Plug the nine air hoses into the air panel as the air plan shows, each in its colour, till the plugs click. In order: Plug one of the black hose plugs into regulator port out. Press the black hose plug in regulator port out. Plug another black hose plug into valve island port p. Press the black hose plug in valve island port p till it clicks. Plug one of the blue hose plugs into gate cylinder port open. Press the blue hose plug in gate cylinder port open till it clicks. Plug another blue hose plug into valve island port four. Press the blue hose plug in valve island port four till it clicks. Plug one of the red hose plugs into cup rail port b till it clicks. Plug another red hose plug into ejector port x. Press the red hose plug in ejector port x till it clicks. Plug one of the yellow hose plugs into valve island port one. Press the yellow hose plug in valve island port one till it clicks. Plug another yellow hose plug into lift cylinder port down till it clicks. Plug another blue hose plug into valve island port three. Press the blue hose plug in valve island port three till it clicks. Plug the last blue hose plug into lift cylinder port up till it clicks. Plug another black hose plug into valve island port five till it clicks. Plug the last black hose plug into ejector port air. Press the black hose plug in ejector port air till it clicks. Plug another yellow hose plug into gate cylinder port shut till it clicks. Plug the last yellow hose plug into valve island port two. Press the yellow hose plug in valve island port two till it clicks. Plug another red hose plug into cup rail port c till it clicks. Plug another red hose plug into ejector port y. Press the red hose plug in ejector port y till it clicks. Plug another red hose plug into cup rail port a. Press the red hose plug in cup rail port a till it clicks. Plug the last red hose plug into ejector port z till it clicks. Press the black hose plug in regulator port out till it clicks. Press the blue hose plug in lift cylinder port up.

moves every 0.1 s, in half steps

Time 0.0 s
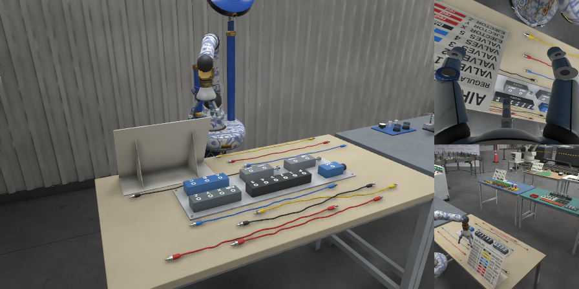C521 R486603591500600500597501524142t500418647i571541647m429541647e493520670

hold
R502498500t500506500i495497500m505497500
R504498501t500512500i490494500m510494500
R506498499t500511500i490494500m510494500
R506496499t500509499i491495499m509495499
R508496500t500506500i491495500m509495500
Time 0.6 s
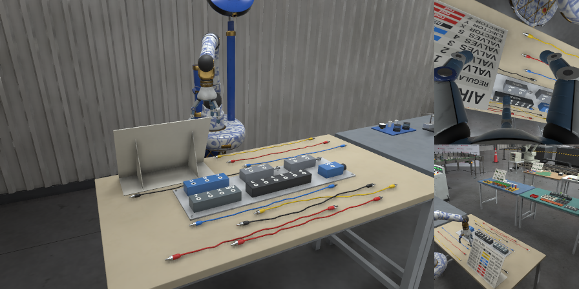C521 R487602591499600500597501524121t500431647i559534647m441534647e493520670

R510496502t500505500i490495500m510495500
R512496500t500506500i490494500m510494500
R512494500500504498500t500507500i490494500m510494500
R512492500498508498500t500508500i490494500m510494500
R514492501496510497500t500508500i490494500m510494500
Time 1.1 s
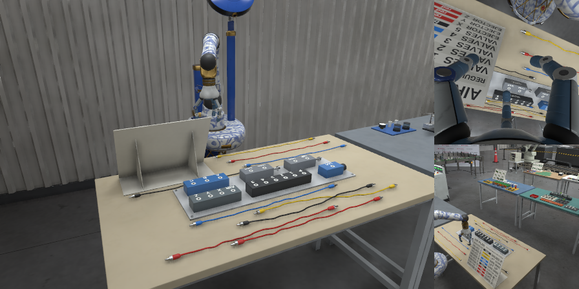C521 R490601591500600500598500522095t500440647i546527647m454527647e493520671

R514494501497512495500t500508500i490494500m510494500
R515494499497514495500t500508500i490494500m510494500
R515494499497514495500t500509500i489494500m511494500
R514492501497514495500t500510500i489494500m511494500
R514492503497514495500t500512500i489494500m511494500
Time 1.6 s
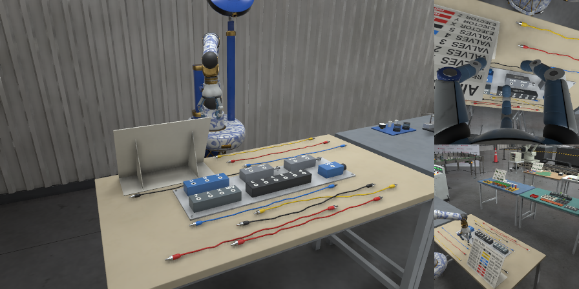C521 R494599591504600496599497509060t500454647i530517647m470517647e493520673

R514494501497514495500t500512500i489494500m511494500
R516494501497514495500t500512500i495497500m505497500
R514494501497514495500t500513500i495497500m505497500
R514492501497514495500t500512500
R514494501497514495500t500505498i491495496m509495496
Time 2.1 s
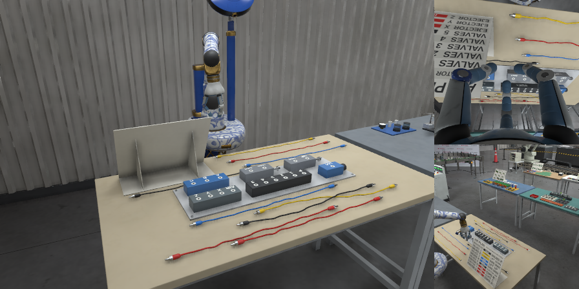C521 R498597591507599492600493497032t500474647i520512647m480512647e492520676

R516494501496514497500t500514493i479488488m521488488
R514492501495514497500t500503499i497498499m503498499
R514492501495514497500t500509498i493496497m507496497
R514494501496514497500t500512496i490494494m510494494
R514494501496514497500t500496503i509505504m491505504
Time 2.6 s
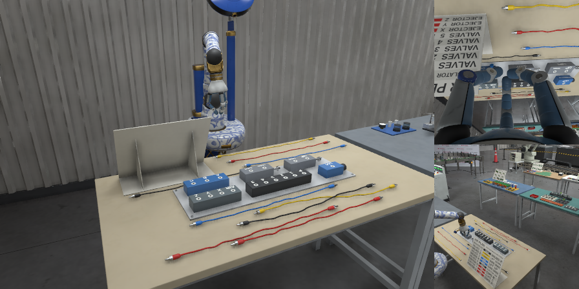C521 R502596591508599487598490484002t500487642i506503641m494503641e492519679

R514494501495514495500
R514492501495514495500
R514492501496514497500i506504502m494504502
R514494501496514499500t500499500
R514494501495514497500
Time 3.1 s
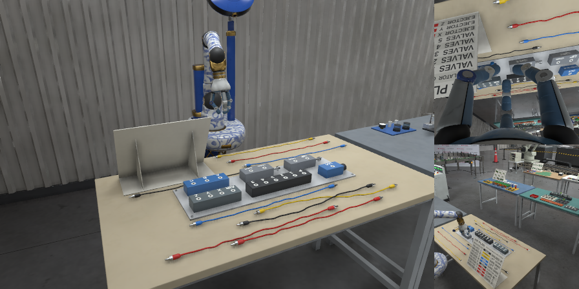C521 R505594591509598483595486473026t500478647i518510646m482510646e492519682

R514494501495514497500
R516494501496512497500
R516494501496512497500
R514492501494514499500
R512492500494514499500
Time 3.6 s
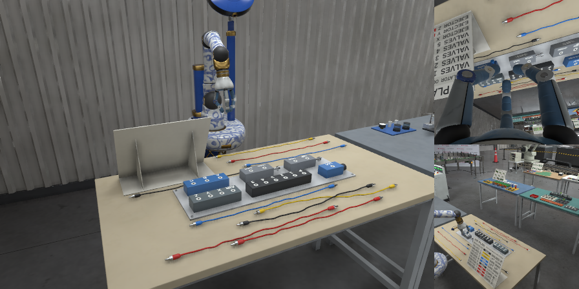C521 R510592591509597477591483461027t500478647i519511646m481511646e491519685

R514494501494514499500
R512496500496512497500
R512496500496512497500
R510496500496508499500
R510496502498506500500
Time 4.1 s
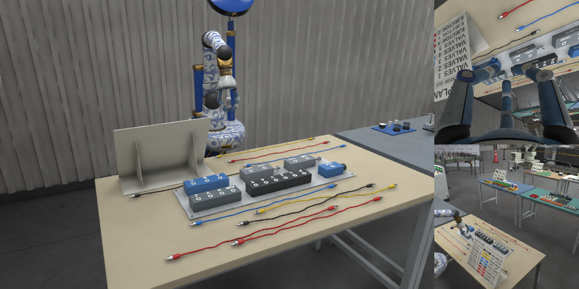C521 R513591591507596472586480453027t500478647i519511646m481511646e491519687

R508494502
R508496500
R506498499
R506498499
hold
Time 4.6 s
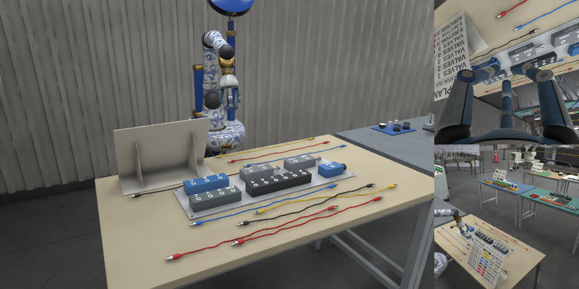C521 R515590591507596472585479452027t500478647i519511646m481511646e491519687

R502498500
hold
hold
R498498500500504500500
R490486500504524501500
R480474500510544502500
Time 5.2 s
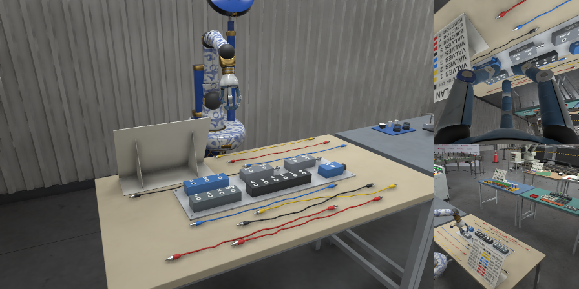C521 R514589591505596472582480446027t500478647i519511646m481511646e491519687

R473466501514558503500
R469466500516564501500
R469464500517566497500
R469464500517566495500
R469466500515566495500
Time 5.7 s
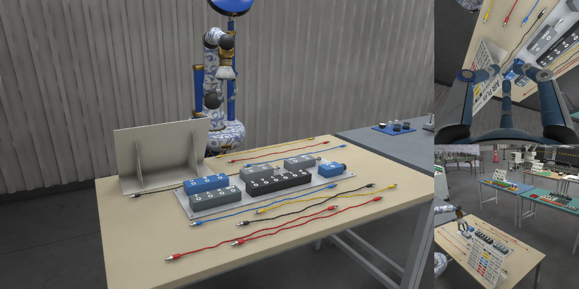C521 R506580592495599486539489409027t500478647i519511646m481511646e493519680

R467466500513566495500
R467466500514566493500
R467466502513566488500
R469466502511566488500
R469464502509566487500
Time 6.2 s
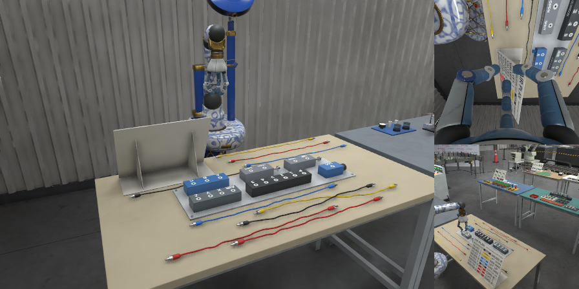C521 R498571593499600500480499402027t500478647i519511646m481511646e493520674

R469466502507566487500
R467466502505566485500
R467466504501566484500
R469466504497564485500
R469466504495564485500
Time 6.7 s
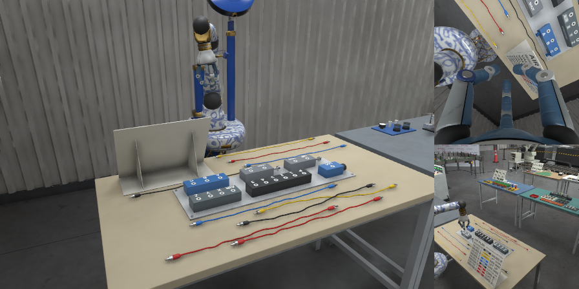C521 R490562594513599498428508431027t500478647i519511646m481511646e491520673

R469466504497566483500
R469466504499566484500
R471468502501562486500
R481480502500538492500
R492492500501514496500
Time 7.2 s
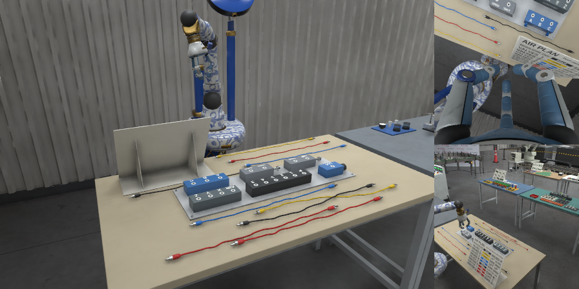C521 R483554594522597487405518476027t500478647i519511646m481511646e490520677

R500500500
hold
hold
R500506500e500506502
R500518500e500518502
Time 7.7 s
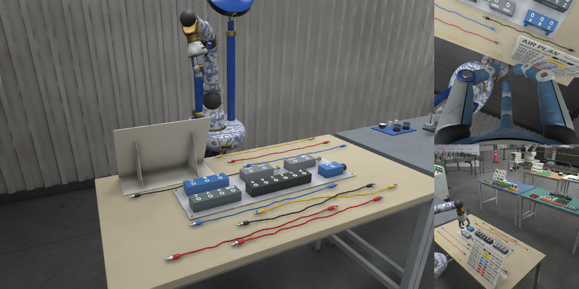C521 R483554594522597487405519476027t500478647i519511646m481511646e490520677

R500532500e500534502
R500544500e500542502
R500554500e501544504
R500550500e499542504
R500542500e500542502
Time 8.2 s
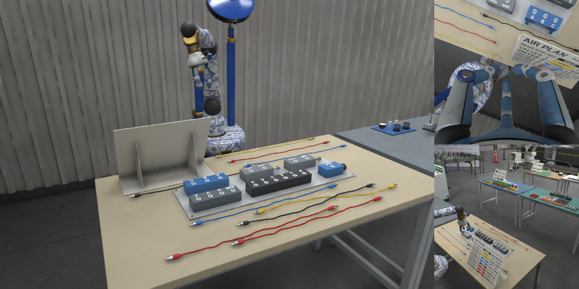C521 R483566594522597487405519476027t500478647i519511646m481511646e490530677

R500540500e500542500
R500542500e500542502
R500542500e500542502
R500540500e500542502
R500540500e500542500
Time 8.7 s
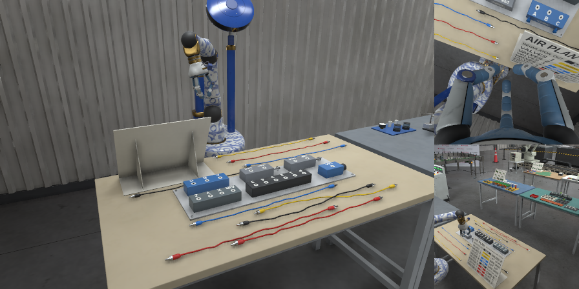C521 R483577594522597487405519476027t500478647i519511646m481511646e490541677

R500540500e500542500
R500540500e500542500
R500540500e500542500
R500538500e500542500
R500532500e500542498
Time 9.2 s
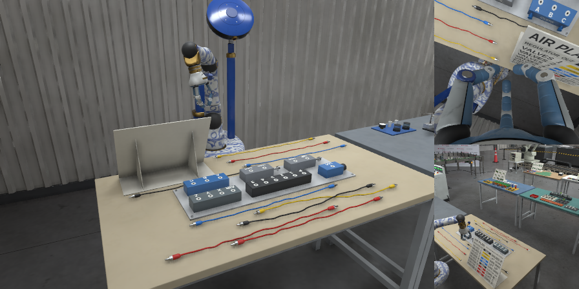C521 R483587594522597487405519476027t500478647i519511646m481511646e490551677

R500520500e500534498
hold
hold
hold
hold
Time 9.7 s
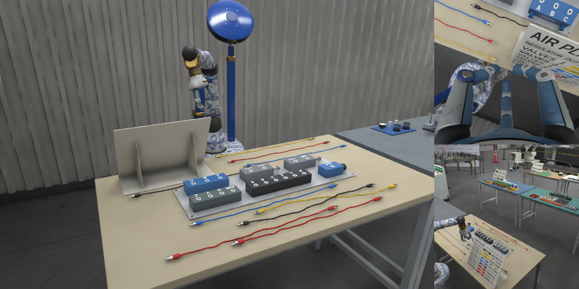C521 R483590594522597487405519476027t500478647i519511646m481511646e490556677

hold
B502504501
B505513505
B509525509
B512536512
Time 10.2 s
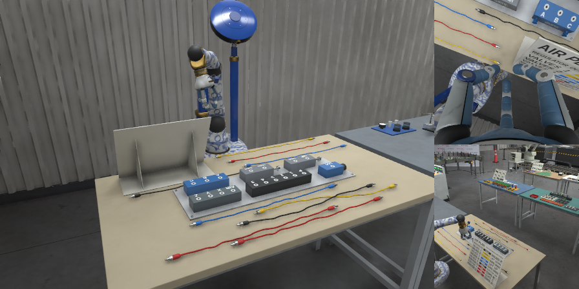C521 R493590594523597487405519475027t500478647i519511646m481511646e496556676

B516546515
B519553518
B521559521
B521563522
B522565522
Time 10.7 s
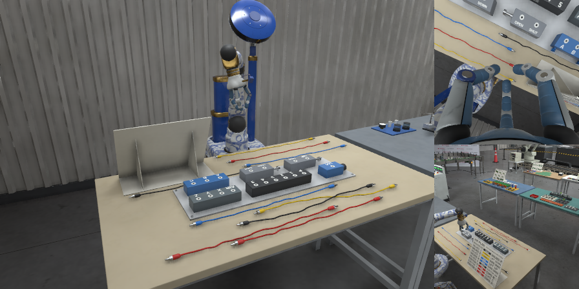C521 R531590592523597489407519468027t500478647i519511646m481511646e527556675

B522564522
B521560521
B519554519
B517547516
B513539513
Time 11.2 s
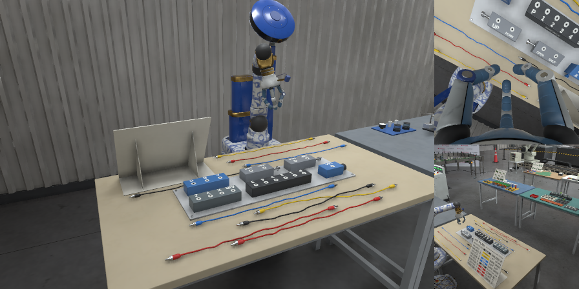C521 R569590593524597491409518462027t500478647i519511646m481511646e560556675

B509528509
B506516505
hold
hold
hold
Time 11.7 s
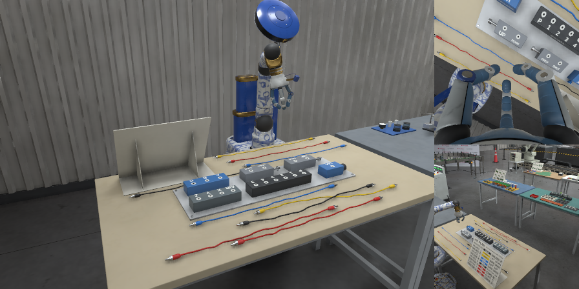C521 R576590593524597491410519461027t500478647i519511646m481511646e569556676

hold
hold
hold
R489518494502500500500
R478542487504500501500
R461568480506498499500
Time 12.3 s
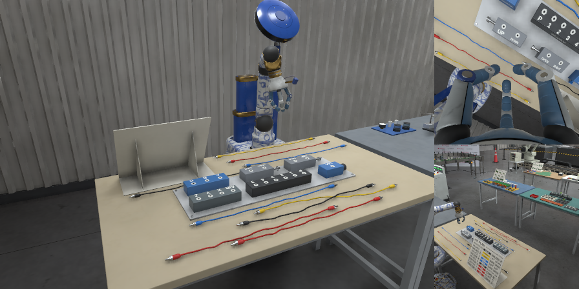C521 R574594592524597492410519461027t500478647i519511646m481511646e568556675

R452588474508498500500
R443600470508498500500
R443606470508498502500
R443608470510498502500
R445610471510498502500
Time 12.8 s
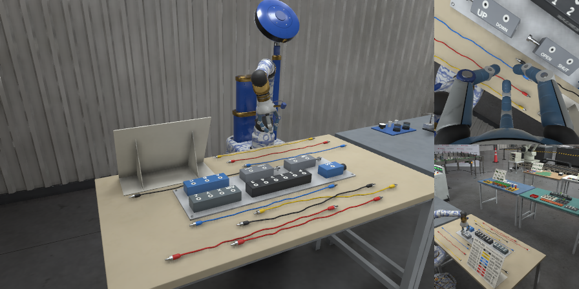C521 R561617586525597500411523461027t500478647i519511646m481511646e568558663

R447612471510498502500
R452612476508498502500
R463606480508498502500
R476594487506498501500
R487574491504498501500
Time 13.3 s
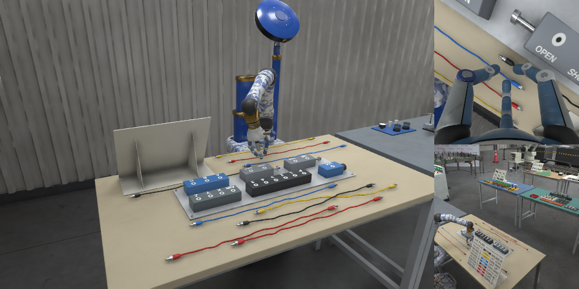C521 R549648580524596510412526461027t500478647i519511646m481511646e565565645

R495552497
R498528500
hold
hold
hold
hold
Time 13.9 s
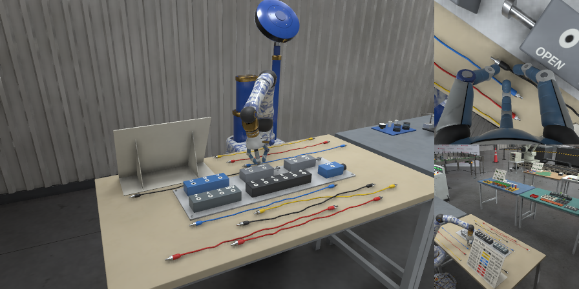C521 R548655580524596511412526460027t500478647i519511646m481511646e565567642

R511518506
R518534510500502500500
R515532507
R505520503
R504510501
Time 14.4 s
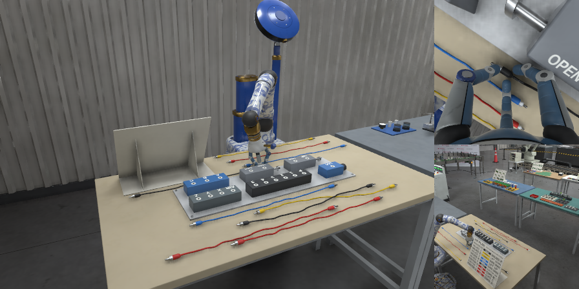C521 R551660581524596510412526461027t500479646i518511646m481511646e566567642

R506508501502500498500
R506508501505500493500
R506508499506500489500i501500500
hold
R502506498501500496500t500497502i502500501
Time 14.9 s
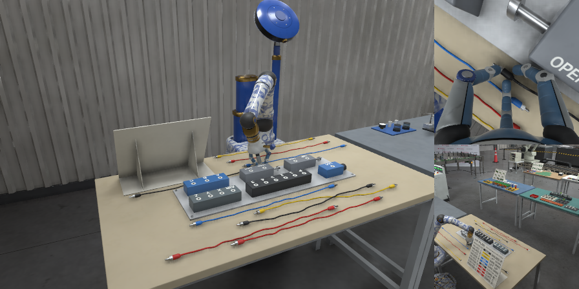C521 R552661581530595513413532463025t500480646i517510646m482510646e565568640

hold
Rt500497502i503500501m499501501
Ri503501501
hold
Ri504501501
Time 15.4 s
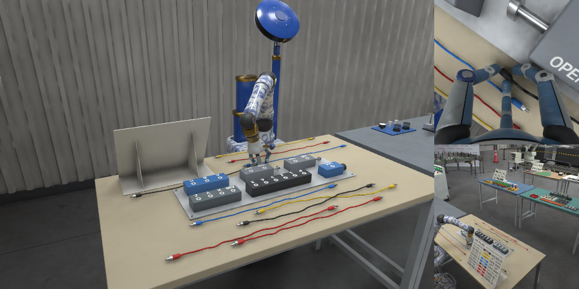C521 R552661581531594513413533463026t500478647i517510646m482510646e564568640

hold
hold
Rt500501500i497498501m503498501
R502508500502498498500
Ri496498500m504498500
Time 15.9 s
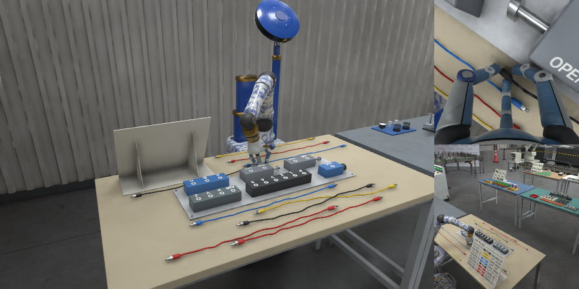C521 R552661581531594513414534462023t500478647i516509647m484509647e564568640

Ri495498500m505498500
R502508500501500496500i495498500m505498500
R500506500503500495500i496498500
R500502500503500495500t500504499i496498498m504498498
R502498500t500507497i494497496m506498496
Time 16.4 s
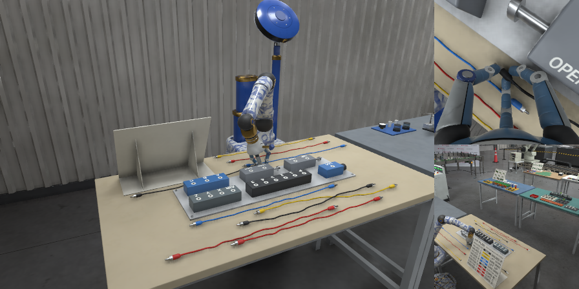C521 R552661581535593515415538463017t500478647i512506647m487506647e563569638

R502488500t500508497i493497495m508497495
R500476500i492496495m509495495
R500466500i491496495m510495495
R500462500t500504498i490496495m511494494
R500474500t500505498i488496495m512494494
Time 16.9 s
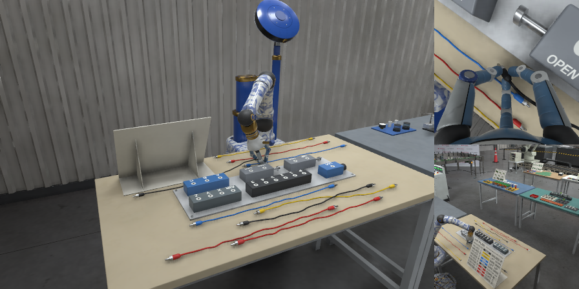C521 R552655581535593515415538463012t500483645i511505645m488506646e563568641

Rt500506498i487496494m513494493
Rt500507497i486495493m514493492
Ri486495492m515493492
Rt500508496i485494491m516492490
R500496500t500509496i483494491m517492490
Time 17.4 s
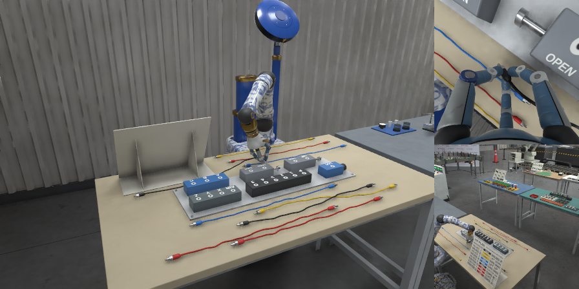C521 R552653581535592515415538463011t500484645i510505645m488506646e563568641

R500476500500500502500i483494490m518492489
R504454503499500504500t500510495i482493489m519491488
R526430513496502507500t500511495i481493488m520491487
R550420526494504511500t500511494i480493487m521490486
R579430544493504515500t500512494i479492486m522490485
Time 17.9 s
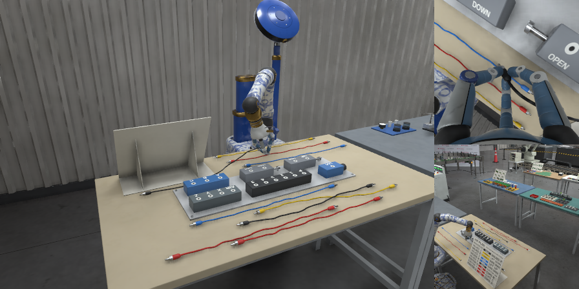C521 R557641584530595512413532463010t500484645i510505645m489506645e567563650

R599452555495502517500i478492485m523489484
R609474558495502517500t500512494
R612486561495504515500
R614494562495504515500
R614498562495504515500
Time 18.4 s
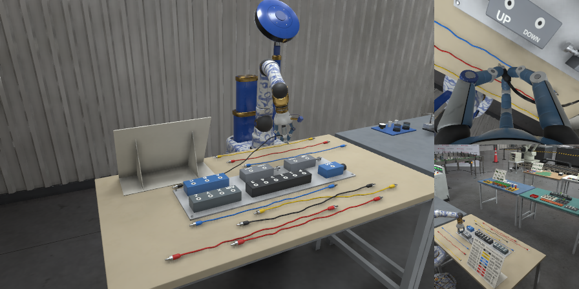C521 R582634597517598506408518465010t500485645i510505645m489505645e570556674

R612500561495504515500
R612498561493502515500
R614498562493502517500i478493486m524490484
R614500562495504517500
R615500560495504515500
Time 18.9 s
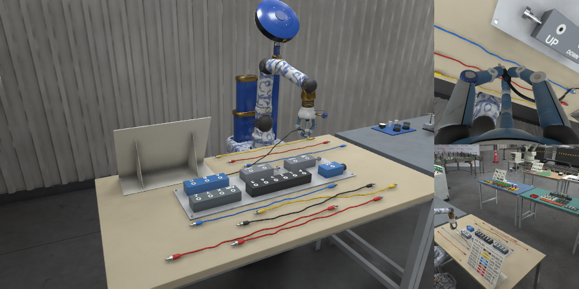C521 R614634614500600499406499467010t500485645i510505645m489506645e572555682

R616500552495504513500
R617500526495504515500
R610500491495504515500
R573500439495504515500i477494486m525490483
R531498398495504515500
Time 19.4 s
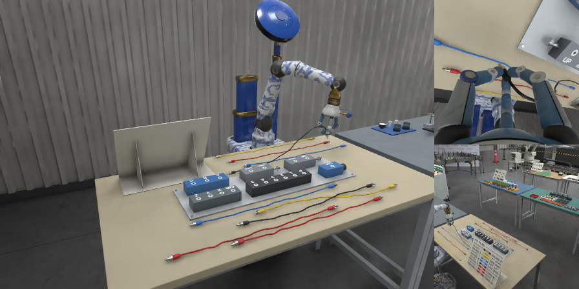C521 R641633615485599494406484470010t500485645i509505645m489506645e587559667

R494498376495504515500
R475500373493502515500t500511494m524490484
R466500373493502517500
R464500373493504517500
R464502373493504517500
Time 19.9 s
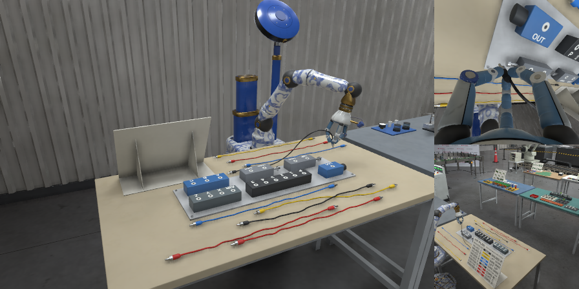C521 R637633586472596492408470474010t500485644i509506645m489506645e599570648

R464508374493502517500
R468518385495502517500
R472526405495502515500
R480534437496502511500t500510495i477493485
R486536467
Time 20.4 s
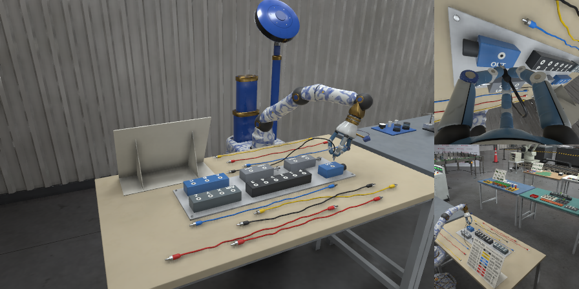C521 R629638558458590489413457478009t500485644i509506645m489506645e608588630

R493522486m525491483
R495506495498498502500
hold
hold
hold
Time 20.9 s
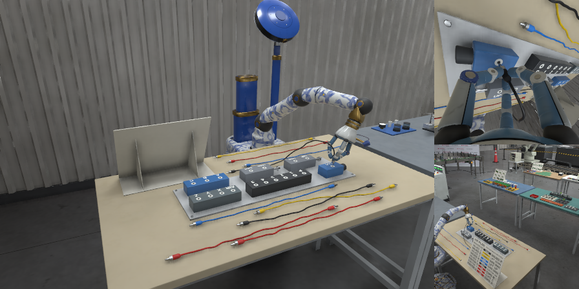C521 R628641556457589488413455478009t500485644i509506645m489506645e608589630

Rt500509496i476494485
R500500500
hold
hold
R500504502498500500500
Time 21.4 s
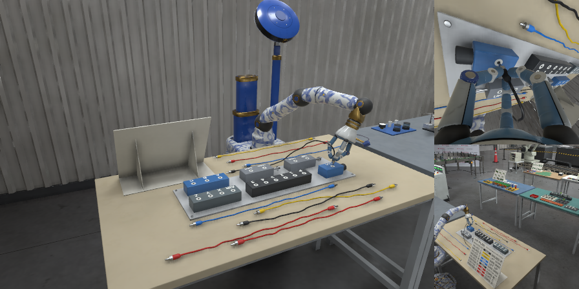C521 R628641556457589488413455478010t500485644i509506645m489506645e608589630

R498508502
R498510502498500500500m526491483
R500512500t500508496
R500512500
R500512500
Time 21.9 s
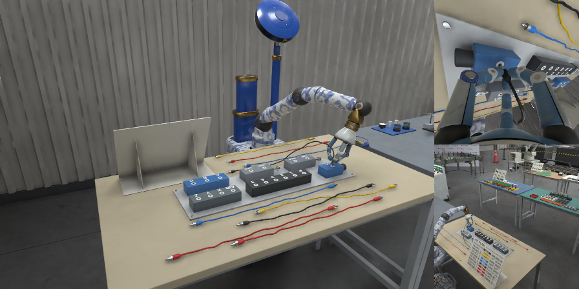C521 R628643556457589486413455479010t500485644i509506645m489506645e608587631

Ri476494485
Ri477495486
hold
Ri476494485
R500506500500500498500t500510495i472491481m532486475
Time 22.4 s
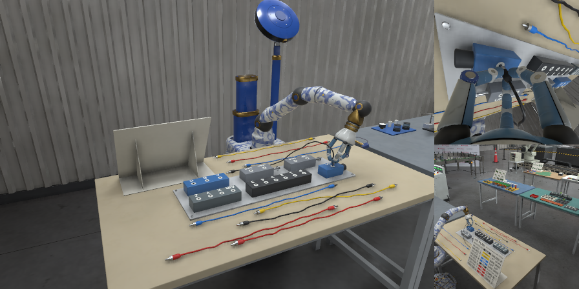C521 R628644556457589486413455479010t500486644i509507645m489507645e608587631

R498508500505500485500t499517490i466486471m537482465
R496510497508500469500t499518490i465486470m538482463
R496512497509498463500
R498516500509498467500i465486470m536484468
R500520500506500479500m534484470
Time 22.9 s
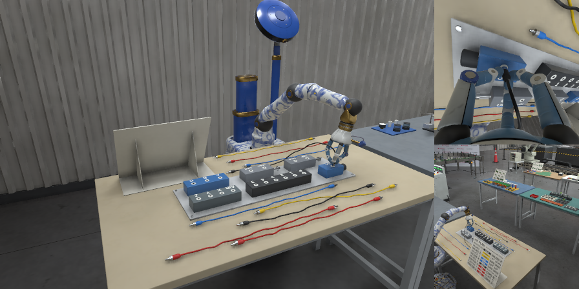C521 R628646556478597491406476477007t500486644i503510643m495508642e599582631

R498522498504500491500t499521487i475477474m530483473
R500530498t499521487m529483474
R500534498t500523485i475477474m527480476
R501530496
R501528496
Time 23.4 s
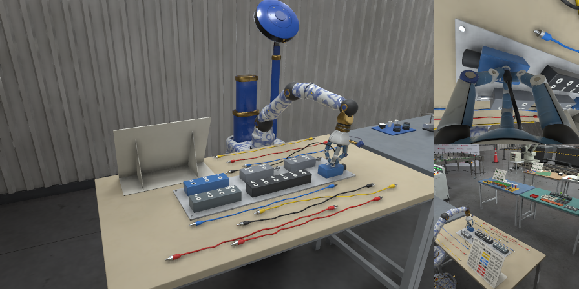C521 R628648557482598492405481476004t500488642i501511642m493503642e598581631

Rt500520487
Rt500519489i487479483m527492479
hold
R500506490t500498502i508491504m505505501
R500488492t500494504i516496508m498510505
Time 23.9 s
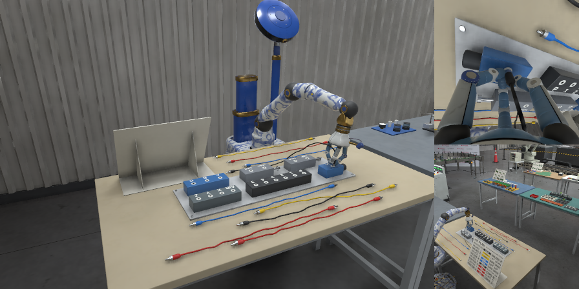C521 R628649557482598493405481476005t500489643i492509638m493496641e598581631

R500468492t500506498i502488499m511502496
R501456494t500519489i487481484m524494483
R503456496t500523486i479479477m528488477
R501470496t500521488i480481480m525492482
R501488496t500517490i487484486m522495486
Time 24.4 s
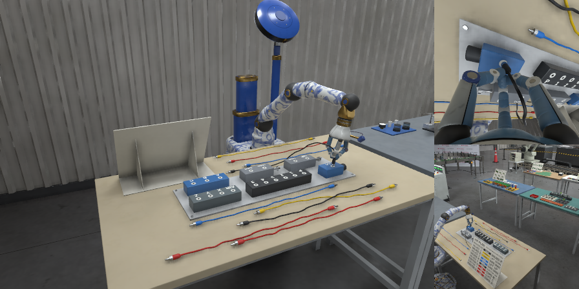C521 R628641556482598493405481476002t500488644i494506640m494495640e598582631

Rt500514492i491486490m519498490
Rt500499503i516500507m496511506
Ri515500506
Rt500501502
Rt500504497i496491497m506501498
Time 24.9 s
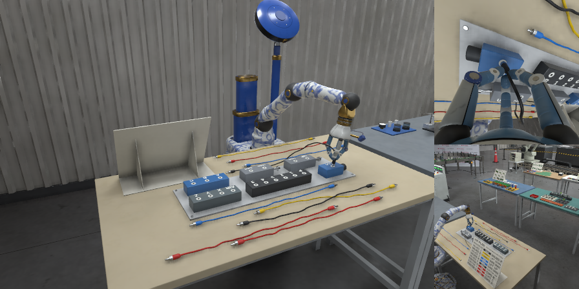C521 R628640556482598493405480476005t500487647i506508646m491503646e598582631

R502502500t500504497
Rm507496497
hold
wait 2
Rt500503499i495494497m503500498
Rt500498500i502498499m497504500
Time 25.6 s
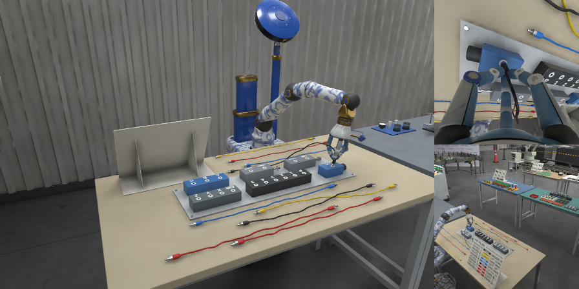C521 R628640556482598492405480476003t500487646i505507646m494502645e598582631

Rt500493500i510502500m490508501
Rt500491501i513504501m488509502
Rt500492501i514505501
Rt500496501i507503501
Rt500499500
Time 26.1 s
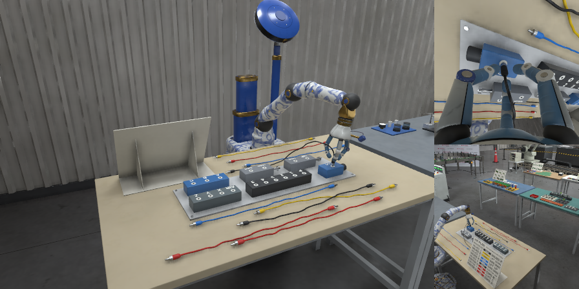C521 R628640556482598493405480476028t500478647i519511647m481511647e598582631

hold
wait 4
R498500500504500489500
R496502499512500470500e456492487
R494500499513500466500
hold
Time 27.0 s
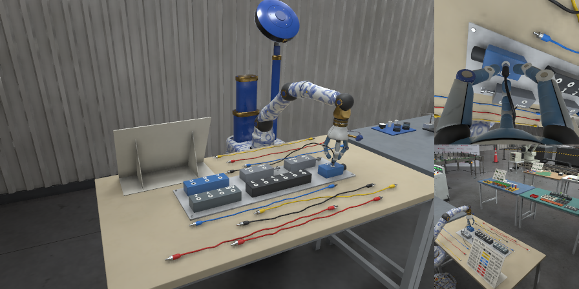C521 R628641556497600498403497476028t500478646i519511647m481511647e592581629

hold
R500500500
hold
hold
hold
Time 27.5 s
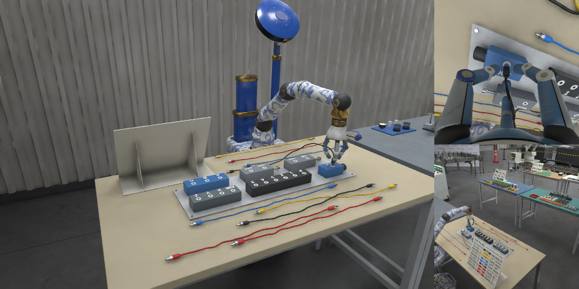C521 R628641556499600499403499476028t500478646i519511647m481511647e591580629

R500512500500500498500
R500522500
R498518500
hold
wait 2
Rt500505500i495498500m504497500
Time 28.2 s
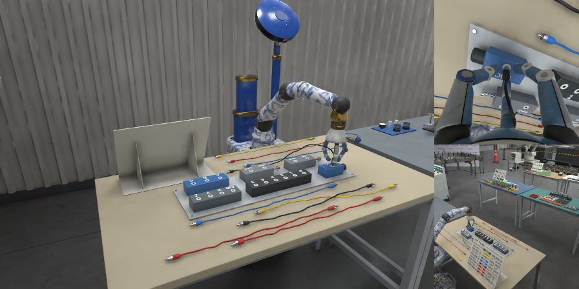C521 R628644556500600499403500476028t500478646i519511647m481511647e591580629

Rt500510500
Rt500505500i495497500m505497500
Rt500505500i495497500m505498500
Rt500503500i495497500m505498500
Rt500504498i495497497m505497497
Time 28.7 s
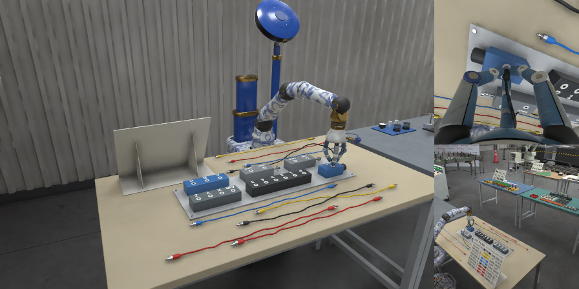C521 R628644556500600499403500476014t500486647i513508647m486508647e591580629

Rt500512494i486492491m515491491
Rt500514493i484491489m517490489
Rt500514493i483491490m518489489
Rt500514493
hold
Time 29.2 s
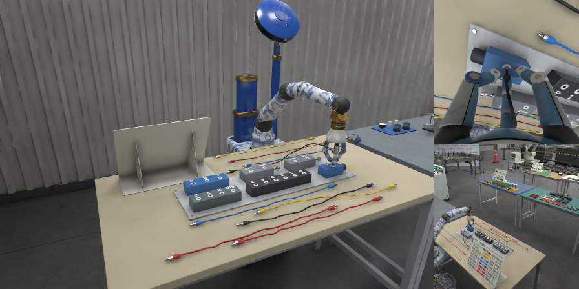C521 R628644556500600499403500475009t500489646i510506646m488507646e591580629

R500500500t500513494i484491491
R500502502t500512494i485491491m516490490
R500504502i486492491m516490491
R500510500t500511495i487492492m515491492
R500520500t500512494i486492491m516490491
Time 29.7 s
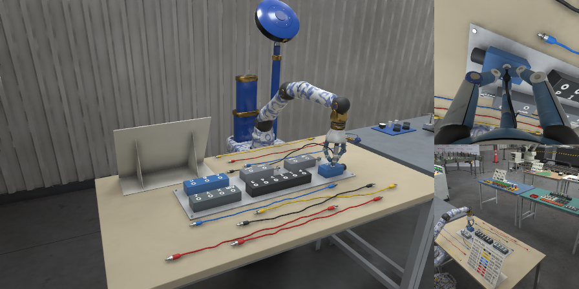C521 R628644556500600499403500475009t500489646i510506646m488508646e590580629

R500526500502500500500i485491491m517490490
R500530500t500513493i484491490m518489489
R500534498
R500534498t500514493i483491490
R500528500m518488488
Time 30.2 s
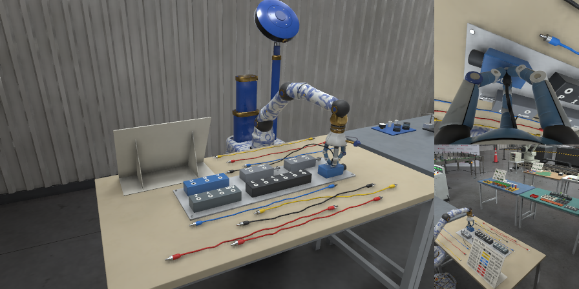C521 R628648556500600499403500475008t500490646i511503645m489508646e591581628

Rt500514493i481492489m519487488
hold
hold
R498508500
R498502500
R498496500
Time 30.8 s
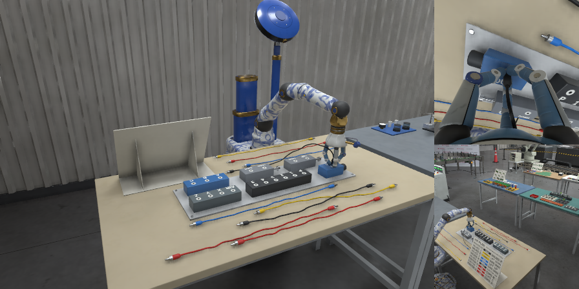C521 R628649556500600500403500475008t500490646i512502645m489508646e591581628

R498494500i481494490m518487489
Rt500513493i482495490m517488489
Rt500512493i483495491m516489489
R500496500t500510495i486497493m513490492
hold
R500498500t500506497i491499496m509493495
R500508500m508493495
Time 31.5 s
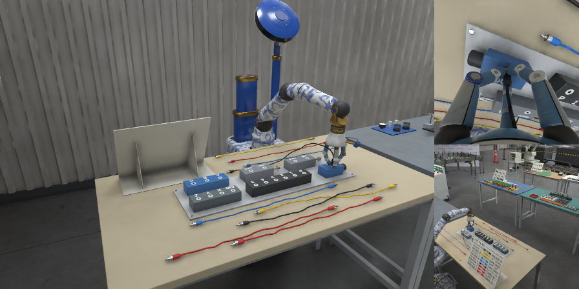C521 R628648556500600500403500475009t500489646i512502646m489509647e591581628

R500516502i492500496
R500520500
R500522500t500508496i489498495m510492494
R498524500t500511494i484495492m515489491
R498526500t500516492i478492488m520486487
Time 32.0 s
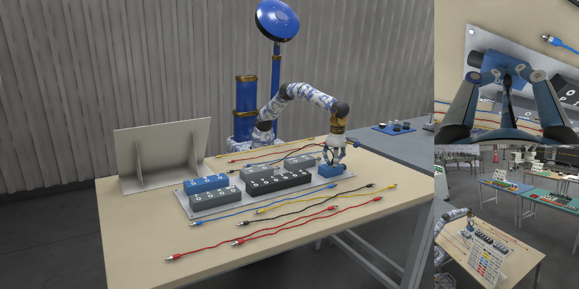C521 R628649556500600499403500475008t500490645i512502645m489509645e591580628

Rt500518490i476491485m522485485
Rt500519489i475490484m524484483
Rm523484484
Rt500518490
R498522498
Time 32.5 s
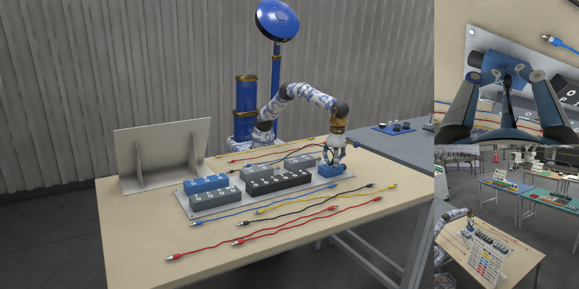C521 R628649556501600499403500475007t500490645i512501645m490509645e591581628

R498512498
R498500500
R498496500
R498492500t500517490i477492485m522484484
Rt500516491i478493487m521485486
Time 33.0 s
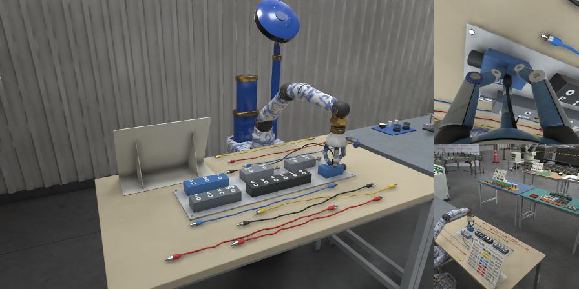C521 R628649556500600500403500476008t500490646i512501645m489509646e591581628

Rt500515492i479494488m520486487
Rt500514492i481494489m519487488
Rt500513493i482495490m517487489
Rt500511494i484496492m515489491
R498500500t500508496i488498494m511491493
R498506500t500506497i490500496m509492495
R498512500
R500516500t500507496i489499495m510492494
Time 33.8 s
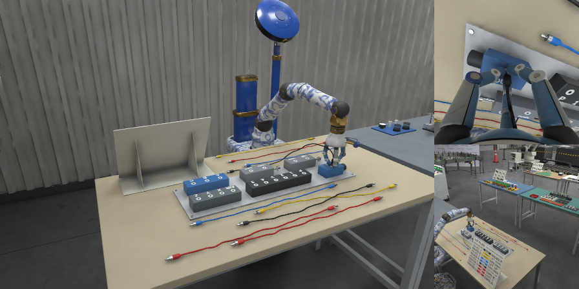C521 R628649556500600500403500475009t500489646i512502646m489508646e591581628

Rt500509496i488498495m511492494
Ri486498494m512491493
Rt500512494i484496492m515489491
Ri483496491
Ri485495492
R500508500t500506496i490498494m509492494
R500500500t500497499i500504499m500498498
Rt500490500i507508501m493502500
Rt500489501i508508502m492503501
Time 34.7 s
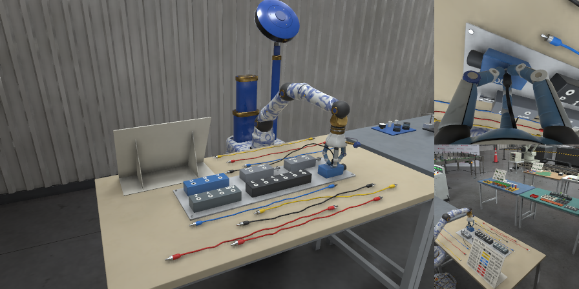C521 R628649556500600500403500476013t500486645i514504645m487509645e591581628

R500498500i506508502m492503501
R500496500t500497501m496502501
R500480500m499500500
R500456500i500501500
R498428502500496500500i499499500
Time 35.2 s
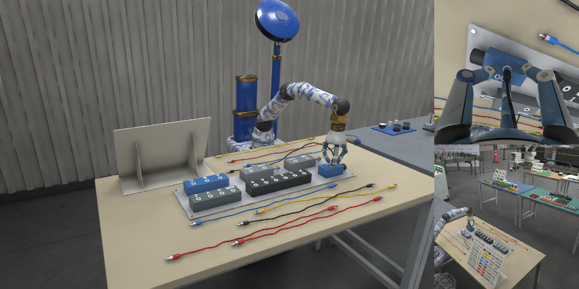C521 R628644556500600500403500476029t500478647i519512647m481511646e591580629

R495412503500488500500
R492416509500466498500
R487428512503444496500
R482438519503432495500
R477444524501430494500
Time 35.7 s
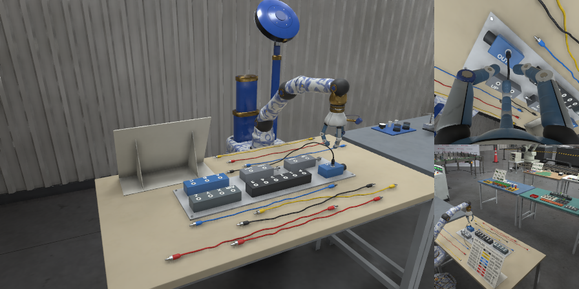C521 R626624559502600501418502443027t500478647i518511647m481511646e589579630

R471448531499430496500
R466454536499430496500
R461464541500430498500e456466534
R458472545500430500500
R456482546502430500500
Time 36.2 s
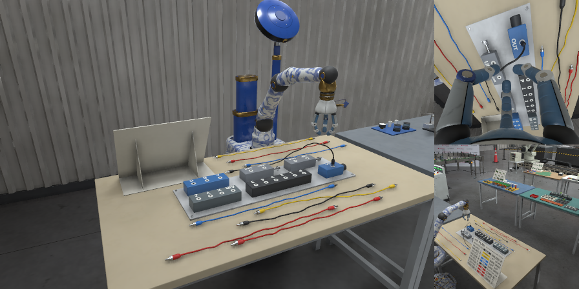C521 R617613568504600502468503405027t500478647i518511647m481511646e579570638

R456488548505430503500
R454496548507430505500
R455500550507430505500
R456504548509432506500
R456508548511432506500
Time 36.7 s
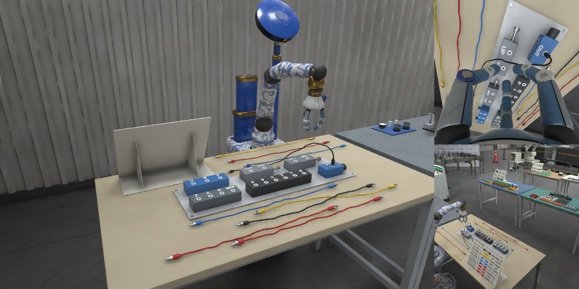C521 R605612582498600508530508405027t500478647i518511647m481511646e573563650

R458512547511432506500
R458516547511430508500
R460524545509430508500
R461530543507430507500
R463538542505430505500
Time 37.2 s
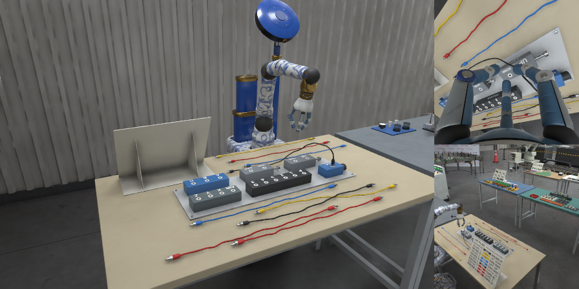C521 R594618594485598510579518441027t500478647i518511647m481511646e571558662

R468544536503430505500
R476552530503430507500
R481558525503430507500
R488562518501430506500
R494564511499432506500
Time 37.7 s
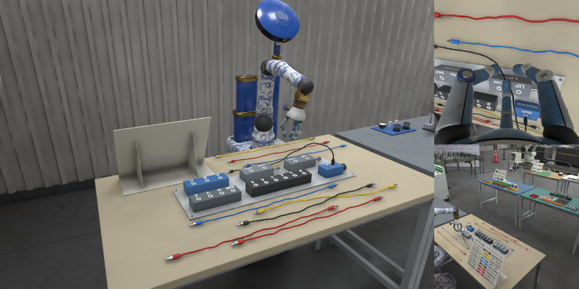C521 R588632601477597500597523500027t500478647i518511647m481511646e572556675

R497564505499432506500
R499558504499438504500
R500536502498460502500
hold
hold
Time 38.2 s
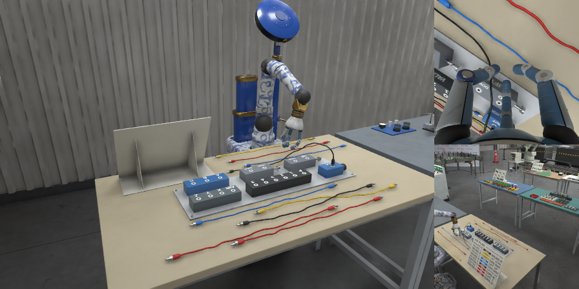C521 R587644602476596489588527540027t500478647i518511647m481511646e573555679

hold
hold
hold
B500496500
B500487500
R498500500 B500476500
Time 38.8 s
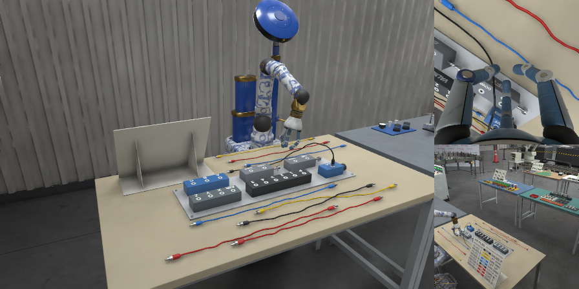C521 R584644600476596489588527540027t500478647i518511647m481511646e571555678

B500467500
B500459500
B500452500
B499447500
B499443500
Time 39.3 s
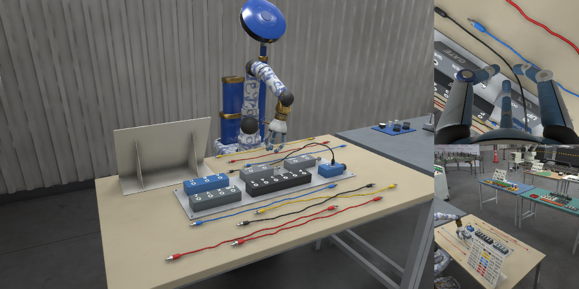C521 R563644591476596489588527540027t500478647i518511647m481511646e551555670

B499440500
B500440500
B500441500
B500444500
B499449500
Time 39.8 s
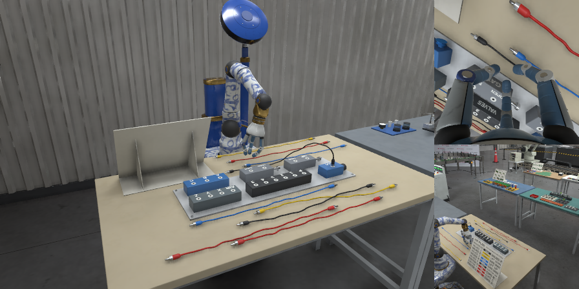C521 R534644579476596489588526540027t500478647i518511647m481511646e523555658

B499456500
B500464500
B500473500
B500483500
B500492500
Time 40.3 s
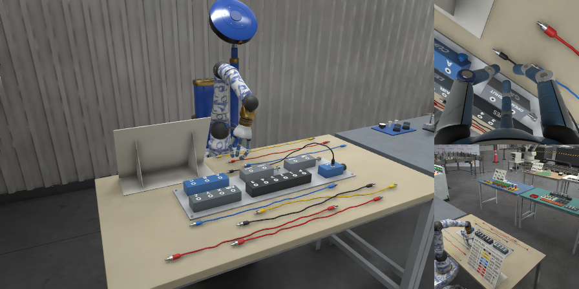C521 R521644573476596489588526540027t500478647i518511647m481511646e507555651

hold
hold
hold
R493510496
R485522495
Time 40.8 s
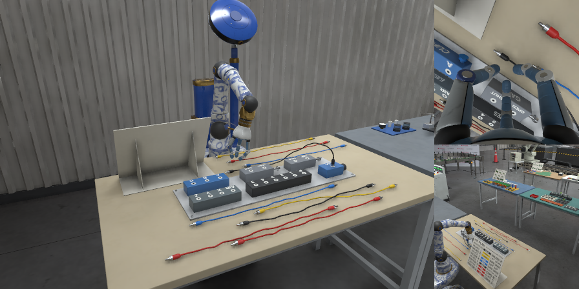C521 R520645573476596489588527540027t500478647i518511647m481511646e507555650

R483536493
R485544495
R491542496
R498532502
R500516500
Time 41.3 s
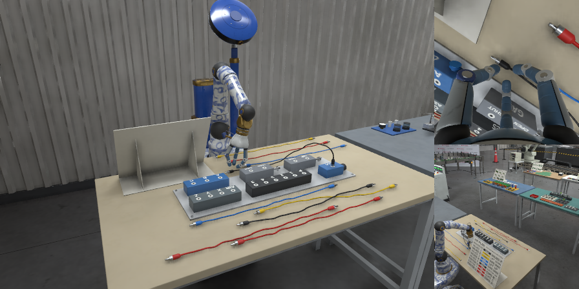C521 R518654572476596489588526540027t500478647i518511647m481511646e506556645

R500506500
hold
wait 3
R498498500
R496498499
hold
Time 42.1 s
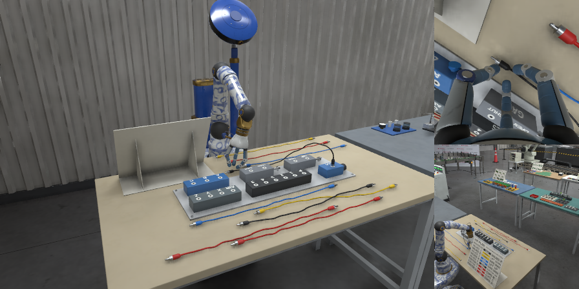C521 R517655572476596489588527540027t500478647i518511647m481511646e506556645

hold
hold
R491518496500500502500
R483534493
R485534493
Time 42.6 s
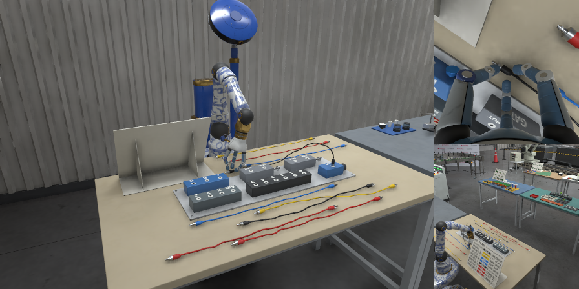C521 R515659571475596489588527540027t500478647i518511647m481511646e505556643

R495520497
R498510500
R496506499500500502500
R494508499496500507500
R496508497496500511500
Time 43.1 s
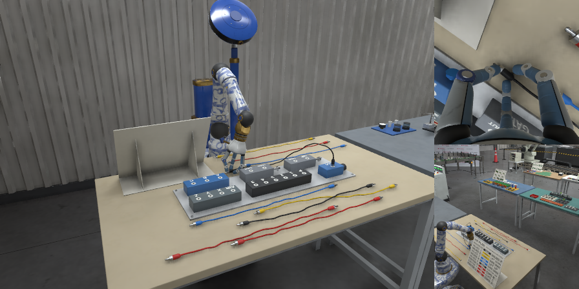C521 R514661570471595487586532539026t500479646i518510646m481511646e505556641

R498506500496498507500
hold
R498506500500500500500t500499501i501501501m499501501
Ri502502501
hold
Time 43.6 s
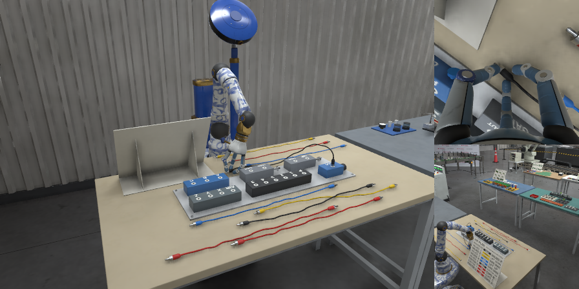C521 R514661570469594486585534539026t500478647i518510646m482510646e505557641

hold
Ri503502501
hold
Rm498501502
Ri503503502
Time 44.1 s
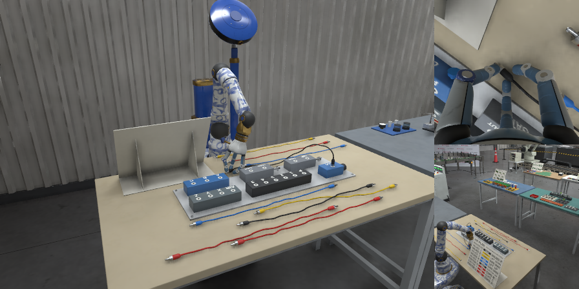C521 R514661570469594486586534539026t500478647i518510646m482510646e505557641

Rm498502502
Ri497499501m503499501
R498506500500500502500i496498500m504498500
Ri496498500m504498500
Ri496498500m504498500
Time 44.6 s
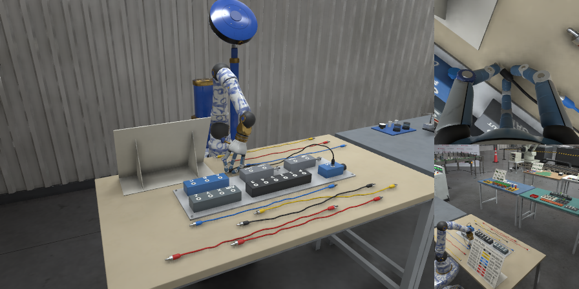C521 R514661570468594485585535539021t500478647i515508646m486508646e505557641

R498506500500500502500i496498500m504498500
R498506500497500505500i496498500m504498500
R498504500496500507500t500503499i498499499m503499499
R498500500t500507497i493497496m507497496
R498494500t500508497i492497496m508496496
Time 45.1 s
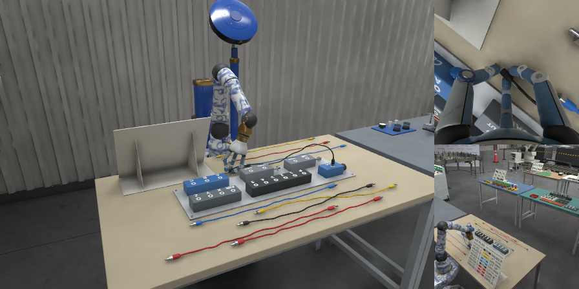C521 R513661570465592484584539538017t500479646i513506646m488507646e506557640

R500482500t500509497i490495495m509495495
R500472500i489495495m510494495
R500464500i488494493m512494493
R500466500t500505498i487494493m514494493
R500480500t500506497i486494492m515495492
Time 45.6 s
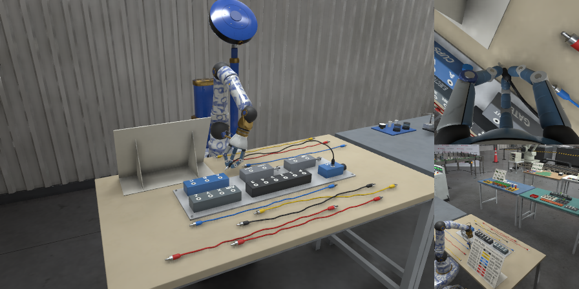C521 R513653570465592483584539538011t500483645i511505645m489505646e506556645

Rt500507497i485494492m515495492
Rt500508496i484494491m516494491
Rt500509496i483494490m517493490
Ri482493489m518493489
Rt500510495i481493488m519493488
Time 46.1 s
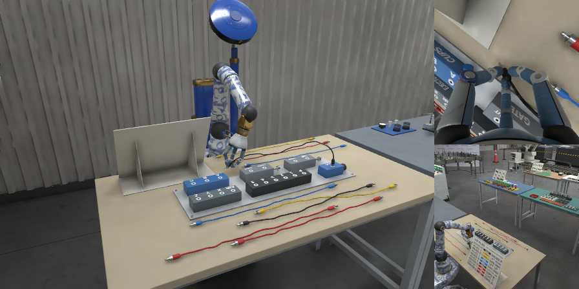C521 R513653570465592484584539538011t500484645i511505645m489505646e506556645

Rt500510495i480492488m520492487
R500498500t500511495i479492487m521492487
R502482498t500512494i478491486m522491486
R509460498503500496500i477491485m523491485
R524436493506500489500t500513494i476490485m524491484
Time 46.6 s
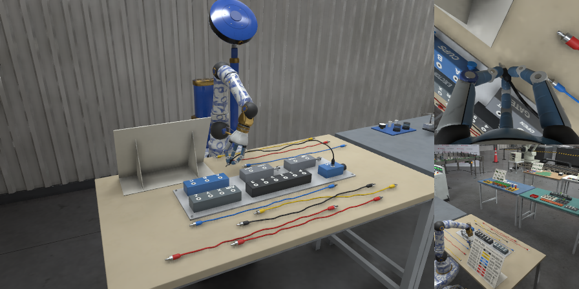C521 R515648570466593485584537539010t500485645i511505645m490505645e506556647

R542422486508500481500
R566422475511500478500
R586434466513500474500
R600452459514500472500i476491484
R604464458511500474500
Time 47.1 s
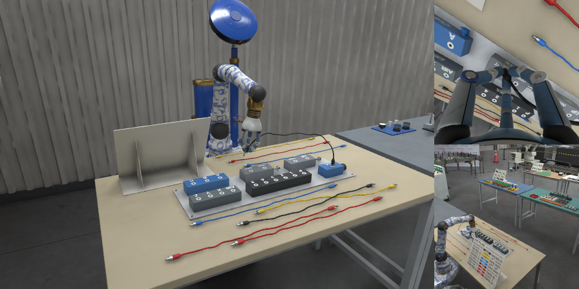C521 R535631562487599494590514541010t500485645i511506645m490506645e506557639

R609474457511500474500
R611480457514500472500
R611484455512500472500
R609484455512502472500t500511494i475491484m525491484
R611488455512502472500e526554409
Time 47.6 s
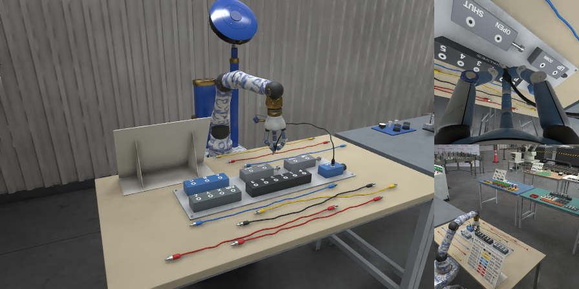C521 R561626552508600504591492541010t500485645i511506645m490506645e510566616

R611496455512500472500
R609512457512500472500
R606530458512500472500
R580552467509502473500i474491483m525491483
R551568478509502477500
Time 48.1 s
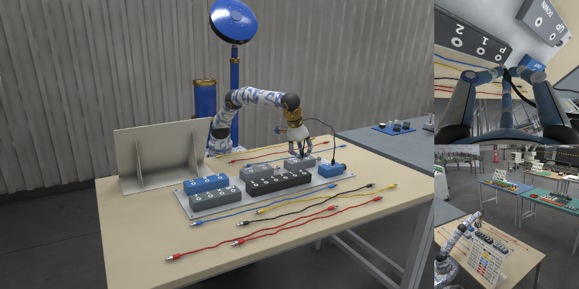C521 R588630541530594514586467539009t500485645i510506645m490506645e520582597

R522564490505502483500
R509554496502500488500
R500530498
R500510500
R500502500t500510495i474491482
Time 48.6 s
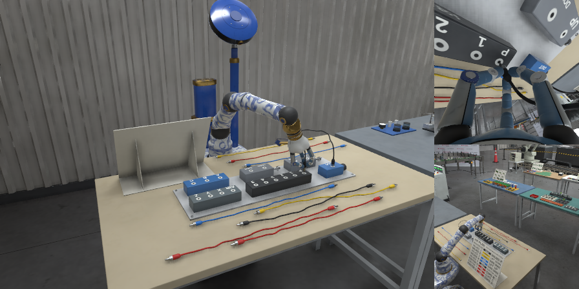C521 R591641540538591516583459538009t500485644i510506645m490506645e518585594

hold
hold
hold
Rt500509495i474492483m526491482
hold
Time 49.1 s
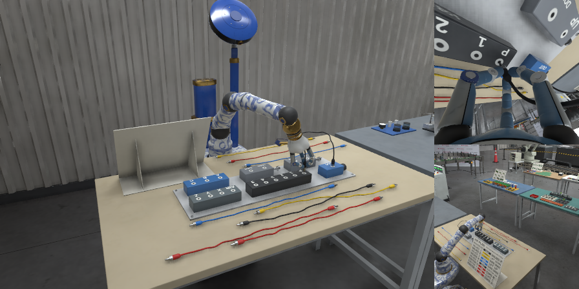C521 R591641540538591516583459538009t500485645i510506645m490506645e517585594

hold
Rt500509496
Ri473492482
hold
R500500500502500500500
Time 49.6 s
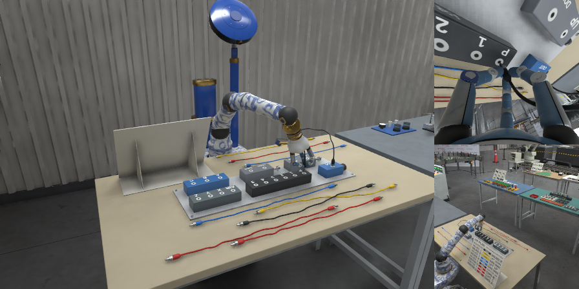C521 R591641540538591516583459538009t500485645i510506645m490506645e517585594

R500504498504500499500
R498510498504500499500
R498512500t500509496
R500512500i473491481
R500512500t500515492i478487485m521487485
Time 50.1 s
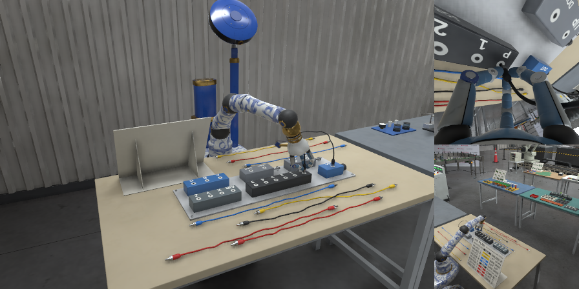C521 R591644540539590518583457537009t500485645i510507645m491506645e518586592

R500510500
hold
hold
hold
R502506500
R502506500500500502500
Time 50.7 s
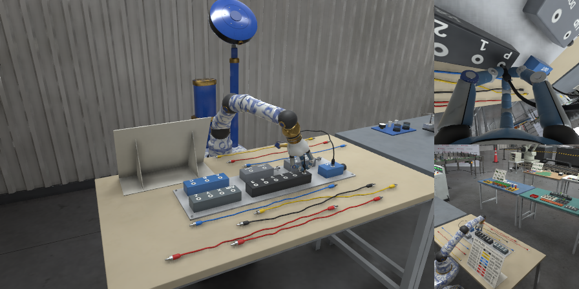C521 R591644540539590518583457537009t500485645i510506645m490505645e517586592

R504508501495500513500
R506510501489500526500
R505508503489500522500
hold
hold
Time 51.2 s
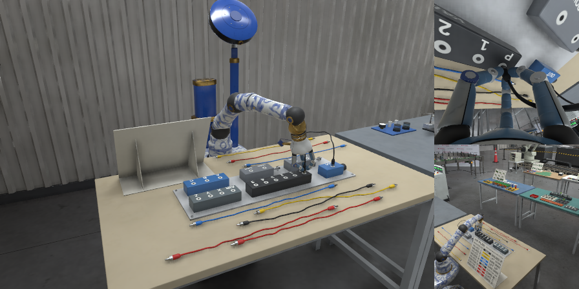C521 R592645540527595513587470539009t500485645i510506645m490505645e523586594

hold
hold
hold
hold
hold
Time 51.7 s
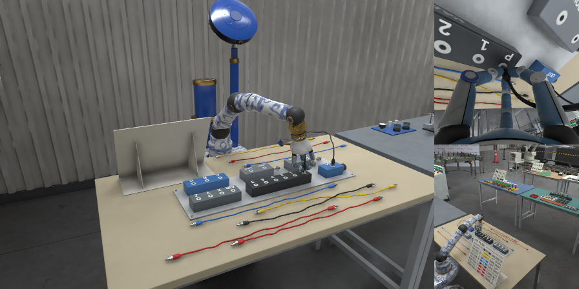C521 R592645540527596513587470539009t500485645i510506645m490505645e523586594

hold
hold
R498502498t500514492i480488486m521489486
R498500498t500508496i488493492m513494492
Rt500499500i501501499m499501499
Rt500494502i508505502m492506502
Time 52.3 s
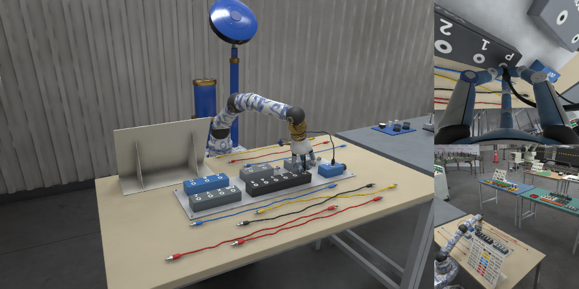C521 R591645540527596513587471539012t500484645i511507645m489506645e523586594

Rt500493502i509505502m491506502
R500498500499500504500t500494502i509505502m491506502
R502490502493500515500t500498501i504502501m496502501
R504482503484500529500
R505478503480500537500t500501500i499500500m501499500
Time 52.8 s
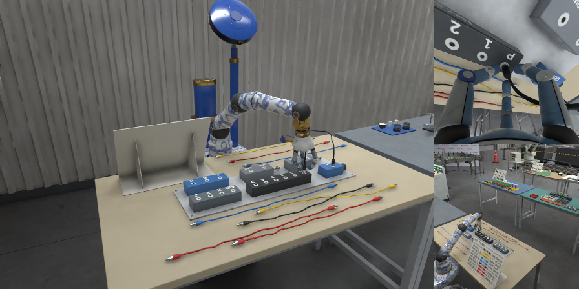C521 R591643540513599506590486540029t500478647i520511647m480511647e528586596

R505480503481500535500
R502488502487500522500
hold
R500498500500500502500
hold
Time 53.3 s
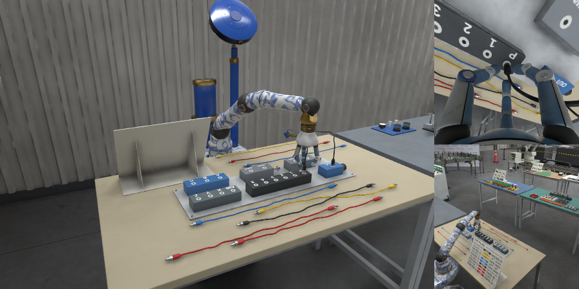C521 R591641540500600500591500541027t500479647i519511647m481511647e536587599

hold
hold
hold
hold
hold
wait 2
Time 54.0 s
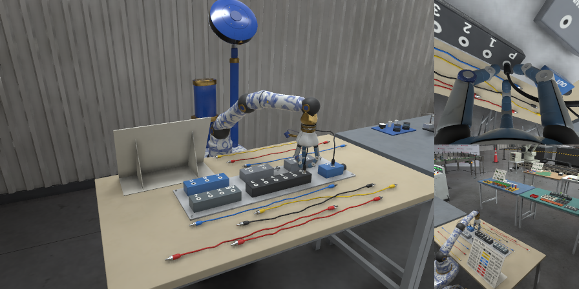C521 R591641540500600500591500541027t500479647i519511647m481511647e536588599

hold
hold
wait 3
R500516500
R500528502
R500522502
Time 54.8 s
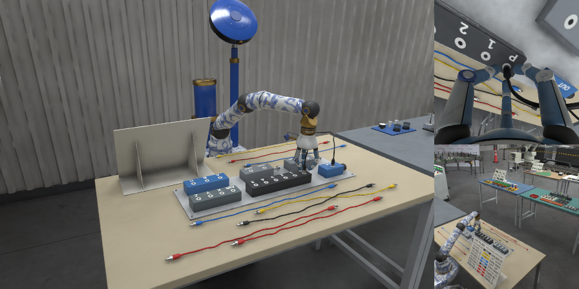C521 R591644540500600500591500541027t500479647i519511647m481511647e535587599

hold
R500500500
hold
hold
hold
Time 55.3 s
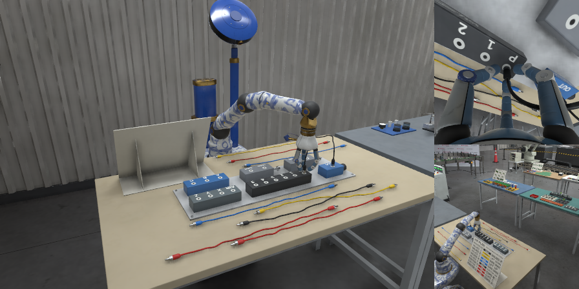C521 R591644540500600500591500541027t500479647i519511647m481511647e535587599

hold
Rt500505500i496497500m503498500
Rt500506500i495497500m504498500
Rt500506500i495497500m504498500
Rt500506500i495497500m505497500
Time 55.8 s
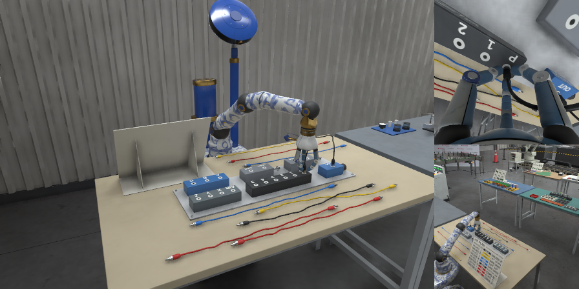C521 R591644540500600500591500541017t500485647i514508647m485509647e535587599

Ri495497500m505497500
Rt500502499i497498499m502499499
Rt500510495i488493493m511494494
Rt500513493i484491490m514492491
Rt500511495i487492493m512493494
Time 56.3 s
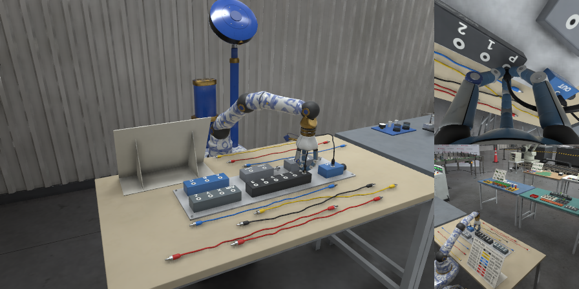C521 R591645540500600500591500541009t500488646i511507647m489507646e535587598

hold
Rt500509496i488493494m510494495
R500500500i489493494
R500502500t500508497i490494495m508495496
R500504500t500507497i491494495m507496496
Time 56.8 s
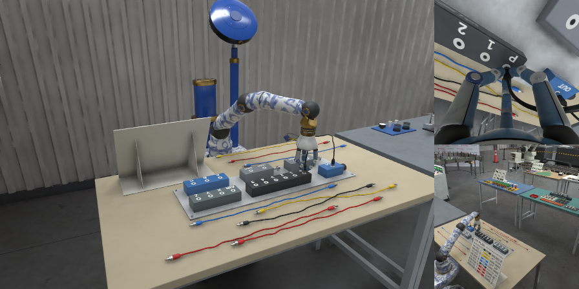C521 R591645540500600499591500541009t500488647i511507647m489507646e535587598

R500508500i491495495
R500516500
R500522500
R500526498t500507497i491494495m508495496
R500526498t500509496i489493494m510495495
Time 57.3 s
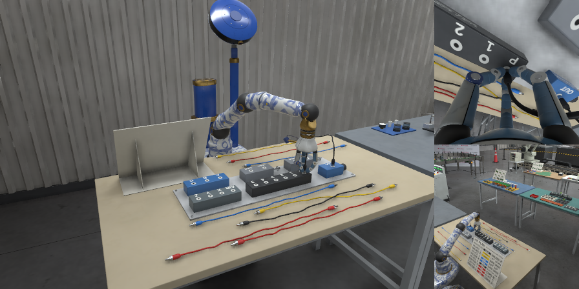C521 R591647540500600499591500541009t500489647i511507646m488506646e535587598

R500526500i488493494m511495495
R500522500i488493494
R502516500m511495495
hold
hold
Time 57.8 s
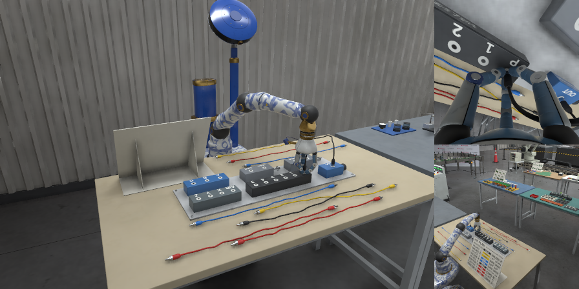C521 R591649540500600499591500541009t500489646i511506646m488506646e534587598

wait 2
R502520500
R502522500
R502524500
R502528498
Rt500509495i487493493m512494494
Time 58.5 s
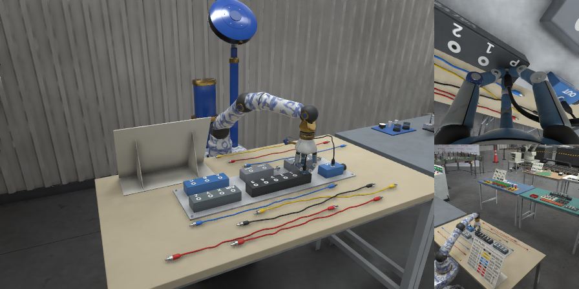C521 R591649540500600499591500541008t500490646i511506646m488506646e534587598

Rt500510495m513494493
Ri486492492m514493493
Rt500513493i482490490m517492490
R502524500t500514493i481489489m519491489
R502514500t500508496i487493493m513494493
R502502500t500497499i499499498m502500498
R502500500t500489501i507504501m494505501
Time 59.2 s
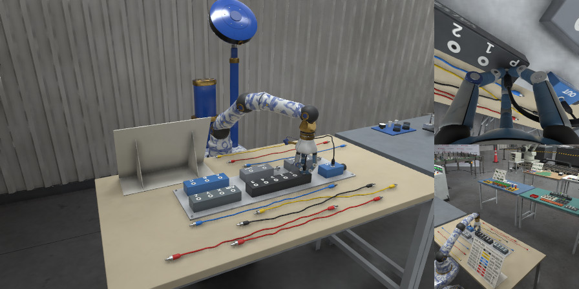C521 R591649540500600499591500541008t500489646i511506646m488505646e534587598

Rt500489501i508505501m493506501
Rt500491501i508506501m493506501
R500498498t500494501m497503501
R500484498t500496501i504503501
R500468500t500499500i501501500
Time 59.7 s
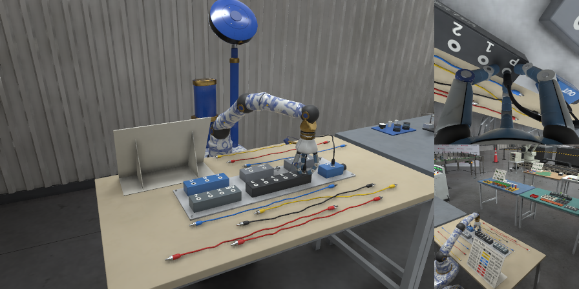C521 R591648540500600500591500541030t500476647i520512646m481512647e535587598

R500460502t500501500i499499500m501499500
R500464500t500502500
R500480500i498499500
hold
R500500500
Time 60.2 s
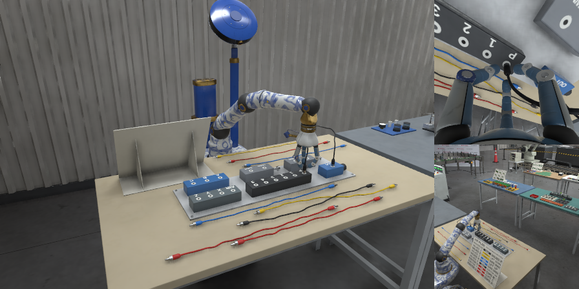C521 R591641540500600499591500541028t500478647i519511646m482511647e536587599

hold
hold
hold
hold
hold
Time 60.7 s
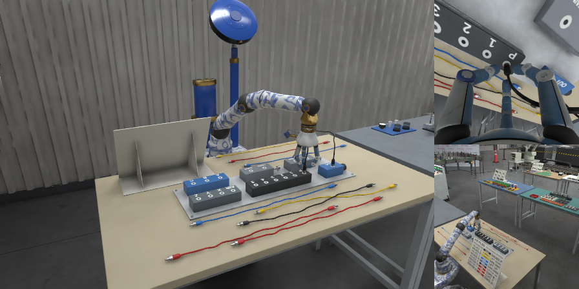C521 R591641540500600500591500541027t500478647i519511646m482511647e536587599

hold
hold
hold
hold
R500502500
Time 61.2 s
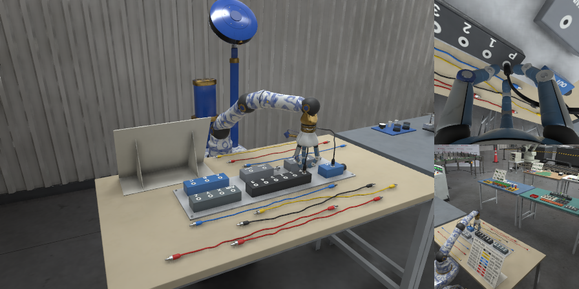C521 R591641540500600500591500541027t500478647i519511646m482511647e536587599

R500514500
R500524500
R498520500500500502500
hold
hold
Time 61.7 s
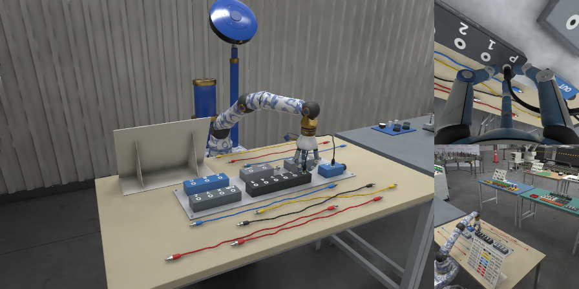C521 R591644540499600499591501541027t500478647i519511646m482511647e536587599

hold
hold
hold
Rt500503500i498499500m502499500
Rt500508500i494496500m504497500
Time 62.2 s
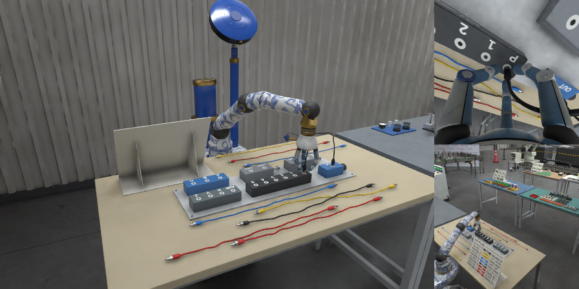C521 R591644540499600499591501541026t500479647i518511646m482511647e536587599

Rt500505500m504497500
Rt500505500m504497500
Rt500504500i495497500m505498500
Rt500503499i497498499m503499499
R500500500t500511495i485492492m514492492
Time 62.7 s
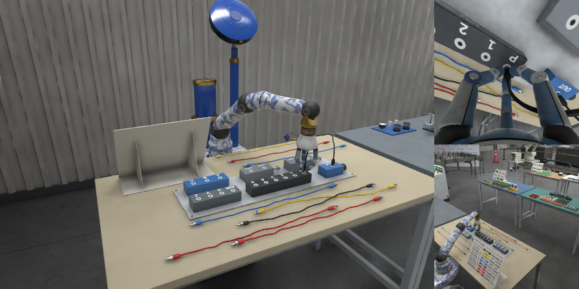C521 R591644540499600499591501541013t500486647i513507647m487507647e536587599

Rt500515492i480489488m519489488
Rt500513493i482490489m517490489
Rt500511494i484491490m516492491
Rt500510495i485492491m515492492
R500500500
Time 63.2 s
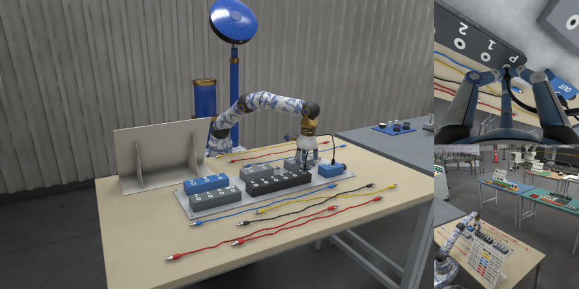C521 R591645540499600499591501541009t500489646i511506646m488506646e536587599

hold
R500504500
R500506500i486492492m514493492
R500512500
R500520500t500511494i484491490m516492490
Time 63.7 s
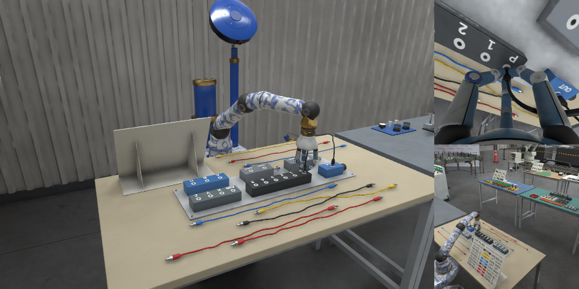C521 R591645540499600499591501541008t500489646i511506646m488506646e535587599

R500526500t500513493i482490489m518491489
R500530498t500514492i480489487m519490488
R500532498t500516491i478488485m522488486
R502530500t500517491i476487484m523487485
R502530500t500518490i475487483m524487484
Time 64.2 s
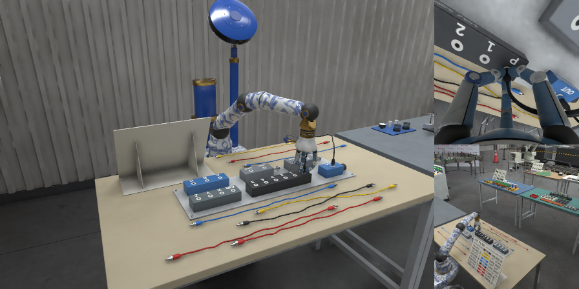C521 R591647540500600499591501541007t500490645i511505645m489506645e535587599

Ri475486483m525486483
hold
Rt500518489i475486482
Ri475487483m525487483
R502516498t500513493i481490488m519490488
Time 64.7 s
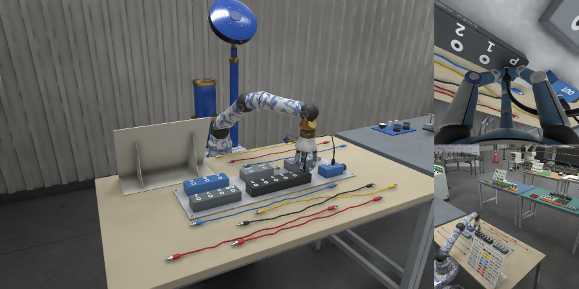C521 R591647540500600498591501541007t500490645i511505645m488505645e535587599

R502502498t500500499i495498497m506498497
R502500500t500491501i506505501m495504501
Rt500489501i508506501m492506501
Rt500489502i508507502m492506502
R500498500t500495501i505504501m495504501
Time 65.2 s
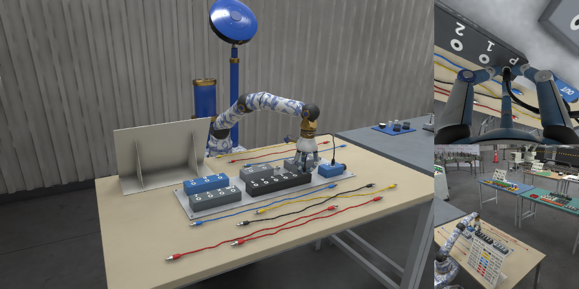C521 R591647540499600499591501541025t500479646i518510646m482510646e535587599

R500480500t500500501i502501500m499501500
R500458500
R500430500t500501500i499499500
R500406500498500498500
R499390504491498492500
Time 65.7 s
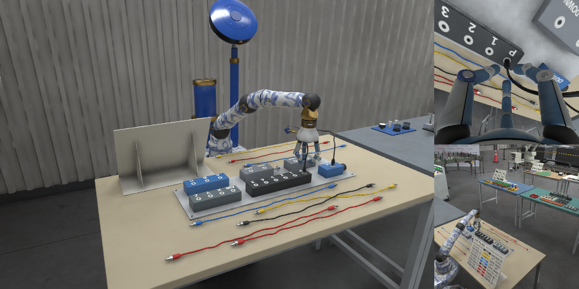C521 R591633540500600499591500541028t500478647i519511647m481511646e538588599

R496384507484500487500
R490380510480500486500
R485384513480500486500
R470392527484500491500
R453402542488500498500
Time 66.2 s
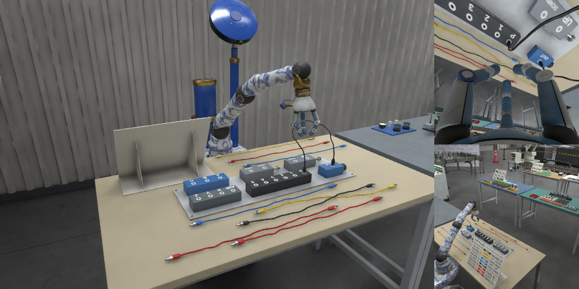C521 R588603543511598483591497541027t500478647i519511647m481511646e532577608

R435432558497500505500
R423464570504500513500
R413494576509500518500
R413516578512502521500
R413530576516502522500
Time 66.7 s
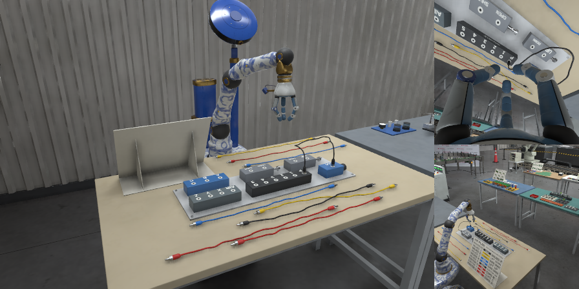C521 R571594559502599484591504541027t500478647i518511647m481511646e517562627

R415536577516502522500
R418546573513502519500
R423558570507502516500
R430574564504502513500
R440586555500500510500
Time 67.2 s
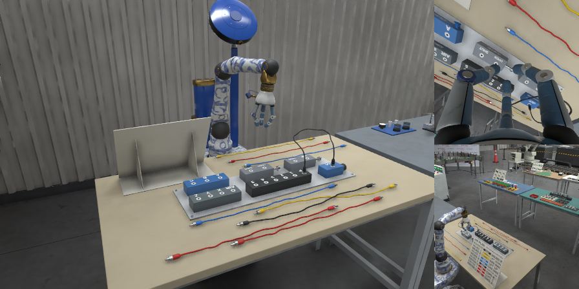C521 R549607578487599493590515540027t500478647i518511647m481511646e508556649

R453600542498500510500
R465608532498500510500
R480614520498500510500
R489616512496500507500
R497606505496500507500
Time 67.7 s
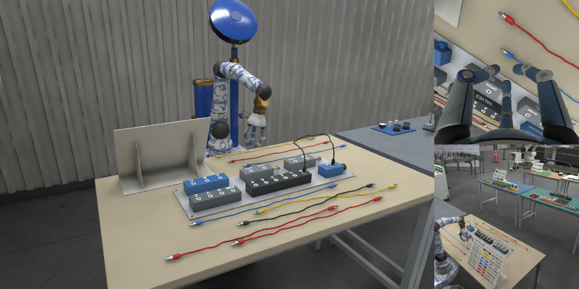C521 R540638587478597491589524540027t500478647i518511647m481511646e507555657

R500594502497500505500
R500572500497500504500
R500552500
R502528502
hold
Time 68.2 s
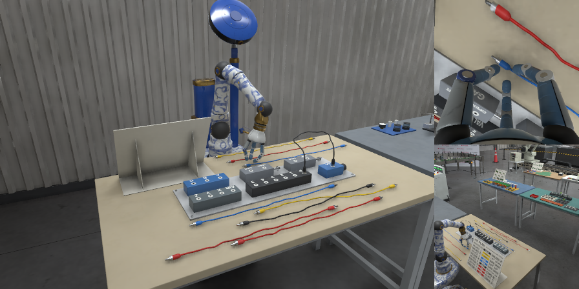C521 R540655588475596489588527540027t500478647i518511647m481511646e509556649

hold
hold
hold
hold
hold
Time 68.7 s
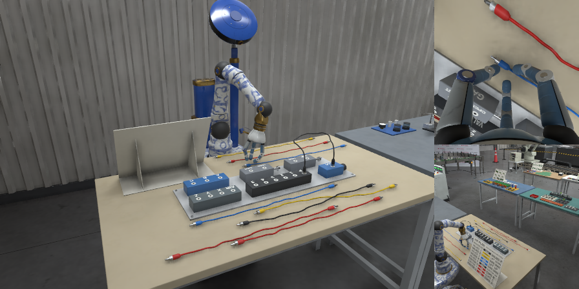C521 R540655588475596489588527540027t500478647i518511647m481511646e509556649

R489518494500504500500
R480534490500508500500
R483534493
R492520498
R496508499498500502500
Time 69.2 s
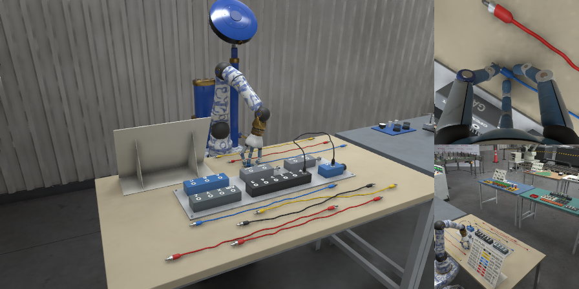C521 R536660587475596490589527537027t500479646i518511647m481511646e509556646

R495508497497500504500
R495508497498500508500
R496508499498500510500
R498508500496500507500
Rt500497502m500500501
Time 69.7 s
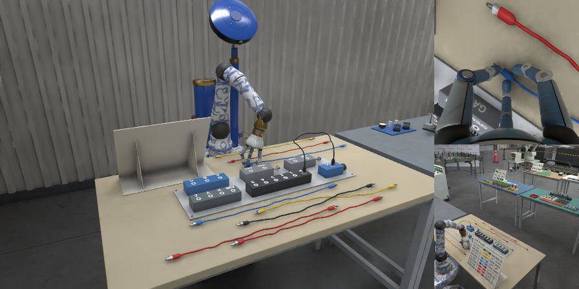C521 R536661586469594487587534536025t500480646i518510646m481511646e510556644

Ri501501501
R498506498
Ri502502501
hold
Rm498501501
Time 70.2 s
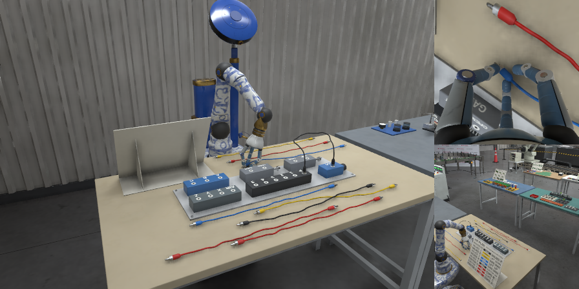C521 R536661586469594487587534536026t500478647i518510646m482510646e510556644

Ri502502501
Rt500501500i497499501m503498501
R498508500500500502500i497498501
Ri496498500m504498500
Ri496498500m505498500
R500506500500500502500i496498500m505498500
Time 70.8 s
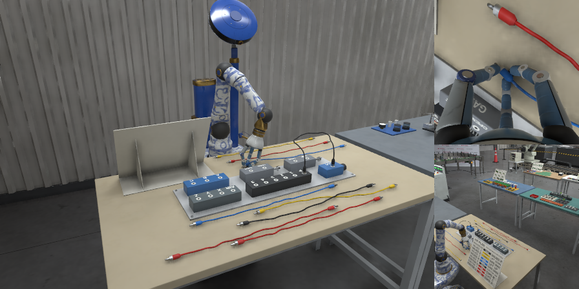C521 R535661586468594486587535535019t500479647i514507646m486507646e510556644

R500506500499500506500i496498500
R500504498499500506500t500504499i496499498m504498498
R498500498499500504500t500507497i494498496m507497496
R498492500i493497496
R500482502t500507497i492496496m508495495
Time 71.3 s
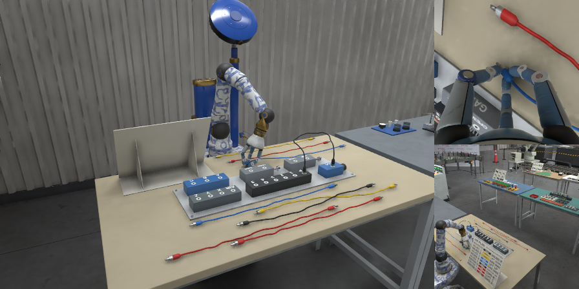C521 R535660586464592485585539535015t500481646i512507646m488506646e511557643

R500472502i491495495m509495495
R500464500i489495494m511496494
R500468498t500505498i489495494m512495494
R500482500i488494494m513495493
Rt500506498i487494493m514495493
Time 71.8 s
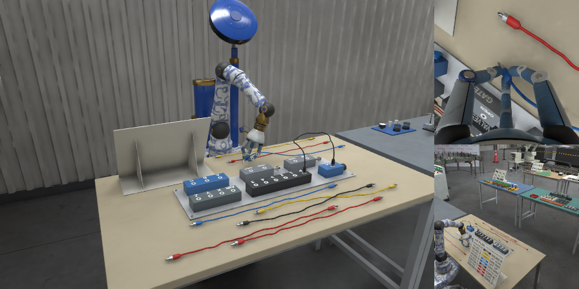C521 R535653586464592485585539535012t500483645i512505645m489505645e510556647

Rt500507497i485494492m514495492
Rt500508496i484494491m515494491
Rt500509496i483493490m516494490
Ri482492490m518493490
Rt500510496i481492489m519493489
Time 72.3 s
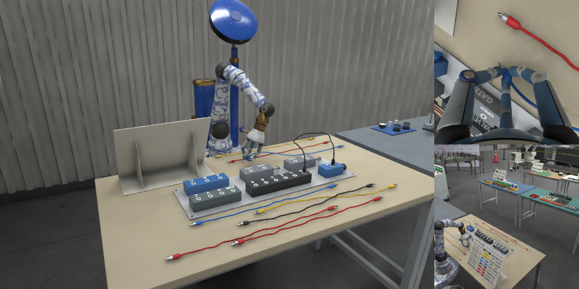C521 R535653586464592485585539535011t500484645i511505645m490505645e510556647

Rt500510495i480491488m520493488
Rt500511495i479491487m521492487
Rt500511494i478490486m522492486
R500498500t500512494i477490485m523491485
R500482500500500498500
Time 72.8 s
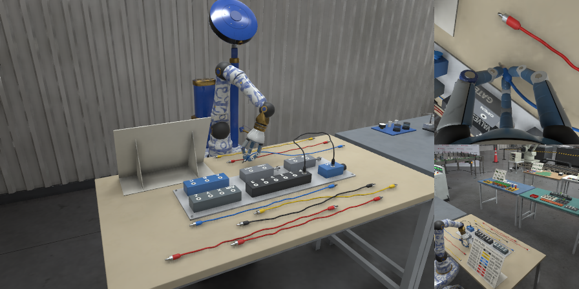C521 R535653586464592485585539535010t500485644i511506645m490505645e510556647

R500462498501500496500
R499434496504498489500i477490484
R500410492510494480500m523491484
R506394481511492474500
R513390466514492470500
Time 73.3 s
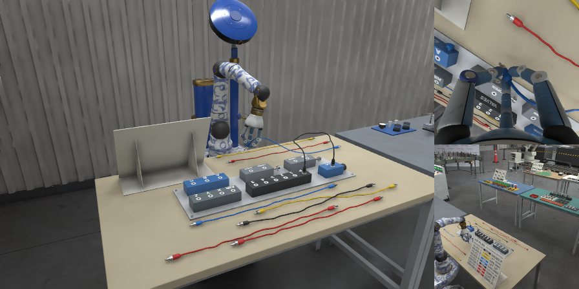C521 R537632583480597490589523540010t500485644i511506645m490505645e506555657

R520394449514492470500
R527402438514492470500m524492484
R533416425516490471500
R540432414516490469500
R540478412516492469500e502524386
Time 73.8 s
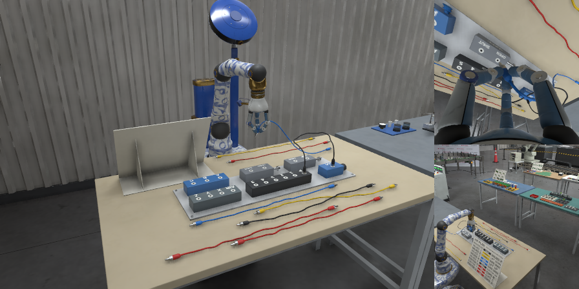C521 R545610566507600503587493549010t500485644i511506645m490505645e508557641

R537530420516492471500i476491484m524493484
R524578440516492471500
R515606464516492469500
R505608485516494473500
R499598494515494476500
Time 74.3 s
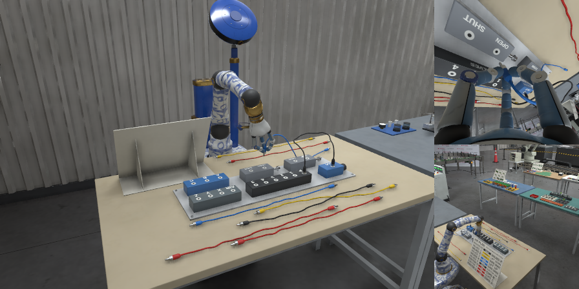C521 R550631555530594519578465551010t500485644i511506645m490505645e505563621

R498578498510496482500
R498558500506498489500
R500532502
Rt500510495
hold
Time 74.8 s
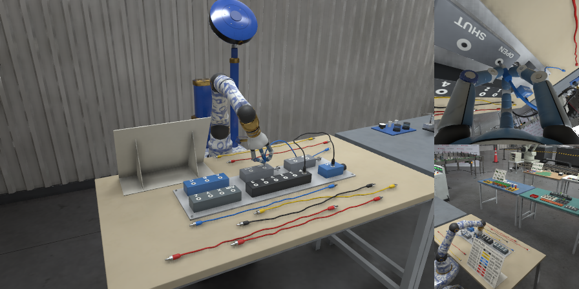C521 R551641555536590523574457551010t500485644i511506645m490505645e503566616

hold
hold
hold
hold
hold
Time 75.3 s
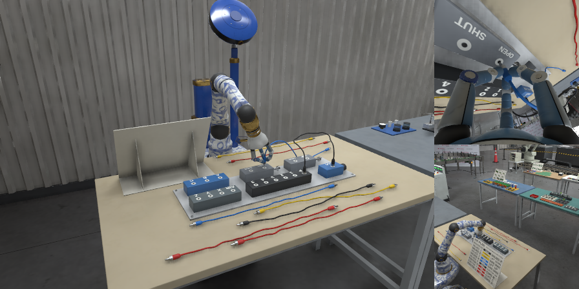C521 R551641555536590523575457551010t500485644i511506645m490505645e503565616

hold
Rt500509496i475492484m525493484
hold
hold
Rm525493483
hold
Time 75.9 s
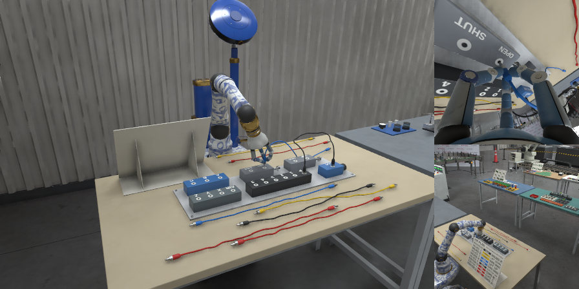C521 R551641555536590523575457551010t500485645i511506645m490505645e503565616

R498502498499500494500
R498504498501500486500
R496504499501500484500
R498504500
R500506500
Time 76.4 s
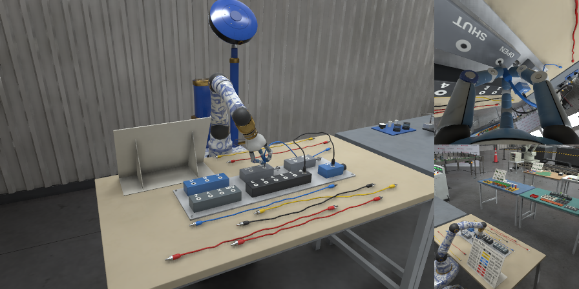C521 R550642555543587523571451551010t500485645i511506645m490505645e501566616

R502510500
R500512500
R500512500t500508496
R500510500i474490482
Rt500508496i475488482m524493484
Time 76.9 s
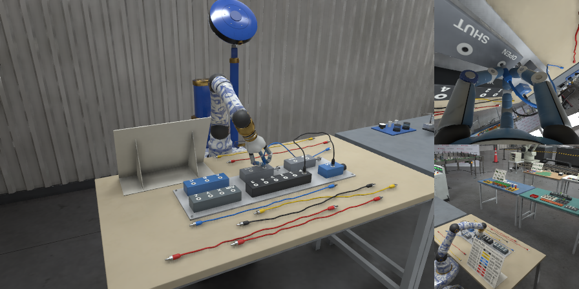C521 R550644555544587523571451551009t500485644i510508645m492506644e501566615

hold
R502504502
hold
hold
Rt500509496i477488483m522491485
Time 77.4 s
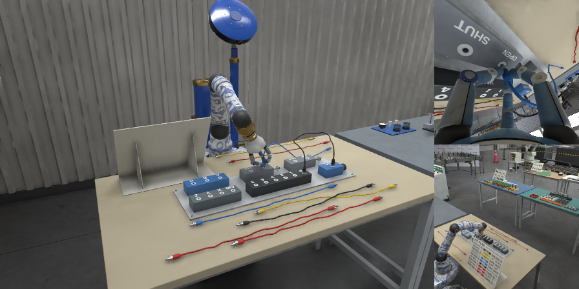C521 R550645555543587523571451551009t500485644i509508644m493508644e501566615

hold
hold
Rt500511495i481489486m516488487
Rt500512495i482490488m513484488
Ri484488489
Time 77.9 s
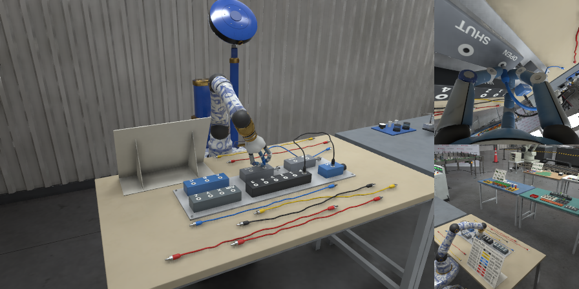C521 R550645555543587523571451551008t500483644i507506643m497509643e501566615

Ri484488488
R507506504496500509500
R509508506487502522500
R509508506486502520500
R507510505492500511500i484490489
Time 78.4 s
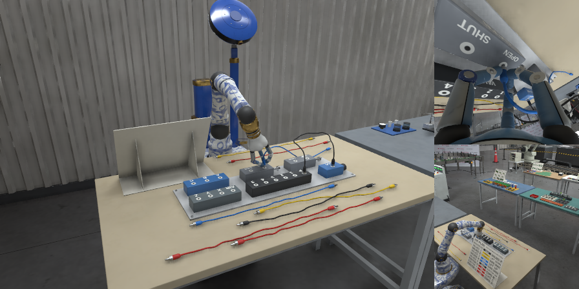C521 R550645555534593516576463554007t500482645i507504643m496507643e504564619

Ri484491489
R505508503502500500500
hold
hold
hold
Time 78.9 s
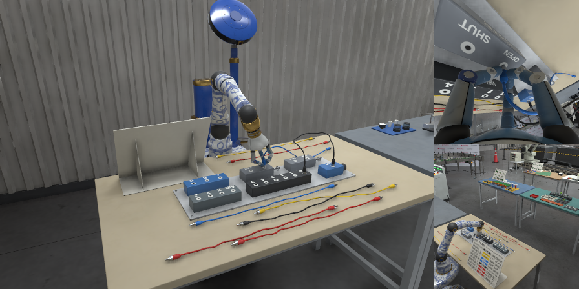C521 R550645555533593515576465554006t500482645i507504643m496507643e504564619

hold
R504504503t500509496i489494493m510491493
R504500503t500502499i497498498m502498498
Rt500499500i501500500m499500500
R504502503t500499500i501501500m499501500
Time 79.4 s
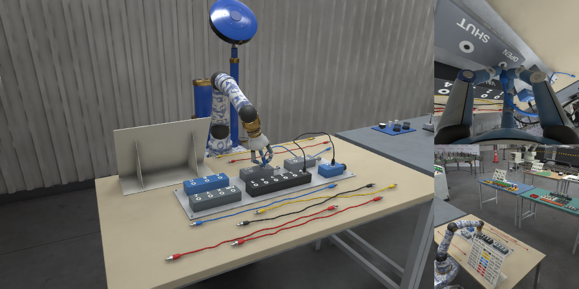C521 R551644555533593516576464554010t500481645i508504643m494509644e504564619

Rt500498500i501501500m499500500
R502498500500500502500t500498500i502502500m499500500
R502492500492500519500m499500499
R502484502482500537500i501501500m499500499
R505480503476500546500t500501500
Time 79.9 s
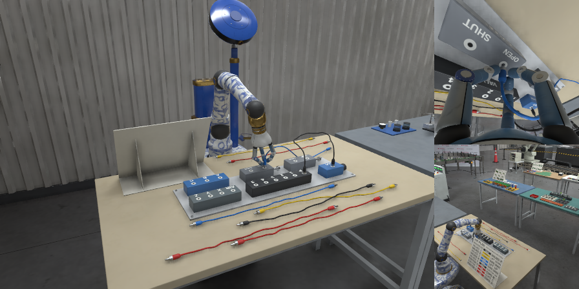C521 R551643555516598508581482556014t500478645i510506643m493510643e507563621

R504480501477502544500t500502500
R502488498484502527500t500503500
hold
hold
hold
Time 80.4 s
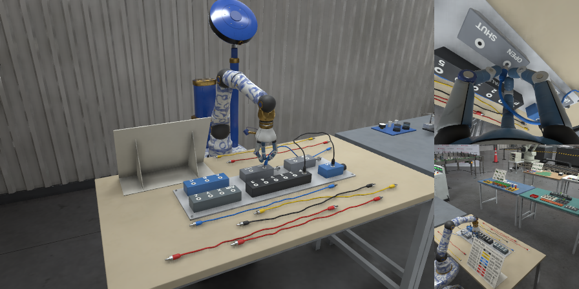C521 R551641555500600499583500556012t500481645i510506643m493510643e511562625

R500500502
hold
R501500496m500499501
R503502486
R503508486500500502500
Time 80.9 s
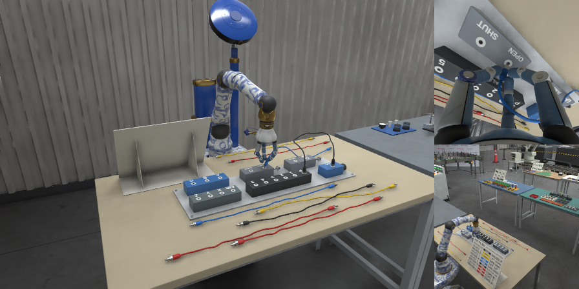C521 R551641554500600500583500556012t500481645i510506643m493509644e512562624

R502512492
R500512498
Rm500500499
hold
hold
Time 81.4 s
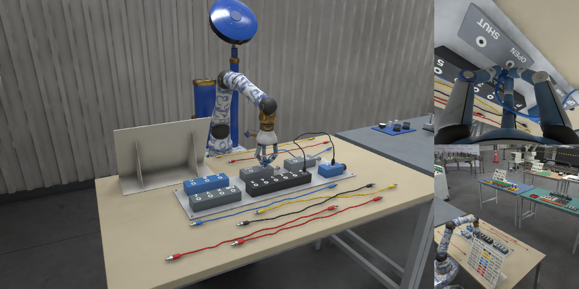C521 R551643553499600499583501556012t500481645i510506643m493509643e512563622

hold
hold
Rt500500501i504502503m493498503
Rt500503501i502501503m496497504
Ri501500503
Rt500504500i498499501m501498501
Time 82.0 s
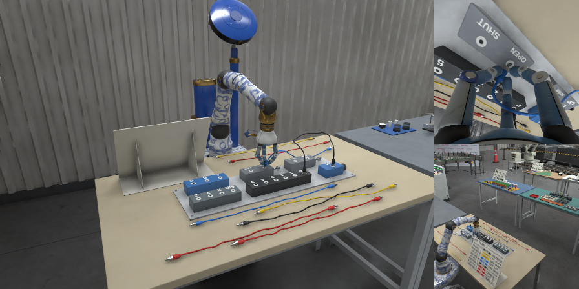C521 R551643553499600499583501556014t500483647i512507646m489508646e512563622

Rt500505500m499500500
Rt500507497i493496496m508494496
Rt500511494i487492492m515490491
Rt500510495m515490492
Ri493496496m510492494
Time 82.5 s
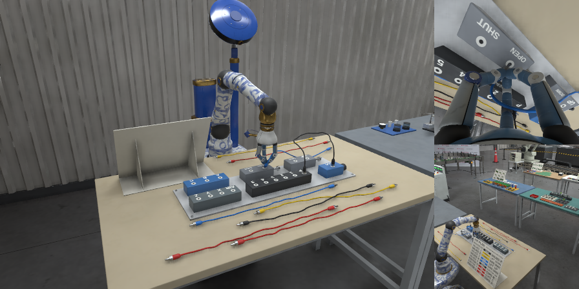C521 R551643553499600499583501556000t500491644i506502643m494504644e512563622

Rt500502499i496499498m506496497
Rt500496503i504504504m495502503
R500500502t500498501i501502501m500500501
R499502506t500505498i494498497m507495496
R498502508t500500501i502502501m497501501
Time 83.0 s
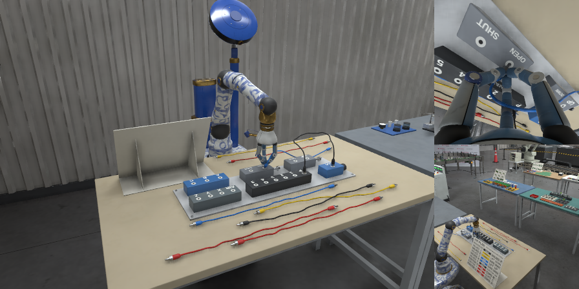C521 R551643554499600499583501556001t500490645i507504644m494504645e512563623

R496502509
R496502507
R499504506
R500508502
R500510502
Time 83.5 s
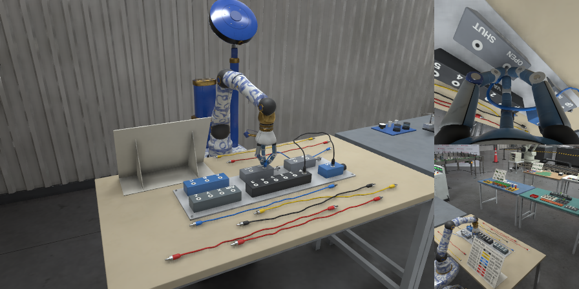C521 R551644555499600499583501556007t500489647i510506646m490506647e512562624

hold
hold
hold
Rt500499500
hold
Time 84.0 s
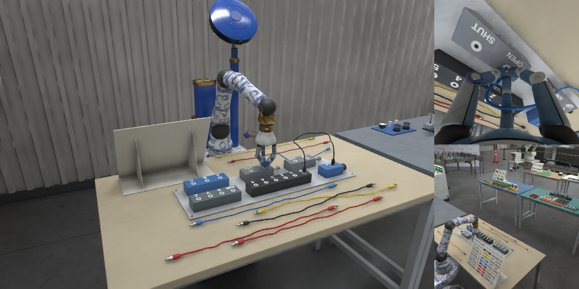C521 R551645555499600499583501556007t500489647i510506646m490506647e512562624

hold
R500504498
R502508498
R502510500
R500514500t500501500
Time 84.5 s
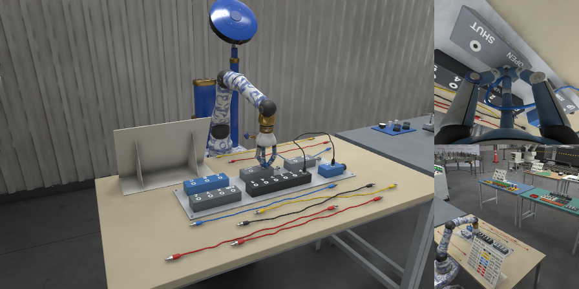C521 R551646555499600499583501556008t500488647i510506646m490507647e512562623

R500516500t500501500
R500518500m500498500
R500522500
R500520500m501496499
hold
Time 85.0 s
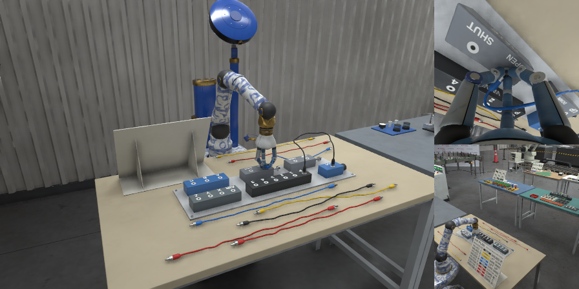C521 R551649555500600498583501556008t500488647i510506646m490508647e512562623

Rm500495500
Rt500501500m500495500
Rm500494500
R500518500
R500520500
R500524500m500493500
R500526500
R498528500m499492500
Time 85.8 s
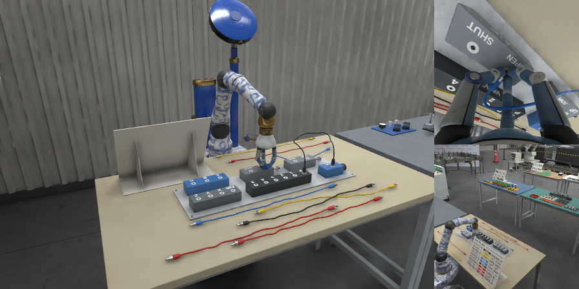C521 R551649555499600498583502556008t500488646i510506646m490508646e512562623

Ri501500501
hold
Rm499492500
Rm499491500
R500522500t500495500i507504501m493494500
R500510500t500489500i512507501m488497500
R498502500t500488500i514508501m486498500
R498498498t500488502i513508502m486500501
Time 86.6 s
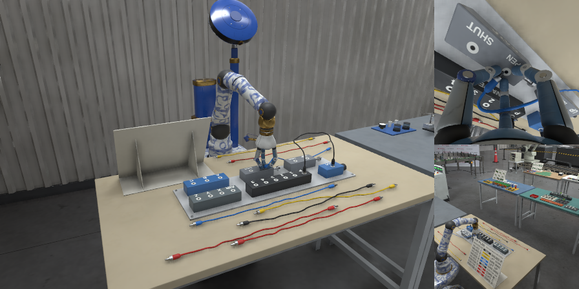C521 R551649555499600499583501556026t500478646i519511646m480504646e512563623

Rt500492501i510505502m490502501
Rt500500501i506503501m495504501
R500494502t500502499i502501500m503504500
R500478502t500514495i485491493m520497493
R500466500t500523488i470483483m532488482
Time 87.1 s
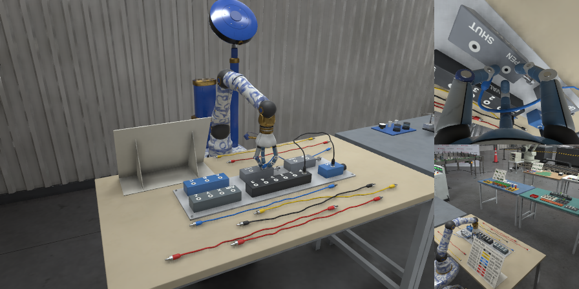C521 R551646555499600499583501556020t500482644i517510644m485507644e512562623

R498462500t500526485i466481476m534484476
R498470500t500515492i480488487m520490487
R500484500t500487507i513508509m485510510
Ri513509509m482513511
Rm485511508
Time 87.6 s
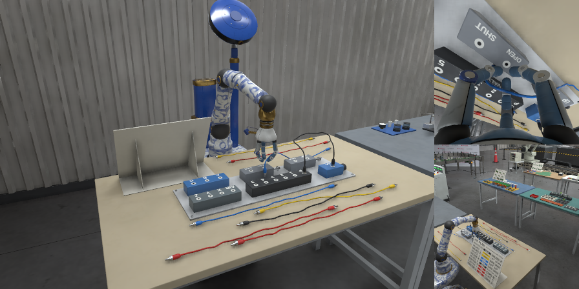C521 R551641555499600499583501556021t500481646i515508645m483510646e512562625

Rt500495502m494504502
hold
hold
hold
R500502500
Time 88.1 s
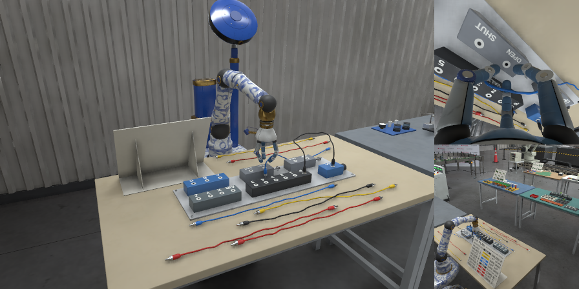C521 R551641555499600499583501556028t500478647i519511647m481512647e512562625

hold
hold
hold
hold
hold
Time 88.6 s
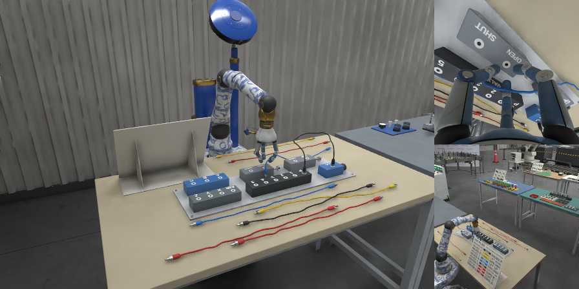C521 R551641555499600499583501556028t500478647i519511647m481511647e512562625

hold
hold
hold
hold
hold
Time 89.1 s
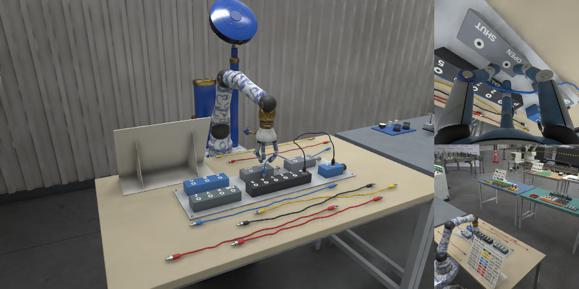C521 R551641555499600499583501556028t500478647i519511647m481511647e512562625

hold
hold
hold
hold
hold
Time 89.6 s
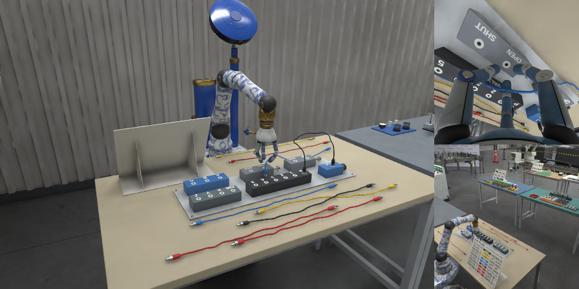C521 R551641555499600499583501556028t500478647i519511647m481511647e512562625

hold
hold
hold
hold
hold
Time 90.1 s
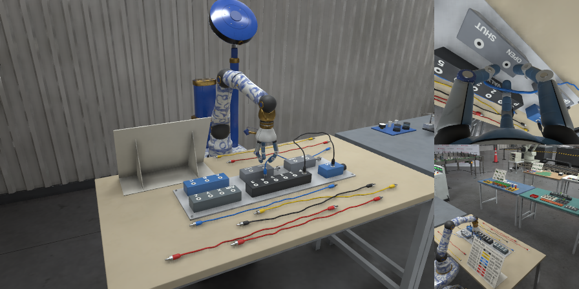C521 R551641555499600499583501556028t500478647i519511647m481511647e512562625

hold
hold
hold
hold
hold
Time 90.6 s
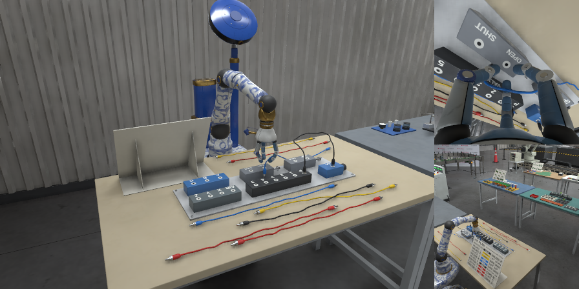C521 R551641555499600499583501556028t500478647i519511647m481511647e512562625

hold
Rt500505500i496498500m504497500
Ri496497500
Rt500505500i496497500m505497500
Rt500505500i495497500m505497500
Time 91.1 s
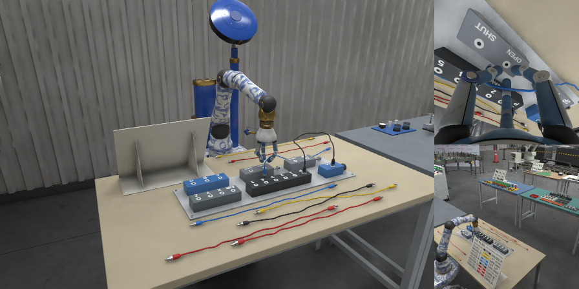C521 R551641555499600499583501556018t500484647i515508647m485509647e512562625

Rt500505500i495498500m505497500
Rt500505500i495498500m505497500
Rt500505500i495497500m505497500
Rt500505500i495497500m506497500
Rt500505500i495497500m506497500
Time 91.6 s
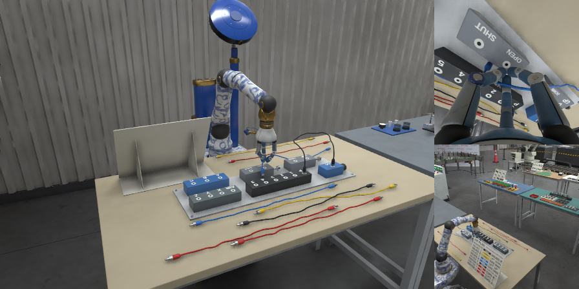C521 R551641555499600499583501556002t500491647i508505647m492505648e512562625

Rt500506499i495497499m506497499
Rt500506500i494497500m506496499
Rt500507499i494496499m507496498
Rt500507499i493496498
Rt500508496i491494495m510494495
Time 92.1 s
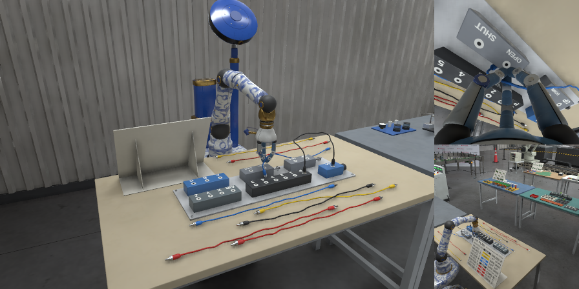C521 R551641555499600499583501556000t500494649i506505649m493505650e512562625

Rt500512494i486491491m515491491
Rt500516491i481488487m520488487
R500498500i481488487m520487487
R500494500
R502490500
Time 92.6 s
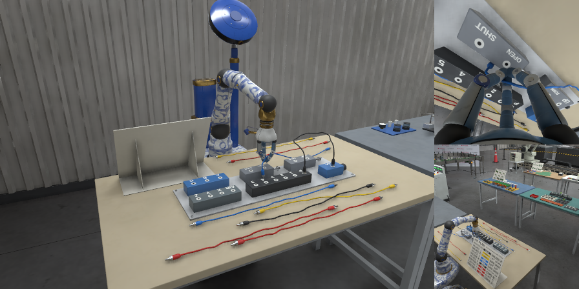C521 R551640555499600499583501556000t500495648i506504649m495504649e512562625

R504482501
R504474501
R505464503
R505458503
R505456503
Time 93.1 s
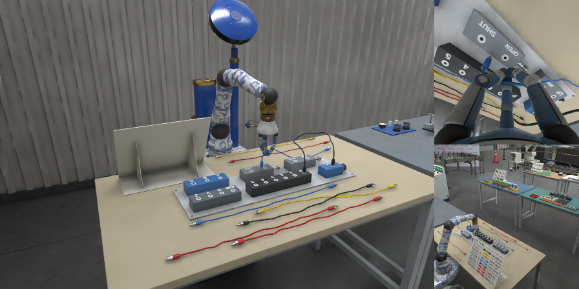C521 R552632556499600499583501556000t500495648i506504649m495504649e512561626

R505462503
R505474503
R504486501
hold
hold
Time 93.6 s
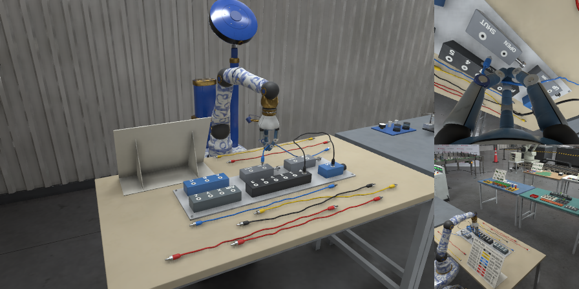C521 R553627556499600499583501556000t500495648i506504649m495504649e512561626

hold
hold
hold
hold
R497498504500502500500
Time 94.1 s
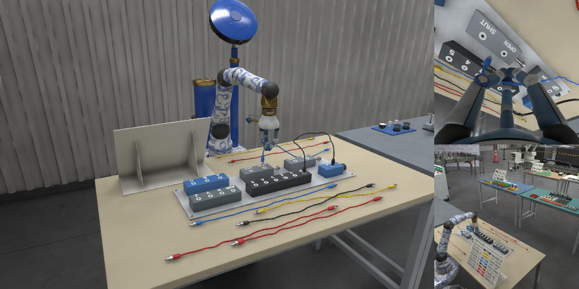C521 R553627556499600499583501556000t500495648i506504649m495504649e512561626

R486500518500508500500
R472502537500516500500
R453504564500526500500
R439508582500534500500
R431520592502540500500
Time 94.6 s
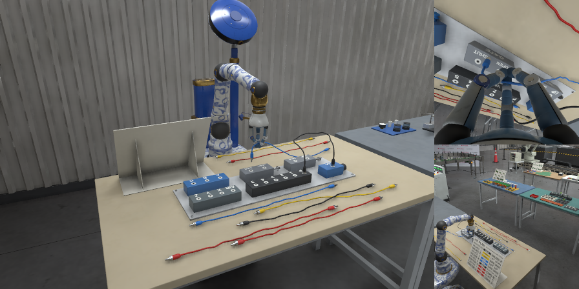C521 R543629571500600499593501537000t500495648i506504649m495504649e508557641

R433536591502542500500
R447554573502540500500
R464568550502534500500
R481564525502524500500
R494550509502514500500
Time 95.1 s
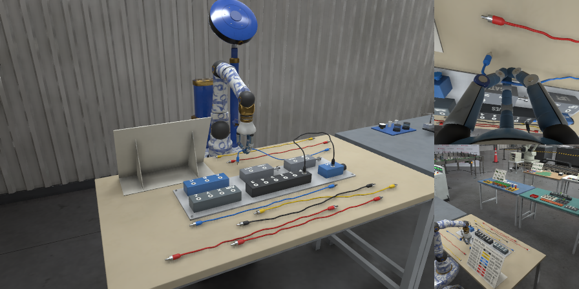C521 R533644585500600499600500509000t500495648i506504649m495504649e505555658

R505532505501506504500
R515522507500502508500
R521518508498500510500
R523520509498498512500
R524522511500498512500
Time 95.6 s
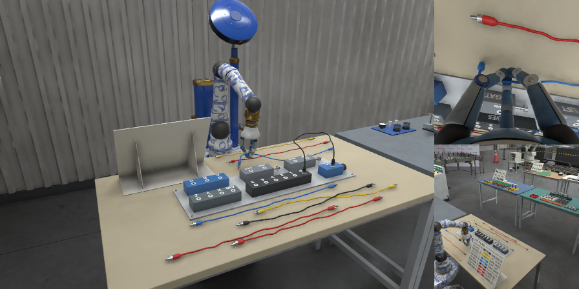C521 R537650587492600499599508508000t500495648i506504649m495504649e506555654

R524524511500500512500
R521526508499500514500
R519524506499500514500
R515524505500500512500
R511522504498500510500
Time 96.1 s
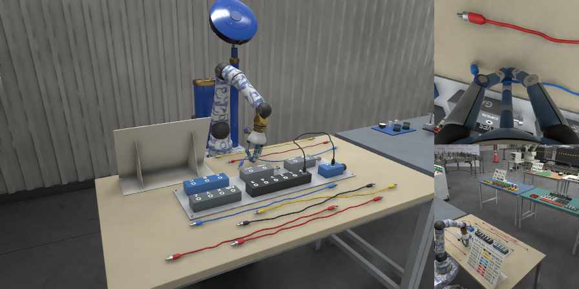C521 R541656588480598499598520507000t500495648i506504649m495504649e509556646

R505520503498500510500
R504516503498500508500
R502508500499500506500
hold
hold
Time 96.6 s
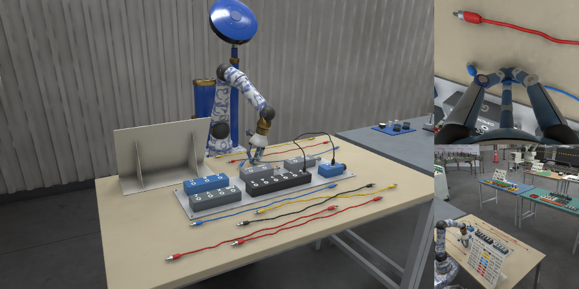C521 R542659589475597498597525507000t500495648i506504649m495504649e511557642

hold
hold
hold
hold
hold
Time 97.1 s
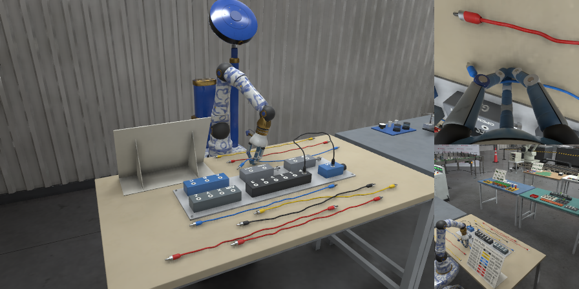C521 R542659589475597498597525507000t500495648i506504649m495504649e511557642

hold
hold
hold
hold
hold
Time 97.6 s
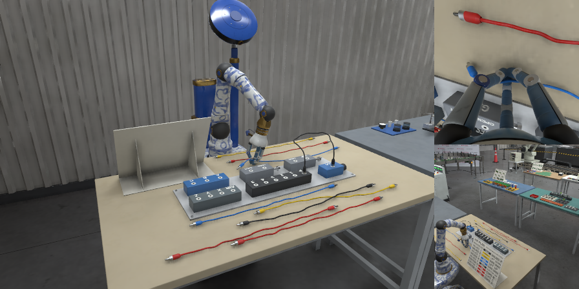C521 R542659589475597498597525507000t500495648i506504649m495504649e511557642

hold
hold
hold
hold
hold
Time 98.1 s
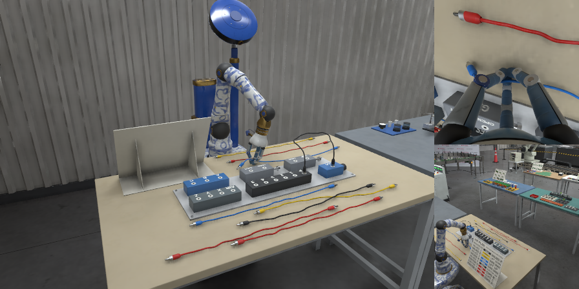C521 R542659589475597498597525507000t500495648i506504649m495504649e511557642

hold
hold
hold
hold
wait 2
R500504500m519488487
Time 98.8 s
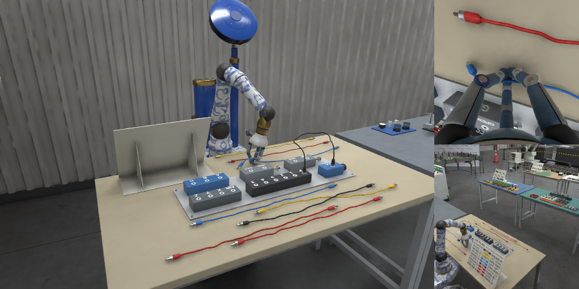C521 R542659589475597498597525507000t500495648i506504649m495504649e511557642

R500508500t500507494i489493491m511493491
Rt500492497i504501496m496501495
Rt500482499i514507498m486507497
Rt500483500i514508499m486508499
Rm488507501
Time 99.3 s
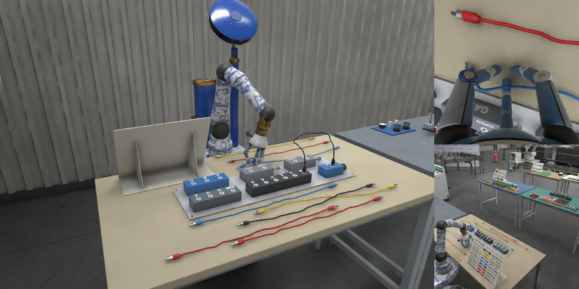C521 R542660589475597498597525507025t500478647i517510646m483510646e511557642

hold
hold
hold
R498496500
R496478499
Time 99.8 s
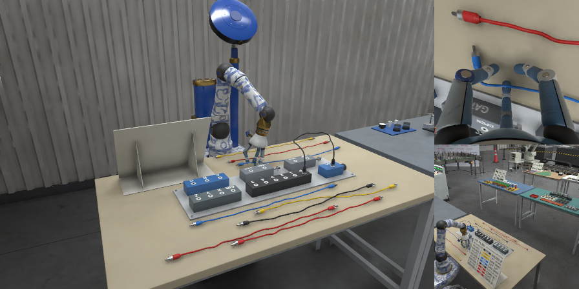C521 R542659589475597498597525507032t500476647i520512646m479512647e511557642

R491462496500496500500
R469460482502474502500
R451468470502450502500
R449482469499448504500
R458494477497460504500
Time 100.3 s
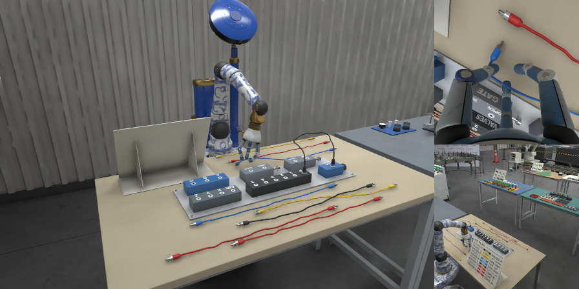C521 R532652583475596490589527536032t500476647i520512646m479512647e508556650

R476502487500478502500
hold
hold
hold
hold
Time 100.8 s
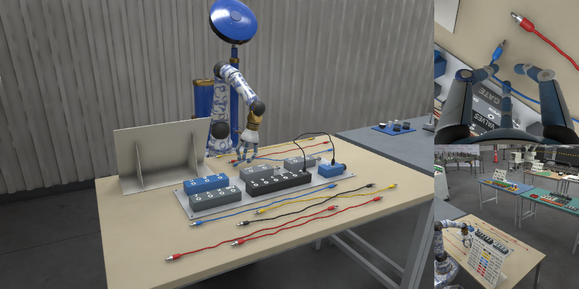C521 R530652582476596489587527541032t500476647i520512646m479512647e507555651

hold
hold
R500506498487500495500t500497500i503502500m497502500
R501514494476500489500
R503518495468500485500
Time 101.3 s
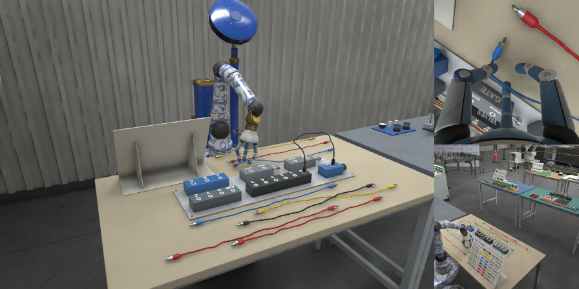C521 R531654581479596481588527539036t500474647i522513646m477513647e507555655

R504518493466500485500
R503514495466498485500
R503510495468498485500
R501506496474500489500
R500500500480500490500
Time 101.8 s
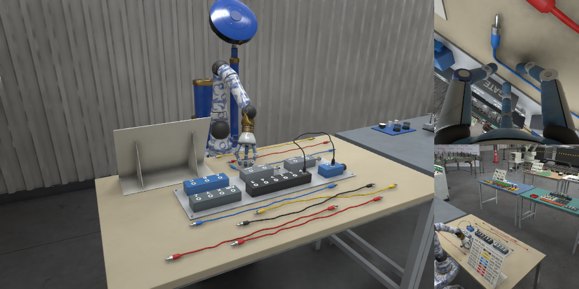C521 R532657579491588453591526532038t500473647i523514646m476514647e505556666

R500490502
R500480502
R500474498504500503500
R500470498509500506500
R500472498517500507500
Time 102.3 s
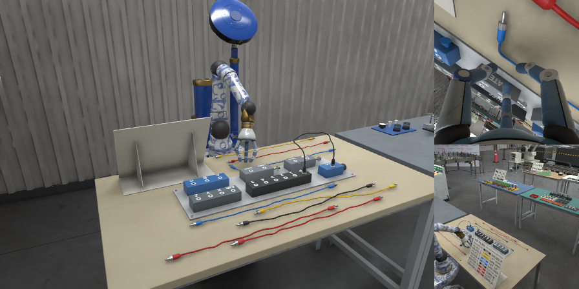C521 R532651579491588454591527532038t500473647i523514646m476514647e503556670

R500478498523500509500
R500488498517500507500
hold
hold
hold
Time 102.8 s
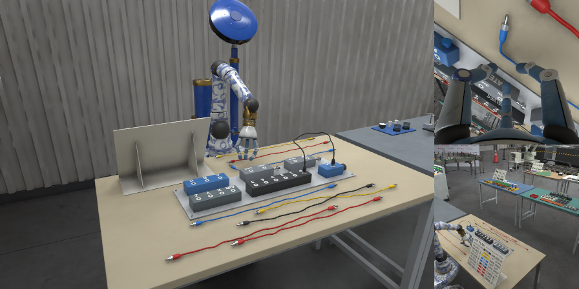C521 R532649579487592462590527535038t500473647i523514646m476514647e504556666

R490498498506528501500t500504500i498499500m502498500
R480496496512556502500t500505500i496498500m504497500
R475496493514568503500m504497500
R473496494516568503500t500502499i499499499m502499499
R475498495516568501500t500506498i494496498m507497498
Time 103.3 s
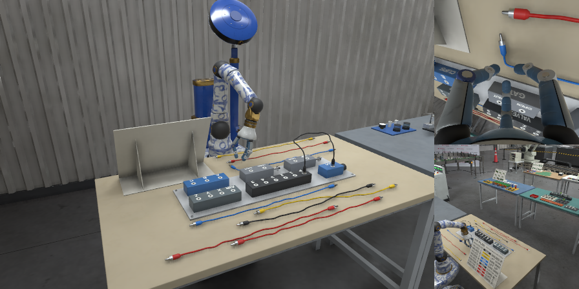C521 R526648579472595483596527490029t500478646i520512646m480511646e506555655

R475500495515568499500t500501500i499499500m501500500
R475504495515566497500
R473508494515566495500
R479516494514568493500
R484522497512566492500t500499500
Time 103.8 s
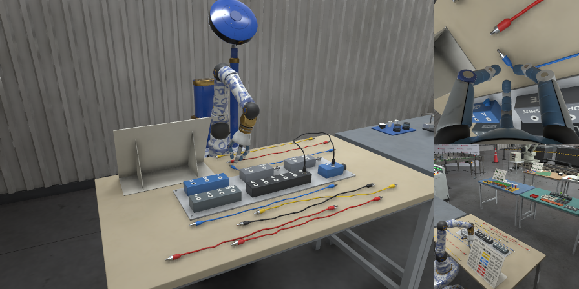C521 R520650578474596510578527444027t500479647i519511646m481511646e507557640

R490528498510552492500
R494528499505534493500
R496518499503518496500
hold
hold
hold
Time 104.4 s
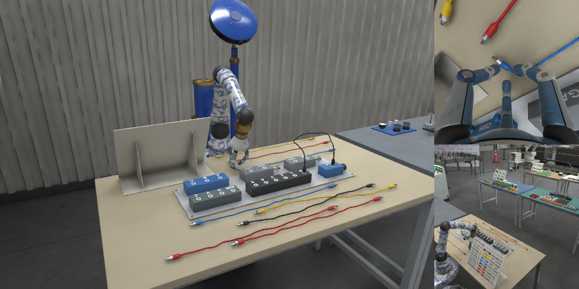C521 R519655578483596521560527425027t500478647i519511646m481511646e506558634

R495516507498502500500
R491532515498506500500
R492532511
R497520504
R498510502502500502500
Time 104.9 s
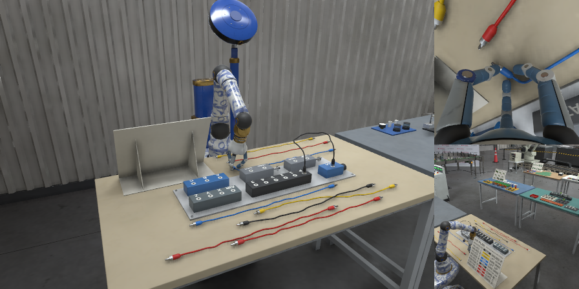C521 R518660580484596521559526423027t500479646i519511646m481511646e506558634

R497508504
R497508504505500505500
R497508504509500506500
R498508502507500505500
Rt500498502
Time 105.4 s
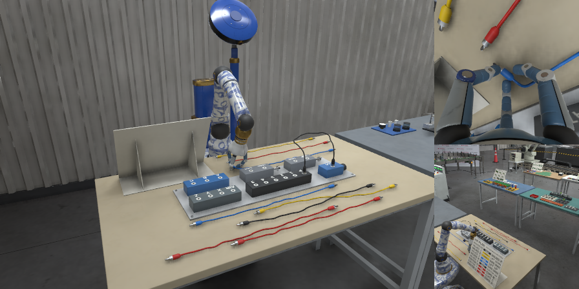C521 R517661581480595525557532425026t500480646i519511646m481511646e507559630

Rt500498502
Ri501501501
Rt500499501
Rm499500501
Rt500501500i499500501m501499501
R498508500502500500500i497498501m503498501
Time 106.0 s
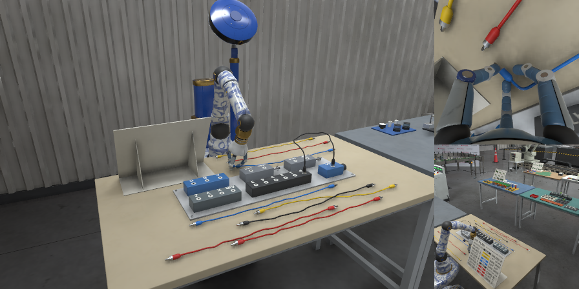C521 R517661581479594526557533425027t500478647i518510646m482510646e507559630

Rm504498501
Ri496498500m504498500
R500508500502500500500t500501500i496498500m505498500
R500508500504500503500i496498500m505498500e495504485
R498506500505500505500i496498500m500501500
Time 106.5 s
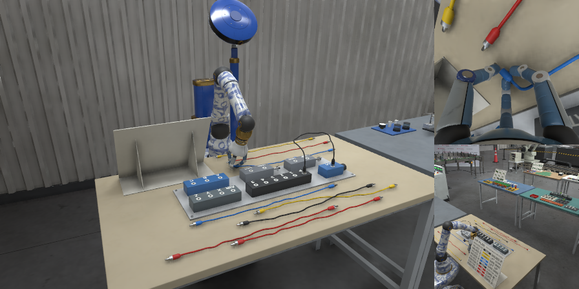C521 R517661581478594528556535425019t500478647i513507646m487507647e507560628

R498502500i499500500m501500500
R500498502502500500500t500507497i493497496m507496496
R500488502
R500478500i493496496m509495495
R500466500t500505498i492496496m510496495
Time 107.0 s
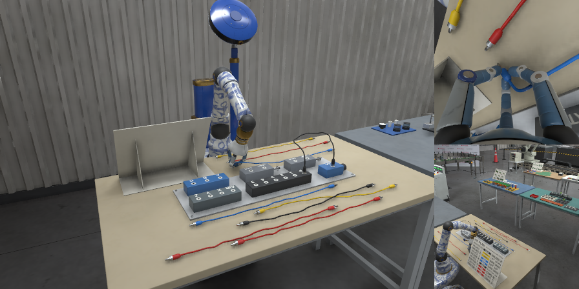C521 R517659581477593530556538426012t500482645i511506645m489505645e507560628

R500462500t500505498i492496496m509496496
R500474500t500506498i491496496m509496496
Rt500507498i490495495m510495495
Rt500508497i489495494m511495494
Rt500509496i488494493m513494493
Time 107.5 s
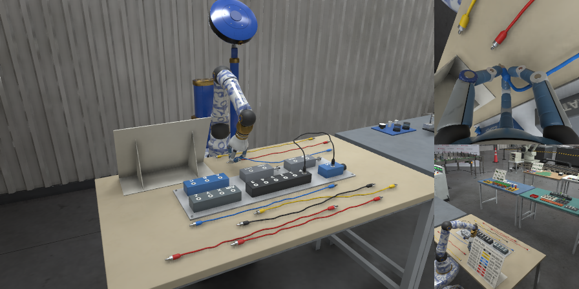C521 R517653581477593530556538426011t500483645i511505645m490505645e506559631

Rt500510496i486493492m514493492
R500496500t500510495m515492491
R500478500500498500500t500511495i484492491m516492491
R500456500496496497500t500512495i483491490m517491490
R505430497490490490500t500513494i483491489m518491489
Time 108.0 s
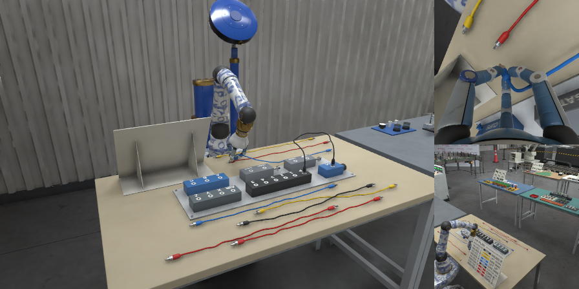C521 R517649581477593529557537427010t500483645i510505645m490505645e506558634

R512408492483482484500t500514493i481490488m519490488
R528400481479476482500t500515493i480489487m520489487
R541400469480474480500t500515492i479489486m521489486
R555408458480474476500t500516491i478488485m522488485
R564416454481476474500
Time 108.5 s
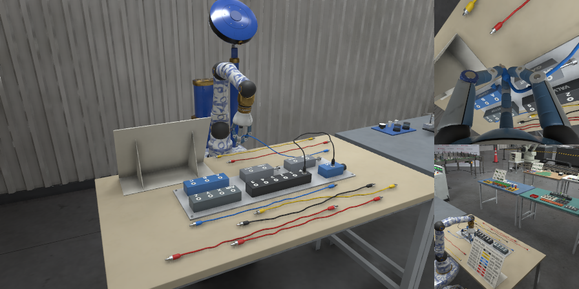C521 R526625575490599508575513435009t500484645i510505645m491505645e506556646

R572428445481476474500
R577446440483474474500
R582480439483474472500
R579520442484474470500
R558564455486474469500
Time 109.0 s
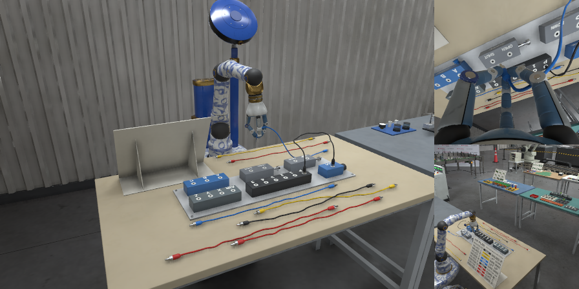C521 R546615559513599493588485454009t500484645i510505645m491505645e507557639

R534594472488474469500
R513600486487478471500
R503592496489482475500
R498572500493488482500
R498552500498492489500
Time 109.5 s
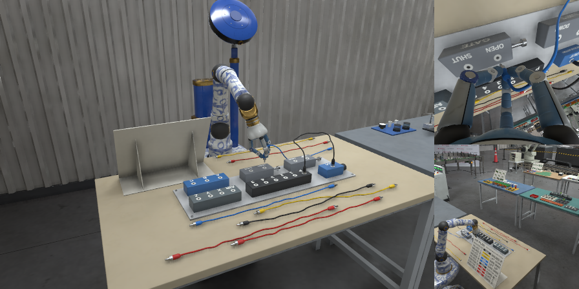C521 R551636556535593489589464473009t500484645i510505645m491505645e505557637

R498530500499496496500
hold
hold
hold
hold
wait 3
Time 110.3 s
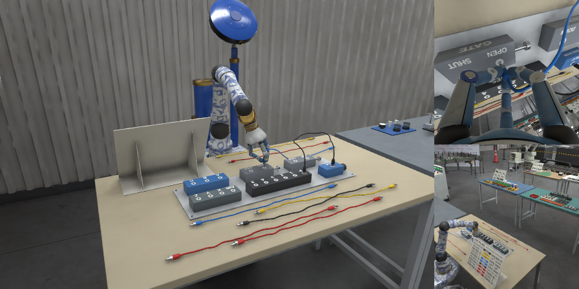C521 R551641555538592490589461475009t500484645i510505645m491505645e505558636

hold
hold
hold
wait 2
R502504500502500500500
R502508500
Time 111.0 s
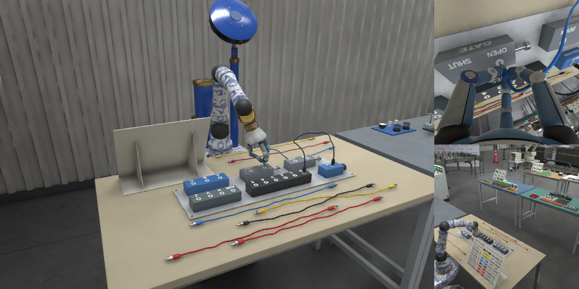C521 R551641556538592490589461475009t500484645i510505645m491505645e505558636

R500510498502500500500
R500512500
R500512500
R500512500
hold
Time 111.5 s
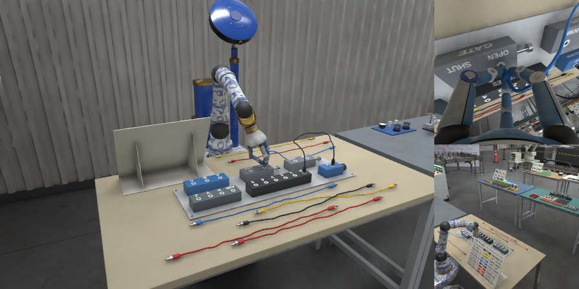C521 R551644555537592491589461475009t500484645i510505645m491505645e505558634

hold
hold
hold
hold
R504506501505500515500
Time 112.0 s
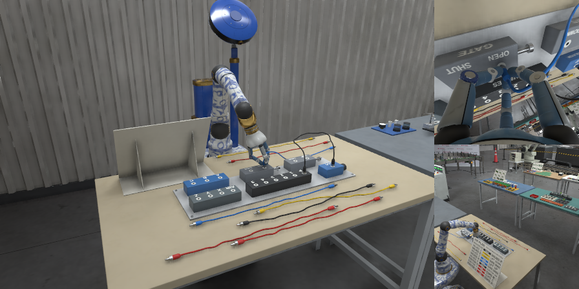C521 R551645555537592491589461475009t500484645i510505645m491505645e505558634

R506508501508498530500
R504510499508498530500
R500510500506500522500
hold
hold
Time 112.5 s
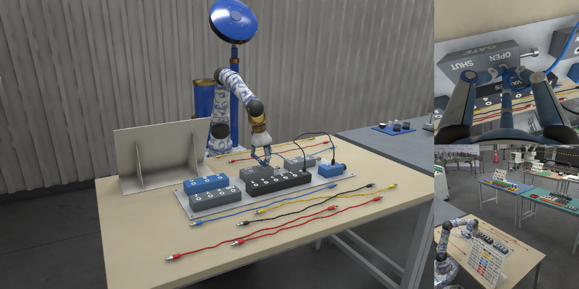C521 R552645555520598496594480474008t500485645i510505645m491505645e508560629

R498508500502500502500
hold
hold
R498504502
R498500502t500511495i485492490m514491490
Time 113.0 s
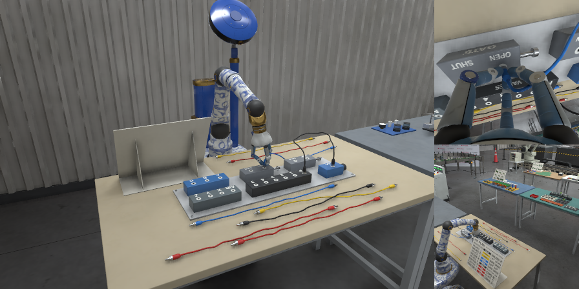C521 R552645555519598496594481474008t500485645i510505645m491505645e508560629

Rt500501499i498500498m501499498
Rt500495501i508505501m491505501
Rt500494502i509506502m490506502
R498498500502500502500t500494502i510506502m490506502
R500490500502500511500t500497501i508505501m495503501
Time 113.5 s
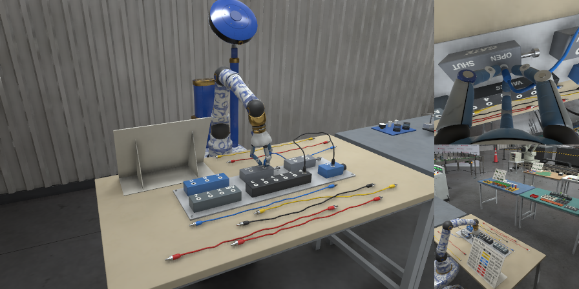C521 R551645555518598497595481473025t500479647i517510647m482510646e508560629

R502482500504500521500m499501500
R502478498503500527500
R502478498503500525500t500501500m501499500
R502488500501500515500i500500501
R500496500501500506500i499500500
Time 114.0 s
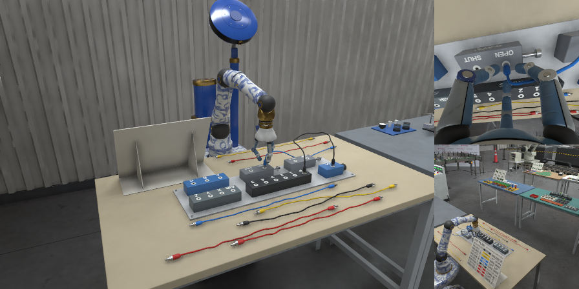C521 R551641555500600499596499473030t500478647i522513647m481511647e512561625

Ri498499500
Ri497499500
Ri497499500
hold
Ri498499499
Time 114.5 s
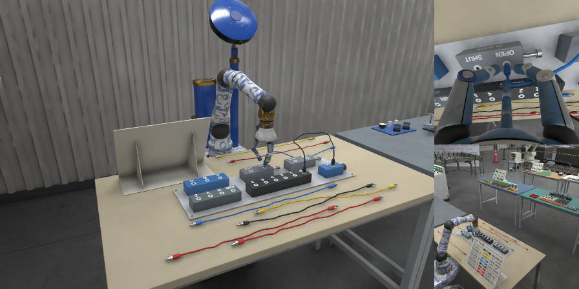C521 R551641555500600499596500473028t500479647i520512647m481511647e512562625

hold
hold
hold
R500512500
R500524500
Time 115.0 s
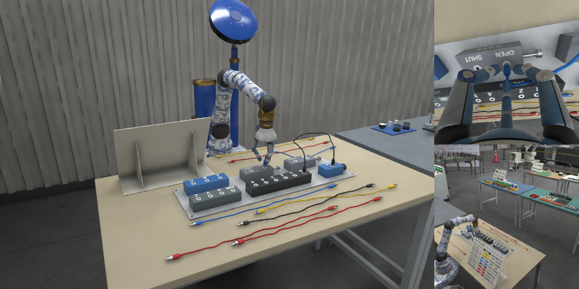C521 R551641555500600499596500473027t500479647i519511646m481511647e512562625

R500520500
hold
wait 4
Rt500502500m501499500
Rt500506500i495497500m504497500
Ri492495500
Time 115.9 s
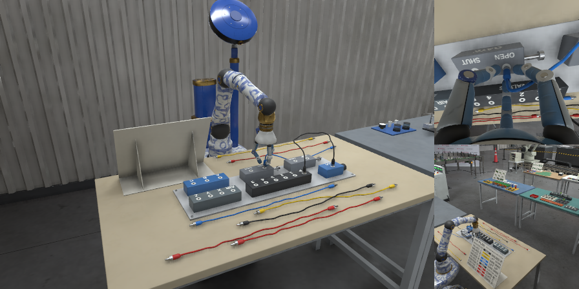C521 R551644555500600499596500473024t500481647i518510646m482510647e512562625

Rt500506500i496498500m505498500
Rt500505500i495497500m505498500
Rm505498500
Rt500505498i493496497m506496497
Rt500511494i486492492m514492492
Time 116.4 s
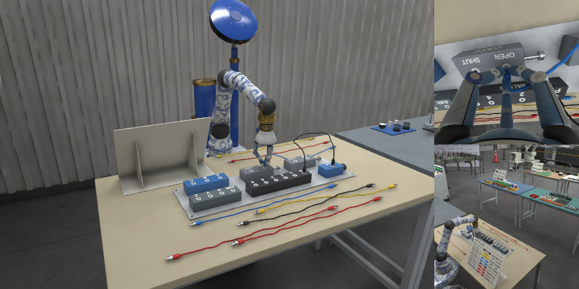C521 R551644555500600499596500473011t500487647i512507647m487508647e512562625

Rt500512494i485492492m514491491
Rt500509496i488493494m512493494
Ri489494494
Rt500508496m511494494
Rt500507497i491495495m510495495
R500500500t500506497i492496496m508495495
R500502500i493496496m508496496
R500504500t500505497m507496496
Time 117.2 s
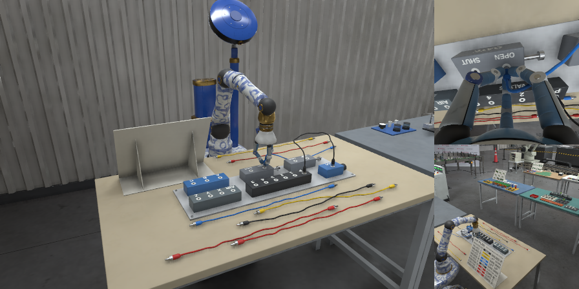C521 R551644555500600499596500473009t500488646i511506646m488507647e512562625

R500506500m508496496
R500514500t500507497i491495496m509495495
R500522500t500509496i488494494m512493494
R500526500t500513494i483491490m517490490
R500524500
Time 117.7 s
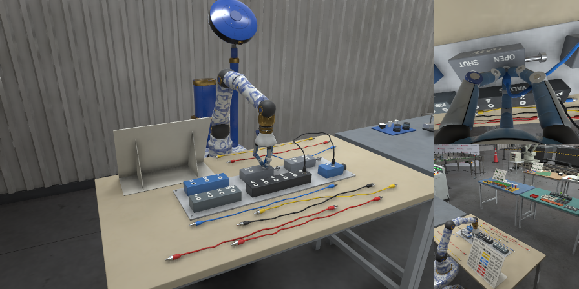C521 R551646555500600499596500473008t500489646i510505646m488507646e512562624

R500526500i484492491
R500528498t500512494i485492491m516491491
R500524498
hold
R502518498502500500500t500513493i484492490m517490490
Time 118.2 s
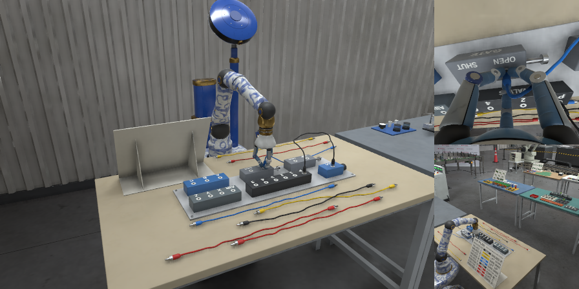C521 R551648556500600499596500473008t500489646i510505645m488507646e513562624

Rt500514493i483491490m518490490
Rm518490489
R500510498t500511495i486493493m515492492
R500502498t500501498i496499498m505497497
R500500498t500492500i506505501m496503500
Rt500490500i508506501m493504500
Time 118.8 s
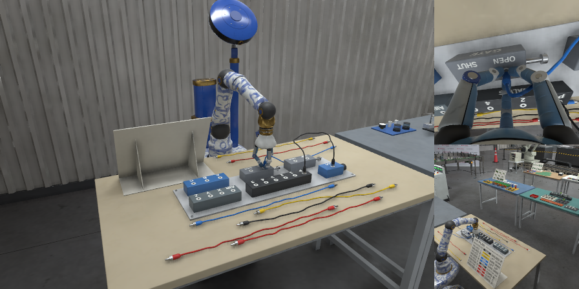C521 R551648555500600500596500473011t500486646i512505645m487507646e513562623

Rt500490501i509507501m493505501
Rt500495501i508506501m495503501
R502484500t500499500m498501501
R502462500t500501500
R500430500500502500500
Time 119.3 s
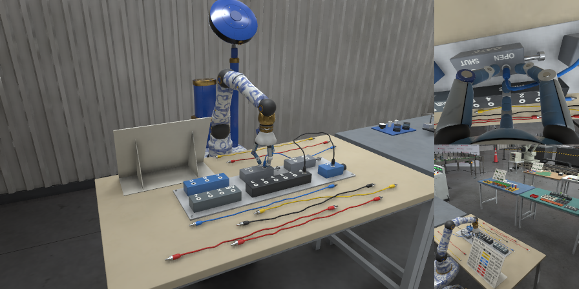C521 R551643555500600500596500473030t500478647i522513647m481511647e512562624

R500406500500506500500
R504390503502518502500i499500501
R509382506501530504500
R521382516503538505500i497498500
R535388527502542502500
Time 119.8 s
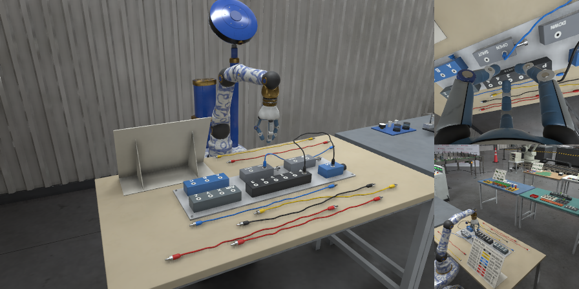C521 R554614558498600500588502452029t500478647i520512647m481511647e514561627

R556404544498542500500
R572424557493542495500
R584448568494542491500
R593468574496542489500
R597484577502542490500
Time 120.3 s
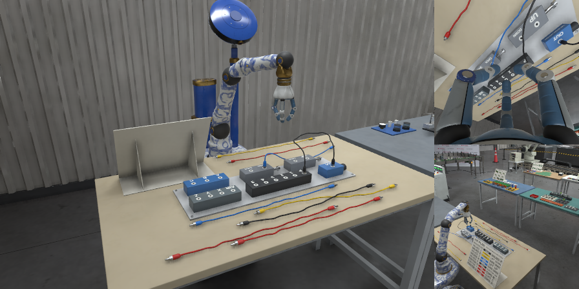C521 R575599573503600496563494423028t500478647i519511647m481511647e518560632

R597494577506540491500
R597500575510540492500
R599500575510542490500
R599502577512542490500
R596500578512542490500
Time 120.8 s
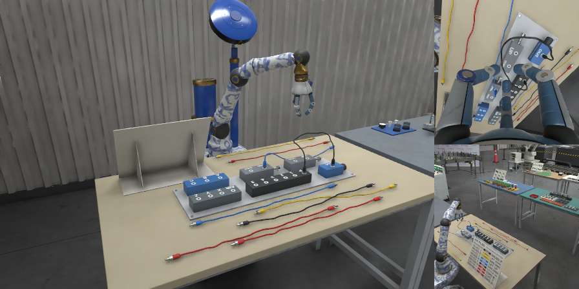C521 R601598593510599501530498405028t500478647i519511647m481511647e528562633

R595500574514542491500
R597500575516540489500
R597502575516540489500
R597502575516542491500
R597504575518542491500
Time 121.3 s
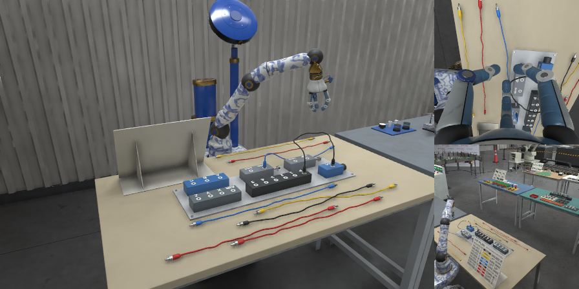C521 R627598613520598509493510401028t500478647i519511647m481511647e543569633

R599508575518540491500
R593522576518540493500
R585542576517540497500
R574566566518538504500
R565586554516538511500
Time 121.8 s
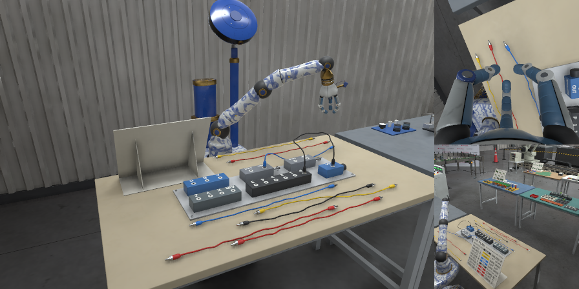C521 R647607630525596515463523410028t500478647i519511647m481511647e559579638

R550602536513536517500
R532610525510534520500
R522614513509536516500e513518495
R520616502505540505500e492492488
R513608496502538498500e477478491
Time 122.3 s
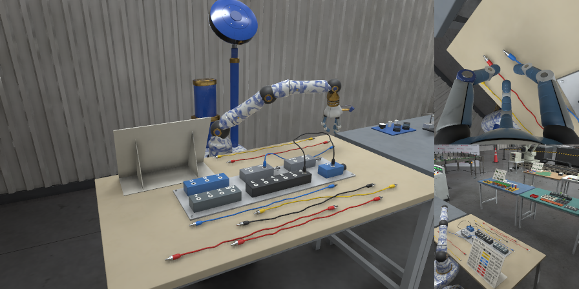C521 R657639636518597516430524433028t500478647i519511647m481511647e566586638

R504598499503534495500
R500580498503526496500
R496558497501516496500
R498534498
hold
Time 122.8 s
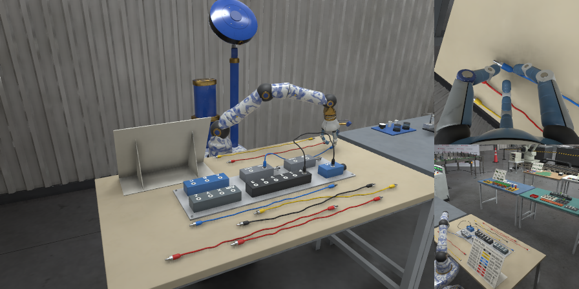C521 R657654636523596515421527445028t500478647i519511647m481511647e563583638

hold
hold
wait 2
R503518505500488500500
R504536509500476500500
R505536507500480502500
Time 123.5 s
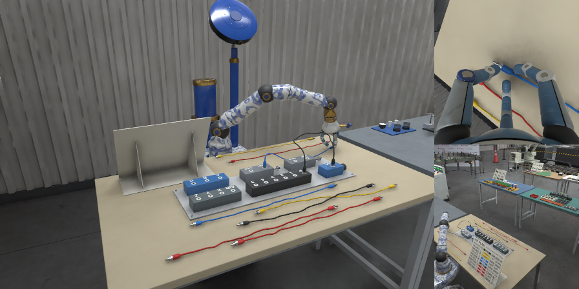C521 R658658637521596516425527439028t500478647i519511647m481511647e564585637

R502520502
R502508502500498498500
R504508503503500496500
R504508503505500495500
R504508503507500493500t500498501
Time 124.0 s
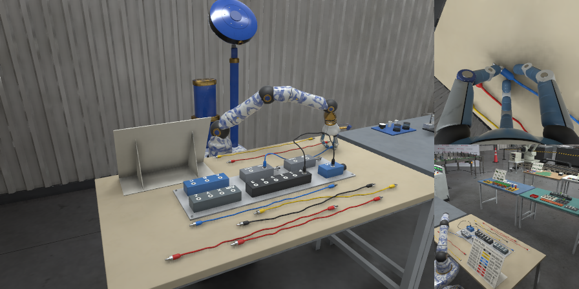C521 R658661638523596519429529436027t500480646i519511647m481511647e565586636

R502508502505500493500
hold
Rt500498501m500501500
hold
hold
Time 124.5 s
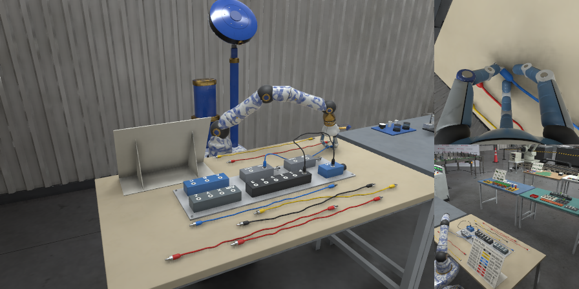C521 R658661638526594521430533437027t500478646i519510646m482510646e563585635

Rt500499501
hold
Rm499501501
hold
Rt500501500i496498500m503498501
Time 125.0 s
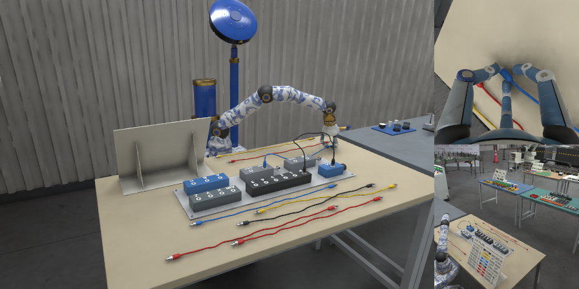C521 R658661638526594521430533437027t500478647i518510646m482510646e563585635

R502508500502500500500
Ri496498500m504498500
R500506500i496498500m504498500
R500506500502502498500i496498500m504498500
R500506500505502495500i496498500m504498500
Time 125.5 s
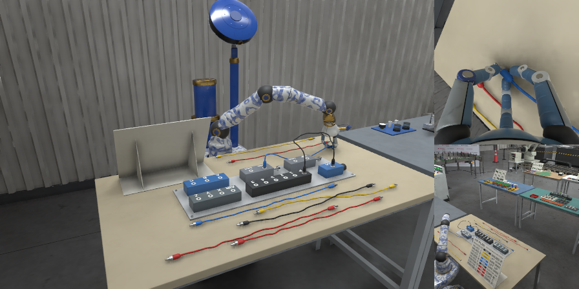C521 R659661638527594522430535438019t500479647i513507646m486507647e563585634

R500504500505500495500i496498500m500501500
R500500500t500505499i496498498m505498498
R500492500t500507497i493496496m508496496
R500482500t500508497i491495495m511495495
R500472500t500508497i490495495m511494494
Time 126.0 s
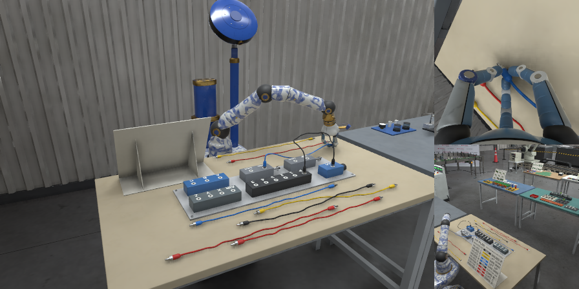C521 R659659638529593524431538438012t500483645i512505646m488506646e562584633

R500462500i488495494m512495494
R500466500t500505498i487495493m513494493
Rt500506497i486495492m514494492
R500496500t500507497i485495492m515493492
Ri484494491m516493491
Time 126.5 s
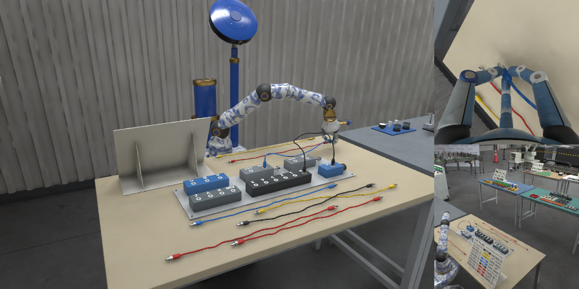C521 R659653638529593524431538439011t500484645i511505646m488505646e561583634

Rt500508496i483494490m518493490
R496488497t500509496i482494489m519492489
R489470492i481493488m520492488
R479444484497502504500t500510495i480493488m521491487
R468422475495506507500i479492487m522491486
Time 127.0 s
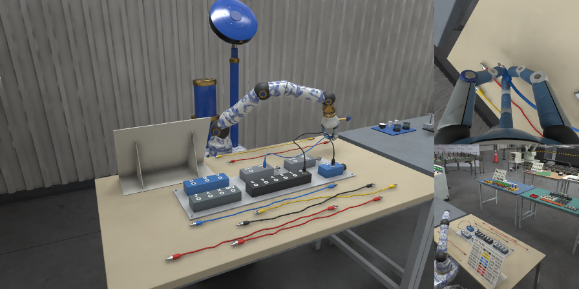C521 R656645636528593523430536439010t500485645i510505645m489505646e559580634

R459404469492506509500t500511494i478492486m523490485
R453396468492506511500t500512494i477492485m524490484
R446396465491508513500i476491484m525489483
R436402465491508513500t500512494
R424412464491508513500
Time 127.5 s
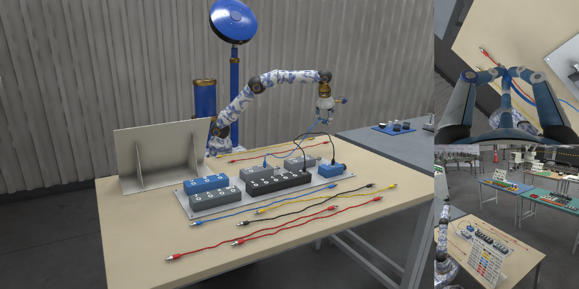C521 R641620627521597514423526442010t500485644i510505645m489505646e551573637

R411422464491508515500
R401436466491508515500
R393452466491508515500i475491483m526490482
R386466467491508513500
R382480468493506515500
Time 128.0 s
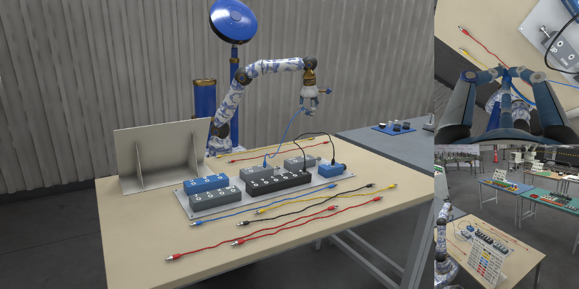C521 R617607619513599507417515446010t500486644i510506645m489506646e534563641

R380488466493506515500
R384492458493508515500
R388494449493508515500
R394496438493508515500
R405496426493508515500t500511495i474492483
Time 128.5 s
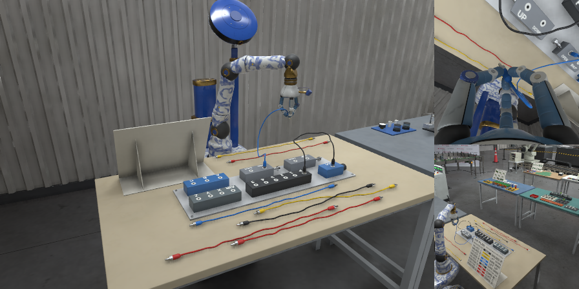C521 R585605606501600500412501452010t500486644i510506645m489506646e517557647

R413496413493508515500
R424498403493508515500
R435498395493506515500t500510495m526491483
R447498389493506515500
R456498383489508512500
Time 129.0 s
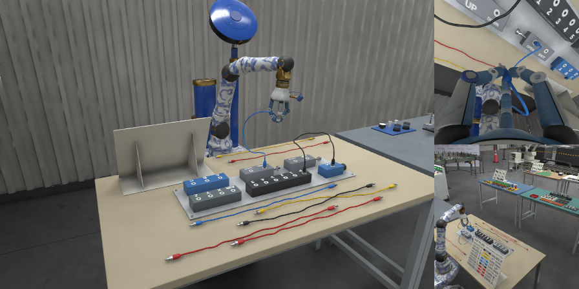C521 R567604580489599495410488458010t500486645i510506645m489506646e518558642

R460498382488508510500
R460498382486506509500
R461500380485506511500
R462500382484504511500
R464508383485504511500
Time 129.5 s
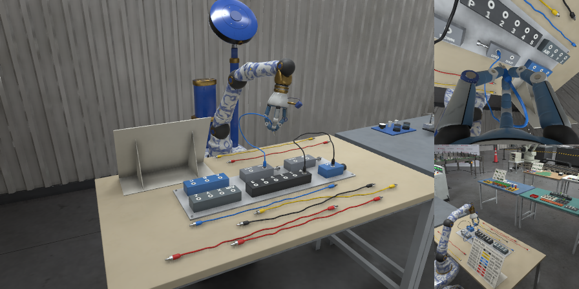C521 R557603549480597485409476465010t500486645i510506645m489506646e525564626

R462520384487506512500t500509495i474492482m527491482
R465540389491508515500
R469562400495508515500
R478586418501510516500
R484604440504512519500t500508496i474492483m527492482
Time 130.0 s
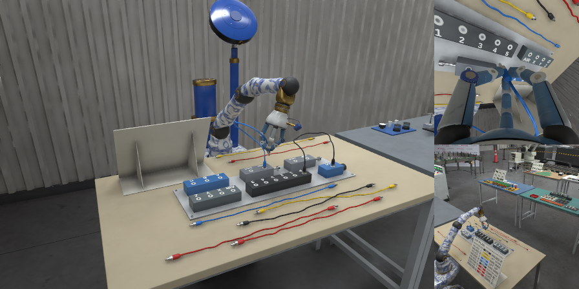C521 R548618525467593485411464473010t500486644i510506645m489506646e533578607

R491608462504510519500
R498602481503508515500
R499584494502506511500i474493483
R498562498499504506500t500508497
R500538500
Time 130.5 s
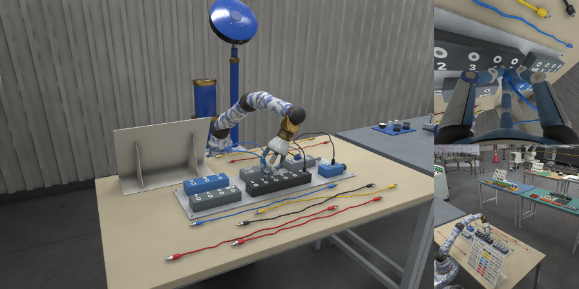C521 R547640521456589489413455478010t500485645i510506645m489506646e538587601

hold
R502502500500500500500
R500500500m528492482
hold
Rt500507496
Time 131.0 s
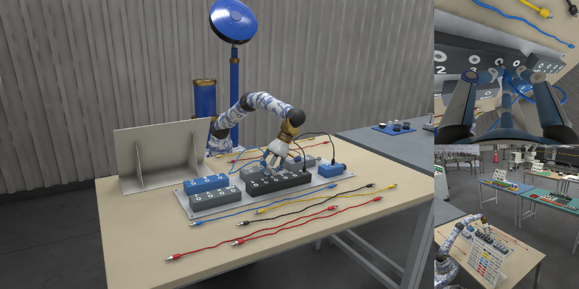C521 R547641521456589489413455478010t500485645i510506645m489506646e539587601

hold
hold
Rt500507497
hold
Rm528492481
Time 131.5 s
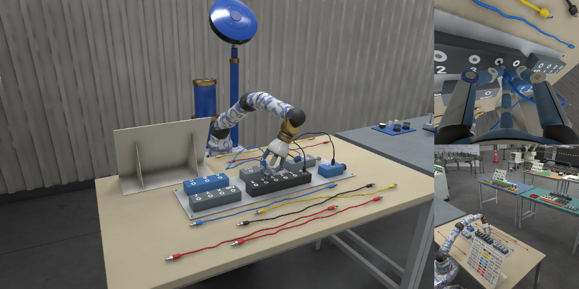C521 R547641521456589489413455478010t500485645i510506645m489506646e539587601

hold
R502502500499500504500
R502506500499500506500
R502510500t500506497
R500512500i474494483
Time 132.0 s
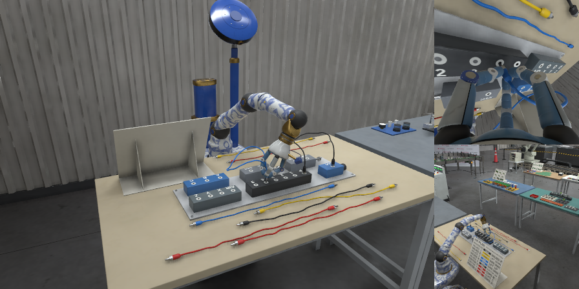C521 R547643521454588489415453478010t500485645i510506645m489506646e540587601

R500514500
R500512500
Rt500515493i485484487m517487487
R495506497
hold
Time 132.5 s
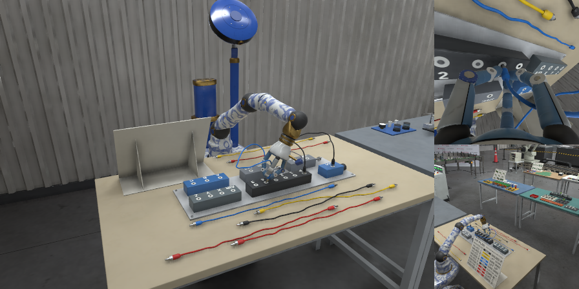C521 R548644521455588489414453478007t500483645i505508643m495505643e540588601

Rt500515493
hold
hold
Rt500517491
hold
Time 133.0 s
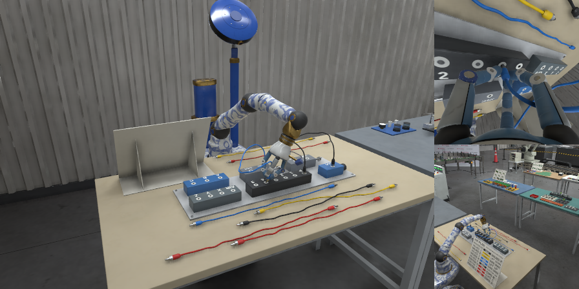C521 R548644521455588489414453478007t500482645i505507643m495505643e540588601

hold
R487502495510500480500
R481498492520500463500
R481500492516500469500
R491506496507500483500
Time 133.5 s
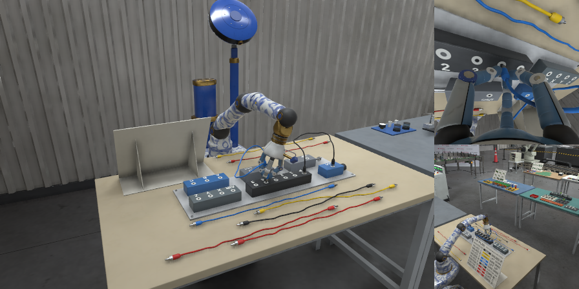C521 R547644521471596497408471475006t500482645i505507643m494505643e533587598

R496510499503500486500
R494510499503502486500e475492495
R496510499504502491500
R498512500
hold
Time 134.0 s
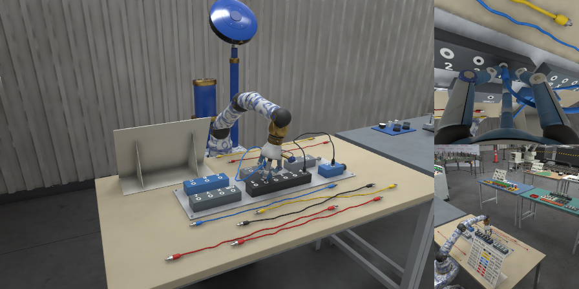C521 R547645521480598499405480475006t500483645i505507643m495504643e529586597

R498508500500500500500
hold
hold
hold
R498504498i484487488m516490488
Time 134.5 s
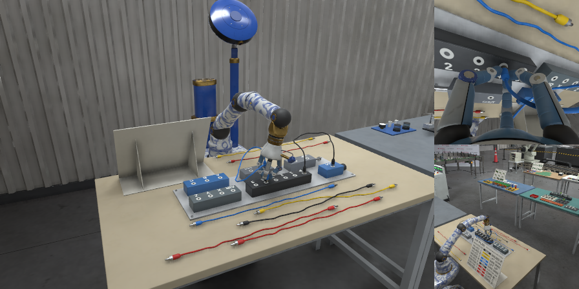C521 R546645521480598499405481475006t500483645i505507643m494504643e529586597

R498498498t500512495i490491493m510493493
Rt500503499i503498500m497501500
R498498500t500497501i512503503m488506503
Rt500496501i514504503m488506503
R500498500500500498500t500496501i514504503m490505503
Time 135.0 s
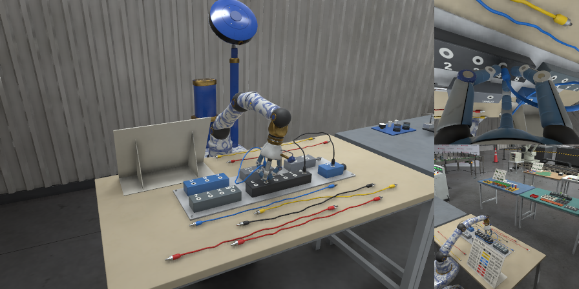C521 R546645521480598499405480475019t500480646i514509646m486508645e529586597

R502490500500500488500i506502501
R502482502500500478500
R500478502501500474500t500501500i499500500
R500480502501500476500t500501500
R500488500499500484500
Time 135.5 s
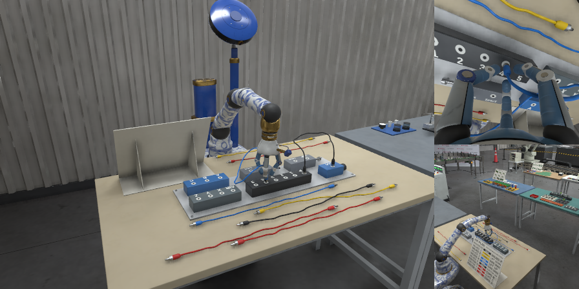C521 R547641521498600499403498475027t500479647i519511647m481511647e523582598

hold
hold
hold
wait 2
R500516502
R500528502502500500500
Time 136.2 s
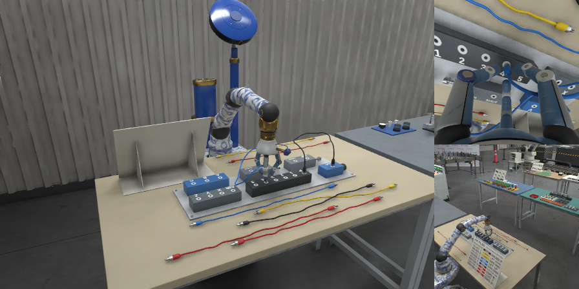C521 R547642521500600499403499475027t500479647i519511647m481511647e522581599

R500522500
hold
hold
R500500500
Rt500503500i497498500m503499500
Rt500505500i495497500m505498500
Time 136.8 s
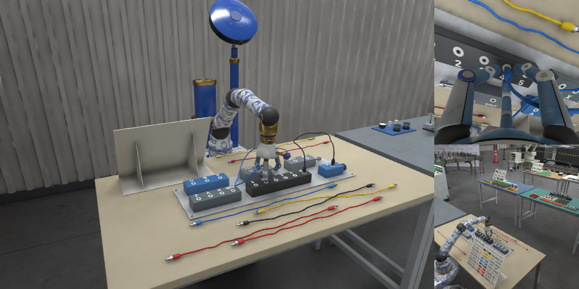C521 R547645521499600500403499475026t500479647i519511647m482510647e522581598

Rt500505500
Rt500505500i495497500m505497500
Rt500505500i495497500m504497500
Rt500503499i495497498m504497498
Rt500511494i484491490m515491491
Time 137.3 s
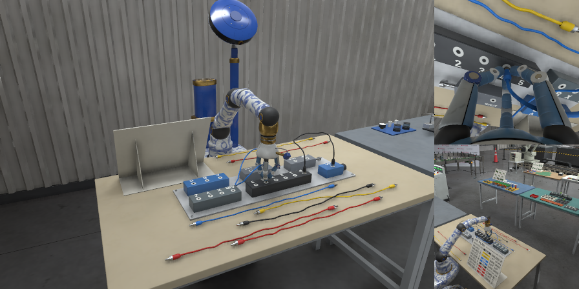C521 R547645521499600500403499475011t500486646i512507647m488507646e522581598

hold
Ri486492491m513493492
Rt500511493i484490489m515492490
Rt500512493i483490488m517491489
Rt500513493i482489488
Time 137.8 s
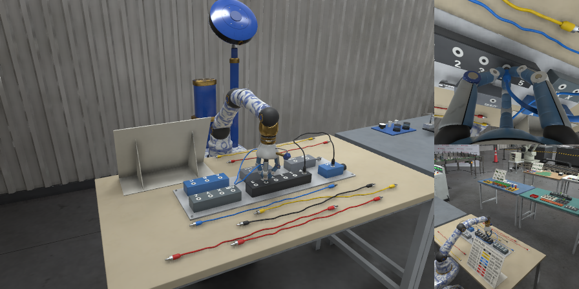C521 R547645521499600500403499475008t500488645i511507646m490505645e522581598

Rt500515492i480488486m519490487
Rt500516491i480488485m520490486
R500500500
R500502500t500515491
R500506502
R500512502
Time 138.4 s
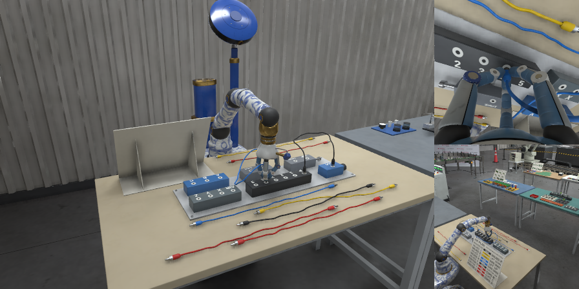C521 R547645521500600500403499475008t500488645i511507645m490505645e522581599

R500516500t500518489i477486482m523488483
R500520500t500521487i473483478m526486479
R500524500t500524483i469481473m530484474
R500528500t500526481i467480470m532483471
R500530500t500527481i465480468m533481469
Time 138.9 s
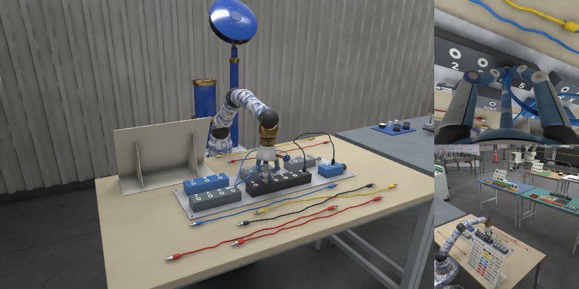C521 R547648521500600499403500475007t500489644i511506644m490505644e522581599

R498524500t500528480i464479466m534481467
Rt500529479i463478464m535480465
Rt500529478i463478463m536480464
hold
R500522498t500523484i469482474m529484475
R500512498t500508496i488493494m511494494
R500502498t500499500i500500501m500500501
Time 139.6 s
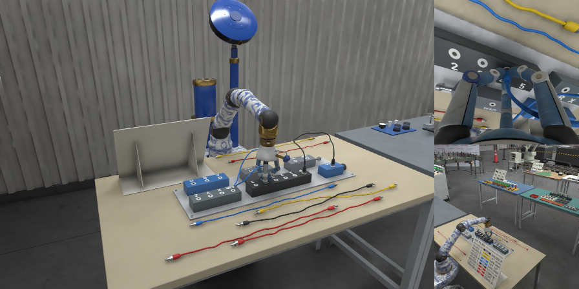C521 R547648521500600499403500475007t500488644i511506644m490505644e522581599

R500500500t500499500i501500500m500501500
Rt500499500i501501500m500501500
Rt500499499i501501499m499501499
R500498500t500498499i502501499m498501499
R500478500
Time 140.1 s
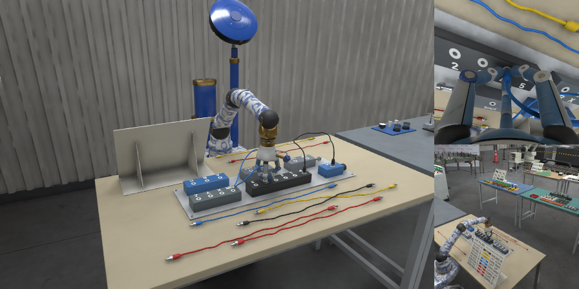C521 R547647521499600500403499475014t500485643i514508644m487507644e522581599

R500454500t500498500
R500424500t500498501i502501501m498502501
R500400500498500500500t500497502i503502502m497502502
R500384500492500498500t500496502i503502502m496503502
R497378504487500495500t500496502i503502501
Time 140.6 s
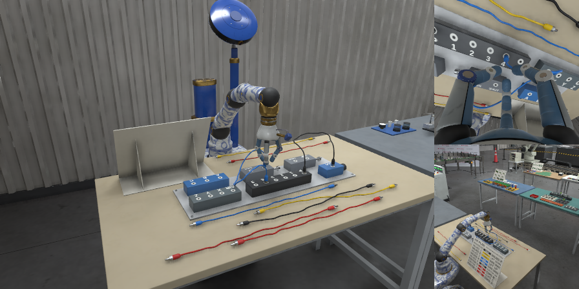C521 R547623521501600496403499475022t500481645i517510646m484509645e522581598

R493378513481500492500m497502501
R491380525479498492500
R486392540483484495500
R481412553488466500500
R474438566493448505500
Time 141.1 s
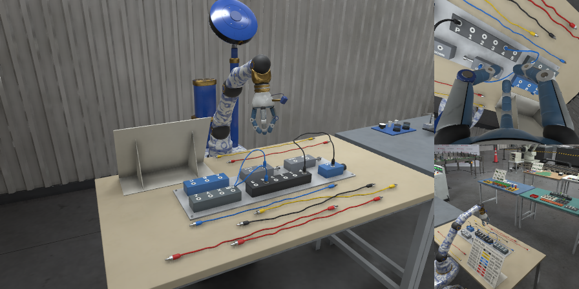C521 R544596530507598482409499459027t500479646i519511646m482511646e518571610

R473458576498434508500
R471478582502430509500
R471494584506430509500
R469504584508430510500
R469512582510428512500
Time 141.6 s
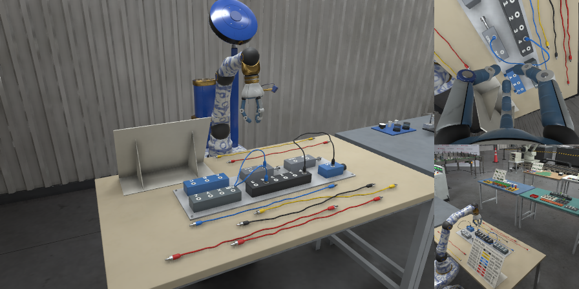C521 R537593552508599489451495413027t500479646i519511646m482511646e510560630

R469516584510428512500
R471516584508430510500
R471516582508430510500
R472520580510430510500
R472526578512430513500
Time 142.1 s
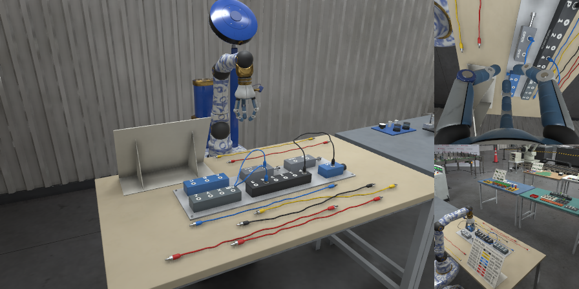C521 R529598574502600499513499401027t500479646i519511646m482511646e505556648

R472530578512430513500
R475536575514430511500
R478544569516430511500
R480556559518430512500
R484566552516430511500
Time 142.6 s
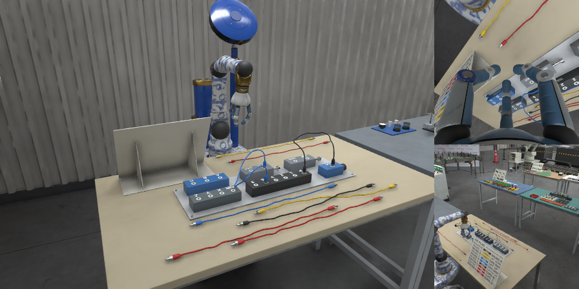C521 R523610592489599509569514429027t500479646i519511646m482511646e503555662

R486574540513430509500
R489580533507430507500
R493586527505430507500
R496586522503430507500
R497588516501428506500
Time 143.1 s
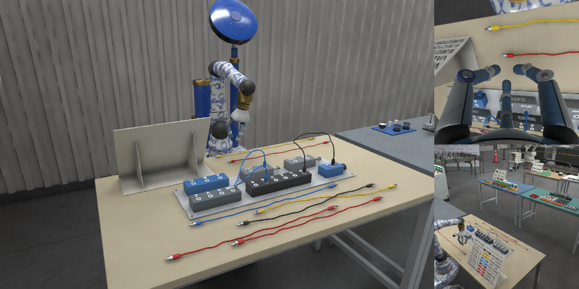C521 R521630599478597505595522479027t500479646i519511646m481511646e500556668

R498586512499428504500
R498586508499430504500
R499582504499436504500
R500568502497452504500
R500550502498470502500
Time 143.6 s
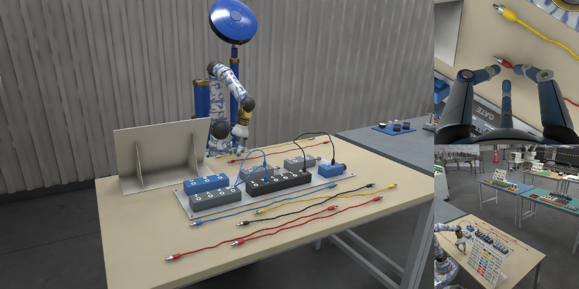C521 R520653600475596490589527536027t500479646i519511646m481511646e498556669

R500526500498486500500
R500508500
hold
hold
R491518496500504500500
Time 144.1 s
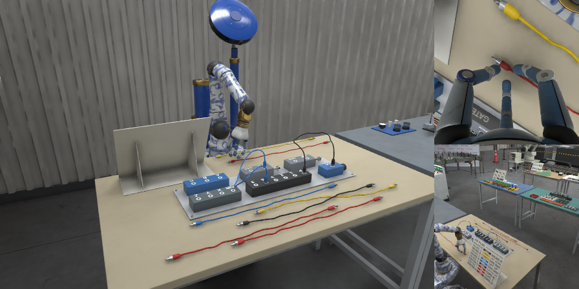C521 R520655600475596489588527539027t500479646i519511646m481511646e498556669

R483534493500506500500
R487532493500506500500
R494520499
R498510500
R496506497500500502500t500499501
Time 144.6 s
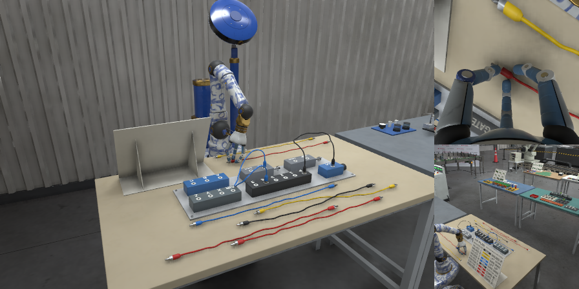C521 R518660599474596489589528537026t500480645i519511646m481511646e500556665

R495508497498500508500
R495508497496500511500t500498502
Rt500496502
Ri500500501
R498506500t500496502
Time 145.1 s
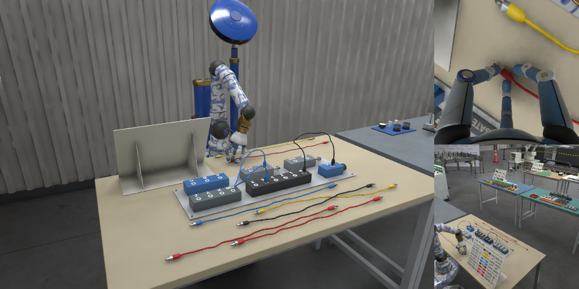C521 R517661599469594487587534536026t500479646i518511646m482511646e501556664

hold
Rt500497502i501501501m499501501
hold
Ri502501501
hold
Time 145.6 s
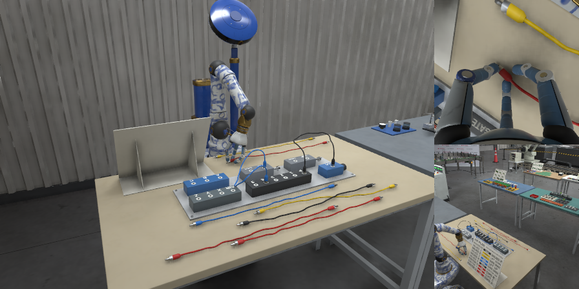C521 R517661599469594487587533536028t500475648i518510646m482510646e501556664

Rt500501499
Rt500502499i502502501
Rm498501502
Rt500502499i499500501m501500501
R498506500500500502500i497499501m503498501
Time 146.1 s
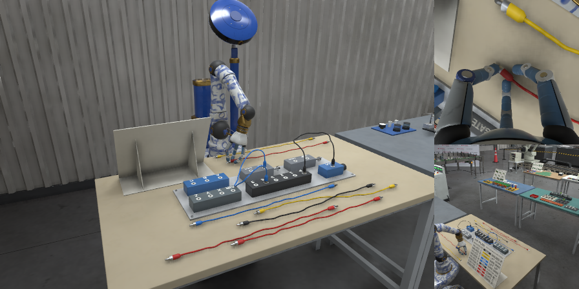C521 R517661599469594487587533536026t500477647i518509646m483509646e501556664

Ri496498501m504498501
R498506500500500502500i496498500m504499500
R498506500500500502500i496499500m504499500
R500506500499500506500i500501500m500501500
R500506500496500507500t500508497i492497496m509496496
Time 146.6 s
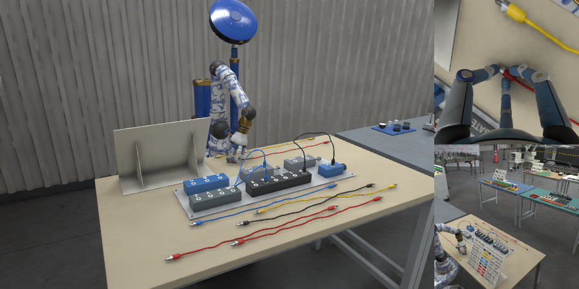C521 R517661599466593486586536536019t500478647i514506646m486506646e502556663

R498502500497500505500t500515493i483492490m517492490
R498494500t500520490i477489485m522489485
R498484500m522489486
R500478502t500510495i481492487
R500468500
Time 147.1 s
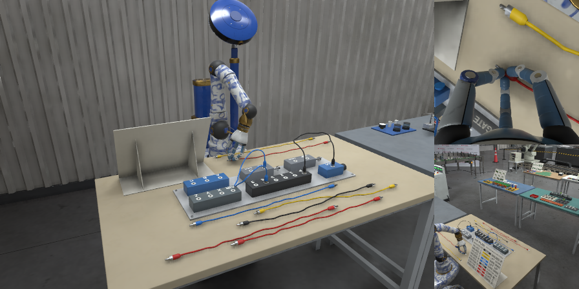C521 R517658599465592485585538535007t500487643i511503644m489502644e501556665

R500462500
R500474500e501500516
R500490500e507500505
hold
hold
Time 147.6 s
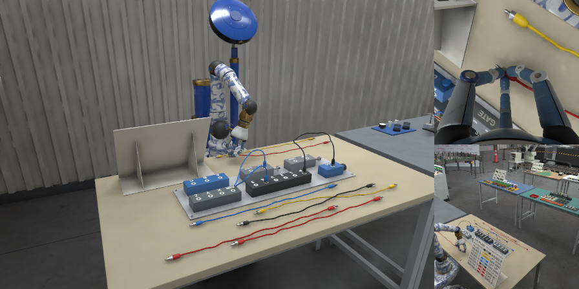C521 R517653599465592485585538535007t500487643i511502644m489502644e500556668

R500522500
R500540500
R500538500
R500524500500500500500
R500512500
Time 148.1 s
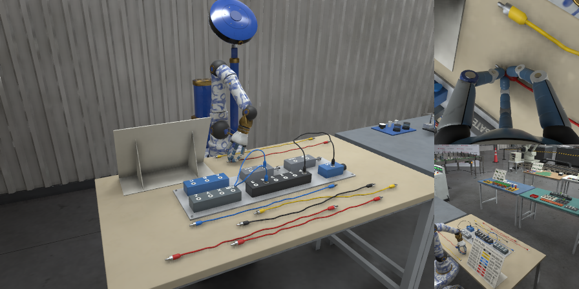C521 R517661599464592486585538535007t500487643i511502644m489502644e502555663

hold
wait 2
Ri481493488m520493487
Rt500505498i487496493m513496492
Rt500496501i500504499m500504499
Rt500490503i509509502m491509502
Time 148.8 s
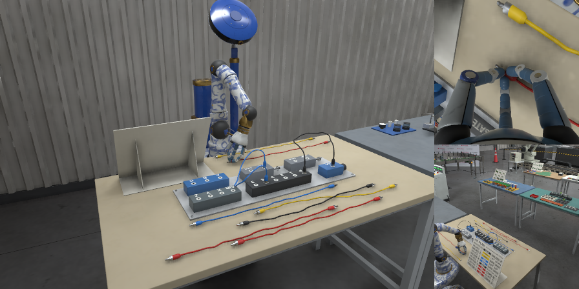C521 R517661599465592485585538535008t500487643i511502644m489502644e502555663

Rt500488504i511510503m489510503
Rt500489504i511510504m489510504
Rt500496502i505504502m495505502
Rt500499500m497504501
Rt500502499i502502501
Ri502503501m497504501
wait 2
Ri503503501
hold
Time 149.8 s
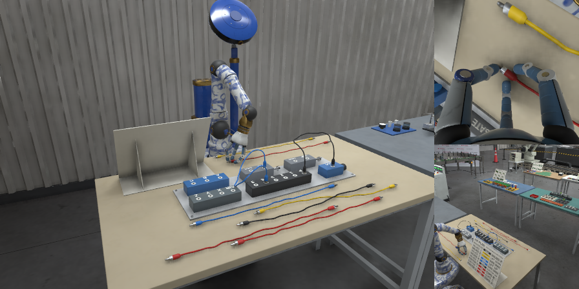C521 R517660599465592485585538535031t500476646i520511646m480511646e502555663

Ri503504502m497504502
hold
Rm496504502
Rm496504502
hold
R500500500t500502500i500501501m500501501
R502486500503500495500t500504498i495498498m505498498
R506470501504500489500t500511496i486492494m514492494
R515468505505500485500t500516493i478487488m521487488
R522480511507500485500i484490491m516490491
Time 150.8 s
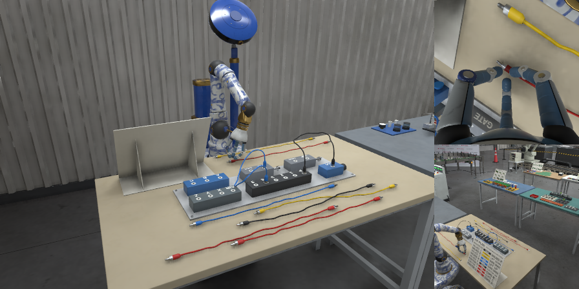C521 R518656600471595488588531536006t500487643i508505642m491505641e500556668

R519492506t500492504i510506505m490506505
hold
R500500500500500498500i512508506
hold
hold
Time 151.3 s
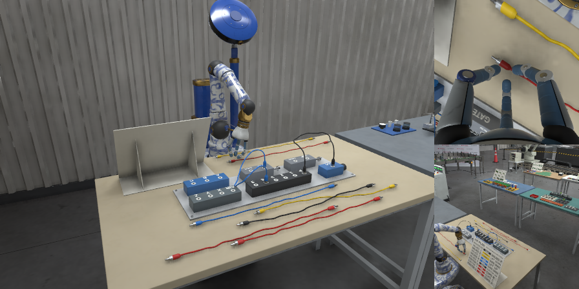C521 R521655601475596490589527537026t500479646i518510646m482511646e499556668

R490518498
R482534496500498502500
R484532497
R494520499
R498508498
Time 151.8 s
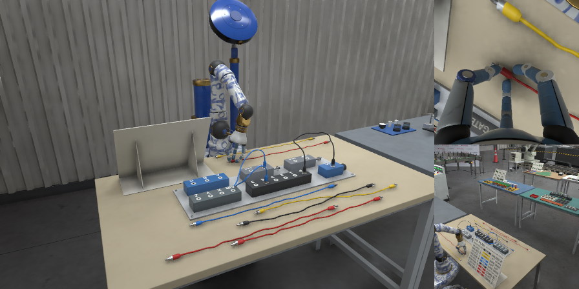C521 R518660600475596489589528538027t500479646i518511646m481511646e501556666

R496506497500500502500
R494508499496500507500t500499501
R494508499496500511500
Rt500497502
R498506500500500502500t500497502
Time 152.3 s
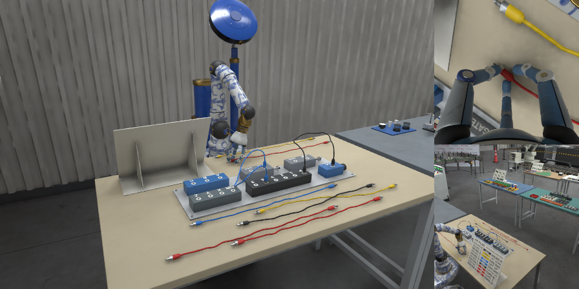C521 R517661600469594487587534537026t500480646i518510646m482511646e502555665

R498506500
Rm499500501
Rt500498501i501501501
hold
Ri502501501
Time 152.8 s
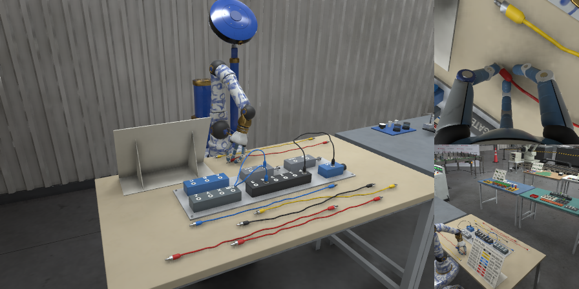C521 R517661600469594487587534537027t500478647i518510646m482510646e501555665

R498506500500500500500t500501500i497498501m503498501
R498508500500500502500
Ri496498500m504498500
Ri495498500m505498500
R498506500500500502500i495498500m505498500
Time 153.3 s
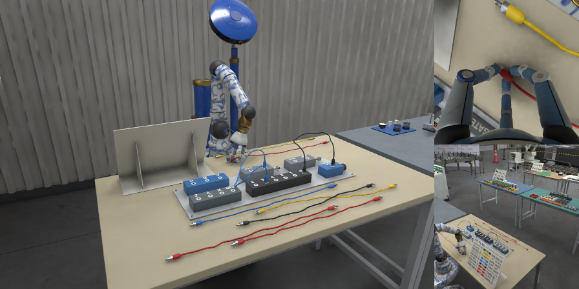C521 R517661599468594486586535537020t500478647i514507646m486507646e502555664

R500506500497500505500m502500500
R500506500497500505500t500501500i499500500
R498500500499500504500t500507497i493497496m507497496
R498494500
R498484500i492496496m509495496
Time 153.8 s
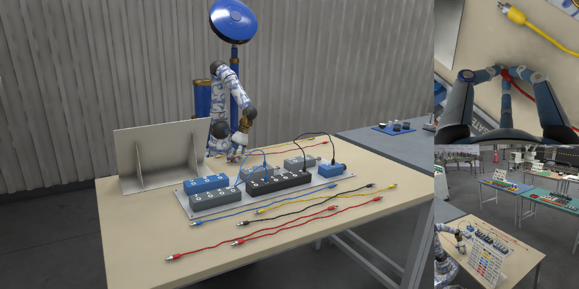C521 R517660599464592485585539536014t500482645i511506646m487506646e502555664

R500472500t500505498m510495495
R500464500t500504499i490496495m511495495
R500466500t500505498i489496494m511495494
Rt500506498i488495494m512495494
R500494500i487495493m513494493
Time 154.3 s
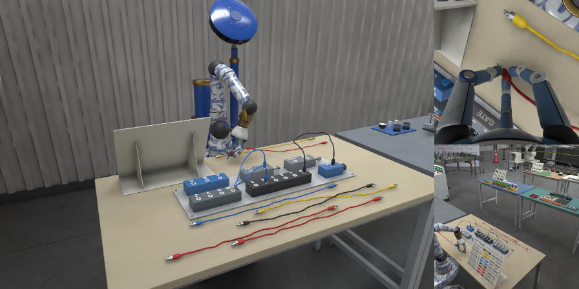C521 R517653600465592485585538536012t500483645i511505646m488505646e500556668

Rt500507497i486495492m514494492
Ri485494491m515493491
Rt500508496i484494490m517493490
R500490498500504500500t500509496i483494490m517492490
R500470498500508498500t500510496i482494490m518492489
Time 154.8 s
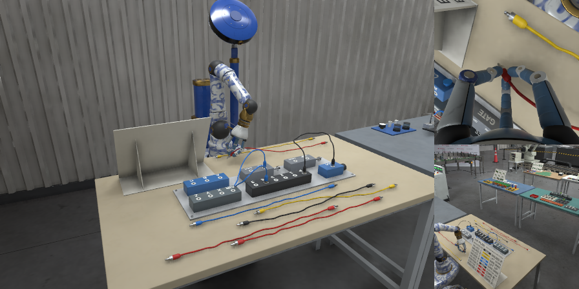C521 R517652599464592486586538535011t500484645i510505645m489505646e500556669

R500450498501522494500t500510495i481493489m520491488
R498434498502546490500t500511495i480492488m521491487
R499426496504564489500t500511494i479492487m522490486
R500422492502570488500t500512494i478491486m523490485
R498422489500570488500i478491485m524489484
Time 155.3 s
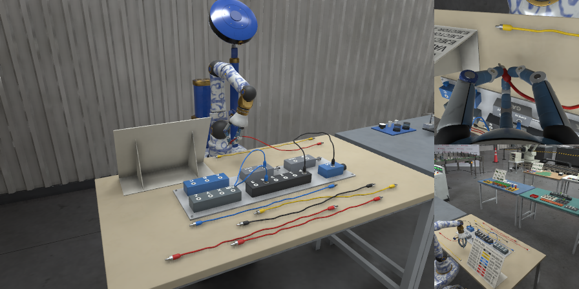C521 R517636599470595500595530498010t500485644i510505645m489505646e500556669

R495424485498570487500t500512494i477491484
R492426478496570487500
R489426473496570487500
R486430471494570489500
R483436464492570490500m525490483
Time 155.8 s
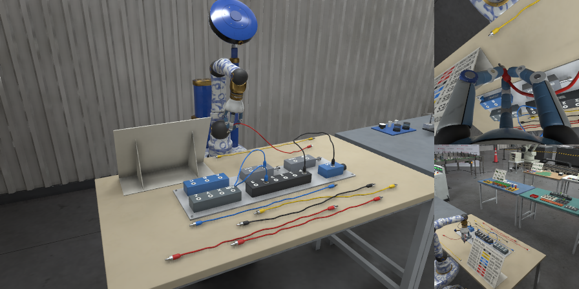C521 R515615593487599511575517436009t500485644i510505645m489505645e502555665

R487442454490572490500
R491452445489572492500i476492484
R496460438487570493500
R502466429487570495500
R500472420487570495500
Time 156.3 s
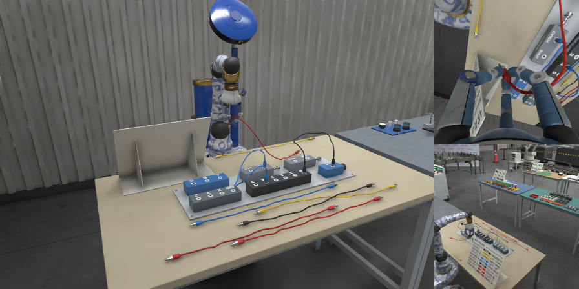C521 R514603577499600504522505402009t500485644i510505645m489506645e503555655

R494480409486570497500
R480488406484570499500
R463496409483570503500
R449504418485570505500t500511495i475492484m526490483
R443508429485570505500
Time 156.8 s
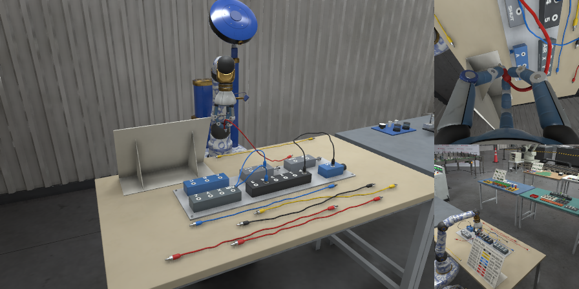C521 R505601555496600493460492409009t500485644i510505645m489506645e504557639

R441512439484570507500
R445516448486568509500t500514493i478488485m523487485
R453524448487568512500
R462528445489570512500
R469536443491570513500
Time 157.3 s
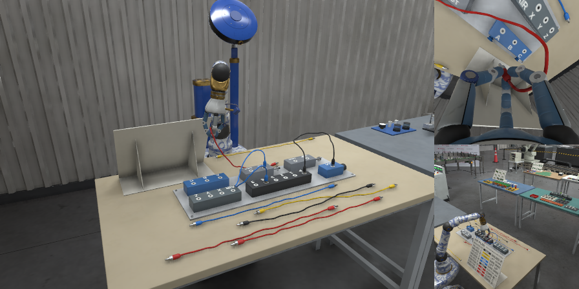C521 R493606542484598489419481445009t500485645i510504645m489505646e504560628

R475546444491570515500
R480556449493568515500
R484562456495568515500
R489570465499570516500
R493574474501568516500
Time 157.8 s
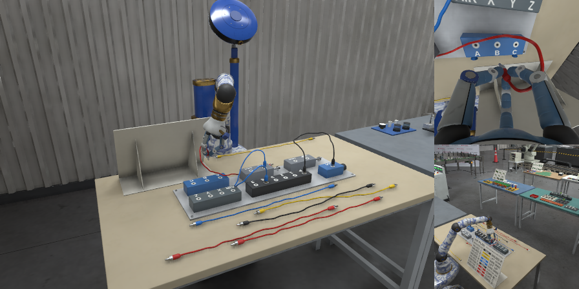C521 R487622530467594504406467510009t500485645i510504645m489505646e508569610

R495576483501568516500
R496578489503568515500
R497572493504560513500e506554442
R499558496502542509500
R500538498501524504500
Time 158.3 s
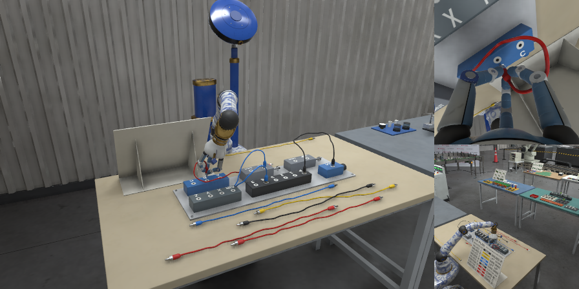C521 R486640528464590524426457551009t500485645i510504645m489505646e511582595

R500520500
R500506500500502500500
hold
hold
hold
R500502500
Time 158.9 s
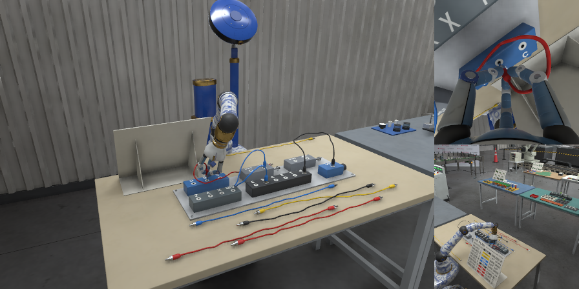C521 R486641528464590525427456553009t500485645i510504645m489505646e511583594

R498506500502500502500
R498510500
R500512500
R500512502
R500510500
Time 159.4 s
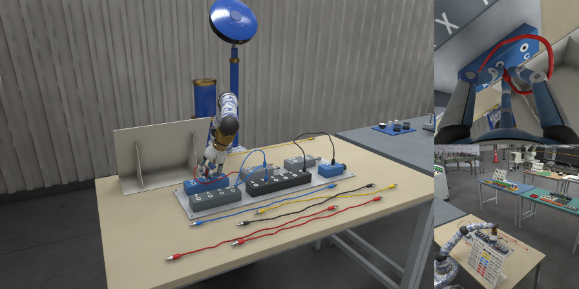C521 R486643528463589525428455553009t500485644i510505645m489505646e512584593

R500508500
hold
hold
hold
R498506502491500486500t500517490i474486480m527485479
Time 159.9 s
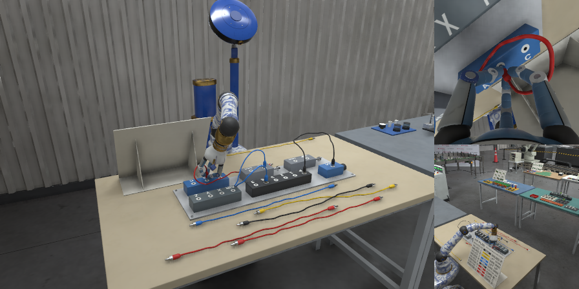C521 R486644528464590525427456553009t500486644i510505645m489505646e512584593

R495508503481500474500t500524485i467482471m534481470
R495510503478500469500t500524484i466482470m535481469
R500516502481500472500t500524484
R500522500487500481500i466482470
R502526498
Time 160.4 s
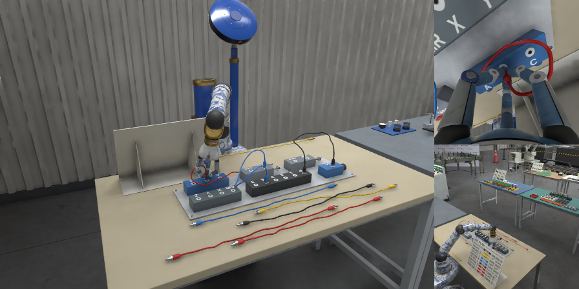C521 R486646528483598510421480558007t500488643i510505645m490507645e506575602

R503532496
R502534498
R500530500t500520488
hold
hold
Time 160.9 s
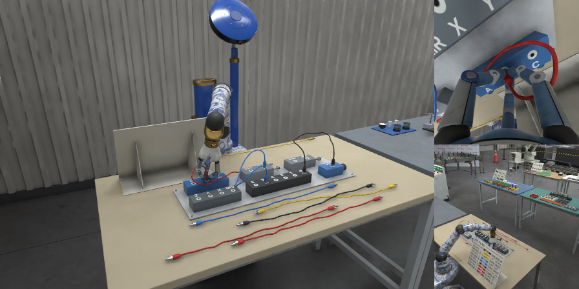C521 R486648528483598509421481558007t500490641i510504645m493511645e506575602

hold
R500506502t500517490i469484474m529478473
R500496502t500507498i483492489m515487488
R500494502t500494503i501503499m496498499
Rt500490505i508507502m489502502
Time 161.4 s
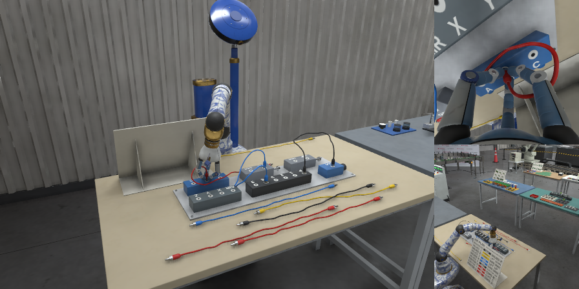C521 R486647528484598510421481558011t500486644i512505645m491510645e506575602

Rt500489504i509508501m488503501
R500496500500500498500i509507502m488501502
R498486500494500491500t500498500i507505501m495500500
R498474502487500481500m499499500
R497468504486500479500t500501500
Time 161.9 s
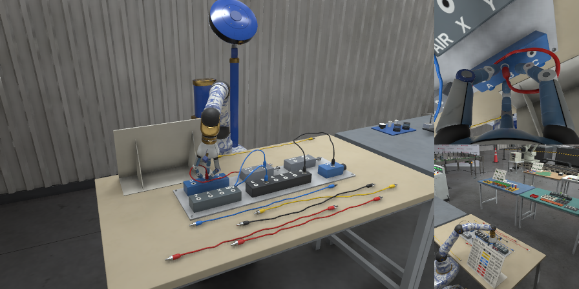C521 R486644528490599506420488559031t500478647i522513647m480511646e504573604

R498470502488500479500t500503499i496498499m504498499
R498482500493500486500t500508497i488493495m509495496
Rt500501500i499499499m501500500
Rt500498501i501500501m498501501
hold
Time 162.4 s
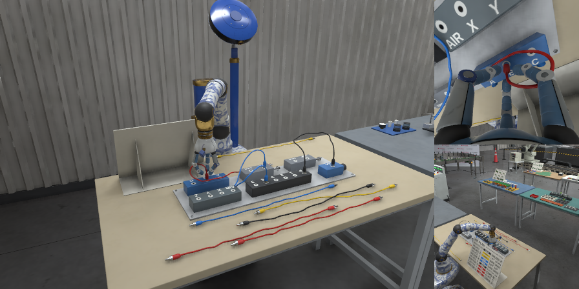C521 R486640528499600500419499559025t500480646i519511646m483510646e501570608

hold
Rt500499500
R500496500
R500478502
R500454502
R502422502498498500500
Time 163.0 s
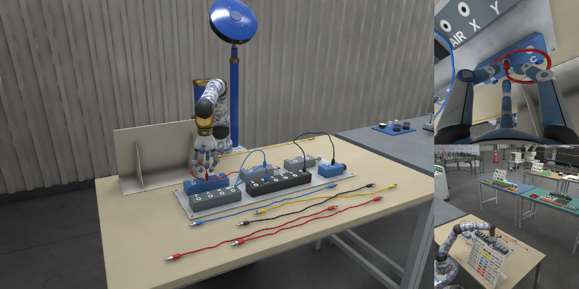C521 R486636528499600500419499559027t500479646i519511647m482510646e501570608

R505400503498494500500
R514388511498484498500i499500500
R526388522497474495500
R545398538493470495500
R563412551489470494500
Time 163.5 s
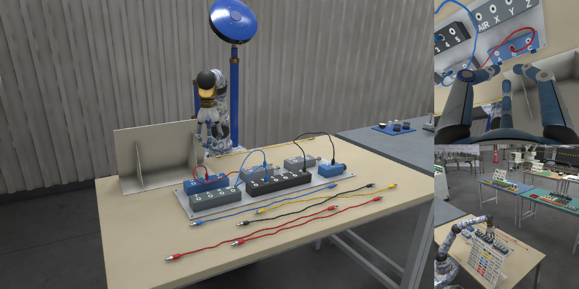C521 R492609532502600496411504545027t500479646i519511647m482510646e501567613

R579436563493470495500
R588458571499470494500
R595478574504470493500
R597492575505468493500
R599500577505468493500
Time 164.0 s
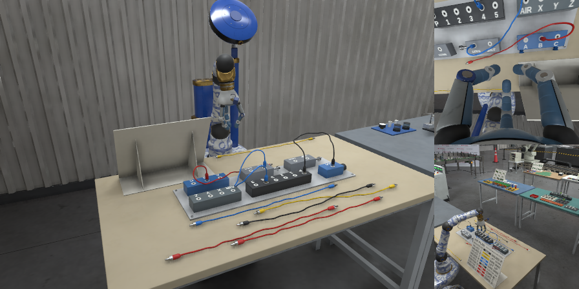C521 R515598550509599495402510519026t500479646i519511647m482510646e505559631

R599502577505470493500
R599504577504470493500
R597510575504470493500
R593526574504470493500
R588544569502470492500
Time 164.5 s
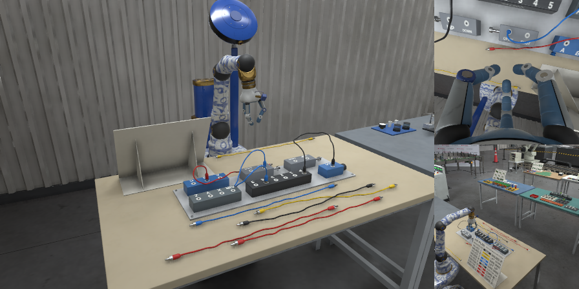C521 R541601569515599500401515492026t500479646i519511647m482510646e507556645

R578568560502470492500
R564588549502470492500
R542606533504470493500
R527616520504470493500
R513622509504470493500
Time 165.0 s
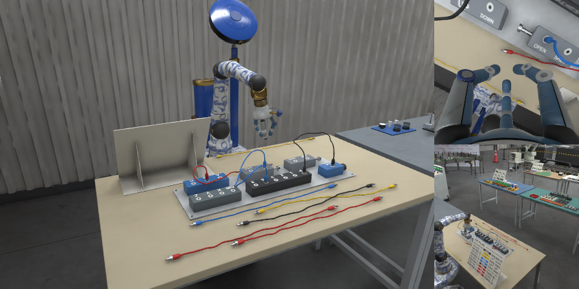C521 R555621581519598506407520469027t500478646i519511647m482510646e507555649

R504622503502470492500
R498612498501472494500
R498598498501478494500
R498576498501484496500
R498552500500490498500
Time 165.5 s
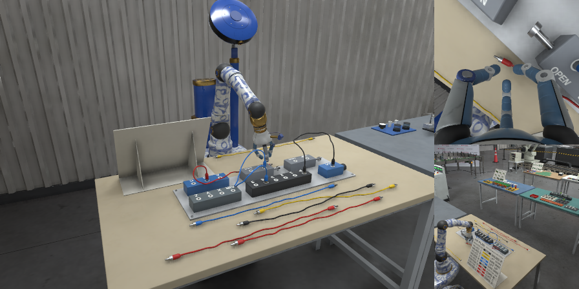C521 R556650581522597514419526448027t500478646i519511647m482510646e510557639

R500526500
hold
hold
hold
R509518504500490500500
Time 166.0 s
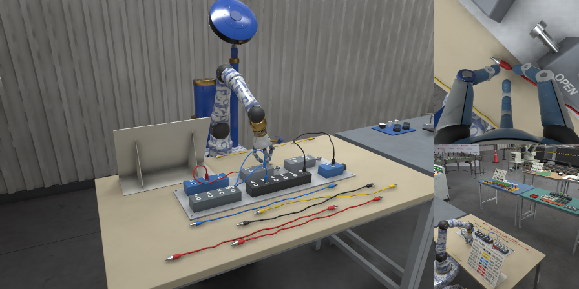C521 R556655581522597514420526445026t500478646i518511647m482510646e511558637

R517534507500482500500
R515534507500484500500
R505520503i501501500
R502510502500500498500
R504508503503500496500t500499501
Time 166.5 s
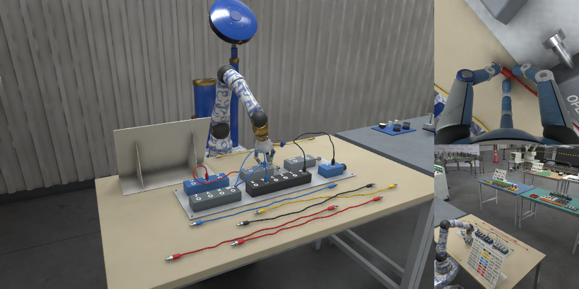C521 R559661583521596516426527438025t500479646i517510646m482510646e512559634

R504508503505500495500
R504510503508500491500t500498502i503502502
Rt500497502i504502501
Rt500496502i505502502
R502508502502500500500i506503502m499501501
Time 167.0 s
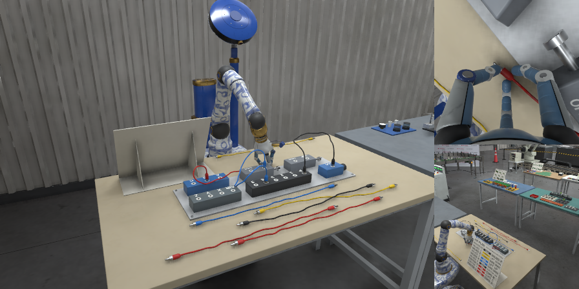C521 R559661583526594520428533439024t500479646i516510645m482510646e512559632

R502508500
Ri506503503
Ri502501502m501499501
Rt500501500i499499502m503498501
R502508500502500500500i498499501
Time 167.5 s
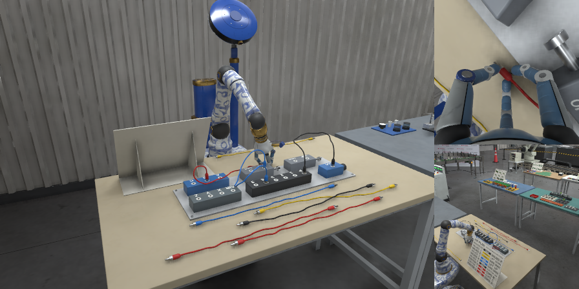C521 R559661583526594520428533440023t500478647i516509646m483509646e512559632

Ri497498501m504498500
R502508500502500498500i496498500m504498500
R502508500503500496500i496498500m504498500
R500508500505500495500i499500500m500501500
R500504502t500506498i493497497m507497497
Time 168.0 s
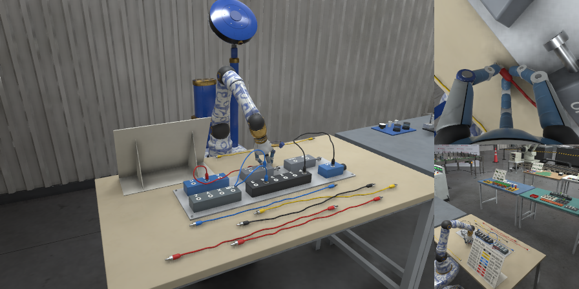C521 R560661583529593523429537440017t500478647i512506647m487506647e512560631

R502498502502500498500
R502488502i494497497
R500478500i493496496m507496496
R500466500t500504498i492495495m509496495
R500462500i490496495m510496495
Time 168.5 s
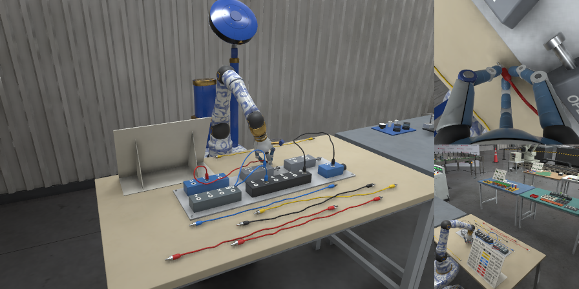C521 R560657583529593524429538441013t500482645i512505646m488505646e511559633

R500474500t500505498i489496494m510496494
Ri488496494m511496494
Rt500506497i487495493m512496493
Rt500507497i486495492m513495493
R500496500i485494492m514495493
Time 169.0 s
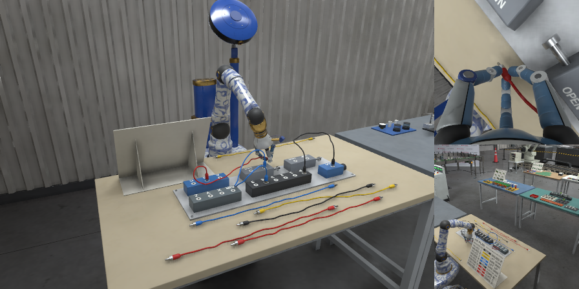C521 R560654583529593524429538441012t500483645i511505645m489505645e511558634

R500478500t500508497i484494491m515494492
R500454500498502502500t500508496i483493490m516494491
R500424500495504507500t500509496i482493490m517493490
R500400500491506513500t500510496i481492489m518493489
R498386500489508514500t500510495i480492488m519492488
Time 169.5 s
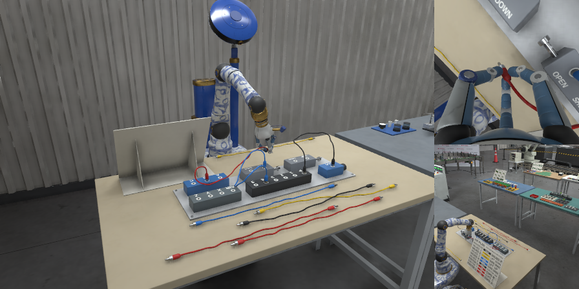C521 R560639583526595520426532441011t500484645i511505645m489505645e509557641

R493380496489510514500t500511495i479491487m520492487
R480382490491510515500t500511494i478491486m521491486
R465388483491508516500t500512494i478490485m522491485
R443404470491508516500i477490485m523491485
R424424460491510516500
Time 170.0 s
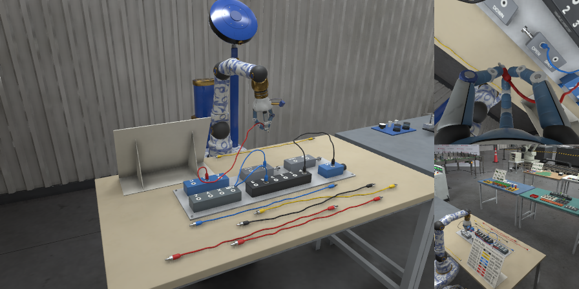C521 R554612580515598509418518445010t500484644i510505645m489505645e507556647

R408454449493510517500
R400478441493510517500
R400492431492510519500
R405496424490508518500
R416500412490508518500
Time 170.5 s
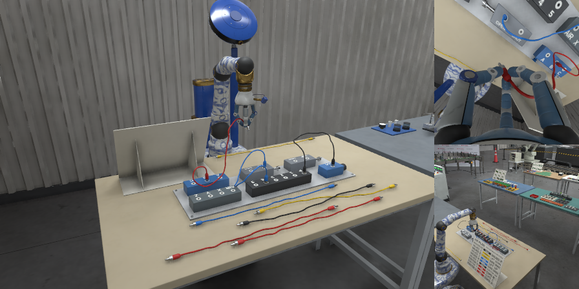C521 R527603564500600500412501453010t500484644i510505645m490505645e507557641

R426502402492510519500i476491484
R438502392492510519500e504528409
R447502387490508518500e503538403
R456502385486508518500
R465506381482508519500
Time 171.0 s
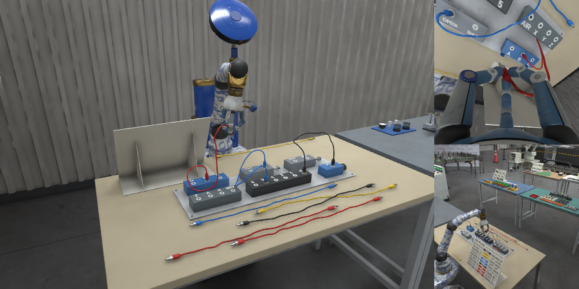C521 R510602537485599494410484461010t500484644i510506645m490505645e508565617

R471516382480506518500
R472530384482506519500
R476556397488508520500
R478582414494510521500
R484600438500512520500i476491484m523492485
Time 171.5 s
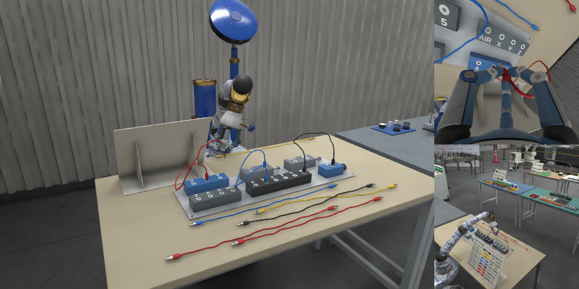C521 R503613510468594485411465470010t500484644i510506645m489505645e513583595

R491610455505512517500
R496606467503510517500
R501594474499508514500
R503572486498506510500
R501552494497502505500
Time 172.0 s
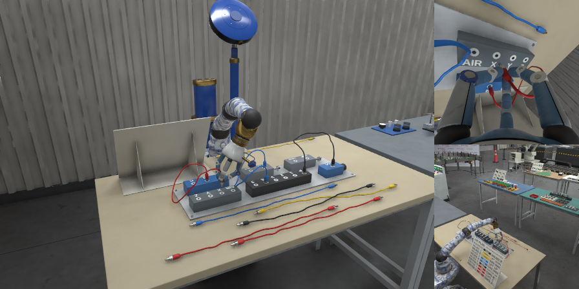C521 R501636502456589491414455477010t500485644i510506645m490506645e517593587

R502526498497500504500
hold
R500502500t500510495i475491484m524492485
hold
hold
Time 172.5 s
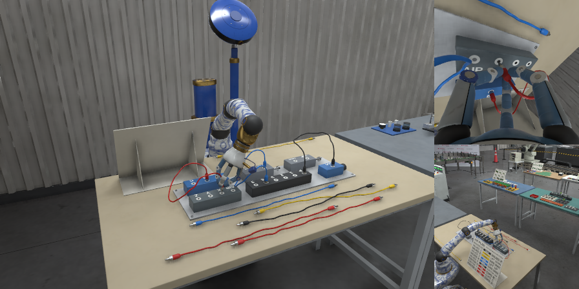C521 R502641502454588490415453478010t500485644i510506645m490506645e518592588

hold
hold
Ri475492483
hold
hold
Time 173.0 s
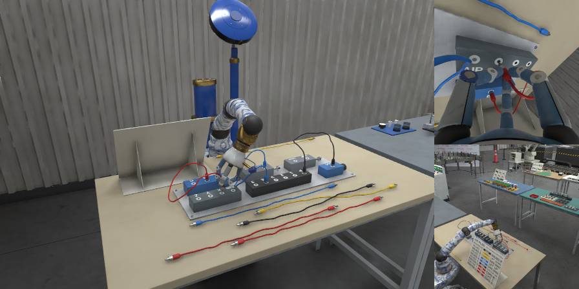C521 R502641502454588490415453478010t500485644i510506645m490506645e518592588

Rm524492484
R500500500
R500504500498500502500
R500508500
R500510500498500502500i475491483
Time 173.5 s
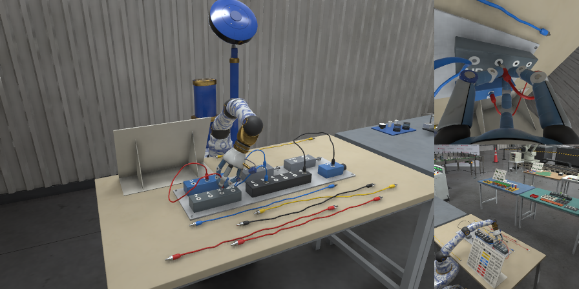C521 R501642502453588489415452478010t500485644i510506645m490506645e518591589

R500512500
R500512500
R500510500
hold
hold
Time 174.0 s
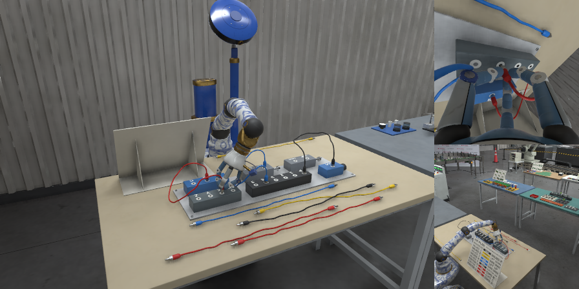C521 R502644502453587488415452478009t500485644i509507645m491507645e519591589

hold
R496508499505500485500
R492510498508500469500
R491510496509500467500
R492508498507500475500t500511495i483488487m517488488
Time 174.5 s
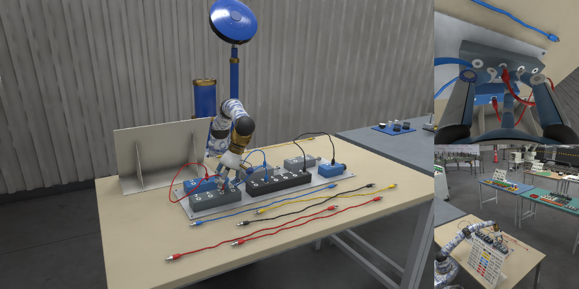C521 R502645502465593491410464477008t500484644i504509643m495508643e513592587

hold
R496506499501500494500
hold
Ri485486488m516487488
hold
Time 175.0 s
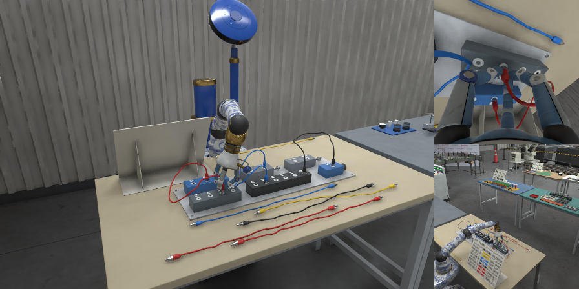C521 R501645502474596493407473476007t500484644i505508643m494507643e511593587

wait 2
Rt500513494
R500506500t500508497i490492493m510493493
R500502500t500501499i498499499m502499499
R500500500t500499500i501500500m499500500
Rt500499500i501500500m499500500
Rt500498500i502500500m499500500
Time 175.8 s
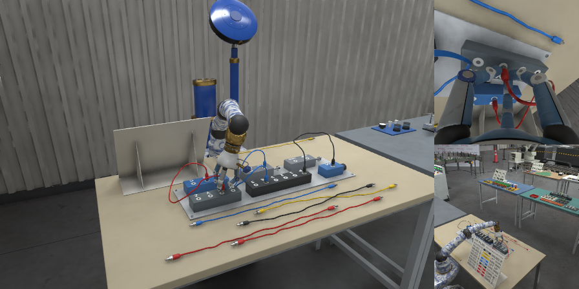C521 R501645502474596493407473476011t500482645i507509644m492508644e511593587

Rt500498500i501500500m499501500
R500496498t500498500
R502488500i501500499
R502480500t500502500
R502478502500500502500t500503500
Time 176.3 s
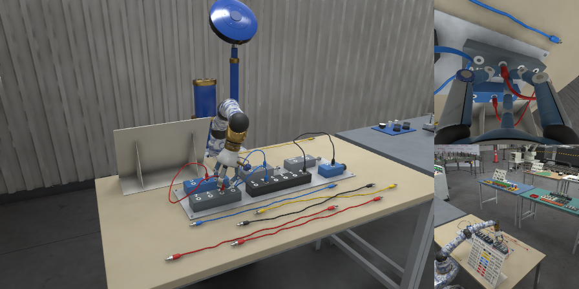C521 R501642502474596493407473476014t500480645i508509643m491509644e511593586

R502482500t500503500
hold
Ri501500501m499500500
Rt500498501i506502502m494502501
Rt500497502i508502503m492502502
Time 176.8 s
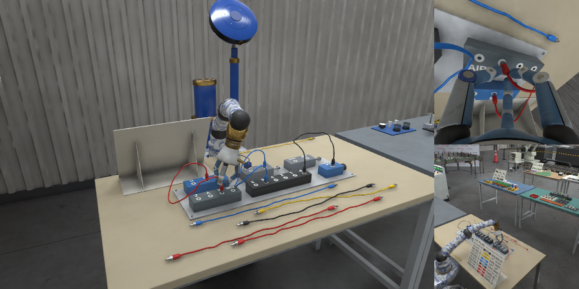C521 R502641502473596493407472476016t500482645i511510645m488510645e511594586

Rt500497501i508501502m492502502
R500506500t500498501
R500520500i503500501
R500526500t500499500
R500518500
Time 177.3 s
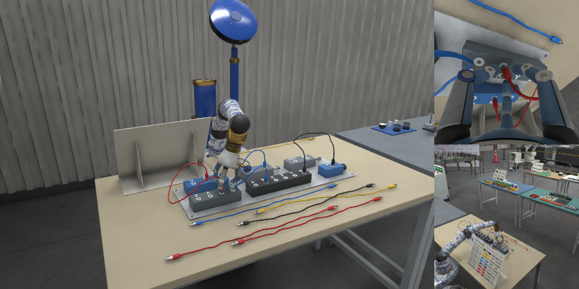C521 R502644502473596493407472476026t500479646i518511647m482511646e511593586

hold
Rm499500500
hold
Rt500504501i496497500m503498501
Rt500509501i495497500m508495501
Rt500505500m506496500
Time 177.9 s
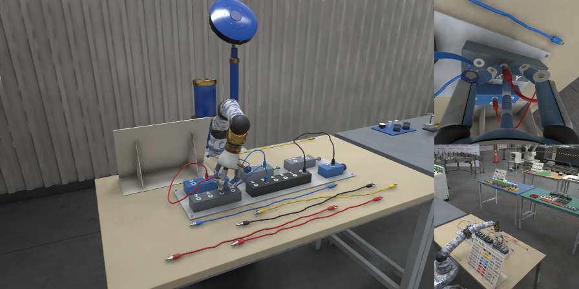C521 R502645502473596493407472476020t500482647i516509647m484510647e511593587

Rt500506499i495497499m505497499
Rt500504498i495497498m505497498
Rt500512495i486492492m514492492
Rt500518490i478487485m522487484
Rt500519489i477487484m523487483
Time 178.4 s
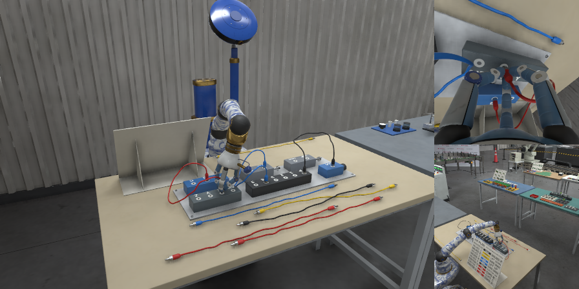C521 R502645502473596493407472476009t500488646i512506646m489506646e511593587

Rt500512493i484491490m516491490
Rt500512494i484492491m515492491
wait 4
R500500500
R500504500
R500508500
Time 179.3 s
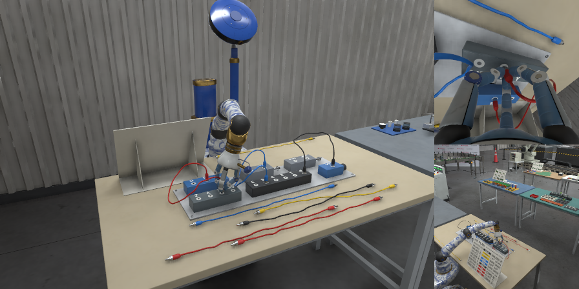C521 R502645502473596493407472476009t500488646i512507646m489506646e511593587

R498512500
R498518500t500513493i482490488m517490489
R498524500t500515492i480489487m519489487
R500530500t500515491i478487485m521487485
R498532500t500517490i476486483m523486483
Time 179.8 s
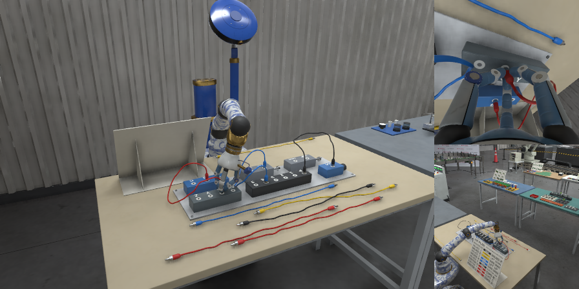C521 R502646502473596492407472477008t500490645i511508646m490507645e512592587

R498532498t500519489i475484481m525484481
Rt500520488i473483479m527483479
Rm527483478
R496522497i472483478
Rt500520487m528483478
hold
Rt500521487i471482477m528482477
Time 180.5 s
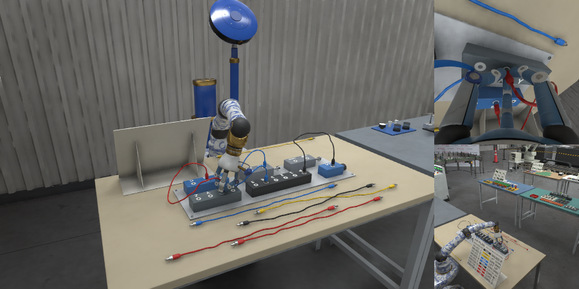C521 R502648502473596492407472477008t500491644i511508645m490507645e512592587

Rt500522486i471481476m529482476e509506498
R496520497t500516491i478486485m522486485
R496510497t500505498i493496497m507496497
R496500497t500499500i500500501m500500501
R496500497t500499500i501501500m499501500
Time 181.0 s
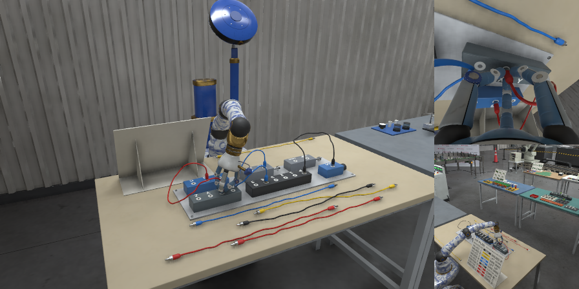C521 R502647502473596493407472476011t500488645i512508646m488507646e513592587

Rt500499499i501501499m499501499
Rt500499499i502502499m499502499
R498498500t500495500i504503500m496503500
R502476500t500493501i505502501m495503501
R507450504t500492502m495502501
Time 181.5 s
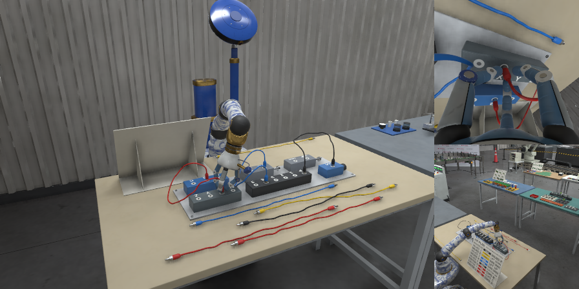C521 R502645502473596493407472476020t500483645i516511646m485510646e513593587

R512422511496500499500t500495502
R513400517490498500500t500498501i502500500
R515384519484496501500m499500500
R515380517482494500500i501500500
R518380520480494500500
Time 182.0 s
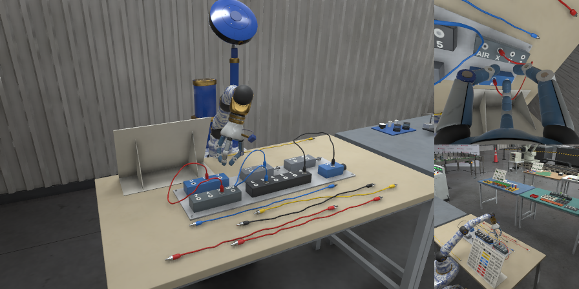C521 R506616505473594480408469477027t500478647i519511646m482511646e514585593

R521384527482490500500
R524392542489474502500
R528408555502456502500
R531430571514440503500
R529452581522434504500
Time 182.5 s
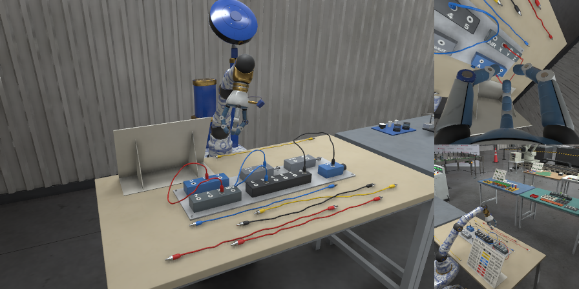C521 R512594517480593471418467452027t500478647i519511646m482511646e514573606

R527476591524430503500
R525494597526430501500
R525506601526430501500
R525514599526430503500
R525516599524430503500
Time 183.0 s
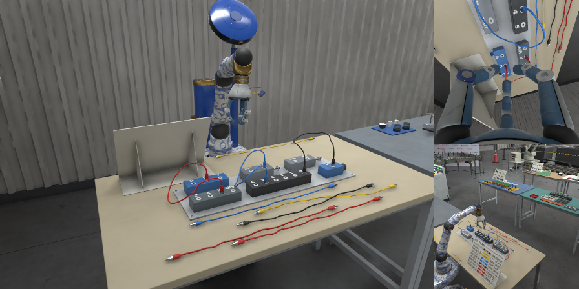C521 R520592541492598482465480409027t500478647i519511646m481511646e509561626

R525516599520428502500
R523516598516428501500
R525516601514426503500
R525516599513426505500
R525518599511426504500
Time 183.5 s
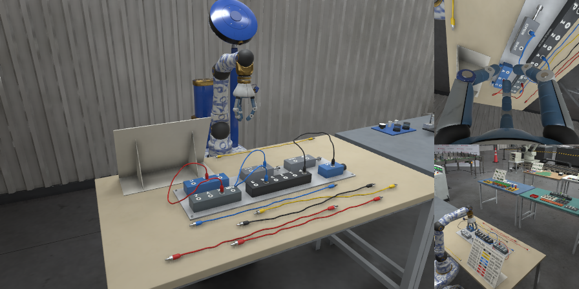C521 R527596570497600492535494407027t500478647i519511646m481511646e506556648

R525518599511428506500
R525516601511428508500
R525516599509426508500
R525514599509426508500
R527514601506428509500
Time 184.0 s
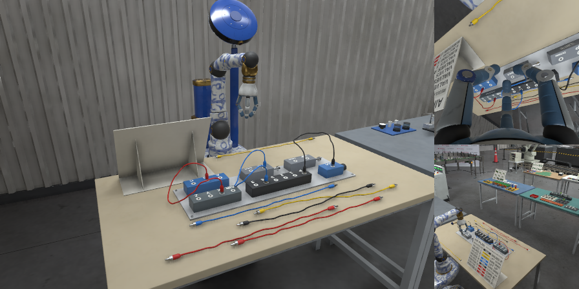C521 R533600593494600495582502443027t500478647i519511646m481511646e501556667

R527516599504428511500
R525516599504428511500
R525516601502426511500
R525514601500426508500
R525514599498428508500
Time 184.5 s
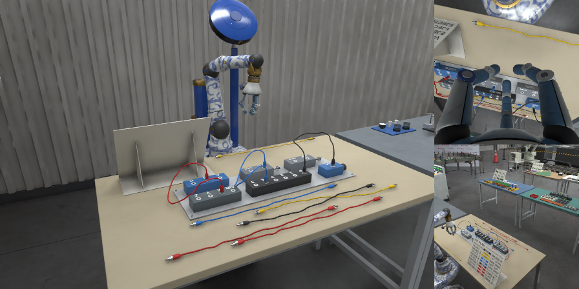C521 R541604622489599489599512511027t500478647i519511646m481511646e491560682

R523514588498436508500
R518510573498448508500e462510507
R510506543501470506500e476502495
hold
hold
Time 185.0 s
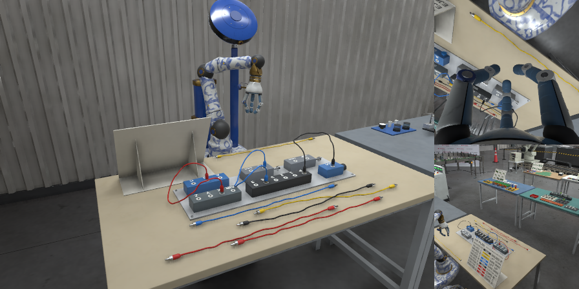C521 R544606634488598484590518541027t500478647i519511646m481511646e483562685

hold
hold
Re491498486
Re483496472
Re483496472
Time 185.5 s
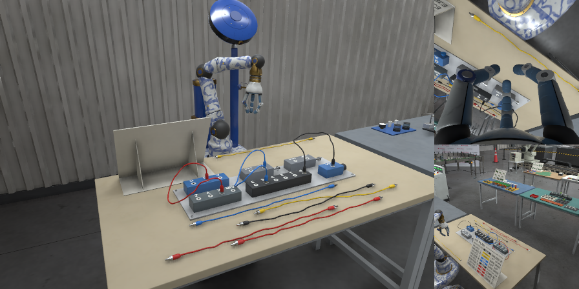C521 R544606634488598484590517540027t500478647i519511646m481511646e482562682

hold
hold
hold
B500496500
B500487500
B500475499
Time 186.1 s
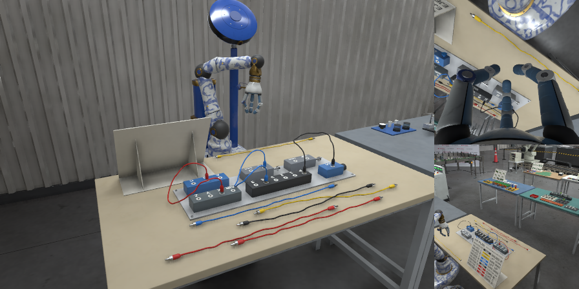C521 R544606634488598484590518540027t500478647i519511646m481511646e479562679

B500464499
B500455499
B500449499
B500447499
B500448499
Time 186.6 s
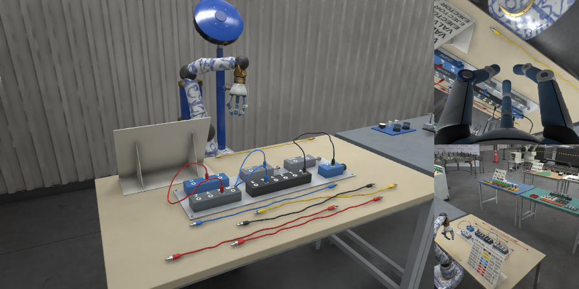C521 R521606623488598484590517540027t500478647i519511646m481511646e458562670

B500452499
B500459499
B500469499
B500480499
hold
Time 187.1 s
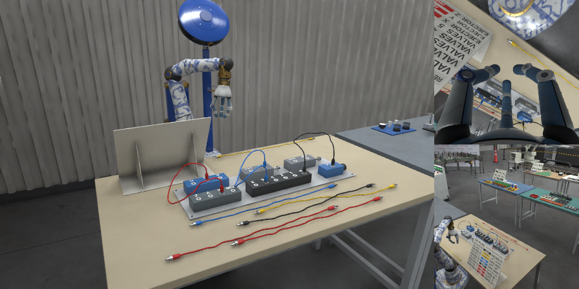C521 R503606616488598484590517540027t500478647i519511646m481511646e440562663

hold
hold
hold
hold
hold
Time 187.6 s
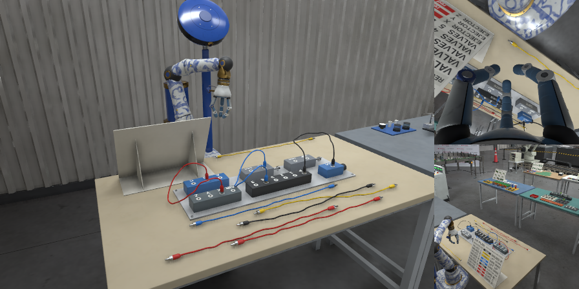C521 R503606616488598484590517540027t500478647i519511646m481511646e440562663

R500518500
R502538500502502502500
R504562501501504506500
R504582499503506507500
R504598501503506507500
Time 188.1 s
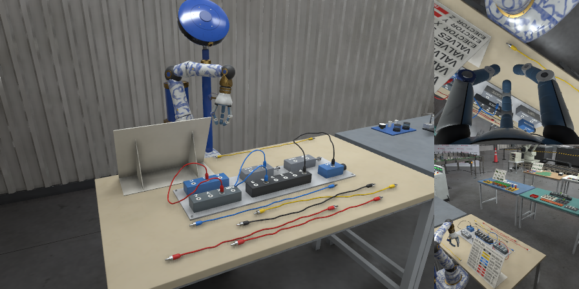C521 R504619616484598486590520538027t500478647i519511646m481511646e441561662

R506604501503506507500
R506606501503506507500
R504602499503506507500
R502590500503506507500
R504578501503506505500
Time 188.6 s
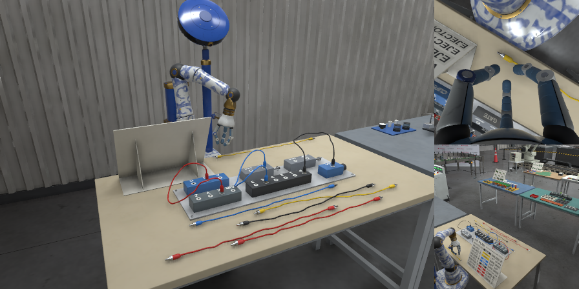C521 R505645616476596490591526533027t500478647i519511646m481511646e450558655

R502558500
R500540500
R500520500
R500508500500500500500
hold
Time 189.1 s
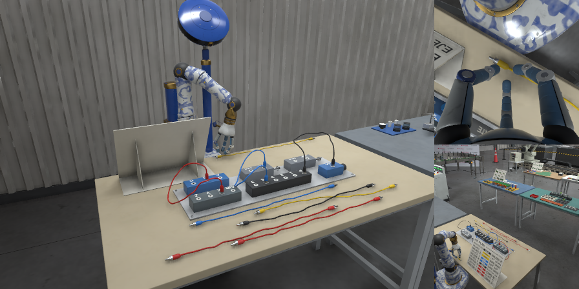C521 R505655616475596491591527532027t500478647i519511646m481511646e455556651

hold
hold
hold
R487516495500490500500
R477532491500482500500
R481532494500486500500
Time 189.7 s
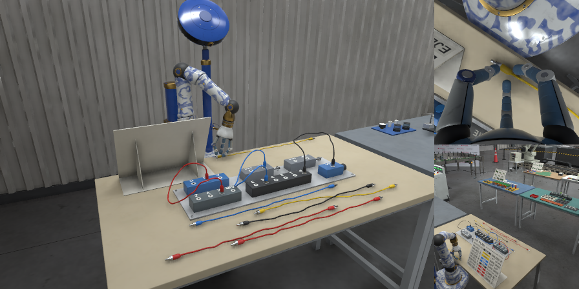C521 R502659615475596489588527539027t500478647i519511646m481511646e454556651

R493520496
R496510499
R494508499500500502500
R494508499496500507500
R496508497496500511500
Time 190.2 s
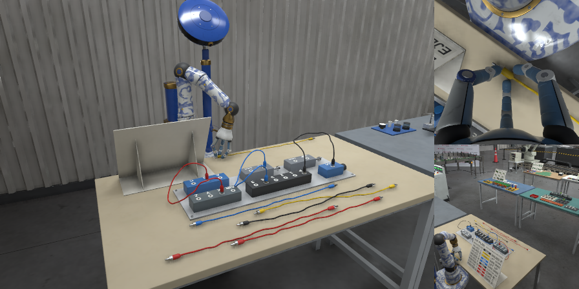C521 R501661615472595487587531539025t500481645i519511646m482511646e456556650

R496508497496500507500t500497502
Rt500496502
Rt500496503
Rt500496502i501500501
Rt500496502m498501501
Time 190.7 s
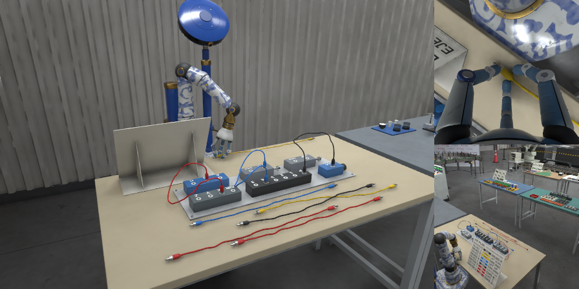C521 R501661614470594486586533539026t500479646i518510646m482511646e457556649

Rt500496502
Ri501501501
Rm498501502
Ri502501502
Rt500499501
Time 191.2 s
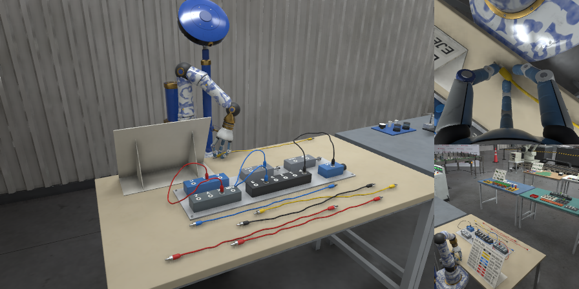C521 R501661614470594486586533539027t500477647i518510646m482510646e457556649

Rt500501500i497499501m503498501
R496508499500502502500i496498500m504498500
Ri495498500m505497500
R498508498500500502500t500501500i495498500m505498500
R498506500500500502500i496498500m504498500
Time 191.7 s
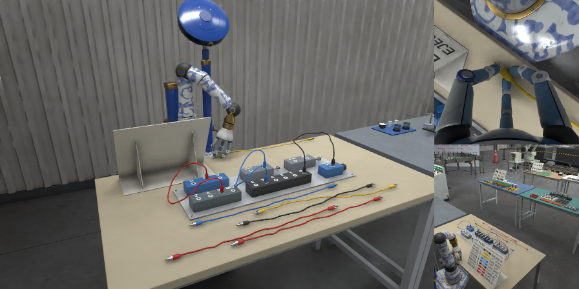C521 R500661614468594485585535539018t500478647i513507647m487507647e458556648

R500506500499500506500i500501500m504498500
R498506500497500505500t500506497i493497496m507497496
R498502498
R498492500t500506498
R500482500t500506498i492495496m507496496
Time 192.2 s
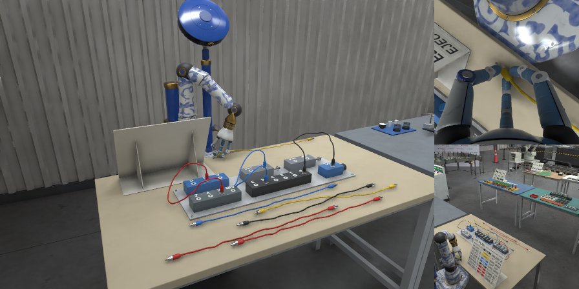C521 R500660614466593484584538538014t500481645i512507646m489506646e459556647

R500472500i491495496m508495496
R498464500t500504499i490495495m510496495
R500468500t500505498i489495494m511496494
R500482500t500506498i488494494m512496494
Rt500507497i487494493m513495493
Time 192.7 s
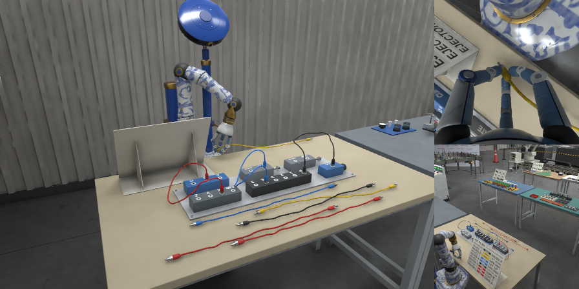C521 R500653614466593484585538538012t500482645i511506646m489505645e455556651

R500500500500500502500i486493492m514495492
Rt500508496i485493491m515495491
Ri484492490m516494491
Rt500509496i483492490m517494491
R500488500t500510496i482492489m518493490
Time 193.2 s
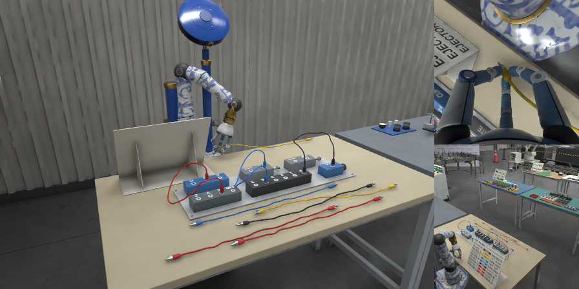C521 R500653614465592484584538538011t500483645i511505645m490505645e456556650

R500468500500500498500i481491488m519493489
R498440500500500492500t500511495i479491487m520492488
R496412499500498482500t500511494i478490486m521492487
R498392498499496475500t500512494i477490485m522492486
R503382495499494473500t500513494i477489484m523491485
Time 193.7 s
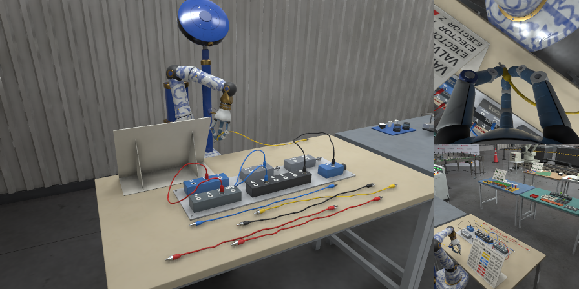C521 R500633614479596483588526539010t500485644i511505645m490505645e443560660

R514380482499494473500
R526384471499494473500
R544398454499494475500
R562418437501494476500t500511494i476490483m523492484
R575442423500494478500
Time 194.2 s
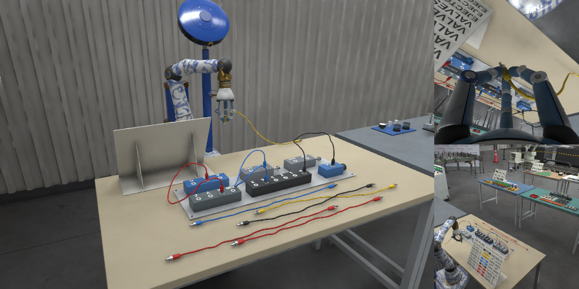C521 R511607603503598483590505544009t500485644i511506645m490505645e441560660

R582464416500494478500
R587480413500494478500
R589492410500494480500
R592498408502492482500
R591502410504492482500
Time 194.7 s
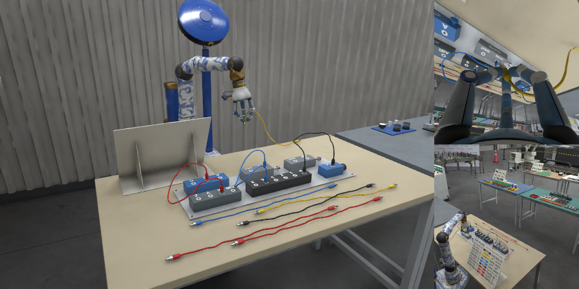C521 R534602580520597485586490550009t500485644i511506645m490505645e458555643

R591502410505492483500t500510495i476490484m524492484
R591500410507494485500
R592502408509494485500
R592504408511492488500
R590508408511492488500
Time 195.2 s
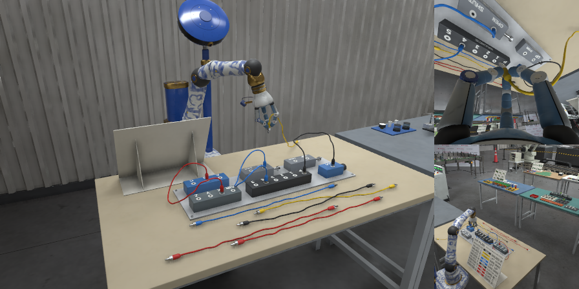C521 R557602558530595496581477554009t500485644i511506645m490505645e480559620

R592518408512494490500
R587536413514494491500t500509496i475491484m524493484
R579562422516494491500
R564586437518494493500
R548608453520496494500
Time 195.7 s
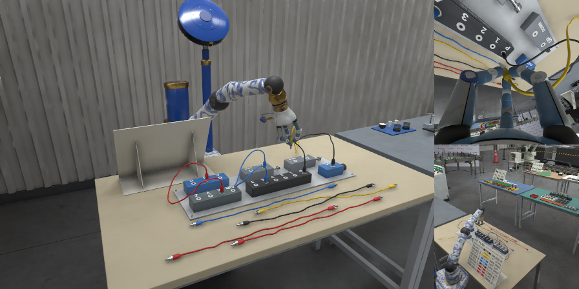C521 R575614540535593509577466554009t500485644i511506645m491506645e502582592

R533614466520496494500i474491483m525493484
R519606477517496495500
R511592486513496496500
R505570493509498498500
R500542498504500499500
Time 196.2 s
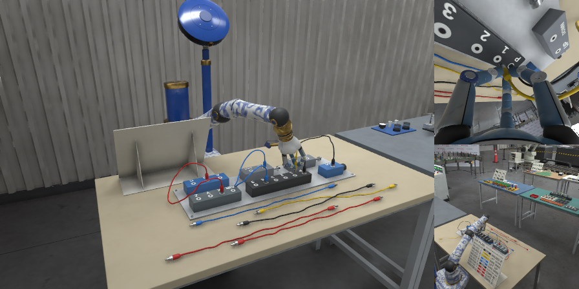C521 R580640535537590523574456551009t500485644i511506645m491506645e505594583

R500518500
R500504500
Rt500508496
hold
hold
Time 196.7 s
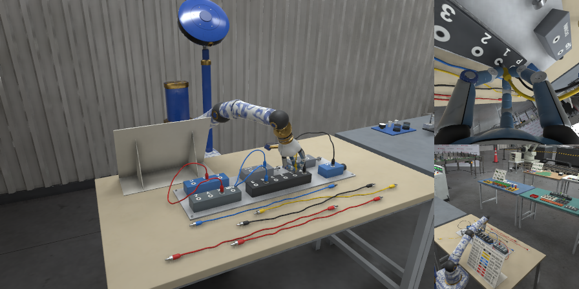C521 R580641535538590523574456551009t500485644i511506645m491506645e505594582

hold
hold
R498498500
Rt500507497i474492482m525493483
hold
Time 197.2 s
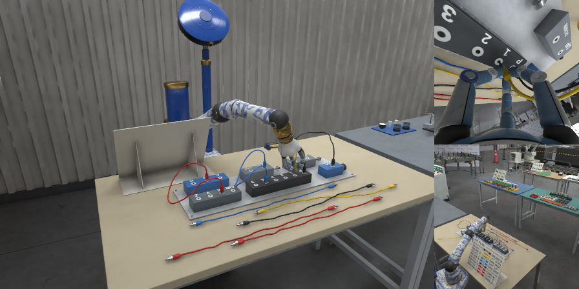C521 R580641535538590523574456551010t500485644i511506645m491506645e505594582

hold
hold
Ri473490481
Rt500517491i484487488m515486489
hold
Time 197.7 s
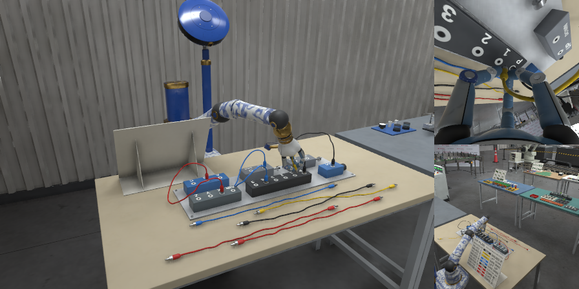C521 R580641535538590523574456551006t500482646i506506643m496506643e505594582

hold
Ri482488488m516487488
Rm516487487
Ri482488487
hold
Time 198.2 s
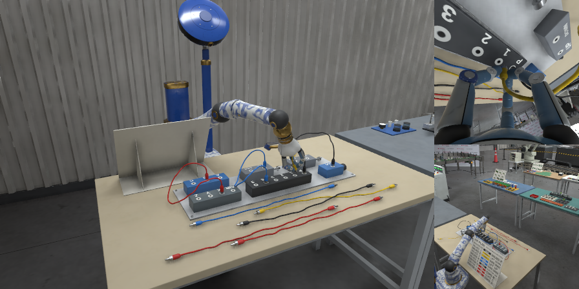C521 R580641535538590523574456551006t500482646i506505644m495506643e505594582

R502498502491500513500
R503496505483500525500
R507498507478500530500
R503500507480500527500
R501500506486500518500
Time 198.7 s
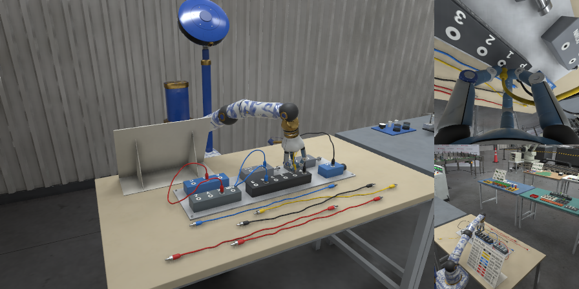C521 R580641536519598510580479556006t500482646i506505644m495506643e513598586

hold
hold
hold
R494504509496500511500
R488508520491500523500
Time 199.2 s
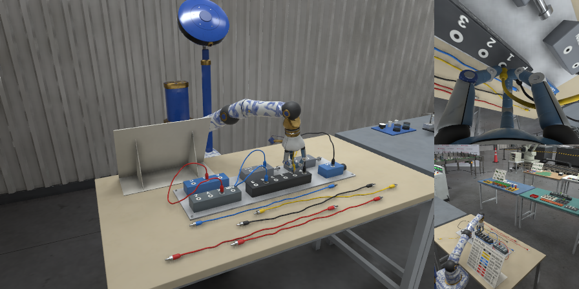C521 R579642537512599507582486556006t500482646i506505644m495505643e515598587

R485510524488500528500
R484510519488500528500
R489506512492500519500
hold
hold
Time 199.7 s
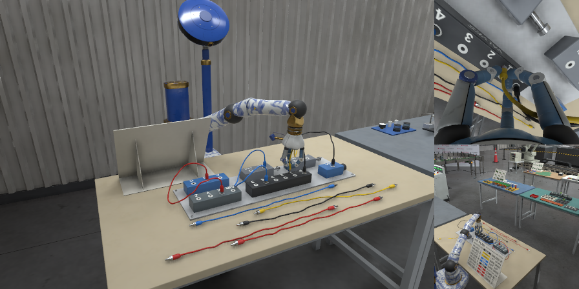C521 R577643540496600500582503556006t500482646i506505644m495505643e519598592

hold
hold
hold
hold
hold
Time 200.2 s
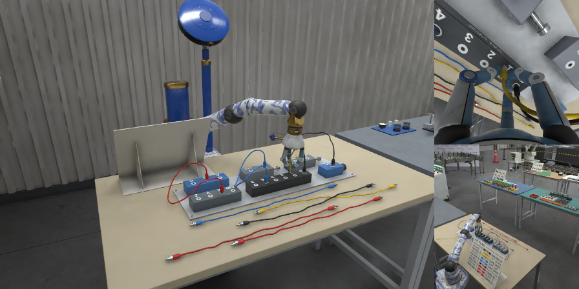C521 R577643540496600500582503556006t500482646i506505644m495505643e519598592

hold
hold
R498496502
R495490503
R493484505
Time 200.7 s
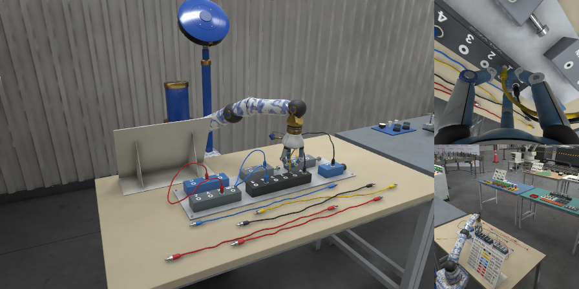C521 R576642541496600500582503556006t500482646i506505644m495505643e519598592

R493482505
R495488503
hold
R500498502
hold
hold
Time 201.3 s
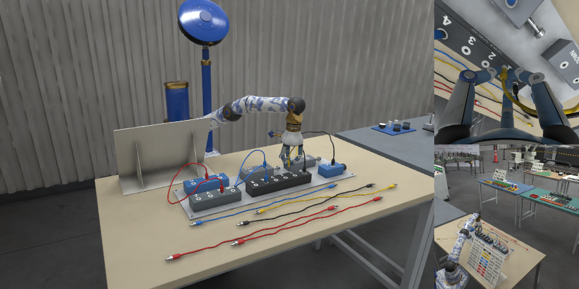C521 R575640541496600500582503556006t500482646i506505644m495505643e518596593

R498500498
R495500497 B500502500
R491500496 B500504500
R489498496 B500506500
R485498493 B500508500
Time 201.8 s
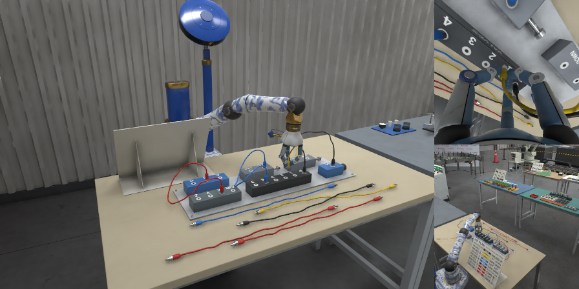C521 R575640541496600501582503557006t500482646i506505644m495505643e518594594

R483500493 B500510500
R479500492 B500511500
R478498489 B500512500
R474498489 B500513500
R474500489 B500515500
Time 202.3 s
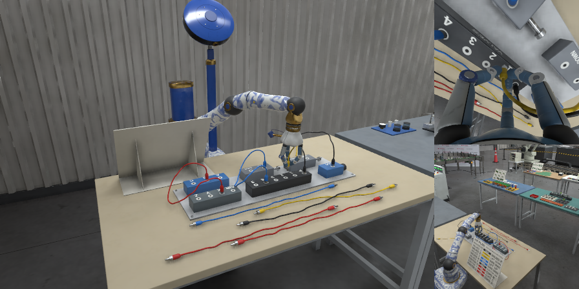C521 R575640541496600501582503557006t500482646i506505644m495505643e519589597

R472500488 B500516500
R470498488 B500516500
R470498488t500516492i485490489m514489489 B500517500
R468498487i485490490m514489490 B500517500
R470500486t500513494i488492493m511491493 B500517500
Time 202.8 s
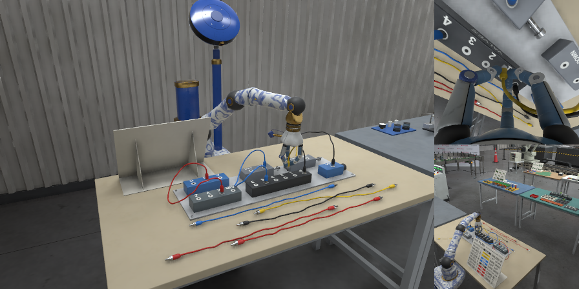C521 R575640541496600501582503557006t500482646i506505644m495506644e522584600

R468498485 B500517500
R470500486m511491492 B500517500
R472500488i488491492 B500516500
R472498488 B500515500
R472498488 B500514500
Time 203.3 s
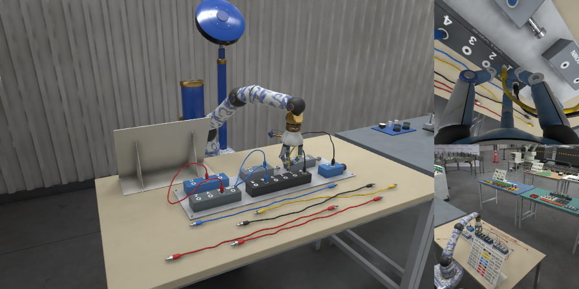C521 R575640541496600501582503557007t500481646i506505644m495506644e526581604

R476500489 B500513500
R477500491 B500512500
R481498492 B500511500
R483498493 B500510500
R487500493 B500508500
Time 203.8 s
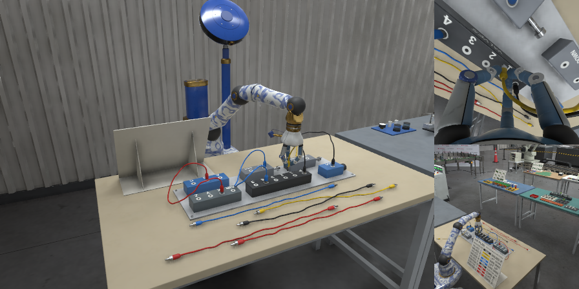C521 R575640541496600501582503557007t500481646i506505644m495506644e528579606

R491500496 B500506500
R493498496 B500504500
hold
R498500500
hold
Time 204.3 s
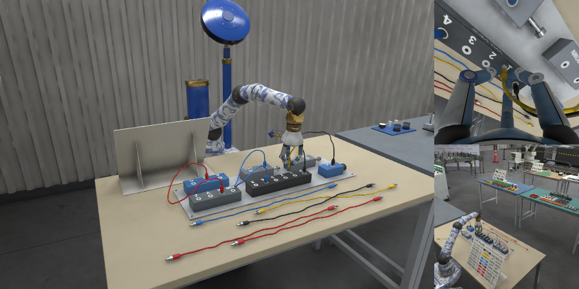C521 R575640541496600501582503557007t500481646i506505644m495506644e529579606

hold
hold
R515500489
R529502479500500502500
R534506474
R529504477500500502500t500515493i486490490m513490490
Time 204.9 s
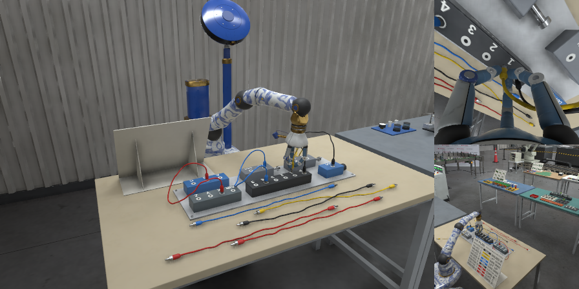C521 R580640538495600501582504557007t500481646i506505644m495506644e534586602

R517502485t500517491i484489488m515488488
R507502495t500519490i482488486m517487486
Rt500517492i485490489m515489489
Rt500513494i488492492m511491492
hold
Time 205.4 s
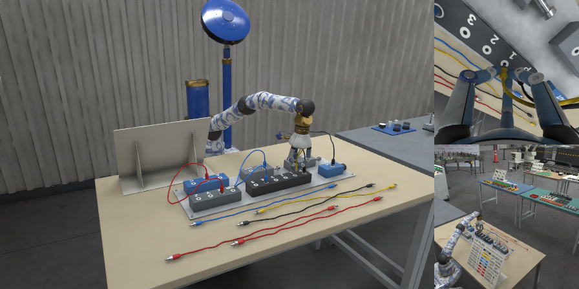C521 R582641536495600500582504557006t500481646i506505644m495505644e536590599

hold
R500498500499500494500
R500500500498500489500
R498498502498500491500t500515493i487491491m512491491
hold
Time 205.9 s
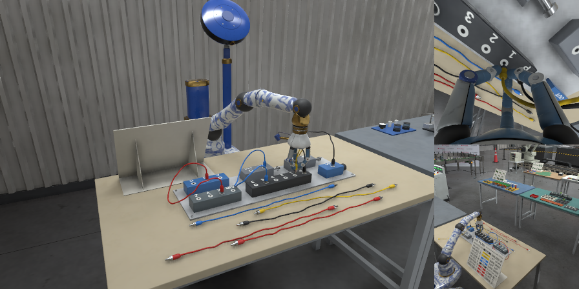C521 R582641536500600499582501557006t500481647i506505644m495505644e533586601

Rt500514493i488492492m511491492
hold
R500500500
R500508500503500505500
R500514500505500507500
R500516498
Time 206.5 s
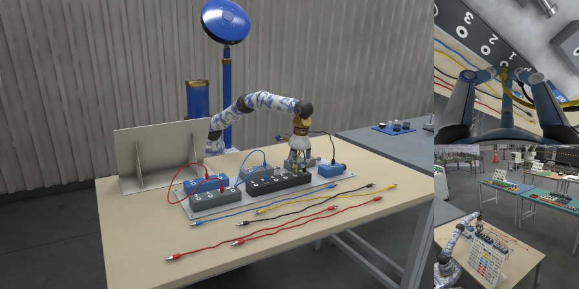C521 R582643536497600501582502557006t500481647i506505644m495505644e534588600

R500514500502500502500
R500512500
R500512500i487491491m512491491
R500510500t500516492i485490489m514489489
R500508500t500518491i483489487m516488487
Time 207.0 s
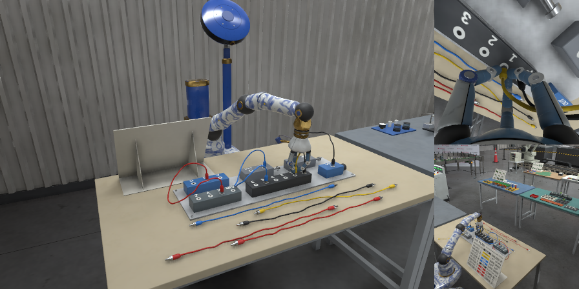C521 R582645536496600501582502557006t500481646i506505644m495505644e535589599

Rt500519490i482488486m517488486
hold
Rm517488487
hold
R500506500
R500510498
R500510498
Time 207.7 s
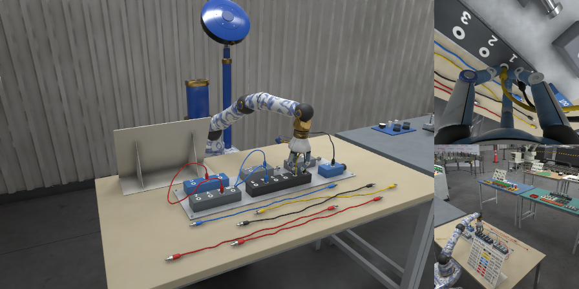C521 R582645536496600501582502557006t500482646i506504644m495505643e535589599

R500512498
hold
R500510500
hold
hold
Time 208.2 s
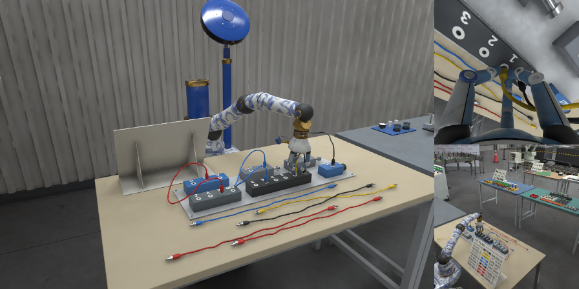C521 R582645536496600501582502557006t500482646i506504644m495505643e535589599

hold
hold
R500504498t500514493i486491491m513491491
R500500498t500505498i495497497m505497497
Rt500499500i501500500m499500500
Rt500499500i501500500m499500500
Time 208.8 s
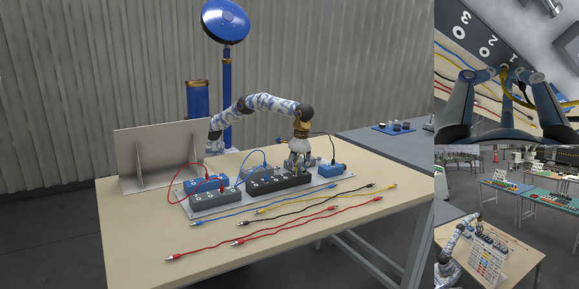C521 R582645536496600501582502557008t500480646i507505644m494506644e535589599

Rt500498500i501501500m499500500
R500498500t500498500i501501500m498501500
R496490499498500498500t500496500i503502500m497502500
R494480499497500495500t500498499i503502499
R492476498497500495500t500500499i502501499m498501500
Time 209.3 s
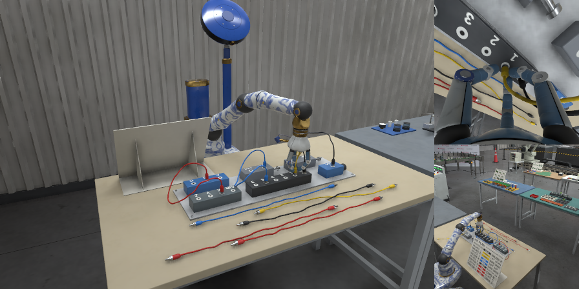C521 R581643535498600500582502557016t500476646i510507645m491508644e534588600

R492480498499500496500t500503500
R495486497
Ri505502501m494502501
Ri506503502m493502502
Rt500499500i506503502m493502502
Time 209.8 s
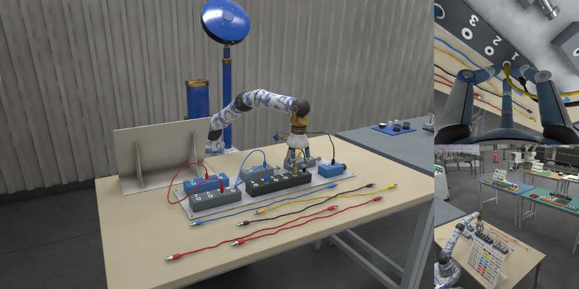C521 R580641535500600500582500557021t500479646i515510645m486509645e532586600

R500502502m495502501
R502516502i503501501m497501501
R502528500498500500500
R500522500
Rm499500500
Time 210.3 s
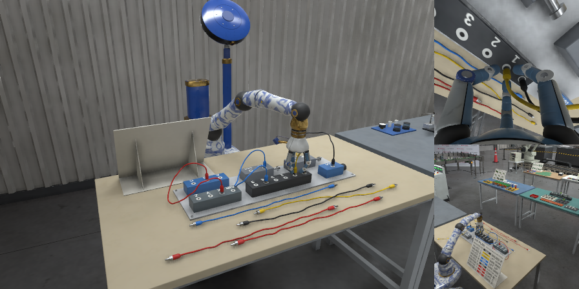C521 R580645535500600499582501557027t500478646i518511646m482511647e532585601

hold
R500500500
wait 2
R500500500t500505500i496497500m505497500
Rt500510500i492495500m509495500
Rt500508497i489494495m511494495
Rt500501500i499500500m501499500
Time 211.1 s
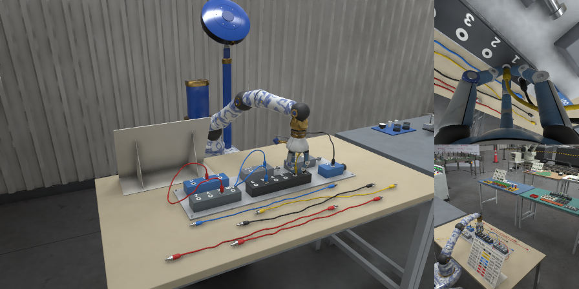C521 R580645535500600499582501557012t500486646i512507646m488507646e532585601

Rt500499500i499500500m501500500
Rt500513494i485491491m516491491
Rt500526484i469482475m532482474
Rt500533476i462478462m538478461
Rt500531478i464479465m536479464
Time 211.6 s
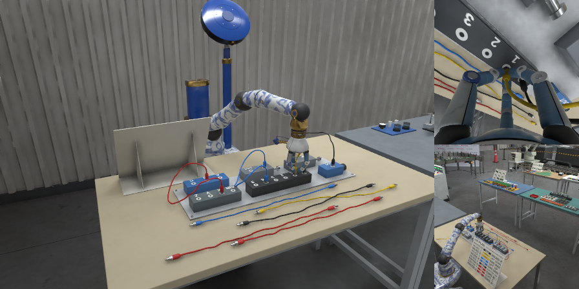C521 R580645535500600499582501557007t500488645i510506644m491506645e532585601

Rt500529479i465480467m535480466
Rt500528480i466480468m534480467
Rt500527481i467480469m533480468
Ri467480470m533480469
R500500500t500527482i468480470
R500502500
R500504500
R500510500
R500516500t500526482i468481471m532481470
R500520500
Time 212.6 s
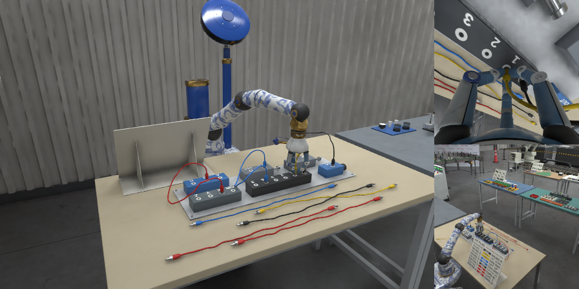C521 R580645535500600499582501557007t500488644i510506644m491506645e532585601

R500526500
R500530500t500527482i467480470m533480469
R500530498t500528480i466480468m534480467
R500530500
hold
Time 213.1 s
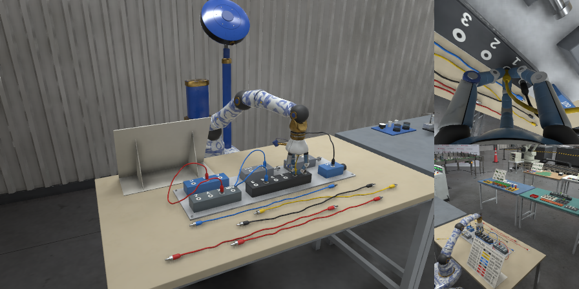C521 R580647535501600498582501557007t500489644i509507644m491506644e532585601

Rt500529480i466479467m535479466
Rt500530478i465478465m536478464
Ri464478464m536478463
R500520500t500516491i479487486m522487485
R500508500t500500501i499500500m501500500
R500502500t500499500i501500500m500501500
R500502500t500499500i501501500m499501500
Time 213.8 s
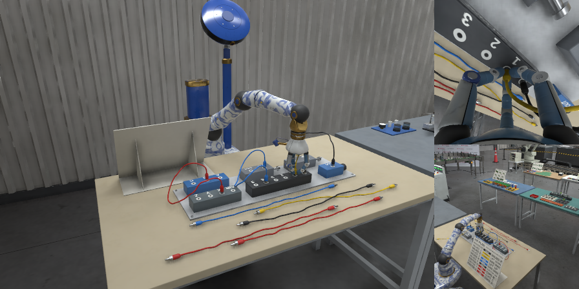C521 R580647535500600499582501557010t500487645i511507645m489507645e532585601

Rt500499499i501500499
Rt500498499i501501499m499500499
R500488500t500497499i502501499m498501499
R500466500i502501500
R500434500500502500500t500499500m498501500
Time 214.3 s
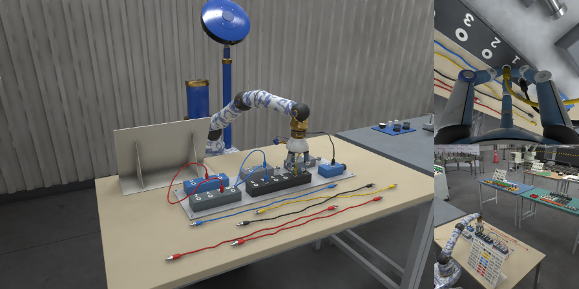C521 R580644535500600499582501557016t500484644i513509644m487508644e532585601

R500406502498508500500t500498502i503501502m496502502
R499388504491518494500t500497502i504501502m496502502
R496380507484532489500t500496502i504501502m496501502
R498376518481542484500m497501501
R504378529481546482500t500498501i502501501
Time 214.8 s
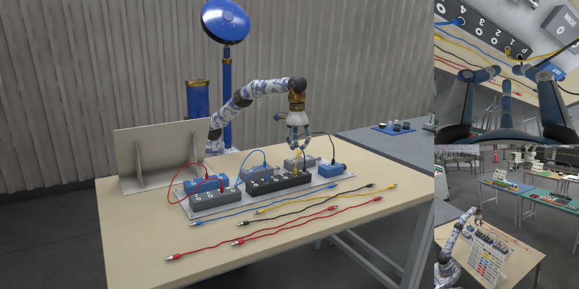C521 R580619536505599490591500542024t500480646i517510646m483510646e530581605

R513390549485546483500
R520406573493546484500
R528434595503546486500
R533464611510546490500
R534492617516546493500
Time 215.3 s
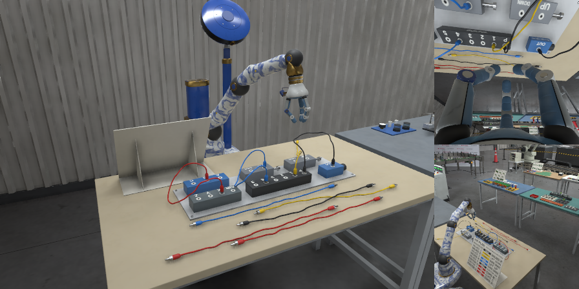C521 R587594556512597480599487497027t500479647i518511646m481511646e528570620

R533508621519546496500
R531516620521546498500
R533520621521546498500
R533520621523546498500
R533520621522546500500
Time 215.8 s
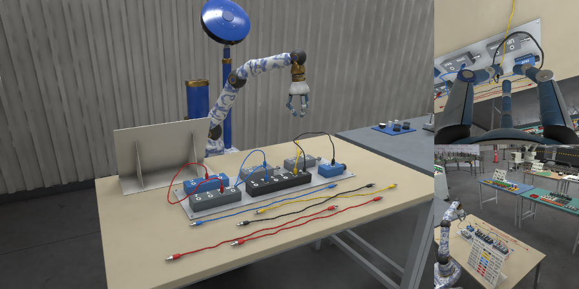C521 R595598585509599490590487459027t500479647i518511646m481511646e525564634

R533522619522548502500
R533522619522548502500
R533520619522548504500
R533520621521546506500e518504532
R535524621521546508500
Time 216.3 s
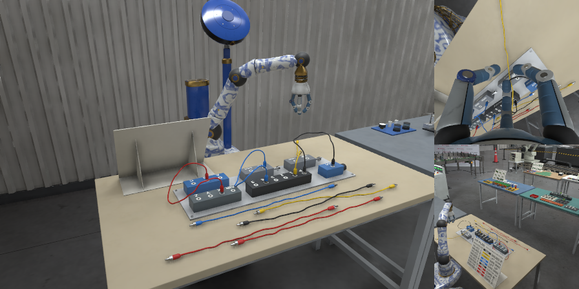C521 R604603617506600505564500423027t500479647i518511646m481511646e527564642

R535526619518546512500
R533538613517546518500
R532556606514544521500
R528576593513544519500
R523594578510546510500
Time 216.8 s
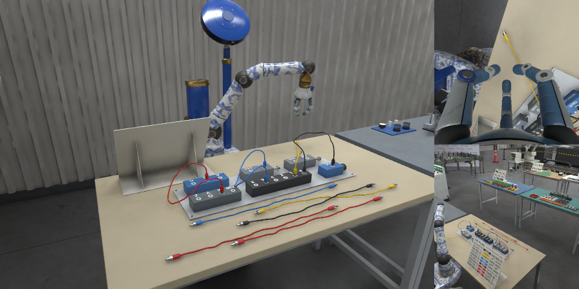C521 R613616649497598519523519405027t500479647i518511646m481511646e536568649

R515608556507548504500
R507616536506548499500
R505616517507544497500
R501608506505540497500
R498590498503532496500
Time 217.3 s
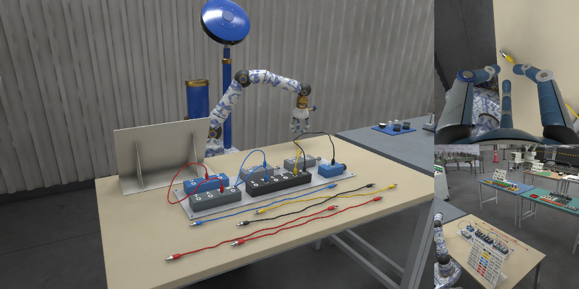C521 R616645659504597525484525405027t500479647i518511646m481511646e535567653

R499568496501522496500
R499542496500512498500
hold
hold
hold
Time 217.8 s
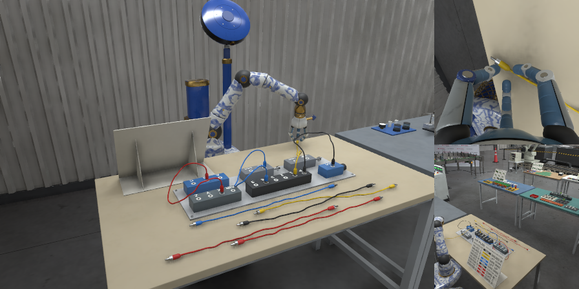C521 R616655658508597525474526407027t500479647i518511646m481511646e535567653

hold
hold
R500500500
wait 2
R504518511
R506534520500498500500
R505532517
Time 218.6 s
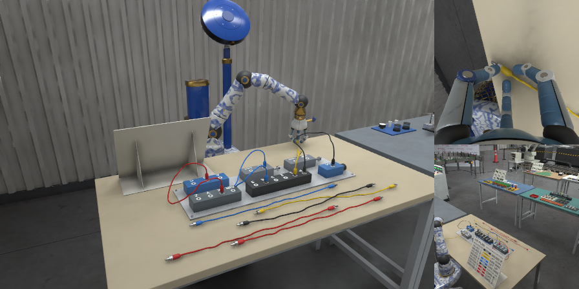C521 R617660661507597525475526407027t500479647i518511646m481511646e537568653

R501520506
R500510502502500498500
R501508504504500499500
R501510504506500499500t500498501
R501510504511500498500
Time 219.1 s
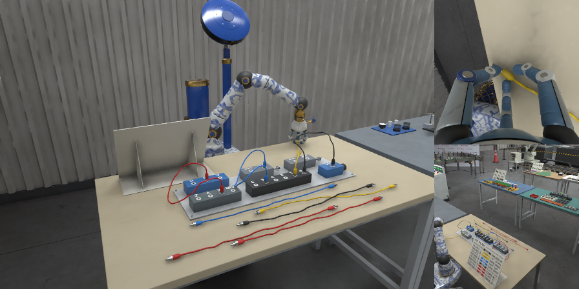C521 R617661662509595529475530408025t500480645i518511646m481511646e537569653

hold
Rt500497502
Rt500497502
R500508502i501501501m499501501
hold
Ri502501501
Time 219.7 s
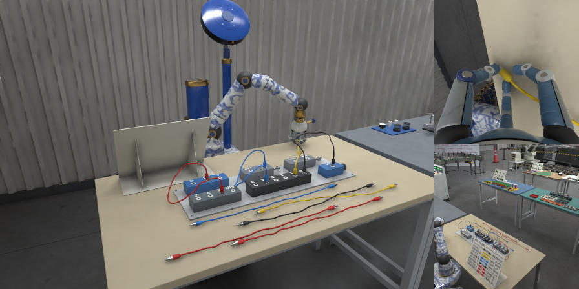C521 R617661662510594531476533409027t500478647i518510646m482510646e537569652

R500508502500500500500t500500501i499499501m501500501
R500508502502500500500t500501500i497498501m503498501
Ri496498500
R500510500502500500500i495498500m504498500
Ri495498500m504498500
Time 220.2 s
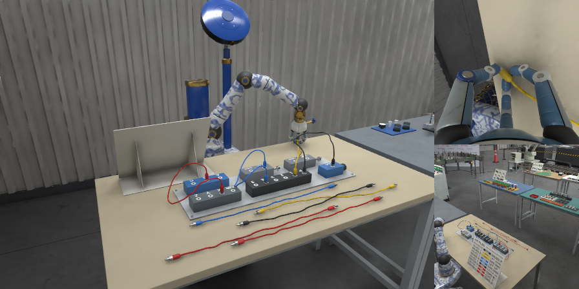C521 R617661662510594533476534409020t500478647i514507646m485508646e537569651

R500508500504500499500i496498500m500501500
R500508502506500499500i496498500
R500504502504500499500t500504498i496498498m504499498
R500498502t500507498i494497497m508496497
R500488502t500506498
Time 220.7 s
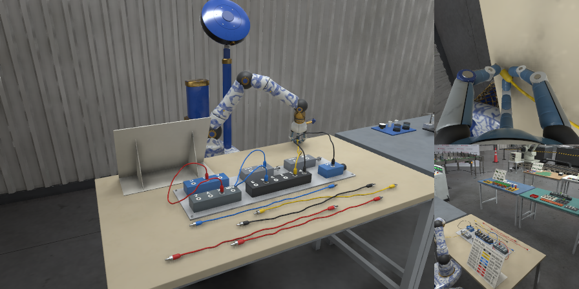C521 R617661663511593536476538410016t500480646i511506646m487507646e537569650

R500478500t500506498i493496496m509495496
R498466500i491496495m509495496
R498462500t500504498i489496494m510495495
R500474500t500504498i488496493m511495494
Rt500505498i487496493m512495494
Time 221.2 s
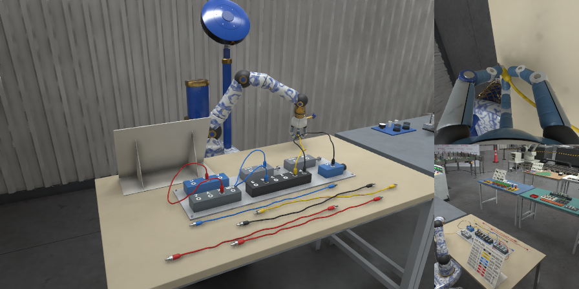C521 R617654663511593536476537410012t500483645i511505646m488505645e535567650

Ri486496492m513495493
Rt500506497i485495492m514495492
Rt500507497i484495491m515494492
Rt500508497i483494491m516494491
Rt500508496i482494489m517493490
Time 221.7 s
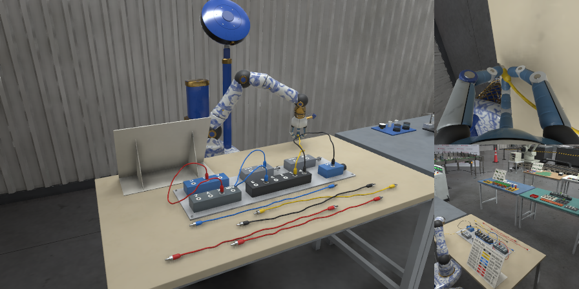C521 R617654662511593536476537410011t500484645i510505645m488505645e535567650

R499488496t500509496i481493489m519493490
R496470487i480493488m520492489
R493444476496500501500t500510495i479492487m521492488
R491418465487500504500t500511495i478492486m522492486e480488508
R488400457482500507500t500511494i477492485m523491485
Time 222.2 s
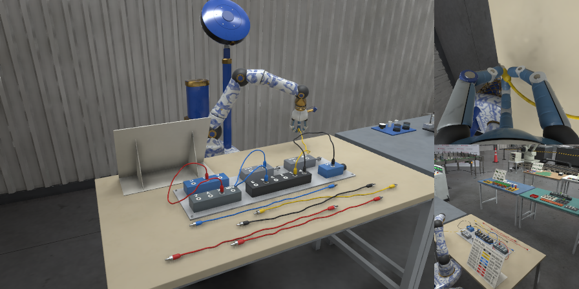C521 R616643658510594532475534409010t500484645i510505645m488505645e531565651

R486394450480500506500t500512494i476491484m524491484
R482396439478500506500
R475402432478500506500
R471412421478500508500
R465422411480500508500
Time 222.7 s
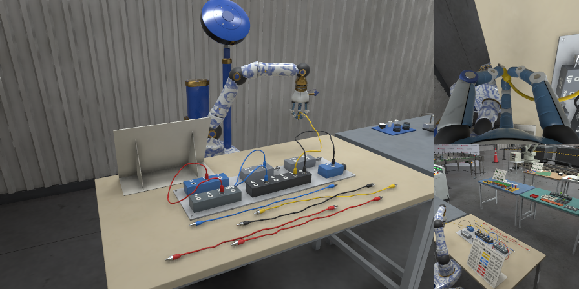C521 R609615639505599513474513404010t500485644i510505645m489506645e528563650

R460436404480500508500
R456450395478500508500
R455466391478500508500i475492483m524491484
R453478391478500508500
R449486388478500508500
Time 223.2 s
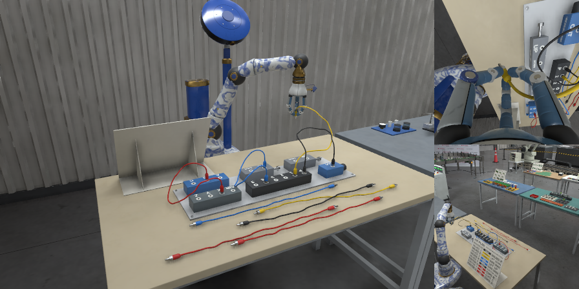C521 R597605611498600495473495404010t500485644i509505645m489506645e525563645

R447492387478500506500
R449500388478500506500
R449510390478500508500t500510495m525491484
R452530394476500507500
R456554403476500505500
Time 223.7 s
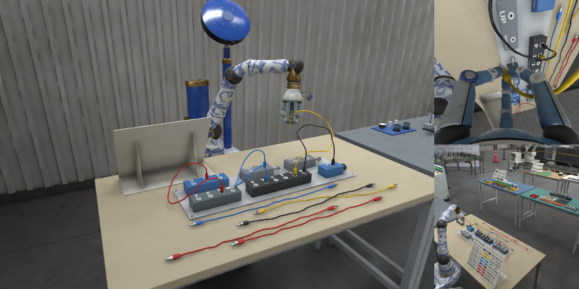C521 R583608583493597477474476407010t500485644i509505645m489506645e521561642

R465580422478500506500
R475602444478500506500t500514493i478487485m522488486
R484608466478500506500
R493602486481498504500
R498586498485498503500
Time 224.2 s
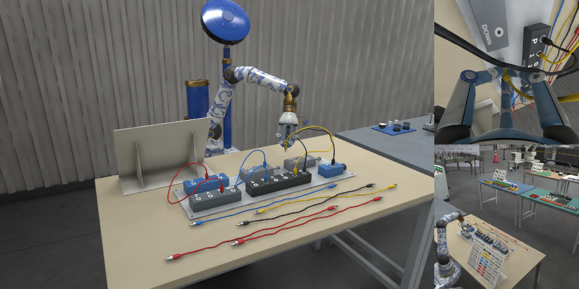C521 R578633572488591461476459412009t500485645i510504646m488505645e520561642

R500566502489500502500e516504511
R500542502
hold
R498504500
hold
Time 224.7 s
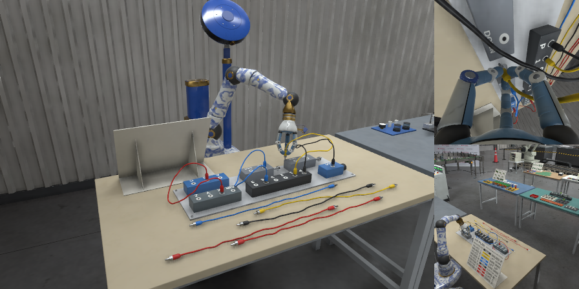C521 R578641572487590458476456414009t500485645i510504646m488505645e522561644

hold
hold
hold
R514500501
R531502500
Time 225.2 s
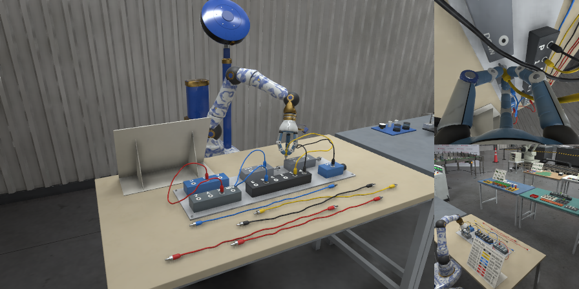C521 R579640572487590458476456414009t500485645i510504646m488505645e523562643

R543504500
R547502499
R543502500
R533504500
R518502500
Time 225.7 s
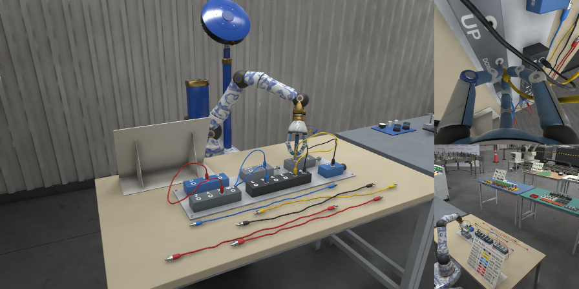C521 R590641572487590458476456414009t500485645i510504646m488505645e532566642

hold
hold
hold
R498502500496498497500
R498504502493498495500
R498508502495500495500
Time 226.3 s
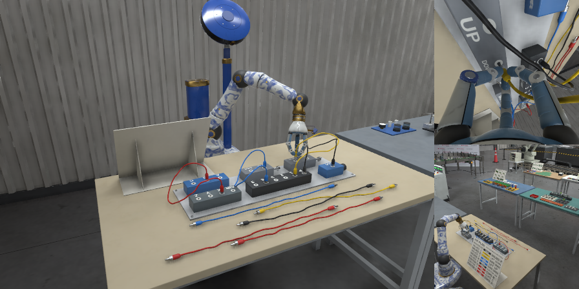C521 R591642572489589455476454414009t500485645i510504646m489505645e531566643

R498510500
R500512498
R500512500
hold
hold
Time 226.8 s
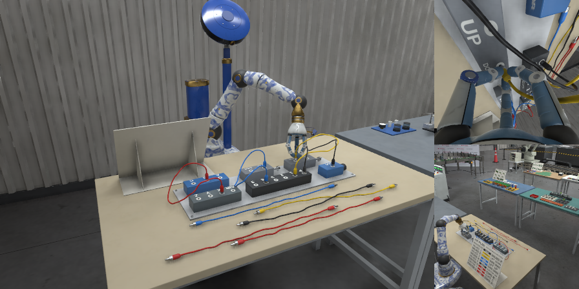C521 R591644572490589455475454415009t500485644i510504646m489505645e531566643

Ri477488484m523488485
hold
hold
R499506496515500495500t500518490i473486480m527486481
R497508493530500492500t500524484i467482470m533482471
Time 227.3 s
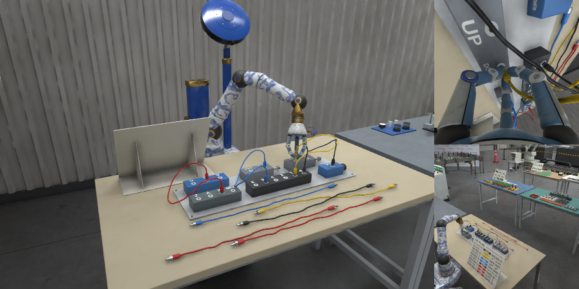C521 R590644572492592461474460412009t500486644i510504646m489505645e531566642

R497512493539500489500t500525484i466482469m534481470
R499516496536498491500m534481470
R500522498524498493500
R500528500
R500532502504500501500
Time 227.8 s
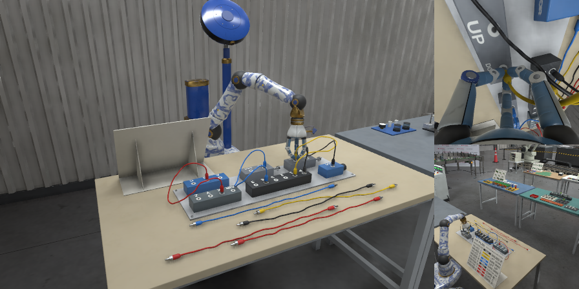C521 R590646571498598479473479406007t500488643i510504645m490507645e530566635

R500536502
R500532500
hold
hold
R500512498t500519489i468484474m530481475
R500502498t500508496i482492488m516489489
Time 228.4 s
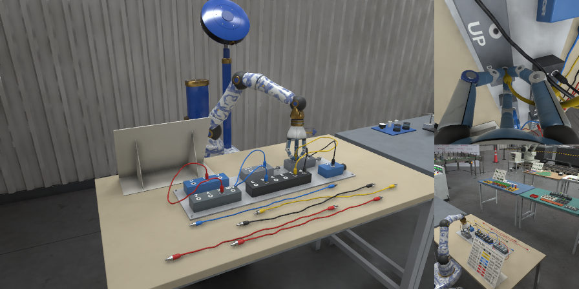C521 R590647572498598479473479406007t500488643i510504645m490507645e531567635

R500500498t500495502i501503499m498499499
Rt500491504i508507502m491504502
Rt500490504i509509502m490504502
R500498500i509508502m491504502
R500476502t500498501i507506501m496502501
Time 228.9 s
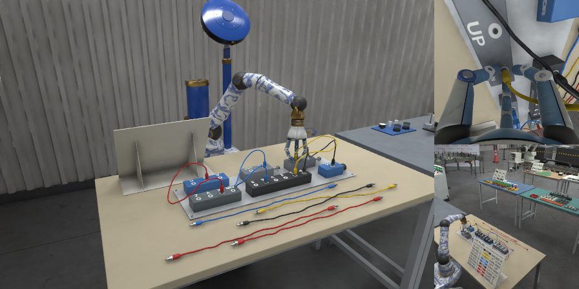C521 R590647571497598480473480406027t500478647i518511647m481511647e531567635

R499450504t500500499i505504500m500501500
R500418508t500501499m501500500
R502394511
R502380513i500500499m501499500
R498374512502498502500i499499500
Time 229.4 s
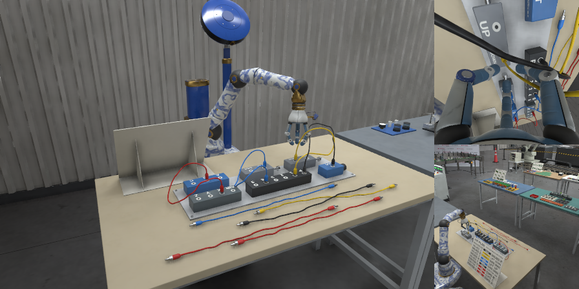C521 R591629573498598480473480406031t500478646i523514647m481511647e527565636

R492372511501480504500i498499500
R482374511498458508500i498498500
R464380509494442509500i497498500
R447388508490432508500i498498500
R427400506488428508500
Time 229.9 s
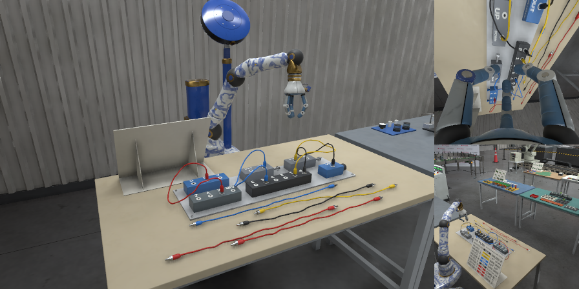C521 R584594576501597476511476404028t500478646i519512647m481511647e522562636

R411412505488428510500
R398428502489428512500
R388440498491428515500
R379450494491428516500
R376456496491430515500
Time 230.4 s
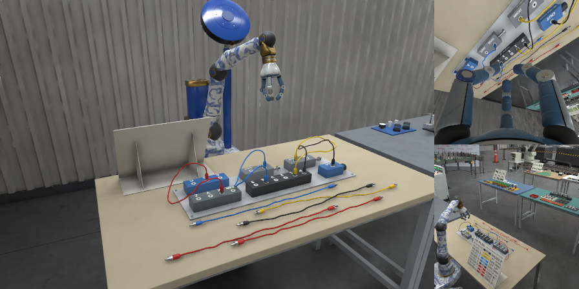C521 R557575576509595470570472434028t500478646i519511646m481511647e500556644

R378460496490430510500
R383462495489432506500
R397468496489440504500e438502524
R419476496491454502500e453504513
R454488497496474501500
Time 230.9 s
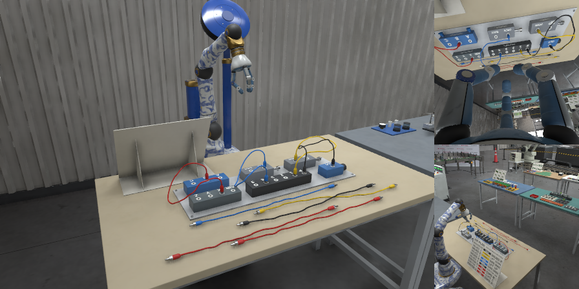C521 R531567576521593469594472481028t500478646i519511646m481511647e482556652

R484494499
R500498500500498502500
R502500500
hold
hold
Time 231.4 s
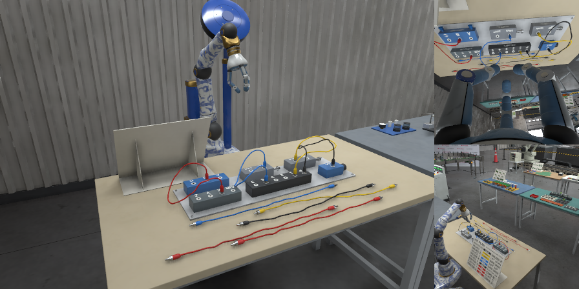C521 R527566576523593470595473488028t500478646i519511646m481511647e481556652

B500498500
B499494500
B498489500
B497485500
B497481500
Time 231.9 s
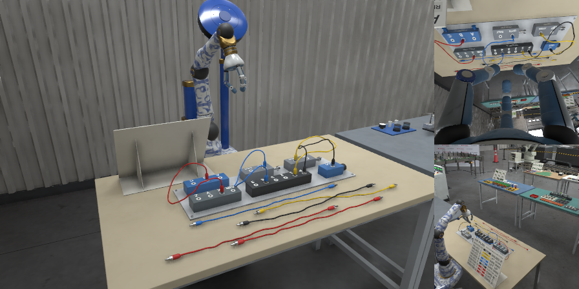C521 R523566575523593470595473488028t500478646i519511646m481511647e477556651

B496477500
B495472501
B495468501
B494464500
B493460500
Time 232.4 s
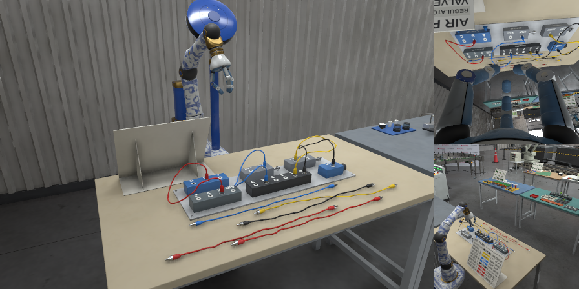C521 R507566571523593470596473488028t500478646i519511646m481511647e462556647

B493457501
B493454501
B492452500
B491449500
B491447500
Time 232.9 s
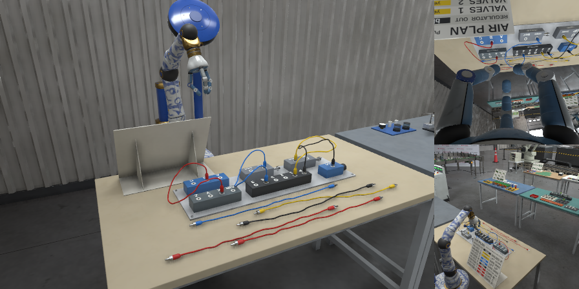C521 R485566566523593470596473489028t500478646i519511646m481511647e438556642

B491445501
B491443501
B490441501
B490441500
B490441500
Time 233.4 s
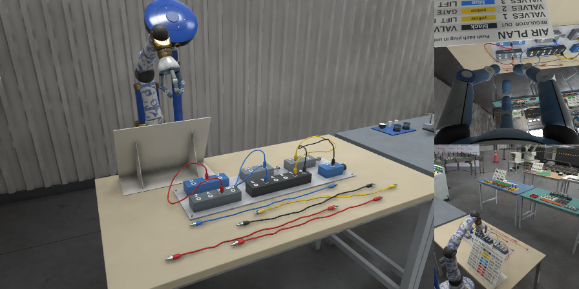C521 R453566558523593470596473489028t500478646i519511646m481511647e409556634

B490441501
B490440501
B490440501
B490441500
B491443500
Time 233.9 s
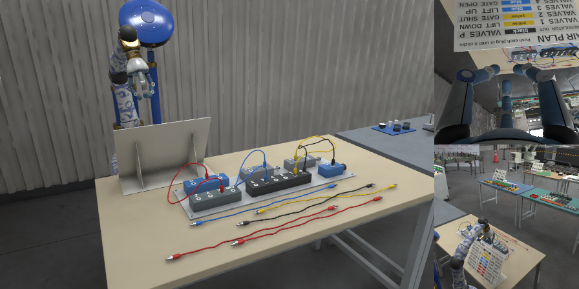C521 R422566550523593470596473489028t500478646i519511646m481511647e379556627

B491445501
B491446501
B491449500
B492451500
B492454501
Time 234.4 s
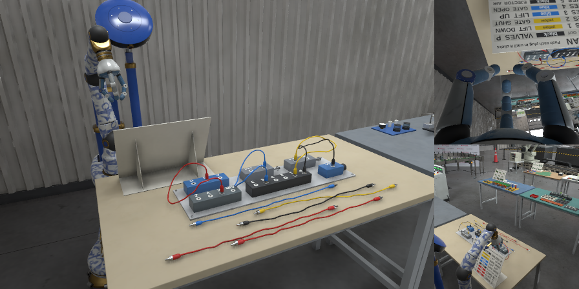C521 R396566543523593470596473489028t500478646i519511646m481511647e351556620

B493457501
B493460500
B494464500
B495467500
B496472500
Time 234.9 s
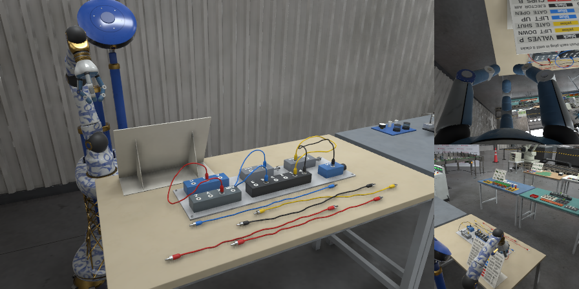C521 R379566539523593470596473489028t500478646i519511646m481511647e332556615

B496476500
B496480501
B497484501
B498489500
B499493500
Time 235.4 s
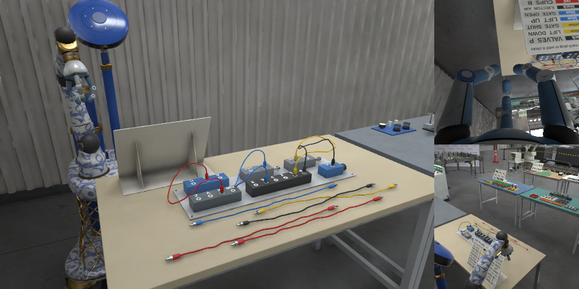C521 R369566536523593470596473489028t500478646i519511646m481511647e322556612

hold
B500497502
B500495504
B500491508
B500488511
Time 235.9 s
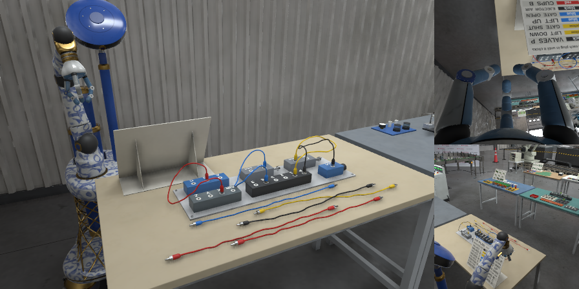C521 R368566536523593470596473491028t500478646i519511646m481511647e320556611

B500484514
B501480517
B501477520
B501474522
B500470525
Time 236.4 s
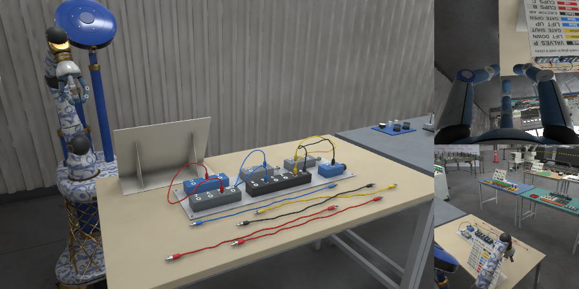C521 R363566534526593472596473498028t500478646i519511646m481511647e311556606

B501467528
B501464531
B501461533
B501458536
B502455539
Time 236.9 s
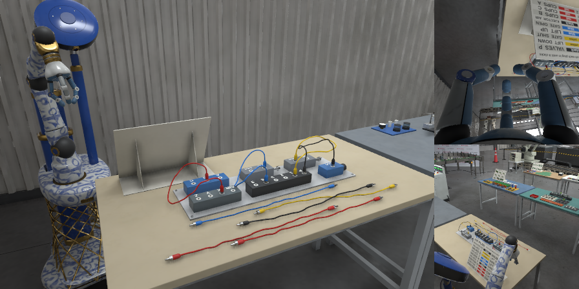C521 R357566531528593475596473508028t500478646i519511646m481511647e296556596

B502452541
B502450543
B502448544
B502446546
B503443548
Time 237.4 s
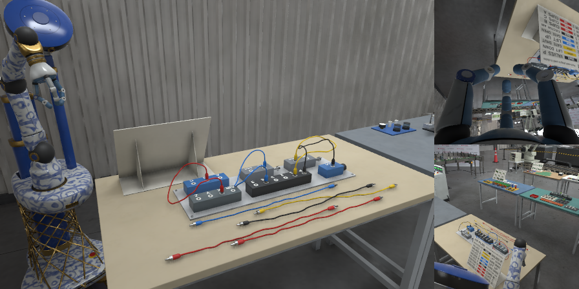C521 R347566523532593480593473524028t500478646i519511646m481511647e278556579

B503441550
B503440551
B503439553
B503438554
B503436555
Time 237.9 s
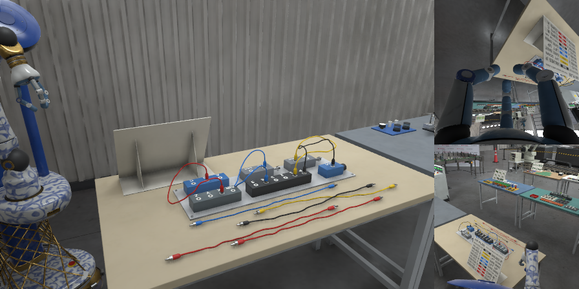C521 R339566515535593486588473540028t500478646i519511646m481511647e260556555

B503434556
B504434556
B504434557
B503434557
B503433557
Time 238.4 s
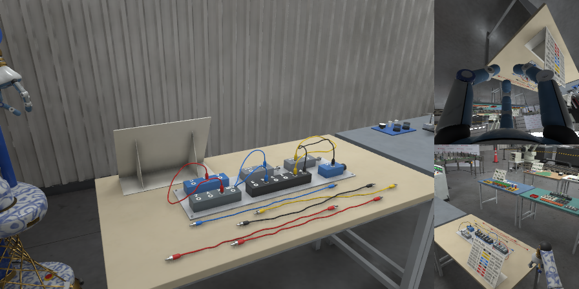C521 R332566503537593493578473557028t500478646i519511646m481511647e246556526

B504432557
B504433557
B503434557
B503435556
B503435555
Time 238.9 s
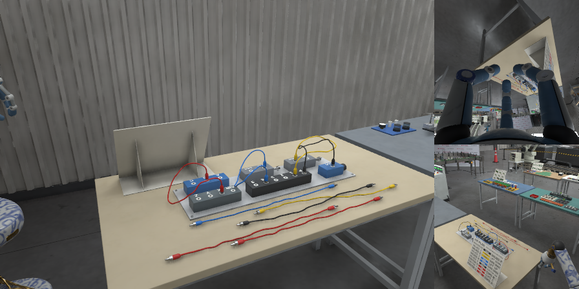C521 R326566488538593502563473573028t500478646i519511646m481511647e237556495

B504436554
B503437554
B503439553
B503440551
B503441550
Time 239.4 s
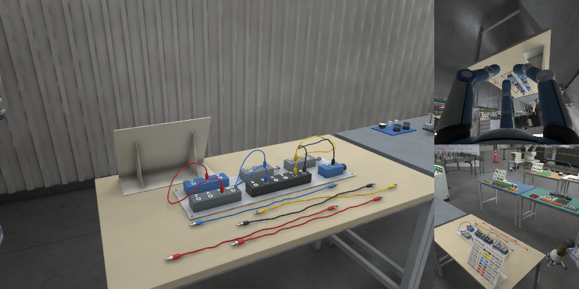C521 R324566474537593509548473584028t500478646i519511646m481511647e236556464

B502444548
B502446546
B502448545
B502450543
B502452540
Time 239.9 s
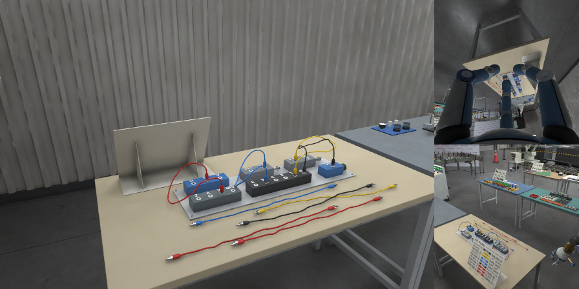C521 R325566464535593515535473590028t500478646i519511646m481511647e239556438

B502455538
B502458536
B501462533
B501465530
B501467528
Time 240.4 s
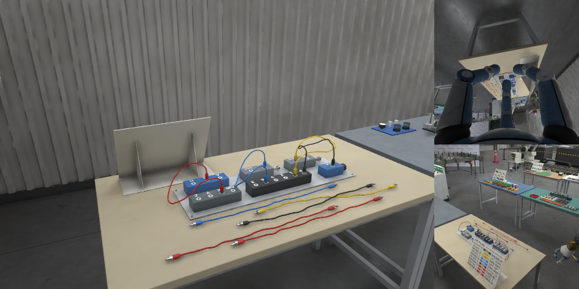C521 R326566455533593519523473593028t500478646i519511646m481511647e245556418

B501470526
B501473523
B500477519
B500480516
B500484514
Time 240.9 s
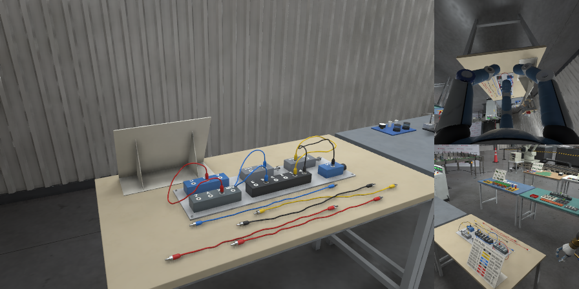C521 R328566449531593522515473595028t500478646i519511646m481511647e250556407

B500488511
B500491508
B500495504
B500498502
B500498502
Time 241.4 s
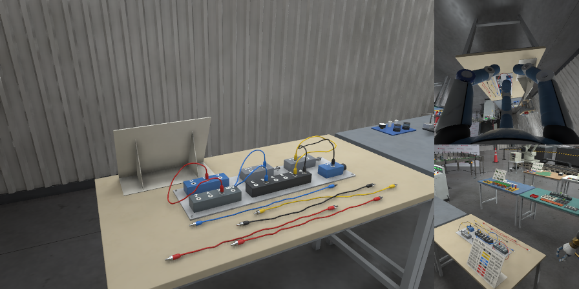C521 R328566449531593522513473595028t500478646i519511646m481511647e251556403

B500495505
B500491508
B500487510
B501484513
B501480517
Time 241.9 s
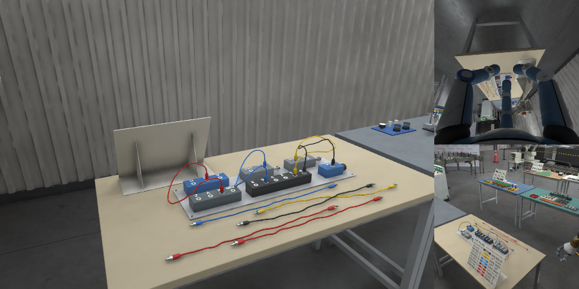C521 R329566446530593523510473596028t500478646i519511646m481511647e254556399

B500477520
B500473523
B501470525
B501467528
B501464531
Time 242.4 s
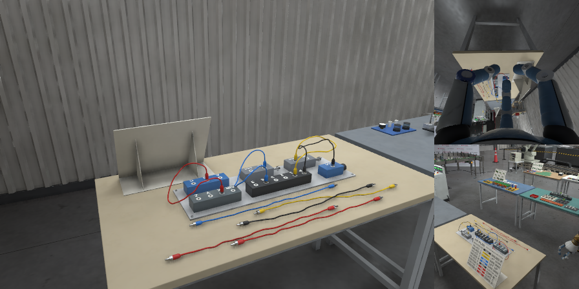C521 R332566440528593526501473596028t500478646i519511646m481511647e260556387

B501461534
B502458536
B502455538
B502453540
B502450542
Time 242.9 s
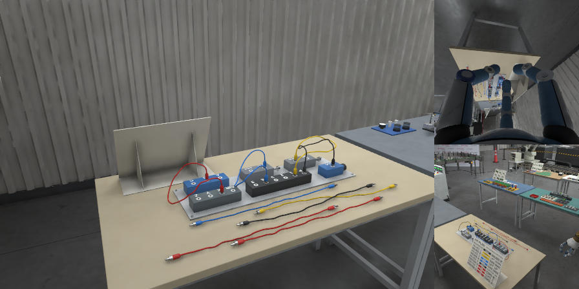C521 R336566433524593529489473596028t500478646i519511646m481511647e273556370

B502448545
B502445547
B502444548
B503442549
B503440551
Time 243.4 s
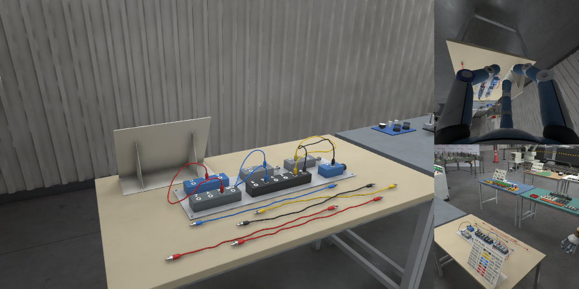C521 R344566423518593533471473592028t500478646i519511646m481511647e292556351

B503438553
B503437554
B503436555
B503435556
B504434556
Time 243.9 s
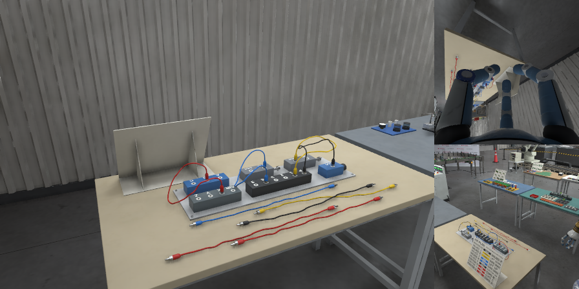C521 R354566415512593536455473585028t500478646i519511646m481511647e317556333

B504434556
B504433557
B503433558
B503433557
B503433557
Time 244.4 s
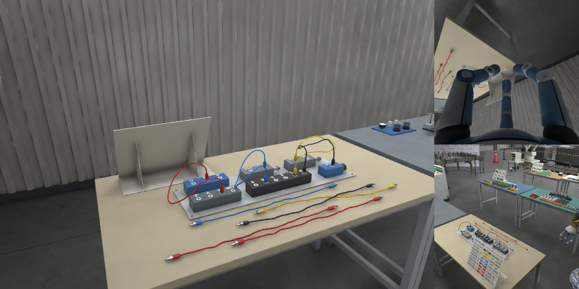C521 R368566407504593538437473573028t500478646i519511646m481511647e348556320

B504433557
B504433557
B504434556
B503436555
B503437554
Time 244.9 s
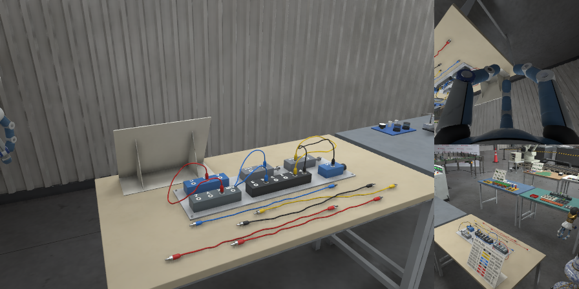C521 R380566403497593538425473560028t500478646i519511646m481511647e380556314

B503438553
B503439551
B503441550
B503443549
B502446547
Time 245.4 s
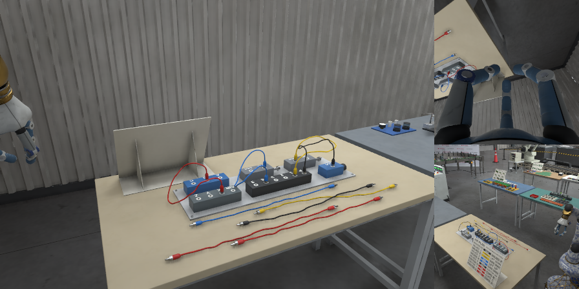C521 R395566402489593536414473544028t500478646i519511646m481511647e409556315

B502447545
B502450543
B502452541
B502454539
B501457536
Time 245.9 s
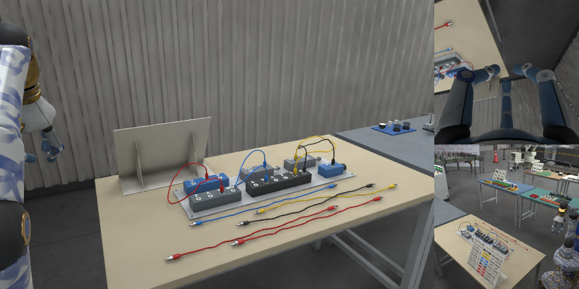C521 R405566403484593534409473530028t500478646i519511646m481511647e433556319

B501461533
B501463531
B501466529
B501469527
B501473524
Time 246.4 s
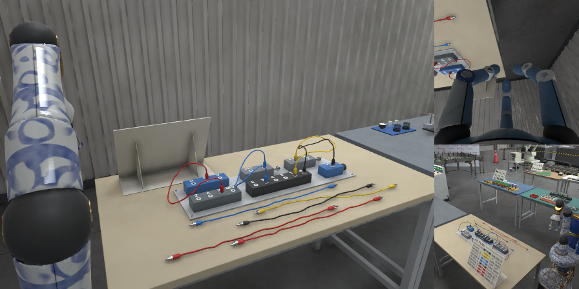C521 R412566405480593532406473520028t500478646i519511646m481511647e450556324

B500476520
B500479517
B500483515
B501487512
B500490508
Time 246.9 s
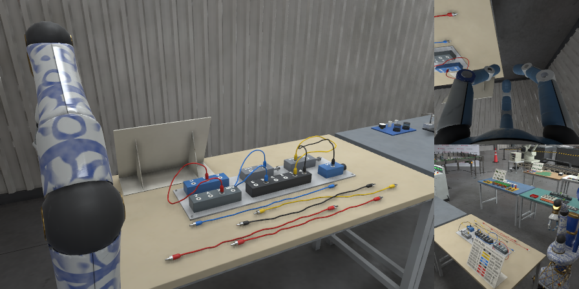C521 R416566406478593531405473515028t500478646i519511646m481511647e459556328

B500493505
hold
hold
hold
hold
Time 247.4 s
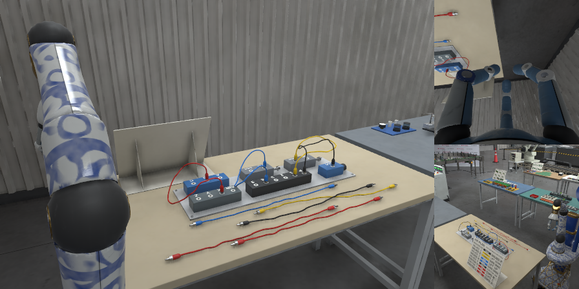C521 R416566406478593531405473515028t500478646i519511646m481511647e460556328

hold
hold
B500499500
B501495500
B502490500
B503484500
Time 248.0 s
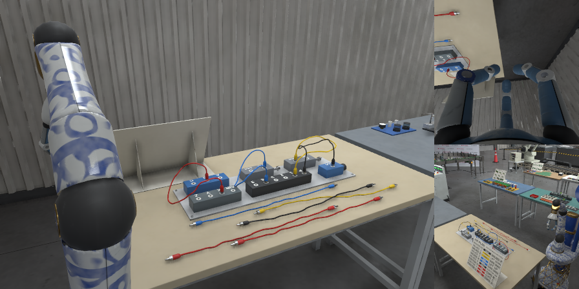C521 R418566407478593531405473515028t500478646i519511646m481511647e462556330

B504478500
B506472500
B507467500
B508462501
B508456501
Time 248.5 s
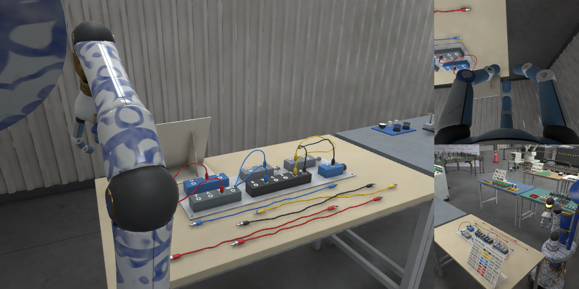C521 R433566416478593531405473514028t500478646i519511646m481511647e475556338

B509451500
B510447500
B512443500
B512440501
B513437501
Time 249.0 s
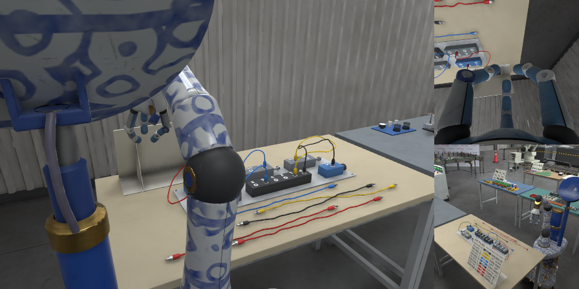C521 R458566433478593531405473514028t500478646i519511646m481511647e499556353

B513434500
B514431500
B514429501
B514427501
B514427500
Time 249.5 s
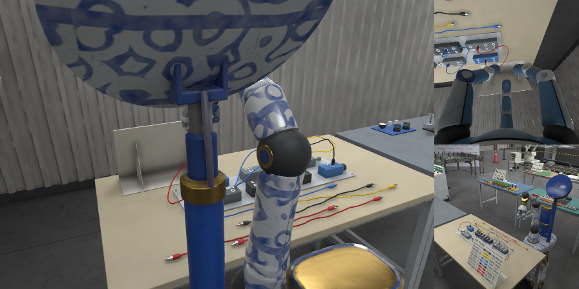C521 R489566453478593531405473514028t500478646i519511646m481511647e530556373

B515426500
B515426501
B515427501
B514429500
B514430500
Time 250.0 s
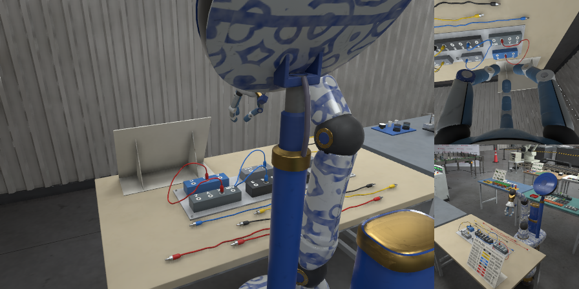C521 R521566474478593531405473514028t500478646i519511646m481511647e563556394

B514431501
B513434501
B512437500
B512440500
B511443500
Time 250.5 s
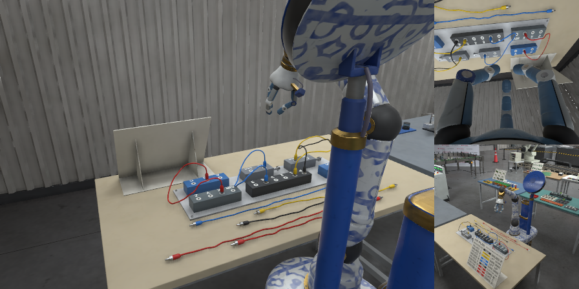C521 R550566492478593531405473514028t500478646i519511646m481511647e592556413

B510448500
B509453500
B509457501
B508462501
B507467500
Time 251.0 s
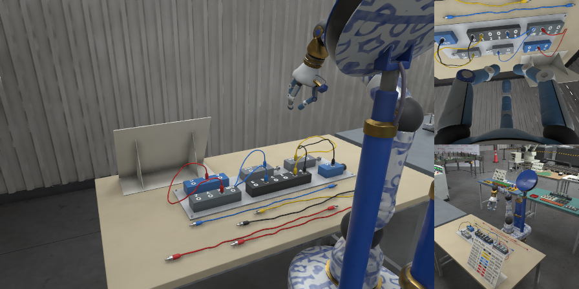C521 R569566505478593531405473514028t500478646i519511646m481511647e613556427

B505473500
B504479500
B503485500
B502491500
hold
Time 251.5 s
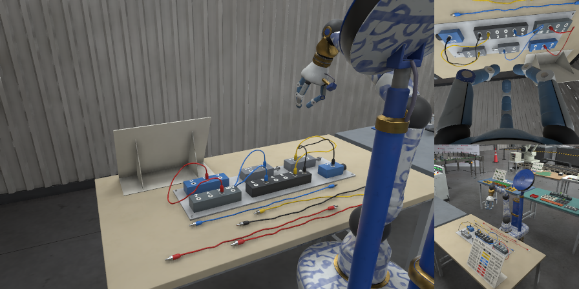C521 R577566510478593531405473514028t500478646i519511646m481511647e621556433

hold
hold
hold
hold
hold
R515512507498496498500
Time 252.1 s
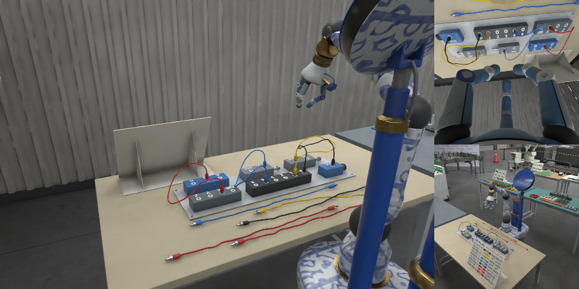C521 R577566510478593531405473514028t500478646i519511646m481511647e621556433

R533526517497492493500
R555544529494488491500
R570556538491484486500
R581566543489480484500
R583570543489480482500
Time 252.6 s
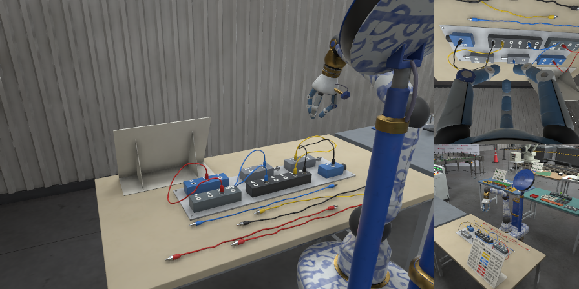C521 R594580518484597521401484501028t500478646i519511646m481511647e621556434

R582578541492482480500
R576584540492482478500
R568592536492480478500
R561600533494480478500
R550606526496482479500
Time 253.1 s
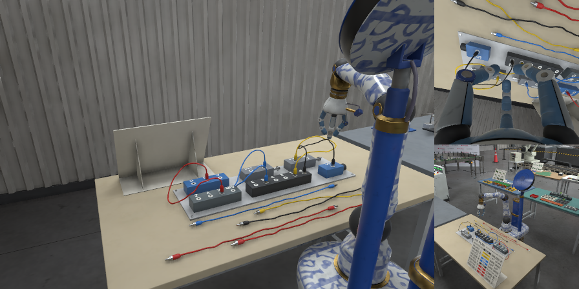C521 R612604527499599511401501484028t500478646i519511646m481511647e615555439

R537612520496482479500
R525616515496482479500
R514618511498482479500
R505620505500482478500
R500618502500484478500
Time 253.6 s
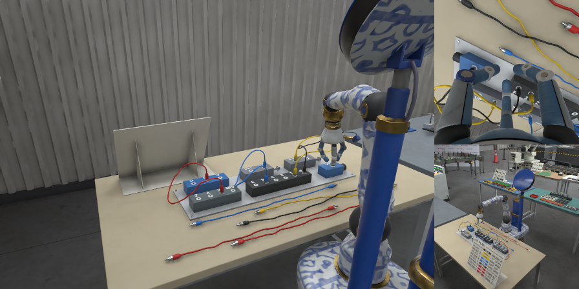C521 R618635530515598509407517468028t500478646i519511646m481511647e609556444

R498610500502484480500
R498596500501486484500
R496572499502490490500
R498550500501496494500e473506515
R498526500503498496500e482504507
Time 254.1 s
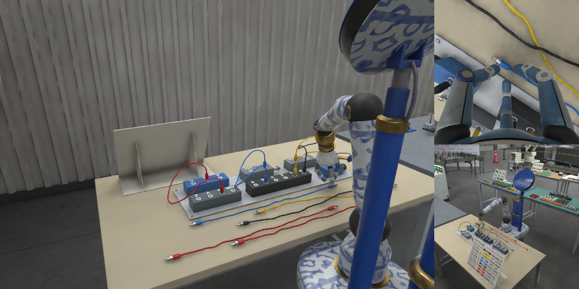C521 R618655529525596510412527460028t500478646i519511646m481511647e601557450

hold
hold
hold
R511518506
R519534508
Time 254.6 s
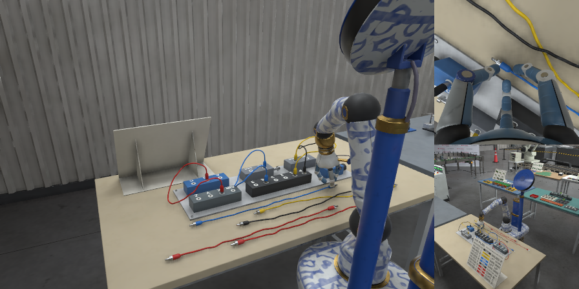C521 R619657530525596511412528460028t500478646i519511646m481511647e599558451

R515532507
R506520501
R502510500
R504506501500500498500
R504508503502500492500
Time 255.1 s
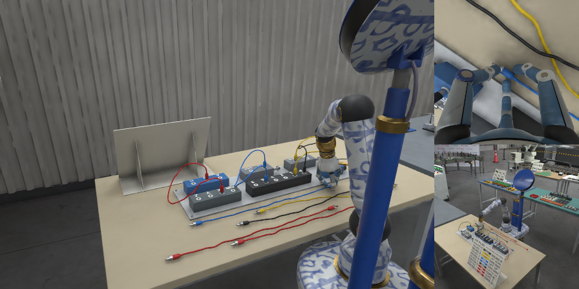C521 R621660531527596512413529460027t500479645i519511646m481511647e597559454

R504508501504500489500t500499502
R502508500
hold
Rm499501501
Rt500498501m498501501
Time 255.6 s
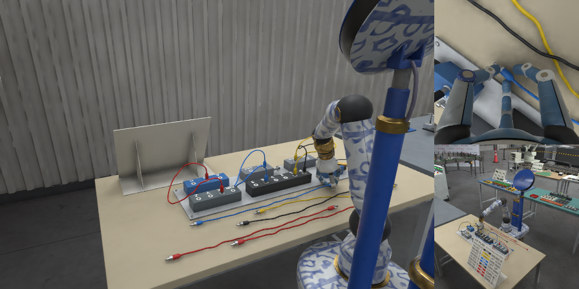C521 R621661531531594514414534461026t500479647i519510646m482510646e596559454

hold
R502508498500500500500t500500501i499500501m501500501
Rt500501500i497498501m503498501
R504508501500500498500i496498501
Ri496498500m504498500
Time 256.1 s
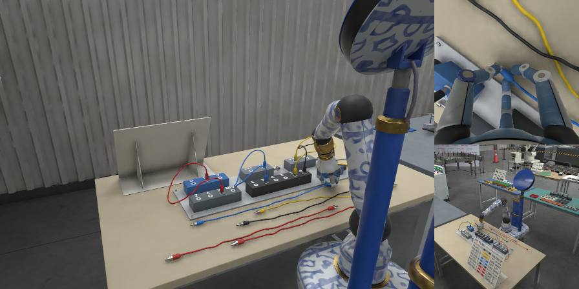C521 R621661532532594515415535461020t500479647i515508646m485508647e596559453

Ri495498500m505498500
R502508498501500496500i496498500
R500506498504500493500i496498500m500501500
R500502498t500506498i494497497m507497497
R502498500t500507497i494498496m508497496
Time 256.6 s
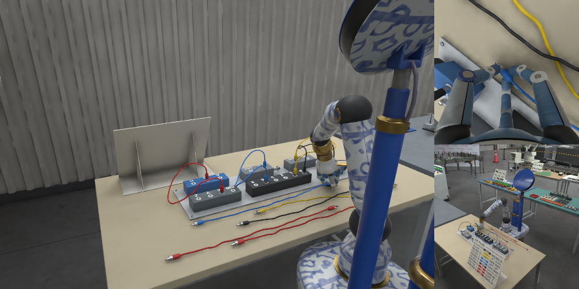C521 R621661531535592516416539462016t500479646i512506647m487506647e595559453

R502488500t500508497i492497495m510496495
R500476498t500508497i491495495m510495495
R500466500i489495495m511494494
R500464500i488495494m513494493
R500476500t500505498i487495493m514494492
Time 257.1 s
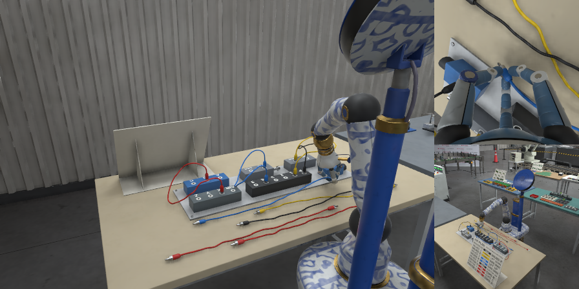C521 R621655531535592516416539462012t500484645i512505646m488505646e599558450

R502490500t500506498i486495493m515494492
Rt500507497i485494491m516493491
R500500500i483494491m517493490
Rt500508496i482493490m518492489
Rt500509496i481493489m519492489
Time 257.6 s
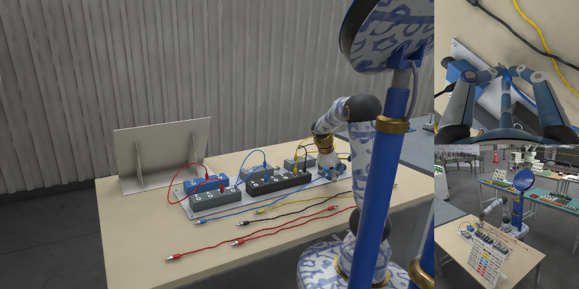C521 R621653531535592516416539462011t500485645i511505646m489505646e600557449

Rm520492488
Rt500510495i479493487m521491486
R500488500t500511495i478492487m522491486
R500468500498500502500i477492486m523490485
R502440500496500507500t500512494i476491485m524490484
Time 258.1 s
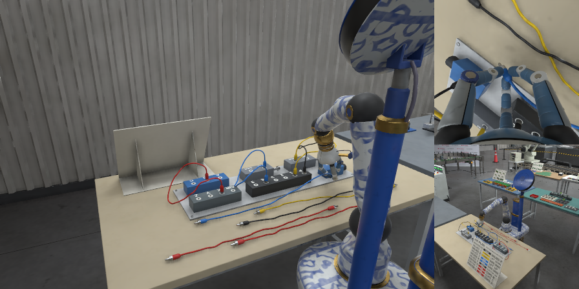C521 R621650531535592516416538461010t500485645i511505645m489505646e601557448

R502410502493498515500i475491484m525489483
R500388500490496520500
R494378501489494522500m525490483
R480378500487494524500
R460384498487494524500
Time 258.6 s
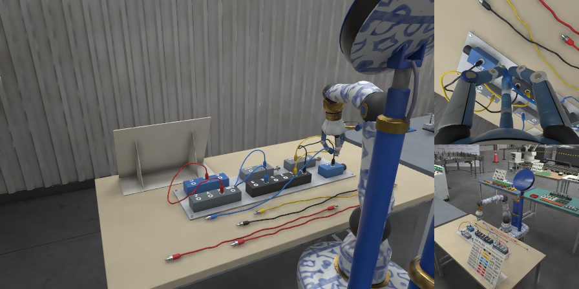C521 R619620531516598509412518456010t500486644i511505645m489506646e609556444

R435398497487494524500
R413418495487494524500
R393442495485494524500e451510533
R381466492485494524500e449512533
R375488493485494525500i475492483m526491482
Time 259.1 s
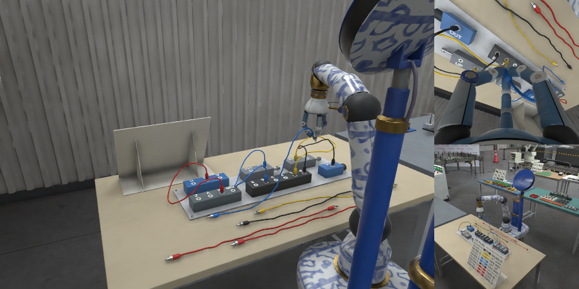C521 R593603530496600498413495451010t500486644i511505645m489506646e600558450

R375510491485494525500
R381532492487494526500
R389556492487494526500i475492484m525491483
R409582494485496525500
R435604497485496525500e473512521
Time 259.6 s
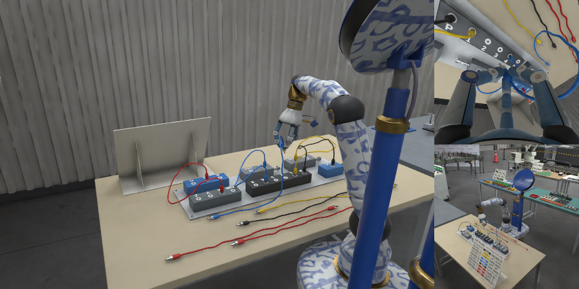C521 R565617528475596485419471449010t500486644i511506645m489506646e592561456

R460612498487496524500t500510495i475493484e475514524
R480610498487496522500e480514529
R494594501490496518500e484514529
R500572502494498511500
R500546500497500505500
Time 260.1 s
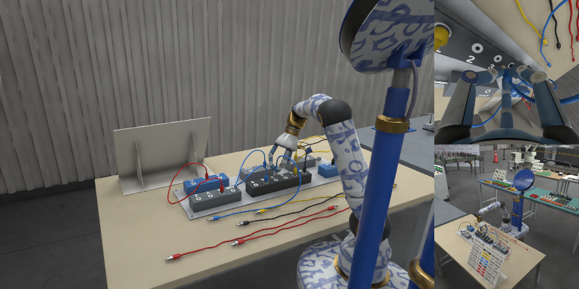C521 R561640527462589476427455449010t500486644i511506645m489506646e586564463

R500520498
Rt500509495i474493483m526491482
R500500500
Rt500509496m526491483
Ri474493484
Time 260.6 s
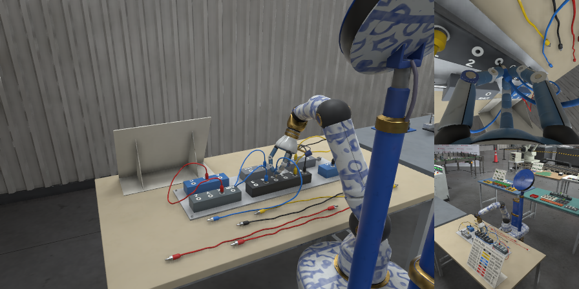C521 R561641527461589476427454449010t500486644i511506645m489506645e586565464

hold
hold
hold
Ri474493483
hold
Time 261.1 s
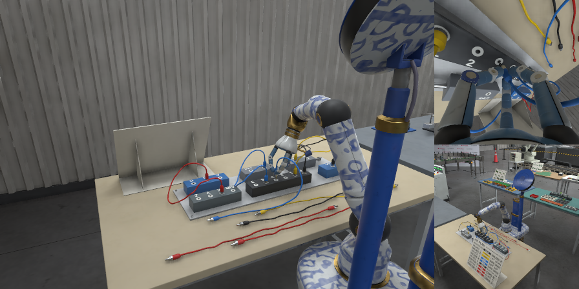C521 R561641527461589476427454449010t500486645i511506645m489506645e586565464

Rt500508496
hold
hold
R502504500498500502500
R502508500496500501500
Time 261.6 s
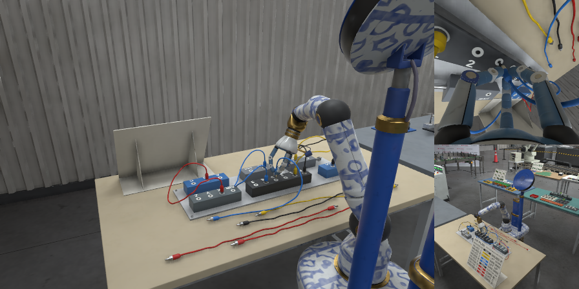C521 R561642527461589475427453450010t500486645i511506645m489506645e586565464

R500512500496500501500i473493483
R500512500m527492482
R500512500
R500510500i474494483
R500508500t500507497
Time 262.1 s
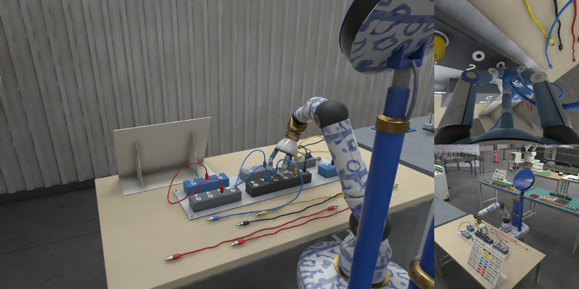C521 R561644527460588474427452451010t500486644i511507645m490507645e585566466

hold
R500506500
Rt500506497
hold
hold
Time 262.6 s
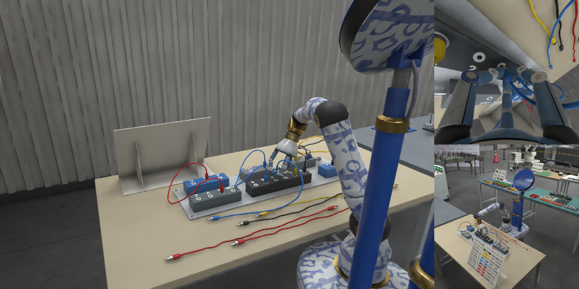C521 R561645527460588474427452451010t500486644i511507645m490507645e585566466

hold
Ri473493483
hold
hold
hold
Rt500505498
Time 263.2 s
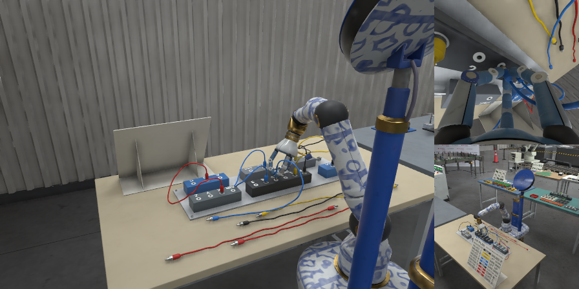C521 R561645527460588474427452451010t500486644i511507645m490507645e585566466

R498502500500500498500t500508496i469490477m532487475
R496504499509500487500t500516491i462485466m538483464
R494506499517500475500t500517490i461484465m539482463
R495510497523500466500
R495512497524500464500t500524484i468479471m532480471
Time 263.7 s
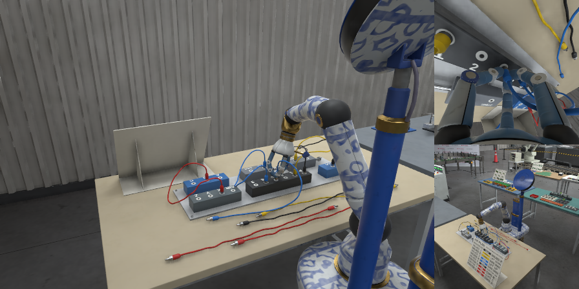C521 R561646528477596485420473446006t500486644i502511642m495506642e584564460

R496516497517500475500
R500522498i476477475m528482475
R505522493t500520487i485481482m527491478
R504524493
R504518493m528491478
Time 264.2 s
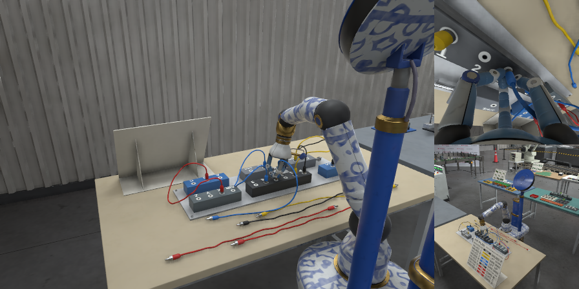C521 R560649528485598491419482445003t500489642i492508638m494496640e583564457

Rt500521486
Ri486479482
Rt500499501i509493505m502506502
R502510492t500510495i497485495m515499492
R504492493t500520488i486479482m526492480e497500493
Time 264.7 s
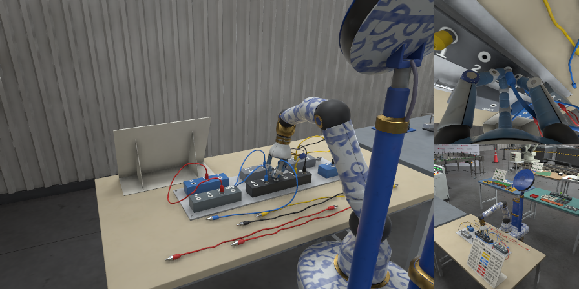C521 R560649528485598491419482445004t500489643i494509640m493497641e583563457

R504470493t500521487i483477479m528490478
R502454492t500496503i513494506m497509505
R503450495t500507497i501489498m510503497
R500468498t500517491i490483488m520497488
Rt500499500i508496503m499508503
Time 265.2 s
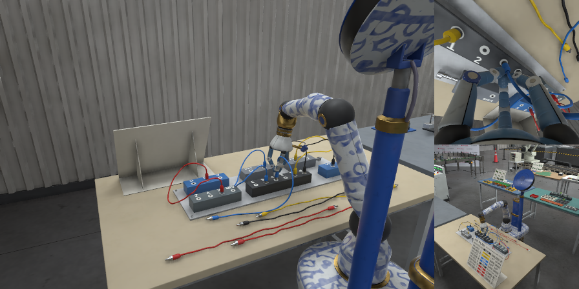C521 R561641527485598490419482445002t500488645i497506642m494496642e585562455

Rt500502499i503493500m503506501
Ri502493500
Rt500504498i497492497m506503499
Rt500503499i498493498m504504500
hold
Rt500496501i514504502m491509503
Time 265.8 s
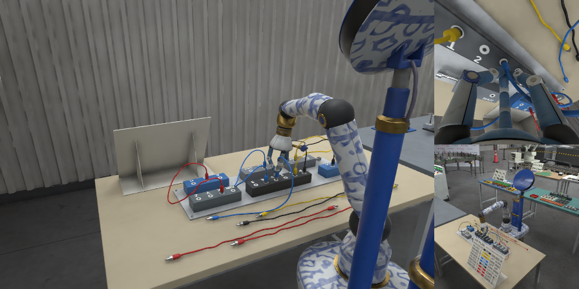C521 R561640528485598490419482445002t500487645i501507645m493498643e585562455

Rt500491501i521507501m487511503
Ri523507501m488510503
Ri516504501m493507502
Ri503500501m498504501
Ri496498500
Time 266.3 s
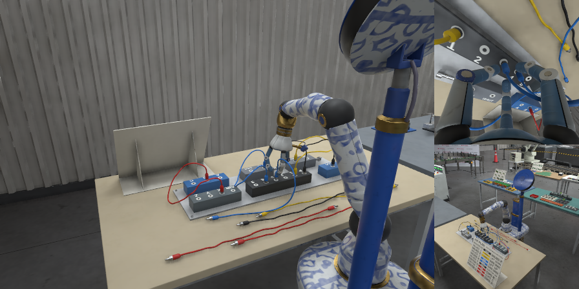C521 R561640528485598490419482445030t500478646i524512647m481510647e585562455

hold
hold
hold
hold
R500500498503500495500
R499502496515500478500
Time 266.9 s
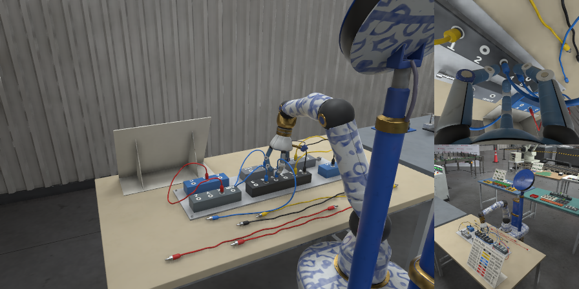C521 R561640527486599491418483445027t500478646i519511646m482511647e585562455

R497502495520500469500
R496500497515500478500
hold
hold
hold
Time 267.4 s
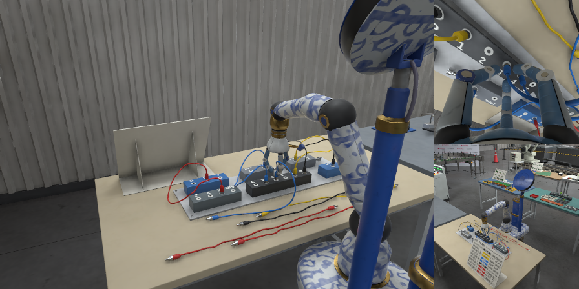C521 R561641527500600500417500444027t500478646i519511646m482511647e584562451

hold
hold
R500514500
R500528500
R500522500500500498500
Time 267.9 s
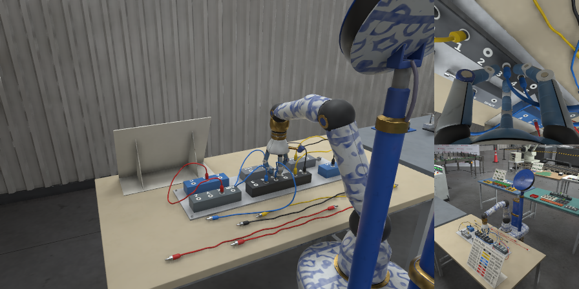C521 R561644527500600500417500444027t500478646i519511646m482511647e583562451

hold
R500500500
hold
hold
hold
Rt500505500i496498500m505497499
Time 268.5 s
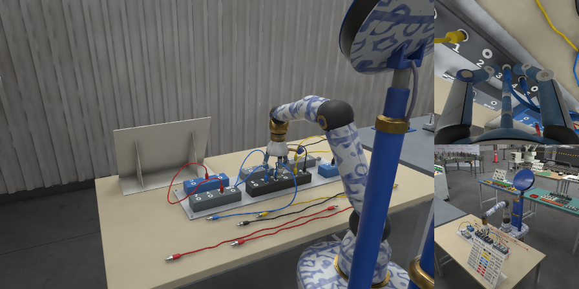C521 R561644527501600500417501444027t500478646i519511646m482511647e582562451

Rt500510500i491495500
Rm505497500
Rt500504500i496498500m504498500
Rt500502500i500501500m504498500
Rt500504498i494497497m505497497
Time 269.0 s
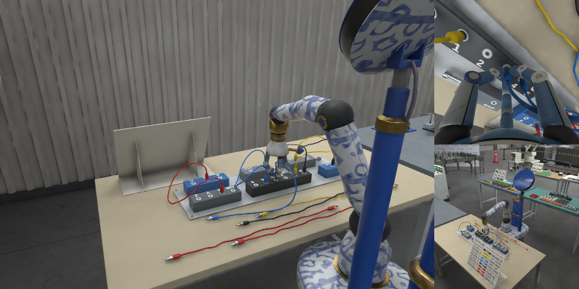C521 R561644527501600500417501444013t500487646i513507647m487508647e582562451

Rt500509496i487493493m511494494
Rt500510495i486492492m512493492
Rt500511495i484491491m513492492
Rt500512494i483490490m515491491
Rt500511494
hold
Ri484491491m514492492
R500500500
R500502500
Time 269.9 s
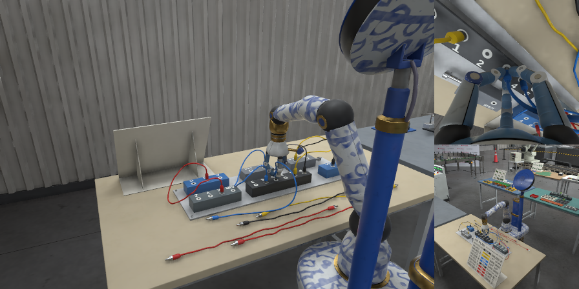C521 R561645527501600500417501444009t500489646i511506646m488507646e582562451

R500506500t500510495i485492491m513492492
R500510500
R500516500t500511494i484491490m515491491
R500522500t500513493i482490488m517490489
R500526502t500515492i480488487m519489488
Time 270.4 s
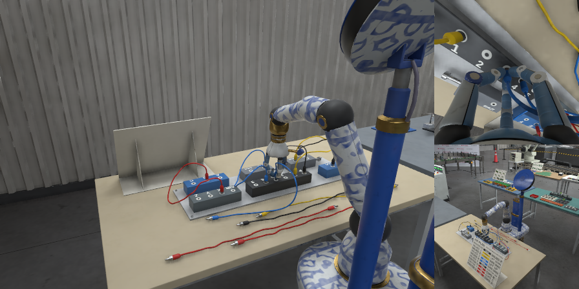C521 R561646527501600501417501444008t500489645i511506646m489506645e582562451

R500528502t500516491i478487485m521488486
R498526500t500518490i476486484m523487485
R498526500t500518489i475486483m523487484
R498526500t500519489i475486483
Ri474486482m524486483
Rt500520488i473485481m526485482
Rt500521487i472484479m527485481
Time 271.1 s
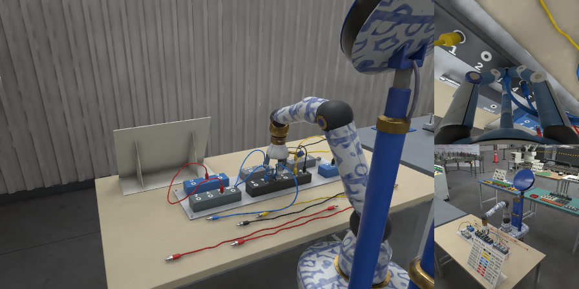C521 R561647527501600501417501444007t500490645i510506645m489506644e582562452

R498518500t500519489i475486482m524486483
R498506500t500507495i487493492m512493493e493502496
R498500500500498500500t500494500i502502500m498501500
Rt500489501i508505501m493505502
R500502500500500500500t500489502i509507502m492506503
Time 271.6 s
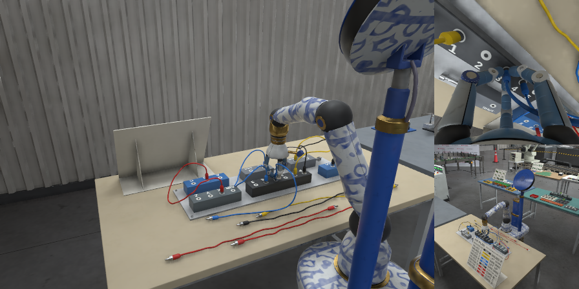C521 R561647527501600501418501443014t500484645i513507645m487507645e582563451

Rt500493502i508506502m493505502
R500486500t500498501i503502501m497502501
R500464500t500501500
R500438500500504500500
R500414500500510500500
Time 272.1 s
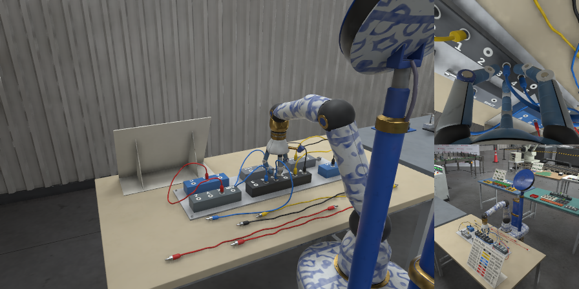C521 R561642527501600501417501444029t500478647i520511647m481511647e583562450

R498398498500526498500i499500500
R495394497501550496500e496500491
R485400491501566494500e481506494
R477404483501572494500e474510497
R467412473501574496500
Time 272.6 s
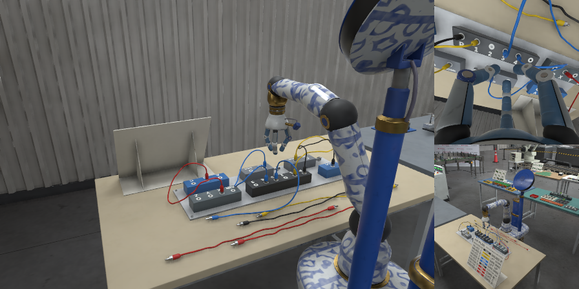C521 R559617526504600502402504479028t500478647i519511647m481511647e583561448

R453422462504574501500
R440438451507572505500
R434454444506572509500
R426470440502572511500
R423484438498572512500e477504471
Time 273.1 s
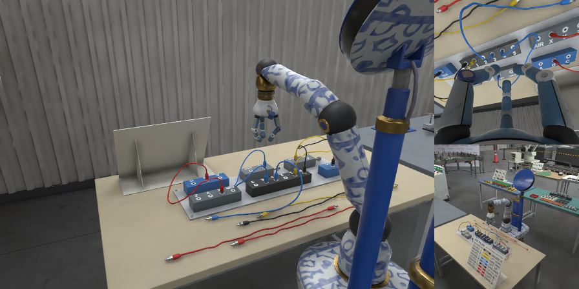C521 R543599513501600505413498549028t500478647i519511647m481511647e580562443

R423494438493572513500e471508472
R425500438489570512500
R424504440486570509500
R422506440484570509500
R424514440481570504500
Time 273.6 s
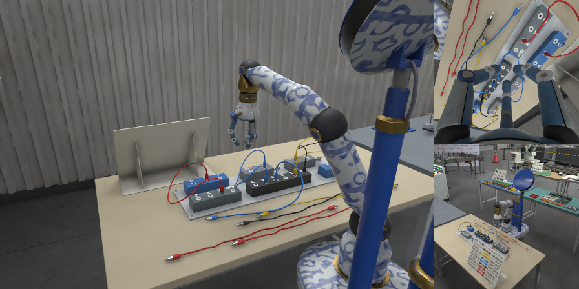C521 R522599497493600499460498592028t500478647i519511647m481511647e572565437

R426526442478570500500
R429542447477570493500e447534491
R436554453478568487500
R447568459480568488500e465524491
R460582467485570495500
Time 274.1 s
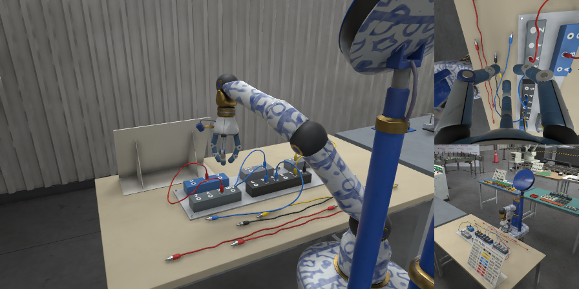C521 R505610484495599485522516596028t500478647i519511647m481511647e560572435

R472592476490572500500
R483600484493572503500
R493600493495572503500
R501600496497572505500e497510444
R502600498499572506500
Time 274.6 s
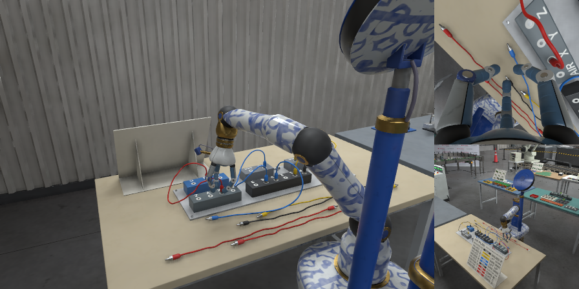C521 R500635480483597485575523562028t500478647i519511647m481511647e559574423

R502598500499570504500
R504582501499556504500
R502564500502538502500
R502540500502520502500
R502518500502508500500
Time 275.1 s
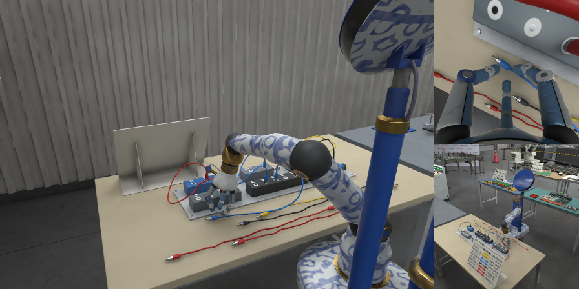C521 R500655480475597494593526525028t500478647i519511647m481511647e556578414

R502504500
hold
hold
R489516496500502500500
R479532494500504500500e479522494
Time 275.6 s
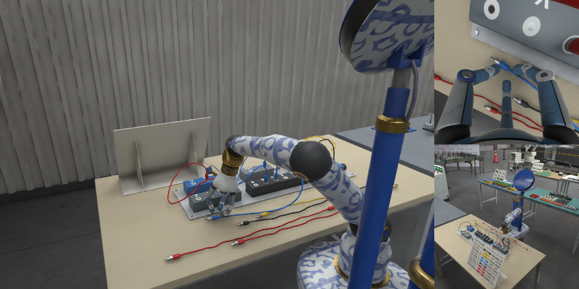C521 R499656480475597495594526523028t500478647i519511647m481511647e555579414

R483532495e481520494
R494520499500502502500e492510498
R498508500
R496508499499500504500
R494508499498500508500
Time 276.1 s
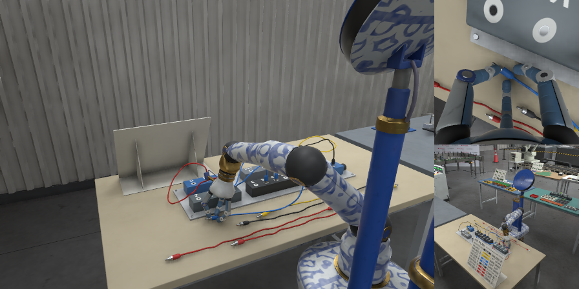C521 R497660479473596495594528522027t500480646i519511647m481511647e553581413

R496508499498500510500t500498501
R498508500
R498508500500500502500
Rt500498501
hold
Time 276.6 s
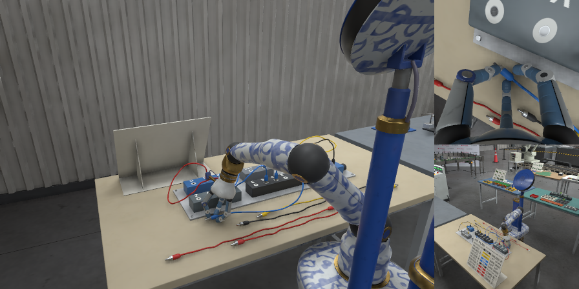C521 R496661479468595494592533521026t500479646i518511646m482510646e555580414

Ri501500501
hold
hold
Rt500498502i502501501
Rt500499501i496498501m503498501
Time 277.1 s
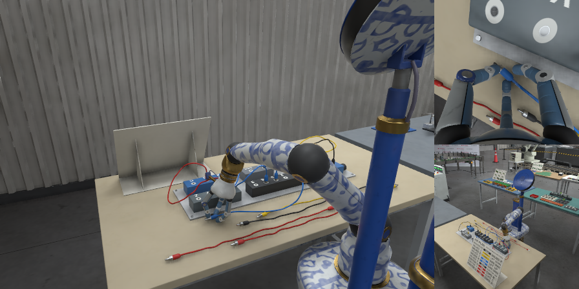C521 R496661479468595494592533521026t500478647i518510646m482510646e555580414

R496508497498500502500i496498500
Rt500500499i496498500m504498500
R498508500500500502500i495498500m504498500
R498508500499498504500i496498500m504498500
R500508500499498506500i496498500m504499500
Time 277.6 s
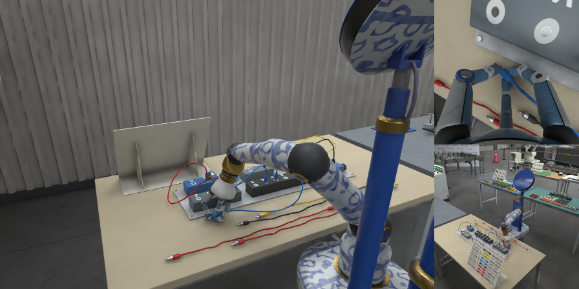C521 R496661479466594493591535521018t500478646i512507646m487507646e555579414

R500504500499500506500t500503499i496498498m504499498
R498500498t500506498i493497496m507498496
R498492498t500508497i492496495m509497495
R498482500i491495495m510495495
R500470500t500506498i490495495m511495495
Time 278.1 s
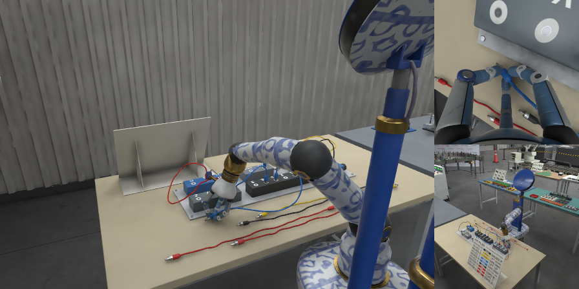C521 R496659479463593493590537521013t500482644i511505646m488506645e557578415

R500462500i488495494m512495494
R500468500t500505499i486495493m512495494
R500484500t500506498i485495492m513494493
Rt500507497m514494492
Rt500508496i484494491m516494491
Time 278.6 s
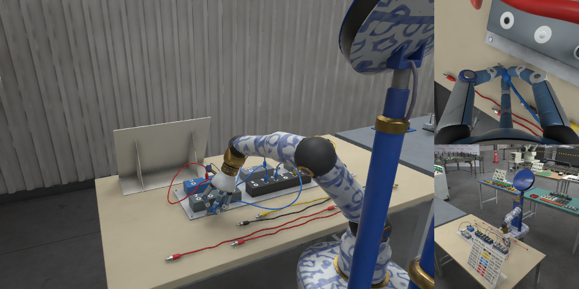C521 R496653479463593493590537521011t500483645i510504645m488505645e559576415

Ri483494490m517493490
Rt500509496i482493489m518493489
Ri481493488m519492488
Rt500510495i480492487m520492488
Rt500511495i479492487m521492487
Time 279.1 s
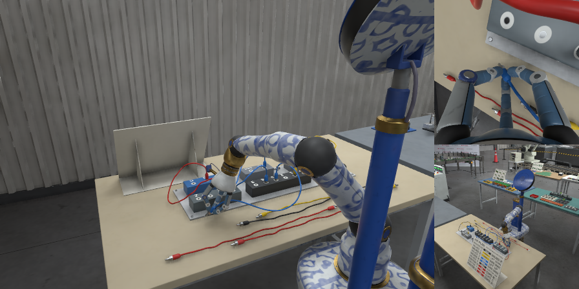C521 R496654479463593493590537521010t500484644i510505645m489505645e559576415

Rt500511494i478492486m522491486
Rt500512494i477491485m523491485
hold
R500488500
R500468500e505496497
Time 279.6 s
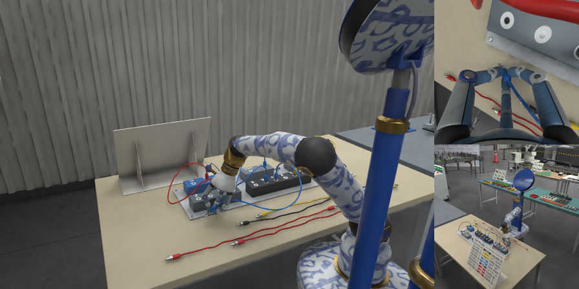C521 R496653479463593493590537521010t500484644i510505645m489505645e559576415

R500440500501500496500e507494495
R500412500502502492500e510492500
R502390502502502488500e511490508
R507380505501502486500e507490518
R515380515501502486500e502490529
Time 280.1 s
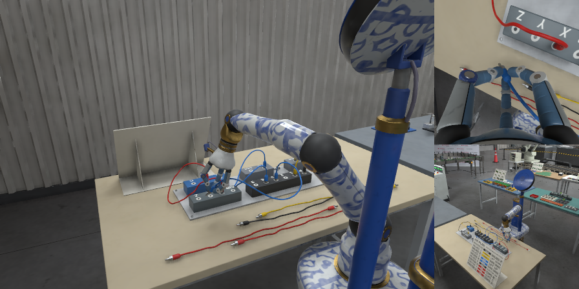C521 R496629479470595495593530520010t500484644i510505645m489505645e562574415

R531386527503502484500
R549398542503502484500i477492485m524492485
R568418557501502486500
R582440568501502486500
R591462575501502484500
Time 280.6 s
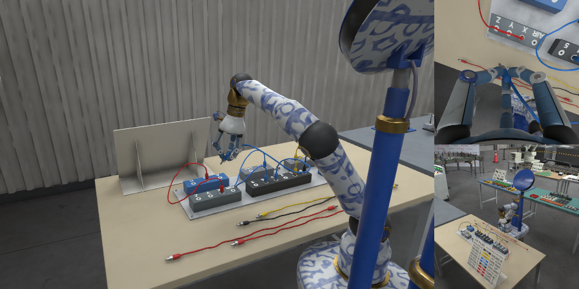C521 R511606491482598498597518519010t500485644i510506645m489506645e564570427

R594480578501502484500e501498547
R596494580501502484500
R596498578503502484500t500510495i476491484
R598498581503504484500
R598498581505504485500
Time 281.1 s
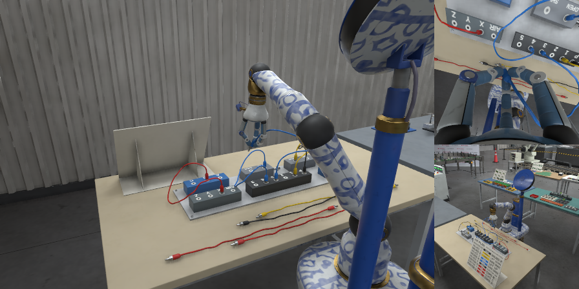C521 R536603511495600499599505516010t500485644i509506645m489506645e565569440

R598500581505502487500
R596500578507502487500e504506550
R598498581509502487500m525492484e502508549
R596498580509502487500e506510552
R596500580509502485500e509510557
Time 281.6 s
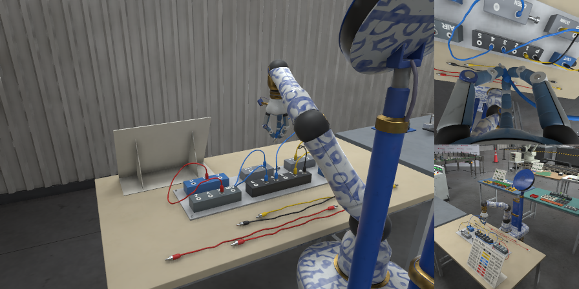C521 R562602531506600504599493514010t500485644i510506645m489506645e567570453

R596500580509502485500e513514560
R596500580509502485500e516518564
R598500581509500484500t500509496e519520567
R596500580507500483500e525524570
R596506580507502483500i475492483e528528575
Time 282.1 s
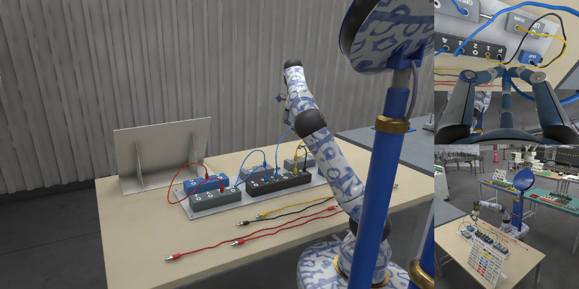C521 R585602549518598509597481512010t500485644i510505645m489506645e572575471

R596518580505502483500e530534575
R591534575499502484500e531540578
R582558569495504483500e527546577
R567582560493506482500
R548602544493506484500t500514493i479487485m522488486
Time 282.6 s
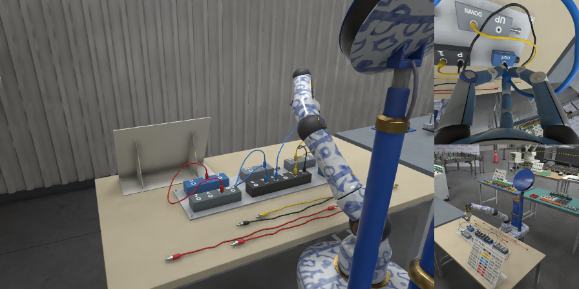C521 R611613569534594506593465509010t500485644i509506645m489506645e580586491

R531608529493506484500
R513606515496504487500
R503592507502502490500i478488485m522488485
R498568500504500493500i477489485
R498544498e469518494
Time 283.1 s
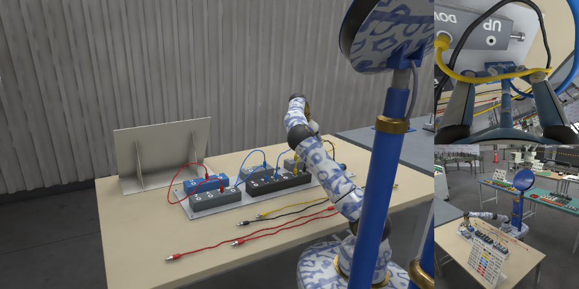C521 R616636573543590502590457507009t500484645i510504645m489505645e572595493

R498520500500500498500e484512499
R498506500
hold
hold
hold
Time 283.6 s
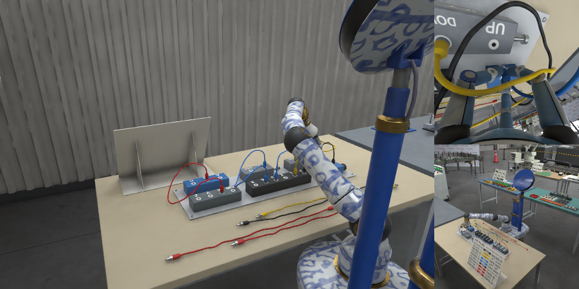C521 R615640573544590502589456507009t500484645i510504645m489505645e570596493

R485500515
R469502531
R464504536
R469504531
R482502519
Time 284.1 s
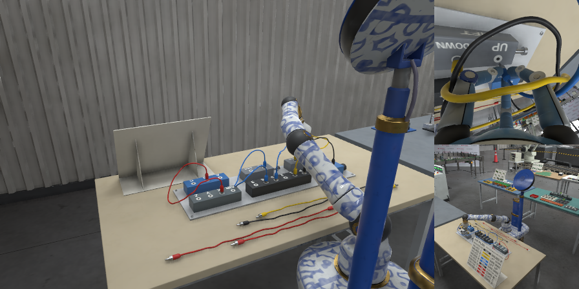C521 R609641580545589502589455507009t500484645i510504645m489504645e574601499

R493502507
hold
hold
hold
hold
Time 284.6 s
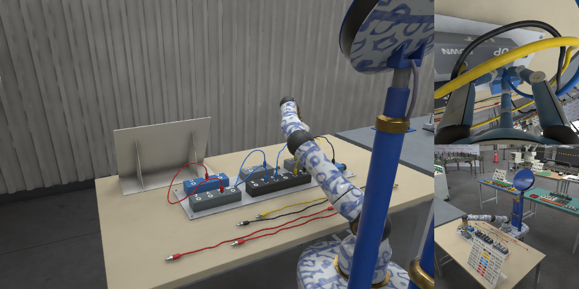C521 R608641580544590502589456507009t500484645i510504645m489504645e574601499

hold
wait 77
R500492500
R500484500
R500482500
R500486500
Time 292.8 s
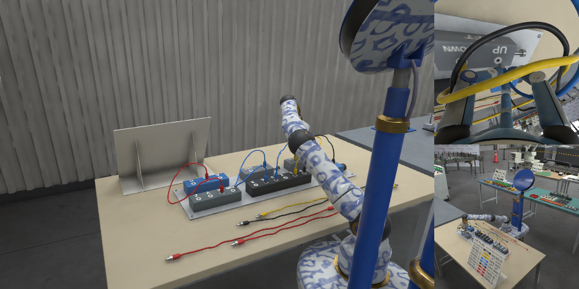C521 R608639580544590502589456507009t500484645i510504645m489504645e575601500

hold
hold
hold
hold
hold
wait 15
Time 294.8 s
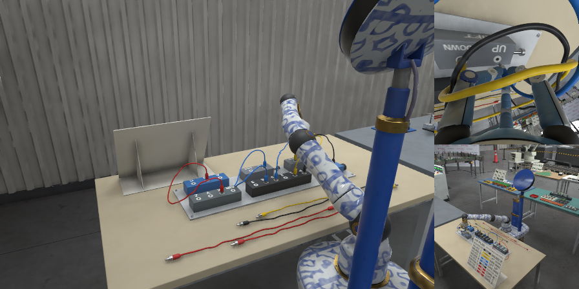C521 R608638580544590502589456507009t500484645i510504645m489504645e576601500

R500510498505500497500
R500522498507500495500
R499518496
R500506498502500498500
hold
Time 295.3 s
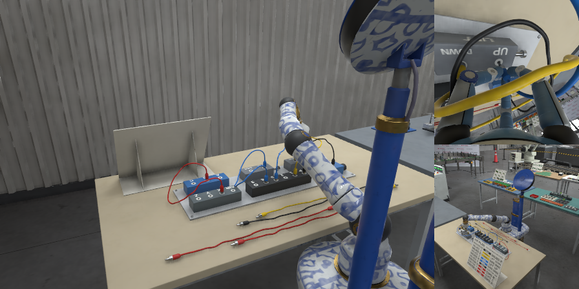C521 R608641580546589505589454506009t500484645i510504645m489504645e571600497

hold
hold
hold
hold
hold
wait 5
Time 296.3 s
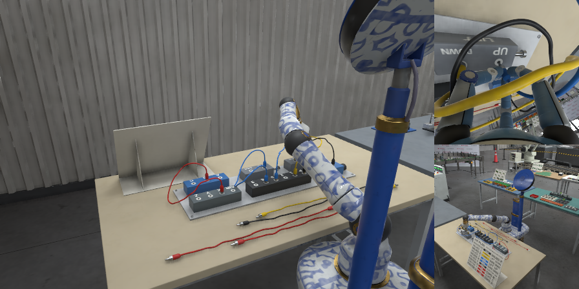C521 R608641580546589505588454506009t500484645i510504645m489504645e571600497

R502502502500500502500
R502506502499500506500
R502510502
R500512500
R500512500
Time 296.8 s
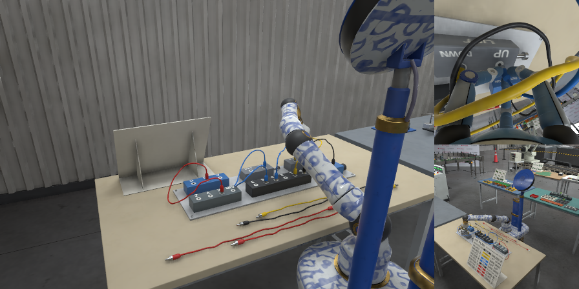C521 R608643580544590505590456506009t500484645i510504645m489505645e572600497

R500512500
hold
hold
hold
hold
R502508500499500516500t500522487i469483474m531484475
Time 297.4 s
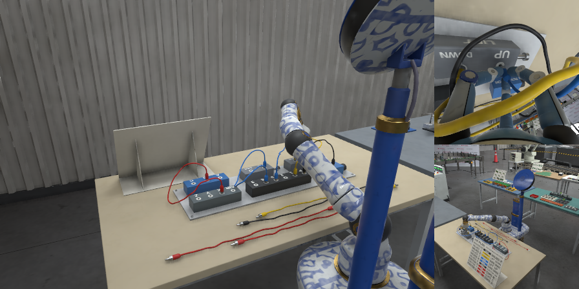C521 R608644580543590505590457506009t500485644i510504645m489505645e572600497

R504512501498500532500t500525484i466482470m534482471
R506514501497500536500i466482469m534482470
R502514500498500530500i466481469
R498520500498500518500
R496526501
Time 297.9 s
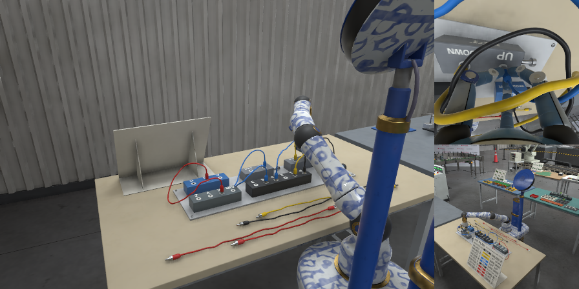C521 R609646580521598504597479507007t500487643i510505645m491506644e580596499

R496530501
R498532502
R498524502
R498524502498500502500
hold
hold
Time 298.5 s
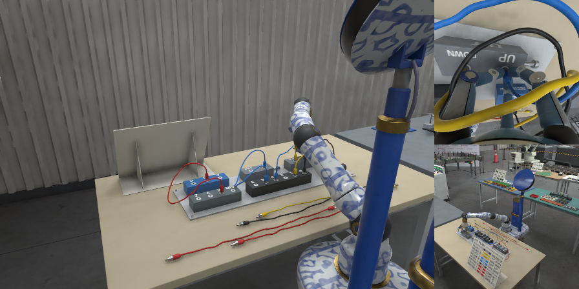C521 R609647580521598504598479507007t500487643i510505645m492508644e579596498

hold
hold
hold
R500522502e513492498
Re525478497
Re531474496
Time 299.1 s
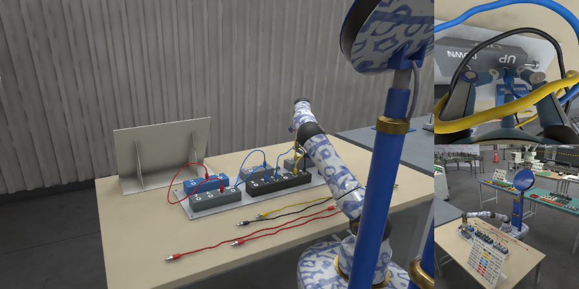C521 R608648580520598504598479507007t500488642i509506645m494510644e582593498

Re531476496
Re533480498
Re535482499
Re536486501
Rt500521487m530478472e536488501
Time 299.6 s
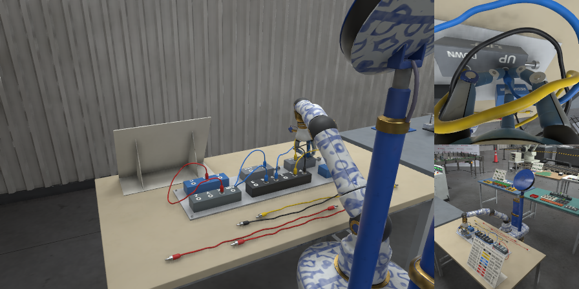C521 R608648580520598504598479507007t500488642i509506645m494510644e591587497

R500512502t500517490i471483476m525481478
R500500500t500505498i487492491m510490493e520496502
R500498500t500493503i505502500m493500501
R500498500t500491504i509505501m489503502
Rt500490504i510506501m487503502
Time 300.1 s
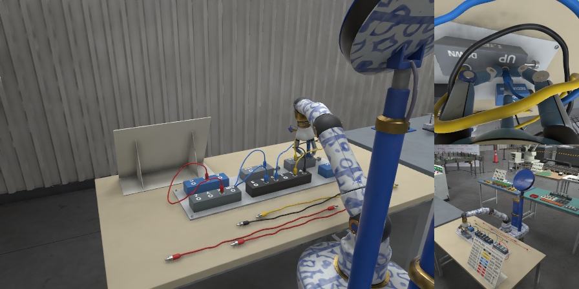C521 R608647580520598503598480507019t500481646i515508645m487511645e595586497

Rt500492503i509505502m489501502
R500484500i503502501m496499501
R496462499
R494432499i499499500
R492408498t500501500i499499500
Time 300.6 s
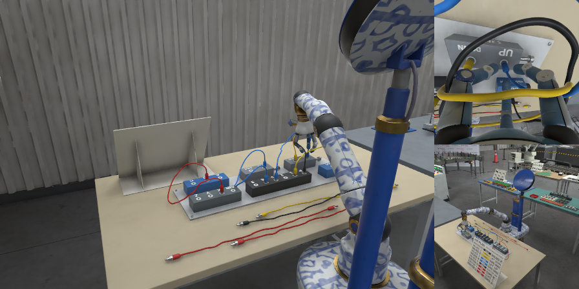C521 R607637580520598504598480507030t500475648i519511647m481511647e596586497

R488390498506498501500
R487382495514496501500i499500500
R486378487522496500500t500501499
R481380482524496501500t500502499
R471384470522496502500
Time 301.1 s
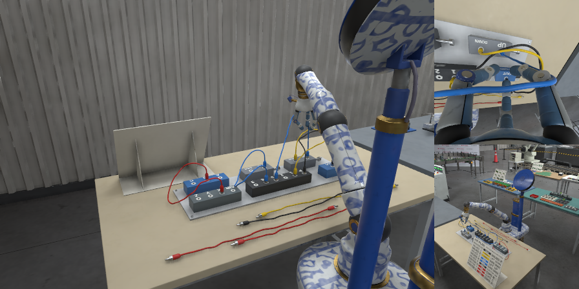C521 R603607578519596519598479507025t500478647i515508646m481511647e597581493

R462386456520494504500i505504501
R450414435511494508500
R439440418502494511500
R435464407494496511500
R432484403489496512500
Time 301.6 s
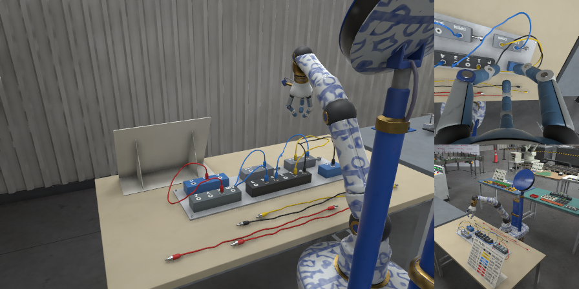C521 R588589559510596525599487510028t500478647i519511647m481511647e595567474

R432500401485496513500
R431508398484496511500
R433512399484496509500
R433512399484494509500
R433512399486494509500
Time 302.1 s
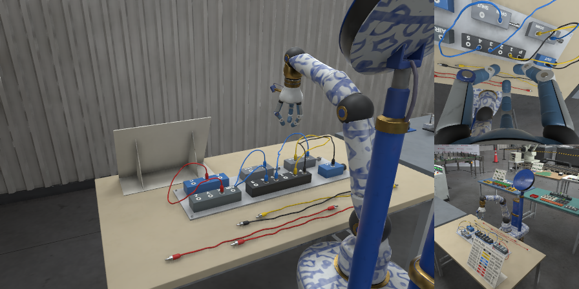C521 R570592532500599513599497516028t500478647i519511647m481511647e597559455

R430512400486496507500
R430512400487496505500
R431512398485494505500
R431512398487494505500
R431512398487494505500
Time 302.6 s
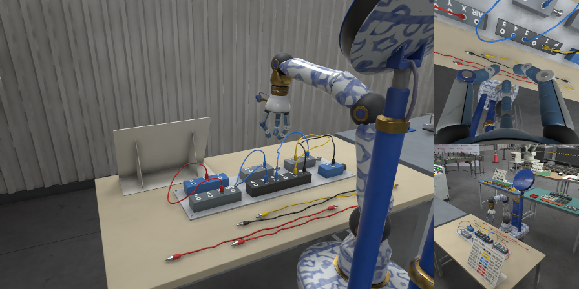C521 R551595506495600503598504520028t500478647i519511647m481511647e602556444

R430516400491494506500
R430520400492494509500
R436534403494494509500
R439550408496494509500
R445570420496496509500
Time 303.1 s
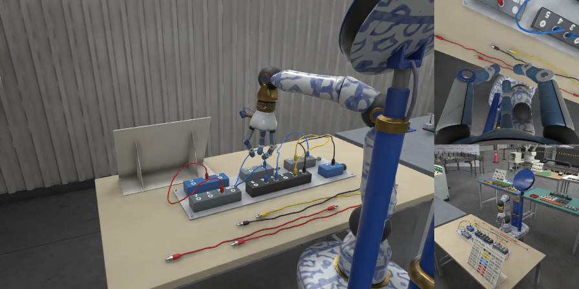C521 R534604481489599499596511525028t500478647i519511647m481511647e606555437

R454588434496496511500
R469606453496494511500
R480614469496494511500
R489620485496494511500
R497622495496496509500
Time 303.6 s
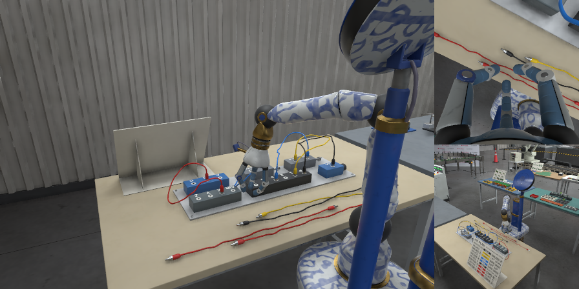C521 R527629472481598495594519529028t500478647i519511647m481511647e609555435

R502616500496496509500
R502604502498496510500
R501582504
R501560504499498504500
R502534502
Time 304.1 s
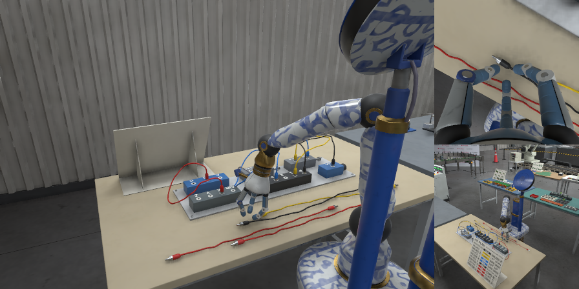C521 R527654471476597492591525532028t500478647i519511647m481511647e604556438

R502514502
hold
hold
R489518496
R479534494500502502500
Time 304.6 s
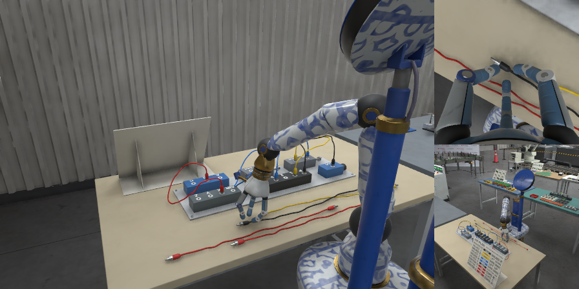C521 R526656471475597492591526532028t500478647i519511647m481511647e602556439

R483532495
R494520499
R498510498
R495508497500500502500
R495510497496500507500
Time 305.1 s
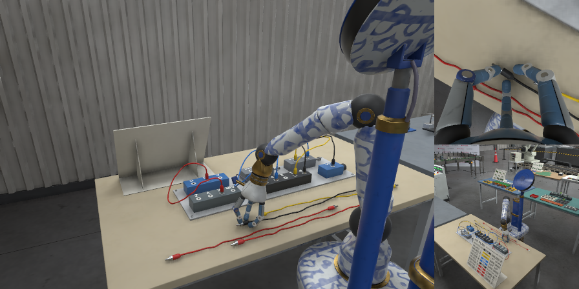C521 R523661471473596492591529531026t500480645i519511647m481511647e599556441

R496510499496500511500t500498502
hold
Rt500497502
Rm500501501
hold
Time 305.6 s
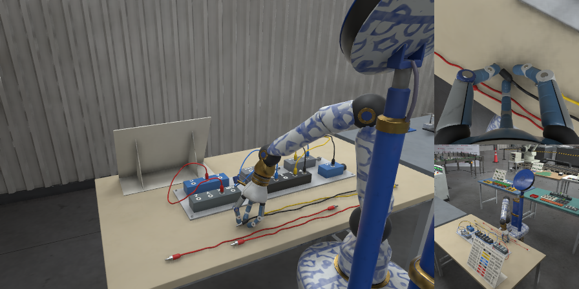C521 R523661471468594490589533530027t500478647i518511646m481510646e600556440

Ri501500501m500502501
hold
Rt500501500i499499501m502500501
R498508498500500500500i497498501m504499501
R498510498500500502500i496498501
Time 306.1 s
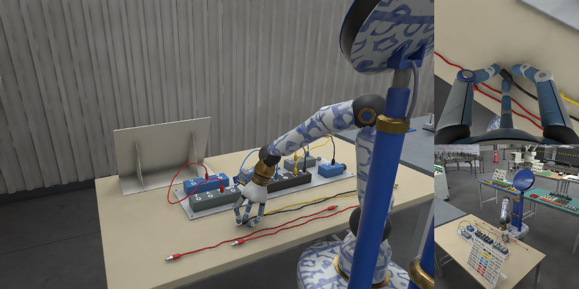C521 R523661471468594490589534530023t500478647i516509646m484508647e600556440

Ri496498500m504498500
Ri495498500m504498500
R500508500497498504500i495498500m502500500
R500508500497498505500m500501500
R500504500497500504500t500504499i496498498m505498498
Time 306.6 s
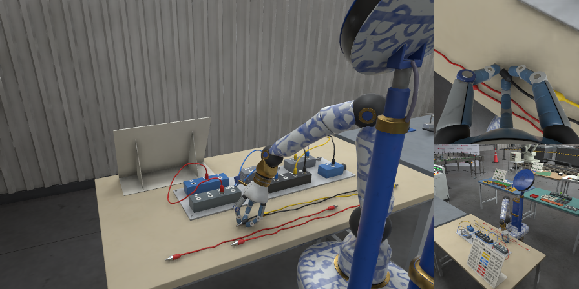C521 R523661471464593489588537530017t500478647i512506647m486506646e600556440

R498498498500500502500t500507497i494498496m508497496
R498490498
R500478500i493496496m509495496
R500466500i492496496m510495496
R500462500t500503499i490496495m510495495
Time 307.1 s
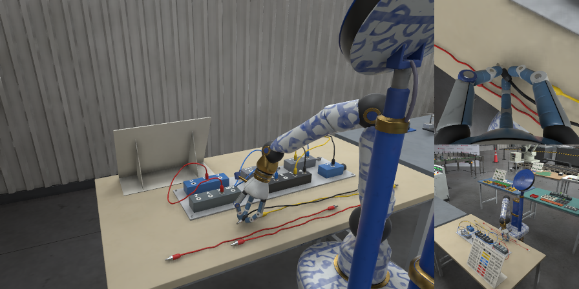C521 R523656470464592489587538530013t500482645i511505646m488506646e603556439

R500474500t500504498i489496494m511495494
Rt500505498i488496493m512494493
Rt500506498i487495493m513494493
Rt500507497i486495492m514494492
Rt500508497i485495492m515494491
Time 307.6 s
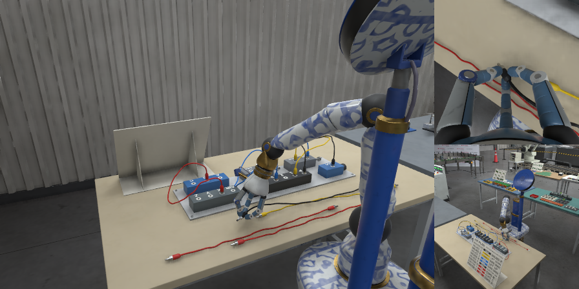C521 R523654470464592489587538530011t500483645i511505645m488505646e604556438

Rt500508496i484494491m516493490
Rt500509496i483494491m517493490
Rt500510495i482493489m518492489
Ri481493488m519492488
Rt500511495i480492488m520491487
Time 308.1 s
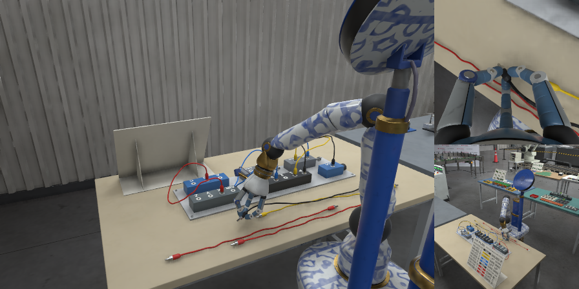C521 R523654470464592489587538530010t500484644i510505645m489505645e604556438

R500498500i479492487m521491487
R500480500500500498500t500512494i478492486m522490485
R500458500501502496500i477491485m523490484
R498428500504504491500t500513494m524490484
R498402500505506483500
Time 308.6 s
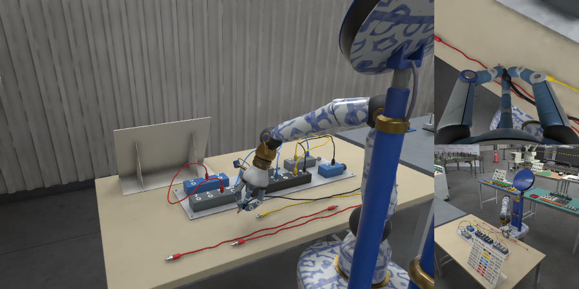C521 R523645470466594490589535530010t500484644i510505645m489505645e607555436

R497386504507508477500
R500380510507508475500
R503382525507508473500
R506386540506508473500
R509402565506508473500
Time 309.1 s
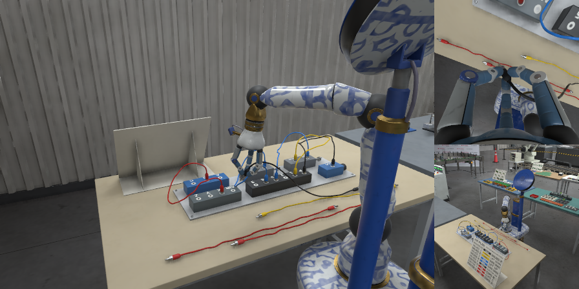C521 R524613477489599498596511524010t500485645i510505645m489505645e604556437

R516422585505508475500
R522448602509508477500i476492485m524490484
R524472613512508480500
R525496617514508482500
R525518617512506482500
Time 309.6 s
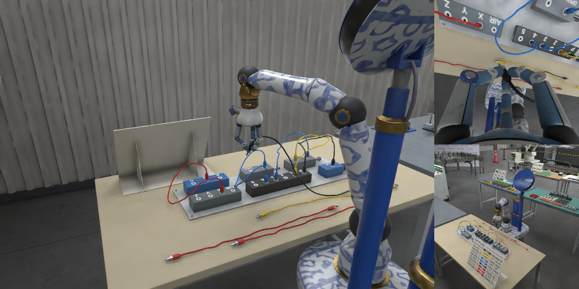C521 R531604504507600507598492517010t500485645i510505645m489505645e590560450

R523548607509506477500e448526545
R520574594506508473500
R511596567502508468500
R507610546499510465500
R503610525498510469500
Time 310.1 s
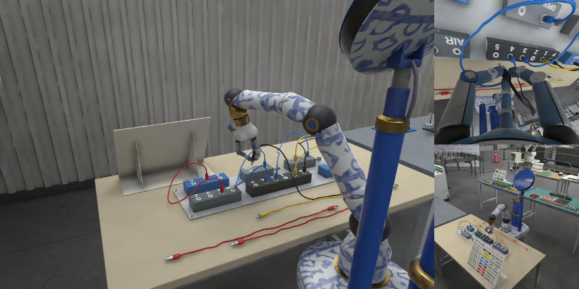C521 R536625522533594506594466509010t500485645i510505645m489505645e575568462

R500600512497508473500t500511494i476492484m525491484
R501576504500506482500
R500554502500502490500
R500528498
hold
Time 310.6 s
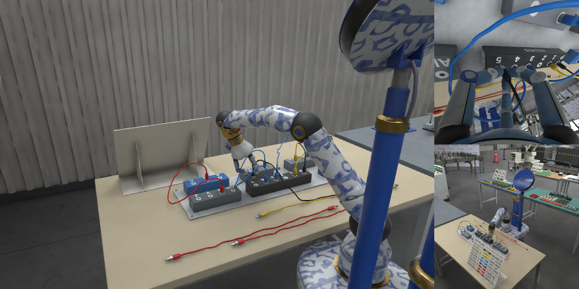C521 R536640523544590503589456507010t500485644i510506645m489506645e567575466

hold
hold
hold
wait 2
R506502489
R510504480
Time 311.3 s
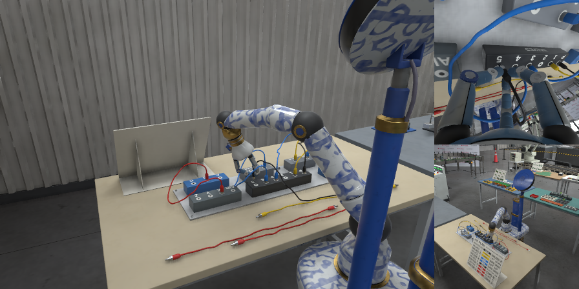C521 R537641522544590503589456507010t500485644i510506645m489506645e568574465

R511502476t500514493i479488485m522488485
R508502479
R507502485
hold
hold
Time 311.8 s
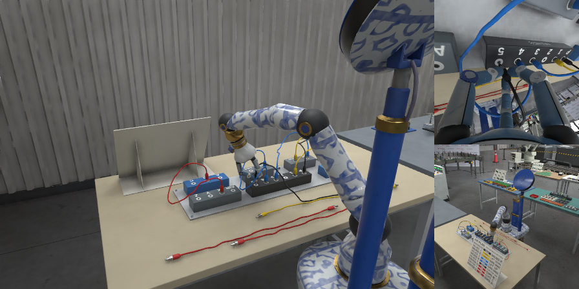C521 R538641518544590504590456507010t500485645i510505645m489505645e570571462

hold
hold
hold
R500502500504500499500
R500506500506500499500
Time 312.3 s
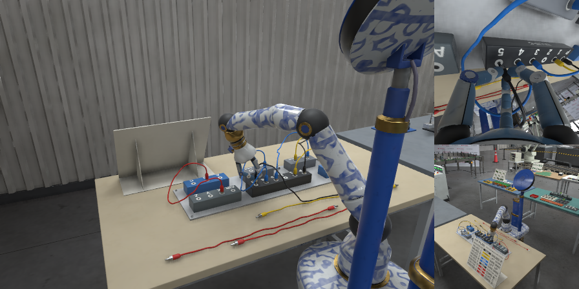C521 R538642518544590505589455506010t500485645i510505645m489505645e570571462

R500508500506500501500
R502510500
R500512500
R500510500
R500508500
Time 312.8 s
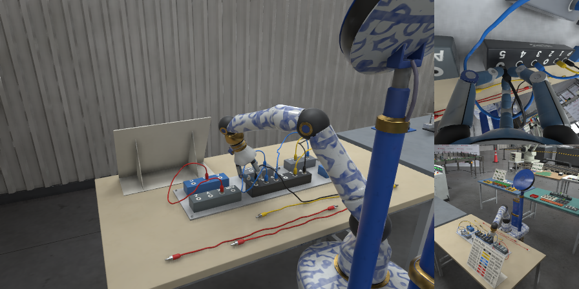C521 R538644518544590507590456505009t500485644i510505645m489506645e570571461

hold
hold
hold
hold
hold
R504508501499500516500
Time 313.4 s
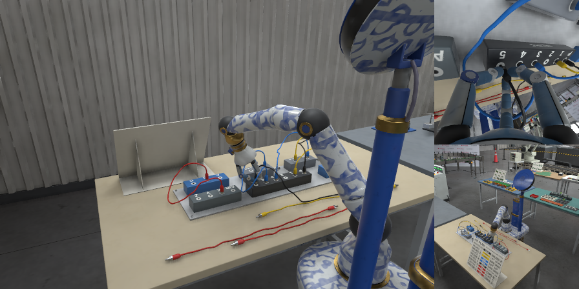C521 R538644518544590507590456505009t500486644i510505645m489506645e570571461

R506512501498500532500t500521487i470483475m531483475
R506510501497500536500t500524485i467482471m533481471
R502514500498498532500t500524484i466482470m534481470
R500520500498498520500
R500524500
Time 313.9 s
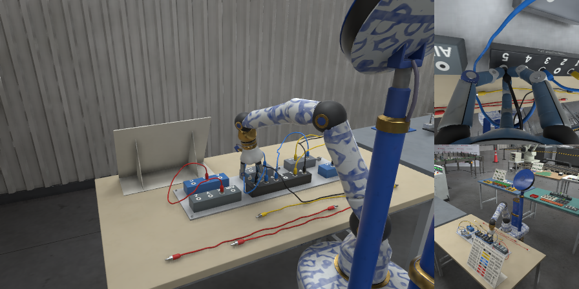C521 R539646518520598506598479506007t500487643i510504644m490506644e581565458

R498530500
R498532500
R500524500
hold
R502520500498500500500t500520487m531477471
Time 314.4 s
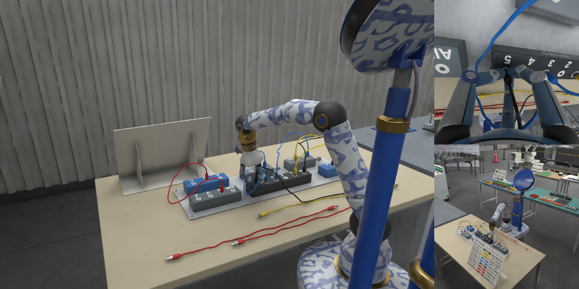C521 R538648518519598506598480506007t500489642i510504645m493510644e581565458

R502520500
R502518500t500519488i466483471m531478472
R502510500t500513493i474487481m523483482
R502502500t500500501i492498495m505493496
R502500500t500491505i507506502m491501502
Rt500490504i509508502m489502502
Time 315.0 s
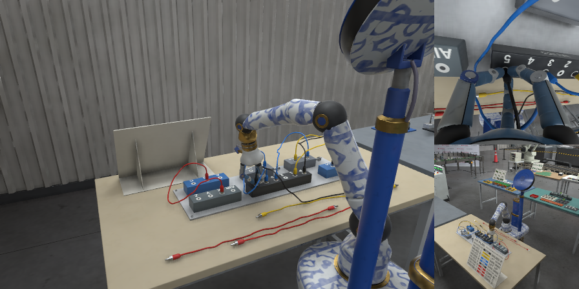C521 R538647518519598506598480506009t500487643i511504645m491510645e581565458

Rt500490503i509509502m488502502
R498496500t500495501i505504501m493501501
R494478499i501501500m498500500
R490456498
R487424495500494502500t500501500m501500500
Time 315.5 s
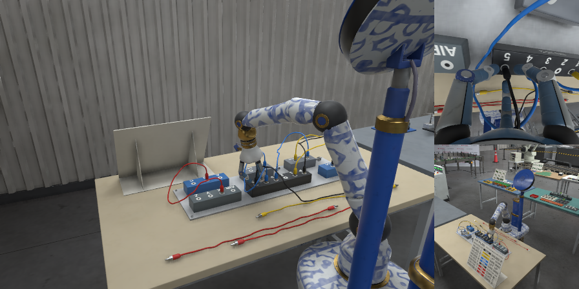C521 R537643518519598505598480506029t500477647i519512647m480511646e581564458

R483400495500486502500
R485384493497464504500i500499500
R493380495497444505500
R515380495496432507500
R539386498494430509500
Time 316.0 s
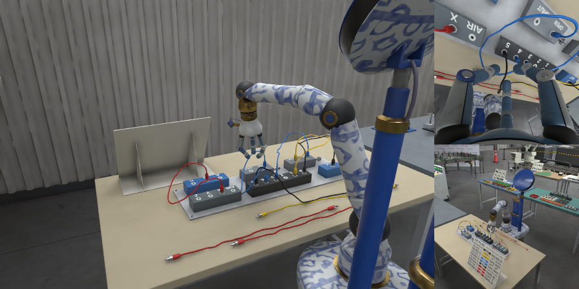C521 R535614517512599510590485541028t500478647i519511646m481511647e586562455

R571406500493430507500
R598432501491430506500
R616458503491430504500
R624478504491432504500
R625494507491432502500
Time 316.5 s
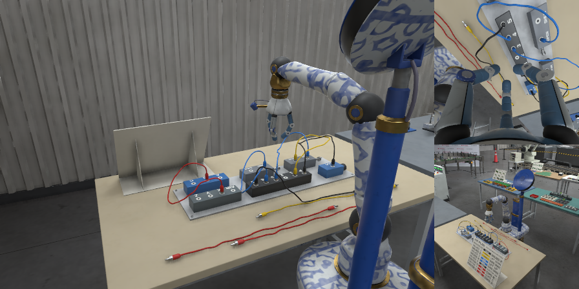C521 R557598517501600507553493584028t500478647i519511646m481511647e602557446

R627500507490430500500
R627502507492430498500
R627500507494432499500
R627500505496432497500
R627502505497430493500
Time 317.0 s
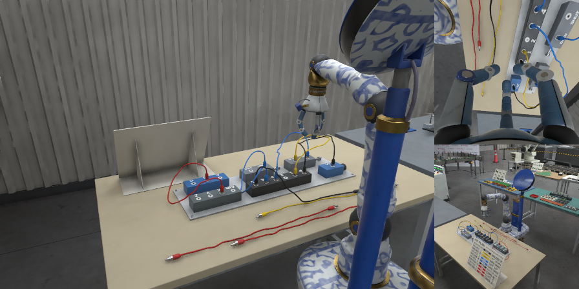C521 R593598517498600500488500599028t500478647i519511646m481511647e610555440

R627506507498430489500
R625510507495430487500
R621524508488432487500
R613542506482432488500
R599566506484432489500
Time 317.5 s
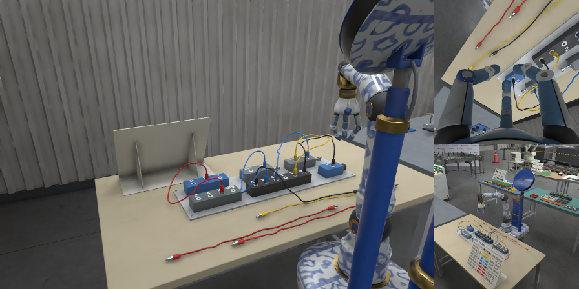C521 R625603518507600493432510573028t500478647i519511646m481511647e612556443

R583588504488430487500
R560606504495430487500
R538618502496430487500
R518624500498430487500
R504624499500432488500
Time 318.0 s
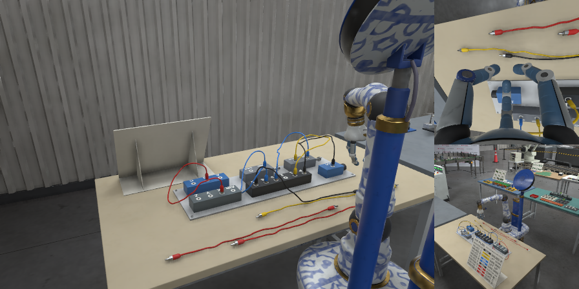C521 R639630518521598495404521518028t500478647i519511646m481511647e612556443

R498614500502436490500
R498600500502444492500
R498578500503460495500
R498554500503478496500
R500528498502490498500
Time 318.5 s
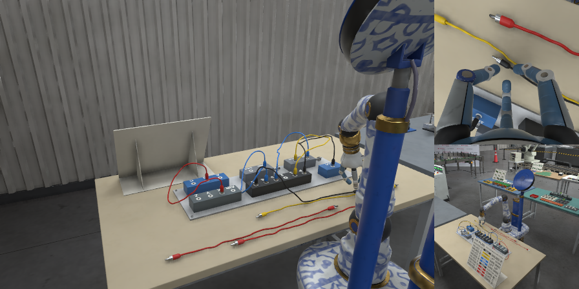C521 R639653519526596506406527478028t500478647i519511646m481511647e612556444

R500512500
R500502500
hold
R500502502496500497500
R500514512482500488500
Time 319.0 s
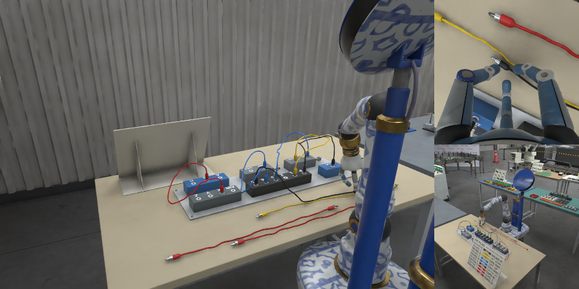C521 R639655519526596506407527476028t500478647i519511646m481511647e612556444

R499526524465500481500
R500534522461500480500
R498534510467498481500
R500524498480498488500
R502516490
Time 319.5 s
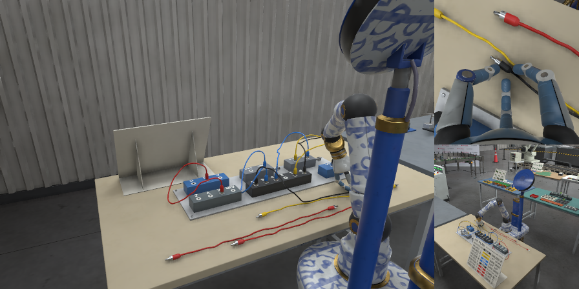C521 R639661522541589481412533467023t500478647i519511646m486506643e604562466

R509510475m494506504
R511508465m492508505
R510506471m491510506
R505500483500502500500i501502501m490511506
R504490493505502503500i501502501m489513507
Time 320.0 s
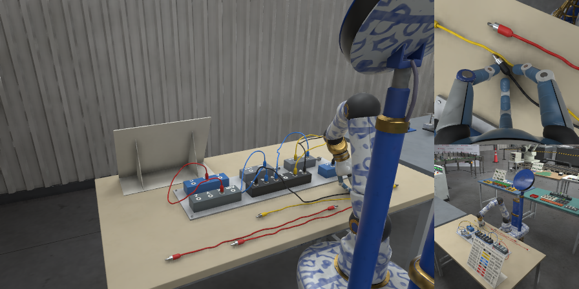C521 R641661517541589481411533468023t500478647i518510646m485505644e606560462

R502480498513500507500i500501500m489513506
R498480508524500513500m490511505
R499488514533502519500m493507502
R506500511533502519500m503497498
R513510507526500513500m506494497
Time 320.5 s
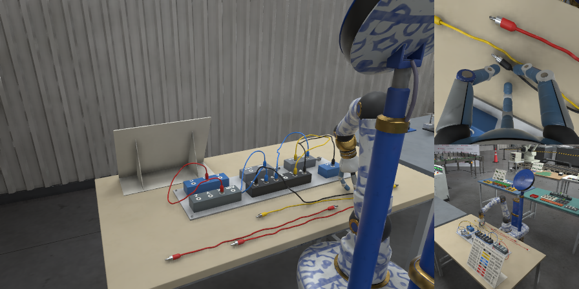C521 R641658519530595500408529475034t500478647i518511646m475518649e610557450

R511514504515500507500m506493497
R506514501
R502510500502500500500
R504504501501500496500
R506504501502500490500
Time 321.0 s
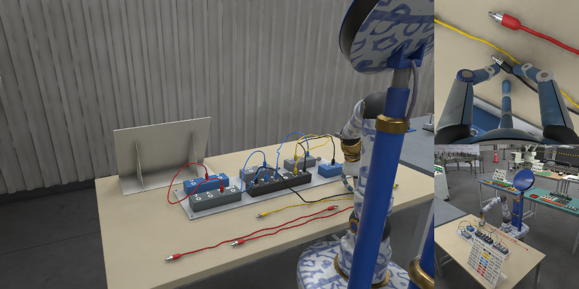C521 R643661520528596507407528477027t500478647i518511646m481511646e611556449

R506506501502500488500i501500501
R502506500502500492500
R502506500501500496500m499501501
hold
Ri502501502m499501502
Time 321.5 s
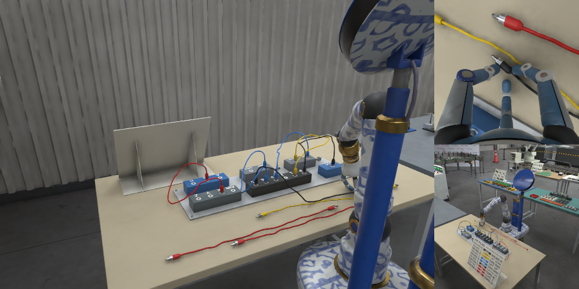C521 R643661520533594508409534477026t500478647i517510646m482510646e611556448

Rt500503500i500500501m500500501
R502506500500500498500t500505500i497499501m503499501
R502506498501500496500t500505500i497499501m503498501
Rt500505500i497499501m503499501
Rt500505500i501501501m504499501
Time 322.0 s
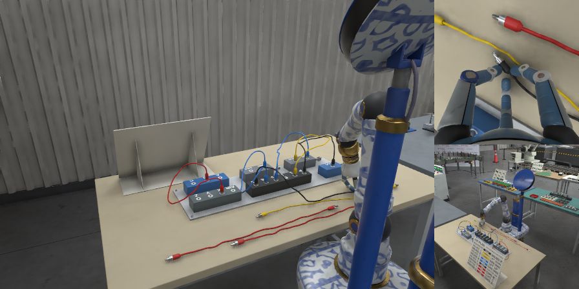C521 R643661520534594509409535477017t500483647i514508646m485507646e611556448

R502506502501500496500t500506500m504499501
R502506502502500492500t500506499m504499500
R502502500502500492500t500507499m505498500
R502496500t500507499m505498500
R502486500t500507499
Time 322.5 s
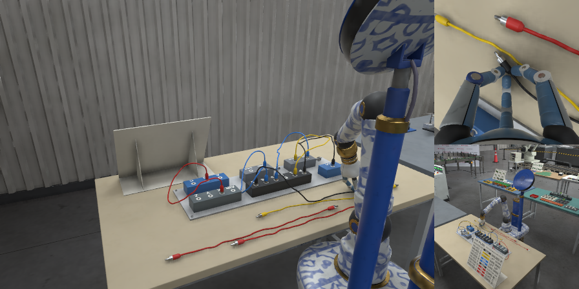C521 R643660520538592509411539478010t500489647i516509646m492505647e610556448

R502478498t500507499i501500500m505497500
R500466498t500505497i493496497m506497496
R500462500t500507496i489494495m510494494
R500474500t500508495i489493495m510493493
R500492500t500508496i492495496m510492493
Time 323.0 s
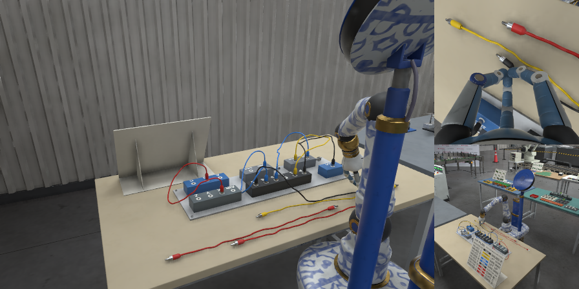C521 R644653520538592510411539478000t500494646i510506644m495505646e612556443

Rt500501501i503502503m500498501
Rt500502501i501501503m501497500
R498500500t500494500i502501502m494501500
R492502498499500506500t500489499i505503501m490504499
R484506497496500511500t500485499i508505500m488506499
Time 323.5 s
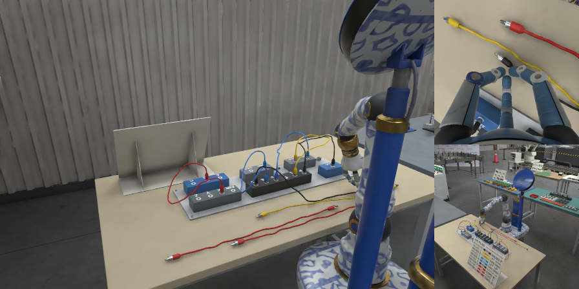C521 R642654520536593509410537478011t500487646i512507646m489507646e612556443

R482506496495500515500t500489500
R484506497496500518500
R491504496
hold
hold
hold
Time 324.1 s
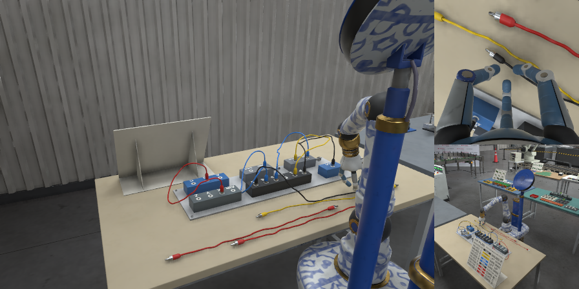C521 R639655519527596507407528477027t500478647i518511646m482511646e612556444

hold
R508500500498502502500
R518500500
R523500498500504500500
R521500498
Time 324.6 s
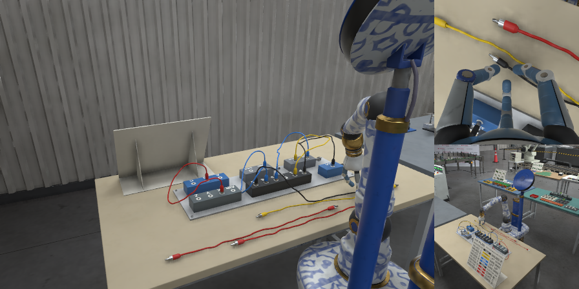C521 R642655519527596506406527478027t500478647i518511646m482511646e612556445

R513500498500502500500
hold
hold
hold
R501512506482502490500
R502526513463502482500
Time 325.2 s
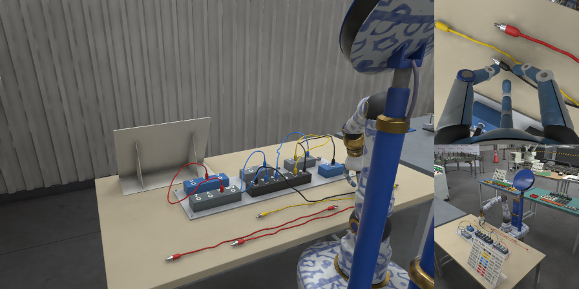C521 R644655518527596504406528479027t500478647i518511646m482511646e611556448

R499536514457500479500
R501534506467498483500
R500524498482500490500
R502518490493500496500m497502502
R506516481t500501500m496503503
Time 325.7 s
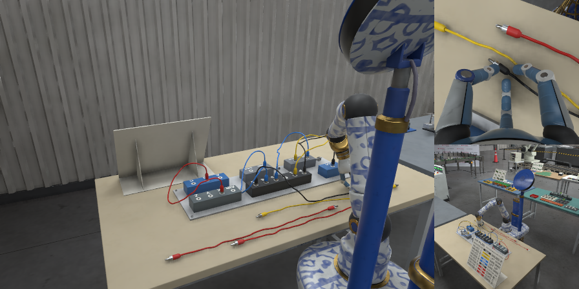C521 R644661520540589479410533471025t500477646i518511646m485508644e605561465

R507516475m495504503
R506512479m494506503
R507508483499502504500t500503501m494506504
R506498491505502507500m494507504
R504488499512502511500m495507503
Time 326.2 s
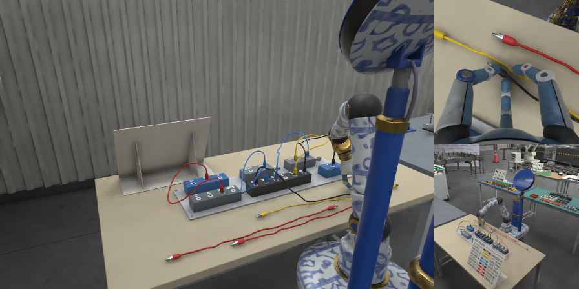C521 R645660516540590481410534471026t500478647i518511646m482509646e607560461

R501486506524502515500
R500488512533502517500t500500499
R508498512533502517500t500499499m501498499
R513510507526500513500t500499500m503497499
R509516504515500507500
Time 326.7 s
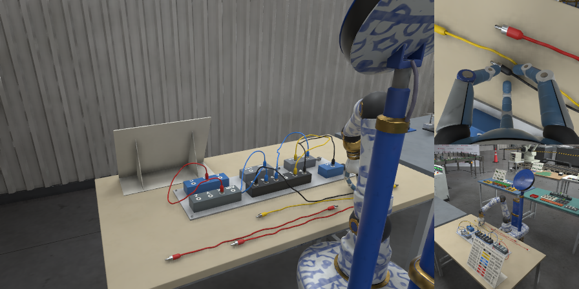C521 R646659519528596502406528480028t500479646i518511646m479513648e611557450

R504514501m502498499
R504510501502500500500
R506508499500500498500t500499500
R506510499502500492500
R504510499502500488500t500497501i501500501
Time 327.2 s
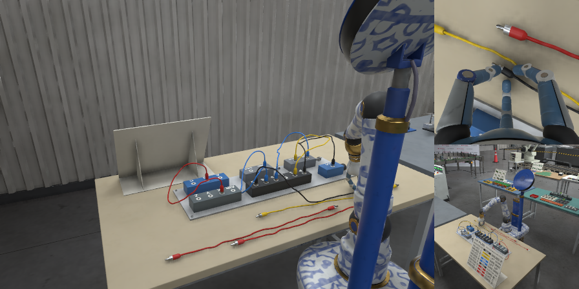C521 R647660519530595506407530481025t500481645i518511646m481511647e611557449

hold
Ri502500502
Rt500497502i503500502
R506508501500500498500
hold
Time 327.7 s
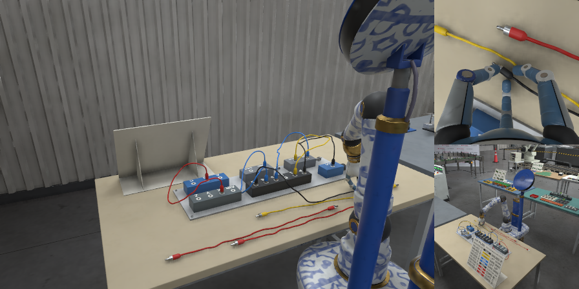C521 R647660519533594507408533481026t500478647i517511646m481511647e611556449

R504510501i504500502
hold
Ri504500503
Ri505501503
hold
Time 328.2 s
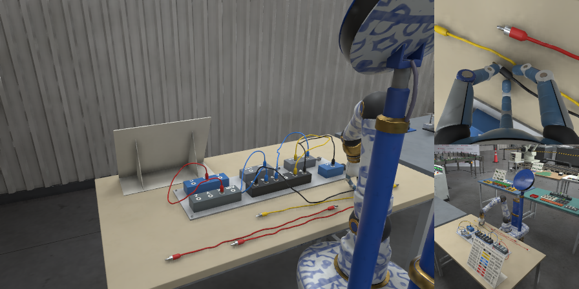C521 R647660519533594507408534481027t500477647i517510646m481511647e611556449

hold
Rt500499500
Rt500501500i498498501m504498500
R506510501500500498500i497498501
Rt500501500i497498501m504498500
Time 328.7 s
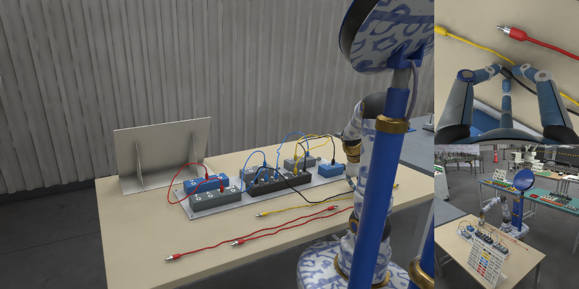C521 R647660519533594506408534481023t500479647i516509646m484509647e611557449

Ri496498500m504497500
R502510500501500496500i500501500m504497500
R502510500502500492500m505497500
R504508503504498493500t500501500i499501500m502499499
R504502501t500506498i493497498m507496496
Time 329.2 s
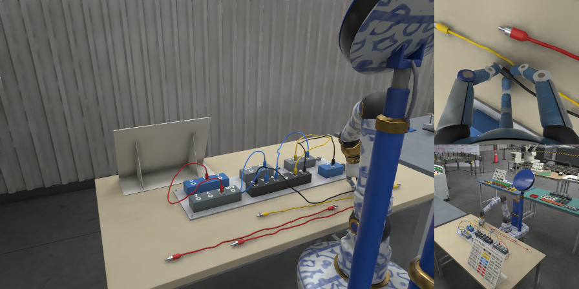C521 R647661519537593507409538481018t500479647i515507646m487507647e611556449

R504496501500500498500
R502486500t500506498i492496497m508496496
R500472500t500505498i491496496m509496495
R500462498t500505498i490496495m510496495
R500468500i489496495m511495494
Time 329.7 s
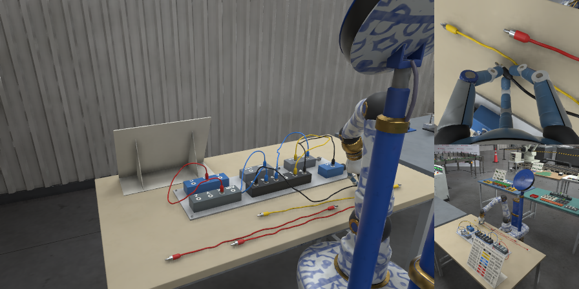C521 R648655519538592508410539481012t500485645i513506646m488505646e612556445

R500484502t500505498i488495494m512495494
Ri487495493m513495493
R500500500t500504498i486494493m515496493
Rt500505498i485494492m516496492
Rt500506497i484493491m517495491
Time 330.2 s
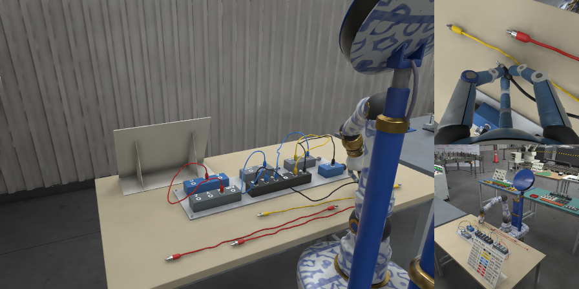C521 R648653519538592508410539481010t500487644i513505646m488503646e612556445

Ri483493490m517495490
hold
hold
hold
Rm517496490
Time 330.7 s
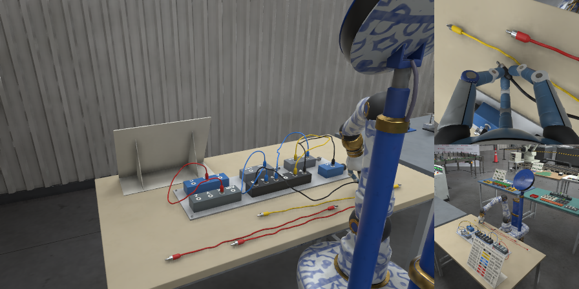C521 R648653519538592508410539481010t500487644i513505645m489503645e612556444

Rt500507497i481492489m520495489
R500492500t500510494i477490485m523493485
R500486500t500511494i476490484m524492484
R500482500
R500484500t500508496i475490484
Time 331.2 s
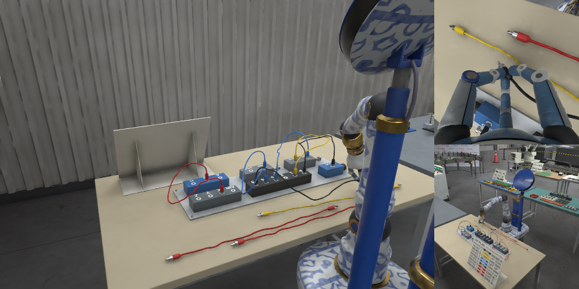C521 R648651519538592508410539481008t500489642i513505645m489503645e612556443

Rm524493484
Rm525493484
hold
hold
R500476500500502502500
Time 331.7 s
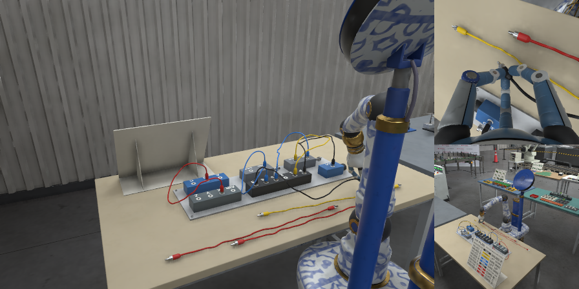C521 R648650519538592507410539481008t500489642i513505645m489503645e612556443

R498450500499506504500m525494484
R498418500498512508500
R496398501498520512500t500510495i472489480m528492481
R485384501497524516500t500512494i469487477m531490478
R471380500499526516500t500514491i466486473m533489474
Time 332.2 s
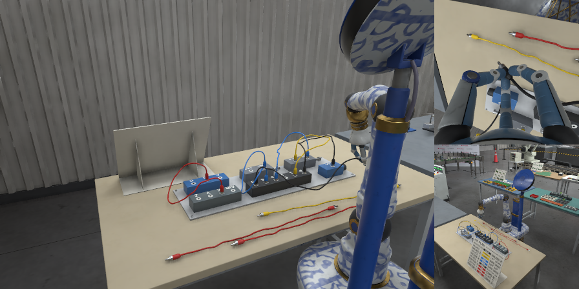C521 R646628519531595503405531493008t500490642i513505645m489504645e614555438

R452388496498528518500t500514492
R430402494498528518500
R408424492498526518500t500512493m533489474
R392444491500526518500
R382468489500528518500i466485472
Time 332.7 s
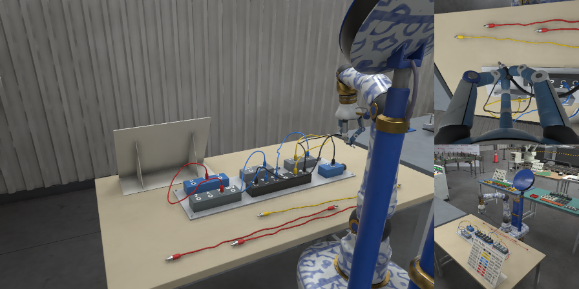C521 R623604517514599498403514519007t500491642i513505645m489504645e613555438

R376484489502528519500
R374494487504528519500
R372496487504528519500t500511494i465486472m534489474
R372498487505526517500
R372500487505526517500
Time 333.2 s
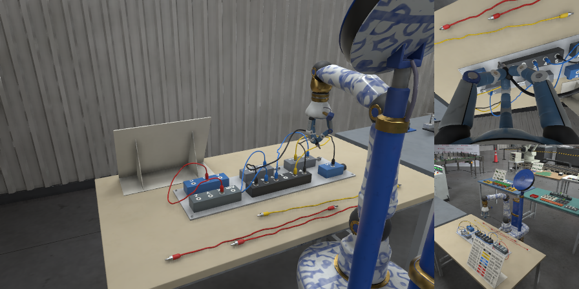C521 R590603514500600501409499542007t500491642i513505645m489504645e611555437

R372500487507526518500m534490473
R374500487509528518500
R374500487509528518500
R373500485511528518500
R372500487511526516500t500510495
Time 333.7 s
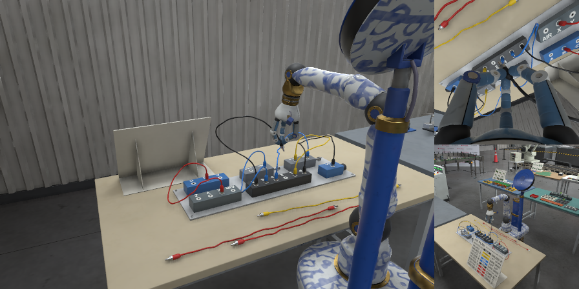C521 R557603511487599511423483562007t500491642i513505645m490504645e609555437

R373502485511526516500
R374512487511526515500
R374524485513528515500i465486471m535490472
R384548487515528515500
R398570488516526513500
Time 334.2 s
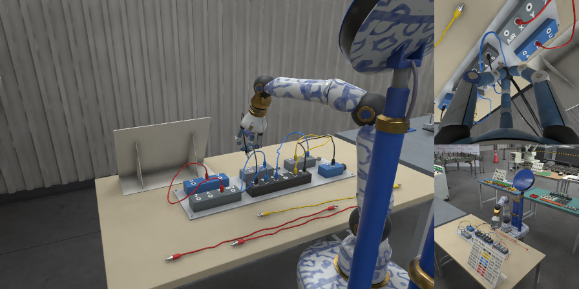C521 R525610509481595526442468575007t500491642i513505645m490504645e602556442

R420594490516526513500
R444610493516526513500t500509495i465487472
R469610494514524511500
R487600495513520509500
R496580497509514506500t500508496
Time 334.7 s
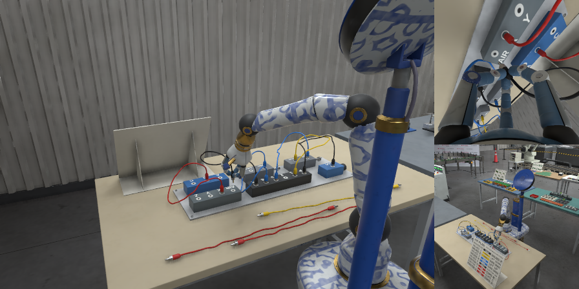C521 R515635508481589541462455580007t500491642i513505645m490504645e596557444

R500558498505508505500
R500530498m536490471
Ri464487471
R500502500t500502499i469491478m531494478
Rt500499501i472493482m528496482
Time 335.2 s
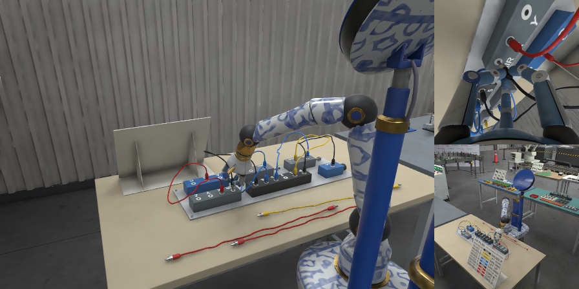C521 R515641508480588543464453581008t500490643i513505645m490504645e595557445

Ri470491480m529495481
Ri468490477
Rt500501500
hold
hold
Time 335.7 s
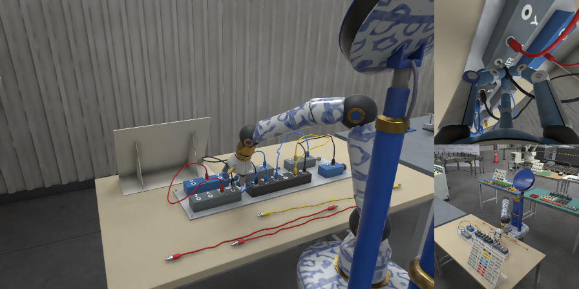C521 R515641508480588543464453581008t500489643i513505645m489504645e595557445

hold
Ri468491477
hold
hold
R505498497517500505500
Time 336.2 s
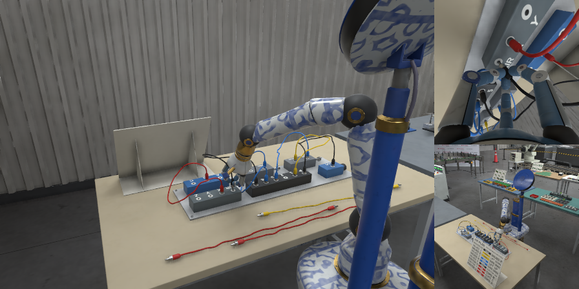C521 R515641508480588544464452580008t500489643i513505645m489504645e595557445

R507498495533500509500
R505498493525500507500t500502499i466490475m530494479
R501500496509500504500t500504498i464488471m533492476
Rt501500500i468491477m529495481
Ri469492478
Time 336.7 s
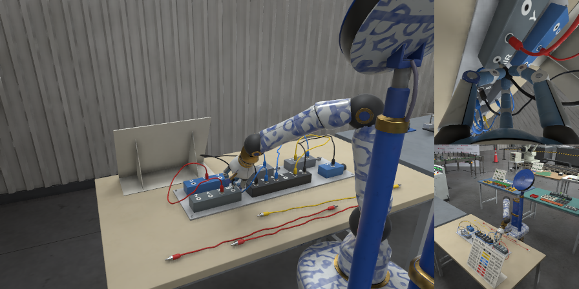C521 R515641507476580556467439572008t500489643i513505645m489504645e597557441

hold
Ri467491476
hold
hold
hold
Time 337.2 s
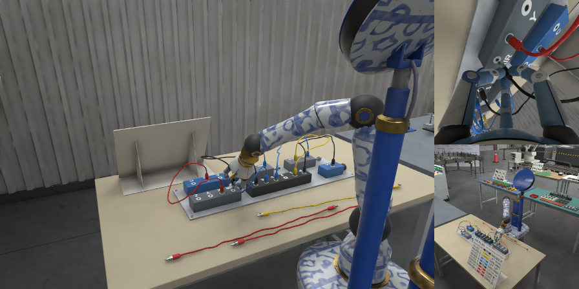C521 R515641507476580556467439572008t500489643i513505645m489504645e597557441

hold
hold
hold
hold
R500502500496500501500
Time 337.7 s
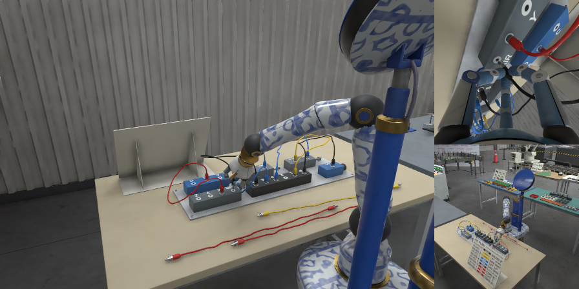C521 R515641507476580555467440572008t500489643i513505645m489504645e597557441

R500506500493500503500
R500510500495500503500
R500512500
R500512500
R502512500t501501500i467490475m530494479
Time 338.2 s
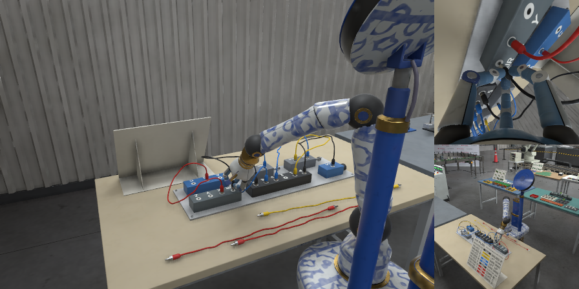C521 R515643507475581553468441574008t500489643i513506645m489504645e597557442

Rt501503499i465489473m533492476
R500508502t501506498i464488471m535490473
Rt501507497i463488470m536490471
Ri464488471m535491472
Rm535491473
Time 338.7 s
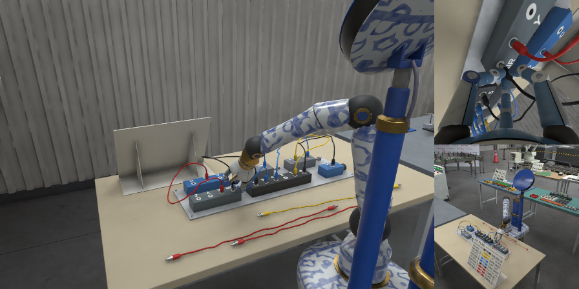C521 R515644507475581553467441574007t500490643i512506645m489504645e597557442

R500502502496500499500t501508496i461486465m538489467
R499504506485500493500t501509496i460485463m539488466
R498508508472500486500t501509495i461485464m539488465
R498512510459500482500i461486466m538489468
R496516507453498480500t501508496e454520548
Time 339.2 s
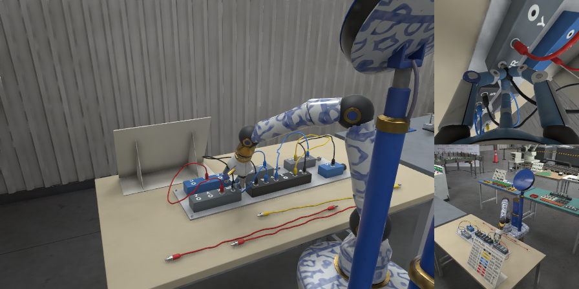C521 R515644508483592534463462585006t500491642i512506644m489504645e593558447

R497522504466498485500e462518537
R498528500t500518487i467482472m533483471
R500532502i467481472
R500536502
R501526506t500513492m531492476
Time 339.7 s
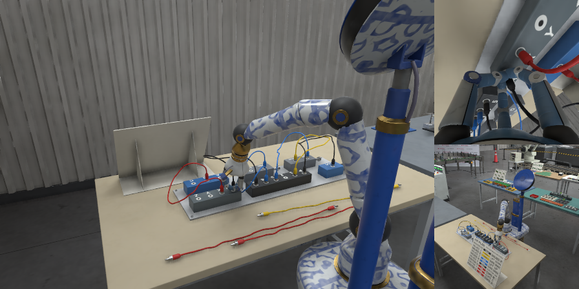C521 R514648506487596525460472587000t500496638i507501642m491494641e588560451

Ri471486476
hold
Rt500485508i506506504m499511505
Rt500495504i493499497m510505498
Rt500488507i503505503m500511504
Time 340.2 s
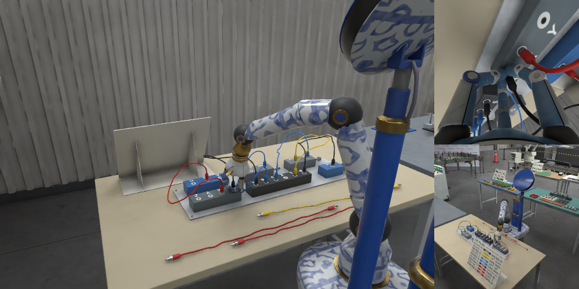C521 R515649507487596524461472588004t500492641i511500644m490495643e588560451

Rt500501500i485497493m515502494
Rt500512493i473491481m527495482
Rt500520487i466487472m534491473
Ri469489475m532492475
Ri469489475m532491475
Rt500517489i470490476
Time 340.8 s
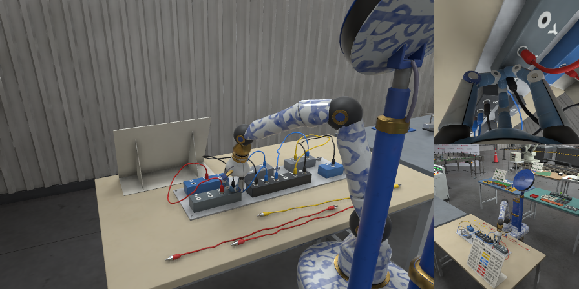C521 R515649507487596524461473588002t500492641i509497643m491496643e588560452

R500494508t500489505i502508504m499510504
R500476508t500500501i489501496m512502496
R500460508t500511494i477494485m524496485
R501452506t500521487i467489474m533490474
R501462504t500517489i469491476m531492476
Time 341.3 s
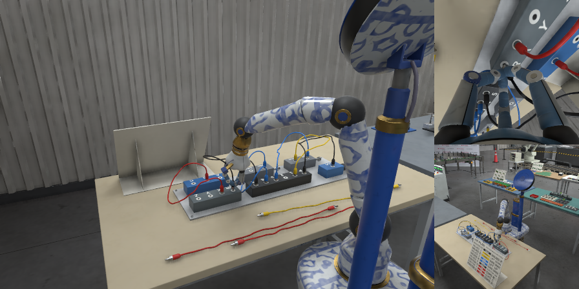C521 R515643507487596524461473588002t500491642i508497643m492497644e589560451

Rt500515491i474492481m527493480
Rt500514493i476493483m524493483
Rt500496504i503508503m497508503
Rt500496504
Rt500494503i500507502m500507502
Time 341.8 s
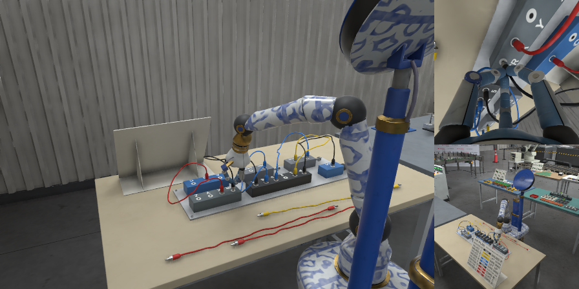C521 R515640508487596524461473588006t500489646i511503646m490503646e590560450

R500500502t500498501i494502499m506501499
Rt500502499i492498497m509497497
Rt500501499i495500498m505499498
Rt500495500i502504499m497504499
Rt500490501i508507500m491508500
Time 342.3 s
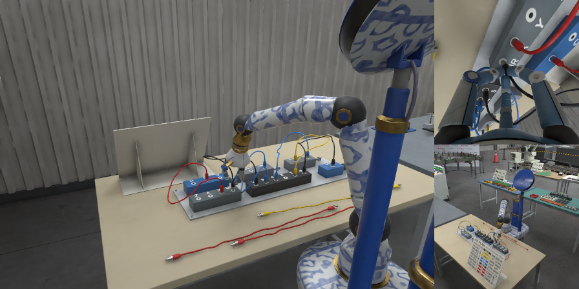C521 R515640508487596524461472588009t500485645i511504645m490504646e590560450

Ri509508501m490508501
Rt500495501i508506501
Ri504503501
Ri501501500m499501500
hold
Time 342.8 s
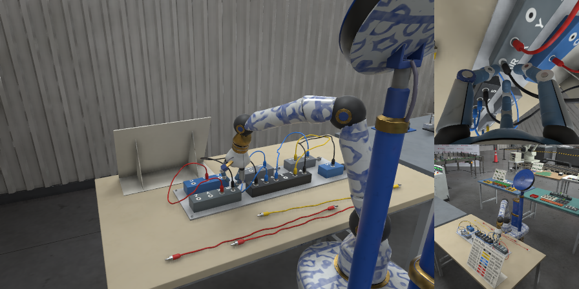C521 R515640508487596524461472588028t500478647i519511647m481511647e590560450

hold
hold
hold
R500500500498500500500
R498500502487500493500
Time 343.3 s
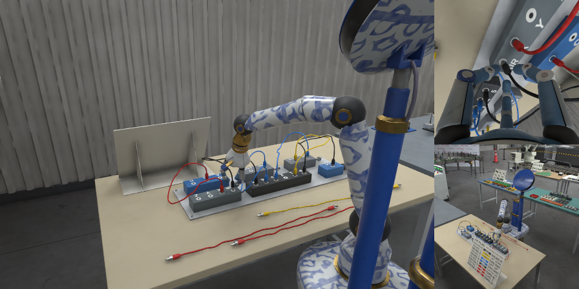C521 R515640508488597523461474588028t500478647i519511646m481511647e590560450

R495500505476500487500
R493502505469500482500
R495502503469500482500
R498500502478500487500
R500500502
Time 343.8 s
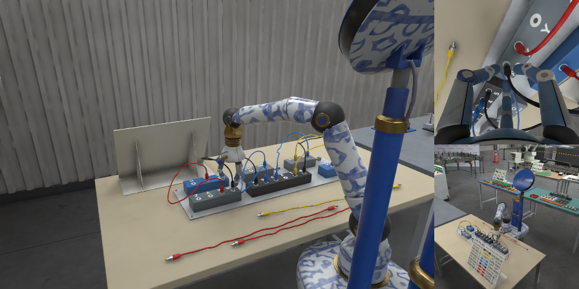C521 R515641508500600501459499591028t500478647i519511646m481511647e581566461

hold
hold
hold
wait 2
R500516502
R500530502
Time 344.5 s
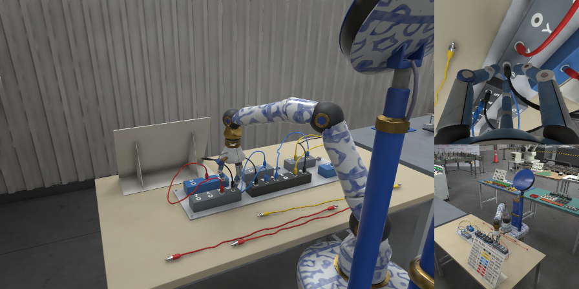C521 R515642508500600501459499591028t500478647i519511646m481511647e580566461

R500526500
hold
R500500500
hold
hold
hold
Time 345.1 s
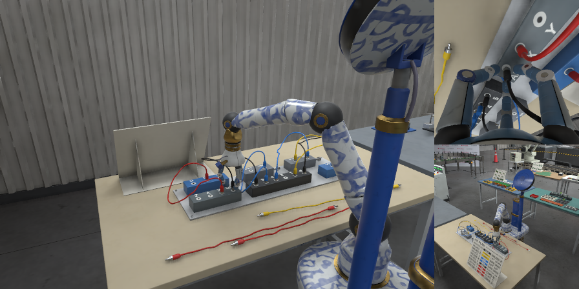C521 R515645508500600501459499591028t500478647i519511646m481511647e580566462

hold
Rt500505500i496498500m504497500
Ri492495500
Rt500505500i494496500m504497500
Rt500505500i496497500m505497500
Rt500505500i497498500m505497500
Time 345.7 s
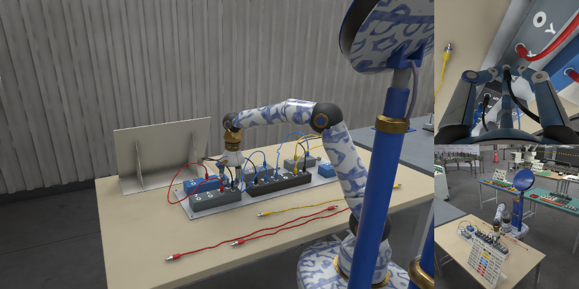C521 R515645508500600501459499591017t500483647i513508647m485508647e580566462

Rt500503499i496498498m503498498
Rt500509495i486492493m512493493
Rt500512494i483490491m515492491
Rt500512494i483490490m515492491
Rt500513493i482490489m516491490
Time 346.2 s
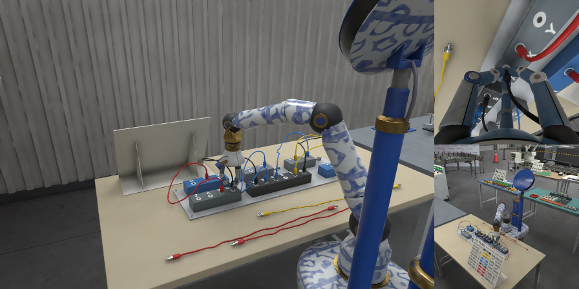C521 R515645508500600501459499591009t500488646i511506647m489506646e580566462

Rt500512494m516492491
Ri484491490m515492491
Rt500511495m514492492
R500500500
R500502500i485491491m514493492
R500504500t500510495i485492492m513493493
R500508500i486492492
R500512500t500511495i485491491m514493492
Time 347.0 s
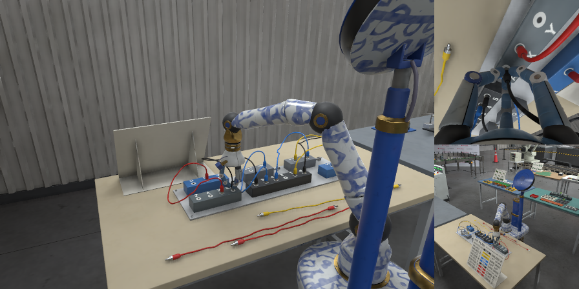C521 R514645508500600501459499591009t500488646i511506647m489506646e580566462

R502518500t500512494i483490490m515492491
R502524500t500513493i482489489m517491490
R500526500
R500530500t500513493i481489488m518491490
R500526502t500514492i480488487m518490489
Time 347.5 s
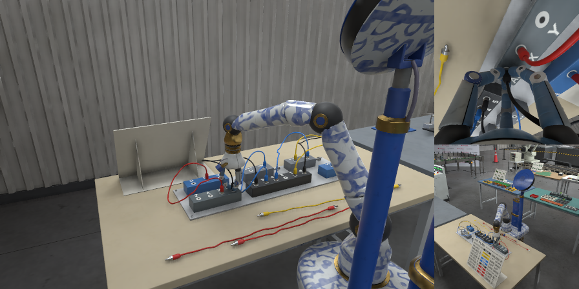C521 R515647508500600501459499591008t500488646i511506646m489505645e579567462

Rt500515492i479488486m520489488
Rt500517491i477487485m522488486
Rt500519489i475486482m524488483
Rt500520489i474485482m525487483
R500518500t500518490i476486483m523488484
R500508500t500509495i486492491m514494492
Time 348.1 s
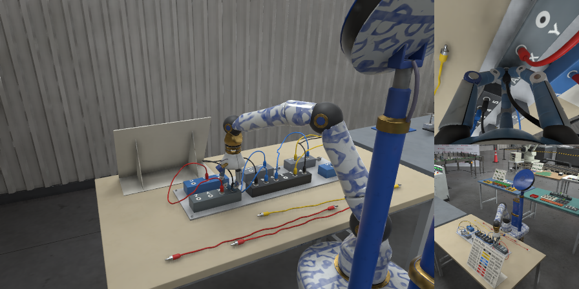C521 R515648508500600501459499591008t500488645i510506646m489505645e579567462

R500500500t500497499i501501498m500502499
Rt500491501i508505501m492506502
Rt500490501i509505501m492506501
R500500500t500492502i509505502m492506502
R500490500t500497501i503502501m497502501
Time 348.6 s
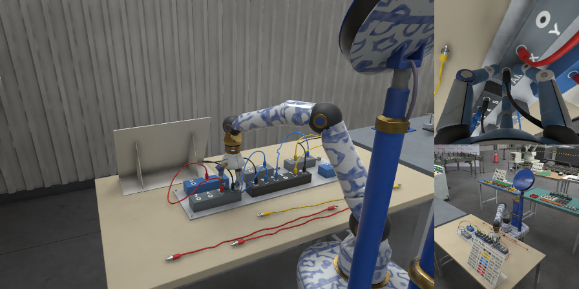C521 R515648508500600501459499591029t500478647i520511647m481511646e579567462

R500470500
R500442500t500501500
R500412500
R500392500
R500380500
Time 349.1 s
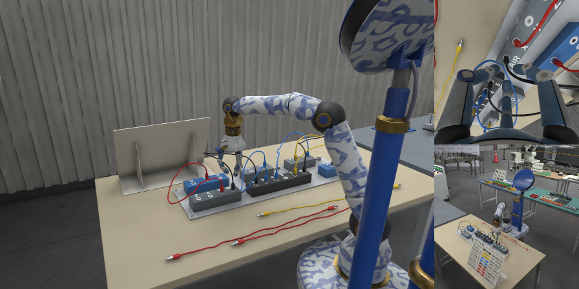C521 R515630508500600501459499591028t500478647i519511647m481511647e581565460

R504376501500500502500
R514376501503502505500
R531382500506512509500
R555392501505534515500
R581408502500552518500
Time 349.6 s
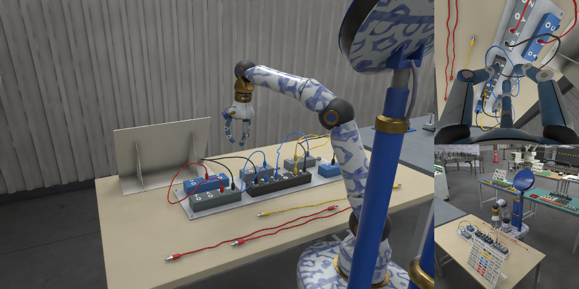C521 R523597508491599506475492596028t500478647i519511647m481511647e586563457

R606436503495560513500
R618464503492562509500
R624490504487562504500
R627504505484560501500
R627512507484560501500
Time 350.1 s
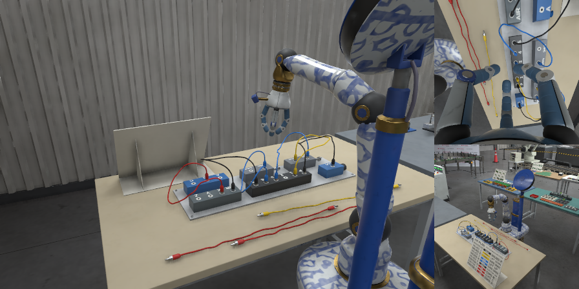C521 R554591509487599502530502595028t500478647i519511647m481511647e603556444

R627516505485560503500
R627516505485560503500
R626516505485560503500
R626516505487560504500
R626516503489558504500
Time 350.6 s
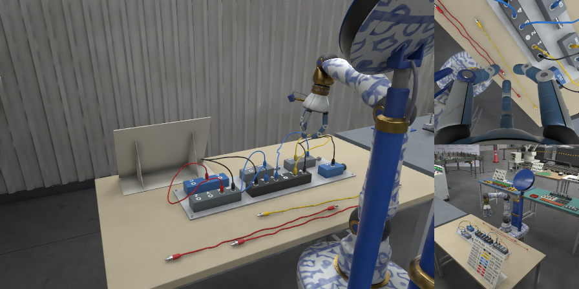C521 R587596509481598499574515565028t500478647i519511647m481511647e613555434

R626516505491558504500
R615516505491554504500
R597514503493546505500
R571508502495532503500
R536504501496516501500
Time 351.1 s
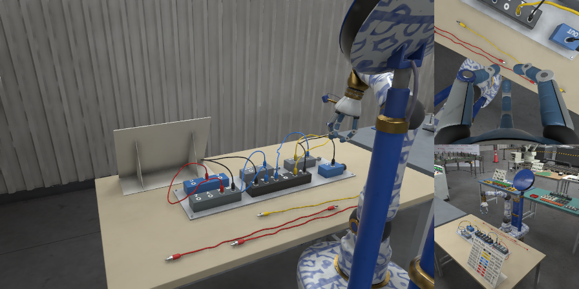C521 R612599509476597501593523530028t500478647i519511647m481511647e615555430

hold
R500500502500500498500
R500500500
hold
B500501500
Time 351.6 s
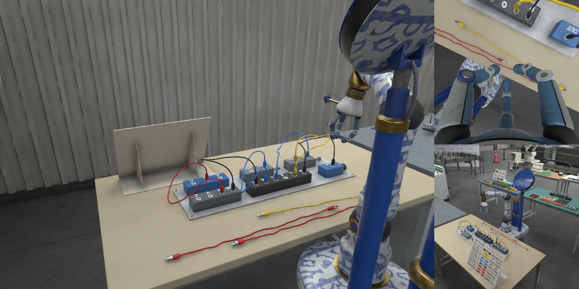C521 R612599510476597501593523529028t500478647i519511647m481511647e615555430

B500506500
B500515501
B501524501
B501532502
B501539502
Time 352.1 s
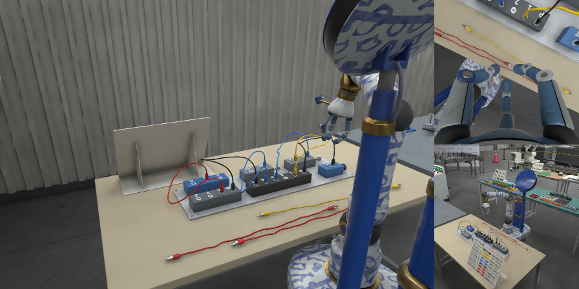C521 R603599507476597501593523530028t500478647i519511647m481511647e606555427

B501546503
B501550503
B501554503
B501555503
B501556503
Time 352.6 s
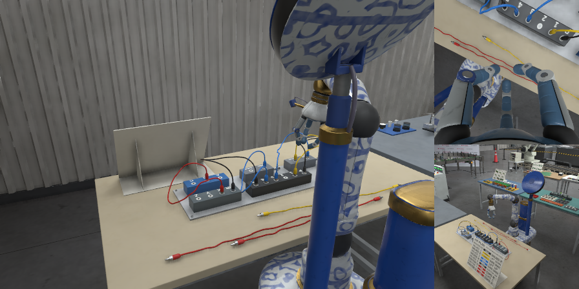C521 R575599496476597501592522531028t500478647i519511647m481511647e582555418

B501555503
B501552502
B501547502
B501541502
B501535502
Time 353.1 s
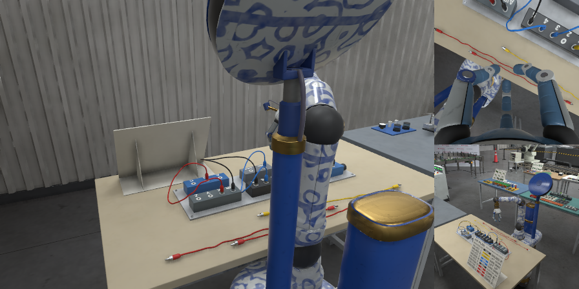C521 R553599487476597501592522532028t500478647i519511647m481511647e558555408

B501527502
B500518501
hold
hold
hold
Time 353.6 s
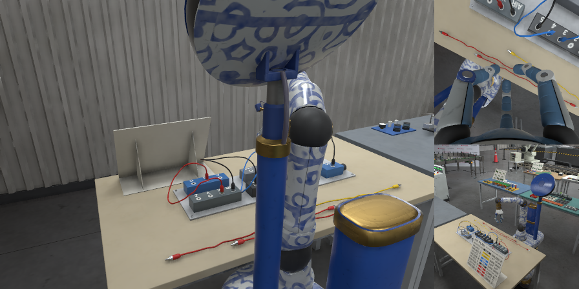C521 R546599484476597500592522532028t500478647i519511647m481511647e551555405

hold
hold
hold
R500520500
R502546500498500500500
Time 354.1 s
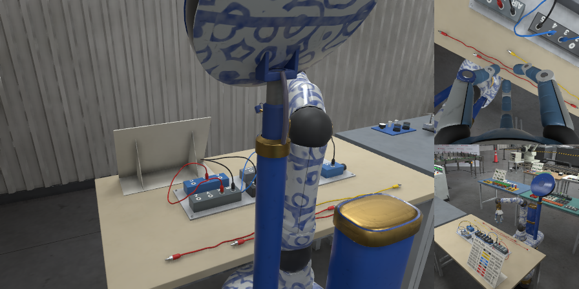C521 R545602484476597500592523532028t500478647i519511647m481511647e551555405

R504574501496500501500
R506596501496498501500
R506612499496498501500
R506616499496498499500
R506618501496500499500
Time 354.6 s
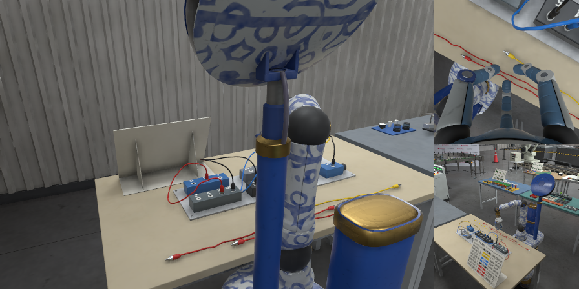C521 R547629484475597495591525532028t500478647i519511647m481511647e550555407

R506616501496500499500
R506608499496500499500
R504592499496498499500
R502570498
R502550500500500500500
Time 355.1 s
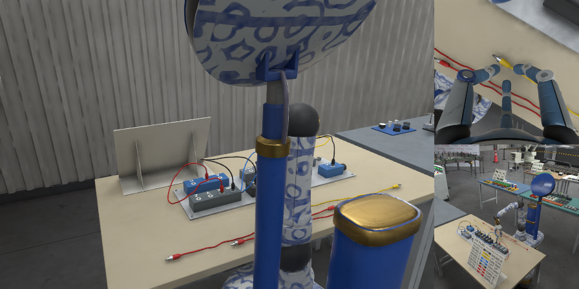C521 R548653484475596491591526532028t500478647i519511647m481511647e548556418

R502526500
hold
hold
hold
R487516495
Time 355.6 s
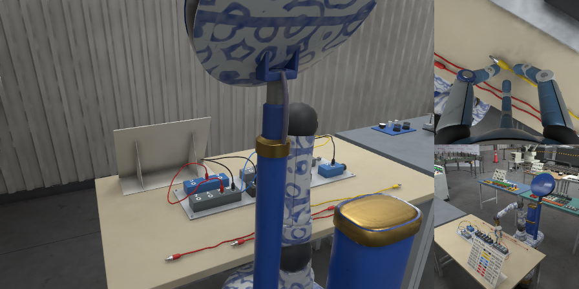C521 R548655484475596491591526532028t500478647i519511647m481511647e548556420

R475532491500502500500
R479532492
R493520496
R498510500
R496508499500500502500
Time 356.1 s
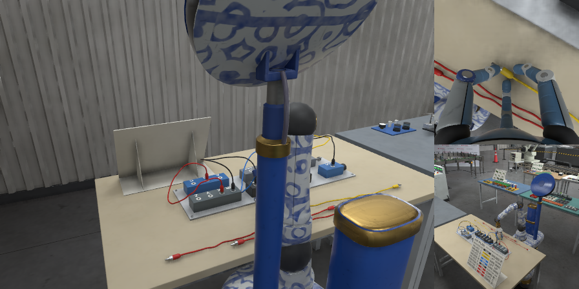C521 R544661483474596492591527531027t500479646i519511647m481511647e547556421

R494508499496500507500
R496508499496500511500
R498508500
Rt500498501
Rt500498501
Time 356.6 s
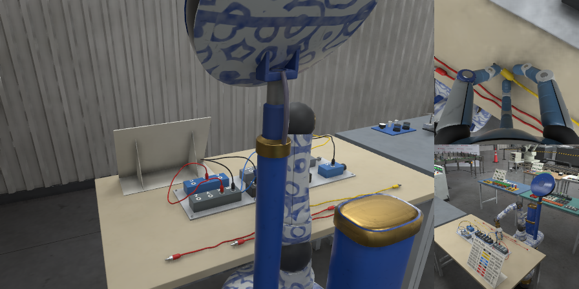C521 R544661483469595490589532531026t500479646i518511646m482510646e547556423

Rt500497501
Rt500497502
hold
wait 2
Rm499501501
Rt500501500i497498501m504498501
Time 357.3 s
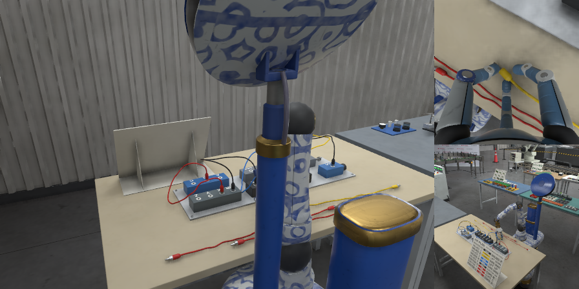C521 R544661483469595490589533531027t500477647i518511646m482510646e547556423

R498508500498500502500t500502499i496498500m504498500
Ri496498500m504498500
R498508500500500502500i496498500m504498500
R498506500500500502500t500499500i496498500m504498500
R500506500499500506500m501500500
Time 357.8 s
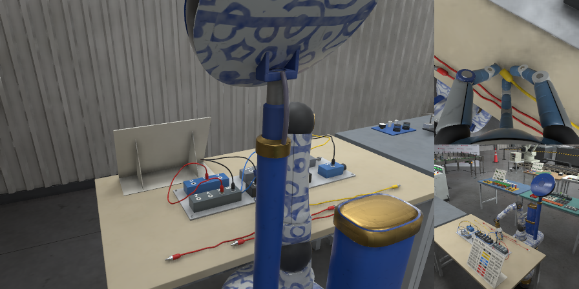C521 R543661482467594489589534531018t500478646i513507646m487507646e547557424

R500504500496500507500i499500500
R498500500t500506498i494497497m507497497
R498492500t500507498i493497497m508497497
R498482498t500507498i492496496m509496496
R500470500t500506498i491495495m509495495
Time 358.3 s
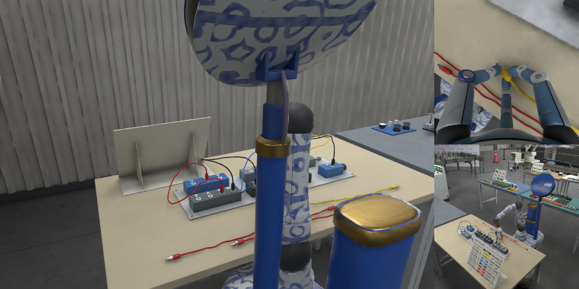C521 R543659482464593488588538530014t500482645i512506646m488506646e547557424

R500462500i489495494m511495494
R500468500t500505498i488495493m512494493
R500484500i487495493
R500496500t500506497i486495492m513494492
Rt500507497i486495492m515494492
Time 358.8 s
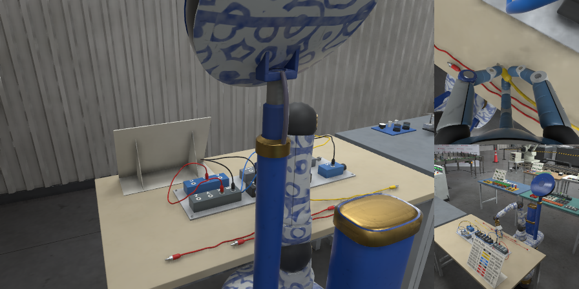C521 R543653482464593488588538530012t500482645i511505645m489505645e548556421

Rt500508496i485495491m516493491
Rt500509496i484494491
Ri483494490m518493490
Rt500508496i481493489m519492488
Rt500509496i480493488m520491487
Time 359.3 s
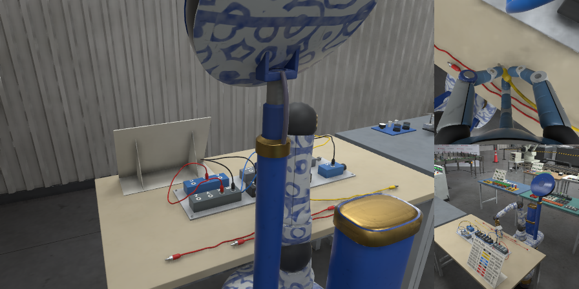C521 R543653482464593488588538530010t500484644i511505645m489505645e548556421

R500496500m521491486
R500480500500500498500t500510495i479492486m522490485
R500458500503500496500t500511495i478492486m523490485
R498428500504502491500
R498406500505506483500i477492486
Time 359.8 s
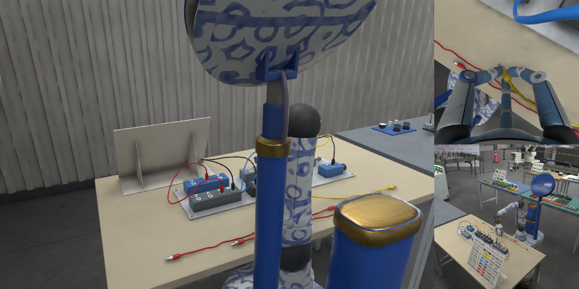C521 R543645482467594490589534530010t500485644i510505645m489505645e549555415

R497390504506506479500i477492485m524490484
R496384509507506477500
R495386525505506476500
R494394542505508476500
R493408566505508476500
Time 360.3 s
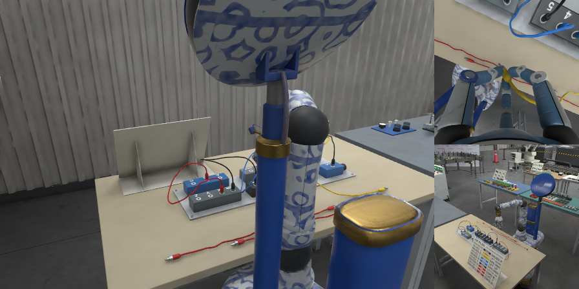C521 R543616487487599497596514525010t500485644i510505645m489506645e549555408

R493422584505508476500
R492444602505506476500
R490464610505506475500
R489484616507506475500t500510495i476493485m524491484
R488500620509506475500
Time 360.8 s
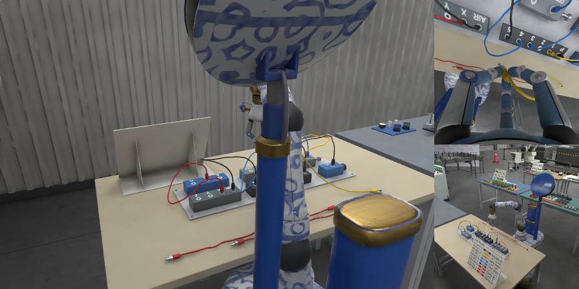C521 R542602513508600501598492519010t500485644i510505645m489506645e541559433

R491518618509506475500
R491536615509506475500
R492558602507506475500
R493578588503506474500
R495598566501508476500
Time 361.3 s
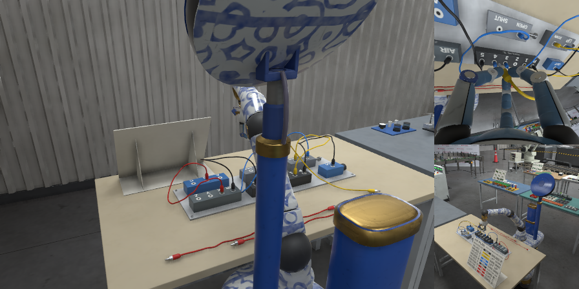C521 R540613540530595505595470512010t500485644i510506645m489506645e532574459

R495610544501508476500t500509495m525491483
R498604522501506476500
R498592510502504480500
R499574504503502486500t500508496i475493484
R500552500502500492500
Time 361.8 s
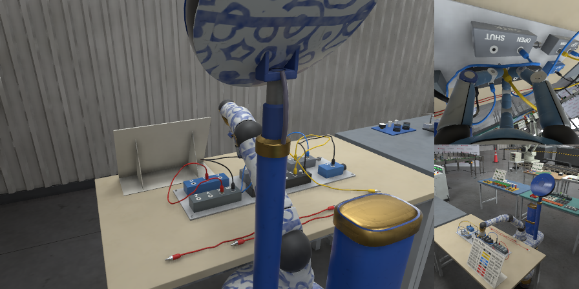C521 R540635546546589503589454507010t500485644i510506645m489506645e524580464

R500528500t500512494i479488486m522488485
R498510500500500500500
hold
hold
Rt500513493
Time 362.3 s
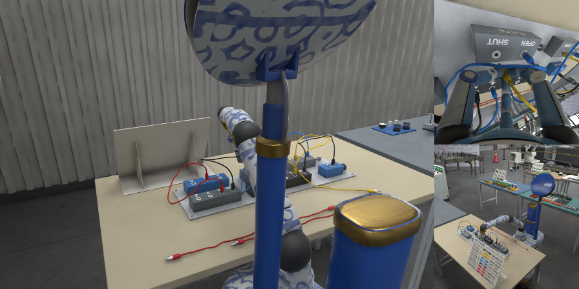C521 R540640546548588503588452507010t500485644i510504645m489505645e523581464

hold
R500500502
R493500507
R485502513
R483504515
R485504515
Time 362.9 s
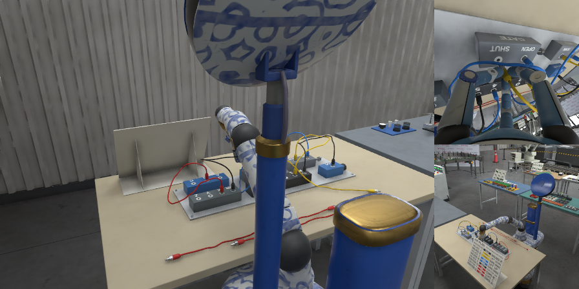C521 R537641549548588503588452507009t500485644i510504645m489505645e522584467

hold
R497500504
hold
hold
R500504500502500498500
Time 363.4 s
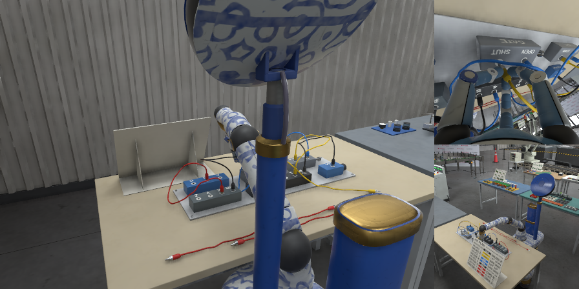C521 R537641550548588503588452507009t500485644i510504645m489505645e522585468

R502508498505500497500
R502510498
R502510498
R500512500
R500512500
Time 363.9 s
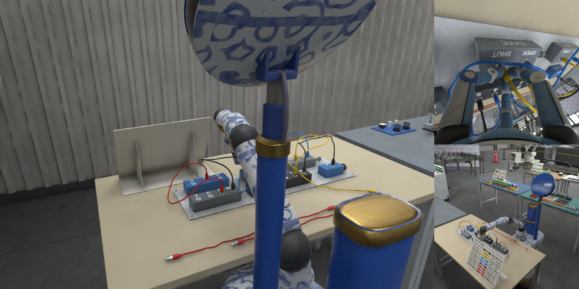C521 R537644550549587505587451506009t500485644i510505645m489505645e521584467

hold
hold
hold
hold
hold
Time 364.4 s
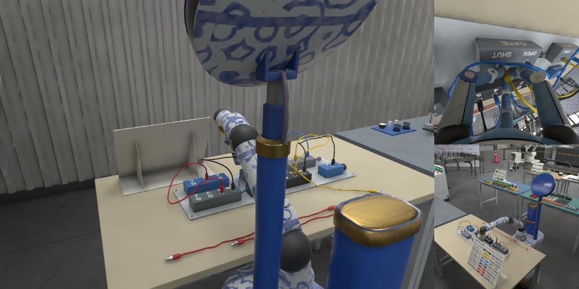C521 R537644550549587505587451506009t500486643i510505645m489505645e521584467

hold
hold
hold
hold
hold
R502508500499500516500t500516492i475487481m526486481
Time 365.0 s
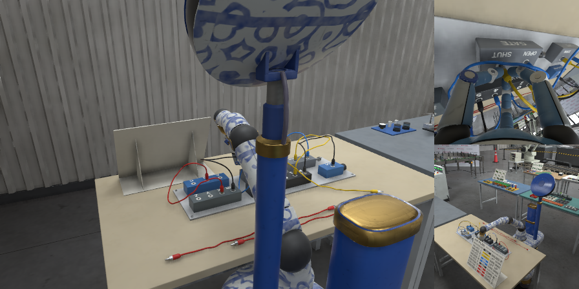C521 R537644550549587505587451506009t500486643i510505645m489505645e521584467

R504512501497500534500t500522487i468483472m533482472
R506512501495500544500t500522486i467482471m534481471
R504516501496498542500t500522486m534481470
R500520500496498528500i467482471
R498526500497500514500
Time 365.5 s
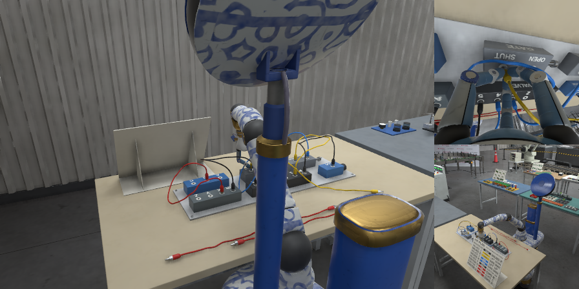C521 R538645550523597503597477507007t500488643i510504644m490506645e531581467

R496532501
R496534501
R498526502
R498526502
hold
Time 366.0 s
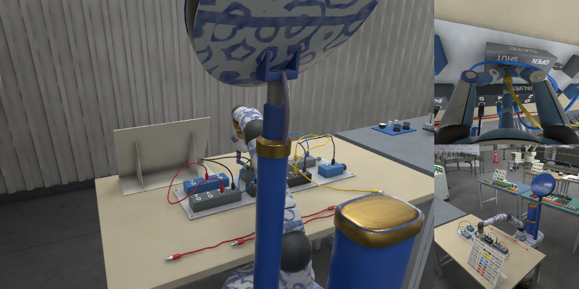C521 R537647549520598503598480507007t500489642i511504644m491508644e531581467

hold
hold
hold
R500512502t500517489i469485475m529480475
R498502502t500507497i483493489m515488489
R498500502t500495503i501503500m497499500
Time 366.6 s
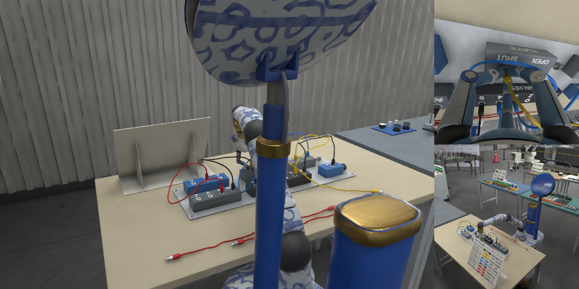C521 R537647549520598503598480507008t500488642i511503645m491508644e531581467

Rt500491504i508507502m490503502
Rt500490504i509508502m489504502
R500498500i509507502m490503502
R496478499t500498501i506505501m497502501
R492454498i501501500
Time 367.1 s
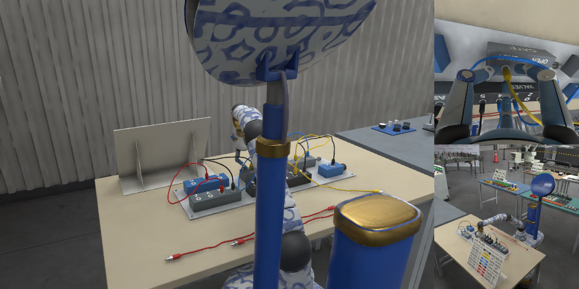C521 R536644549520598502598480507031t500478647i521513647m480511647e531581467

R486426499500496500500i499499500m502500500
R482402498500490502500i498498500
R483386495501474504500m501499500
R491382492503456507500
R513380488509446506500
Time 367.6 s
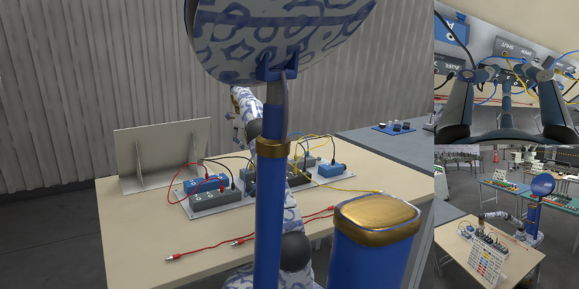C521 R533620549516598507595483524028t500478647i519511647m481511647e533580466

R536388485511446504500
R566406476509446504500
R591430475504448501500
R611456475500448498500
R619478475496448497500
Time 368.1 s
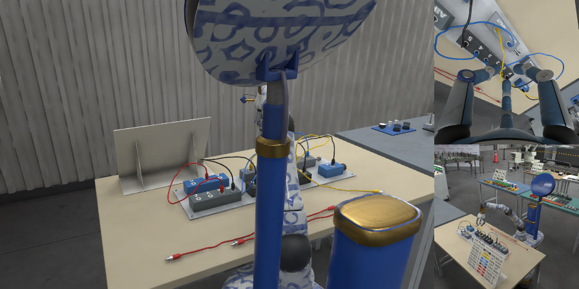C521 R554598543507598519570482569028t500478647i519511647m481511647e544571458

R622492473495448495500
R622498473495450493500
R622502473496450491500
R621502475496450489500
R621502475495450485500
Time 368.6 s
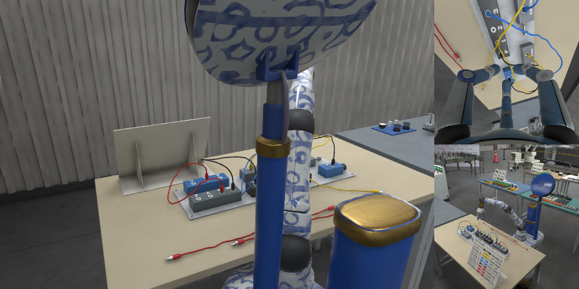C521 R586598535505598518531482593028t500478647i519511647m481511647e558570454

R622500473495448483500
R621502475496448481500
R621500475494448478500
R619502475493450476500
R618504473489450473500
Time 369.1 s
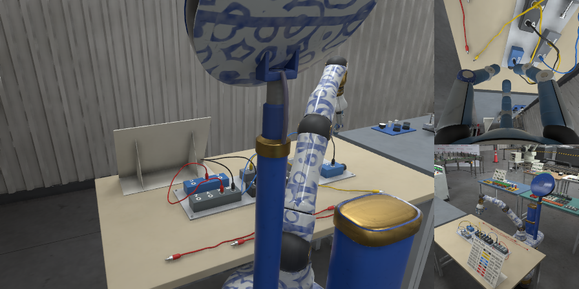C521 R618598528515598516483486598028t500478647i519511647m481511647e571574455

R617510468487450471500
R615518468485450473500
R610530469480450476500
R603548474476450479500
R590572479473450484500
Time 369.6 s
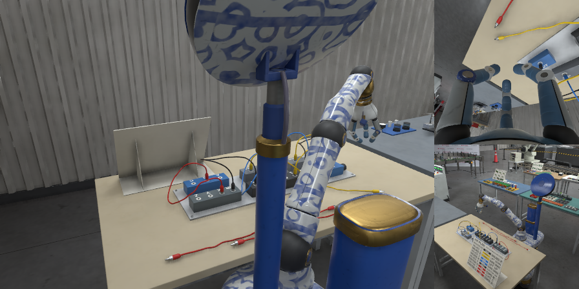C521 R644605520528596511444507583028t500478647i519511647m481511647e581579455

R575590484469452492500
R555604491467454500500
R533614498466456505500
R520614504470456508500
R514614511474456509500
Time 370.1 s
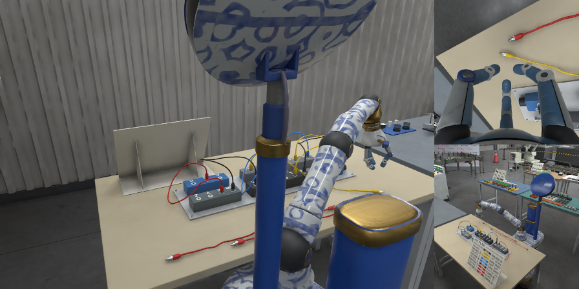C521 R657634518524597493413525544028t500478647i519511647m481511647e590590461

R510604512483456503500
R504592509495460497500
R500568502501472494500
R500550500501484496500
R500526502
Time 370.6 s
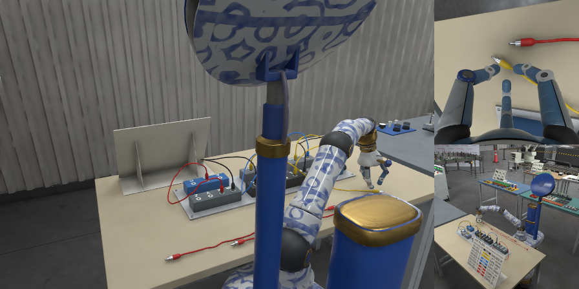C521 R659654519527596494406528518028t500478647i519511647m481511647e590589460

R500508502
R498500500
hold
hold
R513516496500496500500
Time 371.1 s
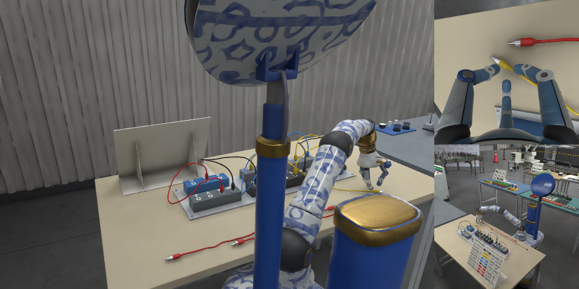C521 R659655519527596495406528518028t500478647i519511647m481511647e589589460

R524534495500494500500
R519534496
R507522497500498500500
R502508498500498498500
R504506499500500498500
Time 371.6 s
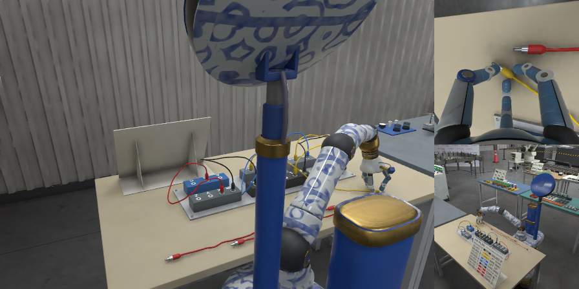C521 R662660518528596495405529515027t500479647i519511647m481511647e591590460

R506508499499500494500
R504508499498500489500t500499500
R500506500498500491500
R500506500
hold
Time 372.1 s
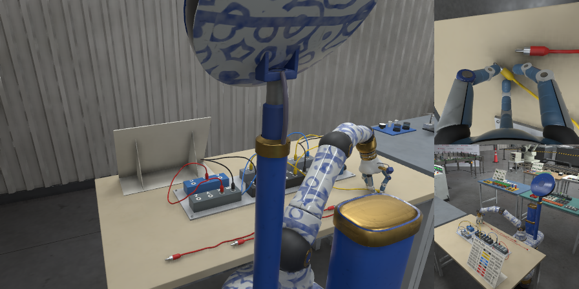C521 R663660518534594494407534514026t500479646i519510646m482510647e589589460

Rt500499501
Rt500501501i498499500m503499500
R502506498500500498500t500504500i496498500m504498500
R504506499t500505500i496498500m504498500
Rt500504500i496498500m504498500
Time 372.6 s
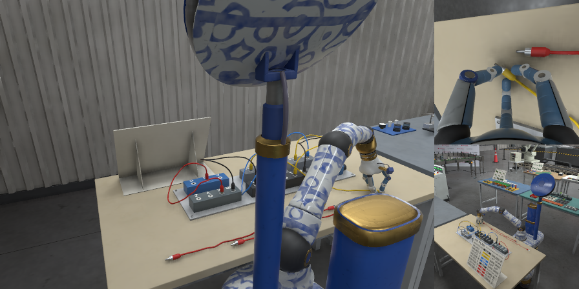C521 R663660518535594495408535514020t500482646i516509646m485508647e589589460

R502506500498502500500t500503501i496498500m504498500
R500508500499502496500t500503501i496498500m505498500
R500508500499500494500t500504501i498499500m501500500
R500504500499500496500t500504500i500500499
R500500500t500505500i500501499
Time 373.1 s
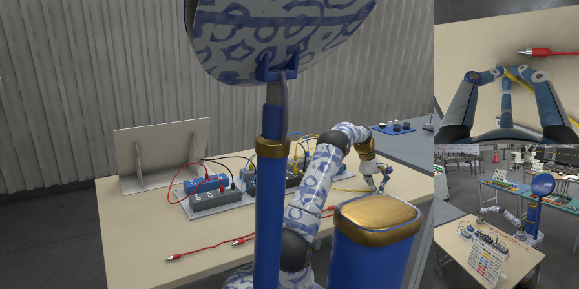C521 R664660518539592494409539515014t500486647i514508647m487508647e588588461

R498492500t500506499
R498480500t500506499
R500468500t500506499
R500462500t500504500i501500500
R500474500t500503498i495497498m507496497
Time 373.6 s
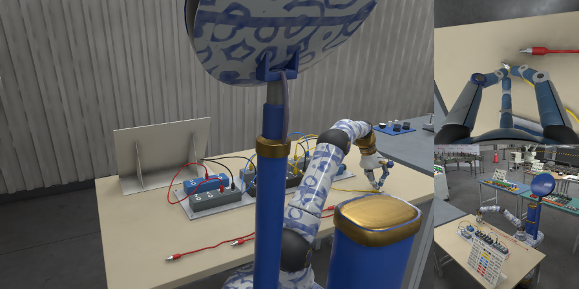C521 R663653518538592494409539515008t500495646i514508646m487507647e587587460

Rt500509494i486491492m516491491
Rt500501501i497498501m504498500
Ri500500502m501499501
Ri500500502m501498501
R498500502t500493500i500500501m499500500
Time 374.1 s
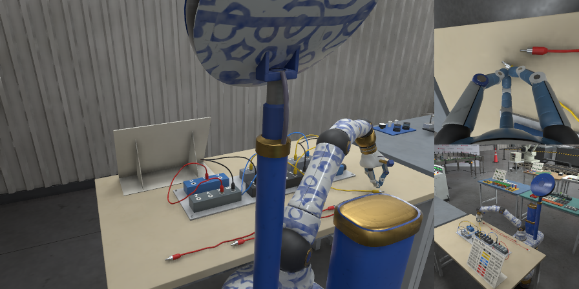C521 R663653518538592494409539515002t500495647i510506647m491505647e587587460

R489502502501500504500t500487500i505503500m494503500
R481504502502500511500t500484500i509505500m491506500
R481506502503500517500t500489500
R483506503503500517500
R490504500502500513500
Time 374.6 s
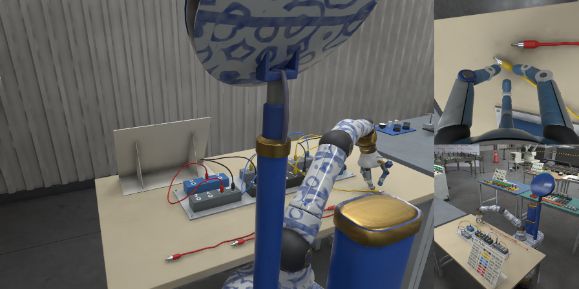C521 R660654519530595495406530515025t500479647i518511647m483511647e589588459

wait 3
R500500500
hold
hold
R511518498
R521534496500498500500
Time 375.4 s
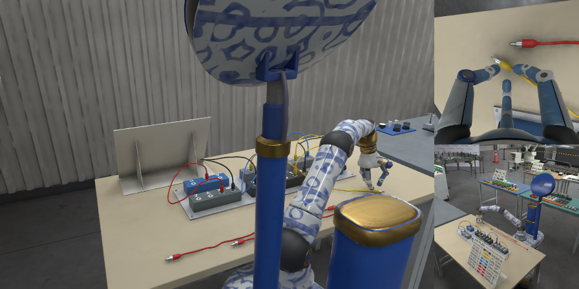C521 R659656519527596496405527516027t500479647i519511647m482511647e590589460

R517534495
R507520497
R502510500500500498500
R504508501499500496500
R504508499498500491500
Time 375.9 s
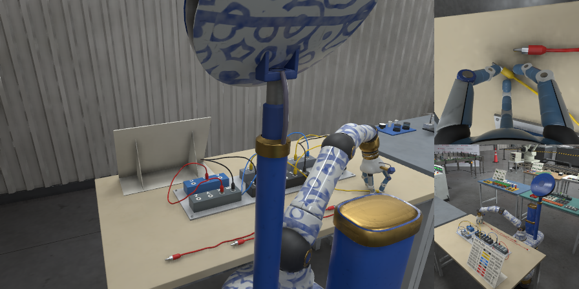C521 R662660518529596496405529515026t500480646i519511647m482511647e591590460

R504508499498500489500t500498501
R502508500500500492500m499500500
hold
hold
hold
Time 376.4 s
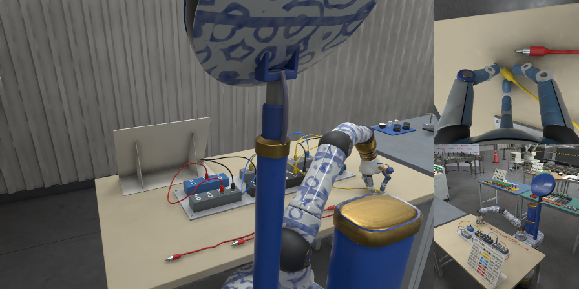C521 R663661518534594495407535514026t500479646i518510646m482510646e589588460

Rm498501500
Rt500498501
Rt500499500i496498500m503498500
R502506500498500500500
R502506498498500498500t500501500
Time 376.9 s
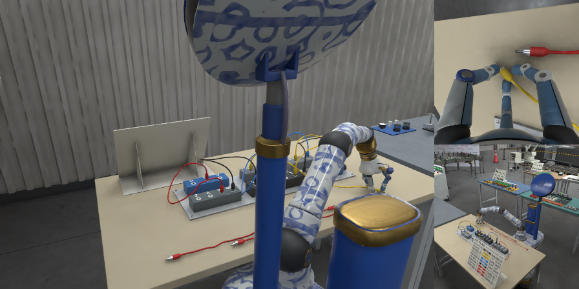C521 R663661518534594495407535514023t500478646i516509646m484509646e589589460

Rt500500501i496498500m503498500
R500506500500500498500t500499501m503498501
R502506500499500496500t500499500i497498500
R500504500499500494500i500501500m501500500
R500500500499500496500t500507498i494497497m506497497
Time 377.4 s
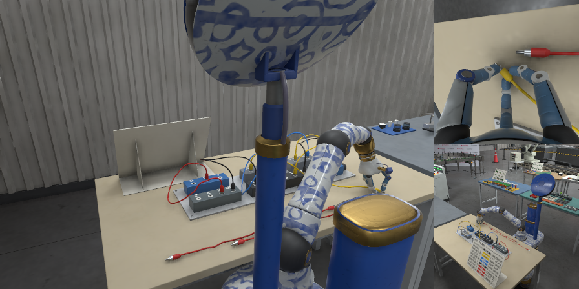C521 R663661518538592494409539514018t500478646i513507646m487507647e587588461

R500492500t500508497i493496496m506497496
R502482500i492496496m508496496
R500472500t500506498i490495495m509495495
R500464500i489495495m510496495
R500466500t500504499i488495494m512496494
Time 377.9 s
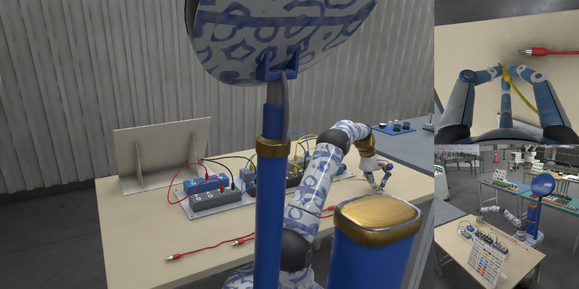C521 R663656518539592494409539514012t500484645i511505645m488505645e587587460

R498480500t500505498i487495493m513496493
Rt500506497i486495492m514495492
Rt500507497i485494492m515495492
Ri484494491m516495491
R498492502t500508496i483494490m517494490
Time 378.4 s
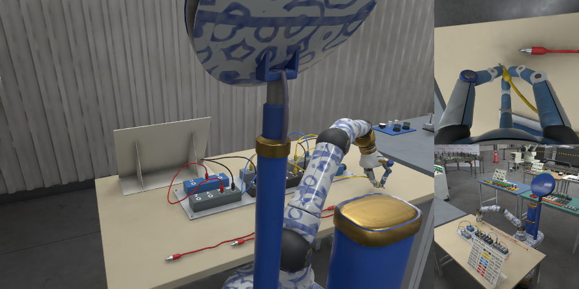C521 R663653518539592494409539514011t500484645i511505645m489505645e587586460

R489472502500500502500t500509496i482493489m518494489
R481446504501500506500i481493489m519493489
R470422506502500513500t500510495i480492487m520493488
R462404507503500517500i479492486m521492487
R454396507502498521500t500511494i478491485m522492486
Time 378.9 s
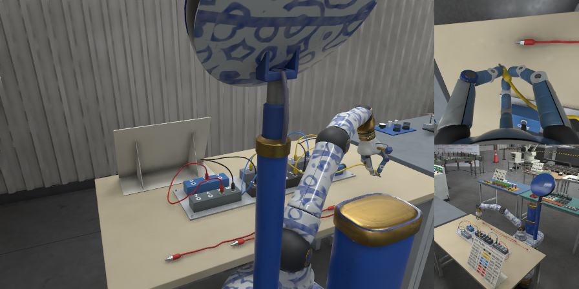C521 R658640519533594495407534514010t500485644i511505645m489506645e586585459

R446396505504498519500i477491485m523491485
R438402506509496516500t500511494
R427408508514496513500
R416416512516496511500
R407428516516498513500t500511495i477491485m524492485
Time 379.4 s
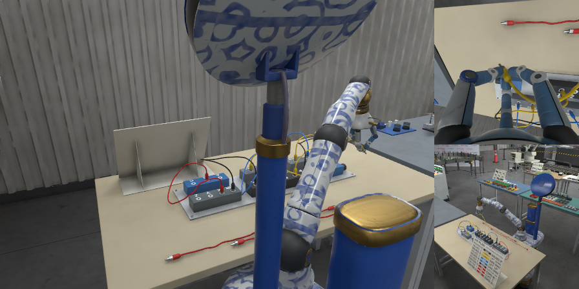C521 R642615522521598504403520514010t500485644i510505645m489506645e583581457

R397440516515498517500
R391458517510498520500
R385474514507498524500i476492484
R381488513505498525500
R381496513503498527500
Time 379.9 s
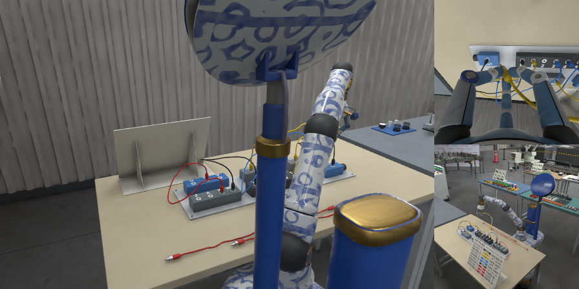C521 R611603527503599515401501513010t500486644i510506645m489506645e573572451

R381508513498498528500
R383522513494496529500
R389540513490496531500
R402562513485494532500
R422584511486494530500
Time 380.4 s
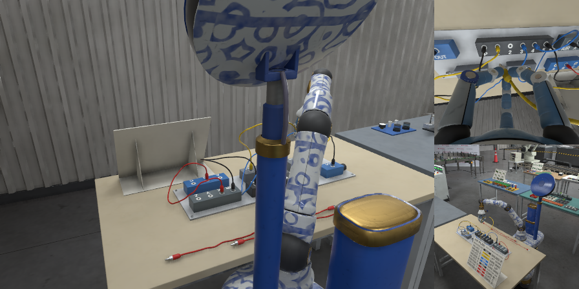C521 R581611530478597509403477511010t500486644i510506645m489506645e568570450

R443602509491494527500t500509495i475491483m525492484
R467608504498498522500
R485602501500500520500
R496586499501500516500i475492484
R500566500502500511500t500509496
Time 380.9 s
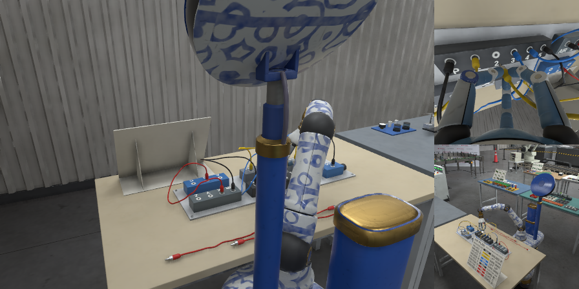C521 R572636531459591504409459509010t500486644i510506645m489506645e571572452

R500542500
R500520500i475492483
R502506500500500500500
hold
Rm526492483
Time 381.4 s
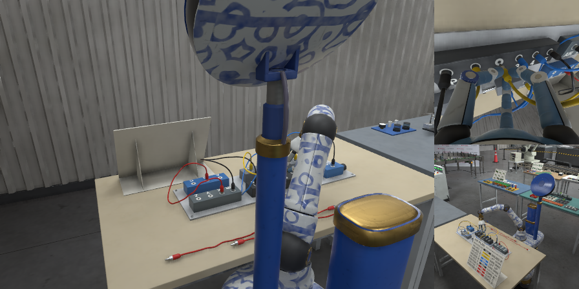C521 R572642531457590505410457509010t500486644i510506645m489506645e573572452

Rt500508496
hold
hold
hold
hold
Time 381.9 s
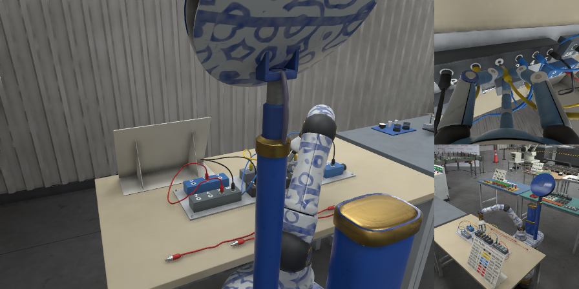C521 R572642531457590505410457509010t500486644i510506645m489506645e573572452

hold
R500502500496500499500m526493483
R500508500494500499500
R500512500494500499500
R500512498t500507496
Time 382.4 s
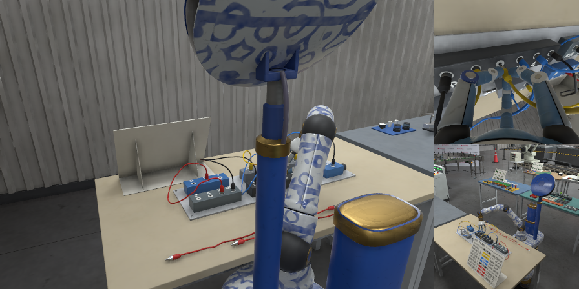C521 R572643531458591502410458510010t500486644i510506645m490506645e573574454

R500510500
R498510500t500516492i483486487m516486488
R496510501m513485489
hold
Ri484488488
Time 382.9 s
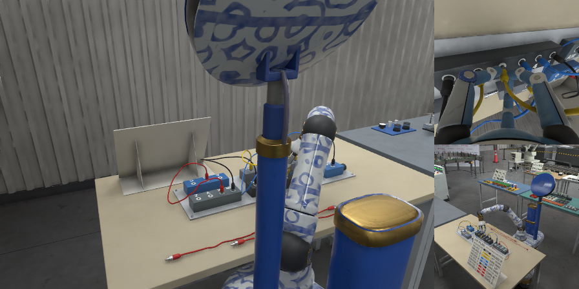C521 R573644531458591502410458511007t500483645i506506643m495508642e573574454

hold
hold
R483508503502500472500
R473508505502500447500
R473508503502498458500
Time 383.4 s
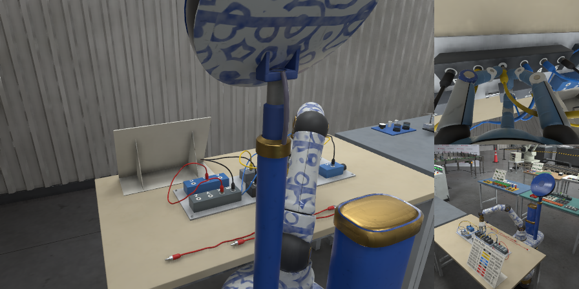C521 R571644531480598503403480510007t500483645i506505643m495508643e566570452

R487514504501498484500
R495516503m515487488
R495512503
R495514503
R495514503
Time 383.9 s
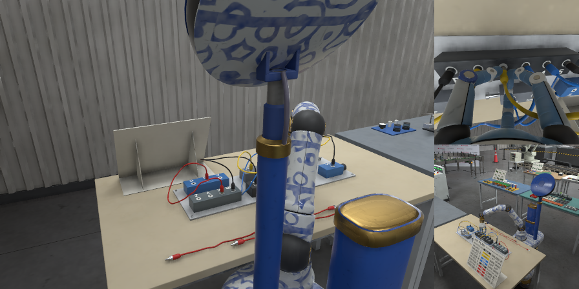C521 R571646531483599503402483510006t500483645i506505643m495508643e564569452

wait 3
R495506503t500514493i486490490m513489490
R495502503t500507497i496496496m503495497
R495502503t500498501i508503502m491501502
Rt500496502i512506503m487504504
R496502501t500495502i513506504m486504504
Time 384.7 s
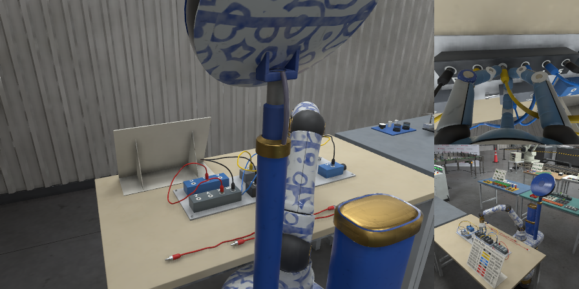C521 R571646532483598503402483510015t500480646i512507645m489509645e564569452

R498498500500500498500i509504502m491503502
R502488498500500490500i503501501m496501501
R504480499498500479500
R504474499495502475500t500501500m500499500
R504476499495502476500
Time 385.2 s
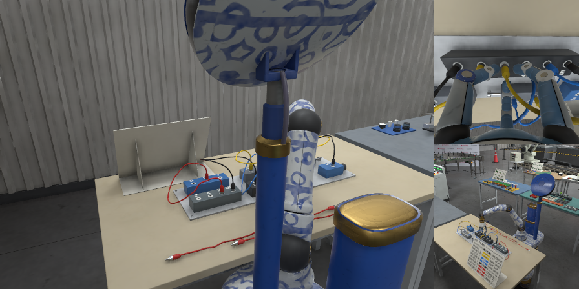C521 R571642531495600502401494510029t500477647i519511647m480511647e560568451

R502486500497500485500
R502496500
hold
hold
hold
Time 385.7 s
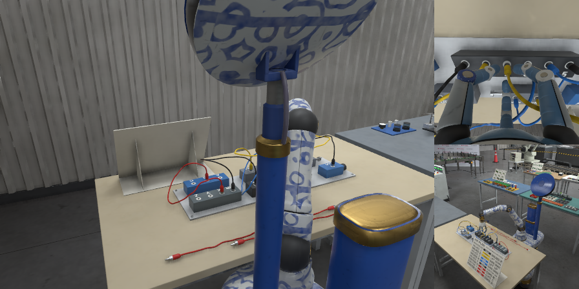C521 R572641531501600500401501510028t500478647i519511647m481511647e559568452

hold
hold
R498502498
hold
hold
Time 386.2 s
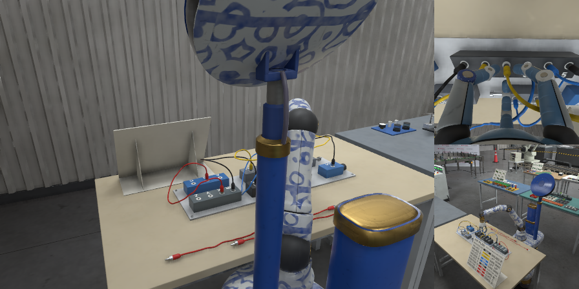C521 R572641531501600500401501510028t500478647i519511647m481511647e559568451

hold
hold
R500516502
R500528502
R500524500
hold
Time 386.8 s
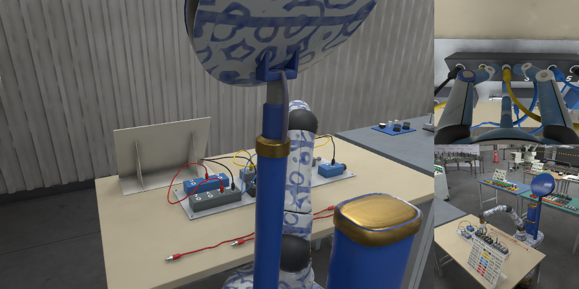C521 R572645531501600500401501510028t500478647i519511647m481511647e559569452

R500500500
hold
hold
hold
hold
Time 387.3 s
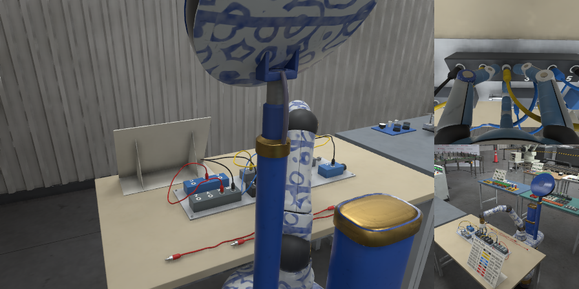C521 R572645531501600500401501510028t500478647i519511647m481511647e559569452

Rt500506500i495497500m505498500
hold
Rt500506500i495497500m505498500
Rt500506500i495497500m505497500
Ri495498500m505497500
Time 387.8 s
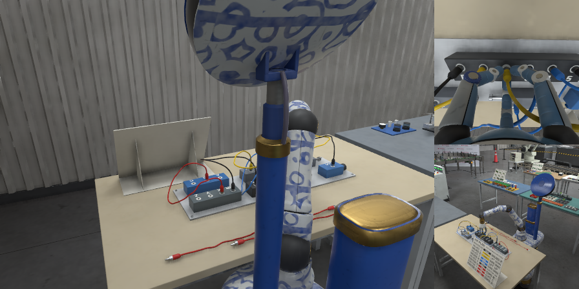C521 R572645531501600500401501510013t500486647i513507647m487508647e559569452

Rt500507497i491495496m508495496
Rt500513494i484491491m515491491
Rt500510495i487493493m512493493
Rt500508496i489494494m510494495
Rt500507497i491494495m508495496
Ri491495495
Rt500506497i492495496m507496496
Ri493496496
R500500500t500505498m506496497
R500502500i493496497
R500506500t500506498
R500508500
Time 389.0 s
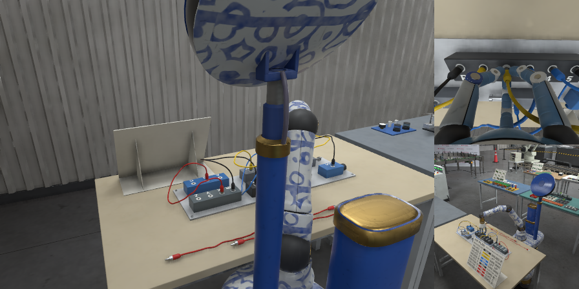C521 R572645531501600500401501510010t500488647i512507647m488507647e559569452

R500514500
R500520500
R500522500t500505498
R500522500t500504498i494497497m505498498
R500522500i495497497m504498498
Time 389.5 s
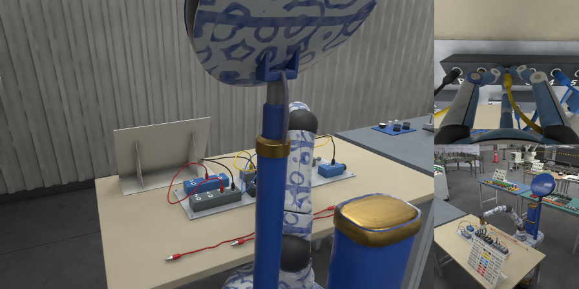C521 R572648531501600500401501510010t500488647i511507647m488506647e559569453

R500518500t500503498i496497498
Rt500505498i494496497m506497497
Rt500508497i490494496m510495496
Rt500511494i485491492m514492492
Rt500513494i483490491m517491491
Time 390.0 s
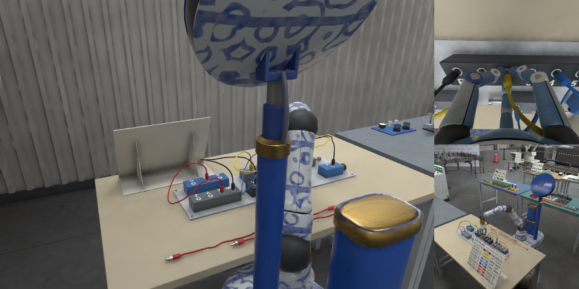C521 R572649531501600501401501510009t500489646i511507646m488506646e559569453

Rt500512494i484491491m516492491
hold
Ri485491492m515492492
R500518502
R500522502
R500524502
R500528502
hold
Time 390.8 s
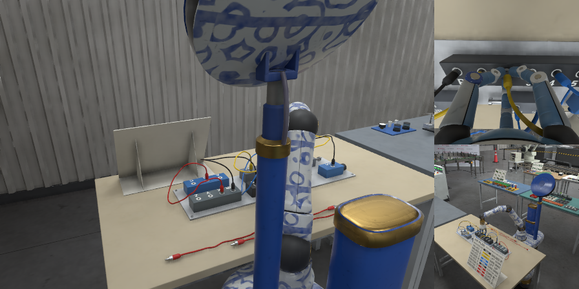C521 R572649531501600501401501510008t500489646i511507646m488506646e559569453

hold
R500514502t500510495i486492492m514493492
R500502502t500503497i494496496m506497496
R498500502t500493500i504502500m497502500
Rt500490501i508504501m493505501
R500500500t500490501i508505501m492505501
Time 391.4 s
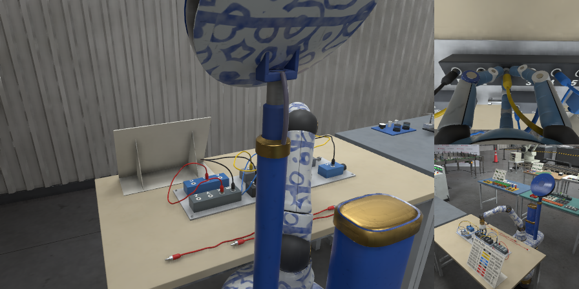C521 R572649531501600500401501510016t500483646i514508646m486507646e559569453

R500498500i507505501m494504501
R500484500i505503500m496503500
R500468500i504502500m499501500
R500462500t500501500i500499500
R500466500i498499500m501499500
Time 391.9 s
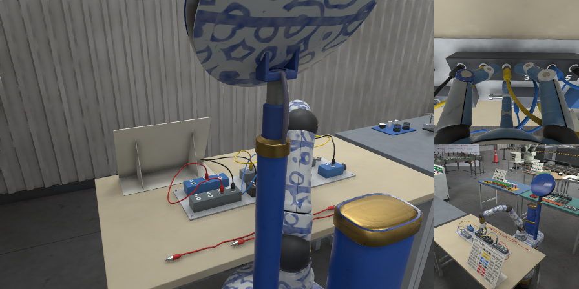C521 R572643531501600500401501510031t500477647i521512646m480512646e559568452

R500480500
hold
hold
hold
hold
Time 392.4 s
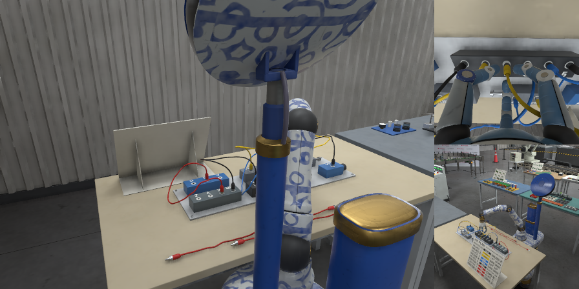C521 R572641531501600500401501510028t500478647i519511646m481511646e559568452

hold
hold
hold
hold
R500516500
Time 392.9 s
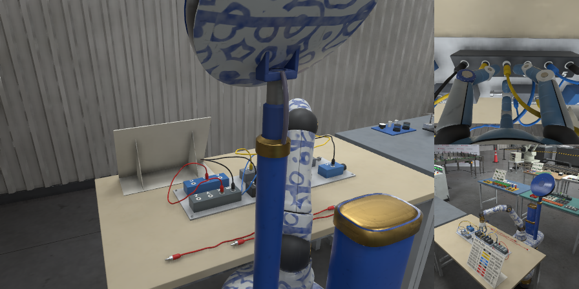C521 R572641531501600500401501510028t500478647i519511646m481511646e559568452

R500530500
R500524500
hold
hold
R500500500
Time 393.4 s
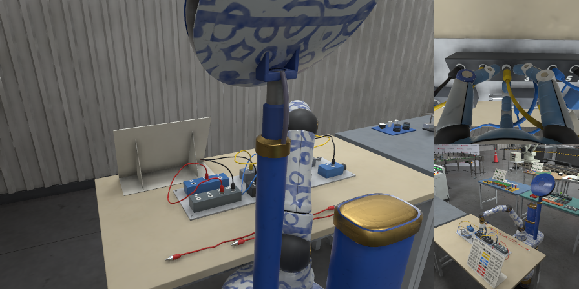C521 R572645531501600500401501510028t500478647i519511646m481511646e559569452

hold
hold
hold
Rt500505500i496498500m504498500
Rt500510500i491495500m509495500
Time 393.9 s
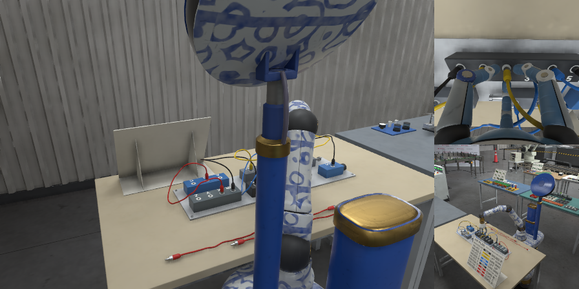C521 R572645531501600500401501510026t500479647i518511646m482510646e559569452

Rt500508497i490494496m510494496
Rt500501500i499499500m501499500
Rt500502500i501500500m499500500
Rt500512495i485491492m515492492
Rt500525485i469483477m531483477
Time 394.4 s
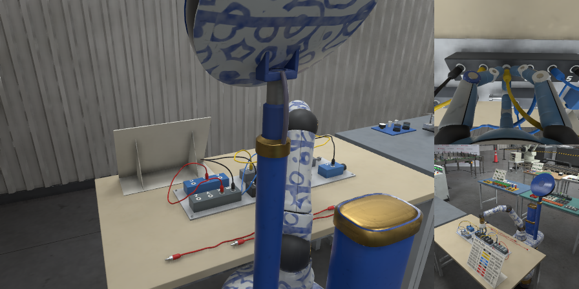C521 R572645531501600500401501510011t500487646i512507646m488506646e559569452

Rt500531476i462478463m538479463
Rt500528480i465480468m535481468
Rt500526482i467481471m532482471
Rt500525483i468482472m531482472
Rt500524484i468482473m531482473
Rm531483474
Ri469482474m530483474
R500502500
R500504500
R500508500
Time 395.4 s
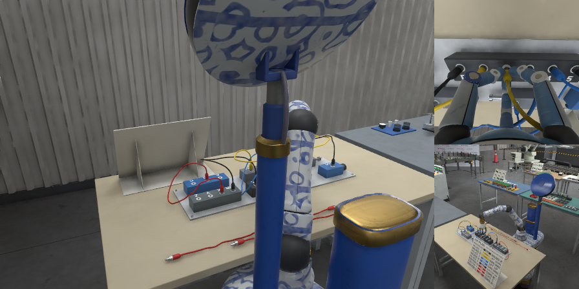C521 R572645531501600500401501510007t500489645i511506645m490505645e559569452

R500512500
R500518500
R500524500
R500528500
R500532500
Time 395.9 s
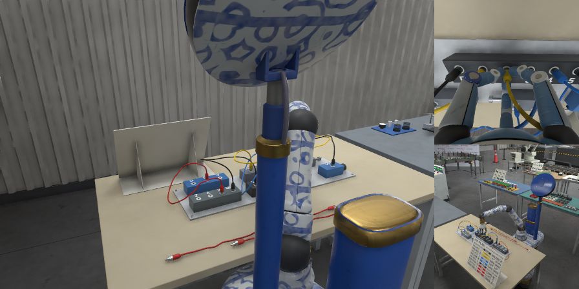C521 R572647531501600501401501510007t500489645i511506645m490505644e559569452

R500526500
R500526500498500502500t500525483i468482473m532482473
Ri467482472m532482472
Rt500526482i467481471
hold
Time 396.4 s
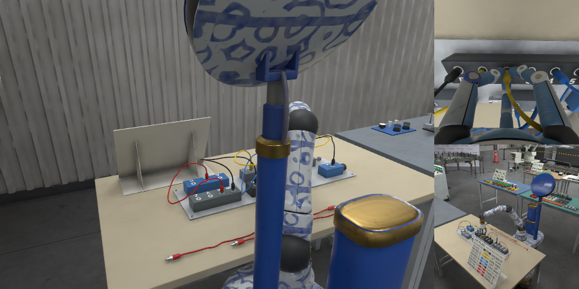C521 R572647531501600501401501510007t500489644i511506644m490505644e559569452

R498520500t500524484i469482474m531483474
R498508500t500512492i481489487m518490487
R498500500t500497500i499500499m500501499
Rt500490502i508505502m492506502
Rt500490502i509506502m491507502
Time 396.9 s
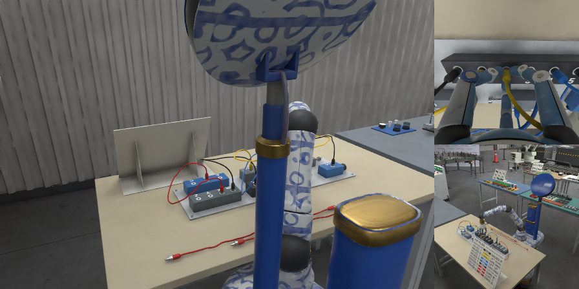C521 R572647531500600500401500510017t500483645i514508645m486508645e559569452

Rt500491502i509506502m491507503
R500490500t500497501i504503501m496502501
R500468500i500501500
R500440500t500501500i499499500m501499500
R500412500i499499500
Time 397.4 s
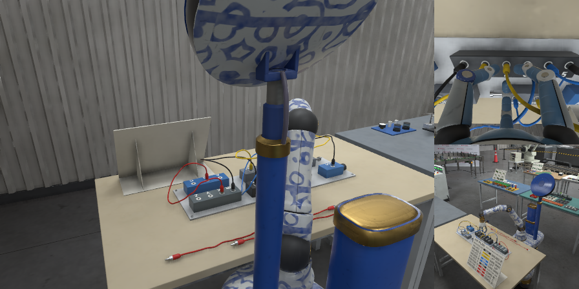C521 R572639531501600500401501510029t500478647i519511646m480511647e559568451

R500392500
R500382500
R496378497502500500500
R492378490509500498500
R480382476515506497500
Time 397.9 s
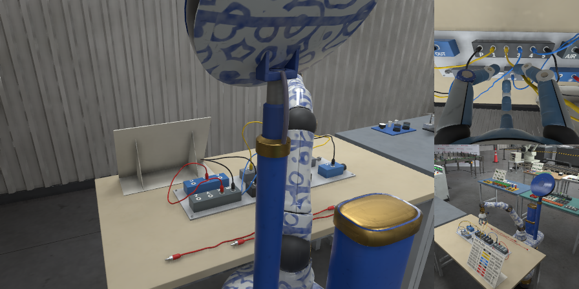C521 R571608530502600505401501511028t500478647i519511646m481511647e557567451

R462392458517520497500
R444412442515532499500
R429440429510544502500
R418466418503550505500
R413490413495552505500
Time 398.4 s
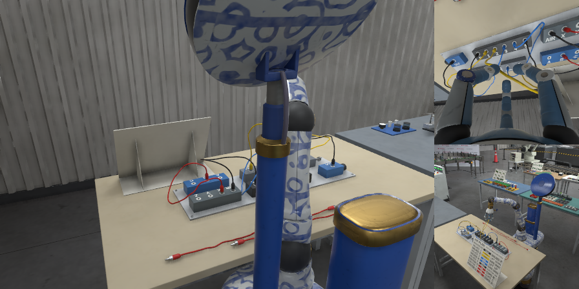C521 R554591513505599514410499544028t500478647i519511646m481511647e549558431

R411506413493552507500
R411514413490552508500
R414516411490552508500
R413518413490554508500
R413518413492554509500
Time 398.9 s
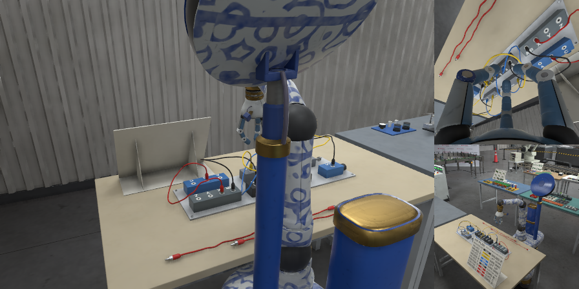C521 R531594491503600506441497581028t500478647i519511646m481511647e545555412

R414518411492552509500
R414518411490552508500e488502449
R413516413488554510500e486504456
R411518415484554509500e489504463
R413518413482554507500
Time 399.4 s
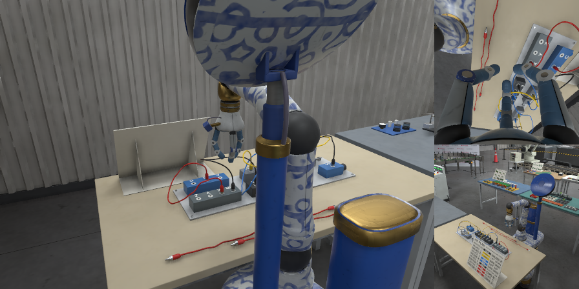C521 R507599468497600497485503599028t500478647i519511646m481511647e542556399

R413518413481552502500
R411518413480552500500
R413522415480552498500
R415532418482552498500
R420546421487552502500
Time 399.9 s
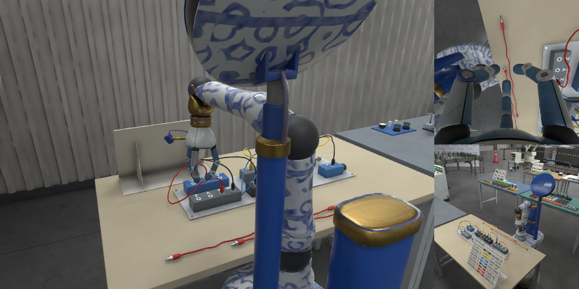C521 R487605448495599485528516595028t500478647i519511646m481511647e540557394

R427564426491552502500
R439582437493552505500e487512453
R451598451495554507500
R466612467495554507500e495510462
R482618480495554507500e504504480
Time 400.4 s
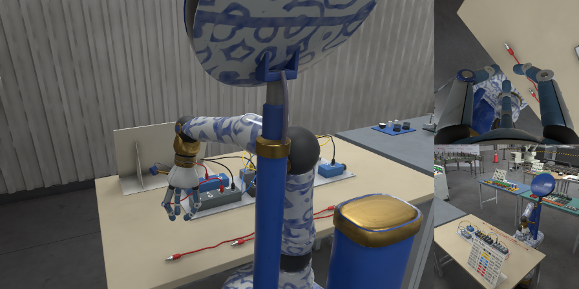C521 R472627433485598484567522571028t500478647i519511646m481511647e538559384

R492616490496550507500e502504488
R499606496499546506500e502500498
R500590500499538504500e505496515
R502566502499524504500e504494521
R500542500501512504500e501496515
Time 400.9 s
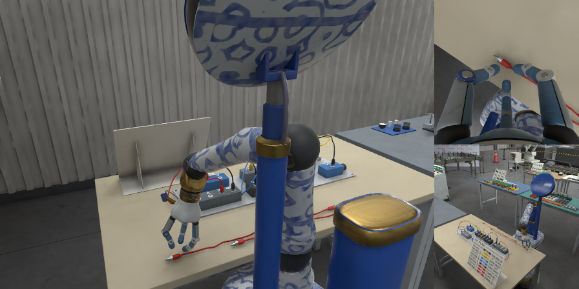C521 R471654431476597489587526541028t500478647i519511646m481511647e538558387

R500520500502506502500e501498504
hold
hold
hold
hold
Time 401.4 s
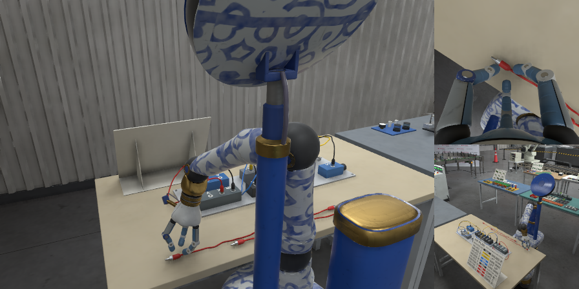C521 R471655431476596490588527540028t500478647i519511646m481511647e539558387

hold
hold
R491518496
R483534493
R487532493
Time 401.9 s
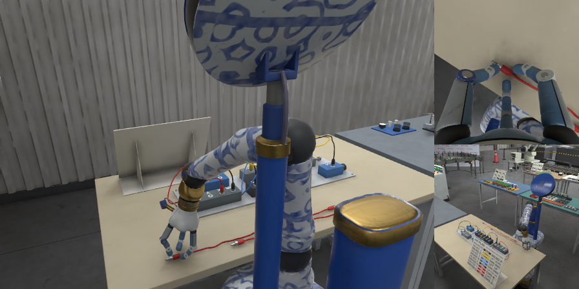C521 R468660431476596490588526540028t500478647i519511646m481511647e538557392

R495520497
R496510497
R496508497500502502500
R496508497496500507500
R498508498494500511500
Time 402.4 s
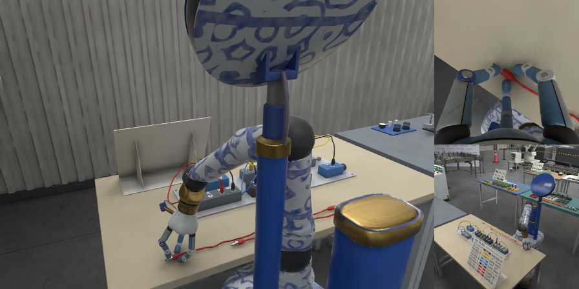C521 R467661430471595488587531539026t500480646i519510646m481510646e538557394

R498508500t500498502
Rt500498502
hold
Rt500498501i501501501
Rm499501501
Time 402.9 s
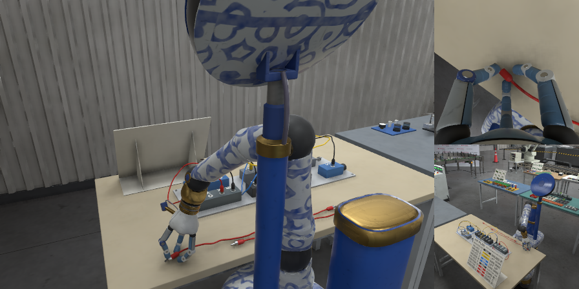C521 R467661430469594487586533538026t500478647i518510646m482510646e538557395

hold
Rt500501500i499500501m501500501
R500508498500500500500i497499501m503499501
R500508498500500502500i497498501m504499501
Ri496498501m504499501
Ri496498500m504498500
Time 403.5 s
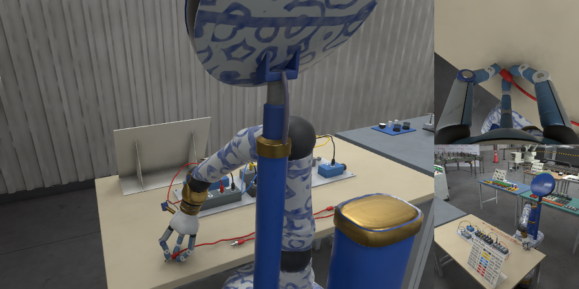C521 R467661430468594487586535538020t500478647i514507647m486507647e539557395

R500508500497500504500i495498500m504498500
R500508500496500507500i495498500m500501500
R500504498t500504498i496499498m504499498
R500498498t500507497i494498496m508497496
R500488498t500508497i493497496m509496496
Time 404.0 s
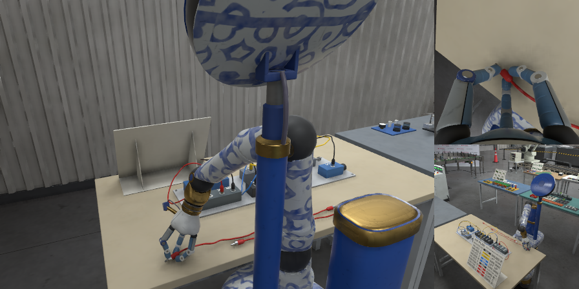C521 R467661430465592485585538537015t500480646i511506646m487507646e539557394

R500476500i491495495m510494495
R500466500i490495495m511494495
R500464500t500504499i488495494m512494494
R500476500t500505498i487495493m513494493
R500490500t500506498i486496493m514494493
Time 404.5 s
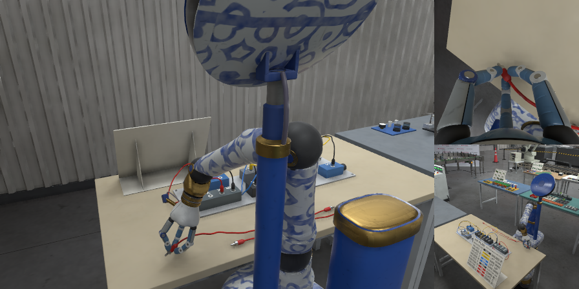C521 R467654430465593486585538538012t500483645i511504645m488505646e540558388

Rt500507497i485495492m515494492
Rt500508497m516493491
R500496500t500508496i483494491m517493490
R500478500500498500500t500509496i482494490m518492489
R500456500501496496500t500510495i481493489m519491488
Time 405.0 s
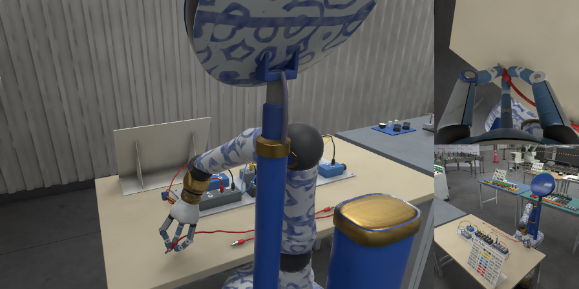C521 R467650430465593485584538538011t500484645i510505646m489505646e540558387

R500428500504492493500i480493488m520491487
R498404502507488487500t500511495i479492487m521491486
R497388504507486483500t500511494i478492486m522490485
R498382512508484481500t500512494i477492485m523490484e488498508
R500384531510484482500i476491484m524489483
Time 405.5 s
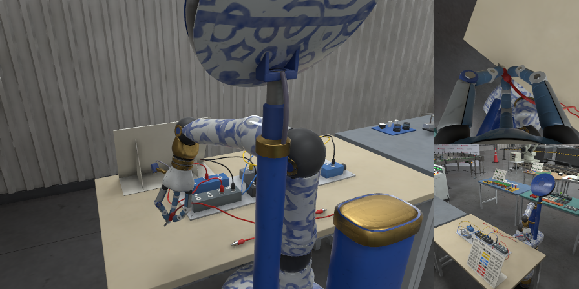C521 R467627431477597488584526548010t500485645i510505645m489505645e540560382

R501392547509482484500t500512494
R502408572509484484500
R504426593509484484500
R505448607511484484500
R507468616511482484500
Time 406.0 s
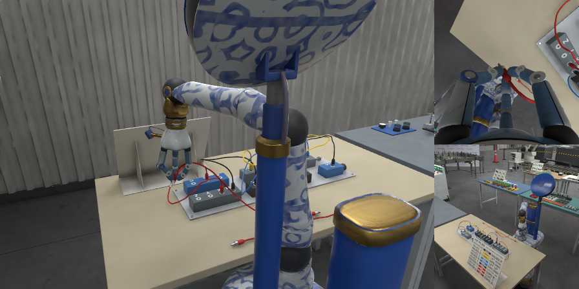C521 R469605450493600495578509562010t500485645i510505645m489505645e538556407

R507486620513482484500
R506496624513484484500i475492484m525490484
R504500621515484487500
R504500621515484487500
R506502622517484487500
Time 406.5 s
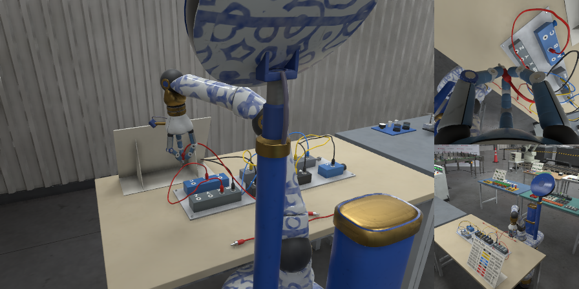C521 R472603485507599507568490573010t500485645i510505645m489506646e535562439

R506506622517482487500
R507518620519482487500
R505532615519482487500i475492483m526490482
R506554603519482487500e487530546
R504576591519482487500
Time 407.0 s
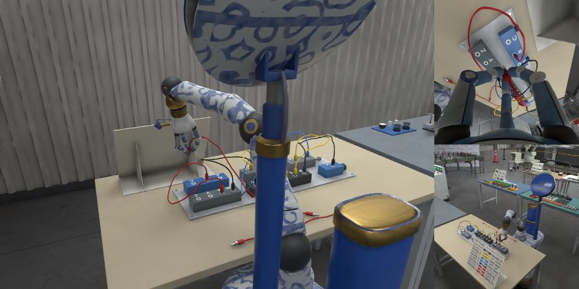C521 R474611514516596522554472580010t500485644i510505645m489506646e528571454

R503596568518482489500m525491483
R501608545518484491500
R502606523518484491500t500510495
R500594508516486493500e516496501
R498574500511490496500e511500504
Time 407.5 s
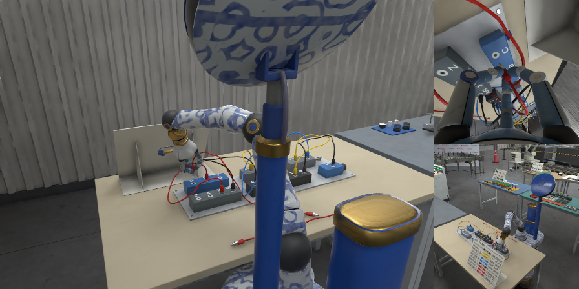C521 R475636523521590538540457581010t500485644i510505645m489506645e530572457

R498554498504494499500
R500528498502496500500t500514493i478488485m523487485
hold
hold
hold
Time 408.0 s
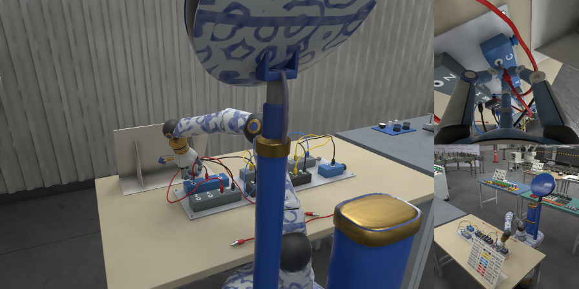C521 R475641523520589540538455581009t500485645i510504645m489505646e531573458

hold
hold
hold
hold
hold
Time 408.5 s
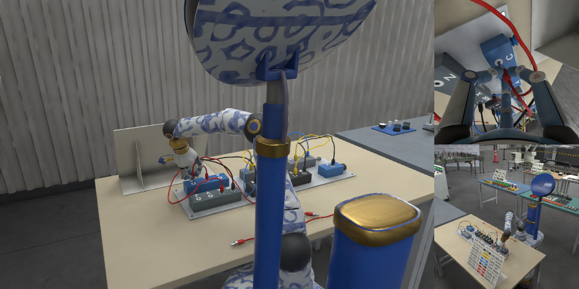C521 R475641523520589540538455581009t500485645i510504645m489505646e531573458

R500504500504500501500
R498506500506500501500
R498510498
R500512500502500498500
R502512500
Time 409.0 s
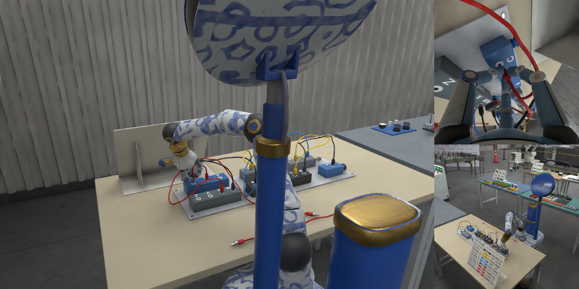C521 R474643523520588543538453579009t500485644i510504645m489505646e531572457

R500512500
hold
hold
hold
hold
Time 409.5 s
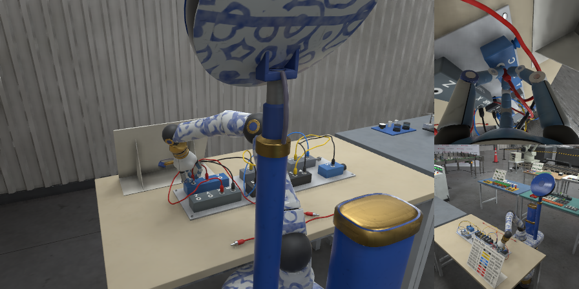C521 R474644523520588543538453579009t500486644i510504645m489505646e531572457

hold
hold
R503506505486500507500
R505508507471500514500t500522487i469484474m532483474
R505512507464500519500t500524484i466482470m534481469
R501516504464500517500t500524484i466482469m535481468
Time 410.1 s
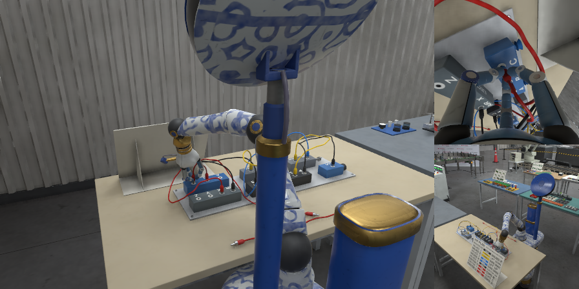C521 R475645523513595528542469586008t500487644i510504645m490506646e534575461

R502522502475500511500
R500528500m534480470
R500530500
R500534500
R500526500
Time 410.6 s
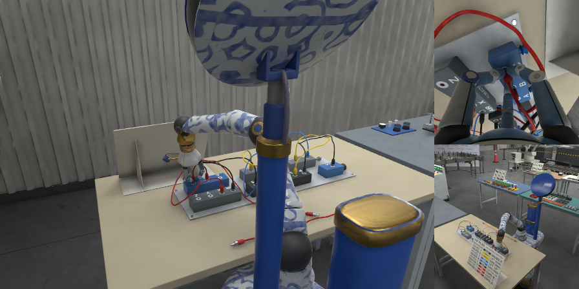C521 R475647523507598519543480588007t500489642i511503645m492509645e536577465

R500524502
hold
hold
hold
R502512502t500518490i468485474m528479474
R502502502t500507497i482493488m515487488
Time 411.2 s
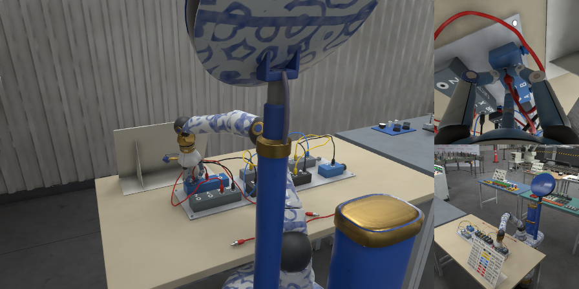C521 R475648523507598519543480588007t500489642i511503645m494511645e536577464

R500502502t500494503i500504499m496498499
R500502502t500490504i508508502m489502502
Rt500489504i509509502m488502502
R500498500t500492503i509508502m488502502
R499478496t500497501i503503501m495500501e502498498
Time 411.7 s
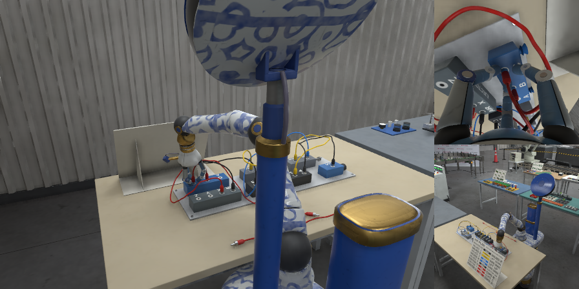C521 R475648523508598518543481588027t500479646i519511646m482512646e535578465

R496452491t500498501m499499500e502494492
R495420487500496500500t500501500i499499500
R493396482498490500500
R498382477496480501500
R507380475491470502500
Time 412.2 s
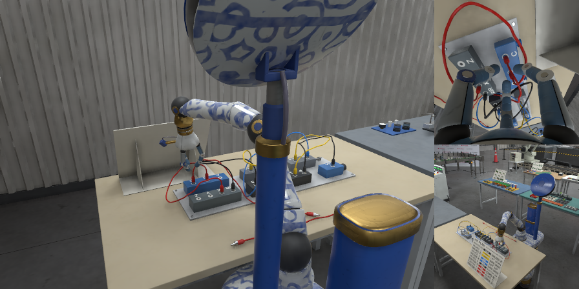C521 R474626519506598517536482591028t500478647i519511647m480511647e534574460

R529382469489462502500e513486484
R549392467490460500500e526482481
R577412462490462500500e547472469
R596434460490462500500e564468458
R614460462488462498500e578468448
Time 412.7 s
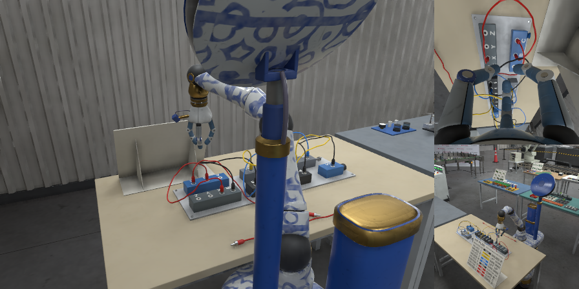C521 R485602511500599511507489599028t500478647i519511647m481511647e544568452

R622478463488462498500e577468440
R626492464488462498500e573472431
R626500464490462498500e564478427
R627502464493462496500e557484428
R626502464493462495500e560492436
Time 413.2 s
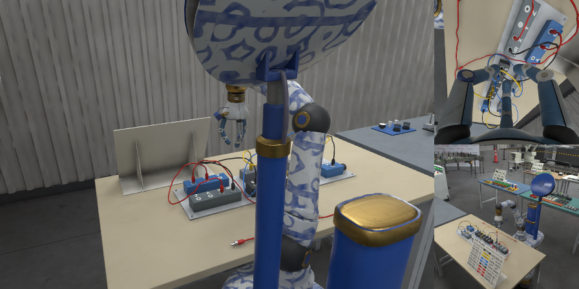C521 R520598500498600503469497595028t500478647i519511647m481511647e562561433

R626502464495462493500e569502449
R627504464496462491500e579514461
R627506464494462491500e580522467
R626508464490462488500e555516460
R621520467486462489500e529506457
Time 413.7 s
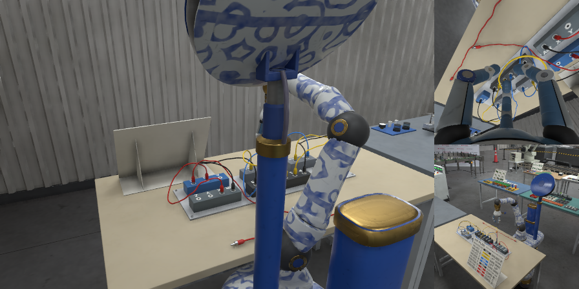C521 R552599490505600499439503579028t500478647i519511647m481511647e581564421

R617538468482462490500e516502458
R606564472484462491500e529510465
R589586475488462489500e532512462
R563606480492462490500e533516468
R539618487494462491500e536520481
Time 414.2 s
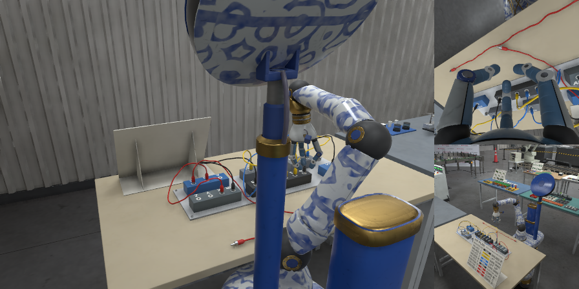C521 R576614483513599491419516556028t500478647i519511647m481511646e588566411

R520624494496462491500
R507624497498462489500
R500616498498464491500
R498602498499470494500
R498578500501480496500
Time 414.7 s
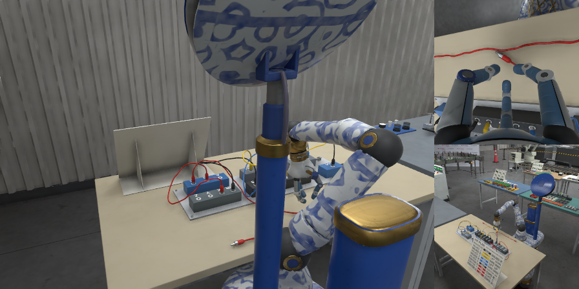C521 R580648482525597493406526523028t500478647i519511647m481511646e596572414

R498554500501488496500
R500528500500494498500
hold
hold
hold
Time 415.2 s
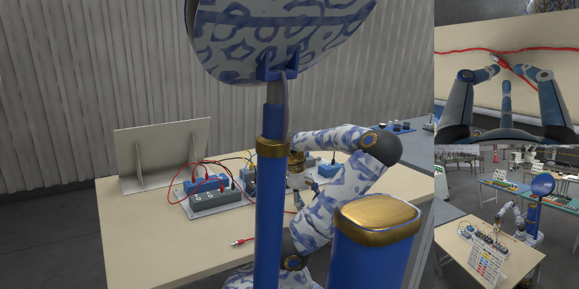C521 R580655482527596495405527518028t500478647i519511647m481511646e597572416

R515518495502506500500
R526534491502512500500
R522532492500510500500
R509518498
R504508499
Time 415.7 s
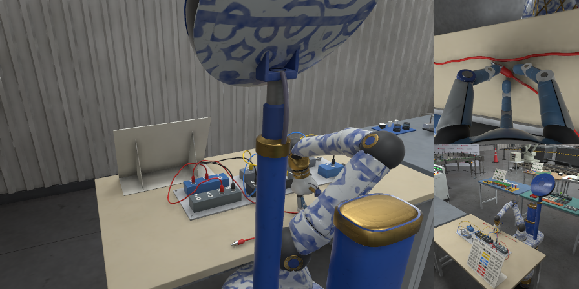C521 R583660481527596494407527524028t500479646i519511647m481511646e598573415

R504508499500500498500
R504510499497500493500
R504510499496500489500
R504508499498500491500
Rt500497502m500500501
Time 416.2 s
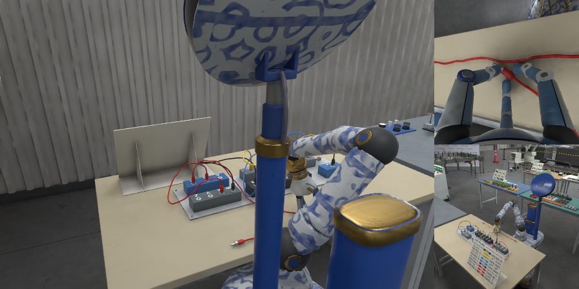C521 R584661481533594492409534523025t500480646i518510646m481511646e596572418

Rt500496502
Ri501501501
hold
Rm499501501
Rt500498501
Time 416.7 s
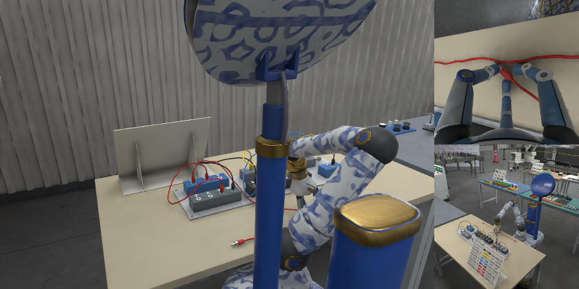C521 R584661481533594492409534523026t500478647i518510646m482510646e596572417

Rm499502501
Ri502502501
Rm498502501
Rt500499501i502502502
Ri499500501m501500501
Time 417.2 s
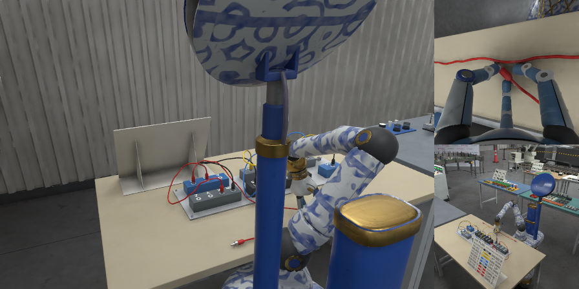C521 R584661481533594492409534523027t500477647i518510646m482510646e596572417

Rt500501500i497498501m503498501
R504508499498500498500i496498500m504498500
Ri496498500m504498500
R502508500i496498500m504498500
R500508500498500498500i496498500m504498500
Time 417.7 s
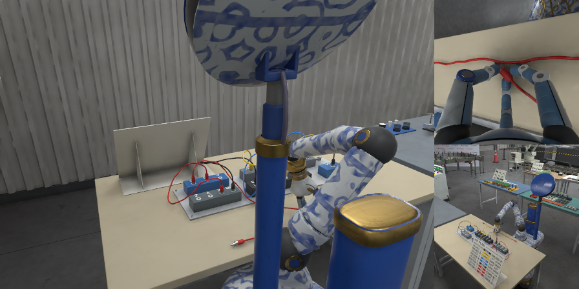C521 R585661480534594492409535523019t500478646i513507646m487507646e595571418

R500506500499500494500i499500500m504498500
R502502500499500494500t500506498i494497497m506498497
R502498498i494498497
R502488498i493497496m506498496
R500478500t500505498i492496496m507496496
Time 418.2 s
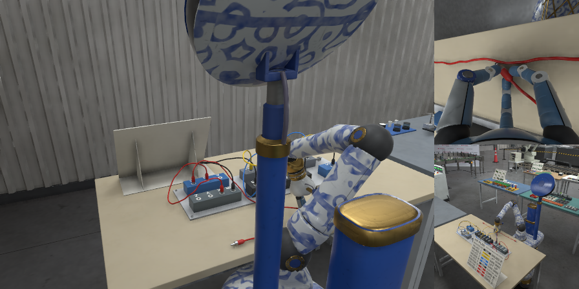C521 R585660480538592491411539523015t500481646i512507646m488506646e593570419

R500466500t500505498i491495495m508495495
R500462500i490495495m510496495
R500474500t500505498i490495494m511496494
Ri489495494m512496494
Rt500506497i487495493m513495493
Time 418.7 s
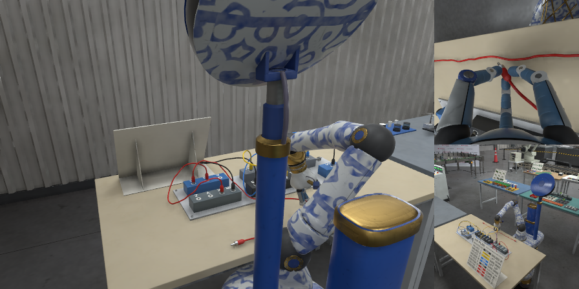C521 R585653480537592491411538523012t500483645i511505645m489505645e592569416

Rt500507497m514495493
R500496500t500508497i485494492m515494492
R498478502500500502500t500508496i484494491m516494491
R493452503501502504500t500509496i483493490m517493490
R487420505502506511500i482493489m518493489
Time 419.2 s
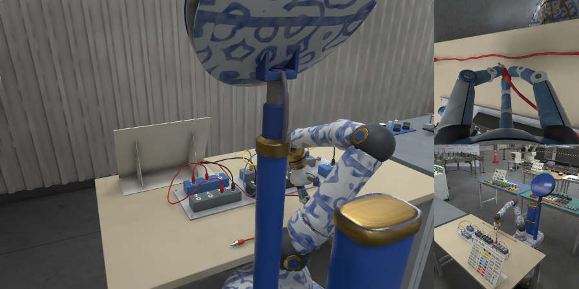C521 R584649481536593491410537523011t500484644i511505645m489505645e592569414

R482396507503508515500t500510495i481492488m519492488
R478384508504508519500m520492488
R472378507506508520500t500511495i480491487m521491487
R458380504506510522500t500512494i479491486m521491486
R445388501506510520500i478491486m522491486
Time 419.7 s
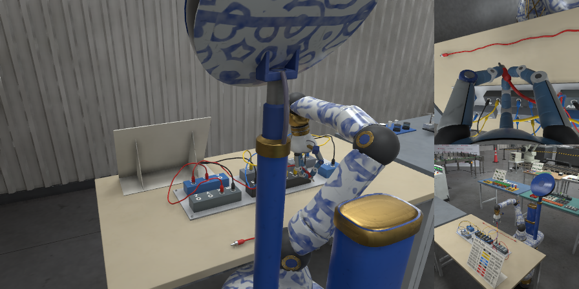C521 R577619482520598495407521532010t500484644i511505645m490505645e591568410

R423406497506510520500
R404426491506510520500i478491485
R386454487508508522500m522491485
R376480487508508522500
R373492493508510522500e471486502
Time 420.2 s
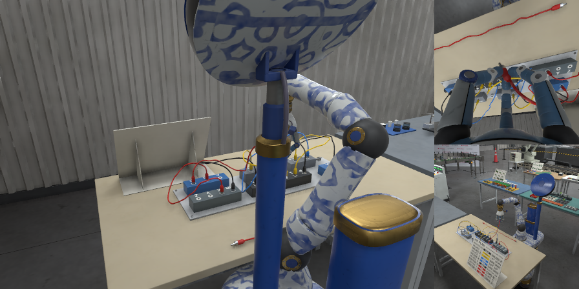C521 R551603481502600501408502540010t500484644i510505645m490505645e585564411

R372496499508510522500e464484505
R372498509510510522500e461484511
R374498520510508522500e456484516
R376502528510508522500e450482516
R379512533512510521500e446484514
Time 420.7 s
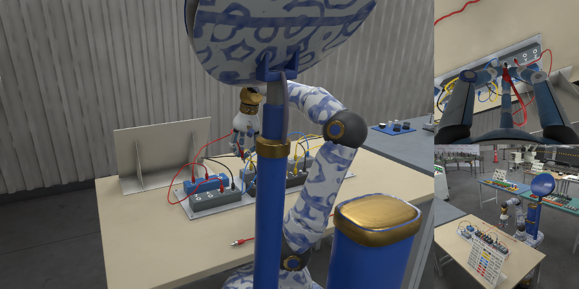C521 R518602485486598510413483546010t500484644i510505644m490505645e572559414

R391540533512510521500e459488510
R408572531512510521500i478492486e476494505
R436598522514510523500
R461614513514510521500e517504495
R483612505513508519500e520504494
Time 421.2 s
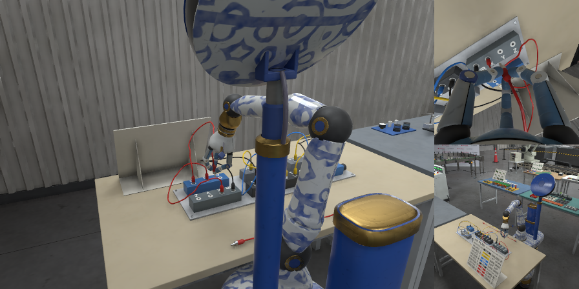C521 R497622492471593522422464551010t500484644i510506644m490505645e566558416

R491602502511508516500m523492485e515504495
R498580500510506512500e511504498
R502558498507504507500e504502501
R502530498t500514493i479488486m521488486e502500500
hold
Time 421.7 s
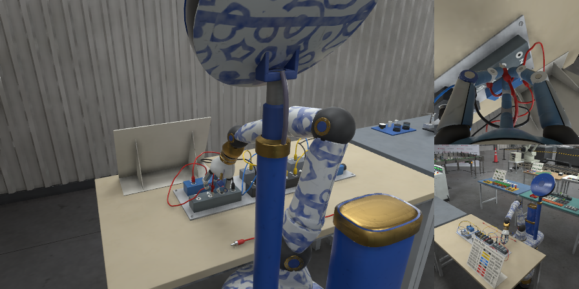C521 R495640492464589529427454551010t500485644i510506644m490506645e568558415

hold
hold
hold
hold
R495502513
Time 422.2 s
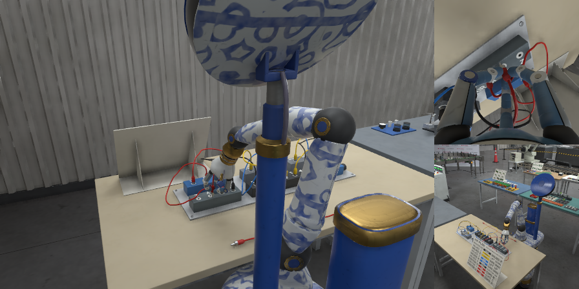C521 R495640492464589529427454551009t500484644i510505645m490505645e568558415

R489504524
R486506528
R489504524
R493500515
hold
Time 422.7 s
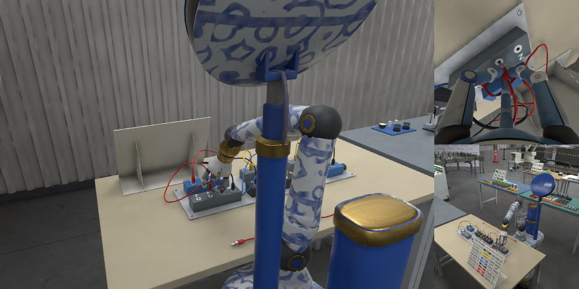C521 R493641498464589529427454551009t500484645i510504645m489504645e561557418

hold
hold
hold
hold
hold
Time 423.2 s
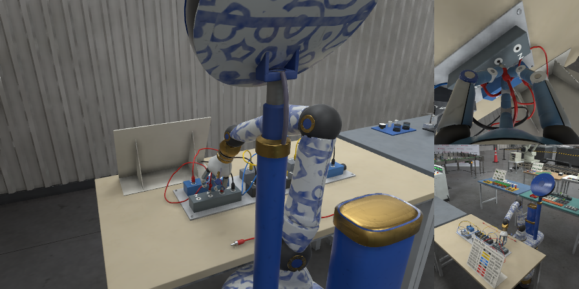C521 R493641498464589529427454551009t500484645i510504645m489504645e561557418

R500504500499500496500
R498506500500500492500
R498510500500500492500
R500512500
R500512502
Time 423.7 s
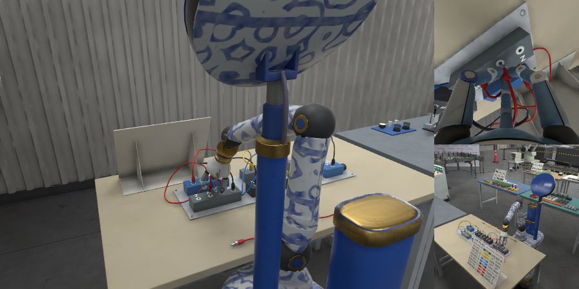C521 R493643498468590529426457551009t500484645i510504645m489504645e557556418

R500512500
hold
R500506500
hold
hold
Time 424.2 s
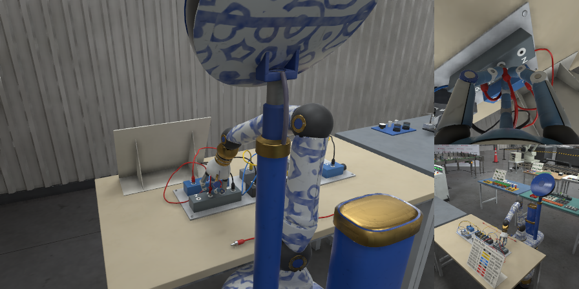C521 R493644498468590529425458551009t500484644i510505645m490504645e556556418

R500506502491500486500e425494489
R497508504481500474500
R491508502481500472500e328510472
R494508501486500479500
R498508500490500488500
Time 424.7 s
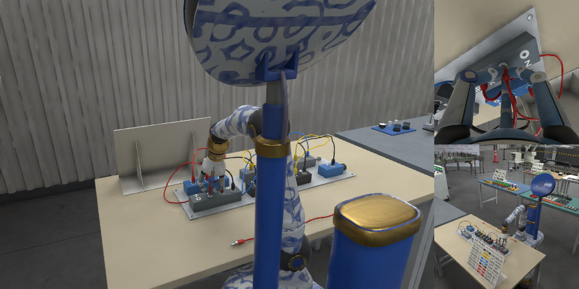C521 R492645498484597518420477556009t500485644i509505644m490504645e528557414

hold
hold
hold
hold
hold
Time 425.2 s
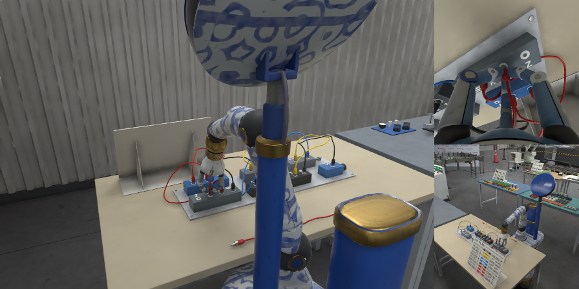C521 R492645498486598516420479556008t500485644i509505644m490504645e525558414

hold
R500504498
R500500498t500509496i487492492m515493491
Rt500501500i499500499m502500498
Rt500495502i508505502m493506501
Rt500494502i510506503m491507502
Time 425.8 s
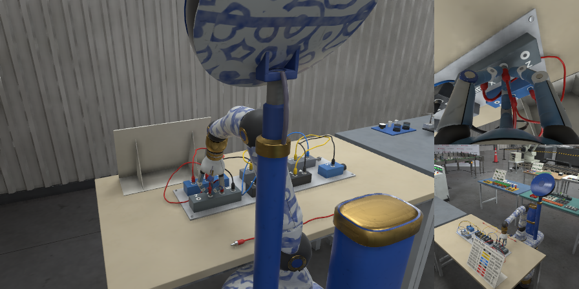C521 R493645498486598516420479556016t500482646i513508645m487507645e525558414

R500500500498500498500t500493501i510506502m491507502
R500490502491500492500t500497501i505503501m493505502
R499482504483500484500i501501500m495504501
R499480504477502481500t500501500
R500482502479502482500i499499500
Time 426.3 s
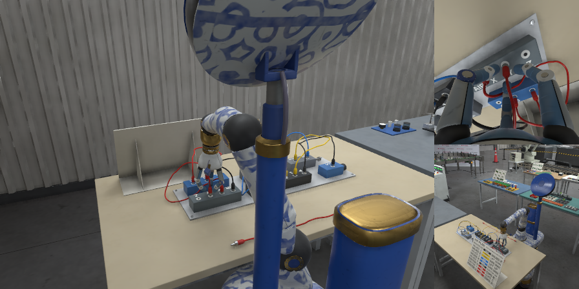C521 R493642498497600504419495558030t500478647i519511647m479513647e516562417

R500488500486500489500m499500501
Rm500499500
Rm501499500
Rm501499500
Rm501499500
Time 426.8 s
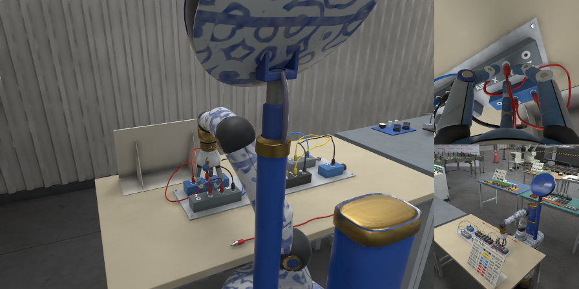C521 R493641498500600500419500558028t500478647i519511647m480512647e511564420

Rm501498500
R502498502
Rm501498500
hold
hold
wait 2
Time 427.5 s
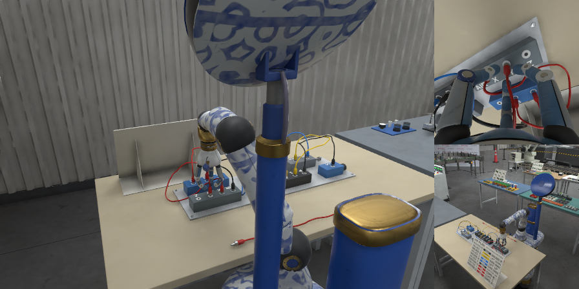C521 R493640498500600500419500558027t500478647i519511647m482510647e511564420

R500516500
R500532500
R500526498m499500500
R502510500502500500500
R502500500
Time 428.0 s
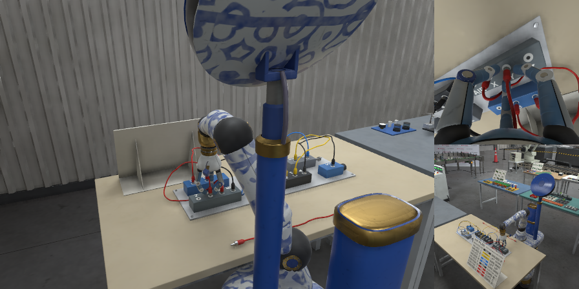C521 R493645498500600500419500558027t500478647i519511647m482510647e510564420

R500500500m499501500
hold
hold
Rt500503500i498499500m502499500
Rt500505500i496498500m504498500
Rt500505500m504498500
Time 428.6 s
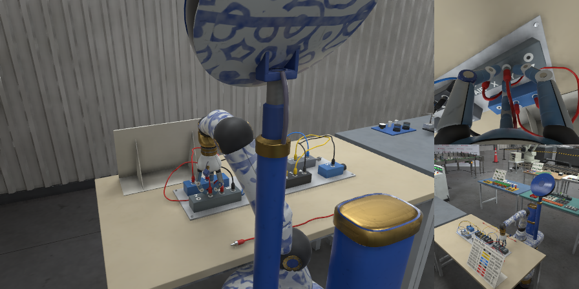C521 R493645498500600501419500558023t500481647i517510647m483509646e510564420

Rt500505500i496497500m504498500
Rt500505500i496497500m504498500
Rt500504500i496497500m504498500
Rt500504498i495497497m504498498
Rt500513494i484491491m515491491
Rt500520489i475486483m524486483
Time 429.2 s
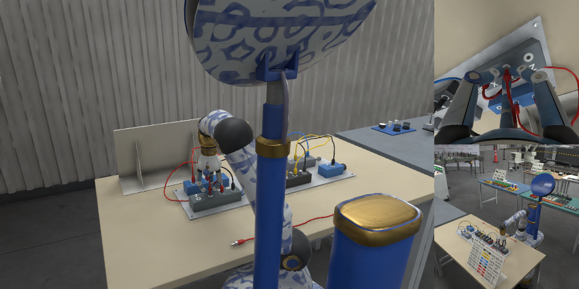C521 R493645498500600501419500558011t500487646i512507646m488507646e510564420

Rt500519489
Ri477487484
Rt500516491i479488486m521488486
Rm520489487
Rt500515492i480489487
R500500500m519489488
R500504500i481489488
R500506500t500514492i481490488
R500510500
R500516500m518490489
R500522500
R500526500t500515492i481489487m520489487
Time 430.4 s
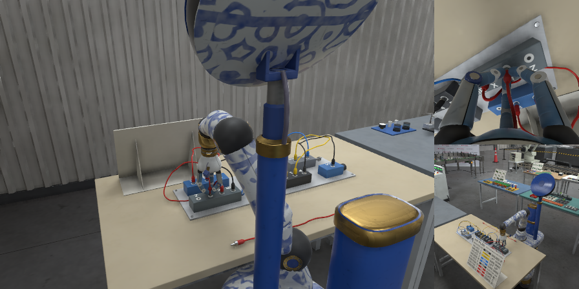C521 R493646498500600501419499558008t500489645i511506646m489506645e509564420

R500528500t500516491i479488486m521488486
R500526500t500517491i478488486m522488486
Rt500518490i476487484m523487484
Rt500519489i475486483m525486483
hold
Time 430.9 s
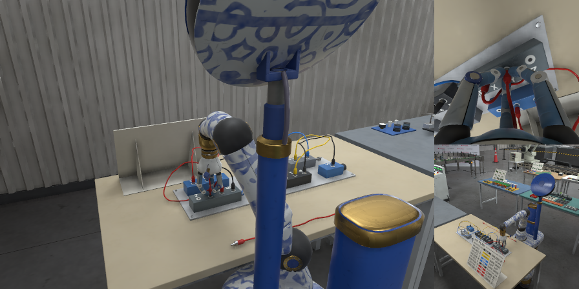C521 R493647498500600501419499558007t500489645i511506645m489506645e509565420

Ri475486482
hold
R498512502t500513493i482490489m518490489
R498500502t500500498i496498497m504499497
R500500502t500491501i506504501m493505501
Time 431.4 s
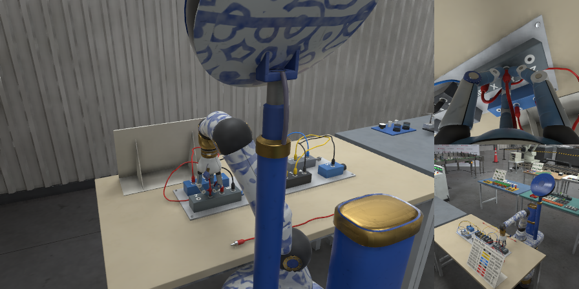C521 R493647498500600501419500558010t500487645i512506645m489506645e509565420

Rt500490501i508506501m492506501
R500500500t500490502i508506502m491506502
R500496500t500496501i505504501m493505502
R500478500i501501501m495503502
R500456500t500501500
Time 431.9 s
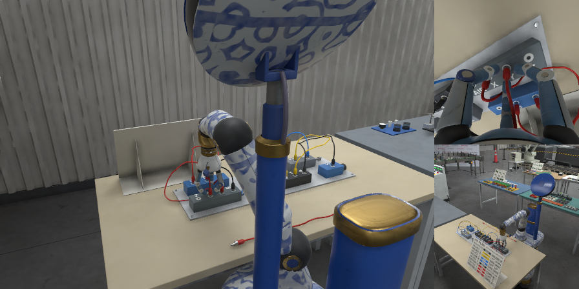C521 R493644498500600501419500558030t500478647i520511647m479513647e510565420

R500428500
R500408500500504500500m499500500e525488497
R500404500502516502500e528488493
R500414498505532505500m501499500
R500426498507550507500m502499500
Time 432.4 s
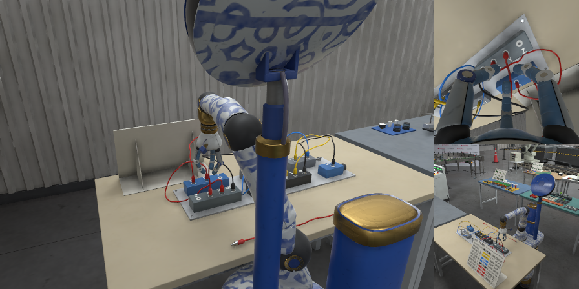C521 R493622498498600504429496570030t500478647i519511647m478512647e516561417

R502436498506562511500m503498500
R502442498505566515500m502499499
R505444497500568518500
R507444497496566518500
R509444498492566519500
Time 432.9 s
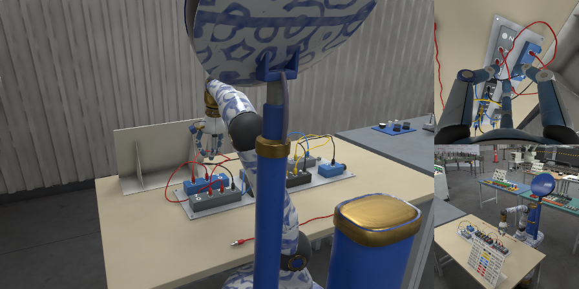C521 R494606498488599510482488598028t500478647i519511647m481511647e519560413

R511444494490566518500
R518446491486566518500
R523450488482564517500
R529456486479564514500
R536466481477564512500
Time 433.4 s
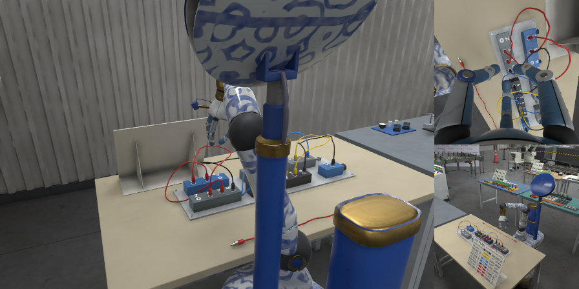C521 R500593494478597507542503591028t500478647i519511647m481511647e519560414

R541476478476564509500
R546488476474562507500
R548498475473564505500e513494495
R548506475473564503500e512494490
R546510475475560501500e513496488
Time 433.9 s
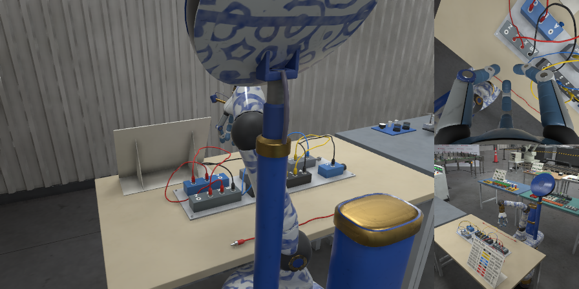C521 R510591488474597500580522555028t500478647i519511647m481511647e520559412

R527510485484538499500e508498491
R509504494e507498497
hold
hold
B500501500
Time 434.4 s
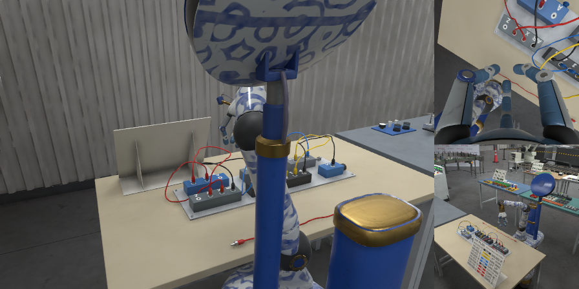C521 R513592486474596497588525539028t500478647i519511647m481511647e521559411

B496505500
B489512500
B482519500
B478525500
B475528501
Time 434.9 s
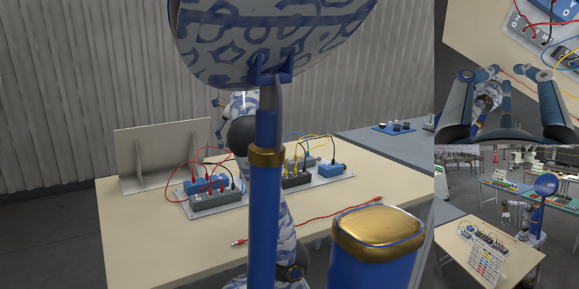C521 R509592475474596497588525539028t500478647i519511647m481511647e517559402

B475528501
B477525500
R502500502 B482519500
B489512500
hold
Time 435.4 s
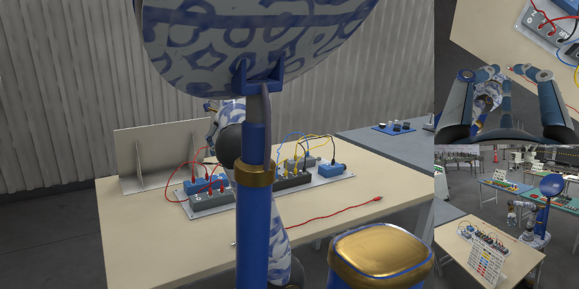C521 R503592463474597497588525540028t500478647i519511647m481511647e511559389

hold
hold
hold
hold
hold
R513514488
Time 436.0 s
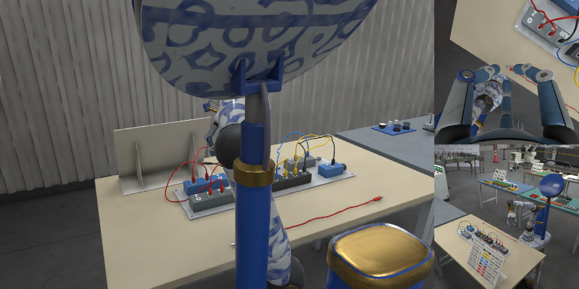C521 R503592463474597497588525540028t500478647i519511647m481511647e511559388

R527530477498500500500
R542552462
R552570455496498499500e466512465
R552588453496498497500e465514469
R549600457495498497500e472512476
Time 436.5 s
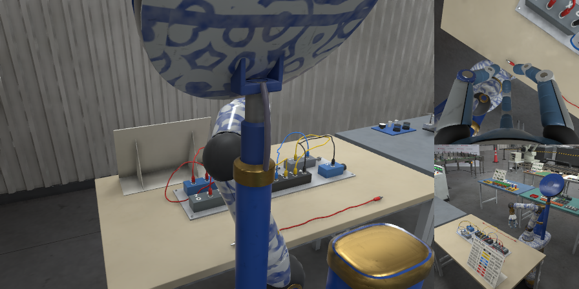C521 R513608454474596495588526540028t500478647i519511647m481511647e504561380

R540610463e481510484
R532614472495500497500e489506492
R522616480e498502502
R517616487496498497500e508496512
R509608494497498495500e516492520
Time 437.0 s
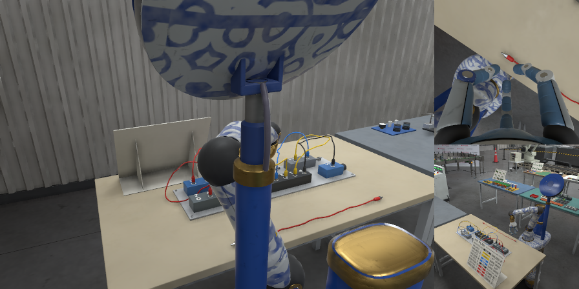C521 R521635447474596491588527539028t500478647i519511647m481511647e503562380

R504594499e522490523
R500572498498500498500e521490518
R500550500
R500526502
hold
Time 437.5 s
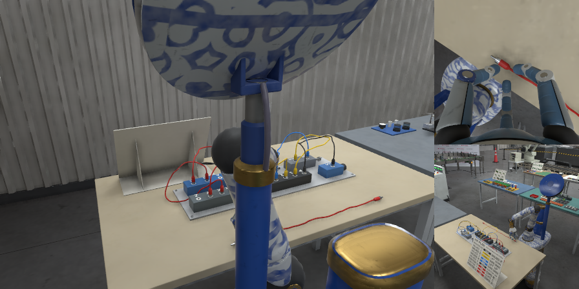C521 R521655446476596488588527540028t500478647i519511647m481511647e510559385

hold
hold
R489518496502502500500
R480534490502504500500
R483532493
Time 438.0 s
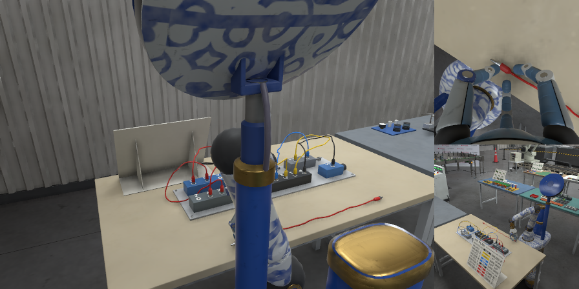C521 R519659445476596490588526539028t500478647i519511647m481511647e509560384

R493518496
R496510499
R494508499500500502500
R494508499496500507500
R496508497494500509500
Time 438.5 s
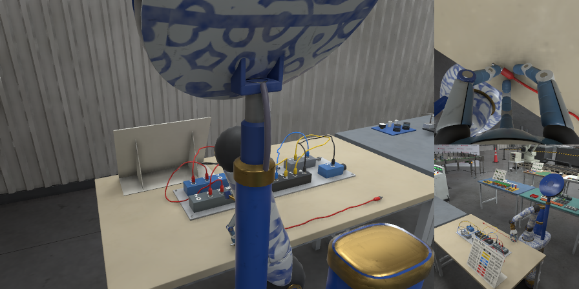C521 R518661445473596489588529538026t500481645i519511647m481511646e512559386

R498508498496500507500t500497502
hold
Rt500496502i501501500
hold
hold
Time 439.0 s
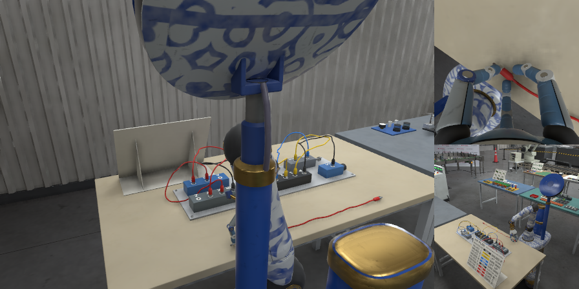C521 R518661445469594488587533537026t500479646i518510646m482511646e515558387

Ri501501501m499501501
hold
Rm499501502
hold
hold
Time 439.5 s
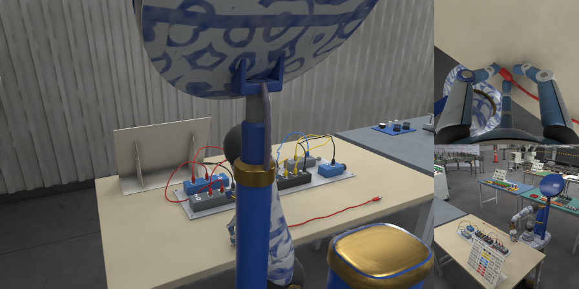C521 R518661445469594488587533537027t500477647i518510646m482510646e515558387

Ri501501501
Rt500501500i496498501m504498501
Ri496498500m504498500
R498508498498500502500i496498500m505498500
Ri495498500m505498500
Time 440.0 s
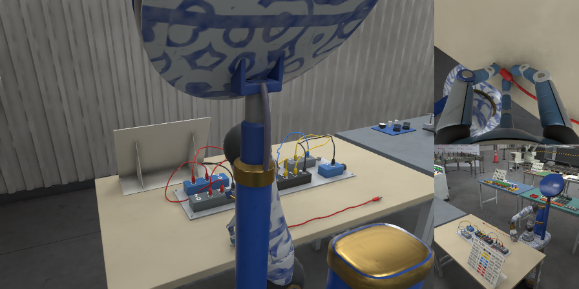C521 R517661445469594487587534537020t500478647i515508646m486508646e516558388

R500508498500500502500i496498500m504498500
R498508498499500504500i496498500m500501500
R498506500497498505500t500504499i496498498m505498498
R498502500497498504500t500507497i494497496m507497496e509498508
R498494498
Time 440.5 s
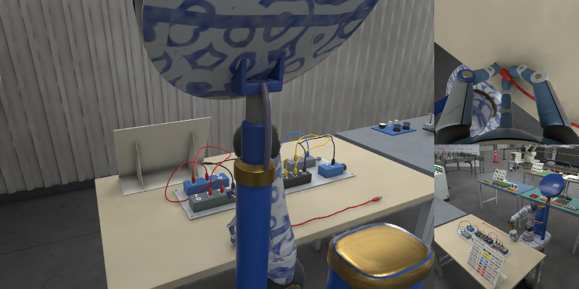C521 R517661445465593485585538537017t500479646i512506646m488506646e519557389

R498484498i494497497m508496496
R500472500i492496496m509495496
R500464500t500504499i490496495m510495495
R500466500t500504499i489496495m510495495
R500480500t500505498i488496494m511495494
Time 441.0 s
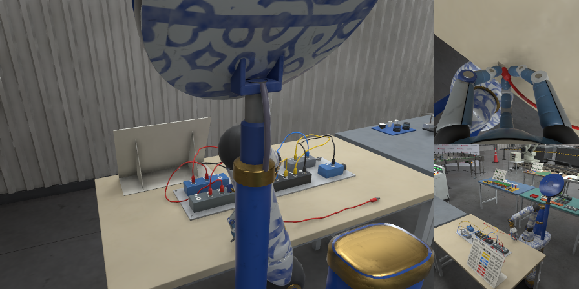C521 R517655444466593486585537537012t500482645i512505645m489505646e512558386

R500494500t500506497i487496493m512495493
Rt500507497i487495493m513495493
Ri486495492m515494492
Rt500508497i485494491m516494491
Ri483494490m517493490
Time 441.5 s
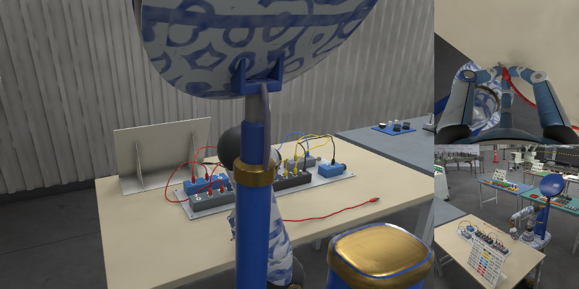C521 R517653444466593485585537537011t500483645i511505645m490505645e512559386

R500502500t500509496i482493490
Rt500510495i481493489m518492488
Ri481492488m520492488
Rt500511495i480492488m521491487
Rt500511494i479491486m521491486
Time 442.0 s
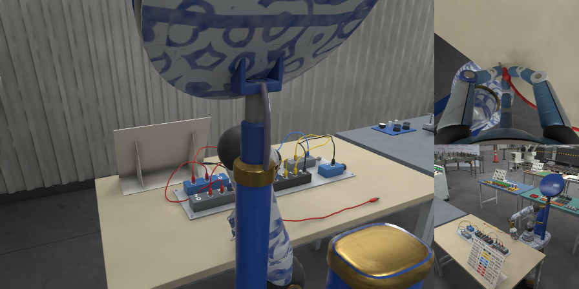C521 R517654444466593485585537537010t500484645i511505645m490505645e512558386

R500498500t500512494i478491485m522491485
R500480500i477491485m523490485
R500458500504498499500t500512494
R500430498511490496500e446520463
R498408498518482491500e438526451
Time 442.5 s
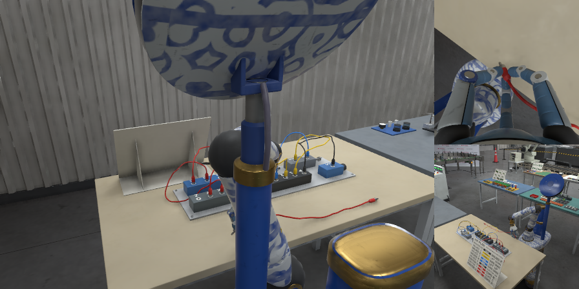C521 R517645444467594488585535540010t500484644i511505645m490505645e506561381

R497392504521478488500e449526449
R496384509523478488500e467522459
R495386524525478487500m523491484e485512474
R492392539525478487500e502500492
R491406564524478484500e518488514
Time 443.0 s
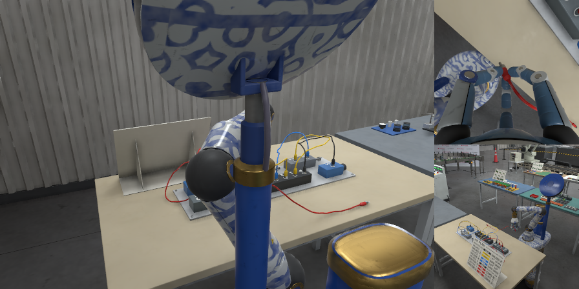C521 R517617449480598504578513561010t500484644i511505645m490505645e498565372

R489422584524478484500e529482530
R486442601524478484500e534480544
R484462609524478484500i476492485m524492485e538480553
R483480617522480482500e541482559
R482490619522480482500e540484565
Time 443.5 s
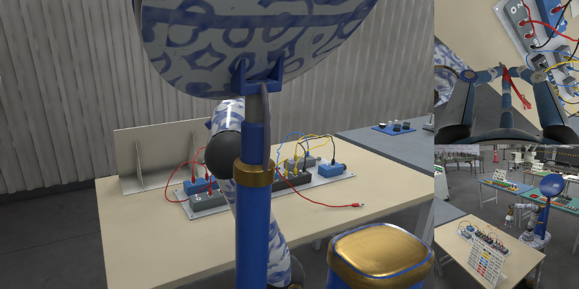C521 R514603475493598519565489576010t500484644i510506645m490506645e507560384

R482494621522480484500e526494573
R484494621520480484500e494510582
R484496621518478483500e463528591
R482500621515478485500e456538595
R484514619513478486500t500511495m524491484e464544597
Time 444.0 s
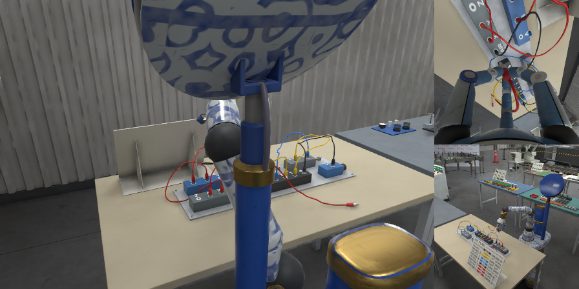C521 R510602506504595532546470583009t500485644i510506645m490506645e504565407

R487528618513478486500e475548595
R487552607511476486500t500514493i479488486m522487485e482548580
R488572591509476487500
R492592570506476489500
R494604548506476491500
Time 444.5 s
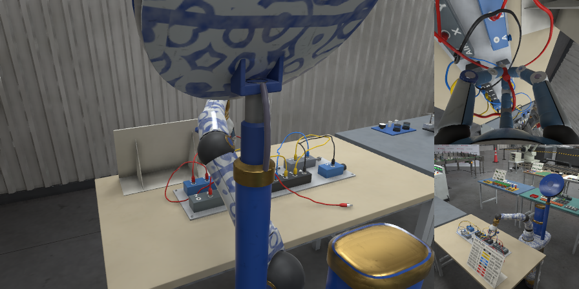C521 R507615530508592538527462588009t500485645i510505645m490505645e499577428

R497602524505478493500
R498592510505480495500
R500572502503484496500
R500552500
R500528500500496498500
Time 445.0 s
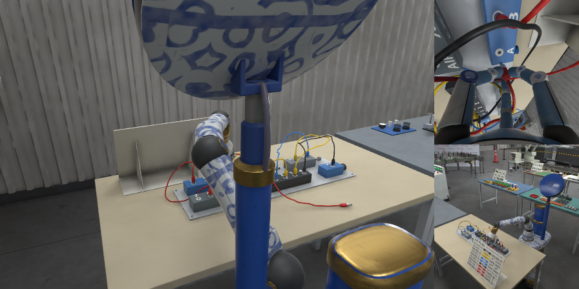C521 R507639535506591541509458590009t500484645i510505645m490504645e495579428

hold
hold
R500500500
hold
hold
hold
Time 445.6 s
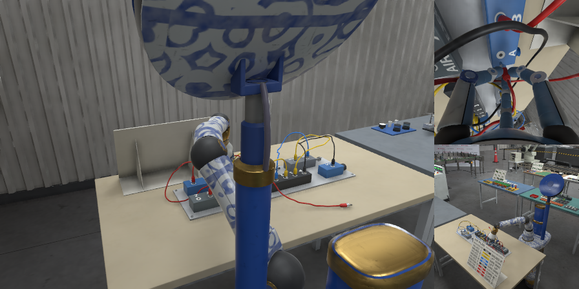C521 R507640535506591541508458591009t500484645i510505645m490504645e495579428

R486502497
R474504497
R478504498e497498495
hold
hold
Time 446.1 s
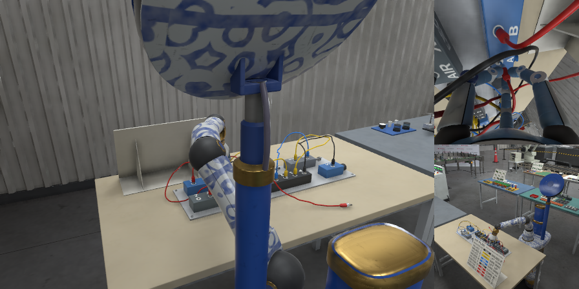C521 R503641534506591541508458590009t500484645i510505645m490504645e494579427

hold
hold
hold
hold
hold
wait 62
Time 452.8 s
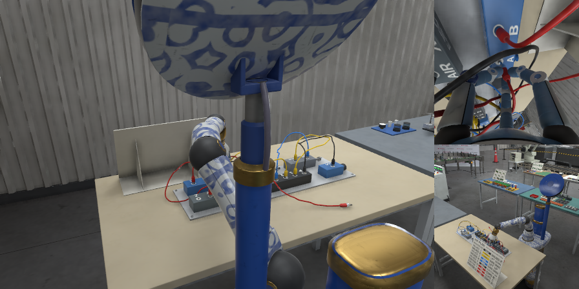C521 R503641534506591541508458591009t500484645i510505645m490504645e494579427

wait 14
R498502500499500494500
R498506500498500487500
R498510500498500489500
R498510500
R500512500500500498500
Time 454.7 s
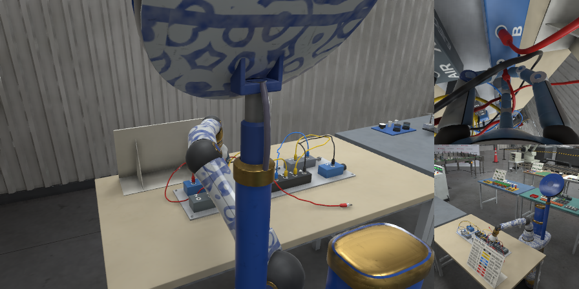C521 R503642534512591540506459591009t500484645i510505645m490504645e491582428

R500512500
hold
hold
R500506502
hold
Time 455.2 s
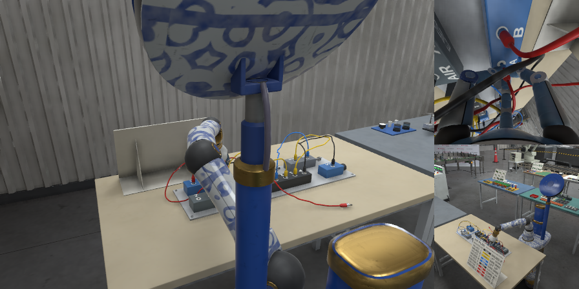C521 R503643534512590541506458591009t500485645i510506645m490505645e491582427

R500506502496500501500
R499508504483502503500
R501512506471502502500
R501514506467502504500e516552571
R499510504473502503500
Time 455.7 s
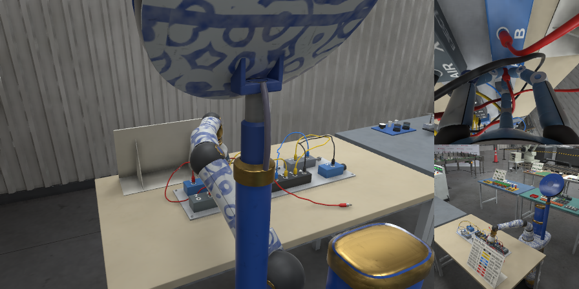C521 R503644535512596526508473596009t500485644i509506645m490505645e493588437

R500510502483500503500
hold
hold
hold
R498504500t500512493i482489488m520490486
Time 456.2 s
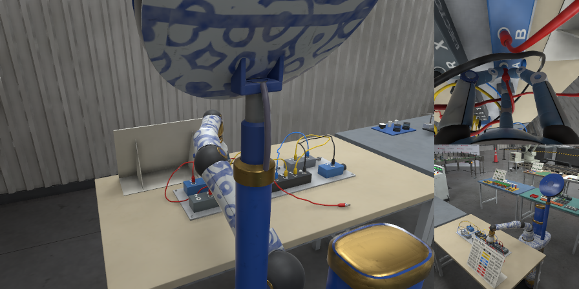C521 R503645535511597520508480598008t500485644i509506644m490504645e495591442

R498500500t500505498i493495496m510496494
Rt500496501i505502501m497504500
Rt500493502i510505502m492506501
Rt500493502i511505502m491507501
R500498500i508504502m492506501
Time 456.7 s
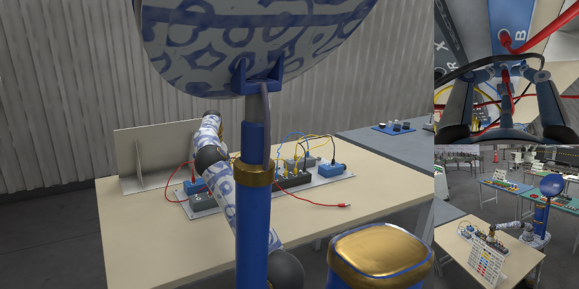C521 R503645535511598519508480598020t500480646i514509646m485508646e495592442

R504490499493502505500t500499501i503501501m494505501e509514518
R508482500487502512500e500550541
R508486502488502510500t500501500i499500500e491572545
R498492502493498505500e487570536
R496498499m499502501e492544521
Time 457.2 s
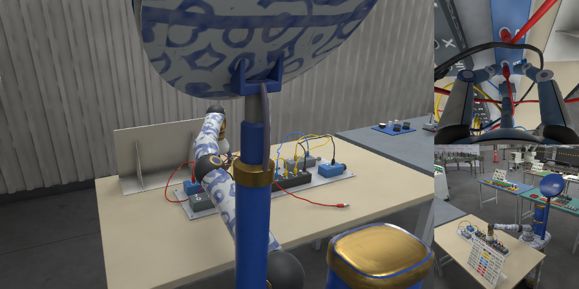C521 R503642535506599512510487599029t500478647i519511647m479512647e494603449

Re496518507
Rm500501500
Rm501500500
hold
Rm502499500
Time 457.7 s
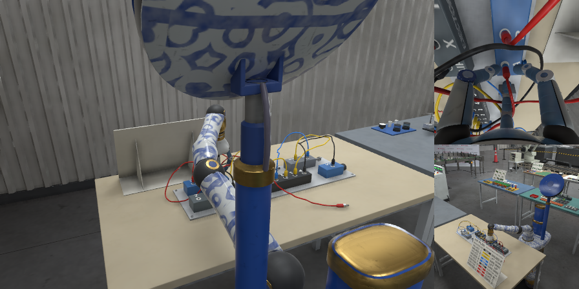C521 R503642534505599512510488599029t500478647i519511647m480512647e493605450

hold
hold
hold
Rm500500499
hold
hold
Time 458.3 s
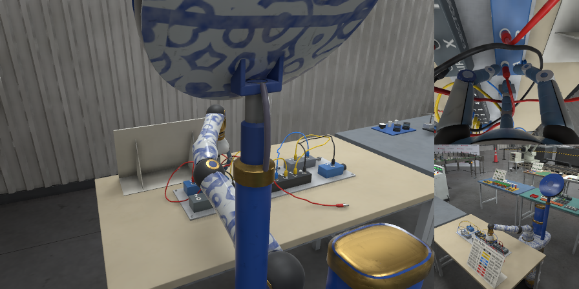C521 R503642534505599512510488599027t500478647i519511647m482510646e493605450

Rm499500500
hold
hold
R500500500500500502500
Rm499501501
R500502500
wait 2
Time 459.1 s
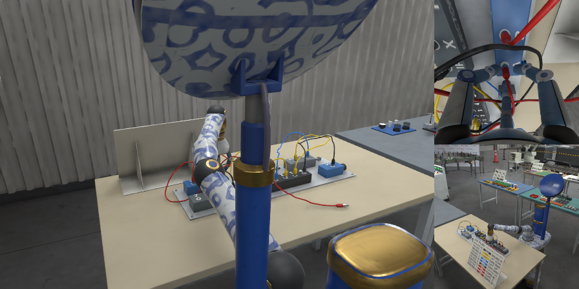C521 R503642534504599512510488599028t500478647i519511647m481511647e493605450

hold
R502508498502498502500
R503514496503498505500e480508490
R502512498504500503500
R500504500
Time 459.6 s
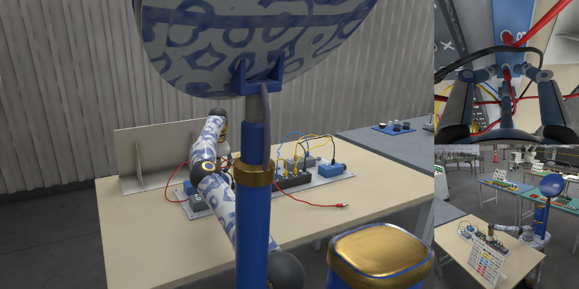C521 R503644534502599514509486599028t500478647i519511647m481511647e490606448

R500500500500500500500
R500500500m501501500
hold
Rt500504500i497498500m503499500
Rt500506500i495497500m504497500
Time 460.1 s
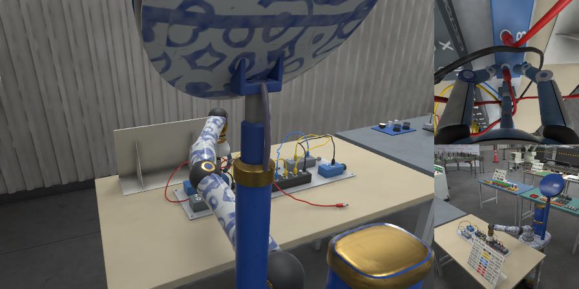C521 R503644534502599514509486599025t500480647i518511647m482511647e490606448

Rt500506500m504497500
Rt500506500i495497500m505497500
Rt500505500i495497500m505497500
Rt500501499i499499499m501499499
Rt500507497i492495496m508495496
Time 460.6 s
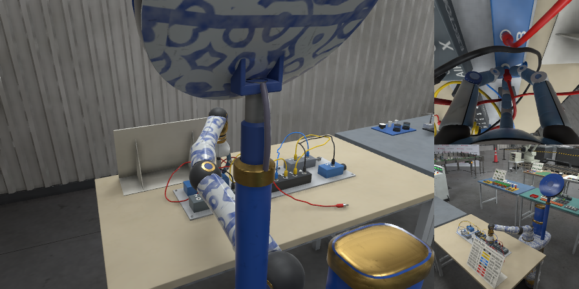C521 R503644534502599514509486599013t500487647i512507647m487508647e490606448

Rt500512494i486491492m515492492
Rt500516492i481489488m519489488
Rt500516491i480489487m520489487
Rt500515492i482490488m518489488
Rt500513493i483490489m517490489
Ri484491490m516491490
Rt500512494i484491491m516491491
R500500500i485491491
R500504500
R500508500t500511494i485492491m515492491
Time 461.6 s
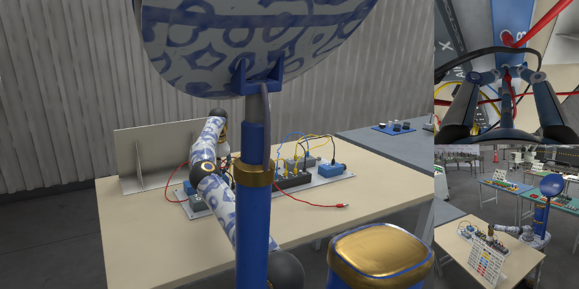C521 R503645534502599514509486599009t500489646i511506646m488507646e490606448

R500512500
R500518500
R500524500
R500530500t500513494i483490490m517490490
R500530502t500514493i481488488m520488488
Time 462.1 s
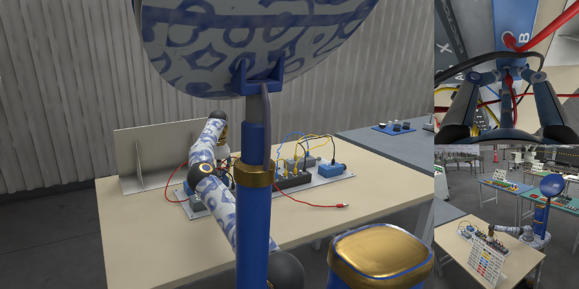C521 R503647533502599514509486599007t500492644i511506646m488506646e489607448

R499528504t500514492i479488486m522488486
hold
R501518504t500513493i479488487m521489487
R501518504
Rt500514493i478488486m522488486
R501516504
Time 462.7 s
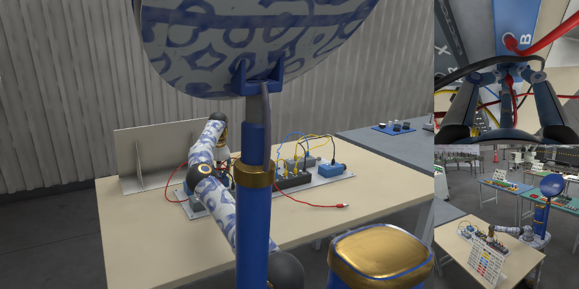C521 R503648533502599514509486599007t500492644i511506646m488506646e488608447

R501508504t500508496i485492491m515492491
R501500504t500496500i497499497m503499497
R501500504t500488502i506504501m495504501
Rt500487502i507505501m493506501
Rt500489501i508506501m493507501
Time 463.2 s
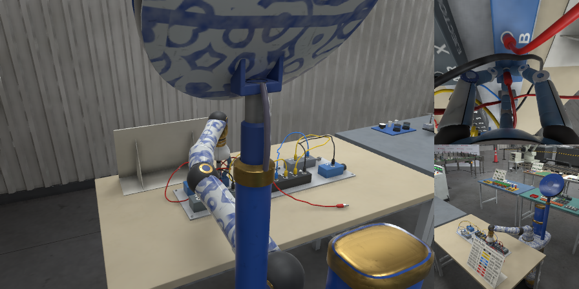C521 R503648534502599514509486599019t500483646i515508646m485508646e489608448

R500496500t500493501i504503501m494505501
R500482498504498501500i501501500
R501460494508496502500
R500430488516490503500t500501500
R499410484524484505500t500502500
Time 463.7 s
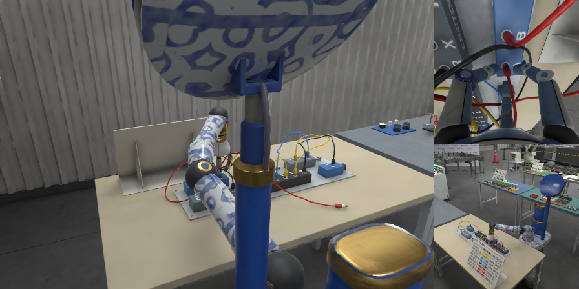C521 R503640533501598519506481598030t500476647i519511647m479512647e488603444

R503394476530482504500
R504388472530482504500m500501500e484446440
R504388468526480501500m501500500e493450445
R510396461523480498500m502499500e498450447
R516412440517480497500m502498500e495452434
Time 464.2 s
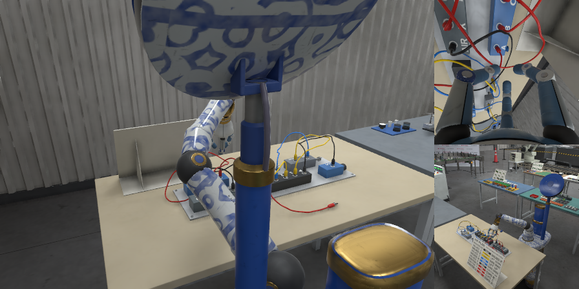C521 R503614527494591541492459591029t500478647i519511647m480513647e484589429

R521432416513480498500e489456424
R524456401505480495500e484464417
R526476393499480494500e484470419
R526490389493482493500e488478426
R527498387487482491500e493482435
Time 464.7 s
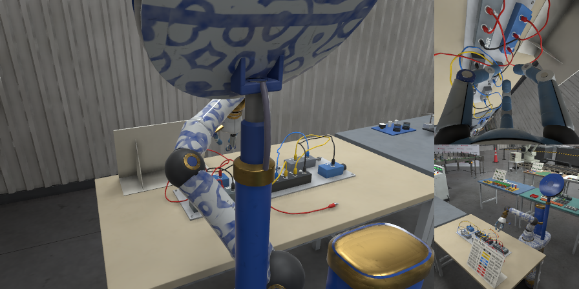C521 R510601501488588546473453584028t500478647i519511647m481511647e481580408

R527502387482480490500e499484445
R526504391477480491500e503486456
R524504403477482491500e510484459
R519504416477484493500e521474455
R515502436481488494500e522476462
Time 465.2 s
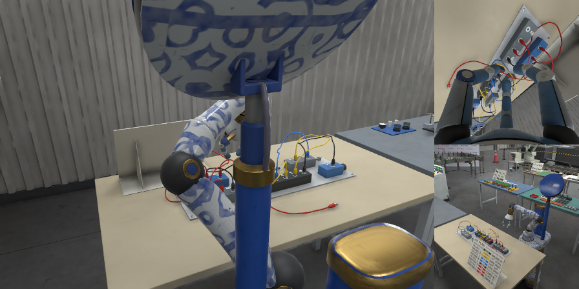C521 R516602474487595529456468584028t500478647i519511647m481511647e482575394

R511502455484492497500e520480471
R505502476e513490484
hold
hold
hold
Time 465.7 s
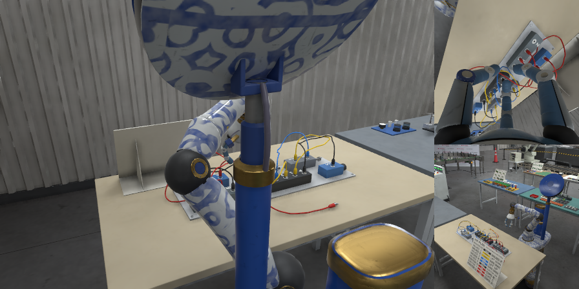C521 R517602468488597523453474584028t500478647i519511647m481511647e485573389

hold
Re525480476
Re551462457
R502498498e567458452
Re570462457
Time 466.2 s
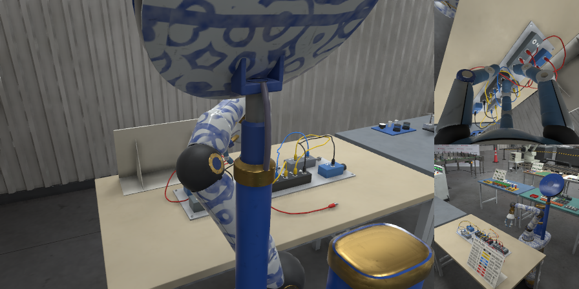C521 R517602468487597522453474584028t500478647i519511647m481511647e493567383

R500500500500500498500e571468463
Re569472469
Re568476477
R500498500e565478482
Re562484486
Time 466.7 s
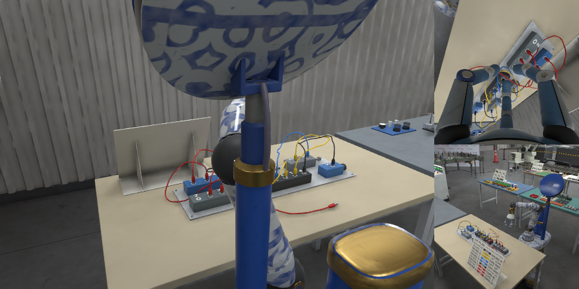C521 R517602468488597522453475584028t500478647i519511647m481511647e511559375

Re557486491
Re552490494
R500500500
hold
hold
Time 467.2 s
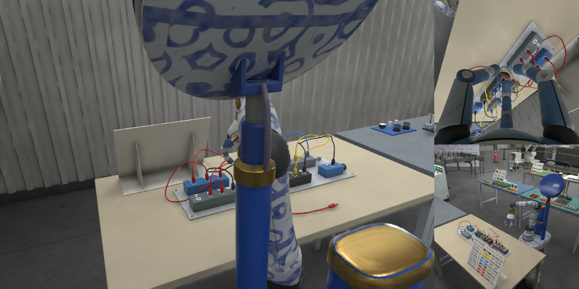C521 R517602468488597523453475584028t500478647i519511647m481511647e521557374

R518490504496492499500
R536480511495484497500
R569482522493476495500
R592488529491468494500
R611494535489464492500
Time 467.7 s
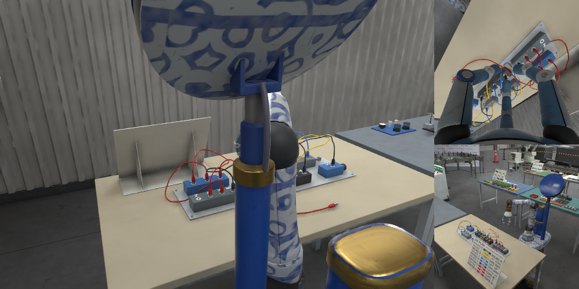C521 R527599470488598517441479578028t500478647i519511647m481511647e528556383

R619498538490462490500
R619500536492460488500
R619500536492460488500
R619500536495462485500
R621502537499462484500
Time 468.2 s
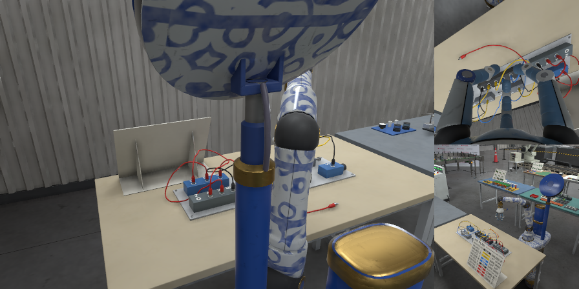C521 R561598480494600504415493551028t500478647i519511647m481511647e544557402

R620504534502460482500
R618510534500460482500
R615524535495460483500
R609542534493462486500
R594566529493462486500
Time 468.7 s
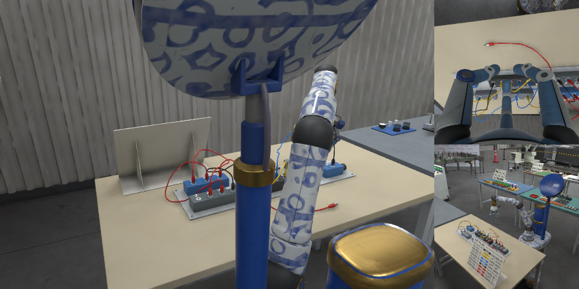C521 R592603488506600500402506518028t500478647i519511647m481511647e558564416

R577588524495460485500
R554606515499460484500e516500491
R535616509503460484500
R516620503505460485500
R502620500505460485500
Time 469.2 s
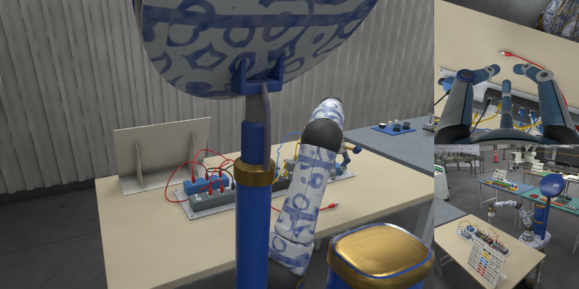C521 R605628492516599501402516486028t500478647i519511647m481511647e562565416

R496612497505464487500
R496598497504470489500
R496574499506478491500
R496552499505486495500
R498526500
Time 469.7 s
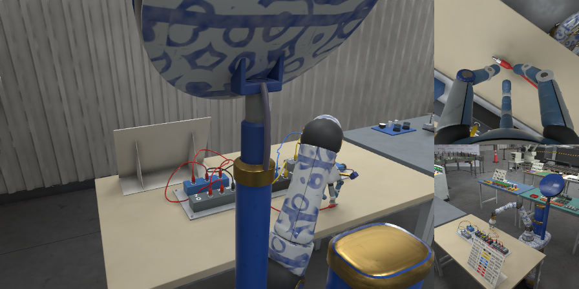C521 R605654492525596510412527460028t500478647i519511647m481511647e562565415

hold
R498500500
hold
R502502500
R509518506500496500500
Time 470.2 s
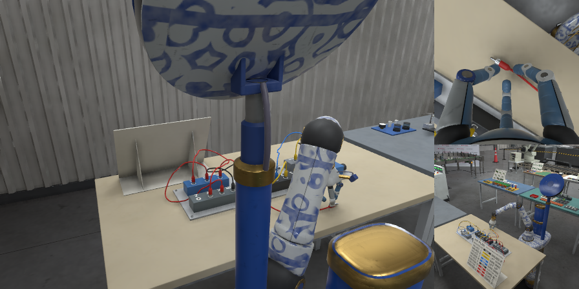C521 R605655492525596511412527460028t500478647i519511647m481511647e562565415

R516534509500492500500
R515532507
R508520502
R502510500502500498500
R504508501503500496500
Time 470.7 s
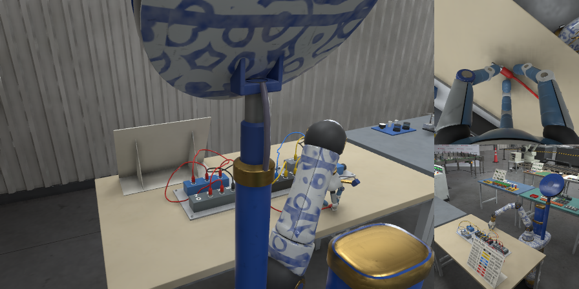C521 R608660493525596512414528457027t500479646i519511647m481511647e565567417

R504510501504500493500
R504510501504500491500
R502508500502500492500t500498502
hold
R502508500
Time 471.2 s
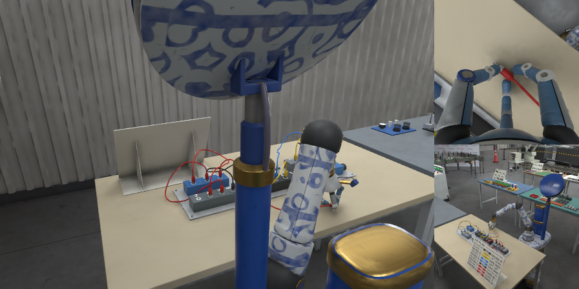C521 R609661494531594515416534458026t500479647i518510646m482510646e562566417

hold
Rt500499501m498501501
Ri501501501
Rm498502501
Rm497502501
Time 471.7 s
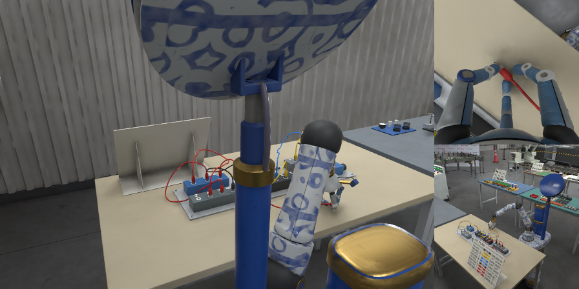C521 R609661494531594515416535458027t500478647i518510646m482510646e562566417

Rt500501500i498499501m502499501
R502508498500500500500t500502499i497498500m503498500
Ri496498500m504498500
Ri496498500m504498500
R500508500500502498500t500499500i496498500m504498500
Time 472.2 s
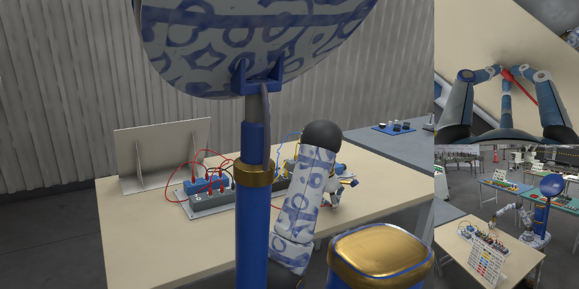C521 R609661494532594515416535458020t500479646i515508646m485508646e562566417

R500508500503502496500i496498500m504498500
R500506500503500495500t500501500i498500499m502500499
R500502500t500506498i494498497m506498497
R502496500500500498500t500507498i493497496m507497496
R502486500t500507498i492496496m508496496
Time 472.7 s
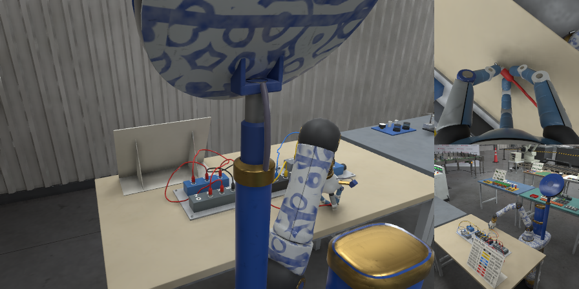C521 R609661494535592517418539459016t500481646i513507646m487507646e561565416

R500474500t500506498i491495495m509495495
R500464500t500504498i489496495m511495495
R500464500t500504498i488496494m512495494
R500478500t500505498i487496494m513495493
Ri486496493m514495493
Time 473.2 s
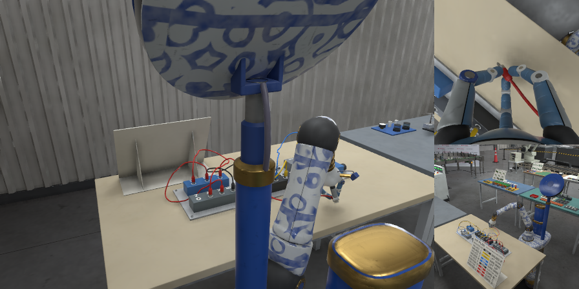C521 R609653494535592517418539459012t500484644i512505645m488505645e559564414

R500500500t500506497i485495492m515494491
Rt500506497i484495491m516494491
Rt500507497i483495491m517493490
Rt500507497i482494490m518493490
Rt500508496i481494489m519493488
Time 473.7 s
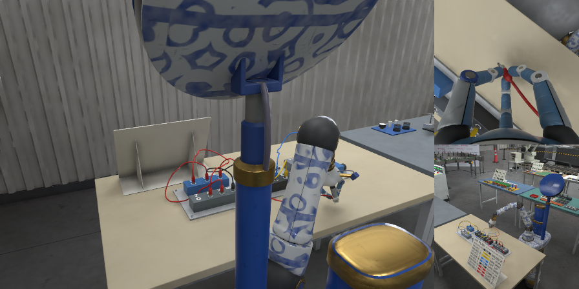C521 R609653494535592517418539459011t500486644i512505645m488505645e559564414

R500498500t500508496i480493488m521492488
R498484500t500509495i478493487m522492486
R496462501500502502500t500510495i477493486m523492486
R493432503497506505500i476492485m523491485
R493408507494510511500m524491485
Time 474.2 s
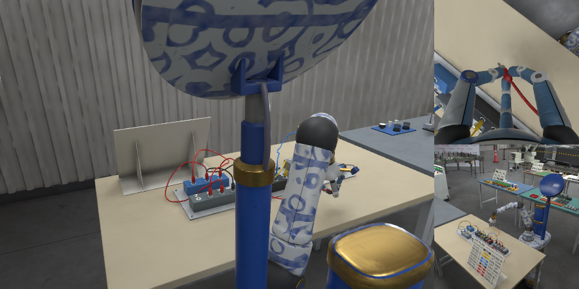C521 R608646494534593516416537460010t500487643i511505645m489505645e558563412

R487390505493512513500m524491484
R478384506493514515500
R464384505493516517500i475493484
R450390504493516517500
R428404502493514517500m525492484
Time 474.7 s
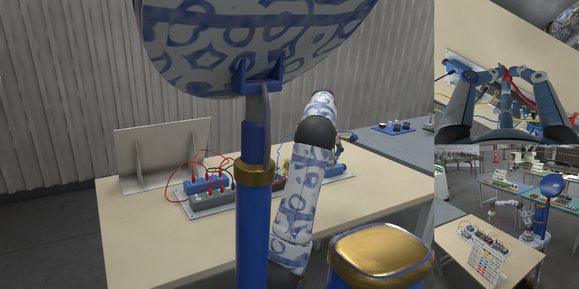C521 R601617495523597507408524470010t500487643i511506645m488505645e557563415

R410420500495514517500t500508496
R394444497495516517500e487502512
R385462495495516517500
R381478494496514518500
R377490494498514518500i474493484
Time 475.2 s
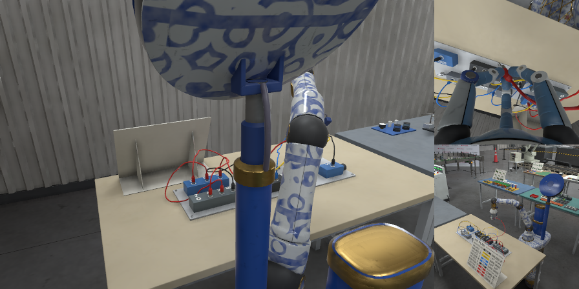C521 R573603494509600502402510482009t500487643i511506645m489506645e552563416

R375498491498514518500t500507497
R375498493498516518500
R377498494498516520500m525492484
R377498494498514520500
R377500494496514520500
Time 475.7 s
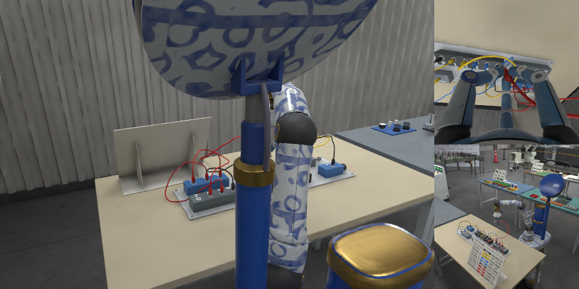C521 R541603493494600501400494495010t500487644i511506645m489506645e545561413

R375500493494514519500
R375500493496514520500t500506497
R377502492498514520500
R377510492500516518500i474494483m526493483
R379522492502516519500
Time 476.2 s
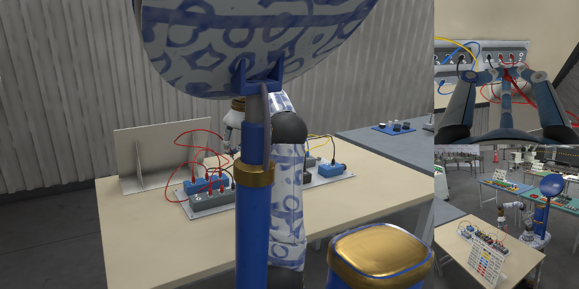C521 R512603492480598500402480506010t500487644i511506645m489506645e540560414

R387542492502514519500m525493484
R400566492502514521500t500505497i474494484
R422588494502514519500
R446604495502516519500t500505498
R470608498505514517500
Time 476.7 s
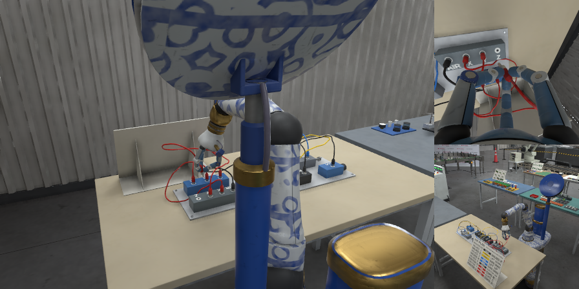C521 R487619490466594506408466518010t500487643i511506645m489506645e537559411

R488602498505514515500
R496582497504510511500t500505498m526494484
R500560498503506507500e513502509
R500536500i474495484e511502508
R502514500500502502500t500504498
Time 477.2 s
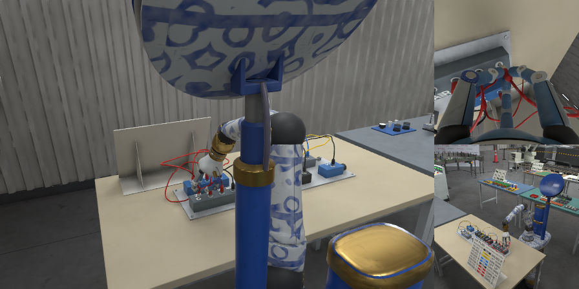C521 R483640490458590511414456524010t500487644i511506645m489506645e538559411

hold
hold
hold
Rm526494483
hold
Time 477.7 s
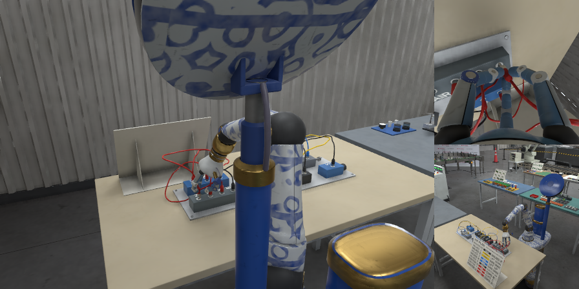C521 R483641490457590511414456525010t500487644i511506645m489506645e538559411

R500502502t500503499
R494504509
R490506518
R493504515
Rm527494483
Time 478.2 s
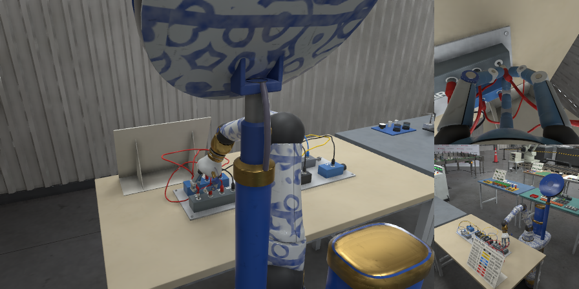C521 R482642493457590511414456525010t500486644i511506645m489506645e539560414

hold
Rm527495483
hold
hold
hold
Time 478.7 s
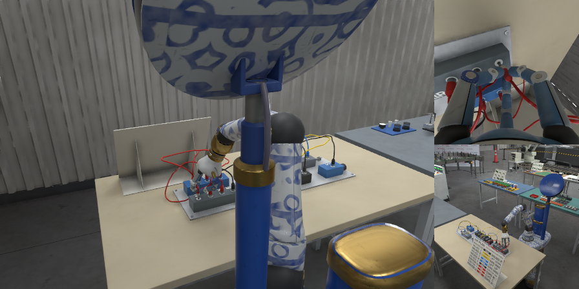C521 R482642493457590511414456525010t500486644i511506645m489506645e539560414

R502500500509500514500
R506500499519500528500
R508500500516500522500
R504500501
hold
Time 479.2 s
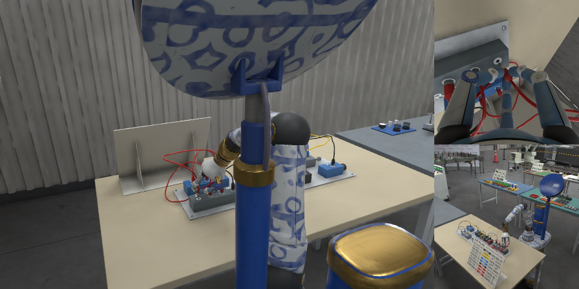C521 R483642493446582519420443520010t500486644i511506645m489506645e541559410

hold
hold
hold
hold
hold
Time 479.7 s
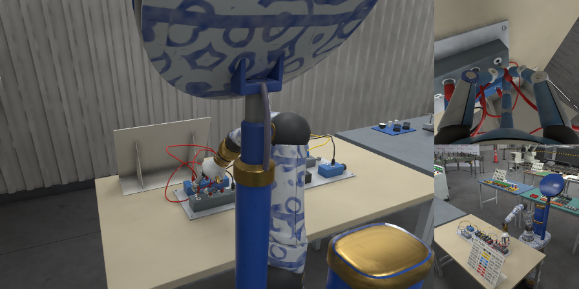C521 R483642493446582519420443520010t500486644i511506645m489506645e541559410

Rt500502499
hold
hold
R500500500495500497500
R500500500489500492500m527494483
R500502502489500492500
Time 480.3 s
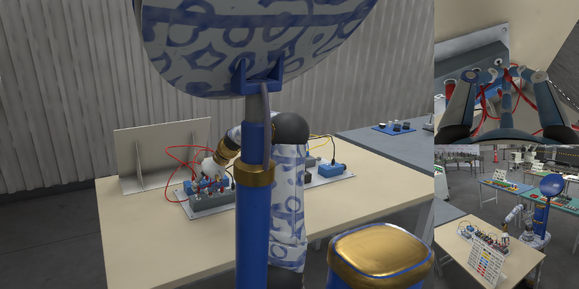C521 R483642493449585515418447523010t500486644i511506645m489506645e541559411

R498504500495500497500
R500508500
R500510500
R500512500
R500512500
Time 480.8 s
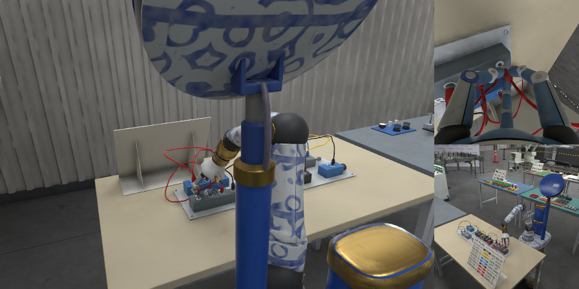C521 R483644493449585514418447523010t500487644i511506645m489507645e541560413

R500510500
hold
hold
hold
hold
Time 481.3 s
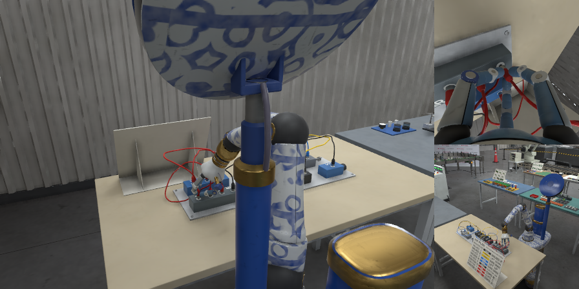C521 R483645493449585514418447523010t500487644i511506645m489507645e541560414

hold
hold
hold
R498506502495500485500t500505498i467490476m533489475
R494508501490500467500t500512494i461486466m538485465
R491512502489500455500t500513493i461485464m539484463
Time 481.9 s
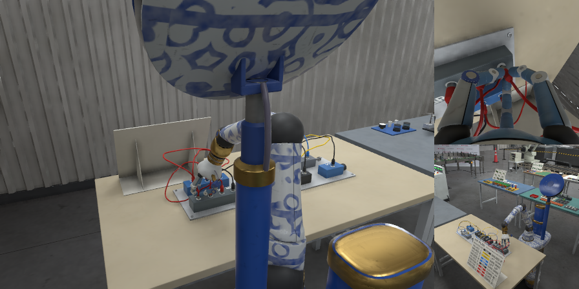C521 R482645493458590511413457525009t500488643i511506645m489507645e539561416

R495516503487500453500i461486465m538485466
R497522504491500465500t500511494i463488469m536487469
R502528502t500520486i468482473m531481473
R502528498
R500526500
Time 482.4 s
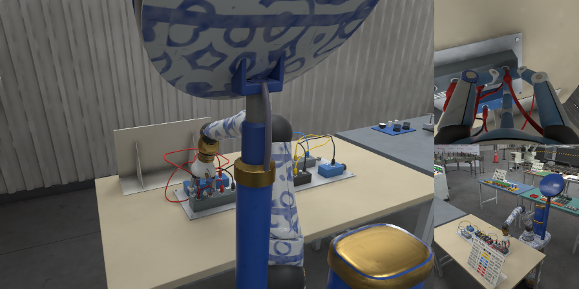C521 R482647493479598506406478527007t500488642i509507644m491507643e533563422

R502526500
hold
hold
hold
hold
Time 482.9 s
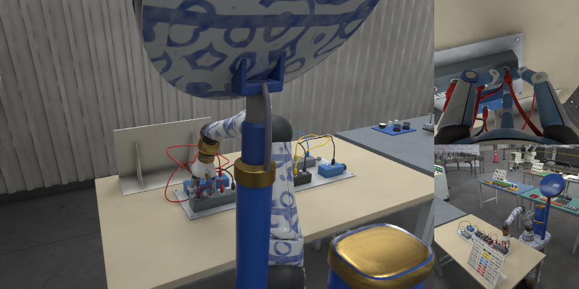C521 R482648493479598506406478527007t500489641i509508644m491508643e533563422

hold
hold
hold
hold
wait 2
R500512502t500512493i480487486m520487486
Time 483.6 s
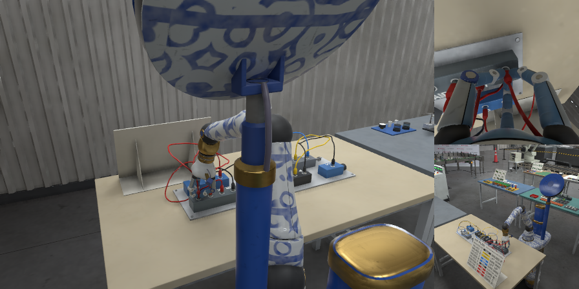C521 R482648493479598506406478527007t500489641i509508644m491508643e533563422

R500502500t500502499i496497498m504497498
R500500500t500499500i500501500m500501500
Ri500501500m499501500
Rt500499500i501501500m499501500
R500498500t500498500m499501500
R502480500t500492502i508504501m492504501
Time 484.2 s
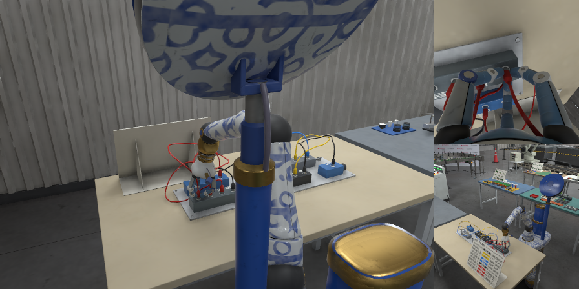C521 R482647493480598505406479527013t500486642i512509645m489509644e533563422

R506454499t500488503i511504501m490504501
R509422498i509503501m491503501
R511400498t500496502i505501501m494501501
R511384498t500499501m497500501
R515378499t500500501
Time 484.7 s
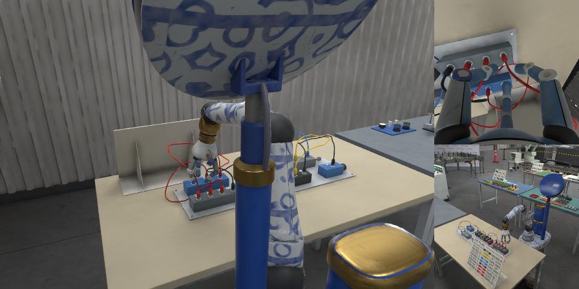C521 R485626493480598506406479527034t500475646i522513646m478513646e533561416

R523378498
R533382498
R551390500500494498500
R571404502502488498500
R593426504509484498500
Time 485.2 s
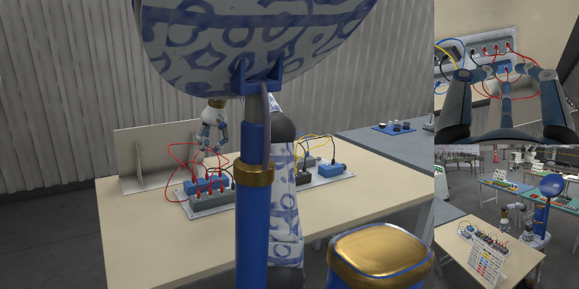C521 R493599492480598506405479524035t500475646i522513646m478513646e535561416

R609448506515482497500
R619472506513480495500
R625490507510480492500
R625504509508480489500
R625510509506480489500
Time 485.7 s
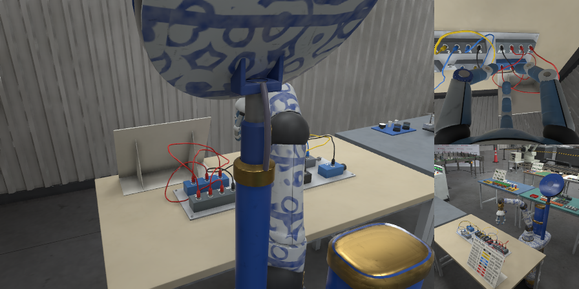C521 R526590494483598513402482504035t500475646i522513646m478513646e541559410

R625512509505478487500
R625512509505478485500
R623512508505478485500
R623512508503480484500
R625512509503480484500
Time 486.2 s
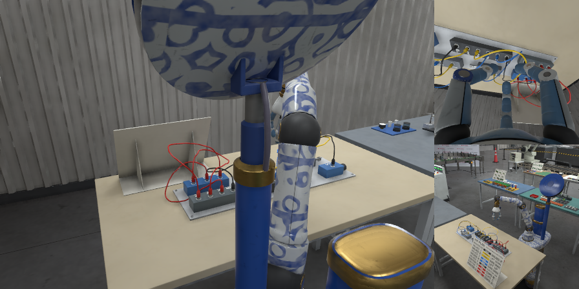C521 R559593495492599514401494484035t500475646i522513646m478513646e548560412

R625512509503478484500e545516521
R623512508503478484500
R624512511501480484500
R620514510501480484500
R623520508501478484500
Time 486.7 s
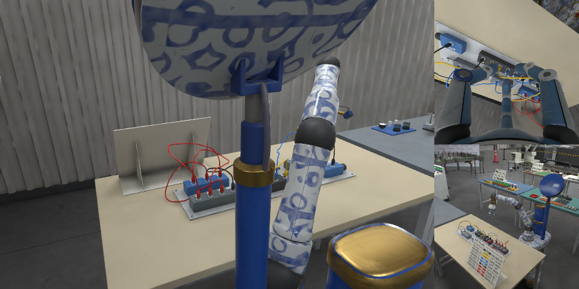C521 R591596497502599515407507465035t500475646i522513646m478513646e560566419

R619532508499478485500
R613546508496478489500
R598570511491478494500
R584588509486478497500
R562604508483478503500
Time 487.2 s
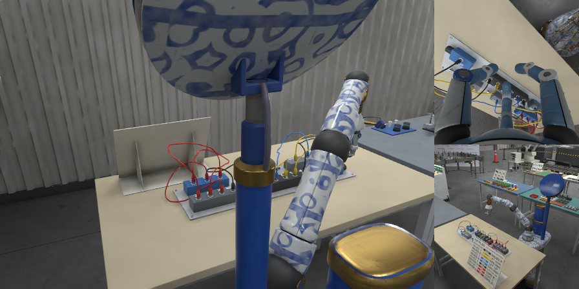C521 R619611498505599509416510446035t500475646i522513646m478513646e574578429

R542612506482478507500
R522608504487480505500
R508596502491482504500
R500574500498486502500
R500552500500490498500
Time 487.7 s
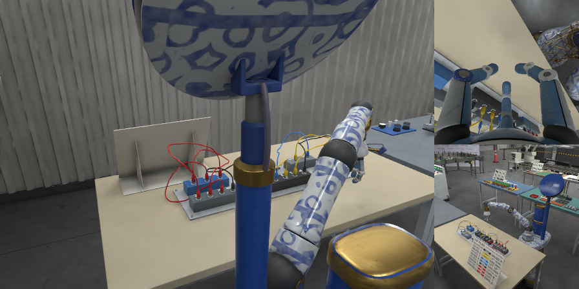C521 R625637499500600499427499432035t500475646i522513646m478513646e580585432

R500526498
R500508500
hold
hold
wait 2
R500476500500520502500t500504500i497498500m504498500
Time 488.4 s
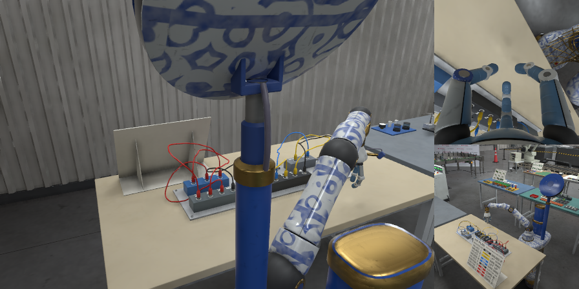C521 R625640499501600500428500430035t500475646i522513646m478513646e580584431

R500452500500540500500t500507498i491495497m509495497
R498432500502556498500t500501500i499499500m501500500
R496420499505566497500t500503499i496498498m504498498
R490416498511572498500t500512495i486492493m514492493
R484416499515572497500t500501500i498499500m502499500
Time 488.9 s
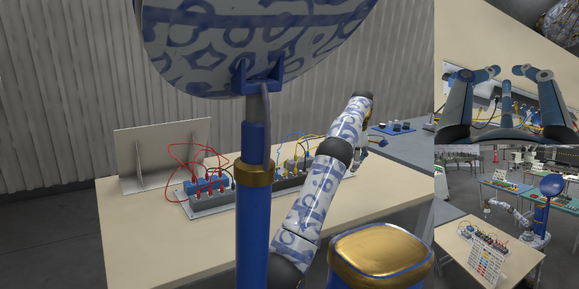C521 R624623499503600503403504474018t500482644i514508644m486509644e577583433

R474418497515572497500t500506497i491495496m509495496
R466424497514572501500t500492504i509505505m491505505
R454430497515572505500
R444438497515572509500t500494503
R431450496512572513500
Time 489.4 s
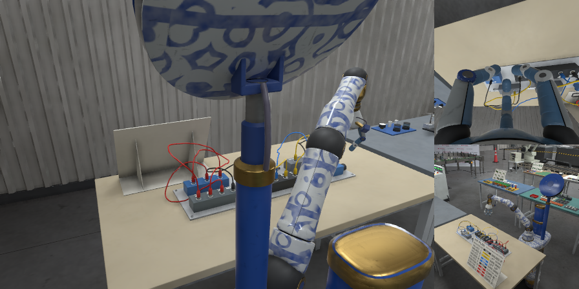C521 R616605499507599513406503533023t500479646i516509646m484510646e568574427

R425462497509570516500
R419472496505572517500
R417480498502572519500
R414488499500572520500
R415494497498572520500
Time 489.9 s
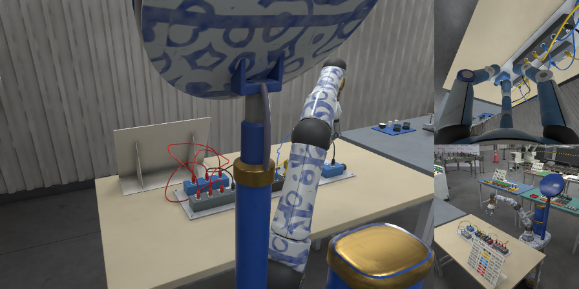C521 R593597498503599516451487586027t500478647i518510647m482511647e557566421

R413496497496570518500
R413496497495572515500
R413496499495572515500
R413498499495572513500
R413498497494574509500
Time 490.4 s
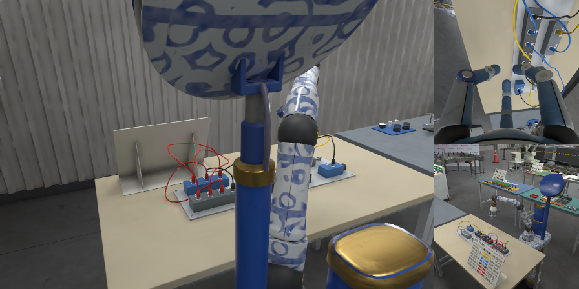C521 R570596498499599513515487598027t500479647i518510647m482511647e547562417

R413496497495574507500
R417498498497570505500
R427498498497560504500
R453498499500538502500
hold
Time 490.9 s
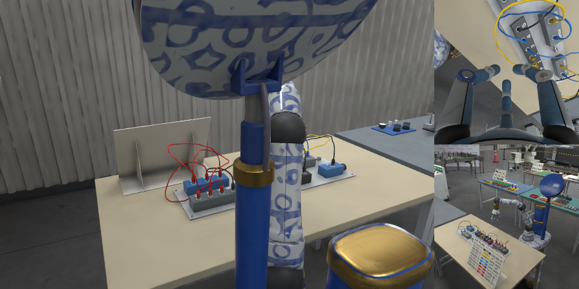C521 R551596498502599510565491576027t500478647i518510647m482511647e540561415

hold
hold
hold
B501495500
B503486500
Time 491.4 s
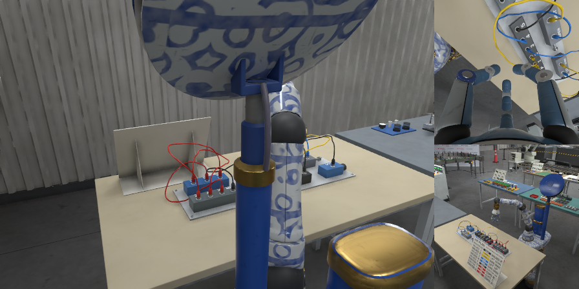C521 R551595498502599511565491575027t500478647i518510647m482511647e541561416

B505475500
B506466499
B508457499
B510449499
R502500502 B511443499
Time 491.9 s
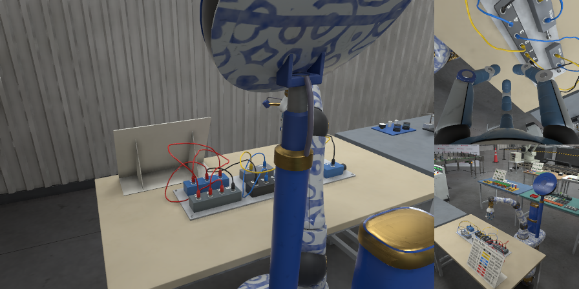C521 R570596511502599510566491575027t500478647i518510647m482511647e557561426

B512438499
B513435499
B513433499
B512434499
B512437499
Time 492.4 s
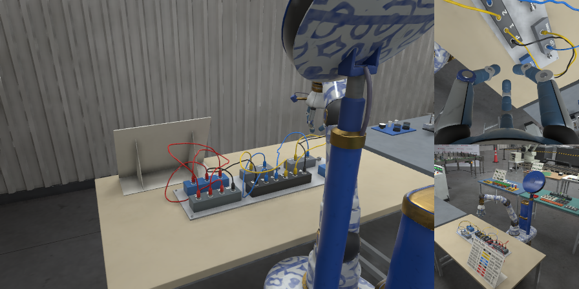C521 R599596530502599510566491575027t500478647i518510647m482511647e585561446

B512441499
B511446499
B509453500
B507462500
B505472500
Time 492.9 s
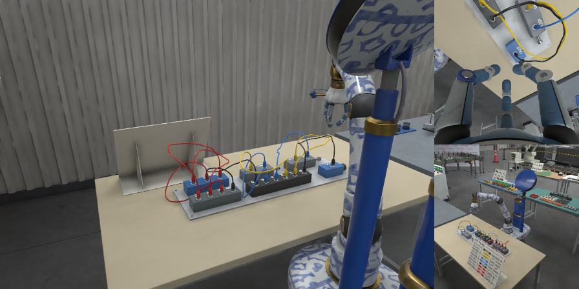C521 R619596543502599510566491575027t500478647i518510647m482511647e607561461

B504482499
hold
hold
hold
hold
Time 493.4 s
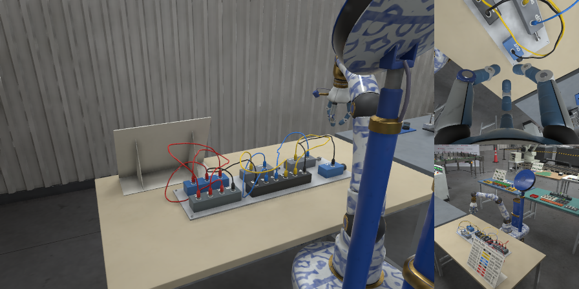C521 R623595546502599510566491575027t500478647i518510647m482511647e611561463

hold
hold
hold
hold
R505522507498500500500
R509546514496500501500
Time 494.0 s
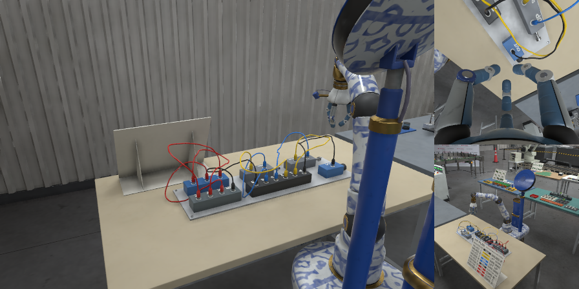C521 R623598547502600509566492575027t500478647i518510647m482511647e611561464

R516576524494500501500
R521598529494500501500
R524614533492498500500
R524618533492498500500
R520610531494500501500
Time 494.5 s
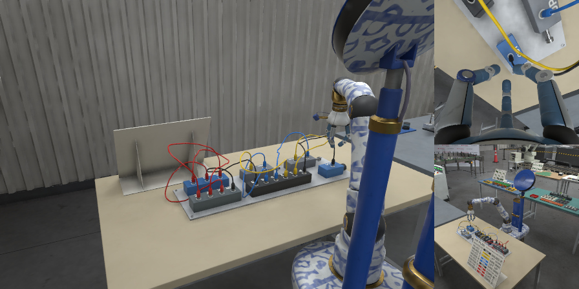C521 R629626554501600502565498576027t500478647i518511647m482511647e613565472

R516598524496500501500
R509576514498500500500
R505554507
R502526500
hold
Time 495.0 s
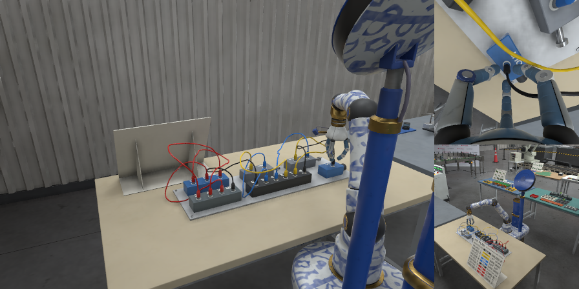C521 R631641557501600500565499576027t500478647i518511647m482511647e615568477

R500500500
hold
hold
hold
R500518500
R500534500
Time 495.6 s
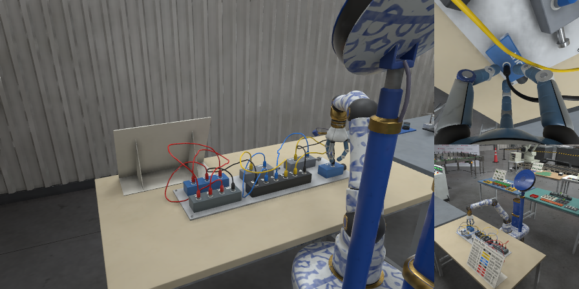C521 R631643557501600500565499576027t500478647i518511647m482511647e615568478

R500528500
R500510500
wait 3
Rt500503500i497499500m502499500
Rt500505500i495497500m504497500
Rt500505500
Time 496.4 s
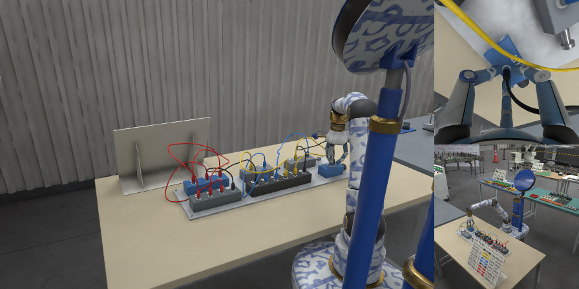C521 R631645557501600500565499576020t500482647i516509647m484509647e615568478

Rt500505500i495497500m505497500
Rt500505500i495497500m505498500
Rt500501500i499499500m501500500
Rt500508496i489494494m510494494
Rt500514493i482490489m518490489
Rt500516492i479488487m520488488
Rt500517491i478487485m522488486
Rt500513494i482490489m517490490
Rt500512494i483490490m516491490
Ri484491490m515491491
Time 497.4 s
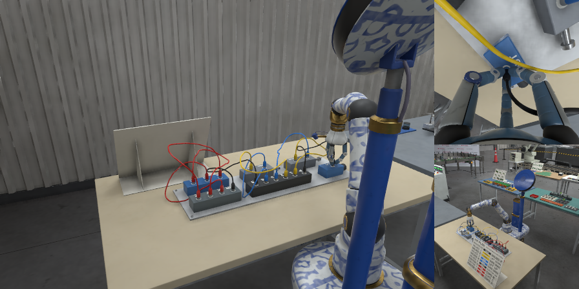C521 R631646557501600501565499576009t500488646i511506646m489506646e615568478

R500500500t500511495i485491491m514492492
R500502500t500510495i486492491m513492492
R500504500i487492492m513493493
R500506500t500509495m512493493
R500510500t500510495i486492492m514492492
R500512500t500511494i485491490m515491491
R500518500t500514493i482490488m517490489
R500522500i482489488m518490489
R500526500t500515492i481489487m519489488
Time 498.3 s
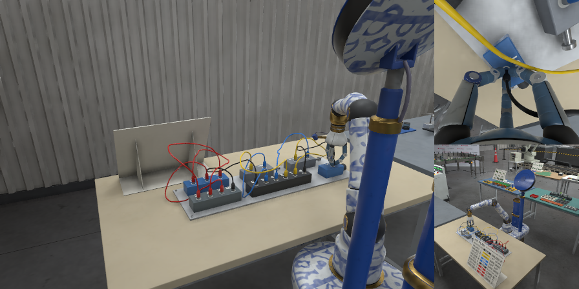C521 R631647557501600501565499576008t500488646i510506646m489506646e615568478

R500530500t500516492i479488487m520489487
Rt500517491i479488486m521488486
Rt500518490i477487485m522487485
R500526500t500519489i476486483m523487484
Rm524486484
R500524500m523486484
R500512500t500512493i483490489m517490490
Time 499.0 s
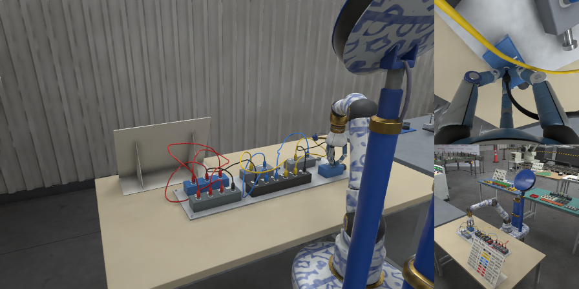C521 R631647557501600501565498576008t500488645i510506645m490506645e615568478

R500502500t500500498i497498497m503498497
R500500500t500491501i507504501m493504501
Rt500491501i509505501m491505501
Rt500491501i509506502m491506502
R500496500t500497500i505503501m495503501
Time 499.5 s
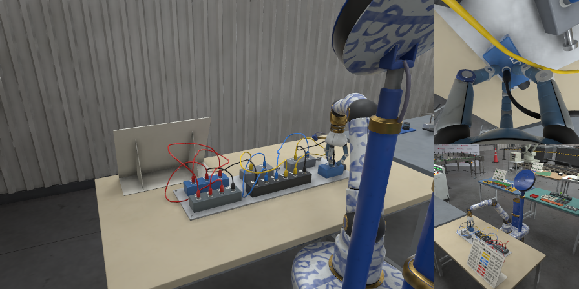C521 R631647557501600500565499576026t500478646i518510646m482510646e615569478

R500478500i501501501m499501501
R500454500t500501500
R500426500
R500404500
R500388500
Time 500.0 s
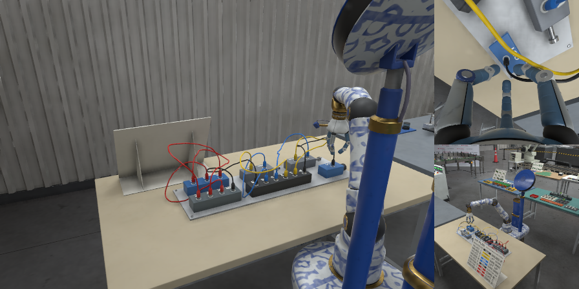C521 R631633557501600501566499576028t500478646i519511647m481511647e614567477

R498382500500498500500
R496378501506494499500
R491378502513486496500
R481382504522478494500
R465394511526472493500
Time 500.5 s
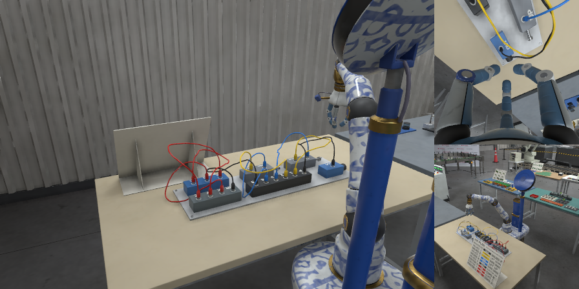C521 R628599558503599513556488582028t500478646i519511647m481511647e614567476

R438432522521470496500
R417480536511470498500
R420536545496468497500
R436578546486468497500
R458602547482468498500
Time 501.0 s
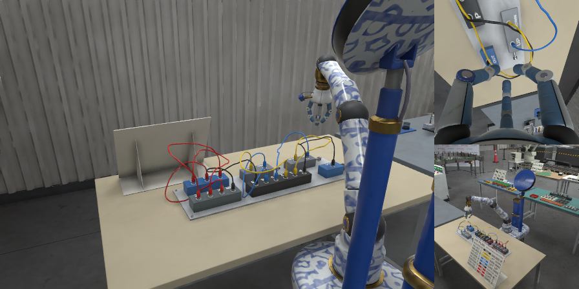C521 R611601567502599515533485593028t500478646i519511647m481511647e609571483

R475612544480470498500
R488614540482470498500
R496612538484474501500
R502602533490484500500
R502590529
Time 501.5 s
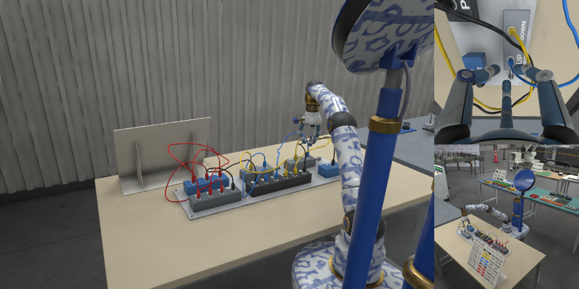C521 R608632578501600499510500599028t500478646i519511647m481511647e608585498

R500568518500498500500
R502548513
R503524507i500499499
hold
R500500500
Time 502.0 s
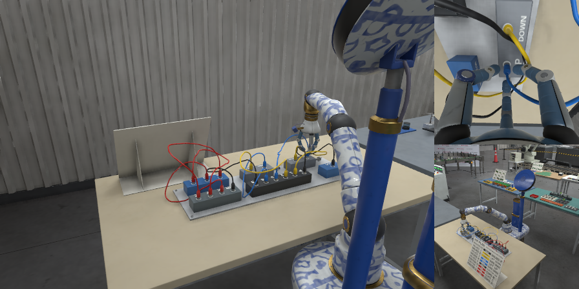C521 R609641580501600500510500600027t500478646i518511646m481511647e608587499

hold
Ri501500500
hold
R500502500
R500518500i501500501e509498498
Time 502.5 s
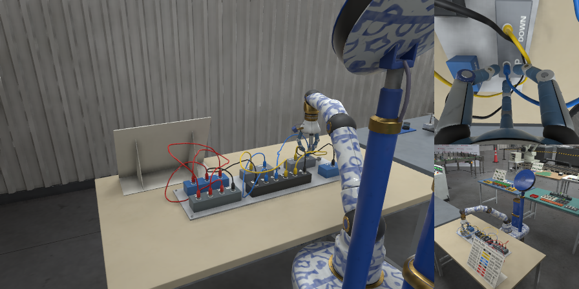C521 R608641580501600500510500600028t500478646i519511646m481511647e608587499

R500532500502500500500
R500526502
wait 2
Ri499500500
Rt500502501i497498500m503498500
Rt500507501i495497500m505497500
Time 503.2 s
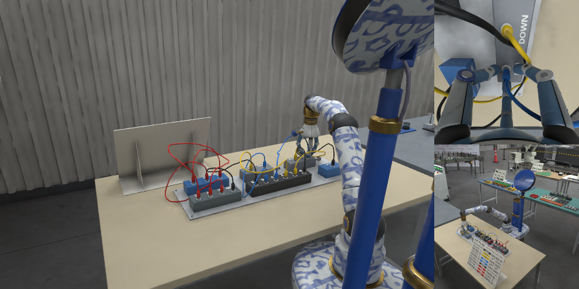C521 R608645580501600501510499600027t500479646i519511647m481511647e610586499

Rt500510500i495497499
Rt500506500i495497500m505497500
Rt500504500i495497500m505497500
Rt500502499i499500499m502499499
Rt500508497i492496496m508495496
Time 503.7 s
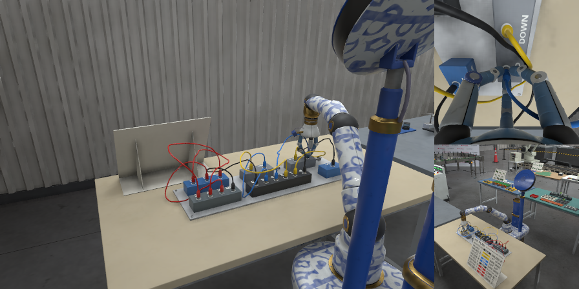C521 R608645580501600501510499600012t500486647i512507647m487508647e610586499

Rt500513494i487493492m514492492
Rt500514493i486492492m515491491
Rm515491491
Rt500510495i491494495m511493494
Ri491495495m510494494
Rt500509496
R502500500i492495496m510494495
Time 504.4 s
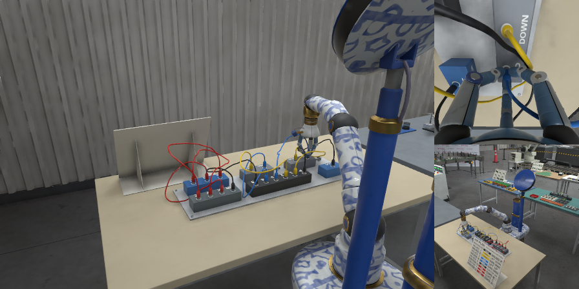C521 R608646580501600501510499600009t500488647i511506646m488507646e610586499

hold
R500504500
R500506500m509494495
R500510500
R500514500i491495495m510494494
R500518502t500510495i490494495m511493494
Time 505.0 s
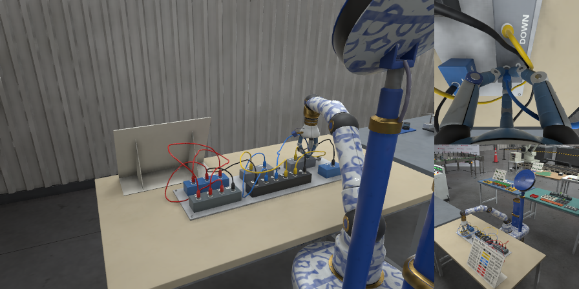C521 R608646580501600501510499600009t500488647i511507646m489507646e610585498

R500522502
R500524500t500511495i489494494m512492493
R500528502t500512494i488493493m513492492
R500522502i487492493m514492492
R500518502t500513494i487492492m514492492
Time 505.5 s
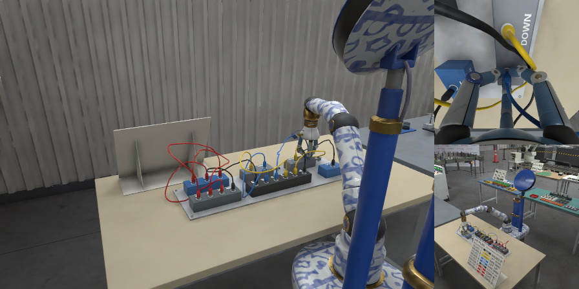C521 R609648580501600501510499600008t500489646i511507645m489506645e610585498

Rt500514493i485491491m516491491
Rt500515492i484490490m517490490
hold
Re485504503
R500518502e469504504
Rt500516492i483490490m518490489e460504504
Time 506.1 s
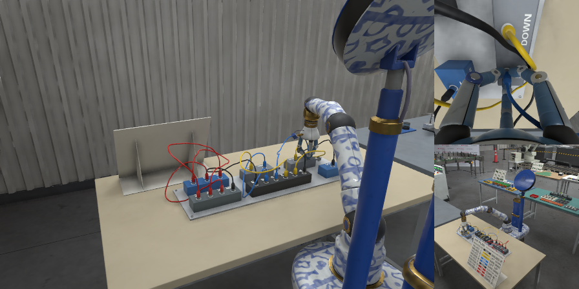C521 R609648580500600501510499600008t500489646i511507645m489506645e607585498

Re460506504
Ri483490489e460508506
Re458512508
R499518504e460516508
Re462518509
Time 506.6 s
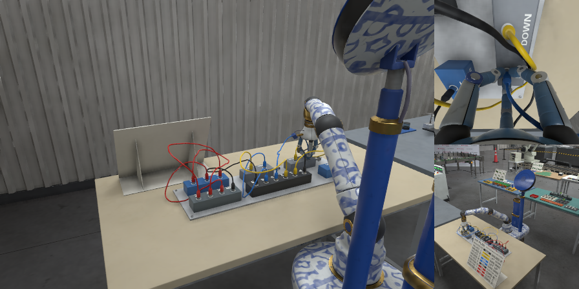C521 R609648580500600501510499600008t500489646i511506645m489506645e597587499

Re459522510
Re459524510
Rt500517491i482489489m519489489e461528511
R501510504t500512493i486492492m515492491
R499502504t500500498i498498498m503499498
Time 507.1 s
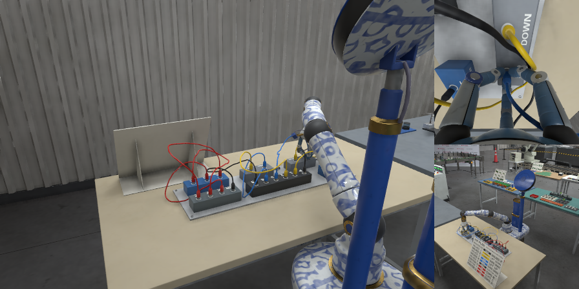C521 R609648580500600501510499600009t500488646i511506645m489506645e589592501

R500500502t500488500i509505501m491505501
R500500502t500486500i512507501m488507501
Rt500486501i513508502m487508502
Rt500494500i510506501m493504501
R500484500t500499500i506505501m498502500
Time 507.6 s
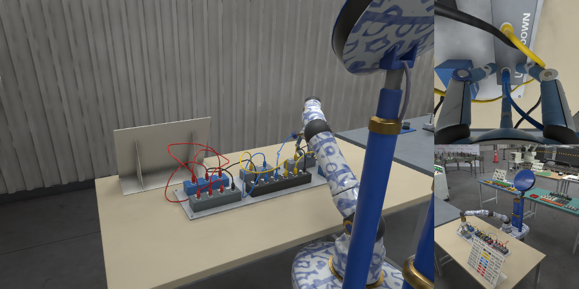C521 R608648580501600501510499600038t500473647i524513646m477513647e589592501

R500460500
R500430498t500501500m501500500
R500404498502500500500i498498500
R501388496510500500500i497497500
R502378492520500500500e513466478
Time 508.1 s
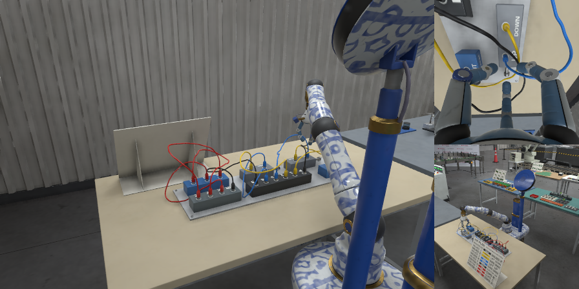C521 R609626580501600506510494599038t500474646i524514647m477513647e595590501

R499374485524500501500e501452464
R496376479524500501500i499499500e501448455
R497384465520492500500e498446447
R493394444515482497500e490444437
R488418418505472495500
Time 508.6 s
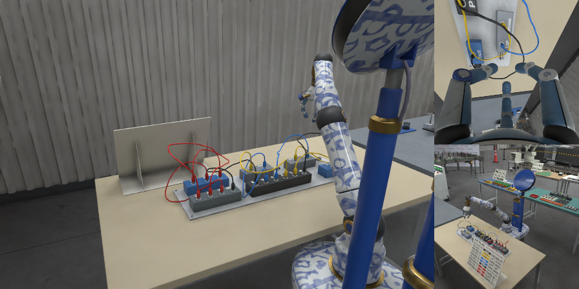C521 R608598573501597523504477597036t500474646i523513647m477513647e595577488

R486444395495462493500
R487474383489458494500
R486496377485456495500
R484508374482456496500
R484514374484456499500
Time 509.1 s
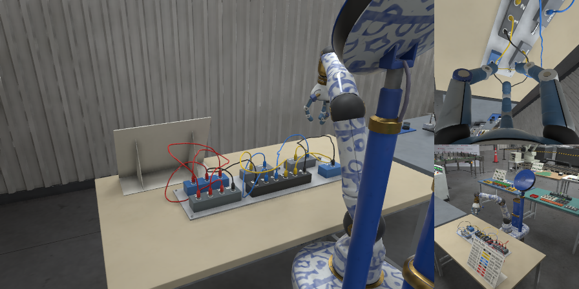C521 R603592540497599514464486592036t500474646i523513647m477513647e594560459

R484518374492456500500
R485520373498456502500
R487518371502456502500
R487518373503456505500
R486522375503456505500
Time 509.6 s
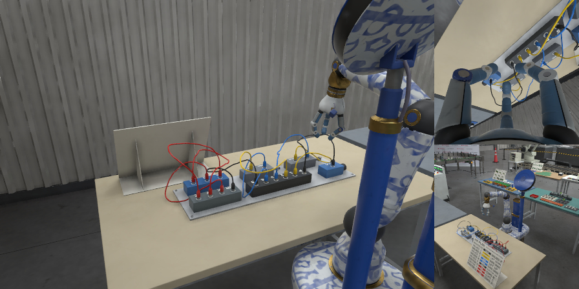C521 R599597507489598513431483571036t500474646i523513647m477513647e628558428

R486530377503456505500
R486546385503456507500
R489562394500456508500e591560451
R492576419499458506500e580558469
R496584448499462506500e564548486
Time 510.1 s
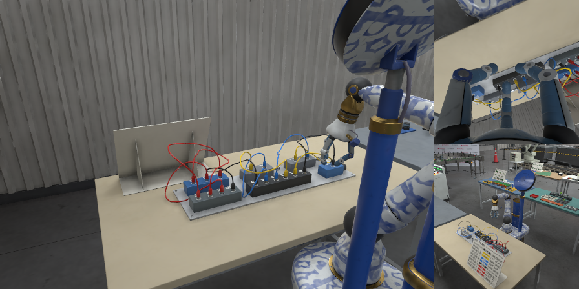C521 R595612482480597511411477539036t500474646i523513647m477513647e653572413

R497576475499470506500e545534499
R498560489499478504500
R498536498500488502500
hold
hold
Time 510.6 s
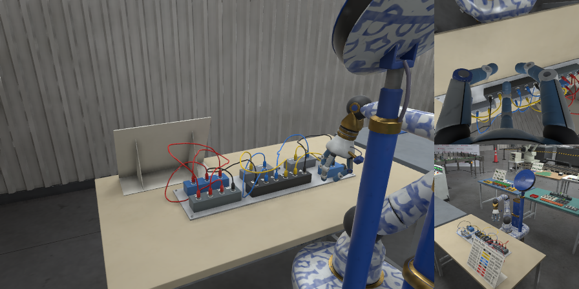C521 R595623480476597508407474527036t500474646i523513647m477513647e660578413

hold
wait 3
R502500502
hold
hold
hold
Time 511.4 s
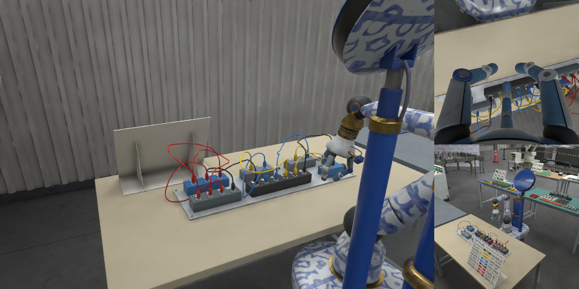C521 R595623480476597508407475527036t500474646i523513647m477513647e660578413

hold
hold
hold
hold
hold
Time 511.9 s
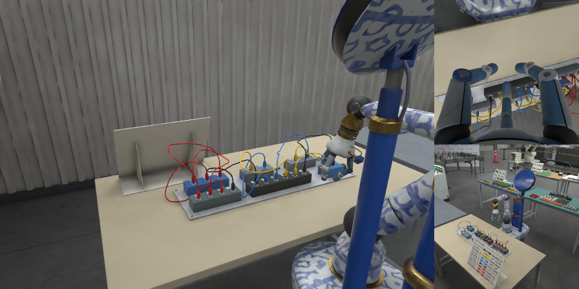C521 R595623480476597508407475527036t500474646i523513647m477513647e660578413

done
